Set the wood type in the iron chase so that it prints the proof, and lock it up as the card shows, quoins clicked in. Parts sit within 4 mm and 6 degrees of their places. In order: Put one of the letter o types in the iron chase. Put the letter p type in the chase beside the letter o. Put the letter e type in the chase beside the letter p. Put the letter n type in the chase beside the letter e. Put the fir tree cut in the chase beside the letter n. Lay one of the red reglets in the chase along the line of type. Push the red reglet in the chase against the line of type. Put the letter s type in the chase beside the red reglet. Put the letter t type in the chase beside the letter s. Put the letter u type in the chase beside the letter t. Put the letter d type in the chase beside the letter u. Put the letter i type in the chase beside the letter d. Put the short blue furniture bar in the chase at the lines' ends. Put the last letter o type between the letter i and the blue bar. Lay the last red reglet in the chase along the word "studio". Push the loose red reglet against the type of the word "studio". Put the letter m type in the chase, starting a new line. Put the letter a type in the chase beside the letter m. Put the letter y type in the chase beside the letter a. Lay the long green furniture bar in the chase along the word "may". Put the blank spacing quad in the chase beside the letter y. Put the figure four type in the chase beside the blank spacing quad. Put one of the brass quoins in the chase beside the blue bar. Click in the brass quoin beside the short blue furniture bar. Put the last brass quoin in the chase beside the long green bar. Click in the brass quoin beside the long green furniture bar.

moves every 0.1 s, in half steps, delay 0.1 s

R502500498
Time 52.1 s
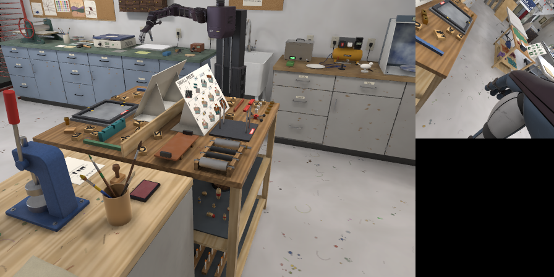C528 R384600861500600500439500421081t513490603i518589604m503590605r489590602l476588586e437549934

E490498
E465493
E433487
E407482
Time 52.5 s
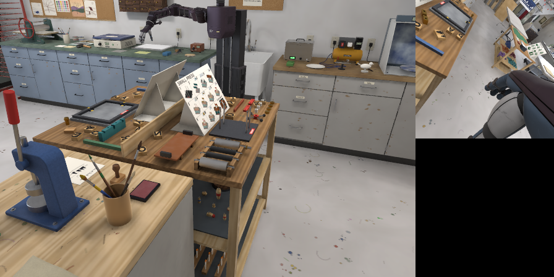C528 R384600861500600500439500421081t513490603i518589604m503590605r489590602l476588586e437549934

E399480
E413483
E443489
hold
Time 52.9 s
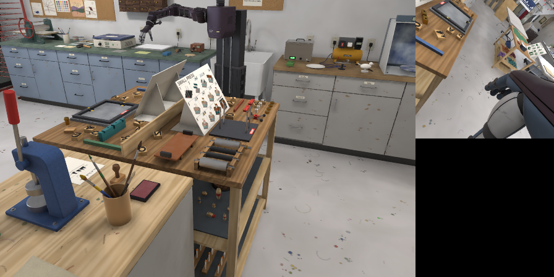C528 R384600861500600500439500421081t513490603i518589604m503590605r489590602l476588586e437549934

hold
hold
hold
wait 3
Rr500499500
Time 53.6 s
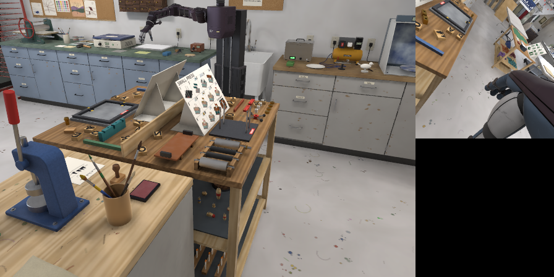C528 R384600861500600500439500421081t513490603i518589604m503590605r489590602l476588586e437549934

Ri501500500m501500500r500483501l501493503
Ri502500500r501456489l503469505
Rm502500500r502447464l506449489
Rr502463455l505454465
Rr501487465l504476460
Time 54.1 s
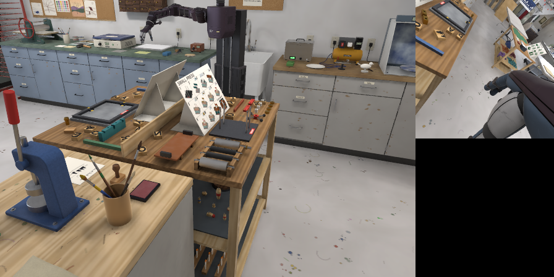C528 R384600861500600500439500421081t513490603i520589604m505590605r491538581l479545585e437549934

Rl501496475
Rr500500496l500501491
Rr500500498l500501498
R503498498499500498500r500500499
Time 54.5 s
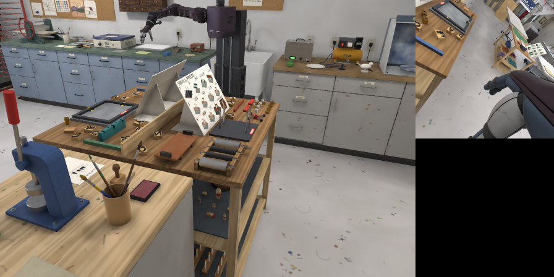C528 R384600861500600500439500421081t513489603i520589604m505590605r491534556l482533552e437549934

R507496492495502496500l500500499
R511496484490504493500
R517494477482508486500
R521490469475510481500
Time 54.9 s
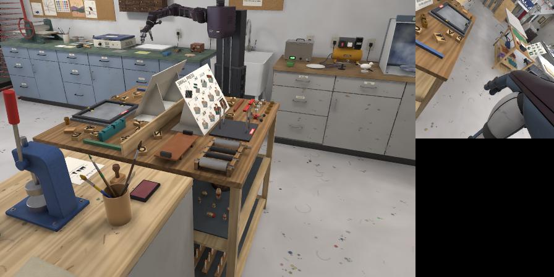C528 R385599860503600496438499421081t513489603i520589604m505590605r491534555l482533550e437549934

R523484465469512476500
R525478461465516471500
R524472456459522466500
R523464452454526460500
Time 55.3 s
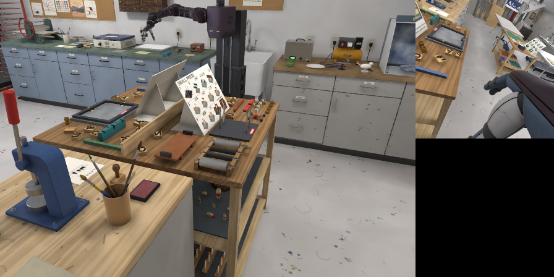C528 R390596853517595475431494428081t513489603i520589604m505590605r491534555l482533550e437549934

R519456453449530453500
R511448456447534450500e504494502
R501442462443538445500e502496503
R488438469441544439500e504500505
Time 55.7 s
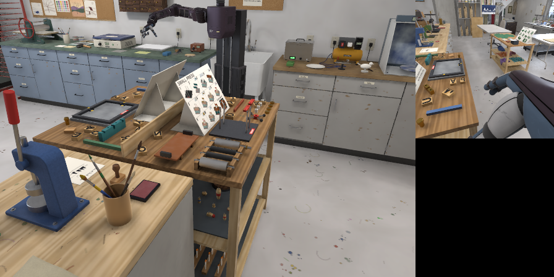C528 R394587842535572441416496446081t513489603i520589604m505590605r491534555l482533550e438549935

R475436477440548435500e502502503
R461444489441554429500e505498504
R448450505440558425500e505498504
R437464520441562419500
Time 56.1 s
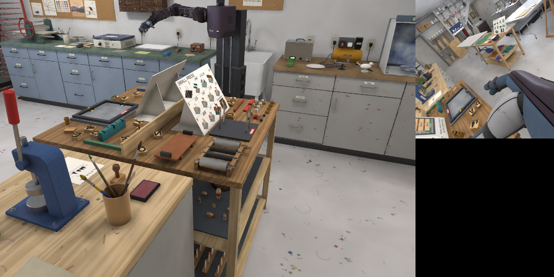C528 R388573837531524408406521474081t513489603i520589604m505590605r491534555l482533550e438549935

R430480534443566415500
R428504548446568413500
R431528561449572411500e504504505
R441552571451574407500
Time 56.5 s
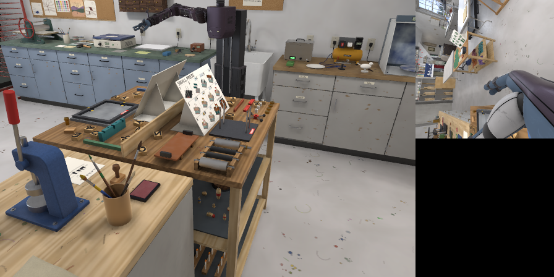C528 R373568844486478403425566496081t513489603i520589604m505590605r491534555l482533550e439548936

R458574577455574406500
R478596577458576403500e501504502
R497610565462574401500e495514496
R513622540460570399500e483520485
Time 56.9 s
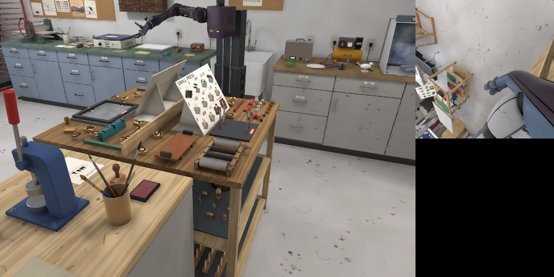C528 R361582861426481435480598494081t513489603i520589604m505590605r491534555l482533550e440549937

R525626509460564399500e469526473
R533622477460562402500e457532460
R539604452462558405500e451530447
R545584437467554412500e451524439
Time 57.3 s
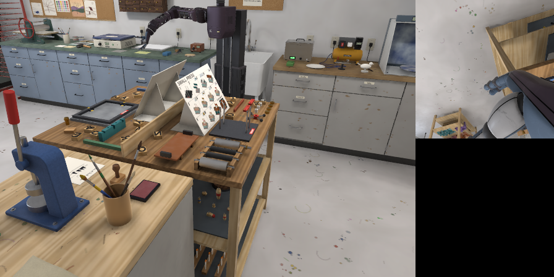C528 R365608866408530475538584462081t513489603i520589604m505590605r491534555l482533550e435554932

R548560431474550417500e455518439
R550538431479546423500e459512440
R549518432482542428500
R542500437487538437500
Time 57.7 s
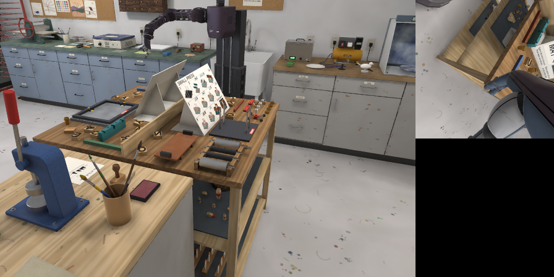C528 R374624854434575494557544430081t513489603i520589604m505590605r491534555l482533550e426558920

R535488440492536443500
R530478444494532449500
R525470451494528456500
R521468456495526464500
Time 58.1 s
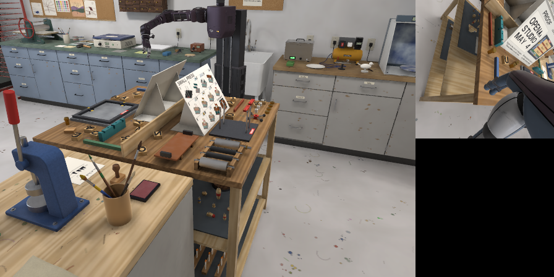C528 R383623842470595501549516414081t513489603i520589604m505590605r491534555l482533550e421559910

R516468462496522468500
R512470470498518474500
R509474475497514480500
R507478482499510486500
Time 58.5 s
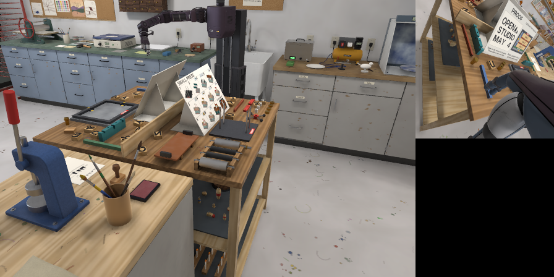C528 R387617834493600501537503407081t513489603i520589604m505590605r491534555l482533550e419560905

R506486488498506491500
hold
hold
R503498500
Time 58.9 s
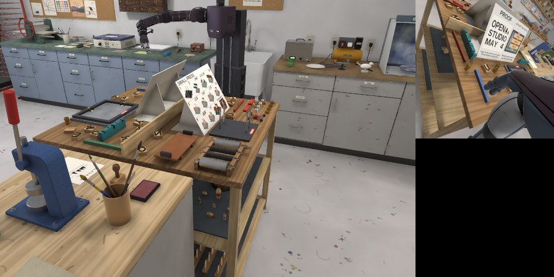C528 R388614831500600500532500405081t513489603i520589604m505590605r491534555l482533550e419560903

hold
hold
R504498499
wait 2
R503498500
B500499501
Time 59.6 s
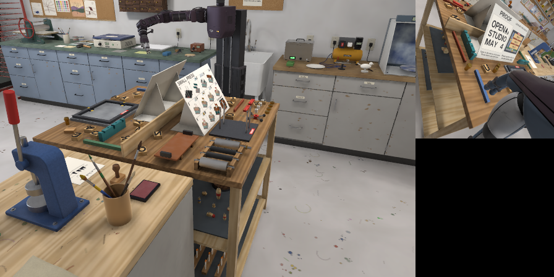C528 R388614831500600500532500405081t513489603i520589604m505590605r491534555l482533550e419560903

B500497502
B501494504
B502491506
B502487509
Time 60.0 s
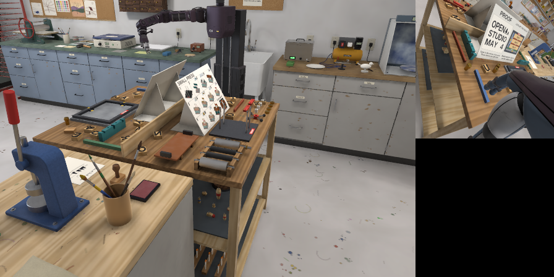C528 R387614831500600500533500406081t513489603i520589604m505590605r491534555l482533550e418559903

B503484511
B503481513
B504478515
B504476518
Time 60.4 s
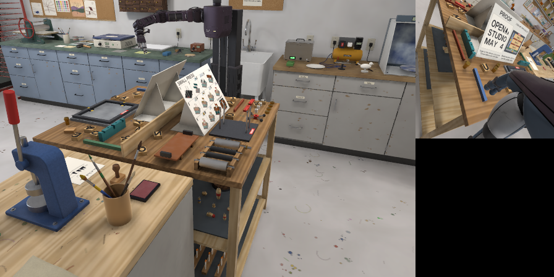C528 R382614829500600500536500407081t513489603i520589604m505590605r491534555l482533550e411559903

B505473519
B505470521
B506467523
B506465525
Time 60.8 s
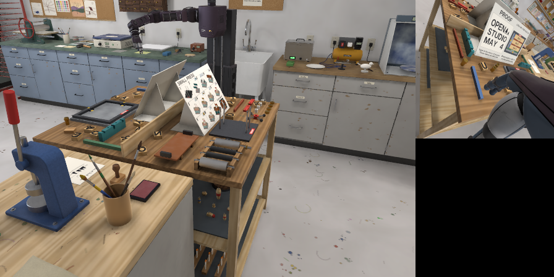C528 R374614826500600500542500409081t513489603i520589604m505590605r491534555l482533550e399559901

B507462527
B507459529
B508457530
B508455532
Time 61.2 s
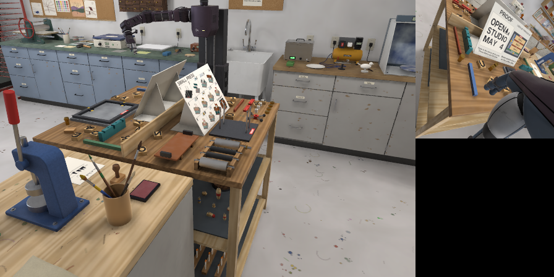C528 R362614820500600500549500413081t513489603i520589604m505590605r491534555l482533550e382559897

B509453533
B509451535
B509449536
B510447537
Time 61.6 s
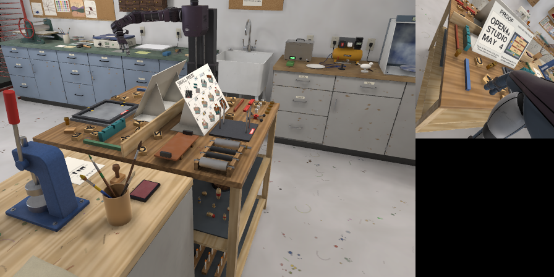C528 R350614812500600500558500418081t513489603i520589604m505590605r491534555l482533550e361559891

B511445539
B511444540
B511442541
B511442541
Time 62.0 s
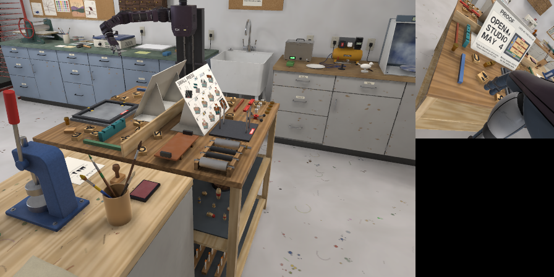C528 R336614801500600500567500426081t513489603i520589604m505590605r491534555l482533550e339559881

B511440542
B511440542
B512439543
B513438544
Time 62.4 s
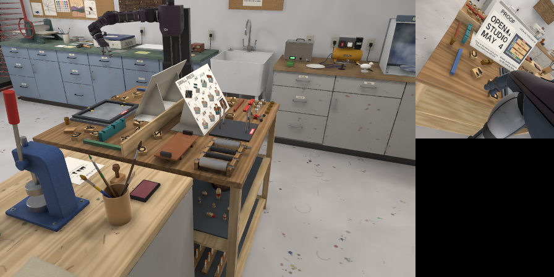C528 R322614788500600500576500435081t513489603i520589604m505590605r491534555l482533550e315559867

B512438544
B512437545
B512437545
B513436545
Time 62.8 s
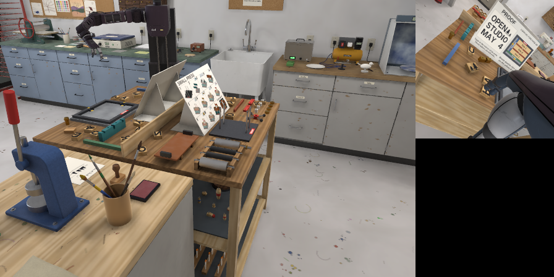C528 R310614772500600500584500445081t513489603i520589604m505590605r491534555l482533550e293559850

B512437544
B512438544
B512439543
B512439543
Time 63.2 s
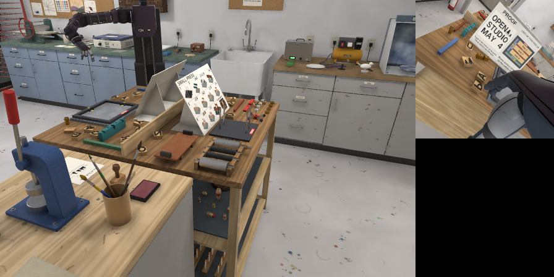C528 R300614754500600500590500457081t513489603i520589604m505590605r491534555l482533550e273559829

B512439543
B512440543
R500500500 B511442541
B511442541
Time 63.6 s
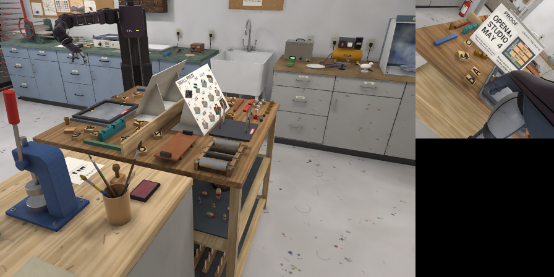C528 R293614736500600500595500469081t513489603i520589604m505590605r491534555l482533550e256559807

B511444539
B510446538
B510448537
B509450536
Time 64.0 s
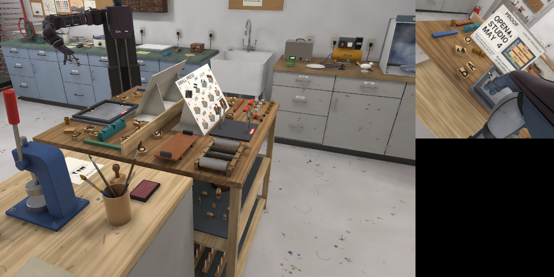C528 R288614719500600500598500480081t513489603i520589604m505590605r491534555l482533550e243559785

B509452534
B509453533
B508455531
B507458530
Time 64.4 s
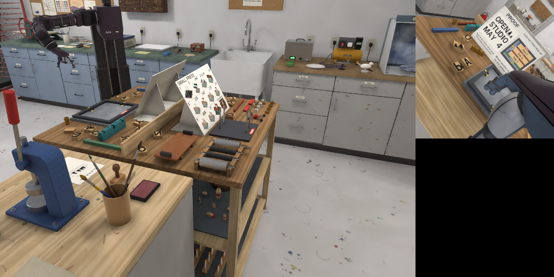C528 R286614704500600500600500491081t513489603i520589604m505590605r491534555l482533550e234559764

B507460528
B507462527
B506465525
B506468523
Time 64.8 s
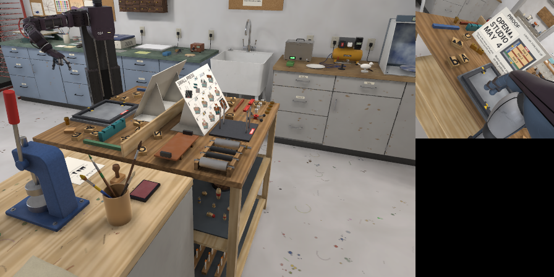C528 R285614691500600500600500499081t513489603i520589604m505590605r491534555l482533550e228559746

B505471520
B505473518
B504476517
B504479515
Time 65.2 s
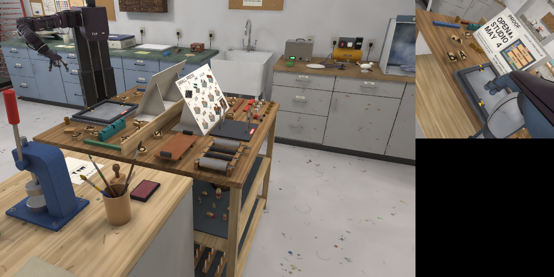C528 R286614682500600500600500505081t513489603i520589604m505590605r491534555l482533550e225559733

B503482513
B502485511
B502488509
B502491506
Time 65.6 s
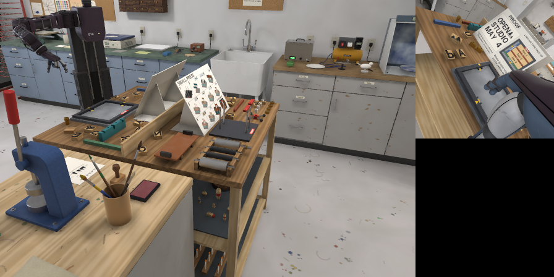C528 R286614676500600500600500509081t513489603i520589604m505590605r491534555l482533550e224559724

B501494504
hold
B500498502
B501494504
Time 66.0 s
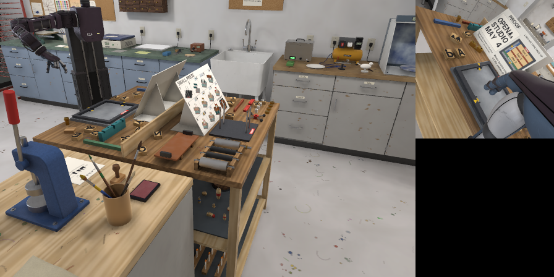C528 R286614675500600500600500510081t513489603i520589604m505590605r491534555l482533550e223559721

B503489508
B505484512
B506479515
B507474519
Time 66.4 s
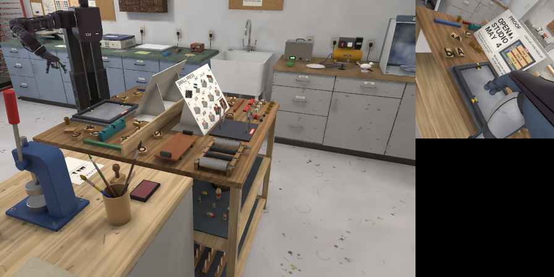C528 R287614671500600500599500512081t513489603i520589604m505590605r491534555l482533550e223559717

B509470523
B510466526
B511461528
B512458531
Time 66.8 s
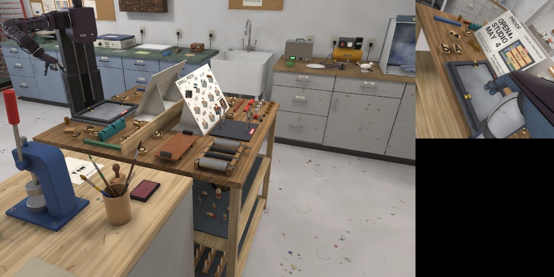C528 R290614660500600500598500519081t513489603i520589604m505590605r491534555l482533550e223559702

B514454534
B515451537
B516448539
B517447540
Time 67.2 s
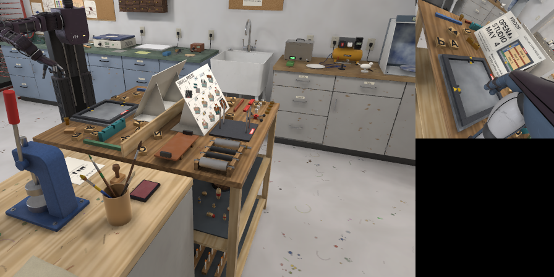C528 R296614644500600500596500530081t513489603i520589604m505590605r491534555l482533550e225559680

B518444542
B518442543
B518441544
B518441545
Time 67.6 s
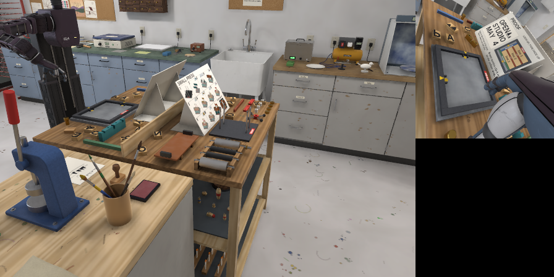C528 R306614625500600500591500541081t513489603i520589604m505590605r491534555l482533550e230559652

B518441545
B519440545
B519439546
B518442544
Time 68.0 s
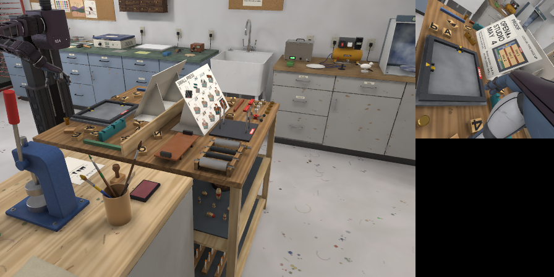C528 R319613607500600500585500553081t513489603i520589604m505590605r491534555l482533550e240559624

B518442543
B518444542
B516447540
B515449539
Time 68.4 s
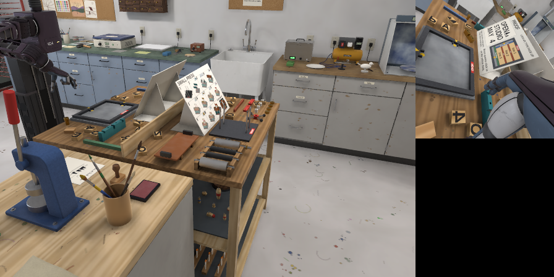C528 R333614592500600500577500564081t513489603i520589604m505590605r491534555l482533550e253559598

B515451537
B514454534
B512458531
B511462528
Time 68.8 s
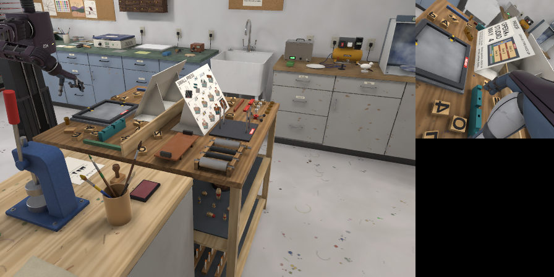C528 R348614579500600500569500572081t513489603i520589604m505590605r491534555l482533550e270559574

B510466525
B509470522
B508475519
B506479516
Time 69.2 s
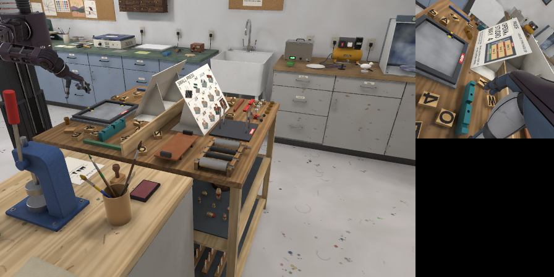C528 R356614574500600500564500577081t513489603i520589604m505590605r491534555l482533550e277559564

B504484512
B503489508
B502495504
hold
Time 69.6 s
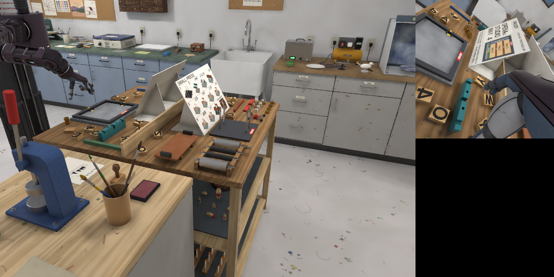C528 R361614571500600500562500579081t513489603i520589604m505590605r491534555l482533550e283559558

hold
hold
hold
hold
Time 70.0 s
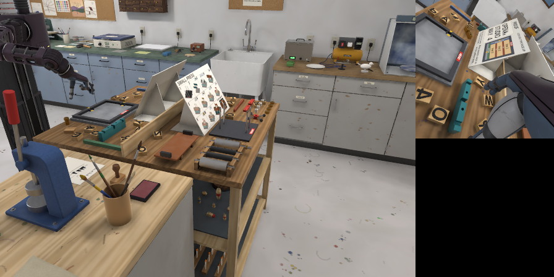C528 R361614571500600500562500579081t513489603i520589604m505590605r491534555l482533550e283559558

hold
hold
hold
R498506502e500508500
R498518502e500520500
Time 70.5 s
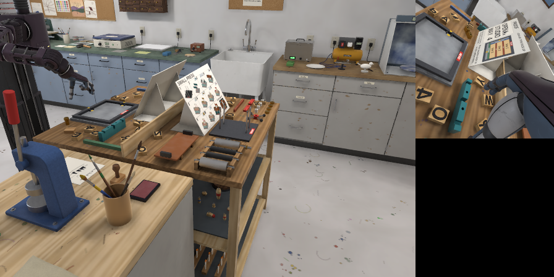C528 R361614571500600500562500579081t513489603i520589604m505590605r491534555l482533550e283559558

R500534502e500534500
R500546502e500544500
R500554502e502552500
R500556502e500552500
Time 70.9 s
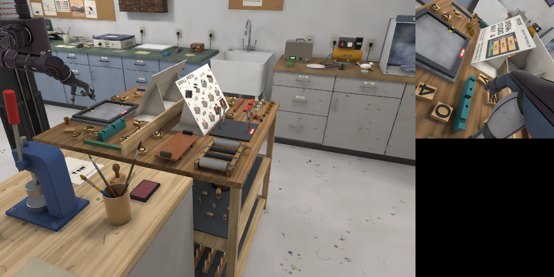C528 R361622571500600500562500579081t513489603i520589604m505590605r491534555l482533550e284565558

R498550502e500550500
R498546502e500548500
R498542502e500544500
R500540504e500542500
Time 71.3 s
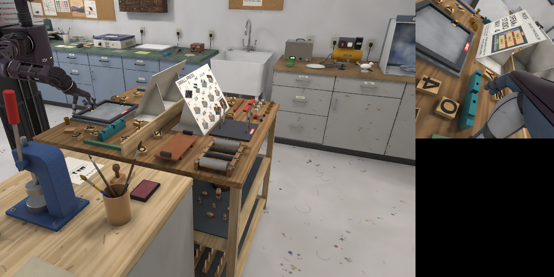C528 R361632571500600500562500579081t513489603i520589604m505590605r491534555l482533550e284576558

R500540504e500544500
R498542502e500546500
R498538502e500542500
R498536502e500536500
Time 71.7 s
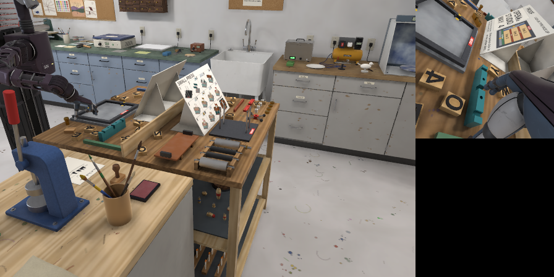C528 R361641571500600500562500579081t513489603i520589604m505590605r491534555l482533550e284585558

R500534502e500534500
R500530502e500536500
R500520502e500534500
R498508502e498514498
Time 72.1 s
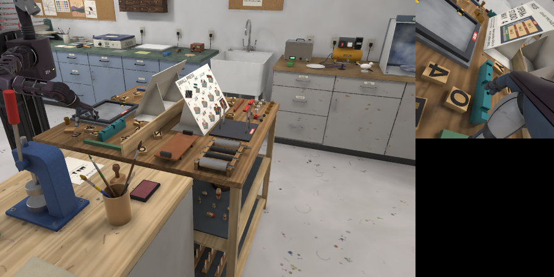C528 R361648571500600500562500579081t513489603i520589604m505590605r491534555l482533550e284592558

Re500502500
hold
hold
hold
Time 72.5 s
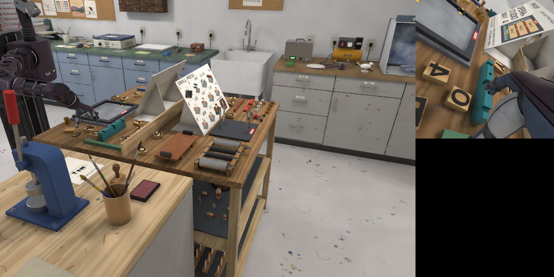C528 R361648571500600500562500579081t513489603i520589604m505590605r491534555l482533550e283594558

R503502514500492500500t500503501i500496501m500496500
R508506529500484500500t500512501i500485501m500488500
R516510547500474500500m500488500
R520514555500468500500t500513500i500489500m500488500
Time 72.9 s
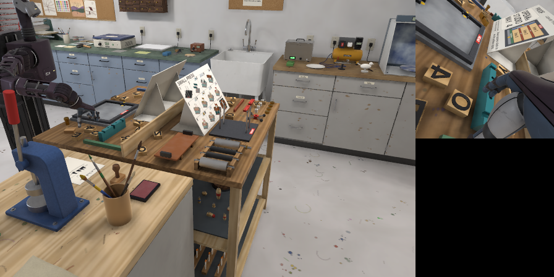C528 R362649574500600500556500583072t513496605i520579606m505582605r491534555l482533550e285594558

R516520543500476500500t500509500m500495500
R508522523500488500500i500497500m500495500
R501516508500496500500t500505500m500498500
Rt500512499i500494500m500494499r500500498l500500499
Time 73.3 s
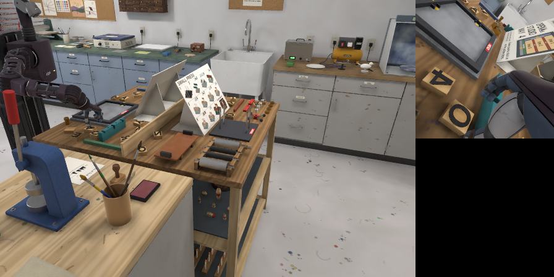C528 R365653581500600500544500590053t513507605i520572605m505574605r491534555l482533550e292597561

Rt500504500i500498500m500498500r501500500l501500500
Rt500497500i500501500r500500501
Rr500500501l500500501
hold
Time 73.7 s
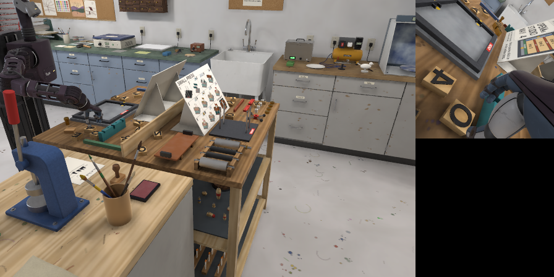C528 R365653581500600500543500590047t513511605i520570605m505571605r492534555l483533550e292597561

hold
hold
R497508510
R493522519498498500500
R493540519
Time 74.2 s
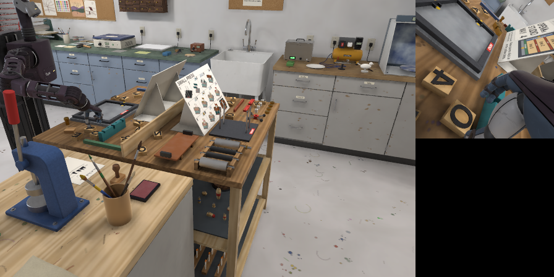C528 R364655582500600500543500590051t513508605i520571605m505571605r492534555l482533550e292597561

R495554510
R498554504
R498548502t500504500i500497500m500496500
R498530502t500508500i500491500m500491500
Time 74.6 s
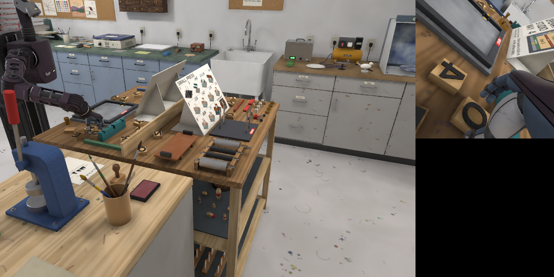C528 R364665584500600500542500591051t513508605i520571605m505571605r492534555l482533550e293601562

R498516502t500506500i500498500m500498500l501500499
R500504502t500502500i500498500m500498500
Rt500504500i500495500m500495500
Ri500495500m500495500
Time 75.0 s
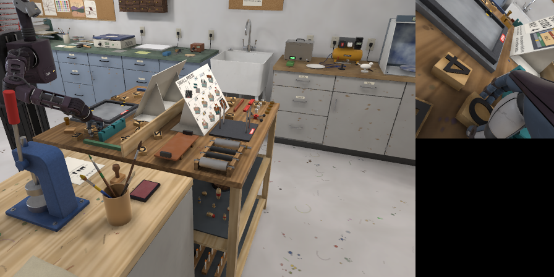C528 R364668584500600500543500591040t513513605i520567606m505566605r492534555l482533550e294603563

Rt500504500i500495500m500495500
Ri500499499m500498499
Rt501511498i500496499m500496498r500500498l500500499
Rt501517497i499494499m500494498l500500498
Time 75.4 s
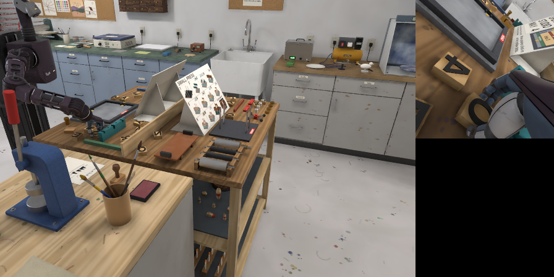C528 R364668584500600500542500591037t513513605i520563605m505563606r492534555l483533550e294603563

Ri499493499m500493498r500500497
Rt501516497i499492499m500492498l501500498
Rr500500498l501500498
Rr500500498
Rr500500498l500500498
hold
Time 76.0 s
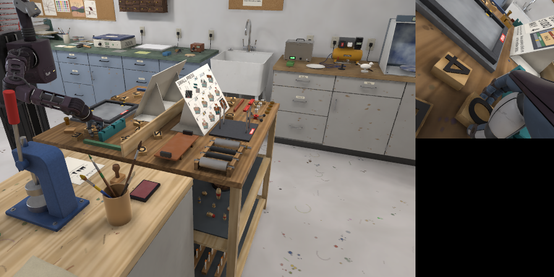C528 R364668584500600500542500591035t513515605i520563605m506563605r492533551l483533546e294603563

R498484502r500500498l500500498
R498466502
R499438510e489470491
R498418522e491466491
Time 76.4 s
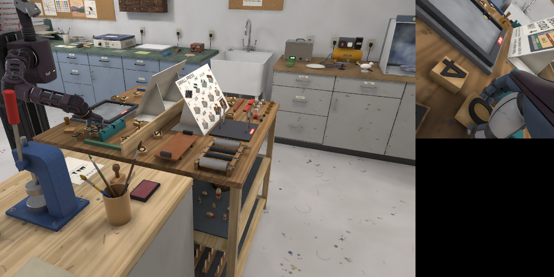C528 R364664584500600500543500591035t513515605i520563605m506563605r492533549l482533544e293602562

R498428552500498500500m499492498r500501499l500501499e496472494
R499454582500496500500e504480500
R499478608500494500500
R498490621500494500500
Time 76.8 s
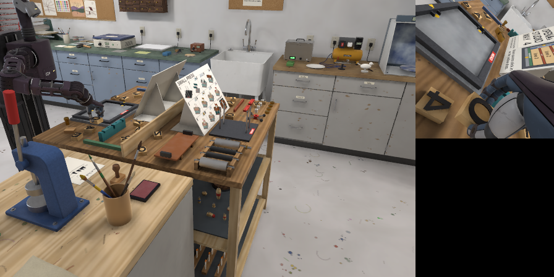C528 R364652596500600499541501591035t513515605i520563605m505563605r492534548l482534543e292596561

R496498627502494500500r499501499l500501499
R496500629502494500500
R497504615
R498508598500496500500e544500527
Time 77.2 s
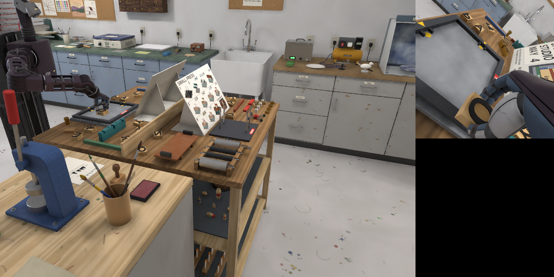C528 R363651621500600499537500593035t513515605i520563605m505563605r491535547l482535543e300596565

R497518566r500501499
R497528534
R497524510
R498512502
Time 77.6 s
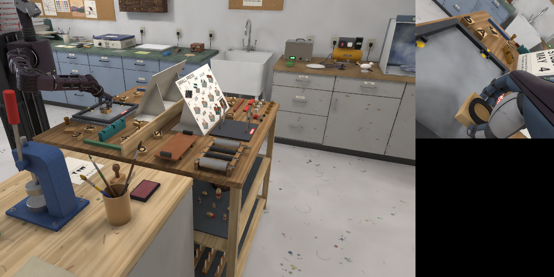C528 R363656632500600499536501593035t513515605i520563605m505563605r491536547l482535542e307597569

hold
hold
hold
R498514500500496500500
R498530500498494498500
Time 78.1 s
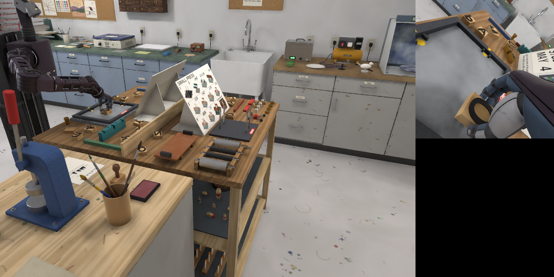C528 R363656632500600500536500593035t513515605i520563605m505563605r491536547l482535542e307598569

R500538502
R500536502
R498522502
Rt500512498i500494499m500494499
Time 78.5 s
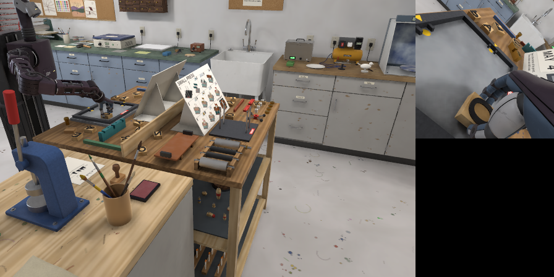C528 R363663632501600499534501594035t513515605i520563605m505563605r491536547l482535542e308601570

R498500502t500504500i500498500m500498500
Rt500499500i500501500m500501500
Rt500497500i500503500m500503500
Rt500496500i500504500m500504500
hold
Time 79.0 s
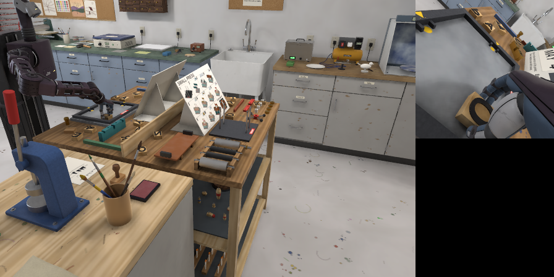C528 R363664632501600499534501594040t513513605i520565605m505565605r491536547l482535542e307602570

Rt500498500r500500501l500500501
Rr500499505l500498504
Rl500499503
Rr500499503l501499505
Rr500498503
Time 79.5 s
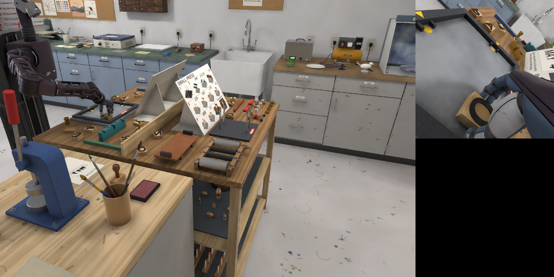C528 R363664632501600499534501594045t513511605i520568605m505567605r492535551l482534546e308602570

Rr500499503l501499503
Rl500499502
hold
R498498502496500502500r500500501l500500501
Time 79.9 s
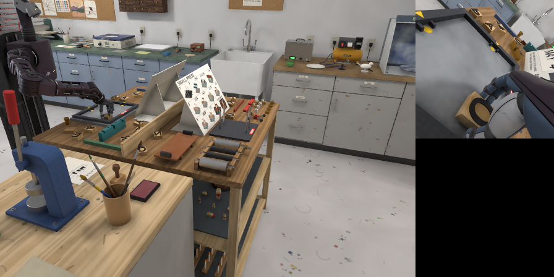C528 R363664632501600499534501594045t513510605i520568605m505568605r492533554l482533549e308602570

R500498504486500505500r500500501
R501496510473500510500t500501500
R503494514459500515500
R503492512455500516500e556466546
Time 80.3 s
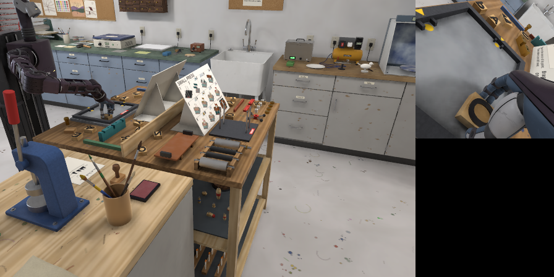C528 R363664632496599486533514593044t513511605i520568605m505568605r492533555l482533550e311600573

R500492504463500511500e545468540
R496494494477500508500
R491496485
R488498479
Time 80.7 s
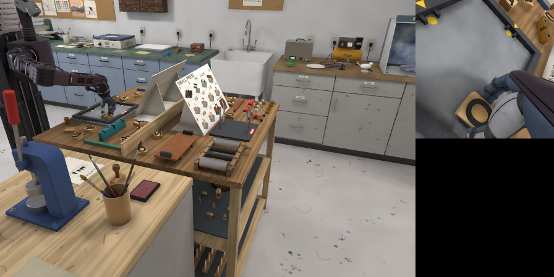C528 R363663632488593465531537587044t513511605i520568605m505568605r492533555l482533550e319594580

R490500479
R493500487
hold
R498498502
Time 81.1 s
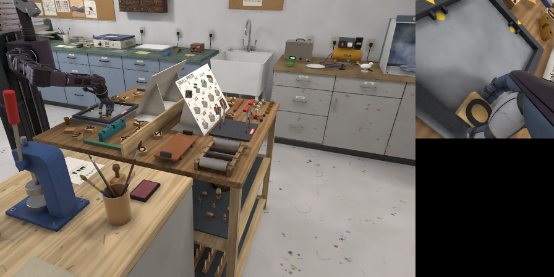C528 R361663628488593465531537588044t513511605i520568605m505568605r492533555l482533550e317594577

R500496506
R501494508
R500496506
hold
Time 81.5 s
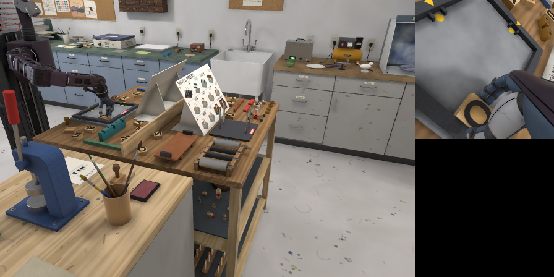C528 R362662629488593465531537587044t513511605i520568605m505568605r492533555l482533550e317594578

hold
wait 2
R498480502
R498462502500502500500t500498500i500501500m500502500
R502446506502514498500
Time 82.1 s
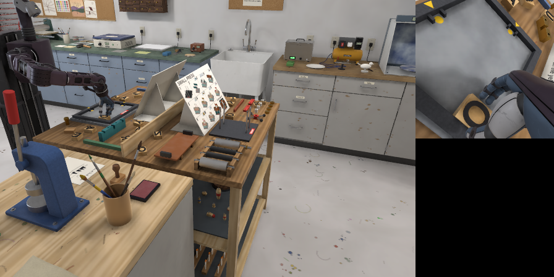C528 R362660629488593465531537587044t513511605i520568605m505568605r492533555l482533550e317594578

R505444508506530496500m500501500
R509460511509548493500
R511482515513562491500
R511494517515572489500e489498489
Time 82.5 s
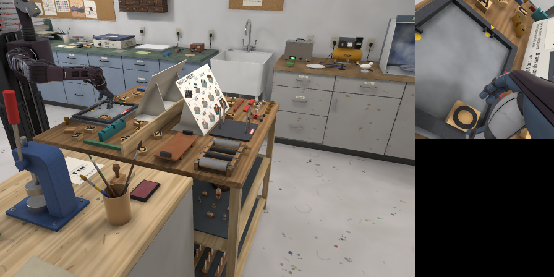C528 R363651630483595473553532579047t513510605i520569605m505569605r492533555l482533550e316590576

R511496517515574487500e489496489
R511496517513574485500
R511494517509574483500
R510496519507576481500
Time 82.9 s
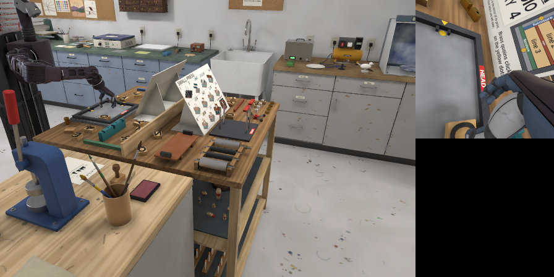C528 R366651634483598491588519544047t513509605i520569605m505569605r492533555l482533550e314590574

R510496519505576482500
R510496521505574482500e530502530
R510496519501570482500e541482541
R507496517499556484500e540476543
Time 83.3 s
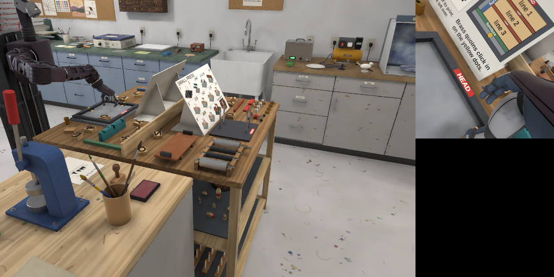C528 R368650638494600500600506495047t513509605i520569605m505569605r492533555l482533550e317592577

R505498512499538490500
R500498506500518494500
hold
hold
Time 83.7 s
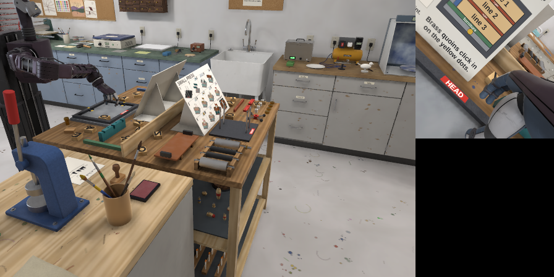C528 R369649639501600500596499472047t513509605i520569605m505569605r492533555l482533550e323589583

hold
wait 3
R500500502
hold
hold
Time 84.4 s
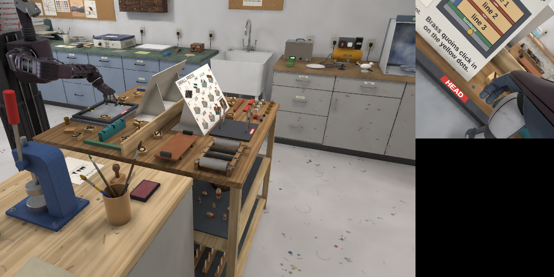C528 R370650639501600500596500472047t513509605i520569605m505569605r492533555l482533550e323589584

R498500502
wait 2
B499503502
B494512508
B488524517
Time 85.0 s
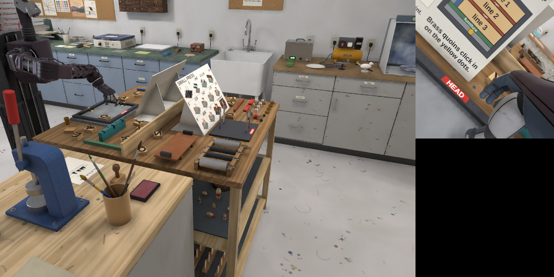C528 R370650640501600501596500473047t513509605i520569605m505569605r492533555l482533550e323589584

R495496510498500500500 B481536526
B476545533
B473551537
B472554540
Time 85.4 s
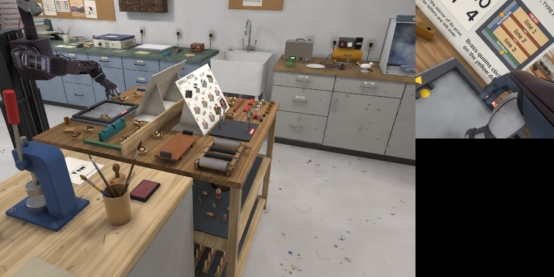C528 R364650668500600500598500481047t513509605i520569605m505569605r492533555l482533550e323589605

R500500496 B471554540
B473550537
B476544532
B481536526
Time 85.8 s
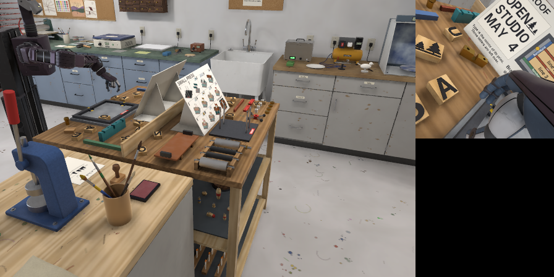C528 R353649704500600500600500492047t513509605i520569605m505569605r492533555l482533550e320589637

B487526519
B494513510
hold
hold
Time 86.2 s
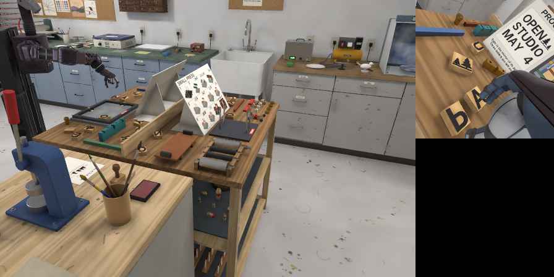C528 R348649719501600499600499497047t513509605i520569605m505569605r492533555l482533550e317589653

hold
hold
hold
hold
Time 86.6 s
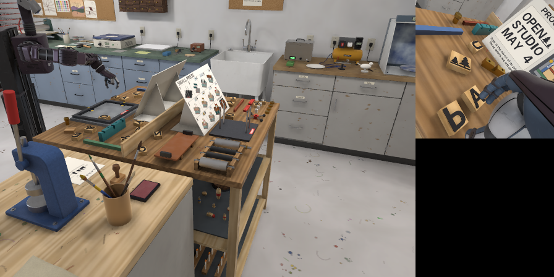C528 R348650718500600500600500497047t513509605i520569605m505569605r492533555l482533550e317589653

hold
R500500502500508500500
R501502508500518500500
R504506515500534500500e521442558
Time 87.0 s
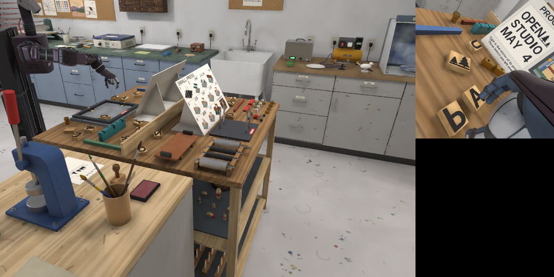C528 R348650718500600500600500493047t513509605i520569605m505569605r492533555l482533550e317589653

R505510517500546500500e523424581
R506522515500546500500e519452580
R504538511498540500500e515486567
R503542507498524500500e510498548
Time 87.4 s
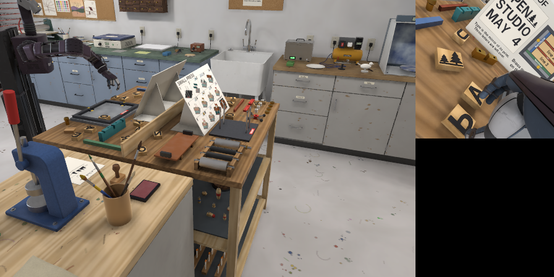C528 R350654721500600501594500465047t513509605i520569605m505569605r492533555l482533550e321579667

R499536504500510500500e506502536
R497520504e503500519
hold
hold
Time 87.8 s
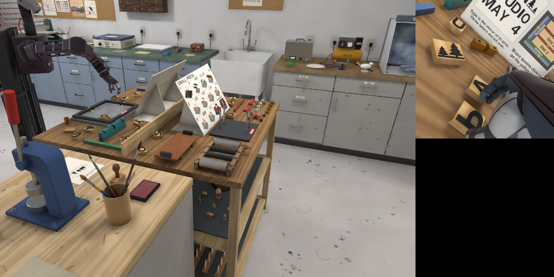C528 R350660721500600500591500458047t513509605i520569605m505569605r492533555l482533550e323579674

hold
R498514500e501498508
R498530498500498500500e501498516
R500536498e503510519
R500534500t500506500i500494500m500494500
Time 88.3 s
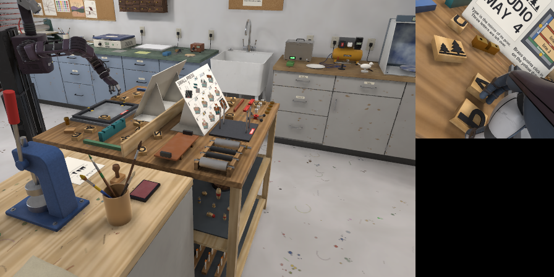C528 R350663721500600500591500458047t513509605i520569605m505569605r492533555l482533550e323579676

R498524500t500502500i500499500m500499500
R498512500t500507499i500497499m500497499l500500499
R498504502t500505500i500495500m500495500l501500500
Ri500495500m500495500l501500500
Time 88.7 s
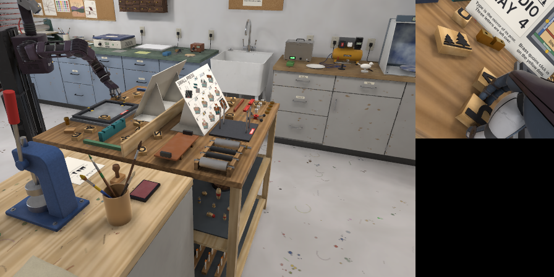C528 R350668721500600500591500459041t513513605i520566605m505566605r492533555l482533550e323582678

Rt500504500i500496500m500496500
R498498502t500501500i500499500m500499500
Rt500507498i500497499m500497499l500500499
Rt501513497i499494499m500494498r500500498l500500498
Rt501516497i499493499m500493498
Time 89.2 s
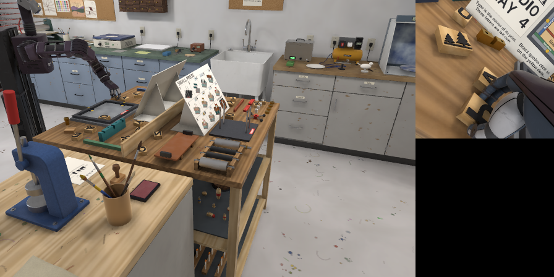C528 R350668721500600500591500459034t513516605i520562605m505562605r492533555l483533550e323582678

Rt501514497r500500497l501500498
Rt501515497i500492499m500492498l501500498
Rt501514497r500500498
Rr500500498l500500498
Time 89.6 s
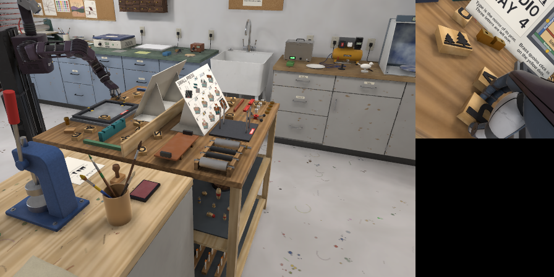C528 R350668721500600500591500459031t513518604i520562605m505562605r492533552l483533547e323582678

hold
R498496502r500500498l500500498
R498480502
R498458502498498500500
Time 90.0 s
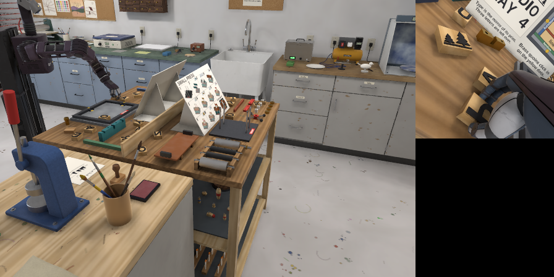C528 R350668721500600500591500459031t513518604i520561605m506562605r492533550l482533545e323582678

R496428497498490500500r500501499l500501499e490446478
R495412493500480500500e482430462
R490428484500460500500e477440443
R488460478500440500500e474474414
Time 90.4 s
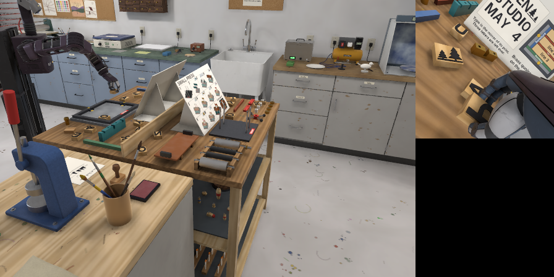C528 R350653719500600500596500473031t513518604i520561605m506562605r492534549l482534544e320570670

R486486475500428500500t502515497r500501499l500501499e472514392
R490494478502424500500e466540387
R492496488500422500500e465548397
R498496502500422500500e470534428
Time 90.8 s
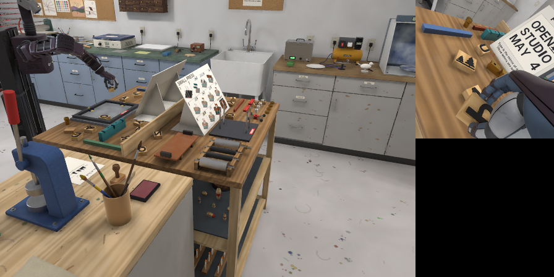C528 R348651715500600500598500518031t513518604i520561605m506562605r492535548l482535543e316573654

R503496517500422500500r499501499e480516460
R507496530500420500500e494506489
R511496540500422500500e505502507
R513496543502428502500e513506520
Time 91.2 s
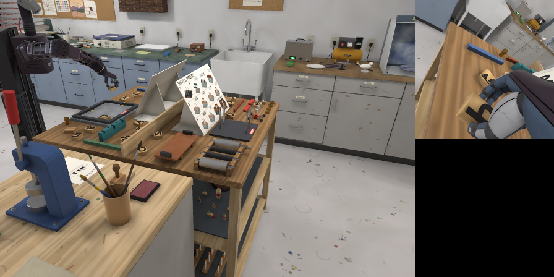C528 R349650718500600499575501567031t513518604i520561605m506561605r491535547l482535543e312577645

R512496537502444500500e513506520
R508496526502462498500e510504516
R502496512502480498500e506502511
Re500500500
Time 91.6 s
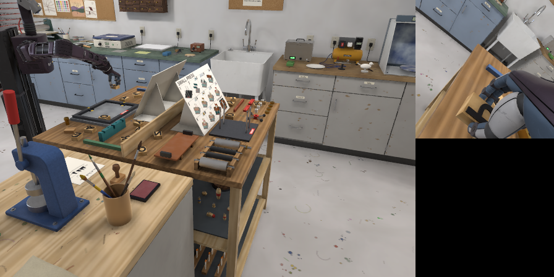C528 R351649725500600501546500589031t513518604i520561605m506561605r491536547l482535543e314578649

R498498502
hold
hold
B501497498
B504489491
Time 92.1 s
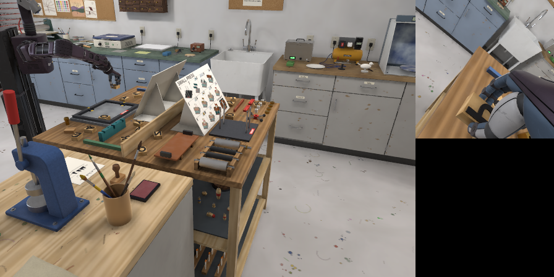C528 R351649725500600501546499589031t513518604i520561605m506561605r491536547l482535543e314578649

B508477482
R501502494500500500500 B511464473
R501502492 B514454466
B516448461
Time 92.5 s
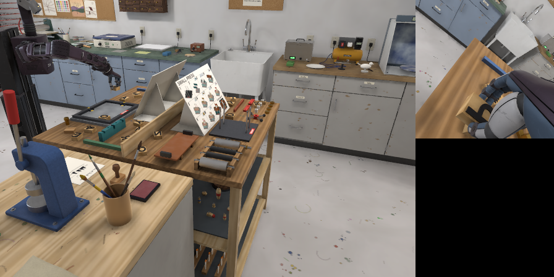C528 R355649711500600500550500586031t513518604i520561605m506561605r491536547l482535543e315578636

B517445458
B517444457
B516446459
B515451463
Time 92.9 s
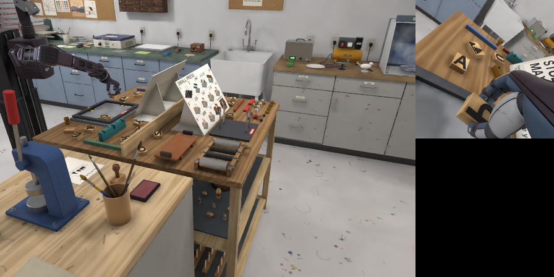C528 R363650672500600501560500580031t513518604i520561605m506561605r491536547l482535543e314578604

B513460470
B510471478
B506483487
hold
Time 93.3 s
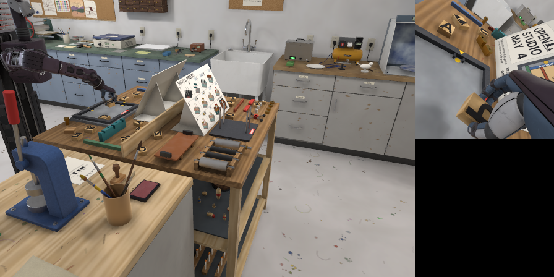C528 R366650642500600501567499574031t513518604i520561605m506561605r491536547l482535543e311578579

hold
hold
hold
hold
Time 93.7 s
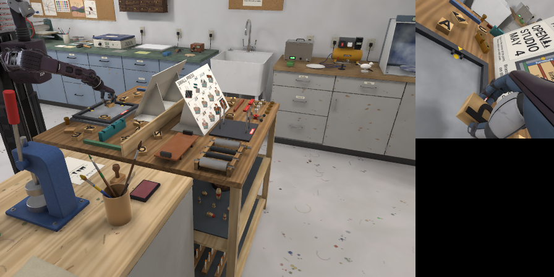C528 R366649641500600500568500573031t513518604i520561605m506561605r491536547l482535543e311578577

R498502500500488500500
R499504506498472500500
R501508506498454500500
R501516506500446500500
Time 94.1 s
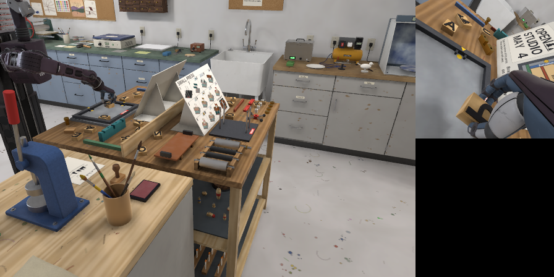C528 R366650640500600500562500579031t513518604i520561605m506561605r491536547l482535543e311579577

R498530504502458500500
R498538502500476500500
R498528502500490500500
hold
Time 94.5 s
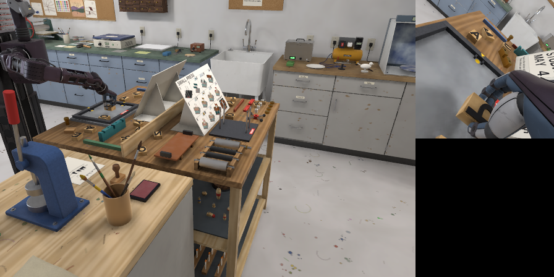C528 R366655641499600500537500593031t513518604i520561605m506561605r491536547l482535543e312589578

hold
hold
R498514502498498498500
R498530504498498496500
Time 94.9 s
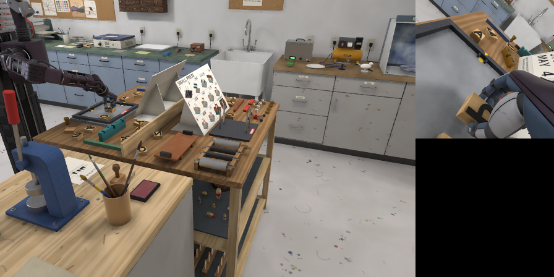C528 R366657641499600500536500593031t513518604i520561605m506561605r491536547l482535543e313591578

R498538504
R498534502500500498500
R498520502
Rt500511498i499494499m500495499
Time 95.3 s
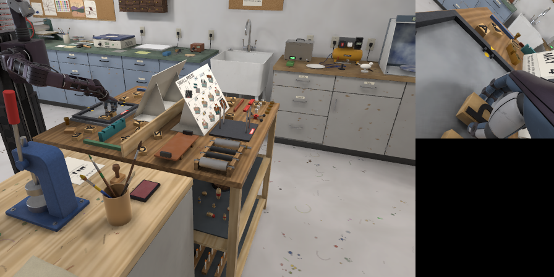C528 R366664641501600500535500594031t513518604i520561605m506561605r491536547l482535543e313595579

Rt500504500i500498500m500498500
R498500502t500499500i500501500m500501500
Rt500497500i500503500m500503500
Rt500497500i500504500m500504500
hold
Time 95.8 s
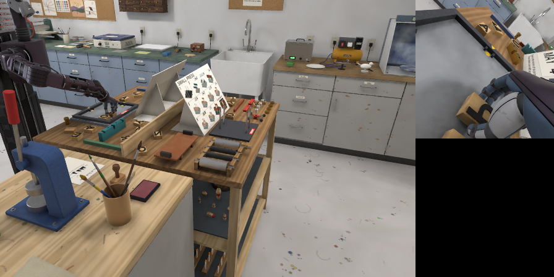C528 R366664641501600500535500594036t513515605i520564606m506564605r491536547l482535543e313595579

Rt500498500m500501500r500500501l500500501
Rr500499503l500499503
Rr501497504l501498504
Rr500499505l501499504
Rl500500503
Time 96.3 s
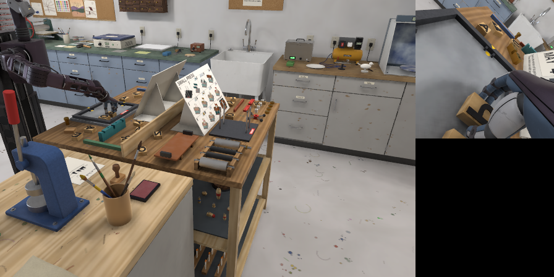C528 R366665641501600500535500594040t513513605i520566606m506566605r492534550l482534545e313595579

Rr500500502l500500502
Rr500500502
Rl500500501
R498498504496500502500r500500502l500500501e509486509
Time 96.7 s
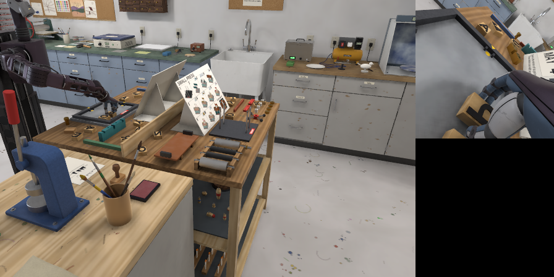C528 R366664641501600500535500594040t513513605i520566606m506566605r492534554l482533549e313595579

R500496504486500505500e518472520
R501494510471500509500
R501494514456500517500
R503492514452500517500
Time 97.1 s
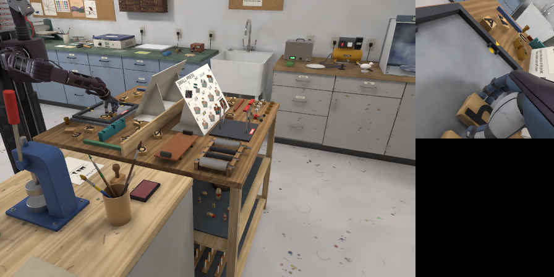C528 R366664642496599487534514593040t513513605i520566606m506565605r492534555l482533549e317590583

R503492506457500515500
R498494496473500509500
R490496485
R488498479496500500500
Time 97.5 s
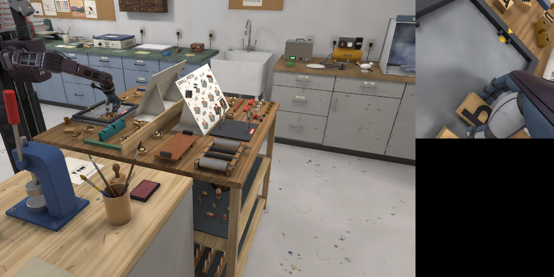C528 R366663640487592462532540586040t513513605i520566606m506565605r492534555l482533549e324583595

R490498479
R492498485
hold
R498498502
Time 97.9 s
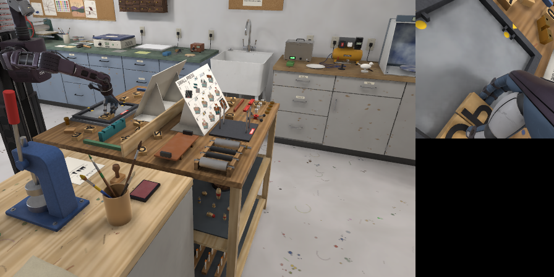C528 R365663637487592462532540586040t513513605i520566606m506565605r492534555l482533549e323583592

R501496508
R501496508
hold
hold
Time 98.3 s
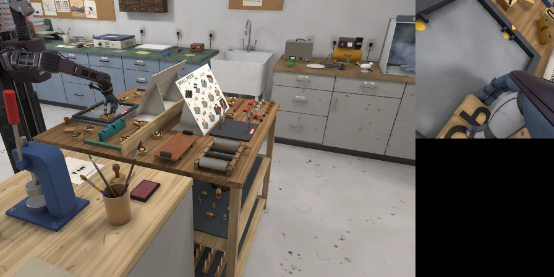C528 R365662638487592462532540586040t513513605i520566606m506565605r492534555l482533549e323583593

hold
R498480502
R498462500t500495500i499505500m500506500
R492448483504498500500t500490500i499510500m500511500
R482446462508498497500
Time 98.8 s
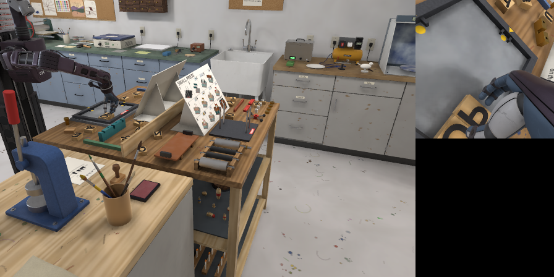C528 R365659638487592462532540586042t513512605i520567606m506566605r492534555l482533549e322581592

R471462431514494497500
R462484405517492494500e424504407
R456498388519490494500e410516405
R453498382521490494500e400526410
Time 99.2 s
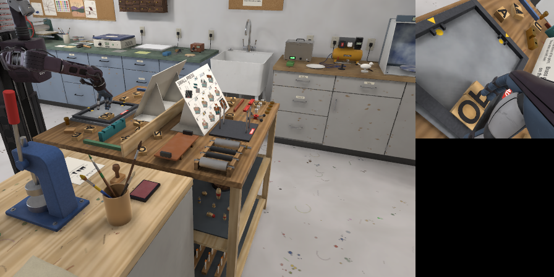C528 R360651625491595470530532590060t513503605i519576606m506576605r492534555l482533549e311579578

R451498378524490496500e395530421
R451500380524490496500
R453500380522490496500
R456502384520490496500
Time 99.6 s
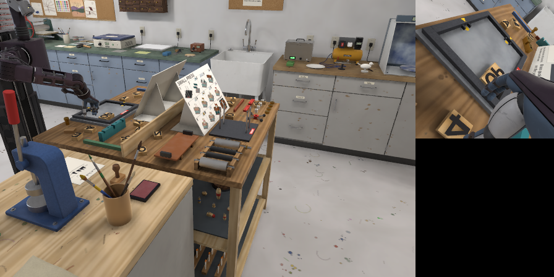C528 R351651601497599485524515596061t513503605i519576606m506576605r492534555l482533549e291584561

R461514397518492498500
R470528423516494498500
R481538456508496499500
R492540483
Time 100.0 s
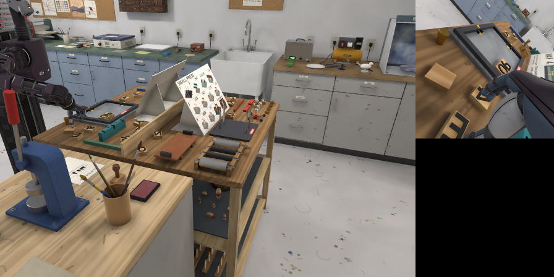C528 R343654580500600499519501598061t513503605i519576606m506576605r492534555l482533549e279590556

R500528498
hold
R498500502500500500500
R498498502
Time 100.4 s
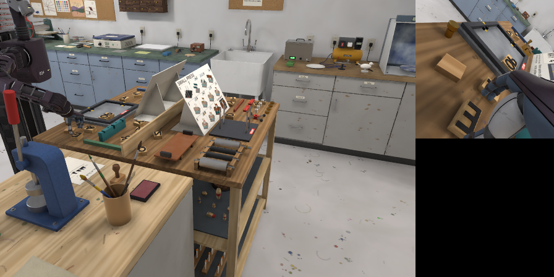C528 R343660578500600500518500598061t513503605i519576606m506576605r492534555l482533549e280592557

hold
R498508504e498512498
R498522504
R498532502
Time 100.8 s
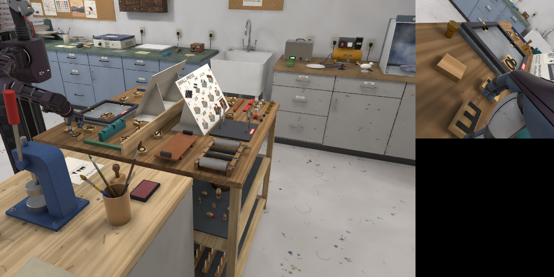C528 R342661578500600500518500598061t513503605i519576606m506576605r492534555l482533549e280592557

R500534502
R498530502t500511500i500490500m499488500
R498518502
Rt500506500i500495500m500493500
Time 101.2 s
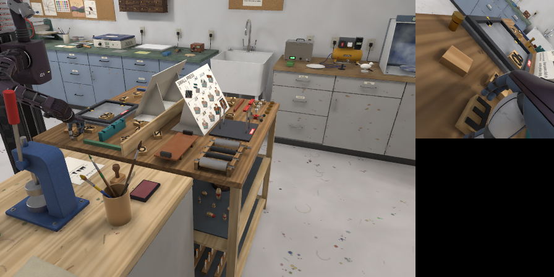C528 R342668578500600500518500598051t513507605i519571606m505571606r492534555l482533549e281596557

Rt500503499i500501499m500500499
Rt500510499i500499500m500498499r500500498l501500498
Rt500515498i500496499m500495498
Rt500513499i500495500m500494499r500500497
Rt501515498i500491499m500490498l500500498
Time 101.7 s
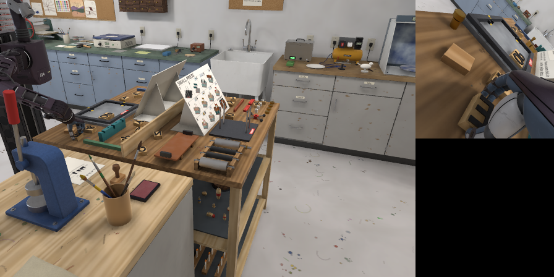C528 R342668578500600500518500598046t513511604i520570605m505570605r492533554l482533548e281596557

R498482502r500500498
R500462504r500500498l500500498
R505434508500504500500r500500498
R514416517500512500500
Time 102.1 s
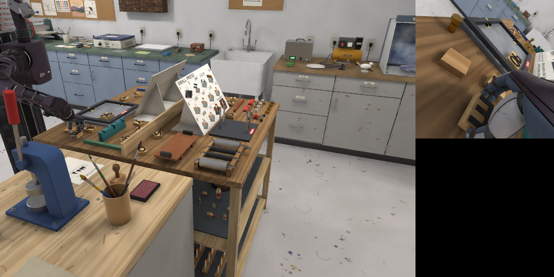C528 R342663578500600500519500598045t513511604i520569605m505569605r492533551l482533546e280595557

R538430538500530500500r500500498l500501498
R563458562500548500500e521480506
R583482578500560500500e542482514
R589494585500566500500r500501499l500501499e553480523
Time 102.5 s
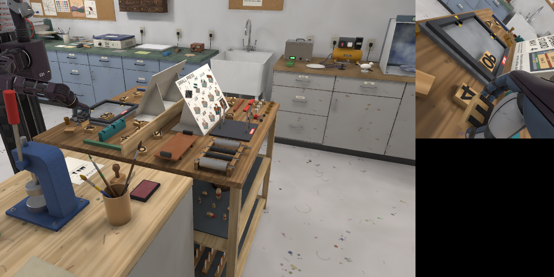C528 R351651586500600500542500591045t513511604i520569605m506569605r492533549l482534544e280591557

R590500589500570500500e563476530
R584500592500572498500e572464539
R561500586500566498500e567460541
R539498582500558498500r500501499e556472538
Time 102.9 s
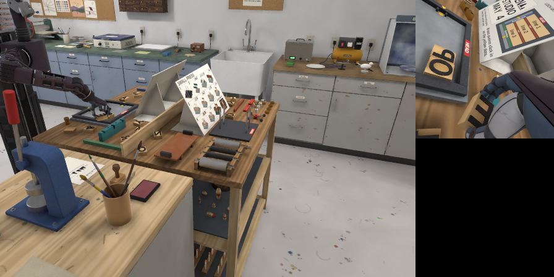C528 R369651604499600499579501561045t513511604i520569605m506569605r492534548l482535543e293585563

R520500580500556498500e544494532
R507500590500560498500e546514533
R497500601500566498500
R487496608500572498500
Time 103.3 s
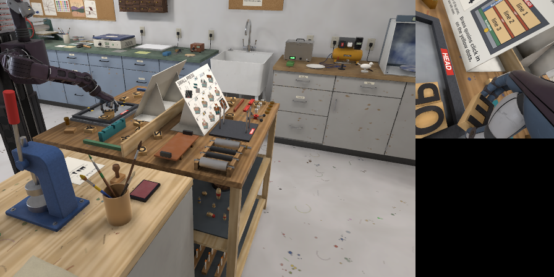C528 R372652620499600499597501525045t513511604i520569605m506569605r492535547l482535543e304583570

R482498613500576496500i499492500r499501499e579508584
R479500605500570496500e579496598
R481506590500558498500e569486603
R486520558500538500500e547488582
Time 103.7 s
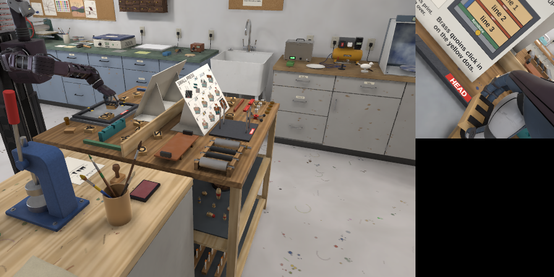C528 R369652642500600500597500477045t513511604i520569606m505569605r491536547l482535543e318585586

R493530525500518500500e525492550
R497522506e508494517
hold
R498500502
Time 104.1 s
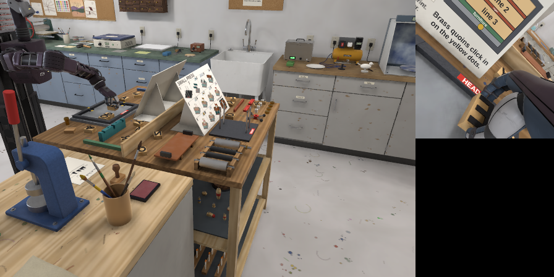C528 R368656647500600500594500465045t513511604i520569606m505569605r491536547l482535543e325583597

hold
hold
R500510500
R502522498502500500500
R502534498
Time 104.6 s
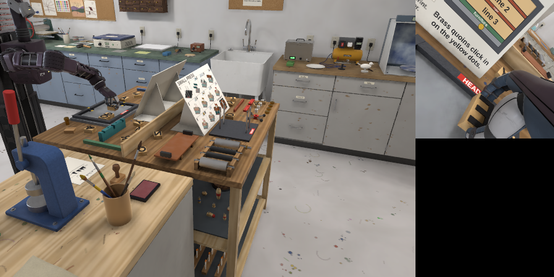C528 R368657647500600500594500465045t513511604i520569606m505569605r491536547l482535543e325583597

R500536498
R495528494
R493514491
hold
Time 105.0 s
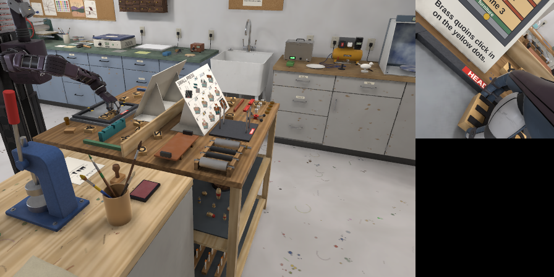C528 R369664646500600501594500465045t513511604i520569606m505569605r491536547l482535543e325588597

R498500498t502512499i499494499m500493499
Rt501504500i500498500m500498500
R498500502t500499500i500501500m500501500
Rt499497500i500503500m500503500
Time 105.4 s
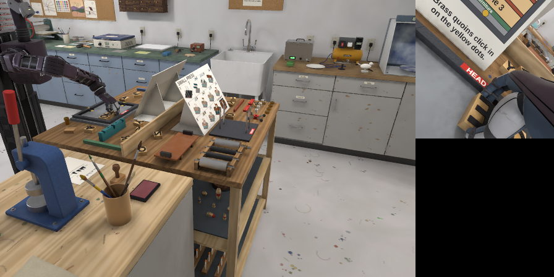C528 R368664644500600501594500465046t514510605i520569605m506569605r491536547l482535543e324588596

Rt500497500i500504500m500504500
hold
Rt500498500i500501500m500501500r500500501l500500501
Rr501497503l500500503
Rr500498505l500498504
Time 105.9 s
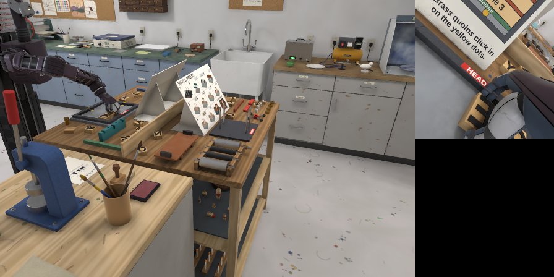C528 R368664644500600501594500465053t513507605i520573606m506573605r491536547l482535543e324588596

Rr500499503l500499502
Rr500500502l501498503
Rr500501503
Rl501499503
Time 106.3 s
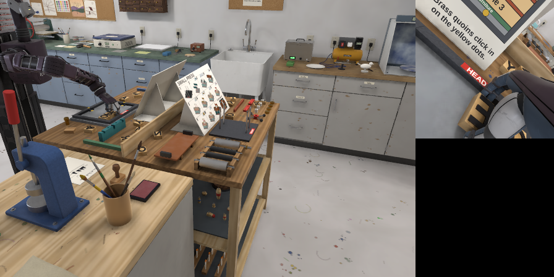C528 R368664644500600501594500465054t513506605i520573606m506572605r492534552l482533548e324588596

Rr500501503
R498488502r500500502
R498466502e498474498
R495434494t499496500i500504500m500504500e491444489
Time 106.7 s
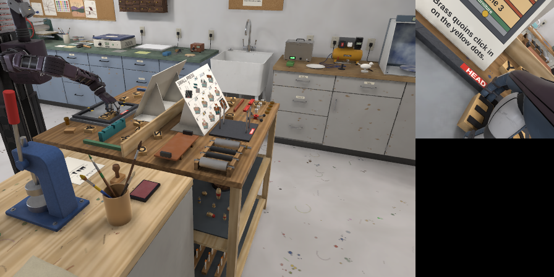C528 R368663644500600501594500465054t513506605i520573606m506572605r492534555l482532550e324588596

R492400481e478410478
R484384461i500503500e460402460
R476384442t500499500e442416442
R476402440498500502500
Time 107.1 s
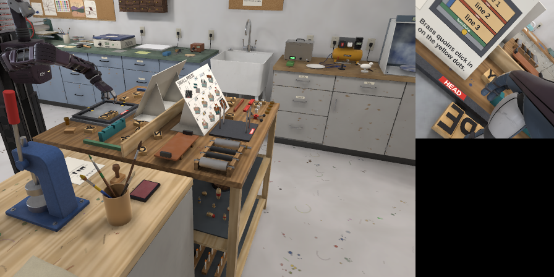C528 R366643639501600501594500465061t512502605i520576606m506576605r492534555l482532550e320573591

R481428454
R489458475
R495480490
hold
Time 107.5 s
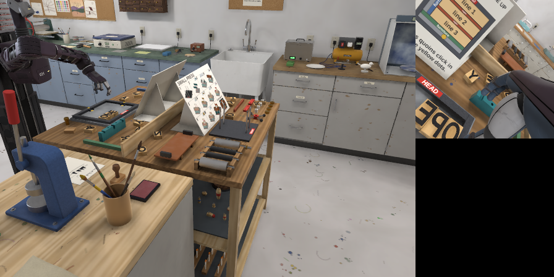C528 R363631630500600500594500465061t513502605i520576606m506576605r492534555l482532550e310564582

hold
hold
B500501499
B500505498
B499511496
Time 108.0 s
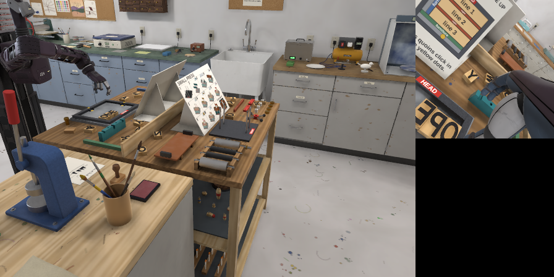C528 R363630630500600500594500465061t513502605i520576606m506576605r492534555l482532550e310564581

B499517493
B499522490
B498527488
B498532486
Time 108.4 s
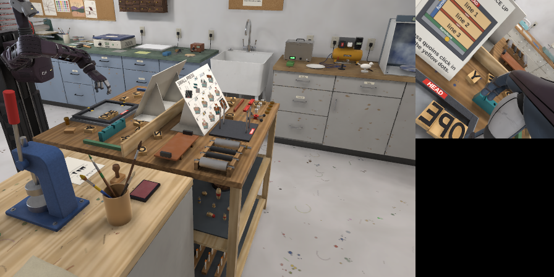C528 R362630635500600500593500463061t513502605i520576606m506576605r492534555l482532550e308564587

B498538484
B498543482
B497548480
B497551478
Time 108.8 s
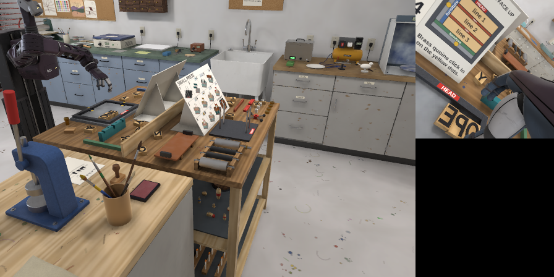C528 R361630646500600500591500458061t513502605i520576606m506576605r492534555l482532550e305564600

B497555476
B497560474
B497562473
B497565472
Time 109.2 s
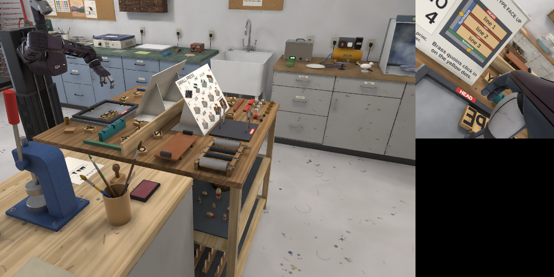C528 R360630662500600500587500452061t513502605i520576606m506576605r492534555l482532550e301564619

B497568471
B497571470
B497572469
B497573469
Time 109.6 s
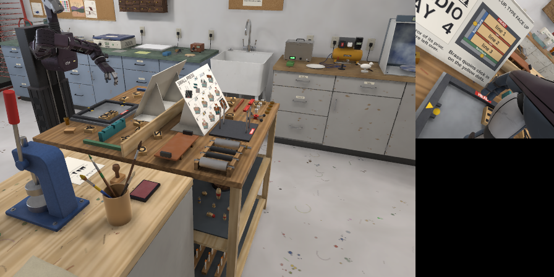C528 R361630681500600500583500444061t513502605i520576606m506576605r492534555l482532550e299564643

B497575468
B497575467
B497575468
B496575468
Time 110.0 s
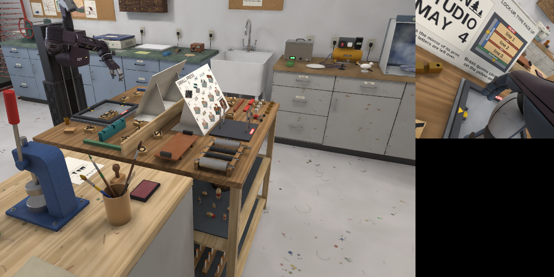C528 R364630701500600500577500436061t513502605i520576606m506576605r492534555l482532550e298564669

B496575468
B497573469
B497571469
B497568470
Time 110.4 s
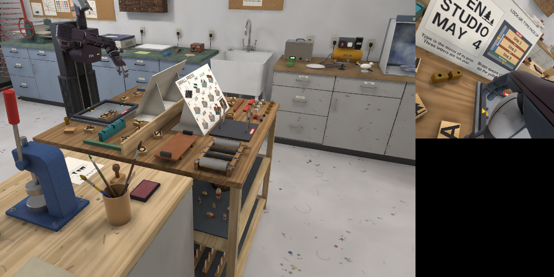C528 R369630721500600500571500429061t513502605i520576606m506576605r492534555l482532550e300564696

B497566472
B497563473
B497559474
B497556476
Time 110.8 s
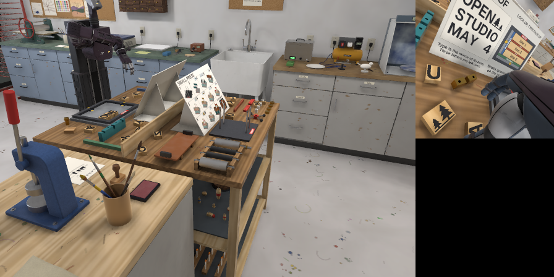C528 R375630738500600500564500424061t513502605i520576606m506576605r492534555l482532550e304564719

B497552478
B498549479
B498544481
B498539484
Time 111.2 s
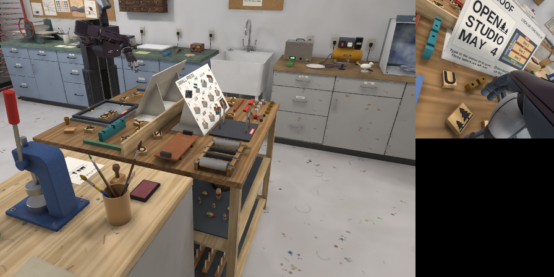C528 R380630751500600500559500419061t513502605i520576606m506576605r492534555l482532550e309564738

B498534486
B498528487
B498523490
B499518493
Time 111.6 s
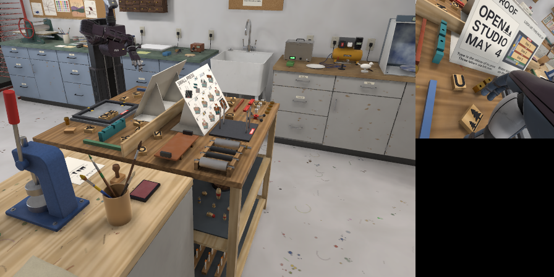C528 R384630760500600500556500417061t513502605i520576606m506576605r492534555l482532550e312564750

B499512495
B500506497
B501503498
B503504498
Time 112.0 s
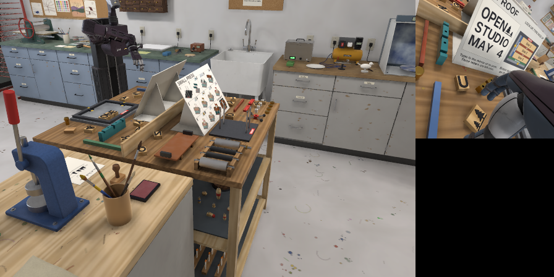C528 R386630762500600500555500416061t513502605i520576606m506576605r492534555l482532550e314564754

B505508496
B508513494
B511518492
B514523490
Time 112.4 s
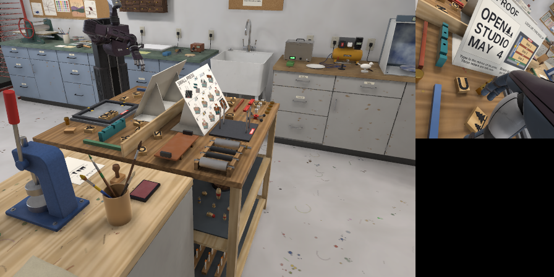C528 R388630762500600500554500416061t513502605i520576606m506576605r492534555l482532550e317564755

B516527487
B519531485
B522534484
B524538482
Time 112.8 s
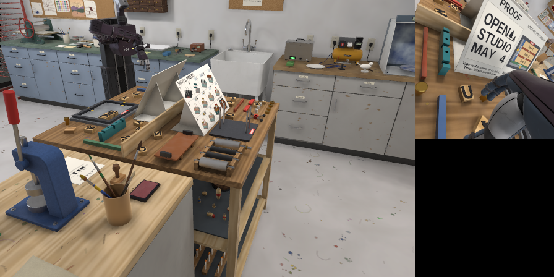C528 R398630763500600500550500414061t513502605i520576606m506576605r492534555l482532550e325564759

B527542480
B529546478
B531549477
B533551476
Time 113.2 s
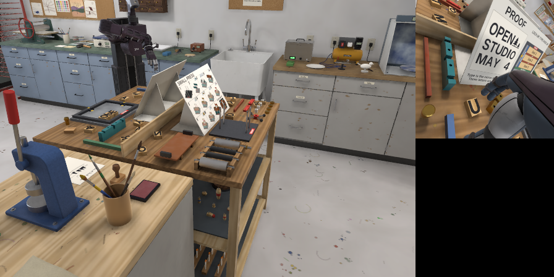C528 R413630764500600500545500411061t513502605i520576606m506576605r492534555l482532550e339564764

B534553474
B536556473
B537558473
B539561471
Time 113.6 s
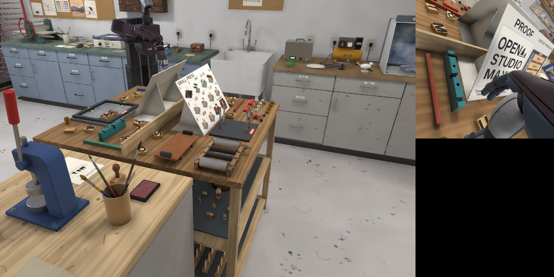C528 R431630763500600500538500407061t513502605i520576606m506576605r492534555l482532550e357564768

B540562470
B540562470
B541563470
B541563470
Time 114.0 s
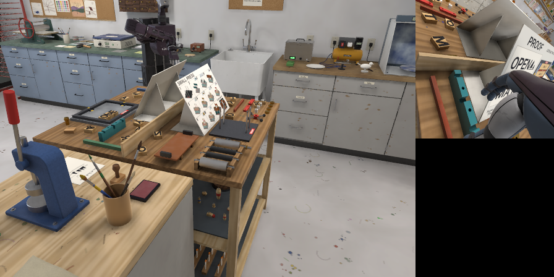C528 R452630761500600500529500404061t513502605i520576606m506576605r492534555l482532550e379564773

B541563470
B541563470
B541563470
B540563470
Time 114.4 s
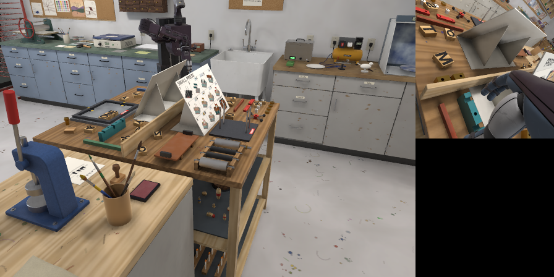C528 R473630756500600500521500402061t513502605i520576606m506576605r492534555l482532550e401564775

B539561471
B538559472
B537557473
B535555474
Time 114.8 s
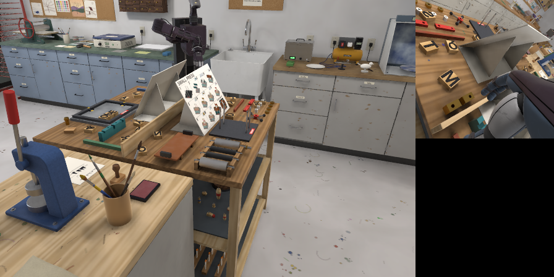C528 R493630750500600500512500401061t513502605i520576606m506576605r492534555l482532550e423564775

B534553475
B532549476
B530547477
B528544479
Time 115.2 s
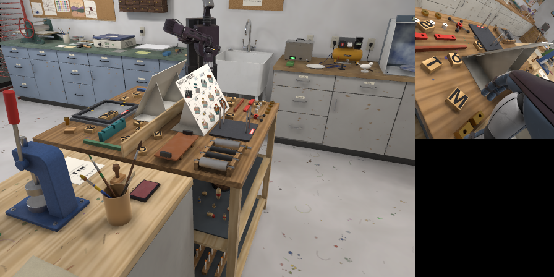C528 R510630743500600500505500400061t513502605i520576606m506576605r492534555l482532550e442564773

B525540481
B523536483
B520532485
B517528487
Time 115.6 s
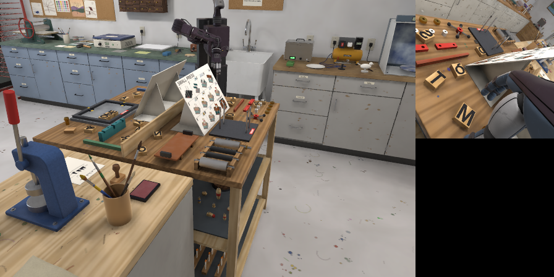C528 R522630738500600500499500400061t513502605i520576606m506576605r492534555l482532550e456564771

B515524489
B512520491
B510516492
B507511494
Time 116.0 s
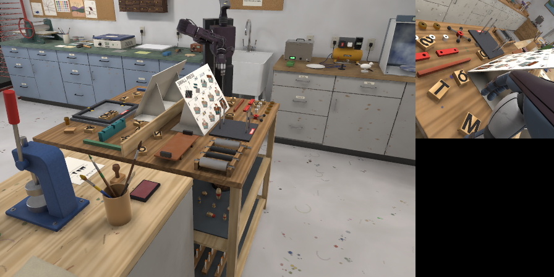C528 R529630734500600500496500400061t513502605i520576606m506576605r492534555l482532550e465564770

B504506497
hold
hold
hold
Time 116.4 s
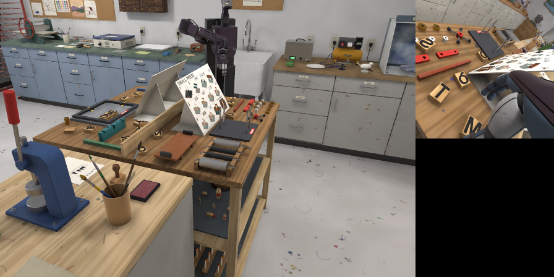C528 R530630733500600500495500400061t513502605i520576606m506576605r492534555l482532550e468564769

hold
hold
B500501500
B502503498
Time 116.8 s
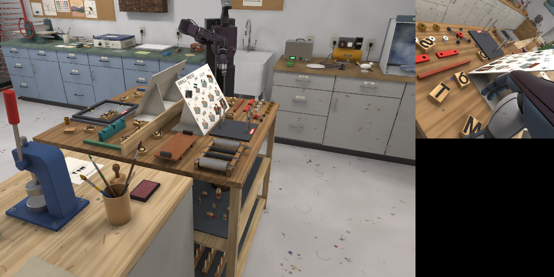C528 R530630733500600500495500400061t513502605i520576606m506576605r492534555l482532550e468564769

B505507496
B508512494
B511517492
B514521490
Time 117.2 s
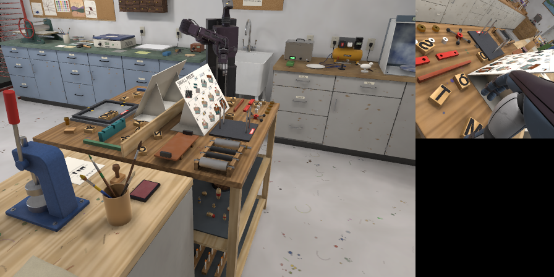C528 R532630732500600500494500400061t513502605i520576606m506576605r492534555l482532550e470564768

B516525487
B518529485
B521533483
B524537482
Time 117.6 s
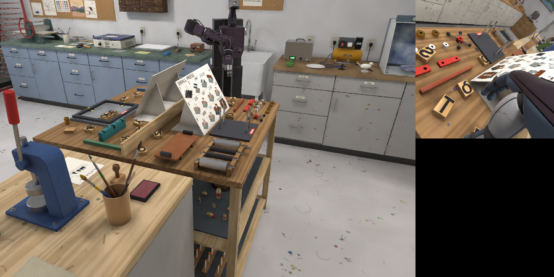C528 R540630727500600500490500401061t513502605i520576606m506576605r492534555l482532550e478564766

B527541480
B529544478
B531547476
B533550475
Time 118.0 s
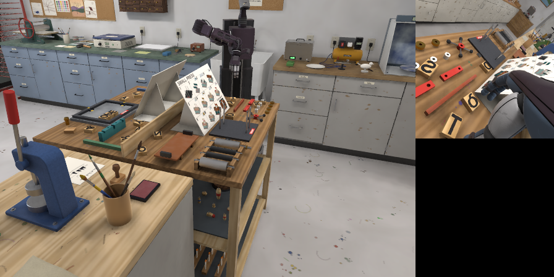C528 R551630719500600500484500401061t513502605i520576606m506576605r492534555l482532550e492564762

B535552474
B536555472
B537556471
B539558470
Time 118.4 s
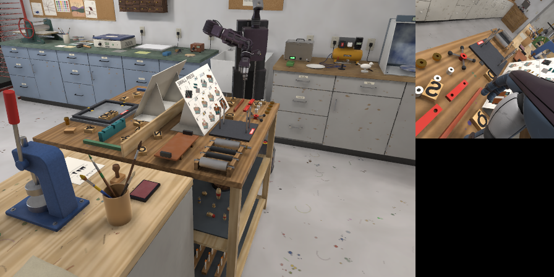C528 R565630707500600500476500403061t513502605i520576606m506576605r492534555l482532550e508564755

B540560470
B541561469
B542562468
B542563468
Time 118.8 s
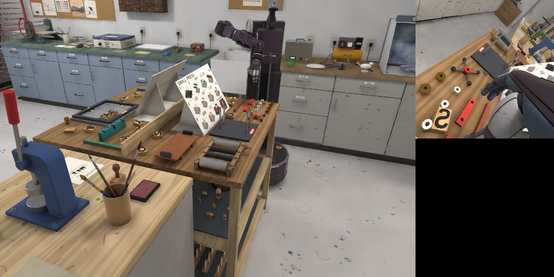C528 R579630693500600500467500406061t513502605i520576606m506576605r492534555l482532550e527564746

B542563468
B542563468
B542563468
B541562469
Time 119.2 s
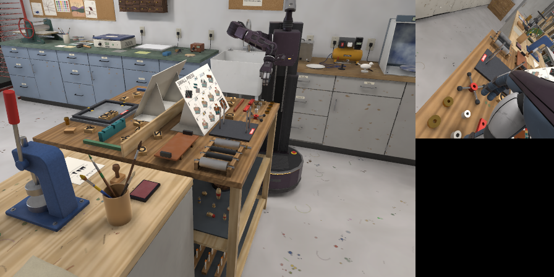C528 R593630676500600500458500409061t513502605i520576606m506576605r492534555l482532550e546564734

B541560470
B540558471
B539558470
B537556471
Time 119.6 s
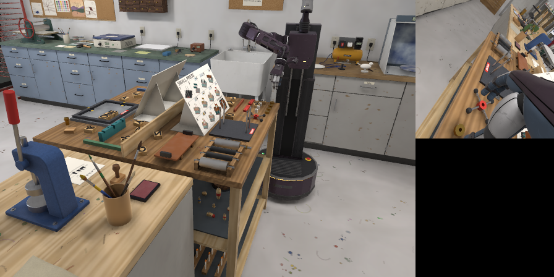C528 R604630659500600500450500413061t513502605i520576606m506576605r492534555l482532550e563564721

B535554473
B533551475
B532549475
B530545477
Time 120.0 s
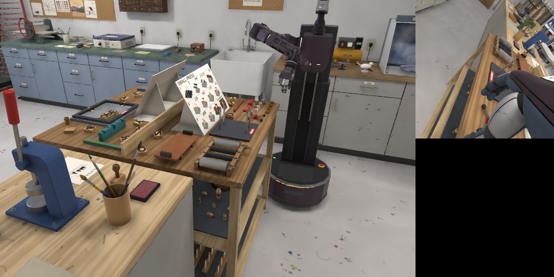C528 R613630644500600500443500418061t513502605i520576606m506576605r492534555l482532550e577564709

B528542479
B526539481
B523535482
B520531484
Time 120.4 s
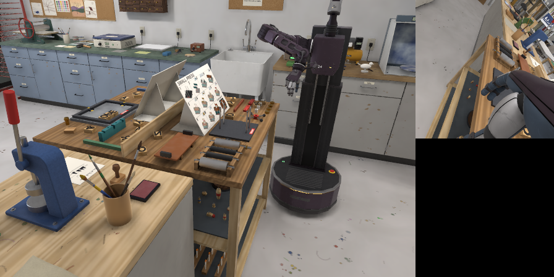C528 R619630631500600500438500421061t513502605i520576606m506576605r492534555l482532550e588564698

B518527486
B515523489
B512519491
B509515493
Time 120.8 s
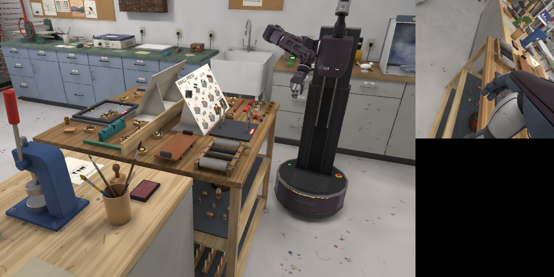C528 R622630623500600500435500424061t513502605i520576606m506576605r492534555l482532550e594564690

B506510495
B503505497
B502502498
B504502498
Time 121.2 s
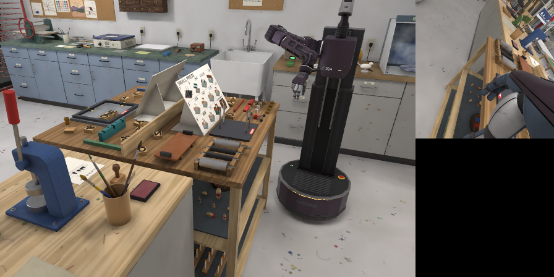C528 R623630620500600500434500425061t513502605i520576606m506576605r492534555l482532550e596564687

B508503496
B513506494
B519508492
B523510490
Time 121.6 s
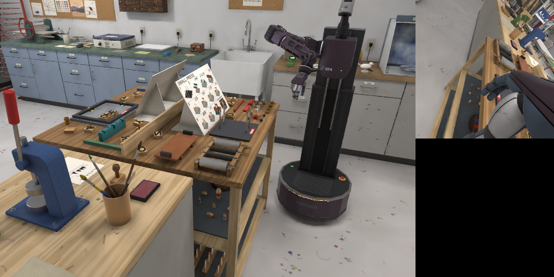C528 R622630617500600500433500426061t513502605i520576606m506576605r492534555l482532550e596564685

B527512488
B531514486
B536515484
B540517482
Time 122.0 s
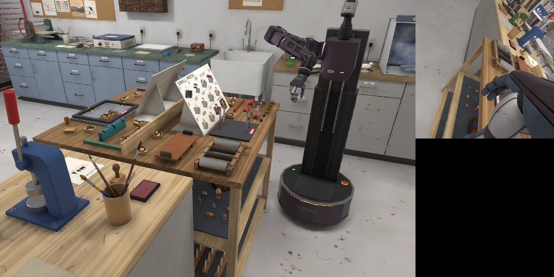C528 R617630607500600500430500428061t513502605i520576606m506576605r492534555l482532550e594564676

B544519480
B548520479
B551521477
B554522476
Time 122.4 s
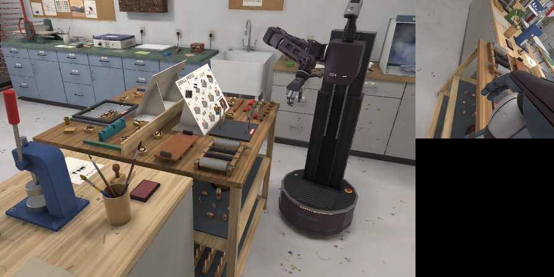C528 R609630591500600500426500433061t513502605i520576606m506576605r492534555l482532550e590564662

B557524474
B560525473
B562526472
B564527472
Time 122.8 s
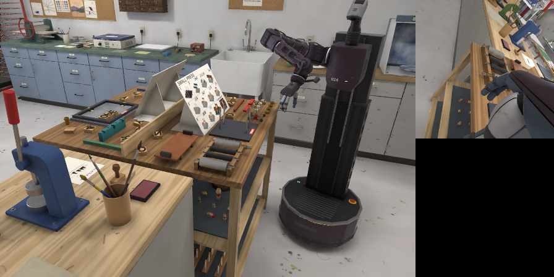C528 R597630572500600500421500439061t513502605i520576606m506576605r492534555l482532550e584564645

B567528471
B569528469
B569528469
B569528469
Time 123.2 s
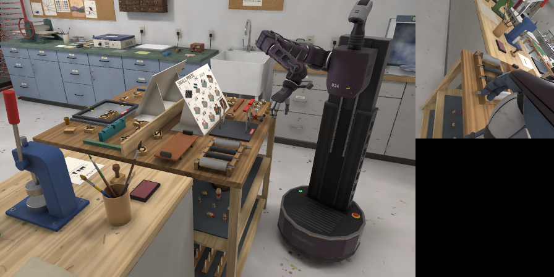C528 R579630549500600500415500447061t513502605i520576606m506576605r492534555l482532550e573564621

B570529469
B570529469
B569528469
B570528469
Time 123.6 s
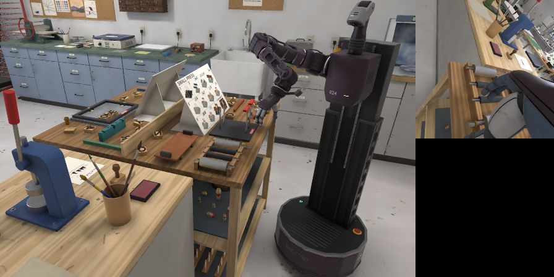C528 R563630531500600500411500454061t513502605i520576606m506576605r492534555l482532550e564564606

B568528470
B566528470
B564527471
B564526471
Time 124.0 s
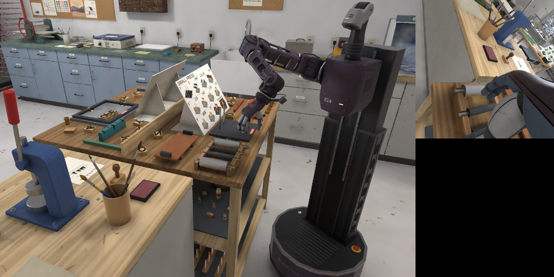C528 R543630514500600500407500462061t513502605i520576606m506576605r492534555l482532550e551564588

B562525473
B559524474
B556524475
B552522476
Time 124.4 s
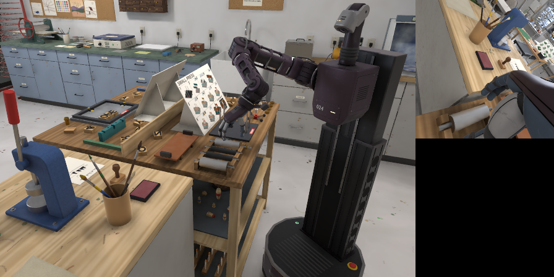C528 R522630498500600500404500471061t513502605i520576606m506576605r492534555l482532550e535564569

B549521478
B546519480
B542518481
B538516483
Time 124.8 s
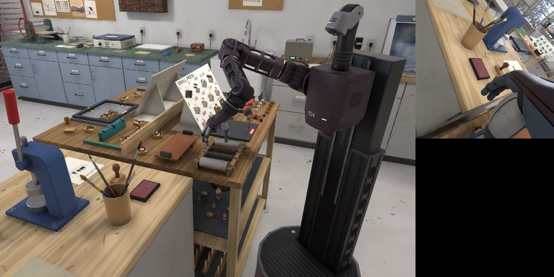C528 R509630489500600500403500476061t513502605i520576606m506576605r492534555l482532550e527564561

B533514485
B529513487
B524511489
B520509491
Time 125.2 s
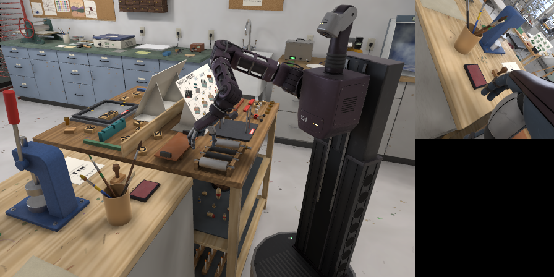C528 R498630483500600500402500480061t513502605i520576606m506576605r492534555l482532550e519564553

B516506493
B511504495
B506503497
hold
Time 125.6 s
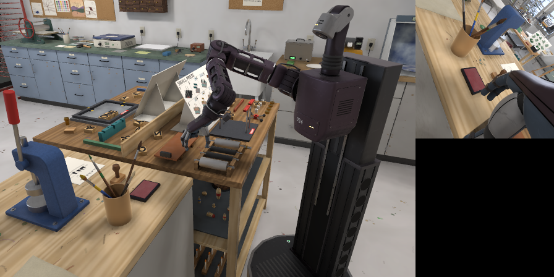C528 R493630480500600500402500482061t513502605i520576606m506576605r492534555l482532550e515564550

hold
hold
hold
hold
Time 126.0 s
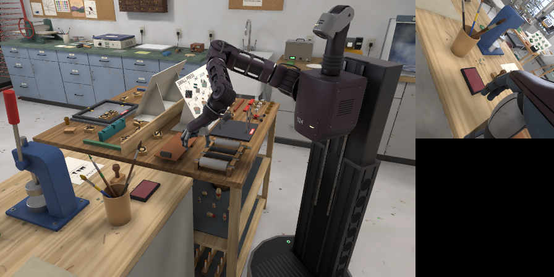C528 R493630480500600500402500482061t513502605i520576606m506576605r492534555l482532550e514564549

hold
hold
R495502515500506500500
R483506536497516501500
R466514566496530500500
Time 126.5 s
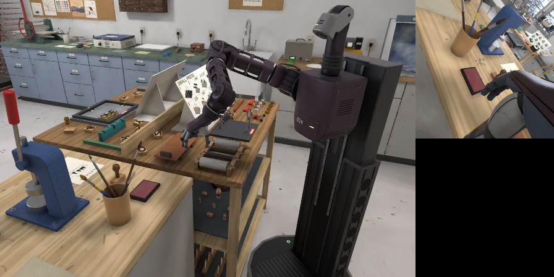C528 R493630481500600500401500484061t513502605i520576606m506576605r492534555l482532550e514564550

R452518590494540499500e512522569
R445522607491546500500e518524572
R445522611492548503500
R445522611492550503500
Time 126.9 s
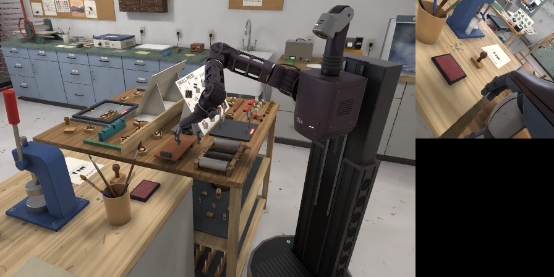C528 R484634498500600495400501509061t513502605i520576606m506576605r492534555l482532550e517568562

R443522610492550503500
R443522610494550504500e522528552
R443522610494550504500e519522540
R443522610494550504500e519518535
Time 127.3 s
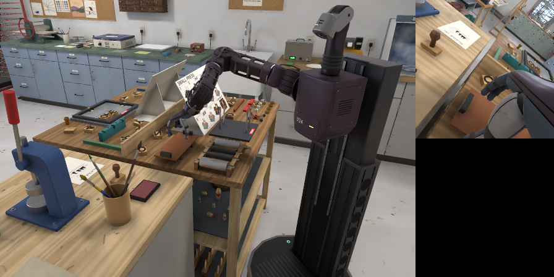C528 R472639520496599490409501542061t513502605i520576606m506576605r492534555l482532550e521575575

R443522610495550506500e514520526
R443522610497550507500e511522520
R443522610497548507500e504520511
R444522608497548507500e499516502
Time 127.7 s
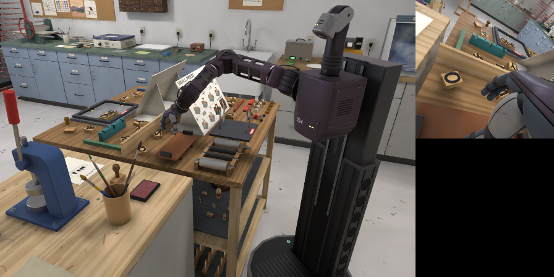C528 R459644543489599488430501571061t513502605i520576606m506576605r492534555l482532550e524579580

R445522607496550509500e493516492
R442520608496550509500e486520483
R443522606498548508500
R452530590500542509500
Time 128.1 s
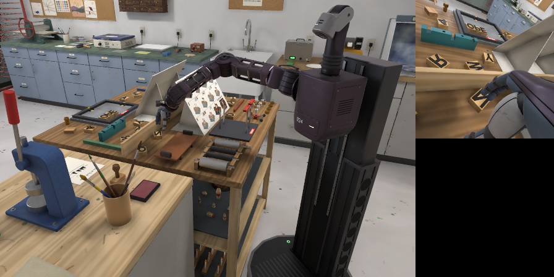C528 R447648566480598490458501591061t513502605i520576606m506576605r492534555l482532550e523582579

R463542567501532507500
R478546538500518504500
R492542514
R500526500501502503500
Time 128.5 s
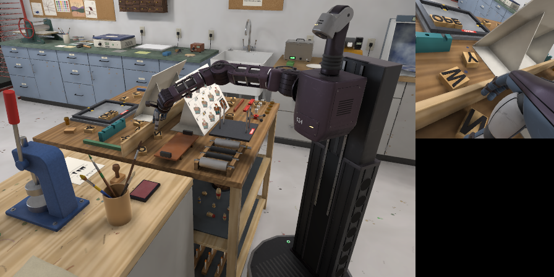C528 R439656581475597495480500598061t513502605i520576606m506576605r492534555l482532550e518590572

hold
R502500496
hold
hold
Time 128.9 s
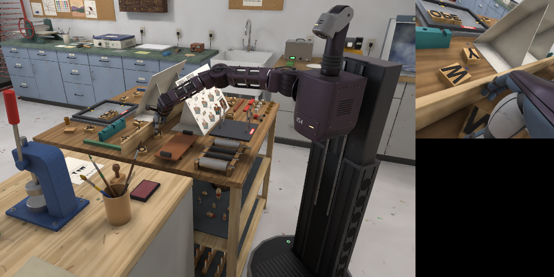C528 R439660582474597495481500598061t513502605i520576606m506576605r492534555l482532550e518592571

hold
hold
R502496496
hold
Ri501501499
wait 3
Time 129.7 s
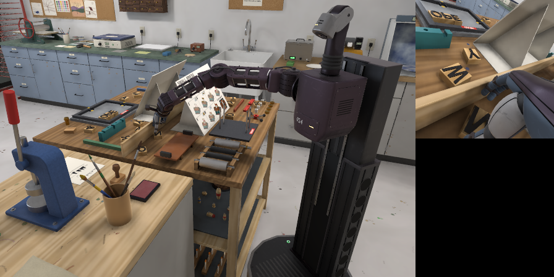C528 R439660581474596495481500598061t513502605i520576605m506576605r492534555l482532550e517592571

R512512503500498500500
R519526507
R517538506i500500501
R508538502t500505500i500492501m500494500
R503528499t500511500m500488500
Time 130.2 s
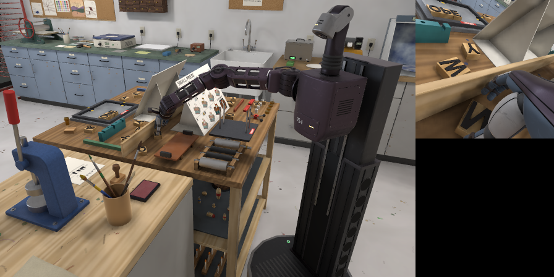C528 R441664582474596495480500598062t513502605i520577605m506576605r492534555l482532550e518593572

R501512498t500504500i499497500m500495500
Rt500505500i499498500m500498500
Rt501510499i499496499m500497499r500500498l500501498
Rt501515498i500492499m499493498l501500498
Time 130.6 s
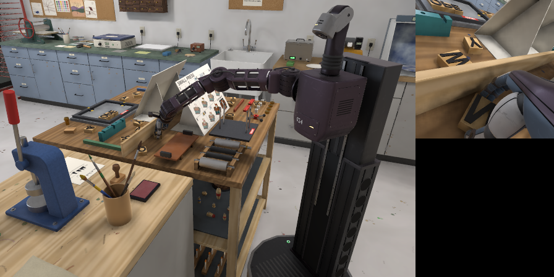C528 R441668582474597495480500598049t513509605i520570606m506570605r492534555l482532550e518596571

Rr500500498l501500498
Rt500515498i500491500m500491499r500500498l501500498
R503488499r500500498
R503470499r500500498l500500498e509492515
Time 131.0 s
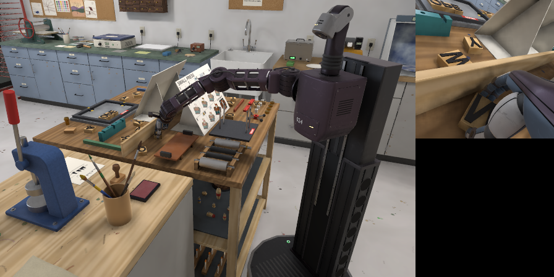C528 R441668582474597495480500598045t513511604i520569605m505569605r492534552l483533547e518596571

R503438497500496500500i499492499r500500498l500500498e513482530
R504404491499492497500e518458537
R506382477500482496500r500500498l500500498
R508378458502468495500
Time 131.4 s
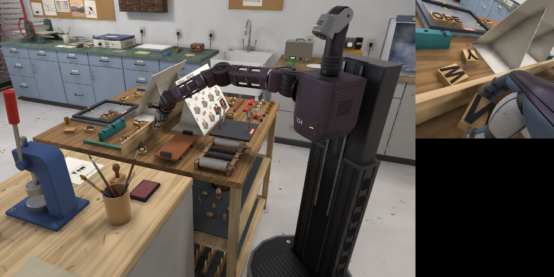C528 R441654581476597494476500597045t512510604i520568605m506568605r492534550l482533545e520591576

R508382444504456491500e521448525
R508384435505448489500t502516498r500501498l500501499
R507384431505446489500
R510384430507444490500
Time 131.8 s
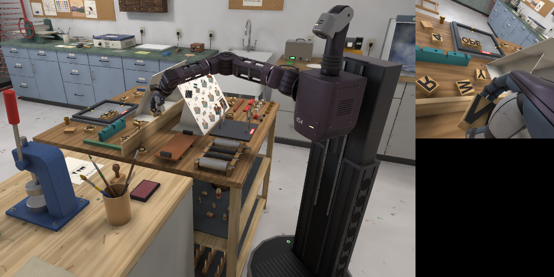C528 R443630570484598490447500585045t513510605i520568605m506568605r492534548l482533543e525581581

R511388432509446491500e508458497
R509386432508446493500e502446486
R510386430508446493500e503440479
R510384430510444493500e502440472
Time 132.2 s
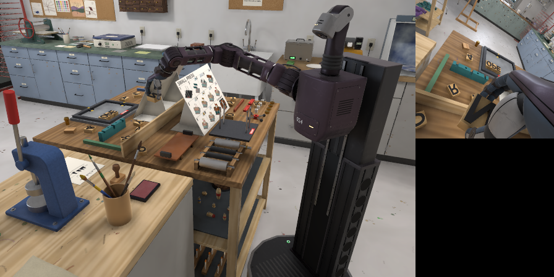C528 R445607556493599491420500559045t513510605i520568605m506568605r492535548l482534543e526572581

R509388432510446493500t500516498r499501499l500501500e501436463
R511390432511448496500e500442461
R510404441510454498500e502446461
R508430458507466499500e503460469
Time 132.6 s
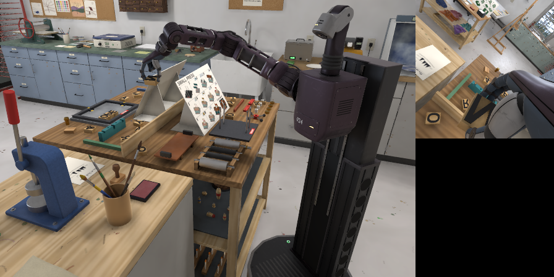C528 R447585543499600498403500525045t513510605i520568605m506568605r491536547l482535543e526559574

R505460476503480499500e503474479
R502482490e502492492
R503494497
hold
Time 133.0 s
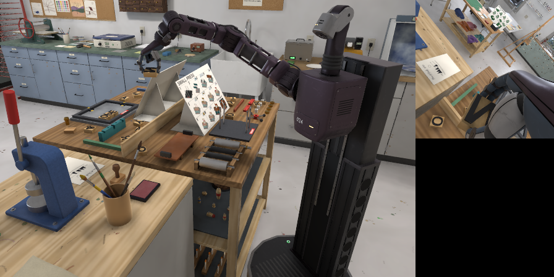C528 R447578539500600500401500513045t513510605i520568605m506568605r491536547l482535543e527553569

hold
hold
B498499501
B494497503
B489495505
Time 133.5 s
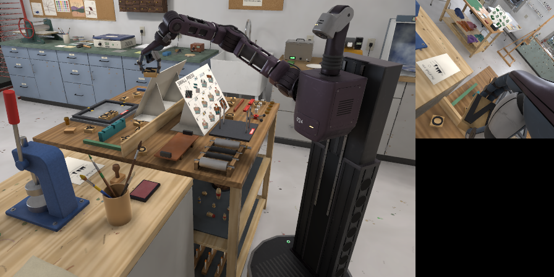C528 R447578538500600500401500513045t513510605i520568605m506568605r491536547l482535543e527553569

B484493507
B479491509
B475488511
B470486512
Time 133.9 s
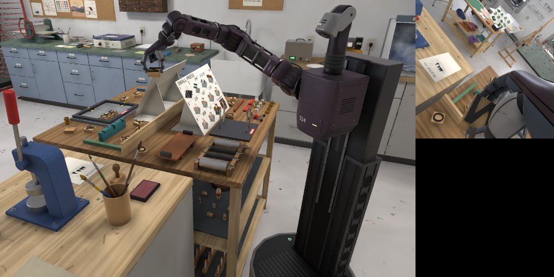C528 R451578541500600500401500511045t513510605i520568605m506568605r491536547l482535543e530553573

B466484514
B463483516
R504498497 B459481518
B455479520
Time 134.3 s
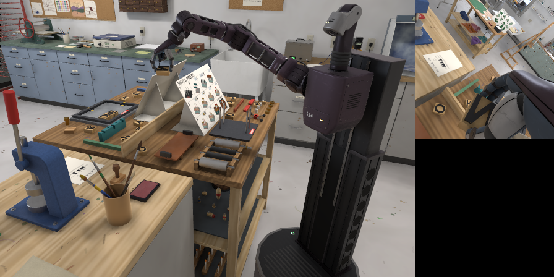C528 R460578545500600500400500507045t513510605i520568605m506568605r491536547l482535543e537553581

B451477521
B448475523
B446474524
B443473525
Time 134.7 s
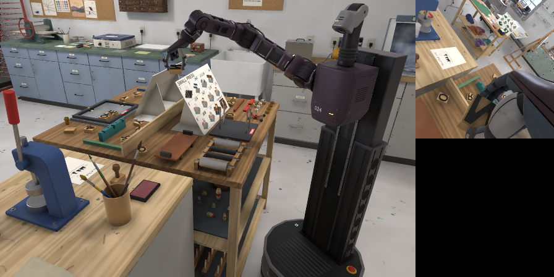C528 R472578553500600500400500501045t513510605i520568605m506568605r491536547l482535543e547553593

B440472526
B438471527
B436469528
B435468528
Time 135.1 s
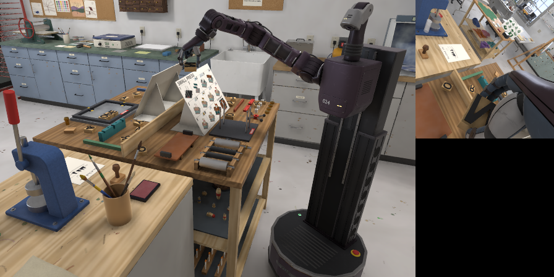C528 R487578563500600500400500493045t513510605i520568605m506568605r491536547l482535543e559553609

B433467529
B433468529
B432467530
B432467530
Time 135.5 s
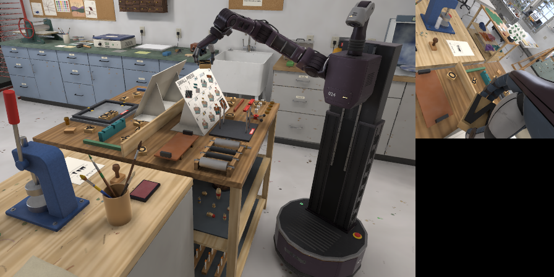C528 R502578576500600500401500484045t513510605i520568605m506568605r491536547l482535543e569553628

B431467531
B432467530
B432467529
B433468529
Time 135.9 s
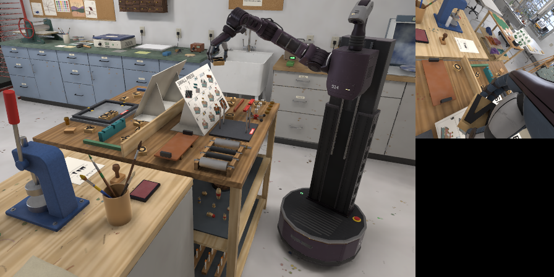C528 R517578591500600500403500475045t513510605i520568605m506568605r491536547l482535543e579553649

B434469529
B437470528
B438470527
B441472526
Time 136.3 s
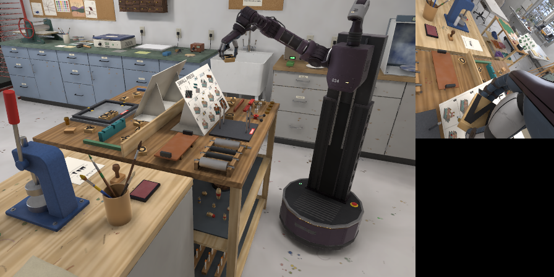C528 R529578606500600500406500467045t513510605i520568605m506568605r491536547l482535543e587553669

B443473525
B445474524
Rt502516498m499492498 B448475522
B452477521
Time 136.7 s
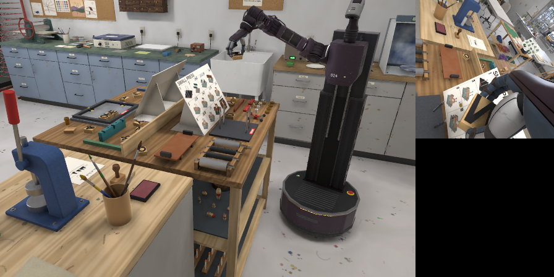C528 R540578622500600500409500459045t513510605i520568605m506568605r491536547l482535543e593553691

B455478520
B458480518
B462483516
B466485515
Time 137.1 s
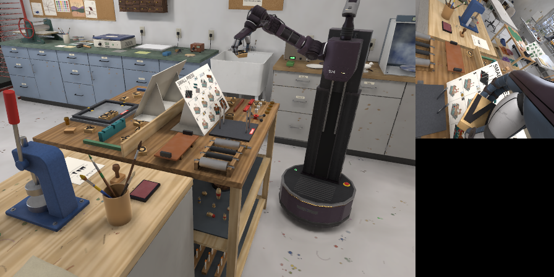C528 R546578632500600500411500455045t514510605i520568605m505568605r491536547l482535543e594553702

B471486513
B475488511
Rt500516498 B480491509
B484493507
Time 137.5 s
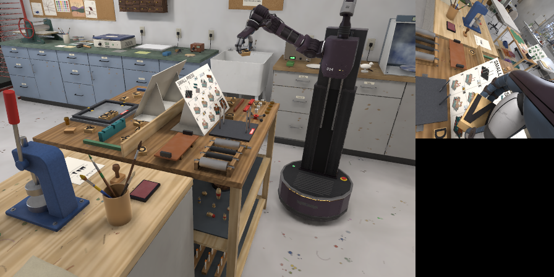C528 R551578641500600500413500451045t514510605i520568605m505568605r491536547l482535543e596553712

B489495505
B493497503
hold
B498497501
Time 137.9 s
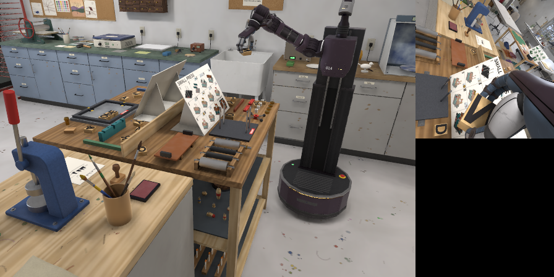C528 R552578644500600500413500450045t513510605i520568605m505568605r491536547l482535543e597553716

B497493503
B494488506
B491484507
Rt499516498 B489479509
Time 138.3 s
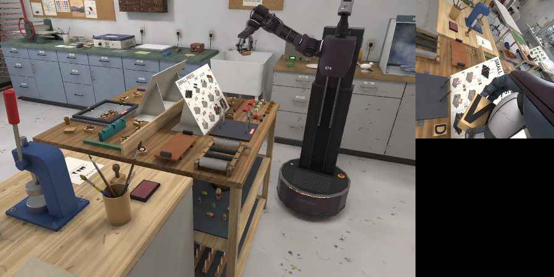C528 R551578644500600500414500449045t513510605i520568605m505568605r491536547l482535543e595553718

B487475511
B485471514
B483467515
B480463517
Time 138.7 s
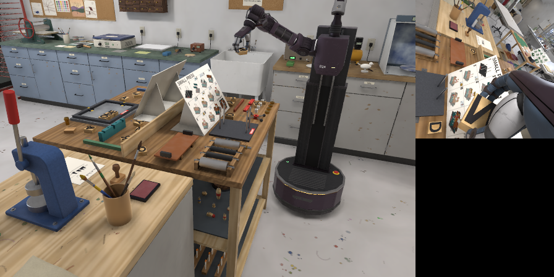C528 R547578649501600500416500446045t512510605i520568605m505568605r491536547l482535543e588553724

B479460518
B477456520
B476452521
B474449523
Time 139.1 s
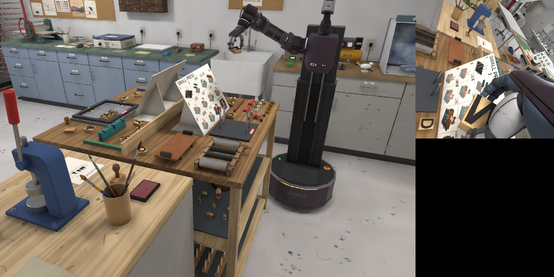C528 R539578657500600500419500441045t512510605i520568605m505568605r491536547l482535543e574553736

B473446524
B472445525
B470442526
B469440527
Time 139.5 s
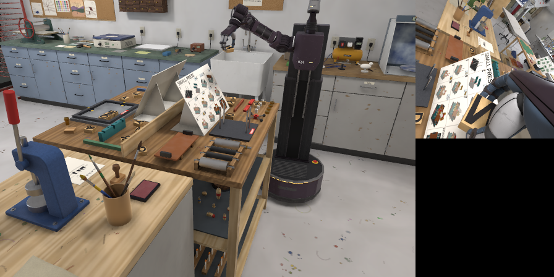C528 R530578665501600500423500436045t512510605i520568605m505568605r491536547l482535543e562553744

Rt502516498 B469439527
B468437529
B468436529
B467434529
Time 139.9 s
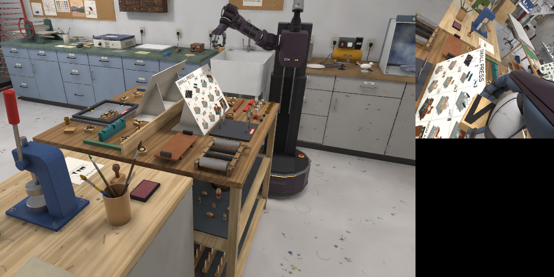C528 R518578675501600500428500430045t512510605i520568605m505568605r491536547l482535543e543553756

B467435529
B467435529
B467436529
B467436529
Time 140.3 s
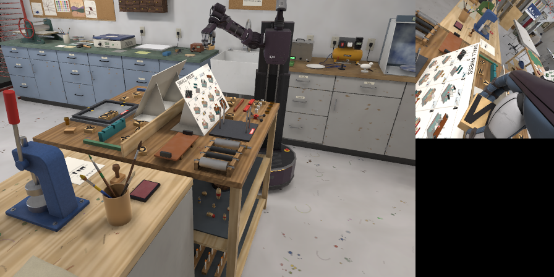C528 R504578683501600500435500424045t512510605i520568605m505568605r491536547l482535543e522553766

B468437529
B469437528
B470439527
B470442526
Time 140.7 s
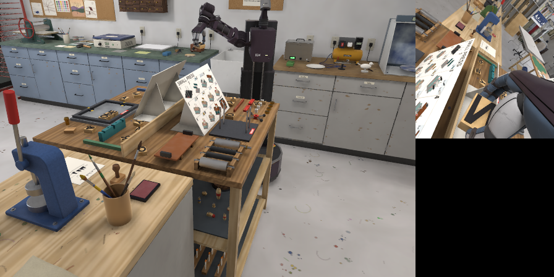C528 R491578691501600500442500419045t512510605i520568605m505568605r491536547l482535543e501553775

B471444526
B472446524
B474448523
B476452522
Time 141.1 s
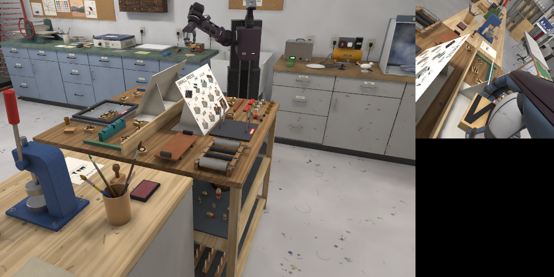C528 R478578696500600500448500414045t512510605i520568605m505568605r491536547l482535543e481553781

B477456520
B478459519
B480462517
B482466515
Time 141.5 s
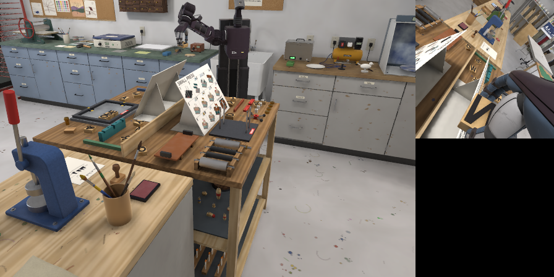C528 R467578700501600500454500411045t512510605i520568605m505568605r491536547l482535543e465553785

B484470514
B487474512
B489478510
B491482508
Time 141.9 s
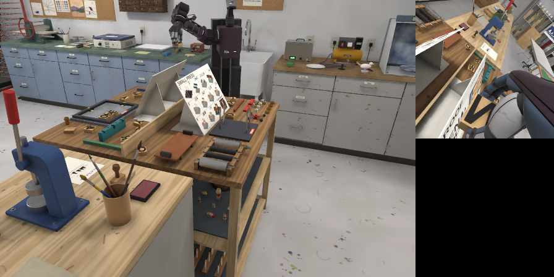C528 R459578702501600500457500410045t512510605i520568605m505568605r491536547l482535543e454553787

B493487506
B495492504
hold
hold
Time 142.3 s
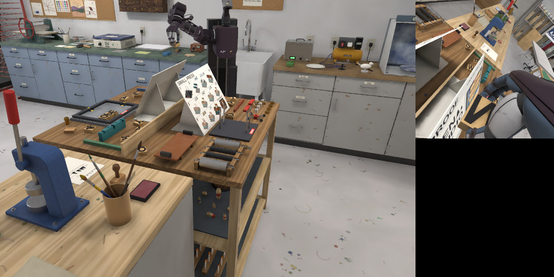C528 R456578703501600500459500409045t512510605i520568605m505568605r491536547l482535543e449553787

hold
hold
hold
hold
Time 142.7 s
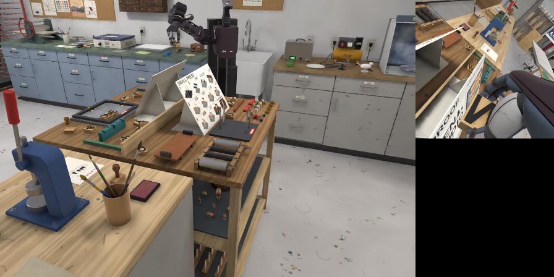C528 R456578703500600500459500409045t512510605i520568605m505568605r491536547l482535543e449553788

hold
hold
hold
B498497501
B496492503
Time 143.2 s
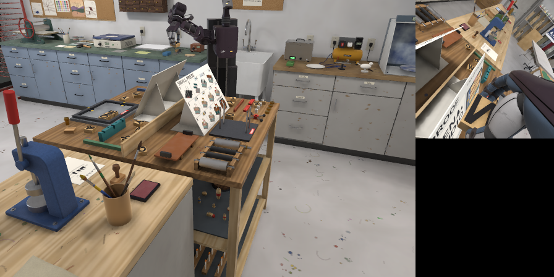C528 R456578703501600500459500409045t512510605i520568605m505568605r491536547l482535543e449553788

B494488505
B491483507
B488479509
B487475511
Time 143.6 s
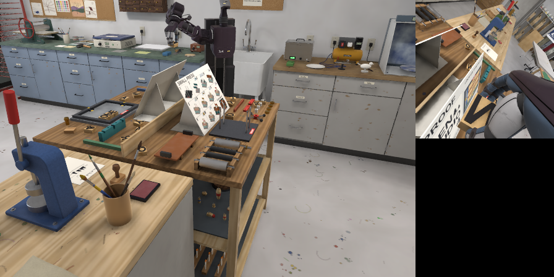C528 R452578703500600500461500408045t512510605i520568605m505568605r491536547l482535543e445553788

B485471512
B483467514
B481463515
B479459516
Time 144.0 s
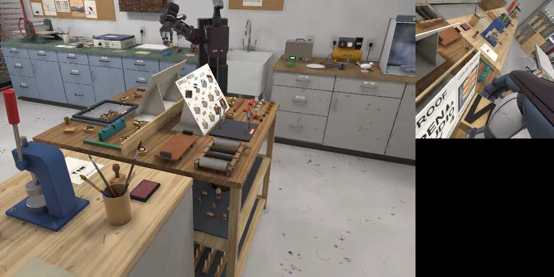C528 R445578705501600500464500407045t512510605i520568605m505568605r491536547l482535543e435553789

B477455518
B475453520
B474450521
Rt500516498m501492499 B473446522
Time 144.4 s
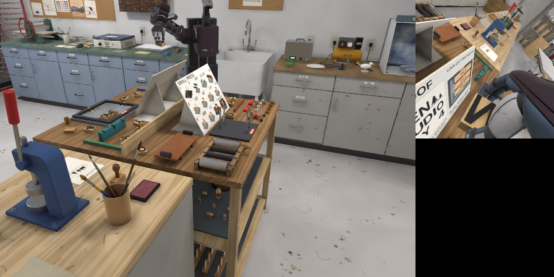C528 R432578707501600500469500405045t512510605i520568605m505568605r491536547l482535543e419553791

B471444523
B470442524
B469440525
B469438526
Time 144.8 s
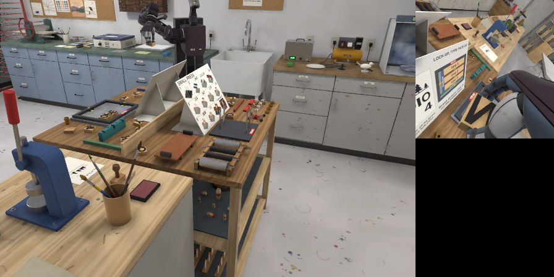C528 R417578709501600500476500403045t512510605i520568605m506568605r491536547l482535543e398553791

B468437526
B468436526
B467435527
B467435527
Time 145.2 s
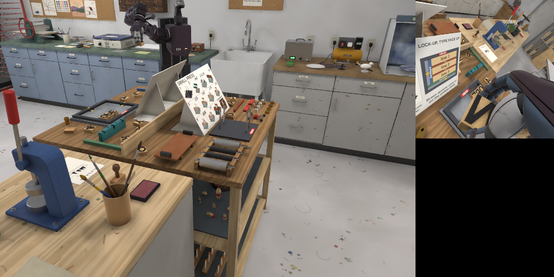C528 R400578710501600500484500401045t512510605i520568605m506568605r491536547l482535543e375553790

B467435527
B467435526
Rt502516498i499492499 B467436526
B468436526
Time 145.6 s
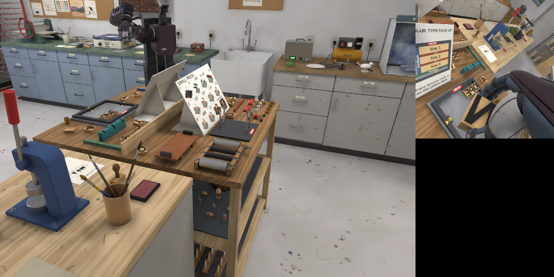C528 R382578709500600500492500400045t512510605i520568605m506568605r491536547l482535543e351553787

B469438526
B469439526
B469441525
B471443523
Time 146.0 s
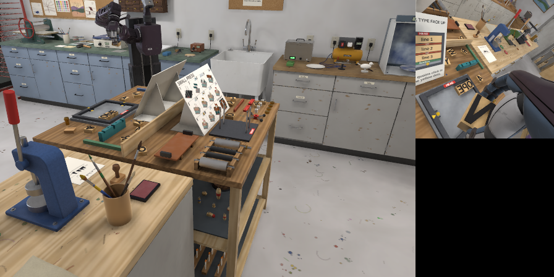C528 R366578707500600500500500400045t512510605i520568605m506568605r491536547l482535543e328553782

B472445522
B474448521
B475451520
B476454520
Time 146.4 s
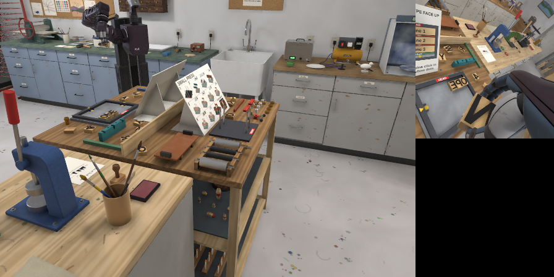C528 R351578704501600500506500400045t512510605i520568605m506568605r491536547l482535543e309553777

B478458518
B480461516
B481464515
B483468513
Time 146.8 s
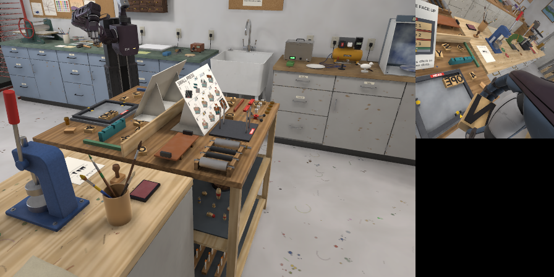C528 R341578701500600500511500401045t512510605i520568605m506568605r491536547l482535543e294553771

B486473511
B488477509
B490481508
B492486506
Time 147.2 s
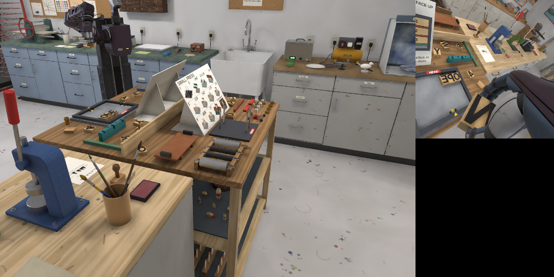C528 R334578699500600500515500401045t512510605i520568605m506568605r491536547l482535543e284553767

Rt503516498m499492498 B495490504
B497494502
B500496502
B504492504
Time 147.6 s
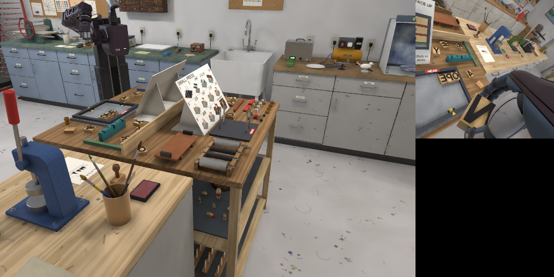C528 R332578698501600500516500401045t514510605i519568605m506568605r491536547l482535543e280553766

Rt500516498 B508483508
B513473513
B518463517
B521455520
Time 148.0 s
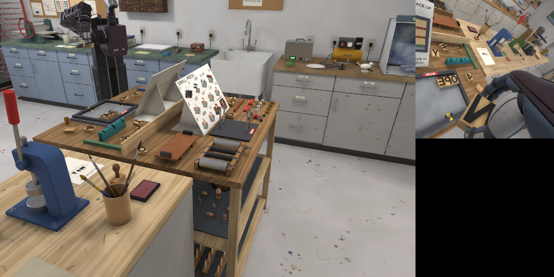C528 R333577691500600500519500402045t514510605i519568605m506567605r491536547l482535543e279553758

B523450523
Rt499516498 B525447525
B527445526
B527444526
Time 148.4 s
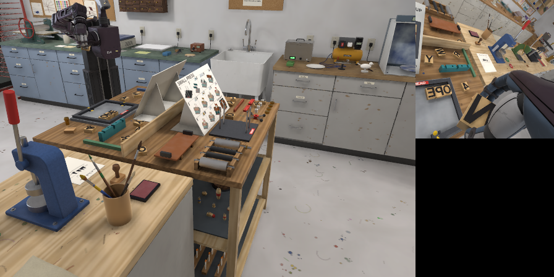C528 R336578670500600500525500403045t513510605i519568605m506568605r491536547l482535543e278553735

B526446525
B525449524
B521456520
B518462517
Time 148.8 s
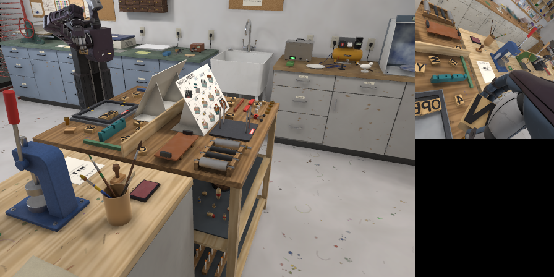C528 R342578648500600501532501405045t513510605i519568605m506568605r491536547l482535543e279553709

B514471514
B509480509
B504491504
hold
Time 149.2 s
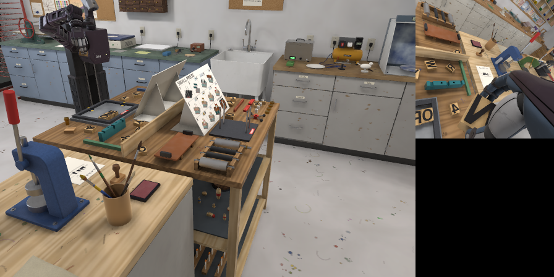C528 R345578637500600501536501407045t513510605i519568605m506568605r491536547l482535543e280553694

hold
hold
hold
hold
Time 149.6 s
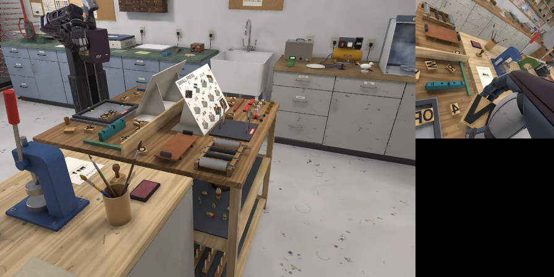C528 R345578639500600500536500407045t513510605i519568605m506568605r491536547l482535543e280553694

hold
hold
R506514508500494497500
R513536510502488496500
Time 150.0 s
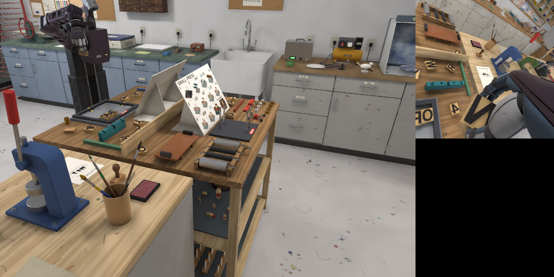C528 R345578638501600500536500407045t513510605i519568605m506568605r491536547l482535543e280553693

R522568516504478495500
R532594523504470492500
R540610527504464489500e480552480
R542614529506462488500e487550482
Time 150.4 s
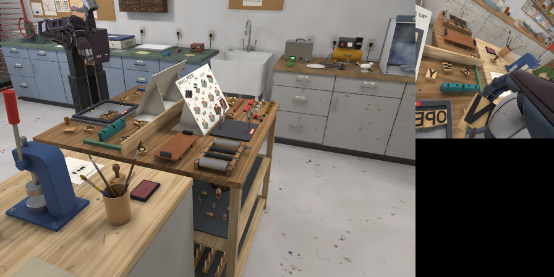C528 R351593641505600503551500414045t513510605i519568605m506568605r491536547l482535543e277560691

R542616529507460490500
R542616529508462491500
R542616529508462491500
R543618528508462491500
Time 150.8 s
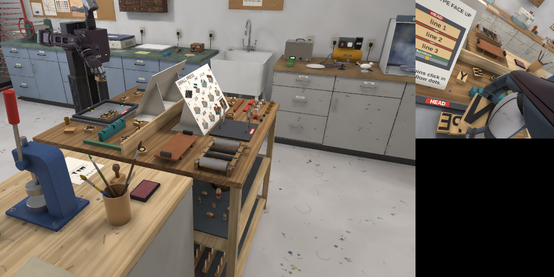C528 R359617647509599510572501431045t513510605i519568605m506568605r491536547l482535543e277570687

R543618528510460490500
R542616526511462492500e547566492
R539614526510464493500
R534604522508470494500
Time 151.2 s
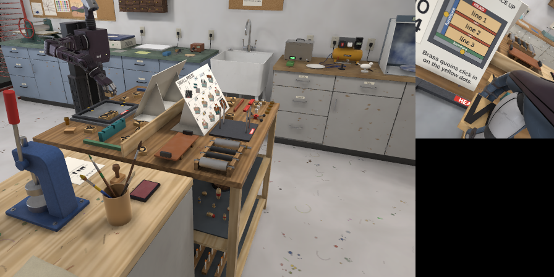C528 R368640652510597520588501453045t512510605i519568605m506568605r491536547l482535543e284583685

R522584516505480496500
R509556508
R501528504
hold
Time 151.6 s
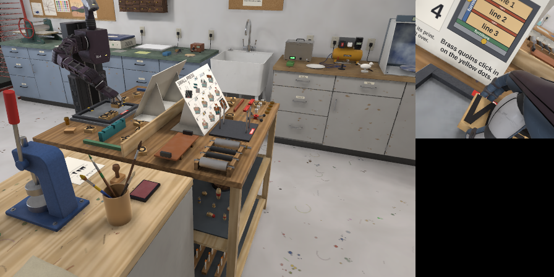C528 R372656655509597524593500463045t512510605i519568605m506568605r491536547l482535543e292595685

hold
hold
R502508503500498500500
R502520503498496501500
R501532504
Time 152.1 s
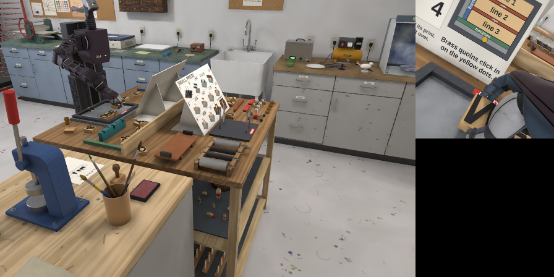C528 R372657655509597524593500464045t512510605i519568605m506568605r491536547l482535543e292596686

R498534501
R496526495
R496512491
R495502494
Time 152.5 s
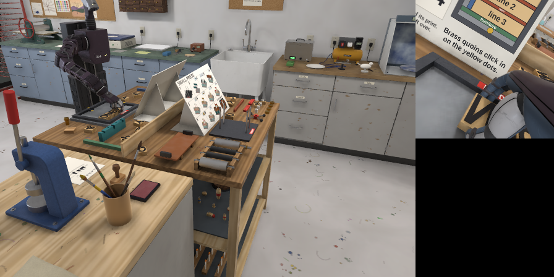C528 R372664654508597524594500465045t512510605i519568605m506568605r491536547l482535543e294600686

Rt500512499i500495500m500494499
Rt500504500i500498500m500498500
Rt500499500i500501500m500501500
Rt500497500i500503500m500503500
Rt500496500i500504500m500504500
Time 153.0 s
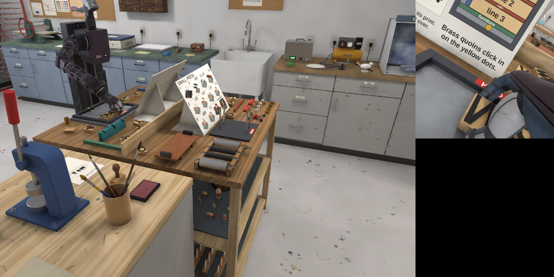C528 R371664653509597524594500465048t513508605i520569605m506569605r491536547l482535543e294601687

hold
Rt500498500r500500501l500500501
Rr501497503l500499503
Rt500501500r500498505
Rr500499503l501499504
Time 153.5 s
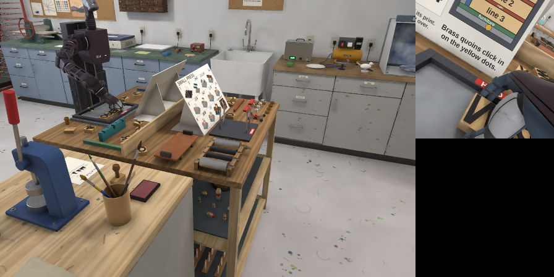C528 R371664653509597524594500465055t512505605i520572605m506572605r491535548l481535544e294601686

Rr500500502l500500503
Rr500500502
R500490503
R500474503r500500502l500500501
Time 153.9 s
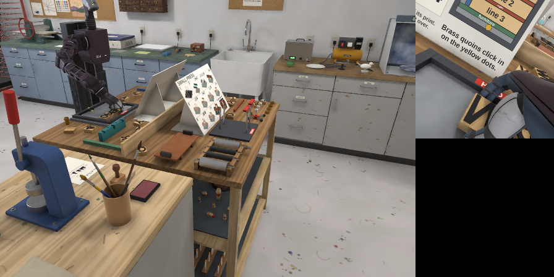C528 R371664653509597524594500465054t512506605i520572605m506572605r492533552l481534548e294601686

R501452512500498500500t500497500i500504500m500504500r500500502e486466495
R504434525498494501500e482452493
R507438550496486501500t500497500r500500502l501499501
R510462580494478502500
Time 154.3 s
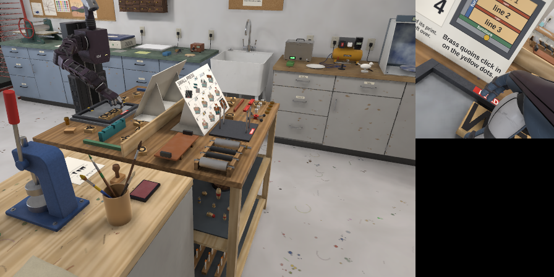C528 R372656655508597524594500466058t512504605i520575605m506575605r492533554l481534549e292595685

R514484605492472503500
R517494620491468502500
R518498627490466500500
R516500628490466500500
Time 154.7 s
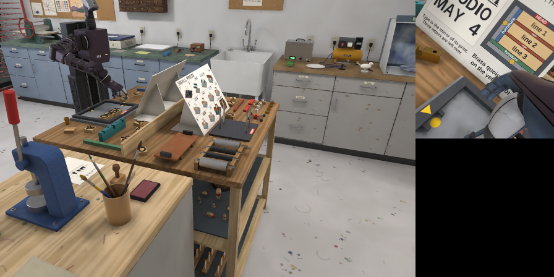C528 R374651673503598519599500484061t512503605i520576605m506576605r492533556l482533550e289589685

R515498626490466500500e528468504
R516498628490466500500
R516498628490466500500
R516500628490466500500
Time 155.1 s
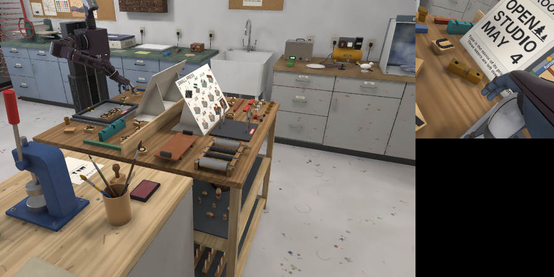C528 R377651698499599511600500508061t512503605i520576605m506576605r492533556l482533550e293583686

R516500628490466497500
R515498626490466497500e562486519
R512508616492468496500
R511522594493474498500
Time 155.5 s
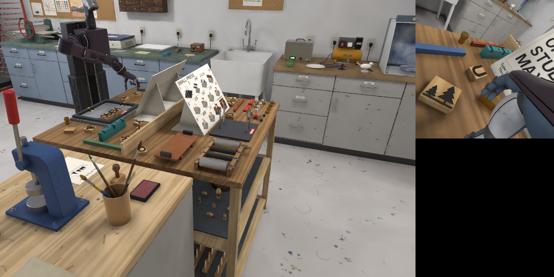C528 R380651723499600504595500531061t512503605i520576605m506576605r492533556l482533550e304581688

R506536565496482498500
R504540532
R500534510
hold
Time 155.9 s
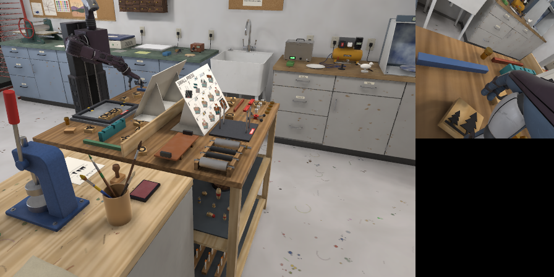C528 R382658737500600500590500543061t512503605i520576605m506576605r492533556l482533550e313585691

R500504503
hold
hold
R500514503
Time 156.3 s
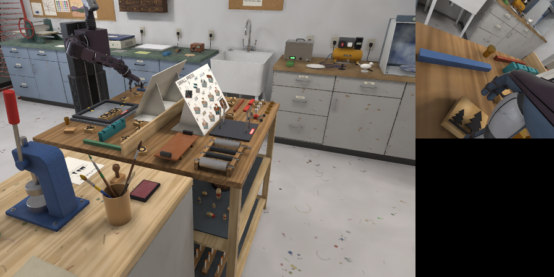C528 R382660737500600500590500543061t512503605i520576605m506576605r492533556l482533550e313587691

R500530503
R500538503
R501534502t500505500i500494500m500494500
R500524503t500511500i500488500m500489500
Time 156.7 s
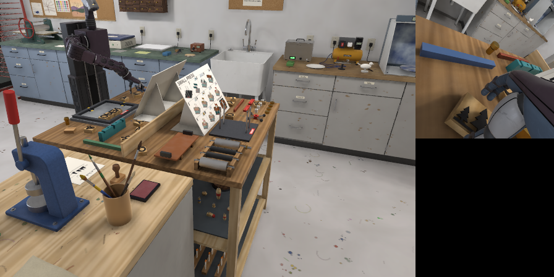C528 R382665737500600500590500543061t512503605i520576605m506576605r492533556l482533550e313591691

R500512503t500507500i500493500m500492500
R500504503t500504500i500499500m500498500r500500499
Rt501509499i500497500m499497499r500500498l500500498
Rt501515498i499494499m499494498r500500497
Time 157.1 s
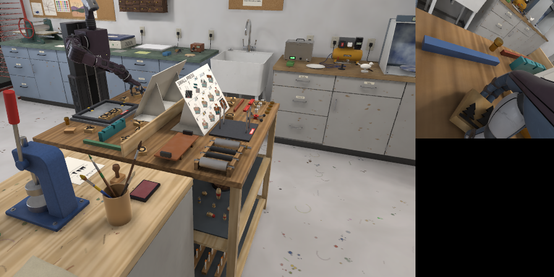C528 R382668737500600500590500543048t512508605i520569605m506569605r492533556l482533550e314593692

Rl501500498
Rt501515498i499491499m500491499r500500498l501501498
Rm500491499r500500498
R500496503t500515498r500500498l500500498
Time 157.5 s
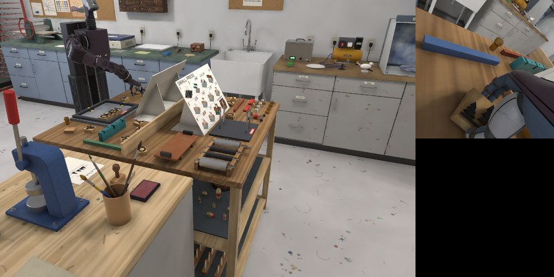C528 R382668737500600500590500543045t513511604i519569605m505568605r492533552l483533547e314593692

R500482503r500500498l500500498
R500464500
R499436496499504498500r500500498l500500498
R498420484499508498500e480436493
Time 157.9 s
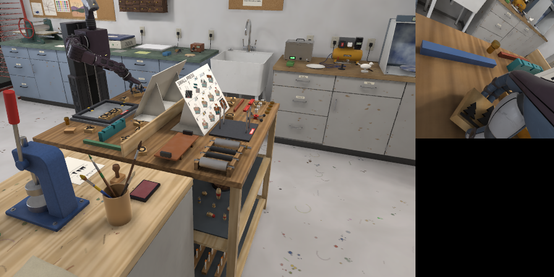C528 R382664737500600500590500543045t513510605i519568605m505568605r492533550l482534545e313591691

R495430454500516500500e468440491
R492456423501526502500r500501499l500501499e455466486
R492480399500534500500e448490484
R492492386500538500500
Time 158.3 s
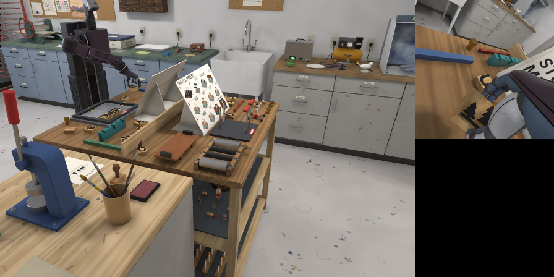C528 R381652726500600500595500530045t512510605i519568605m505568605r492534549l482534543e307581689

R491498382498540501500
R491498382498540501500r500501499l500501499
R491498382500540500500
R490500380500540500500
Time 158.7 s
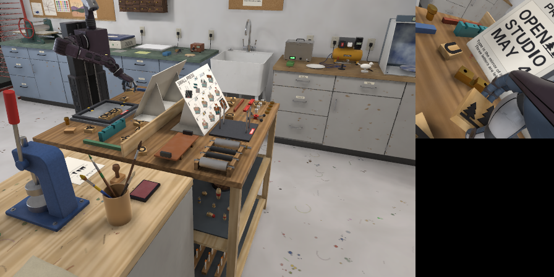C528 R380651701500600500600500503045t512510605i519568605m505568605r492534548l482535543e297581686

R490498380500540500500e480500497
R490498383497540500500r499501499
R492500396497536500500
R492510416497528500500
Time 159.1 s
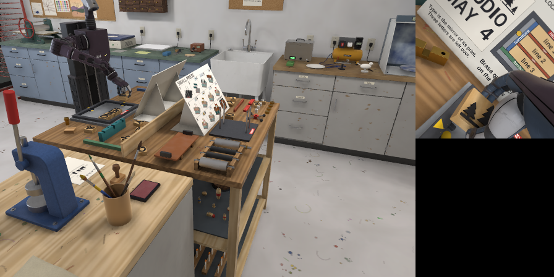C528 R377651677500600501597500475045t512510605i519568605m505568605r492535547l482535542e293582686

R496520448498518501500
R498528477
R500520497
R500508503499500498500
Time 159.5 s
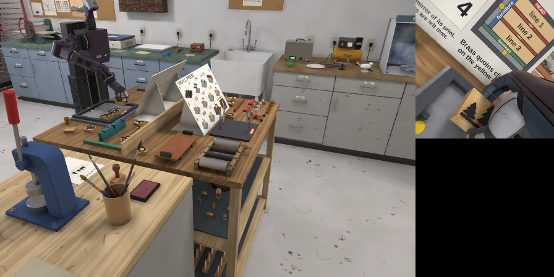C528 R377656667500600501594501465045t512510605i519568605m505568605r491536547l481535542e294585686

hold
hold
hold
R501508504497500502500
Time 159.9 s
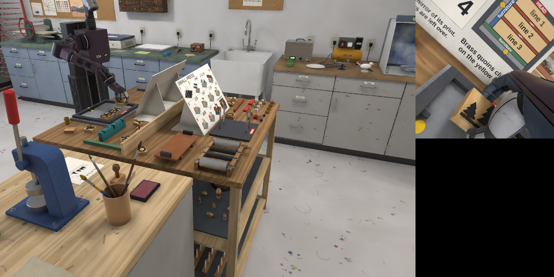C528 R377656667500600500594500465045t512510605i519568605m505568605r491536547l481535542e294586686

R501520504495500504500
R500532503t499515498r500501500
R499536498e511516502
R496528495e508512501
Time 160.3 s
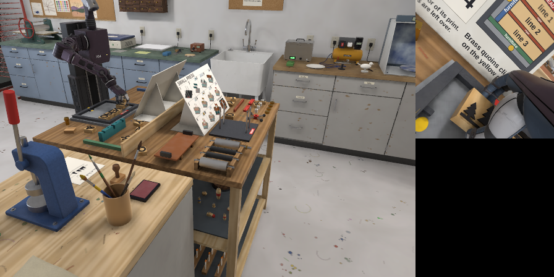C528 R377661667499600499594501465045t512510604i519568605m505568605r491536547l481535542e295588686

R496514491e503504500
hold
Rt501512499i500494500m500494499
Rt500504500i500498500m500498500
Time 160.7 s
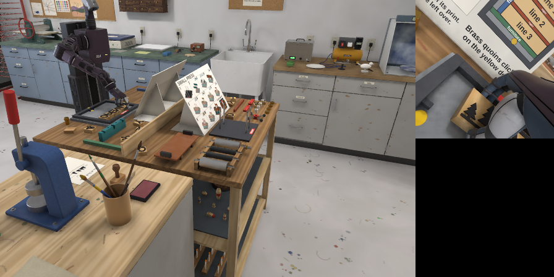C528 R376664665499600499594500465045t511510604i519568605m505568605r491536547l481535542e296589686

Rt500499500i500501500m500501500
Rt500497500i500503500m500503500
Rt500496500i500504500m500504500
hold
Rr500499502l500499502
Rt501500500r500499503
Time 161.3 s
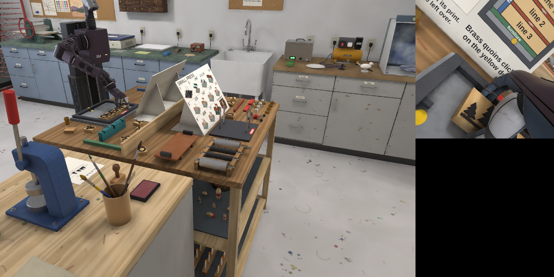C528 R376664665499600498594500465054t511506605i520572605m505572605r491536547l481535542e296589686

Rr500498506l501498505
Rr500500504l500499502
Rr500500503l501499504
Rr500500502l500499503
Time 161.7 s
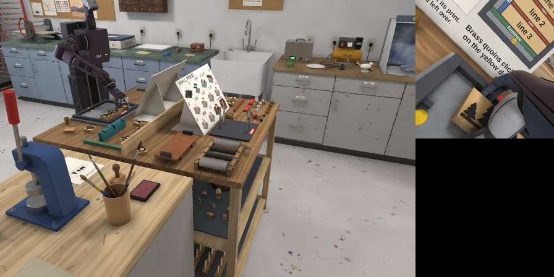C528 R376664665499600498594501465054t512506605i520573605m505573605r491535552l482533546e296589686

Rl501499503
Rr500500502
R500490503r500500501
R500474503
R501450502498506501500t501511500i500488500m500488500r500499501
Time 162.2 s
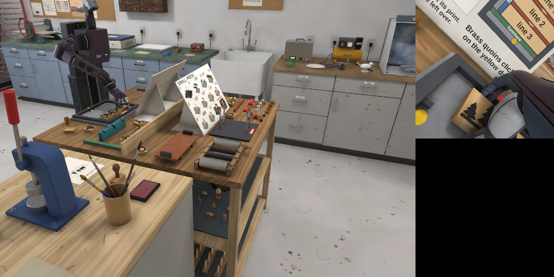C528 R376664665499600498594501465054t512506605i520573605m505573605r491535555l482532549e296589686

R506430501500516500500
R510434503500532500500t500511500i500488500m500488500
R517458502500548500500t500509500
R522482503499562498500t500503500i500496500m500496500
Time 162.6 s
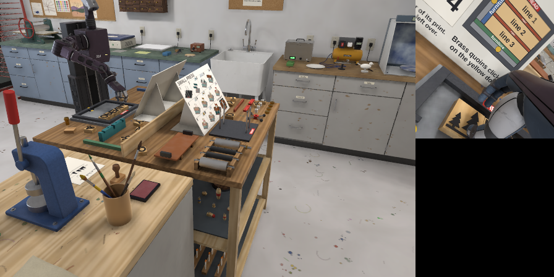C528 R377652665499600499589501455033t513516605i520561605m505561606r491534555l482532550e295583686

R527492502500570497500t500504500e550494513
R526494501500572497500t500503499i500497499m500496499e558496517
R524492502500570497500t500501500i500499500m500499500e563496520
R520494503499560498500
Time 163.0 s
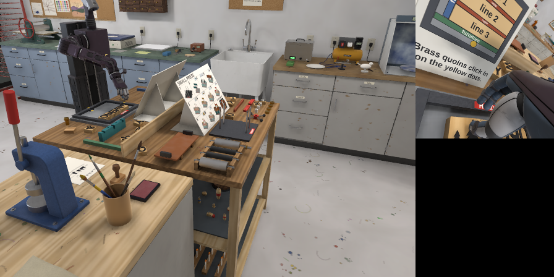C528 R382650665499600500560500420023t513521605i520557605m505557605r491534555l482532550e304582688

R515494504500544500500m500501500
R508496504500526500500
R502498503t500501500
hold
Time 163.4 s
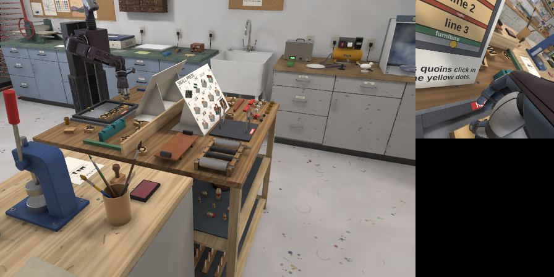C528 R385649665500600500531500405023t513521605i520557605m505557605r491534555l482532550e313582692

hold
hold
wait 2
B499505500
B498515500
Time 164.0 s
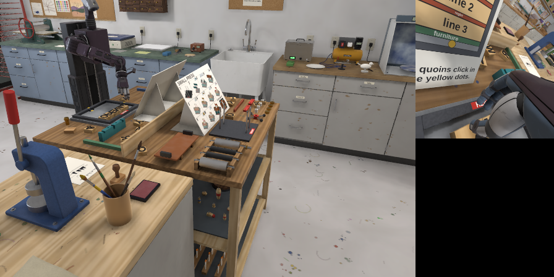C528 R385649665500600500530500405023t513522605i520557605m505557605r491534555l482532550e313582692

B498526500
B497536501
B495544501
B494552501
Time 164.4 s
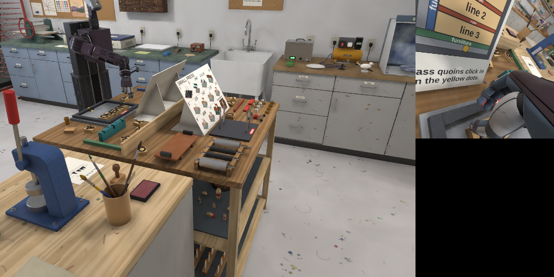C528 R390649674500600500530500405023t513522605i520557605m505557605r491534555l482532550e319582700

B494558501
B494563501
B493567501
B493568501
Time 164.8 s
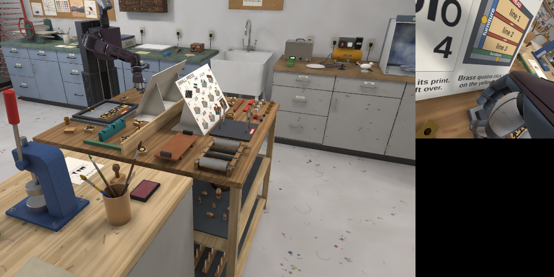C528 R403649695500600500531500405023t513522605i520557605m505557605r491534555l482532550e332582722

B493568501
B493565501
R499500498500502500500 B493562501
B494556501
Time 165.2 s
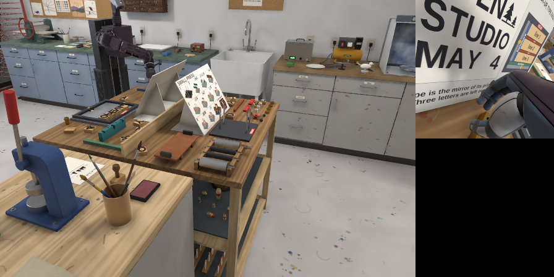C528 R419649721500600500531500405023t513522605i520557605m505557605r491534555l482532550e347582747

B495549501
B496541500
B497532500
B498522500
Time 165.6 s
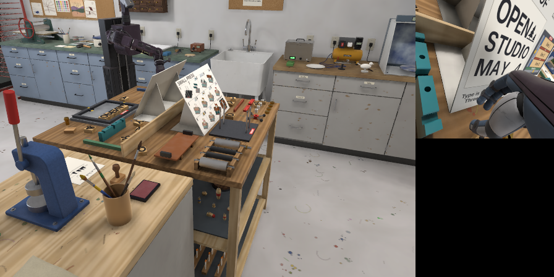C528 R430649740500600500530500405023t513522605i520557605m505557605r491534555l482532550e358582766

B499512501
B502508500
B507516500
B513530500
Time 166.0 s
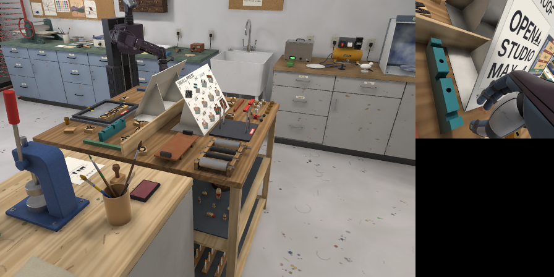C528 R434649746500600500530500405023t513522605i520557605m505557605r491534555l482532550e362582771

B517542501
B518544501
B515538501
B510523501
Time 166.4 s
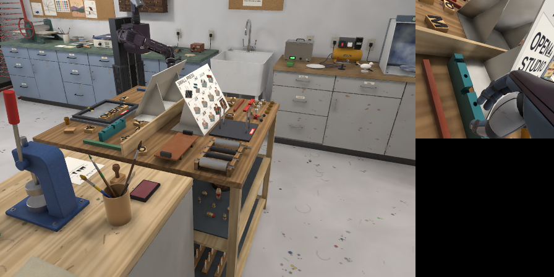C528 R449649755500600500531500405023t513522605i520557605m505557605r491534555l482532550e377582780

hold
hold
hold
hold
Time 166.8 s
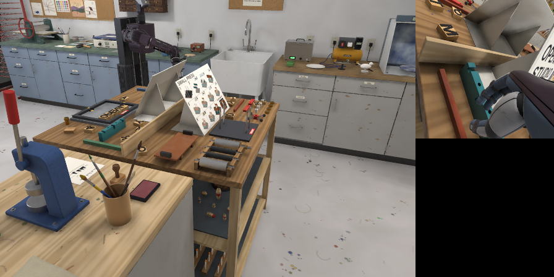C528 R454649757500600500530500405023t513522605i520557605m505557605r491534555l482532550e382582783

hold
hold
hold
hold
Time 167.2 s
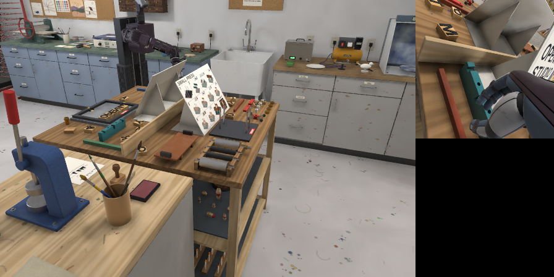C528 R455649758500600500531500405023t513522605i520557605m505557605r491534555l482532550e383582783

hold
hold
R504500502500512500500
R507502500500528500500
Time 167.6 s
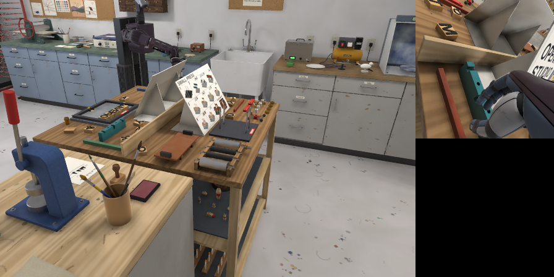C528 R454649758500600500531500405023t513522605i520557605m505557605r491534555l482532550e382582783

R513504498500550500500
R516510495498566501500e575516545
R516526495498568501500e583526556
R516538495497560500500
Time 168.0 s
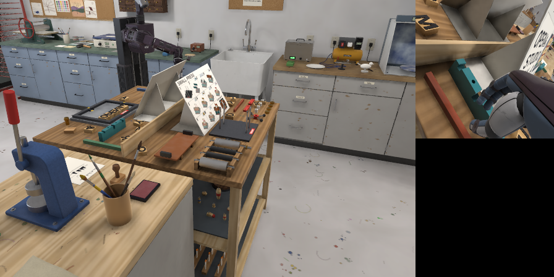C528 R456651756500600501500501400023t513522605i520557605m505557605r491534555l482532550e392585788

R509548499499538498500
R504546502499518498500
R500530503
hold
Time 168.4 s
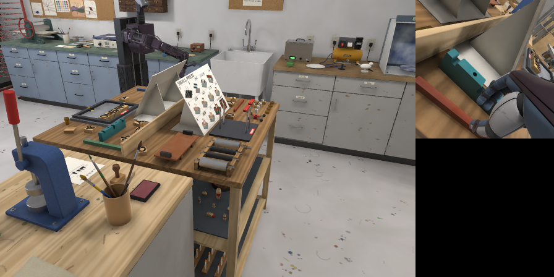C528 R459660756500600500471500404023t513522605i520557605m505557605r491534555l482532550e403594797

hold
hold
R498512504
R497526502498498501500
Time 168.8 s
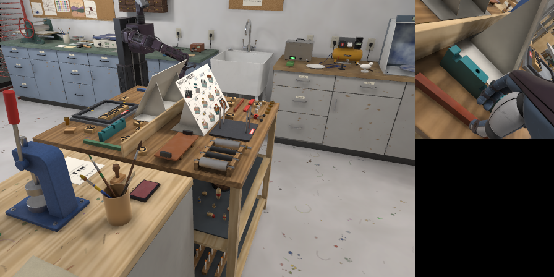C528 R459661756500600500470500404023t513522605i520557605m505557605r491534555l482532550e403595798

R498536504
R500534503t500506500i500495500m500495500
R500522503
R500510503500500500500i500494500m500495500
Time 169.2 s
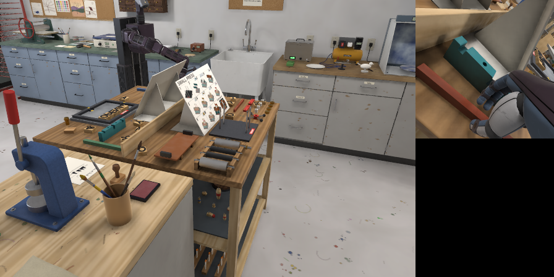C528 R458668756500600499471499404021t513523605i520556606m505556605r491534555l482532550e404600799

Rt500505500i500494500m500495500
Rt500505500i500494500m500495500
Rt500501500i500499500m500495500
Rt500504498i500497499m500499499
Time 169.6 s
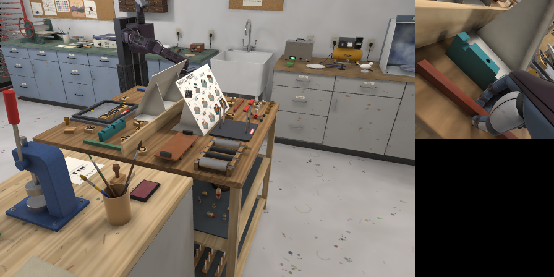C528 R458669756500600500471500404010t513528605i520550606m505550606r491534555l482532550e405601800

Rt501510497i499495498m500497498r500500498l500501499
Rt501515495i499493497m500496497l500500498
Rm500495497r500500497l501500498
R498498501t501514495i499493497m499494497l501500498
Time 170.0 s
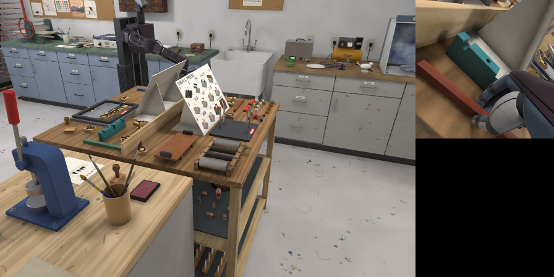C528 R458669756500600500471500404008t513529605i520549606m506550605r492534554l482533549e405601800

Rr500500498l501501498
Rr500500498l500500498
Rt502513496r500500498l500500498
R498498504
Rr500500498l500501498
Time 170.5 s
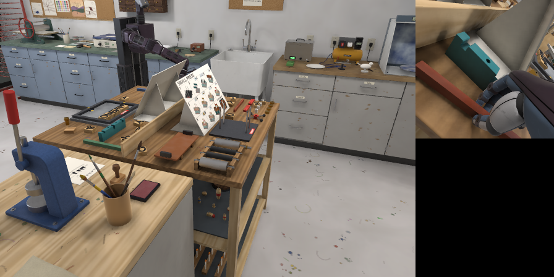C528 R458669756500600500471500404007t512529604i521549605m505550605r492534551l482533546e404601800

R500490503
R500474503
R500450503500498500500i498493498r500501498l500501499
R500422503500494500500e486440478
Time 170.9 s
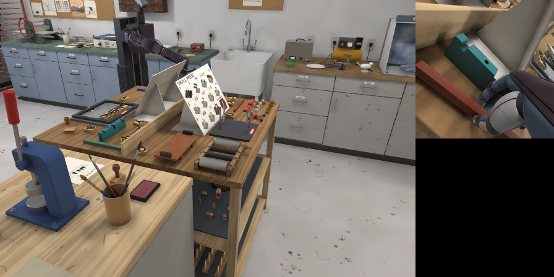C528 R458667756500600500471499404008t512529605i521549605m505550605r492534549l482534544e404599799

R498412501500480500500
R498422501500460500500
R497444502501444502500
R498462501501434502500
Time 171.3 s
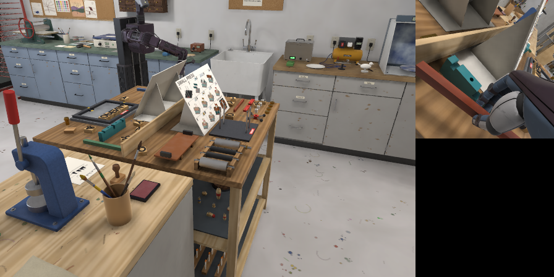C528 R458652756500600499485499401008t512529605i520549606m505550605r492535548l482535543e398586793

R498472501502430499500i499492497r500501499e441468464
R498476501502430499500
R497476502500432500500
R497478502500432500500
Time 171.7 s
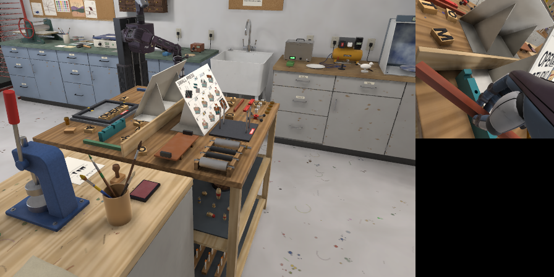C528 R458646755500600500532500405007t512529605i520549605m505550605r492535547l482535543e386579785

R497480500500444500500
R499486498500460500500
R500492503500478500500
R501496504500490500500
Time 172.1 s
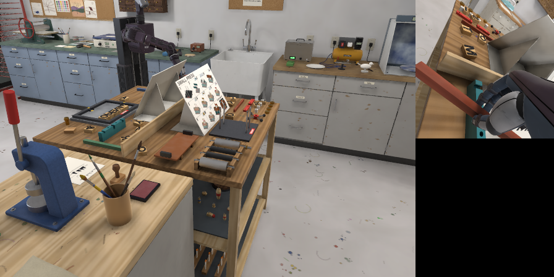C528 R458642755499600499566500425007t512529605i521548605m505550605r492535547l482535543e378579782

Rt503514495m500494498r500501500
hold
hold
B498496499
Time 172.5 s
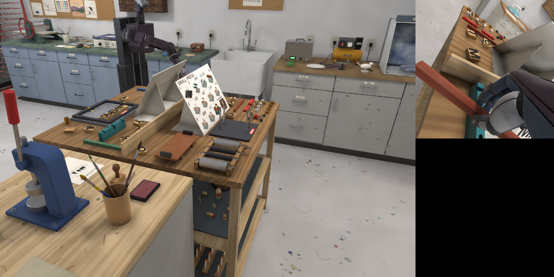C528 R458642755499600499569500428007t513529605i521549605m505549605r492536547l482535543e377579781

B493485494
R496498501 B486471488
B480460484
B477455482
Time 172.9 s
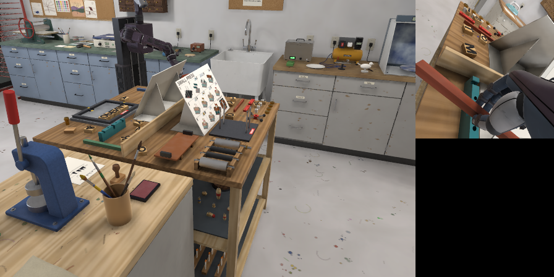C528 R451642751499600499568500427007t513529605i521549605m505549605r492536547l482535543e369579778

B479457482
B483466486
B490479491
B497492497
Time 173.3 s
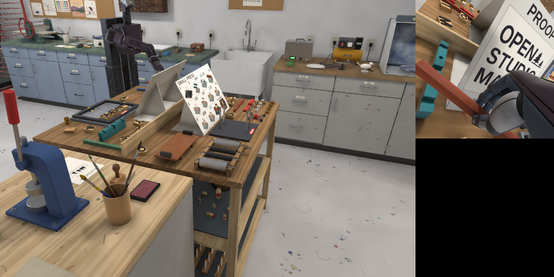C528 R423642736500600500564500423007t513529605i521549605m505549605r492536547l482535543e345579768

B503492497
B506484494
B509473489
B512463485
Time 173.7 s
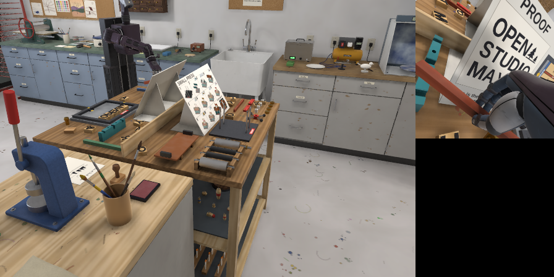C528 R421641733499600499563500423007t513529605i521549605m505549605r492536547l482535543e341579764

R493500495502500499500 B514455483
B515449481
B517444479
B518442477
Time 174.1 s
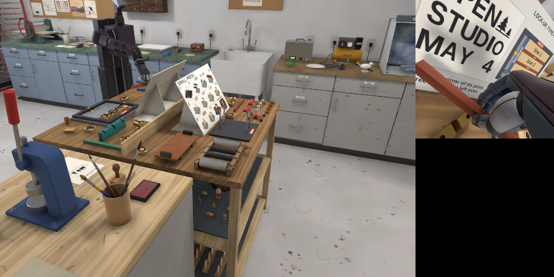C528 R404642710499600500559500419007t513529605i521549605m505549605r492536547l482535543e327579746

B518442477
B518442477
B517444479
B516448480
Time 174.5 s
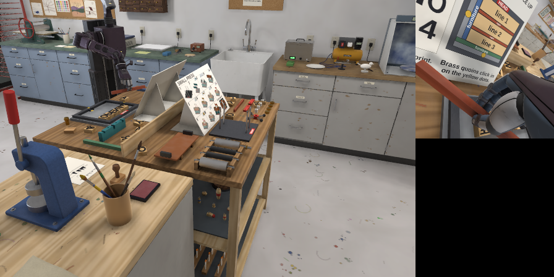C528 R378642678500600500553500415007t513529605i521549605m505549605r492536547l482535543e302579718

B514455483
B512461485
B509469488
B506480492
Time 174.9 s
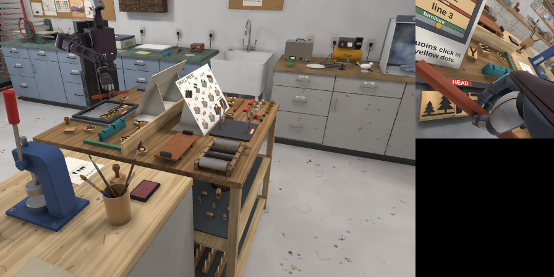C528 R360642658500600500548500413007t513529605i521549605m505549605r492536547l482535543e287579703

B504489496
hold
hold
hold
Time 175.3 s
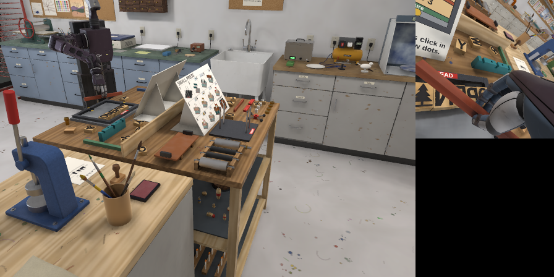C528 R356642654500600500548500412007t513529605i521549605m505549605r492536547l482535543e285579701

hold
hold
hold
hold
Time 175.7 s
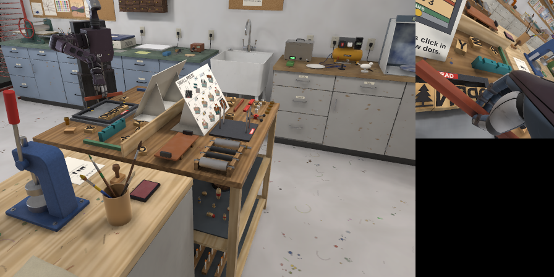C528 R356642654500600500548500412007t513529605i521549605m505549605r492536547l482535543e285579701

R500498503500498500500
R500502503500492500500
R500508503500482500500
R500516503500464500500
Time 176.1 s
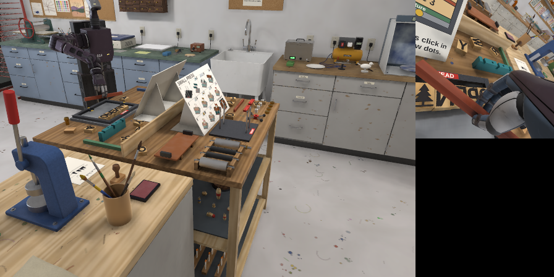C528 R356642654499600500549500413007t513529605i521549605m505549605r492536547l482535543e285579701

R503522502498448499500
R502526501498438499500
R503528502498434499500
R502530501500440500500
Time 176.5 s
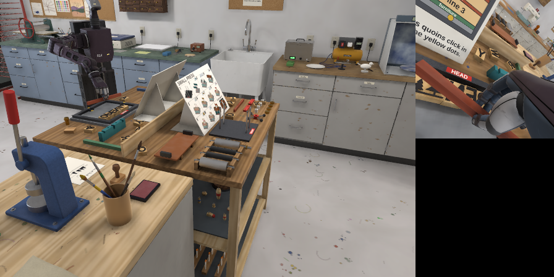C528 R356647654500600500574500433007t513529605i521549605m505549605r492536547l482535543e282584700

R502532501500450500500
R502534504498468499500
R502532504498484499500
R500520503
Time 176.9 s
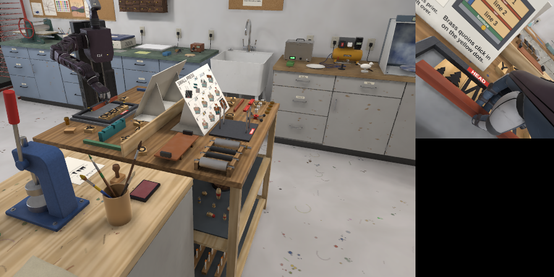C528 R357653654500600500593500462007t513529605i521549605m505549605r492536547l482535543e283594700

hold
hold
hold
R502510504499502502500
R502522504499504504500
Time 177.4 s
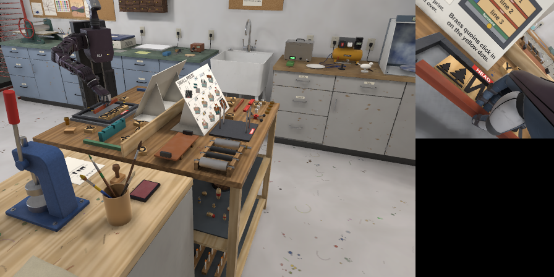C528 R357656654501600499593499464007t513529605i521549605m505549605r492536547l482535543e283596700

R502536504499504504500
R500540503498504503500e514516501
R498532499e512516502
R497518495e510514500
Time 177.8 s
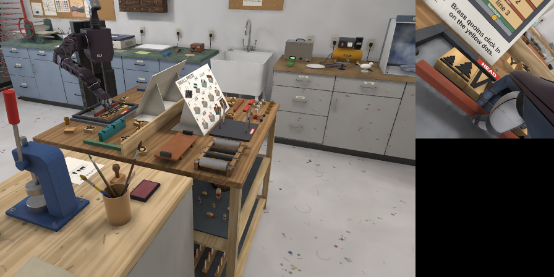C528 R357663654498600499592501462007t513529605i521549605m505549605r492536547l482535543e286598701

R495506496e506506499
R498500499t502510497i498494498m500495498
Rt501504499i499498499m500498499
Rt500499500i500501500m500501500
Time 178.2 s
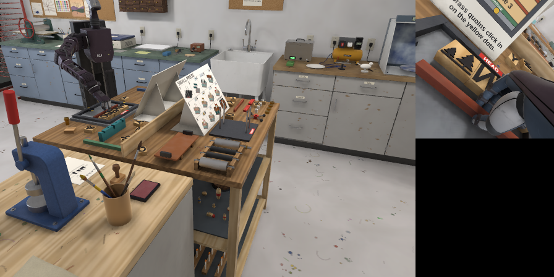C528 R356665653498600498592501461007t513529605i520549605m505549605r492536547l482535543e287600701

Rt500497500i501503500m500504500
Rt500497500i501504500m500504500
Ri500503500
hold
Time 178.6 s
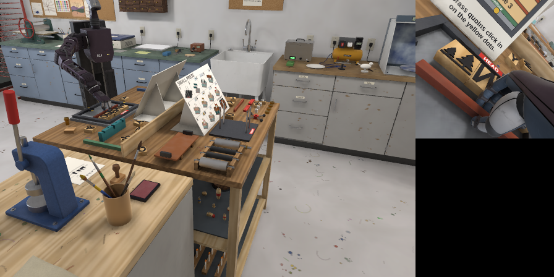C528 R357665653498600498592501461013t513526605i521551605m505552605r492536547l482535543e287600701

Ri500502500
Ri500501500
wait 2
R500482503
R500466503500500497500t500494500i500505500m500505500r500500501l500500501
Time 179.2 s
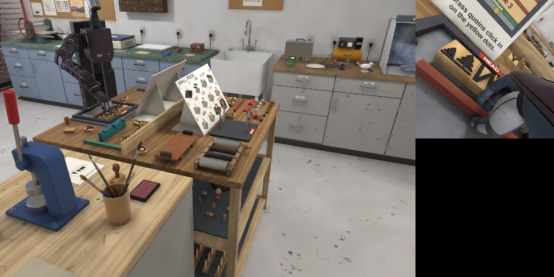C528 R357665653498600498592501461016t513525605i521554605m505554605r492536547l482535543e287600701

R498464503496498489500t500490500i500510500m500510500r500500503l501498502
R496476505492498478500r500499503l500499504
R496486505488498467500i499506500r500498505l500499503
R496494505487498462500i499502500r500499503
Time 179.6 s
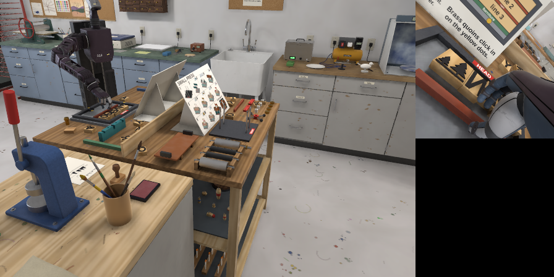C528 R357660653505600495592493462032t513517605i521562605m506562605r492536549l482533545e281598700

R496498505487496459500r499500503l500500501
R498498506486496460500r500500502l500500501
R498504506487498464500r500500502l500500501
R498512503490498471500l500500501
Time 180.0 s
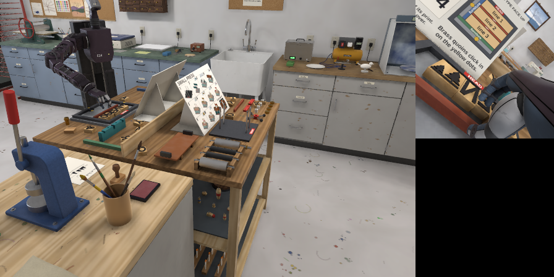C528 R357659653532594487587465466036t513515605i520564605m506564605r491535553l482533547e271605702

R504520501494500482500l500500501
R511524499r500499501l500500501
R524516496l501500502
R532508492
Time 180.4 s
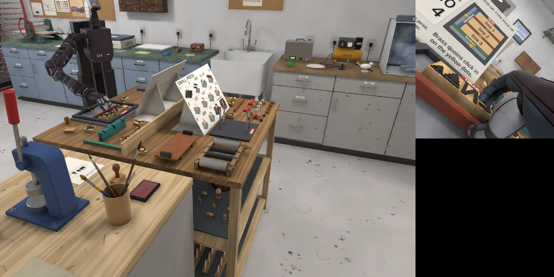C528 R358662652545588483582452468036t513515605i520564605m506564605r492534555l482533548e269617705

R537500489
R537498489
R533496491
R527498491
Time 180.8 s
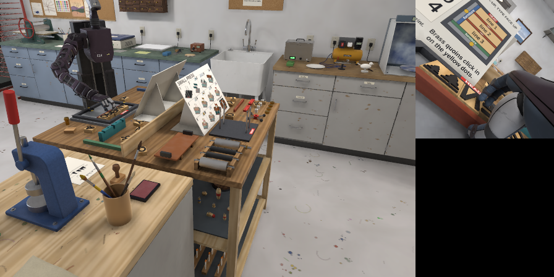C528 R365663650545588483582452468037t513515605i520564605m506564605r492534555l482533550e278619706

R517498495
hold
R498496503t500501499
R495494506
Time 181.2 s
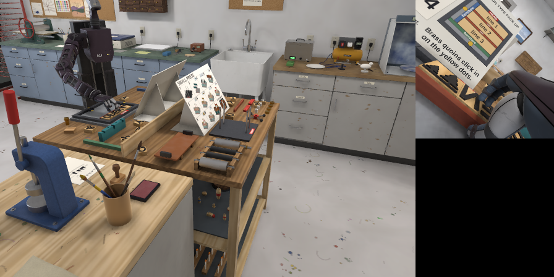C528 R368663648545588483582452468037t513514605i520564605m506564605r492534555l482533550e283620706

hold
R498496503
hold
Rt500500501
hold
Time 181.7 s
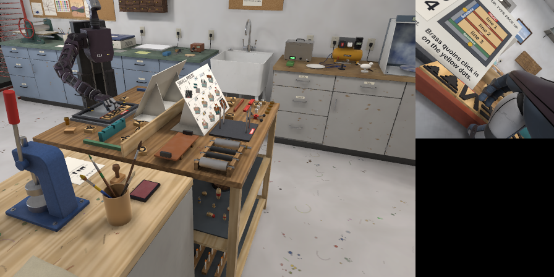C528 R368662649545588483582452468036t513515604i520564605m506564605r492534555l482533550e281619706

R500490503
R500472503
R494452511500500503500t500494500i500505500m500506500e474454482
R486436524501500506500e452426477
R468440544504500511500
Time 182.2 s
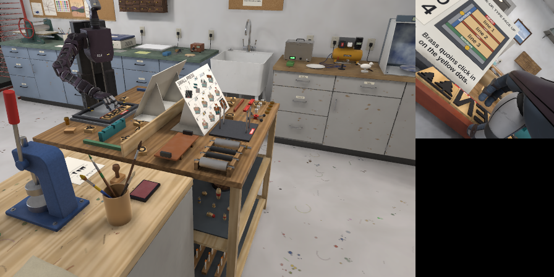C528 R367658649544588483582453468038t513515605i520565605m506565605r492534555l482533550e279615704

R451458568506498515500e431398484
R440476585509498520500e426418497
R441482596513500523500e424456509
R448480604511500524500e434478512
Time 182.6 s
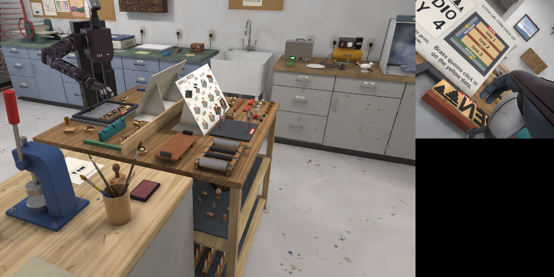C528 R358649660536592486586462468047t513510605i520569605m506569605r492534555l482533550e266596701

R463478614510500529500
R482476619512500533500
R504474621514500534500
R518476609512500530500
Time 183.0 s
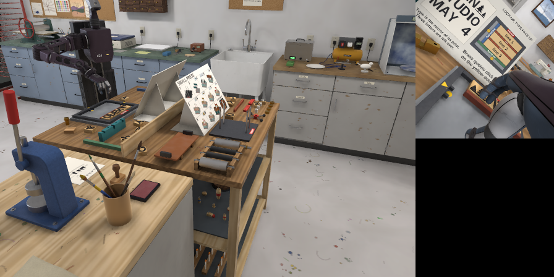C528 R349645682518598493591481464047t513509605i520569605m506570605r492534555l482533550e256592703

R521482583508498525500
R516488554506498518500
R510494526
hold
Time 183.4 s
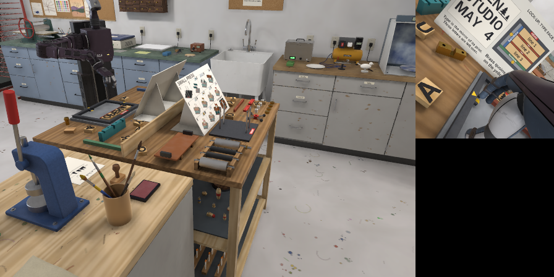C528 R352642699501600499593499464047t513510605i520569605m506570605r492534555l482533550e263588701

hold
hold
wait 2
R502500504
hold
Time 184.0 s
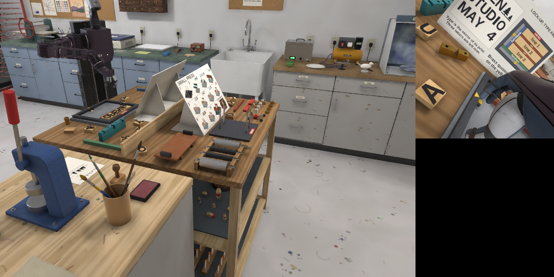C528 R352642700500600500593500464047t513510605i520569605m506570605r492534555l482533550e264588701

hold
hold
B499501500
B496506500
B491515500
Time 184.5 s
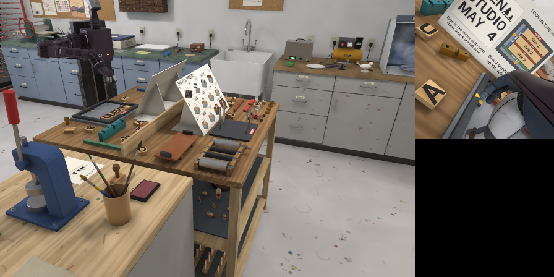C528 R353642701500600500593500464047t513510605i520569605m506570605r492534555l482533550e264588701

B485524500
B479532500
B474540500
R500498503 B470547500
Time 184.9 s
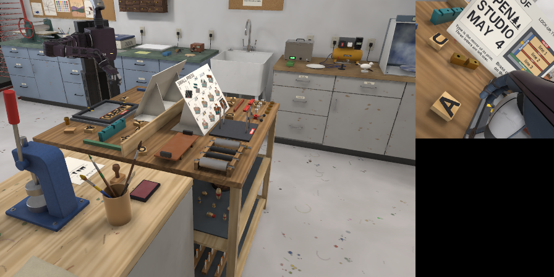C528 R357642713500600500593500464047t513510605i520569605m506570605r492534555l482533550e268588711

B467552501
B465555501
B463557500
B463556500
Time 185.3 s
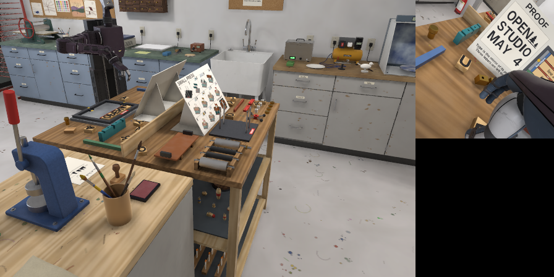C528 R366642739500600500593500464047t513510605i520569605m506570605r492534555l482533550e277588736

B464555501
B466552501
B469549500
B472544500
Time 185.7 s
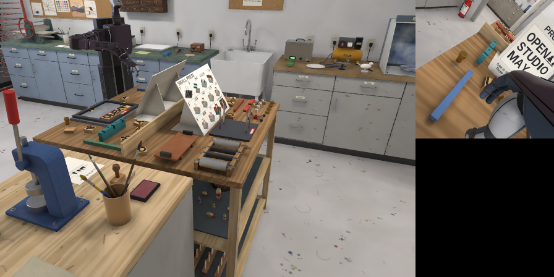C528 R375642765500600500593500465047t513510605i520569605m506570605r492534555l482533550e285588762

B477536500
B483527500
B488519500
B494510500
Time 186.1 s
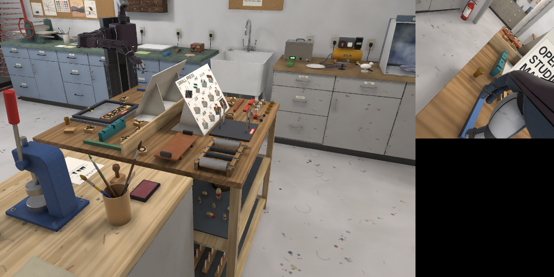C528 R380641782500600500593500464047t513510605i520569605m506570605r492534555l482533550e291588780

B499503500
B505503500
B510506500
B516510500
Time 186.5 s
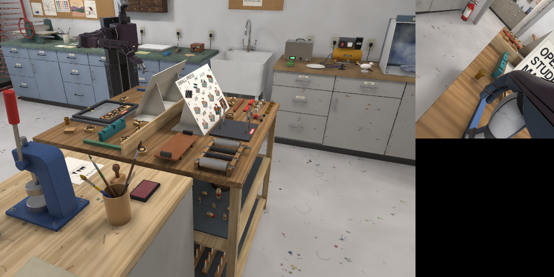C528 R381641782500600500593500464047t513510605i520569605m506570605r492534555l482533550e293588783

B521513501
B525516500
B530519500
R500500500 B534523500
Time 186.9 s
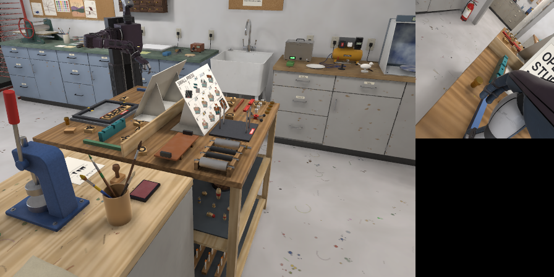C528 R393642779500600500594500465047t513510605i520569605m506570605r492534555l482533550e303588780

B539526500
B542527500
B546530501
B549532501
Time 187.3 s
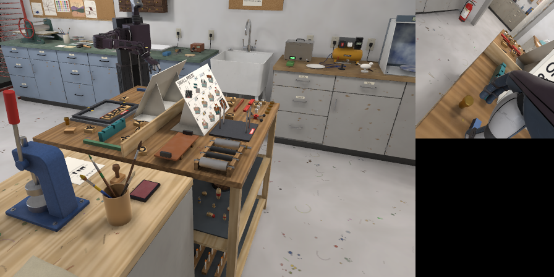C528 R412641773500600500594500465047t513510605i520569605m506570605r492534555l482533550e321588774

B552534500
B556536500
B558537500
B560538500
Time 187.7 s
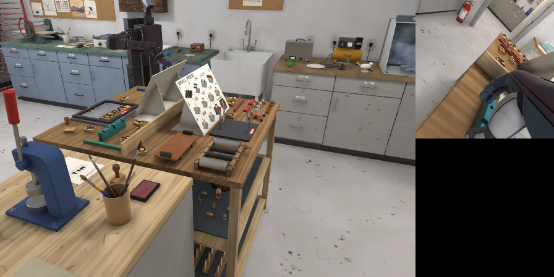C528 R438641764500600500594500465047t513510605i520569605m506570605r492534555l482533550e347588765

B561539500
B562541501
B562541501
B563541500
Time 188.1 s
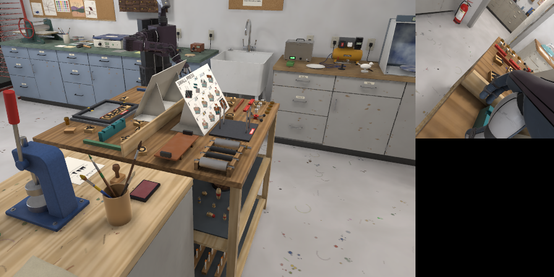C528 R468642754500600500594500465047t513510605i520569605m506570605r492534555l482533550e376588756

B563540500
B562540500
B561540500
B559539500
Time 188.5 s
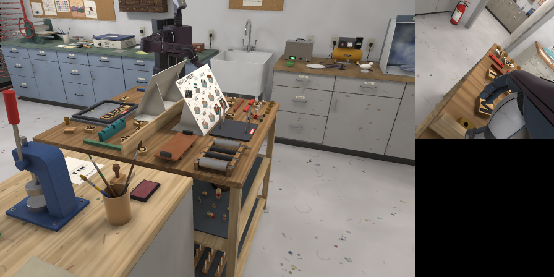C528 R502642743500600500594500465047t513510605i520569605m506570605r492534555l482533550e414588743

B557537501
B555535501
B552533500
B549532500
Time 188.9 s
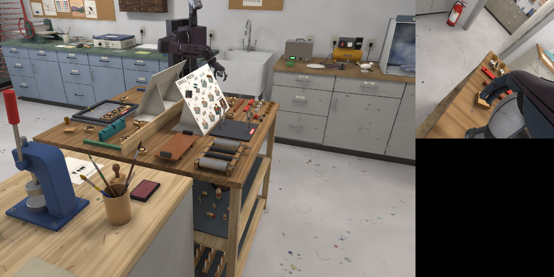C528 R527642735500600500594500465047t513510605i520569605m506570605r492534555l482533550e435588736

B546530500
B542527500
B538524500
B534522501
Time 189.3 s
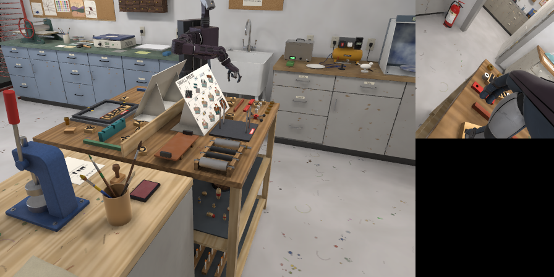C528 R549642728500600500594500465047t513510605i520569605m506570605r492534555l482533550e458588729

B529519501
B525517500
B520513500
B515510500
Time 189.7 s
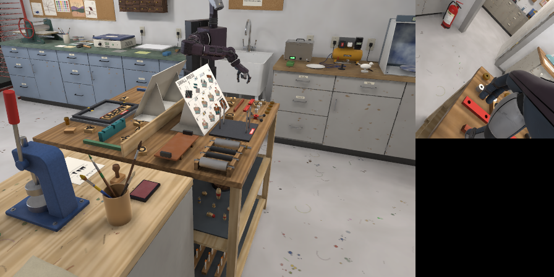C528 R562642724500600500594500465047t513510605i520569605m506570605r492534555l482533550e473588724

B510506500
hold
hold
hold
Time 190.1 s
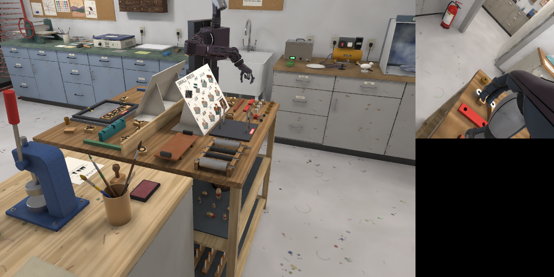C528 R566642722500600500594500465047t513510605i520569605m506570605r492534555l482533550e478588722

hold
hold
hold
hold
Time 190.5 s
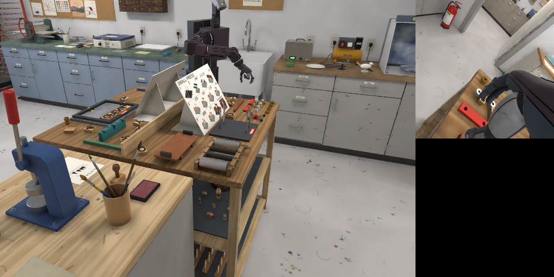C528 R566642723500600500594500465047t513510605i520569605m506570605r492534555l482533550e478588722

hold
R507504485500494500500
R516510464500488500500
R529520433500478500500
R540526406500470500500
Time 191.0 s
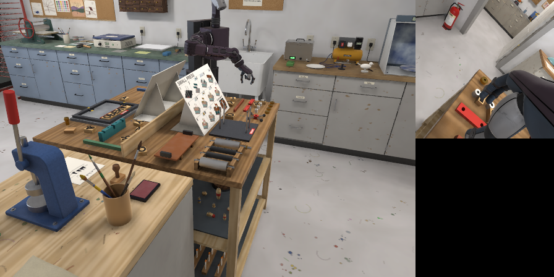C528 R567643719500600500595500469047t513510605i520569605m506570605r492534555l482533550e479589722

R547528389500464500500
R548530384498464499500
R541540402498468499500
R531548424498474499500
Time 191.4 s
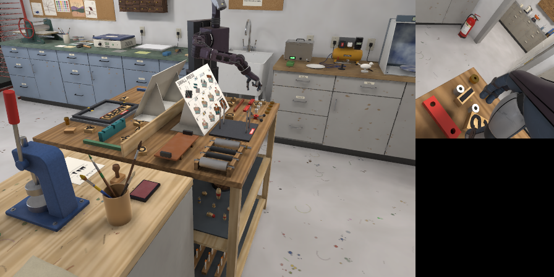C528 R576648698499600501600501491047t513510605i520569605m506570605r492534555l482533550e492594721

R518552458498484499500
R508546484
R501530498
hold
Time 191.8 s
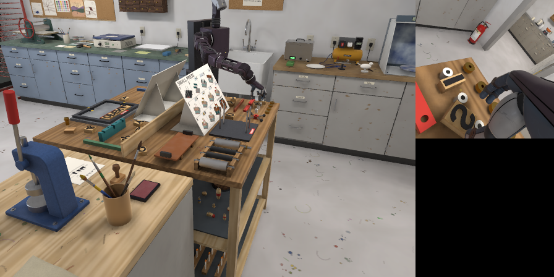C528 R580658687500600501600500504047t513510605i520569605m506570605r492534555l482533550e506603724

hold
hold
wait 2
R499498502
hold
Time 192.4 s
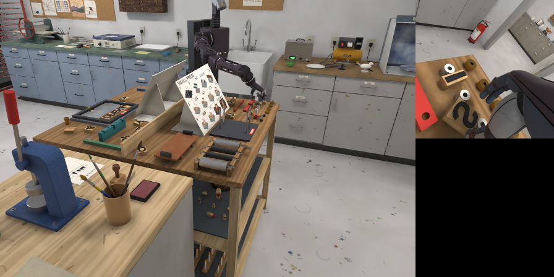C528 R580660687500600500600500504047t513510605i520569605m506570605r492534555l482533550e506604724

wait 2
R499512504
R499528507
R501538506
R500534503t500507500i500494500m500494500
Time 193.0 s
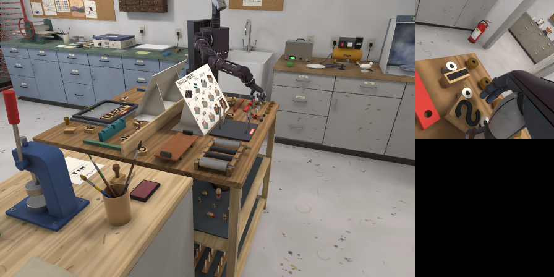C528 R580663687500600500600500504047t513510605i520569605m506570605r492534555l482533550e506605725

R500524503t500503500i500499500m500498500
R500510503t500508499i500497499m500497499r500500499l500500499
R500502503t500505500i500495500m500495500r499500500l500499500
Ri500495500m500495500r500500501
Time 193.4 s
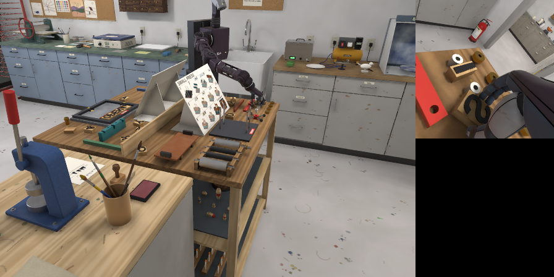C528 R580668687500600500600500504038t513515604i520565605m506566605r492534555l482533550e508609726

Rt500503500i500496500m500496500r500500501
Ri500499500m500499500
Rt500509498i500497499m500497499r500500498l500501499
Rt501514497i499495499m500495498l501500498
Rt501515496i499493499m499494498r500500497
Rt501515497i499492499m499492498l501500498
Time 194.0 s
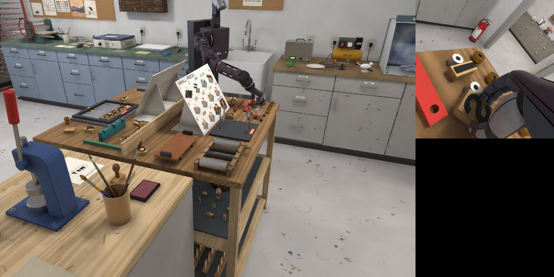C528 R580668687500600500600500504032t513518604i520563605m506563605r492533554l482533549e508609726

Rr500500498l500500498
Rr500500498l500500498
Rr500500498l500500498
hold
R500496503r500500498l500501498
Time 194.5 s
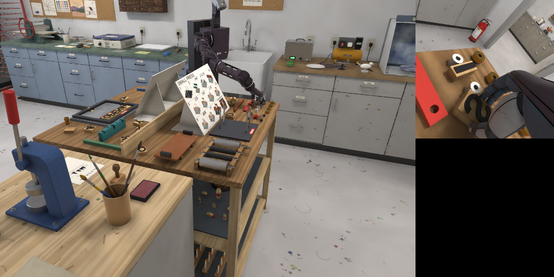C528 R580668687500600500600500504031t513518605i520562605m505562605r492533551l482533546e508609726

R500484503
R500468503
R500440503r500501498l500501499e487462487
R500422503500498500500
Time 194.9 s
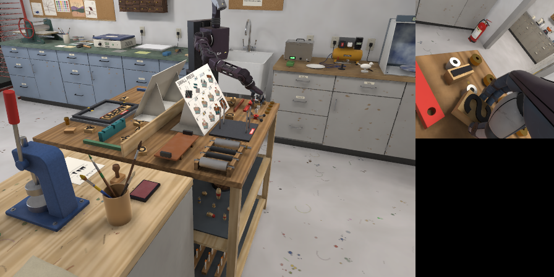C528 R580664687500600500600500504031t513518605i520562605m505562605r492533549l482534544e507607725

R500428503
R499450504
R500474503
R500490503m500493498r499501499l500501499
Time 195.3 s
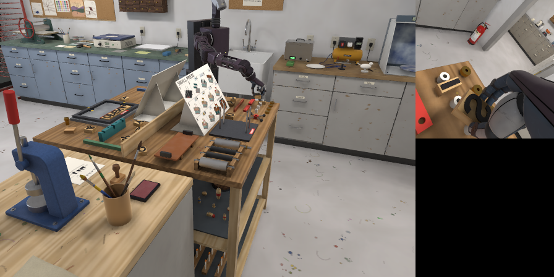C528 R580652687500600500600500505031t513518605i520562605m505562605r492534548l482534544e504600723

hold
hold
hold
Re501486498
Re504466498
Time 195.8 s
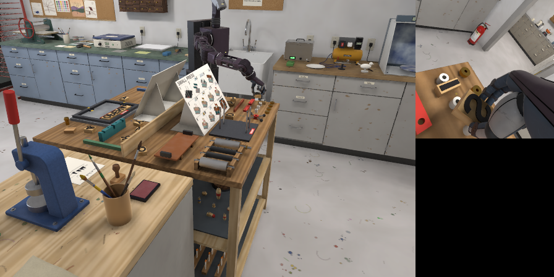C528 R580651687500600500600500505031t513518605i520562605m505562605r491535547l482535543e504599723

Re507462498
Re507464501
Re507466501
hold
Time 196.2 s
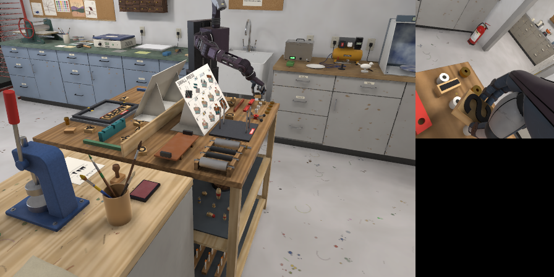C528 R580651687500600500600500505031t513518605i520562605m505562605r491535547l482535543e506592723

Re510468503
Re512468502
hold
R500498503
hold
Re512466502
Re510466503
Re510466503
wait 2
R492498522498490499500
R483496546498478499500
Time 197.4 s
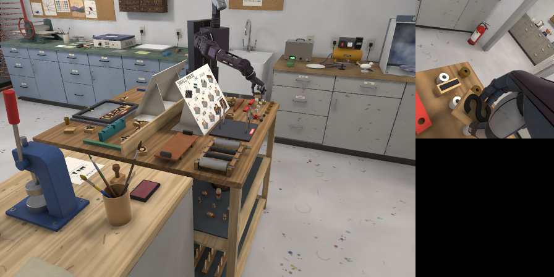C528 R580651687500600500600500505031t513518605i520562605m505562605r491535547l482535543e506591723

R470494579500462500500
R458492605500446500500e439488492
R451492620500436500500e438488494
R451492620502436501500e449492500
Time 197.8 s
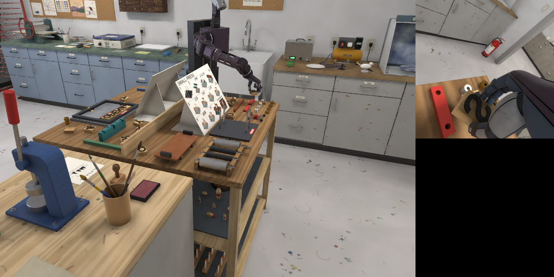C528 R575651701500600499596500529031t513518605i520562605m505562605r491535547l482535543e496590721

R460494597502450501500e466496501
R475494565502466501500
R488496534502482501500
R496498515
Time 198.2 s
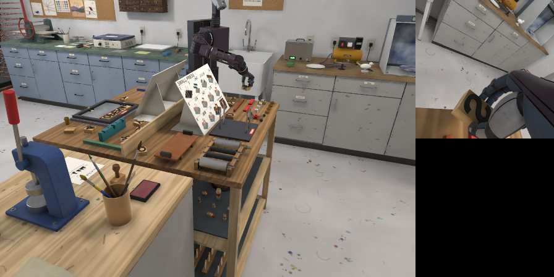C528 R567649721501600499579500561031t513518605i520562605m505562605r491535547l482535543e488588721

hold
hold
hold
B499499500
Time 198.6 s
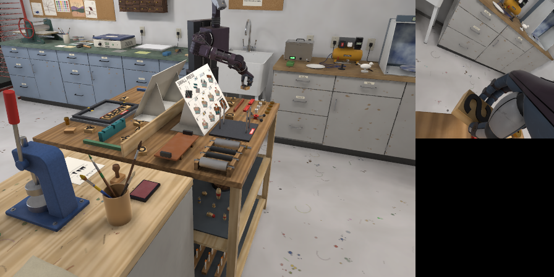C528 R566649721500600500578500562031t513518605i520562605m505562605r491535547l482535543e488588721

B495498501
B489495503
B484493504
Rt500515496r500501500 B478490505
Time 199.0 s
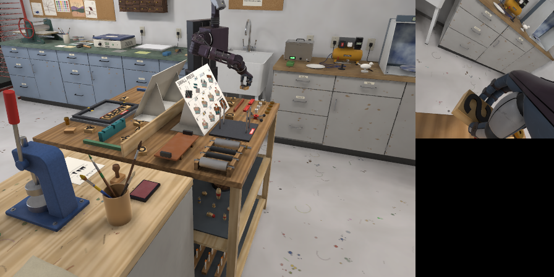C528 R564650723500600500578500563031t513518605i520562605m505562605r491535547l482535543e486588722

B473488506
B468485508
B463483509
B458481509
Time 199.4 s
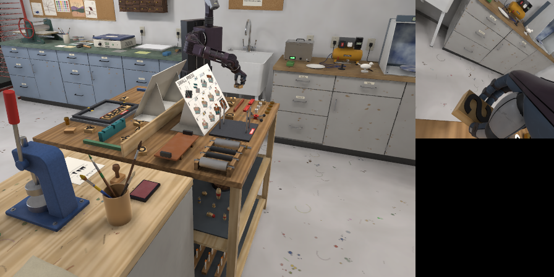C528 R552649731500600500576500564031t512518604i520562605m505562605r491536547l482535543e474588729

B453478510
B450476512
B446475513
B443474513
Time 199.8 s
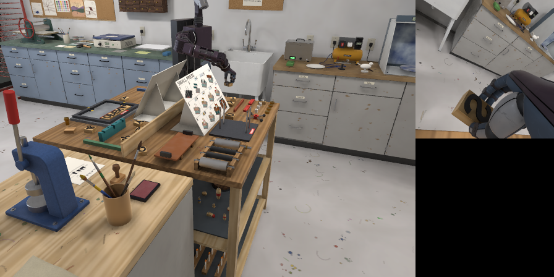C528 R537649741500600500575500567031t512518604i520562605m505562605r491536547l482535543e461588735

B440472514
B439471514
B437470515
B435469515
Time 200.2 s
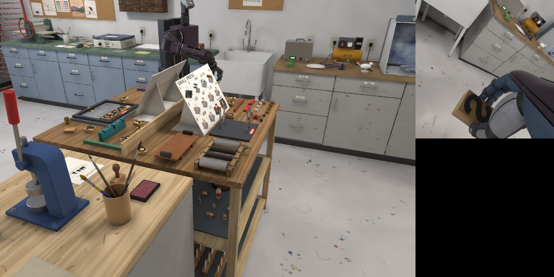C528 R515649755500600500572500570031t512518604i520562605m505562605r491536547l482535543e440588746

B433468516
B432469516
B432469516
B433469515
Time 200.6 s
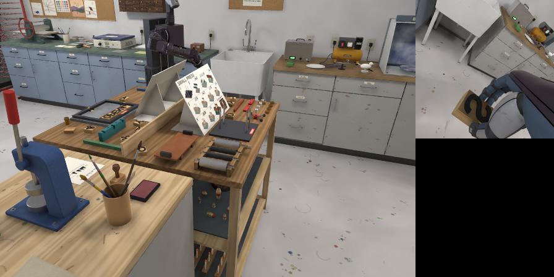C528 R490649769500600500568500573031t512518604i520562605m505562605r491536547l482535543e416588756

B433468516
B435469515
B437470515
Rt502515497 B438471514
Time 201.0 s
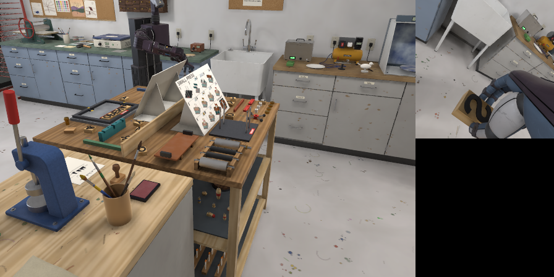C528 R465649781500600500565500576031t512518604i520562605m505562605r491536547l482535543e392588765

B441473514
B445475513
B448475512
B451477511
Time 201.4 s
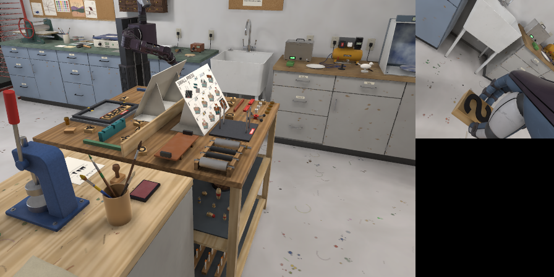C528 R443649792500600500562500579031t512518604i520562605m505562605r491536547l482535543e370588772

B455479511
B460482510
B465484508
B470486507
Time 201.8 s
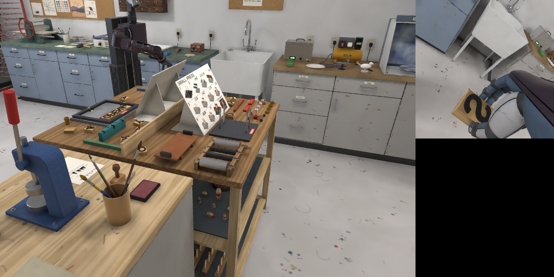C528 R425649798500600500559500581031t512518604i520562605m505562605r491536547l482535543e352588777

B475488506
B480491504
B486494503
B492496502
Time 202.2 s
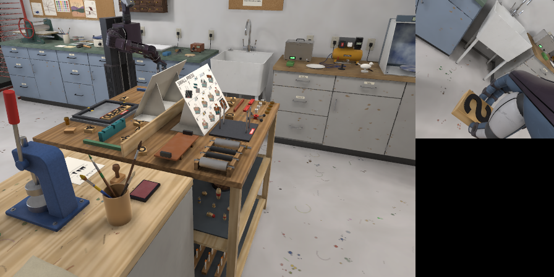C528 R416649802500600500558500581031t512518604i520562605m505562605r491536547l482535543e342588780

hold
B500497501
B501492502
B502485503
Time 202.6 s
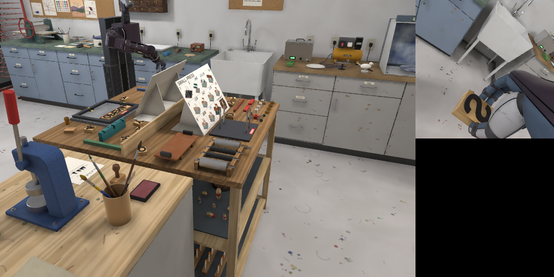C528 R415649802500600500558500582031t512518604i520562605m505562605r491536547l482535543e340588780

B503479504
B504474505
B505469507
B505463508
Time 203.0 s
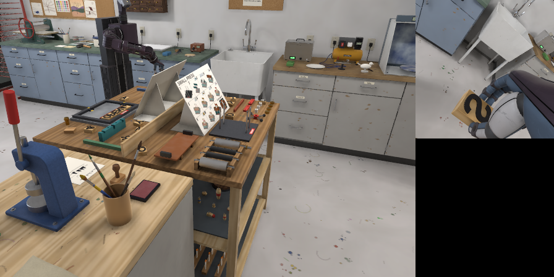C528 R412649794500600500557500582031t512518604i520562605m505562605r491536547l482535543e338588772

B506458509
B507455509
B508450510
B508447511
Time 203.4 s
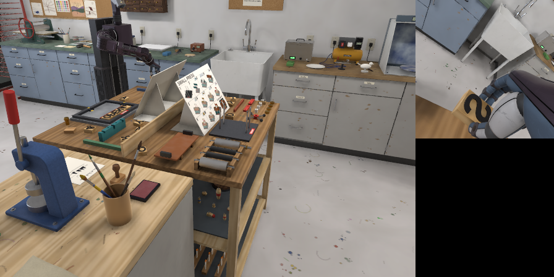C528 R407649780500600500554500584031t512518604i520562605m505562605r491536547l482535543e333588757

B508443512
B509440513
B509438513
B510437513
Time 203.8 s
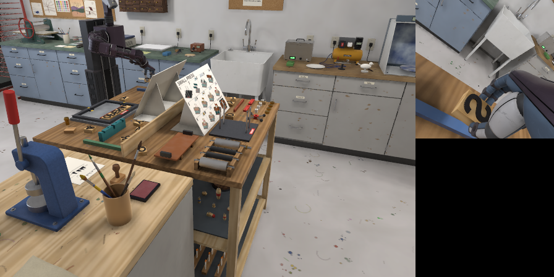C528 R400649760500600500551500586031t512518604i520562605m505562605r491536547l482535543e328588735

B510434514
B510434514
B510435513
B510435514
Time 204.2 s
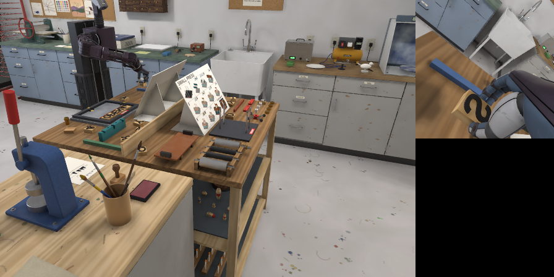C528 R393649737500600500548500588031t512518604i520562605m505562605r491536547l482535543e322588710

B510437514
B509438513
B509439512
B509442512
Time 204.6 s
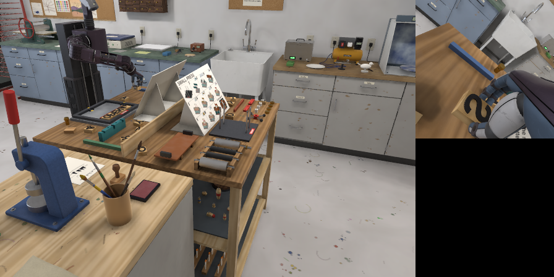C528 R388649715500600500544500590031t512518604i520562605m505562605r491536547l482535543e318588685

B509446511
B508449511
B507453510
B506456509
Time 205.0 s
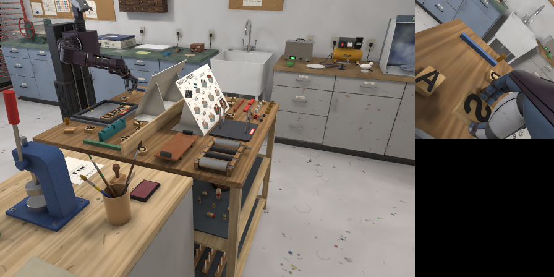C528 R384649696500600500541500591031t512518604i520562605m505562605r491536547l482535543e315588663

B505461508
B505467507
B504472506
B503477505
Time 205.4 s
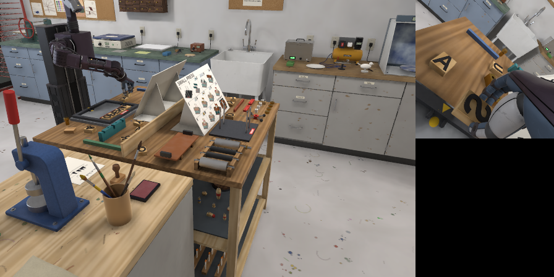C528 R381649683500600500539500592031t512518604i520562605m505562605r491536547l482535543e313588647

B503482504
B502488502
hold
hold
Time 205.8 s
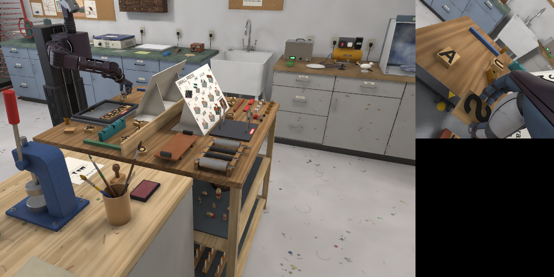C528 R380649677500600500538500592031t512518604i520562605m505562605r491536547l482535543e313588639

hold
hold
hold
hold
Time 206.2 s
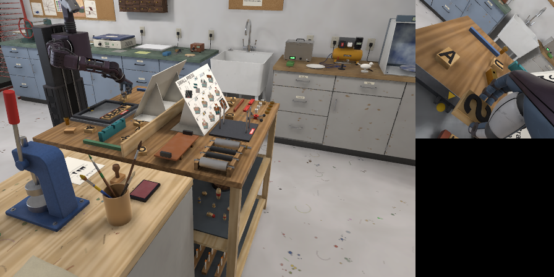C528 R381649678500600500538500592031t512518604i520562605m505562605r491536547l482535543e312588639

hold
hold
R489500489
R475500471
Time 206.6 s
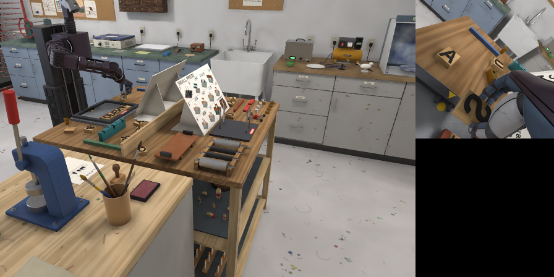C528 R380649677500600500538500592031t512518604i520562605m505562605r491536547l482535543e312588639

R455500442
R438502421500498500500
R429504408e427504473
R425504405e428500477
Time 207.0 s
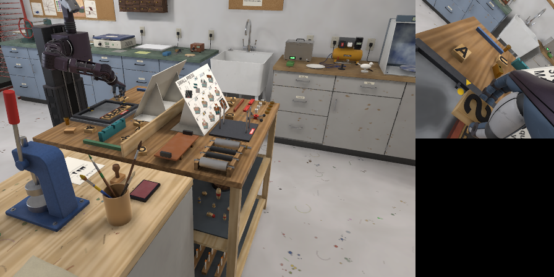C528 R371650664500600500538500593031t513518604i520562605m505562605r491536547l482535543e303589635

R427502404
R428504406499498503500
R434506415
R447512431
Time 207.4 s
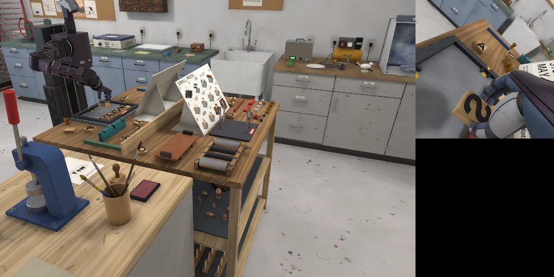C528 R356651645500600500537500593031t513518604i520562605m505562605r491536547l482535543e289590631

R465522456i499492498m500494499
R484530481
R497522497
hold
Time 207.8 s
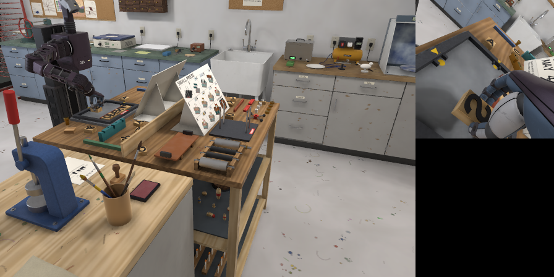C528 R350656636500600500537500593031t512518604i519562605m505562605r491536547l482535543e284593631

hold
hold
R500516500
R500532500502502499500e513506501
R501542502e512512502
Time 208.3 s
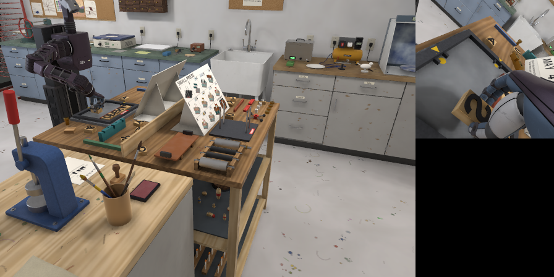C528 R350657636500600500537500593031t513518604i519562605m505562605r491536547l482535543e284593631

R501536502e512512502
R499522503
Rt500511498i500494499m500495499
Rt500504500i500498500m500498500
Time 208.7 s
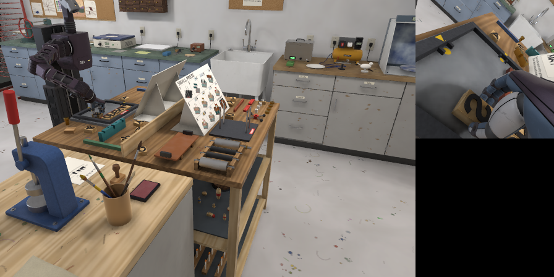C528 R350664636500600501537499593031t513518604i519562605m505562605r491536547l482535543e287595631

R501502502t500499500i500501500m500501500
Rt500497500i500503500m500503500
Rt500497500i500504500m500504500
hold
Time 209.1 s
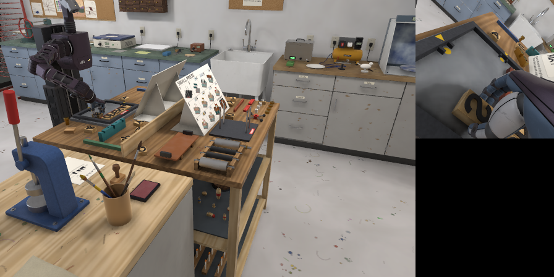C528 R350664636500600501537499593035t512516605i519564605m505564606r491536547l482535543e287595631

R499498503t500497500i499500500m500501500r500500501l500499502
Ri500499500r500497503
Rm500499500r500498505l501498505
Ri501500500r500499503l500499502
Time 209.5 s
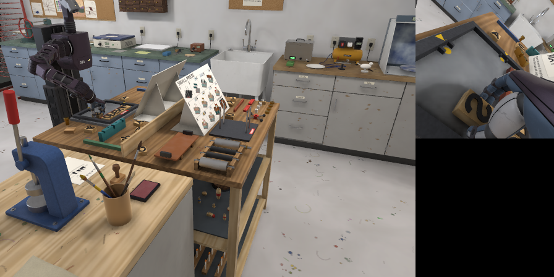C528 R350664636500600501537499593040t512513605i519565605m505566606r491534549l481534544e287595631

Rr500500502l501498503
Rr500500502l501499502
hold
Rr500500502
R501498504494500502500r500500502l500500501
R502496506487500505500l500500501
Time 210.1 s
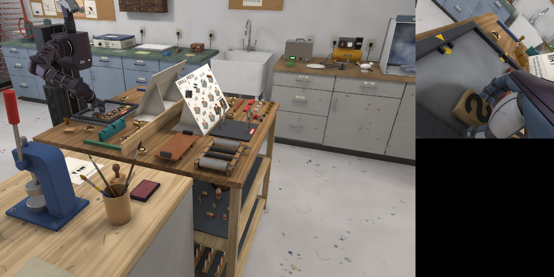C528 R350664636500600501537500593040t512513605i520565605m505566606r491533554l483532549e287595631

R502494510472500511500
R503492514455500518500l500500501
R505490513452500519500
R503492507459500516500
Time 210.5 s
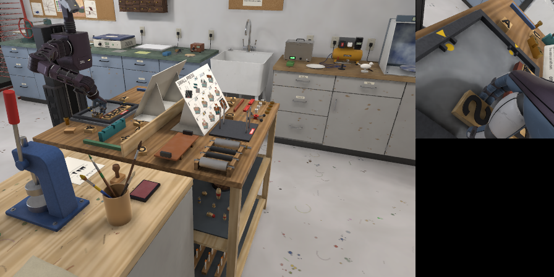C528 R351663637490597478536524590040t512513605i520565605m505566606r491533555l482532550e287592631

R497494497474500510500
R492498486487500505500
R490498480
R490500480
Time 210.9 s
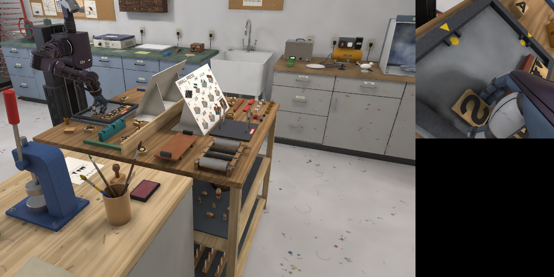C528 R350662635484592463534540585040t512513605i520565605m505566606r491533555l482532550e290589632

R492498486
hold
R501498502
R503496507
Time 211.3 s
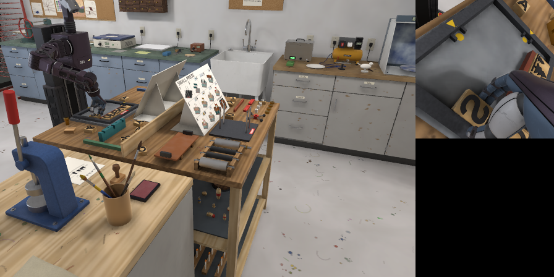C528 R349662632484592463534540585041t512513605i520566605m505566606r491533555l482532550e289589631

R503496507
hold
hold
hold
R499480503
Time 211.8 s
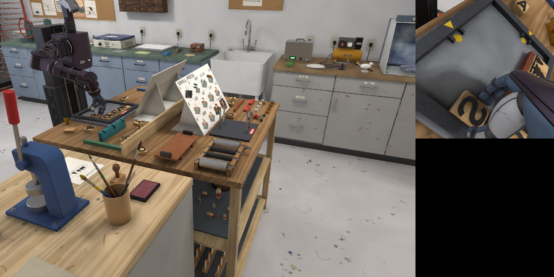C528 R349662633484592463534540585041t512513605i520566605m505566606r491533555l482532550e289589631

R501460504500502500500t500495500i500506500m500506500e494482500
R512444508502514499500t500490500i500511500m500510500e498472501
R524440512506530498500e503478501
R543454517510548494500i500505500e510486503
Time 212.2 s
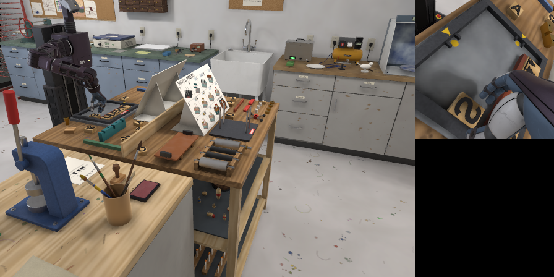C528 R350656633483592464537540584050t512509605i520571605m505571606r491533555l482532550e288586631

R558472522512564491500
R564484526513572488500
R564486526512576487500
R562484527509576484500
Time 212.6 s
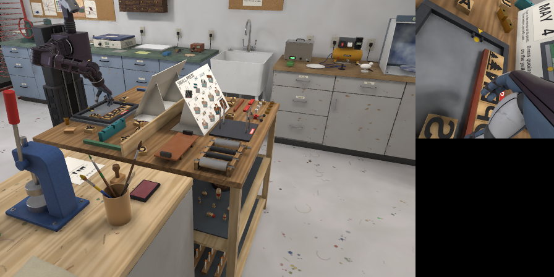C528 R360649638477595480570531564060t512503605i520576605m505576606r491533555l482532550e292584632

R565484528506576483500e519486505
R563484529503576481500e520478507
R563484529503576481500e528474510
R562484531501576480500e533478513
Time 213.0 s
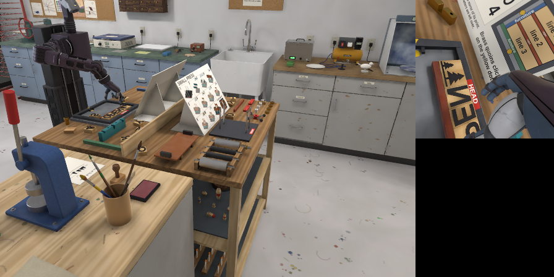C528 R375646644482598498597518513061t512503605i520576605m505576606r491533555l482532550e298580634

R562484531497576482500
R562484531495576483500
R559486528493572483500
R546488523494556485500
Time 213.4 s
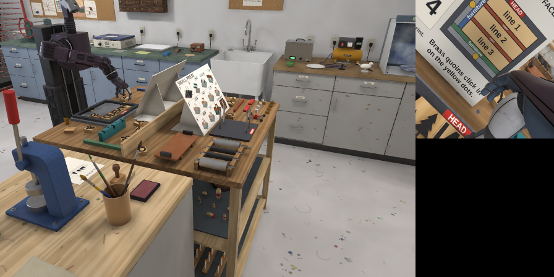C528 R386643649493600502594508468061t512503605i520576605m505576606r491533555l482532550e305577637

R530490516496538491500
R513496510498520494500
R504498505499508498500
hold
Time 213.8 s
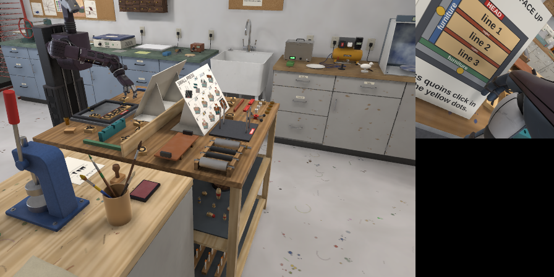C528 R394641652500600500581500442061t512503605i520576605m505576606r491533555l482532550e314577641

hold
hold
B500502500
B499508499
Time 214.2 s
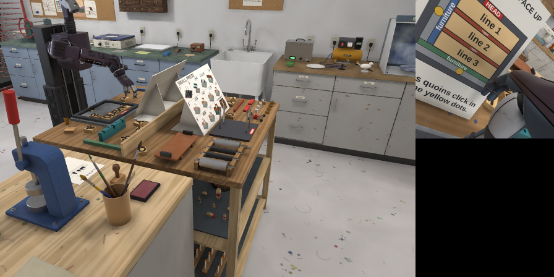C528 R394641652500600501581500441061t512503605i520576605m505576606r491533555l482532550e314577641

B498516499
B498525498
B497533498
B496540497
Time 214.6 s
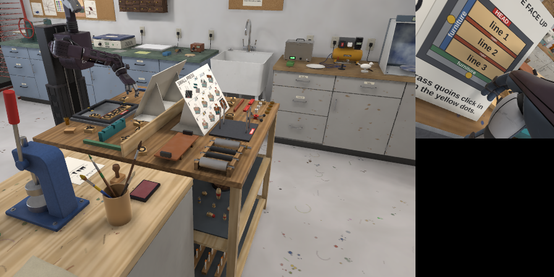C528 R396641659500600501581500441061t512503605i520576605m505576606r491533555l482532550e316577647

B496547496
B495553496
B494560496
B494563495
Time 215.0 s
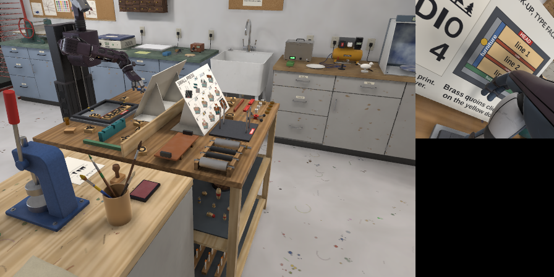C528 R401642678500600501580500440061t512503605i520576605m505576606r491533555l482532550e320577666

B494567494
B494570495
B494571495
B494570495
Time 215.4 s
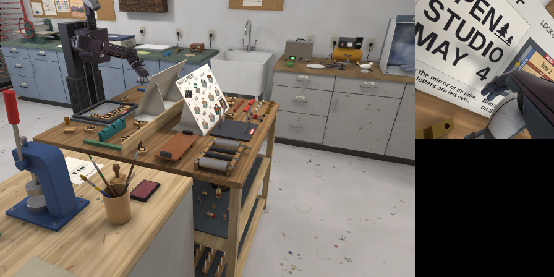C528 R408641704500600501579500439061t512503605i520576605m505576606r491533555l482532550e327577692

B493570494
B493569494
B494566495
B495563496
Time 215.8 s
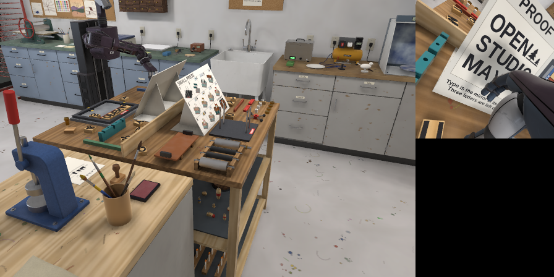C528 R416641731500600501578500437061t512503605i520576605m505576606r491533555l482532550e334577720

B495557496
B495552496
B496546496
B497538497
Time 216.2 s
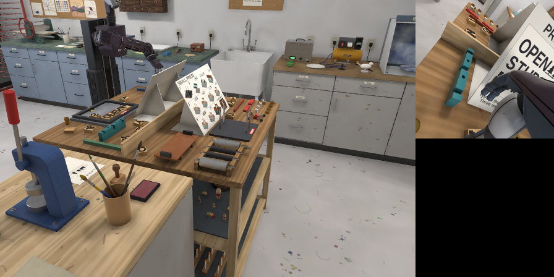C528 R423641752500600500577500436061t512503605i520576605m505576606r491533555l482532550e341577744

B497531498
B497523498
B498514499
B500506499
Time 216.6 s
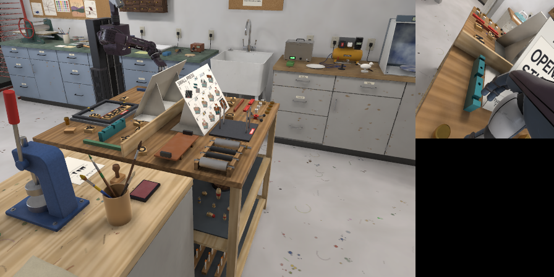C528 R426641763500600500577500436061t512503605i520576605m505576606r491533555l482532550e345577757

B503503499
B508505497
B514509494
R503500507498500501500 B520513491
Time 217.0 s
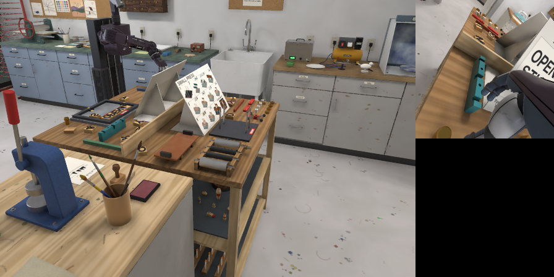C528 R427641763501600501576500435061t512503605i520576605m505576606r491533555l482532550e347577758

B525517488
B530521486
B535525484
B540527482
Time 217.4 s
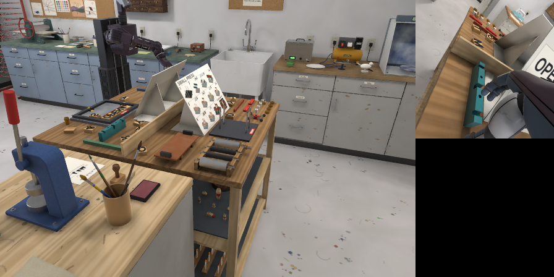C528 R437641761500600500574500433061t512503605i520576605m505576606r491533555l482532550e356577759

B544530480
R503500501 B548533478
B551535477
B554536475
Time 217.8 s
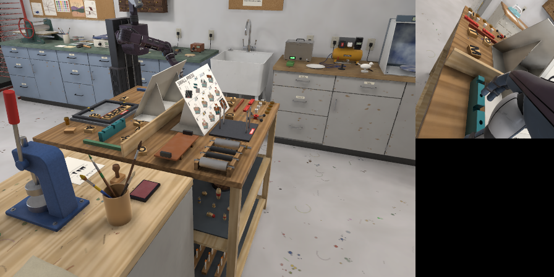C528 R453641757500600500570500428061t512503605i520576605m505576606r491533555l482532550e371577760

B556538474
B559540473
B560540473
B561541473
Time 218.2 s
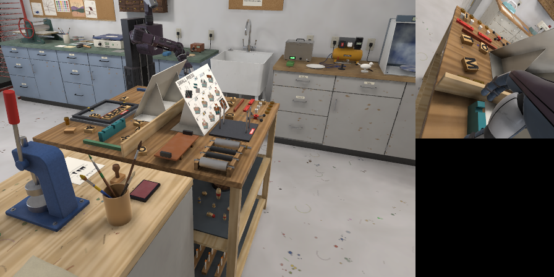C528 R474641751500600500564500423061t512503605i520576605m505576606r491533555l482532550e391577760

B561541473
B561541472
B560540473
B558539474
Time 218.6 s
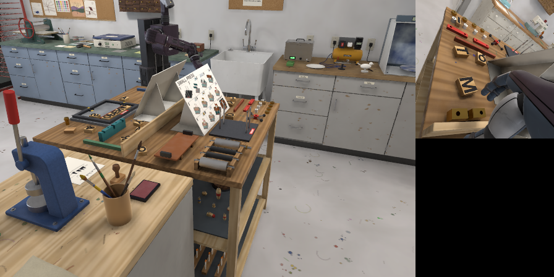C528 R495641742500600500557500418061t512503605i520576605m505576606r491533555l482532550e413577758

B557538474
B554536475
B551535477
B547532479
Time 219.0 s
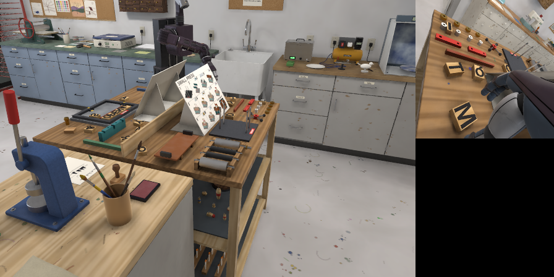C528 R513642732500600500551500414061t512503605i520576605m505576606r491533555l482532550e433577754

B543529480
B539527482
B535524484
B530520487
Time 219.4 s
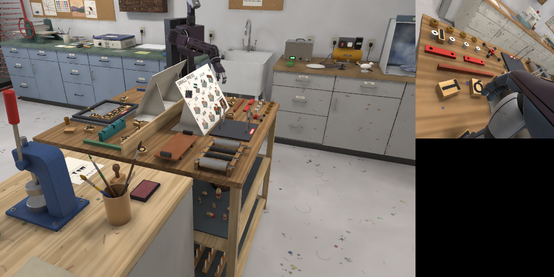C528 R527641724500600500546500411061t512503605i520576605m505576606r491533555l482532550e449577751

B524517489
B519514491
B513509494
B508505496
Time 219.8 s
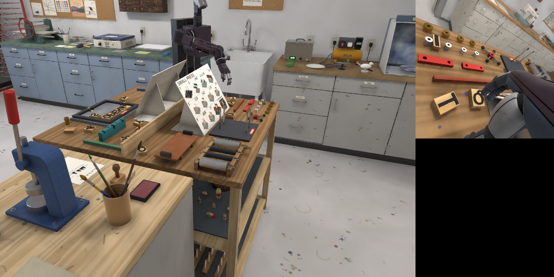C528 R534641719500600500543500410061t512503605i520576605m505576606r491533555l482532550e458577748

hold
hold
hold
hold
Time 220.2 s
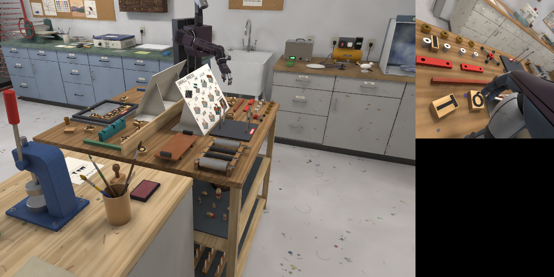C528 R534641718500600500542500409061t512503605i520576605m505576606r491533555l482532550e459577747

hold
hold
hold
R507506501500510500500
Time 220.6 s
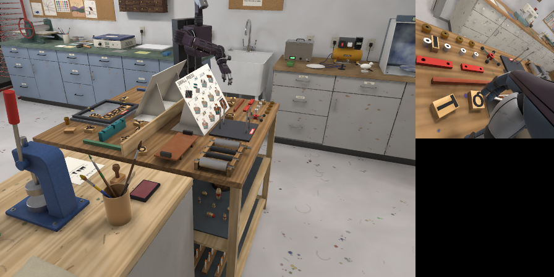C528 R534641718500600500543500409061t512503605i520576605m505576606r491533555l482532550e459577747

R517514498500522500500
R536528494500540500500
R547542490500552500500
R547556490499554502500
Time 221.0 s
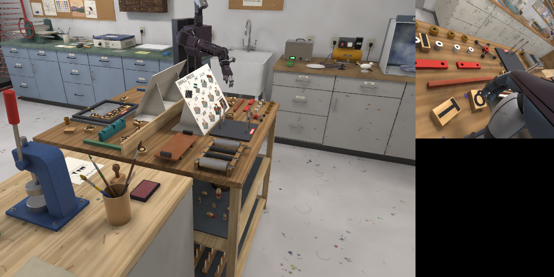C528 R539646717500600501524500403061t512503605i520576605m505576606r491533555l482532550e466579747

R539564493497546500500
R523558498498528499500e555536514
R507546501
R499524502
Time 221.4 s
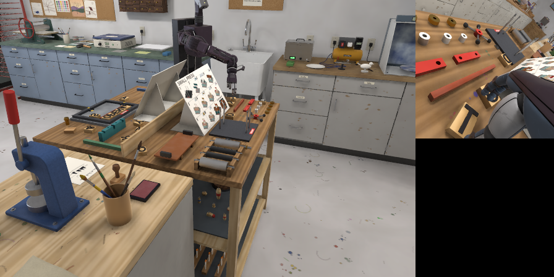C528 R546658716500600501498501400061t512503605i520576605m505576606r491533555l482532550e483588750

hold
hold
hold
R500514503
R500528503499500502500
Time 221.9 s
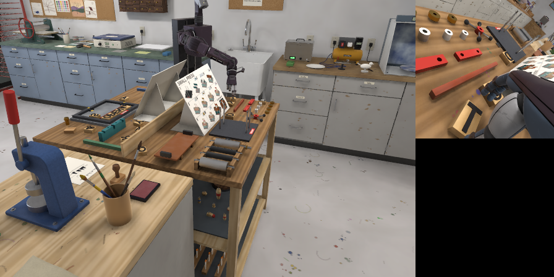C528 R546660715500600500498500400061t512503605i520576605m505576606r491533555l482532550e484589751

R500538503
R500534503t501505500i500494500m500494500
R497524503t501511500i500489500m500489500
R499512502t500507500i500494500m500493500
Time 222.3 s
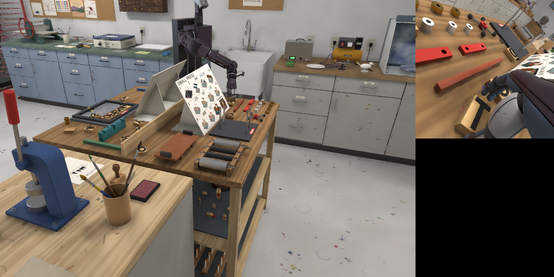C528 R546666715500600500498500400059t512503605i520575605m505575606r491533555l482532550e485594751

Rt500505500m500498499
R500500503t500510499i499497500m500497499r500501498l500501498
Rt501515498i499494499m500494498r500500497l501500498
Rl501500498
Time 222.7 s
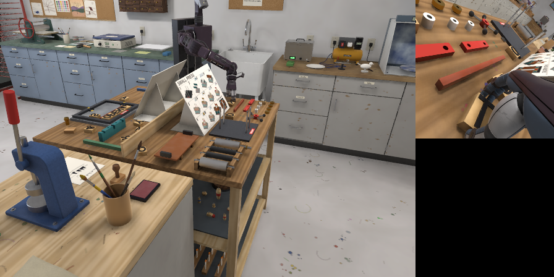C528 R545668716500600500498500400046t513510604i520569605m505569605r492534553l482533548e485595751

Rt501515498i500491499m500491498r500500498l501500498
R500488503r500500498l501500498
R500472503r500500498
R498448506500498500500r500500498l500500498
R492422509500494500500
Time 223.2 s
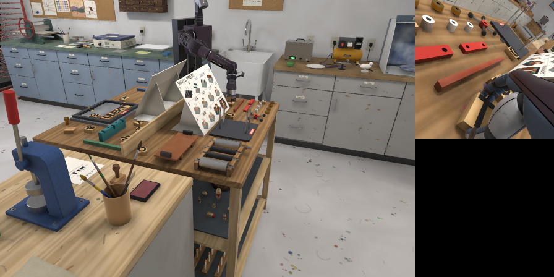C528 R545665716500600500498500400045t513510604i520568605m506568605r492534551l483533546e484592751

R474416522500482500500r500500498l500500498e447436485
R447430542500464500500
R424452562500450500500
R409466573502440501500
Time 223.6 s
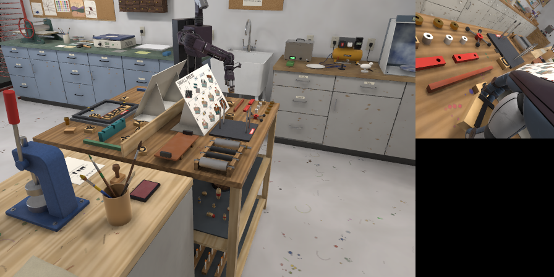C528 R540652720500600499510499401045t513510605i520568605m506568605r492533549l482533544e474582748

R404474576502436501500m499492499r500501499l500501499e355480503
R402478578502434501500e352486516
R404478579502434501500e349500529
R408480577502436501500e355522541
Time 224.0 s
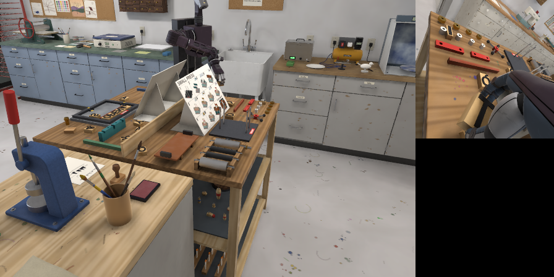C528 R521645734500600499551499414045t513510605i520568605m505568605r492534548l482534543e445578748

R423482566502444501500e379528546
R445486548502460501500r500501499l500501500
R469492529502476501500
hold
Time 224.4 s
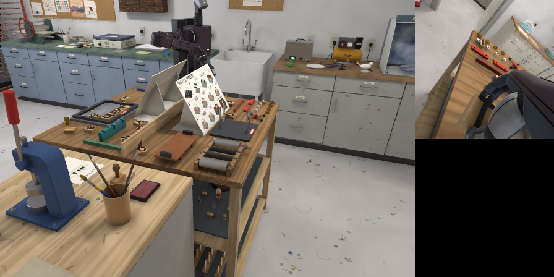C528 R505642746500600499579499438045t513510605i520568605m505568605r492534548l482534543e421582756

R499500504
hold
hold
hold
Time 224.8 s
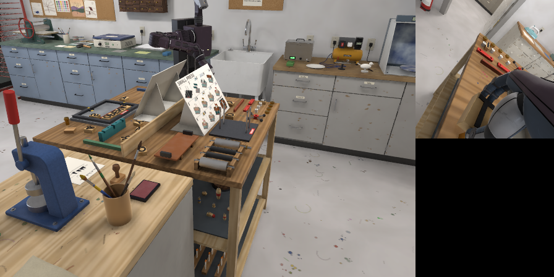C528 R504641748500600500581500442045t513510605i520568605m505568605r492535547l482535543e419583758

hold
R500500500
R500502500
hold
R502500501
hold
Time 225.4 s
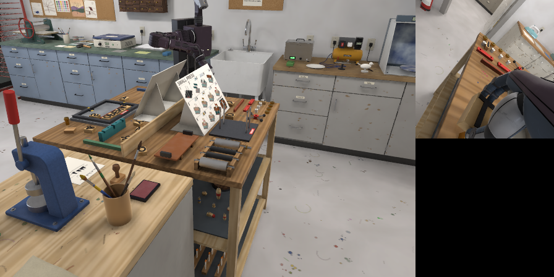C528 R504642748500600500581500442045t513510605i520568605m505568605r492535547l482535543e419583758

hold
B499499500
B495496501
B489491502
B482486504
B477481505
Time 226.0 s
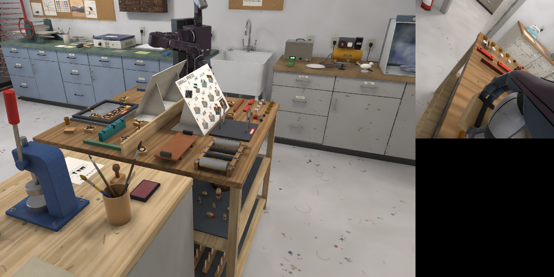C528 R502642748499600500582500442045t513510605i520568605m505568605r492535547l482535543e416583758

B471477506
B466472507
B462469508
B458465509
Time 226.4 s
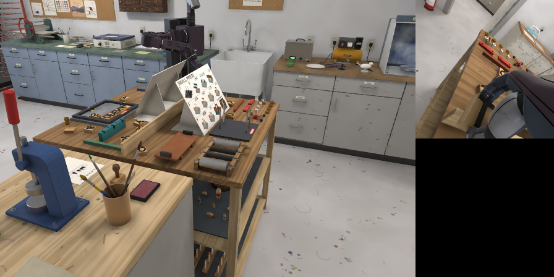C528 R489642752500600500583500444045t513510605i520568605m505568605r492535547l482535543e403583760

B454462510
B451459510
B448457511
B446456512
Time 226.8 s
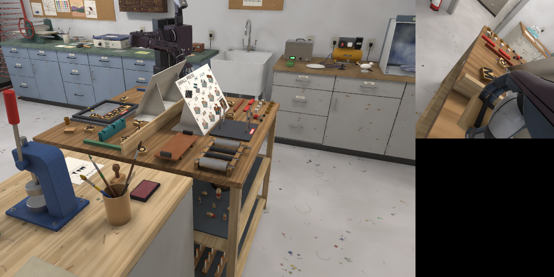C528 R467642757500600500584500446045t513510605i520568605m505568605r492535547l482535543e381583763

B444455512
B444454511
B444453512
B444454512
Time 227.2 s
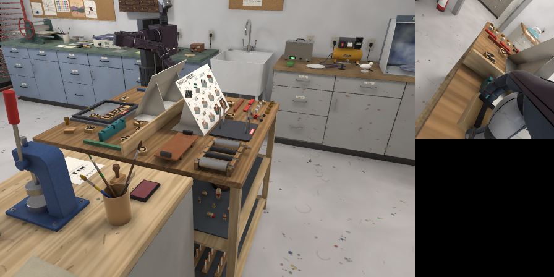C528 R441642762500600500586500449045t513510605i520568605m505568605r492535547l482535543e355583765

B445455512
B448457511
B449458511
B453461510
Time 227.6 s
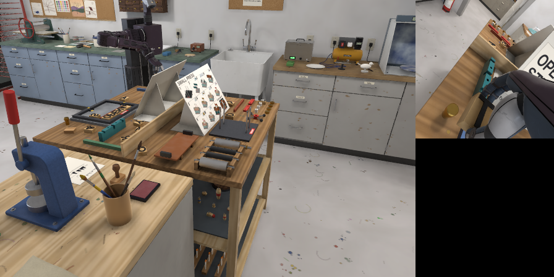C528 R414642767500600500588500452045t513510605i520568605m505568605r492535547l482535543e329583766

B456464509
B460467508
B464471507
B469475507
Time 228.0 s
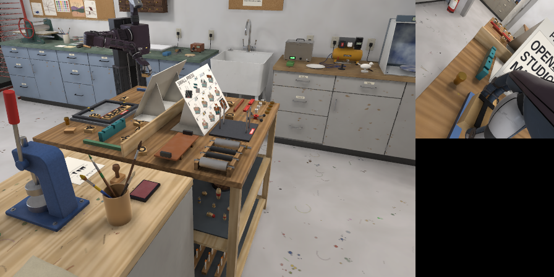C528 R392642769500600500589500454045t513510605i520568605m505568605r492535547l482535543e307583767

B475480506
B481484504
B486489503
B492494502
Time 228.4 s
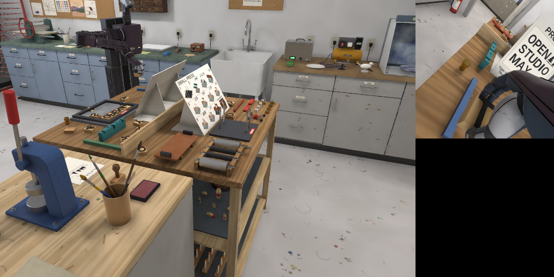C528 R380642771500600499590500456045t513510605i520568605m505568605r492535547l482535543e294583767

B497496501
B501493501
B504484502
B506474504
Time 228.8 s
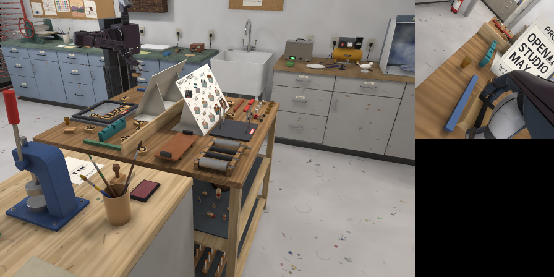C528 R377641771500600499590500457045t513510605i520568605m505568605r492535547l482535543e292583766

B507466505
B508458507
B509452508
B511447509
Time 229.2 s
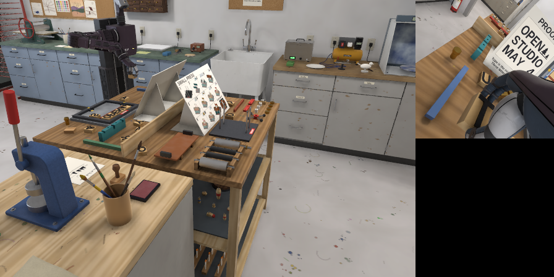C528 R372642759500600500591500458045t513510605i520568605m505568605r492535547l482535543e286583753

R501500502500498500500 B512444509
R503500500 B512442509
B511442509
B511444509
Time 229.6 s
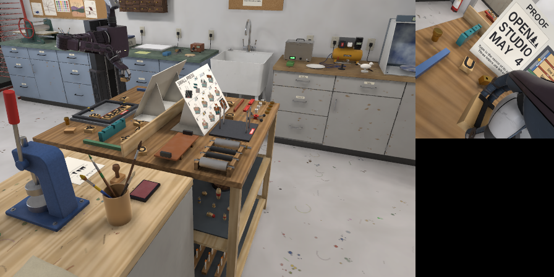C528 R363642738500600500592500461045t513510605i520568605m505568605r492535547l482535543e278583731

B511447509
B510452508
B508458507
B507465506
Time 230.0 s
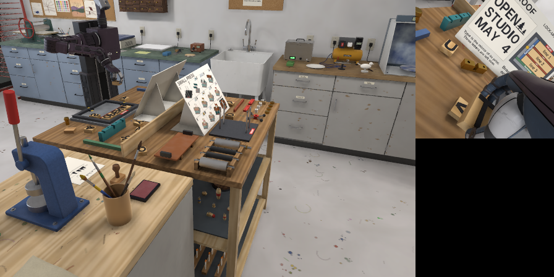C528 R356642718500600500593500463045t513510605i520568605m505568605r492535547l482535543e271583709

B505474504
B503483502
hold
hold
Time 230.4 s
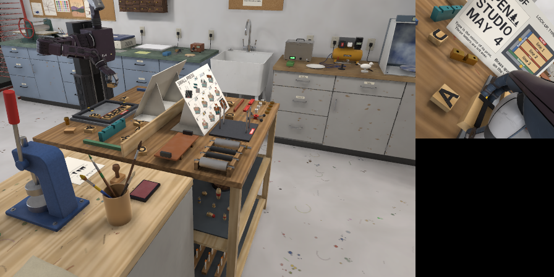C528 R352642708500600500594500465045t513510605i520568605m505568605r492535547l482535543e267583697

hold
hold
hold
hold
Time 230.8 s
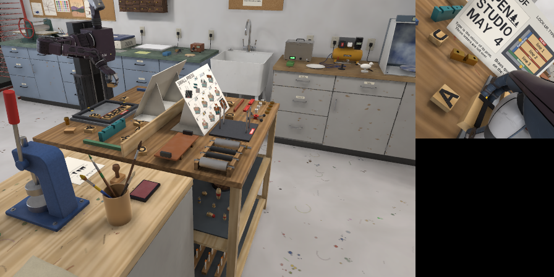C528 R352642709500600499594500465045t513510605i520568605m505568605r492535547l482535543e267583697

hold
hold
R501502484
R499506461
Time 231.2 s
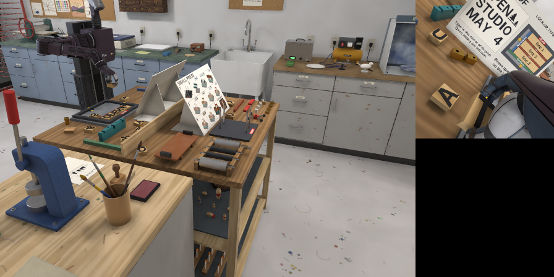C528 R352642708500600500594500465045t513510605i520568605m505568605r492535547l482535543e267583697

R498510427
R498514400
R498516382
R499518377
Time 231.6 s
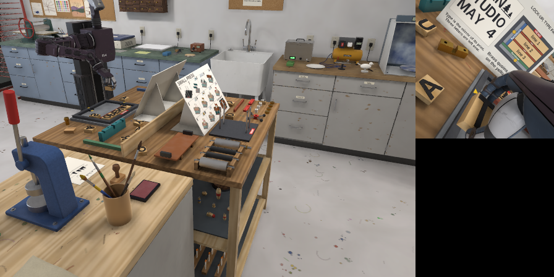C528 R351644695500600500594500465045t513510605i520568605m505568605r492535547l482535543e264584698

R499518374
R499516374
R498516375
R498516380t500515498i498491499m501492499r499501500
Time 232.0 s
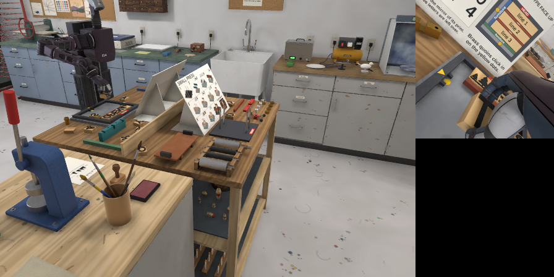C528 R351648669500600500594500465045t513510605i520568605m505568605r492535547l482535543e268584697

R499518391
R501522410
R500530443
R501534474
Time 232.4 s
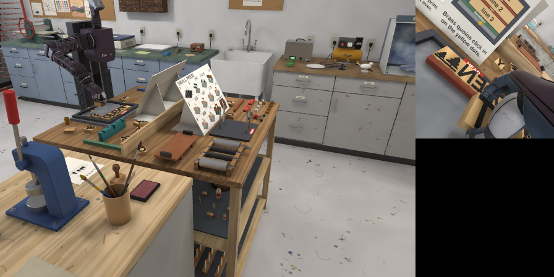C528 R351652646500600500594500465045t512510604i519568605m506568605r491536547l482535543e280589694

R499522496
R500508503
hold
R501498504500502500500
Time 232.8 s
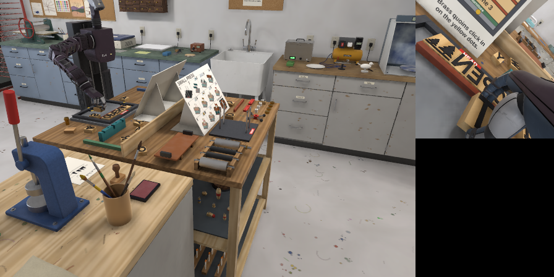C528 R350657642500600500594500465045t512510604i519568605m506568605r491536547l482535543e284592694

hold
hold
R500498503
R500504503497500500500
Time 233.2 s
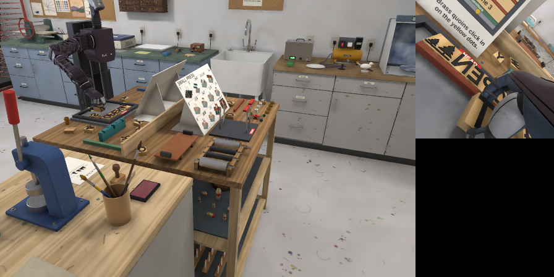C528 R351656643500600500593500464045t512510604i519568605m506568605r491536547l482535543e284592694

R502514503493500500500
R505526504493500500500
R504534502
R499532498
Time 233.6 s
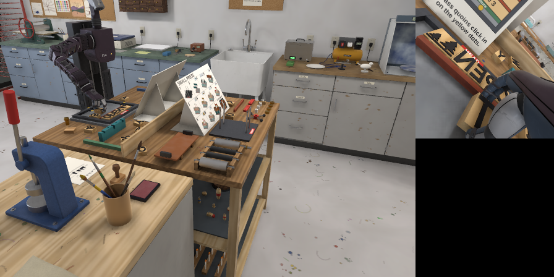C528 R351660643500600496593499464045t512510604i519568605m506568605r491536547l482535543e284593694

R495520494
R495508494
R498502497
Rt500508500i500496500m500496500
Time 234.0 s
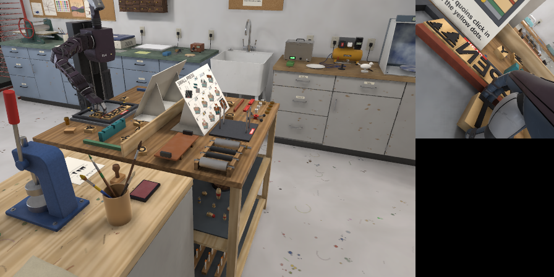C528 R350664641500600496593499464045t512510604i519568605m506568605r491536547l482535543e286596694

Rt499500500i500499500m500500501
Rt500498500i500502500m500502500
Rt500496500i500504500m500504500
Rm500504499
hold
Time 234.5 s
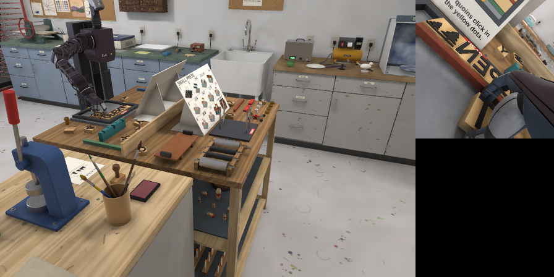C528 R350664641500600496593499464050t512507605i519570605m506570606r491536547l482535543e286597694

hold
Rm500503500
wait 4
Rm500503501
hold
R502498503
R502498503m500503500
hold
Rm500504500
R500488503
R500472503
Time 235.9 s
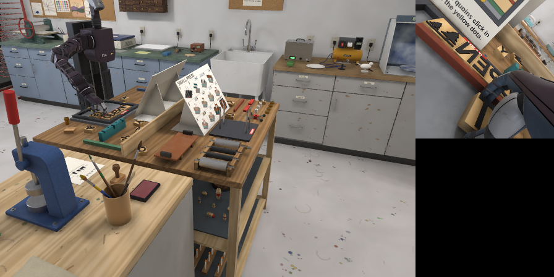C528 R350664641500600496593499464054t512505605i519572605m506572606r491536547l482535543e286597694

R505452511t500497500i500504500m500505499r500500501l500500501
R513434525m500502499r500498505l500498505
R527438547500498500500m499500500
R545462571500496500500r500499503l500499502
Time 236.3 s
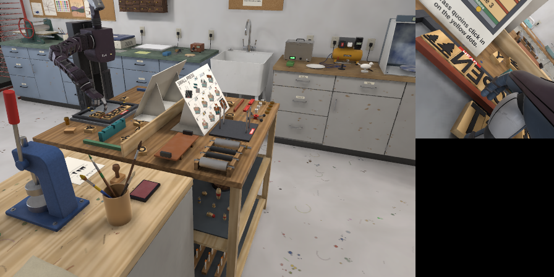C528 R352654644500600496593498464061t512503605i519575605m506578605r491535550l482533546e282590694

R560486592501494502500r500500502l501500501e513464501
R569496603503494500500l501500501e522472499
R569498608503494500500r500500502l501499502e529482499
R569500611502494499500l500500501
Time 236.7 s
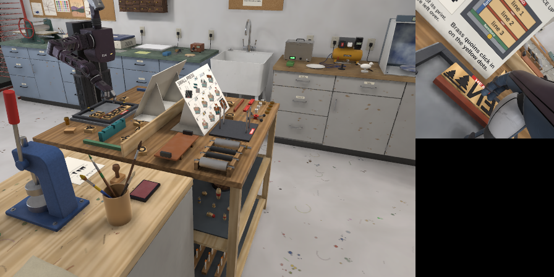C528 R363651659500600496594499467061t512502605i519576605m505576606r491534553l482533548e284585694

R572500611502494499500r500500502l500500501
R572500611503494500500
R572500611503494500500
R571498609502494499500e568494507
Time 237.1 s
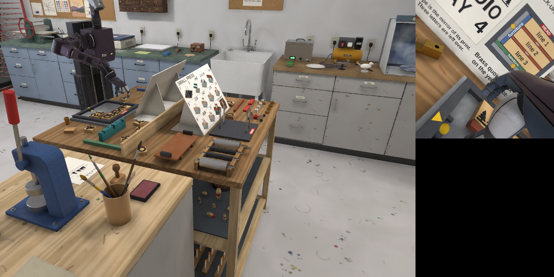C528 R377651681500600497596499471061t512502605i519576605m505576606r491534555l482533549e293583694

R569498611502494499500
R569498611502494499500
R572500611503494500500
R569500608500494500500e585502527
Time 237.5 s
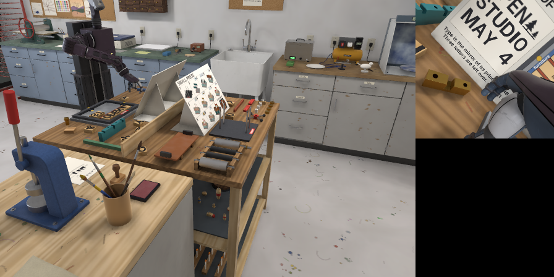C528 R391651703500600498597499475061t512502605i519576605m505576606r491534555l482533550e307583696

R569500608500494500500e588498535
R569498608502494499500
R563506600502494499500
R552520584500494500500
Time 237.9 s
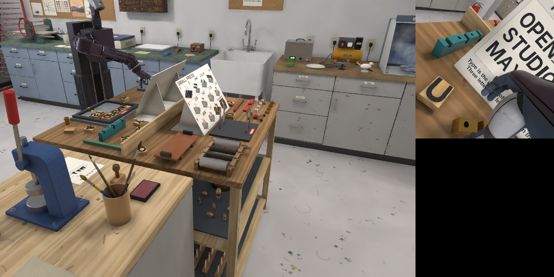C528 R406651725500600499598500479061t512502605i519576605m505576606r491534555l482533550e325583703

R535534558
R517542530
R505534511
R500516503
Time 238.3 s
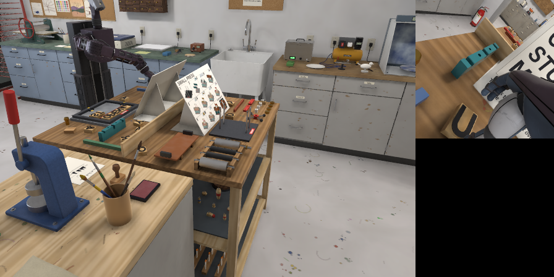C528 R414658737499600499598500482061t512502605i519576605m505576606r491534555l482533550e336589710

hold
hold
hold
R495514504e500506500
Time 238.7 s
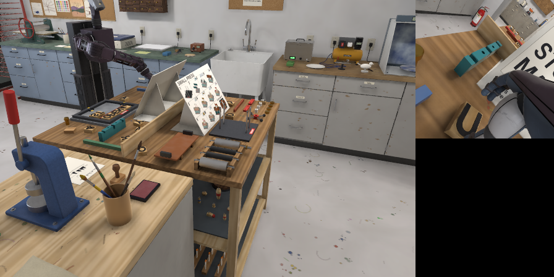C528 R414660737500600499598500482061t512502605i519576605m505576606r491534555l482533550e336591710

R492530503502498499500e496514498
R492538503
R497536502t500505500i500494500m500494500
R498528504t500511500i500489500m500488500
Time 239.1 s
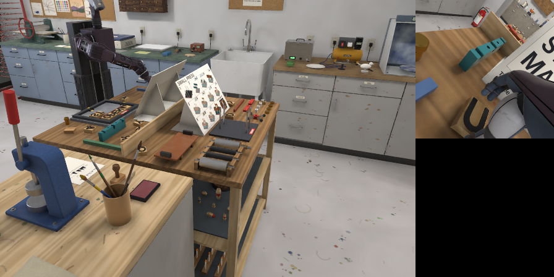C528 R413665737500600500598500483061t512502605i519576605m505576606r491534555l482533550e336593710

R500512503t500511500i501493500
Rt500504500i500498500m500498499
R500500503t501509499i500496500m500498499r500500498l500501499
Rt501515498i499493499m500495498l501500498
Rr500500498
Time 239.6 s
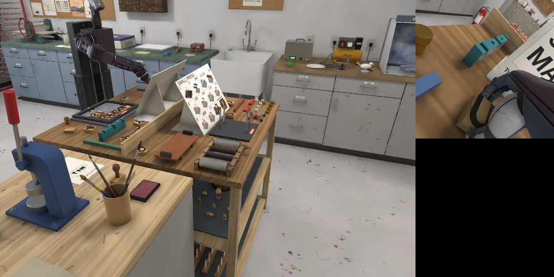C528 R413668737500600500599500483047t513510605i520569605m505569605r491534554l482533549e336596710

Rt501515498i499490499m500491498r500500498l501501498
R500490503r500500498l501500498
R500472503r500500498
R496444495t501516498m500492499r500500498l500500498
R489420488
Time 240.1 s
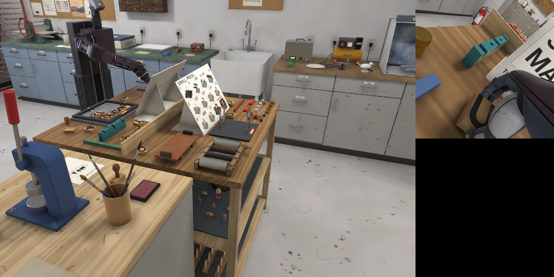C528 R413666737501600500598500483045t513510604i519568605m505568605r491534552l483533546e336594710

R474420467498504501500m500493499r500500498l500500498e465442476
R456446440e442454465
R440474415500506500500r500501498l500501498e422472458
R431492402501506502500e412486458
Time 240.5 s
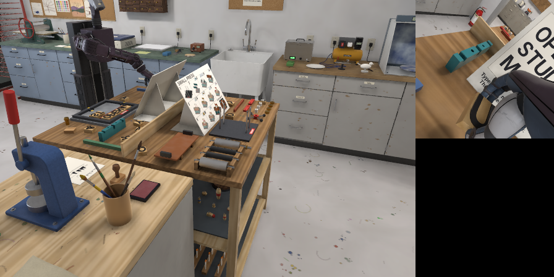C528 R406652728500600500598500481045t513510604i519568605m505568605r492534549l482533544e324584702

R427498397500508500500e411492464
R425500398500508500500
R426498396500506500500r500501499l500501500
R426498396501506502500
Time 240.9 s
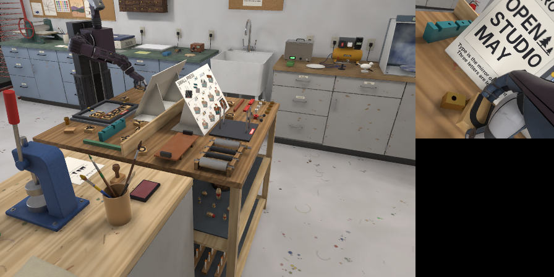C528 R393651709501600500597499476045t513510604i519568605m505568605r492535548l482534543e310583697

R426500396500508500500
R426500396498508501500e425498493
R426498396498508501500e433498497
R427498397498506501500e440504499
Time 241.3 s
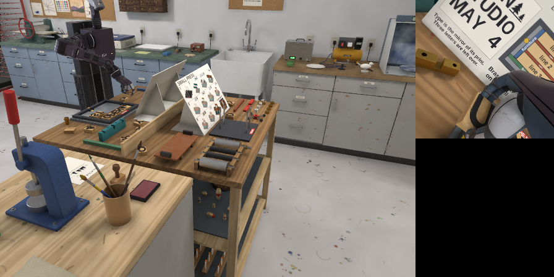C528 R378652688501600500596499472045t513510604i519568605m505568605r492536547l482535543e293583694

R426498396500506500500e446514500
R426500396500506500500e452514503
R432502404498508501500
R439504413498506501500
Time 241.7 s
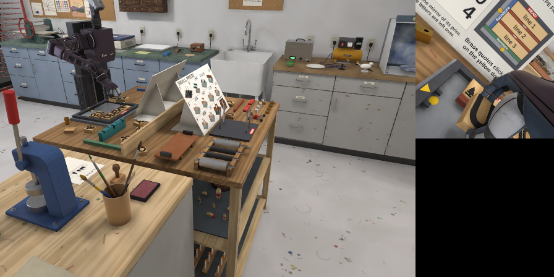C528 R362652663501600501594499467045t513510604i519568605m505568605r492536547l482535543e281585694

R454512437498504501500
R475526466
R491528487
hold
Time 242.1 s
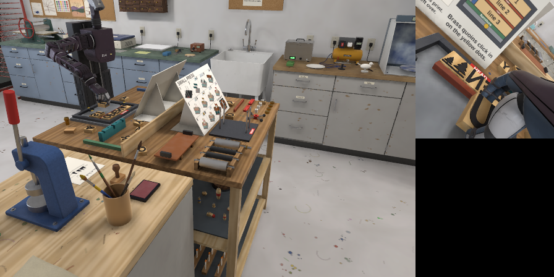C528 R354654652500600500593500464045t513510604i519568605m505568605r492536547l482535543e279589694

hold
hold
hold
hold
R502508503502500499500
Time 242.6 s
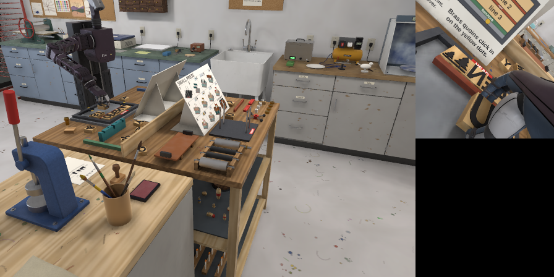C528 R354657652500600500593500464045t513510604i519568605m505568605r492536547l482535543e280590694

R505520504
R504532502
R500534500
R496526495
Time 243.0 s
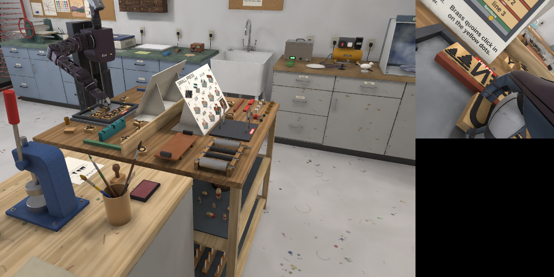C528 R354661652501600501593500464045t513510604i519568605m505568605r492536547l482535543e282592694

R494512492
R496504495
R499500498t500512499i500494500m500495499
Rt500504500i500498500m500498500
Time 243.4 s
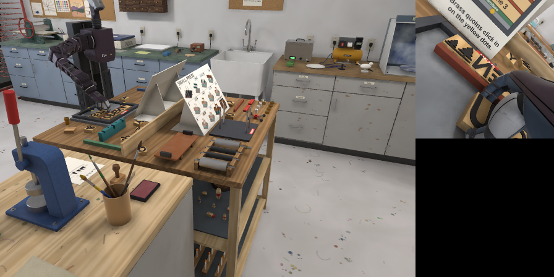C528 R353664650501600501593500464045t513510604i519568605m505568605r492536547l482535543e283594694

Rt500499500i500501500m500501500
Rt500497500i500503500m500503500
Rt500496500i500504500m500504500
hold
Rt500499500m500502500r500500501l500500501
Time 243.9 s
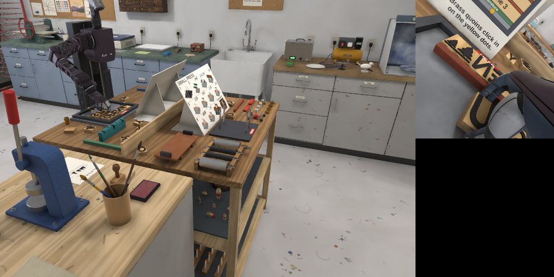C528 R354664650501600501593500464053t512506605i520571605m505571605r492536547l482535543e283594694

Rr500499504l500500503
Rr500499503l500499503
Rr500499505l501498505
Rr500499504l501498503
Rr500499504
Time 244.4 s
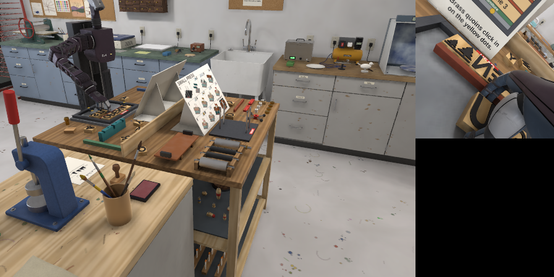C528 R354664650501600501593500464054t512506605i520572605m505572605r492535551l482534546e283594694

Rr500500502l500500501
Rl500500502
R500488503r500500501
R500472503
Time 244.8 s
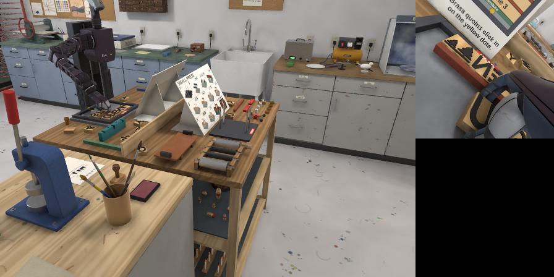C528 R354664650501600501593500464054t512506605i520572605m505572605r492534555l482533550e283594694

R499450513t500502500i500499500m500499500e484468499
R499430528t501508500i500497500m500496500r500500499l500500499
R497430557t500502500i500499500m500499500r499500500l501500500
R497452587t500508500i500496500m500496500r500500499l500500499
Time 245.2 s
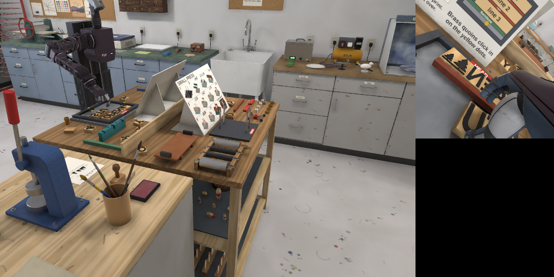C528 R353654653501600501593499464048t513510605i520570605m505570605r492534555l482533550e279589694

R497470611t500499500i500499500m500499500r500500501l500500501
R495476625t500499500e445500513
R495478628
R494478631
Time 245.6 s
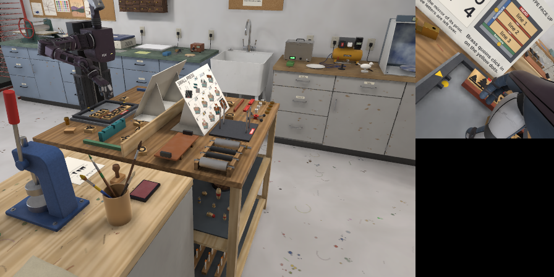C528 R352647675501600500593499464046t513510605i520569605m505569605r492534556l482533550e269585697

R498478628501500502500
R498478628
R497482607
R498488578
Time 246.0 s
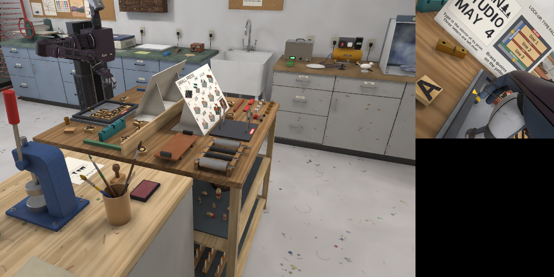C528 R351643700501600500593499464047t513510605i520569605m505569605r492534556l482533551e264586698

R500494547
R501498522
R500500507
hold
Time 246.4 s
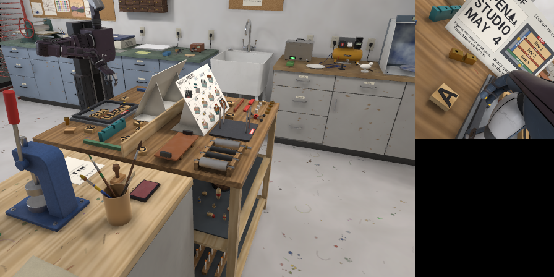C528 R351641708500600500593500464047t513510605i520569605m505569605r492534556l482533551e265585698

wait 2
B500501500
B499506499
B496516496
B493528493
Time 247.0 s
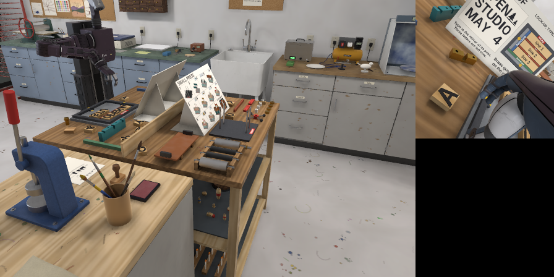C528 R351642708500600501593500464047t513510605i520569605m505569605r492534556l482533551e265585698

B491539490
B489548488
B488556486
B487561485
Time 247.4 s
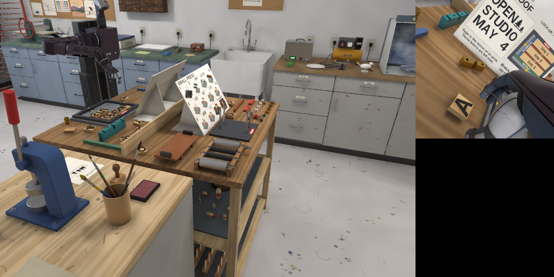C528 R356642725500600501592500461047t513510605i520569605m505569605r492534556l482533551e270585720

B486564484
B485565484
B486564484
B487560485
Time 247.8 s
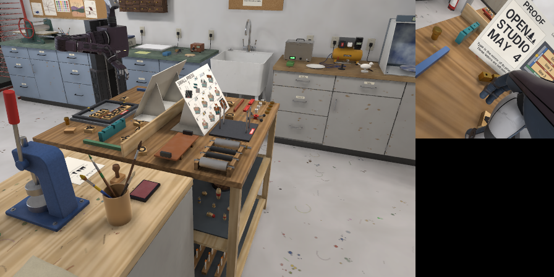C528 R362642745500600501590500457047t513510605i520569605m505569605r492534556l482533551e275585741

B488553487
B490545489
B492536491
B494526494
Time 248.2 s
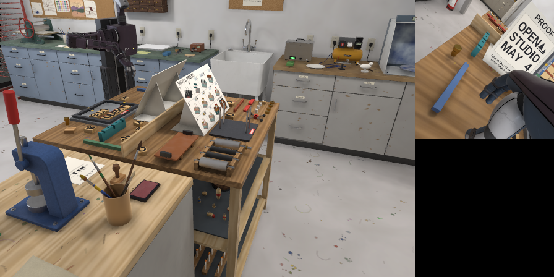C528 R369641764500600500589500454047t513510605i520569605m505569605r492534556l482533551e282585763

B497514497
hold
R499502496500500500500 B503502499
B507505498
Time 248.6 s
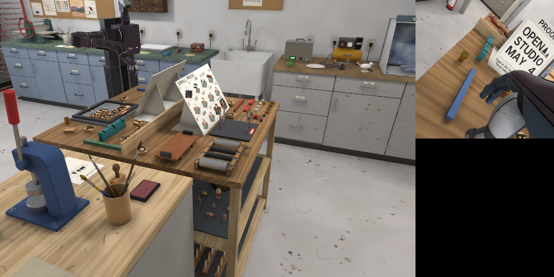C528 R371641770500600500588500452047t513510605i520569605m505569605r492534556l482533551e284585770

B512510496
B515514495
B518517494
B522519493
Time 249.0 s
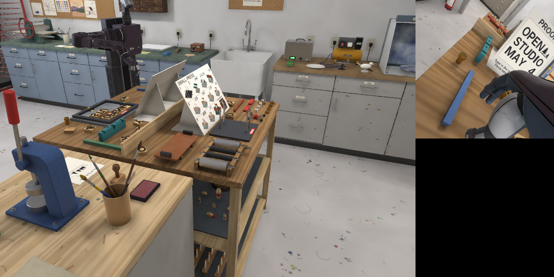C528 R376642769500600500588500452047t513510605i520569605m505569605r492534556l482533551e289585770

B526522492
B529525491
R504500501 B532529489
B535532488
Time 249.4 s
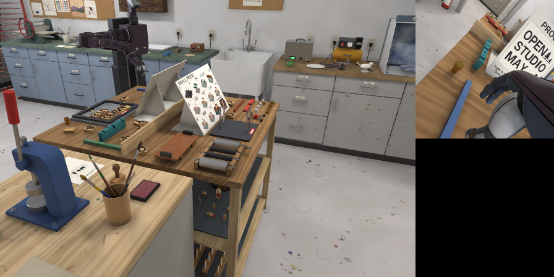C528 R387642767501600500586500450047t513510605i520569605m505569605r492534556l482533551e301585771

B538534487
B541536487
B544538486
B546540485
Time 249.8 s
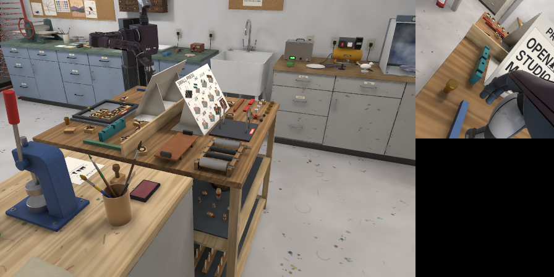C528 R404641765500600500584500446047t513510605i520569605m505569605r492534556l482533551e318585771

B548542484
B550544484
B552546483
B553547483
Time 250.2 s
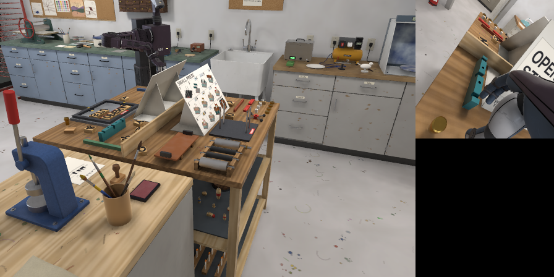C528 R426641760500600500582500442047t513510605i520569605m505569605r492534556l482533551e340585771

B555548482
B556548482
B557549481
B556549482
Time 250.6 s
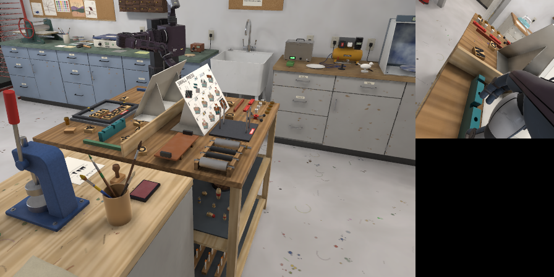C528 R451641754501600500579500438047t513510605i520569605m505569605r492534556l482533551e366585769

B558551481
B557550482
B557549482
B557549482
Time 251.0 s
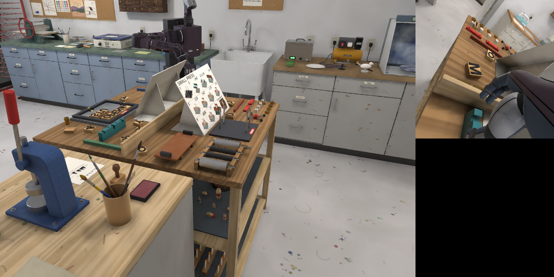C528 R476642746500600500575500434047t513510605i520569605m505569605r492534556l482533551e392585765

B556549481
B554547482
B553546483
B551545484
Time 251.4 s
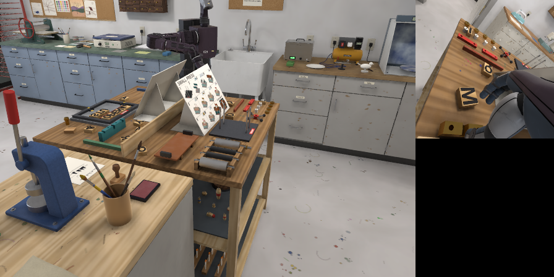C528 R500642736500600500571500430047t513510605i520569605m505569605r492534556l482533551e417585760

B550545483
B548542484
B546540485
B544538486
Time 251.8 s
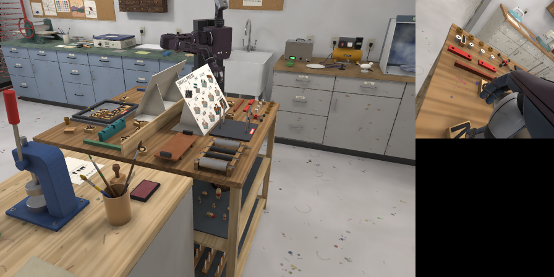C528 R522642727500600500568500426047t513510605i520569605m505569605r492534556l482533551e440585755

B541536487
B538534488
B535531488
B532528489
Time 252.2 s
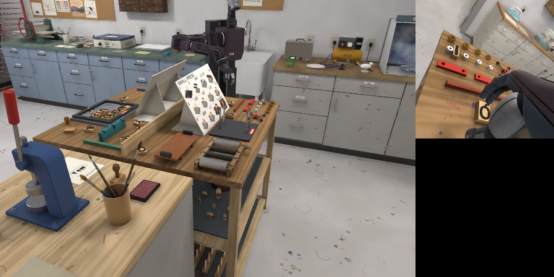C528 R541642717500600500564500424047t513510605i520569605m505569605r492534556l482533551e462585749

B529525491
B525522492
B521519493
B518516494
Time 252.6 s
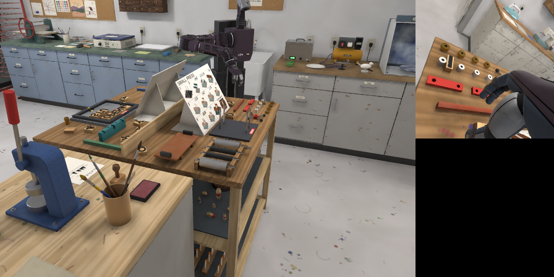C528 R551642711500600500563500422047t513510605i520569605m505569605r492534556l482533551e471585745

B514513495
B511510496
B507506498
hold
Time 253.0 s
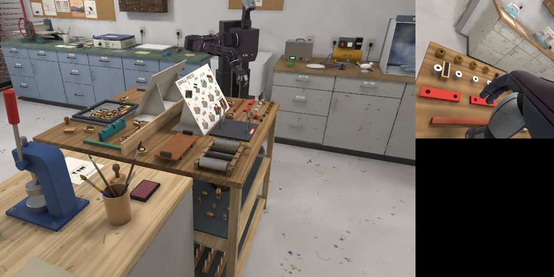C528 R557642708500600500561500421047t513510605i520569605m505569605r492534556l482533551e478585743

hold
hold
hold
hold
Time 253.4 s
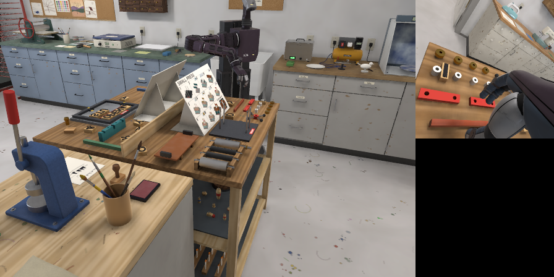C528 R557642707501600500561500421047t513510605i520569605m505569605r492534556l482533551e478585743

hold
hold
hold
R496502483500508500500
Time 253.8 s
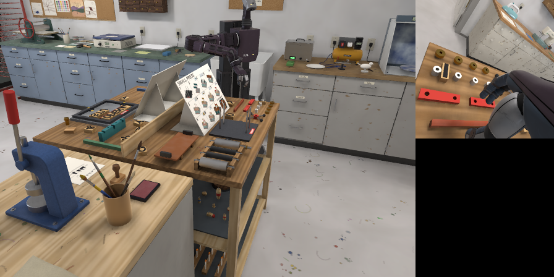C528 R557642707500600500561500421047t513510605i520569605m505569605r492534556l482533551e478585743

R488506460500520500500
R475512425500534500500
R466514399499546502500
R459518381499556502500
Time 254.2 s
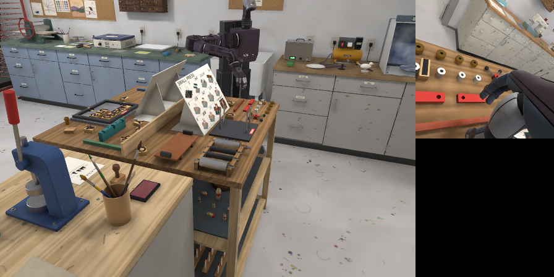C528 R554643697501600500547500412047t513510605i520569605m505569605r492534556l482533551e480585741

R458518376499558502500
R458518376497558501500e547494459
R458516376497560501500
R456516376497560501500
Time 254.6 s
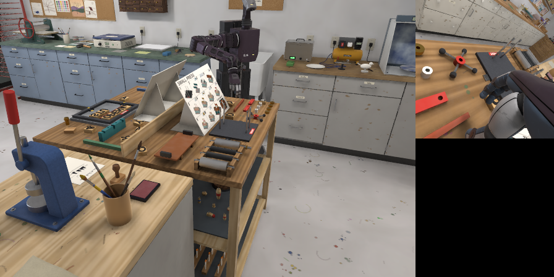C528 R545647672500600501509501400047t513510605i520569605m505569605r492534556l482533551e487585734

R457520378497558501500
R463528391497550501500
R473538415497540501500
R484544450497526501500
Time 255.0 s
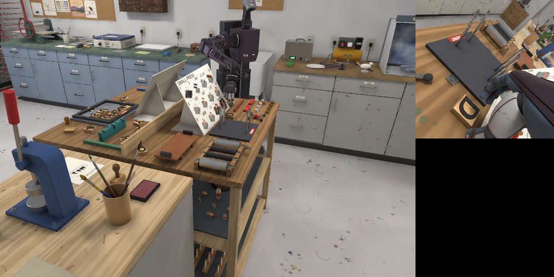C528 R537652649501600501472501404047t513510605i520569605m505569605r492534556l482533551e502587724

R492544482
R497528497
hold
hold
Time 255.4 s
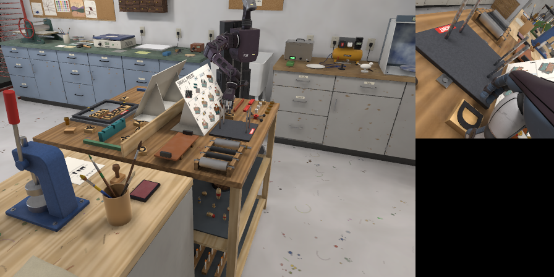C528 R535660644500600500465500406047t513510605i520569605m505569605r492534556l482533551e510593721

hold
R503514503
R504528502
R504538502e518514494
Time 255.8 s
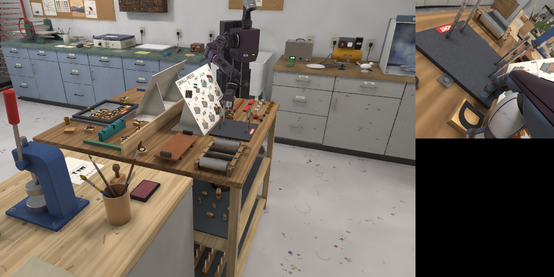C528 R536662644500600500465500406047t513510605i520569605m505569605r492534556l482533551e510594721

R503534503t500505500i500495500m500495500e512512498
R501522503
R500512504i500495500m500495500
Rt500504500i500495500m500495500
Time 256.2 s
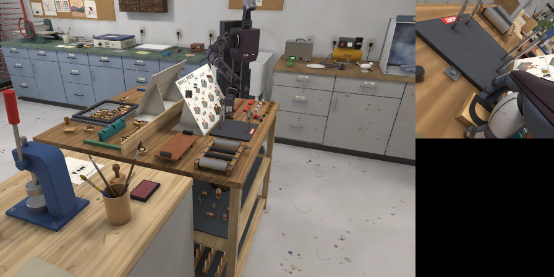C528 R536668644500600500465500406039t513513605i520565605m505565605r492534556l482533551e513596720

Rt500500499i500499500m500499500
Rt500506499i500498500m500497499r500500499l500500499
Rt501512498i500495499m500495498r500500497l501500498
Rt501516498i499493499m500493498
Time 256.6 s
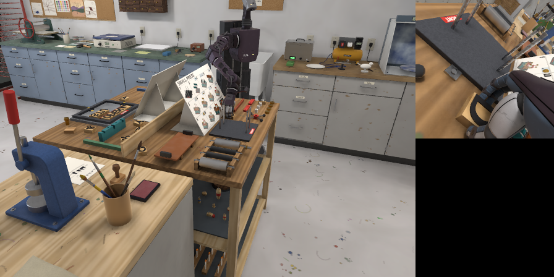C528 R536668644500600500465500406037t513514604i520564606m505563605r492534556l482533550e513597720

Rl501500498
Rt501516497i499492499m500492498r500500498l501500498
R499496502r500500498
Rr500500498l500500498
Rr500500498l500500498
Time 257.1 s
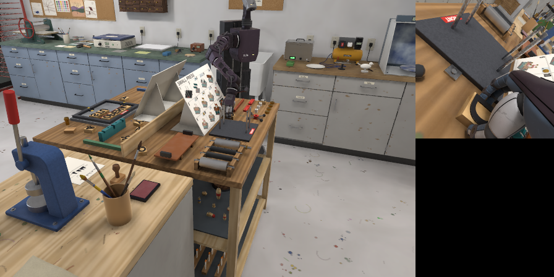C528 R536668644500600500465500406035t513515604i520563606m506563605r492534552l483533547e513597720

hold
Rr500500498l500500498
hold
R501488503
R501470503r500501498l500501499
R496440505
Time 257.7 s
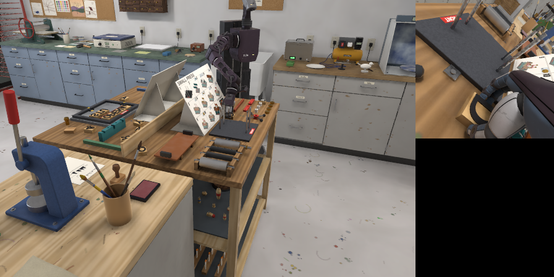C528 R536668644500600500465500406035t513515604i520563606m506563605r492533549l482533544e512596720

R491406507
R476384510500502500500
R457380515500504500500e449444524
R440386520500506500500r499501499l500501499e444446531
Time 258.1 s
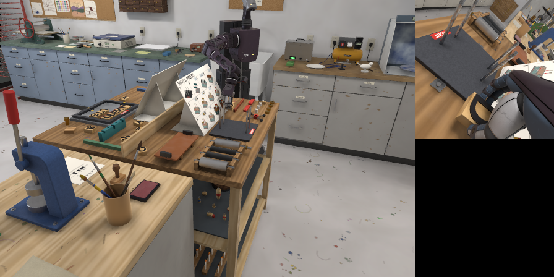C528 R533651644500600500464500407035t513515604i520563606m506563605r492534548l482534544e506589723

R432390524500506500500
R427392524502506501500
R427392524502506501500
R427392524500506500500
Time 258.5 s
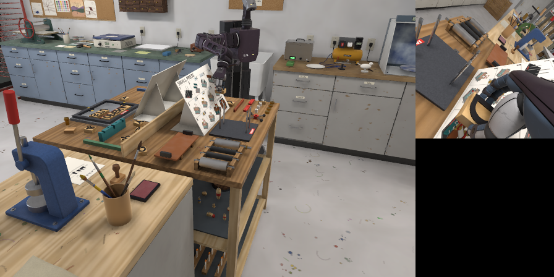C528 R520629648500600499461499408035t513515604i520563606m506563605r491535547l482535543e494579729

R427392524500506500500
R427392524502506501500e477460529
R431396521502506501500e487450527
R440408519500506500500e491458522
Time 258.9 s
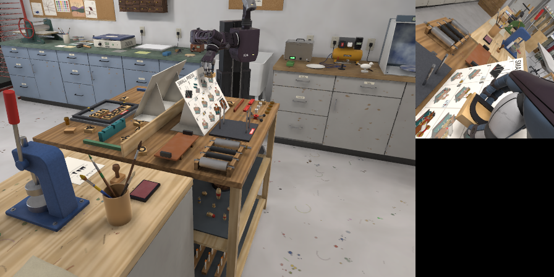C528 R505607653500600500457500410035t513515604i520563606m506563605r491535547l482535543e487574736

R457434515e494474515
R475462509e499482508
R490484504499502502500
hold
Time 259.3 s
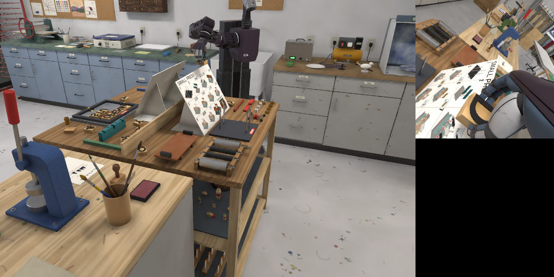C528 R495593655501600500455500411035t513515604i520563606m506563605r491535547l482535543e486567740

hold
hold
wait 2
R504498502
hold
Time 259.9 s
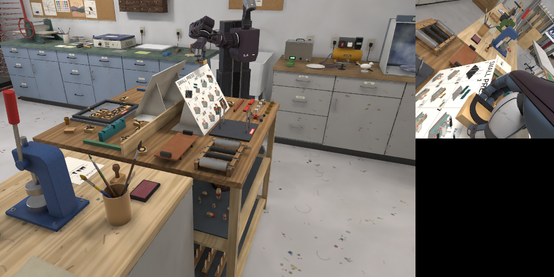C528 R495593655500600499454499411035t513515604i520563606m506563605r491535547l482535543e486566740

hold
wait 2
B497497501
B492491504
B487484507
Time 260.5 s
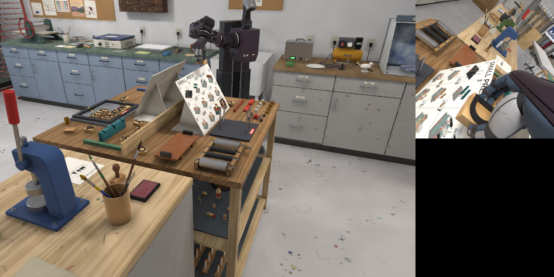C528 R495593655500600499454499411035t513515604i520563606m506563605r491535547l482535543e486566740

B481478509
B476472512
R500498504 B472467514
B468462517
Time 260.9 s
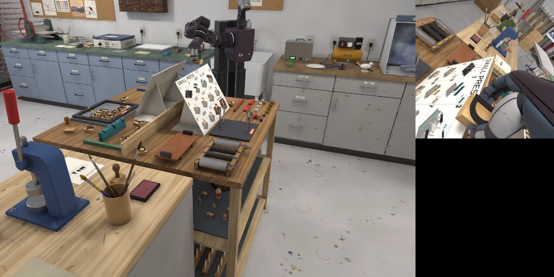C528 R488593657500600499456500410035t513515604i520563606m506563605r491535547l482535543e477567741

B463457518
B460453520
B458450521
B456448523
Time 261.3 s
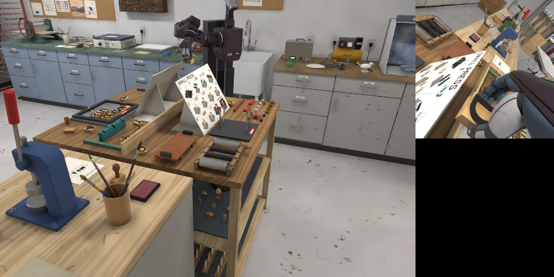C528 R475593660500600499461499408035t513515604i520563606m506563605r491535547l482535543e459567743

B455447523
B454445524
B454445523
B455446523
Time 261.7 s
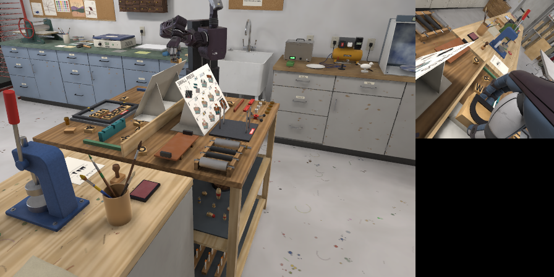C528 R458593663500600499468499405035t513515604i520563606m506563605r491535547l482535543e436566745

B456447522
B458450522
B460454520
B463457518
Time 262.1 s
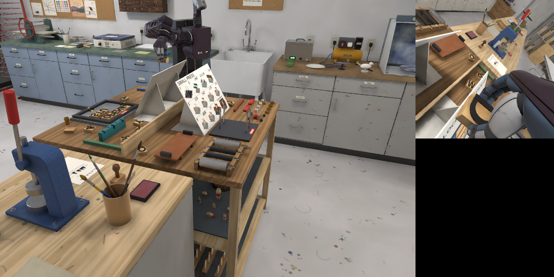C528 R440593664500600499474499403035t513515604i520563606m506563605r491535547l482535543e414566745

B467461516
B472467514
B477473512
B482478510
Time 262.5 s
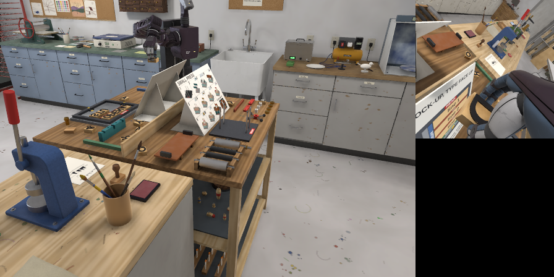C528 R427593665501600499479499402035t513515604i520563606m506563605r491535547l482535543e397566744

B486484507
B492491504
hold
hold
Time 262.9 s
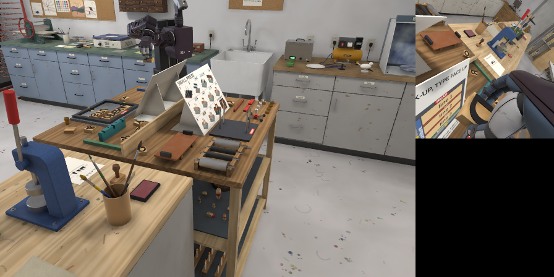C528 R422593665501600499481499402035t513515604i520563606m506563605r491535547l482535543e390566743

hold
hold
hold
hold
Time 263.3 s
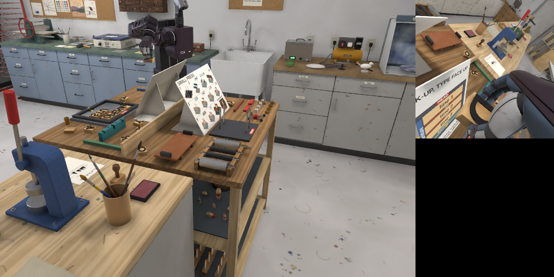C528 R423593664500600499481499402035t513515604i520563606m506563605r491535547l482535543e390566743

hold
hold
R487512503
R466530503500502500500
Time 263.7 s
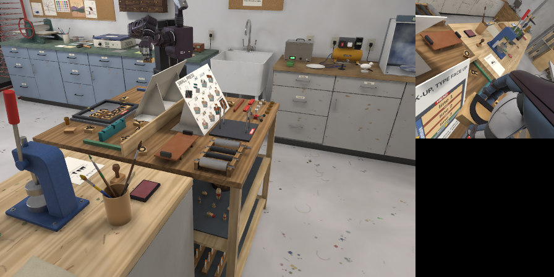C528 R422593664500600499481500402035t513515604i520563606m506563605r491535547l482535543e390566743

R438556503500506500500
R418574503500508500500
R405586503500508500500
R401590504500508500500
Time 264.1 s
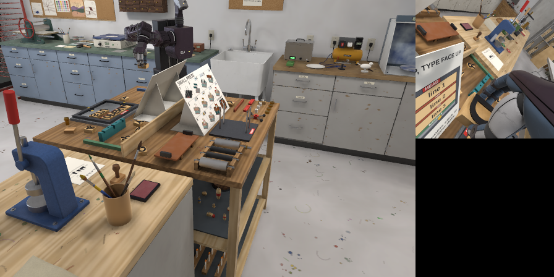C528 R411603664500600499478499402035t513515604i520563606m506563605r491535547l482535543e382573745

R401590504500508500500
R401590504500508500500
R402590503500508500500
R402590503500510500500
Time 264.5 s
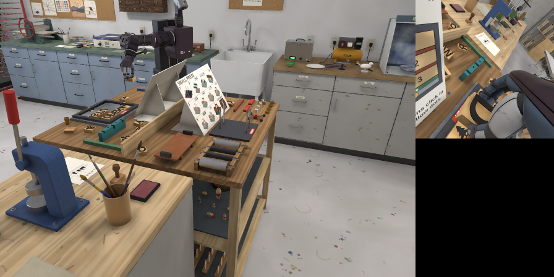C528 R391621664501600500473500404035t513515604i520563606m506563605r491535547l482535543e372584750

R402588503499508502500
R404588504499508502500
R408586502500508500500
R418582503500508500500
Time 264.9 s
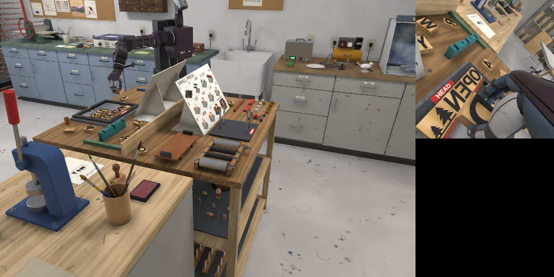C528 R371640665500600500468500405035t513515604i520563606m506563605r491535547l482535543e368590754

R448566501
R477550502499502502500
R495526503
R500508503
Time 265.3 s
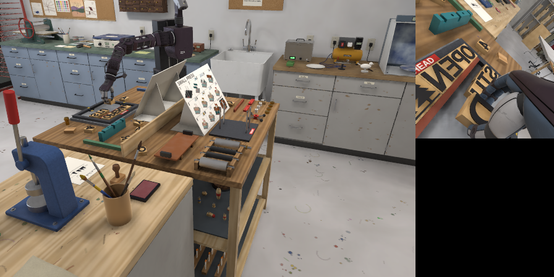C528 R359655665500600500464500407035t513515604i520563606m506563605r491535547l482535543e371591751

hold
R503498503
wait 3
R505498504
hold
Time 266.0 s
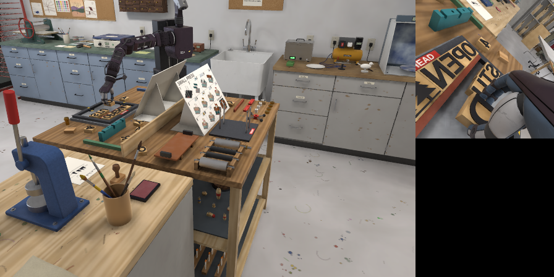C528 R358656664500600500464500407035t513515604i520563606m506563605r491535547l482535543e372591751

R505496504
hold
hold
hold
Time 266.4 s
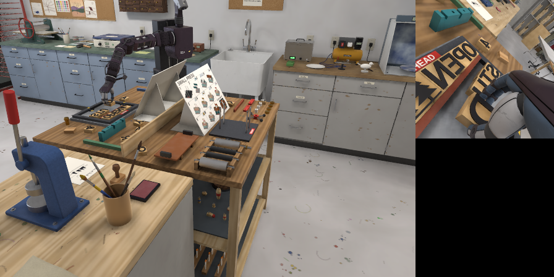C528 R359656664500600500464500407035t513515604i520563606m506563605r491535547l482535543e371591751

R504514501
R507530501498498499500
R504538501
R503534503
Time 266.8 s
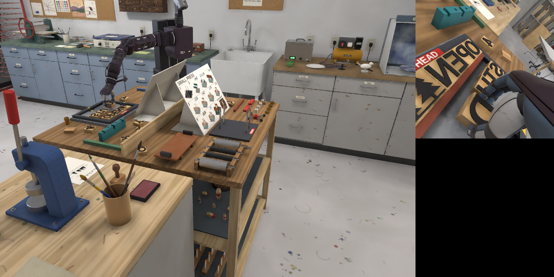C528 R359660664501600500465500406035t513515604i520563606m506563605r491535547l482535543e373592750

R503518503e509518495
Rt501511498i500494499m499494499r500501500
R501498506t500504500i500498500m500498500
Rt500499500i500501500m500501500r500499500
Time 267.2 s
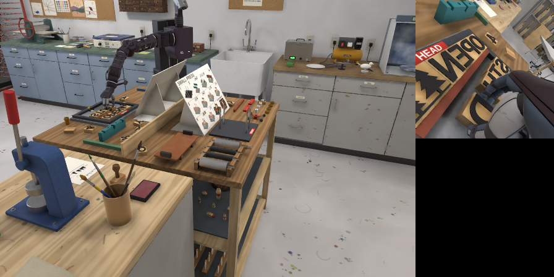C528 R359664664501600499465500406036t513515605i520563606m505563605r491536547l482535543e374594748

Rt500497500i500503500m500503500r500499500
R503498503t500497500i500504500m500504500
hold
Ri500502500
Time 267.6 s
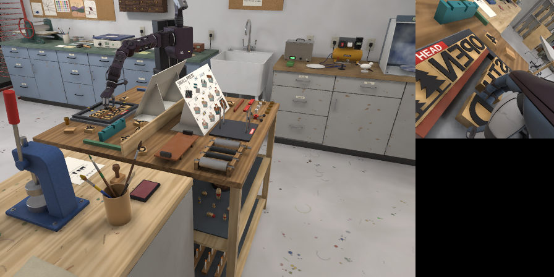C528 R359664664501600499465500406042t513512605i520566606m505566606r491535547l482535543e374594748

hold
Ri500501500
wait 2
R502498507491500505500m500502500
R502496510480502509500m500502499
R504494511470500512500r500500501l500500501
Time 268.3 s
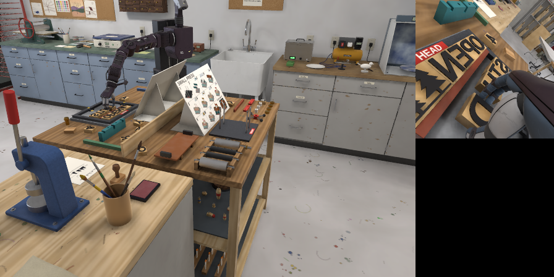C528 R359664664499600498465497406044t513511605i520568606m505567606r491535547l482535543e373594749

R507492511467500512500m500499500r500500503
R508494512464500512500r500501504l501498504
R505494504468500510500r500499505l500499503
R501496496475498508500i500499500r500499503l501499505
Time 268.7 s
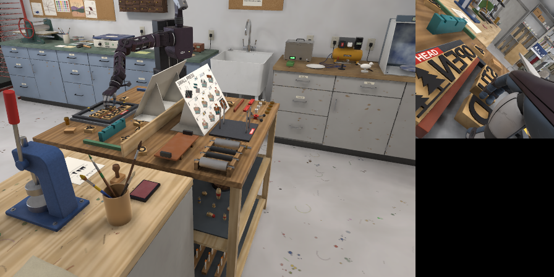C528 R359663665491597476465474410045t513511605i520568606m505568605r491535550l482534544e366594756

R497496485485498506500r500500502l500499503
R495498478r500500502
R492498475l500500501
R495498478r500500502l501500501
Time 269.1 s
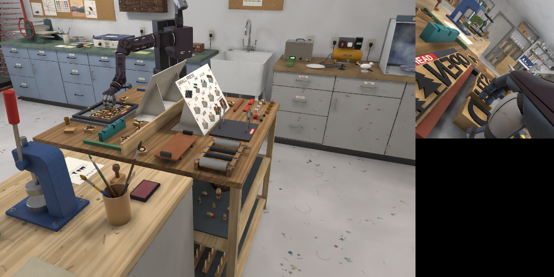C528 R359663662487593465468462413044t513511605i520567606m505567605r491534553l482533549e367594755

R497496487
R498496496r500500501
R502496504
R504494508
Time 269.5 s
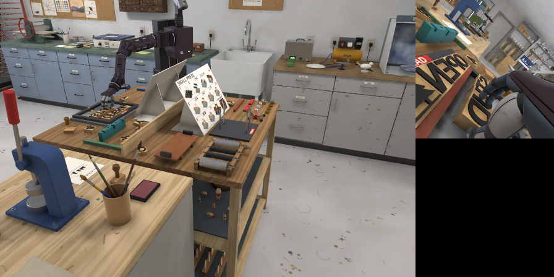C528 R357662659487593465467463413044t513511605i520567606m505567605r492534555l482533550e370595752

R504494508
hold
hold
hold
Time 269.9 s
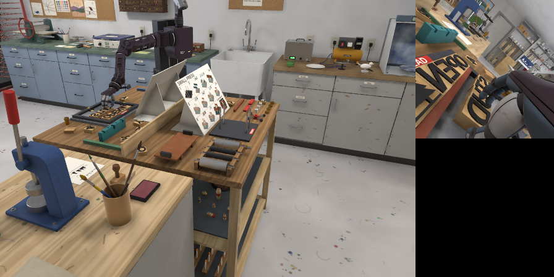C528 R358662660487593465468462413044t513511605i520567606m505567605r492534555l482533550e369594753

hold
hold
R502498501
R500498500
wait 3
R503480503
R506458502t500494500i500506500m500506500
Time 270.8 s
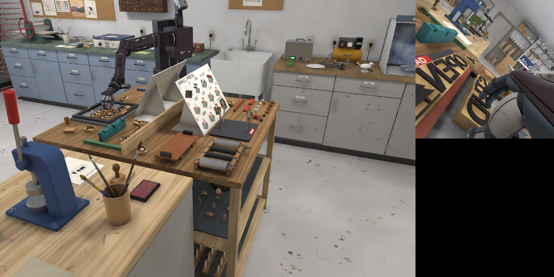C528 R357662660487593465468462413044t513511605i520567606m505567605r492534555l482533550e369594753

R522432502503500497500t500492500i500509500m500509500
R544420503507500498500
R574422501511500496500
R598432500517500495500
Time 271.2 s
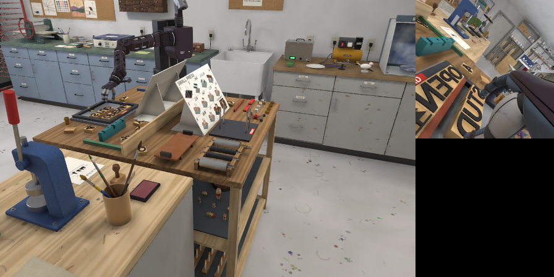C528 R362650660488593466467465413058t513504605i520575606m505575605r492534555l482533550e365593758

R614434500519500492500
R619434499521500494500
R617434500521500494500
R617432500519500492500
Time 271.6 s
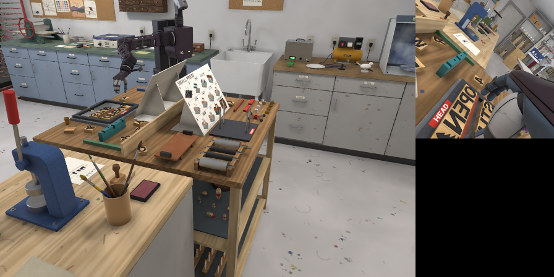C528 R383637660492597478465477409061t513503605i520576606m505576605r492534555l482533550e368590754

R615432501518500494500
R616432507518496494500
R613434517518486494500
R608432529517472495500
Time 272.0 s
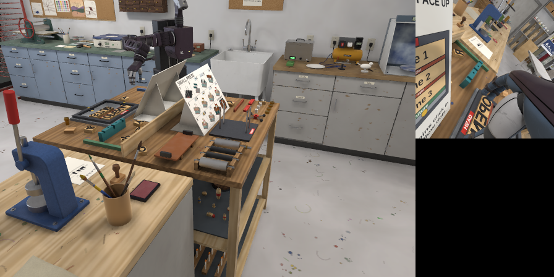C528 R406624661497600491465490407061t513503605i520576606m505576605r492534555l482533550e379586745

R592436549511450499500
R577444568507434501500
R559452576503424500500
R549458579503420500500
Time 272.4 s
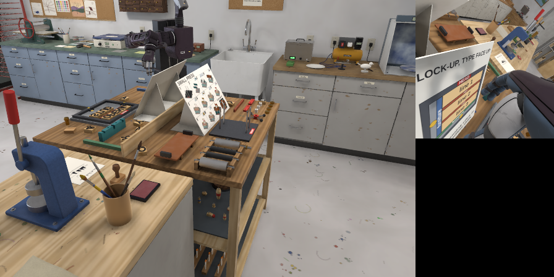C528 R425611670499600499495499400061t513503605i520576606m505576605r492534555l482533550e382582743

R545460578501420498500
R545462578501420498500
R545462581501420498500
R545460581501420498500
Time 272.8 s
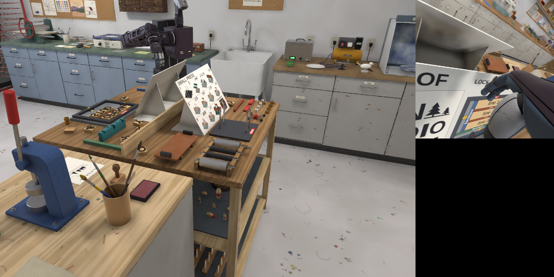C528 R435603685499600499549500413061t513503605i520576606m505576605r492534555l482533550e376583747

R545460578501422498500e500486503
R543464571501426498500
R534472556500442500500
R522482539502462501500
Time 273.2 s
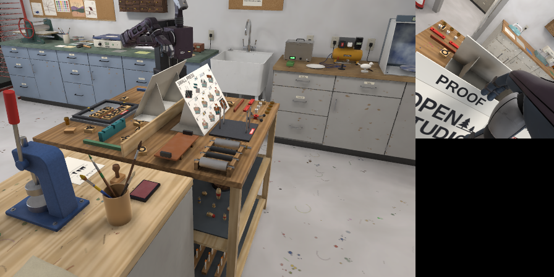C528 R444595701500600499587500450061t513503605i520576606m505576605r492534555l482533550e376580748

R512492520503480500500
hold
hold
hold
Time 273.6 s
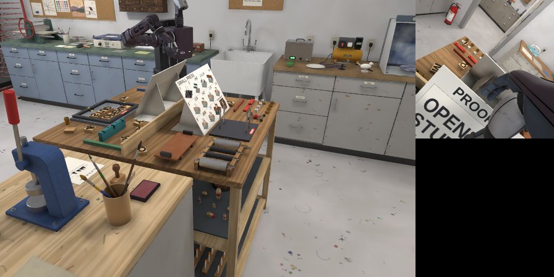C528 R447593706500600500594500467061t513503605i520576606m505576605r492534555l482533550e377579747

hold
B501501500
B505505500
B510510500
B515515500
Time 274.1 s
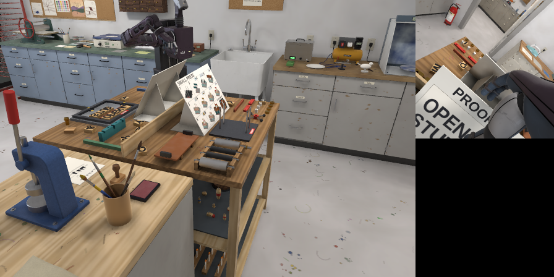C528 R447593706500600500594500467061t513503605i520576606m505576605r492534555l482533550e379579747

B520519500
B525524500
R503500500 B529529501
B534533501
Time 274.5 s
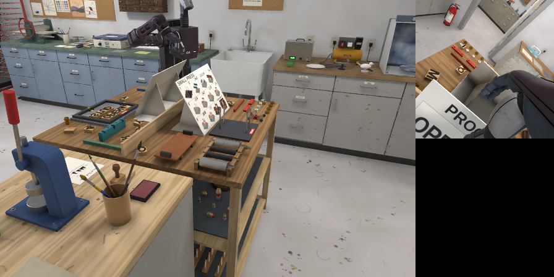C528 R459593704500600500594500467061t513503605i520576606m505576605r492534555l482533550e390579745

B538537500
B541540500
B544543500
B547546501
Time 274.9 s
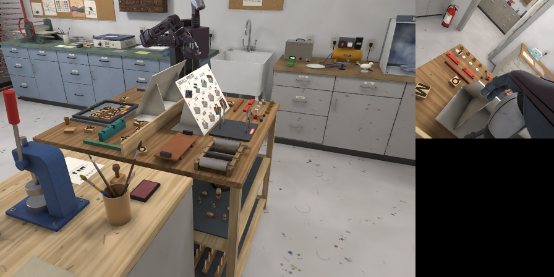C528 R481593702500600500594500467061t513503605i520576606m505576605r492534555l482533550e412579743

B549548501
B550549500
B551550500
B552551500
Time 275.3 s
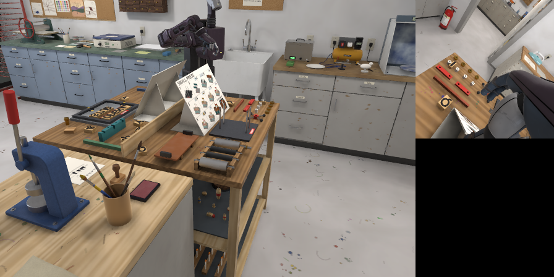C528 R510593699500600500594500467061t513503605i520576606m505576605r492534555l482533550e441579740

B552551501
B552550501
B551550500
B550549500
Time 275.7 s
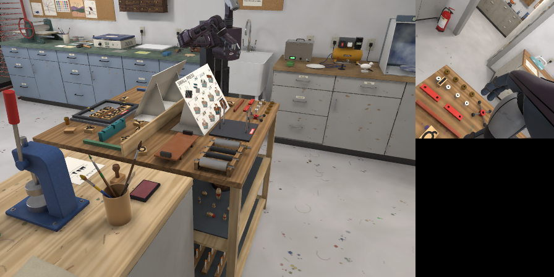C528 R542593695500600500594500467061t513503605i520576606m505576605r492534555l482533550e472579736

B547546501
R502498504 B544543501
B542541500
B538537500
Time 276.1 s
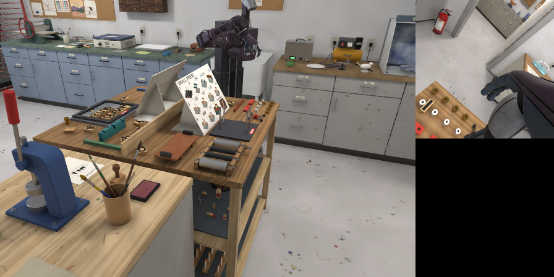C528 R571593692500600500595500467061t513503605i520576606m505576605r492534555l482533550e501579733

B535534500
B531530500
B526525500
B521521501
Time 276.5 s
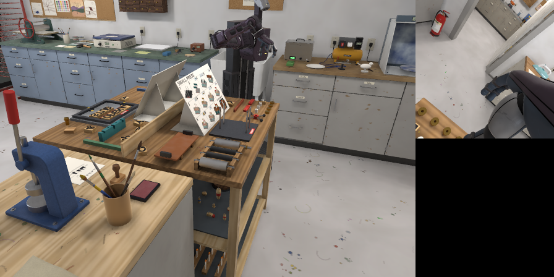C528 R592593690500600500595500467061t513503605i520576606m505576605r492534555l482533550e522579731

B516516500
B511511500
B506506500
hold
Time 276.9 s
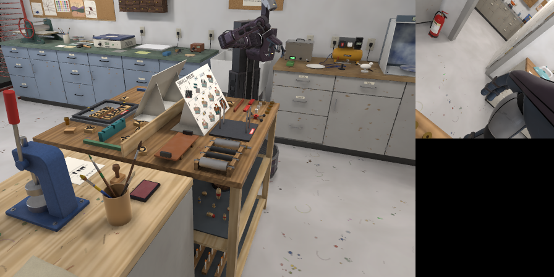C528 R602593689500600500595500467061t513503605i520576606m505576605r492534555l482533550e532580730

hold
hold
hold
hold
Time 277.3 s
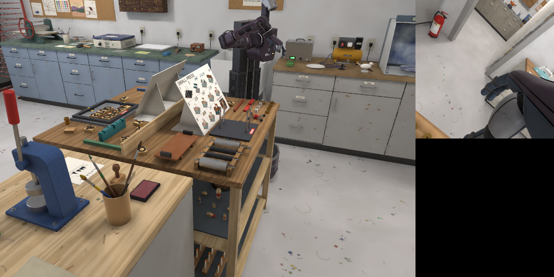C528 R602593689500600500595500467061t513503605i520576606m505576605r492534555l482533550e533579729

hold
hold
hold
R510512510
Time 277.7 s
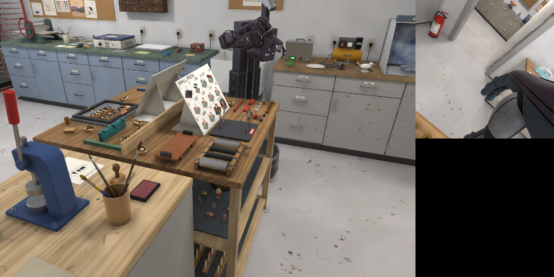C528 R603593689500600500595500467061t513503605i520576606m505576605r492534555l482533550e533579729

R519528521
R532554534
R544574544
R548590552
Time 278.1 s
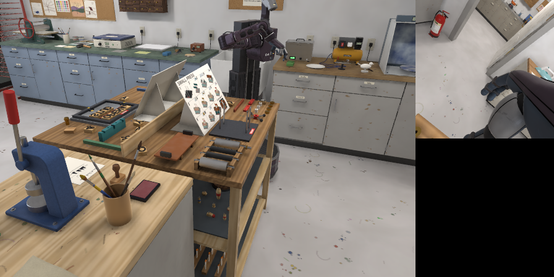C528 R607600693500600500595500467061t513503605i520576606m505576605r492534555l482533550e532581730

R543600554
R521606546
R495610535
R462606521
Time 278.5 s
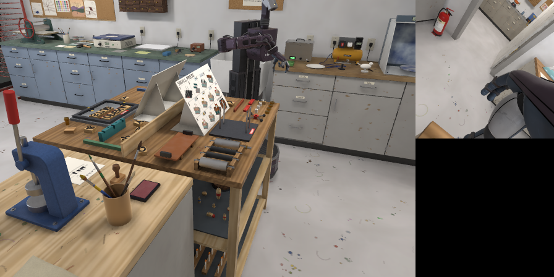C528 R613621703499600500595501467061t513503605i520576606m505576605r492534555l482533550e530586731

R440602510
R425592500
R420588496
R430588494
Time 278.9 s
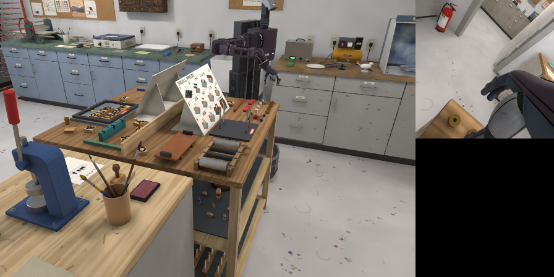C528 R601641704500600500595500467061t513503605i520576606m505576605r492534555l482533550e521591739

R444588495
R468574497e495510509
R487552500
R500526500
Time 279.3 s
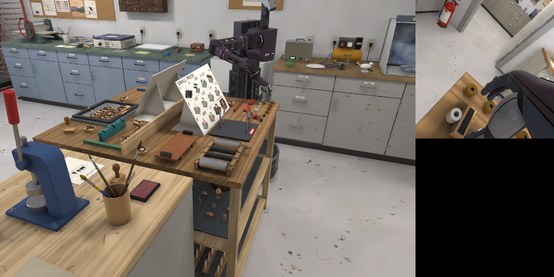C528 R591658703500600500595500467061t513503605i520576606m505576605r492534555l482533550e517592744

hold
hold
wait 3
R504498501
hold
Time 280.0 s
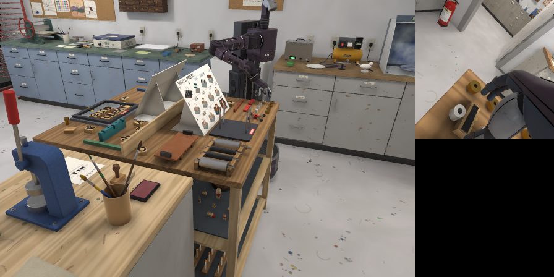C528 R591660703500600500595500467061t513503605i520576606m505576605r492534555l482533550e517593744

hold
hold
R503516500498502499500
R503530500
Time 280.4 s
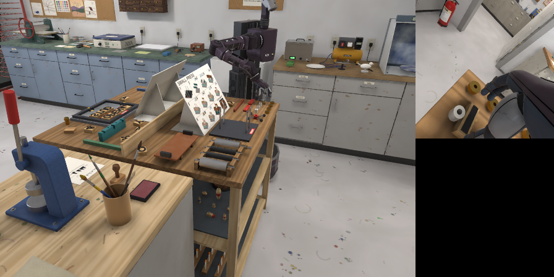C528 R591660703500600500595500467061t513503605i520576606m505576605r492534555l482533550e517593744

R503538500
R502536501t500505500i500496500m500494500
R502524501t500511500i500490500m500489500
R500514503i500490500
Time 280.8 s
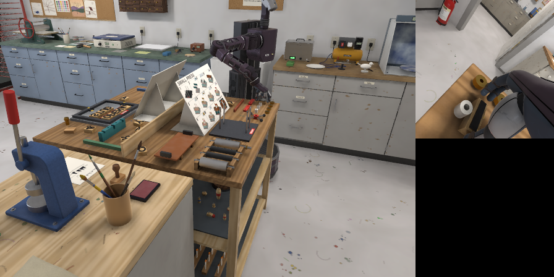C528 R591667702501600500594499467056t513505605i520574606m505573605r492534555l482533550e519593742

Rt500503500i500497500m500495500
Rm500499500
Rt500507499i499498499m500496499r500500499l500500499
Rt501514498i499494499m500494498r500500497l500500498
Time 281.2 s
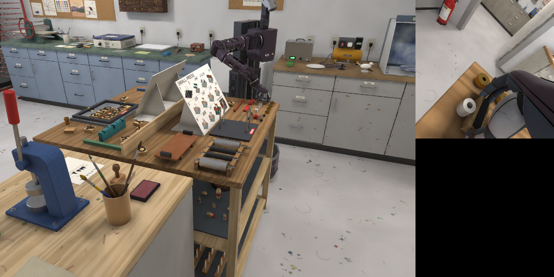C528 R591668702501600500594499467048t513508605i520569606m505568606r492534555l482533550e520593741

Rt501515498i499493499m500492498
Rt501516498i500492499m500491498l501500498
R504496501r500500498l501500498
R503478503r500500498
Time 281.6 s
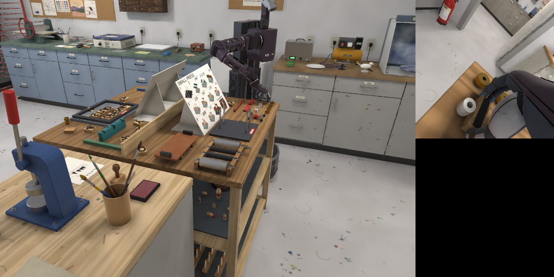C528 R591668702500600500594499467045t513510604i520568605m506568605r492534552l483533547e520593741

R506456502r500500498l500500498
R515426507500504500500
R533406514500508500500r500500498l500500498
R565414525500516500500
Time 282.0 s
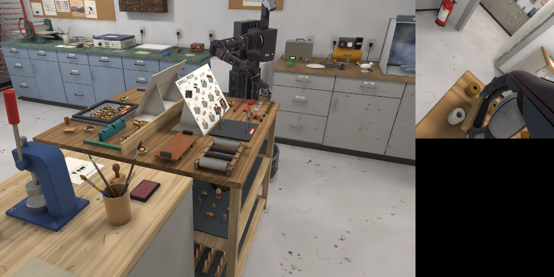C528 R593657703501600500594499465045t513510604i520568605m506568605r492534550l482533545e518593743

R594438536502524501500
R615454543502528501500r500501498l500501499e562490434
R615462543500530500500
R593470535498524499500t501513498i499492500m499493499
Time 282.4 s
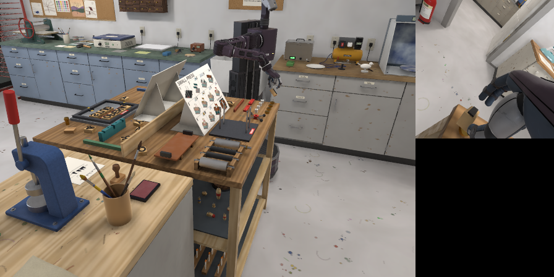C528 R612645710500600500587500450030t513520603i520563604m506562604r492534548l482533544e524591736

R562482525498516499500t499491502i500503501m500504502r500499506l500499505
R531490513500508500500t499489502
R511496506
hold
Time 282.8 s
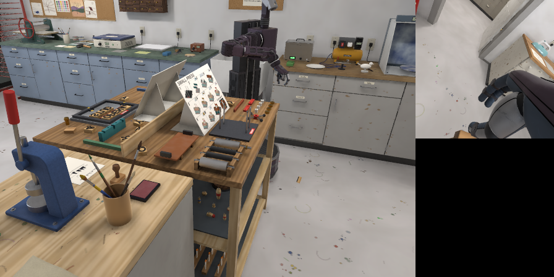C528 R623642714500600499581500442034t513516605i520563605m505563605r492533553l482533548e536591727

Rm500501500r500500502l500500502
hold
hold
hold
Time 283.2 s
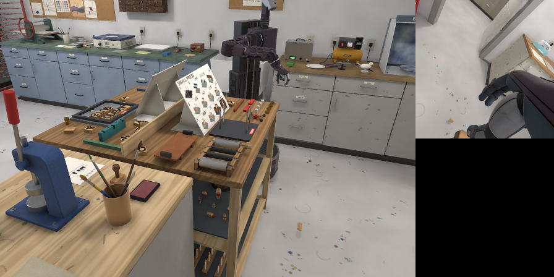C528 R623641714500600499581500442038t513514605i520564605m505565605r492533555l482532550e536590727

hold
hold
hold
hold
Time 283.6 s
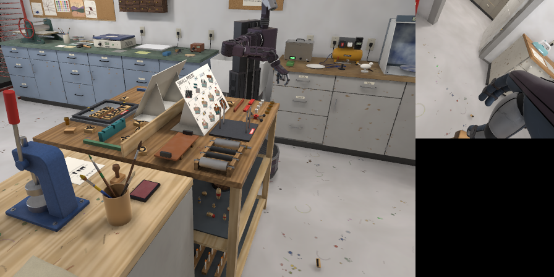C528 R623641714500600499581500442038t513514605i520564605m505565605r492533555l482533550e536590727

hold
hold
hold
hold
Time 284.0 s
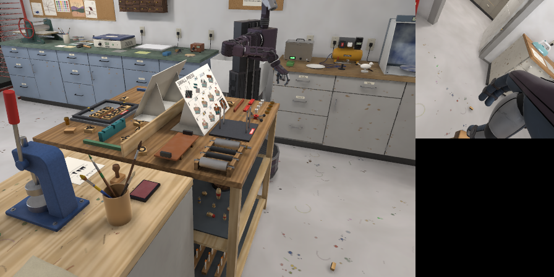C528 R623642714500600499581500442038t513514605i520564605m505565605r492533555l482533550e536590727

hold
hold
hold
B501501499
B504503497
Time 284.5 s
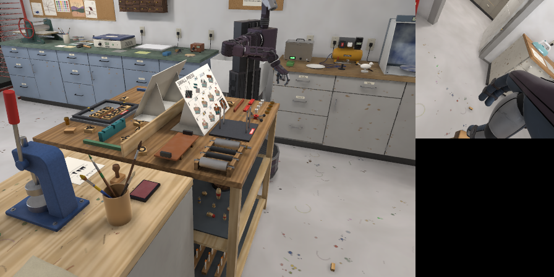C528 R623642714500600499581500442038t513514605i520564605m505565605r492533555l482533550e536590727

B508505495
B512508492
B515511489
B519514486
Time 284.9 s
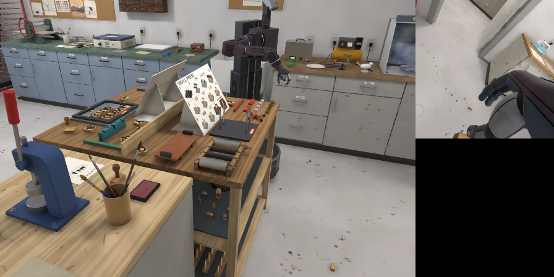C528 R624641713500600499581500441038t513514605i520564605m505565605r492533555l482533550e538590726

B523516483
B527519481
B531521478
B534524476
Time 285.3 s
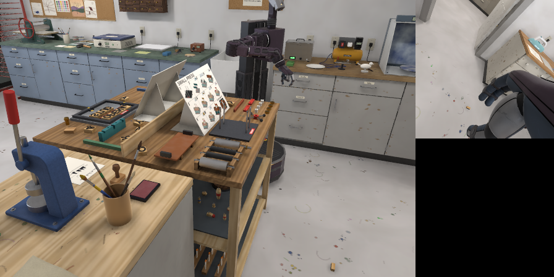C528 R630641709500600499578500437038t513514605i520564605m505565605r492533555l482533550e545590726

B537526473
B540528471
B544529469
B547531468
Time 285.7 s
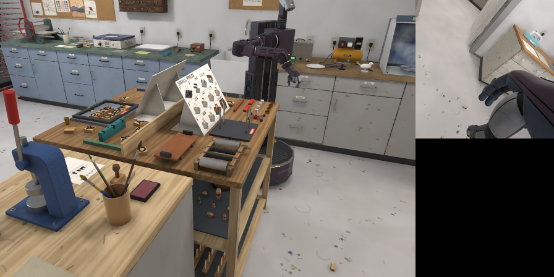C528 R638641701500600499572500431038t513514605i520564605m505565605r492533555l482533550e555590726

B549533466
B552535463
B554536462
B555537461
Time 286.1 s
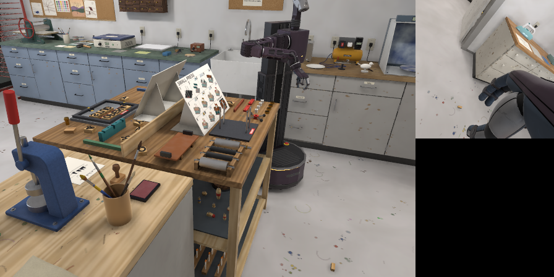C528 R649641690500600499565500424038t513514605i520564605m505565605r492533555l482533550e568590723

B558539459
B559539459
B561540458
B562541457
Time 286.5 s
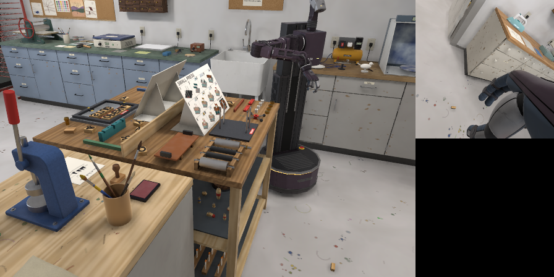C528 R660641676499600500555500417038t513514605i520564605m505565605r492533555l482533550e584590718

B563542456
B563542455
B563542455
B563542456
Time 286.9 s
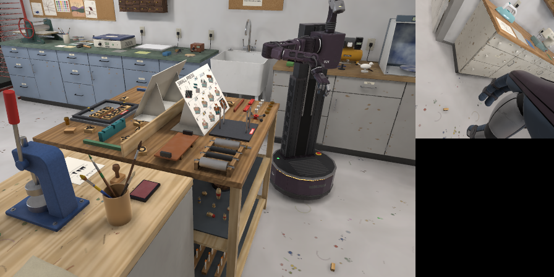C528 R670641659499600500544500410038t513514605i520564605m505565605r492533555l482533550e600590711

B564542455
B563541456
B562541457
B561541457
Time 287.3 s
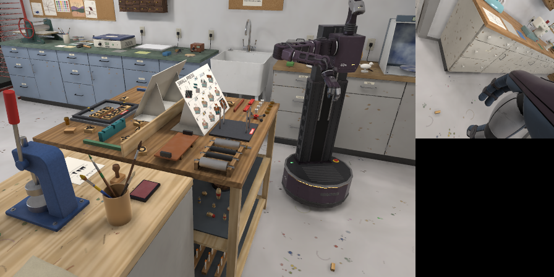C528 R677641640499600500532500405038t513514605i520564605m505565605r492533555l482533550e614590702

B560540457
B558539459
B556538460
B555537462
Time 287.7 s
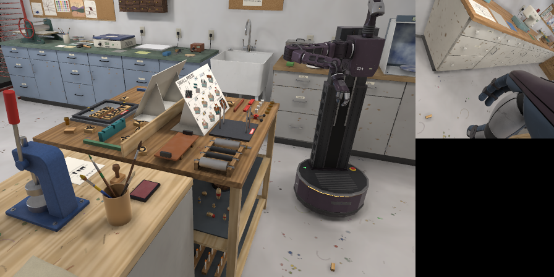C528 R682641622499600500519500402038t513514605i520564605m505565605r492533555l482533550e627590691

B553535463
B550534465
B547532467
B545530468
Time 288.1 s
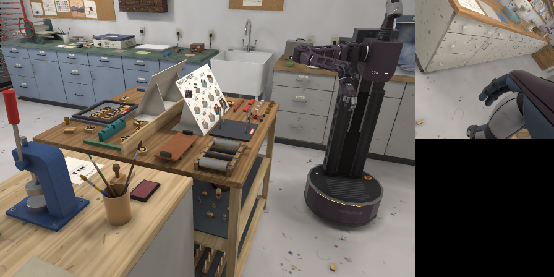C528 R684642606499600500508500400038t513514605i520564605m505565605r492533555l482533550e638590680

B542528470
B539527472
B535525475
B531522478
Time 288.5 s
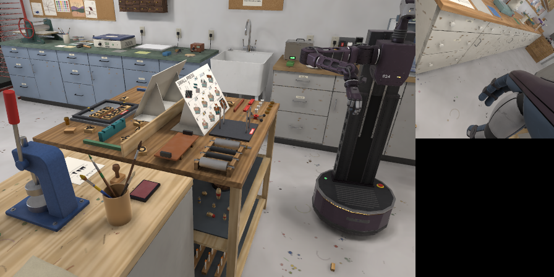C528 R684642592499600500499500400038t513514605i520564605m505565605r492533555l482533550e645590671

B529520480
B525517482
B521514485
B517512487
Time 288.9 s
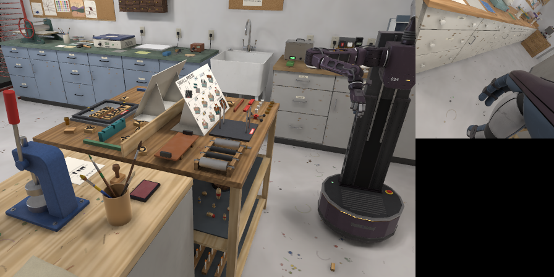C528 R684642583499600500493500400038t513514605i520564605m505565605r492533555l482533550e650590664

B513510490
B509507493
B506504496
hold
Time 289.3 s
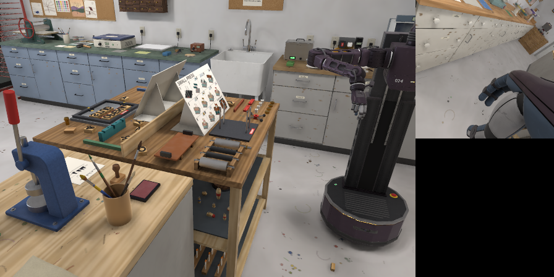C528 R684642579499600500490500401038t513514605i520564605m505565605r492533555l482533550e652590660

hold
hold
hold
hold
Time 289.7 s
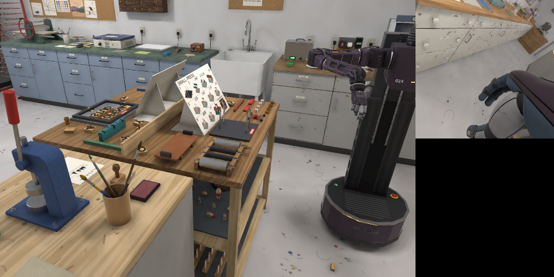C528 R683642579499600500490500401038t513514605i520564605m505565605r492533555l482533550e652590660

hold
hold
hold
R502504499
R502510499e501510502
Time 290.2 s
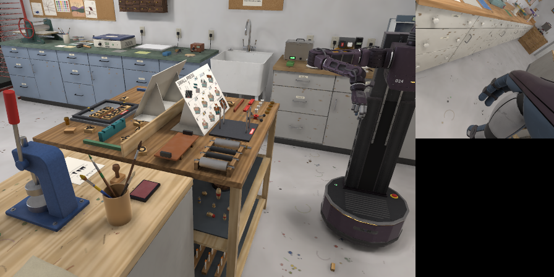C528 R683642579499600500490500401038t513514605i520564605m505565605r492533555l482533550e652591660

R502518499e501520502
R503524501e501528502
R503530501e501532502
R503536501e501536502
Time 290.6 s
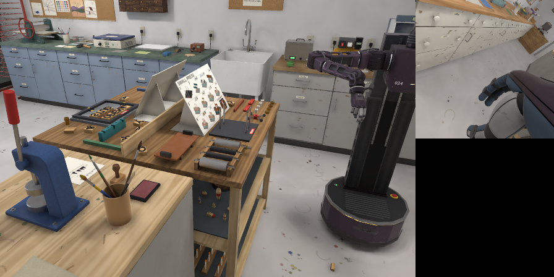C528 R684646579499600500490500401038t513514605i520564605m505565605r492533555l482533550e652594660

R502544499e501540502
R502546499e500538500
R502540499e500536500
R502538499e501540502
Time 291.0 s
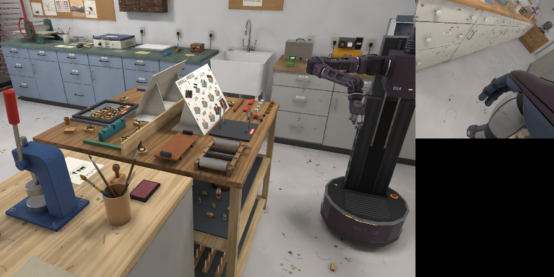C528 R683655579499600500490500401038t513514605i520564605m505565605r492533555l482533550e652601660

R502540499e501542502
R502540499e500540500
R502538499e501540502
R503540501e501542502
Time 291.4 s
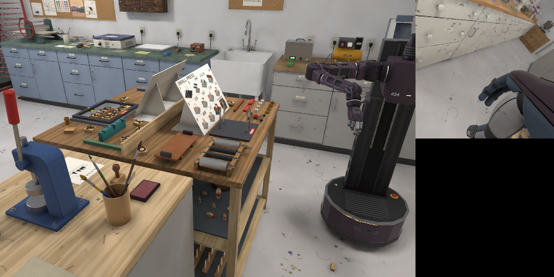C528 R683663579499600500490500401038t513514605i520564605m505565605r492533555l482533550e652609660

R503542501e501542502
R502540499e501542502
R502540499e500540500
R502540499e501540502
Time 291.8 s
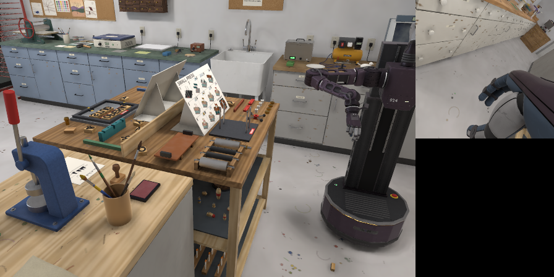C528 R683671579499600500490500401038t513514605i520564605m505565605r492533555l482533550e652618660

R502536499e500538500
R502538499e501540502
R502538499e500540500
R503544501e501542502
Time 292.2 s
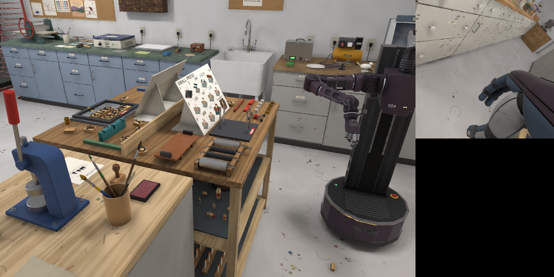C528 R683680579499600500490500401038t513514605i520564605m505565605r492533555l482533550e652628660

R502540499e499540503
R503542501e501544502
R502542499e501546502
R502542499e500544500
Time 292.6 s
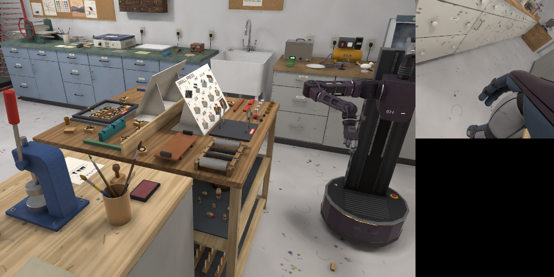C528 R684688579499600500490500401038t513514605i520564605m505565605r492533555l482533550e652634660

R502542499e501542502
R502538499e499538503
R503538501e501538502
R502540499e499540503
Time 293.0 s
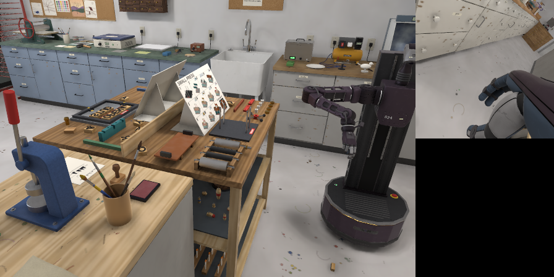C528 R684696579499600500490500401038t513514605i520564605m505565605r492533555l482533550e652643660

R502542499e501544502
R502542499e499542503
R503542501e501540502
R502536499e499536503
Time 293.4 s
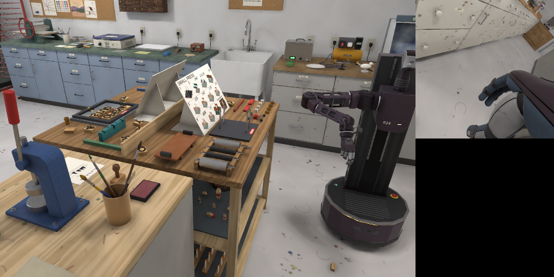C528 R684706579499600500490500401038t513514605i520564605m505565605r492533555l482533550e652653660

R500536500e501538502
R500536500e501540502
R502540499e501542502
R502538499e498536501
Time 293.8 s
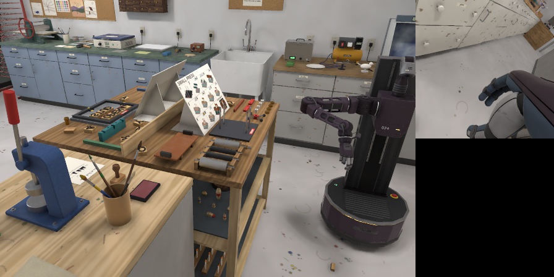C528 R684712579499600500490500401038t513514605i520564605m505565605r492533555l482533550e652659660

R502540499e501538502
R503536501e501540502
R503538501e501540502
R502536499e498534501
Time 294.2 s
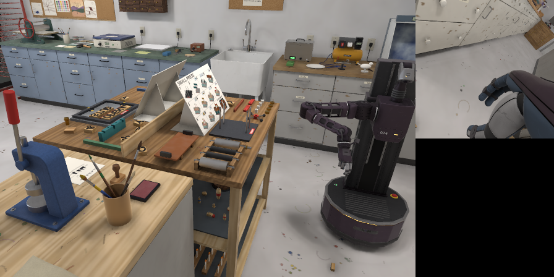C528 R684720579499600500490500401038t513514605i520564605m505565605r492533555l482533550e652667660

R500540500e501540502
R500542500e501546502
R500546500e501548502
R502544499e500546500
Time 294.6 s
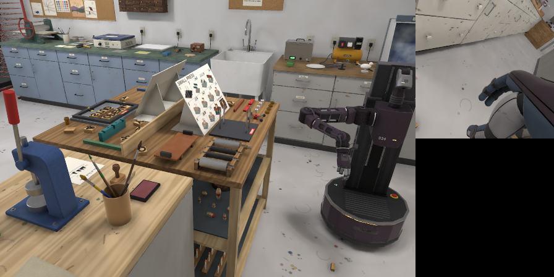C528 R684729579499600500490500401038t513514605i520564605m505565605r492533555l482533550e652675660

R502542499e501546502
R503540501e501544502
R503536501e501540502
R502528499e500536500
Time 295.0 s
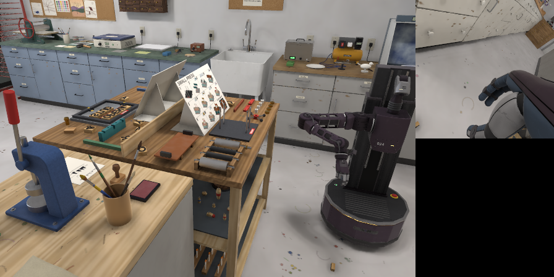C528 R684737579499600500490500401038t513514605i520564605m505565605r492533555l482533550e652685660

R500522500e501526502
R500514500e501518502
R502506499
R502504499
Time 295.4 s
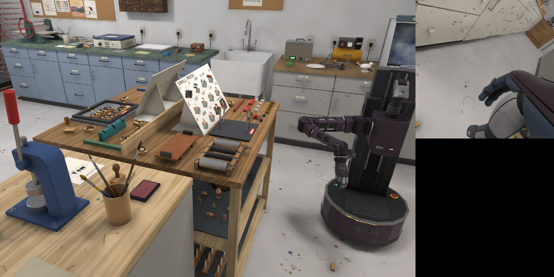C528 R684741579499600500490500401038t513514605i520564605m505565605r492533555l482533550e652690660

hold
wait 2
R502504499e498502501
R502510499e501510502
R500520500e501522502
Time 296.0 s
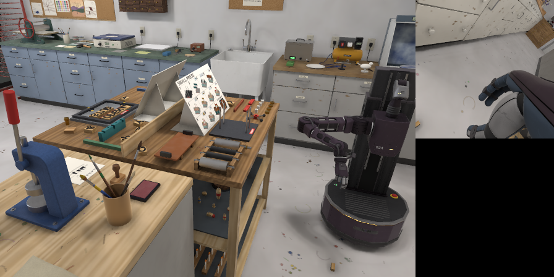C528 R684742578499600500490500401038t513514605i520564605m505565605r492533555l482533550e652691660

R501530502e501530502
R501540502e501536502
R502548499e500540500
R502546499e500540500
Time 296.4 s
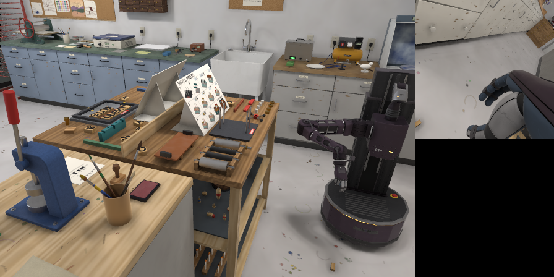C528 R684748579499600500490500401038t513514605i520564605m505565605r492533555l482533550e652696660

R502536499e500538500
R502538499e501540502
R502536499e498536501
R502542499e500540500
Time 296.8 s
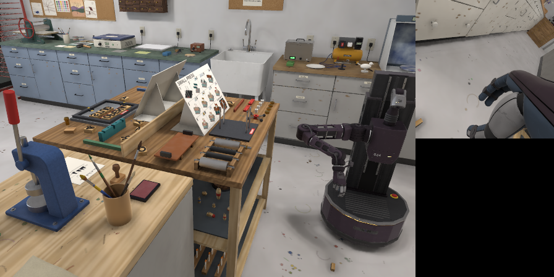C528 R684757579499600500490500401038t513514605i520564605m505565605r492533555l482533550e652706660

R502542499e501546502
R500542500e501546502
R500540500e499540503
R500542500e501542502
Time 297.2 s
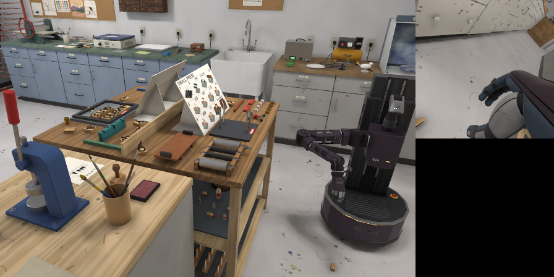C528 R684765579499600500490500401038t513514605i520564605m505565605r492533555l482533550e652713660

R502542499e500544500
R503546501e500544500
R502542499e501544502
R500538500e500540500
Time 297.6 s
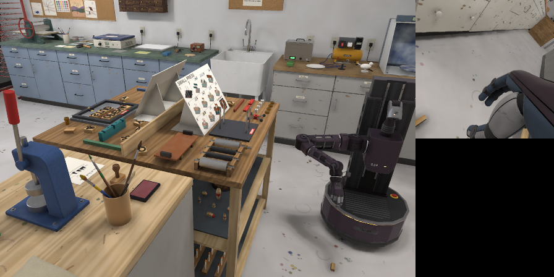C528 R684774579499600500490500401038t513514605i520564605m505565605r492533555l482533550e652721660

R500540500e501540502
R500536500e501538502
R500532500e499534503
R502536499e499536503
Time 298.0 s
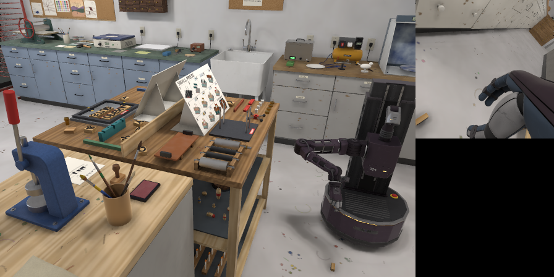C528 R684782579499600500490500401038t513514605i520564605m505565605r492533555l482533550e652731660

R502542499e500542500
R503542501e501544502
R500538500e500540500
R500538500e501540502
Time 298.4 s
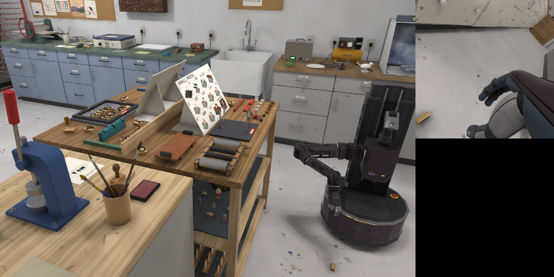C528 R684790579499600500490500401038t513514605i520564605m505565605r492533555l482533550e652737660

R500538500e500538500
R502540499e500540500
R502540499e500540500
R500536500e501540502
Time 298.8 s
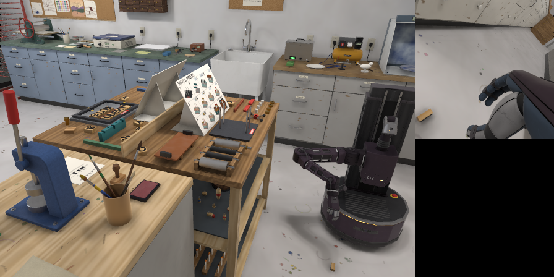C528 R684797579499600500490500401038t513514605i520564605m505565605r492533555l482533550e652745660

R500526500e501536502
R500516500e499524503
hold
hold
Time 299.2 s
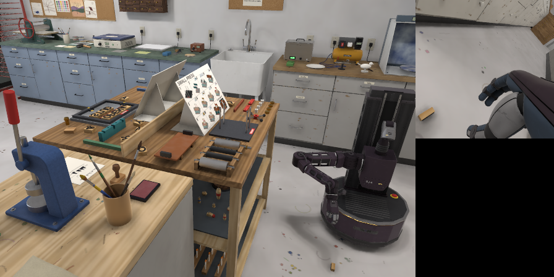C528 R684803578499600500490500401038t513514605i520564605m505565605r492533555l482533550e652752660

hold
hold
R502518495499504492500t500498500i500502500m500502500
R506542489498506484500t500487500i500513500m500513500
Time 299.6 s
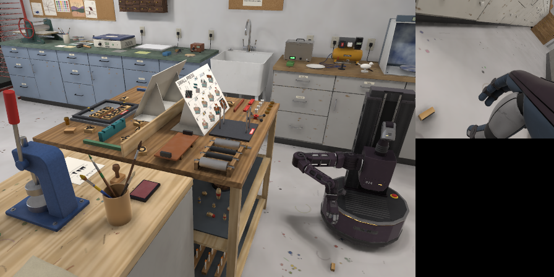C528 R684803579499600500490500401038t513514605i520564605m505565605r492533555l482533550e652752660

R510574481495512470500
R510598475493516460500
R510612470491518454500
R512614470488518453500
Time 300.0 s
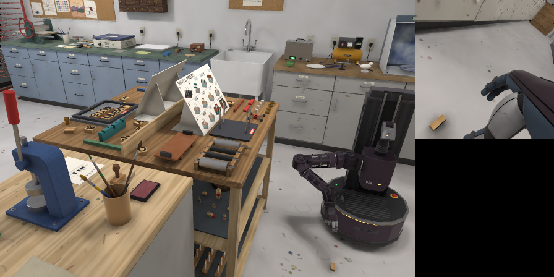C528 R686816575518598497482500402062t513502605i520576605m505577605r492533555l482533550e652757658

R513614472487518454500
R513618472485520454500
R513618472485520454500
R513616473483518455500
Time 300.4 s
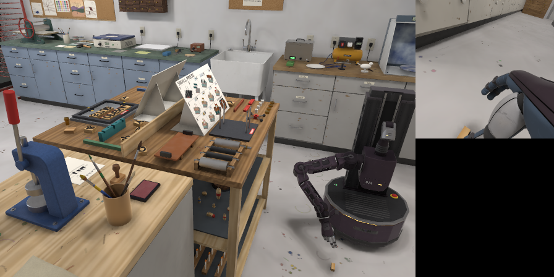C528 R689839568547587485470500405064t513501605i520577605m505578605r492533555l482533550e654769652

R511618479486516463500
R508614486487514473500
R505592490492508484500
R502564495495504493500
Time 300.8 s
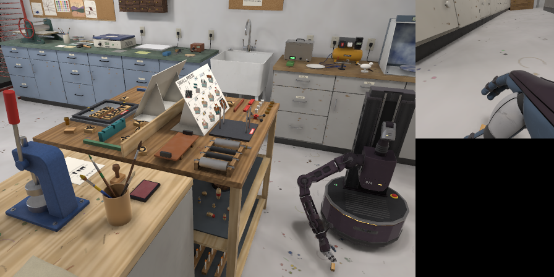C528 R692862563566569472460500408064t513501605i520577605m505578605r492533555l482533550e662790647

R499532498
hold
hold
hold
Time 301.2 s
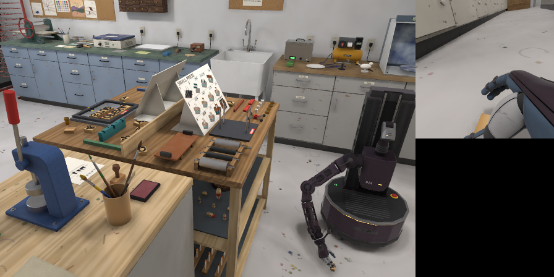C528 R693871563568567469459500409064t513501605i520577605m505578605r492533555l482533550e667796644

hold
hold
R498500501
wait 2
R499500498
hold
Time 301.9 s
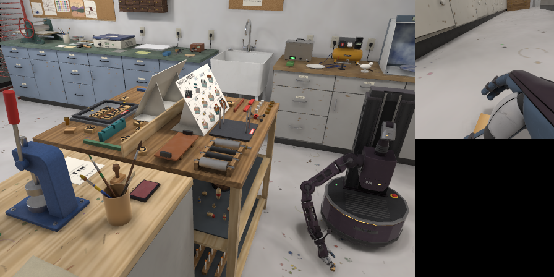C528 R692871563568567469459500409064t513501605i520577605m505578605r492533555l482533550e667796645

R500500500
R501508502
R501520502
R503534501
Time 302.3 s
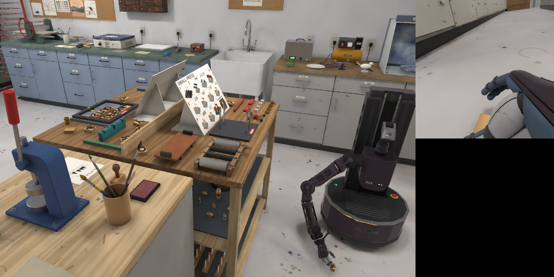C528 R692871563568567469459500409064t513501605i520577605m505578605r492533555l482533550e667796644

R503544501
R503544501t500503500i500498500m500499500
R500534500t500509500i500495500m500496499r500501499l501500499
R500522500t500503500i500498500m500498500r500501500l501500500
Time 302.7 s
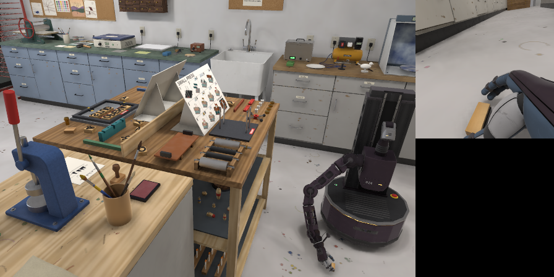C528 R693879563568567469459500409063t513501605i520577605m505578605r492533555l482533550e672801641

Rt500499500
Ri500502500r500500501
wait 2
Rt500505500i500494500m499495500
Rt500511500i500489500
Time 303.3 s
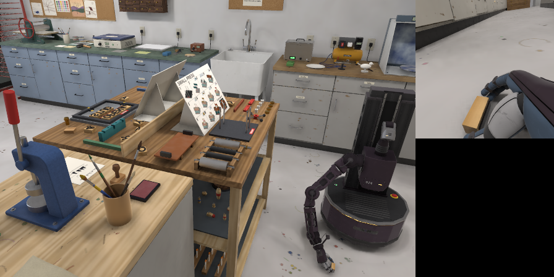C528 R692882563568567469459499409059t513503605i520576605m506575605r492534556l483533550e674803639

hold
Rt500504500i500495500m499495500
Rt500498500i500501500
Rm499495500
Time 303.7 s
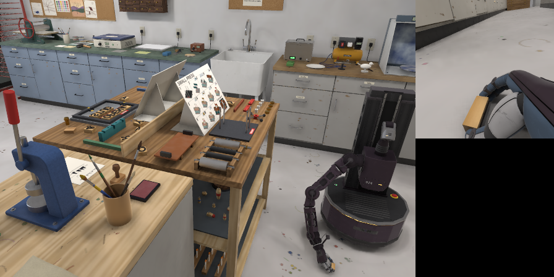C528 R692882563568567469459499409050t512508605i520569605m506572605r492534556l483533550e674803639

Rt500503500i500498500m499499500
Rt501511499i500494499m499496499r500500498l500500498
Rt501517498i499491499m499493499
Rt501516498i499491499m499491499r500500497
Rt501516498i499488499m499491499l501500498
Rr500500498
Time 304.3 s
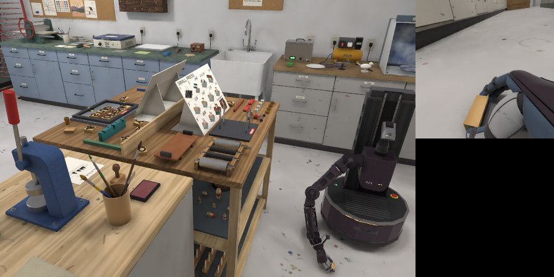C528 R692882563568567469459499409046t512511605i520569605m506570605r492534553l482533548e674803639

Rr500500498l501500498
Rr500500498l500500498
hold
Rr499500498l500500498
R501492502
R501476502r500500498
R501448497
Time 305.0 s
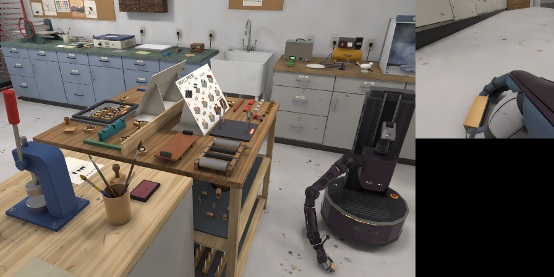C528 R693882563568567469459500409045t512511605i520568605m505569605r492534549l483533545e673802640

R503418497501498504500t502517497r500501499l500501499
R512396491504492511500
R525388482508482521500
R539388472511472530500
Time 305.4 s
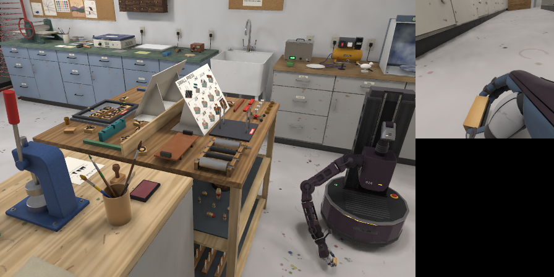C528 R693867563566570471460500408045t512511605i520568605m505569605r492534548l482533544e665794645

R548392469512466538500m500494499r500501499l500501499
R552394467510464543500
R554396467509462546500
R554396467507462547500e507386412
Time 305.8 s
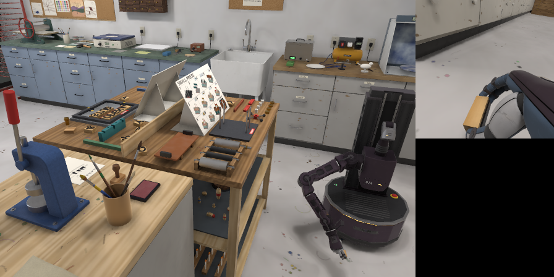C528 R702846557551586489480499402045t512511604i520568605m505569605r492535547l482534543e658774635

R554396468503462548500e519388416
R554394468500462549500
R554396468497462548500
R556396468494462547500
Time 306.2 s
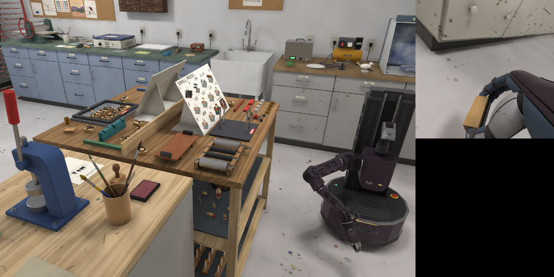C528 R711825551521598500506499400045t512511604i520568605m505569605r492535547l482535543e661752619

R557396470490462547500e557398442
R555398470487464546500
R554400473485464544500
R546414476486468537500
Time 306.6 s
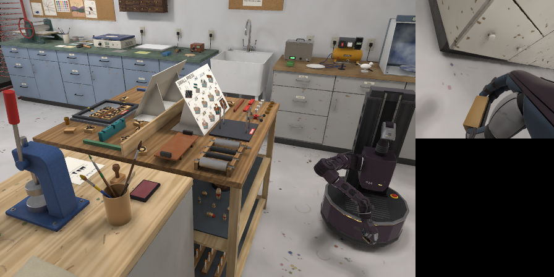C528 R721805545489599495532499405045t512511604i520568605m505569605r492535547l482535543e671732608

R536436482489476528500
R520464490493488516500
R509484496496494506500
R504496499
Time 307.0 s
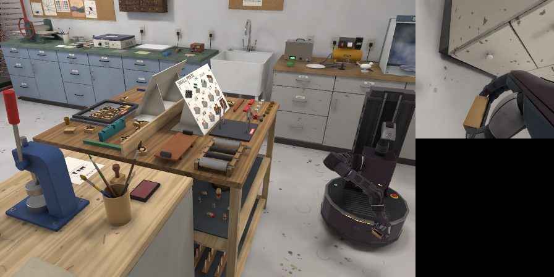C528 R728791541470594484548501412045t512511604i520568605m505569605r492535547l482535543e680721604

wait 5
R503500501
hold
hold
hold
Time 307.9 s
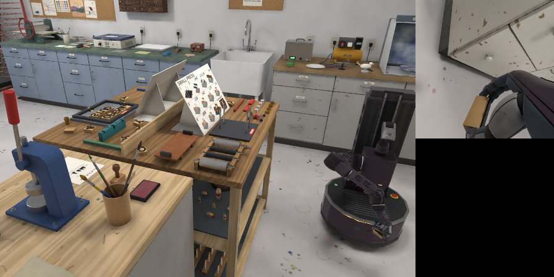C528 R728791541470594484549500413045t512511604i520568605m505569605r492535547l482535543e680721604

R501498502
R501492502e504488500
R500486500e504480500
R502478499e504476499
R500472500e501474497
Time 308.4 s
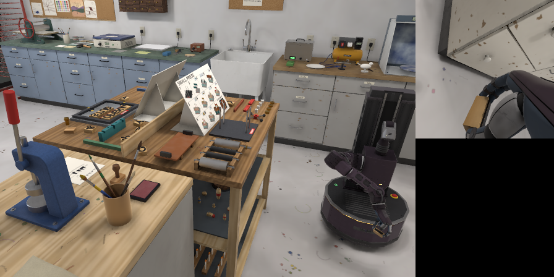C528 R728789541471594484549500413045t512511604i520568605m505569605r492535547l482535543e680719604

R500466500e499466498
R500460500e501460497
R503454501e502454499
R503448501e501452502
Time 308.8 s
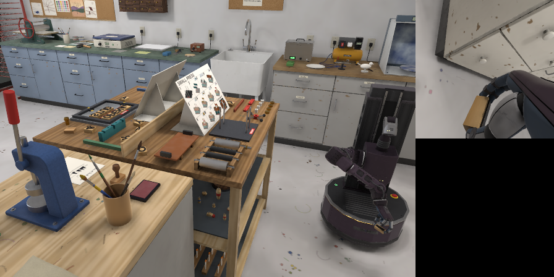C528 R728782541471594484549500413045t512511604i520568605m505569605r492535547l482535543e680712604

R502442499i498488498m501494499r499501499e501448504
R500444500e501448504
R500450500e500454500
R501454502e500456500
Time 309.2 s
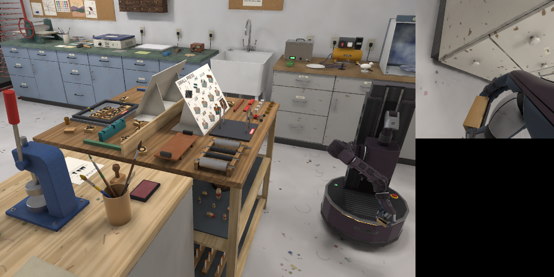C528 R728771541470594484549500413045t512510604i520568605m506569605r491536547l482535543e680702605

R502452499e500454500
R503454501e502456499
R502458499e501458497
R501456502e500456500
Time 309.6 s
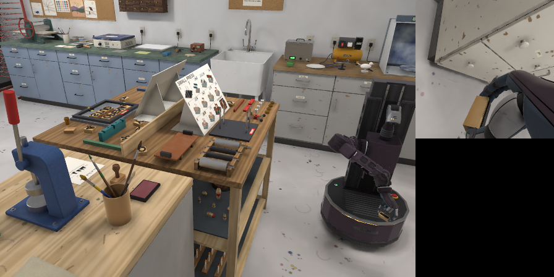C528 R728762541470594484549500413045t512510604i520568605m506569605r491536547l482535543e680693605

R500456500e500456500
R502458499e500458500
R502460499e501460497
R503454501e500456500
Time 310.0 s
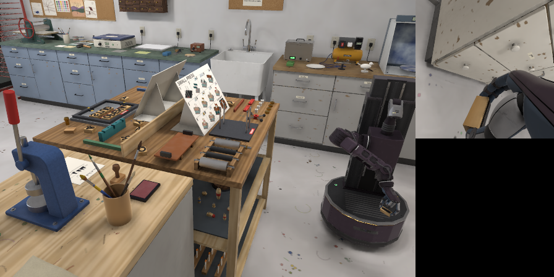C528 R728752541471594484549500413045t512510604i520568605m506569605r491536547l482535543e680682604

R501454502e500456500
R501456502e500456500
R502454499e500454500
R502452499e502454499
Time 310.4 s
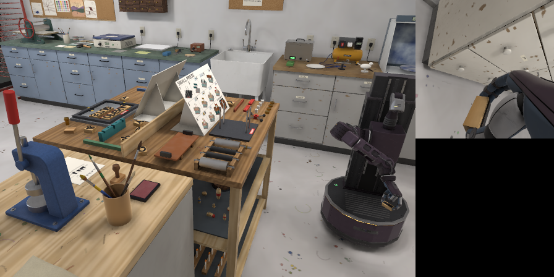C528 R728744541470594484549500413045t512510604i520568605m506569605r491536547l482535543e680675605

R502454499e502456499
R503458501e500458500
R503458501e500458500
R503456501e500458500
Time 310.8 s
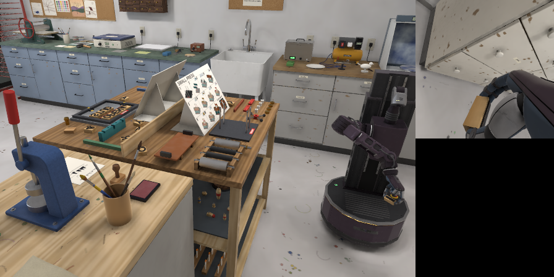C528 R728735541471594484549500413045t512510604i520568605m506569605r491536547l482535543e680666605

R500456500e500458500
R500458500e499458498
R502452499e500454500
R503454501e500456500
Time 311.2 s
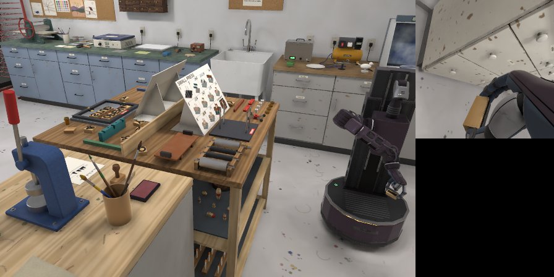C528 R728726541471594484549500413045t512510604i520568605m506569605r491536547l482535543e680657605

R503456501e500456500
R501458502e500458500
R503456501e500456500
R502454499e500456500
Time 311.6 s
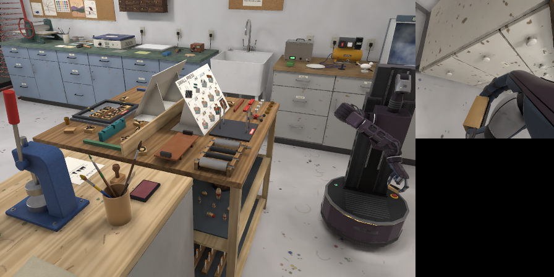C528 R728717541470594484549500413045t512510604i520568605m506569605r491536547l482535543e680648604

R502456499e502458499
R503458501e500458500
R503456501i499489499m499494500e500458500
R503456501e500456500
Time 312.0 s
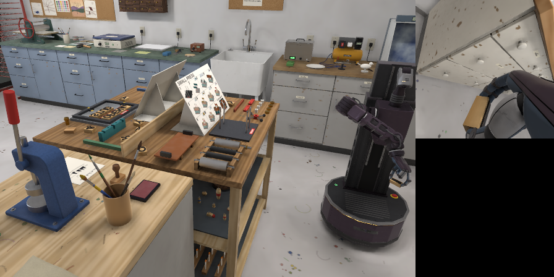C528 R728709541470594484549500413045t512510604i520568605m506569605r491536547l482535543e680640605

R502456499e500458500
R502456499e500458500
R503458501e500460500
R501460502e500460500
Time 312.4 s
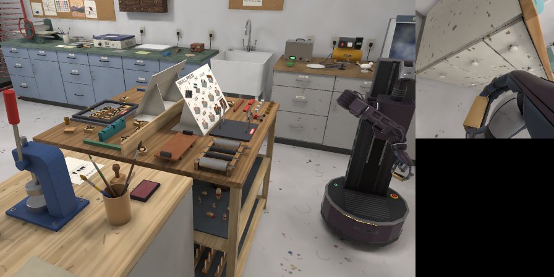C528 R728700541471594484549500413045t512511604i520568605m506569606r491536547l482535543e680631604

R501462502e499460498
R502466499e500462496
R503474501e500470496
R503482501e501480497
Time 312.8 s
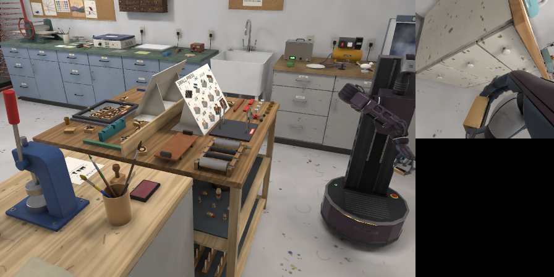C528 R728693541470594484549500413045t512511604i520568605m506569606r491536547l482535543e680623604

R503488501e500490500
hold
hold
hold
R502494499
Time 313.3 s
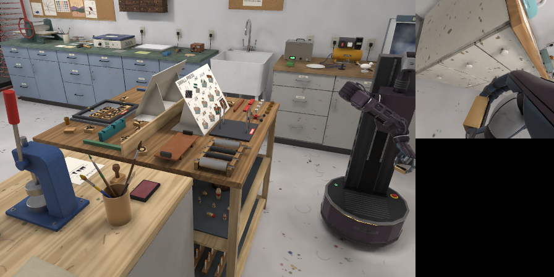C528 R728691541470594484549500413045t512511604i520568605m506569606r491536547l482535543e680620604

R503488501e500488500
R503478501e500478500
R503468501e499468498
R503458501e500460500
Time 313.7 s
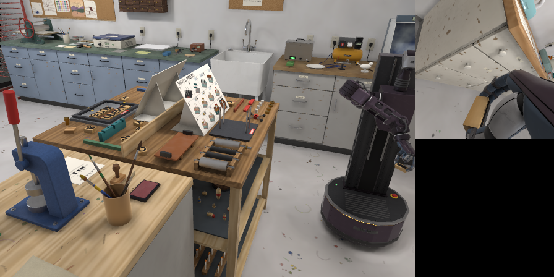C528 R728688541471594484549500413045t512511604i520568605m506569606r491536547l482535543e680618604

R502448499e501452502
R503444501e501448504
R503446501e501450502
R503448501e501452502
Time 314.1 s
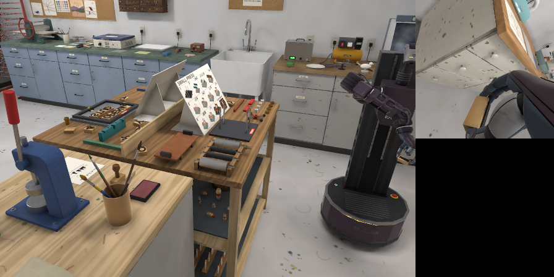C528 R728678541471594484549500413045t512511604i520568605m506569606r491536547l482535543e680609604

R502456499e500456500
R502456499e500456500
R503454501e500456500
R503456501e500456500
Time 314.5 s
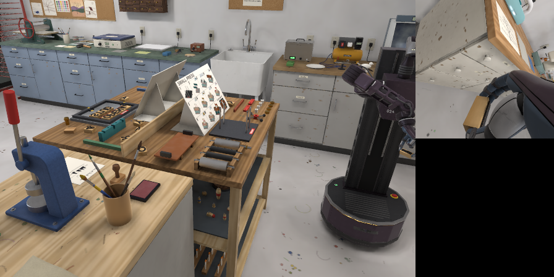C528 R728669541471594484549500413045t512511604i520568605m506569606r491536547l482535543e680600604

R503458501e499458498
R503456501e499456498
R503452501e500452500
R503452501e500452500
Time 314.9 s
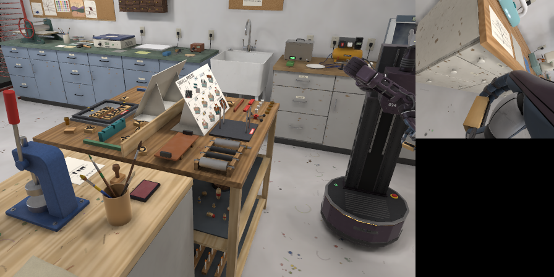C528 R728660541470594484549500413045t512511604i520568605m506569606r491536547l482535543e680591604

R503452501e502452499
R503452501e500454500
R503454501e500454500
R503452501e500454500
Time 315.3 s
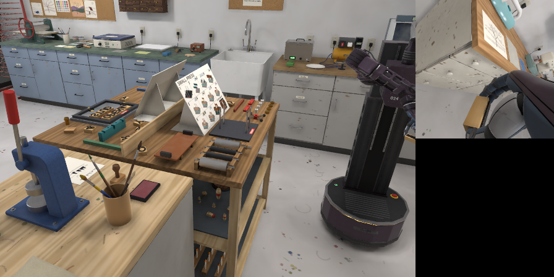C528 R728650541470594484549500413045t512511604i520568605m506569606r491536547l482535543e680581604

R502452499e500452500
R502450499t500517498m500494498e500452500
R503452501e502452499
R503452501e500454500
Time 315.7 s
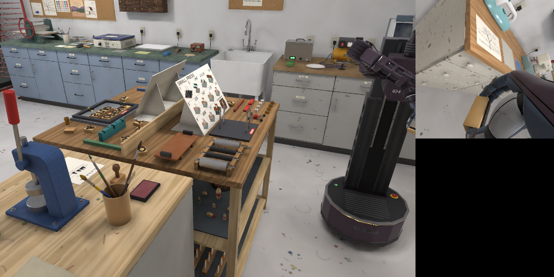C528 R728640541471594484549500413045t512510604i520568605m506569605r491536547l482535543e680571604

R503456501e501456497
R503460501e500458496
R503470501t503518498i500490499e500468496
R503480501e501480497
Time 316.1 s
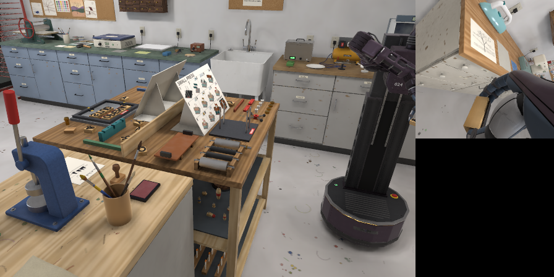C528 R728632541470594484549500413045t511510605i520567605m506569605r491536547l482535543e680562604

hold
hold
hold
B499498500
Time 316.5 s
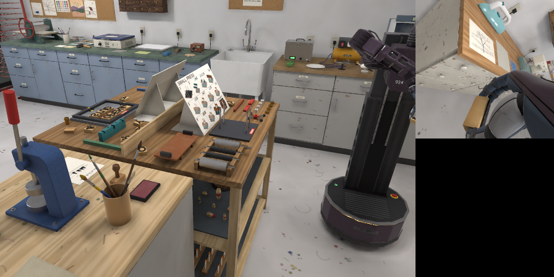C528 R728631541470594484549500413045t512510605i520568606m506569605r491536547l482535543e680560604

B498490500
B495480500
B492469500
B490460500
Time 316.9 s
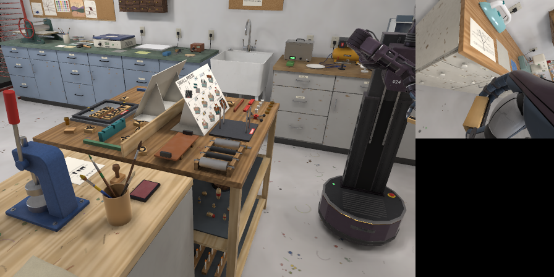C528 R724631544470594484549501413045t512511605i520568606m506569605r491536547l482535543e677560606

B488452500
B487446500
B486442500
B485438500
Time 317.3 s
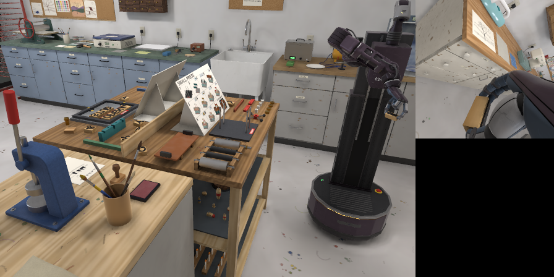C528 R706630556470594484549500413045t512510605i520568606m506569605r491536547l482535543e660560618

B485439500
B485440500
B486444500
B487449500
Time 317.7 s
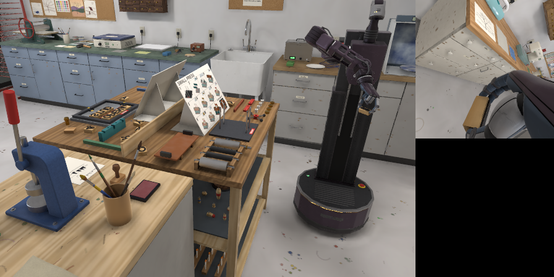C528 R683630572471594484549500413045t512510605i520568606m506569605r491536547l482535543e638560633

B489458500
B492466500
B494476500
B497486500
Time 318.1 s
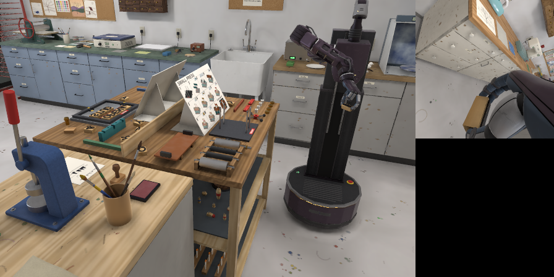C528 R669630582471594483549500413045t512510605i520568606m506569605r491536547l482535543e622560644

B497492501
B493487503
B486474507
B481461510
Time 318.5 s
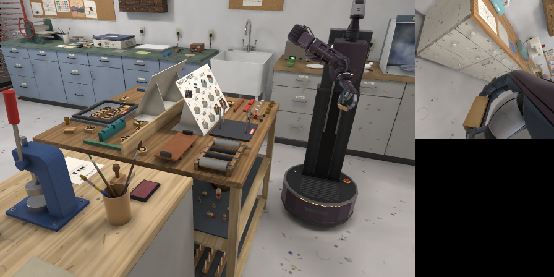C528 R666631585470594484549501413045t512511605i520568606m506569605r491536547l482535543e618560648

B478456512
Rt503518497i498489498 B480460511
B485470508
R511502494501500502500 B492485504
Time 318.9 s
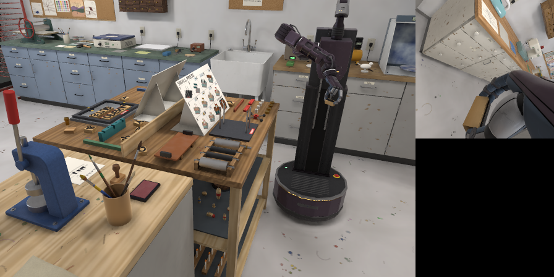C528 R655630600471594482552500415045t513510605i520568605m506569605r491536547l482535543e606560659

R510502492
B500500500
B500499500
Rt500517497 B499497501
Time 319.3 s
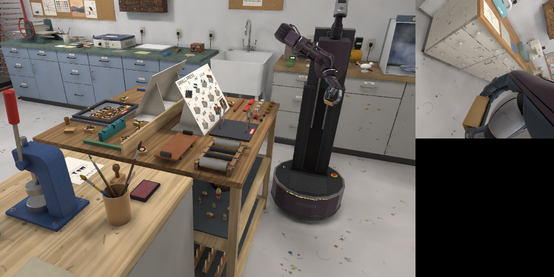C528 R656631600471594483552501415045t513511605i519568605m506569605r491536547l482535543e605560661

B498496501
B497495501
B497495501
B497495502
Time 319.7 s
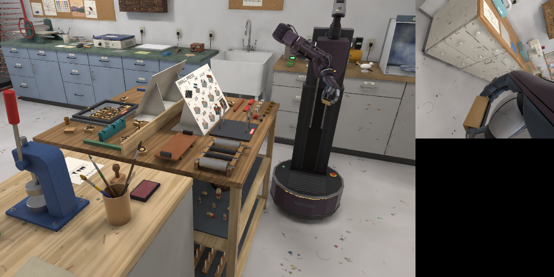C528 R653630602471594482553500415045t512510604i519568605m506569605r491536547l482535543e602560663

B497494502
B497493502
B496492502
B496492502
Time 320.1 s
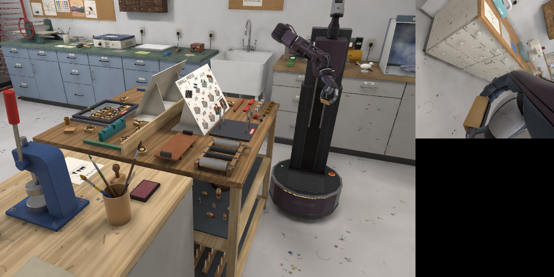C528 R652630604471594482553500415045t512510604i519568605m506569605r491536547l482535543e601560664

B495491502
B495491502
B495491503
B496491503
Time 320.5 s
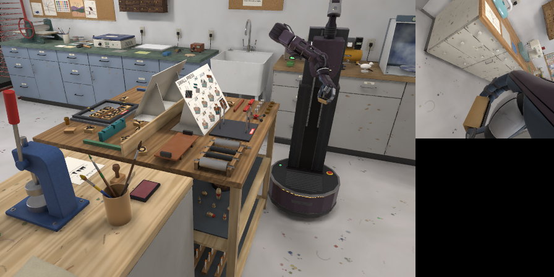C528 R650630607471594482554500416045t512510604i519568605m506569605r491536547l482535543e599560666

B495490503
B495490503
B495490503
B495490502
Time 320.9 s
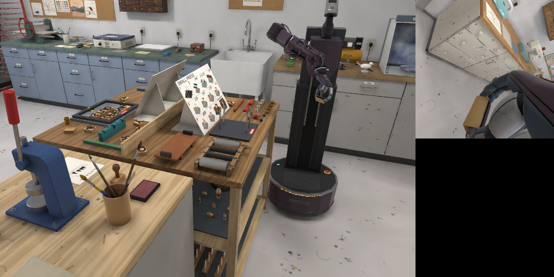C528 R647630609471594482554500416045t512510604i519568605m506569605r491536547l482535543e596560669

B495491502
B495491502
B495491503
B496491503
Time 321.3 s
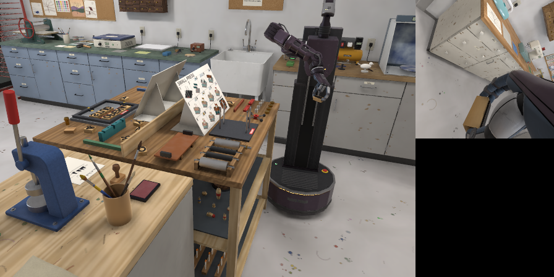C528 R645630612471594481555500416045t512510604i519568605m506569605r491536547l482535543e593560671

B496492502
B496492502
B496493502
B497493502
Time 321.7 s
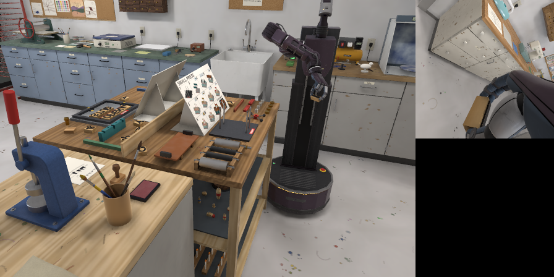C528 R643630615472594481556500417045t512510604i519568605m506569605r491536547l482535543e590560674

B497494501
B497495501
B498496501
B498496501
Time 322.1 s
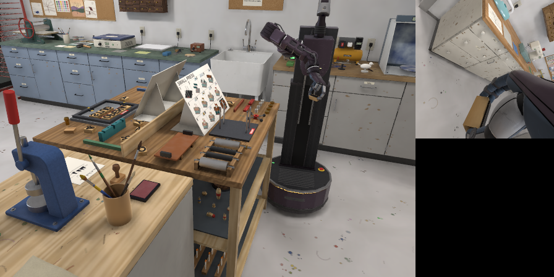C528 R641630617472594481556500417045t512510604i519568605m506569605r491536547l482535543e589560675

B498497501
B499498501
hold
hold
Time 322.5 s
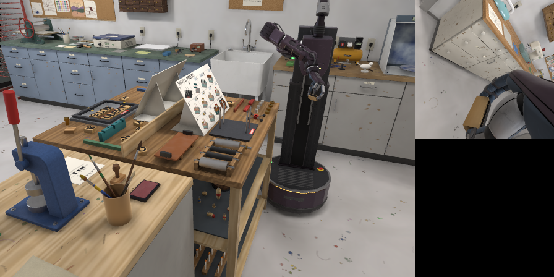C528 R641630617472594481556500417045t512510604i519568605m506569605r491536547l482535543e588560676

hold
hold
hold
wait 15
B496498501
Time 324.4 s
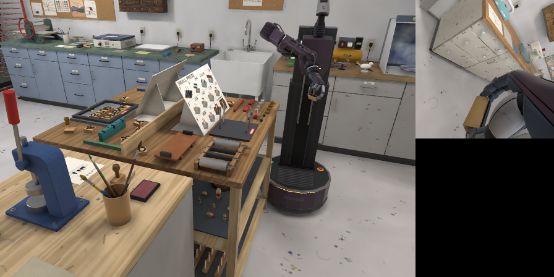C528 R641630617472594481556500417045t512510604i519568605m506569605r491536547l482535543e588560676

B488493505
B477486510
B467480514
B458474517
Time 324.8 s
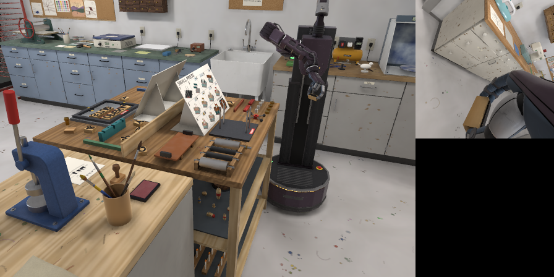C528 R642631621472594481557501418045t512510604i519568605m506569605r491536547l482535543e587559680

B452470520
B447467522
B446467522
B445466523
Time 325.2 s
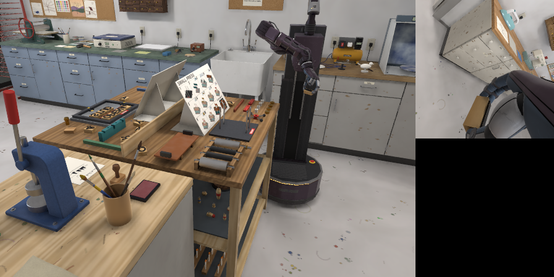C528 R641630643473594479562500421045t512510604i519568605m506569605r491536547l482535543e584559698

B448467522
Rt500518497i500489499 B452470520
B458475517
B468481513
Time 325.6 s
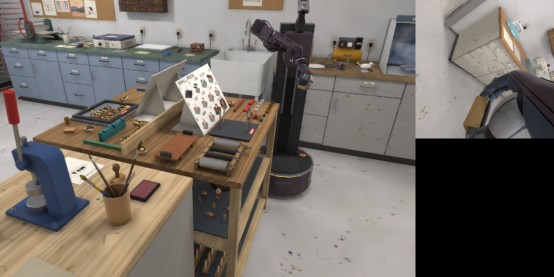C528 R639630669475594477567500426045t512511604i520568605m506569605r491536547l482535543e578560721

B478486509
B488493505
B496497502
Rt503517498 B499497501
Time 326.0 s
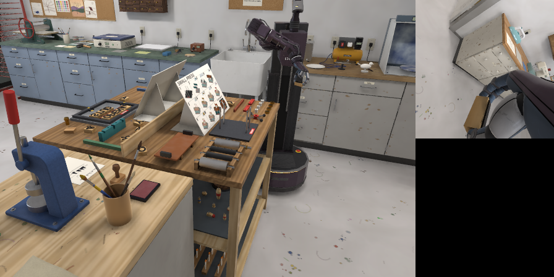C528 R639630678475594476569500428045t511511604i520568605m506569605r491536547l482535542e577560726

B497494502
B495491504
B493488505
B491485506
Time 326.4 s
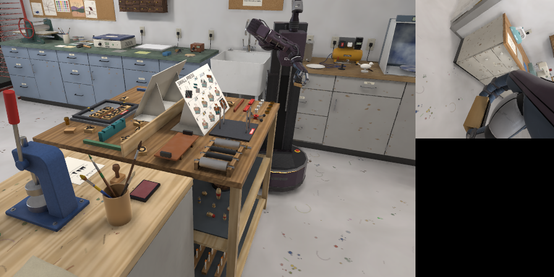C528 R638631678475594477570500428045t512511604i520568605m506569605r491536547l482535543e575560727

B489482507
B487478508
B485476509
B484473510
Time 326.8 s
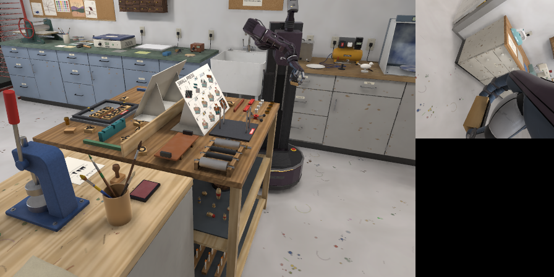C528 R633630683476594476571500430045t512511604i520568605m506569605r491536547l482535542e569560731

B483470512
B481467513
B479465514
Rt503518497 B478462515
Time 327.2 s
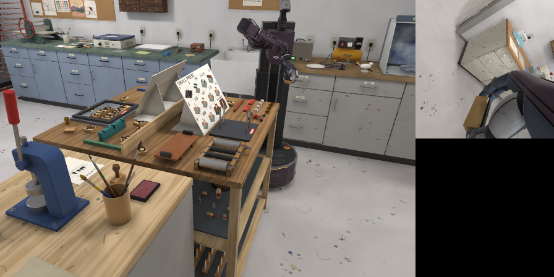C528 R625630691477594475573500432045t512511604i520568605m506569605r491536547l482535543e560560737

B477459516
B475457516
B474455517
B472452518
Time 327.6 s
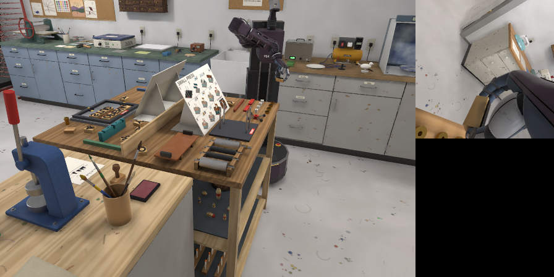C528 R614630702478594474576500436045t513511604i520568605m506569605r491536547l482535543e547560744

B471451519
B470449520
B470446521
B469444521
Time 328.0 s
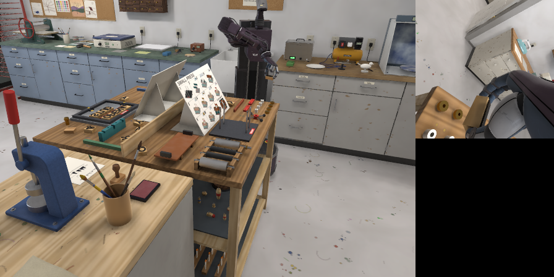C528 R600630714479594473580500440045t513511604i520568605m506569605r491536547l482535543e530560752

B468443522
B466441523
B465439524
B465438524
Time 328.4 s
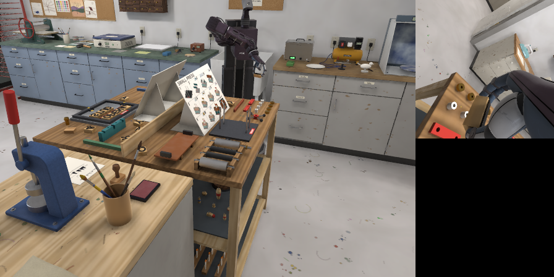C528 R583630727481594472584500445045t513511604i520568605m506569605r491536547l482535543e511560761

B465438524
B463436524
B463436524
B463434526
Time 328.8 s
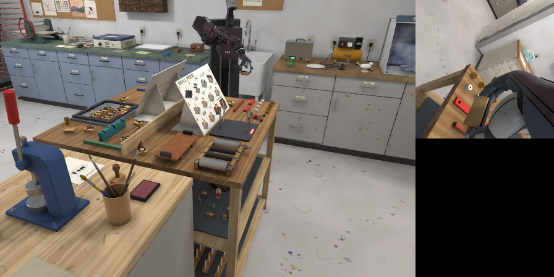C528 R563630740483594470588500452045t513511604i520568605m506569605r491536547l482535543e489560768

B463433526
B462433526
B461433526
B462433526
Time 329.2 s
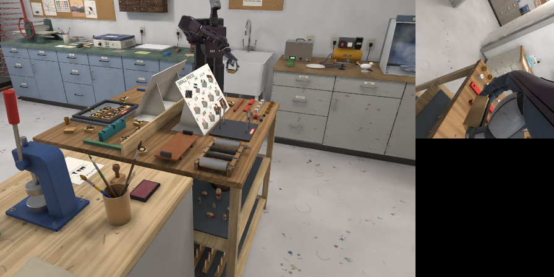C528 R541630752486594469591500459045t513511604i520568605m506569605r491536547l482535543e465560775

B462432526
B462433526
B461433526
B462433525
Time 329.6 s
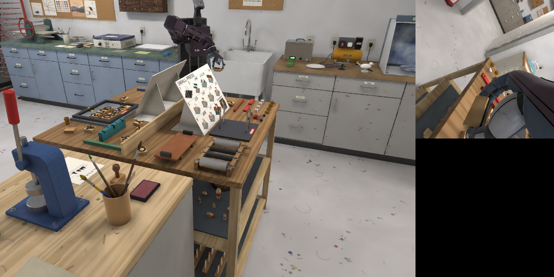C528 R518630763488594468594500466045t513511604i520568605m506569605r491536547l482535543e440560779

B462433525
B463434525
B464436525
B464436525
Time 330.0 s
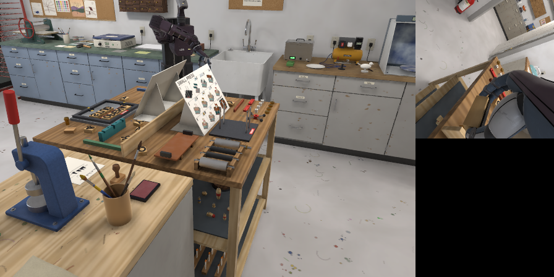C528 R494630771491594467596500473045t513511604i520568605m506569605r491536547l482535542e415560782

B465438524
B465439523
B466440523
B466441523
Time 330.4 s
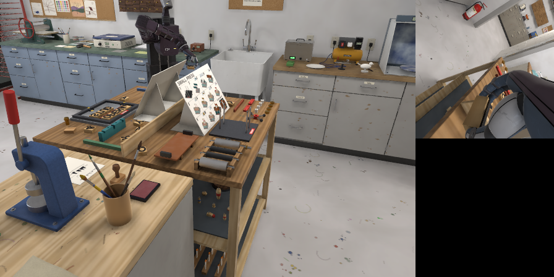C528 R471630778493594467598500480045t513511604i520568605m506569605r491536547l482535543e392560782

B467443522
B469446521
B470446521
B470448520
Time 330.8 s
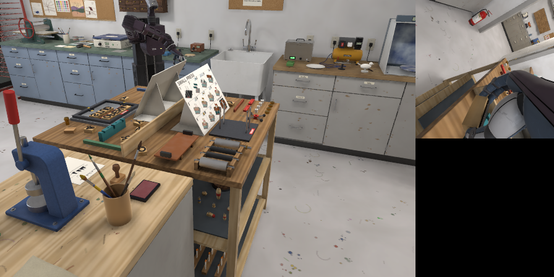C528 R450630782495594466599500487045t513511604i520568605m506569605r491536547l482535543e371560782

B471451519
B473453518
B474455517
Rt501517498m500494500 B476458516
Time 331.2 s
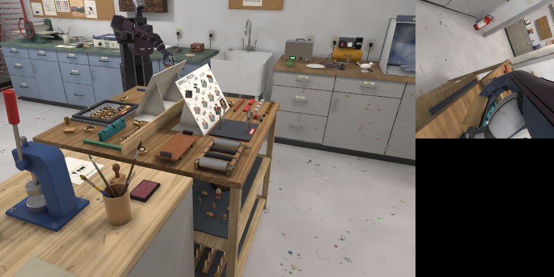C528 R431630785497594466600500492045t513511604i520568605m506569605r491536547l482535543e352560780

B477461515
B479463514
B480465514
B481468513
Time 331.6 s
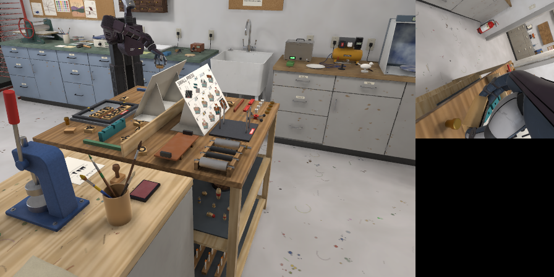C528 R416630786499594466600500497045t513511605i521568605m506569605r491536547l482535543e337560778

B483471511
B485474510
B487477509
B488480508
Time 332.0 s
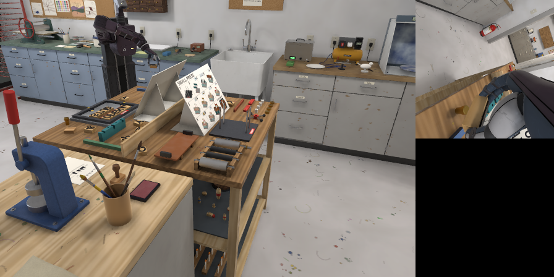C528 R405630787500594466600500500045t513511605i521568605m506569606r491536547l482535543e326560775

B490483507
B491486506
B493489504
B495492503
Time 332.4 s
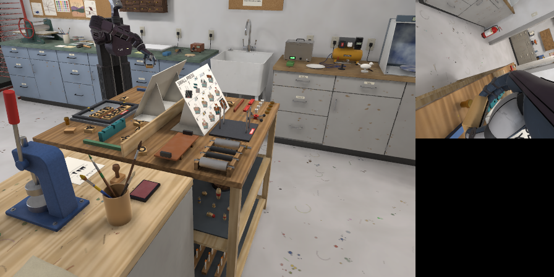C528 R398630787501594466600500503045t513511605i521568605m506569606r491536547l482535543e320560774

B497495502
B499497501
B502494502
B507485506
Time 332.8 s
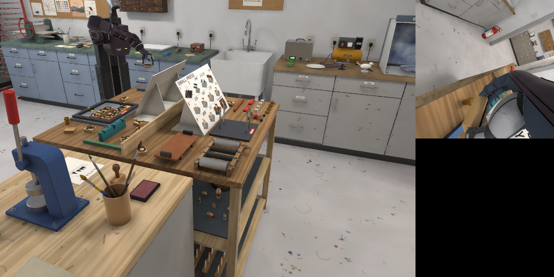C528 R396630787501594466600500503045t513511605i521568605m506569606r491536547l482535543e318560773

B512474510
B517463514
B520455517
B523448519
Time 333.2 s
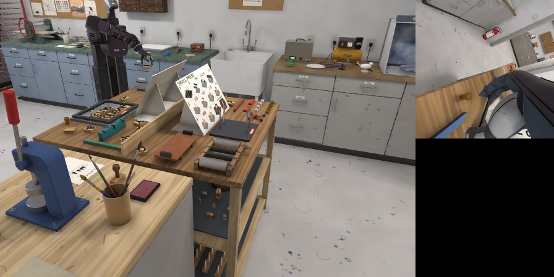C528 R394630780502594466600500506045t513511605i521568605m506569606r491536547l482535543e316560763

B526443521
B528440523
B528440524
B527442523
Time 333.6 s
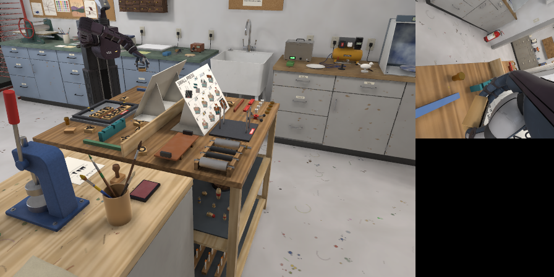C528 R390630760504594466599500512045t513511605i521568605m506569606r491536547l482535543e313560740

B525446521
B522451519
B519458516
B515466513
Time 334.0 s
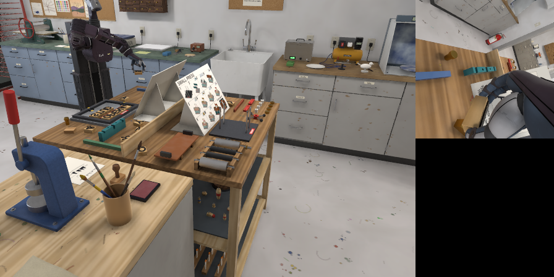C528 R387630741506594467598500519045t513511605i521568605m506569606r491536547l482535543e312560716

B510477509
B505488504
hold
hold
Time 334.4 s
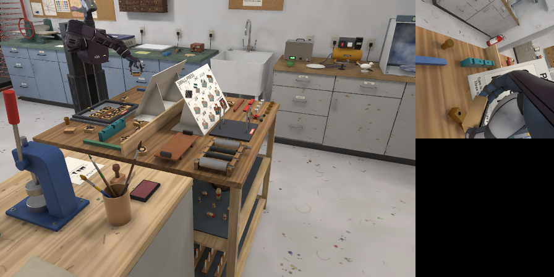C528 R386631732507594467598500521045t513511605i521568605m506569606r491536547l482535543e312559706

hold
hold
hold
hold
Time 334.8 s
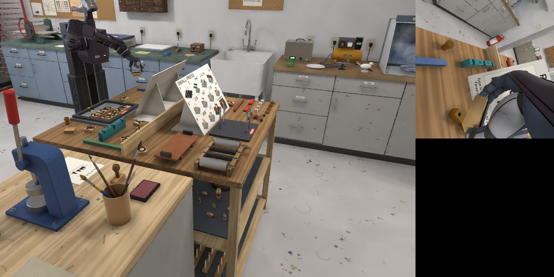C528 R386630733507594467598500521045t513511605i521568605m506569606r491536547l482535543e312560706

hold
R498500501
R494504489497504500500
R486510473494508499500
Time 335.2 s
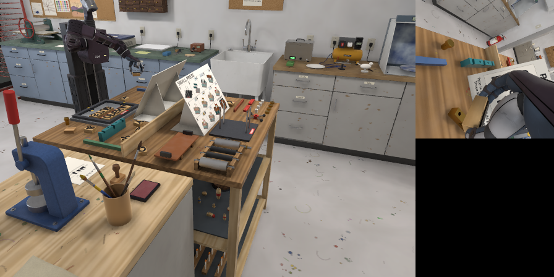C528 R386631733507594467598500521045t513511605i521568605m506569606r491536547l482535543e311560705

R475518446490516497500
R466526420486522495500
R459532405482526496500
R457536402480528498500e455544464
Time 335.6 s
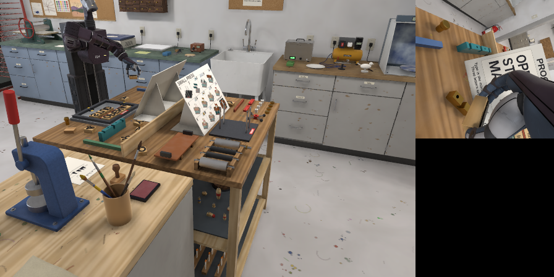C528 R382634722505592460599499511045t513511605i521568605m506569606r491536547l482535543e307563701

R458536401480528498500e456558466
R458534401482528499500e453558468
R457534399480528500500e459548476
R457534399480528500500e472532486
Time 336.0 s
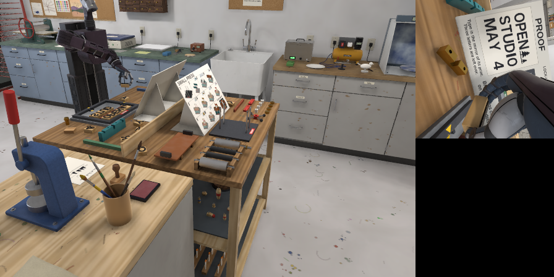C528 R373641701498586449600498492045t513511605i521568605m506569606r491536547l482535543e298573695

R460534399481528502500e473530488
R461534401481528502500e473542488
R464538414482526503500e483546491
R471538434487520503500
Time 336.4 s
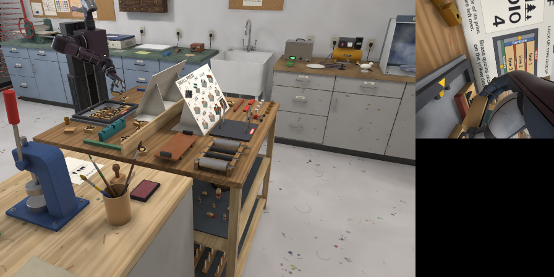C528 R364648680486579440596497473045t513511605i521568605m506569606r491536547l482535542e292581692

R483538462491512502500
R493536485
R499522498
R500508503
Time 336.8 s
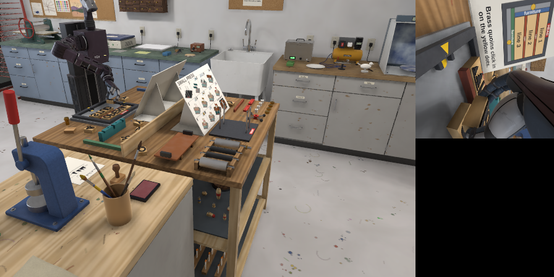C528 R360656670479574437593496464045t513511605i521568605m506569606r491536547l482535542e292587691

hold
hold
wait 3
R501496504
hold
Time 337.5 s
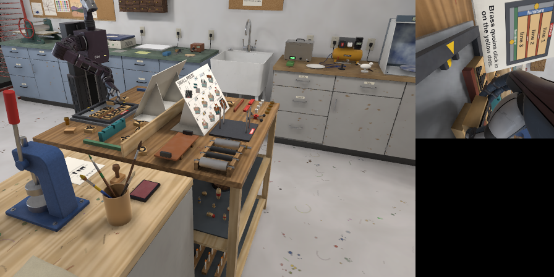C528 R360657670479574437593496464045t513511605i521568605m506569606r491536547l482535542e292588691

hold
hold
R500508500499502498500
R502520499499504498500
R500532500
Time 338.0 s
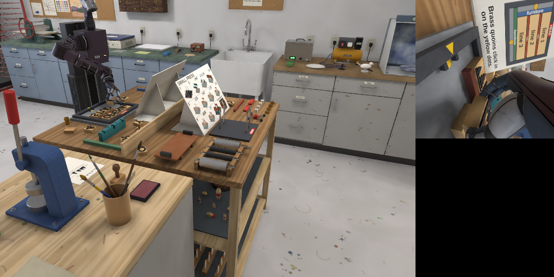C528 R360657670479574437593496464045t513511605i521568605m506569606r491536547l482535542e292589691

R500536500
R496526495
R495514491
R495504494e492512499
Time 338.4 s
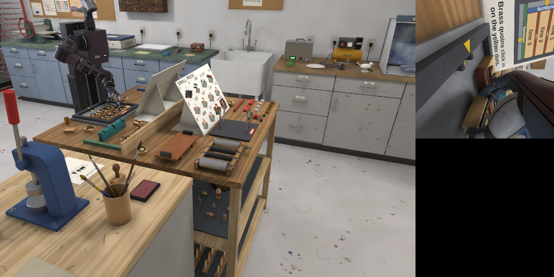C528 R360664669478574437593495462045t513511605i521568605m506569606r491536547l482535542e294593692

Rt500513499i498491499m500495499e492514499
R498500501t500504500i499497500m500498500
Rt501499500i500501500m500501500
Rt501497500i501504500m500504500
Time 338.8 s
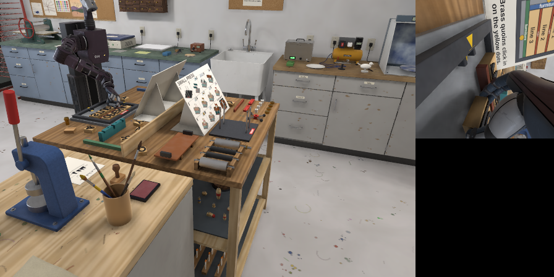C528 R360665668478574437593495462046t512510605i520568605m506569605r491536547l482535542e292595691

Rt501496500i501505500m500505500
hold
Rm500501500r500499502l500500501
Ri499500500r500499503l500499504
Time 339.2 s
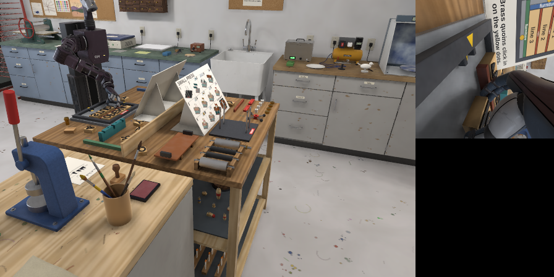C528 R360665668478574437593495462055t513506605i521573605m506574606r491536547l482535543e292595691

Rm499499500r500498506l500499503
Rr500500504l501499505
Rt500501500r500500502
Rr500500502l501499503
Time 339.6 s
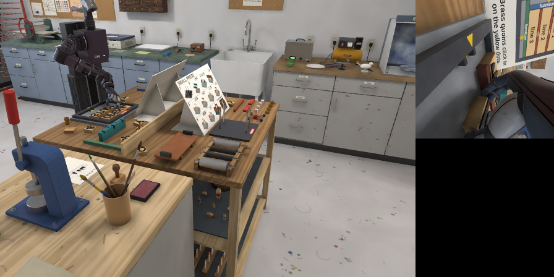C528 R360665668478574437593495462055t513505605i520573605m505573606r491534552l482533547e292595691

R500488503
R500470503r500500502l500500501
R504450512t500510500i500489500m500488500r500500502l500500501
R512432526t500511500
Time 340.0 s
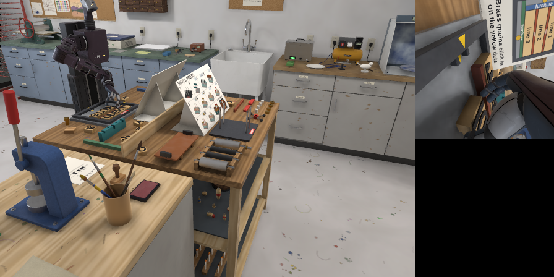C528 R360660668478574437593495463051t513508605i520571606m505571606r491534554l482533550e291592691

R523438553t500510500i500489500m500489500
R538464582502498499500t500503500e543480510
R544488605506486498500t500499500i500499500e547492512
R542496617513466497500t500505499i500497499m500497499e529492508
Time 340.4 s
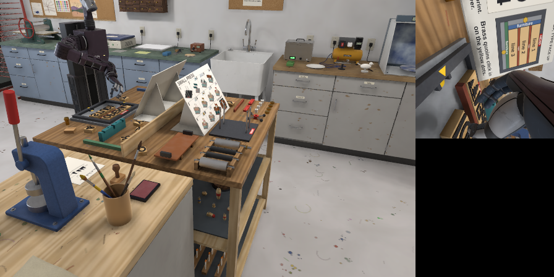C528 R365651680480575437593495464031t513516605i520560606m505560606r491534555l482533550e295588692

R534496623523448497500t500503500i500500499m500500499
R530494624529436498500m500501500
R527498626532430503500i500501500
R531498625534428504500e505484504
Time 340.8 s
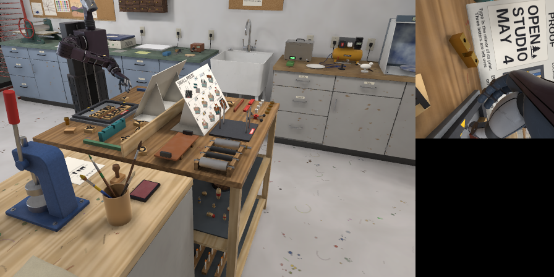C528 R373651704502584447600497499028t513519605i520560605m505560605r491534555l482533550e298587693

R533498627535428509500i500500501e522470508
R534498625533428513500e541462517
R530498611527436512500e556456527
R525498587520450512500e557452531
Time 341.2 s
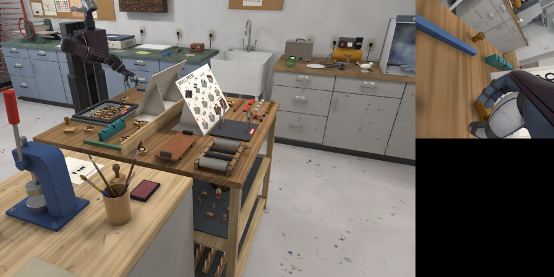C528 R380651730516594472589499546029t513519605i520560606m505560606r491534555l482533550e302582694

R519498566514462512500e557450537
R517498561513466510500e563434552
R516498556512468509500e564436559
R518496552509472508500e549476540
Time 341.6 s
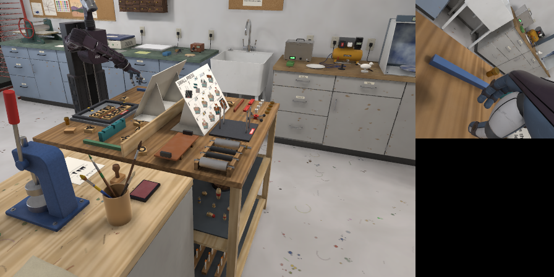C528 R383652744514598486573499569029t513519605i520560606m505560606r491534555l482533550e315571702

R518498549507474509500e525532506
R514500550509472511500
R511500547509472511500
R511500550507472509500
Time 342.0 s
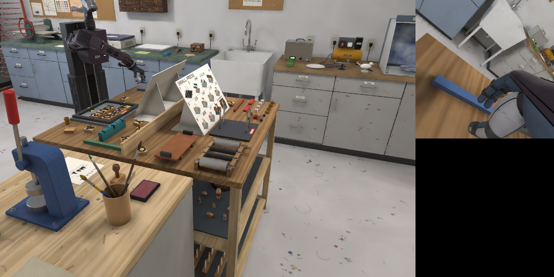C528 R387651754510599493558500581029t513519605i520560606m505560606r491534555l482533550e322573706

R515516559507468512500
R520534568507464515500
R515546552504474512500
R507546525
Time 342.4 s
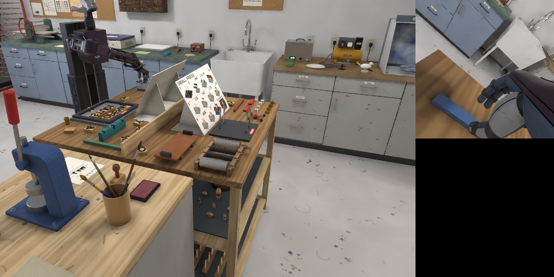C528 R390656766501600500538500592029t513519605i520560606m505560606r491534555l482533550e329587710

R499530506500498500500
hold
hold
hold
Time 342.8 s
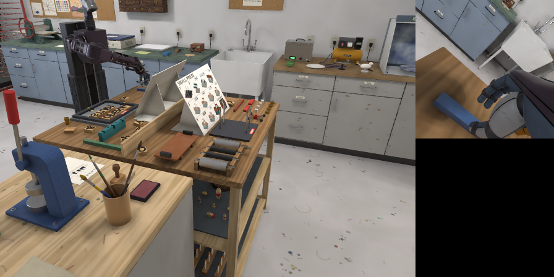C528 R390661767500600500536500593029t513519605i520560606m505560606r491534555l482533550e332593712

R496514501
R493528501
R493536501
R496534501t500506500i500493500m500493500
R498524501500498500500i500489500m500488500
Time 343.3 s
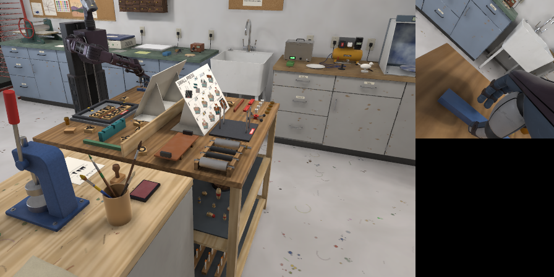C528 R389666767500600500536500593029t513519605i520560606m505560606r491534555l482533550e331596712

R500512503t500506500i500493500m500492500
Rt500506499i500494499m500494499
Rt500504499i500498499m500498499
Rt500509497i499496498m500496498r500500499l500500499
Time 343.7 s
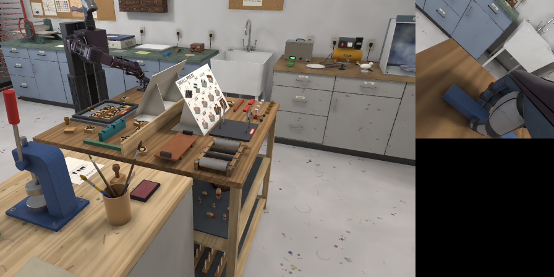C528 R389669767500600500535500593014t513524605i520551605m505551605r491534555l482533550e331599712

Rt501513496i499494498m500494497r500500498l501500498
Rt501514496
R500490503i499493498r500500498l501500498e503486500
R500472503r500500498l501500498
R499446498r500500498
R496420488i499494498r500500498l500500498
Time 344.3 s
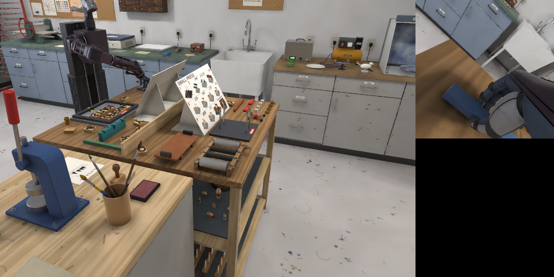C528 R389667767500600500535500594014t513525604i520551605m506551605r491534552l483533547e332597712

R486420465
R477440434r500500498l500500498e451464460
R469468408499500498500e438486452
R464486391r500501498l500501498e429500451
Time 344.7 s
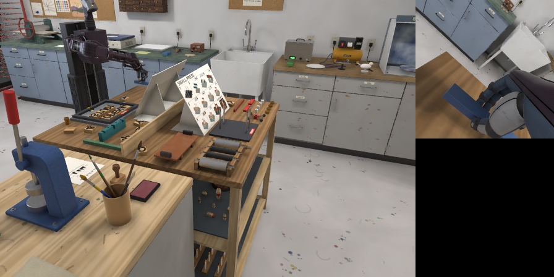C528 R387653760500600500536500593014t513525605i520551605m506551605r492534550l482533545e326589707

R460498384499500498500e427508455
R460500384e429512461
R460500384499500498500t502513496r500501498l500501499e434514467
R462500383e439508474
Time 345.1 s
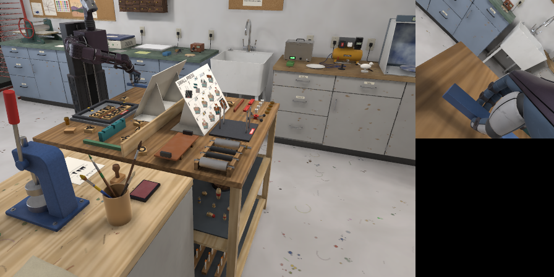C528 R379651737502600499536500593014t513525605i520551605m506551605r492535549l482534544e311590698

R460502384e448510482
R460498384499500498500e458508485
R460498384
R461498381
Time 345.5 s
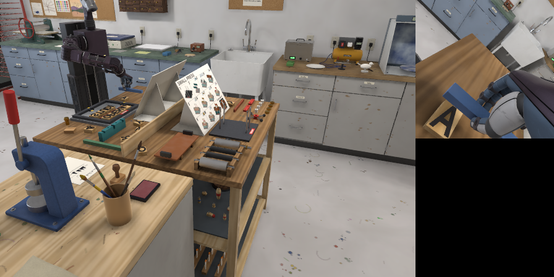C528 R371651712503600500536499593013t513525604i520551605m506551605r492535547l482534543e300592693

R464500391497500500500
R468504406
R477512432497500500500e505508504
R489526463e514510505
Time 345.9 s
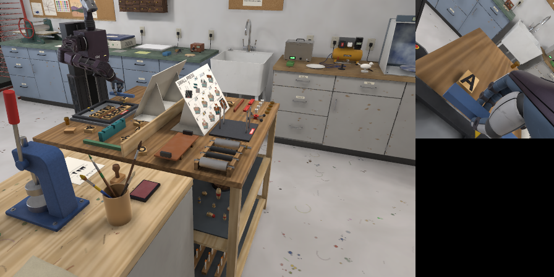C528 R363652688505600499536499593013t513525604i520551605m506551605r492535547l482534543e297595692

R497526487
hold
R500502503
hold
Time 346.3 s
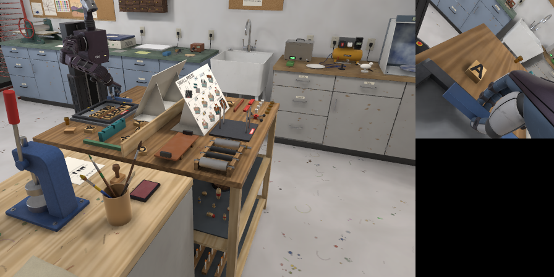C528 R362656684504600499536500593013t513525604i520551605m506551605r492535547l482534543e299597693

hold
R501510502
R504522502
R504528502
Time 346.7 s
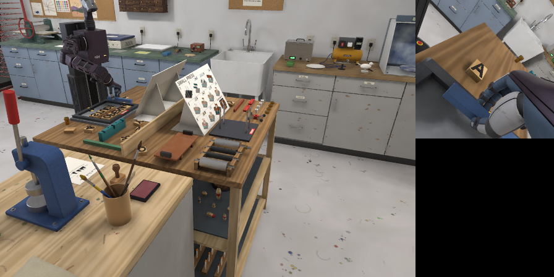C528 R362657684504600499536500593013t513525604i520551605m506551605r492535547l482534543e299597693

R501526502
R498516501500504500500
R499506498500508500500
R499504498500508500500
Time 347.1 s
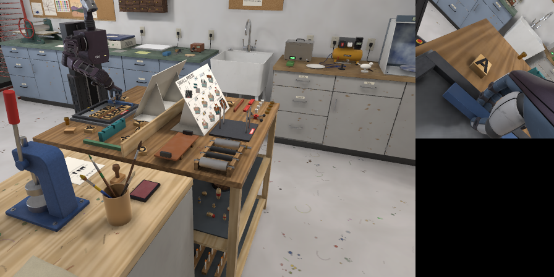C528 R362662684504600499537500593013t513525604i520551605m506551605r492535547l482534543e300600694

R497510500500506500500
R498514501
R498514501
hold
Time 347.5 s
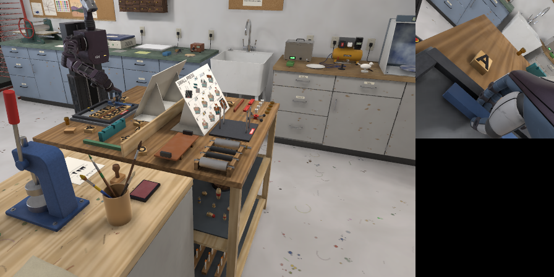C528 R362664683504600499541499591013t513525604i520551605m506551605r492535547l482534543e300601694

R500502503
R500502503498500501500
hold
hold
R500498503500500500500
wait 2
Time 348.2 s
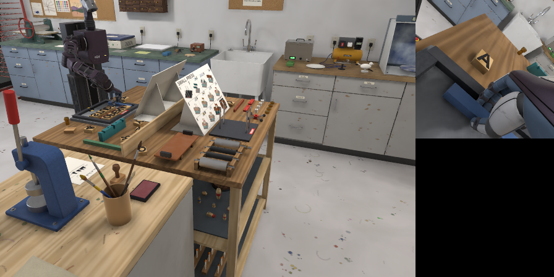C528 R362665683504600498541500591013t513525604i520551605m506551605r492535547l482534543e300602694

hold
Rt501508498i499496499m499496499
Rt500501500i500499500m500499500
Rt500498500i500502500m500502500
Rt500497500i500504500m500504500
R500500503i500503500
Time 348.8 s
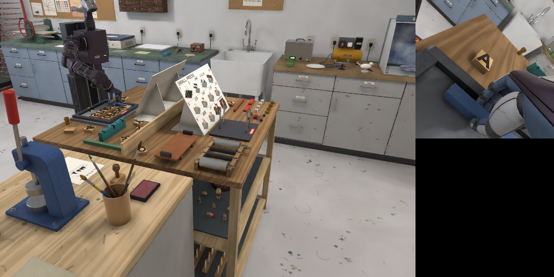C528 R362665683504600499541500591016t513523605i520552605m506551605r492535547l482534543e300602694

hold
Rt500501500
Rt500501500m501504501
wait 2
R501482504m501505501
R500460503498502501500
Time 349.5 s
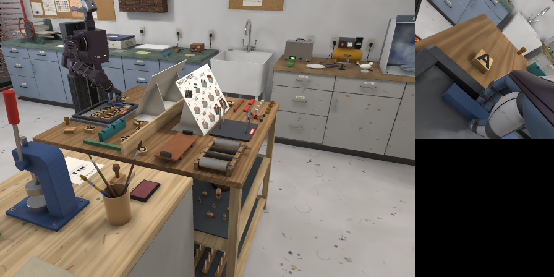C528 R362665683504600499541500591019t513522605i520554605m506553605r492535547l482534543e300602694

R495426496498510501500m500502500
R489404489500524500500t500495500i500506500m499505500r500499502l500499502
R482402473500546500500t500483500i500518500m499516500r500499505l500499504e438446482
R476414463501564502500t500481500i500521500m499518500r500499505e427448488
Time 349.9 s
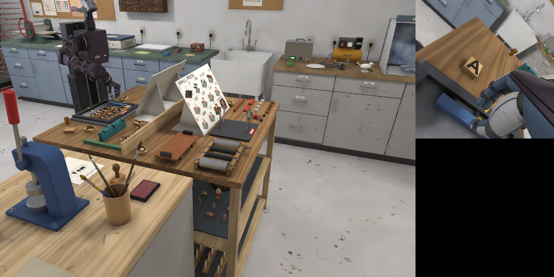C528 R361652682503600498547500588022t513522605i520555605m506558605r492535547l482534543e295595692

R471422456503574500500e418456493
R470424455503578500500l500500501e424460496
R470422455503580500500m500502500r500500502l500500501e426460502
R471422456503578500500e432462507
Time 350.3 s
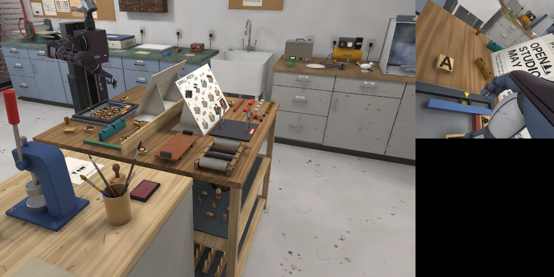C528 R356636673502600498583500555059t513504605i520576606m505575605r492534552l482533547e279586690

R470422455500578500500l501500501e439464509
R470424455500580500500r500500502l501500501e450464511
R470424455502580499500l500500501e459464512
R470422455503580500500l500500501
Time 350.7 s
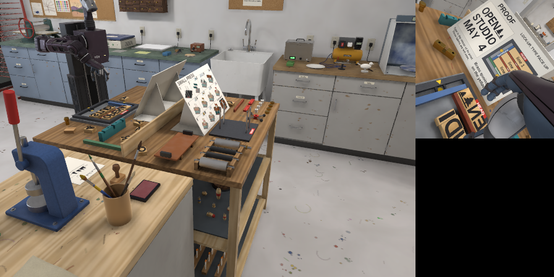C528 R350620663500600498600500503061t513503605i520576605m505576605r492534554l482533548e268578691

R470422455503578500500l500500501
R473424455501578502500
R473426455500578500500l500500501
R473428458500574500500e511458511
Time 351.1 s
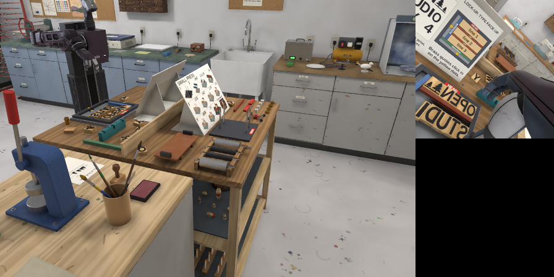C528 R344605654500600500587500451061t513503605i520576605m505576605r492534555l482533549e264571694

R478444469500558500500
R487462480500540500500
R495480491500520500500
R499492498
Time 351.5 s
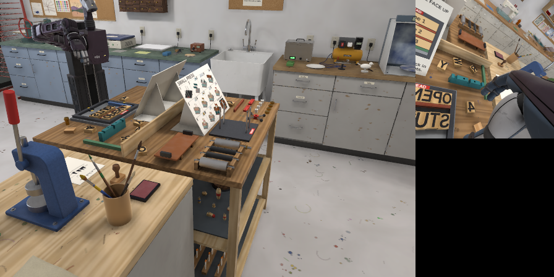C528 R339594646501600500559500420061t513503605i520576605m505576605r492534555l482533550e266564695

hold
hold
hold
hold
B499506500
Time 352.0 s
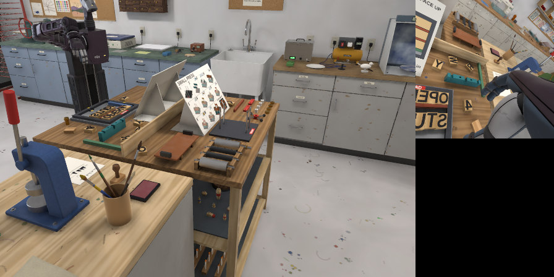C528 R339593646501600500557500418061t513503605i520576605m505576605r492534555l482533550e266564695

B498515500
B497527500
R504494512498500501500 B496537500
B496546500
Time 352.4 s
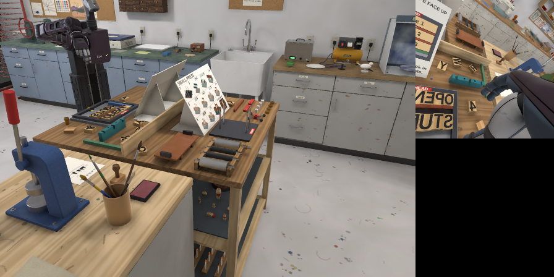C528 R343593652501600500557500418061t513503605i520576605m505576605r492534555l482533550e270564701

R501498504 B495554500
B494560500
B493565500
B493567500
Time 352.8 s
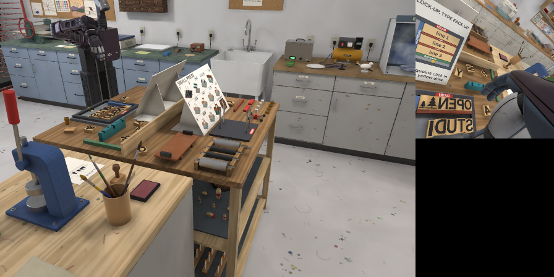C528 R356593673500600500557500418061t513503605i520576605m505576605r492534555l482533550e282564720

B493567500
B493566500
B493562500
B493558500
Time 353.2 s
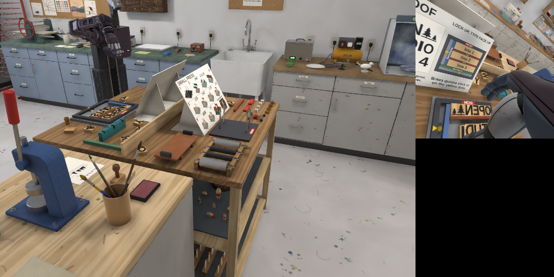C528 R371593698500600500557500418061t513503605i520576605m505576605r492534555l482533550e297564744

B494551500
B496542500
B497533500
B498522500
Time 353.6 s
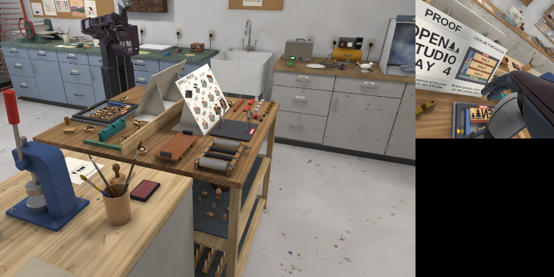C528 R383593717500600500557500418061t513503605i520576605m505576605r492534555l482533550e310564766

B499510500
B500503500
B503501499
B506504498
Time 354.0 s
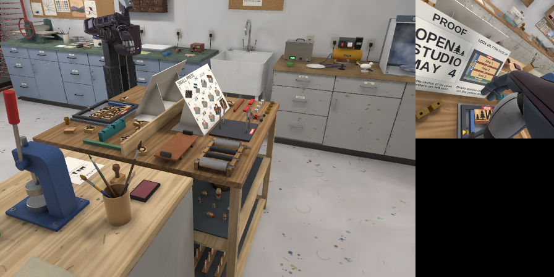C528 R384593718500600500557500418061t513503605i520576605m505576605r492534555l482533550e311564768

B509507498
B511509497
B514511496
B516513495
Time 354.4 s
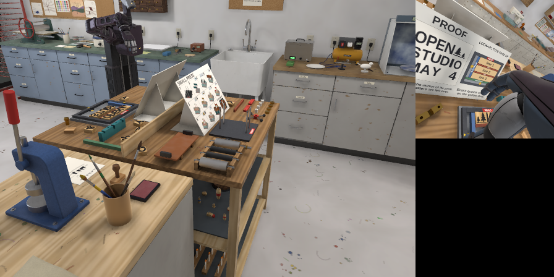C528 R388593718500600500556500417061t513503605i520576605m505576605r492534555l482533550e315564768

B519515494
B522517493
B525519492
B527521492
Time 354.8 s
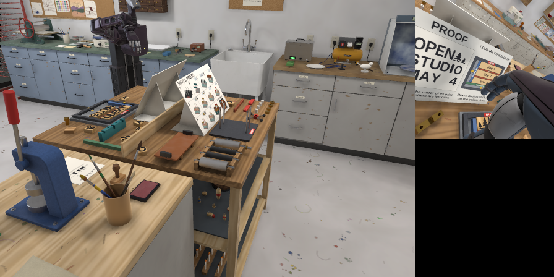C528 R395593717500600500555500416061t513503605i520576605m505576605r492534555l482533550e323564769

B529522491
B532524491
B535527490
B536528489
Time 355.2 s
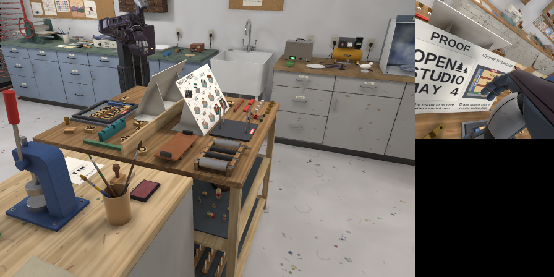C528 R407593715500600500553500415061t513503605i520576605m505576605r492534555l482533550e336564769

B538530488
B541531488
B543532487
B545534486
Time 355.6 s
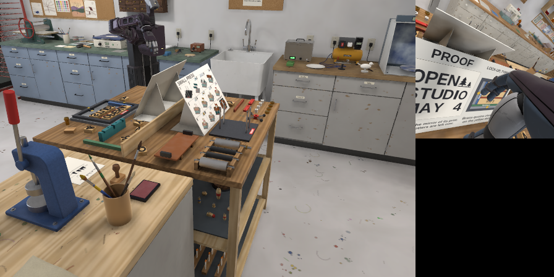C528 R423593713500600500549499413061t513503605i520576605m505576605r492534555l482533550e353564769

B546536486
B549538485
B550538485
B552539484
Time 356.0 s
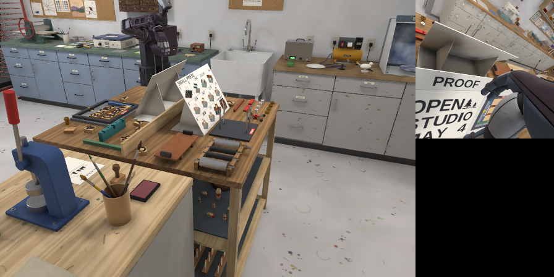C528 R441593709500600500546500411061t513503605i520576605m505576605r492534555l482533550e373564767

B552540484
B555542484
B556542484
B557543483
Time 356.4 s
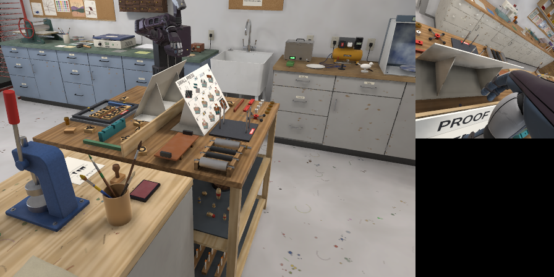C528 R461593703500600500541500409061t513503605i520576605m505576605r492534555l482533550e396564765

B558544482
B559545482
B559545482
B561546482
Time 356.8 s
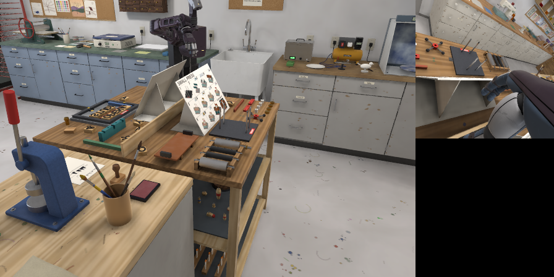C528 R483593696500600500536500407061t513503605i520576605m505576605r492534555l482533550e421564761

B561546481
B562547481
B561547482
B561547482
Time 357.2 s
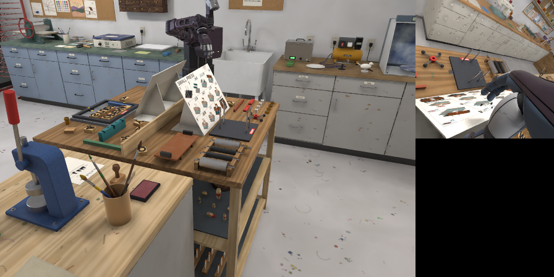C528 R506593687500600500531500405061t513503605i520576605m505576605r492534555l482533550e447564756

B562547481
B562546481
B562546481
B561546482
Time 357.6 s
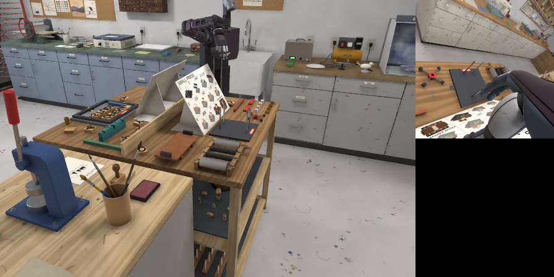C528 R528593677500600500526500403061t513503605i520576605m505576605r492534555l482533550e473564749

B561547482
B560546482
B559545482
B559545482
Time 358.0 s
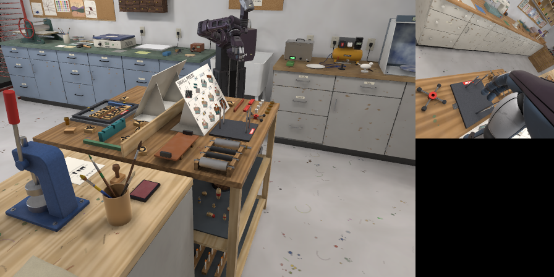C528 R552593664500600500520500402061t513503605i520576605m505576605r492534555l482533550e505564738

B558544482
B557543483
B556542483
B555541484
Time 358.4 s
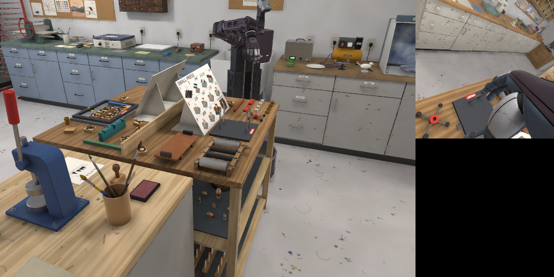C528 R569593654500600500515500401061t513503605i520576605m505576605r492534555l482533550e522564732

B553540484
B551540484
B549538485
B548536486
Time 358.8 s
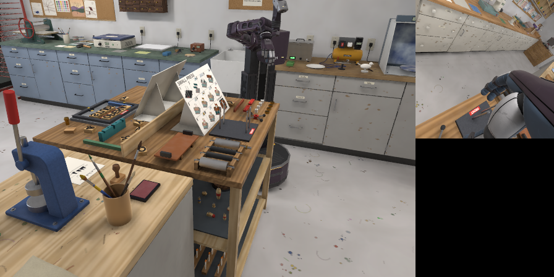C528 R586593642500600500510500401061t513503605i520576605m505576605r492534555l482533550e544564722

B546535486
B544534487
B542533487
B541531488
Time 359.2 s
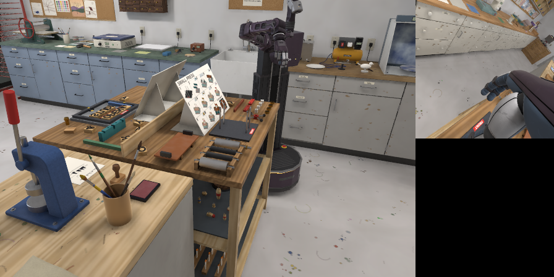C528 R600593632500600500506500400061t513503605i520576605m505576605r492534555l482533550e562564713

B538529488
B536527489
B533526490
B531524491
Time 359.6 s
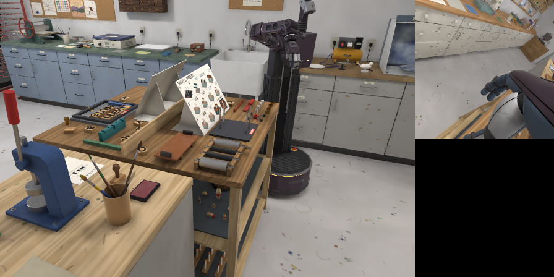C528 R612593622500600500503500400061t513503605i520576605m505576605r492534555l482533550e577564705

B529522491
B527520492
B524518493
B521517494
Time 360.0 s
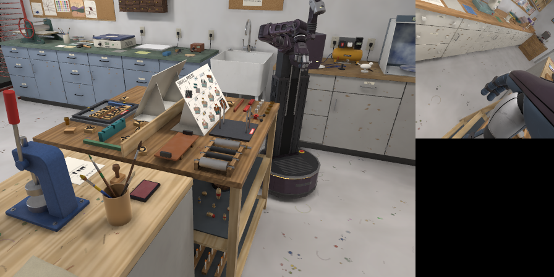C528 R620593615500600500500500400061t513503605i520576605m505576605r492534555l482533550e588564698

B518515494
B516512495
B513510496
B510508497
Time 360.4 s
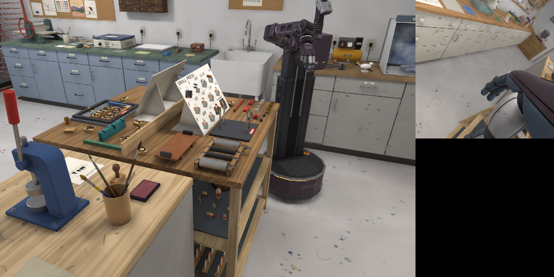C528 R626593611500600500499500400061t513503605i520576605m505576605r492534555l482533550e595564694

B508506497
B505504498
hold
hold
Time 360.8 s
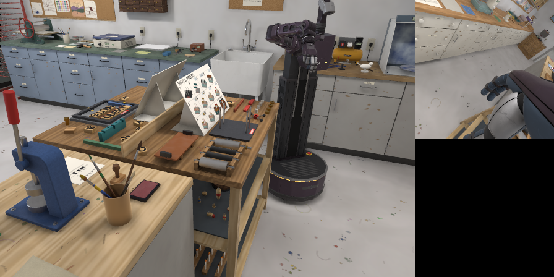C528 R628593609500600500498500400061t513503605i520576605m505576605r492534555l482533550e598564692

hold
hold
hold
hold
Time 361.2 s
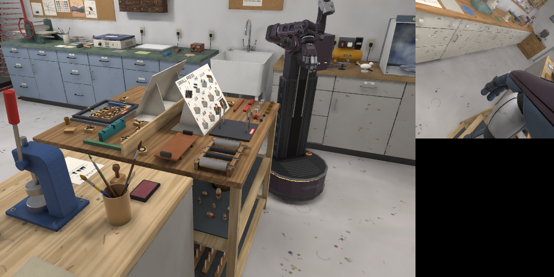C528 R627593609500600500498500400061t513503605i520576605m505576605r492534555l482533550e598564692

B501500499
B504501497
B508502495
B512502492
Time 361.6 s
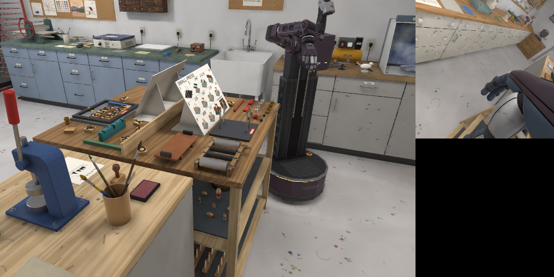C528 R627593609500600500497500400061t513503605i520576605m505576605r492534555l482533550e598564691

B516503490
B520504488
B524504485
B527505483
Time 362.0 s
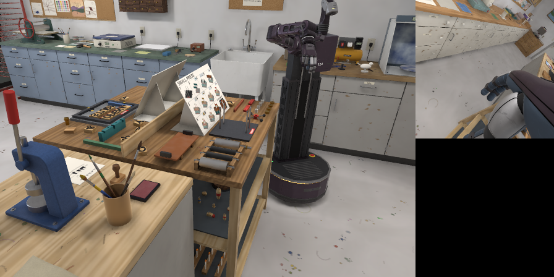C528 R625593604500600500494500400061t513503605i520576605m505576605r492534555l482533550e599564688

B530506481
B533506478
B537506476
B540507474
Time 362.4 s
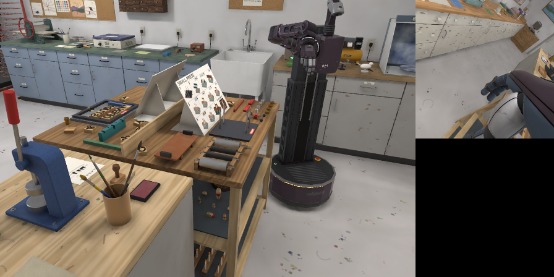C528 R621593596500600500488500401061t513503605i520576605m505576605r492534555l482533550e600564681

B544507472
B547508470
B549508469
B552509467
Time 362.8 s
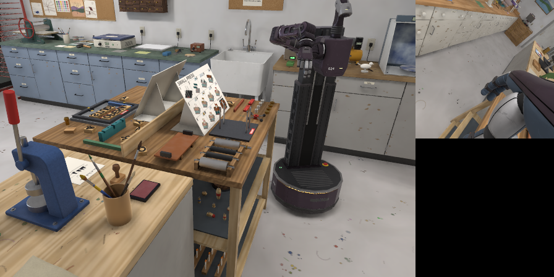C528 R614593584500600500480500402061t513503605i520576605m505576605r492534555l482533550e600564671

B555509465
B557509463
B559509462
B562510461
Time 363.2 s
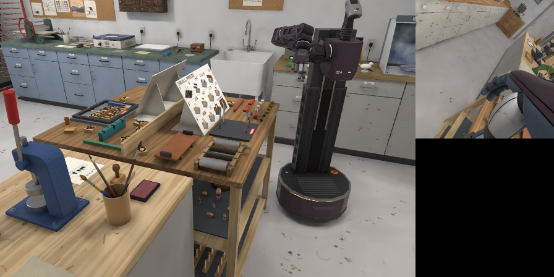C528 R605593570500600500470500405061t513503605i520576605m505576605r492534555l482533550e600564659

B565510459
B566511458
B567511457
B568511456
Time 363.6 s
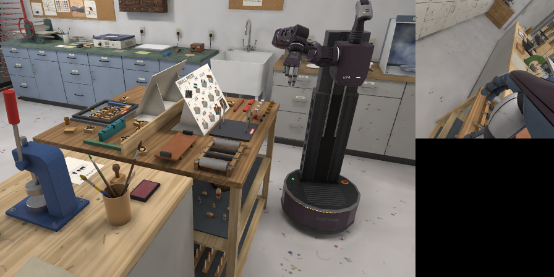C528 R592593555500600500458500409061t513503605i520576605m505576605r492534555l482533550e598564644

B571511455
B571511455
B573511454
B574511452
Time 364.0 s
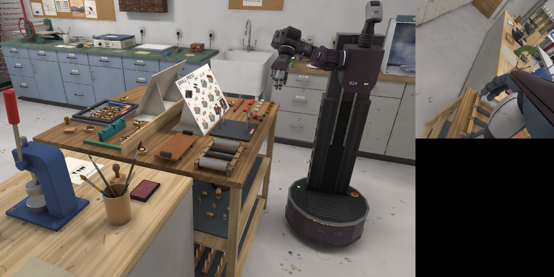C528 R576593541500600500446500416061t513503605i520576605m505576605r492534555l482533550e594564629

B573511453
B574511453
B575511452
B575511452
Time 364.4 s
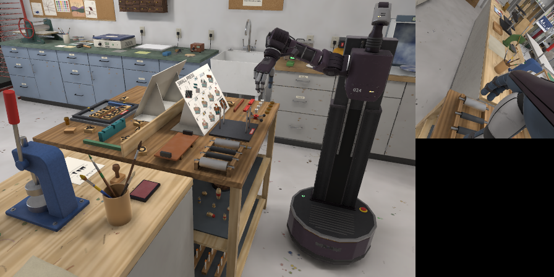C528 R557593529500600500435500424061t513503605i520576605m505576605r492534555l482533550e588564613

B575512453
B574512453
B573511453
B573511453
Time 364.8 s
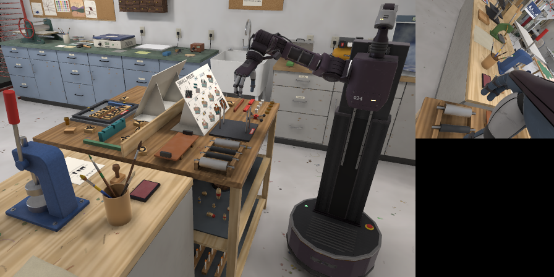C528 R536593519500600500425500434061t513503605i520576605m505576605r492534555l482533550e579564599

B572511454
B571511455
B570510456
B567510457
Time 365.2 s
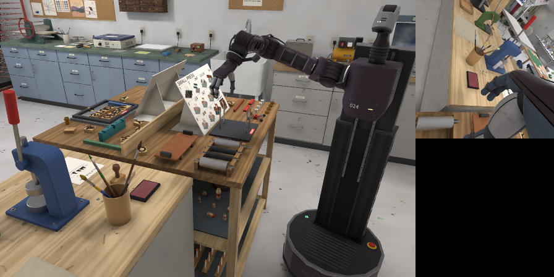C528 R515593513500600500416500445061t513503605i520576605m505576605r492534555l482533550e568564586

B565510458
B565511458
B563510460
B560510462
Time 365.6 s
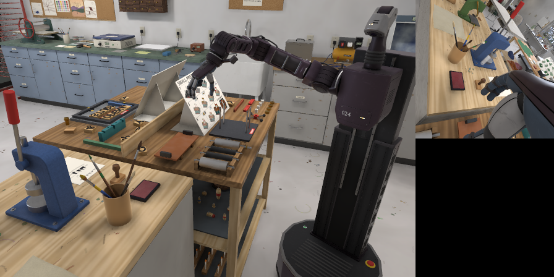C528 R496593510500600500410500456061t513503605i520576605m505576605r492534555l482533550e557564575

B558509463
B555509464
B553509466
B550509468
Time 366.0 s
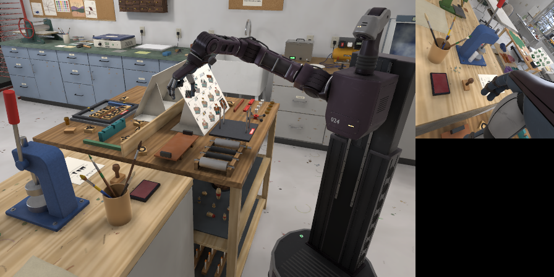C528 R478593510500600500406500467061t513503605i520576605m505576605r492534555l482533550e547564567

B548508470
B544507472
B541507474
B538506476
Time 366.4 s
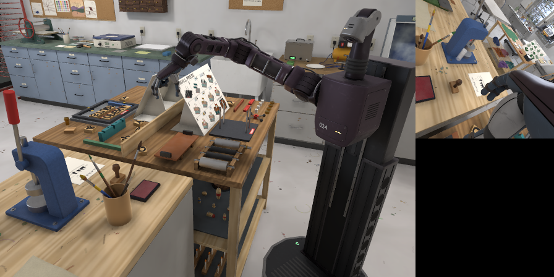C528 R464593510500600500403500475061t513503605i520576605m505576605r492534555l482533550e537564562

B534506478
B531505480
B528505482
B524505484
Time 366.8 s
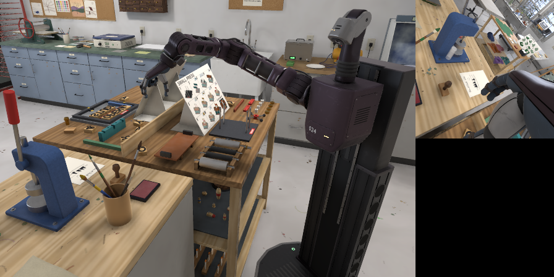C528 R454593512500600500402500481061t513503605i520576605m505576605r492534555l482533550e530564558

B520504487
B516503490
B513502492
B510502494
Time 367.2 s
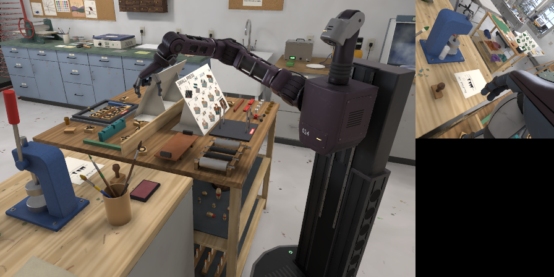C528 R449593513500600500401500485061t513503605i520576605m505576605r492534555l482533550e526564556

B506501496
hold
hold
R501510507498510499500
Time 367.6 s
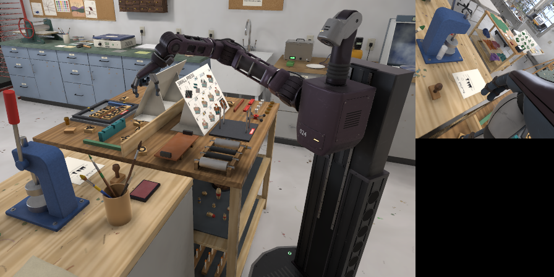C528 R447593513500600500401500486061t513503605i520576605m505576605r492534555l482533550e524564556

R493528514496522500500
R483556525493540501500
R477578538491554500500
R475592548488564501500
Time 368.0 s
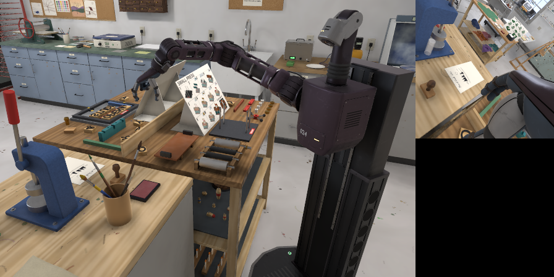C528 R444603518499600495401500511061t513503605i520576605m505576605r492534555l482533550e523567557

R474596550489568504500e488526497
R472598549488572506500
R473598547489572508500e477538482
R473598547489572508500e474546476
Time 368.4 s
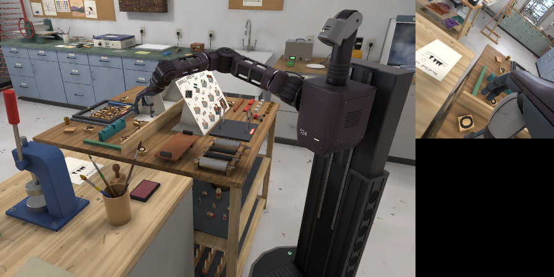C528 R439620527494599489414500551061t513503605i520576605m505576605r492534555l482533550e521571556

R475598548491572509500
R475598548492572512500
R477596544494568513500
R480596537497558512500
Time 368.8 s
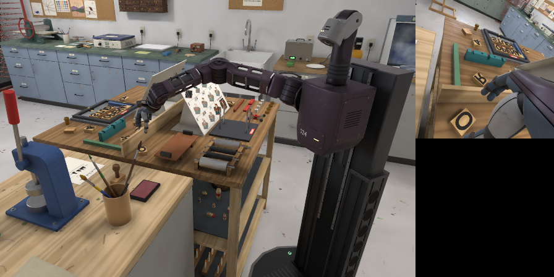C528 R433641537482598489449500586061t513503605i520576605m505576605r492534555l482533550e515581549

R485590526498542508500
R493572514500524504500
R497548505499510502500
R502522501
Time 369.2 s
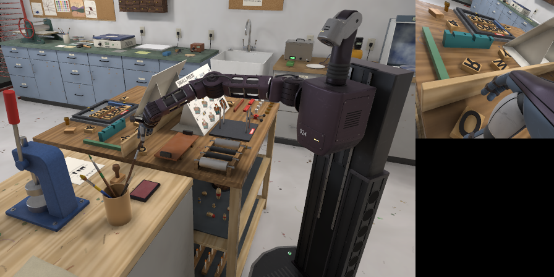C528 R429658542476597493473500596061t513503605i520576605m505576605r492534555l482533550e510593539

hold
hold
R503498499
hold
R504508497
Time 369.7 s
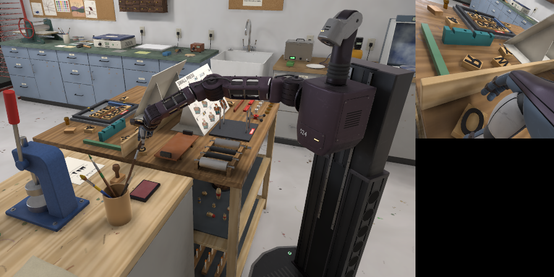C528 R429660542475597493473500596061t513503605i520576605m505576605r492534555l482533550e510595538

R504522497
R504534497
R501536498
R503528499t500511500i500489500m500489500
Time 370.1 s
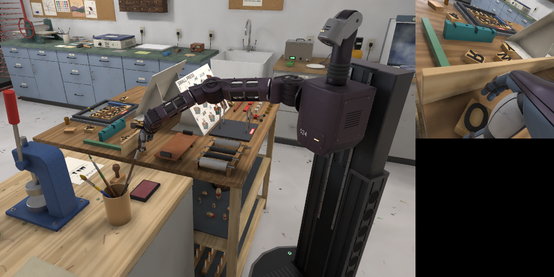C528 R429665542475597493473500596061t513503605i520576605m505576605r492534555l482533550e510597537

R503516499
R503506499t500501500i500501500m500499500
Rt500504500i499501500m500499499r500500499
Rt500511499i499497500m500497499r500500497l501500498
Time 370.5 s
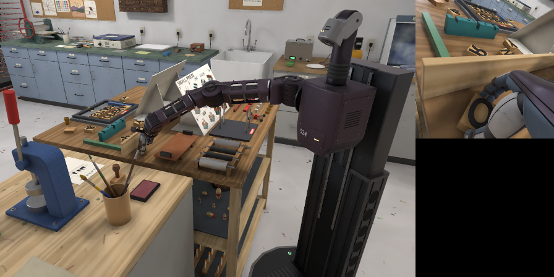C528 R429668542475597493473500596050t513508605i520571606m505570606r492534555l482533550e509601535

Rt501516498i499492499m500492498
hold
R503494499t501515498i500492499m500490498r500500498l500500498
R503478499r500500498
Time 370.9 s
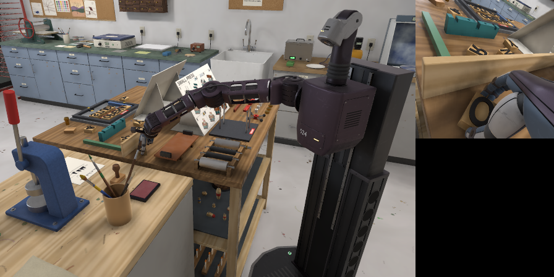C528 R429668542475597493473500596046t513511605i520569605m506569605r492534553l482533548e509601535

R504454497502498501500r500500498l500500498
R505418494502494501500t500515498r500500498l500500498
R510390485501488498500
R514378467501472494500r500500498l500501498
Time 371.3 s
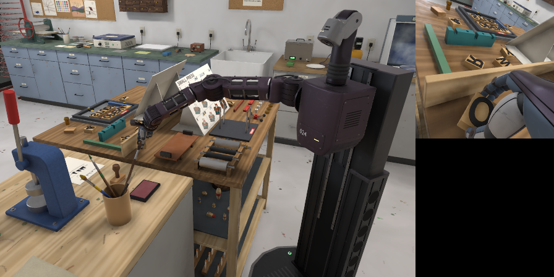C528 R429657541475597493470499595045t513511605i520569605m506569605r492534550l482533545e510595538

R517378446502456492500e519434540
R519382433504446491500e517436528
R521384428507442490500t501515498r500501499l500501499
R522386426509440491500
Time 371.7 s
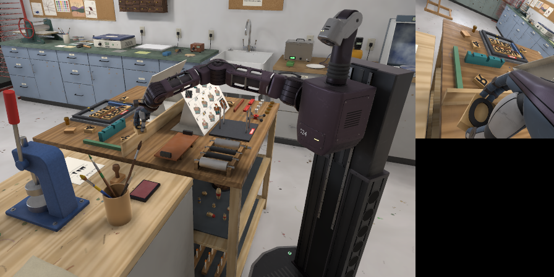C528 R433633530483598489443500582045t513511605i520569605m506569605r492534549l482534544e514581546

R522386426509440491500
R522386426509440491500
R522386426508440493500r499501499e510444485
R522386426509440495500e509436476
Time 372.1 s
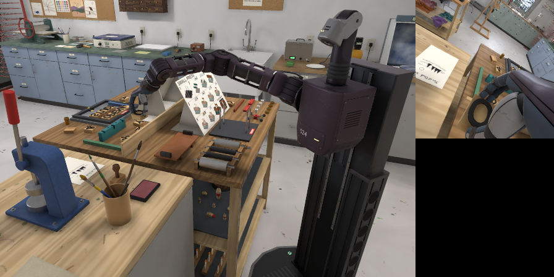C528 R437610516494599491414500551045t513511605i520569605m506569605r492535548l482535543e516572547

R522386426511440496500e508440469
R522386426511440496500e508442460
R522394431510444498500e507450457
R517416446509456500500e505464462
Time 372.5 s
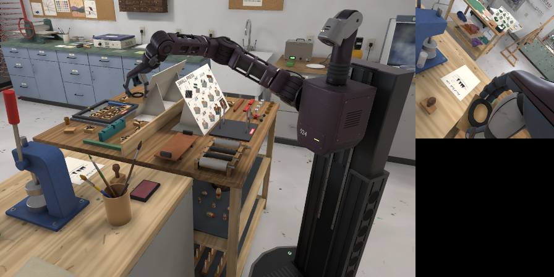C528 R441588501500600496401500512045t513511605i520569605m506569605r491536547l482535543e518560541

R514444462506470501500e505474471
R507472481
R505490494500496500500
hold
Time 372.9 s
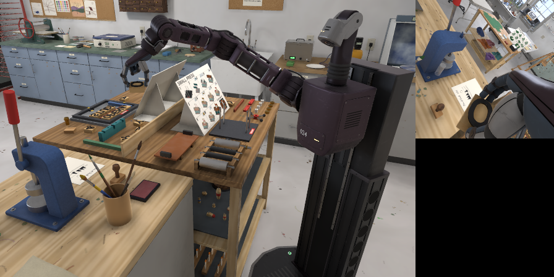C528 R443578495500600500400500494045t513511605i520569605m506569605r491536547l482535543e519554535

hold
R503498499
hold
B498500501
B495499503
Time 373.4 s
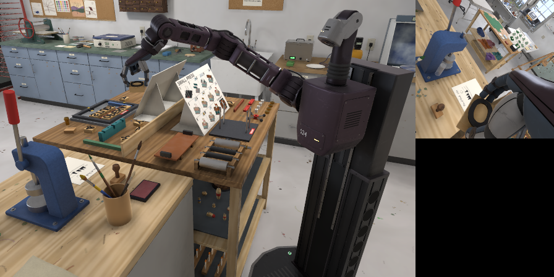C528 R443578495500600500400500494045t513511605i520569605m506569605r491536547l482535543e519554535

B491497506
B487496508
B483495510
B479494513
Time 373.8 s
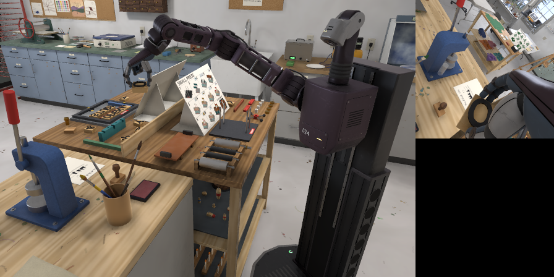C528 R446578495500600500400500492045t513511605i520569605m506569605r491536547l482535543e521553536

B475492516
B472491518
B468490519
B465490521
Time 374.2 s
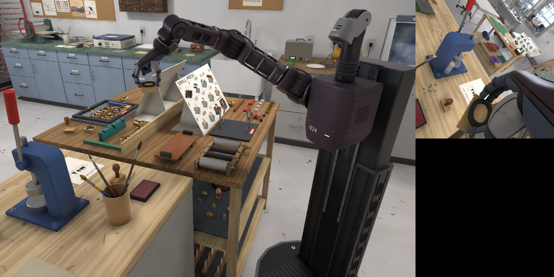C528 R454578494500600500401500487045t513511605i520569605m506569605r491536547l482535543e527553539

Rt502515498m499491499 B462489524
B458487527
B454485528
B452485530
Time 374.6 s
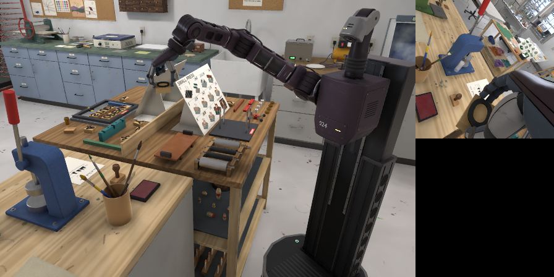C528 R467578494500600500402500480045t514511605i520569605m505568605r491536547l482535543e536554544

B449484532
B447483533
B444482535
B441481537
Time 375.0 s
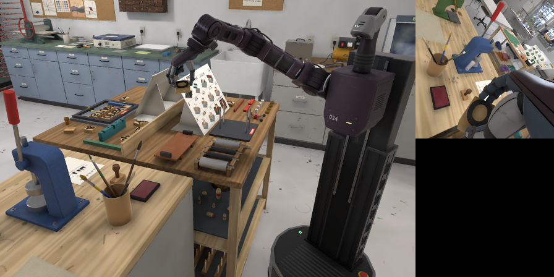C528 R484578496500600500404500471043t515511605i520566605m505569606r491536547l482535543e547554552

Rt499515498i499496500 B439481538
B437480539
Ri499500500m501489497 B435479540
B434478541
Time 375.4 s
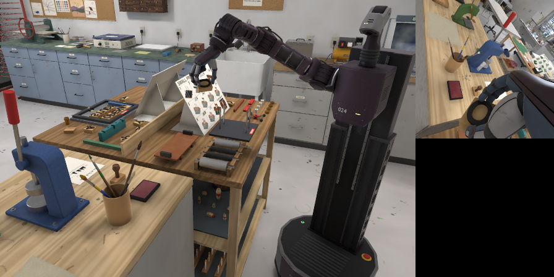C528 R503578500500600500408500460041t514513605i519563605m505570606r491536547l482535543e559554563

B433478542
B431477544
B429477544
Rt498513497m500488497 B428477545
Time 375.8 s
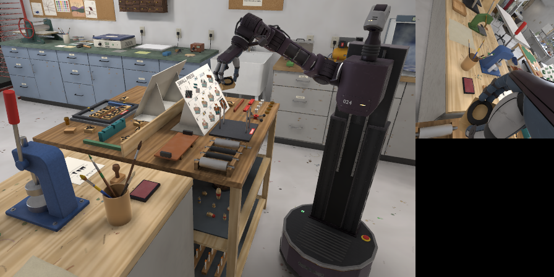C528 R524578507500600500414500448041t514513605i519564605m505570606r491536547l482535543e571554576

B428476545
B427476546
B427476546
B426476546
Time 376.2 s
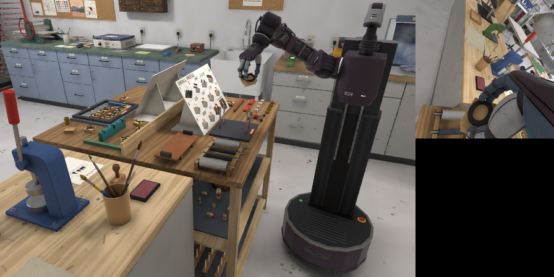C528 R545578518500600500422500437042t513513604i519564605m505570605r491536547l482535543e582554593

B427476546
B427476546
B428476545
B429476544
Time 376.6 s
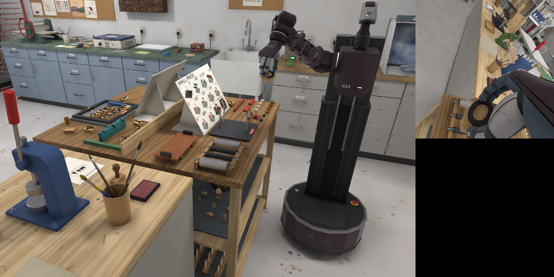C528 R565578532500600500432500427042t513513604i519564605m505570605r491536547l482535543e591554610

B430477544
B429477544
B431478543
B433478542
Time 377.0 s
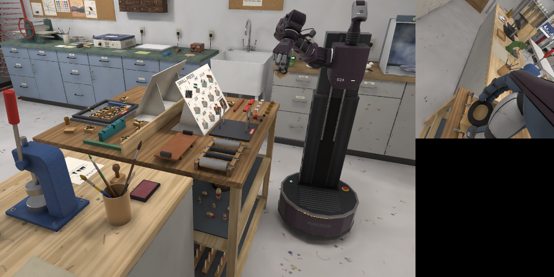C528 R583578549500600500443500418042t513513604i519564605m505570605r491536547l482535543e599554633

B435479541
B437479540
B438480539
B440481537
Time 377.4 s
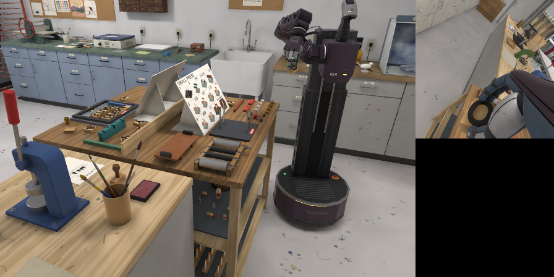C528 R595578563500600500452500412042t513513604i519564605m505570605r491536547l482535543e601554646

B442482535
B445482534
B448483533
B451485531
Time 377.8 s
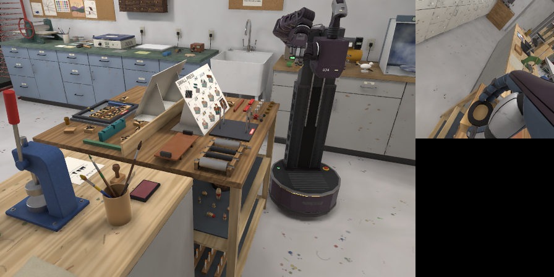C528 R605578578500600500461500408042t513513604i519564605m505570605r491536547l482535543e602554662

B454486529
B456486527
B460487525
B464489523
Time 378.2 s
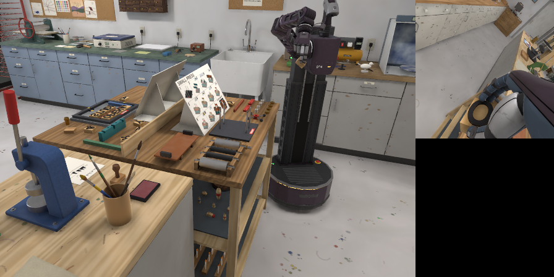C528 R612578591500600500470500405042t513513604i519564605m505570605r491536547l482535543e602554675

B467490521
B470491518
B473492516
B477494514
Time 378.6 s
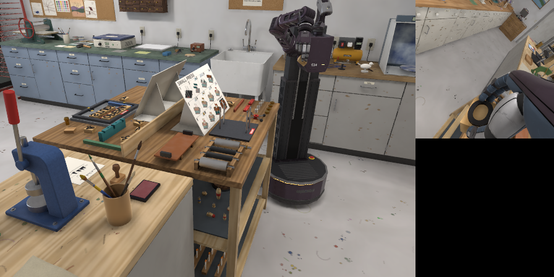C528 R616578600500600500475500403042t513513604i519564605m505570605r491536547l482535543e601554684

B482495512
B485495509
B489496507
B493498504
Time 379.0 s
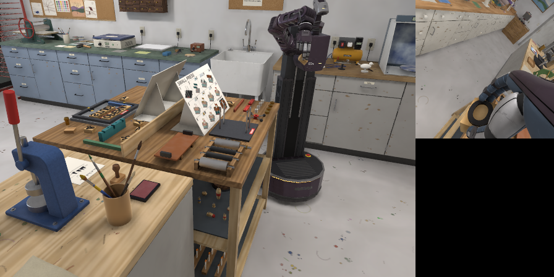C528 R618578606500600500478500402042t513513604i519564605m505570605r491536547l482535543e600554689

hold
hold
hold
hold
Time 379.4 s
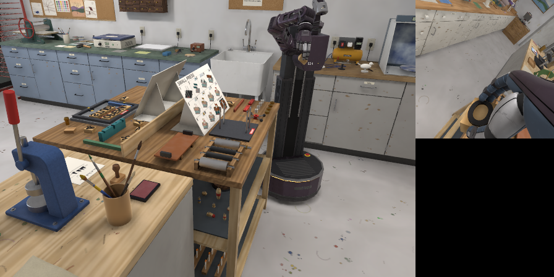C528 R618578606500600500479500402042t513513604i519564605m505570605r491536547l482535543e600554690

hold
hold
hold
hold
B499499500
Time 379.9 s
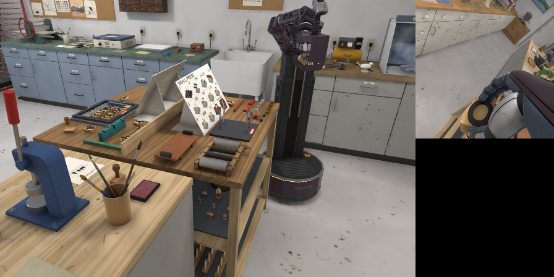C528 R618578606500600500479500402042t513513604i519564605m505570605r491536547l482535543e600554690

B497497501
B495494502
B493492502
Rt500513498i501501500m500487496 B490489503
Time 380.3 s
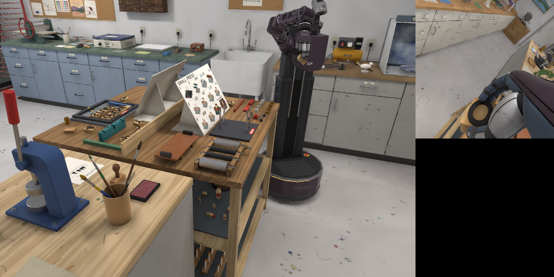C528 R617578607500600500479500402042t513513604i519564605m505570605r491536547l482535543e599554691

B488486504
B486484505
B483482505
B481479506
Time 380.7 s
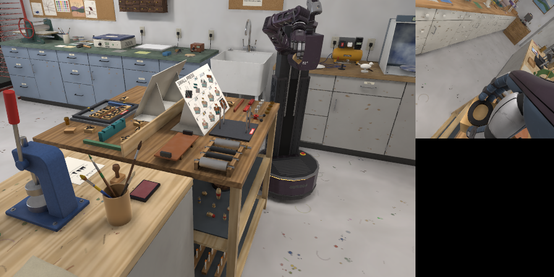C528 R612578611500600500480500402042t513513604i520564605m505570605r491536547l482535543e593554694

B479476507
B477474507
B475472508
B473470509
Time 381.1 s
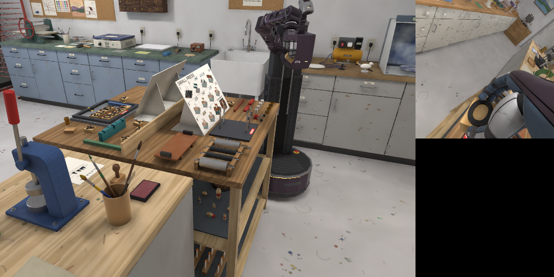C528 R603578617500600500482500402042t513513604i520564605m505570605r491536547l482535543e583554699

B471467509
B469465510
B467463511
B466461511
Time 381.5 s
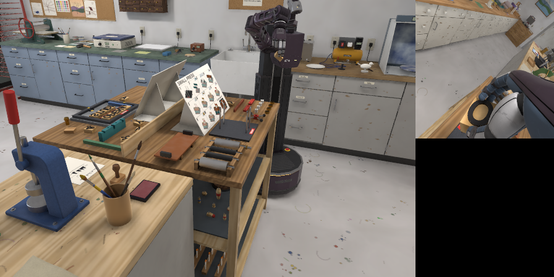C528 R591578625500600500485500401042t513513604i520564605m505570605r491536547l482535543e570554707

B464458511
B462457512
B460455513
Ri499500500 B459454513
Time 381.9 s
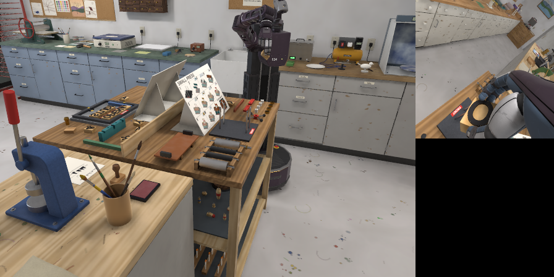C528 R576578634500600500489500401042t513513604i520564605m505570605r491536547l482535543e552554715

B459453513
B457450514
B456449515
B454448515
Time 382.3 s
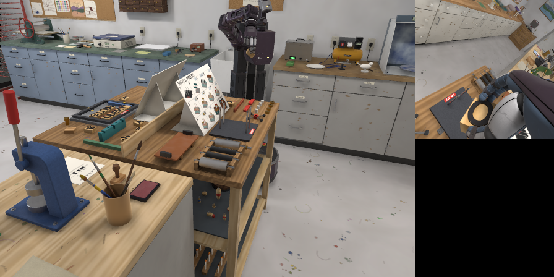C528 R558578644500600500493500400042t513513604i520564605m505570605r491536547l482535543e531554724

B454447515
B452445515
B452445515
B451445516
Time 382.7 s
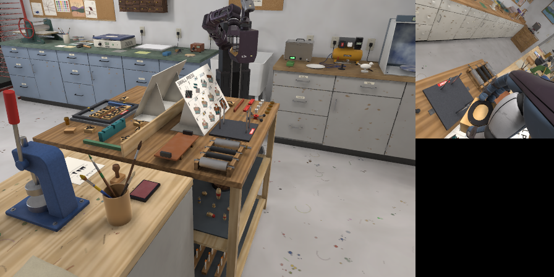C528 R537578655500600500497500400042t513513604i520564605m505570605r491536547l482535543e507554733

B451444516
B450443516
B449442516
B449442516
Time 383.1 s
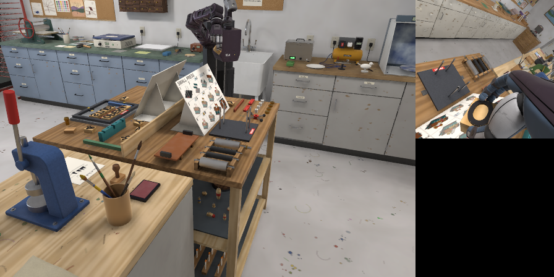C528 R515578665500600500502500400042t513513604i520564605m505570605r491536547l482535543e481554742

B449441517
B449441517
B449441517
B450442516
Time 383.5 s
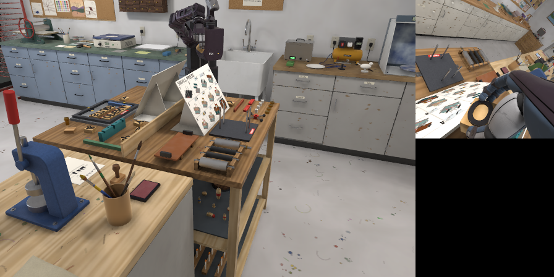C528 R489578675500600500508500400042t513513604i520564605m505570605r491536547l482535543e447554751

B450443516
B449443516
B450443516
B451443516
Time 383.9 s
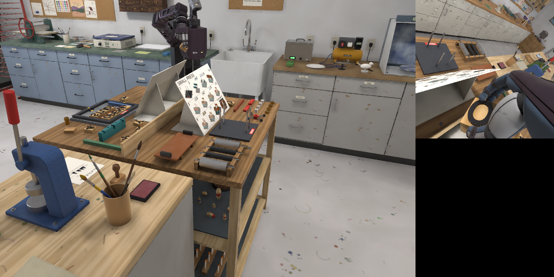C528 R468578682500600500512500401042t513513604i520564605m505570605r491536547l482535543e427554755

B452444516
B452446515
B453447515
B454447515
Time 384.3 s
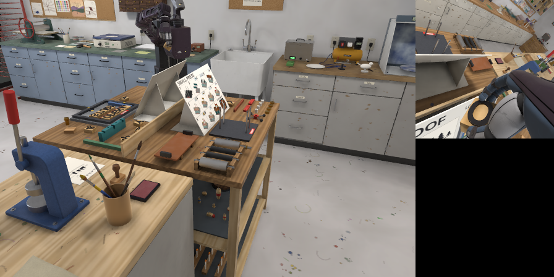C528 R445578689500600500517500401042t513513604i520564605m505570605r491536547l482535543e400554760

B454447515
B456450514
B457451514
B459453513
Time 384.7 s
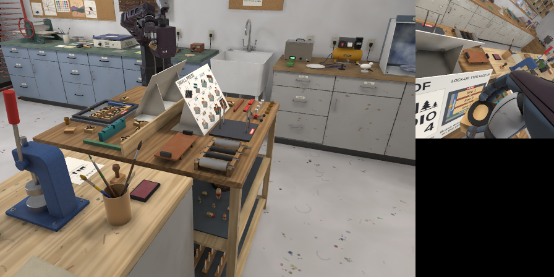C528 R423578694500600500521500402042t513513604i520564605m505570605r491536547l482535543e376554763

B459453513
B461456512
B462457513
B465460512
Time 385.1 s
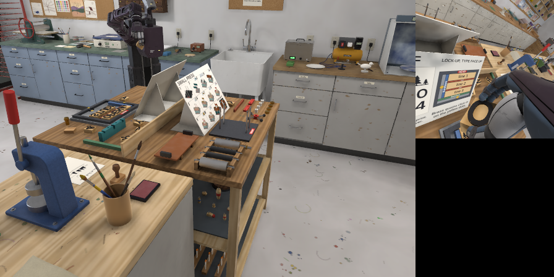C528 R404578698500600500525500403042t513513604i520564605m505570605r491536547l482535543e353554765

B466461511
B468463510
B469465510
B471468509
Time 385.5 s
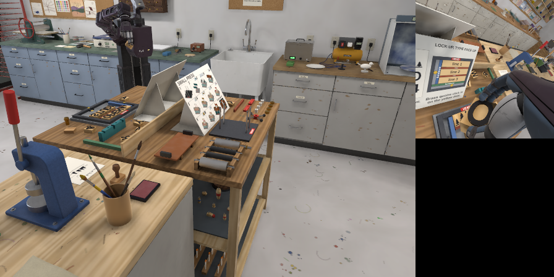C528 R388578700500600500528500404042t513513604i520564605m505570605r491536547l482535543e335554765

B473470508
B476472508
B478474508
B479477507
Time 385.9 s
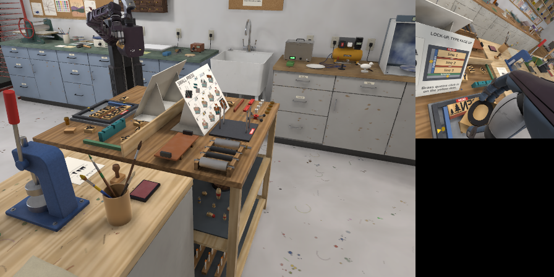C528 R375578702500600500530500405042t513513604i520564605m505570605r491536547l482535543e320553766

B481480506
B484482505
B486484504
B488487503
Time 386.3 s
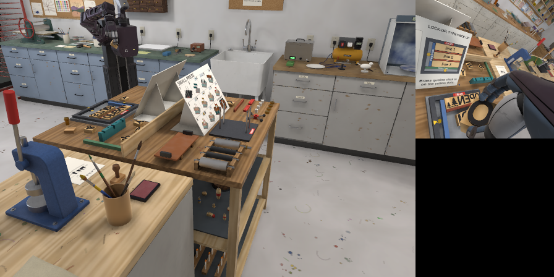C528 R367578703500600500532500405042t513513604i520564605m505570605r491536547l482535543e310553766

B491490503
B493492502
B495495502
B498497501
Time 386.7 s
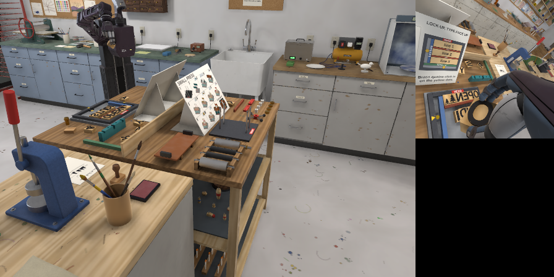C528 R363578703500600500533500405042t513513604i520564605m505570605r491536547l482535543e304553766

B501496500
B504489500
B509479500
B513468500
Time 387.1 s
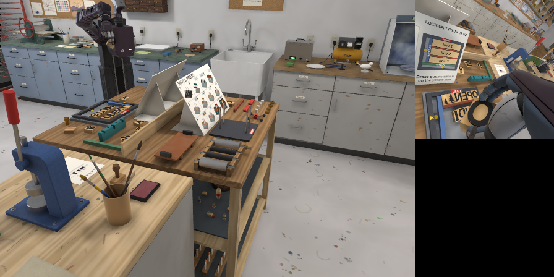C528 R362577702500600500533500406042t513513604i520564605m505570605r491536547l482535543e302554764

B516458500
B519451500
B521447500
B522444500
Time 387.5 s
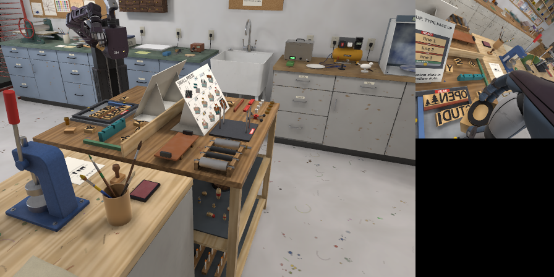C528 R351578683500600500533500406042t513513604i520564605m505570605r491536547l482535543e294554748

B522444500
B522446500
B520451500
B517458500
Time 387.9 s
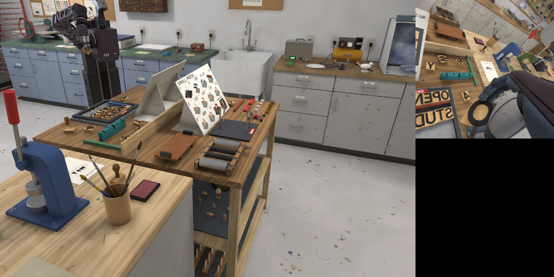C528 R340578660500600500533500406042t513513604i520564605m505570605r491536547l482535543e283554725

B513465500
B509475500
B505486500
hold
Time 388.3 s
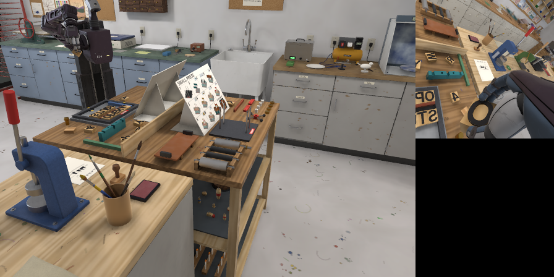C528 R333578647500600500533500406042t513513604i520564605m505570605r491536547l482535543e275553711

hold
hold
hold
hold
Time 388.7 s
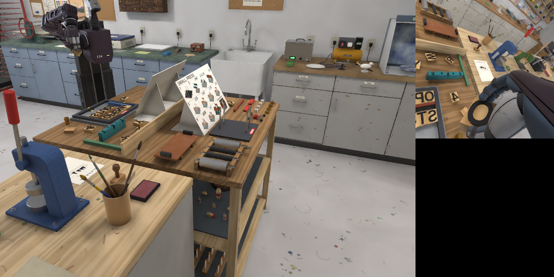C528 R334577648500600500533500406042t513513604i520564605m505570605r491536547l482535543e275553710

R506516508501494498500
R517536520501486496500
R527568529502476494500
R535594536504468493500
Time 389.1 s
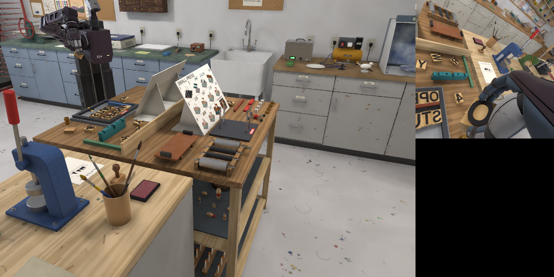C528 R336583649502600501539500408042t513513604i520564605m505570605r491536547l482535543e273555709

R542610540506464490500e471550482
R545614542508460488500e479552482
R545616545508460488500e487556481
R545616545508460491500e497560482
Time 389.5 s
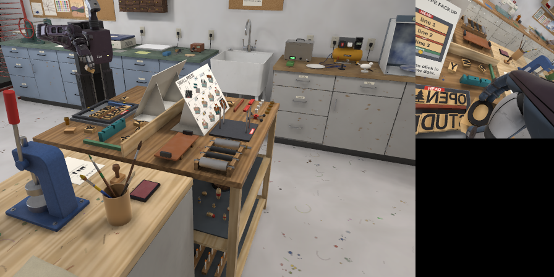C528 R344605657507600506561500421042t513513604i519564605m505570605r491536547l482535543e268565705

R547616544508460491500e510560482
R545618542509460492500e520562483
R545618542511460491500e527570484
R545616542509460492500e536576486
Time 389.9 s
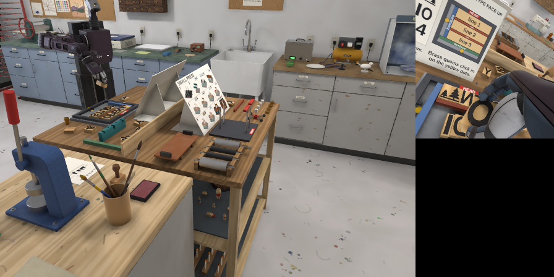C528 R354629665510598515580501440042t513513604i519564605m505570605r491536547l482535543e269576701

R544614541509462492500e543576490
R538608536510468495500
R524584524505480497500
R512560513
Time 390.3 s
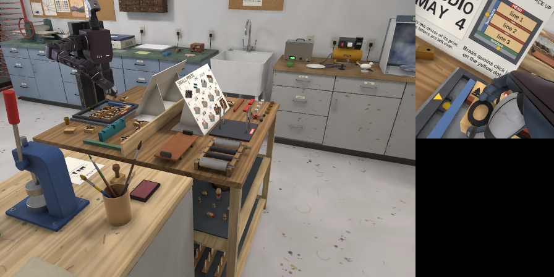C528 R362651673509597524592501462042t513513604i519564605m505570605r491536547l482535543e277591700

R503528505
R500510503500500500500
hold
hold
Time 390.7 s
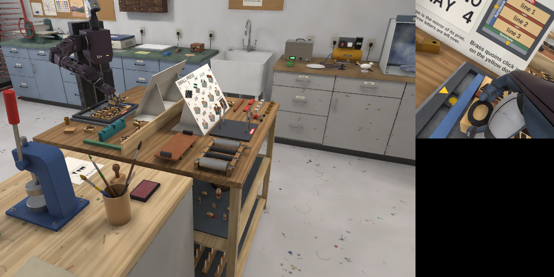C528 R363657674509597525593501464042t513513604i519564605m505570605r491536547l482535543e280597700

hold
R499508502497498500500
R499518502
R500524503
R502524501t499513498m501488497
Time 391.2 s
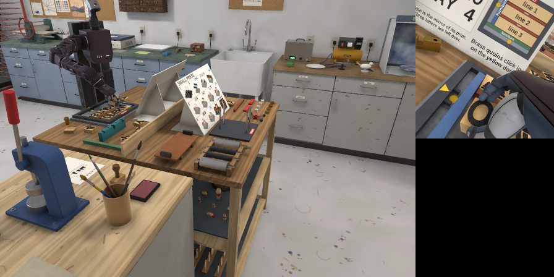C528 R362659673508597524594500465042t513513604i519564605m505570605r491536547l482535543e280598700

R498524499t498512499i500497500m501489498
R497524497
R497522497499500502500
R497520497t499514498
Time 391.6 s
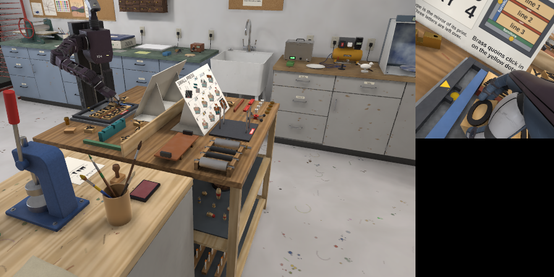C528 R363662673510597523594499465042t512511604i521564605m507569604r491536547l482535543e281600700

hold
hold
R497514497
R498508499t500511499i498498500m499493499
R500502500t500504500i499499500m500497500
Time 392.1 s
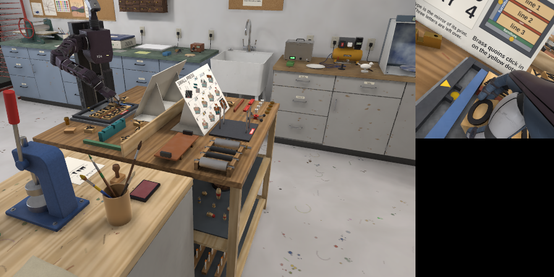C528 R363662673510597523594498465042t512512604i521564605m507569604r491536547l482535543e281601700

R500498500t500499500i500501500m500501500
Rt500497500i500503500m500503500
Rt500495500i500505500m500505500
R500498503t500493499i499511500m499507500r500500503l501498502
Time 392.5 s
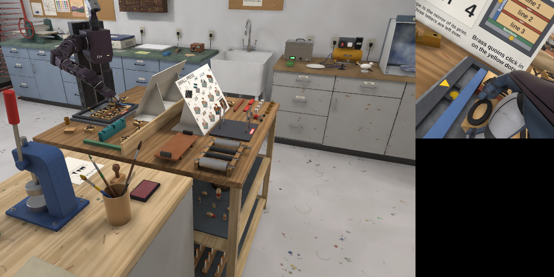C528 R362662673509597523594500465047t512509605i522566605m507571604r491536547l482535543e281600700

Rt500495500i499510500m499504501r500499503l500499502
Ri499505500m499500501r500498506l500498505
Rr500500503l500499504
Rr500500503l500500503
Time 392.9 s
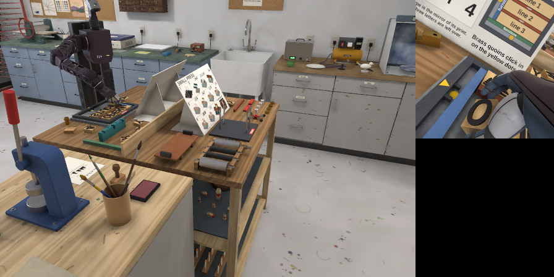C528 R362662673509597523594500465060t512503604i520576605m506576605r491534552l482533547e281600700

Rr500500502l501500501
R502498504489500504500r500500502l501500501
R502498507479502508500e505464497
R503498508464504514500r500500501l500500501
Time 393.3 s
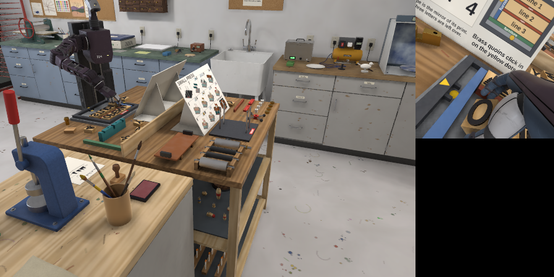C528 R363662673507598519593500464059t512503605i520575605m506575605r491534554l482533549e281599700

R502500510453504520500l500500501e521440500
R502500513449502522500e520464502
R504500511446502522500
R503500508445504521500
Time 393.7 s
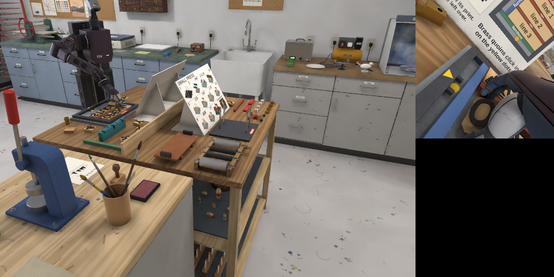C528 R363662674494599488593501463059t512503605i520575605m506575605r491534555l482533550e284589700

R505500507445504521500
R506502508446504522500
R506502508449502522500
R505500507457502518500e549504511
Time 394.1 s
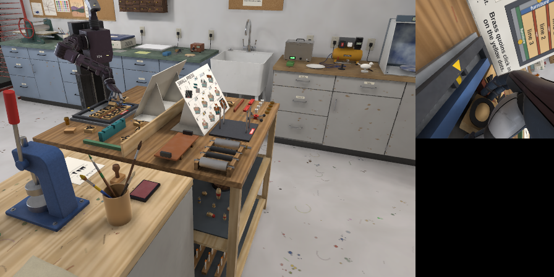C528 R363662674479586453592500460059t512503605i520575605m506575605r491534555l482533550e290590701

R502500507470502513500e537504509
R502498504482502508500
R500500503
hold
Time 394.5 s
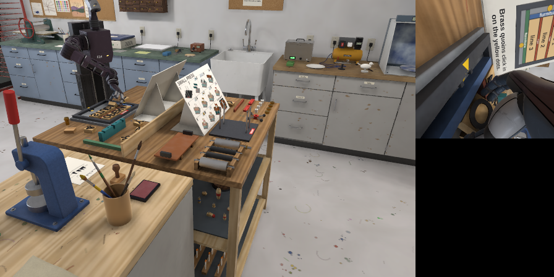C528 R363662674472573438591500459059t512503605i520575605m506575605r491534555l482533550e298591702

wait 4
R499500504
hold
R499500502
hold
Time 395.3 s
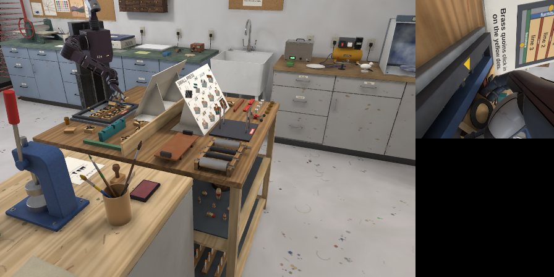C528 R363662674472573438591500459059t512503605i520575605m506575605r491534555l482533550e298591703

hold
hold
R500500503493498502500
R502500501488496505500
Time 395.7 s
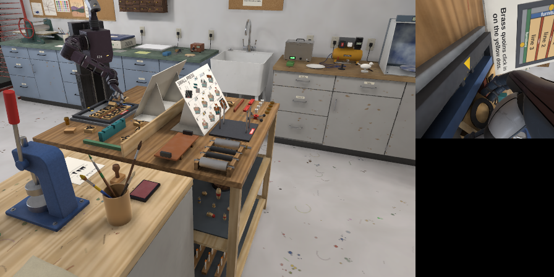C528 R363662674472573438591500459059t512503605i520575605m506575605r491534555l482533550e298591703

R502500501486496507500
R501498498486496507500
hold
hold
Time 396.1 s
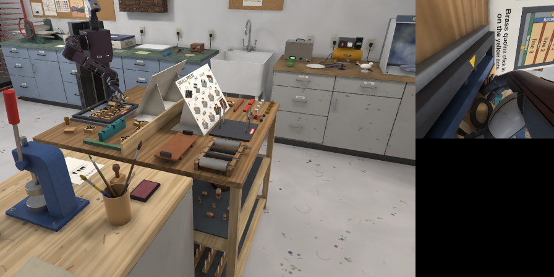C528 R363662673471566431592500462059t512503605i520575605m506575605r491534555l482533550e300592703

R500500503
Rt500511500i500494501m500495500
hold
R500498503i500494500m500495500
Rt500498500i500501500m500495500
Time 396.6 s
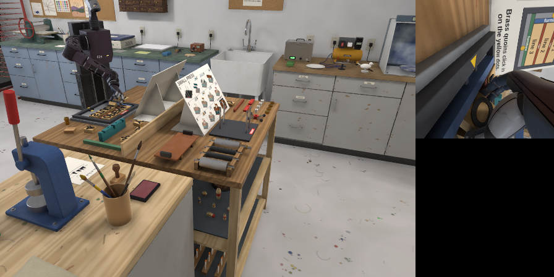C528 R363663673471566430592500462048t512510605i520571606m506571605r491534555l482533550e300593703

Rt501503500i499499500m500498500
Rt501510499i499496500m500496499r500500498l500500498
Rt501517497i499493499m500494498l501500498
Rt501515498r500500498
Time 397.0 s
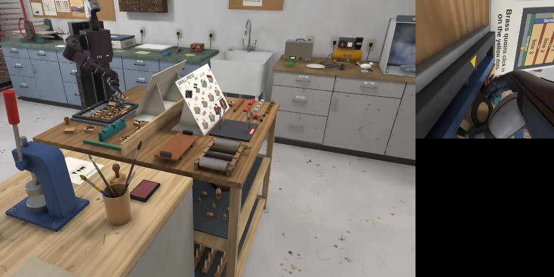C528 R363662673471566430592500462047t513510605i520570606m506570606r491534555l482533550e300593703

Rt500516497i500492499m499491498r500500498l501501498
Rt500515498r500500498
Rr500500498l500500498
Rm500491499r500500498l500500498
hold
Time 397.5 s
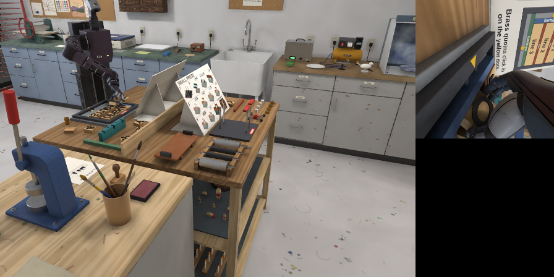C528 R363662673471566430592500462045t512512604i520570605m505570605r492534551l482534547e300592703

R500496503m500492499r500500498l500500498
R500484506
R502472507501500498500r500501498l500501498
R500474506514500493500
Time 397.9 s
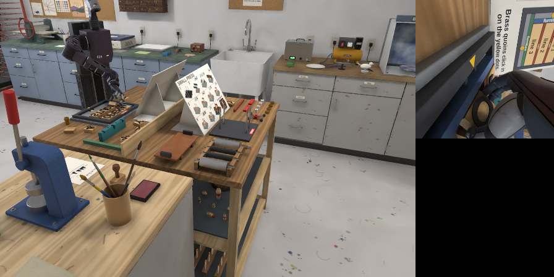C528 R363662673471566430592500462045t512512605i520570605m505569605r492534549l482533544e300592703

R497484503529498488500e465480491
R496490499541498483500e451480489
R496492499550498480500r500501499l500501500e445484489
R496494499551498478500e451486492
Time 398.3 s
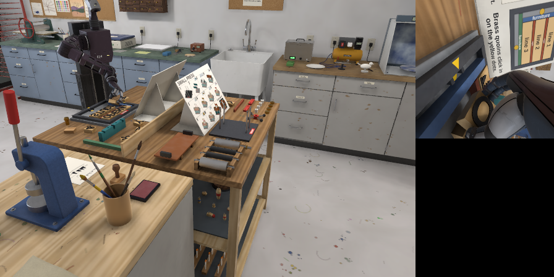C528 R363658674477579443593500462045t512512605i520570605m505569605r492535548l482534543e294588702

R497494497551498478500
R494496498553498480500
R495494496553498480500
R495494496551498478500
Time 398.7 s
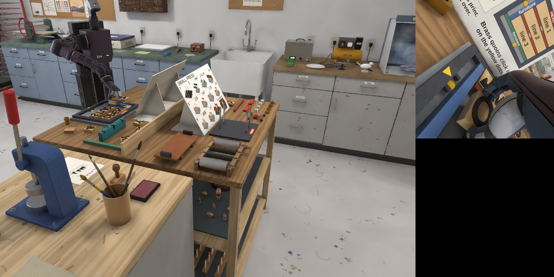C528 R362658674490596475593500464045t512512605i520570605m505569605r492536547l482535543e285586700

R495496496550498480500
R497496497540498482500
R497498500530498487500
R499498504517498493500
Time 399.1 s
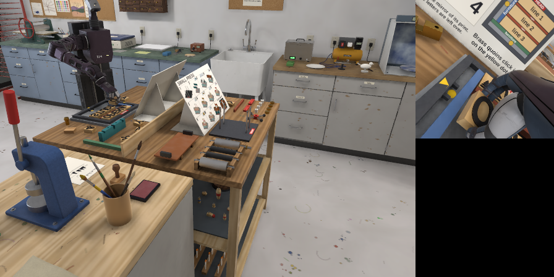C528 R362658674503600507594499465045t512512605i520570605m505569605r492536547l482535543e281589700

hold
hold
hold
hold
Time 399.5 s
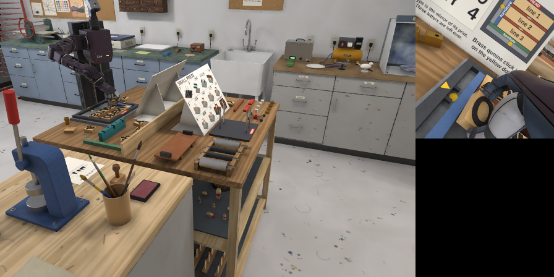C528 R362658674506599515594499466045t512512605i520570605m505569605r492536547l482535543e279592700

R502498504489502504500
R505496504476502509500
R506494505469500510500
R503494505472500510500e510480501
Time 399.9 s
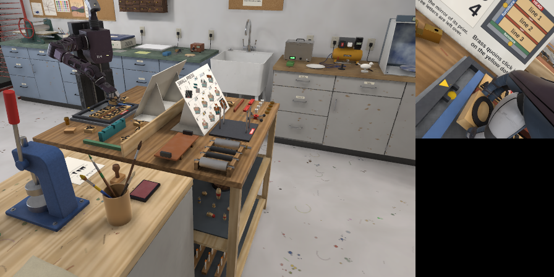C528 R362657674503600505594499465045t512512605i520570605m505569605r492536547l482535543e280589700

R502494504482500505500
hold
hold
hold
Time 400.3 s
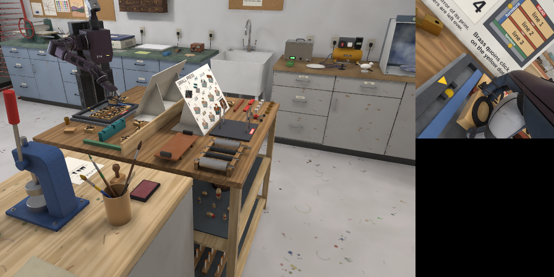C528 R362657674500600494594498465045t512512605i520570605m505569605r492536547l482535543e282586700

hold
R500510503499500502500
R500520503
R500526503
R500526503
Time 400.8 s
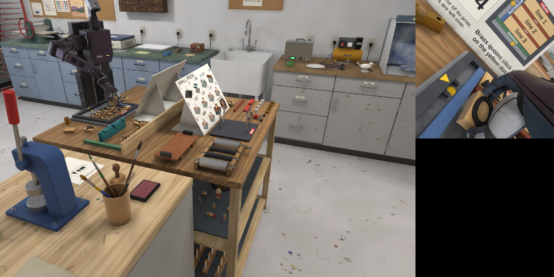C528 R362660674499600494594499465045t512512605i520570605m505569605r492536547l482535543e282587700

R500524500
R498520499
R498512499
hold
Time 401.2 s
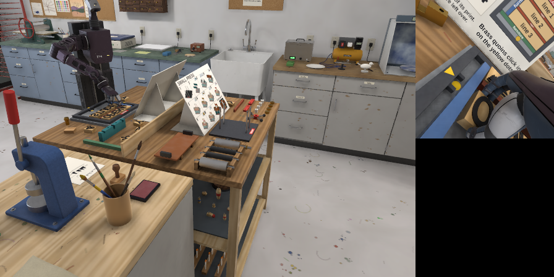C528 R362664673499600494594499465045t512512605i520570605m505569605r492536547l482535543e283591700

hold
Rt501512499i499494500m500494499
Rt500504500i500498500m500498500
Rt500499500i500501500m500501500
Rt500497500i500503500m500503500
Rt500496500i500504500m500504500
Rt500497500
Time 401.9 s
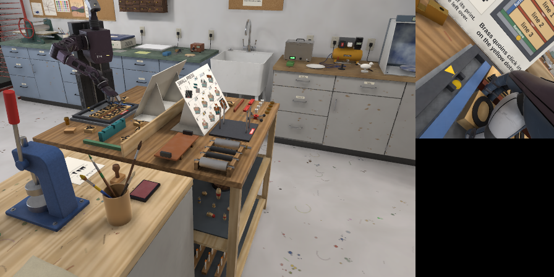C528 R362665673499600494594499465050t512509605i520572605m506572605r492536547l482535543e283591700

Ri500501500
Ri500499500
Rm500502500
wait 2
R502480501m500502500
R502460504t500505500i500494500m500495500r500498508l501497507
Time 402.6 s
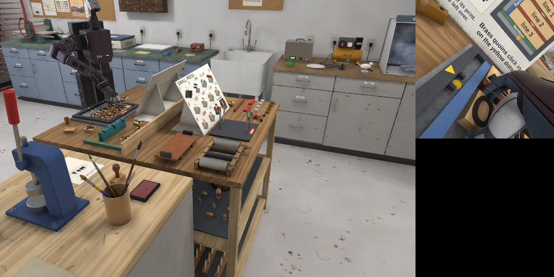C528 R362665673499600494594499465054t512507605i520573605m506573605r492536547l482535543e283591700

R498434517t500511500i500488500m500488500e483456501
R492422536503500500500t500511500i500488500m500488500
R484428566t500511500i500490500m500488500l500500502
R478446592506498500500t501503499i500498499m500498499
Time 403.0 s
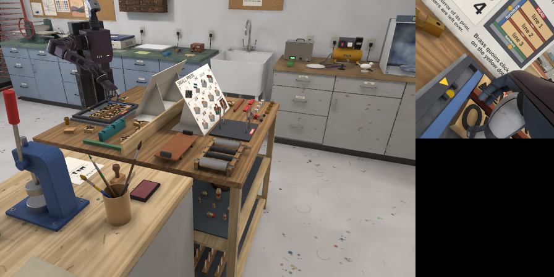C528 R362654676499600494594499465036t512515605i520563605m506564605r492534555l482532550e280584700

R476458606507496498500t500502500i500497500m500496500
R476464606508496499500t500503499i500498500m500498499
R480472586t501509499i499495500m499494499r500500498l500501498
R487482560504498501500t500501500i499500500m500499500r500500501l500501500
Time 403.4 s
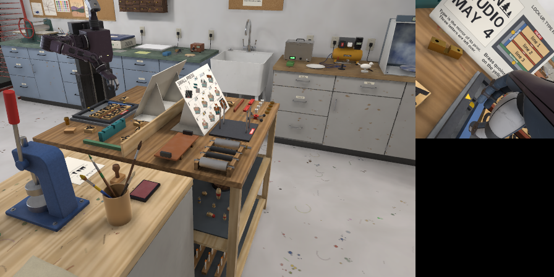C528 R357644695500600498594499467026t513520604i520558605m506559605r492534555l482533550e271579701

R494490532t500505499i500497500m500497500r500500499l500500499
Rt499497501i501501501m500501501r500500501l500500501
hold
Ri500501500
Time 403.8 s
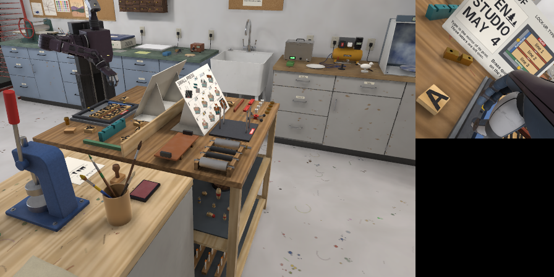C528 R355642703500600500595500467018t513525604i520556605m505556605r492534555l482533549e269578701

hold
B499502500
B495509500
B490518500
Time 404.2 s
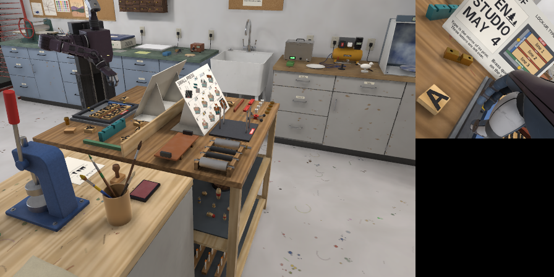C528 R355642703500600500595500468022t512522605i520557605m505557605r492534555l482533550e269578701

B485528499
B480537499
B476544499
B473550499
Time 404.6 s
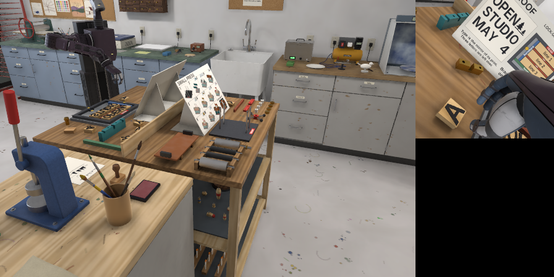C528 R360642717500600500595500467022t512522605i520557605m505557605r492534555l482533550e273578713

B470555499
B468558499
B468559498
B468559498
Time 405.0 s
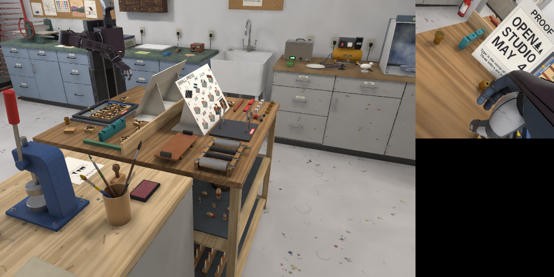C528 R370641746500600500594500467022t512522605i520557605m505557605r492534555l482533550e284578745

B468558499
B471553499
B474549499
B477542499
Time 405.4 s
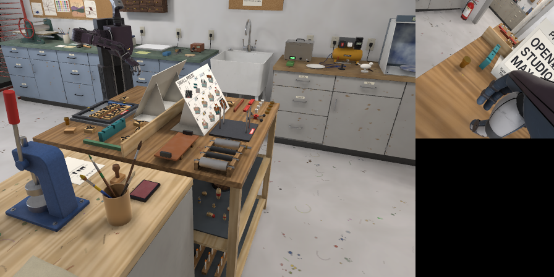C528 R378641768500600500594500467022t512522605i520557605m505557605r492534555l482533550e291578764

B481535499
B485527499
B491517499
B496507500
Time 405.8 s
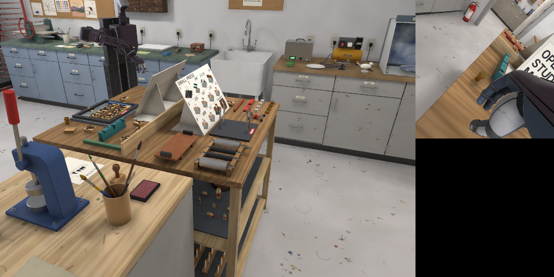C528 R384641784500600500594500466022t512522605i520557605m505557605r492534555l482533550e297578783

B502503500
R500502497 B508504500
B514509500
B520513499
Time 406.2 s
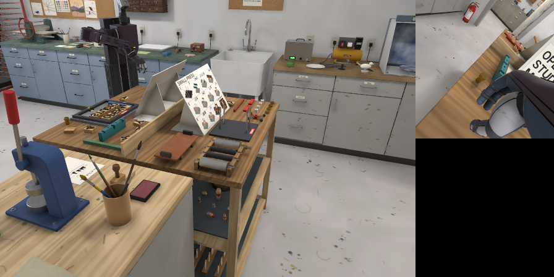C528 R385642783500600500594500466022t512522605i520557605m505557605r492534555l482533550e299578783

B527517499
B532520499
B537523499
B542527499
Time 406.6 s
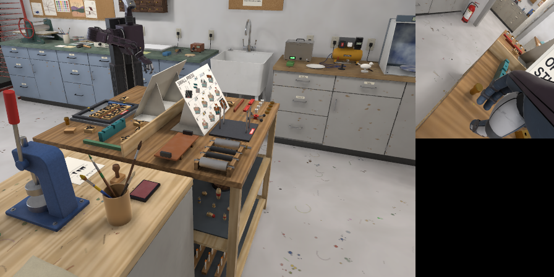C528 R399642779500600500594500466022t512522605i520557605m505557605r492534555l482533550e311578779

B547530499
B551532499
B554533498
B556535498
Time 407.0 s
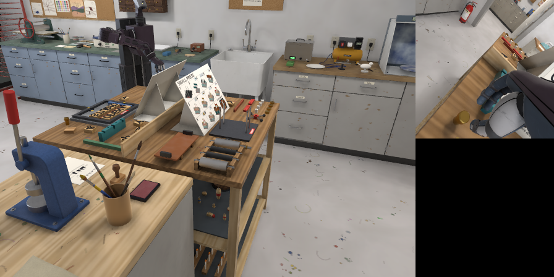C528 R422642771500600500594500466022t512522605i520557605m505557605r492534555l482533550e333578772

B558537498
B561539498
B562539498
B562539498
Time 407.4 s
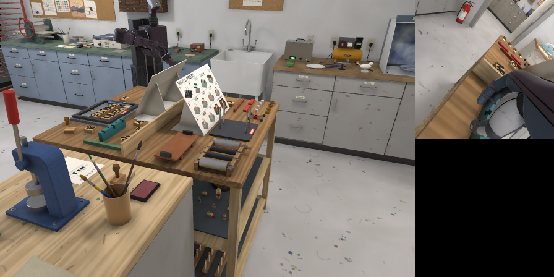C528 R450642762500600500594500465022t512522605i520557605m505557605r492534555l482533550e361578763

B562539498
B561538499
B560538499
B557536498
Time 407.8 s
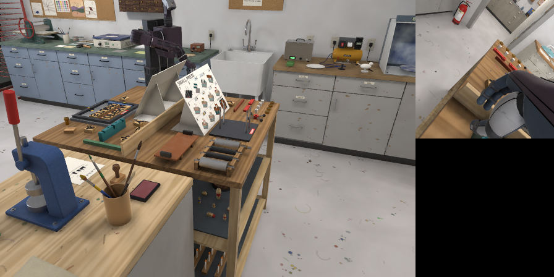C528 R479642752500600500594500465022t512522605i520557605m505557605r492534555l482533550e390578754

B554534498
B551532499
B547529499
B542527498
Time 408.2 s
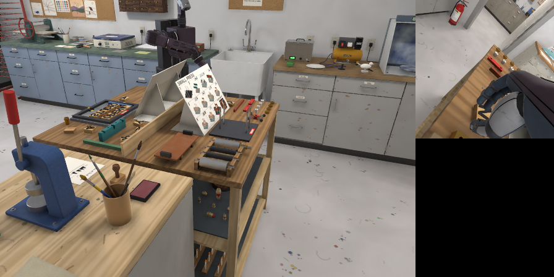C528 R505642743500600500593500464022t512522605i520557605m505557605r492534555l482533550e416578745

B537524499
B532521499
B527517499
B522513499
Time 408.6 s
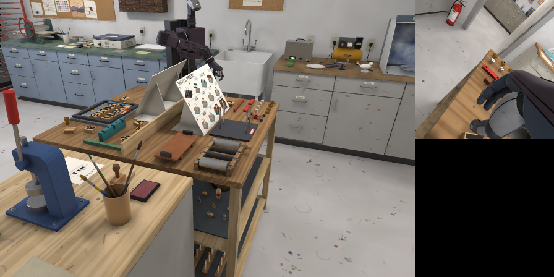C528 R522642737500600500593500464022t512522605i520557605m505557605r492534555l482533550e434578739

B516509500
B509506500
hold
hold
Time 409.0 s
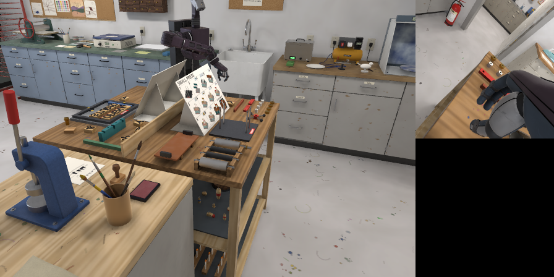C528 R528642734500600500593500464022t512522605i520557605m505557605r492534555l482533550e442578736

hold
hold
hold
hold
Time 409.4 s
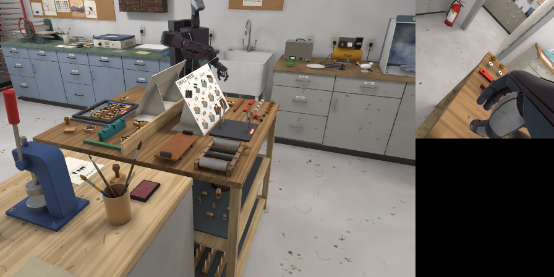C528 R528642735500600500593500464022t512522605i520557605m505557605r492534555l482533550e442578736

hold
R509502492
R522506476
R545514454
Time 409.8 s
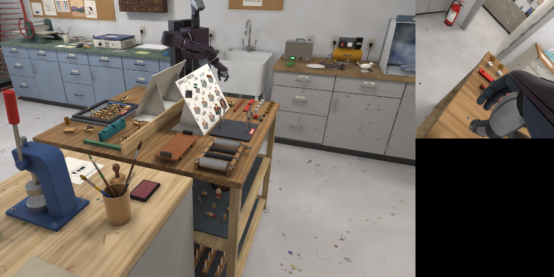C528 R529642733500600500593500464022t512522605i520557605m505557605r492534555l482533550e443578736

R561520434
R573522420
R576522415e585524500
R576524415e589534505
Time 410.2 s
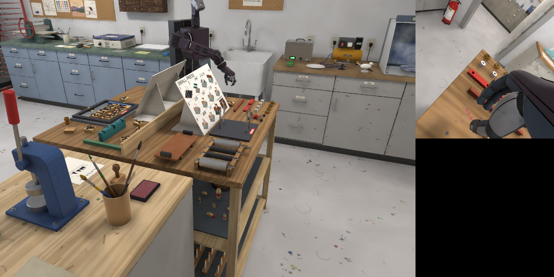C528 R541646719499600501593501464022t512522605i520557605m505557605r492534555l482533550e454581735

R573526420e591550509
R559540434e580560513
R543554453
R523554475
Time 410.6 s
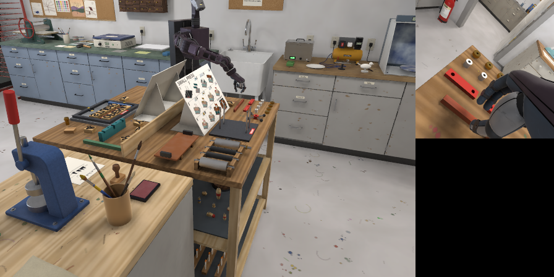C528 R554653704499600501593501464022t512522605i520557605m505557605r492534555l482533550e472590737

R509542492
R500524500
R500508503
hold
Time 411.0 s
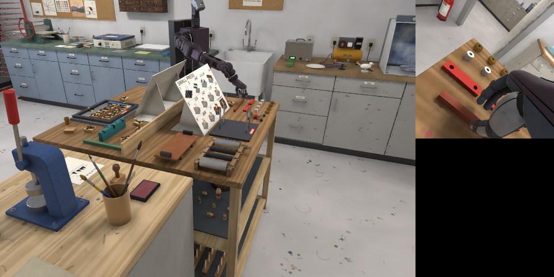C528 R556661702500600500593500464022t512522605i520557605m505557605r492534555l482533550e478598739

hold
hold
R503512503
R506528502
R506536502
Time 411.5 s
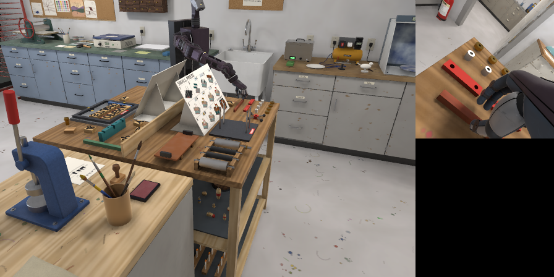C528 R557663702500600500593500464022t512522605i520557605m505557605r492534555l482533550e478598739

R503534503t500506500i500495500m500495500
R500522503
R499510502t500506500i500495500m500495500
Rt500506500i500495500m500495500
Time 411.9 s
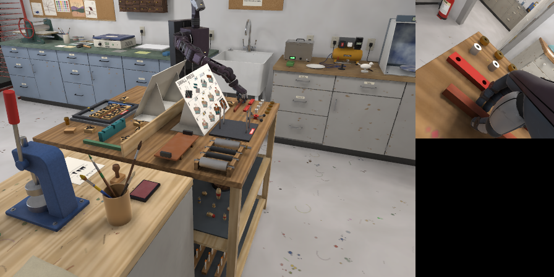C528 R557669702500600500593500464014t512527605i520553605m505553605r492534555l482533550e481603741

R500500503t500505500i500495500m500495500
Rt500501500i500498500m500495500
Rt501506498i499498499m500498499
Rt501511496i499496498m500497497r500500498l501500498
R500490503t502516494i499494497m500495496
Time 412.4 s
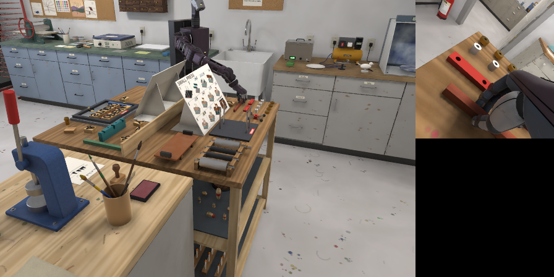C528 R557669702500600500593500464009t512528605i520550606m505549606r492534555l482533550e481604741

R500474503t502514495i499494498r500500497
R498446506i499493498m499493498l500500498
R494418513r500500498e473434486
R487412536r500500498l500500498
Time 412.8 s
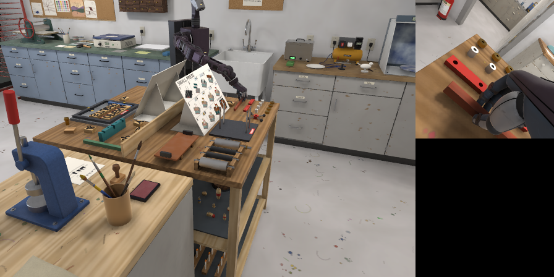C528 R557664702500600500593500464008t513530604i520550605m505551605r492534553l482533548e479600740

R473428565499500502500
R460452591t501513496m500493497r500500498l500501498
R453468606497500500500
R449480613499498502500r500500498l500501498
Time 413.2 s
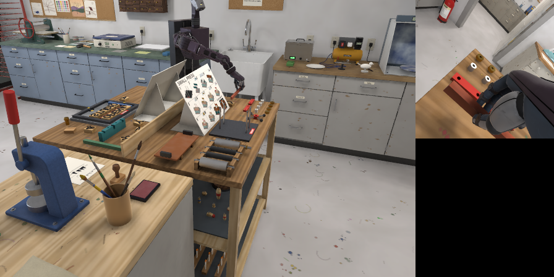C528 R552650713500600499593500464007t513530604i520550605m505550606r492534550l482534546e469584737

R447482616499498502500
R448482615
R450482616499500502500r500501499l500501499e466484501
R451482615497500503500e476486501
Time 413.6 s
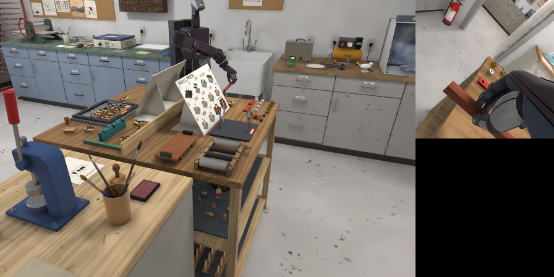C528 R542646735500600497593499464007t512530605i520550605m505550606r492534549l482534544e457578736

R451482612e487488503
R459484595499498502500e497494503
R470490571499498502500r499501499e506496502
R483494543e504496501
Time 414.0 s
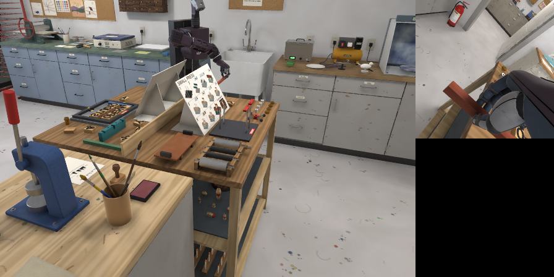C528 R532642756499600495593499464007t512530605i520550605m505550606r492535548l482535543e454575736

hold
hold
hold
hold
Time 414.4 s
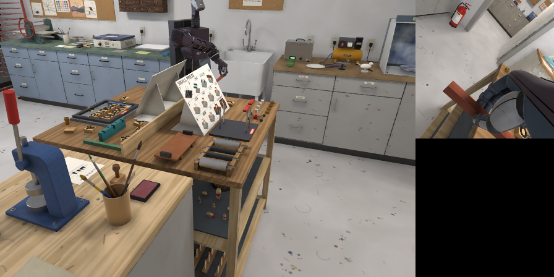C528 R530642762499600495594499465007t512530605i520550605m505550606r491536547l482535543e455575736

B497498500
B492495500
B485491500
B479486500
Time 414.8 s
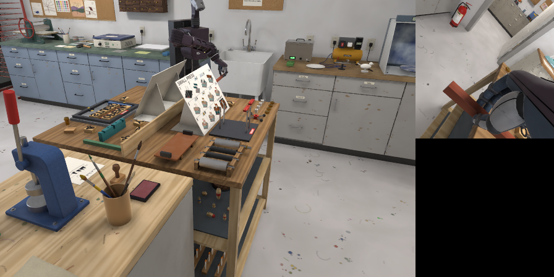C528 R529642762498600495594500465007t512530605i520550605m505550606r491536547l482535543e453575737

R496498505 B473482500
B468479499
B463477499
B458473499
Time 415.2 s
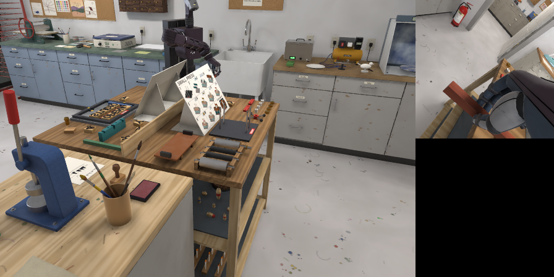C528 R515642766498600495594500465007t512530605i520550605m505550606r491536547l482535543e441575741

B453470500
B450468500
B447466499
B444463499
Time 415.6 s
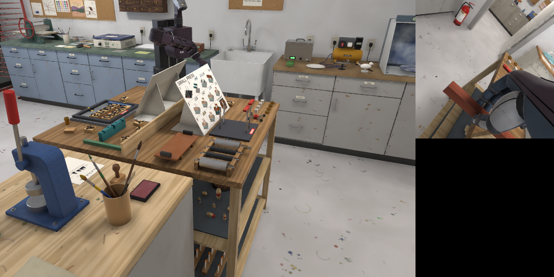C528 R493642773498600495594500465007t512530605i520550605m505550606r491536547l482535543e418575748

B441462499
B439461499
B438461499
B438460500
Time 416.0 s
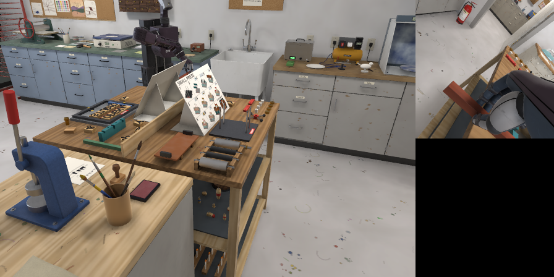C528 R465642782498600495593500464007t512530605i520550605m505550606r491536547l482535543e390575758

B439461500
B439461499
B441462499
B443463499
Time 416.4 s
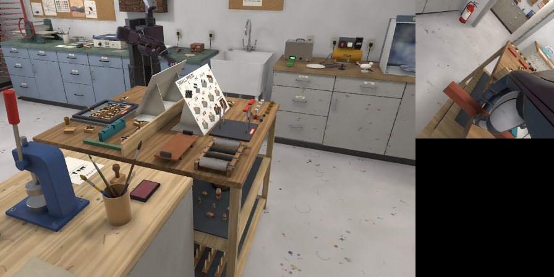C528 R435642792498600495593500464007t512530605i520550605m505550606r491536547l482535543e360575768

B446465499
B449467499
B453469500
B457472500
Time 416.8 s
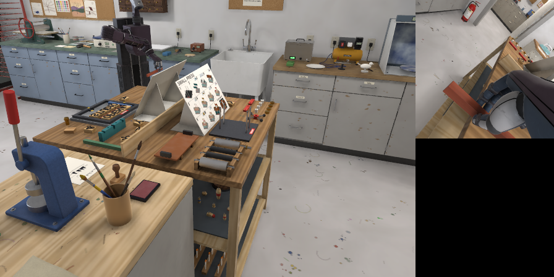C528 R405642802499600495593500464007t512530605i520550605m505550606r491536547l482535543e328575778

B461475500
B467479499
B472482499
B478486500
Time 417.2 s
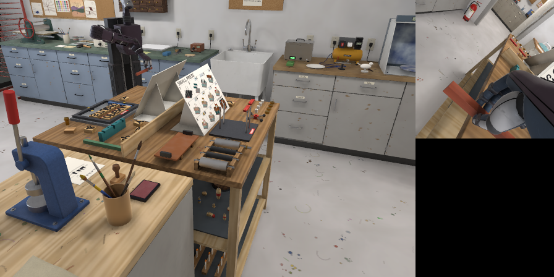C528 R389642808499600495593499464007t512530605i520550605m505550606r491536547l482535543e314575783

B484490500
Rm500493496 B489494500
B496497500
B503494500
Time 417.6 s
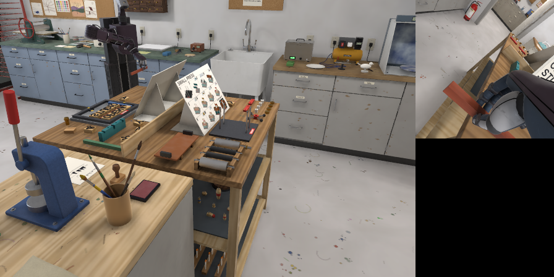C528 R380642811499600495593500464007t512530605i520550605m505550605r491536547l482535543e306575786

B510486500
B516476500
B522466500
B527458500
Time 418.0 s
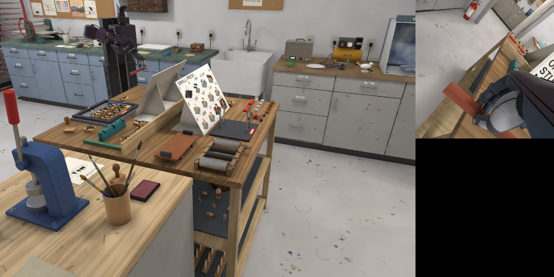C528 R379641805498600495593500464007t512530605i520550605m506550605r491536547l482535543e303575780

B531452500
B534447500
B536445500
B536446500
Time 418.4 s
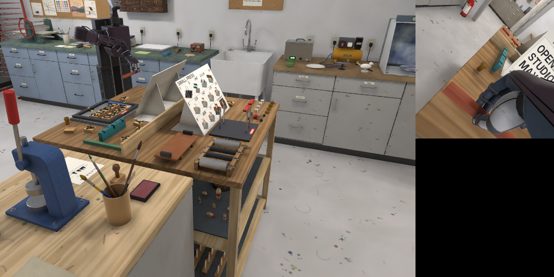C528 R371642782498600495593500464007t512530605i520550605m506550605r491536547l482535543e295575757

B534447500
B532450500
B529455499
B524463499
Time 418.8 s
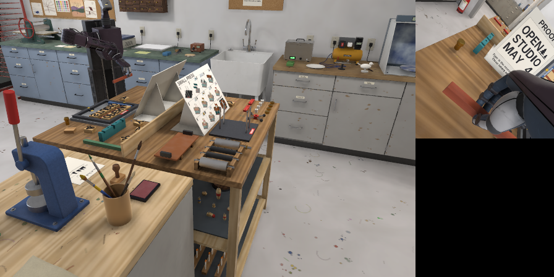C528 R362642756498600495593500464007t512530605i520550605m506550605r491536547l482535543e287575731

B519471500
B513481500
B506491500
hold
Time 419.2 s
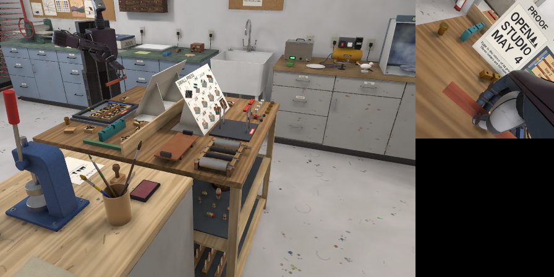C528 R357642740498600495593500464007t512530605i520550605m506550605r491536547l482535543e283575717

hold
hold
hold
hold
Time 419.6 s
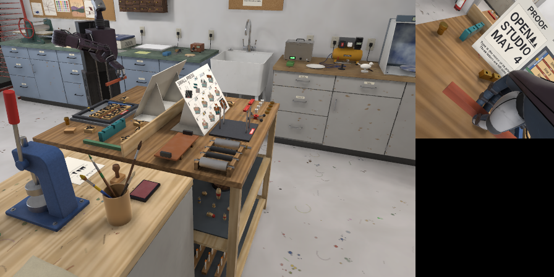C528 R357642741498600495593500464007t512530605i520550605m506550605r491536547l482535543e282575716

hold
hold
R498500483
R494504457
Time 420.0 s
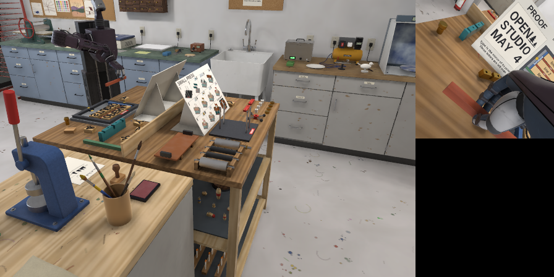C528 R357642740498600495593500464007t512530605i520550605m506550605r491536547l482535543e282575716

R486508420
R482510391
R481510373e445502505
R480510367e461508505
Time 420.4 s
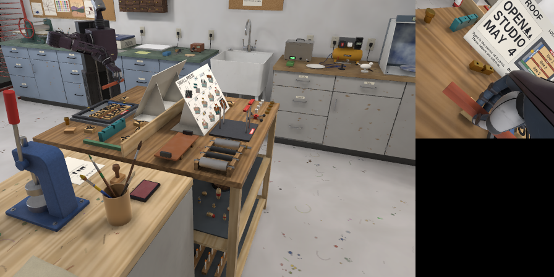C528 R354643726498600495593500464007t512530605i520550605m506550605r491536547l482535543e273577716

R482510368e470516502
R480512367e486520499
R481516370
R482520371
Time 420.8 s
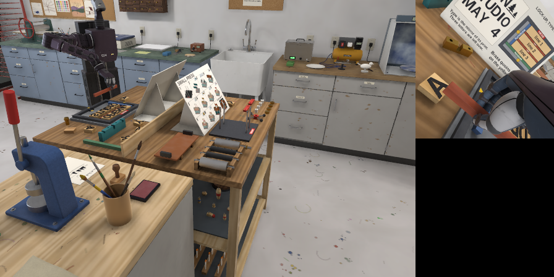C528 R350646698498600496593500464007t512530605i520550605m506550605r491536547l482535543e267579717

R487524380497498500500
R489526397
R494532434
R496536469
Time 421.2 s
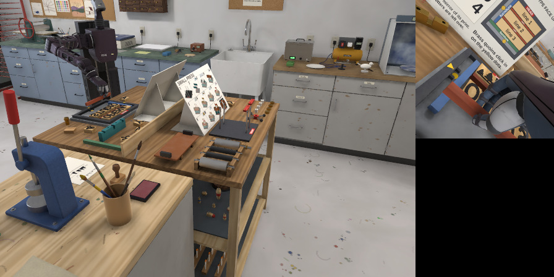C528 R347651673498600496593500464007t512530605i520550605m506550605r491536547l482535543e271586715

R501524493
hold
hold
hold
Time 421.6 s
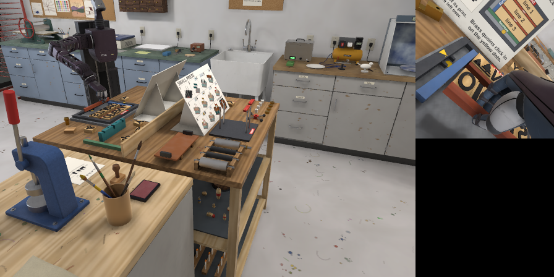C528 R347656669498600495593500464007t512530605i520550605m506550605r491536547l482535543e274590715

hold
R499514507
R498528509503502500500
R499534507
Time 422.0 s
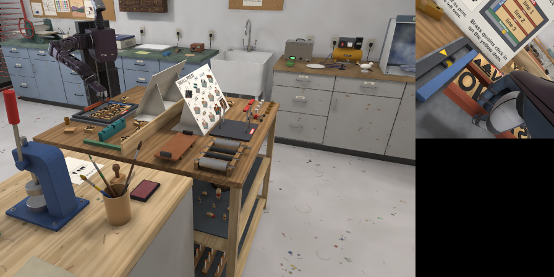C528 R347656669498600495593500464007t512530605i520550605m506550605r491536547l482535543e274591715

R500530503
R498526499
R497520498
R498512499
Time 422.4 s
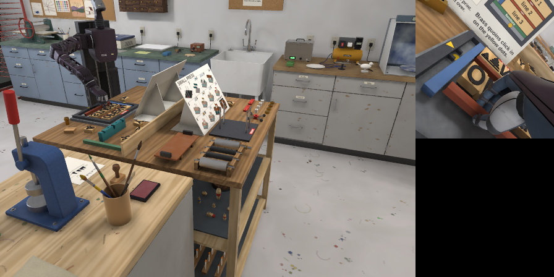C528 R346663669498600496593500464007t512530605i520550605m506550605r491536547l482535543e275595715

hold
hold
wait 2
Rt501510497i499495499m499495498
Rt500503499i500498499m500498499
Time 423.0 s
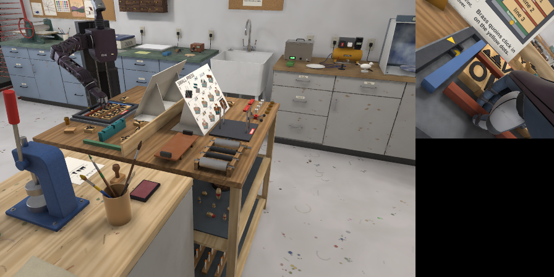C528 R346665669499600496593500464007t512530605i520550605m506550605r491536547l482535543e275596715

Rt500499500i500501500m500501500
Rt500497500i500503500m500503500
Rt500496500i500504500m500504500
Rt500497500
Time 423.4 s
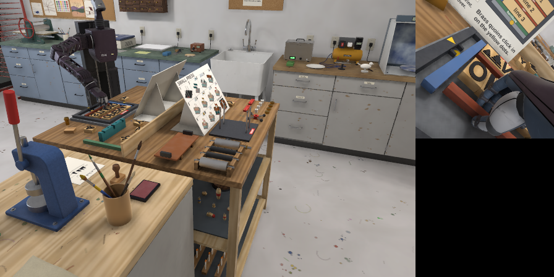C528 R346665669499600496593500464012t512527605i520552606m505552605r491536547l482535543e275596715

hold
hold
Rm500501500
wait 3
R500482503
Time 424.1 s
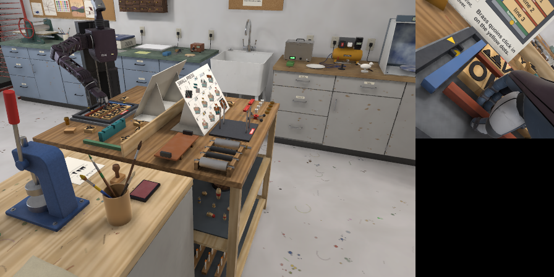C528 R346665669499600496593500464017t512525605i520554605m505554605r491536547l482535543e275596715

R499468502t500494500i500505500m500506500r500500501l500500501e492478501
R497466495496498489500t500490500i500510500m500509500r500500503l500498502e478488503
R491476485493498477500r500499503l501498505
R486488479490500467500i500505500r500499505l500499503
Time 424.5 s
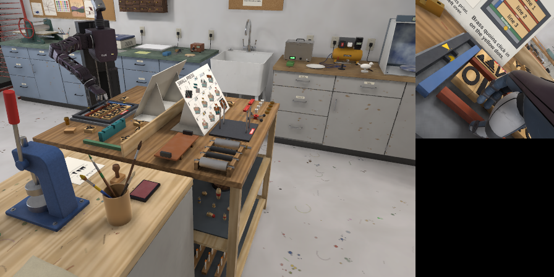C528 R346660668503600495593495464030t512518605i520561605m505561605r491535549l481534544e274594715

R484494475490500461500
R484496475488500460500r500500503l500500501
R485498473487500459500l500500501
R487504477487500464500r500500502
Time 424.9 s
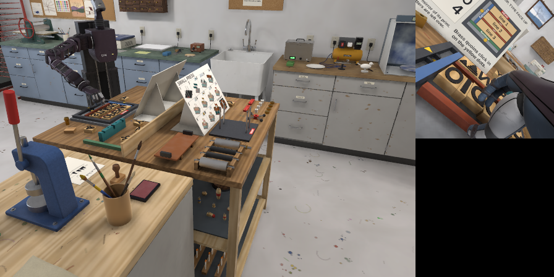C528 R344659662529595488589468466036t512515605i520563605m505564605r491534553l481534547e265603717

R489514481491500473500l500500501
R499520489495500483500
R511524493l501500501
R525514494r500499501
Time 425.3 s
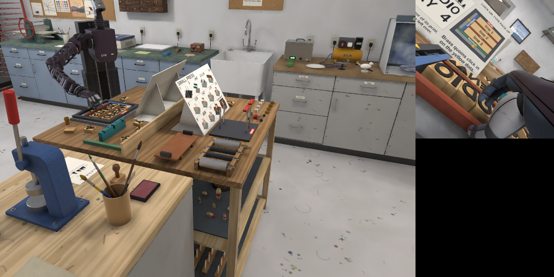C528 R343661658544588483582453468036t512515605i520563605m505564605r491534555l481534548e263615720

R535504492
R537498489
R537498489l500499501
R533498490
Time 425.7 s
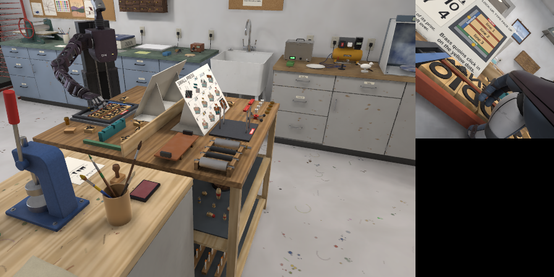C528 R349663656545588483582452468036t512515605i520563605m505564605r491533556l482534549e270618720

R529498492
R518498496t501501499
hold
R498496503
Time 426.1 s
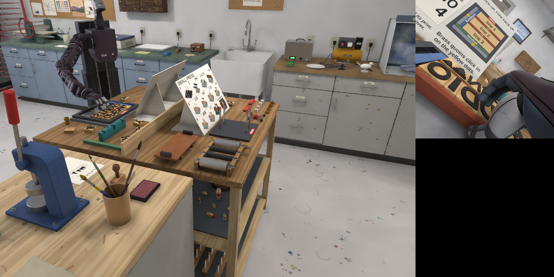C528 R354663654544588483582452468037t512514605i520563605m505564605r491533556l482533550e278619719

R493494505
R493496505
hold
hold
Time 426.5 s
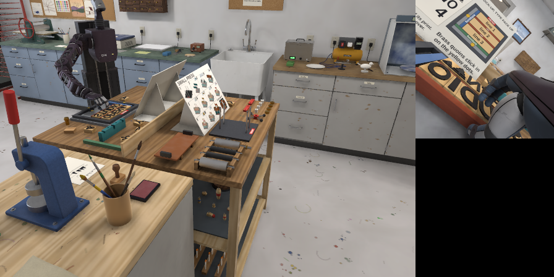C528 R353663654544588483582452468036t513515604i520563605m505564605r491533556l482533550e276618719

hold
R500476503
R500454503
R500442503e480460489
R499446504e482462491
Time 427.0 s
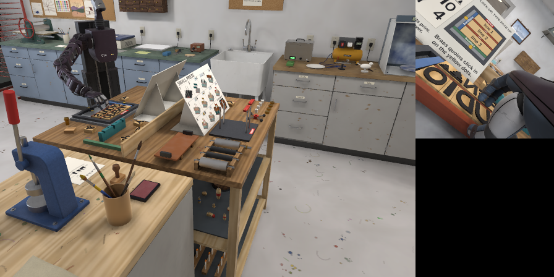C528 R353658654544588483582452468036t513515604i520563605m505564605r491533556l482533550e275616718

R500464503e489476494
Re497492498
hold
R500498503
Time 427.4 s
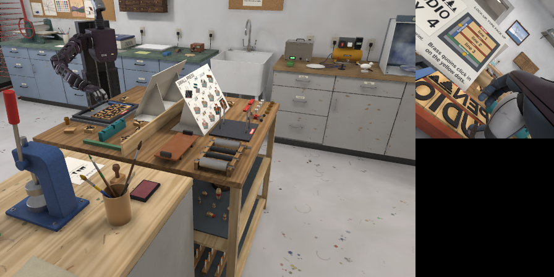C528 R353651654544588483582452468036t513515604i520563605m505564605r491533556l482533550e272611717

hold
hold
Re504488495
Re501476496
Re502474494
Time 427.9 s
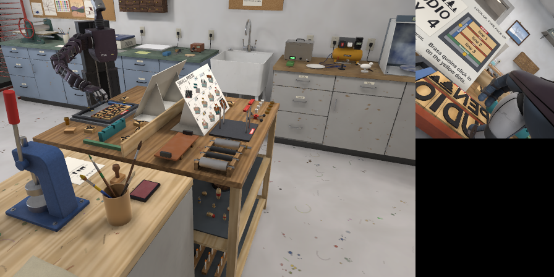C528 R353651654544588483582452468036t513515604i520563605m505564605r491533556l482533550e272610717

Re505480494
Re502482497
hold
hold
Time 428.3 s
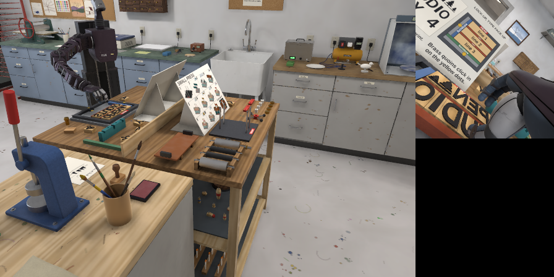C528 R353651654544588483582452468036t513515604i520563605m505564605r491533556l482533550e273605716

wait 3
R502498504498498503500
R502500507496494505500
R504500511492492507500
R504502511490490510500
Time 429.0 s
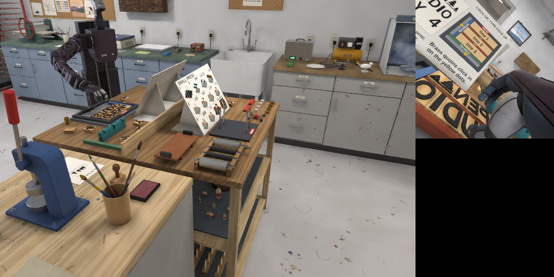C528 R353651655543588482583453470036t513515604i520563605m505564605r491533556l482533550e273604716

R506504512489488514500
R504506514486486517500
R504508514481484521500
R502510514479480524500e504496501
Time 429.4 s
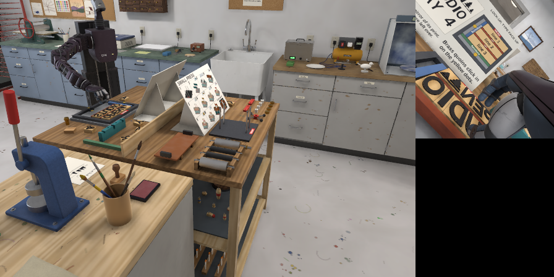C528 R354653656537590479589459480036t513515604i520563605m505564605r491533556l482533550e274603715

R502514514475478529500
R499518512472478532500
R497520508470476532500e511494499
R493522505464472535500e511498499
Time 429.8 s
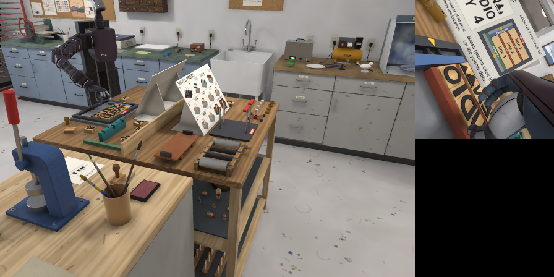C528 R354656658524592467597475500036t513515604i520563605m505564605r491533556l482533550e276601715

R490526503462470539500e510502500
R491522498458468541500e513498500
R492520494455468541500e517498498
R487528487451466546500e516500500
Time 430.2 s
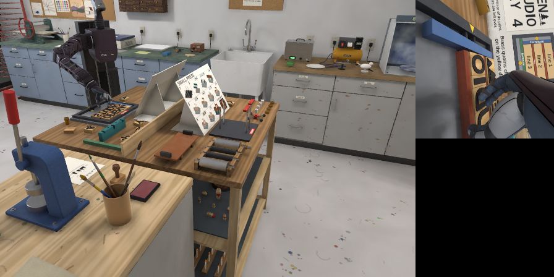C528 R352659658510584447597503523036t513515604i519564605m505564605r491533556l482533550e278600715

R487532477449464549500e517504501
R486532469446462552500e519502502
R490526464445462553500i504500501e524502501
R497514465441462552500i505506502e526504500
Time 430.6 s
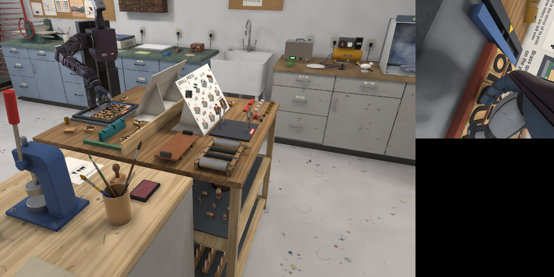C528 R352659655506562422583541538033t513515604i516558604m505564605r491533556l482533550e281599715

R510496467438460550500i504510502e522506502
R522484469433458549500i503511502m501504501e524502501
R534472473432456548500i502511501m501504501
R546460480428454545500i502511501
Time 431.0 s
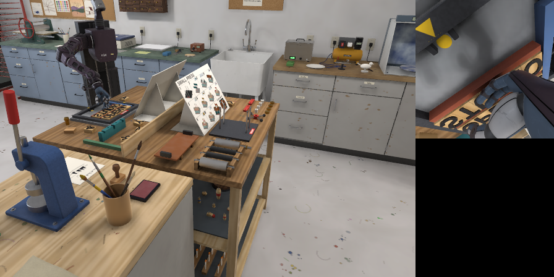C528 R352656648515528405552579532032t513515604i521558605m505562605r491533556l482533550e284599715

R549448490427454541500i500504500m501502500
R542438495425456540500i498498500m501500500
R528438494425458537500i497496500m500499500
R513442487426460539500e487502500
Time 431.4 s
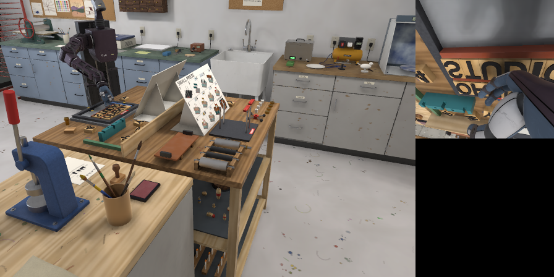C528 R362646645543489410520598498038t513515604i522568606m506565605r491533556l482533550e288598715

R497448485427464541500e481504498
R490452487427466544500e478500498
R492456494423464549500
R499460504423464552500
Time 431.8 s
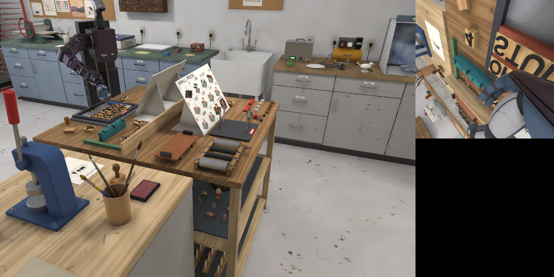C528 R364633643574465442497584446036t513515604i520564606m506564605r491533556l482533550e284599715

R510466516423464556500
R517472524423464559500
R518482529422464560500
R515492532423466559500
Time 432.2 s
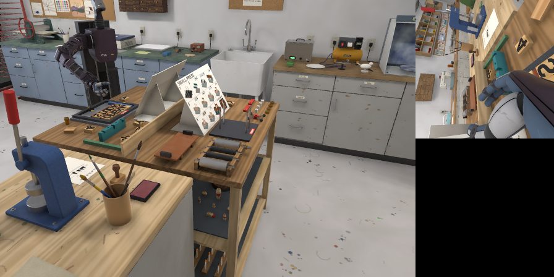C528 R366627647596479480490541409036t513515604i520564606m506564605r491533556l482533550e282598715

R511502531426466559500
R506510531428468555500
R502518530431468555500e493498499
R497524526435470553500e493498499
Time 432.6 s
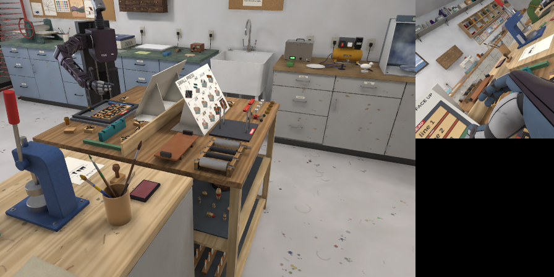C528 R368629652599511503504495400036t513515604i520564606m506564605r491533556l482533550e282596714

R491530521438472553500e493498499
R486530517442474548500e497496498
R482532514446474546500e494492501
R480534509450474544500e500492500
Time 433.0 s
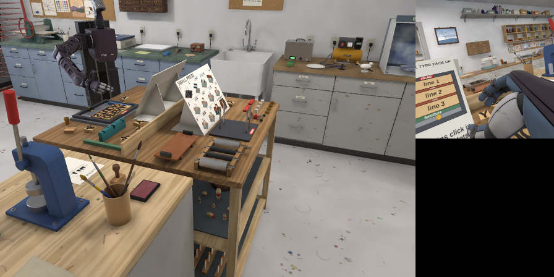C528 R366636656587549508531459414036t513515604i520564606m506564605r491533556l482533550e280596714

R478532505452476541500e497496500
R476530504456478539500e497492500
R476526501460482535500e494494501
R477524500465482531500e500496500
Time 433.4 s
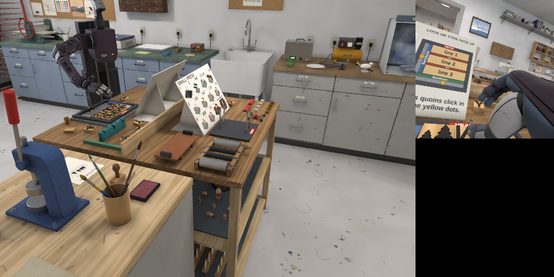C528 R361644657568573501558447438036t513515604i520564606m506564605r491533556l482533550e280595714

R478522498470484528500e501500498
R480516497473486525500
R481512498478488521500
R486510499482490516500
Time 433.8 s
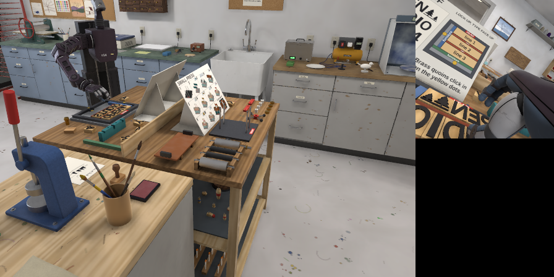C528 R356649655553584489574448458036t513515604i520564606m506564605r491533556l482533550e279594714

R490508500487492513500
R493506499490496510500
R494502501
hold
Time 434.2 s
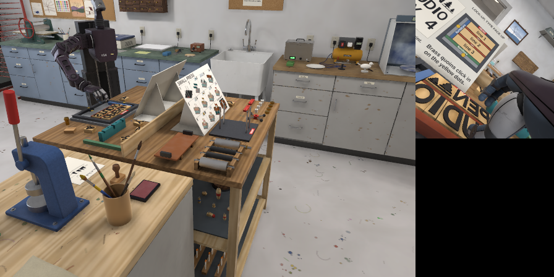C528 R354651654545588483581452467036t513515604i520564606m506564605r491533556l482533550e280593714

hold
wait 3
R502496504
hold
hold
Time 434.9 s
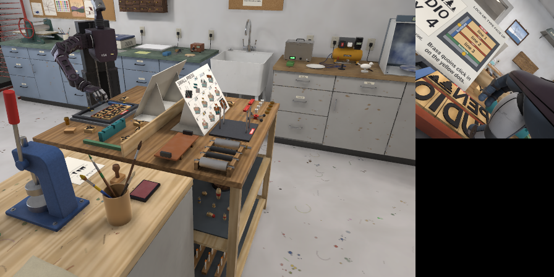C528 R353651654545588483582452467036t513515604i520564606m506564605r491533556l482533550e279593714

hold
R501496521501508506500t500493501i500507500m500507500
R502494542503520510500t500487501i500512500m500512500
R504488572507536513500i500511499m500511500
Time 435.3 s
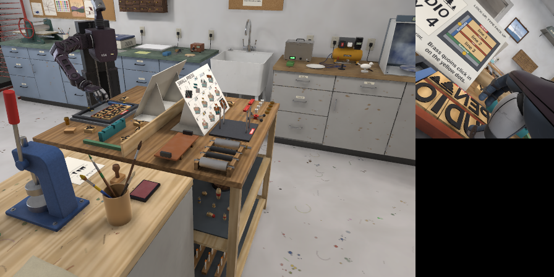C528 R354651656542589482581454464043t513512605i520568606m506567605r491533556l482533550e278592714

R504484592511548519500e424524512
R505478606514558521500e455522508
R509476614517566521500e503504500
R510476626522572520500e545488492
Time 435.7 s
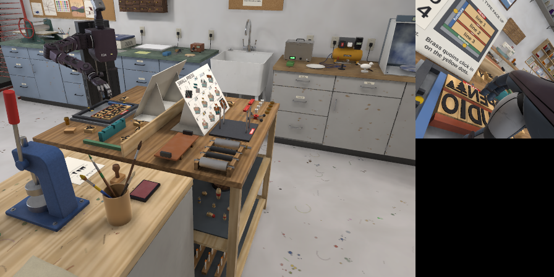C528 R354648675523595478568468434061t513502605i520576605m506576605r491533556l482533550e265594716

R511476628525572517500
R511480628527572514500
R510482620528568512500e619390507
R506484602525560510500e623344528
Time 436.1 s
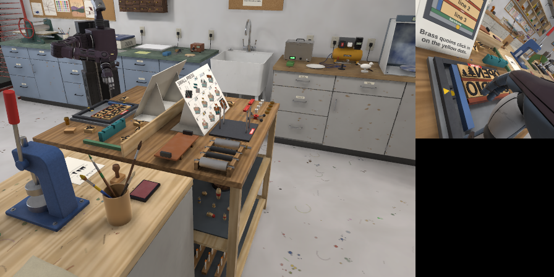C528 R355644700505599489530488405061t513502605i520576605m506576605r491533556l482533550e277591714

R499482573517548508500e595370537
R497488549512534504500e555428528
R497494523
hold
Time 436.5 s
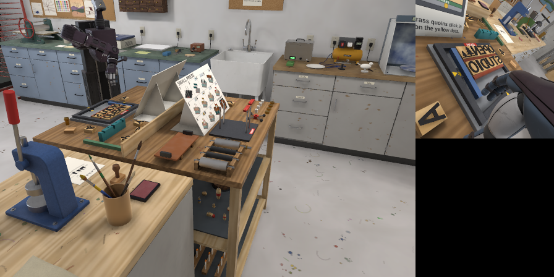C528 R355642714500600499501499400061t513502605i520576605m506576605r491533556l482533550e296568720

hold
hold
hold
hold
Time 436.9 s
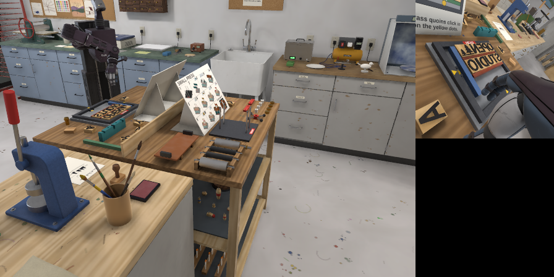C528 R355641714500600500501500400061t513502605i520576605m506576605r491533556l482533550e297567720

B500502500
B499509500
B498520500
B496532500
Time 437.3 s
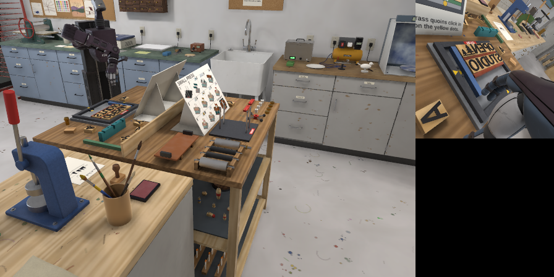C528 R356642715500600500501500400061t513502605i520576605m506576605r491533556l482533550e298567721

B495542501
B494551501
B493558501
B492562501
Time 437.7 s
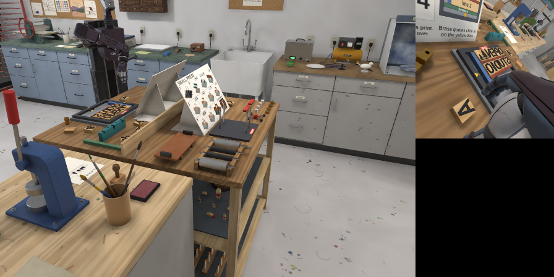C528 R371641730500600500501500400061t513502605i520576605m506576605r491533556l482533550e311567733

B492565501
R499500502 B493567500
B493565500
B493560501
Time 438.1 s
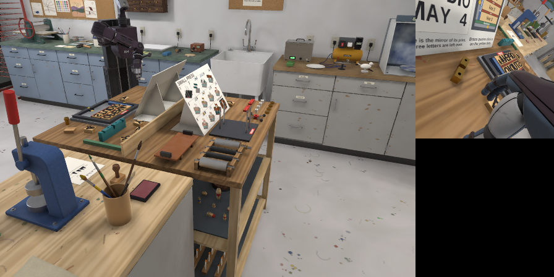C528 R393642753499600500501500400061t513502605i520576605m506576605r491533556l482533550e335567758

B493554501
B495545500
B496536500
B497526501
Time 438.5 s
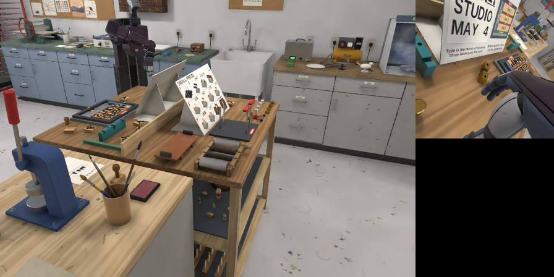C528 R407641766499600499501499400061t513502605i520576605m506576605r491533556l482533550e347567770

B498514501
B501505500
B507507500
B515514500
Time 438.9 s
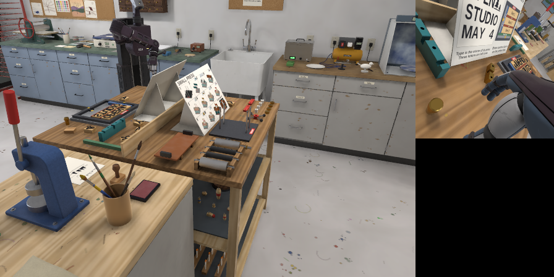C528 R411641770500600500501500400061t513502605i520576605m506576605r491533556l482533550e352567775

B523523500
B531531501
B537537501
B541541501
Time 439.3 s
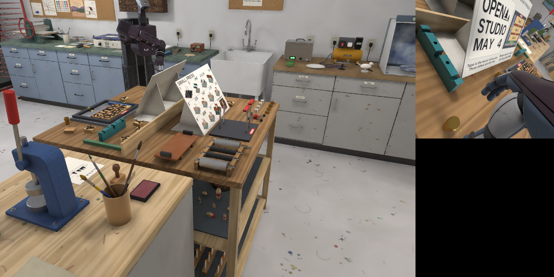C528 R426641768500600500502500400061t513502605i520576605m506576605r491533556l482533550e366567774

B544544501
B546547501
B547548502
B547548502
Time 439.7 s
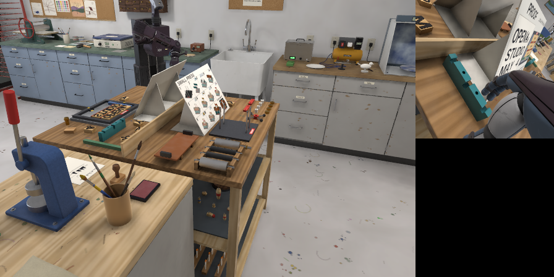C528 R453642765500600500502500400061t513502605i520576605m506576605r491533556l482533550e392567771

B545545501
B542542501
B536537501
B530531501
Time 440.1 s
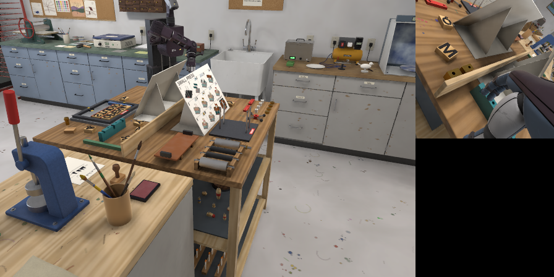C528 R481642763499600500502500400061t513502605i520576605m506576605r491533556l482533550e420567768

B524524501
B516516500
B508508500
hold
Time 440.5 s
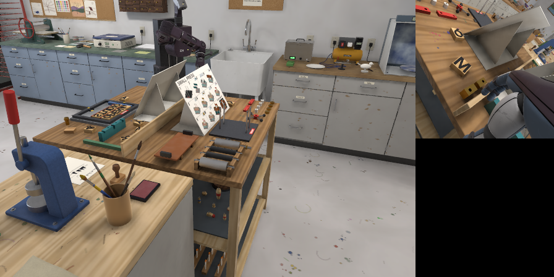C528 R494642762499600500502500400061t513502605i520576605m506576605r491533556l482533550e435567767

hold
hold
hold
hold
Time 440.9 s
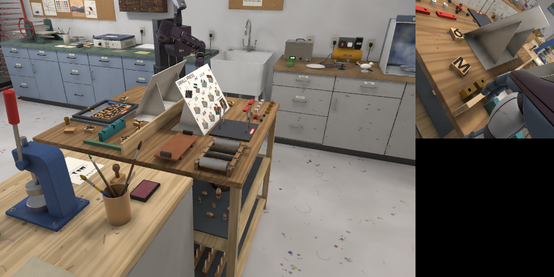C528 R494642762500600500502500400061t513502605i520576605m506576605r491533556l482533550e436567767

hold
hold
hold
Re505486507
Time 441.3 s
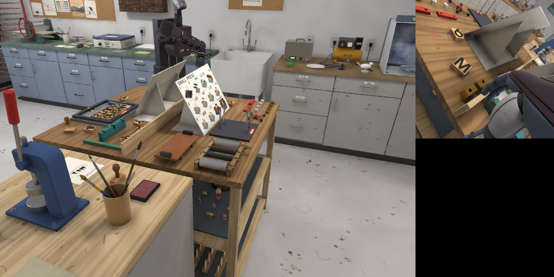C528 R494642762500600500503500400061t513502605i520576605m506576605r491533556l482533550e436567767

Re516464518
Re524448527
Re529444534
Re529452534
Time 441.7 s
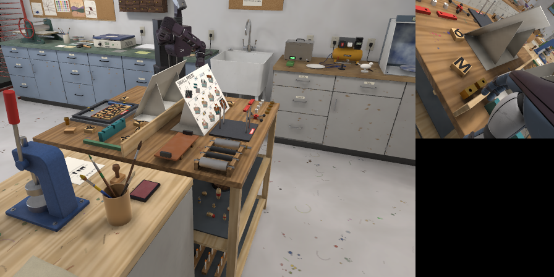C528 R494642762500600500503500400061t513502605i520576605m506576605r491533556l482533550e440558771

hold
hold
hold
R509502489
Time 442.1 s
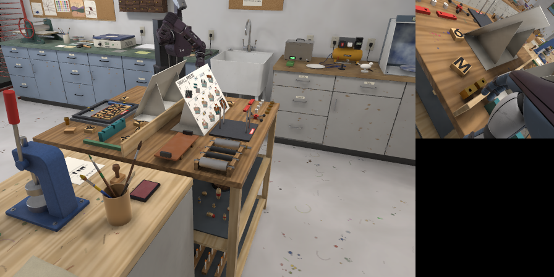C528 R494642762500600500502500400061t513502605i520576605m506576605r491533556l482533550e442555774

R519506474e500520490
R532514446e502540481
R542520423e503558474
R549522408e509570474
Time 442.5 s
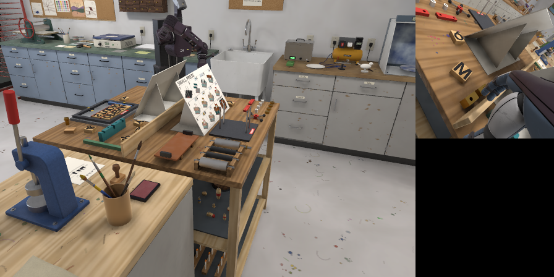C528 R498644754499600500502500400061t513502605i520576605m506576605r491533556l482533550e443559772

R551524403e516578477
R553524404498502499500e523576488
R550526407e537578496
R541538425e537578502
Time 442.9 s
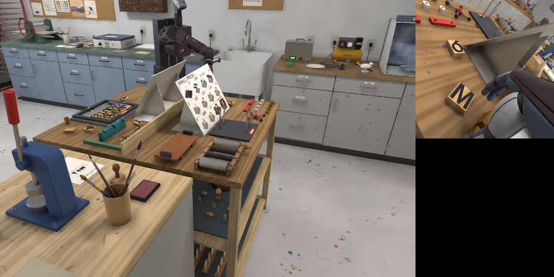C528 R509649734499600501502501400061t513502605i520576605m506576605r491533556l482533550e446574768

R530548444e536572506
R517548470e524550509
R509540489e516530508
R503522500e507516504
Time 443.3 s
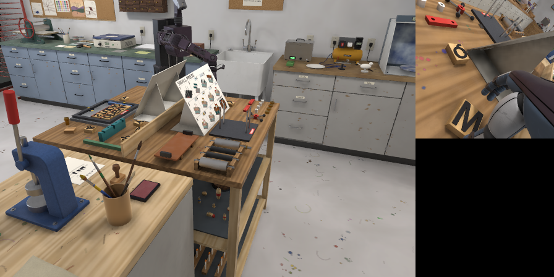C528 R514658724499600500502501400061t513502605i520576605m506576605r491533556l482533550e453587769

hold
R500500503
hold
hold
R496512499
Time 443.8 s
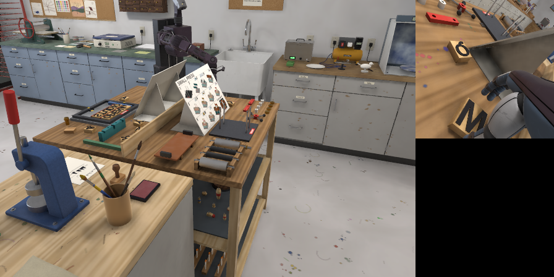C528 R514660724500600500502500400061t513502605i520576605m506576605r491533556l482533550e454589769

R491528498500502500500
R493538499
R499536502t500504500i500493501m500494500
R500524503t500510500i500488501m500489500
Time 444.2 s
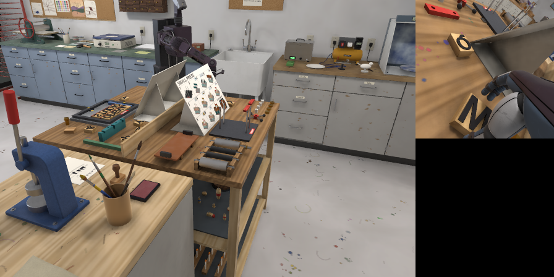C528 R513666723500600500501500400061t513502605i520576605m506576605r491533556l482533550e455592769

R500512503i500489500
Rt499508500i500497500m500495500
Rt500500499m500499499
Rt500506500i500497500m500496499r500501498l501500499
Rt501512499i500493499m500493498r500500497l501500498
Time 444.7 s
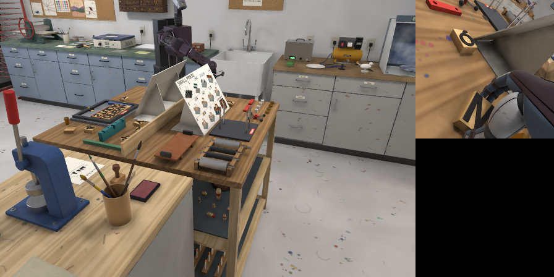C528 R513668723500600500501500400048t513508605i520568606m506568605r491533556l482533550e455595770

Rt501514499i500492499
R500490503t501515498i499491498m499491498r500500498l501500498
R500474503t501516498r500500498l501500498
R499446502i499492499r500500498
R499418502m500492499r500500498l500500498
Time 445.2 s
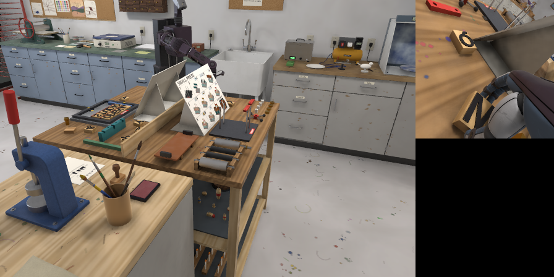C528 R513666723500600500501500400045t513508605i520566605m505566605r492534553l483533547e455594770

R500412503
R500430503r500500498l500500498
R500458503
R500480503r500501498l500501498
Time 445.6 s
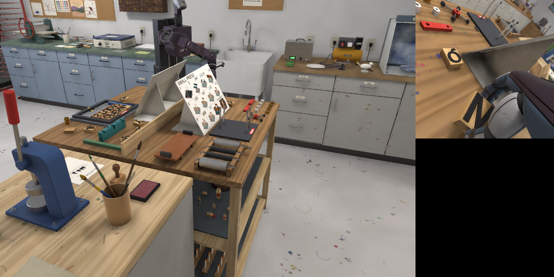C528 R513650723500600500501500400045t513509605i520566605m505566605r492533550l482533545e451583768

hold
hold
hold
R500482503t500516498r500501499l500501500
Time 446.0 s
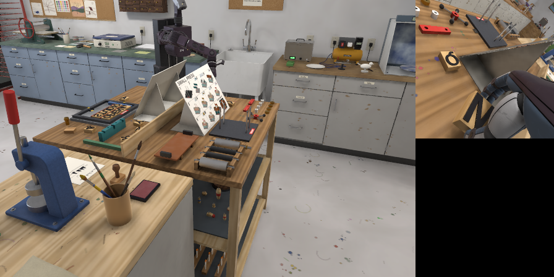C528 R513649723500600500501500400045t513509605i520566605m505566605r492534549l482534543e451583768

R500466503
R500456503
R500458503
R500472503
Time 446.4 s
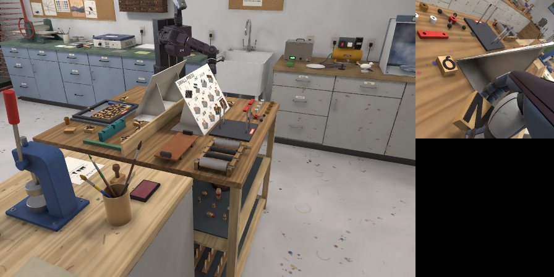C528 R513643723500600500501500400045t513509605i520566605m505566605r492535548l482535543e451580768

Rr500501499
hold
hold
R502498504501500498500
R506500508505504497500
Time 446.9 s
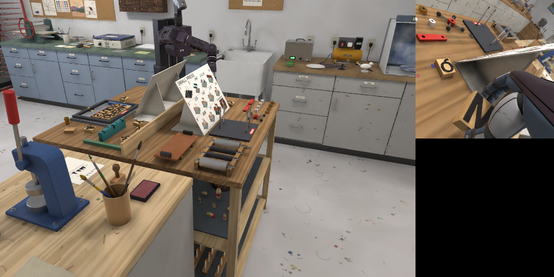C528 R513640723500600500501500400045t513509605i520566605m505566605r492536547l482535543e450578769

R517504517514510493500
R530508527524516489500e528510513
R542508537535524482500e539510519
R551504545544536474500e543514523
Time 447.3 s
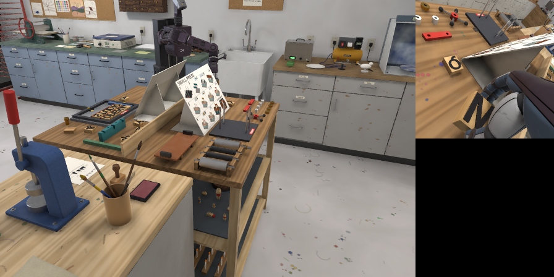C528 R517642727506599512493513401045t513509605i520566605m505566605r492536547l482535543e453580770

R561500552554548462500e537522518
R572490557565564442500e516520505
R577478555565572430500e483510489
R568468543554570428500e458498476
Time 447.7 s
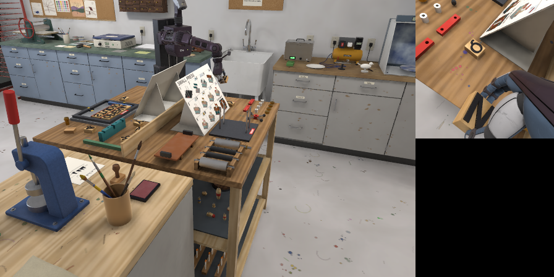C528 R532641738546580540470556422045t513509605i520566605m505566605r492536547l482535543e460583773

R554466532538560438500e452488476
R541468523525550448500e461482481
R530474517515536463500e475484490
R521480512509524474500e485484496
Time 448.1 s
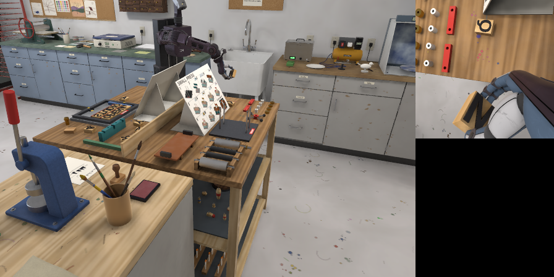C528 R544634743585543529474583451045t513509605i520566605m505566605r492536547l482535543e452581769

R512486507506514484500
R503494505
R500496503500502497500
hold
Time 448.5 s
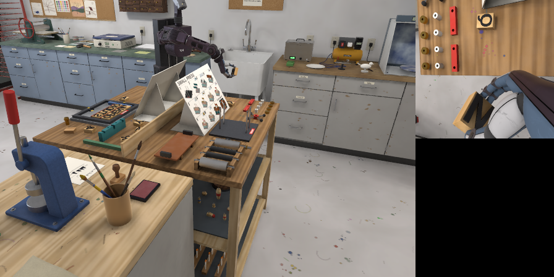C528 R546631744591534522478587457045t513509605i520566605m505566605r492536547l482535543e450579768

hold
hold
R500498503502500501500
R505494504507506501500
R515484507521520499500
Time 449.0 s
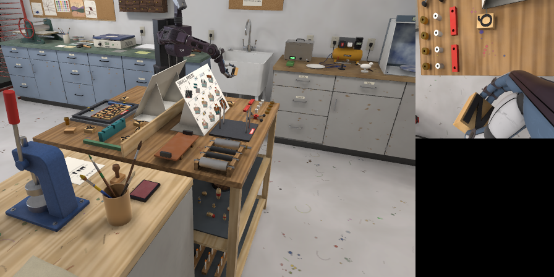C528 R546631744592534522478588457045t513509605i520566605m505566605r492536547l482535543e450579768

R526472506537536496500e530488517
R533460501556552492500e533486522
R533450494576568480500e527490517
R532444483591584461500e506496505
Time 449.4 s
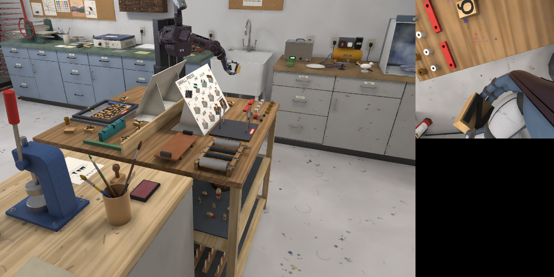C528 R552625743597526504475596493045t513509605i520566605m505566605r492536547l482535543e455577771

R523446472590588447500e485496493
R512456466574578442500t502515498e473498486
R502468466552564447500
R498478470535552457500
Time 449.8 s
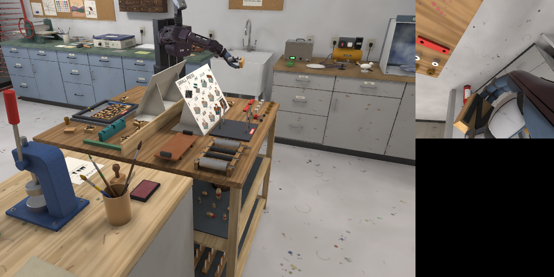C528 R556614736590502457522584550045t513509604i520566605m505566605r492536547l482535543e454576771

R496486476524538465500
R496490483513528475500
R496494492506514487500
hold
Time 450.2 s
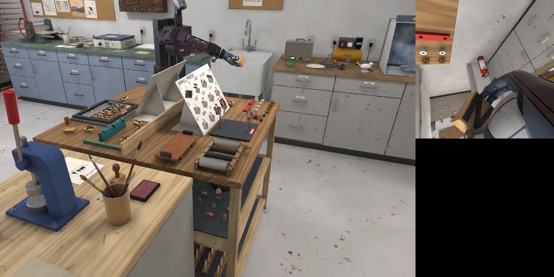C528 R555611730576492435552568552045t514508604i520566605m505566605r492536547l482535543e451577769

hold
R495498512509510502500
R489496517517520504500
R486494520519522505500t499516498m500492497
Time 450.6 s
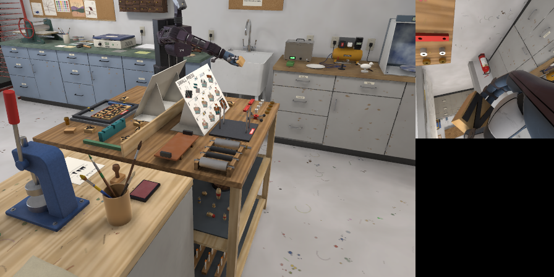C528 R554611730572495431555565553045t514508604i520566605m505566605r492536547l482535543e451576769

R486494517519520505500
R489496514522520505500
R489496514521520506500
R489496514519520505500
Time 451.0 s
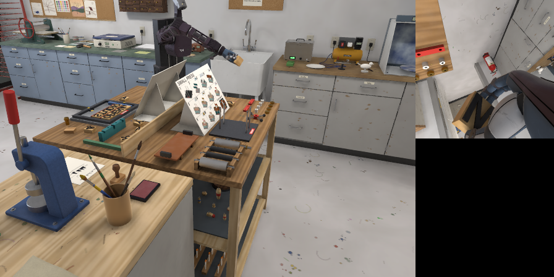C528 R551611733562508422560559553045t513509604i520566605m506566605r492536547l482535543e454564775

R487494515517520504500
R487494515520520504500
R487496515522518505500
R487496515525518505500
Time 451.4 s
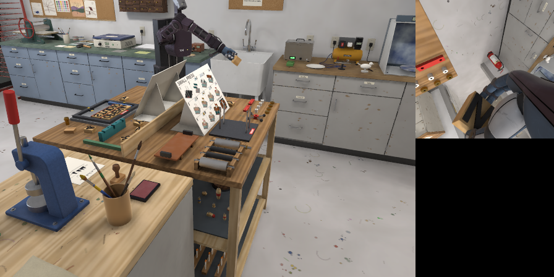C528 R548611735550521416566554552045t513509604i520566605m506566605r492536547l482535543e457557780

R487496515525520505500
R486496517525520505500e498490506
R485496519529522506500e486502491
R477494525546532507500e470520467
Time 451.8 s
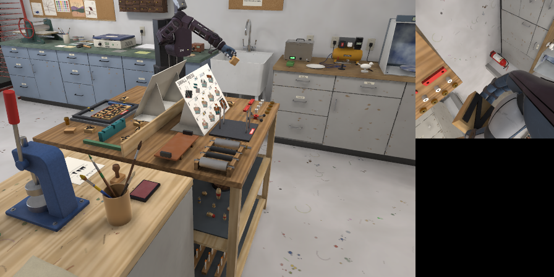C528 R545611737538536415571548552045t513509604i520566605m506566605r492536547l482535543e457554782

R466494532562540509500t502515498e464536455
R458492533572542510500e468536461
R456492531576540508500
R458492533577538507500
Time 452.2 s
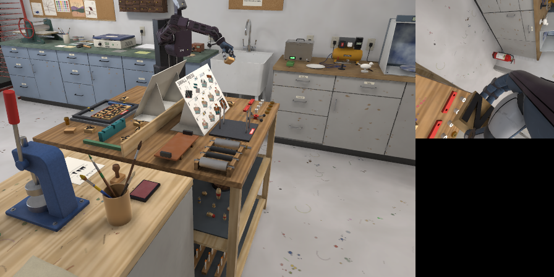C528 R537611743514572432582530548045t514508604i520566605m506566605r492536547l482535543e450559775

R459494531577534504500
R459496528577530504500t500516499m500492499
R460496524571526501500
R466498519557520500500
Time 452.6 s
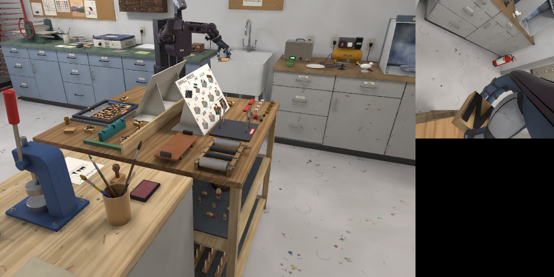C528 R528610750501597476591509540045t514508604i520566605m506566605r492536547l482535543e446564771

R477498515538512498500
R490500510518506500500
R499500504507502501500e502500501
R500500503
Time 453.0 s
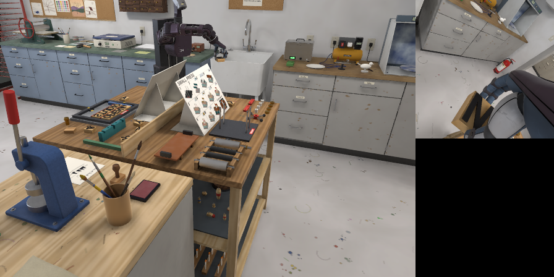C528 R524610753500600500594500534045t514508605i520566605m506566605r492536547l482535543e442568768

hold
hold
hold
hold
hold
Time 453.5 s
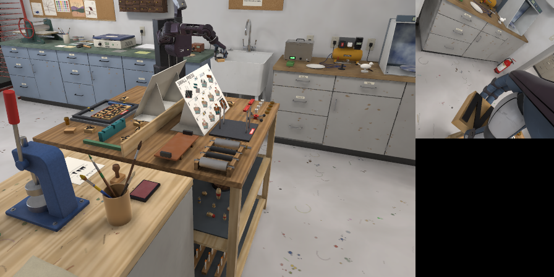C528 R524610753500600500594500534045t514508605i520566605m506566605r492536547l482535543e442568768

R500500503
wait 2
R497500503500502500500
R486510501500510500500
R468524497498520499500
R439546492498534499500
R415566490500548500500e404482488
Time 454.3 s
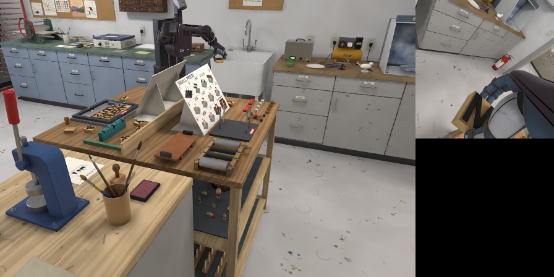C528 R522613753500600500596500527045t514508605i520566605m506566605r492536547l482535543e437567767

R401578489500556500500e397486493
R396580488500560500500e402498497
R398580489502560501500t499516498e406522495
R400580490502560501500e407548494
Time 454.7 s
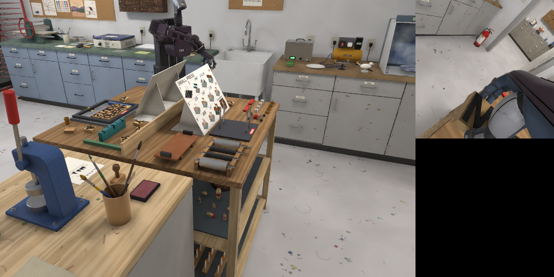C528 R500630749500600499599500485045t513508605i520566605m506566605r492536547l482535543e412567765

R402580490500558500500e404578494
R406576488498556499500e409588500
R426558489498546499500e434570505
R452536492499530502500
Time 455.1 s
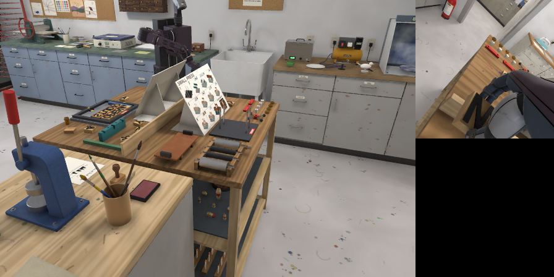C528 R483644747500600500588500452045t512508605i520566605m506566605r492536547l482535543e398579764

R478518498499514502500
Rt502516498
hold
hold
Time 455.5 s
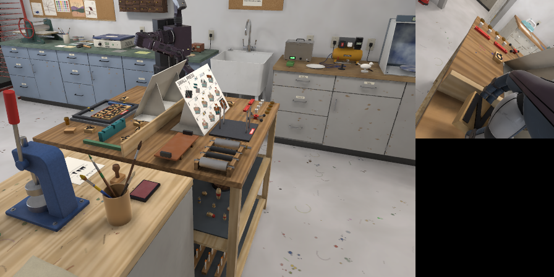C528 R476650746500600499580499440045t512508605i520566605m506566605r492536547l482535543e393584765

B499499501
B495495502
B489488504
B482482507
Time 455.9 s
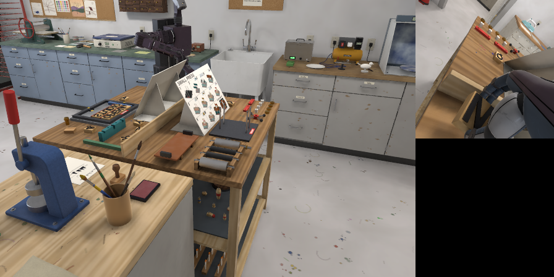C528 R476650746500600499580500441045t513508605i520566605m506566605r492536547l482535543e392584765

B477476510
B472470512
B467465513
B463461515
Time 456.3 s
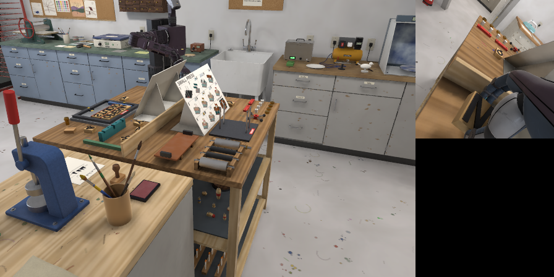C528 R463649748500600499582500443045t513508605i520566605m506566605r492536547l482535543e377584765

B459458517
B456454518
B453451519
B453449519
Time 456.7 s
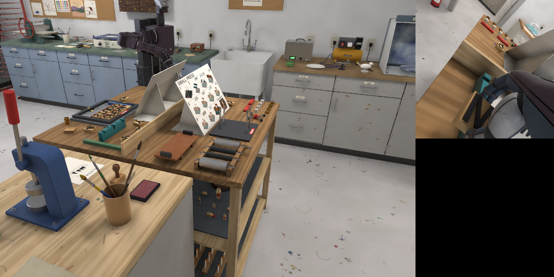C528 R447650751500600499585500447045t513508605i520566605m506566605r492536547l482535543e363584764

B451448520
B451448520
B452449520
B453450520
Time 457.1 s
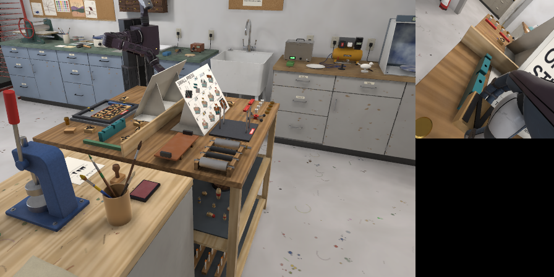C528 R424650753500600499588499452045t513508605i520566605m506566605r492536547l482535543e339584761

B455452519
B457455517
B460458516
B465463514
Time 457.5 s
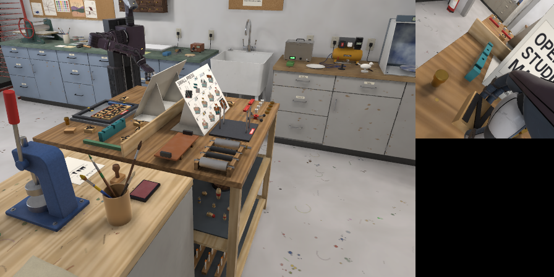C528 R402649754500600499590499457045t513508605i520566605m506566605r492536547l482535543e317584757

B469468513
B474473511
B479478509
B485484506
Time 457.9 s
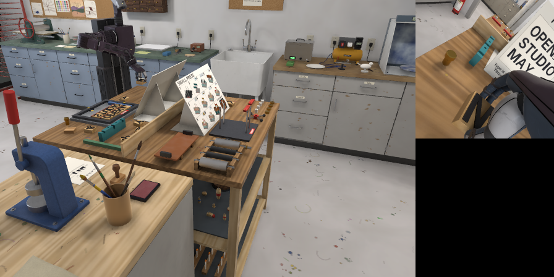C528 R387649755500600499592499461045t513508605i520566605m506566605r492536547l482535543e303584754

B491490504
hold
B499496501
B500492502
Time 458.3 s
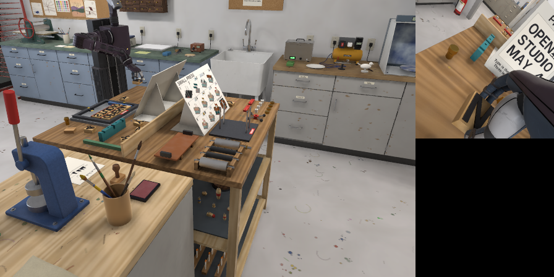C528 R382649754501600499592499462045t513508605i520566605m506566605r492536547l482535543e298584753

B500485504
B500479505
B500474507
B500468509
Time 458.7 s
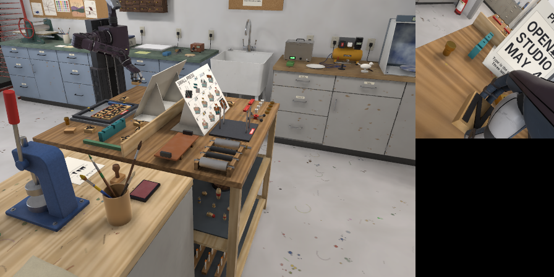C528 R380649750500600499593499463045t513508605i520566605m506566605r492536547l482535543e295584748

B501463510
B501458511
B501454512
B500450514
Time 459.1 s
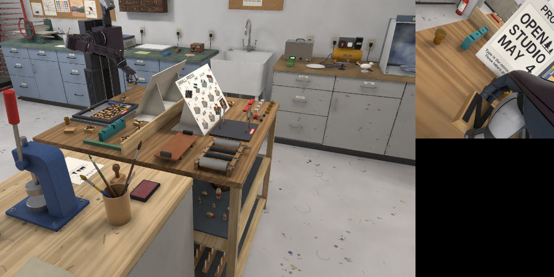C528 R375649740500600499594499465045t513508605i520566605m506566605r492536547l482535543e290584735

B501446515
B501443515
B501441516
B501438517
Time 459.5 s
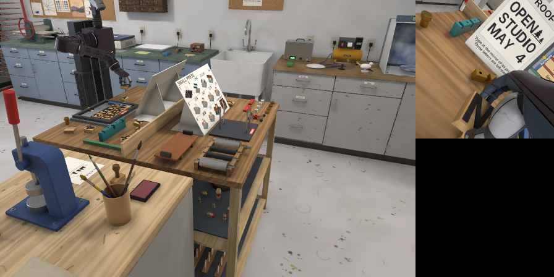C528 R367649724500600499595499470045t513508605i520566605m506566605r492536547l482535543e283584715

B501437517
B501436517
B501436517
Rt502516498m499491497 B501436517
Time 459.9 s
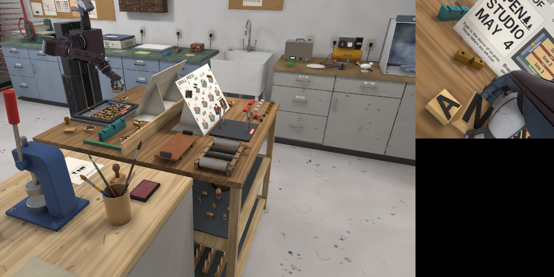C528 R359649705500600499597499474045t513508605i520566605m506566605r492536547l482535543e275584692

B501437517
B501438517
B501440516
B501443515
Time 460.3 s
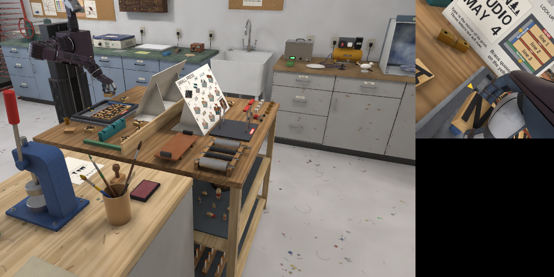C528 R352649685500600499598499480045t514508605i520566605m505565605r492536547l482535543e269584668

B501446514
B501449514
B501454513
Rt499516498m500493498 B501458512
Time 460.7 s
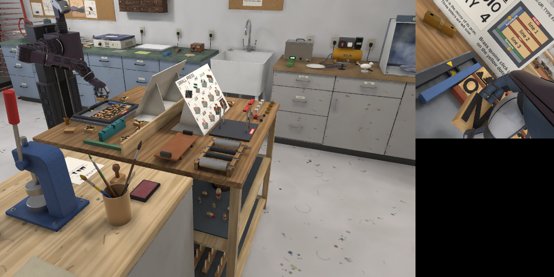C528 R347649667500600499599499484045t514508605i520566605m505565605r492536547l482535543e265584647

B500462510
B500467508
R499498503 B500473507
B500479506
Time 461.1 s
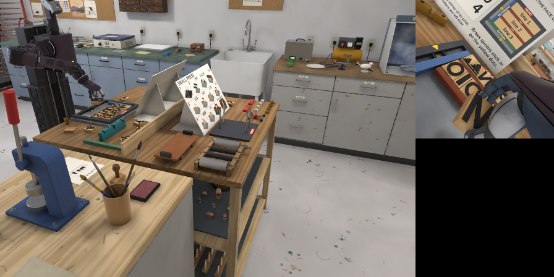C528 R344650655500600499599499487045t513508604i520566605m505566605r492536547l482535543e262584632

B500484505
B500490503
hold
hold
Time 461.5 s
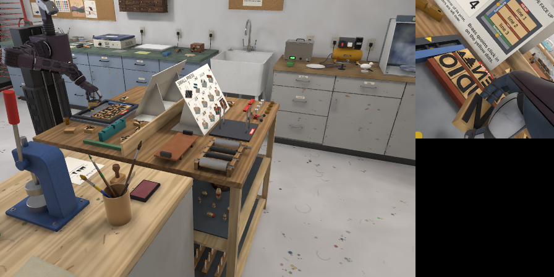C528 R343649650500600499599499488045t513508604i520566605m505566605r492536547l482535543e261584625

hold
R488500492500510500500
R474506478500520500500
R457512467500530500500
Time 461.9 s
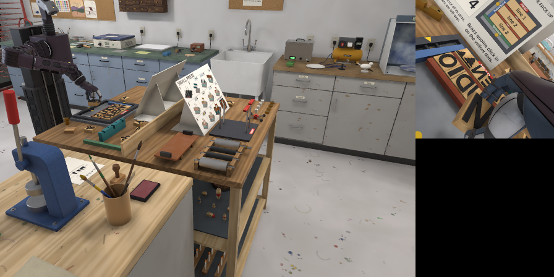C528 R342649649500600499599500486045t513508604i520566605m505566605r492536547l482535543e260584625

R452520463500536500500
R465528475500528500500
R483532489
R497522499499504503500
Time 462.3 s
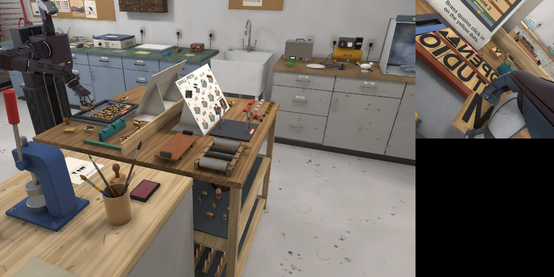C528 R334653642501600500594499466045t513508604i520566605m505566605r492536547l482535543e253588624

R500508500
hold
R499498503
hold
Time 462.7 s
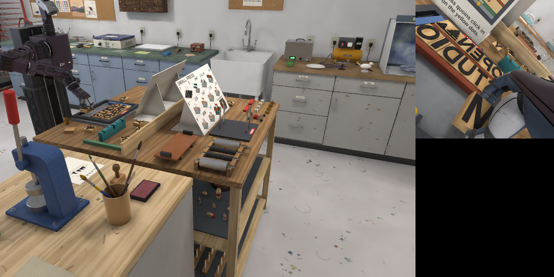C528 R333656642500600499593500464045t513508604i520566605m505566605r492536547l482535543e254588624

R501504502
R501514502500498500500
R501526502
R500536500
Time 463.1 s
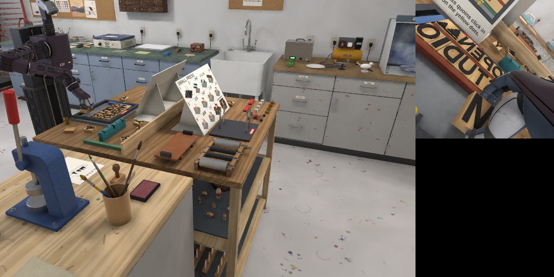C528 R333657642500600499593500464045t513508604i520566605m505566605r492536547l482535543e254589624

R499532496
R496520491
R495506491
hold
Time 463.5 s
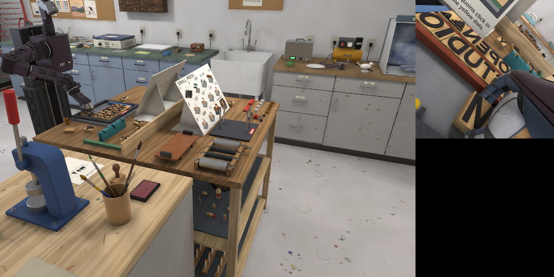C528 R333664641500600500594500465045t513508604i520566605m505566605r492536547l482535543e255591624

Rt500508500i500496500m500496500
R501500502t500499500i500499500m500499500
Rt500498500i500502500m500502500
Rt500496500i500504500m500504500
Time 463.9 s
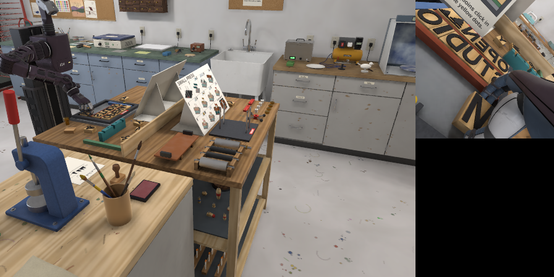C528 R333664640500600500594500465047t513507605i520566605m505566605r492536547l482535543e254591624

Ri500504500m500504500
Ri500503500
Rt500501500i500503500m500503500r500500501l500500501
Rr500498505l500498505
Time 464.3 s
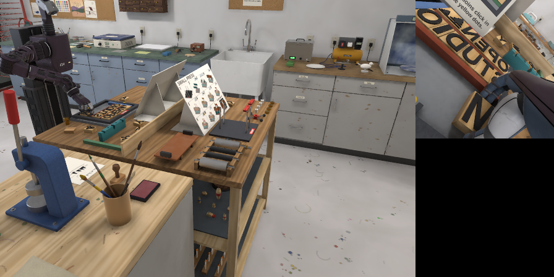C528 R333664640500600500594500465055t513504605i520571605m505571605r492536547l482535543e254592624

Rt500502500r500499504
Rl500499502
Rr500498503l501500501
Rr500498503l501500501
Rl501499502
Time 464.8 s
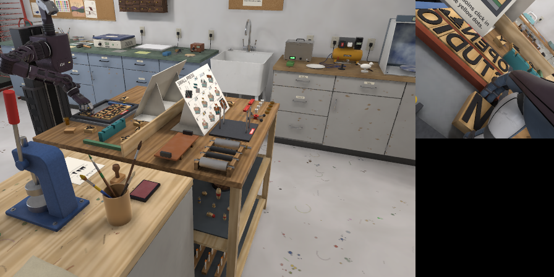C528 R333664640500600500594500465054t513505605i520572605m505572605r492534552l482533547e254592624

Rr500500501l500500501
Rr500501501l500500501
R501498502l500500501
Rl500500501
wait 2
R498496501496500491500
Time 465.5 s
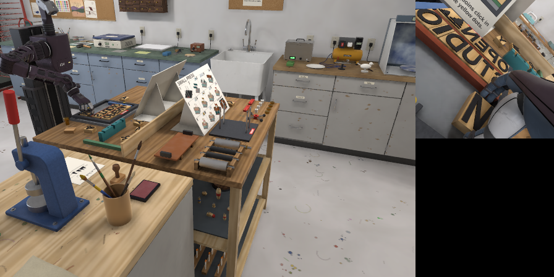C528 R333664640500600499594500465054t513505605i520572605m505572605r492534555l482533550e254591624

R494494502492500479500
R493492503488500468500
R493490505486500464500
R507492502493500475500
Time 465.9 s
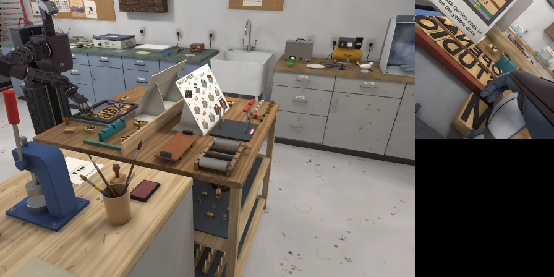C528 R333663640515599493592484465054t513505605i520572605m505572605r492534555l482533550e250594624

R520496497498500488500e506502500
R527498492499500496500e522494500
R523498493
R514498497
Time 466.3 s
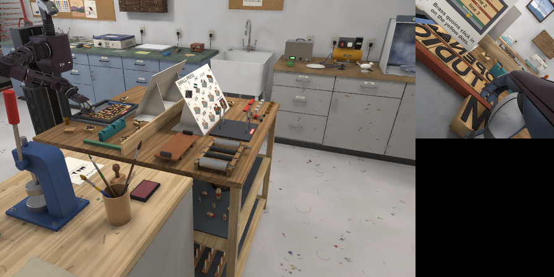C528 R337662638524597491591475466054t513505605i520572605m505572605r492534555l482533550e250595624

hold
R497498503
R493496505
hold
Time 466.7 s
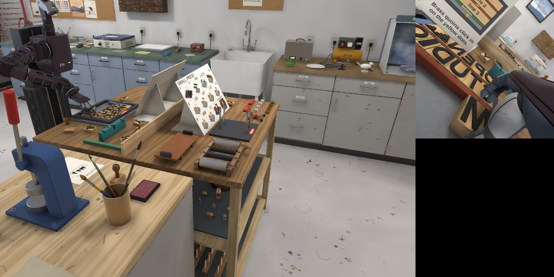C528 R337662638524597491590475466055t513505605i520572605m505572605r492534555l482533550e251595624

hold
hold
R499480503
R500460506500498500500t500497500i500504500m500504500
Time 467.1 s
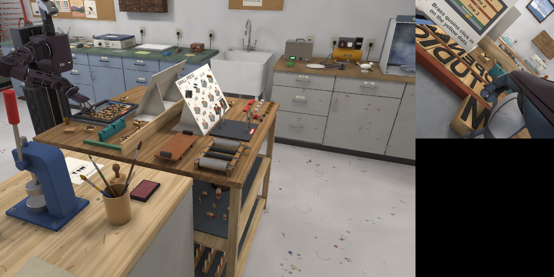C528 R337661638523597491591475466054t513505605i520572605m505572605r492534555l482533550e250595624

R507448523501486502500
R518452547501472504500
R532470580501454508500
R543488608500438511500e567470507
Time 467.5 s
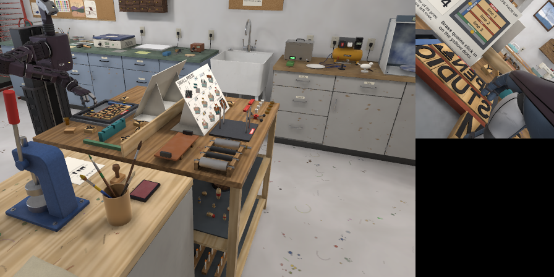C528 R339652644523597494595476478061t513503605i520576606m505576605r492534555l482533550e249592623

R548498621501430513500e589460513
R550498625500426511500e604458525
R550500625498428511500e610468535
R550498626496428512500e613474545
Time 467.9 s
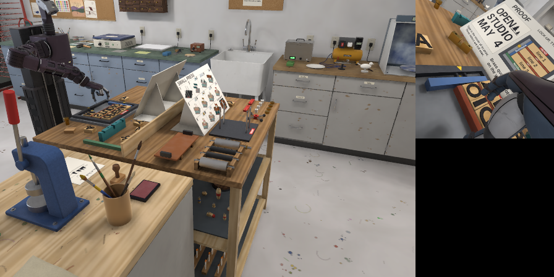C528 R348651669515599503595485525061t513503605i520576605m505576605r492534555l482533550e266585626

R550498626495428510500e616484557
R550498626493426509500e612500564
R548500627492426507500e603528568
R545502629492428507500e597550574
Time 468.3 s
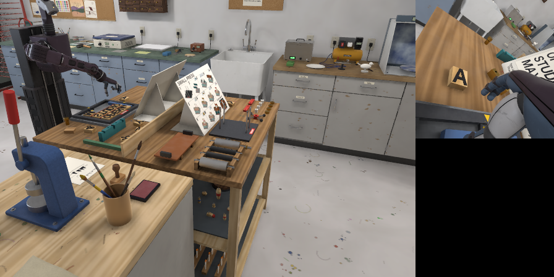C528 R359651694505600503572494569061t513503605i520576605m505576605r492534555l482533550e289581637

R538512616494434507500e586554579
R531524593495446504500
R519536555496468501500
R507542523
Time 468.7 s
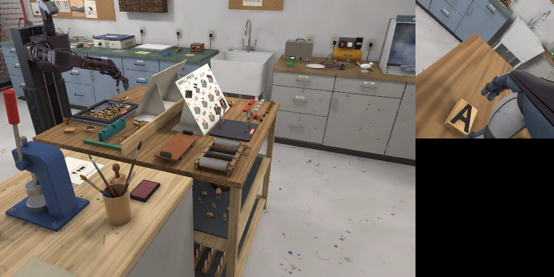C528 R366655715500600500537500593061t513503605i520576605m505576605r492534555l482533550e307591653

R500530504499498498500
hold
hold
hold
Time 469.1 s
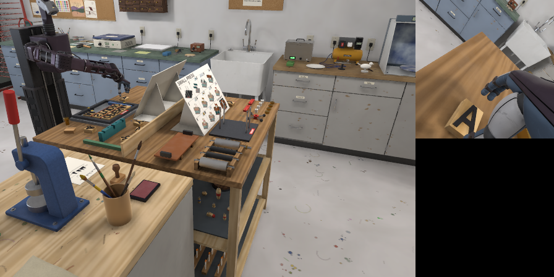C528 R366660716500600500535500594061t513503605i520576605m505576605r492534555l482533550e310596656

R499514503
R497530503
R497538503
R496536501t500506500i500495500m500494500
R498524501t500511500i500489500m500488500
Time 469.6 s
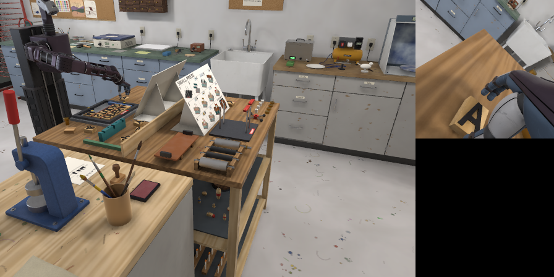C528 R366665716500600500535500594061t513503605i520576605m505576605r492534555l482533550e310599657

R499512503t500504500i500497500m500495500
Rt500505500i500498500m500498500
Rt500510499i500498499m500497499r500500498l500500498
Rt501515498i500494499m500494499l501500498
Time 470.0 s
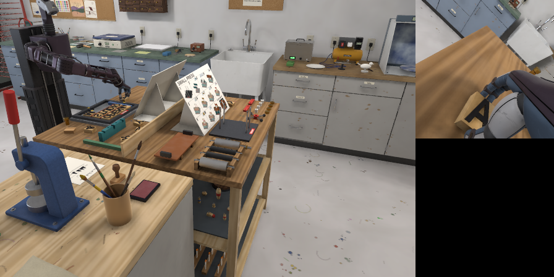C528 R366668716500600500535500594049t513508605i520570606m505570605r492534555l482533550e310602657

Rm500493499r500500497
Rt500515498i499491500m500490499l501501498
R499490503r500500498e499488498
R499472503r500500498l500500498e498476494
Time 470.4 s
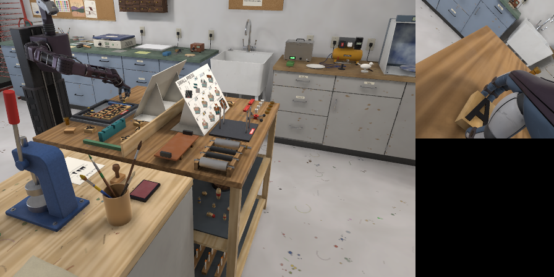C528 R366668716500600500535500594045t513511604i520569605m506569605r492534552l483533547e310602657

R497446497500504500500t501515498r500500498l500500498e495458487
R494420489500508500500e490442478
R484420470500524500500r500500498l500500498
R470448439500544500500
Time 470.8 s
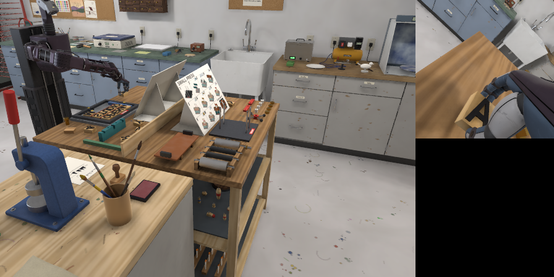C528 R366656714501600500539500592045t513511605i520569606m506568605r492533550l482533545e309594655

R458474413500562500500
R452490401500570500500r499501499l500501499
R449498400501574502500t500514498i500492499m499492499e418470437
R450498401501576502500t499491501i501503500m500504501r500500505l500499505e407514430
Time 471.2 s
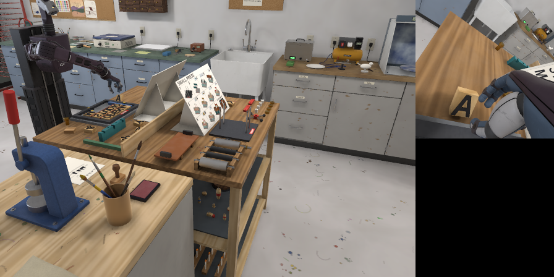C528 R357651696501600499574500567024t514524603i519561605m505560604r492534548l482534544e297579643

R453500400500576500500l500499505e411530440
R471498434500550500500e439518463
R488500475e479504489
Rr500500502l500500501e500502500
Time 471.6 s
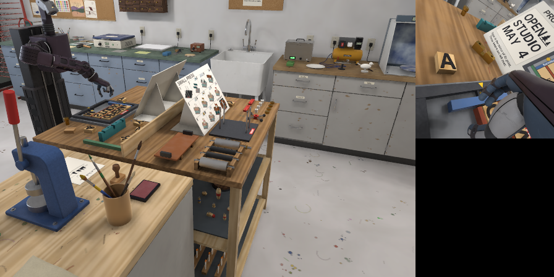C528 R349651680501600500595499532037t513515604i520565605m505564605r492534553l482533548e280582632

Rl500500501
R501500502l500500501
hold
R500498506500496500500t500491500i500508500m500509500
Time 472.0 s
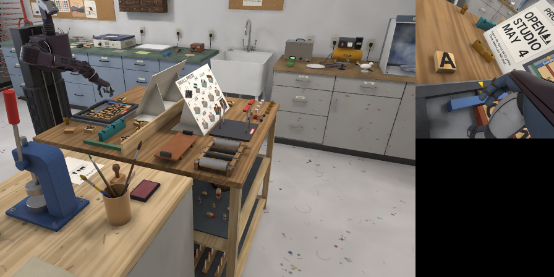C528 R350651680500600500595500532038t513514604i520565605m505565605r492534555l482533549e280582632

R506498521500488500500t500489500i500511500m500512500
R516498541500472500500m500510500l501500501
R529500570500452500500i500505500
R539500592500434500500
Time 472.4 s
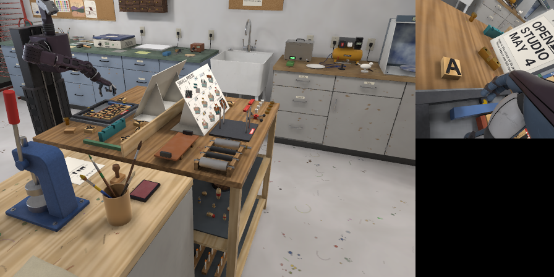C528 R352651685500600500590500544059t513504604i520575605m505576605r492534555l482533550e283581633

R546500604498426501500
R546504604499426498500
R537516593501436497500
R526530569502450499500
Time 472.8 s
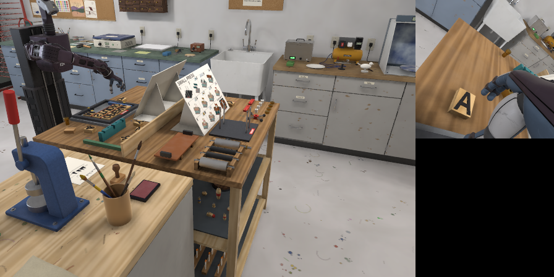C528 R361652705499600499558501582060t513503604i520576605m505576605r492534555l483533550e299583645

R513538540502472499500
R505538518
R498524505499498498500
hold
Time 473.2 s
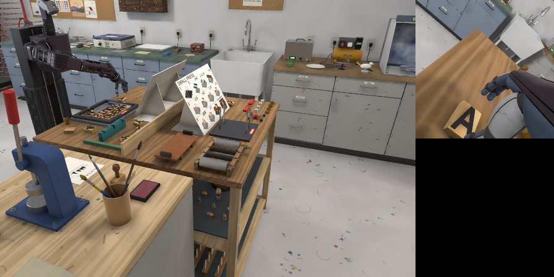C528 R364659712499600500543500590060t513503604i520576605m505576605r492534555l483533550e306594652

hold
hold
R498514501e503504503
R496530500500498500500e504512505
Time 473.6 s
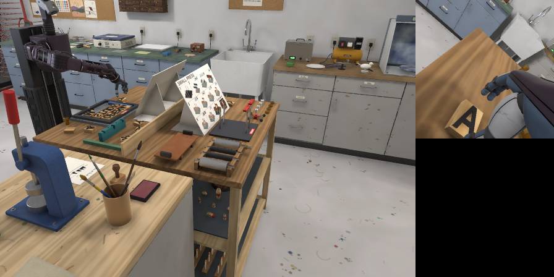C528 R364660712500600500543500591060t513503604i520576605m505576605r492534555l483533550e306595652

R496538500e501522504
R498534501t500507500i500494500m500494500
R499524503i500489500m500489500
R500512504t500507500
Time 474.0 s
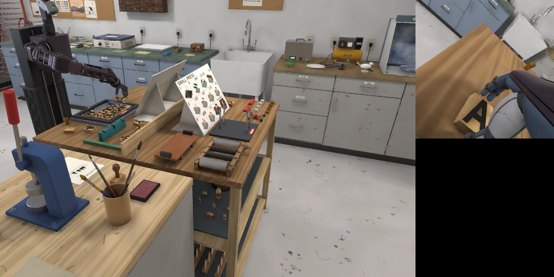C528 R363667712500600500542500591055t513506604i520573605m505573605r492534555l483533550e307598652

R499504503t500505500i500495500m500495500
Ri500499500m500500499
Rt501511500i499497500m500498500r500500499l500500499
Rt501516499i499494500m500494499r500500497l500500498
R499500503t501516498i499493499m500493499
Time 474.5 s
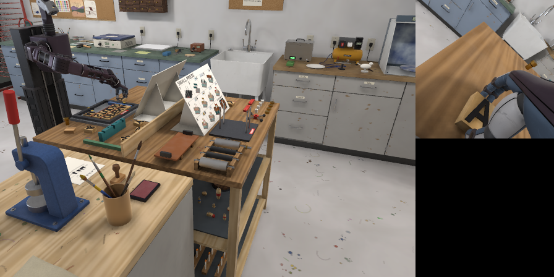C528 R363668712500600500542500591046t513510604i520568605m506569605r492534555l482533550e307599653

R499492503t501516498i499491499m499491498l500500498
R500476504r500500498l501500498
R498448501500502500500r500500498
R495422493500508500500i500491499r500500498l500500498
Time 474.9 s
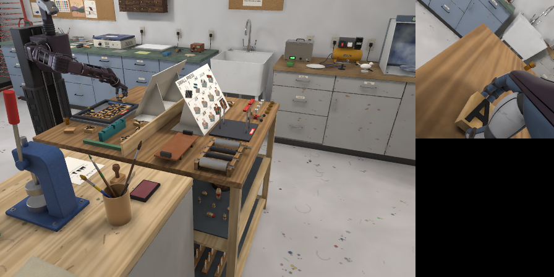C528 R363663712500600500542500591045t513510605i519568605m505568605r492533551l483533547e306597652

R486420473499522498500
R474444443500542500500r500500498l500500498e456420457
R463470420500558500500e440420450
R456488408501568502500e428444446
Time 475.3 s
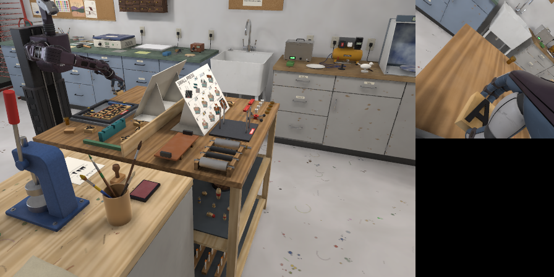C528 R360652703500600500560500580045t513510605i520568605m505568605r492533550l482533545e301586646

R453496404501572502500t500516498m500492499r499501499l500501499e417486440
R454500402500574500500e411508440
R456498401500574500500
R456498401500574500500
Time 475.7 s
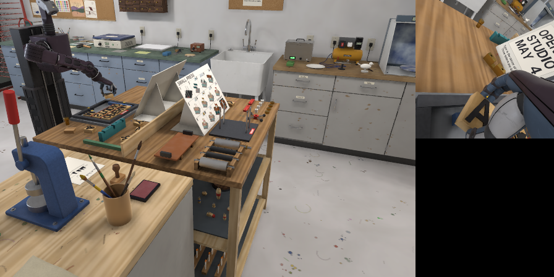C528 R351651683500600500591500542045t512510605i520568605m505568605r492534548l482534544e285580634

R456498401498574501500m500492498r500501499l500501499
R453500400498574501500
R458502407500570500500e435514480
R462506418500562500500e447510486
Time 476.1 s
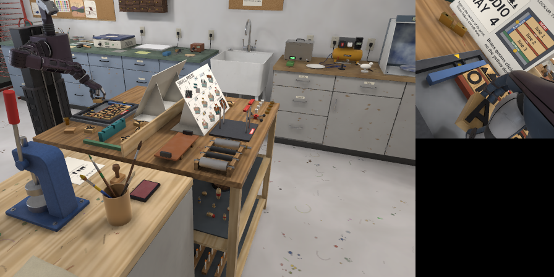C528 R342651663501600500600499492045t512510605i520568605m505568605r492535548l482535543e268585627

R472516438499546503500
R485528467499526503500t501516498r500501499
R494528489
R500516500
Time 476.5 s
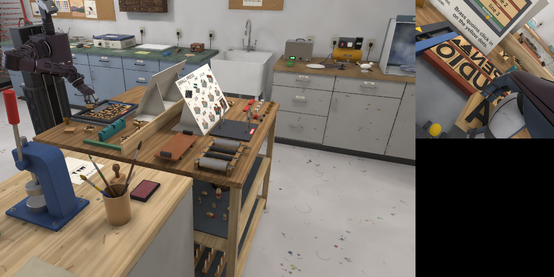C528 R337655652500600501594500465045t512510605i520568605m505568605r492535547l482535543e261588625

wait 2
R499498503
hold
R503508503498502501500
R506520504
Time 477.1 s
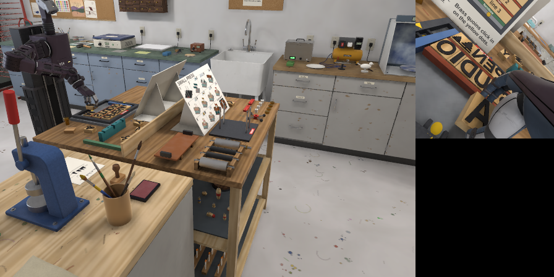C528 R337656652500600500594500465045t512510605i520568605m505568605r492536547l482535543e261589625

R506532504
R501536502
R496528495
R494514489
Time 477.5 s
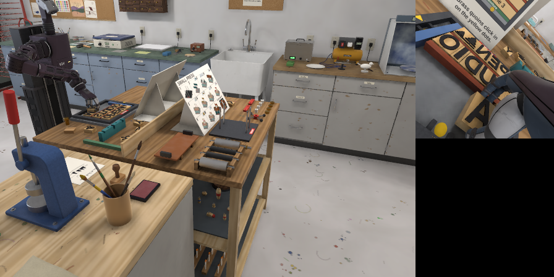C528 R338662652500600500593500464045t512510605i520568605m505568605r492536547l482535543e264591625

R495504493
Rt502512499i499494500m500494499
R500500500t500504500i500498500m500498500
Rt500499500i500501500m500501500
Rt500497500i500503500m500503500
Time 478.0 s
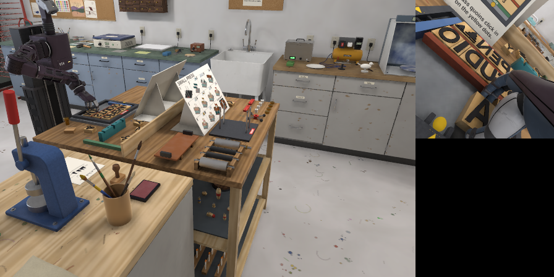C528 R337664650500600500593500464046t512510605i520568606m505568605r492536547l482535543e263592625

Rt500496500i500504500m500504500
hold
Rt500498500r500500501l500500501
Rr500498505l500499503
Rr500499504
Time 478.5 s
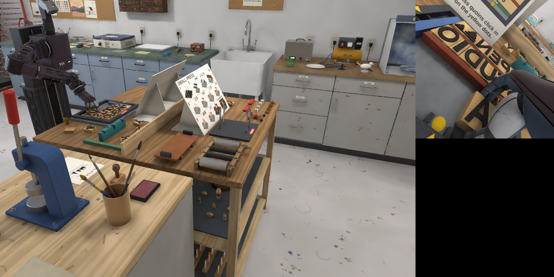C528 R337664650500600500593500464054t512505605i520572605m506572605r492536547l482535543e263592625

Rt500501500l501498504
Rr500500502l500500503
hold
R499498503498500494500r500500502l500500501
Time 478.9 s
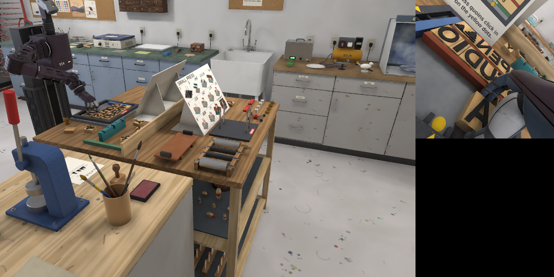C528 R337664650500600500593500464054t512506605i520572605m506572605r492534551l482533547e263592625

R495494504494500483500r500500502l500500501
R493492505488500475500
R491490505485500465500r500500502
R499490503488500468500l501499501e478518498
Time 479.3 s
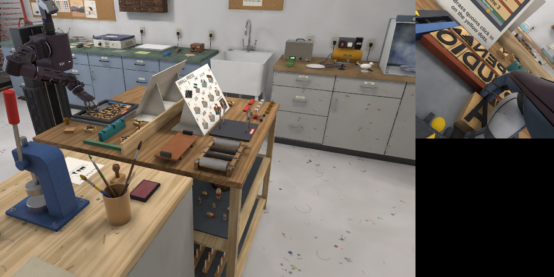C528 R337663650509599495593490465054t512506605i520572605m506572605r492534554l482534549e260594625

R512494498495500481500
R523498493497500493500
R527500492499500498500
R520500497
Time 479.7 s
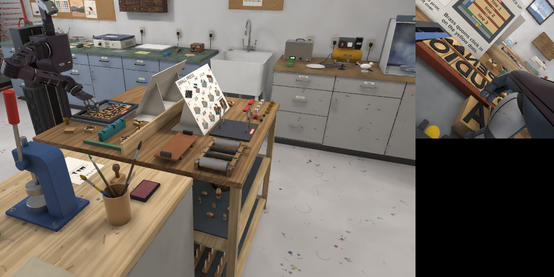C528 R339662649524596490590474465054t512506605i520572605m506573605r492534555l482533550e258597625

hold
R501496502
R494496502
R493496503
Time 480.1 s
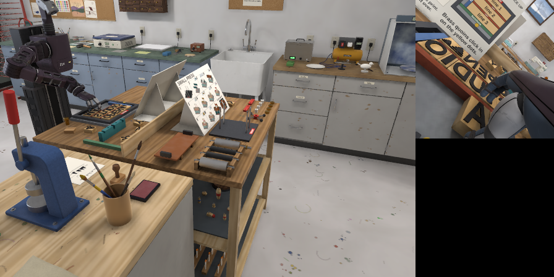C528 R341662649524596490590474466054t512506605i520572605m506572605r492534555l482533550e260597625

hold
hold
hold
R501482504
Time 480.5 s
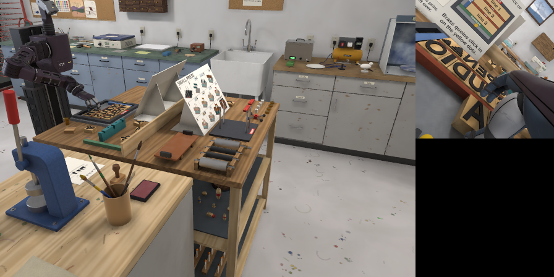C528 R340661649525596490590473465054t512506605i520572605m506572605r492534555l482533550e259597625

R498462501m500499500
R492448484501498502500t500505500i500498500m500497500
R484448463503494507500t501500500i499500500m500499500
R473462433503490514500t500506500i500497500m500497500
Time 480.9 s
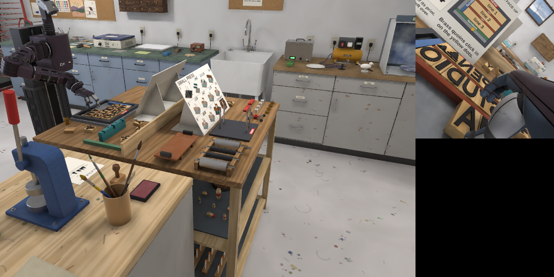C528 R340655648524597490590474466053t512507605i520572605m506572605r492534555l482533550e256594624

R461480410504488516500t500499500i500499500m500501500
R455492393506488517500
R455494387507486519500i500501500m500501500
R455494389506486521500
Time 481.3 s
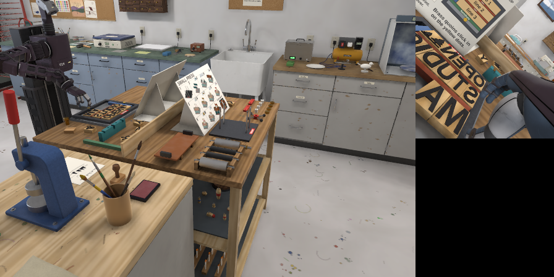C528 R333651631515599495595485472049t513509605i520570605m506571605r492534555l482533550e242590624

R458492396503486520500
R468494420503488514500
R478494448502490510500
R489498476
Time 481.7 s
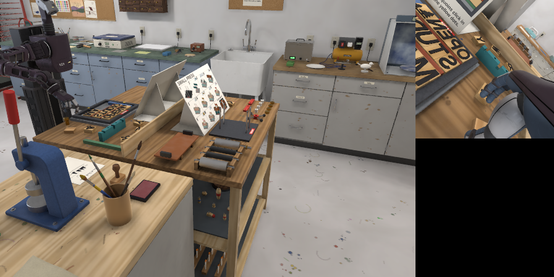C528 R324649610503600500598497480051t512508605i520571605m506571605r492534555l482533550e236590624

hold
hold
hold
hold
hold
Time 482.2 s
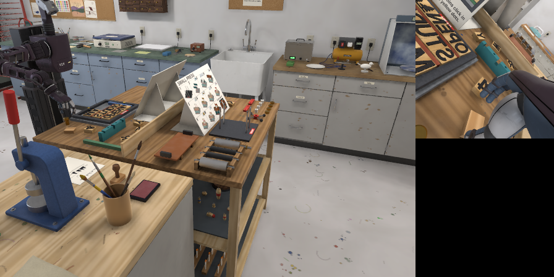C528 R323649607500600500598500483051t512508605i520571605m506571605r492534555l482533550e236590624

B499497505
B498491513
B496484523
B494477532
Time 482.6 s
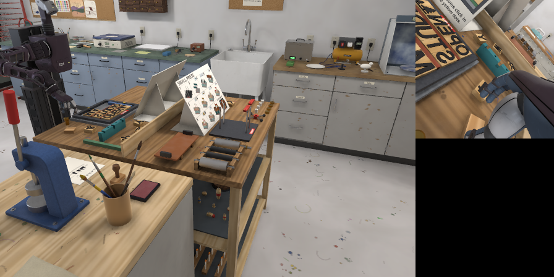C528 R326649607500600500599500486051t512508605i520571605m506571605r492534555l482533550e239590621

B493470541
B492465549
B491460556
B490455563
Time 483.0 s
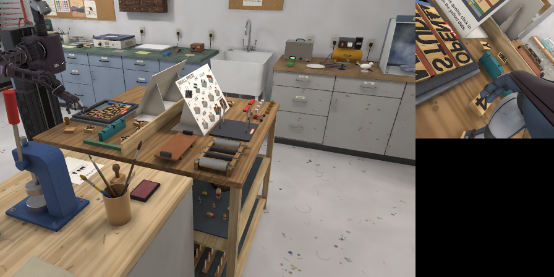C528 R336649607500600500600500500051t512508605i520571605m506571605r492534555l482533550e248590609

B490451570
B490448574
B489444578
B489442580
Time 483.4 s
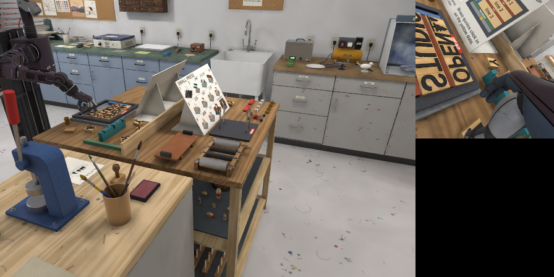C528 R350649610500600500598500519051t512508605i520571605m506571605r492534555l482533550e261590597

B489441582
B489442582
B488443581
B489444579
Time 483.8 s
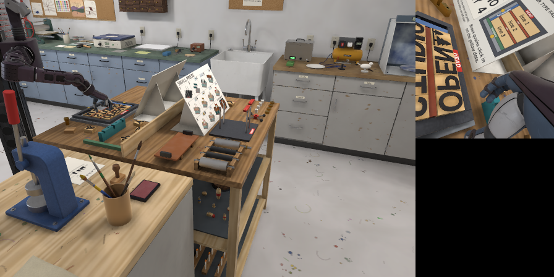C528 R368649617500600500591500542051t512508605i520571605m506571605r492534555l482533550e284590583

B489445577
B490448573
B490452568
B491457561
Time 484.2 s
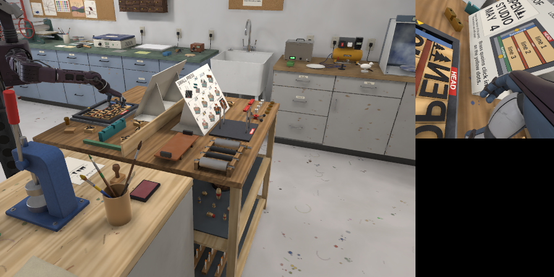C528 R382649627500600500579500562051t512508605i520571605m506571605r492534555l482533550e308590576

B491462554
B492468546
B494473537
B495480528
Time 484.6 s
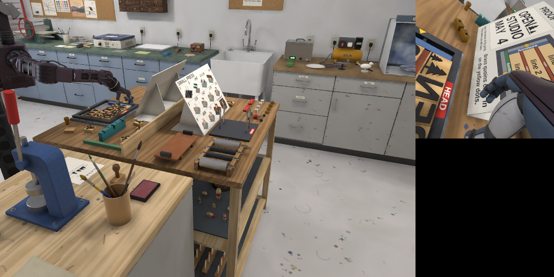C528 R390649637500600500567500574051t512508605i520571605m506571605r492534555l482533550e329590574

B497486520
B498493511
hold
hold
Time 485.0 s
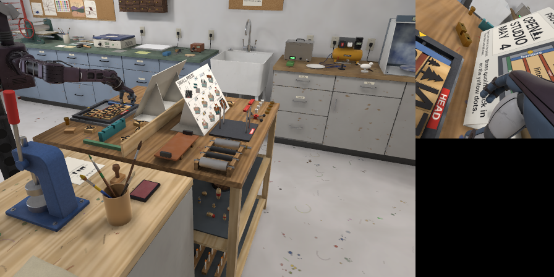C528 R392649640500600500564500576051t512508605i520571605m506571605r492534555l482533550e334590574

hold
hold
R500500497
R504500483
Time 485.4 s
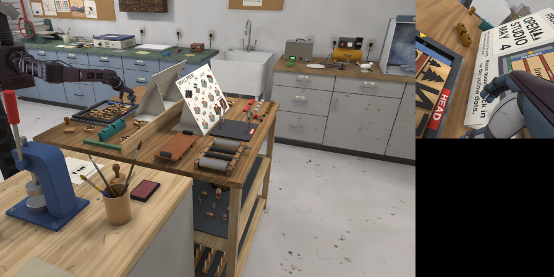C528 R392649640500600500565500576051t512508605i520571605m506571605r492534555l482533550e333590574

R509500461500502500500
R517500424500504500500
R524500396500504500500
R531502379500506500500
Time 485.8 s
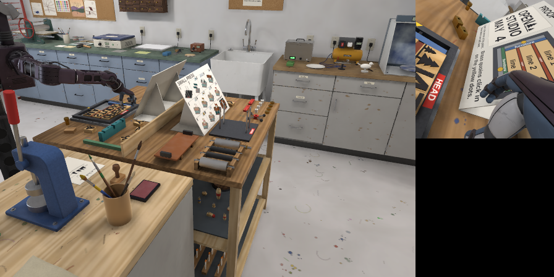C528 R395649629500600500566500575051t512508605i520571605m506571605r492534555l482533550e331591571

R534502376
R537504381
R539504401
R539504477498488499500
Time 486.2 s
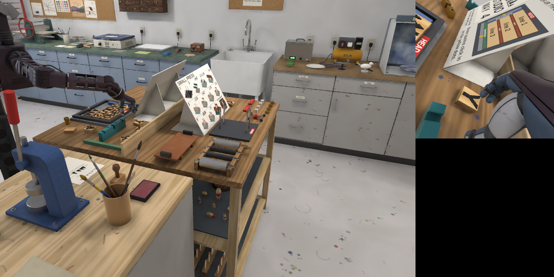C528 R402650604500600501568500574051t512508605i520571605m506571605r492534555l482533550e326592566

R539506554498478499500
R530518596497476500500
R521530589498480499500
R510540554500488500500e532506549
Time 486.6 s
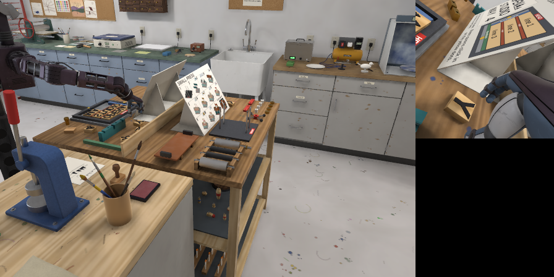C528 R409653614500600500557500582051t512508605i520571605m506571605r492534555l482533550e335592576

R501540521
R498526506
hold
hold
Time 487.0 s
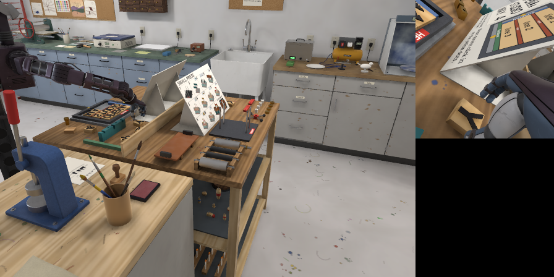C528 R410660618499600500554500584051t512508605i520571605m506571605r492534555l482533550e339593583

hold
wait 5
R497512503498498499500
R496526505
R496536505
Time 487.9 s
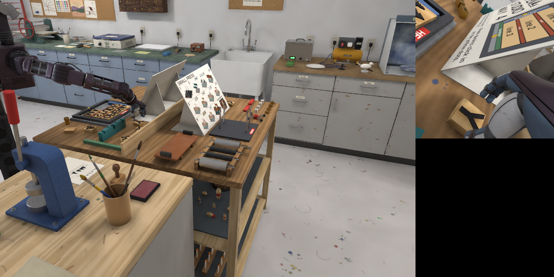C528 R410662618500600500554500584051t512508605i520571605m506571605r492534555l482533550e339594583

R499534502t500505500i500495500m500494500
R497524500t500501500i500497500m500496500
R496510502t500506500
R497502500t500504500i500496500m500495500
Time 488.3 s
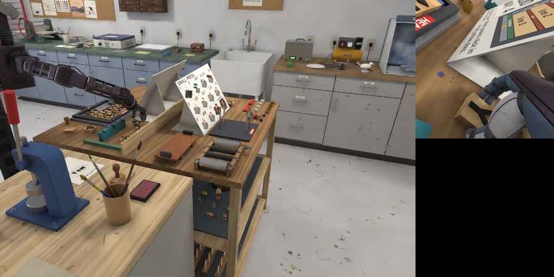C528 R410668619500600500553500585045t513510605i520568605m506567606r492534555l482533550e340597585

Rt500504500i500495500m500495500
Rt500504500i500495500m500495500
Rt500499500i500494500m500499500
Rt500505499i500498499m500497499
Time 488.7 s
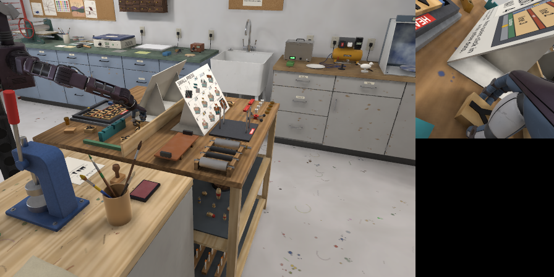C528 R410668619500600500553500585038t513513605i520564606m506563606r492534555l482533550e340597585

Rt501511498i499496499m500495498r500500498l500500498
Rt501517497i499495499m500493498
Rr500500498l501500498
Rt501516497i500492499m499491498r500500498l501500498
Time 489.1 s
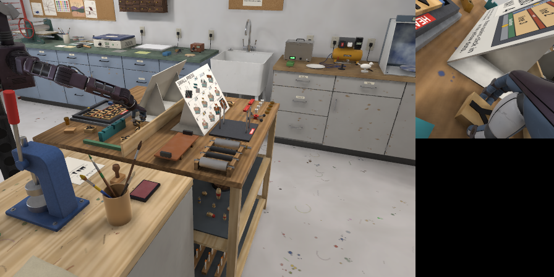C528 R410668619500600500553500585036t513515604i520563605m506563605r492534553l482533548e340597585

Rt501515497r500500498
Rr500500498l500500498
hold
R497494503r500500498l500500498
R497480503
R496460499
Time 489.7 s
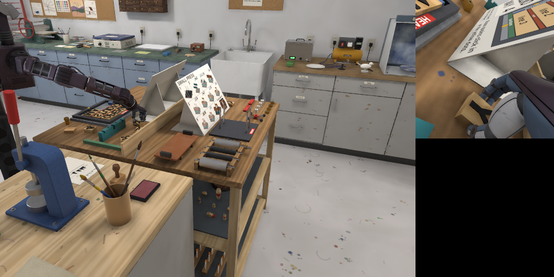C528 R410668619500600500554500584035t513515604i520562605m505562605r492534551l482533545e340597585

R491432492500496500500r500501498l500501499
R479414481500492500500
R457428458500484500500
R436458433500478500500
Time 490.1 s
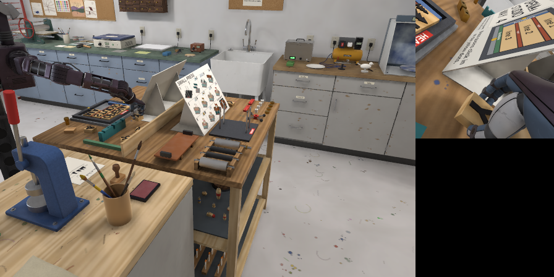C528 R409656617500600500551500586035t513515604i520562605m505562605r492535548l482534544e338592580

R423482414500470500500t500516497m500492498r499501499l500501499
R414492405502466501500
R410496404502464501500
R408496413499464502500
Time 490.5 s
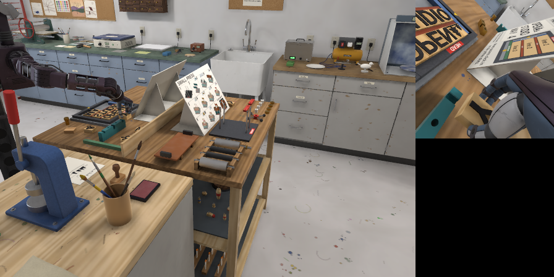C528 R395651601501600500535500594035t512515604i520562605m505562605r491535548l482535543e326592565

R404496453499460502500
R402498498499458502500e446510464
R421498557500464503500e473510483
R447498601500474503500
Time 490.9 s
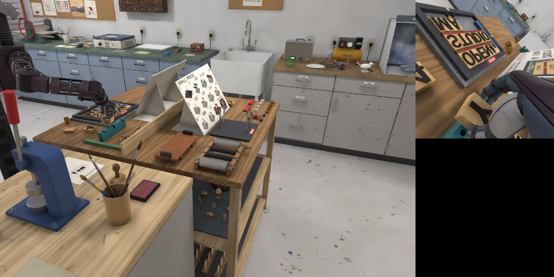C528 R376650590501600500509500600035t512515604i520562605m505562605r491536547l482535543e313594556

R466500624502480501500
R471500631502484501500
R473500630500484500500
R473498630500484500500
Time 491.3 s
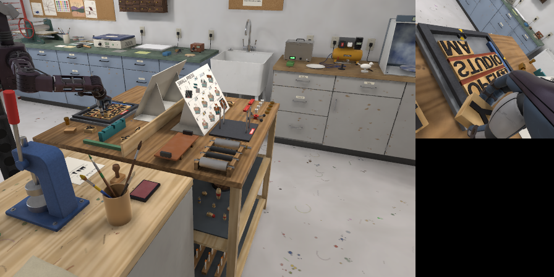C528 R368650612501600500493500600035t512515604i520562605m505562605r491536547l482535543e315594557

R471498631502484501500
R471498631502486501500
R471500631502486501500t502516497
R471500628500484500500
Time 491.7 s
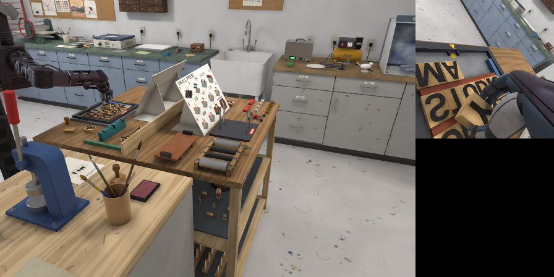C528 R362650638500600499483501599035t512515604i520562605m505562605r491536547l482535543e327592567

R471498628500484500500
R471498628501484498500
R471498628503486500500
R472498627503486500500
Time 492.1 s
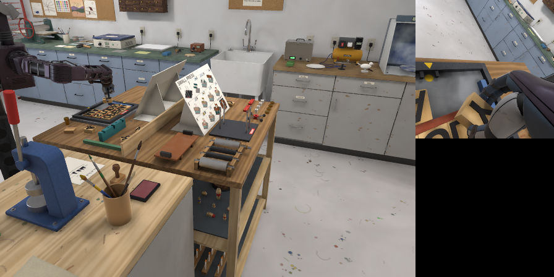C528 R357650664500600499472501596035t513515604i520562605m505562605r491536547l482535543e340591584

R474498625501486498500
R473498617500486500500
R478498590500490500500
R485498560501494498500
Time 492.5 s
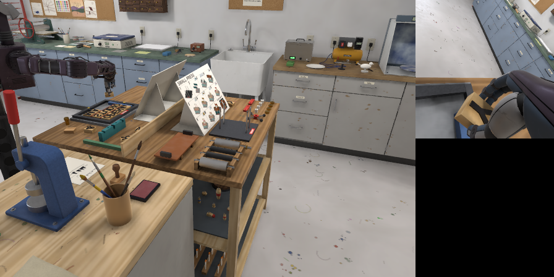C528 R352649689500600499462501593035t513515604i520562605m505562605r491536547l482535543e348592605

R492498529501496498500
hold
hold
hold
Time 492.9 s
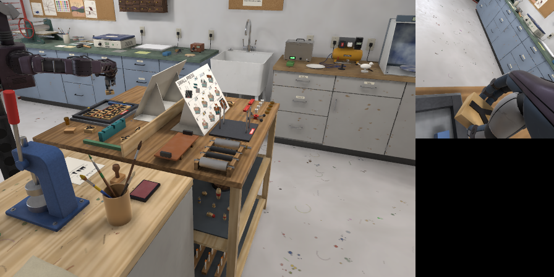C528 R350649697500600499459501591035t513515604i520562605m505562605r491536547l482535543e349593613

B497498496
B489494482
B478488464
B468484449
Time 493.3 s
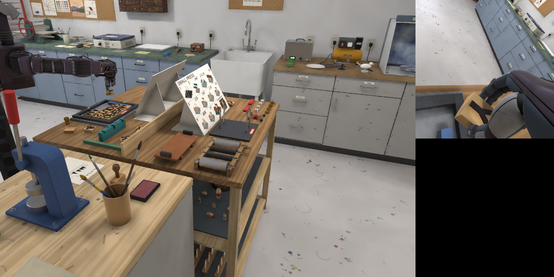C528 R351650693500600499461501592035t513515604i520562605m505562605r491536547l482535543e348593608

B462481441
B462481441
B467483447
R498500508500500500500 B476488461
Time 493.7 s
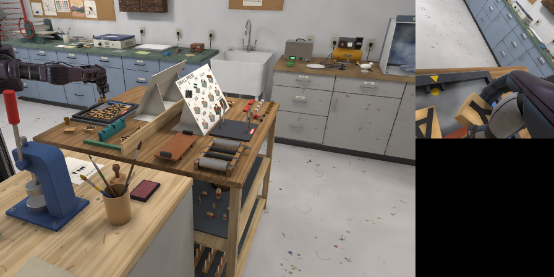C528 R350649656500600500477500597035t513515604i520562605m505562605r491536547l482535543e333593575

R502502510 B486493478
hold
hold
hold
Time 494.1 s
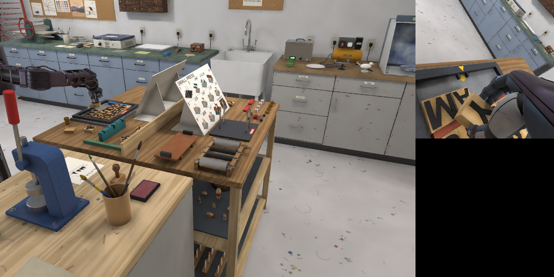C528 R347649641501600500484500599035t513515604i520562605m505562605r491536547l482535543e325593561

R498500499
hold
hold
hold
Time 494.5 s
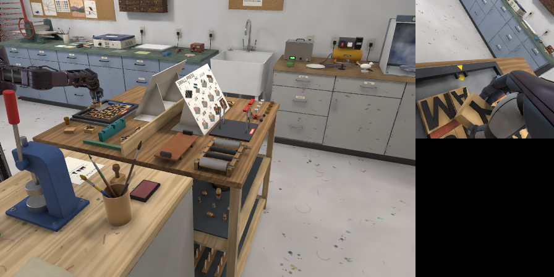C528 R348649641500600500484500599035t513515604i520562605m505562605r491536547l482535543e325593561

R498500504500502500500
R495500515500510500500
R494500532500522500500
R490504561498540499500
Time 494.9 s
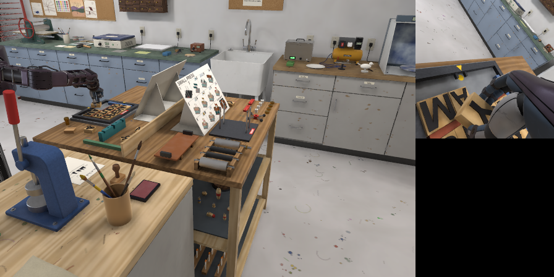C528 R347650642500600500487500599035t513515604i520562605m505562605r491536547l482535543e325593561

R489508583498556499500
R486510590500560500500
R488514580501554498500
R490524552501534498500
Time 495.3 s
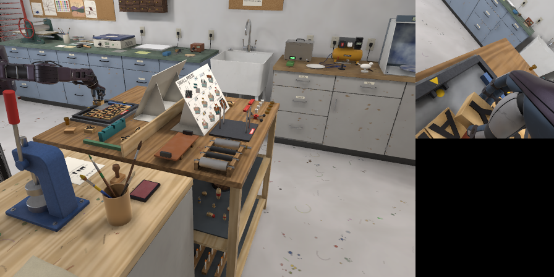C528 R346651657500600499520501598035t513515604i520562605m505562605r491536547l482535543e328589572

R494530524503516499500
R498522505e502510510
hold
hold
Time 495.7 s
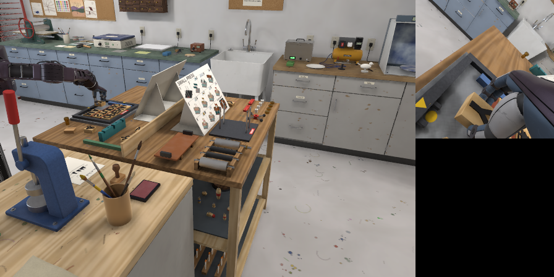C528 R345656663500600500536500593035t513515604i520562605m505562605r491536547l482535543e330591578

hold
R497510501500500496500
R497520501499500493500i498492498
R497532501
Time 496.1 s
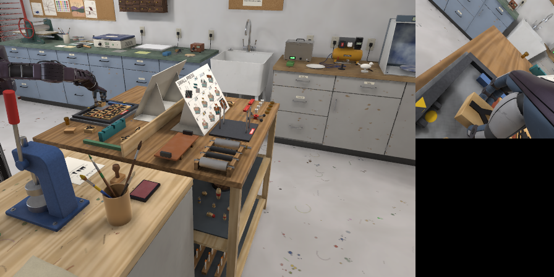C528 R345657664501600500536500593035t513515604i520562605m505562605r491536547l482535543e330591579

R500536500
R505528498501500498500
R508514497
R506504496
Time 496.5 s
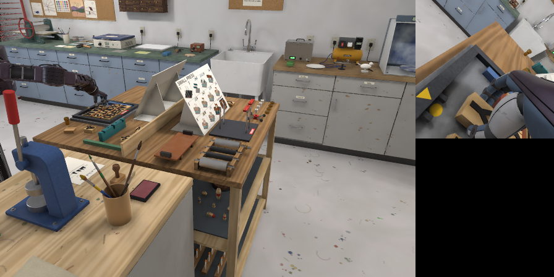C528 R346664663503600500536499593035t513514604i519562605m505562605r491536547l482535543e330595580

Rt501512498i500494499m500494498
R500500500t500504500i500498500m500498500
Rt500499500i500501500m500501500
Rt500497500i499503500m500503500
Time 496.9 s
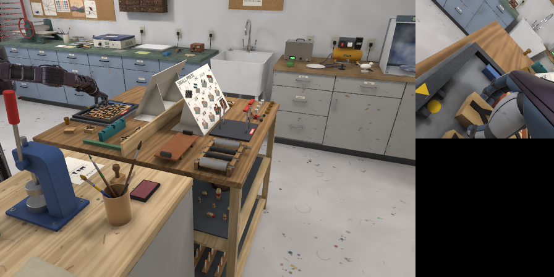C528 R347664663503600500536499593036t513514604i519563605m505562605r491536547l482535543e330596579

Rt500496500i500504500m500504500
Ri500503500
Rt500499500m500503500r500500501l500500501
Rr500499504l501498502
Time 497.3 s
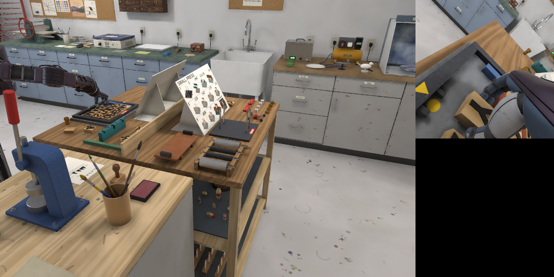C528 R347664663504600500536499593044t513510605i519567605m505566606r491536547l482535543e329596579

Rr500499503l500498504
Ri501501500r500499506l500499503
Rl500500502
Rr500499504l501500501
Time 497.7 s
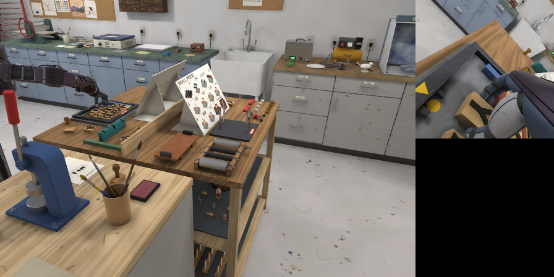C528 R347664663504600500536499593045t513510605i520567605m505568606r491534552l482533547e329596579

Rr500500502l501500501
Rl500500501
R499498502495500502500l500500501
R498496504487500505500l500500501
R500494509472500509500l500500501
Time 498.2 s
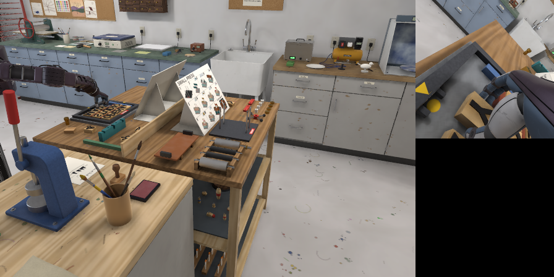C528 R347664663503600498536501593045t513510605i520568605m505568606r491534555l482533548e330594581

R501494512457500514500l500500501
R501492512453500516500l500500501
R498492505460500515500
R494494495475500511500l501500501
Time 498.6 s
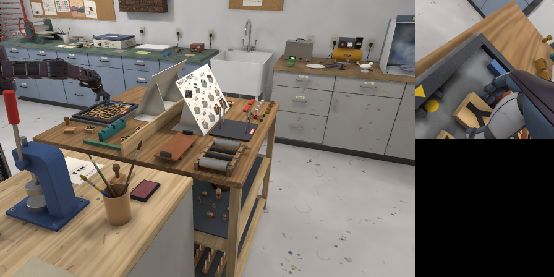C528 R347663664493595471534530589045t513510605i520568605m505568606r491534555l482533549e330590596

R491496485
R489498480
R490498478
R492498483
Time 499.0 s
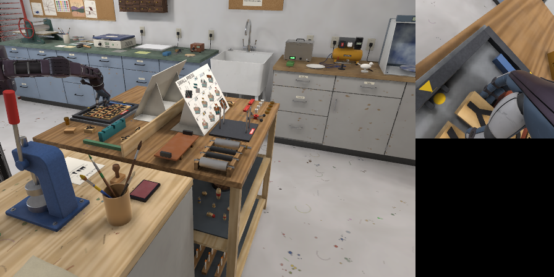C528 R346663661490593464533538587045t513510605i520568605m505568606r491534555l482533550e330589595

R494500493
R497500501
R499498506
R499496506
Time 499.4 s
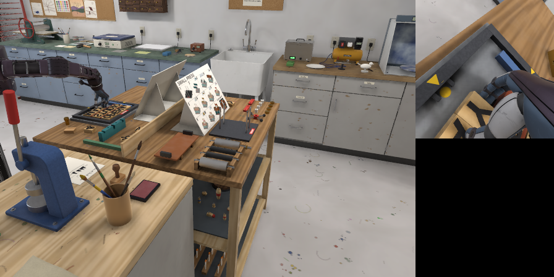C528 R345663659490593464533537587045t513510605i520568605m505568606r491534555l482533550e330589593

R498496505
hold
hold
hold
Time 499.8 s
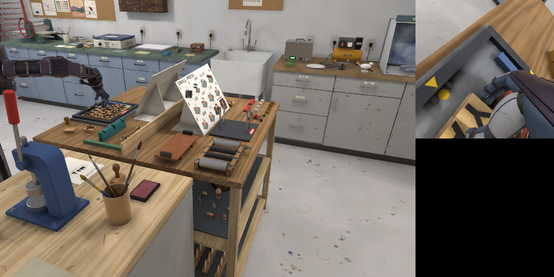C528 R345662660490593464533538587045t513510605i520568605m505568606r491534555l482533550e330589594

R500480500e499482497
R499460497t500505500i500495500m500494500
R504446480501500498500
R511448457503500497500t500505500i500495500m500494500
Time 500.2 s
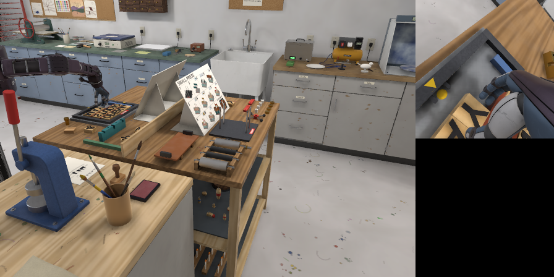C528 R346657659490593464533537587041t513512605i520566605m505565606r491534555l482533550e330586593

R523464423508500497500t499504500i500496500m500496500
R529484399510500498500t500502500i500499500m500498499e489496392
R534496384512500499500t500507499i499497500m500496499r500500499l500500499e480502384
R536498376512500497500t500502500i500499500m500498500r500499500l500500501
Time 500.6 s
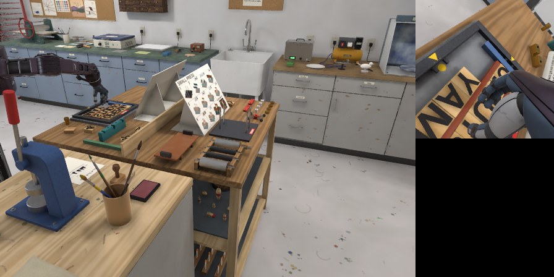C528 R351651643492595469534532589032t513517605i520561605m505560605r491534555l482533550e329583577

R536498376512502497500t500507498i500496499m500496499r500500499l500500499
R536498374512502497500t500499500i501500500m500502500r500500501l500500501
R536498374512500497500
R538498375512500497500i500501501e448512416
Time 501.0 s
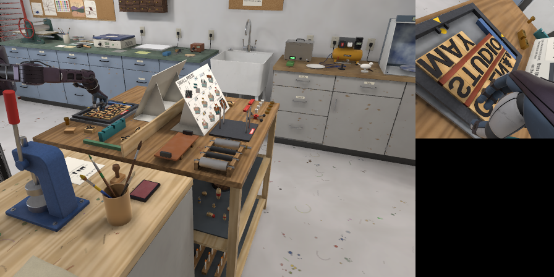C528 R359651617494598479535522591025t513521604i520559605m505558605r491534555l482533550e322586554

R537498377512500497500
R537498377512500497500
R536500376511500496500
R538498375511500494500
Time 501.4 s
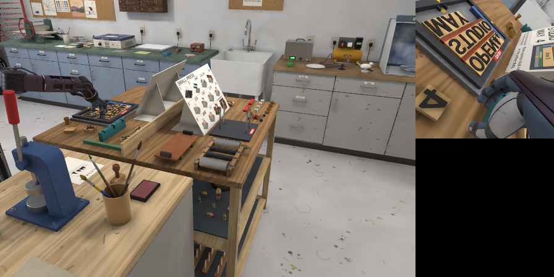C528 R367651592496599488535513593028t513519604i520560606m505560605r491534556l482533550e312589539

R538498375513500495500
R537502378512500497500
R530518397511500496500
R523534423506500496500e516514514
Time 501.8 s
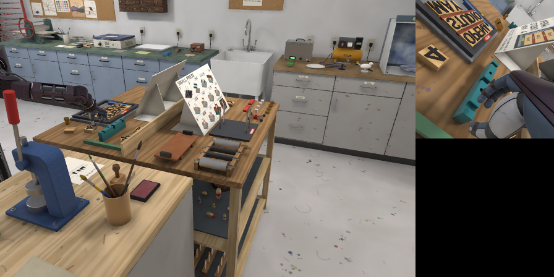C528 R375652567499600497536503593028t513519604i520560606m505560605r491534556l482533550e306593533

R515544456
R505542483
R499530497
hold
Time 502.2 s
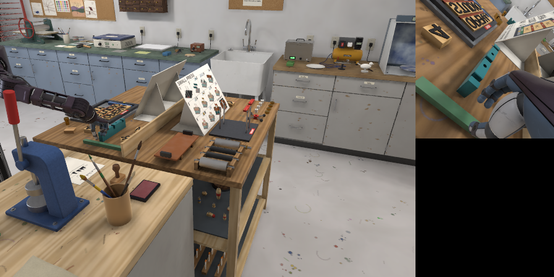C528 R378660559500600499536501593028t513519604i520560606m505560605r491534556l482533550e309596536

R497500503500500500500
hold
R499498502
R499498502
hold
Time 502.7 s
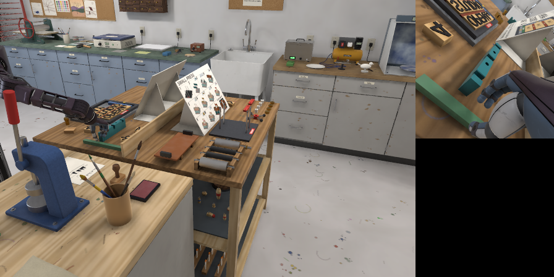C528 R378661559500600499536501593028t513519604i520560606m505560605r491534556l482533550e309596536

R497506503
R498520504
R498532504
R499536502
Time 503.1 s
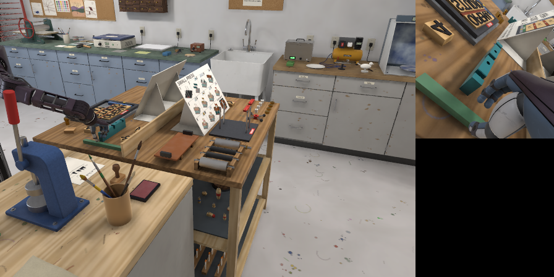C528 R378663559500600500536500593028t513519604i520560606m505560605r491534556l482533550e309597537

R497528501501500498500t500511500i500489499m500489500
R497516501
R497506501i500494500m500490500
Rt500500499m500500499
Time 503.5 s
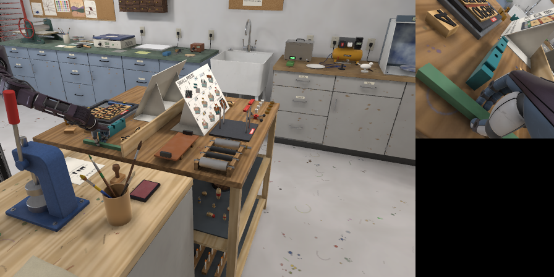C528 R378669559500600500536500593015t513525605i520552605m505552606r491534556l482533550e310600538

Rt500505498i499498499m500499499r500500499l500500499
Rt501510497i499495498m500496498r500500497l501500498
Rt501513496i499494498m499494498
R499496502i499494498l501500498
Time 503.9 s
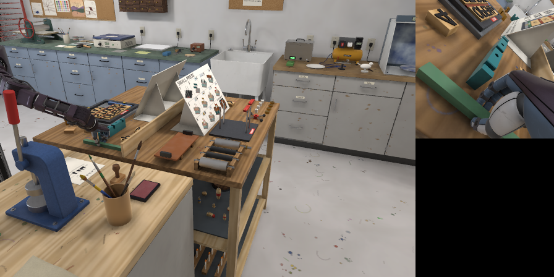C528 R378669559500600500536500593015t513525604i520552605m506553605r491534555l482533550e310600538

R499480502i499493498r500500498l501500498
R497460503m500494498r500500498
R491430511500502500500r500500498l500500498
R483412523500504500500r500500498l500500498
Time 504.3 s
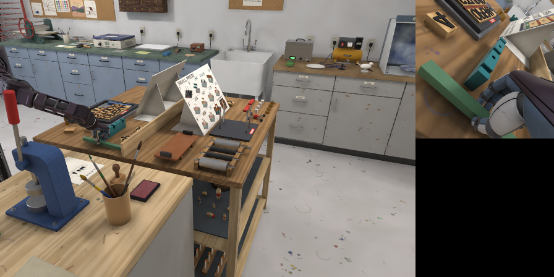C528 R378665559500600500536500593014t513526604i520552605m505553605r492534552l483533547e310599537

R469424550500508500500
R451454575500512500500r500500498l500500498
R440478596500514500500
R433490606502516501500r500501498l500501498
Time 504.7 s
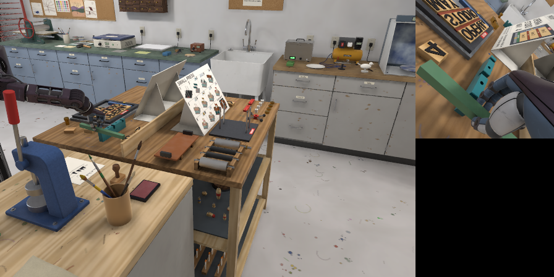C528 R372652568500600499541501591014t513526604i520552605m505552605r492534550l482533545e303593530

R431496611502518501500
R429498611502518501500
R428496612502518501500
R429496611502518501500r500501499l500501499
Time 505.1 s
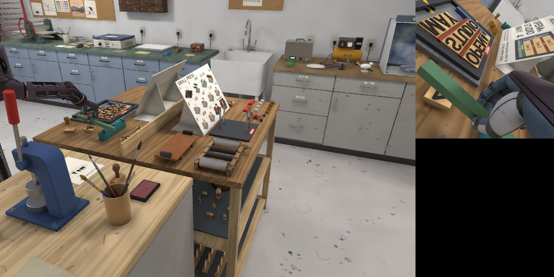C528 R359651589501600499551500586014t513526604i520552605m505552605r492534548l482534543e299592527

R431496611502518501500
R431498611502518501500e551488542
R432498610500518500500e560486557
R432496610500518500500e568490574
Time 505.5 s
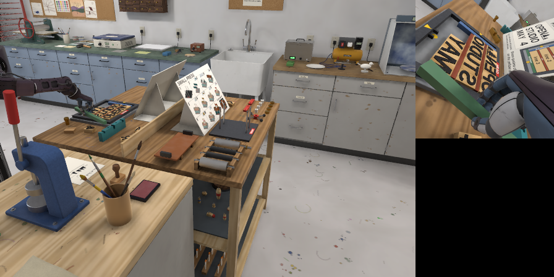C528 R345650611500600500561500579014t513526604i520552605m505552605r492535547l482535543e306592533

R431496611502518501500e572504589
R432496610502518501500
R432498608502518501500
R437496601500518500500e557504628
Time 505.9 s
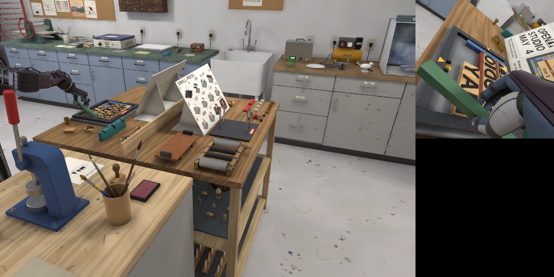C528 R331650633500600500570500571014t513526604i520552605m505552605r492535547l482535542e320591550

R449496580500514500500e541486615
R466498553500508500500e522478580
R482498525e508482541
R492500508500502500500
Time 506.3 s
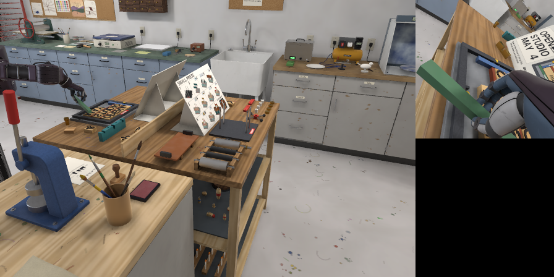C528 R321649650500600500577500564014t513526604i520552605m505552605r492535547l482535542e329590573

hold
hold
hold
R497498501
hold
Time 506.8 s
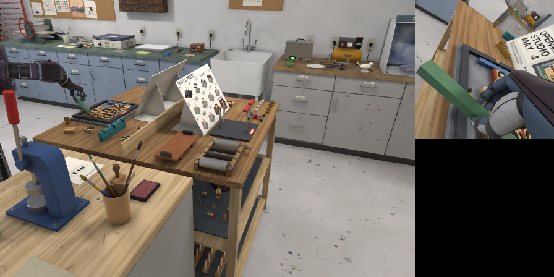C528 R321649651500600500578500563014t513526604i520552605m505552605r492535547l482535542e329589575

B501504495
B502511487
B504520478
B507527469
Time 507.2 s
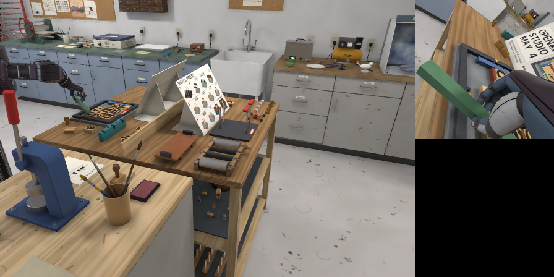C528 R321649650500600500579500561014t513526604i520552605m505552605r492535547l482535542e328589575

B509534460
B510542452
B512548444
B514553438
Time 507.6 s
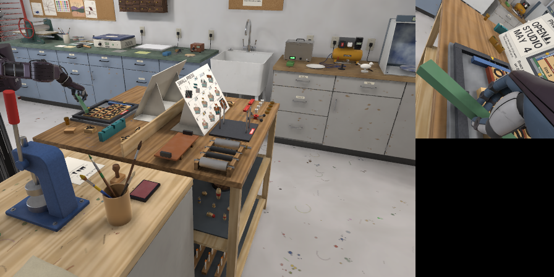C528 R321649654500600500586500551014t513526604i520552605m505552605r492535547l482535542e320589578

B516558433
B517562428
B518565424
B519567421
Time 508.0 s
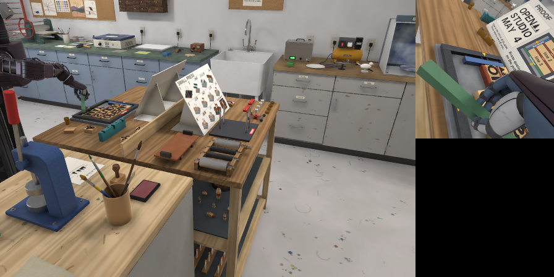C528 R323649659500600500595500532014t513526604i520552605m505552605r492535547l482535542e307589584

B520569419
B520569419
B519568420
B519567421
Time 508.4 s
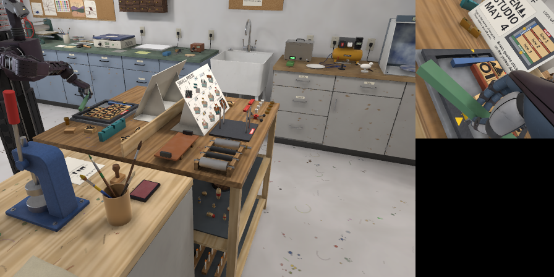C528 R327649664500600500600500508014t513526604i520552605m505552605r492535547l482535542e293589594

B518565423
B516561429
B515558433
B514553438
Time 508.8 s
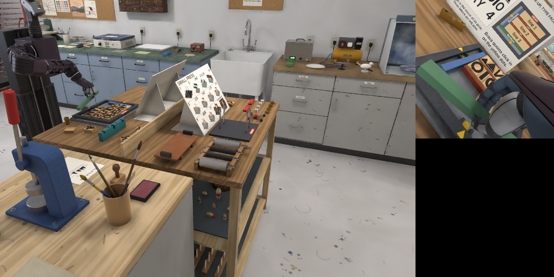C528 R331649667500600500599500486014t513526604i520552605m505552605r492535547l482535542e282589607

B513547445
B510540453
B508534461
B506526470
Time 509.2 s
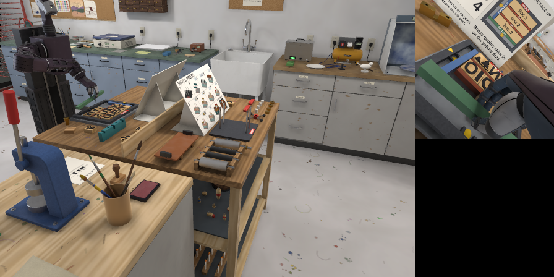C528 R335649669500600500596500470014t513526604i520552605m505552605r492535547l482535542e276589618

B505519478
Rt502511497m500493497r499501499 B502511487
hold
hold
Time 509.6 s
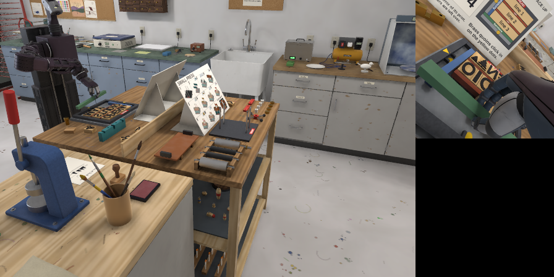C528 R336649669500600500594500465014t513526604i520552605m506552605r491536547l482535542e275589623

hold
hold
hold
hold
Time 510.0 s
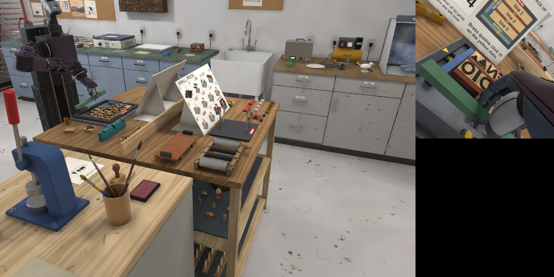C528 R336649669500600500594500465014t513526604i520552605m506552605r491536547l482535542e275589623

hold
R507510513497500502500e523492508
R515522524492500503500e547492518
R516538523e550496521
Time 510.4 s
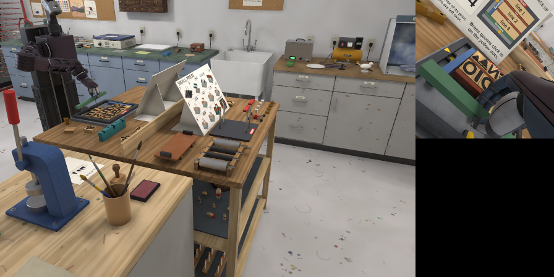C528 R336651670499600499594500465014t513526604i520552605m506552605r491536547l482535542e276589624

R510546515496500501500e536502516
R502546506e524510513
R500538503
R504520499500496500500
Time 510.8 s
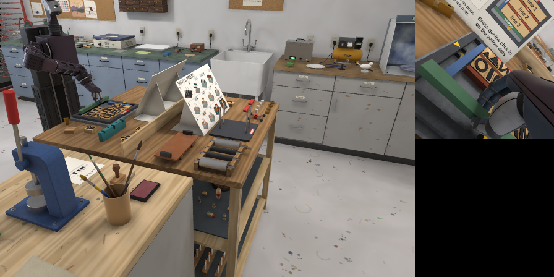C528 R338659673498600496594500465014t513526604i520552605m506552605r491536547l482535542e284589628

R510508497500492500500
R507502493500492500500
R502502489498494501500
R500506493
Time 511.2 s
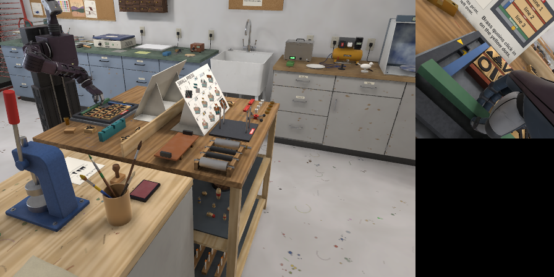C528 R340662671498600496595500469014t513526604i520552605m506552605r491536547l482535542e284591628

R500512500496500501500
R501516504494500502500
R501514504t499512497i499494498m499494497
R500508503
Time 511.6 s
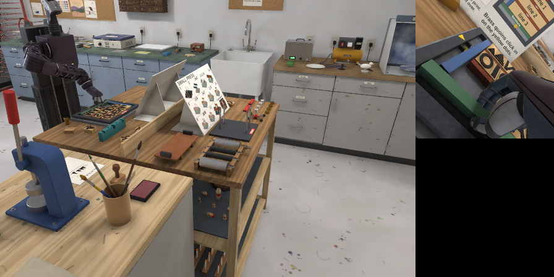C528 R340664671497600493596501470014t514526604i520552605m506552605r491536547l482535542e285592628

hold
R500500503
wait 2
Rt500506498i499497499m500497499
Rt501500500i500500501m500500501
Rt500498500i500502500m500502500
Rt500497500i500503500m500503500
hold
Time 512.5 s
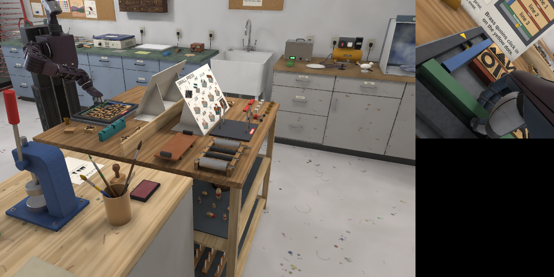C528 R340665671497600493595501470016t513524605i520553606m505553606r491536547l482535542e285593628

hold
Ri500501500m500501500r500499504l501498502
Rm500501500r500499503l500498504
Rr500498506l500499503
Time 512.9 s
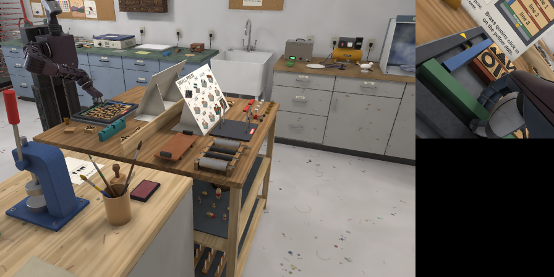C528 R340665671497600493595501470021t513522604i520555605m505555605r491535549l482534543e285593628

Rm500501500r500500503l500500505
Rr500500503
Rr500500502
hold
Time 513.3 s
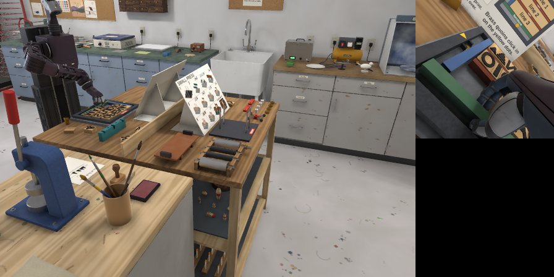C528 R340665671497600493595501470021t513522604i520556605m505556605r491535553l482533549e285593628

Rr500500501l501500501
Rt500501500r500500501
R500500503
hold
R498500501r500499501
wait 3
R500482503
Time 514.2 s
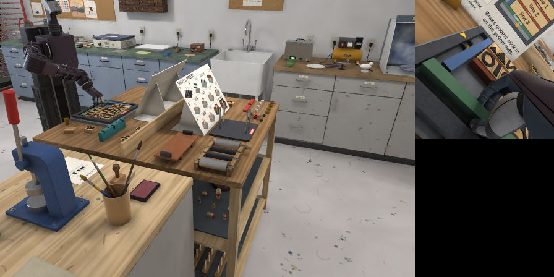C528 R339665671497600493596501470020t513523604i520556605m505556605r491534556l482533550e285593628

R500462500498502501500
R497438490500508500500e485452493
R493430470500516500500t500494500i500506500m500506500e473444490
R487446438502532499500t500485500i500515500m500515500
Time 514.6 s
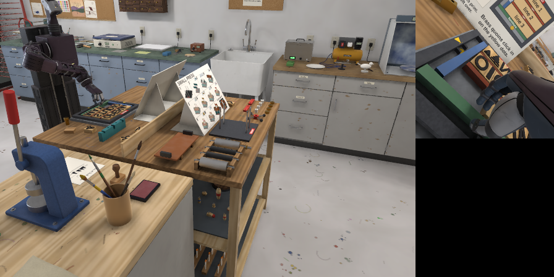C528 R339658670497600493595501468020t513523604i520556605m505556605r491534556l482533550e284588627

R482476407502546499500e447470481
R479494385502556499500e446478482
R478498380502560499500e447488484
R479498377502562496500e448500486
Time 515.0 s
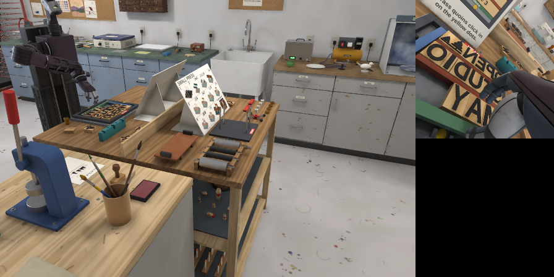C528 R336652652496600496582500443048t513509604i520570605m505570605r491534556l482533550e273581624

R475500375500562497500i500501500e448506486
R475498375500560497500e459504490
R476498377500562497500
R478498376500562497500
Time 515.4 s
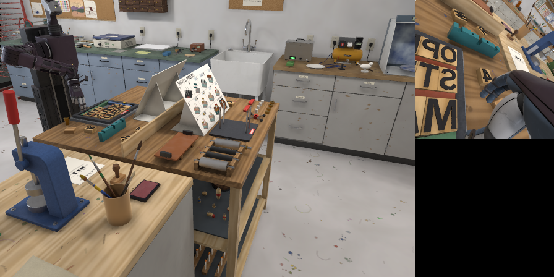C528 R331652627497600499550501414051t513508604i520571605m505571605r491534556l482533550e263581621

R478502380499560496500
R479520399498550497500
R485536424499538498500e513518501
R493546459497522500500
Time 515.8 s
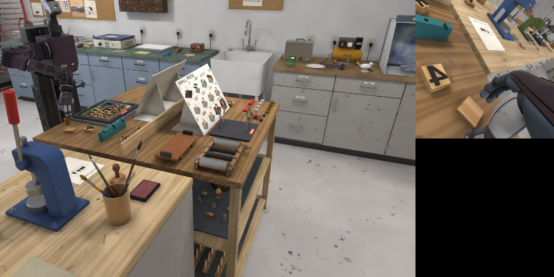C528 R327653603500600501512501401051t513508604i520571605m505571605r491534556l482533550e260584620

R500542486
R500528500
R500510503500500500500
hold
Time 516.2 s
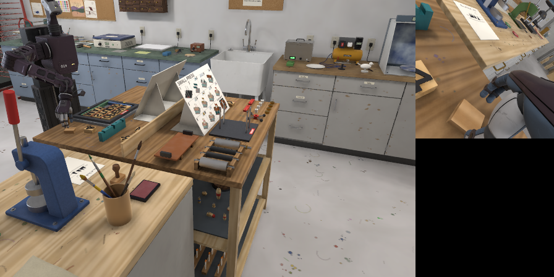C528 R326661597500600500502500400051t513508604i520571605m505571605r491534556l482533550e264588620

hold
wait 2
R501512502
R501526502
R501534502
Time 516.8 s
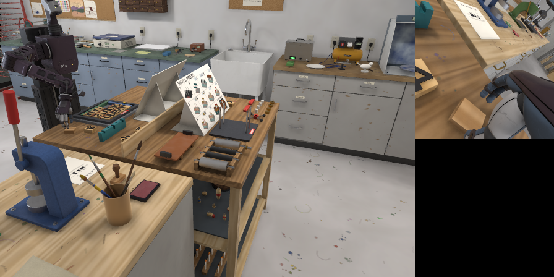C528 R326662597500600500502500400051t513508604i520571605m505571605r491534556l482533550e264588620

R500532503t500506500i500494500m500494500
R500522503t500502500i500499500m500499500
R500510503t500508500i500497500m500497500r500500499l500500499
R500502503t500504500i500495500m500495500r500501500l500499500
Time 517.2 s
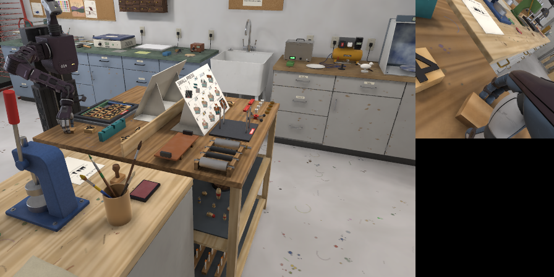C528 R326669597500600500502500400045t513511604i520568605m505568605r491534556l482533550e265592621

R500500503t500504500i500495500m500495500
Rt500504500i500495500m500495500l500500501
Rt500501500i500499500m500499500
Rt500507499i499497499m500497499r500500499l500501499
Rt501513498i499494499m500494498r500500497l501500498
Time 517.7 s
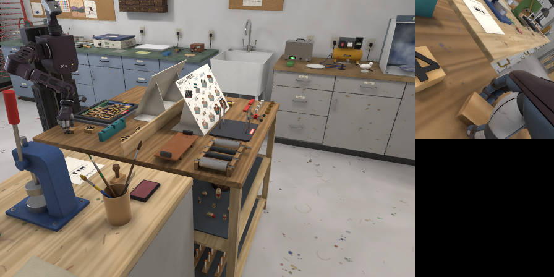C528 R326669597500600500502500400037t513514605i520564605m505565606r491534556l482533550e265592621

Rt501515497i499493499m500493498l501500498
Rl501500498
Rt501515497i499492499m499492498r500500498l501500498
Rr500500498
Rr500500498l500500498
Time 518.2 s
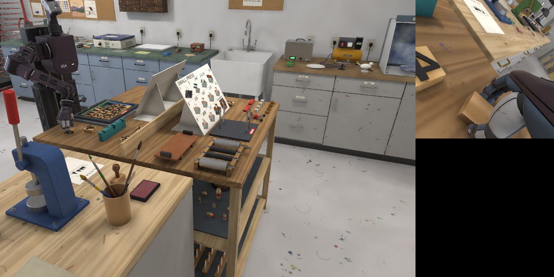C528 R326669597500600500502500400035t513516604i520564605m505564605r492534552l483533547e266592621

hold
R500496503t500515497i500492499r500500498l500500498
R500480503
R501458504
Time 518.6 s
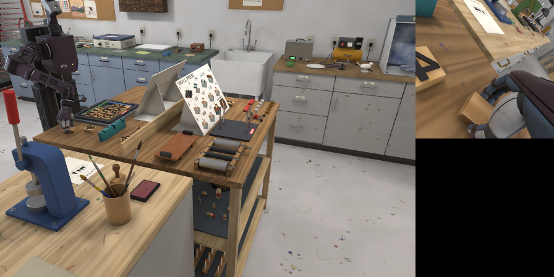C528 R326669597500600500502500400035t513516604i520564605m505564605r492534550l482533545e265592621

R501426509499492498500r500501498l500501499e480458497
R504410519499482498500
R511426539500462500500
R517460559500442503500
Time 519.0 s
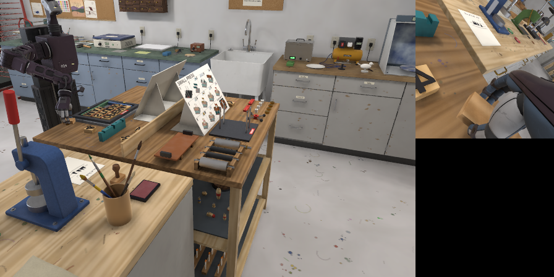C528 R327654599501600500510500401035t512516604i520564605m505564605r492535548l482534544e261585620

R523486570500428503500
R524496574500422500500r500501499l500501499e474492499
R523498577502422499500
R523498577502422499500
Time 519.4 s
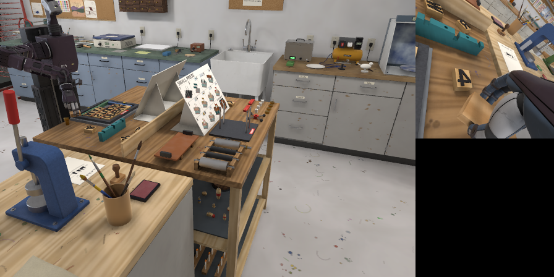C528 R332651615500600499562500422035t512516604i520564605m505564605r492536548l482535543e255582620

R523500577500420500500
R523500577500420500500
R523500577501422502500
R526500577503422500500
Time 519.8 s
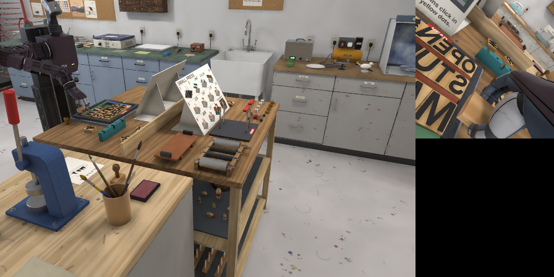C528 R336651628500600499592500460035t512516604i520564605m505564605r492536547l482535543e254582620

R526500577502422499500e521494502
R525500576502420499500e530500503
R525500576500420500500e538500505
R525500576500420500500
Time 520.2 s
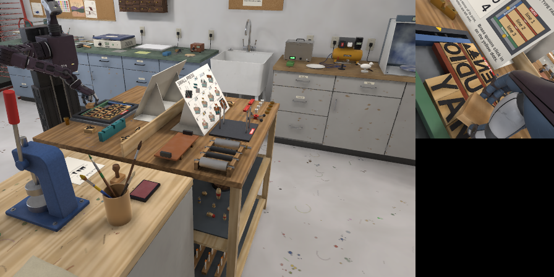C528 R340651643500600499599501514035t512516604i520564605m505564605r492536547l482535543e259581620

R526500577502422499500
R524500579503422500500
R524500579500420500500
R523500577500420500500
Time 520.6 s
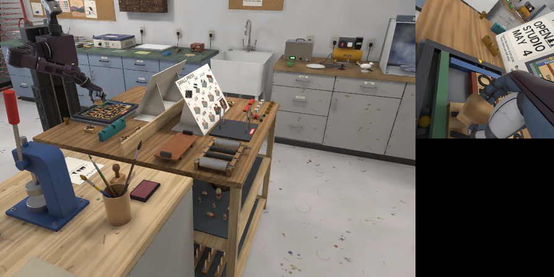C528 R345651658500600499577501563035t512516604i520564605m505564605r492536547l482535543e269583622

R523504570500428500500
R519512560500438500500
R511526539500460500500e541526520
R504534519500482500500e524518513
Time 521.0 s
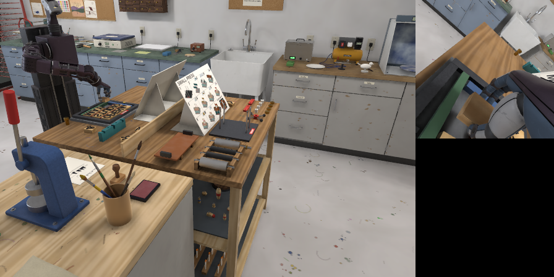C528 R350653671500600499540501592035t512516604i520564605m505564605r492536547l482535543e282591626

R499526506e505514504
Re500508500
hold
hold
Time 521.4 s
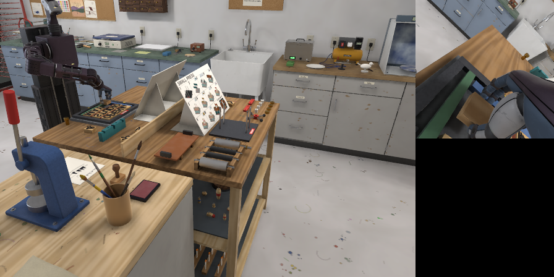C528 R350658672500600499536501593035t512516604i520564605m505564605r492536547l482535543e285595628

hold
R498510504499500498500
R496522505
R498528504
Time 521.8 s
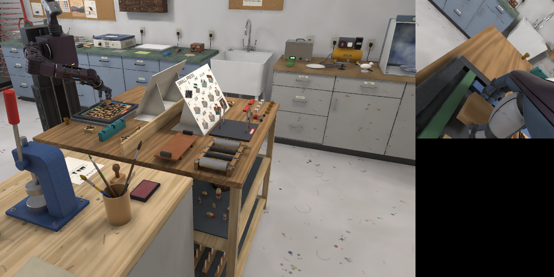C528 R350659672500600499536501593035t512516604i520564605m505564605r492536547l482535543e285595628

R500528503
R503524500
R504522502
R504512502
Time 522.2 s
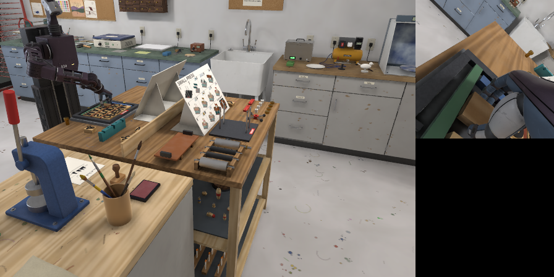C528 R350664672500600499536501593035t512516604i520564605m505564605r492536547l482535543e285598628

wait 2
Rt501508499i499496500m500496500
Rt501500500i500499500m500499500
Rt500498500i500502500m500502500
Rt500496500i500504500m500504500
hold
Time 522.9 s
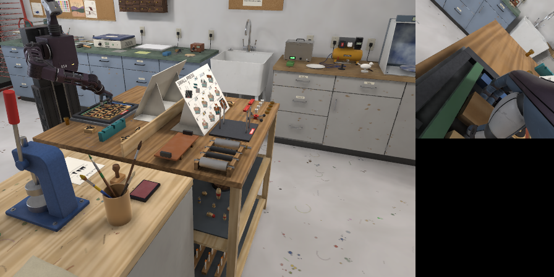C528 R350665672500600499536501593038t513514605i520564606m505564605r492536547l482535543e286599629

Rm500502500
Rr500500501l500500502
Rr500498505l500499503
Rr500499504l500498505
hold
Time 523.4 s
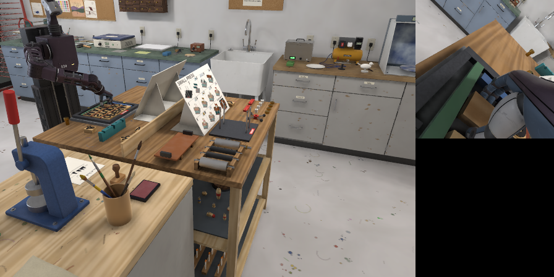C528 R350665672500600499536501593044t513511605i520568606m505568605r492535549l482535544e286600629

Rr500500502l500500502
Rl501500501
Rr500500502l501500501
R500498503497500500500r500500502l501499502
R501496504490500503500l500500502
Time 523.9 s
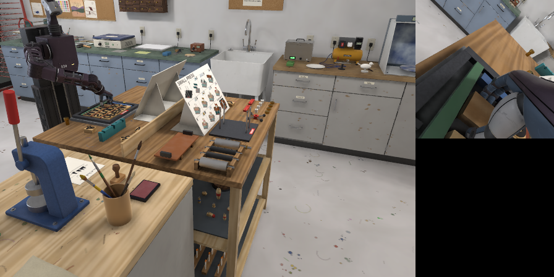C528 R350665672500600499536501593044t513511605i520568606m505568605r492534553l482533548e286600629

R502494506480500507500e529464513
R504490512466500514500r500500501
R505488514454502518500
R503490510456502517500
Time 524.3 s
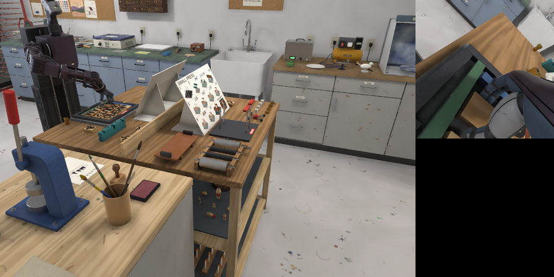C528 R350664673496599486535515592044t513511605i520568606m505568605r492534555l482533550e291593631

R498492501467500512500
R495494489
R492496481494500502500
R490498480
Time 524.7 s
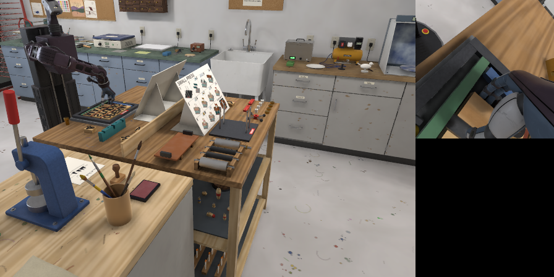C528 R350663672487592463533539586044t513511605i520568606m505568605r492534555l482533550e299585638

R493500483
R496500491
Re501492502
R499496506
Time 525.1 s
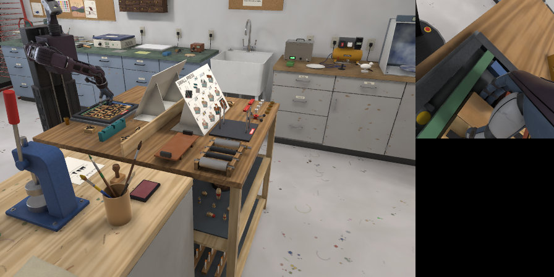C528 R349663668487592463533539586044t513511605i520568606m505568605r492534555l482533550e296585636

R501496509
R501496509
hold
hold
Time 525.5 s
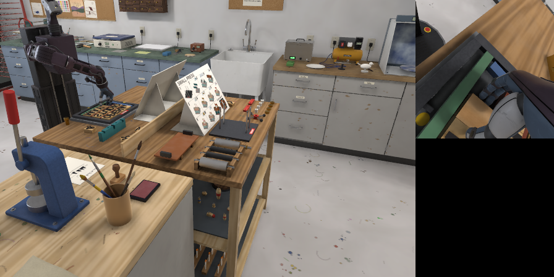C528 R349662669487592463534539586044t513511605i520568606m505568605r492534555l482533550e297583636

hold
R500482503
R500464500t500494500i500506500m500506500
R501448487502510499500t500491500i500508500m500508500
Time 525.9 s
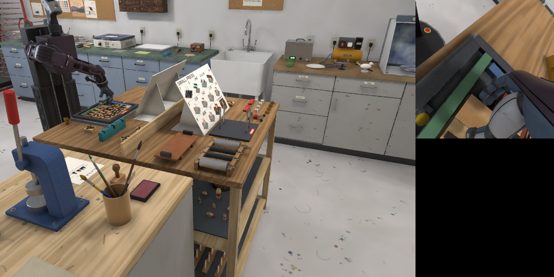C528 R349660669487592463534539586045t513511605i520568606m505568605r492534555l482533550e297583636

R502444464506522498500
R503460432511542495500t500496500
R503482404513558491500
R504496389515568490500e439510463
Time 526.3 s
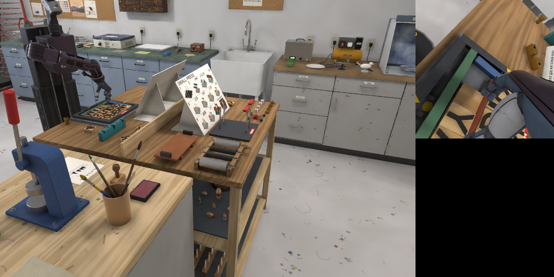C528 R349651659482594471551534579060t512503605i520576606m505576605r492534555l482533550e291579632

R504498382513570488500e440512467
R504500382511570485500e443512472
R502500383508570484500e448508478
R502498383507572483500
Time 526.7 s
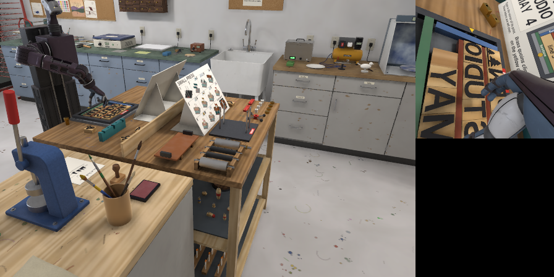C528 R350651636482598490585521547061t512503605i520576606m505576605r492534555l482533550e278582625

R502498383503572480500
R501498384500572480500
R501500388500570480500
R502514403497560482500
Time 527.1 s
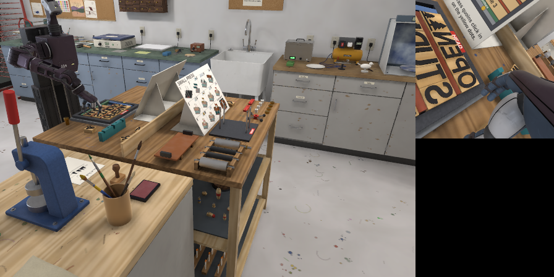C528 R351651612492600500600508500061t512503605i520576606m505576605r492534555l482533550e270583622

R501530426498548487500
R501538460497528492500
R502538486
R501526502
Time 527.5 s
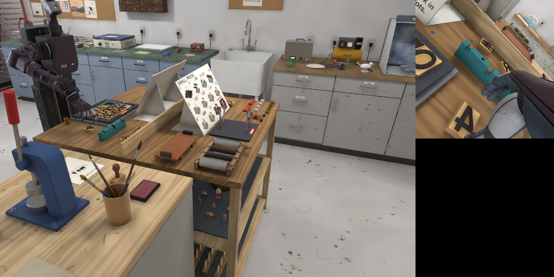C528 R351658598500600501596500471061t512503605i520576606m505576605r492534555l482533550e271587622

hold
hold
hold
hold
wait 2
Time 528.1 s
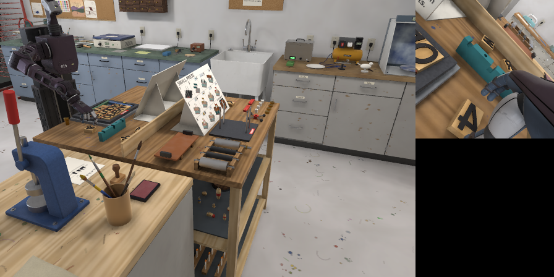C528 R351660599500600500596500472061t512503605i520576606m505576605r492534555l482533550e271588622

R500496503
hold
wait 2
R500514503
R501528504
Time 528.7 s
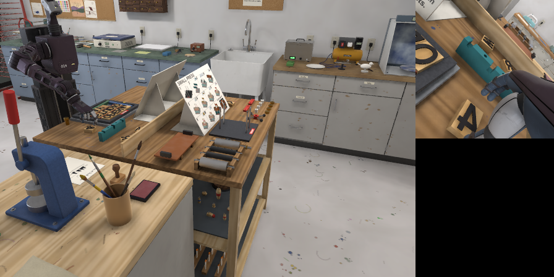C528 R351660599500600500596500472061t512503605i520576606m505576605r492534555l482533550e271588622

R501536504
R500532503
R500520503
hold
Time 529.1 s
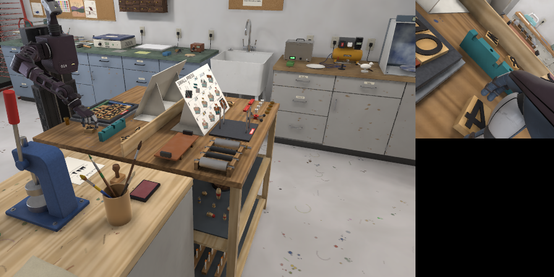C528 R352666599500600500596500472061t512503605i520576606m505576605r492534555l482533550e272592623

hold
Rt500506500i500496500m500494500
Rt500511500i500489500m500489500
hold
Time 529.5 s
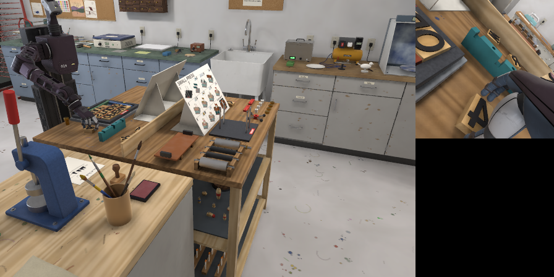C528 R352667599500600500596500472056t513505605i520574606m505573605r492534555l482533550e273593623

Rt500504500i500499500m500499500
Rt501509499i500500499m500498499r500500498l500500498
Rt501515498i499497499m500495498
Ri499495499m500493498r500500498l501500498
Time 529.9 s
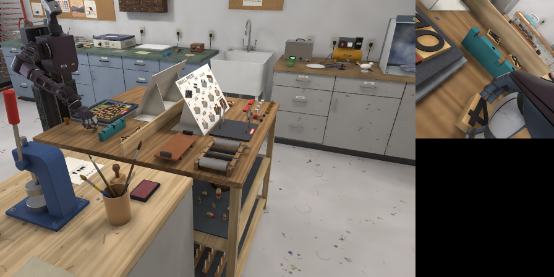C528 R352667599500600500596500472047t513510605i520570605m505569605r492534554l482533549e273593623

Rt500515498i499491499m500490498r500500498l501500498
Rr500500498
Ri500491500r500500498l500500498
Ri500492500r500500498l500500498
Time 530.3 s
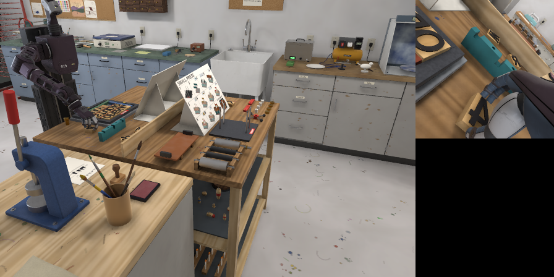C528 R352667599500600500596500472045t513511604i519569605m505569605r492534552l483533547e273593623

hold
R500488503r500500498l500500498
R500470503
R498446511500502500500r500500498l500501498
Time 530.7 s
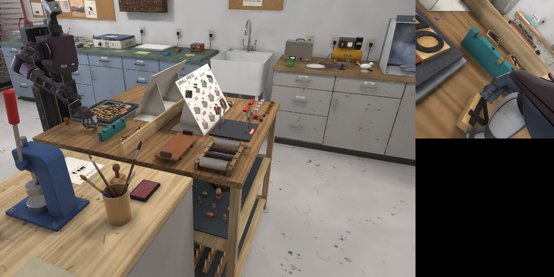C528 R352666599500600500596500472045t513511604i520569605m505569605r492534550l482533545e272592623

R499422526e475460493
R500424552e474458494
R501452583500502500500r499501499l500501499e478470496
R500478610e489484498
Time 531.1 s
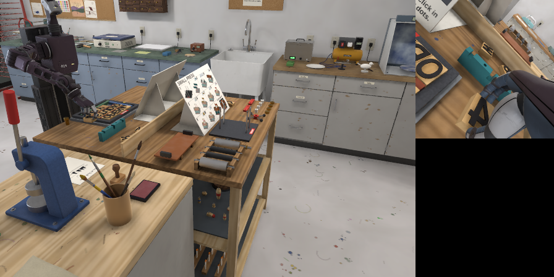C528 R352652605500600500596500471045t513511604i520569605m505569605r492534548l482534543e268585622

R502494626500502500500e501490502
R502498634500504500500
R501498635r500501499
R501498632500504500500
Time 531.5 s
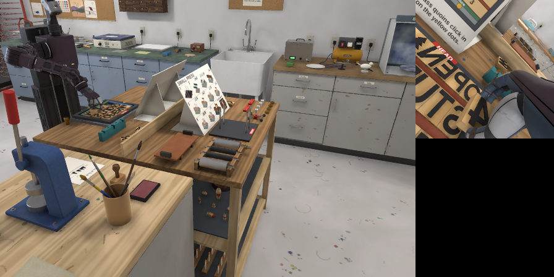C528 R352651630500600499595500469045t513511604i520569605m505569605r491535547l482535543e268582622

R501500632
R501500635503504500500e560502521
R501500632
R500500628501502502500e580500539
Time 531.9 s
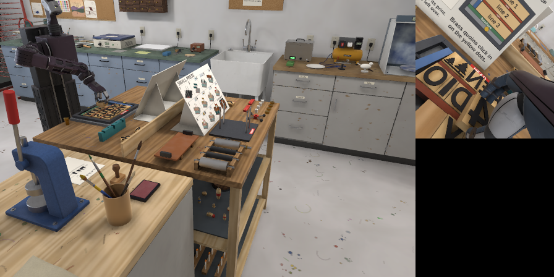C528 R352651657500600500594500466045t513511604i520569605m505569605r491536547l482535543e277583625

R499502616500502500500e579496545
R501508588500502500500
R500522554
R499524523
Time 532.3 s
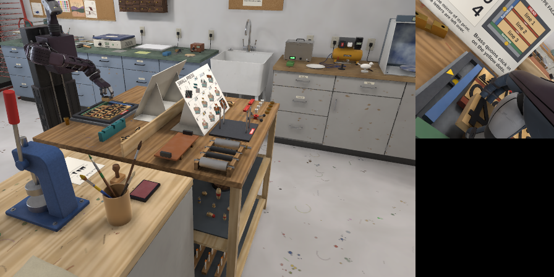C528 R352653678500600500594500465045t513511604i520569605m505569605r491536547l482535543e294584634

hold
R500504503
hold
hold
R500510503
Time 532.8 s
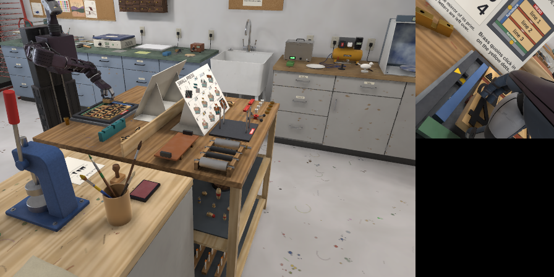C528 R352655679500600500594500465045t513511604i520569605m505569605r491536547l482535543e295586634

R498520504
R498526504497500500500
R500524503
R502520499
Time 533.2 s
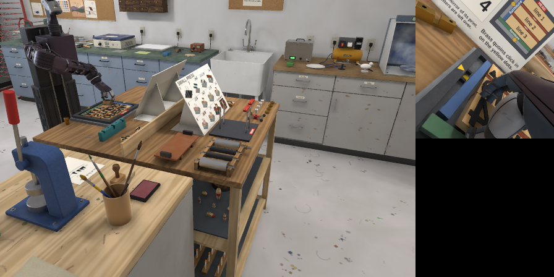C528 R352659679500600499594500465045t513511604i520569605m505569605r491536547l482535543e295589634

R502514496
R500508497
hold
hold
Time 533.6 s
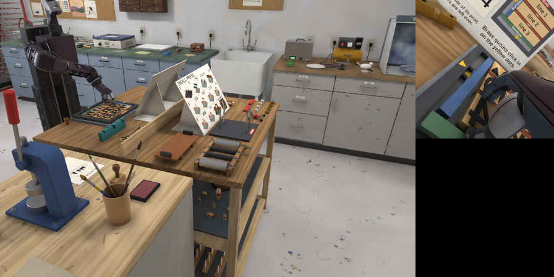C528 R352662678500600499594499465045t513511604i520569605m505569605r491536547l482535543e295591634

Rt500508500i500496500m500495500
Rt500499500i500499500m500499500
Rt500498500i500502500m500502500
Rt500496500i500504500m500504500
hold
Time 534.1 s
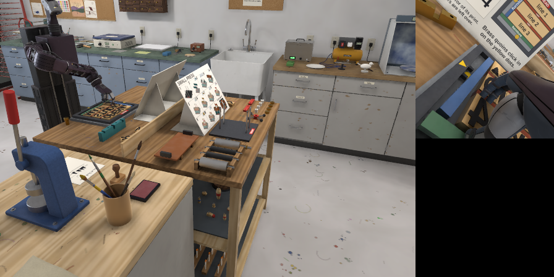C528 R352662678500600499594500465048t513509605i520569605m505569605r491536547l482535543e295591634

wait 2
Rt500498500m500501500
Rt500498500
Rt500498500m500502500
Rt500498500m500501500
hold
Rt500498499
R500498503
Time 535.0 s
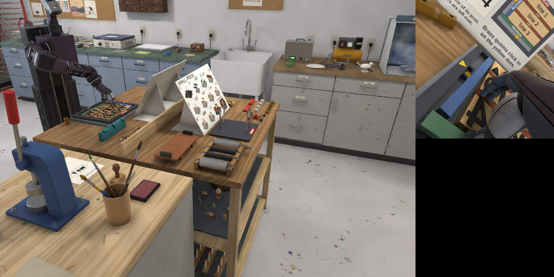C528 R352662678500600499594500465054t513506605i520573605m505573605r491536547l482535543e295591634

R500482503
R499462498500498500500t500506500i500495500m500495500r500498509l501498507e491468494
R490448485500490500500e474450484
R474448467500480500500t500506501m500495500
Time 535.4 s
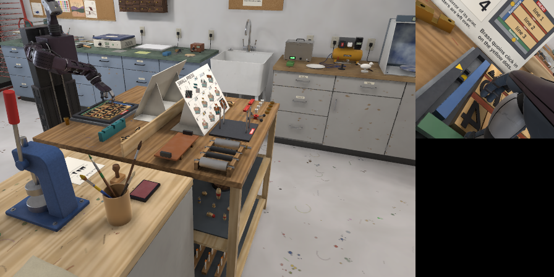C528 R352657678500600499594499466051t513507604i520571605m505571605r492534551l482533546e294588634

R455464437500466500500t500505500i500495500m500495500
R437486412501454502500t500500501i500499500m500498500l500500501
R428496399501448502500t500504500i500497500m500498500
R426500400501446502500t500502500i500498500m500498500e354494464
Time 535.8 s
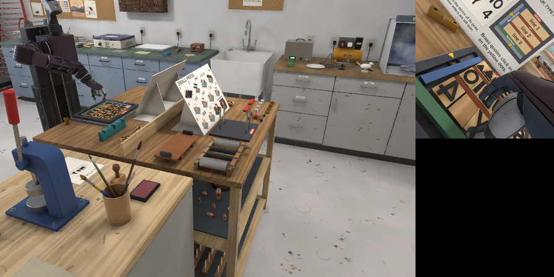C528 R342651663500600499600500491042t513512605i520566605m505567605r492534556l482533550e276581625

R433500410500450500500t500505499i500497499m500497499r500500499e372498479
R444500422500456500500t500500499i500499500m500499500r501500500e409490494
R452498429500460500500t500499500m500499500r501500500e430496498
R453498428498460501500t500499500r500500501e427524498
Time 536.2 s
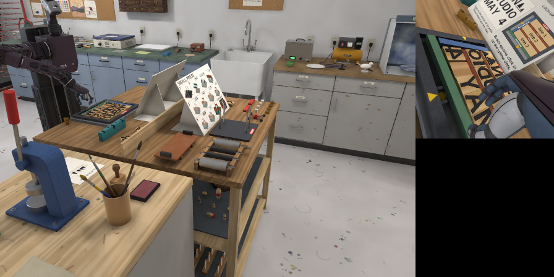C528 R329651645500600500597500524037t513515604i520564605m505564605r492534555l482533550e252579620

R449500428498460501500r499500500e426550499
R445500426500458500500e440556501
R441500421500454500500e458540503
R448504427500458500500e475522503
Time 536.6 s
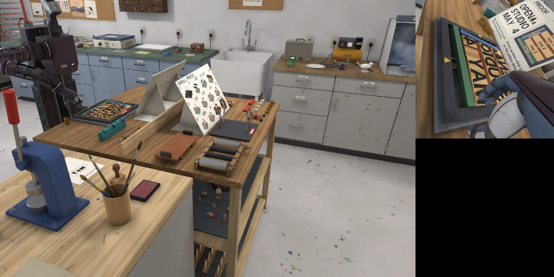C528 R317651628500600500585500553037t513514604i520564605m505564605r491534556l482533550e236588620

R466516453500470500500e496514501
R485524479
R497518495498494501500
hold
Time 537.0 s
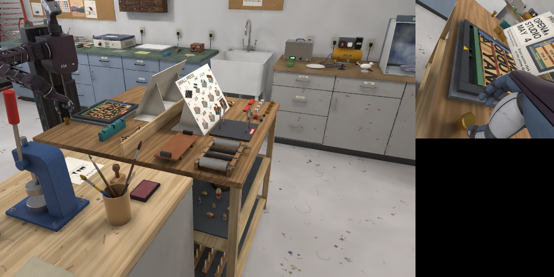C528 R312655621500600500577499564037t513514604i520564605m505564605r491534555l482533550e235590620

R500500503
hold
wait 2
R501512502500490500500
R503524500500482500500
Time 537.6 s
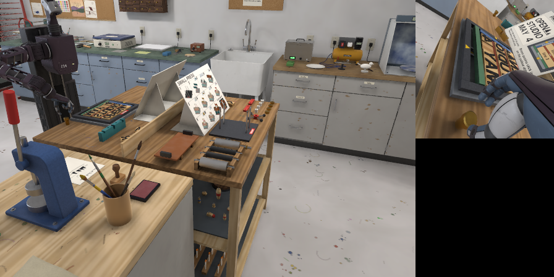C528 R312655621500600500577500564037t513514604i520564605m505564605r491534555l482533550e235590620

R503538500500486500500
R501540502t500505500i500494500m500495500
R500530503t500504500i500495500m500496500
R500514503t500507499i499496499m500497499r500500499l500500499
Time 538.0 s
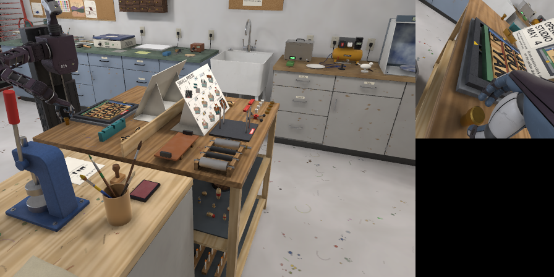C528 R312663621500600500571500570033t513516604i520562606m505562605r491534555l482533550e239594620

Rt500503500i500495500m500496500r501500500l501500500
Rt500503500i500495500m500496500l501500500
Rt500502501l500500501
Rt500503501i500496500m500496501
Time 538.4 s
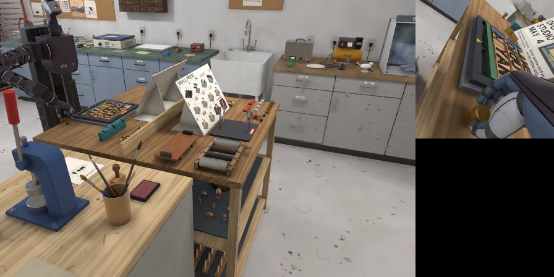C528 R312664621500600500571500570024t513520604i520557605m505558605r492534555l483533550e239594620

Rt500503500m500499500r499500500
Rt501509498i499496499m500497499r499500498l500500498
Rt501515496i499494498m500495497
Rt501516495i499493497m500493497r500500497l501500498
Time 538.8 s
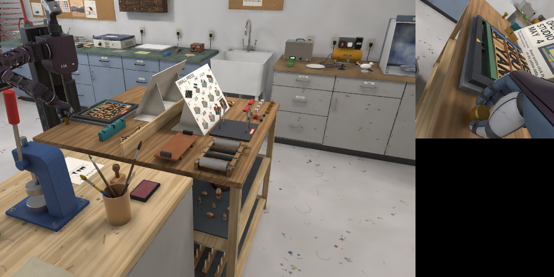C528 R312664621500600500571500570021t513521605i520554606m505556605r492534555l482533550e239594620

Rt501517495i499490497m500491497l501500498
Rt501517495m500490497r500500498
Rr500500498l500500498
Rt501518494i498490497r500500498l500500498
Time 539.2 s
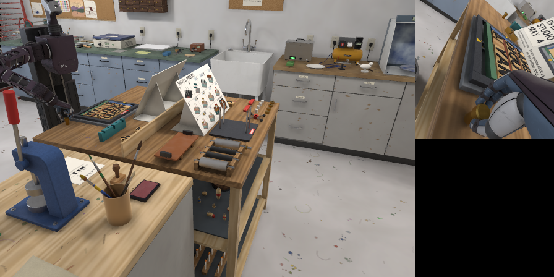C528 R312664621500600500571500570019t513523604i520553605m506555605r492533552l483533547e239594620

R500496503t501519494m499490496r500500498
R500482503r500500498l500500498
R502460503t502520493r500501498
R507432510500498500500i498490497l500501498
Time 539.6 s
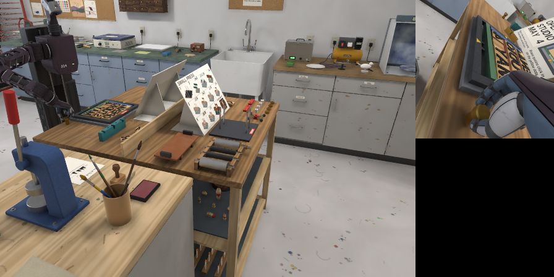C528 R312663621500600500571500570019t513523604i520553605m505555605r492533550l482533545e239594620

R518414522500496500500t502522492i498489496m500489495r500501499
R539430544500492500500t502523492i498488496m500488495r500501499e523468498
R561458567500488500500l500501499e554470496
R579482586501484502500m499488495e574482496
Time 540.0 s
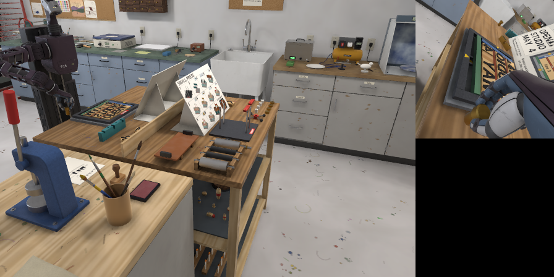C528 R316649624501600500569500572018t513523604i520553605m506555605r492534548l482534544e239589619

R585494594500482500500e589490500
R587498598500482500500t502522492m499489495r499501499
R586500596500484500500
R587498598500484500500
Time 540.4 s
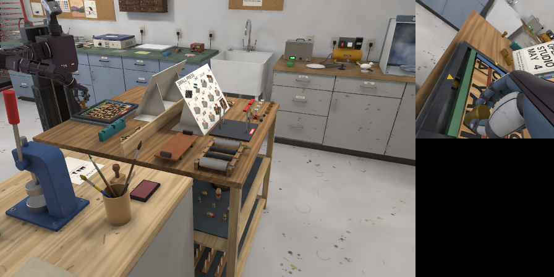C528 R332647642500600500560500580018t513523604i520553605m505555605r492535548l482535543e257585620

R586498596499482498500e604500529
R585498594499482498500e606500538
R586498596500484497500e604502546
R586498596502484499500e604508556
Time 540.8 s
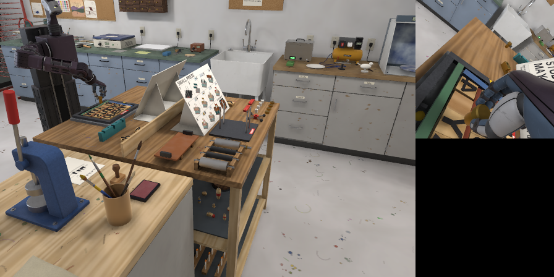C528 R350647661499600499550501587018t513523604i520553605m505555605r491536547l482535543e279586625

R585500594500484500500e601510565
R575504584499484498500e585516564
R561508572500488497500e569518559
R537522545500492497500
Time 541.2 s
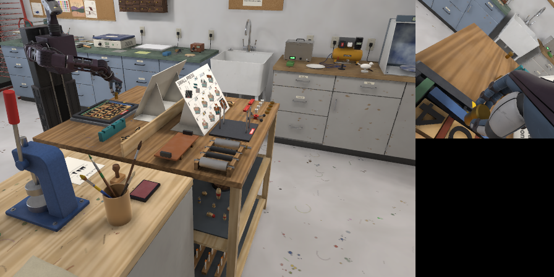C528 R367647680499600500539500592018t513523604i520553605m505555605r491536547l482535543e299588638

R517530520
R503522505
hold
R500500503
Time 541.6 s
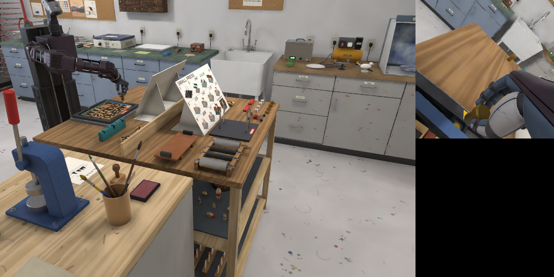C528 R372652685500600500536500593018t513523604i520553605m505555605r491536547l482535543e305592643

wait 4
R498498501
hold
hold
hold
R497508502
R495516503501498502500
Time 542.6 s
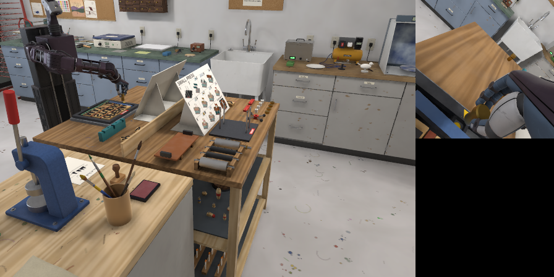C528 R372652685501600500536500593018t513523604i520553605m505555605r491536547l482535543e305592643

R495520503
R497518502
R497510500
R498504497
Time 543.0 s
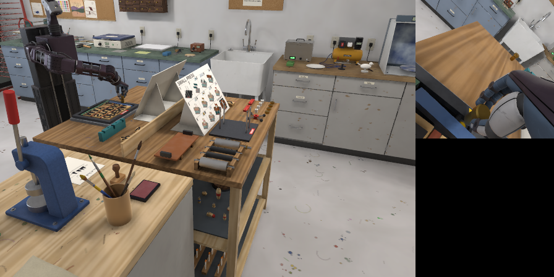C528 R372656685500600501535499594018t513523604i520553605m505555605r491536547l482535543e305595643

R497500492
R496500491
R496500491
R495500493
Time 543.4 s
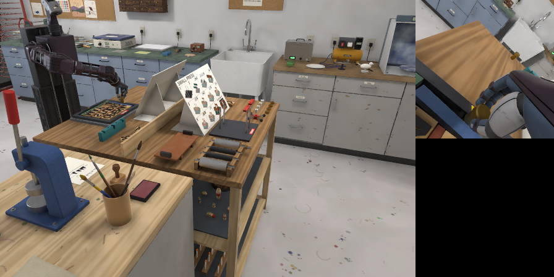C528 R371656684500600501535499594018t513523604i520553605m505555605r491536547l482535543e304595643

R497504500
R499508506
R502514506
R501514504
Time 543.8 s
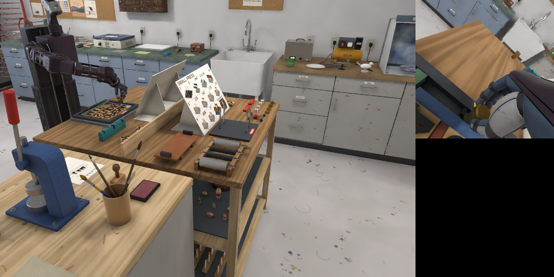C528 R371657683500600501535499594018t513523604i520553605m505555605r491536547l482535543e304596642

R500508503
hold
R498500501
hold
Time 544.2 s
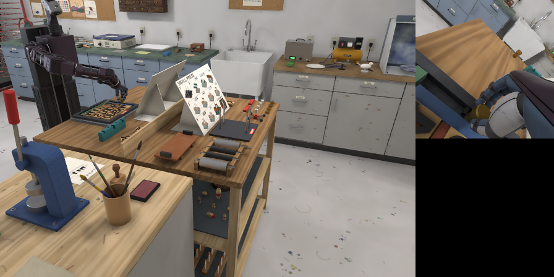C528 R371659683500600501535499594018t513523604i520553605m505555605r491536547l482535543e304598643

hold
R500504503
R500506503t501517495i499491498m499491497
R500506503t500506498i500497499m500497499
Rt500499500i500501500m500501500
R500506503500500500500t500497500i500504500m501503500
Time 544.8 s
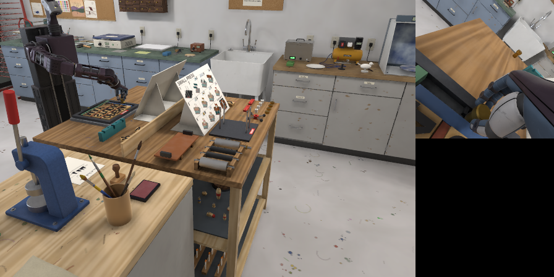C528 R371660683500600501536499593019t513522604i520553605m505555605r491536547l482535543e304598643

Rt500496500i500506500m500505500
Rt500495500i500508500m500507500r500500503l500500502
Rt500497500i500505500m500504500r500499503l500499503
Rt500499500r500498506l501498505
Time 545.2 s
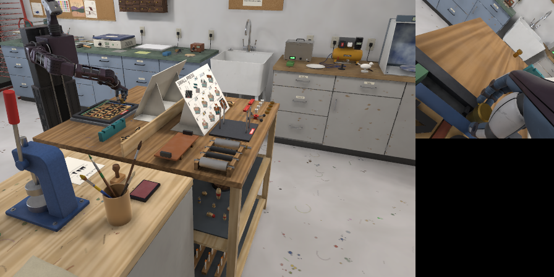C528 R371661683500600501536499593031t513517604i520560605m505561605r491536548l481535544e304598643

R498496501r500500503l500499503
R498488501r500500503l500500503
R500478503l500500501e502480499
R501472502r500500502l501500501
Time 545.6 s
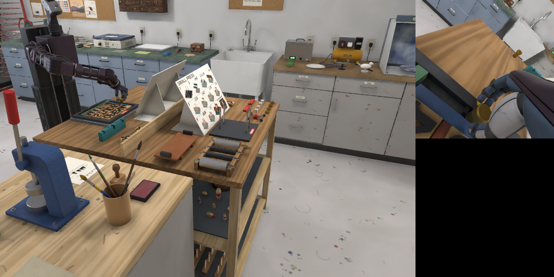C528 R371659683500600501535499593032t513517604i520561605m505562605r491535553l481533548e304598643

R502472503t500505500i500494500m500496500r500499502l501499502
R501478502
R501486502i500494500m500496500
Rt500504500i500494500m500496500
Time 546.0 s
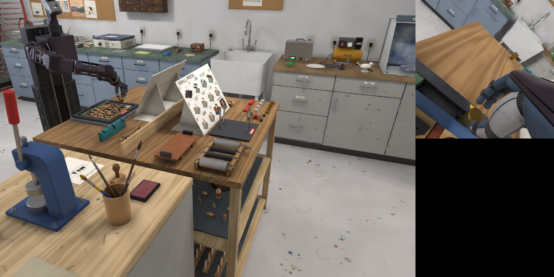C528 R371654683500600501536499593024t513521604i520556606m505558605r491534555l482532550e304594642

R500500503i500494500m500496500
R500504503t500504500i500494499m500496500
R500506503t500504500m500496500
R500508503t500504500i500498500m500496500
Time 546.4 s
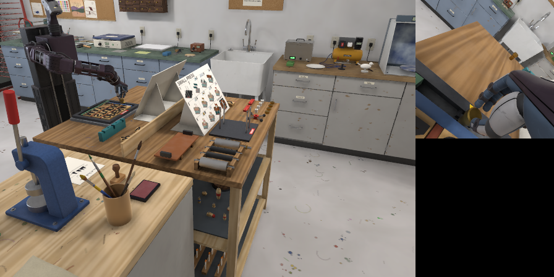C528 R371655683500600501536499593014t513525604i520549605m505554605r491534555l482532550e304594642

R500512503t500504500m500496500
R500516503t500504500m500496500
R498518501t500503499i499498499m500499500
R498526501t500507498i499496499m500497500r500500499l500501499
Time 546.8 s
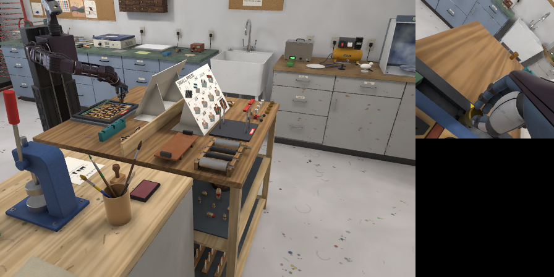C528 R371656683501600501536499593009t513527605i520548605m505550604r491534555l482532550e304595643

R498532501r500500498l500501498
R497536500m500498500
R499540498r500501498l500500498
R499542498
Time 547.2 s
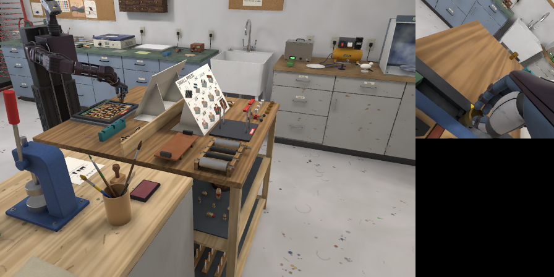C528 R371656684502600501536498593008t512527604i520547605m505549604r491534553l482533548e304596643

R499540498
R499530498t501505499i499499499m500500501l501500500
R499516498t501501500i500503500m500503501r500500502l501500501
R499504498t500498500i500506500m500505501r500499503
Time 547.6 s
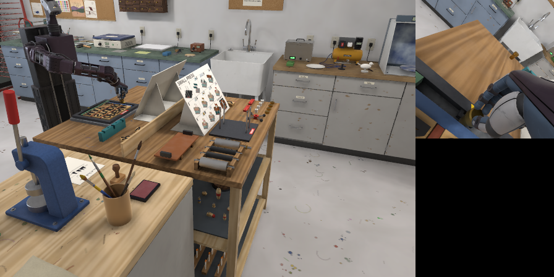C528 R371656684501600501536499593008t512527604i520548605m505549604r491535552l482533547e304596643

R499492498i500506500l500500501e498488497
R500490500t500496501m500505502l500500502
R500492503
Rt500499500m500501500
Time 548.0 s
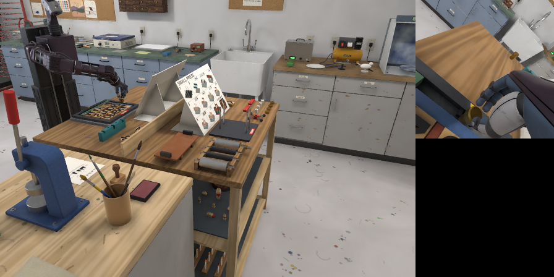C528 R371655683500600501535499593016t512525604i520554605m505554605r491534555l482533549e304594642

hold
Rm500499500
R498492501500502500500t500490500i500510500m500510500
R500478500500506500500
R501474494499520498500
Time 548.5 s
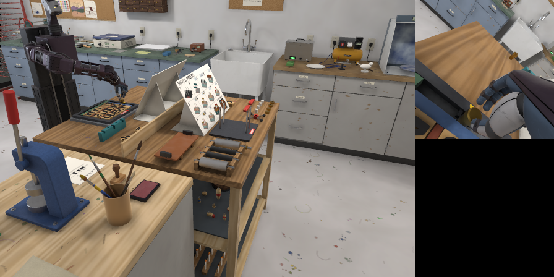C528 R371654683500600501536499593025t512521604i520558605m505558605r491534555l482533550e304594642

R502482486500540500500
R504492478500560500500e475454479
R505496472498572501500e482434488
R505494469498578501500e490416503
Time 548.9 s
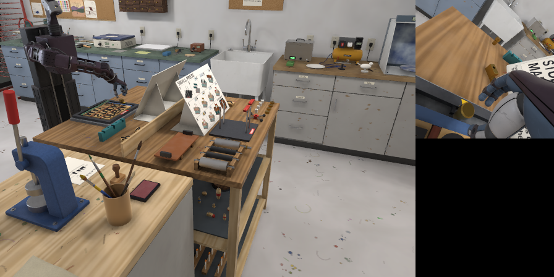C528 R372651679500600501564499577036t512515604i520564605m505564605r491534555l482533550e300588639

R505494472500578500500e504400527
R504496478500570500500e522390558
R503496480500556500500e531404574
R503494483500544500500e525434563
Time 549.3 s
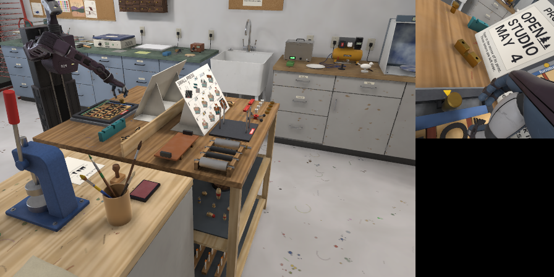C528 R373650673500600500593500537037t512515604i520564605m505564605r491534555l482533550e301569644

R501496487501538502500e511472529
R501498487500536500500
R502498486500536500500e484530464
R503496488499532498500e486532466
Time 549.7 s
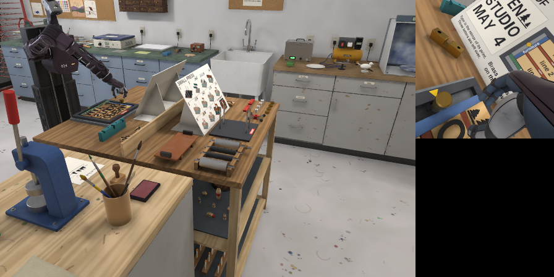C528 R373650670500600500599500511037t512515604i520564605m505564605r491534555l482533550e303561650

R502498496e493518483
R501498502500506500500e498508494
hold
hold
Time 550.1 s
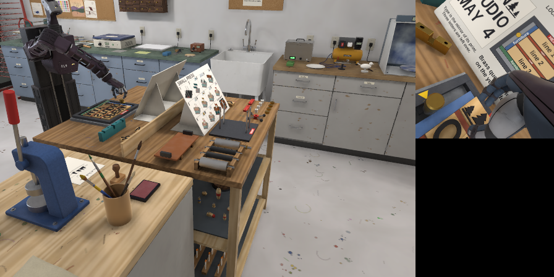C528 R374649669500600500600500500037t512515604i520564605m505564605r491534555l482533550e301565646

hold
B500502500
B498509500
B497518500
B495527500
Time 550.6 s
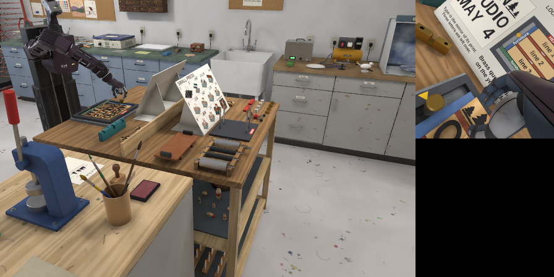C528 R374650669500600501600500500037t512515604i520564605m505564605r491534555l482533550e302565647

B494536500
B492543500
B491550500
B490556500
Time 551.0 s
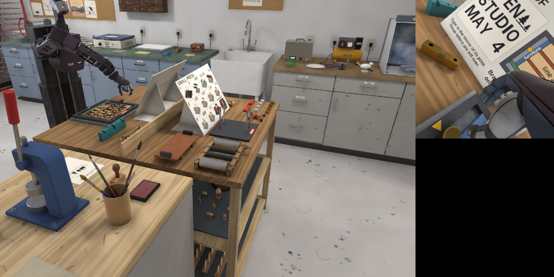C528 R381649683500600501600500500037t512515604i520564605m505564605r491534555l482533550e309565660

B489561500
B488566500
B488567500
B488570500
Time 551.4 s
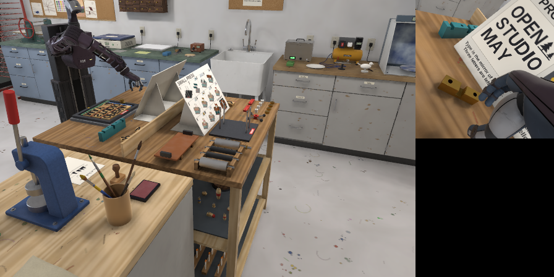C528 R392649707500600500600500500037t512515604i520564605m505564605r491534555l482533550e320565684

B488570500
B488569500
B488566500
B489562500
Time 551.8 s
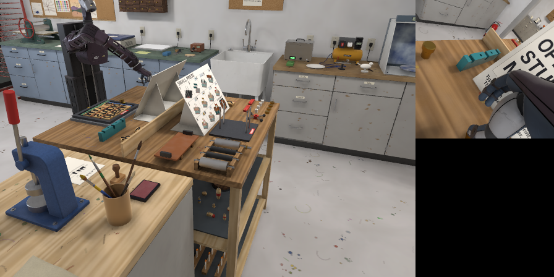C528 R405649735500600500600500500037t512515604i520564605m505564605r491534555l482533550e333565711

B490558500
B490553500
B491546500
B493539501
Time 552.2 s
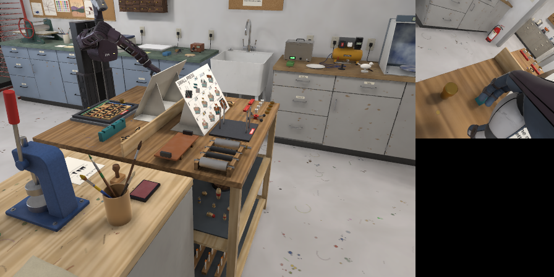C528 R416650758500600500600500500037t512515604i520564605m505564605r491534555l482533550e344565734

B495531500
B496522500
B498513500
hold
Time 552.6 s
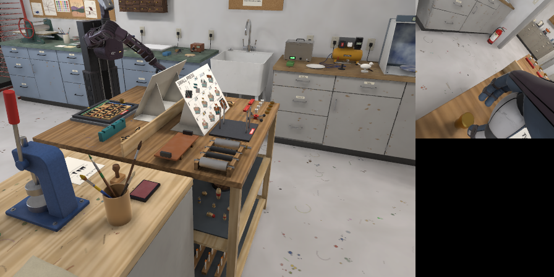C528 R422649771500600500600500500037t512515604i520564605m505564605r491534555l482533550e350565747

hold
R500502493500510500500e497516490 B500500500
R501504492500522500500e494528482
R505508487500536500500e494542477
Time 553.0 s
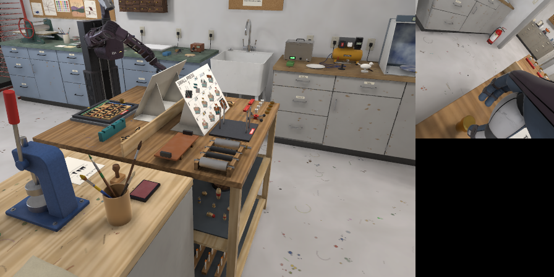C528 R423650771500600500600500498037t512515604i520564605m505564605r491534555l482533550e350566748

R506512481499544498500e498550480
R503522483499536498500e500554483
R501528492499520498500e504542492
R500522500500508500500e503522498
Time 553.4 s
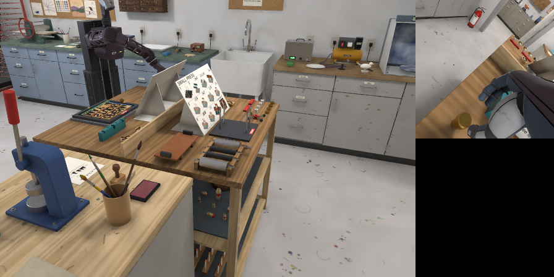C528 R424652768500600500596500473037t512515604i520564605m505564605r491534555l482533550e350576744

Re503508500
hold
hold
R499510506498510501500
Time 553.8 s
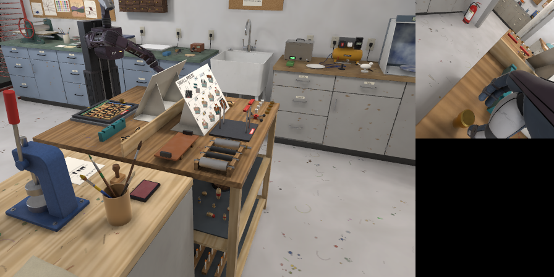C528 R424655767500600501595500469037t512515604i520564605m505564605r491534555l482533550e350579743

R500522510498518501500
R498536511500516500500
R499542508t500507500i500495500m500494500
R498530504t501503500i500497500m500498500
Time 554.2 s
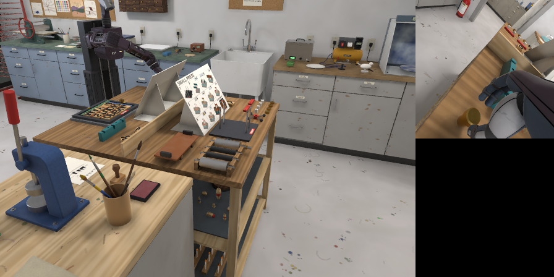C528 R424659768500600500592500461037t512515604i520564605m505564605r491534555l482533550e352582745

R500514503t501510498i500496499m500496499r500500499l500500499
R500504503t500504500i500496500m500495500r501500500l500499500
Rm500496500
Rt500501501m500496501r500500501l500500501
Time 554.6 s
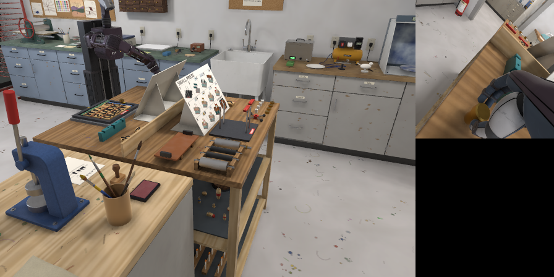C528 R424664769500600500592500461024t513523604i520559605m505559605r492534555l482533550e353585745

Rt500497500i500496500m500501500
Ri500496500
Rt501509498i500497499m500496498r500500499l501500499
Rt501518495i499494498m500491497r500500497l501500498
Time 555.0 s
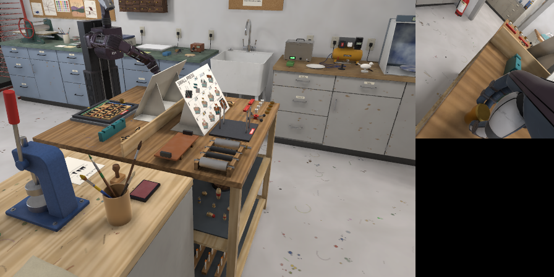C528 R424664769500600500592500461024t513520604i520555605m505558605r492534556l482533551e353586745

Rt501515497i499496499m500493498
Rt501514496i499494498m500493498l501500498
Rt501514496i499493498m499492497r500500498l501500498
Rt501515496i499492498m499491497r500500498
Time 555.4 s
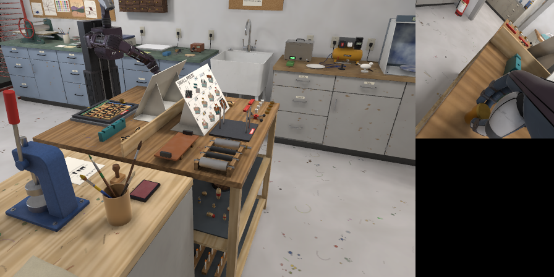C528 R424664769500600500592500461019t513524604i520555605m505556605r492533553l483533548e353586745

Rr500500498l500500498
R500496503r500500498l500500498
R498480501
R498460501r500500498l500500498
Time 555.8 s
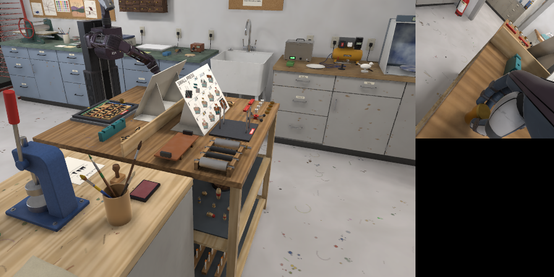C528 R424663769500600500592500461019t513524604i520554605m504556605r492533551l483533546e353585745

R493432493e483444493
R481414484t501516495r500501498l500501498
R461428459t501519493i499491497m500490496
R440456437t501521493i499490497m500489496
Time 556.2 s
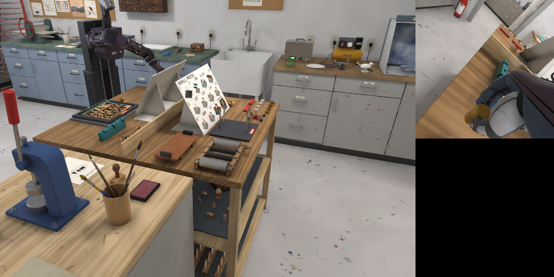C528 R421650766500600500592500461019t513524604i520554605m504556605r492534549l482533544e349576743

R423482417t501522492r499501499l500501499
R416494410500498500500i498490496m500488495
R413498410e388514443
R412498408e382530449
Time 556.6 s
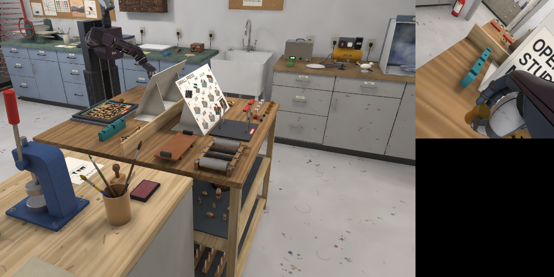C528 R406646749501600500592500461018t512524604i520554605m505556605r491535547l482535543e332573732

R413498410r500501499e383528461
R412500408e384526472
R414498407498498501500e384524482
R415498408e391524492
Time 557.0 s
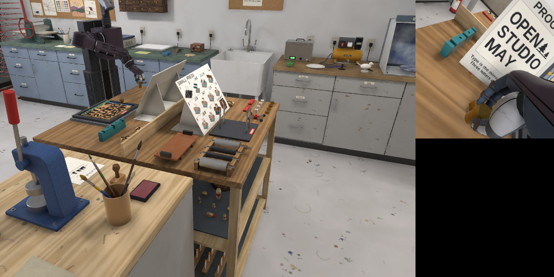C528 R388646730501600500592500462018t512524604i520554604m505556605r491535547l482535543e308578724

R415498408e398532499
R415498408e406526506
R414500407
R415498408500498500500
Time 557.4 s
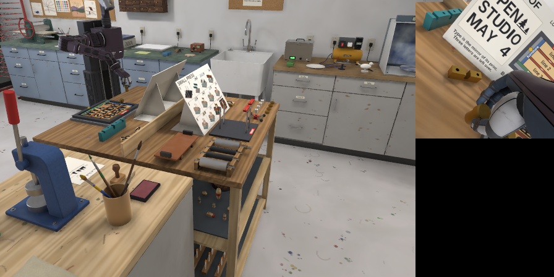C528 R371646710500600500593500462018t512524604i520554604m505556605r491536547l482535543e287584723

R415498408
R415498408
R415498408
R415498408
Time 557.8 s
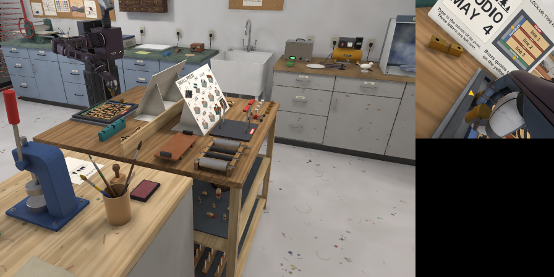C528 R353646691501600501593500463018t512524604i520554604m505556605r491536547l482535543e274587726

R414498407498498501500
R416500410
R426502420e515500497
R440508433
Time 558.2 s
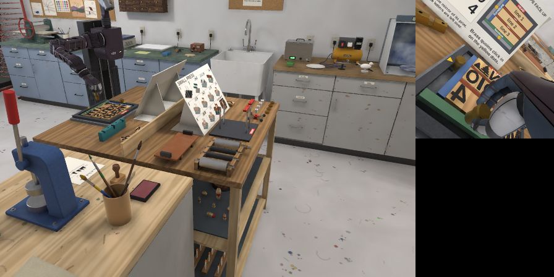C528 R336647672501600501593500463018t512524604i520554604m505556605r491536547l482535543e270590727

R463520458
R483530483
R495522496
hold
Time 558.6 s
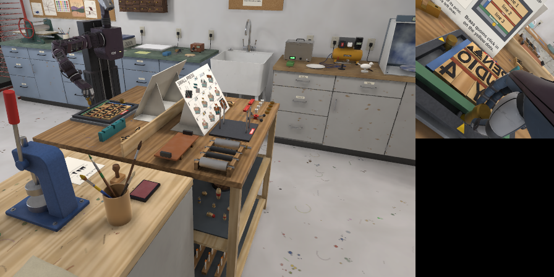C528 R329652664500600501593500464018t512524604i520554604m505556605r491536547l482535542e274591726

hold
R501498504
hold
R501502502498500501500
R504510499495498503500
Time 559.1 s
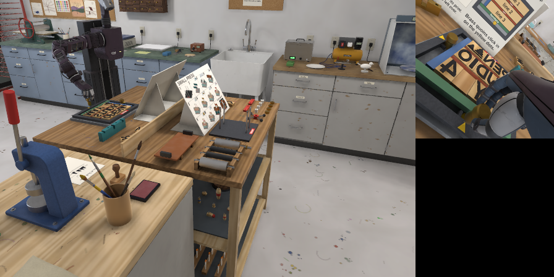C528 R329652664500600500593500464018t512524604i520554604m505556605r491536547l482535542e274591726

R504516499494498502500
R503520500
R503516500
R506506501498500501500i499491498r500501500
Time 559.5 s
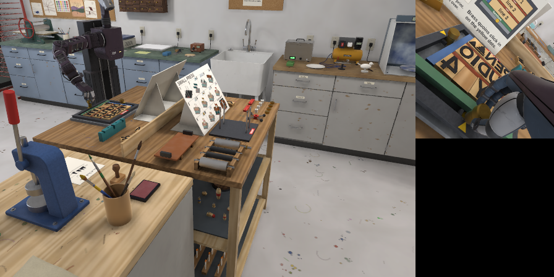C528 R330655663499600498593500464018t512524604i520554604m505556605r491536547l482535542e275592725

R508500501
R511498502
R512498499
R512498499
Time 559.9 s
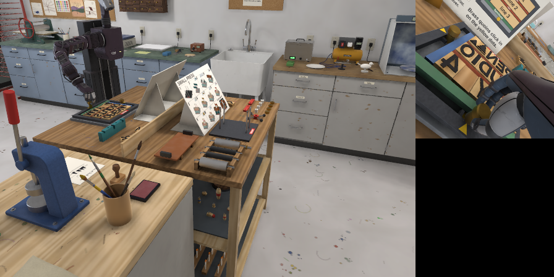C528 R331656663499600497593500464018t512524604i520554605m505556605r491536547l482535543e277592725

R506502501
R500506503
R498510504
R498514504
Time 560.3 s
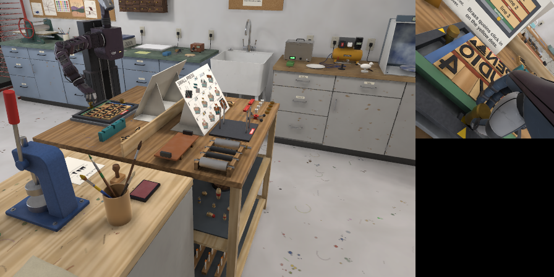C528 R332657662499600497593500464018t512524604i520554605m505556605r491536547l482535543e278593724

R500510503
R501504502
hold
hold
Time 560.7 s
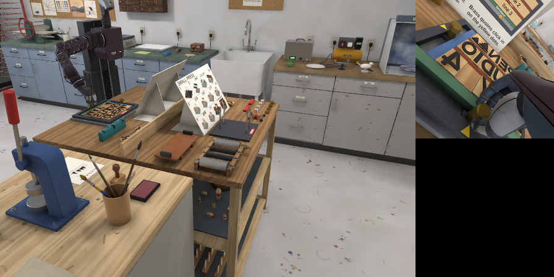C528 R332659662499600497593500464018t512524604i520554605m505556605r491536547l482535543e279594724

R500502503
R500506503t501517495i499493498m500490497
Rt500506499i500498499m500497499
Rt500499500i500501500m500501500
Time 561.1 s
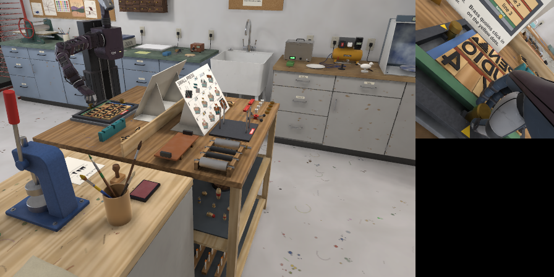C528 R332660663499600497593500464018t512524604i520554605m505556605r491536547l482535543e279594724

Rt500497500i500503500m500503500
Rt500495500i500505500m500505500
Rt500494500i500507500m500505500r500499504l500499501
Rt500496500i500505500m500502500r500499503l500499504
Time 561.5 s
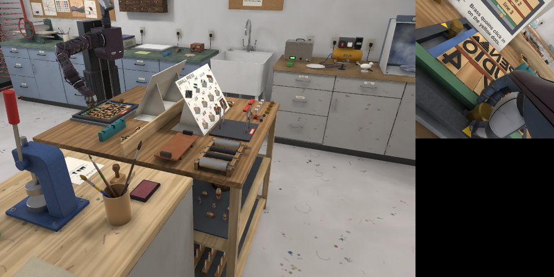C528 R332661662499600497593500464026t512520604i520558605m505560605r491536547l482535543e279594724

Ri500502500r500498506
R501496504m501499500r500500503l501499505
R500486503t501500500r500501503
R500476503r500500502l500499503
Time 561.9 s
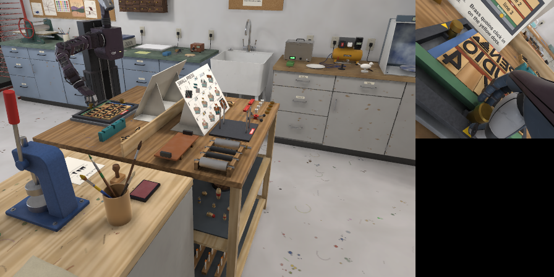C528 R332660663499600497593500464032t512517604i520561605m505561605r492535553l482533547e279594724

R501470502
R503472500t500505500i500496500m500495500r500498502
R503478500
R501484502i500496500m500495500
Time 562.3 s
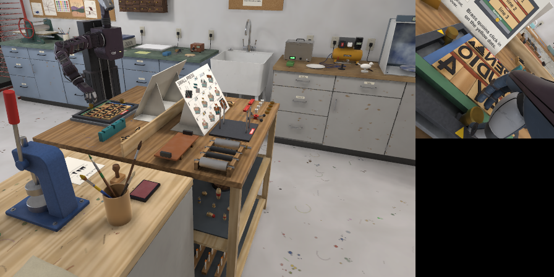C528 R332655662499600497593500464027t513519604i520559605m506559605r492534555l482532550e278592724

Rt500504500i500496500m500495500
R500500503t500504500i500496500m500495500
R500504503t500504500i500496500m500495500
R500506503t500504500i500496500m500495500
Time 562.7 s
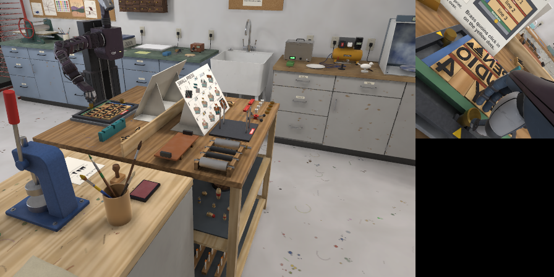C528 R332654662499600497593500464017t513524604i520554605m506552605r492533555l482532550e277592725

R501508504t500504500i500496500m500496500
R501510504t500504500i500496500
R502514503t500501500i499499500m500499500
R500516503t500506498i499497499m500497499r500500499l501501500
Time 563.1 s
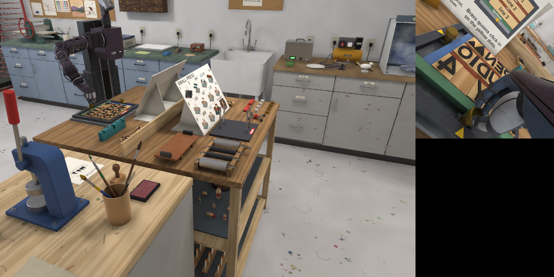C528 R332656662499600497593500464007t513529604i520550605m505548605r492533555l482532550e278593724

R500522503t501509497i499496499m500496499r500500498l501501498
R498530501t501508498i500497499m500497500
R500532500t501507498r500500498
R500536500r500501498l500500499
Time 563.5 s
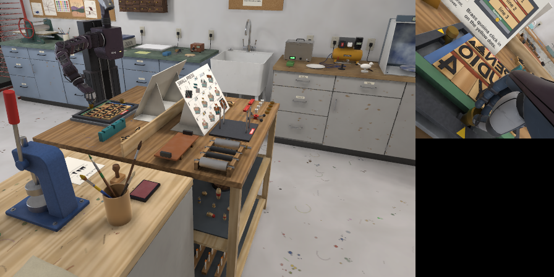C528 R332656663500600496593499464005t512530604i520550605m505544604r492533554l482533548e279593724

R502538499
R500536500i499497499
R500524500t501503500i499499500m500502501r500500501
R500512500t501499501i499502500m500507502r500500502l500500501e496496498
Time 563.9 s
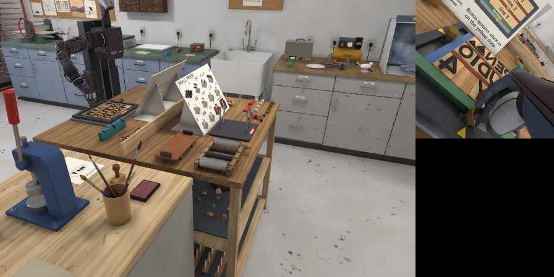C528 R332656663499600496593499464005t512530603i520550605m505544603r492534552l482533547e279594724

R502498499t501496501i500503500m500509502e494490502
R502488499t501495501i500503500m500510502r500500502l500500501e492492503
R501486502t500494501i500503500m500509502l500500501e494492499
Rt500497501i500501500m500504501l500500501
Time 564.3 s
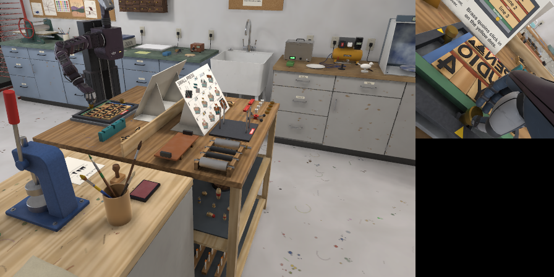C528 R332656662498600497593500464014t513527604i520553605m505553605r492534554l482533548e278592724

Rt500499500m500501500r500500501l500500501
Rm500499500
hold
R498490501t500488500i500512500m500511500
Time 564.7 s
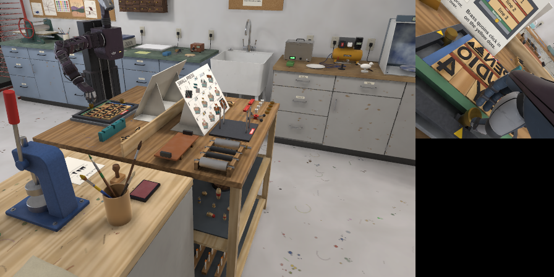C528 R332655662499600497593500464017t513525604i520553605m505555605r492534555l482533549e278592724

R494474502t500483500i500517500m500516500
R473456500502500499500
R444442494
R419432489502500499500
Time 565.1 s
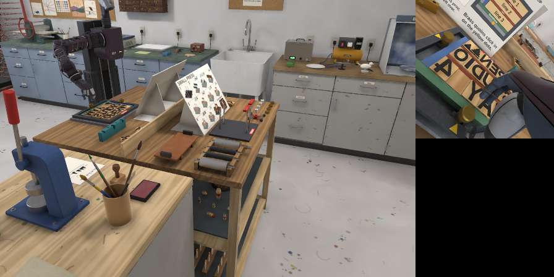C528 R329649662499600498593500464047t513510604i520569605m505569605r492534555l482533549e276590725

R402424487504500499500
R411432490
R434450493
R462470498
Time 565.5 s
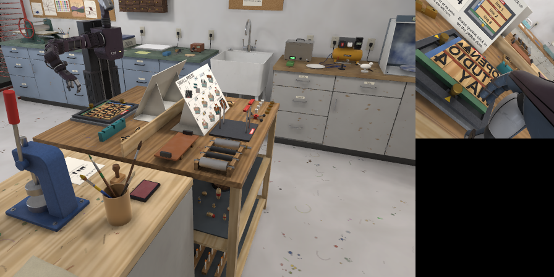C528 R311635659500600499593500464050t513508604i520570605m505570605r492534555l482533549e268589728

R486486500
hold
R502498503500500500500
hold
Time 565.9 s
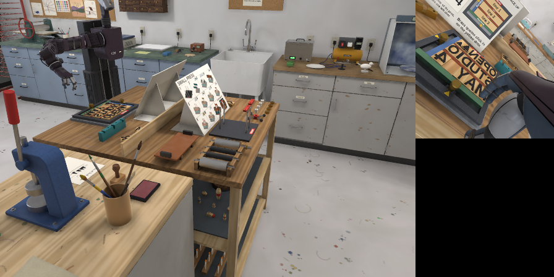C528 R308633658500600500593500464050t513508604i520570605m505570605r492534555l482533549e267588728

hold
hold
R501500502
hold
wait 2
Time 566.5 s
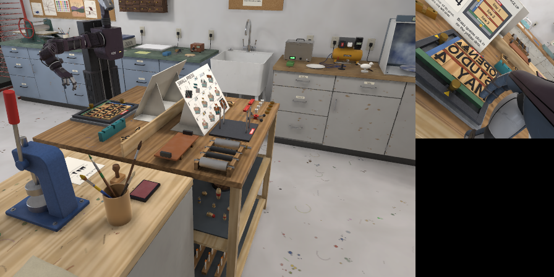C528 R307633658500600500593500464050t513508604i520570605m505570605r492534555l482533549e267588728

hold
hold
hold
hold
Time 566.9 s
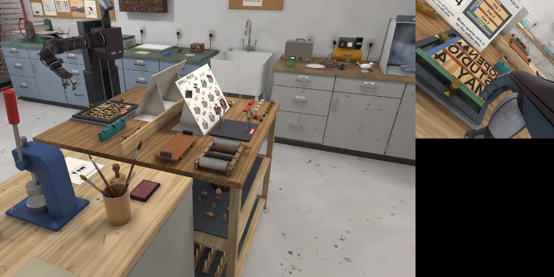C528 R307633658500600500593500464050t513508604i520570605m505570605r492534555l482533549e267588728

hold
hold
hold
hold
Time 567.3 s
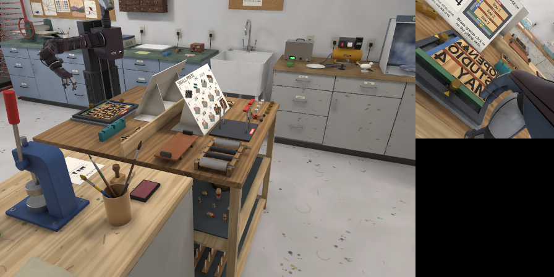C528 R307633658500600500593500464050t513508604i520570605m505570605r492534555l482533549e267588728

done
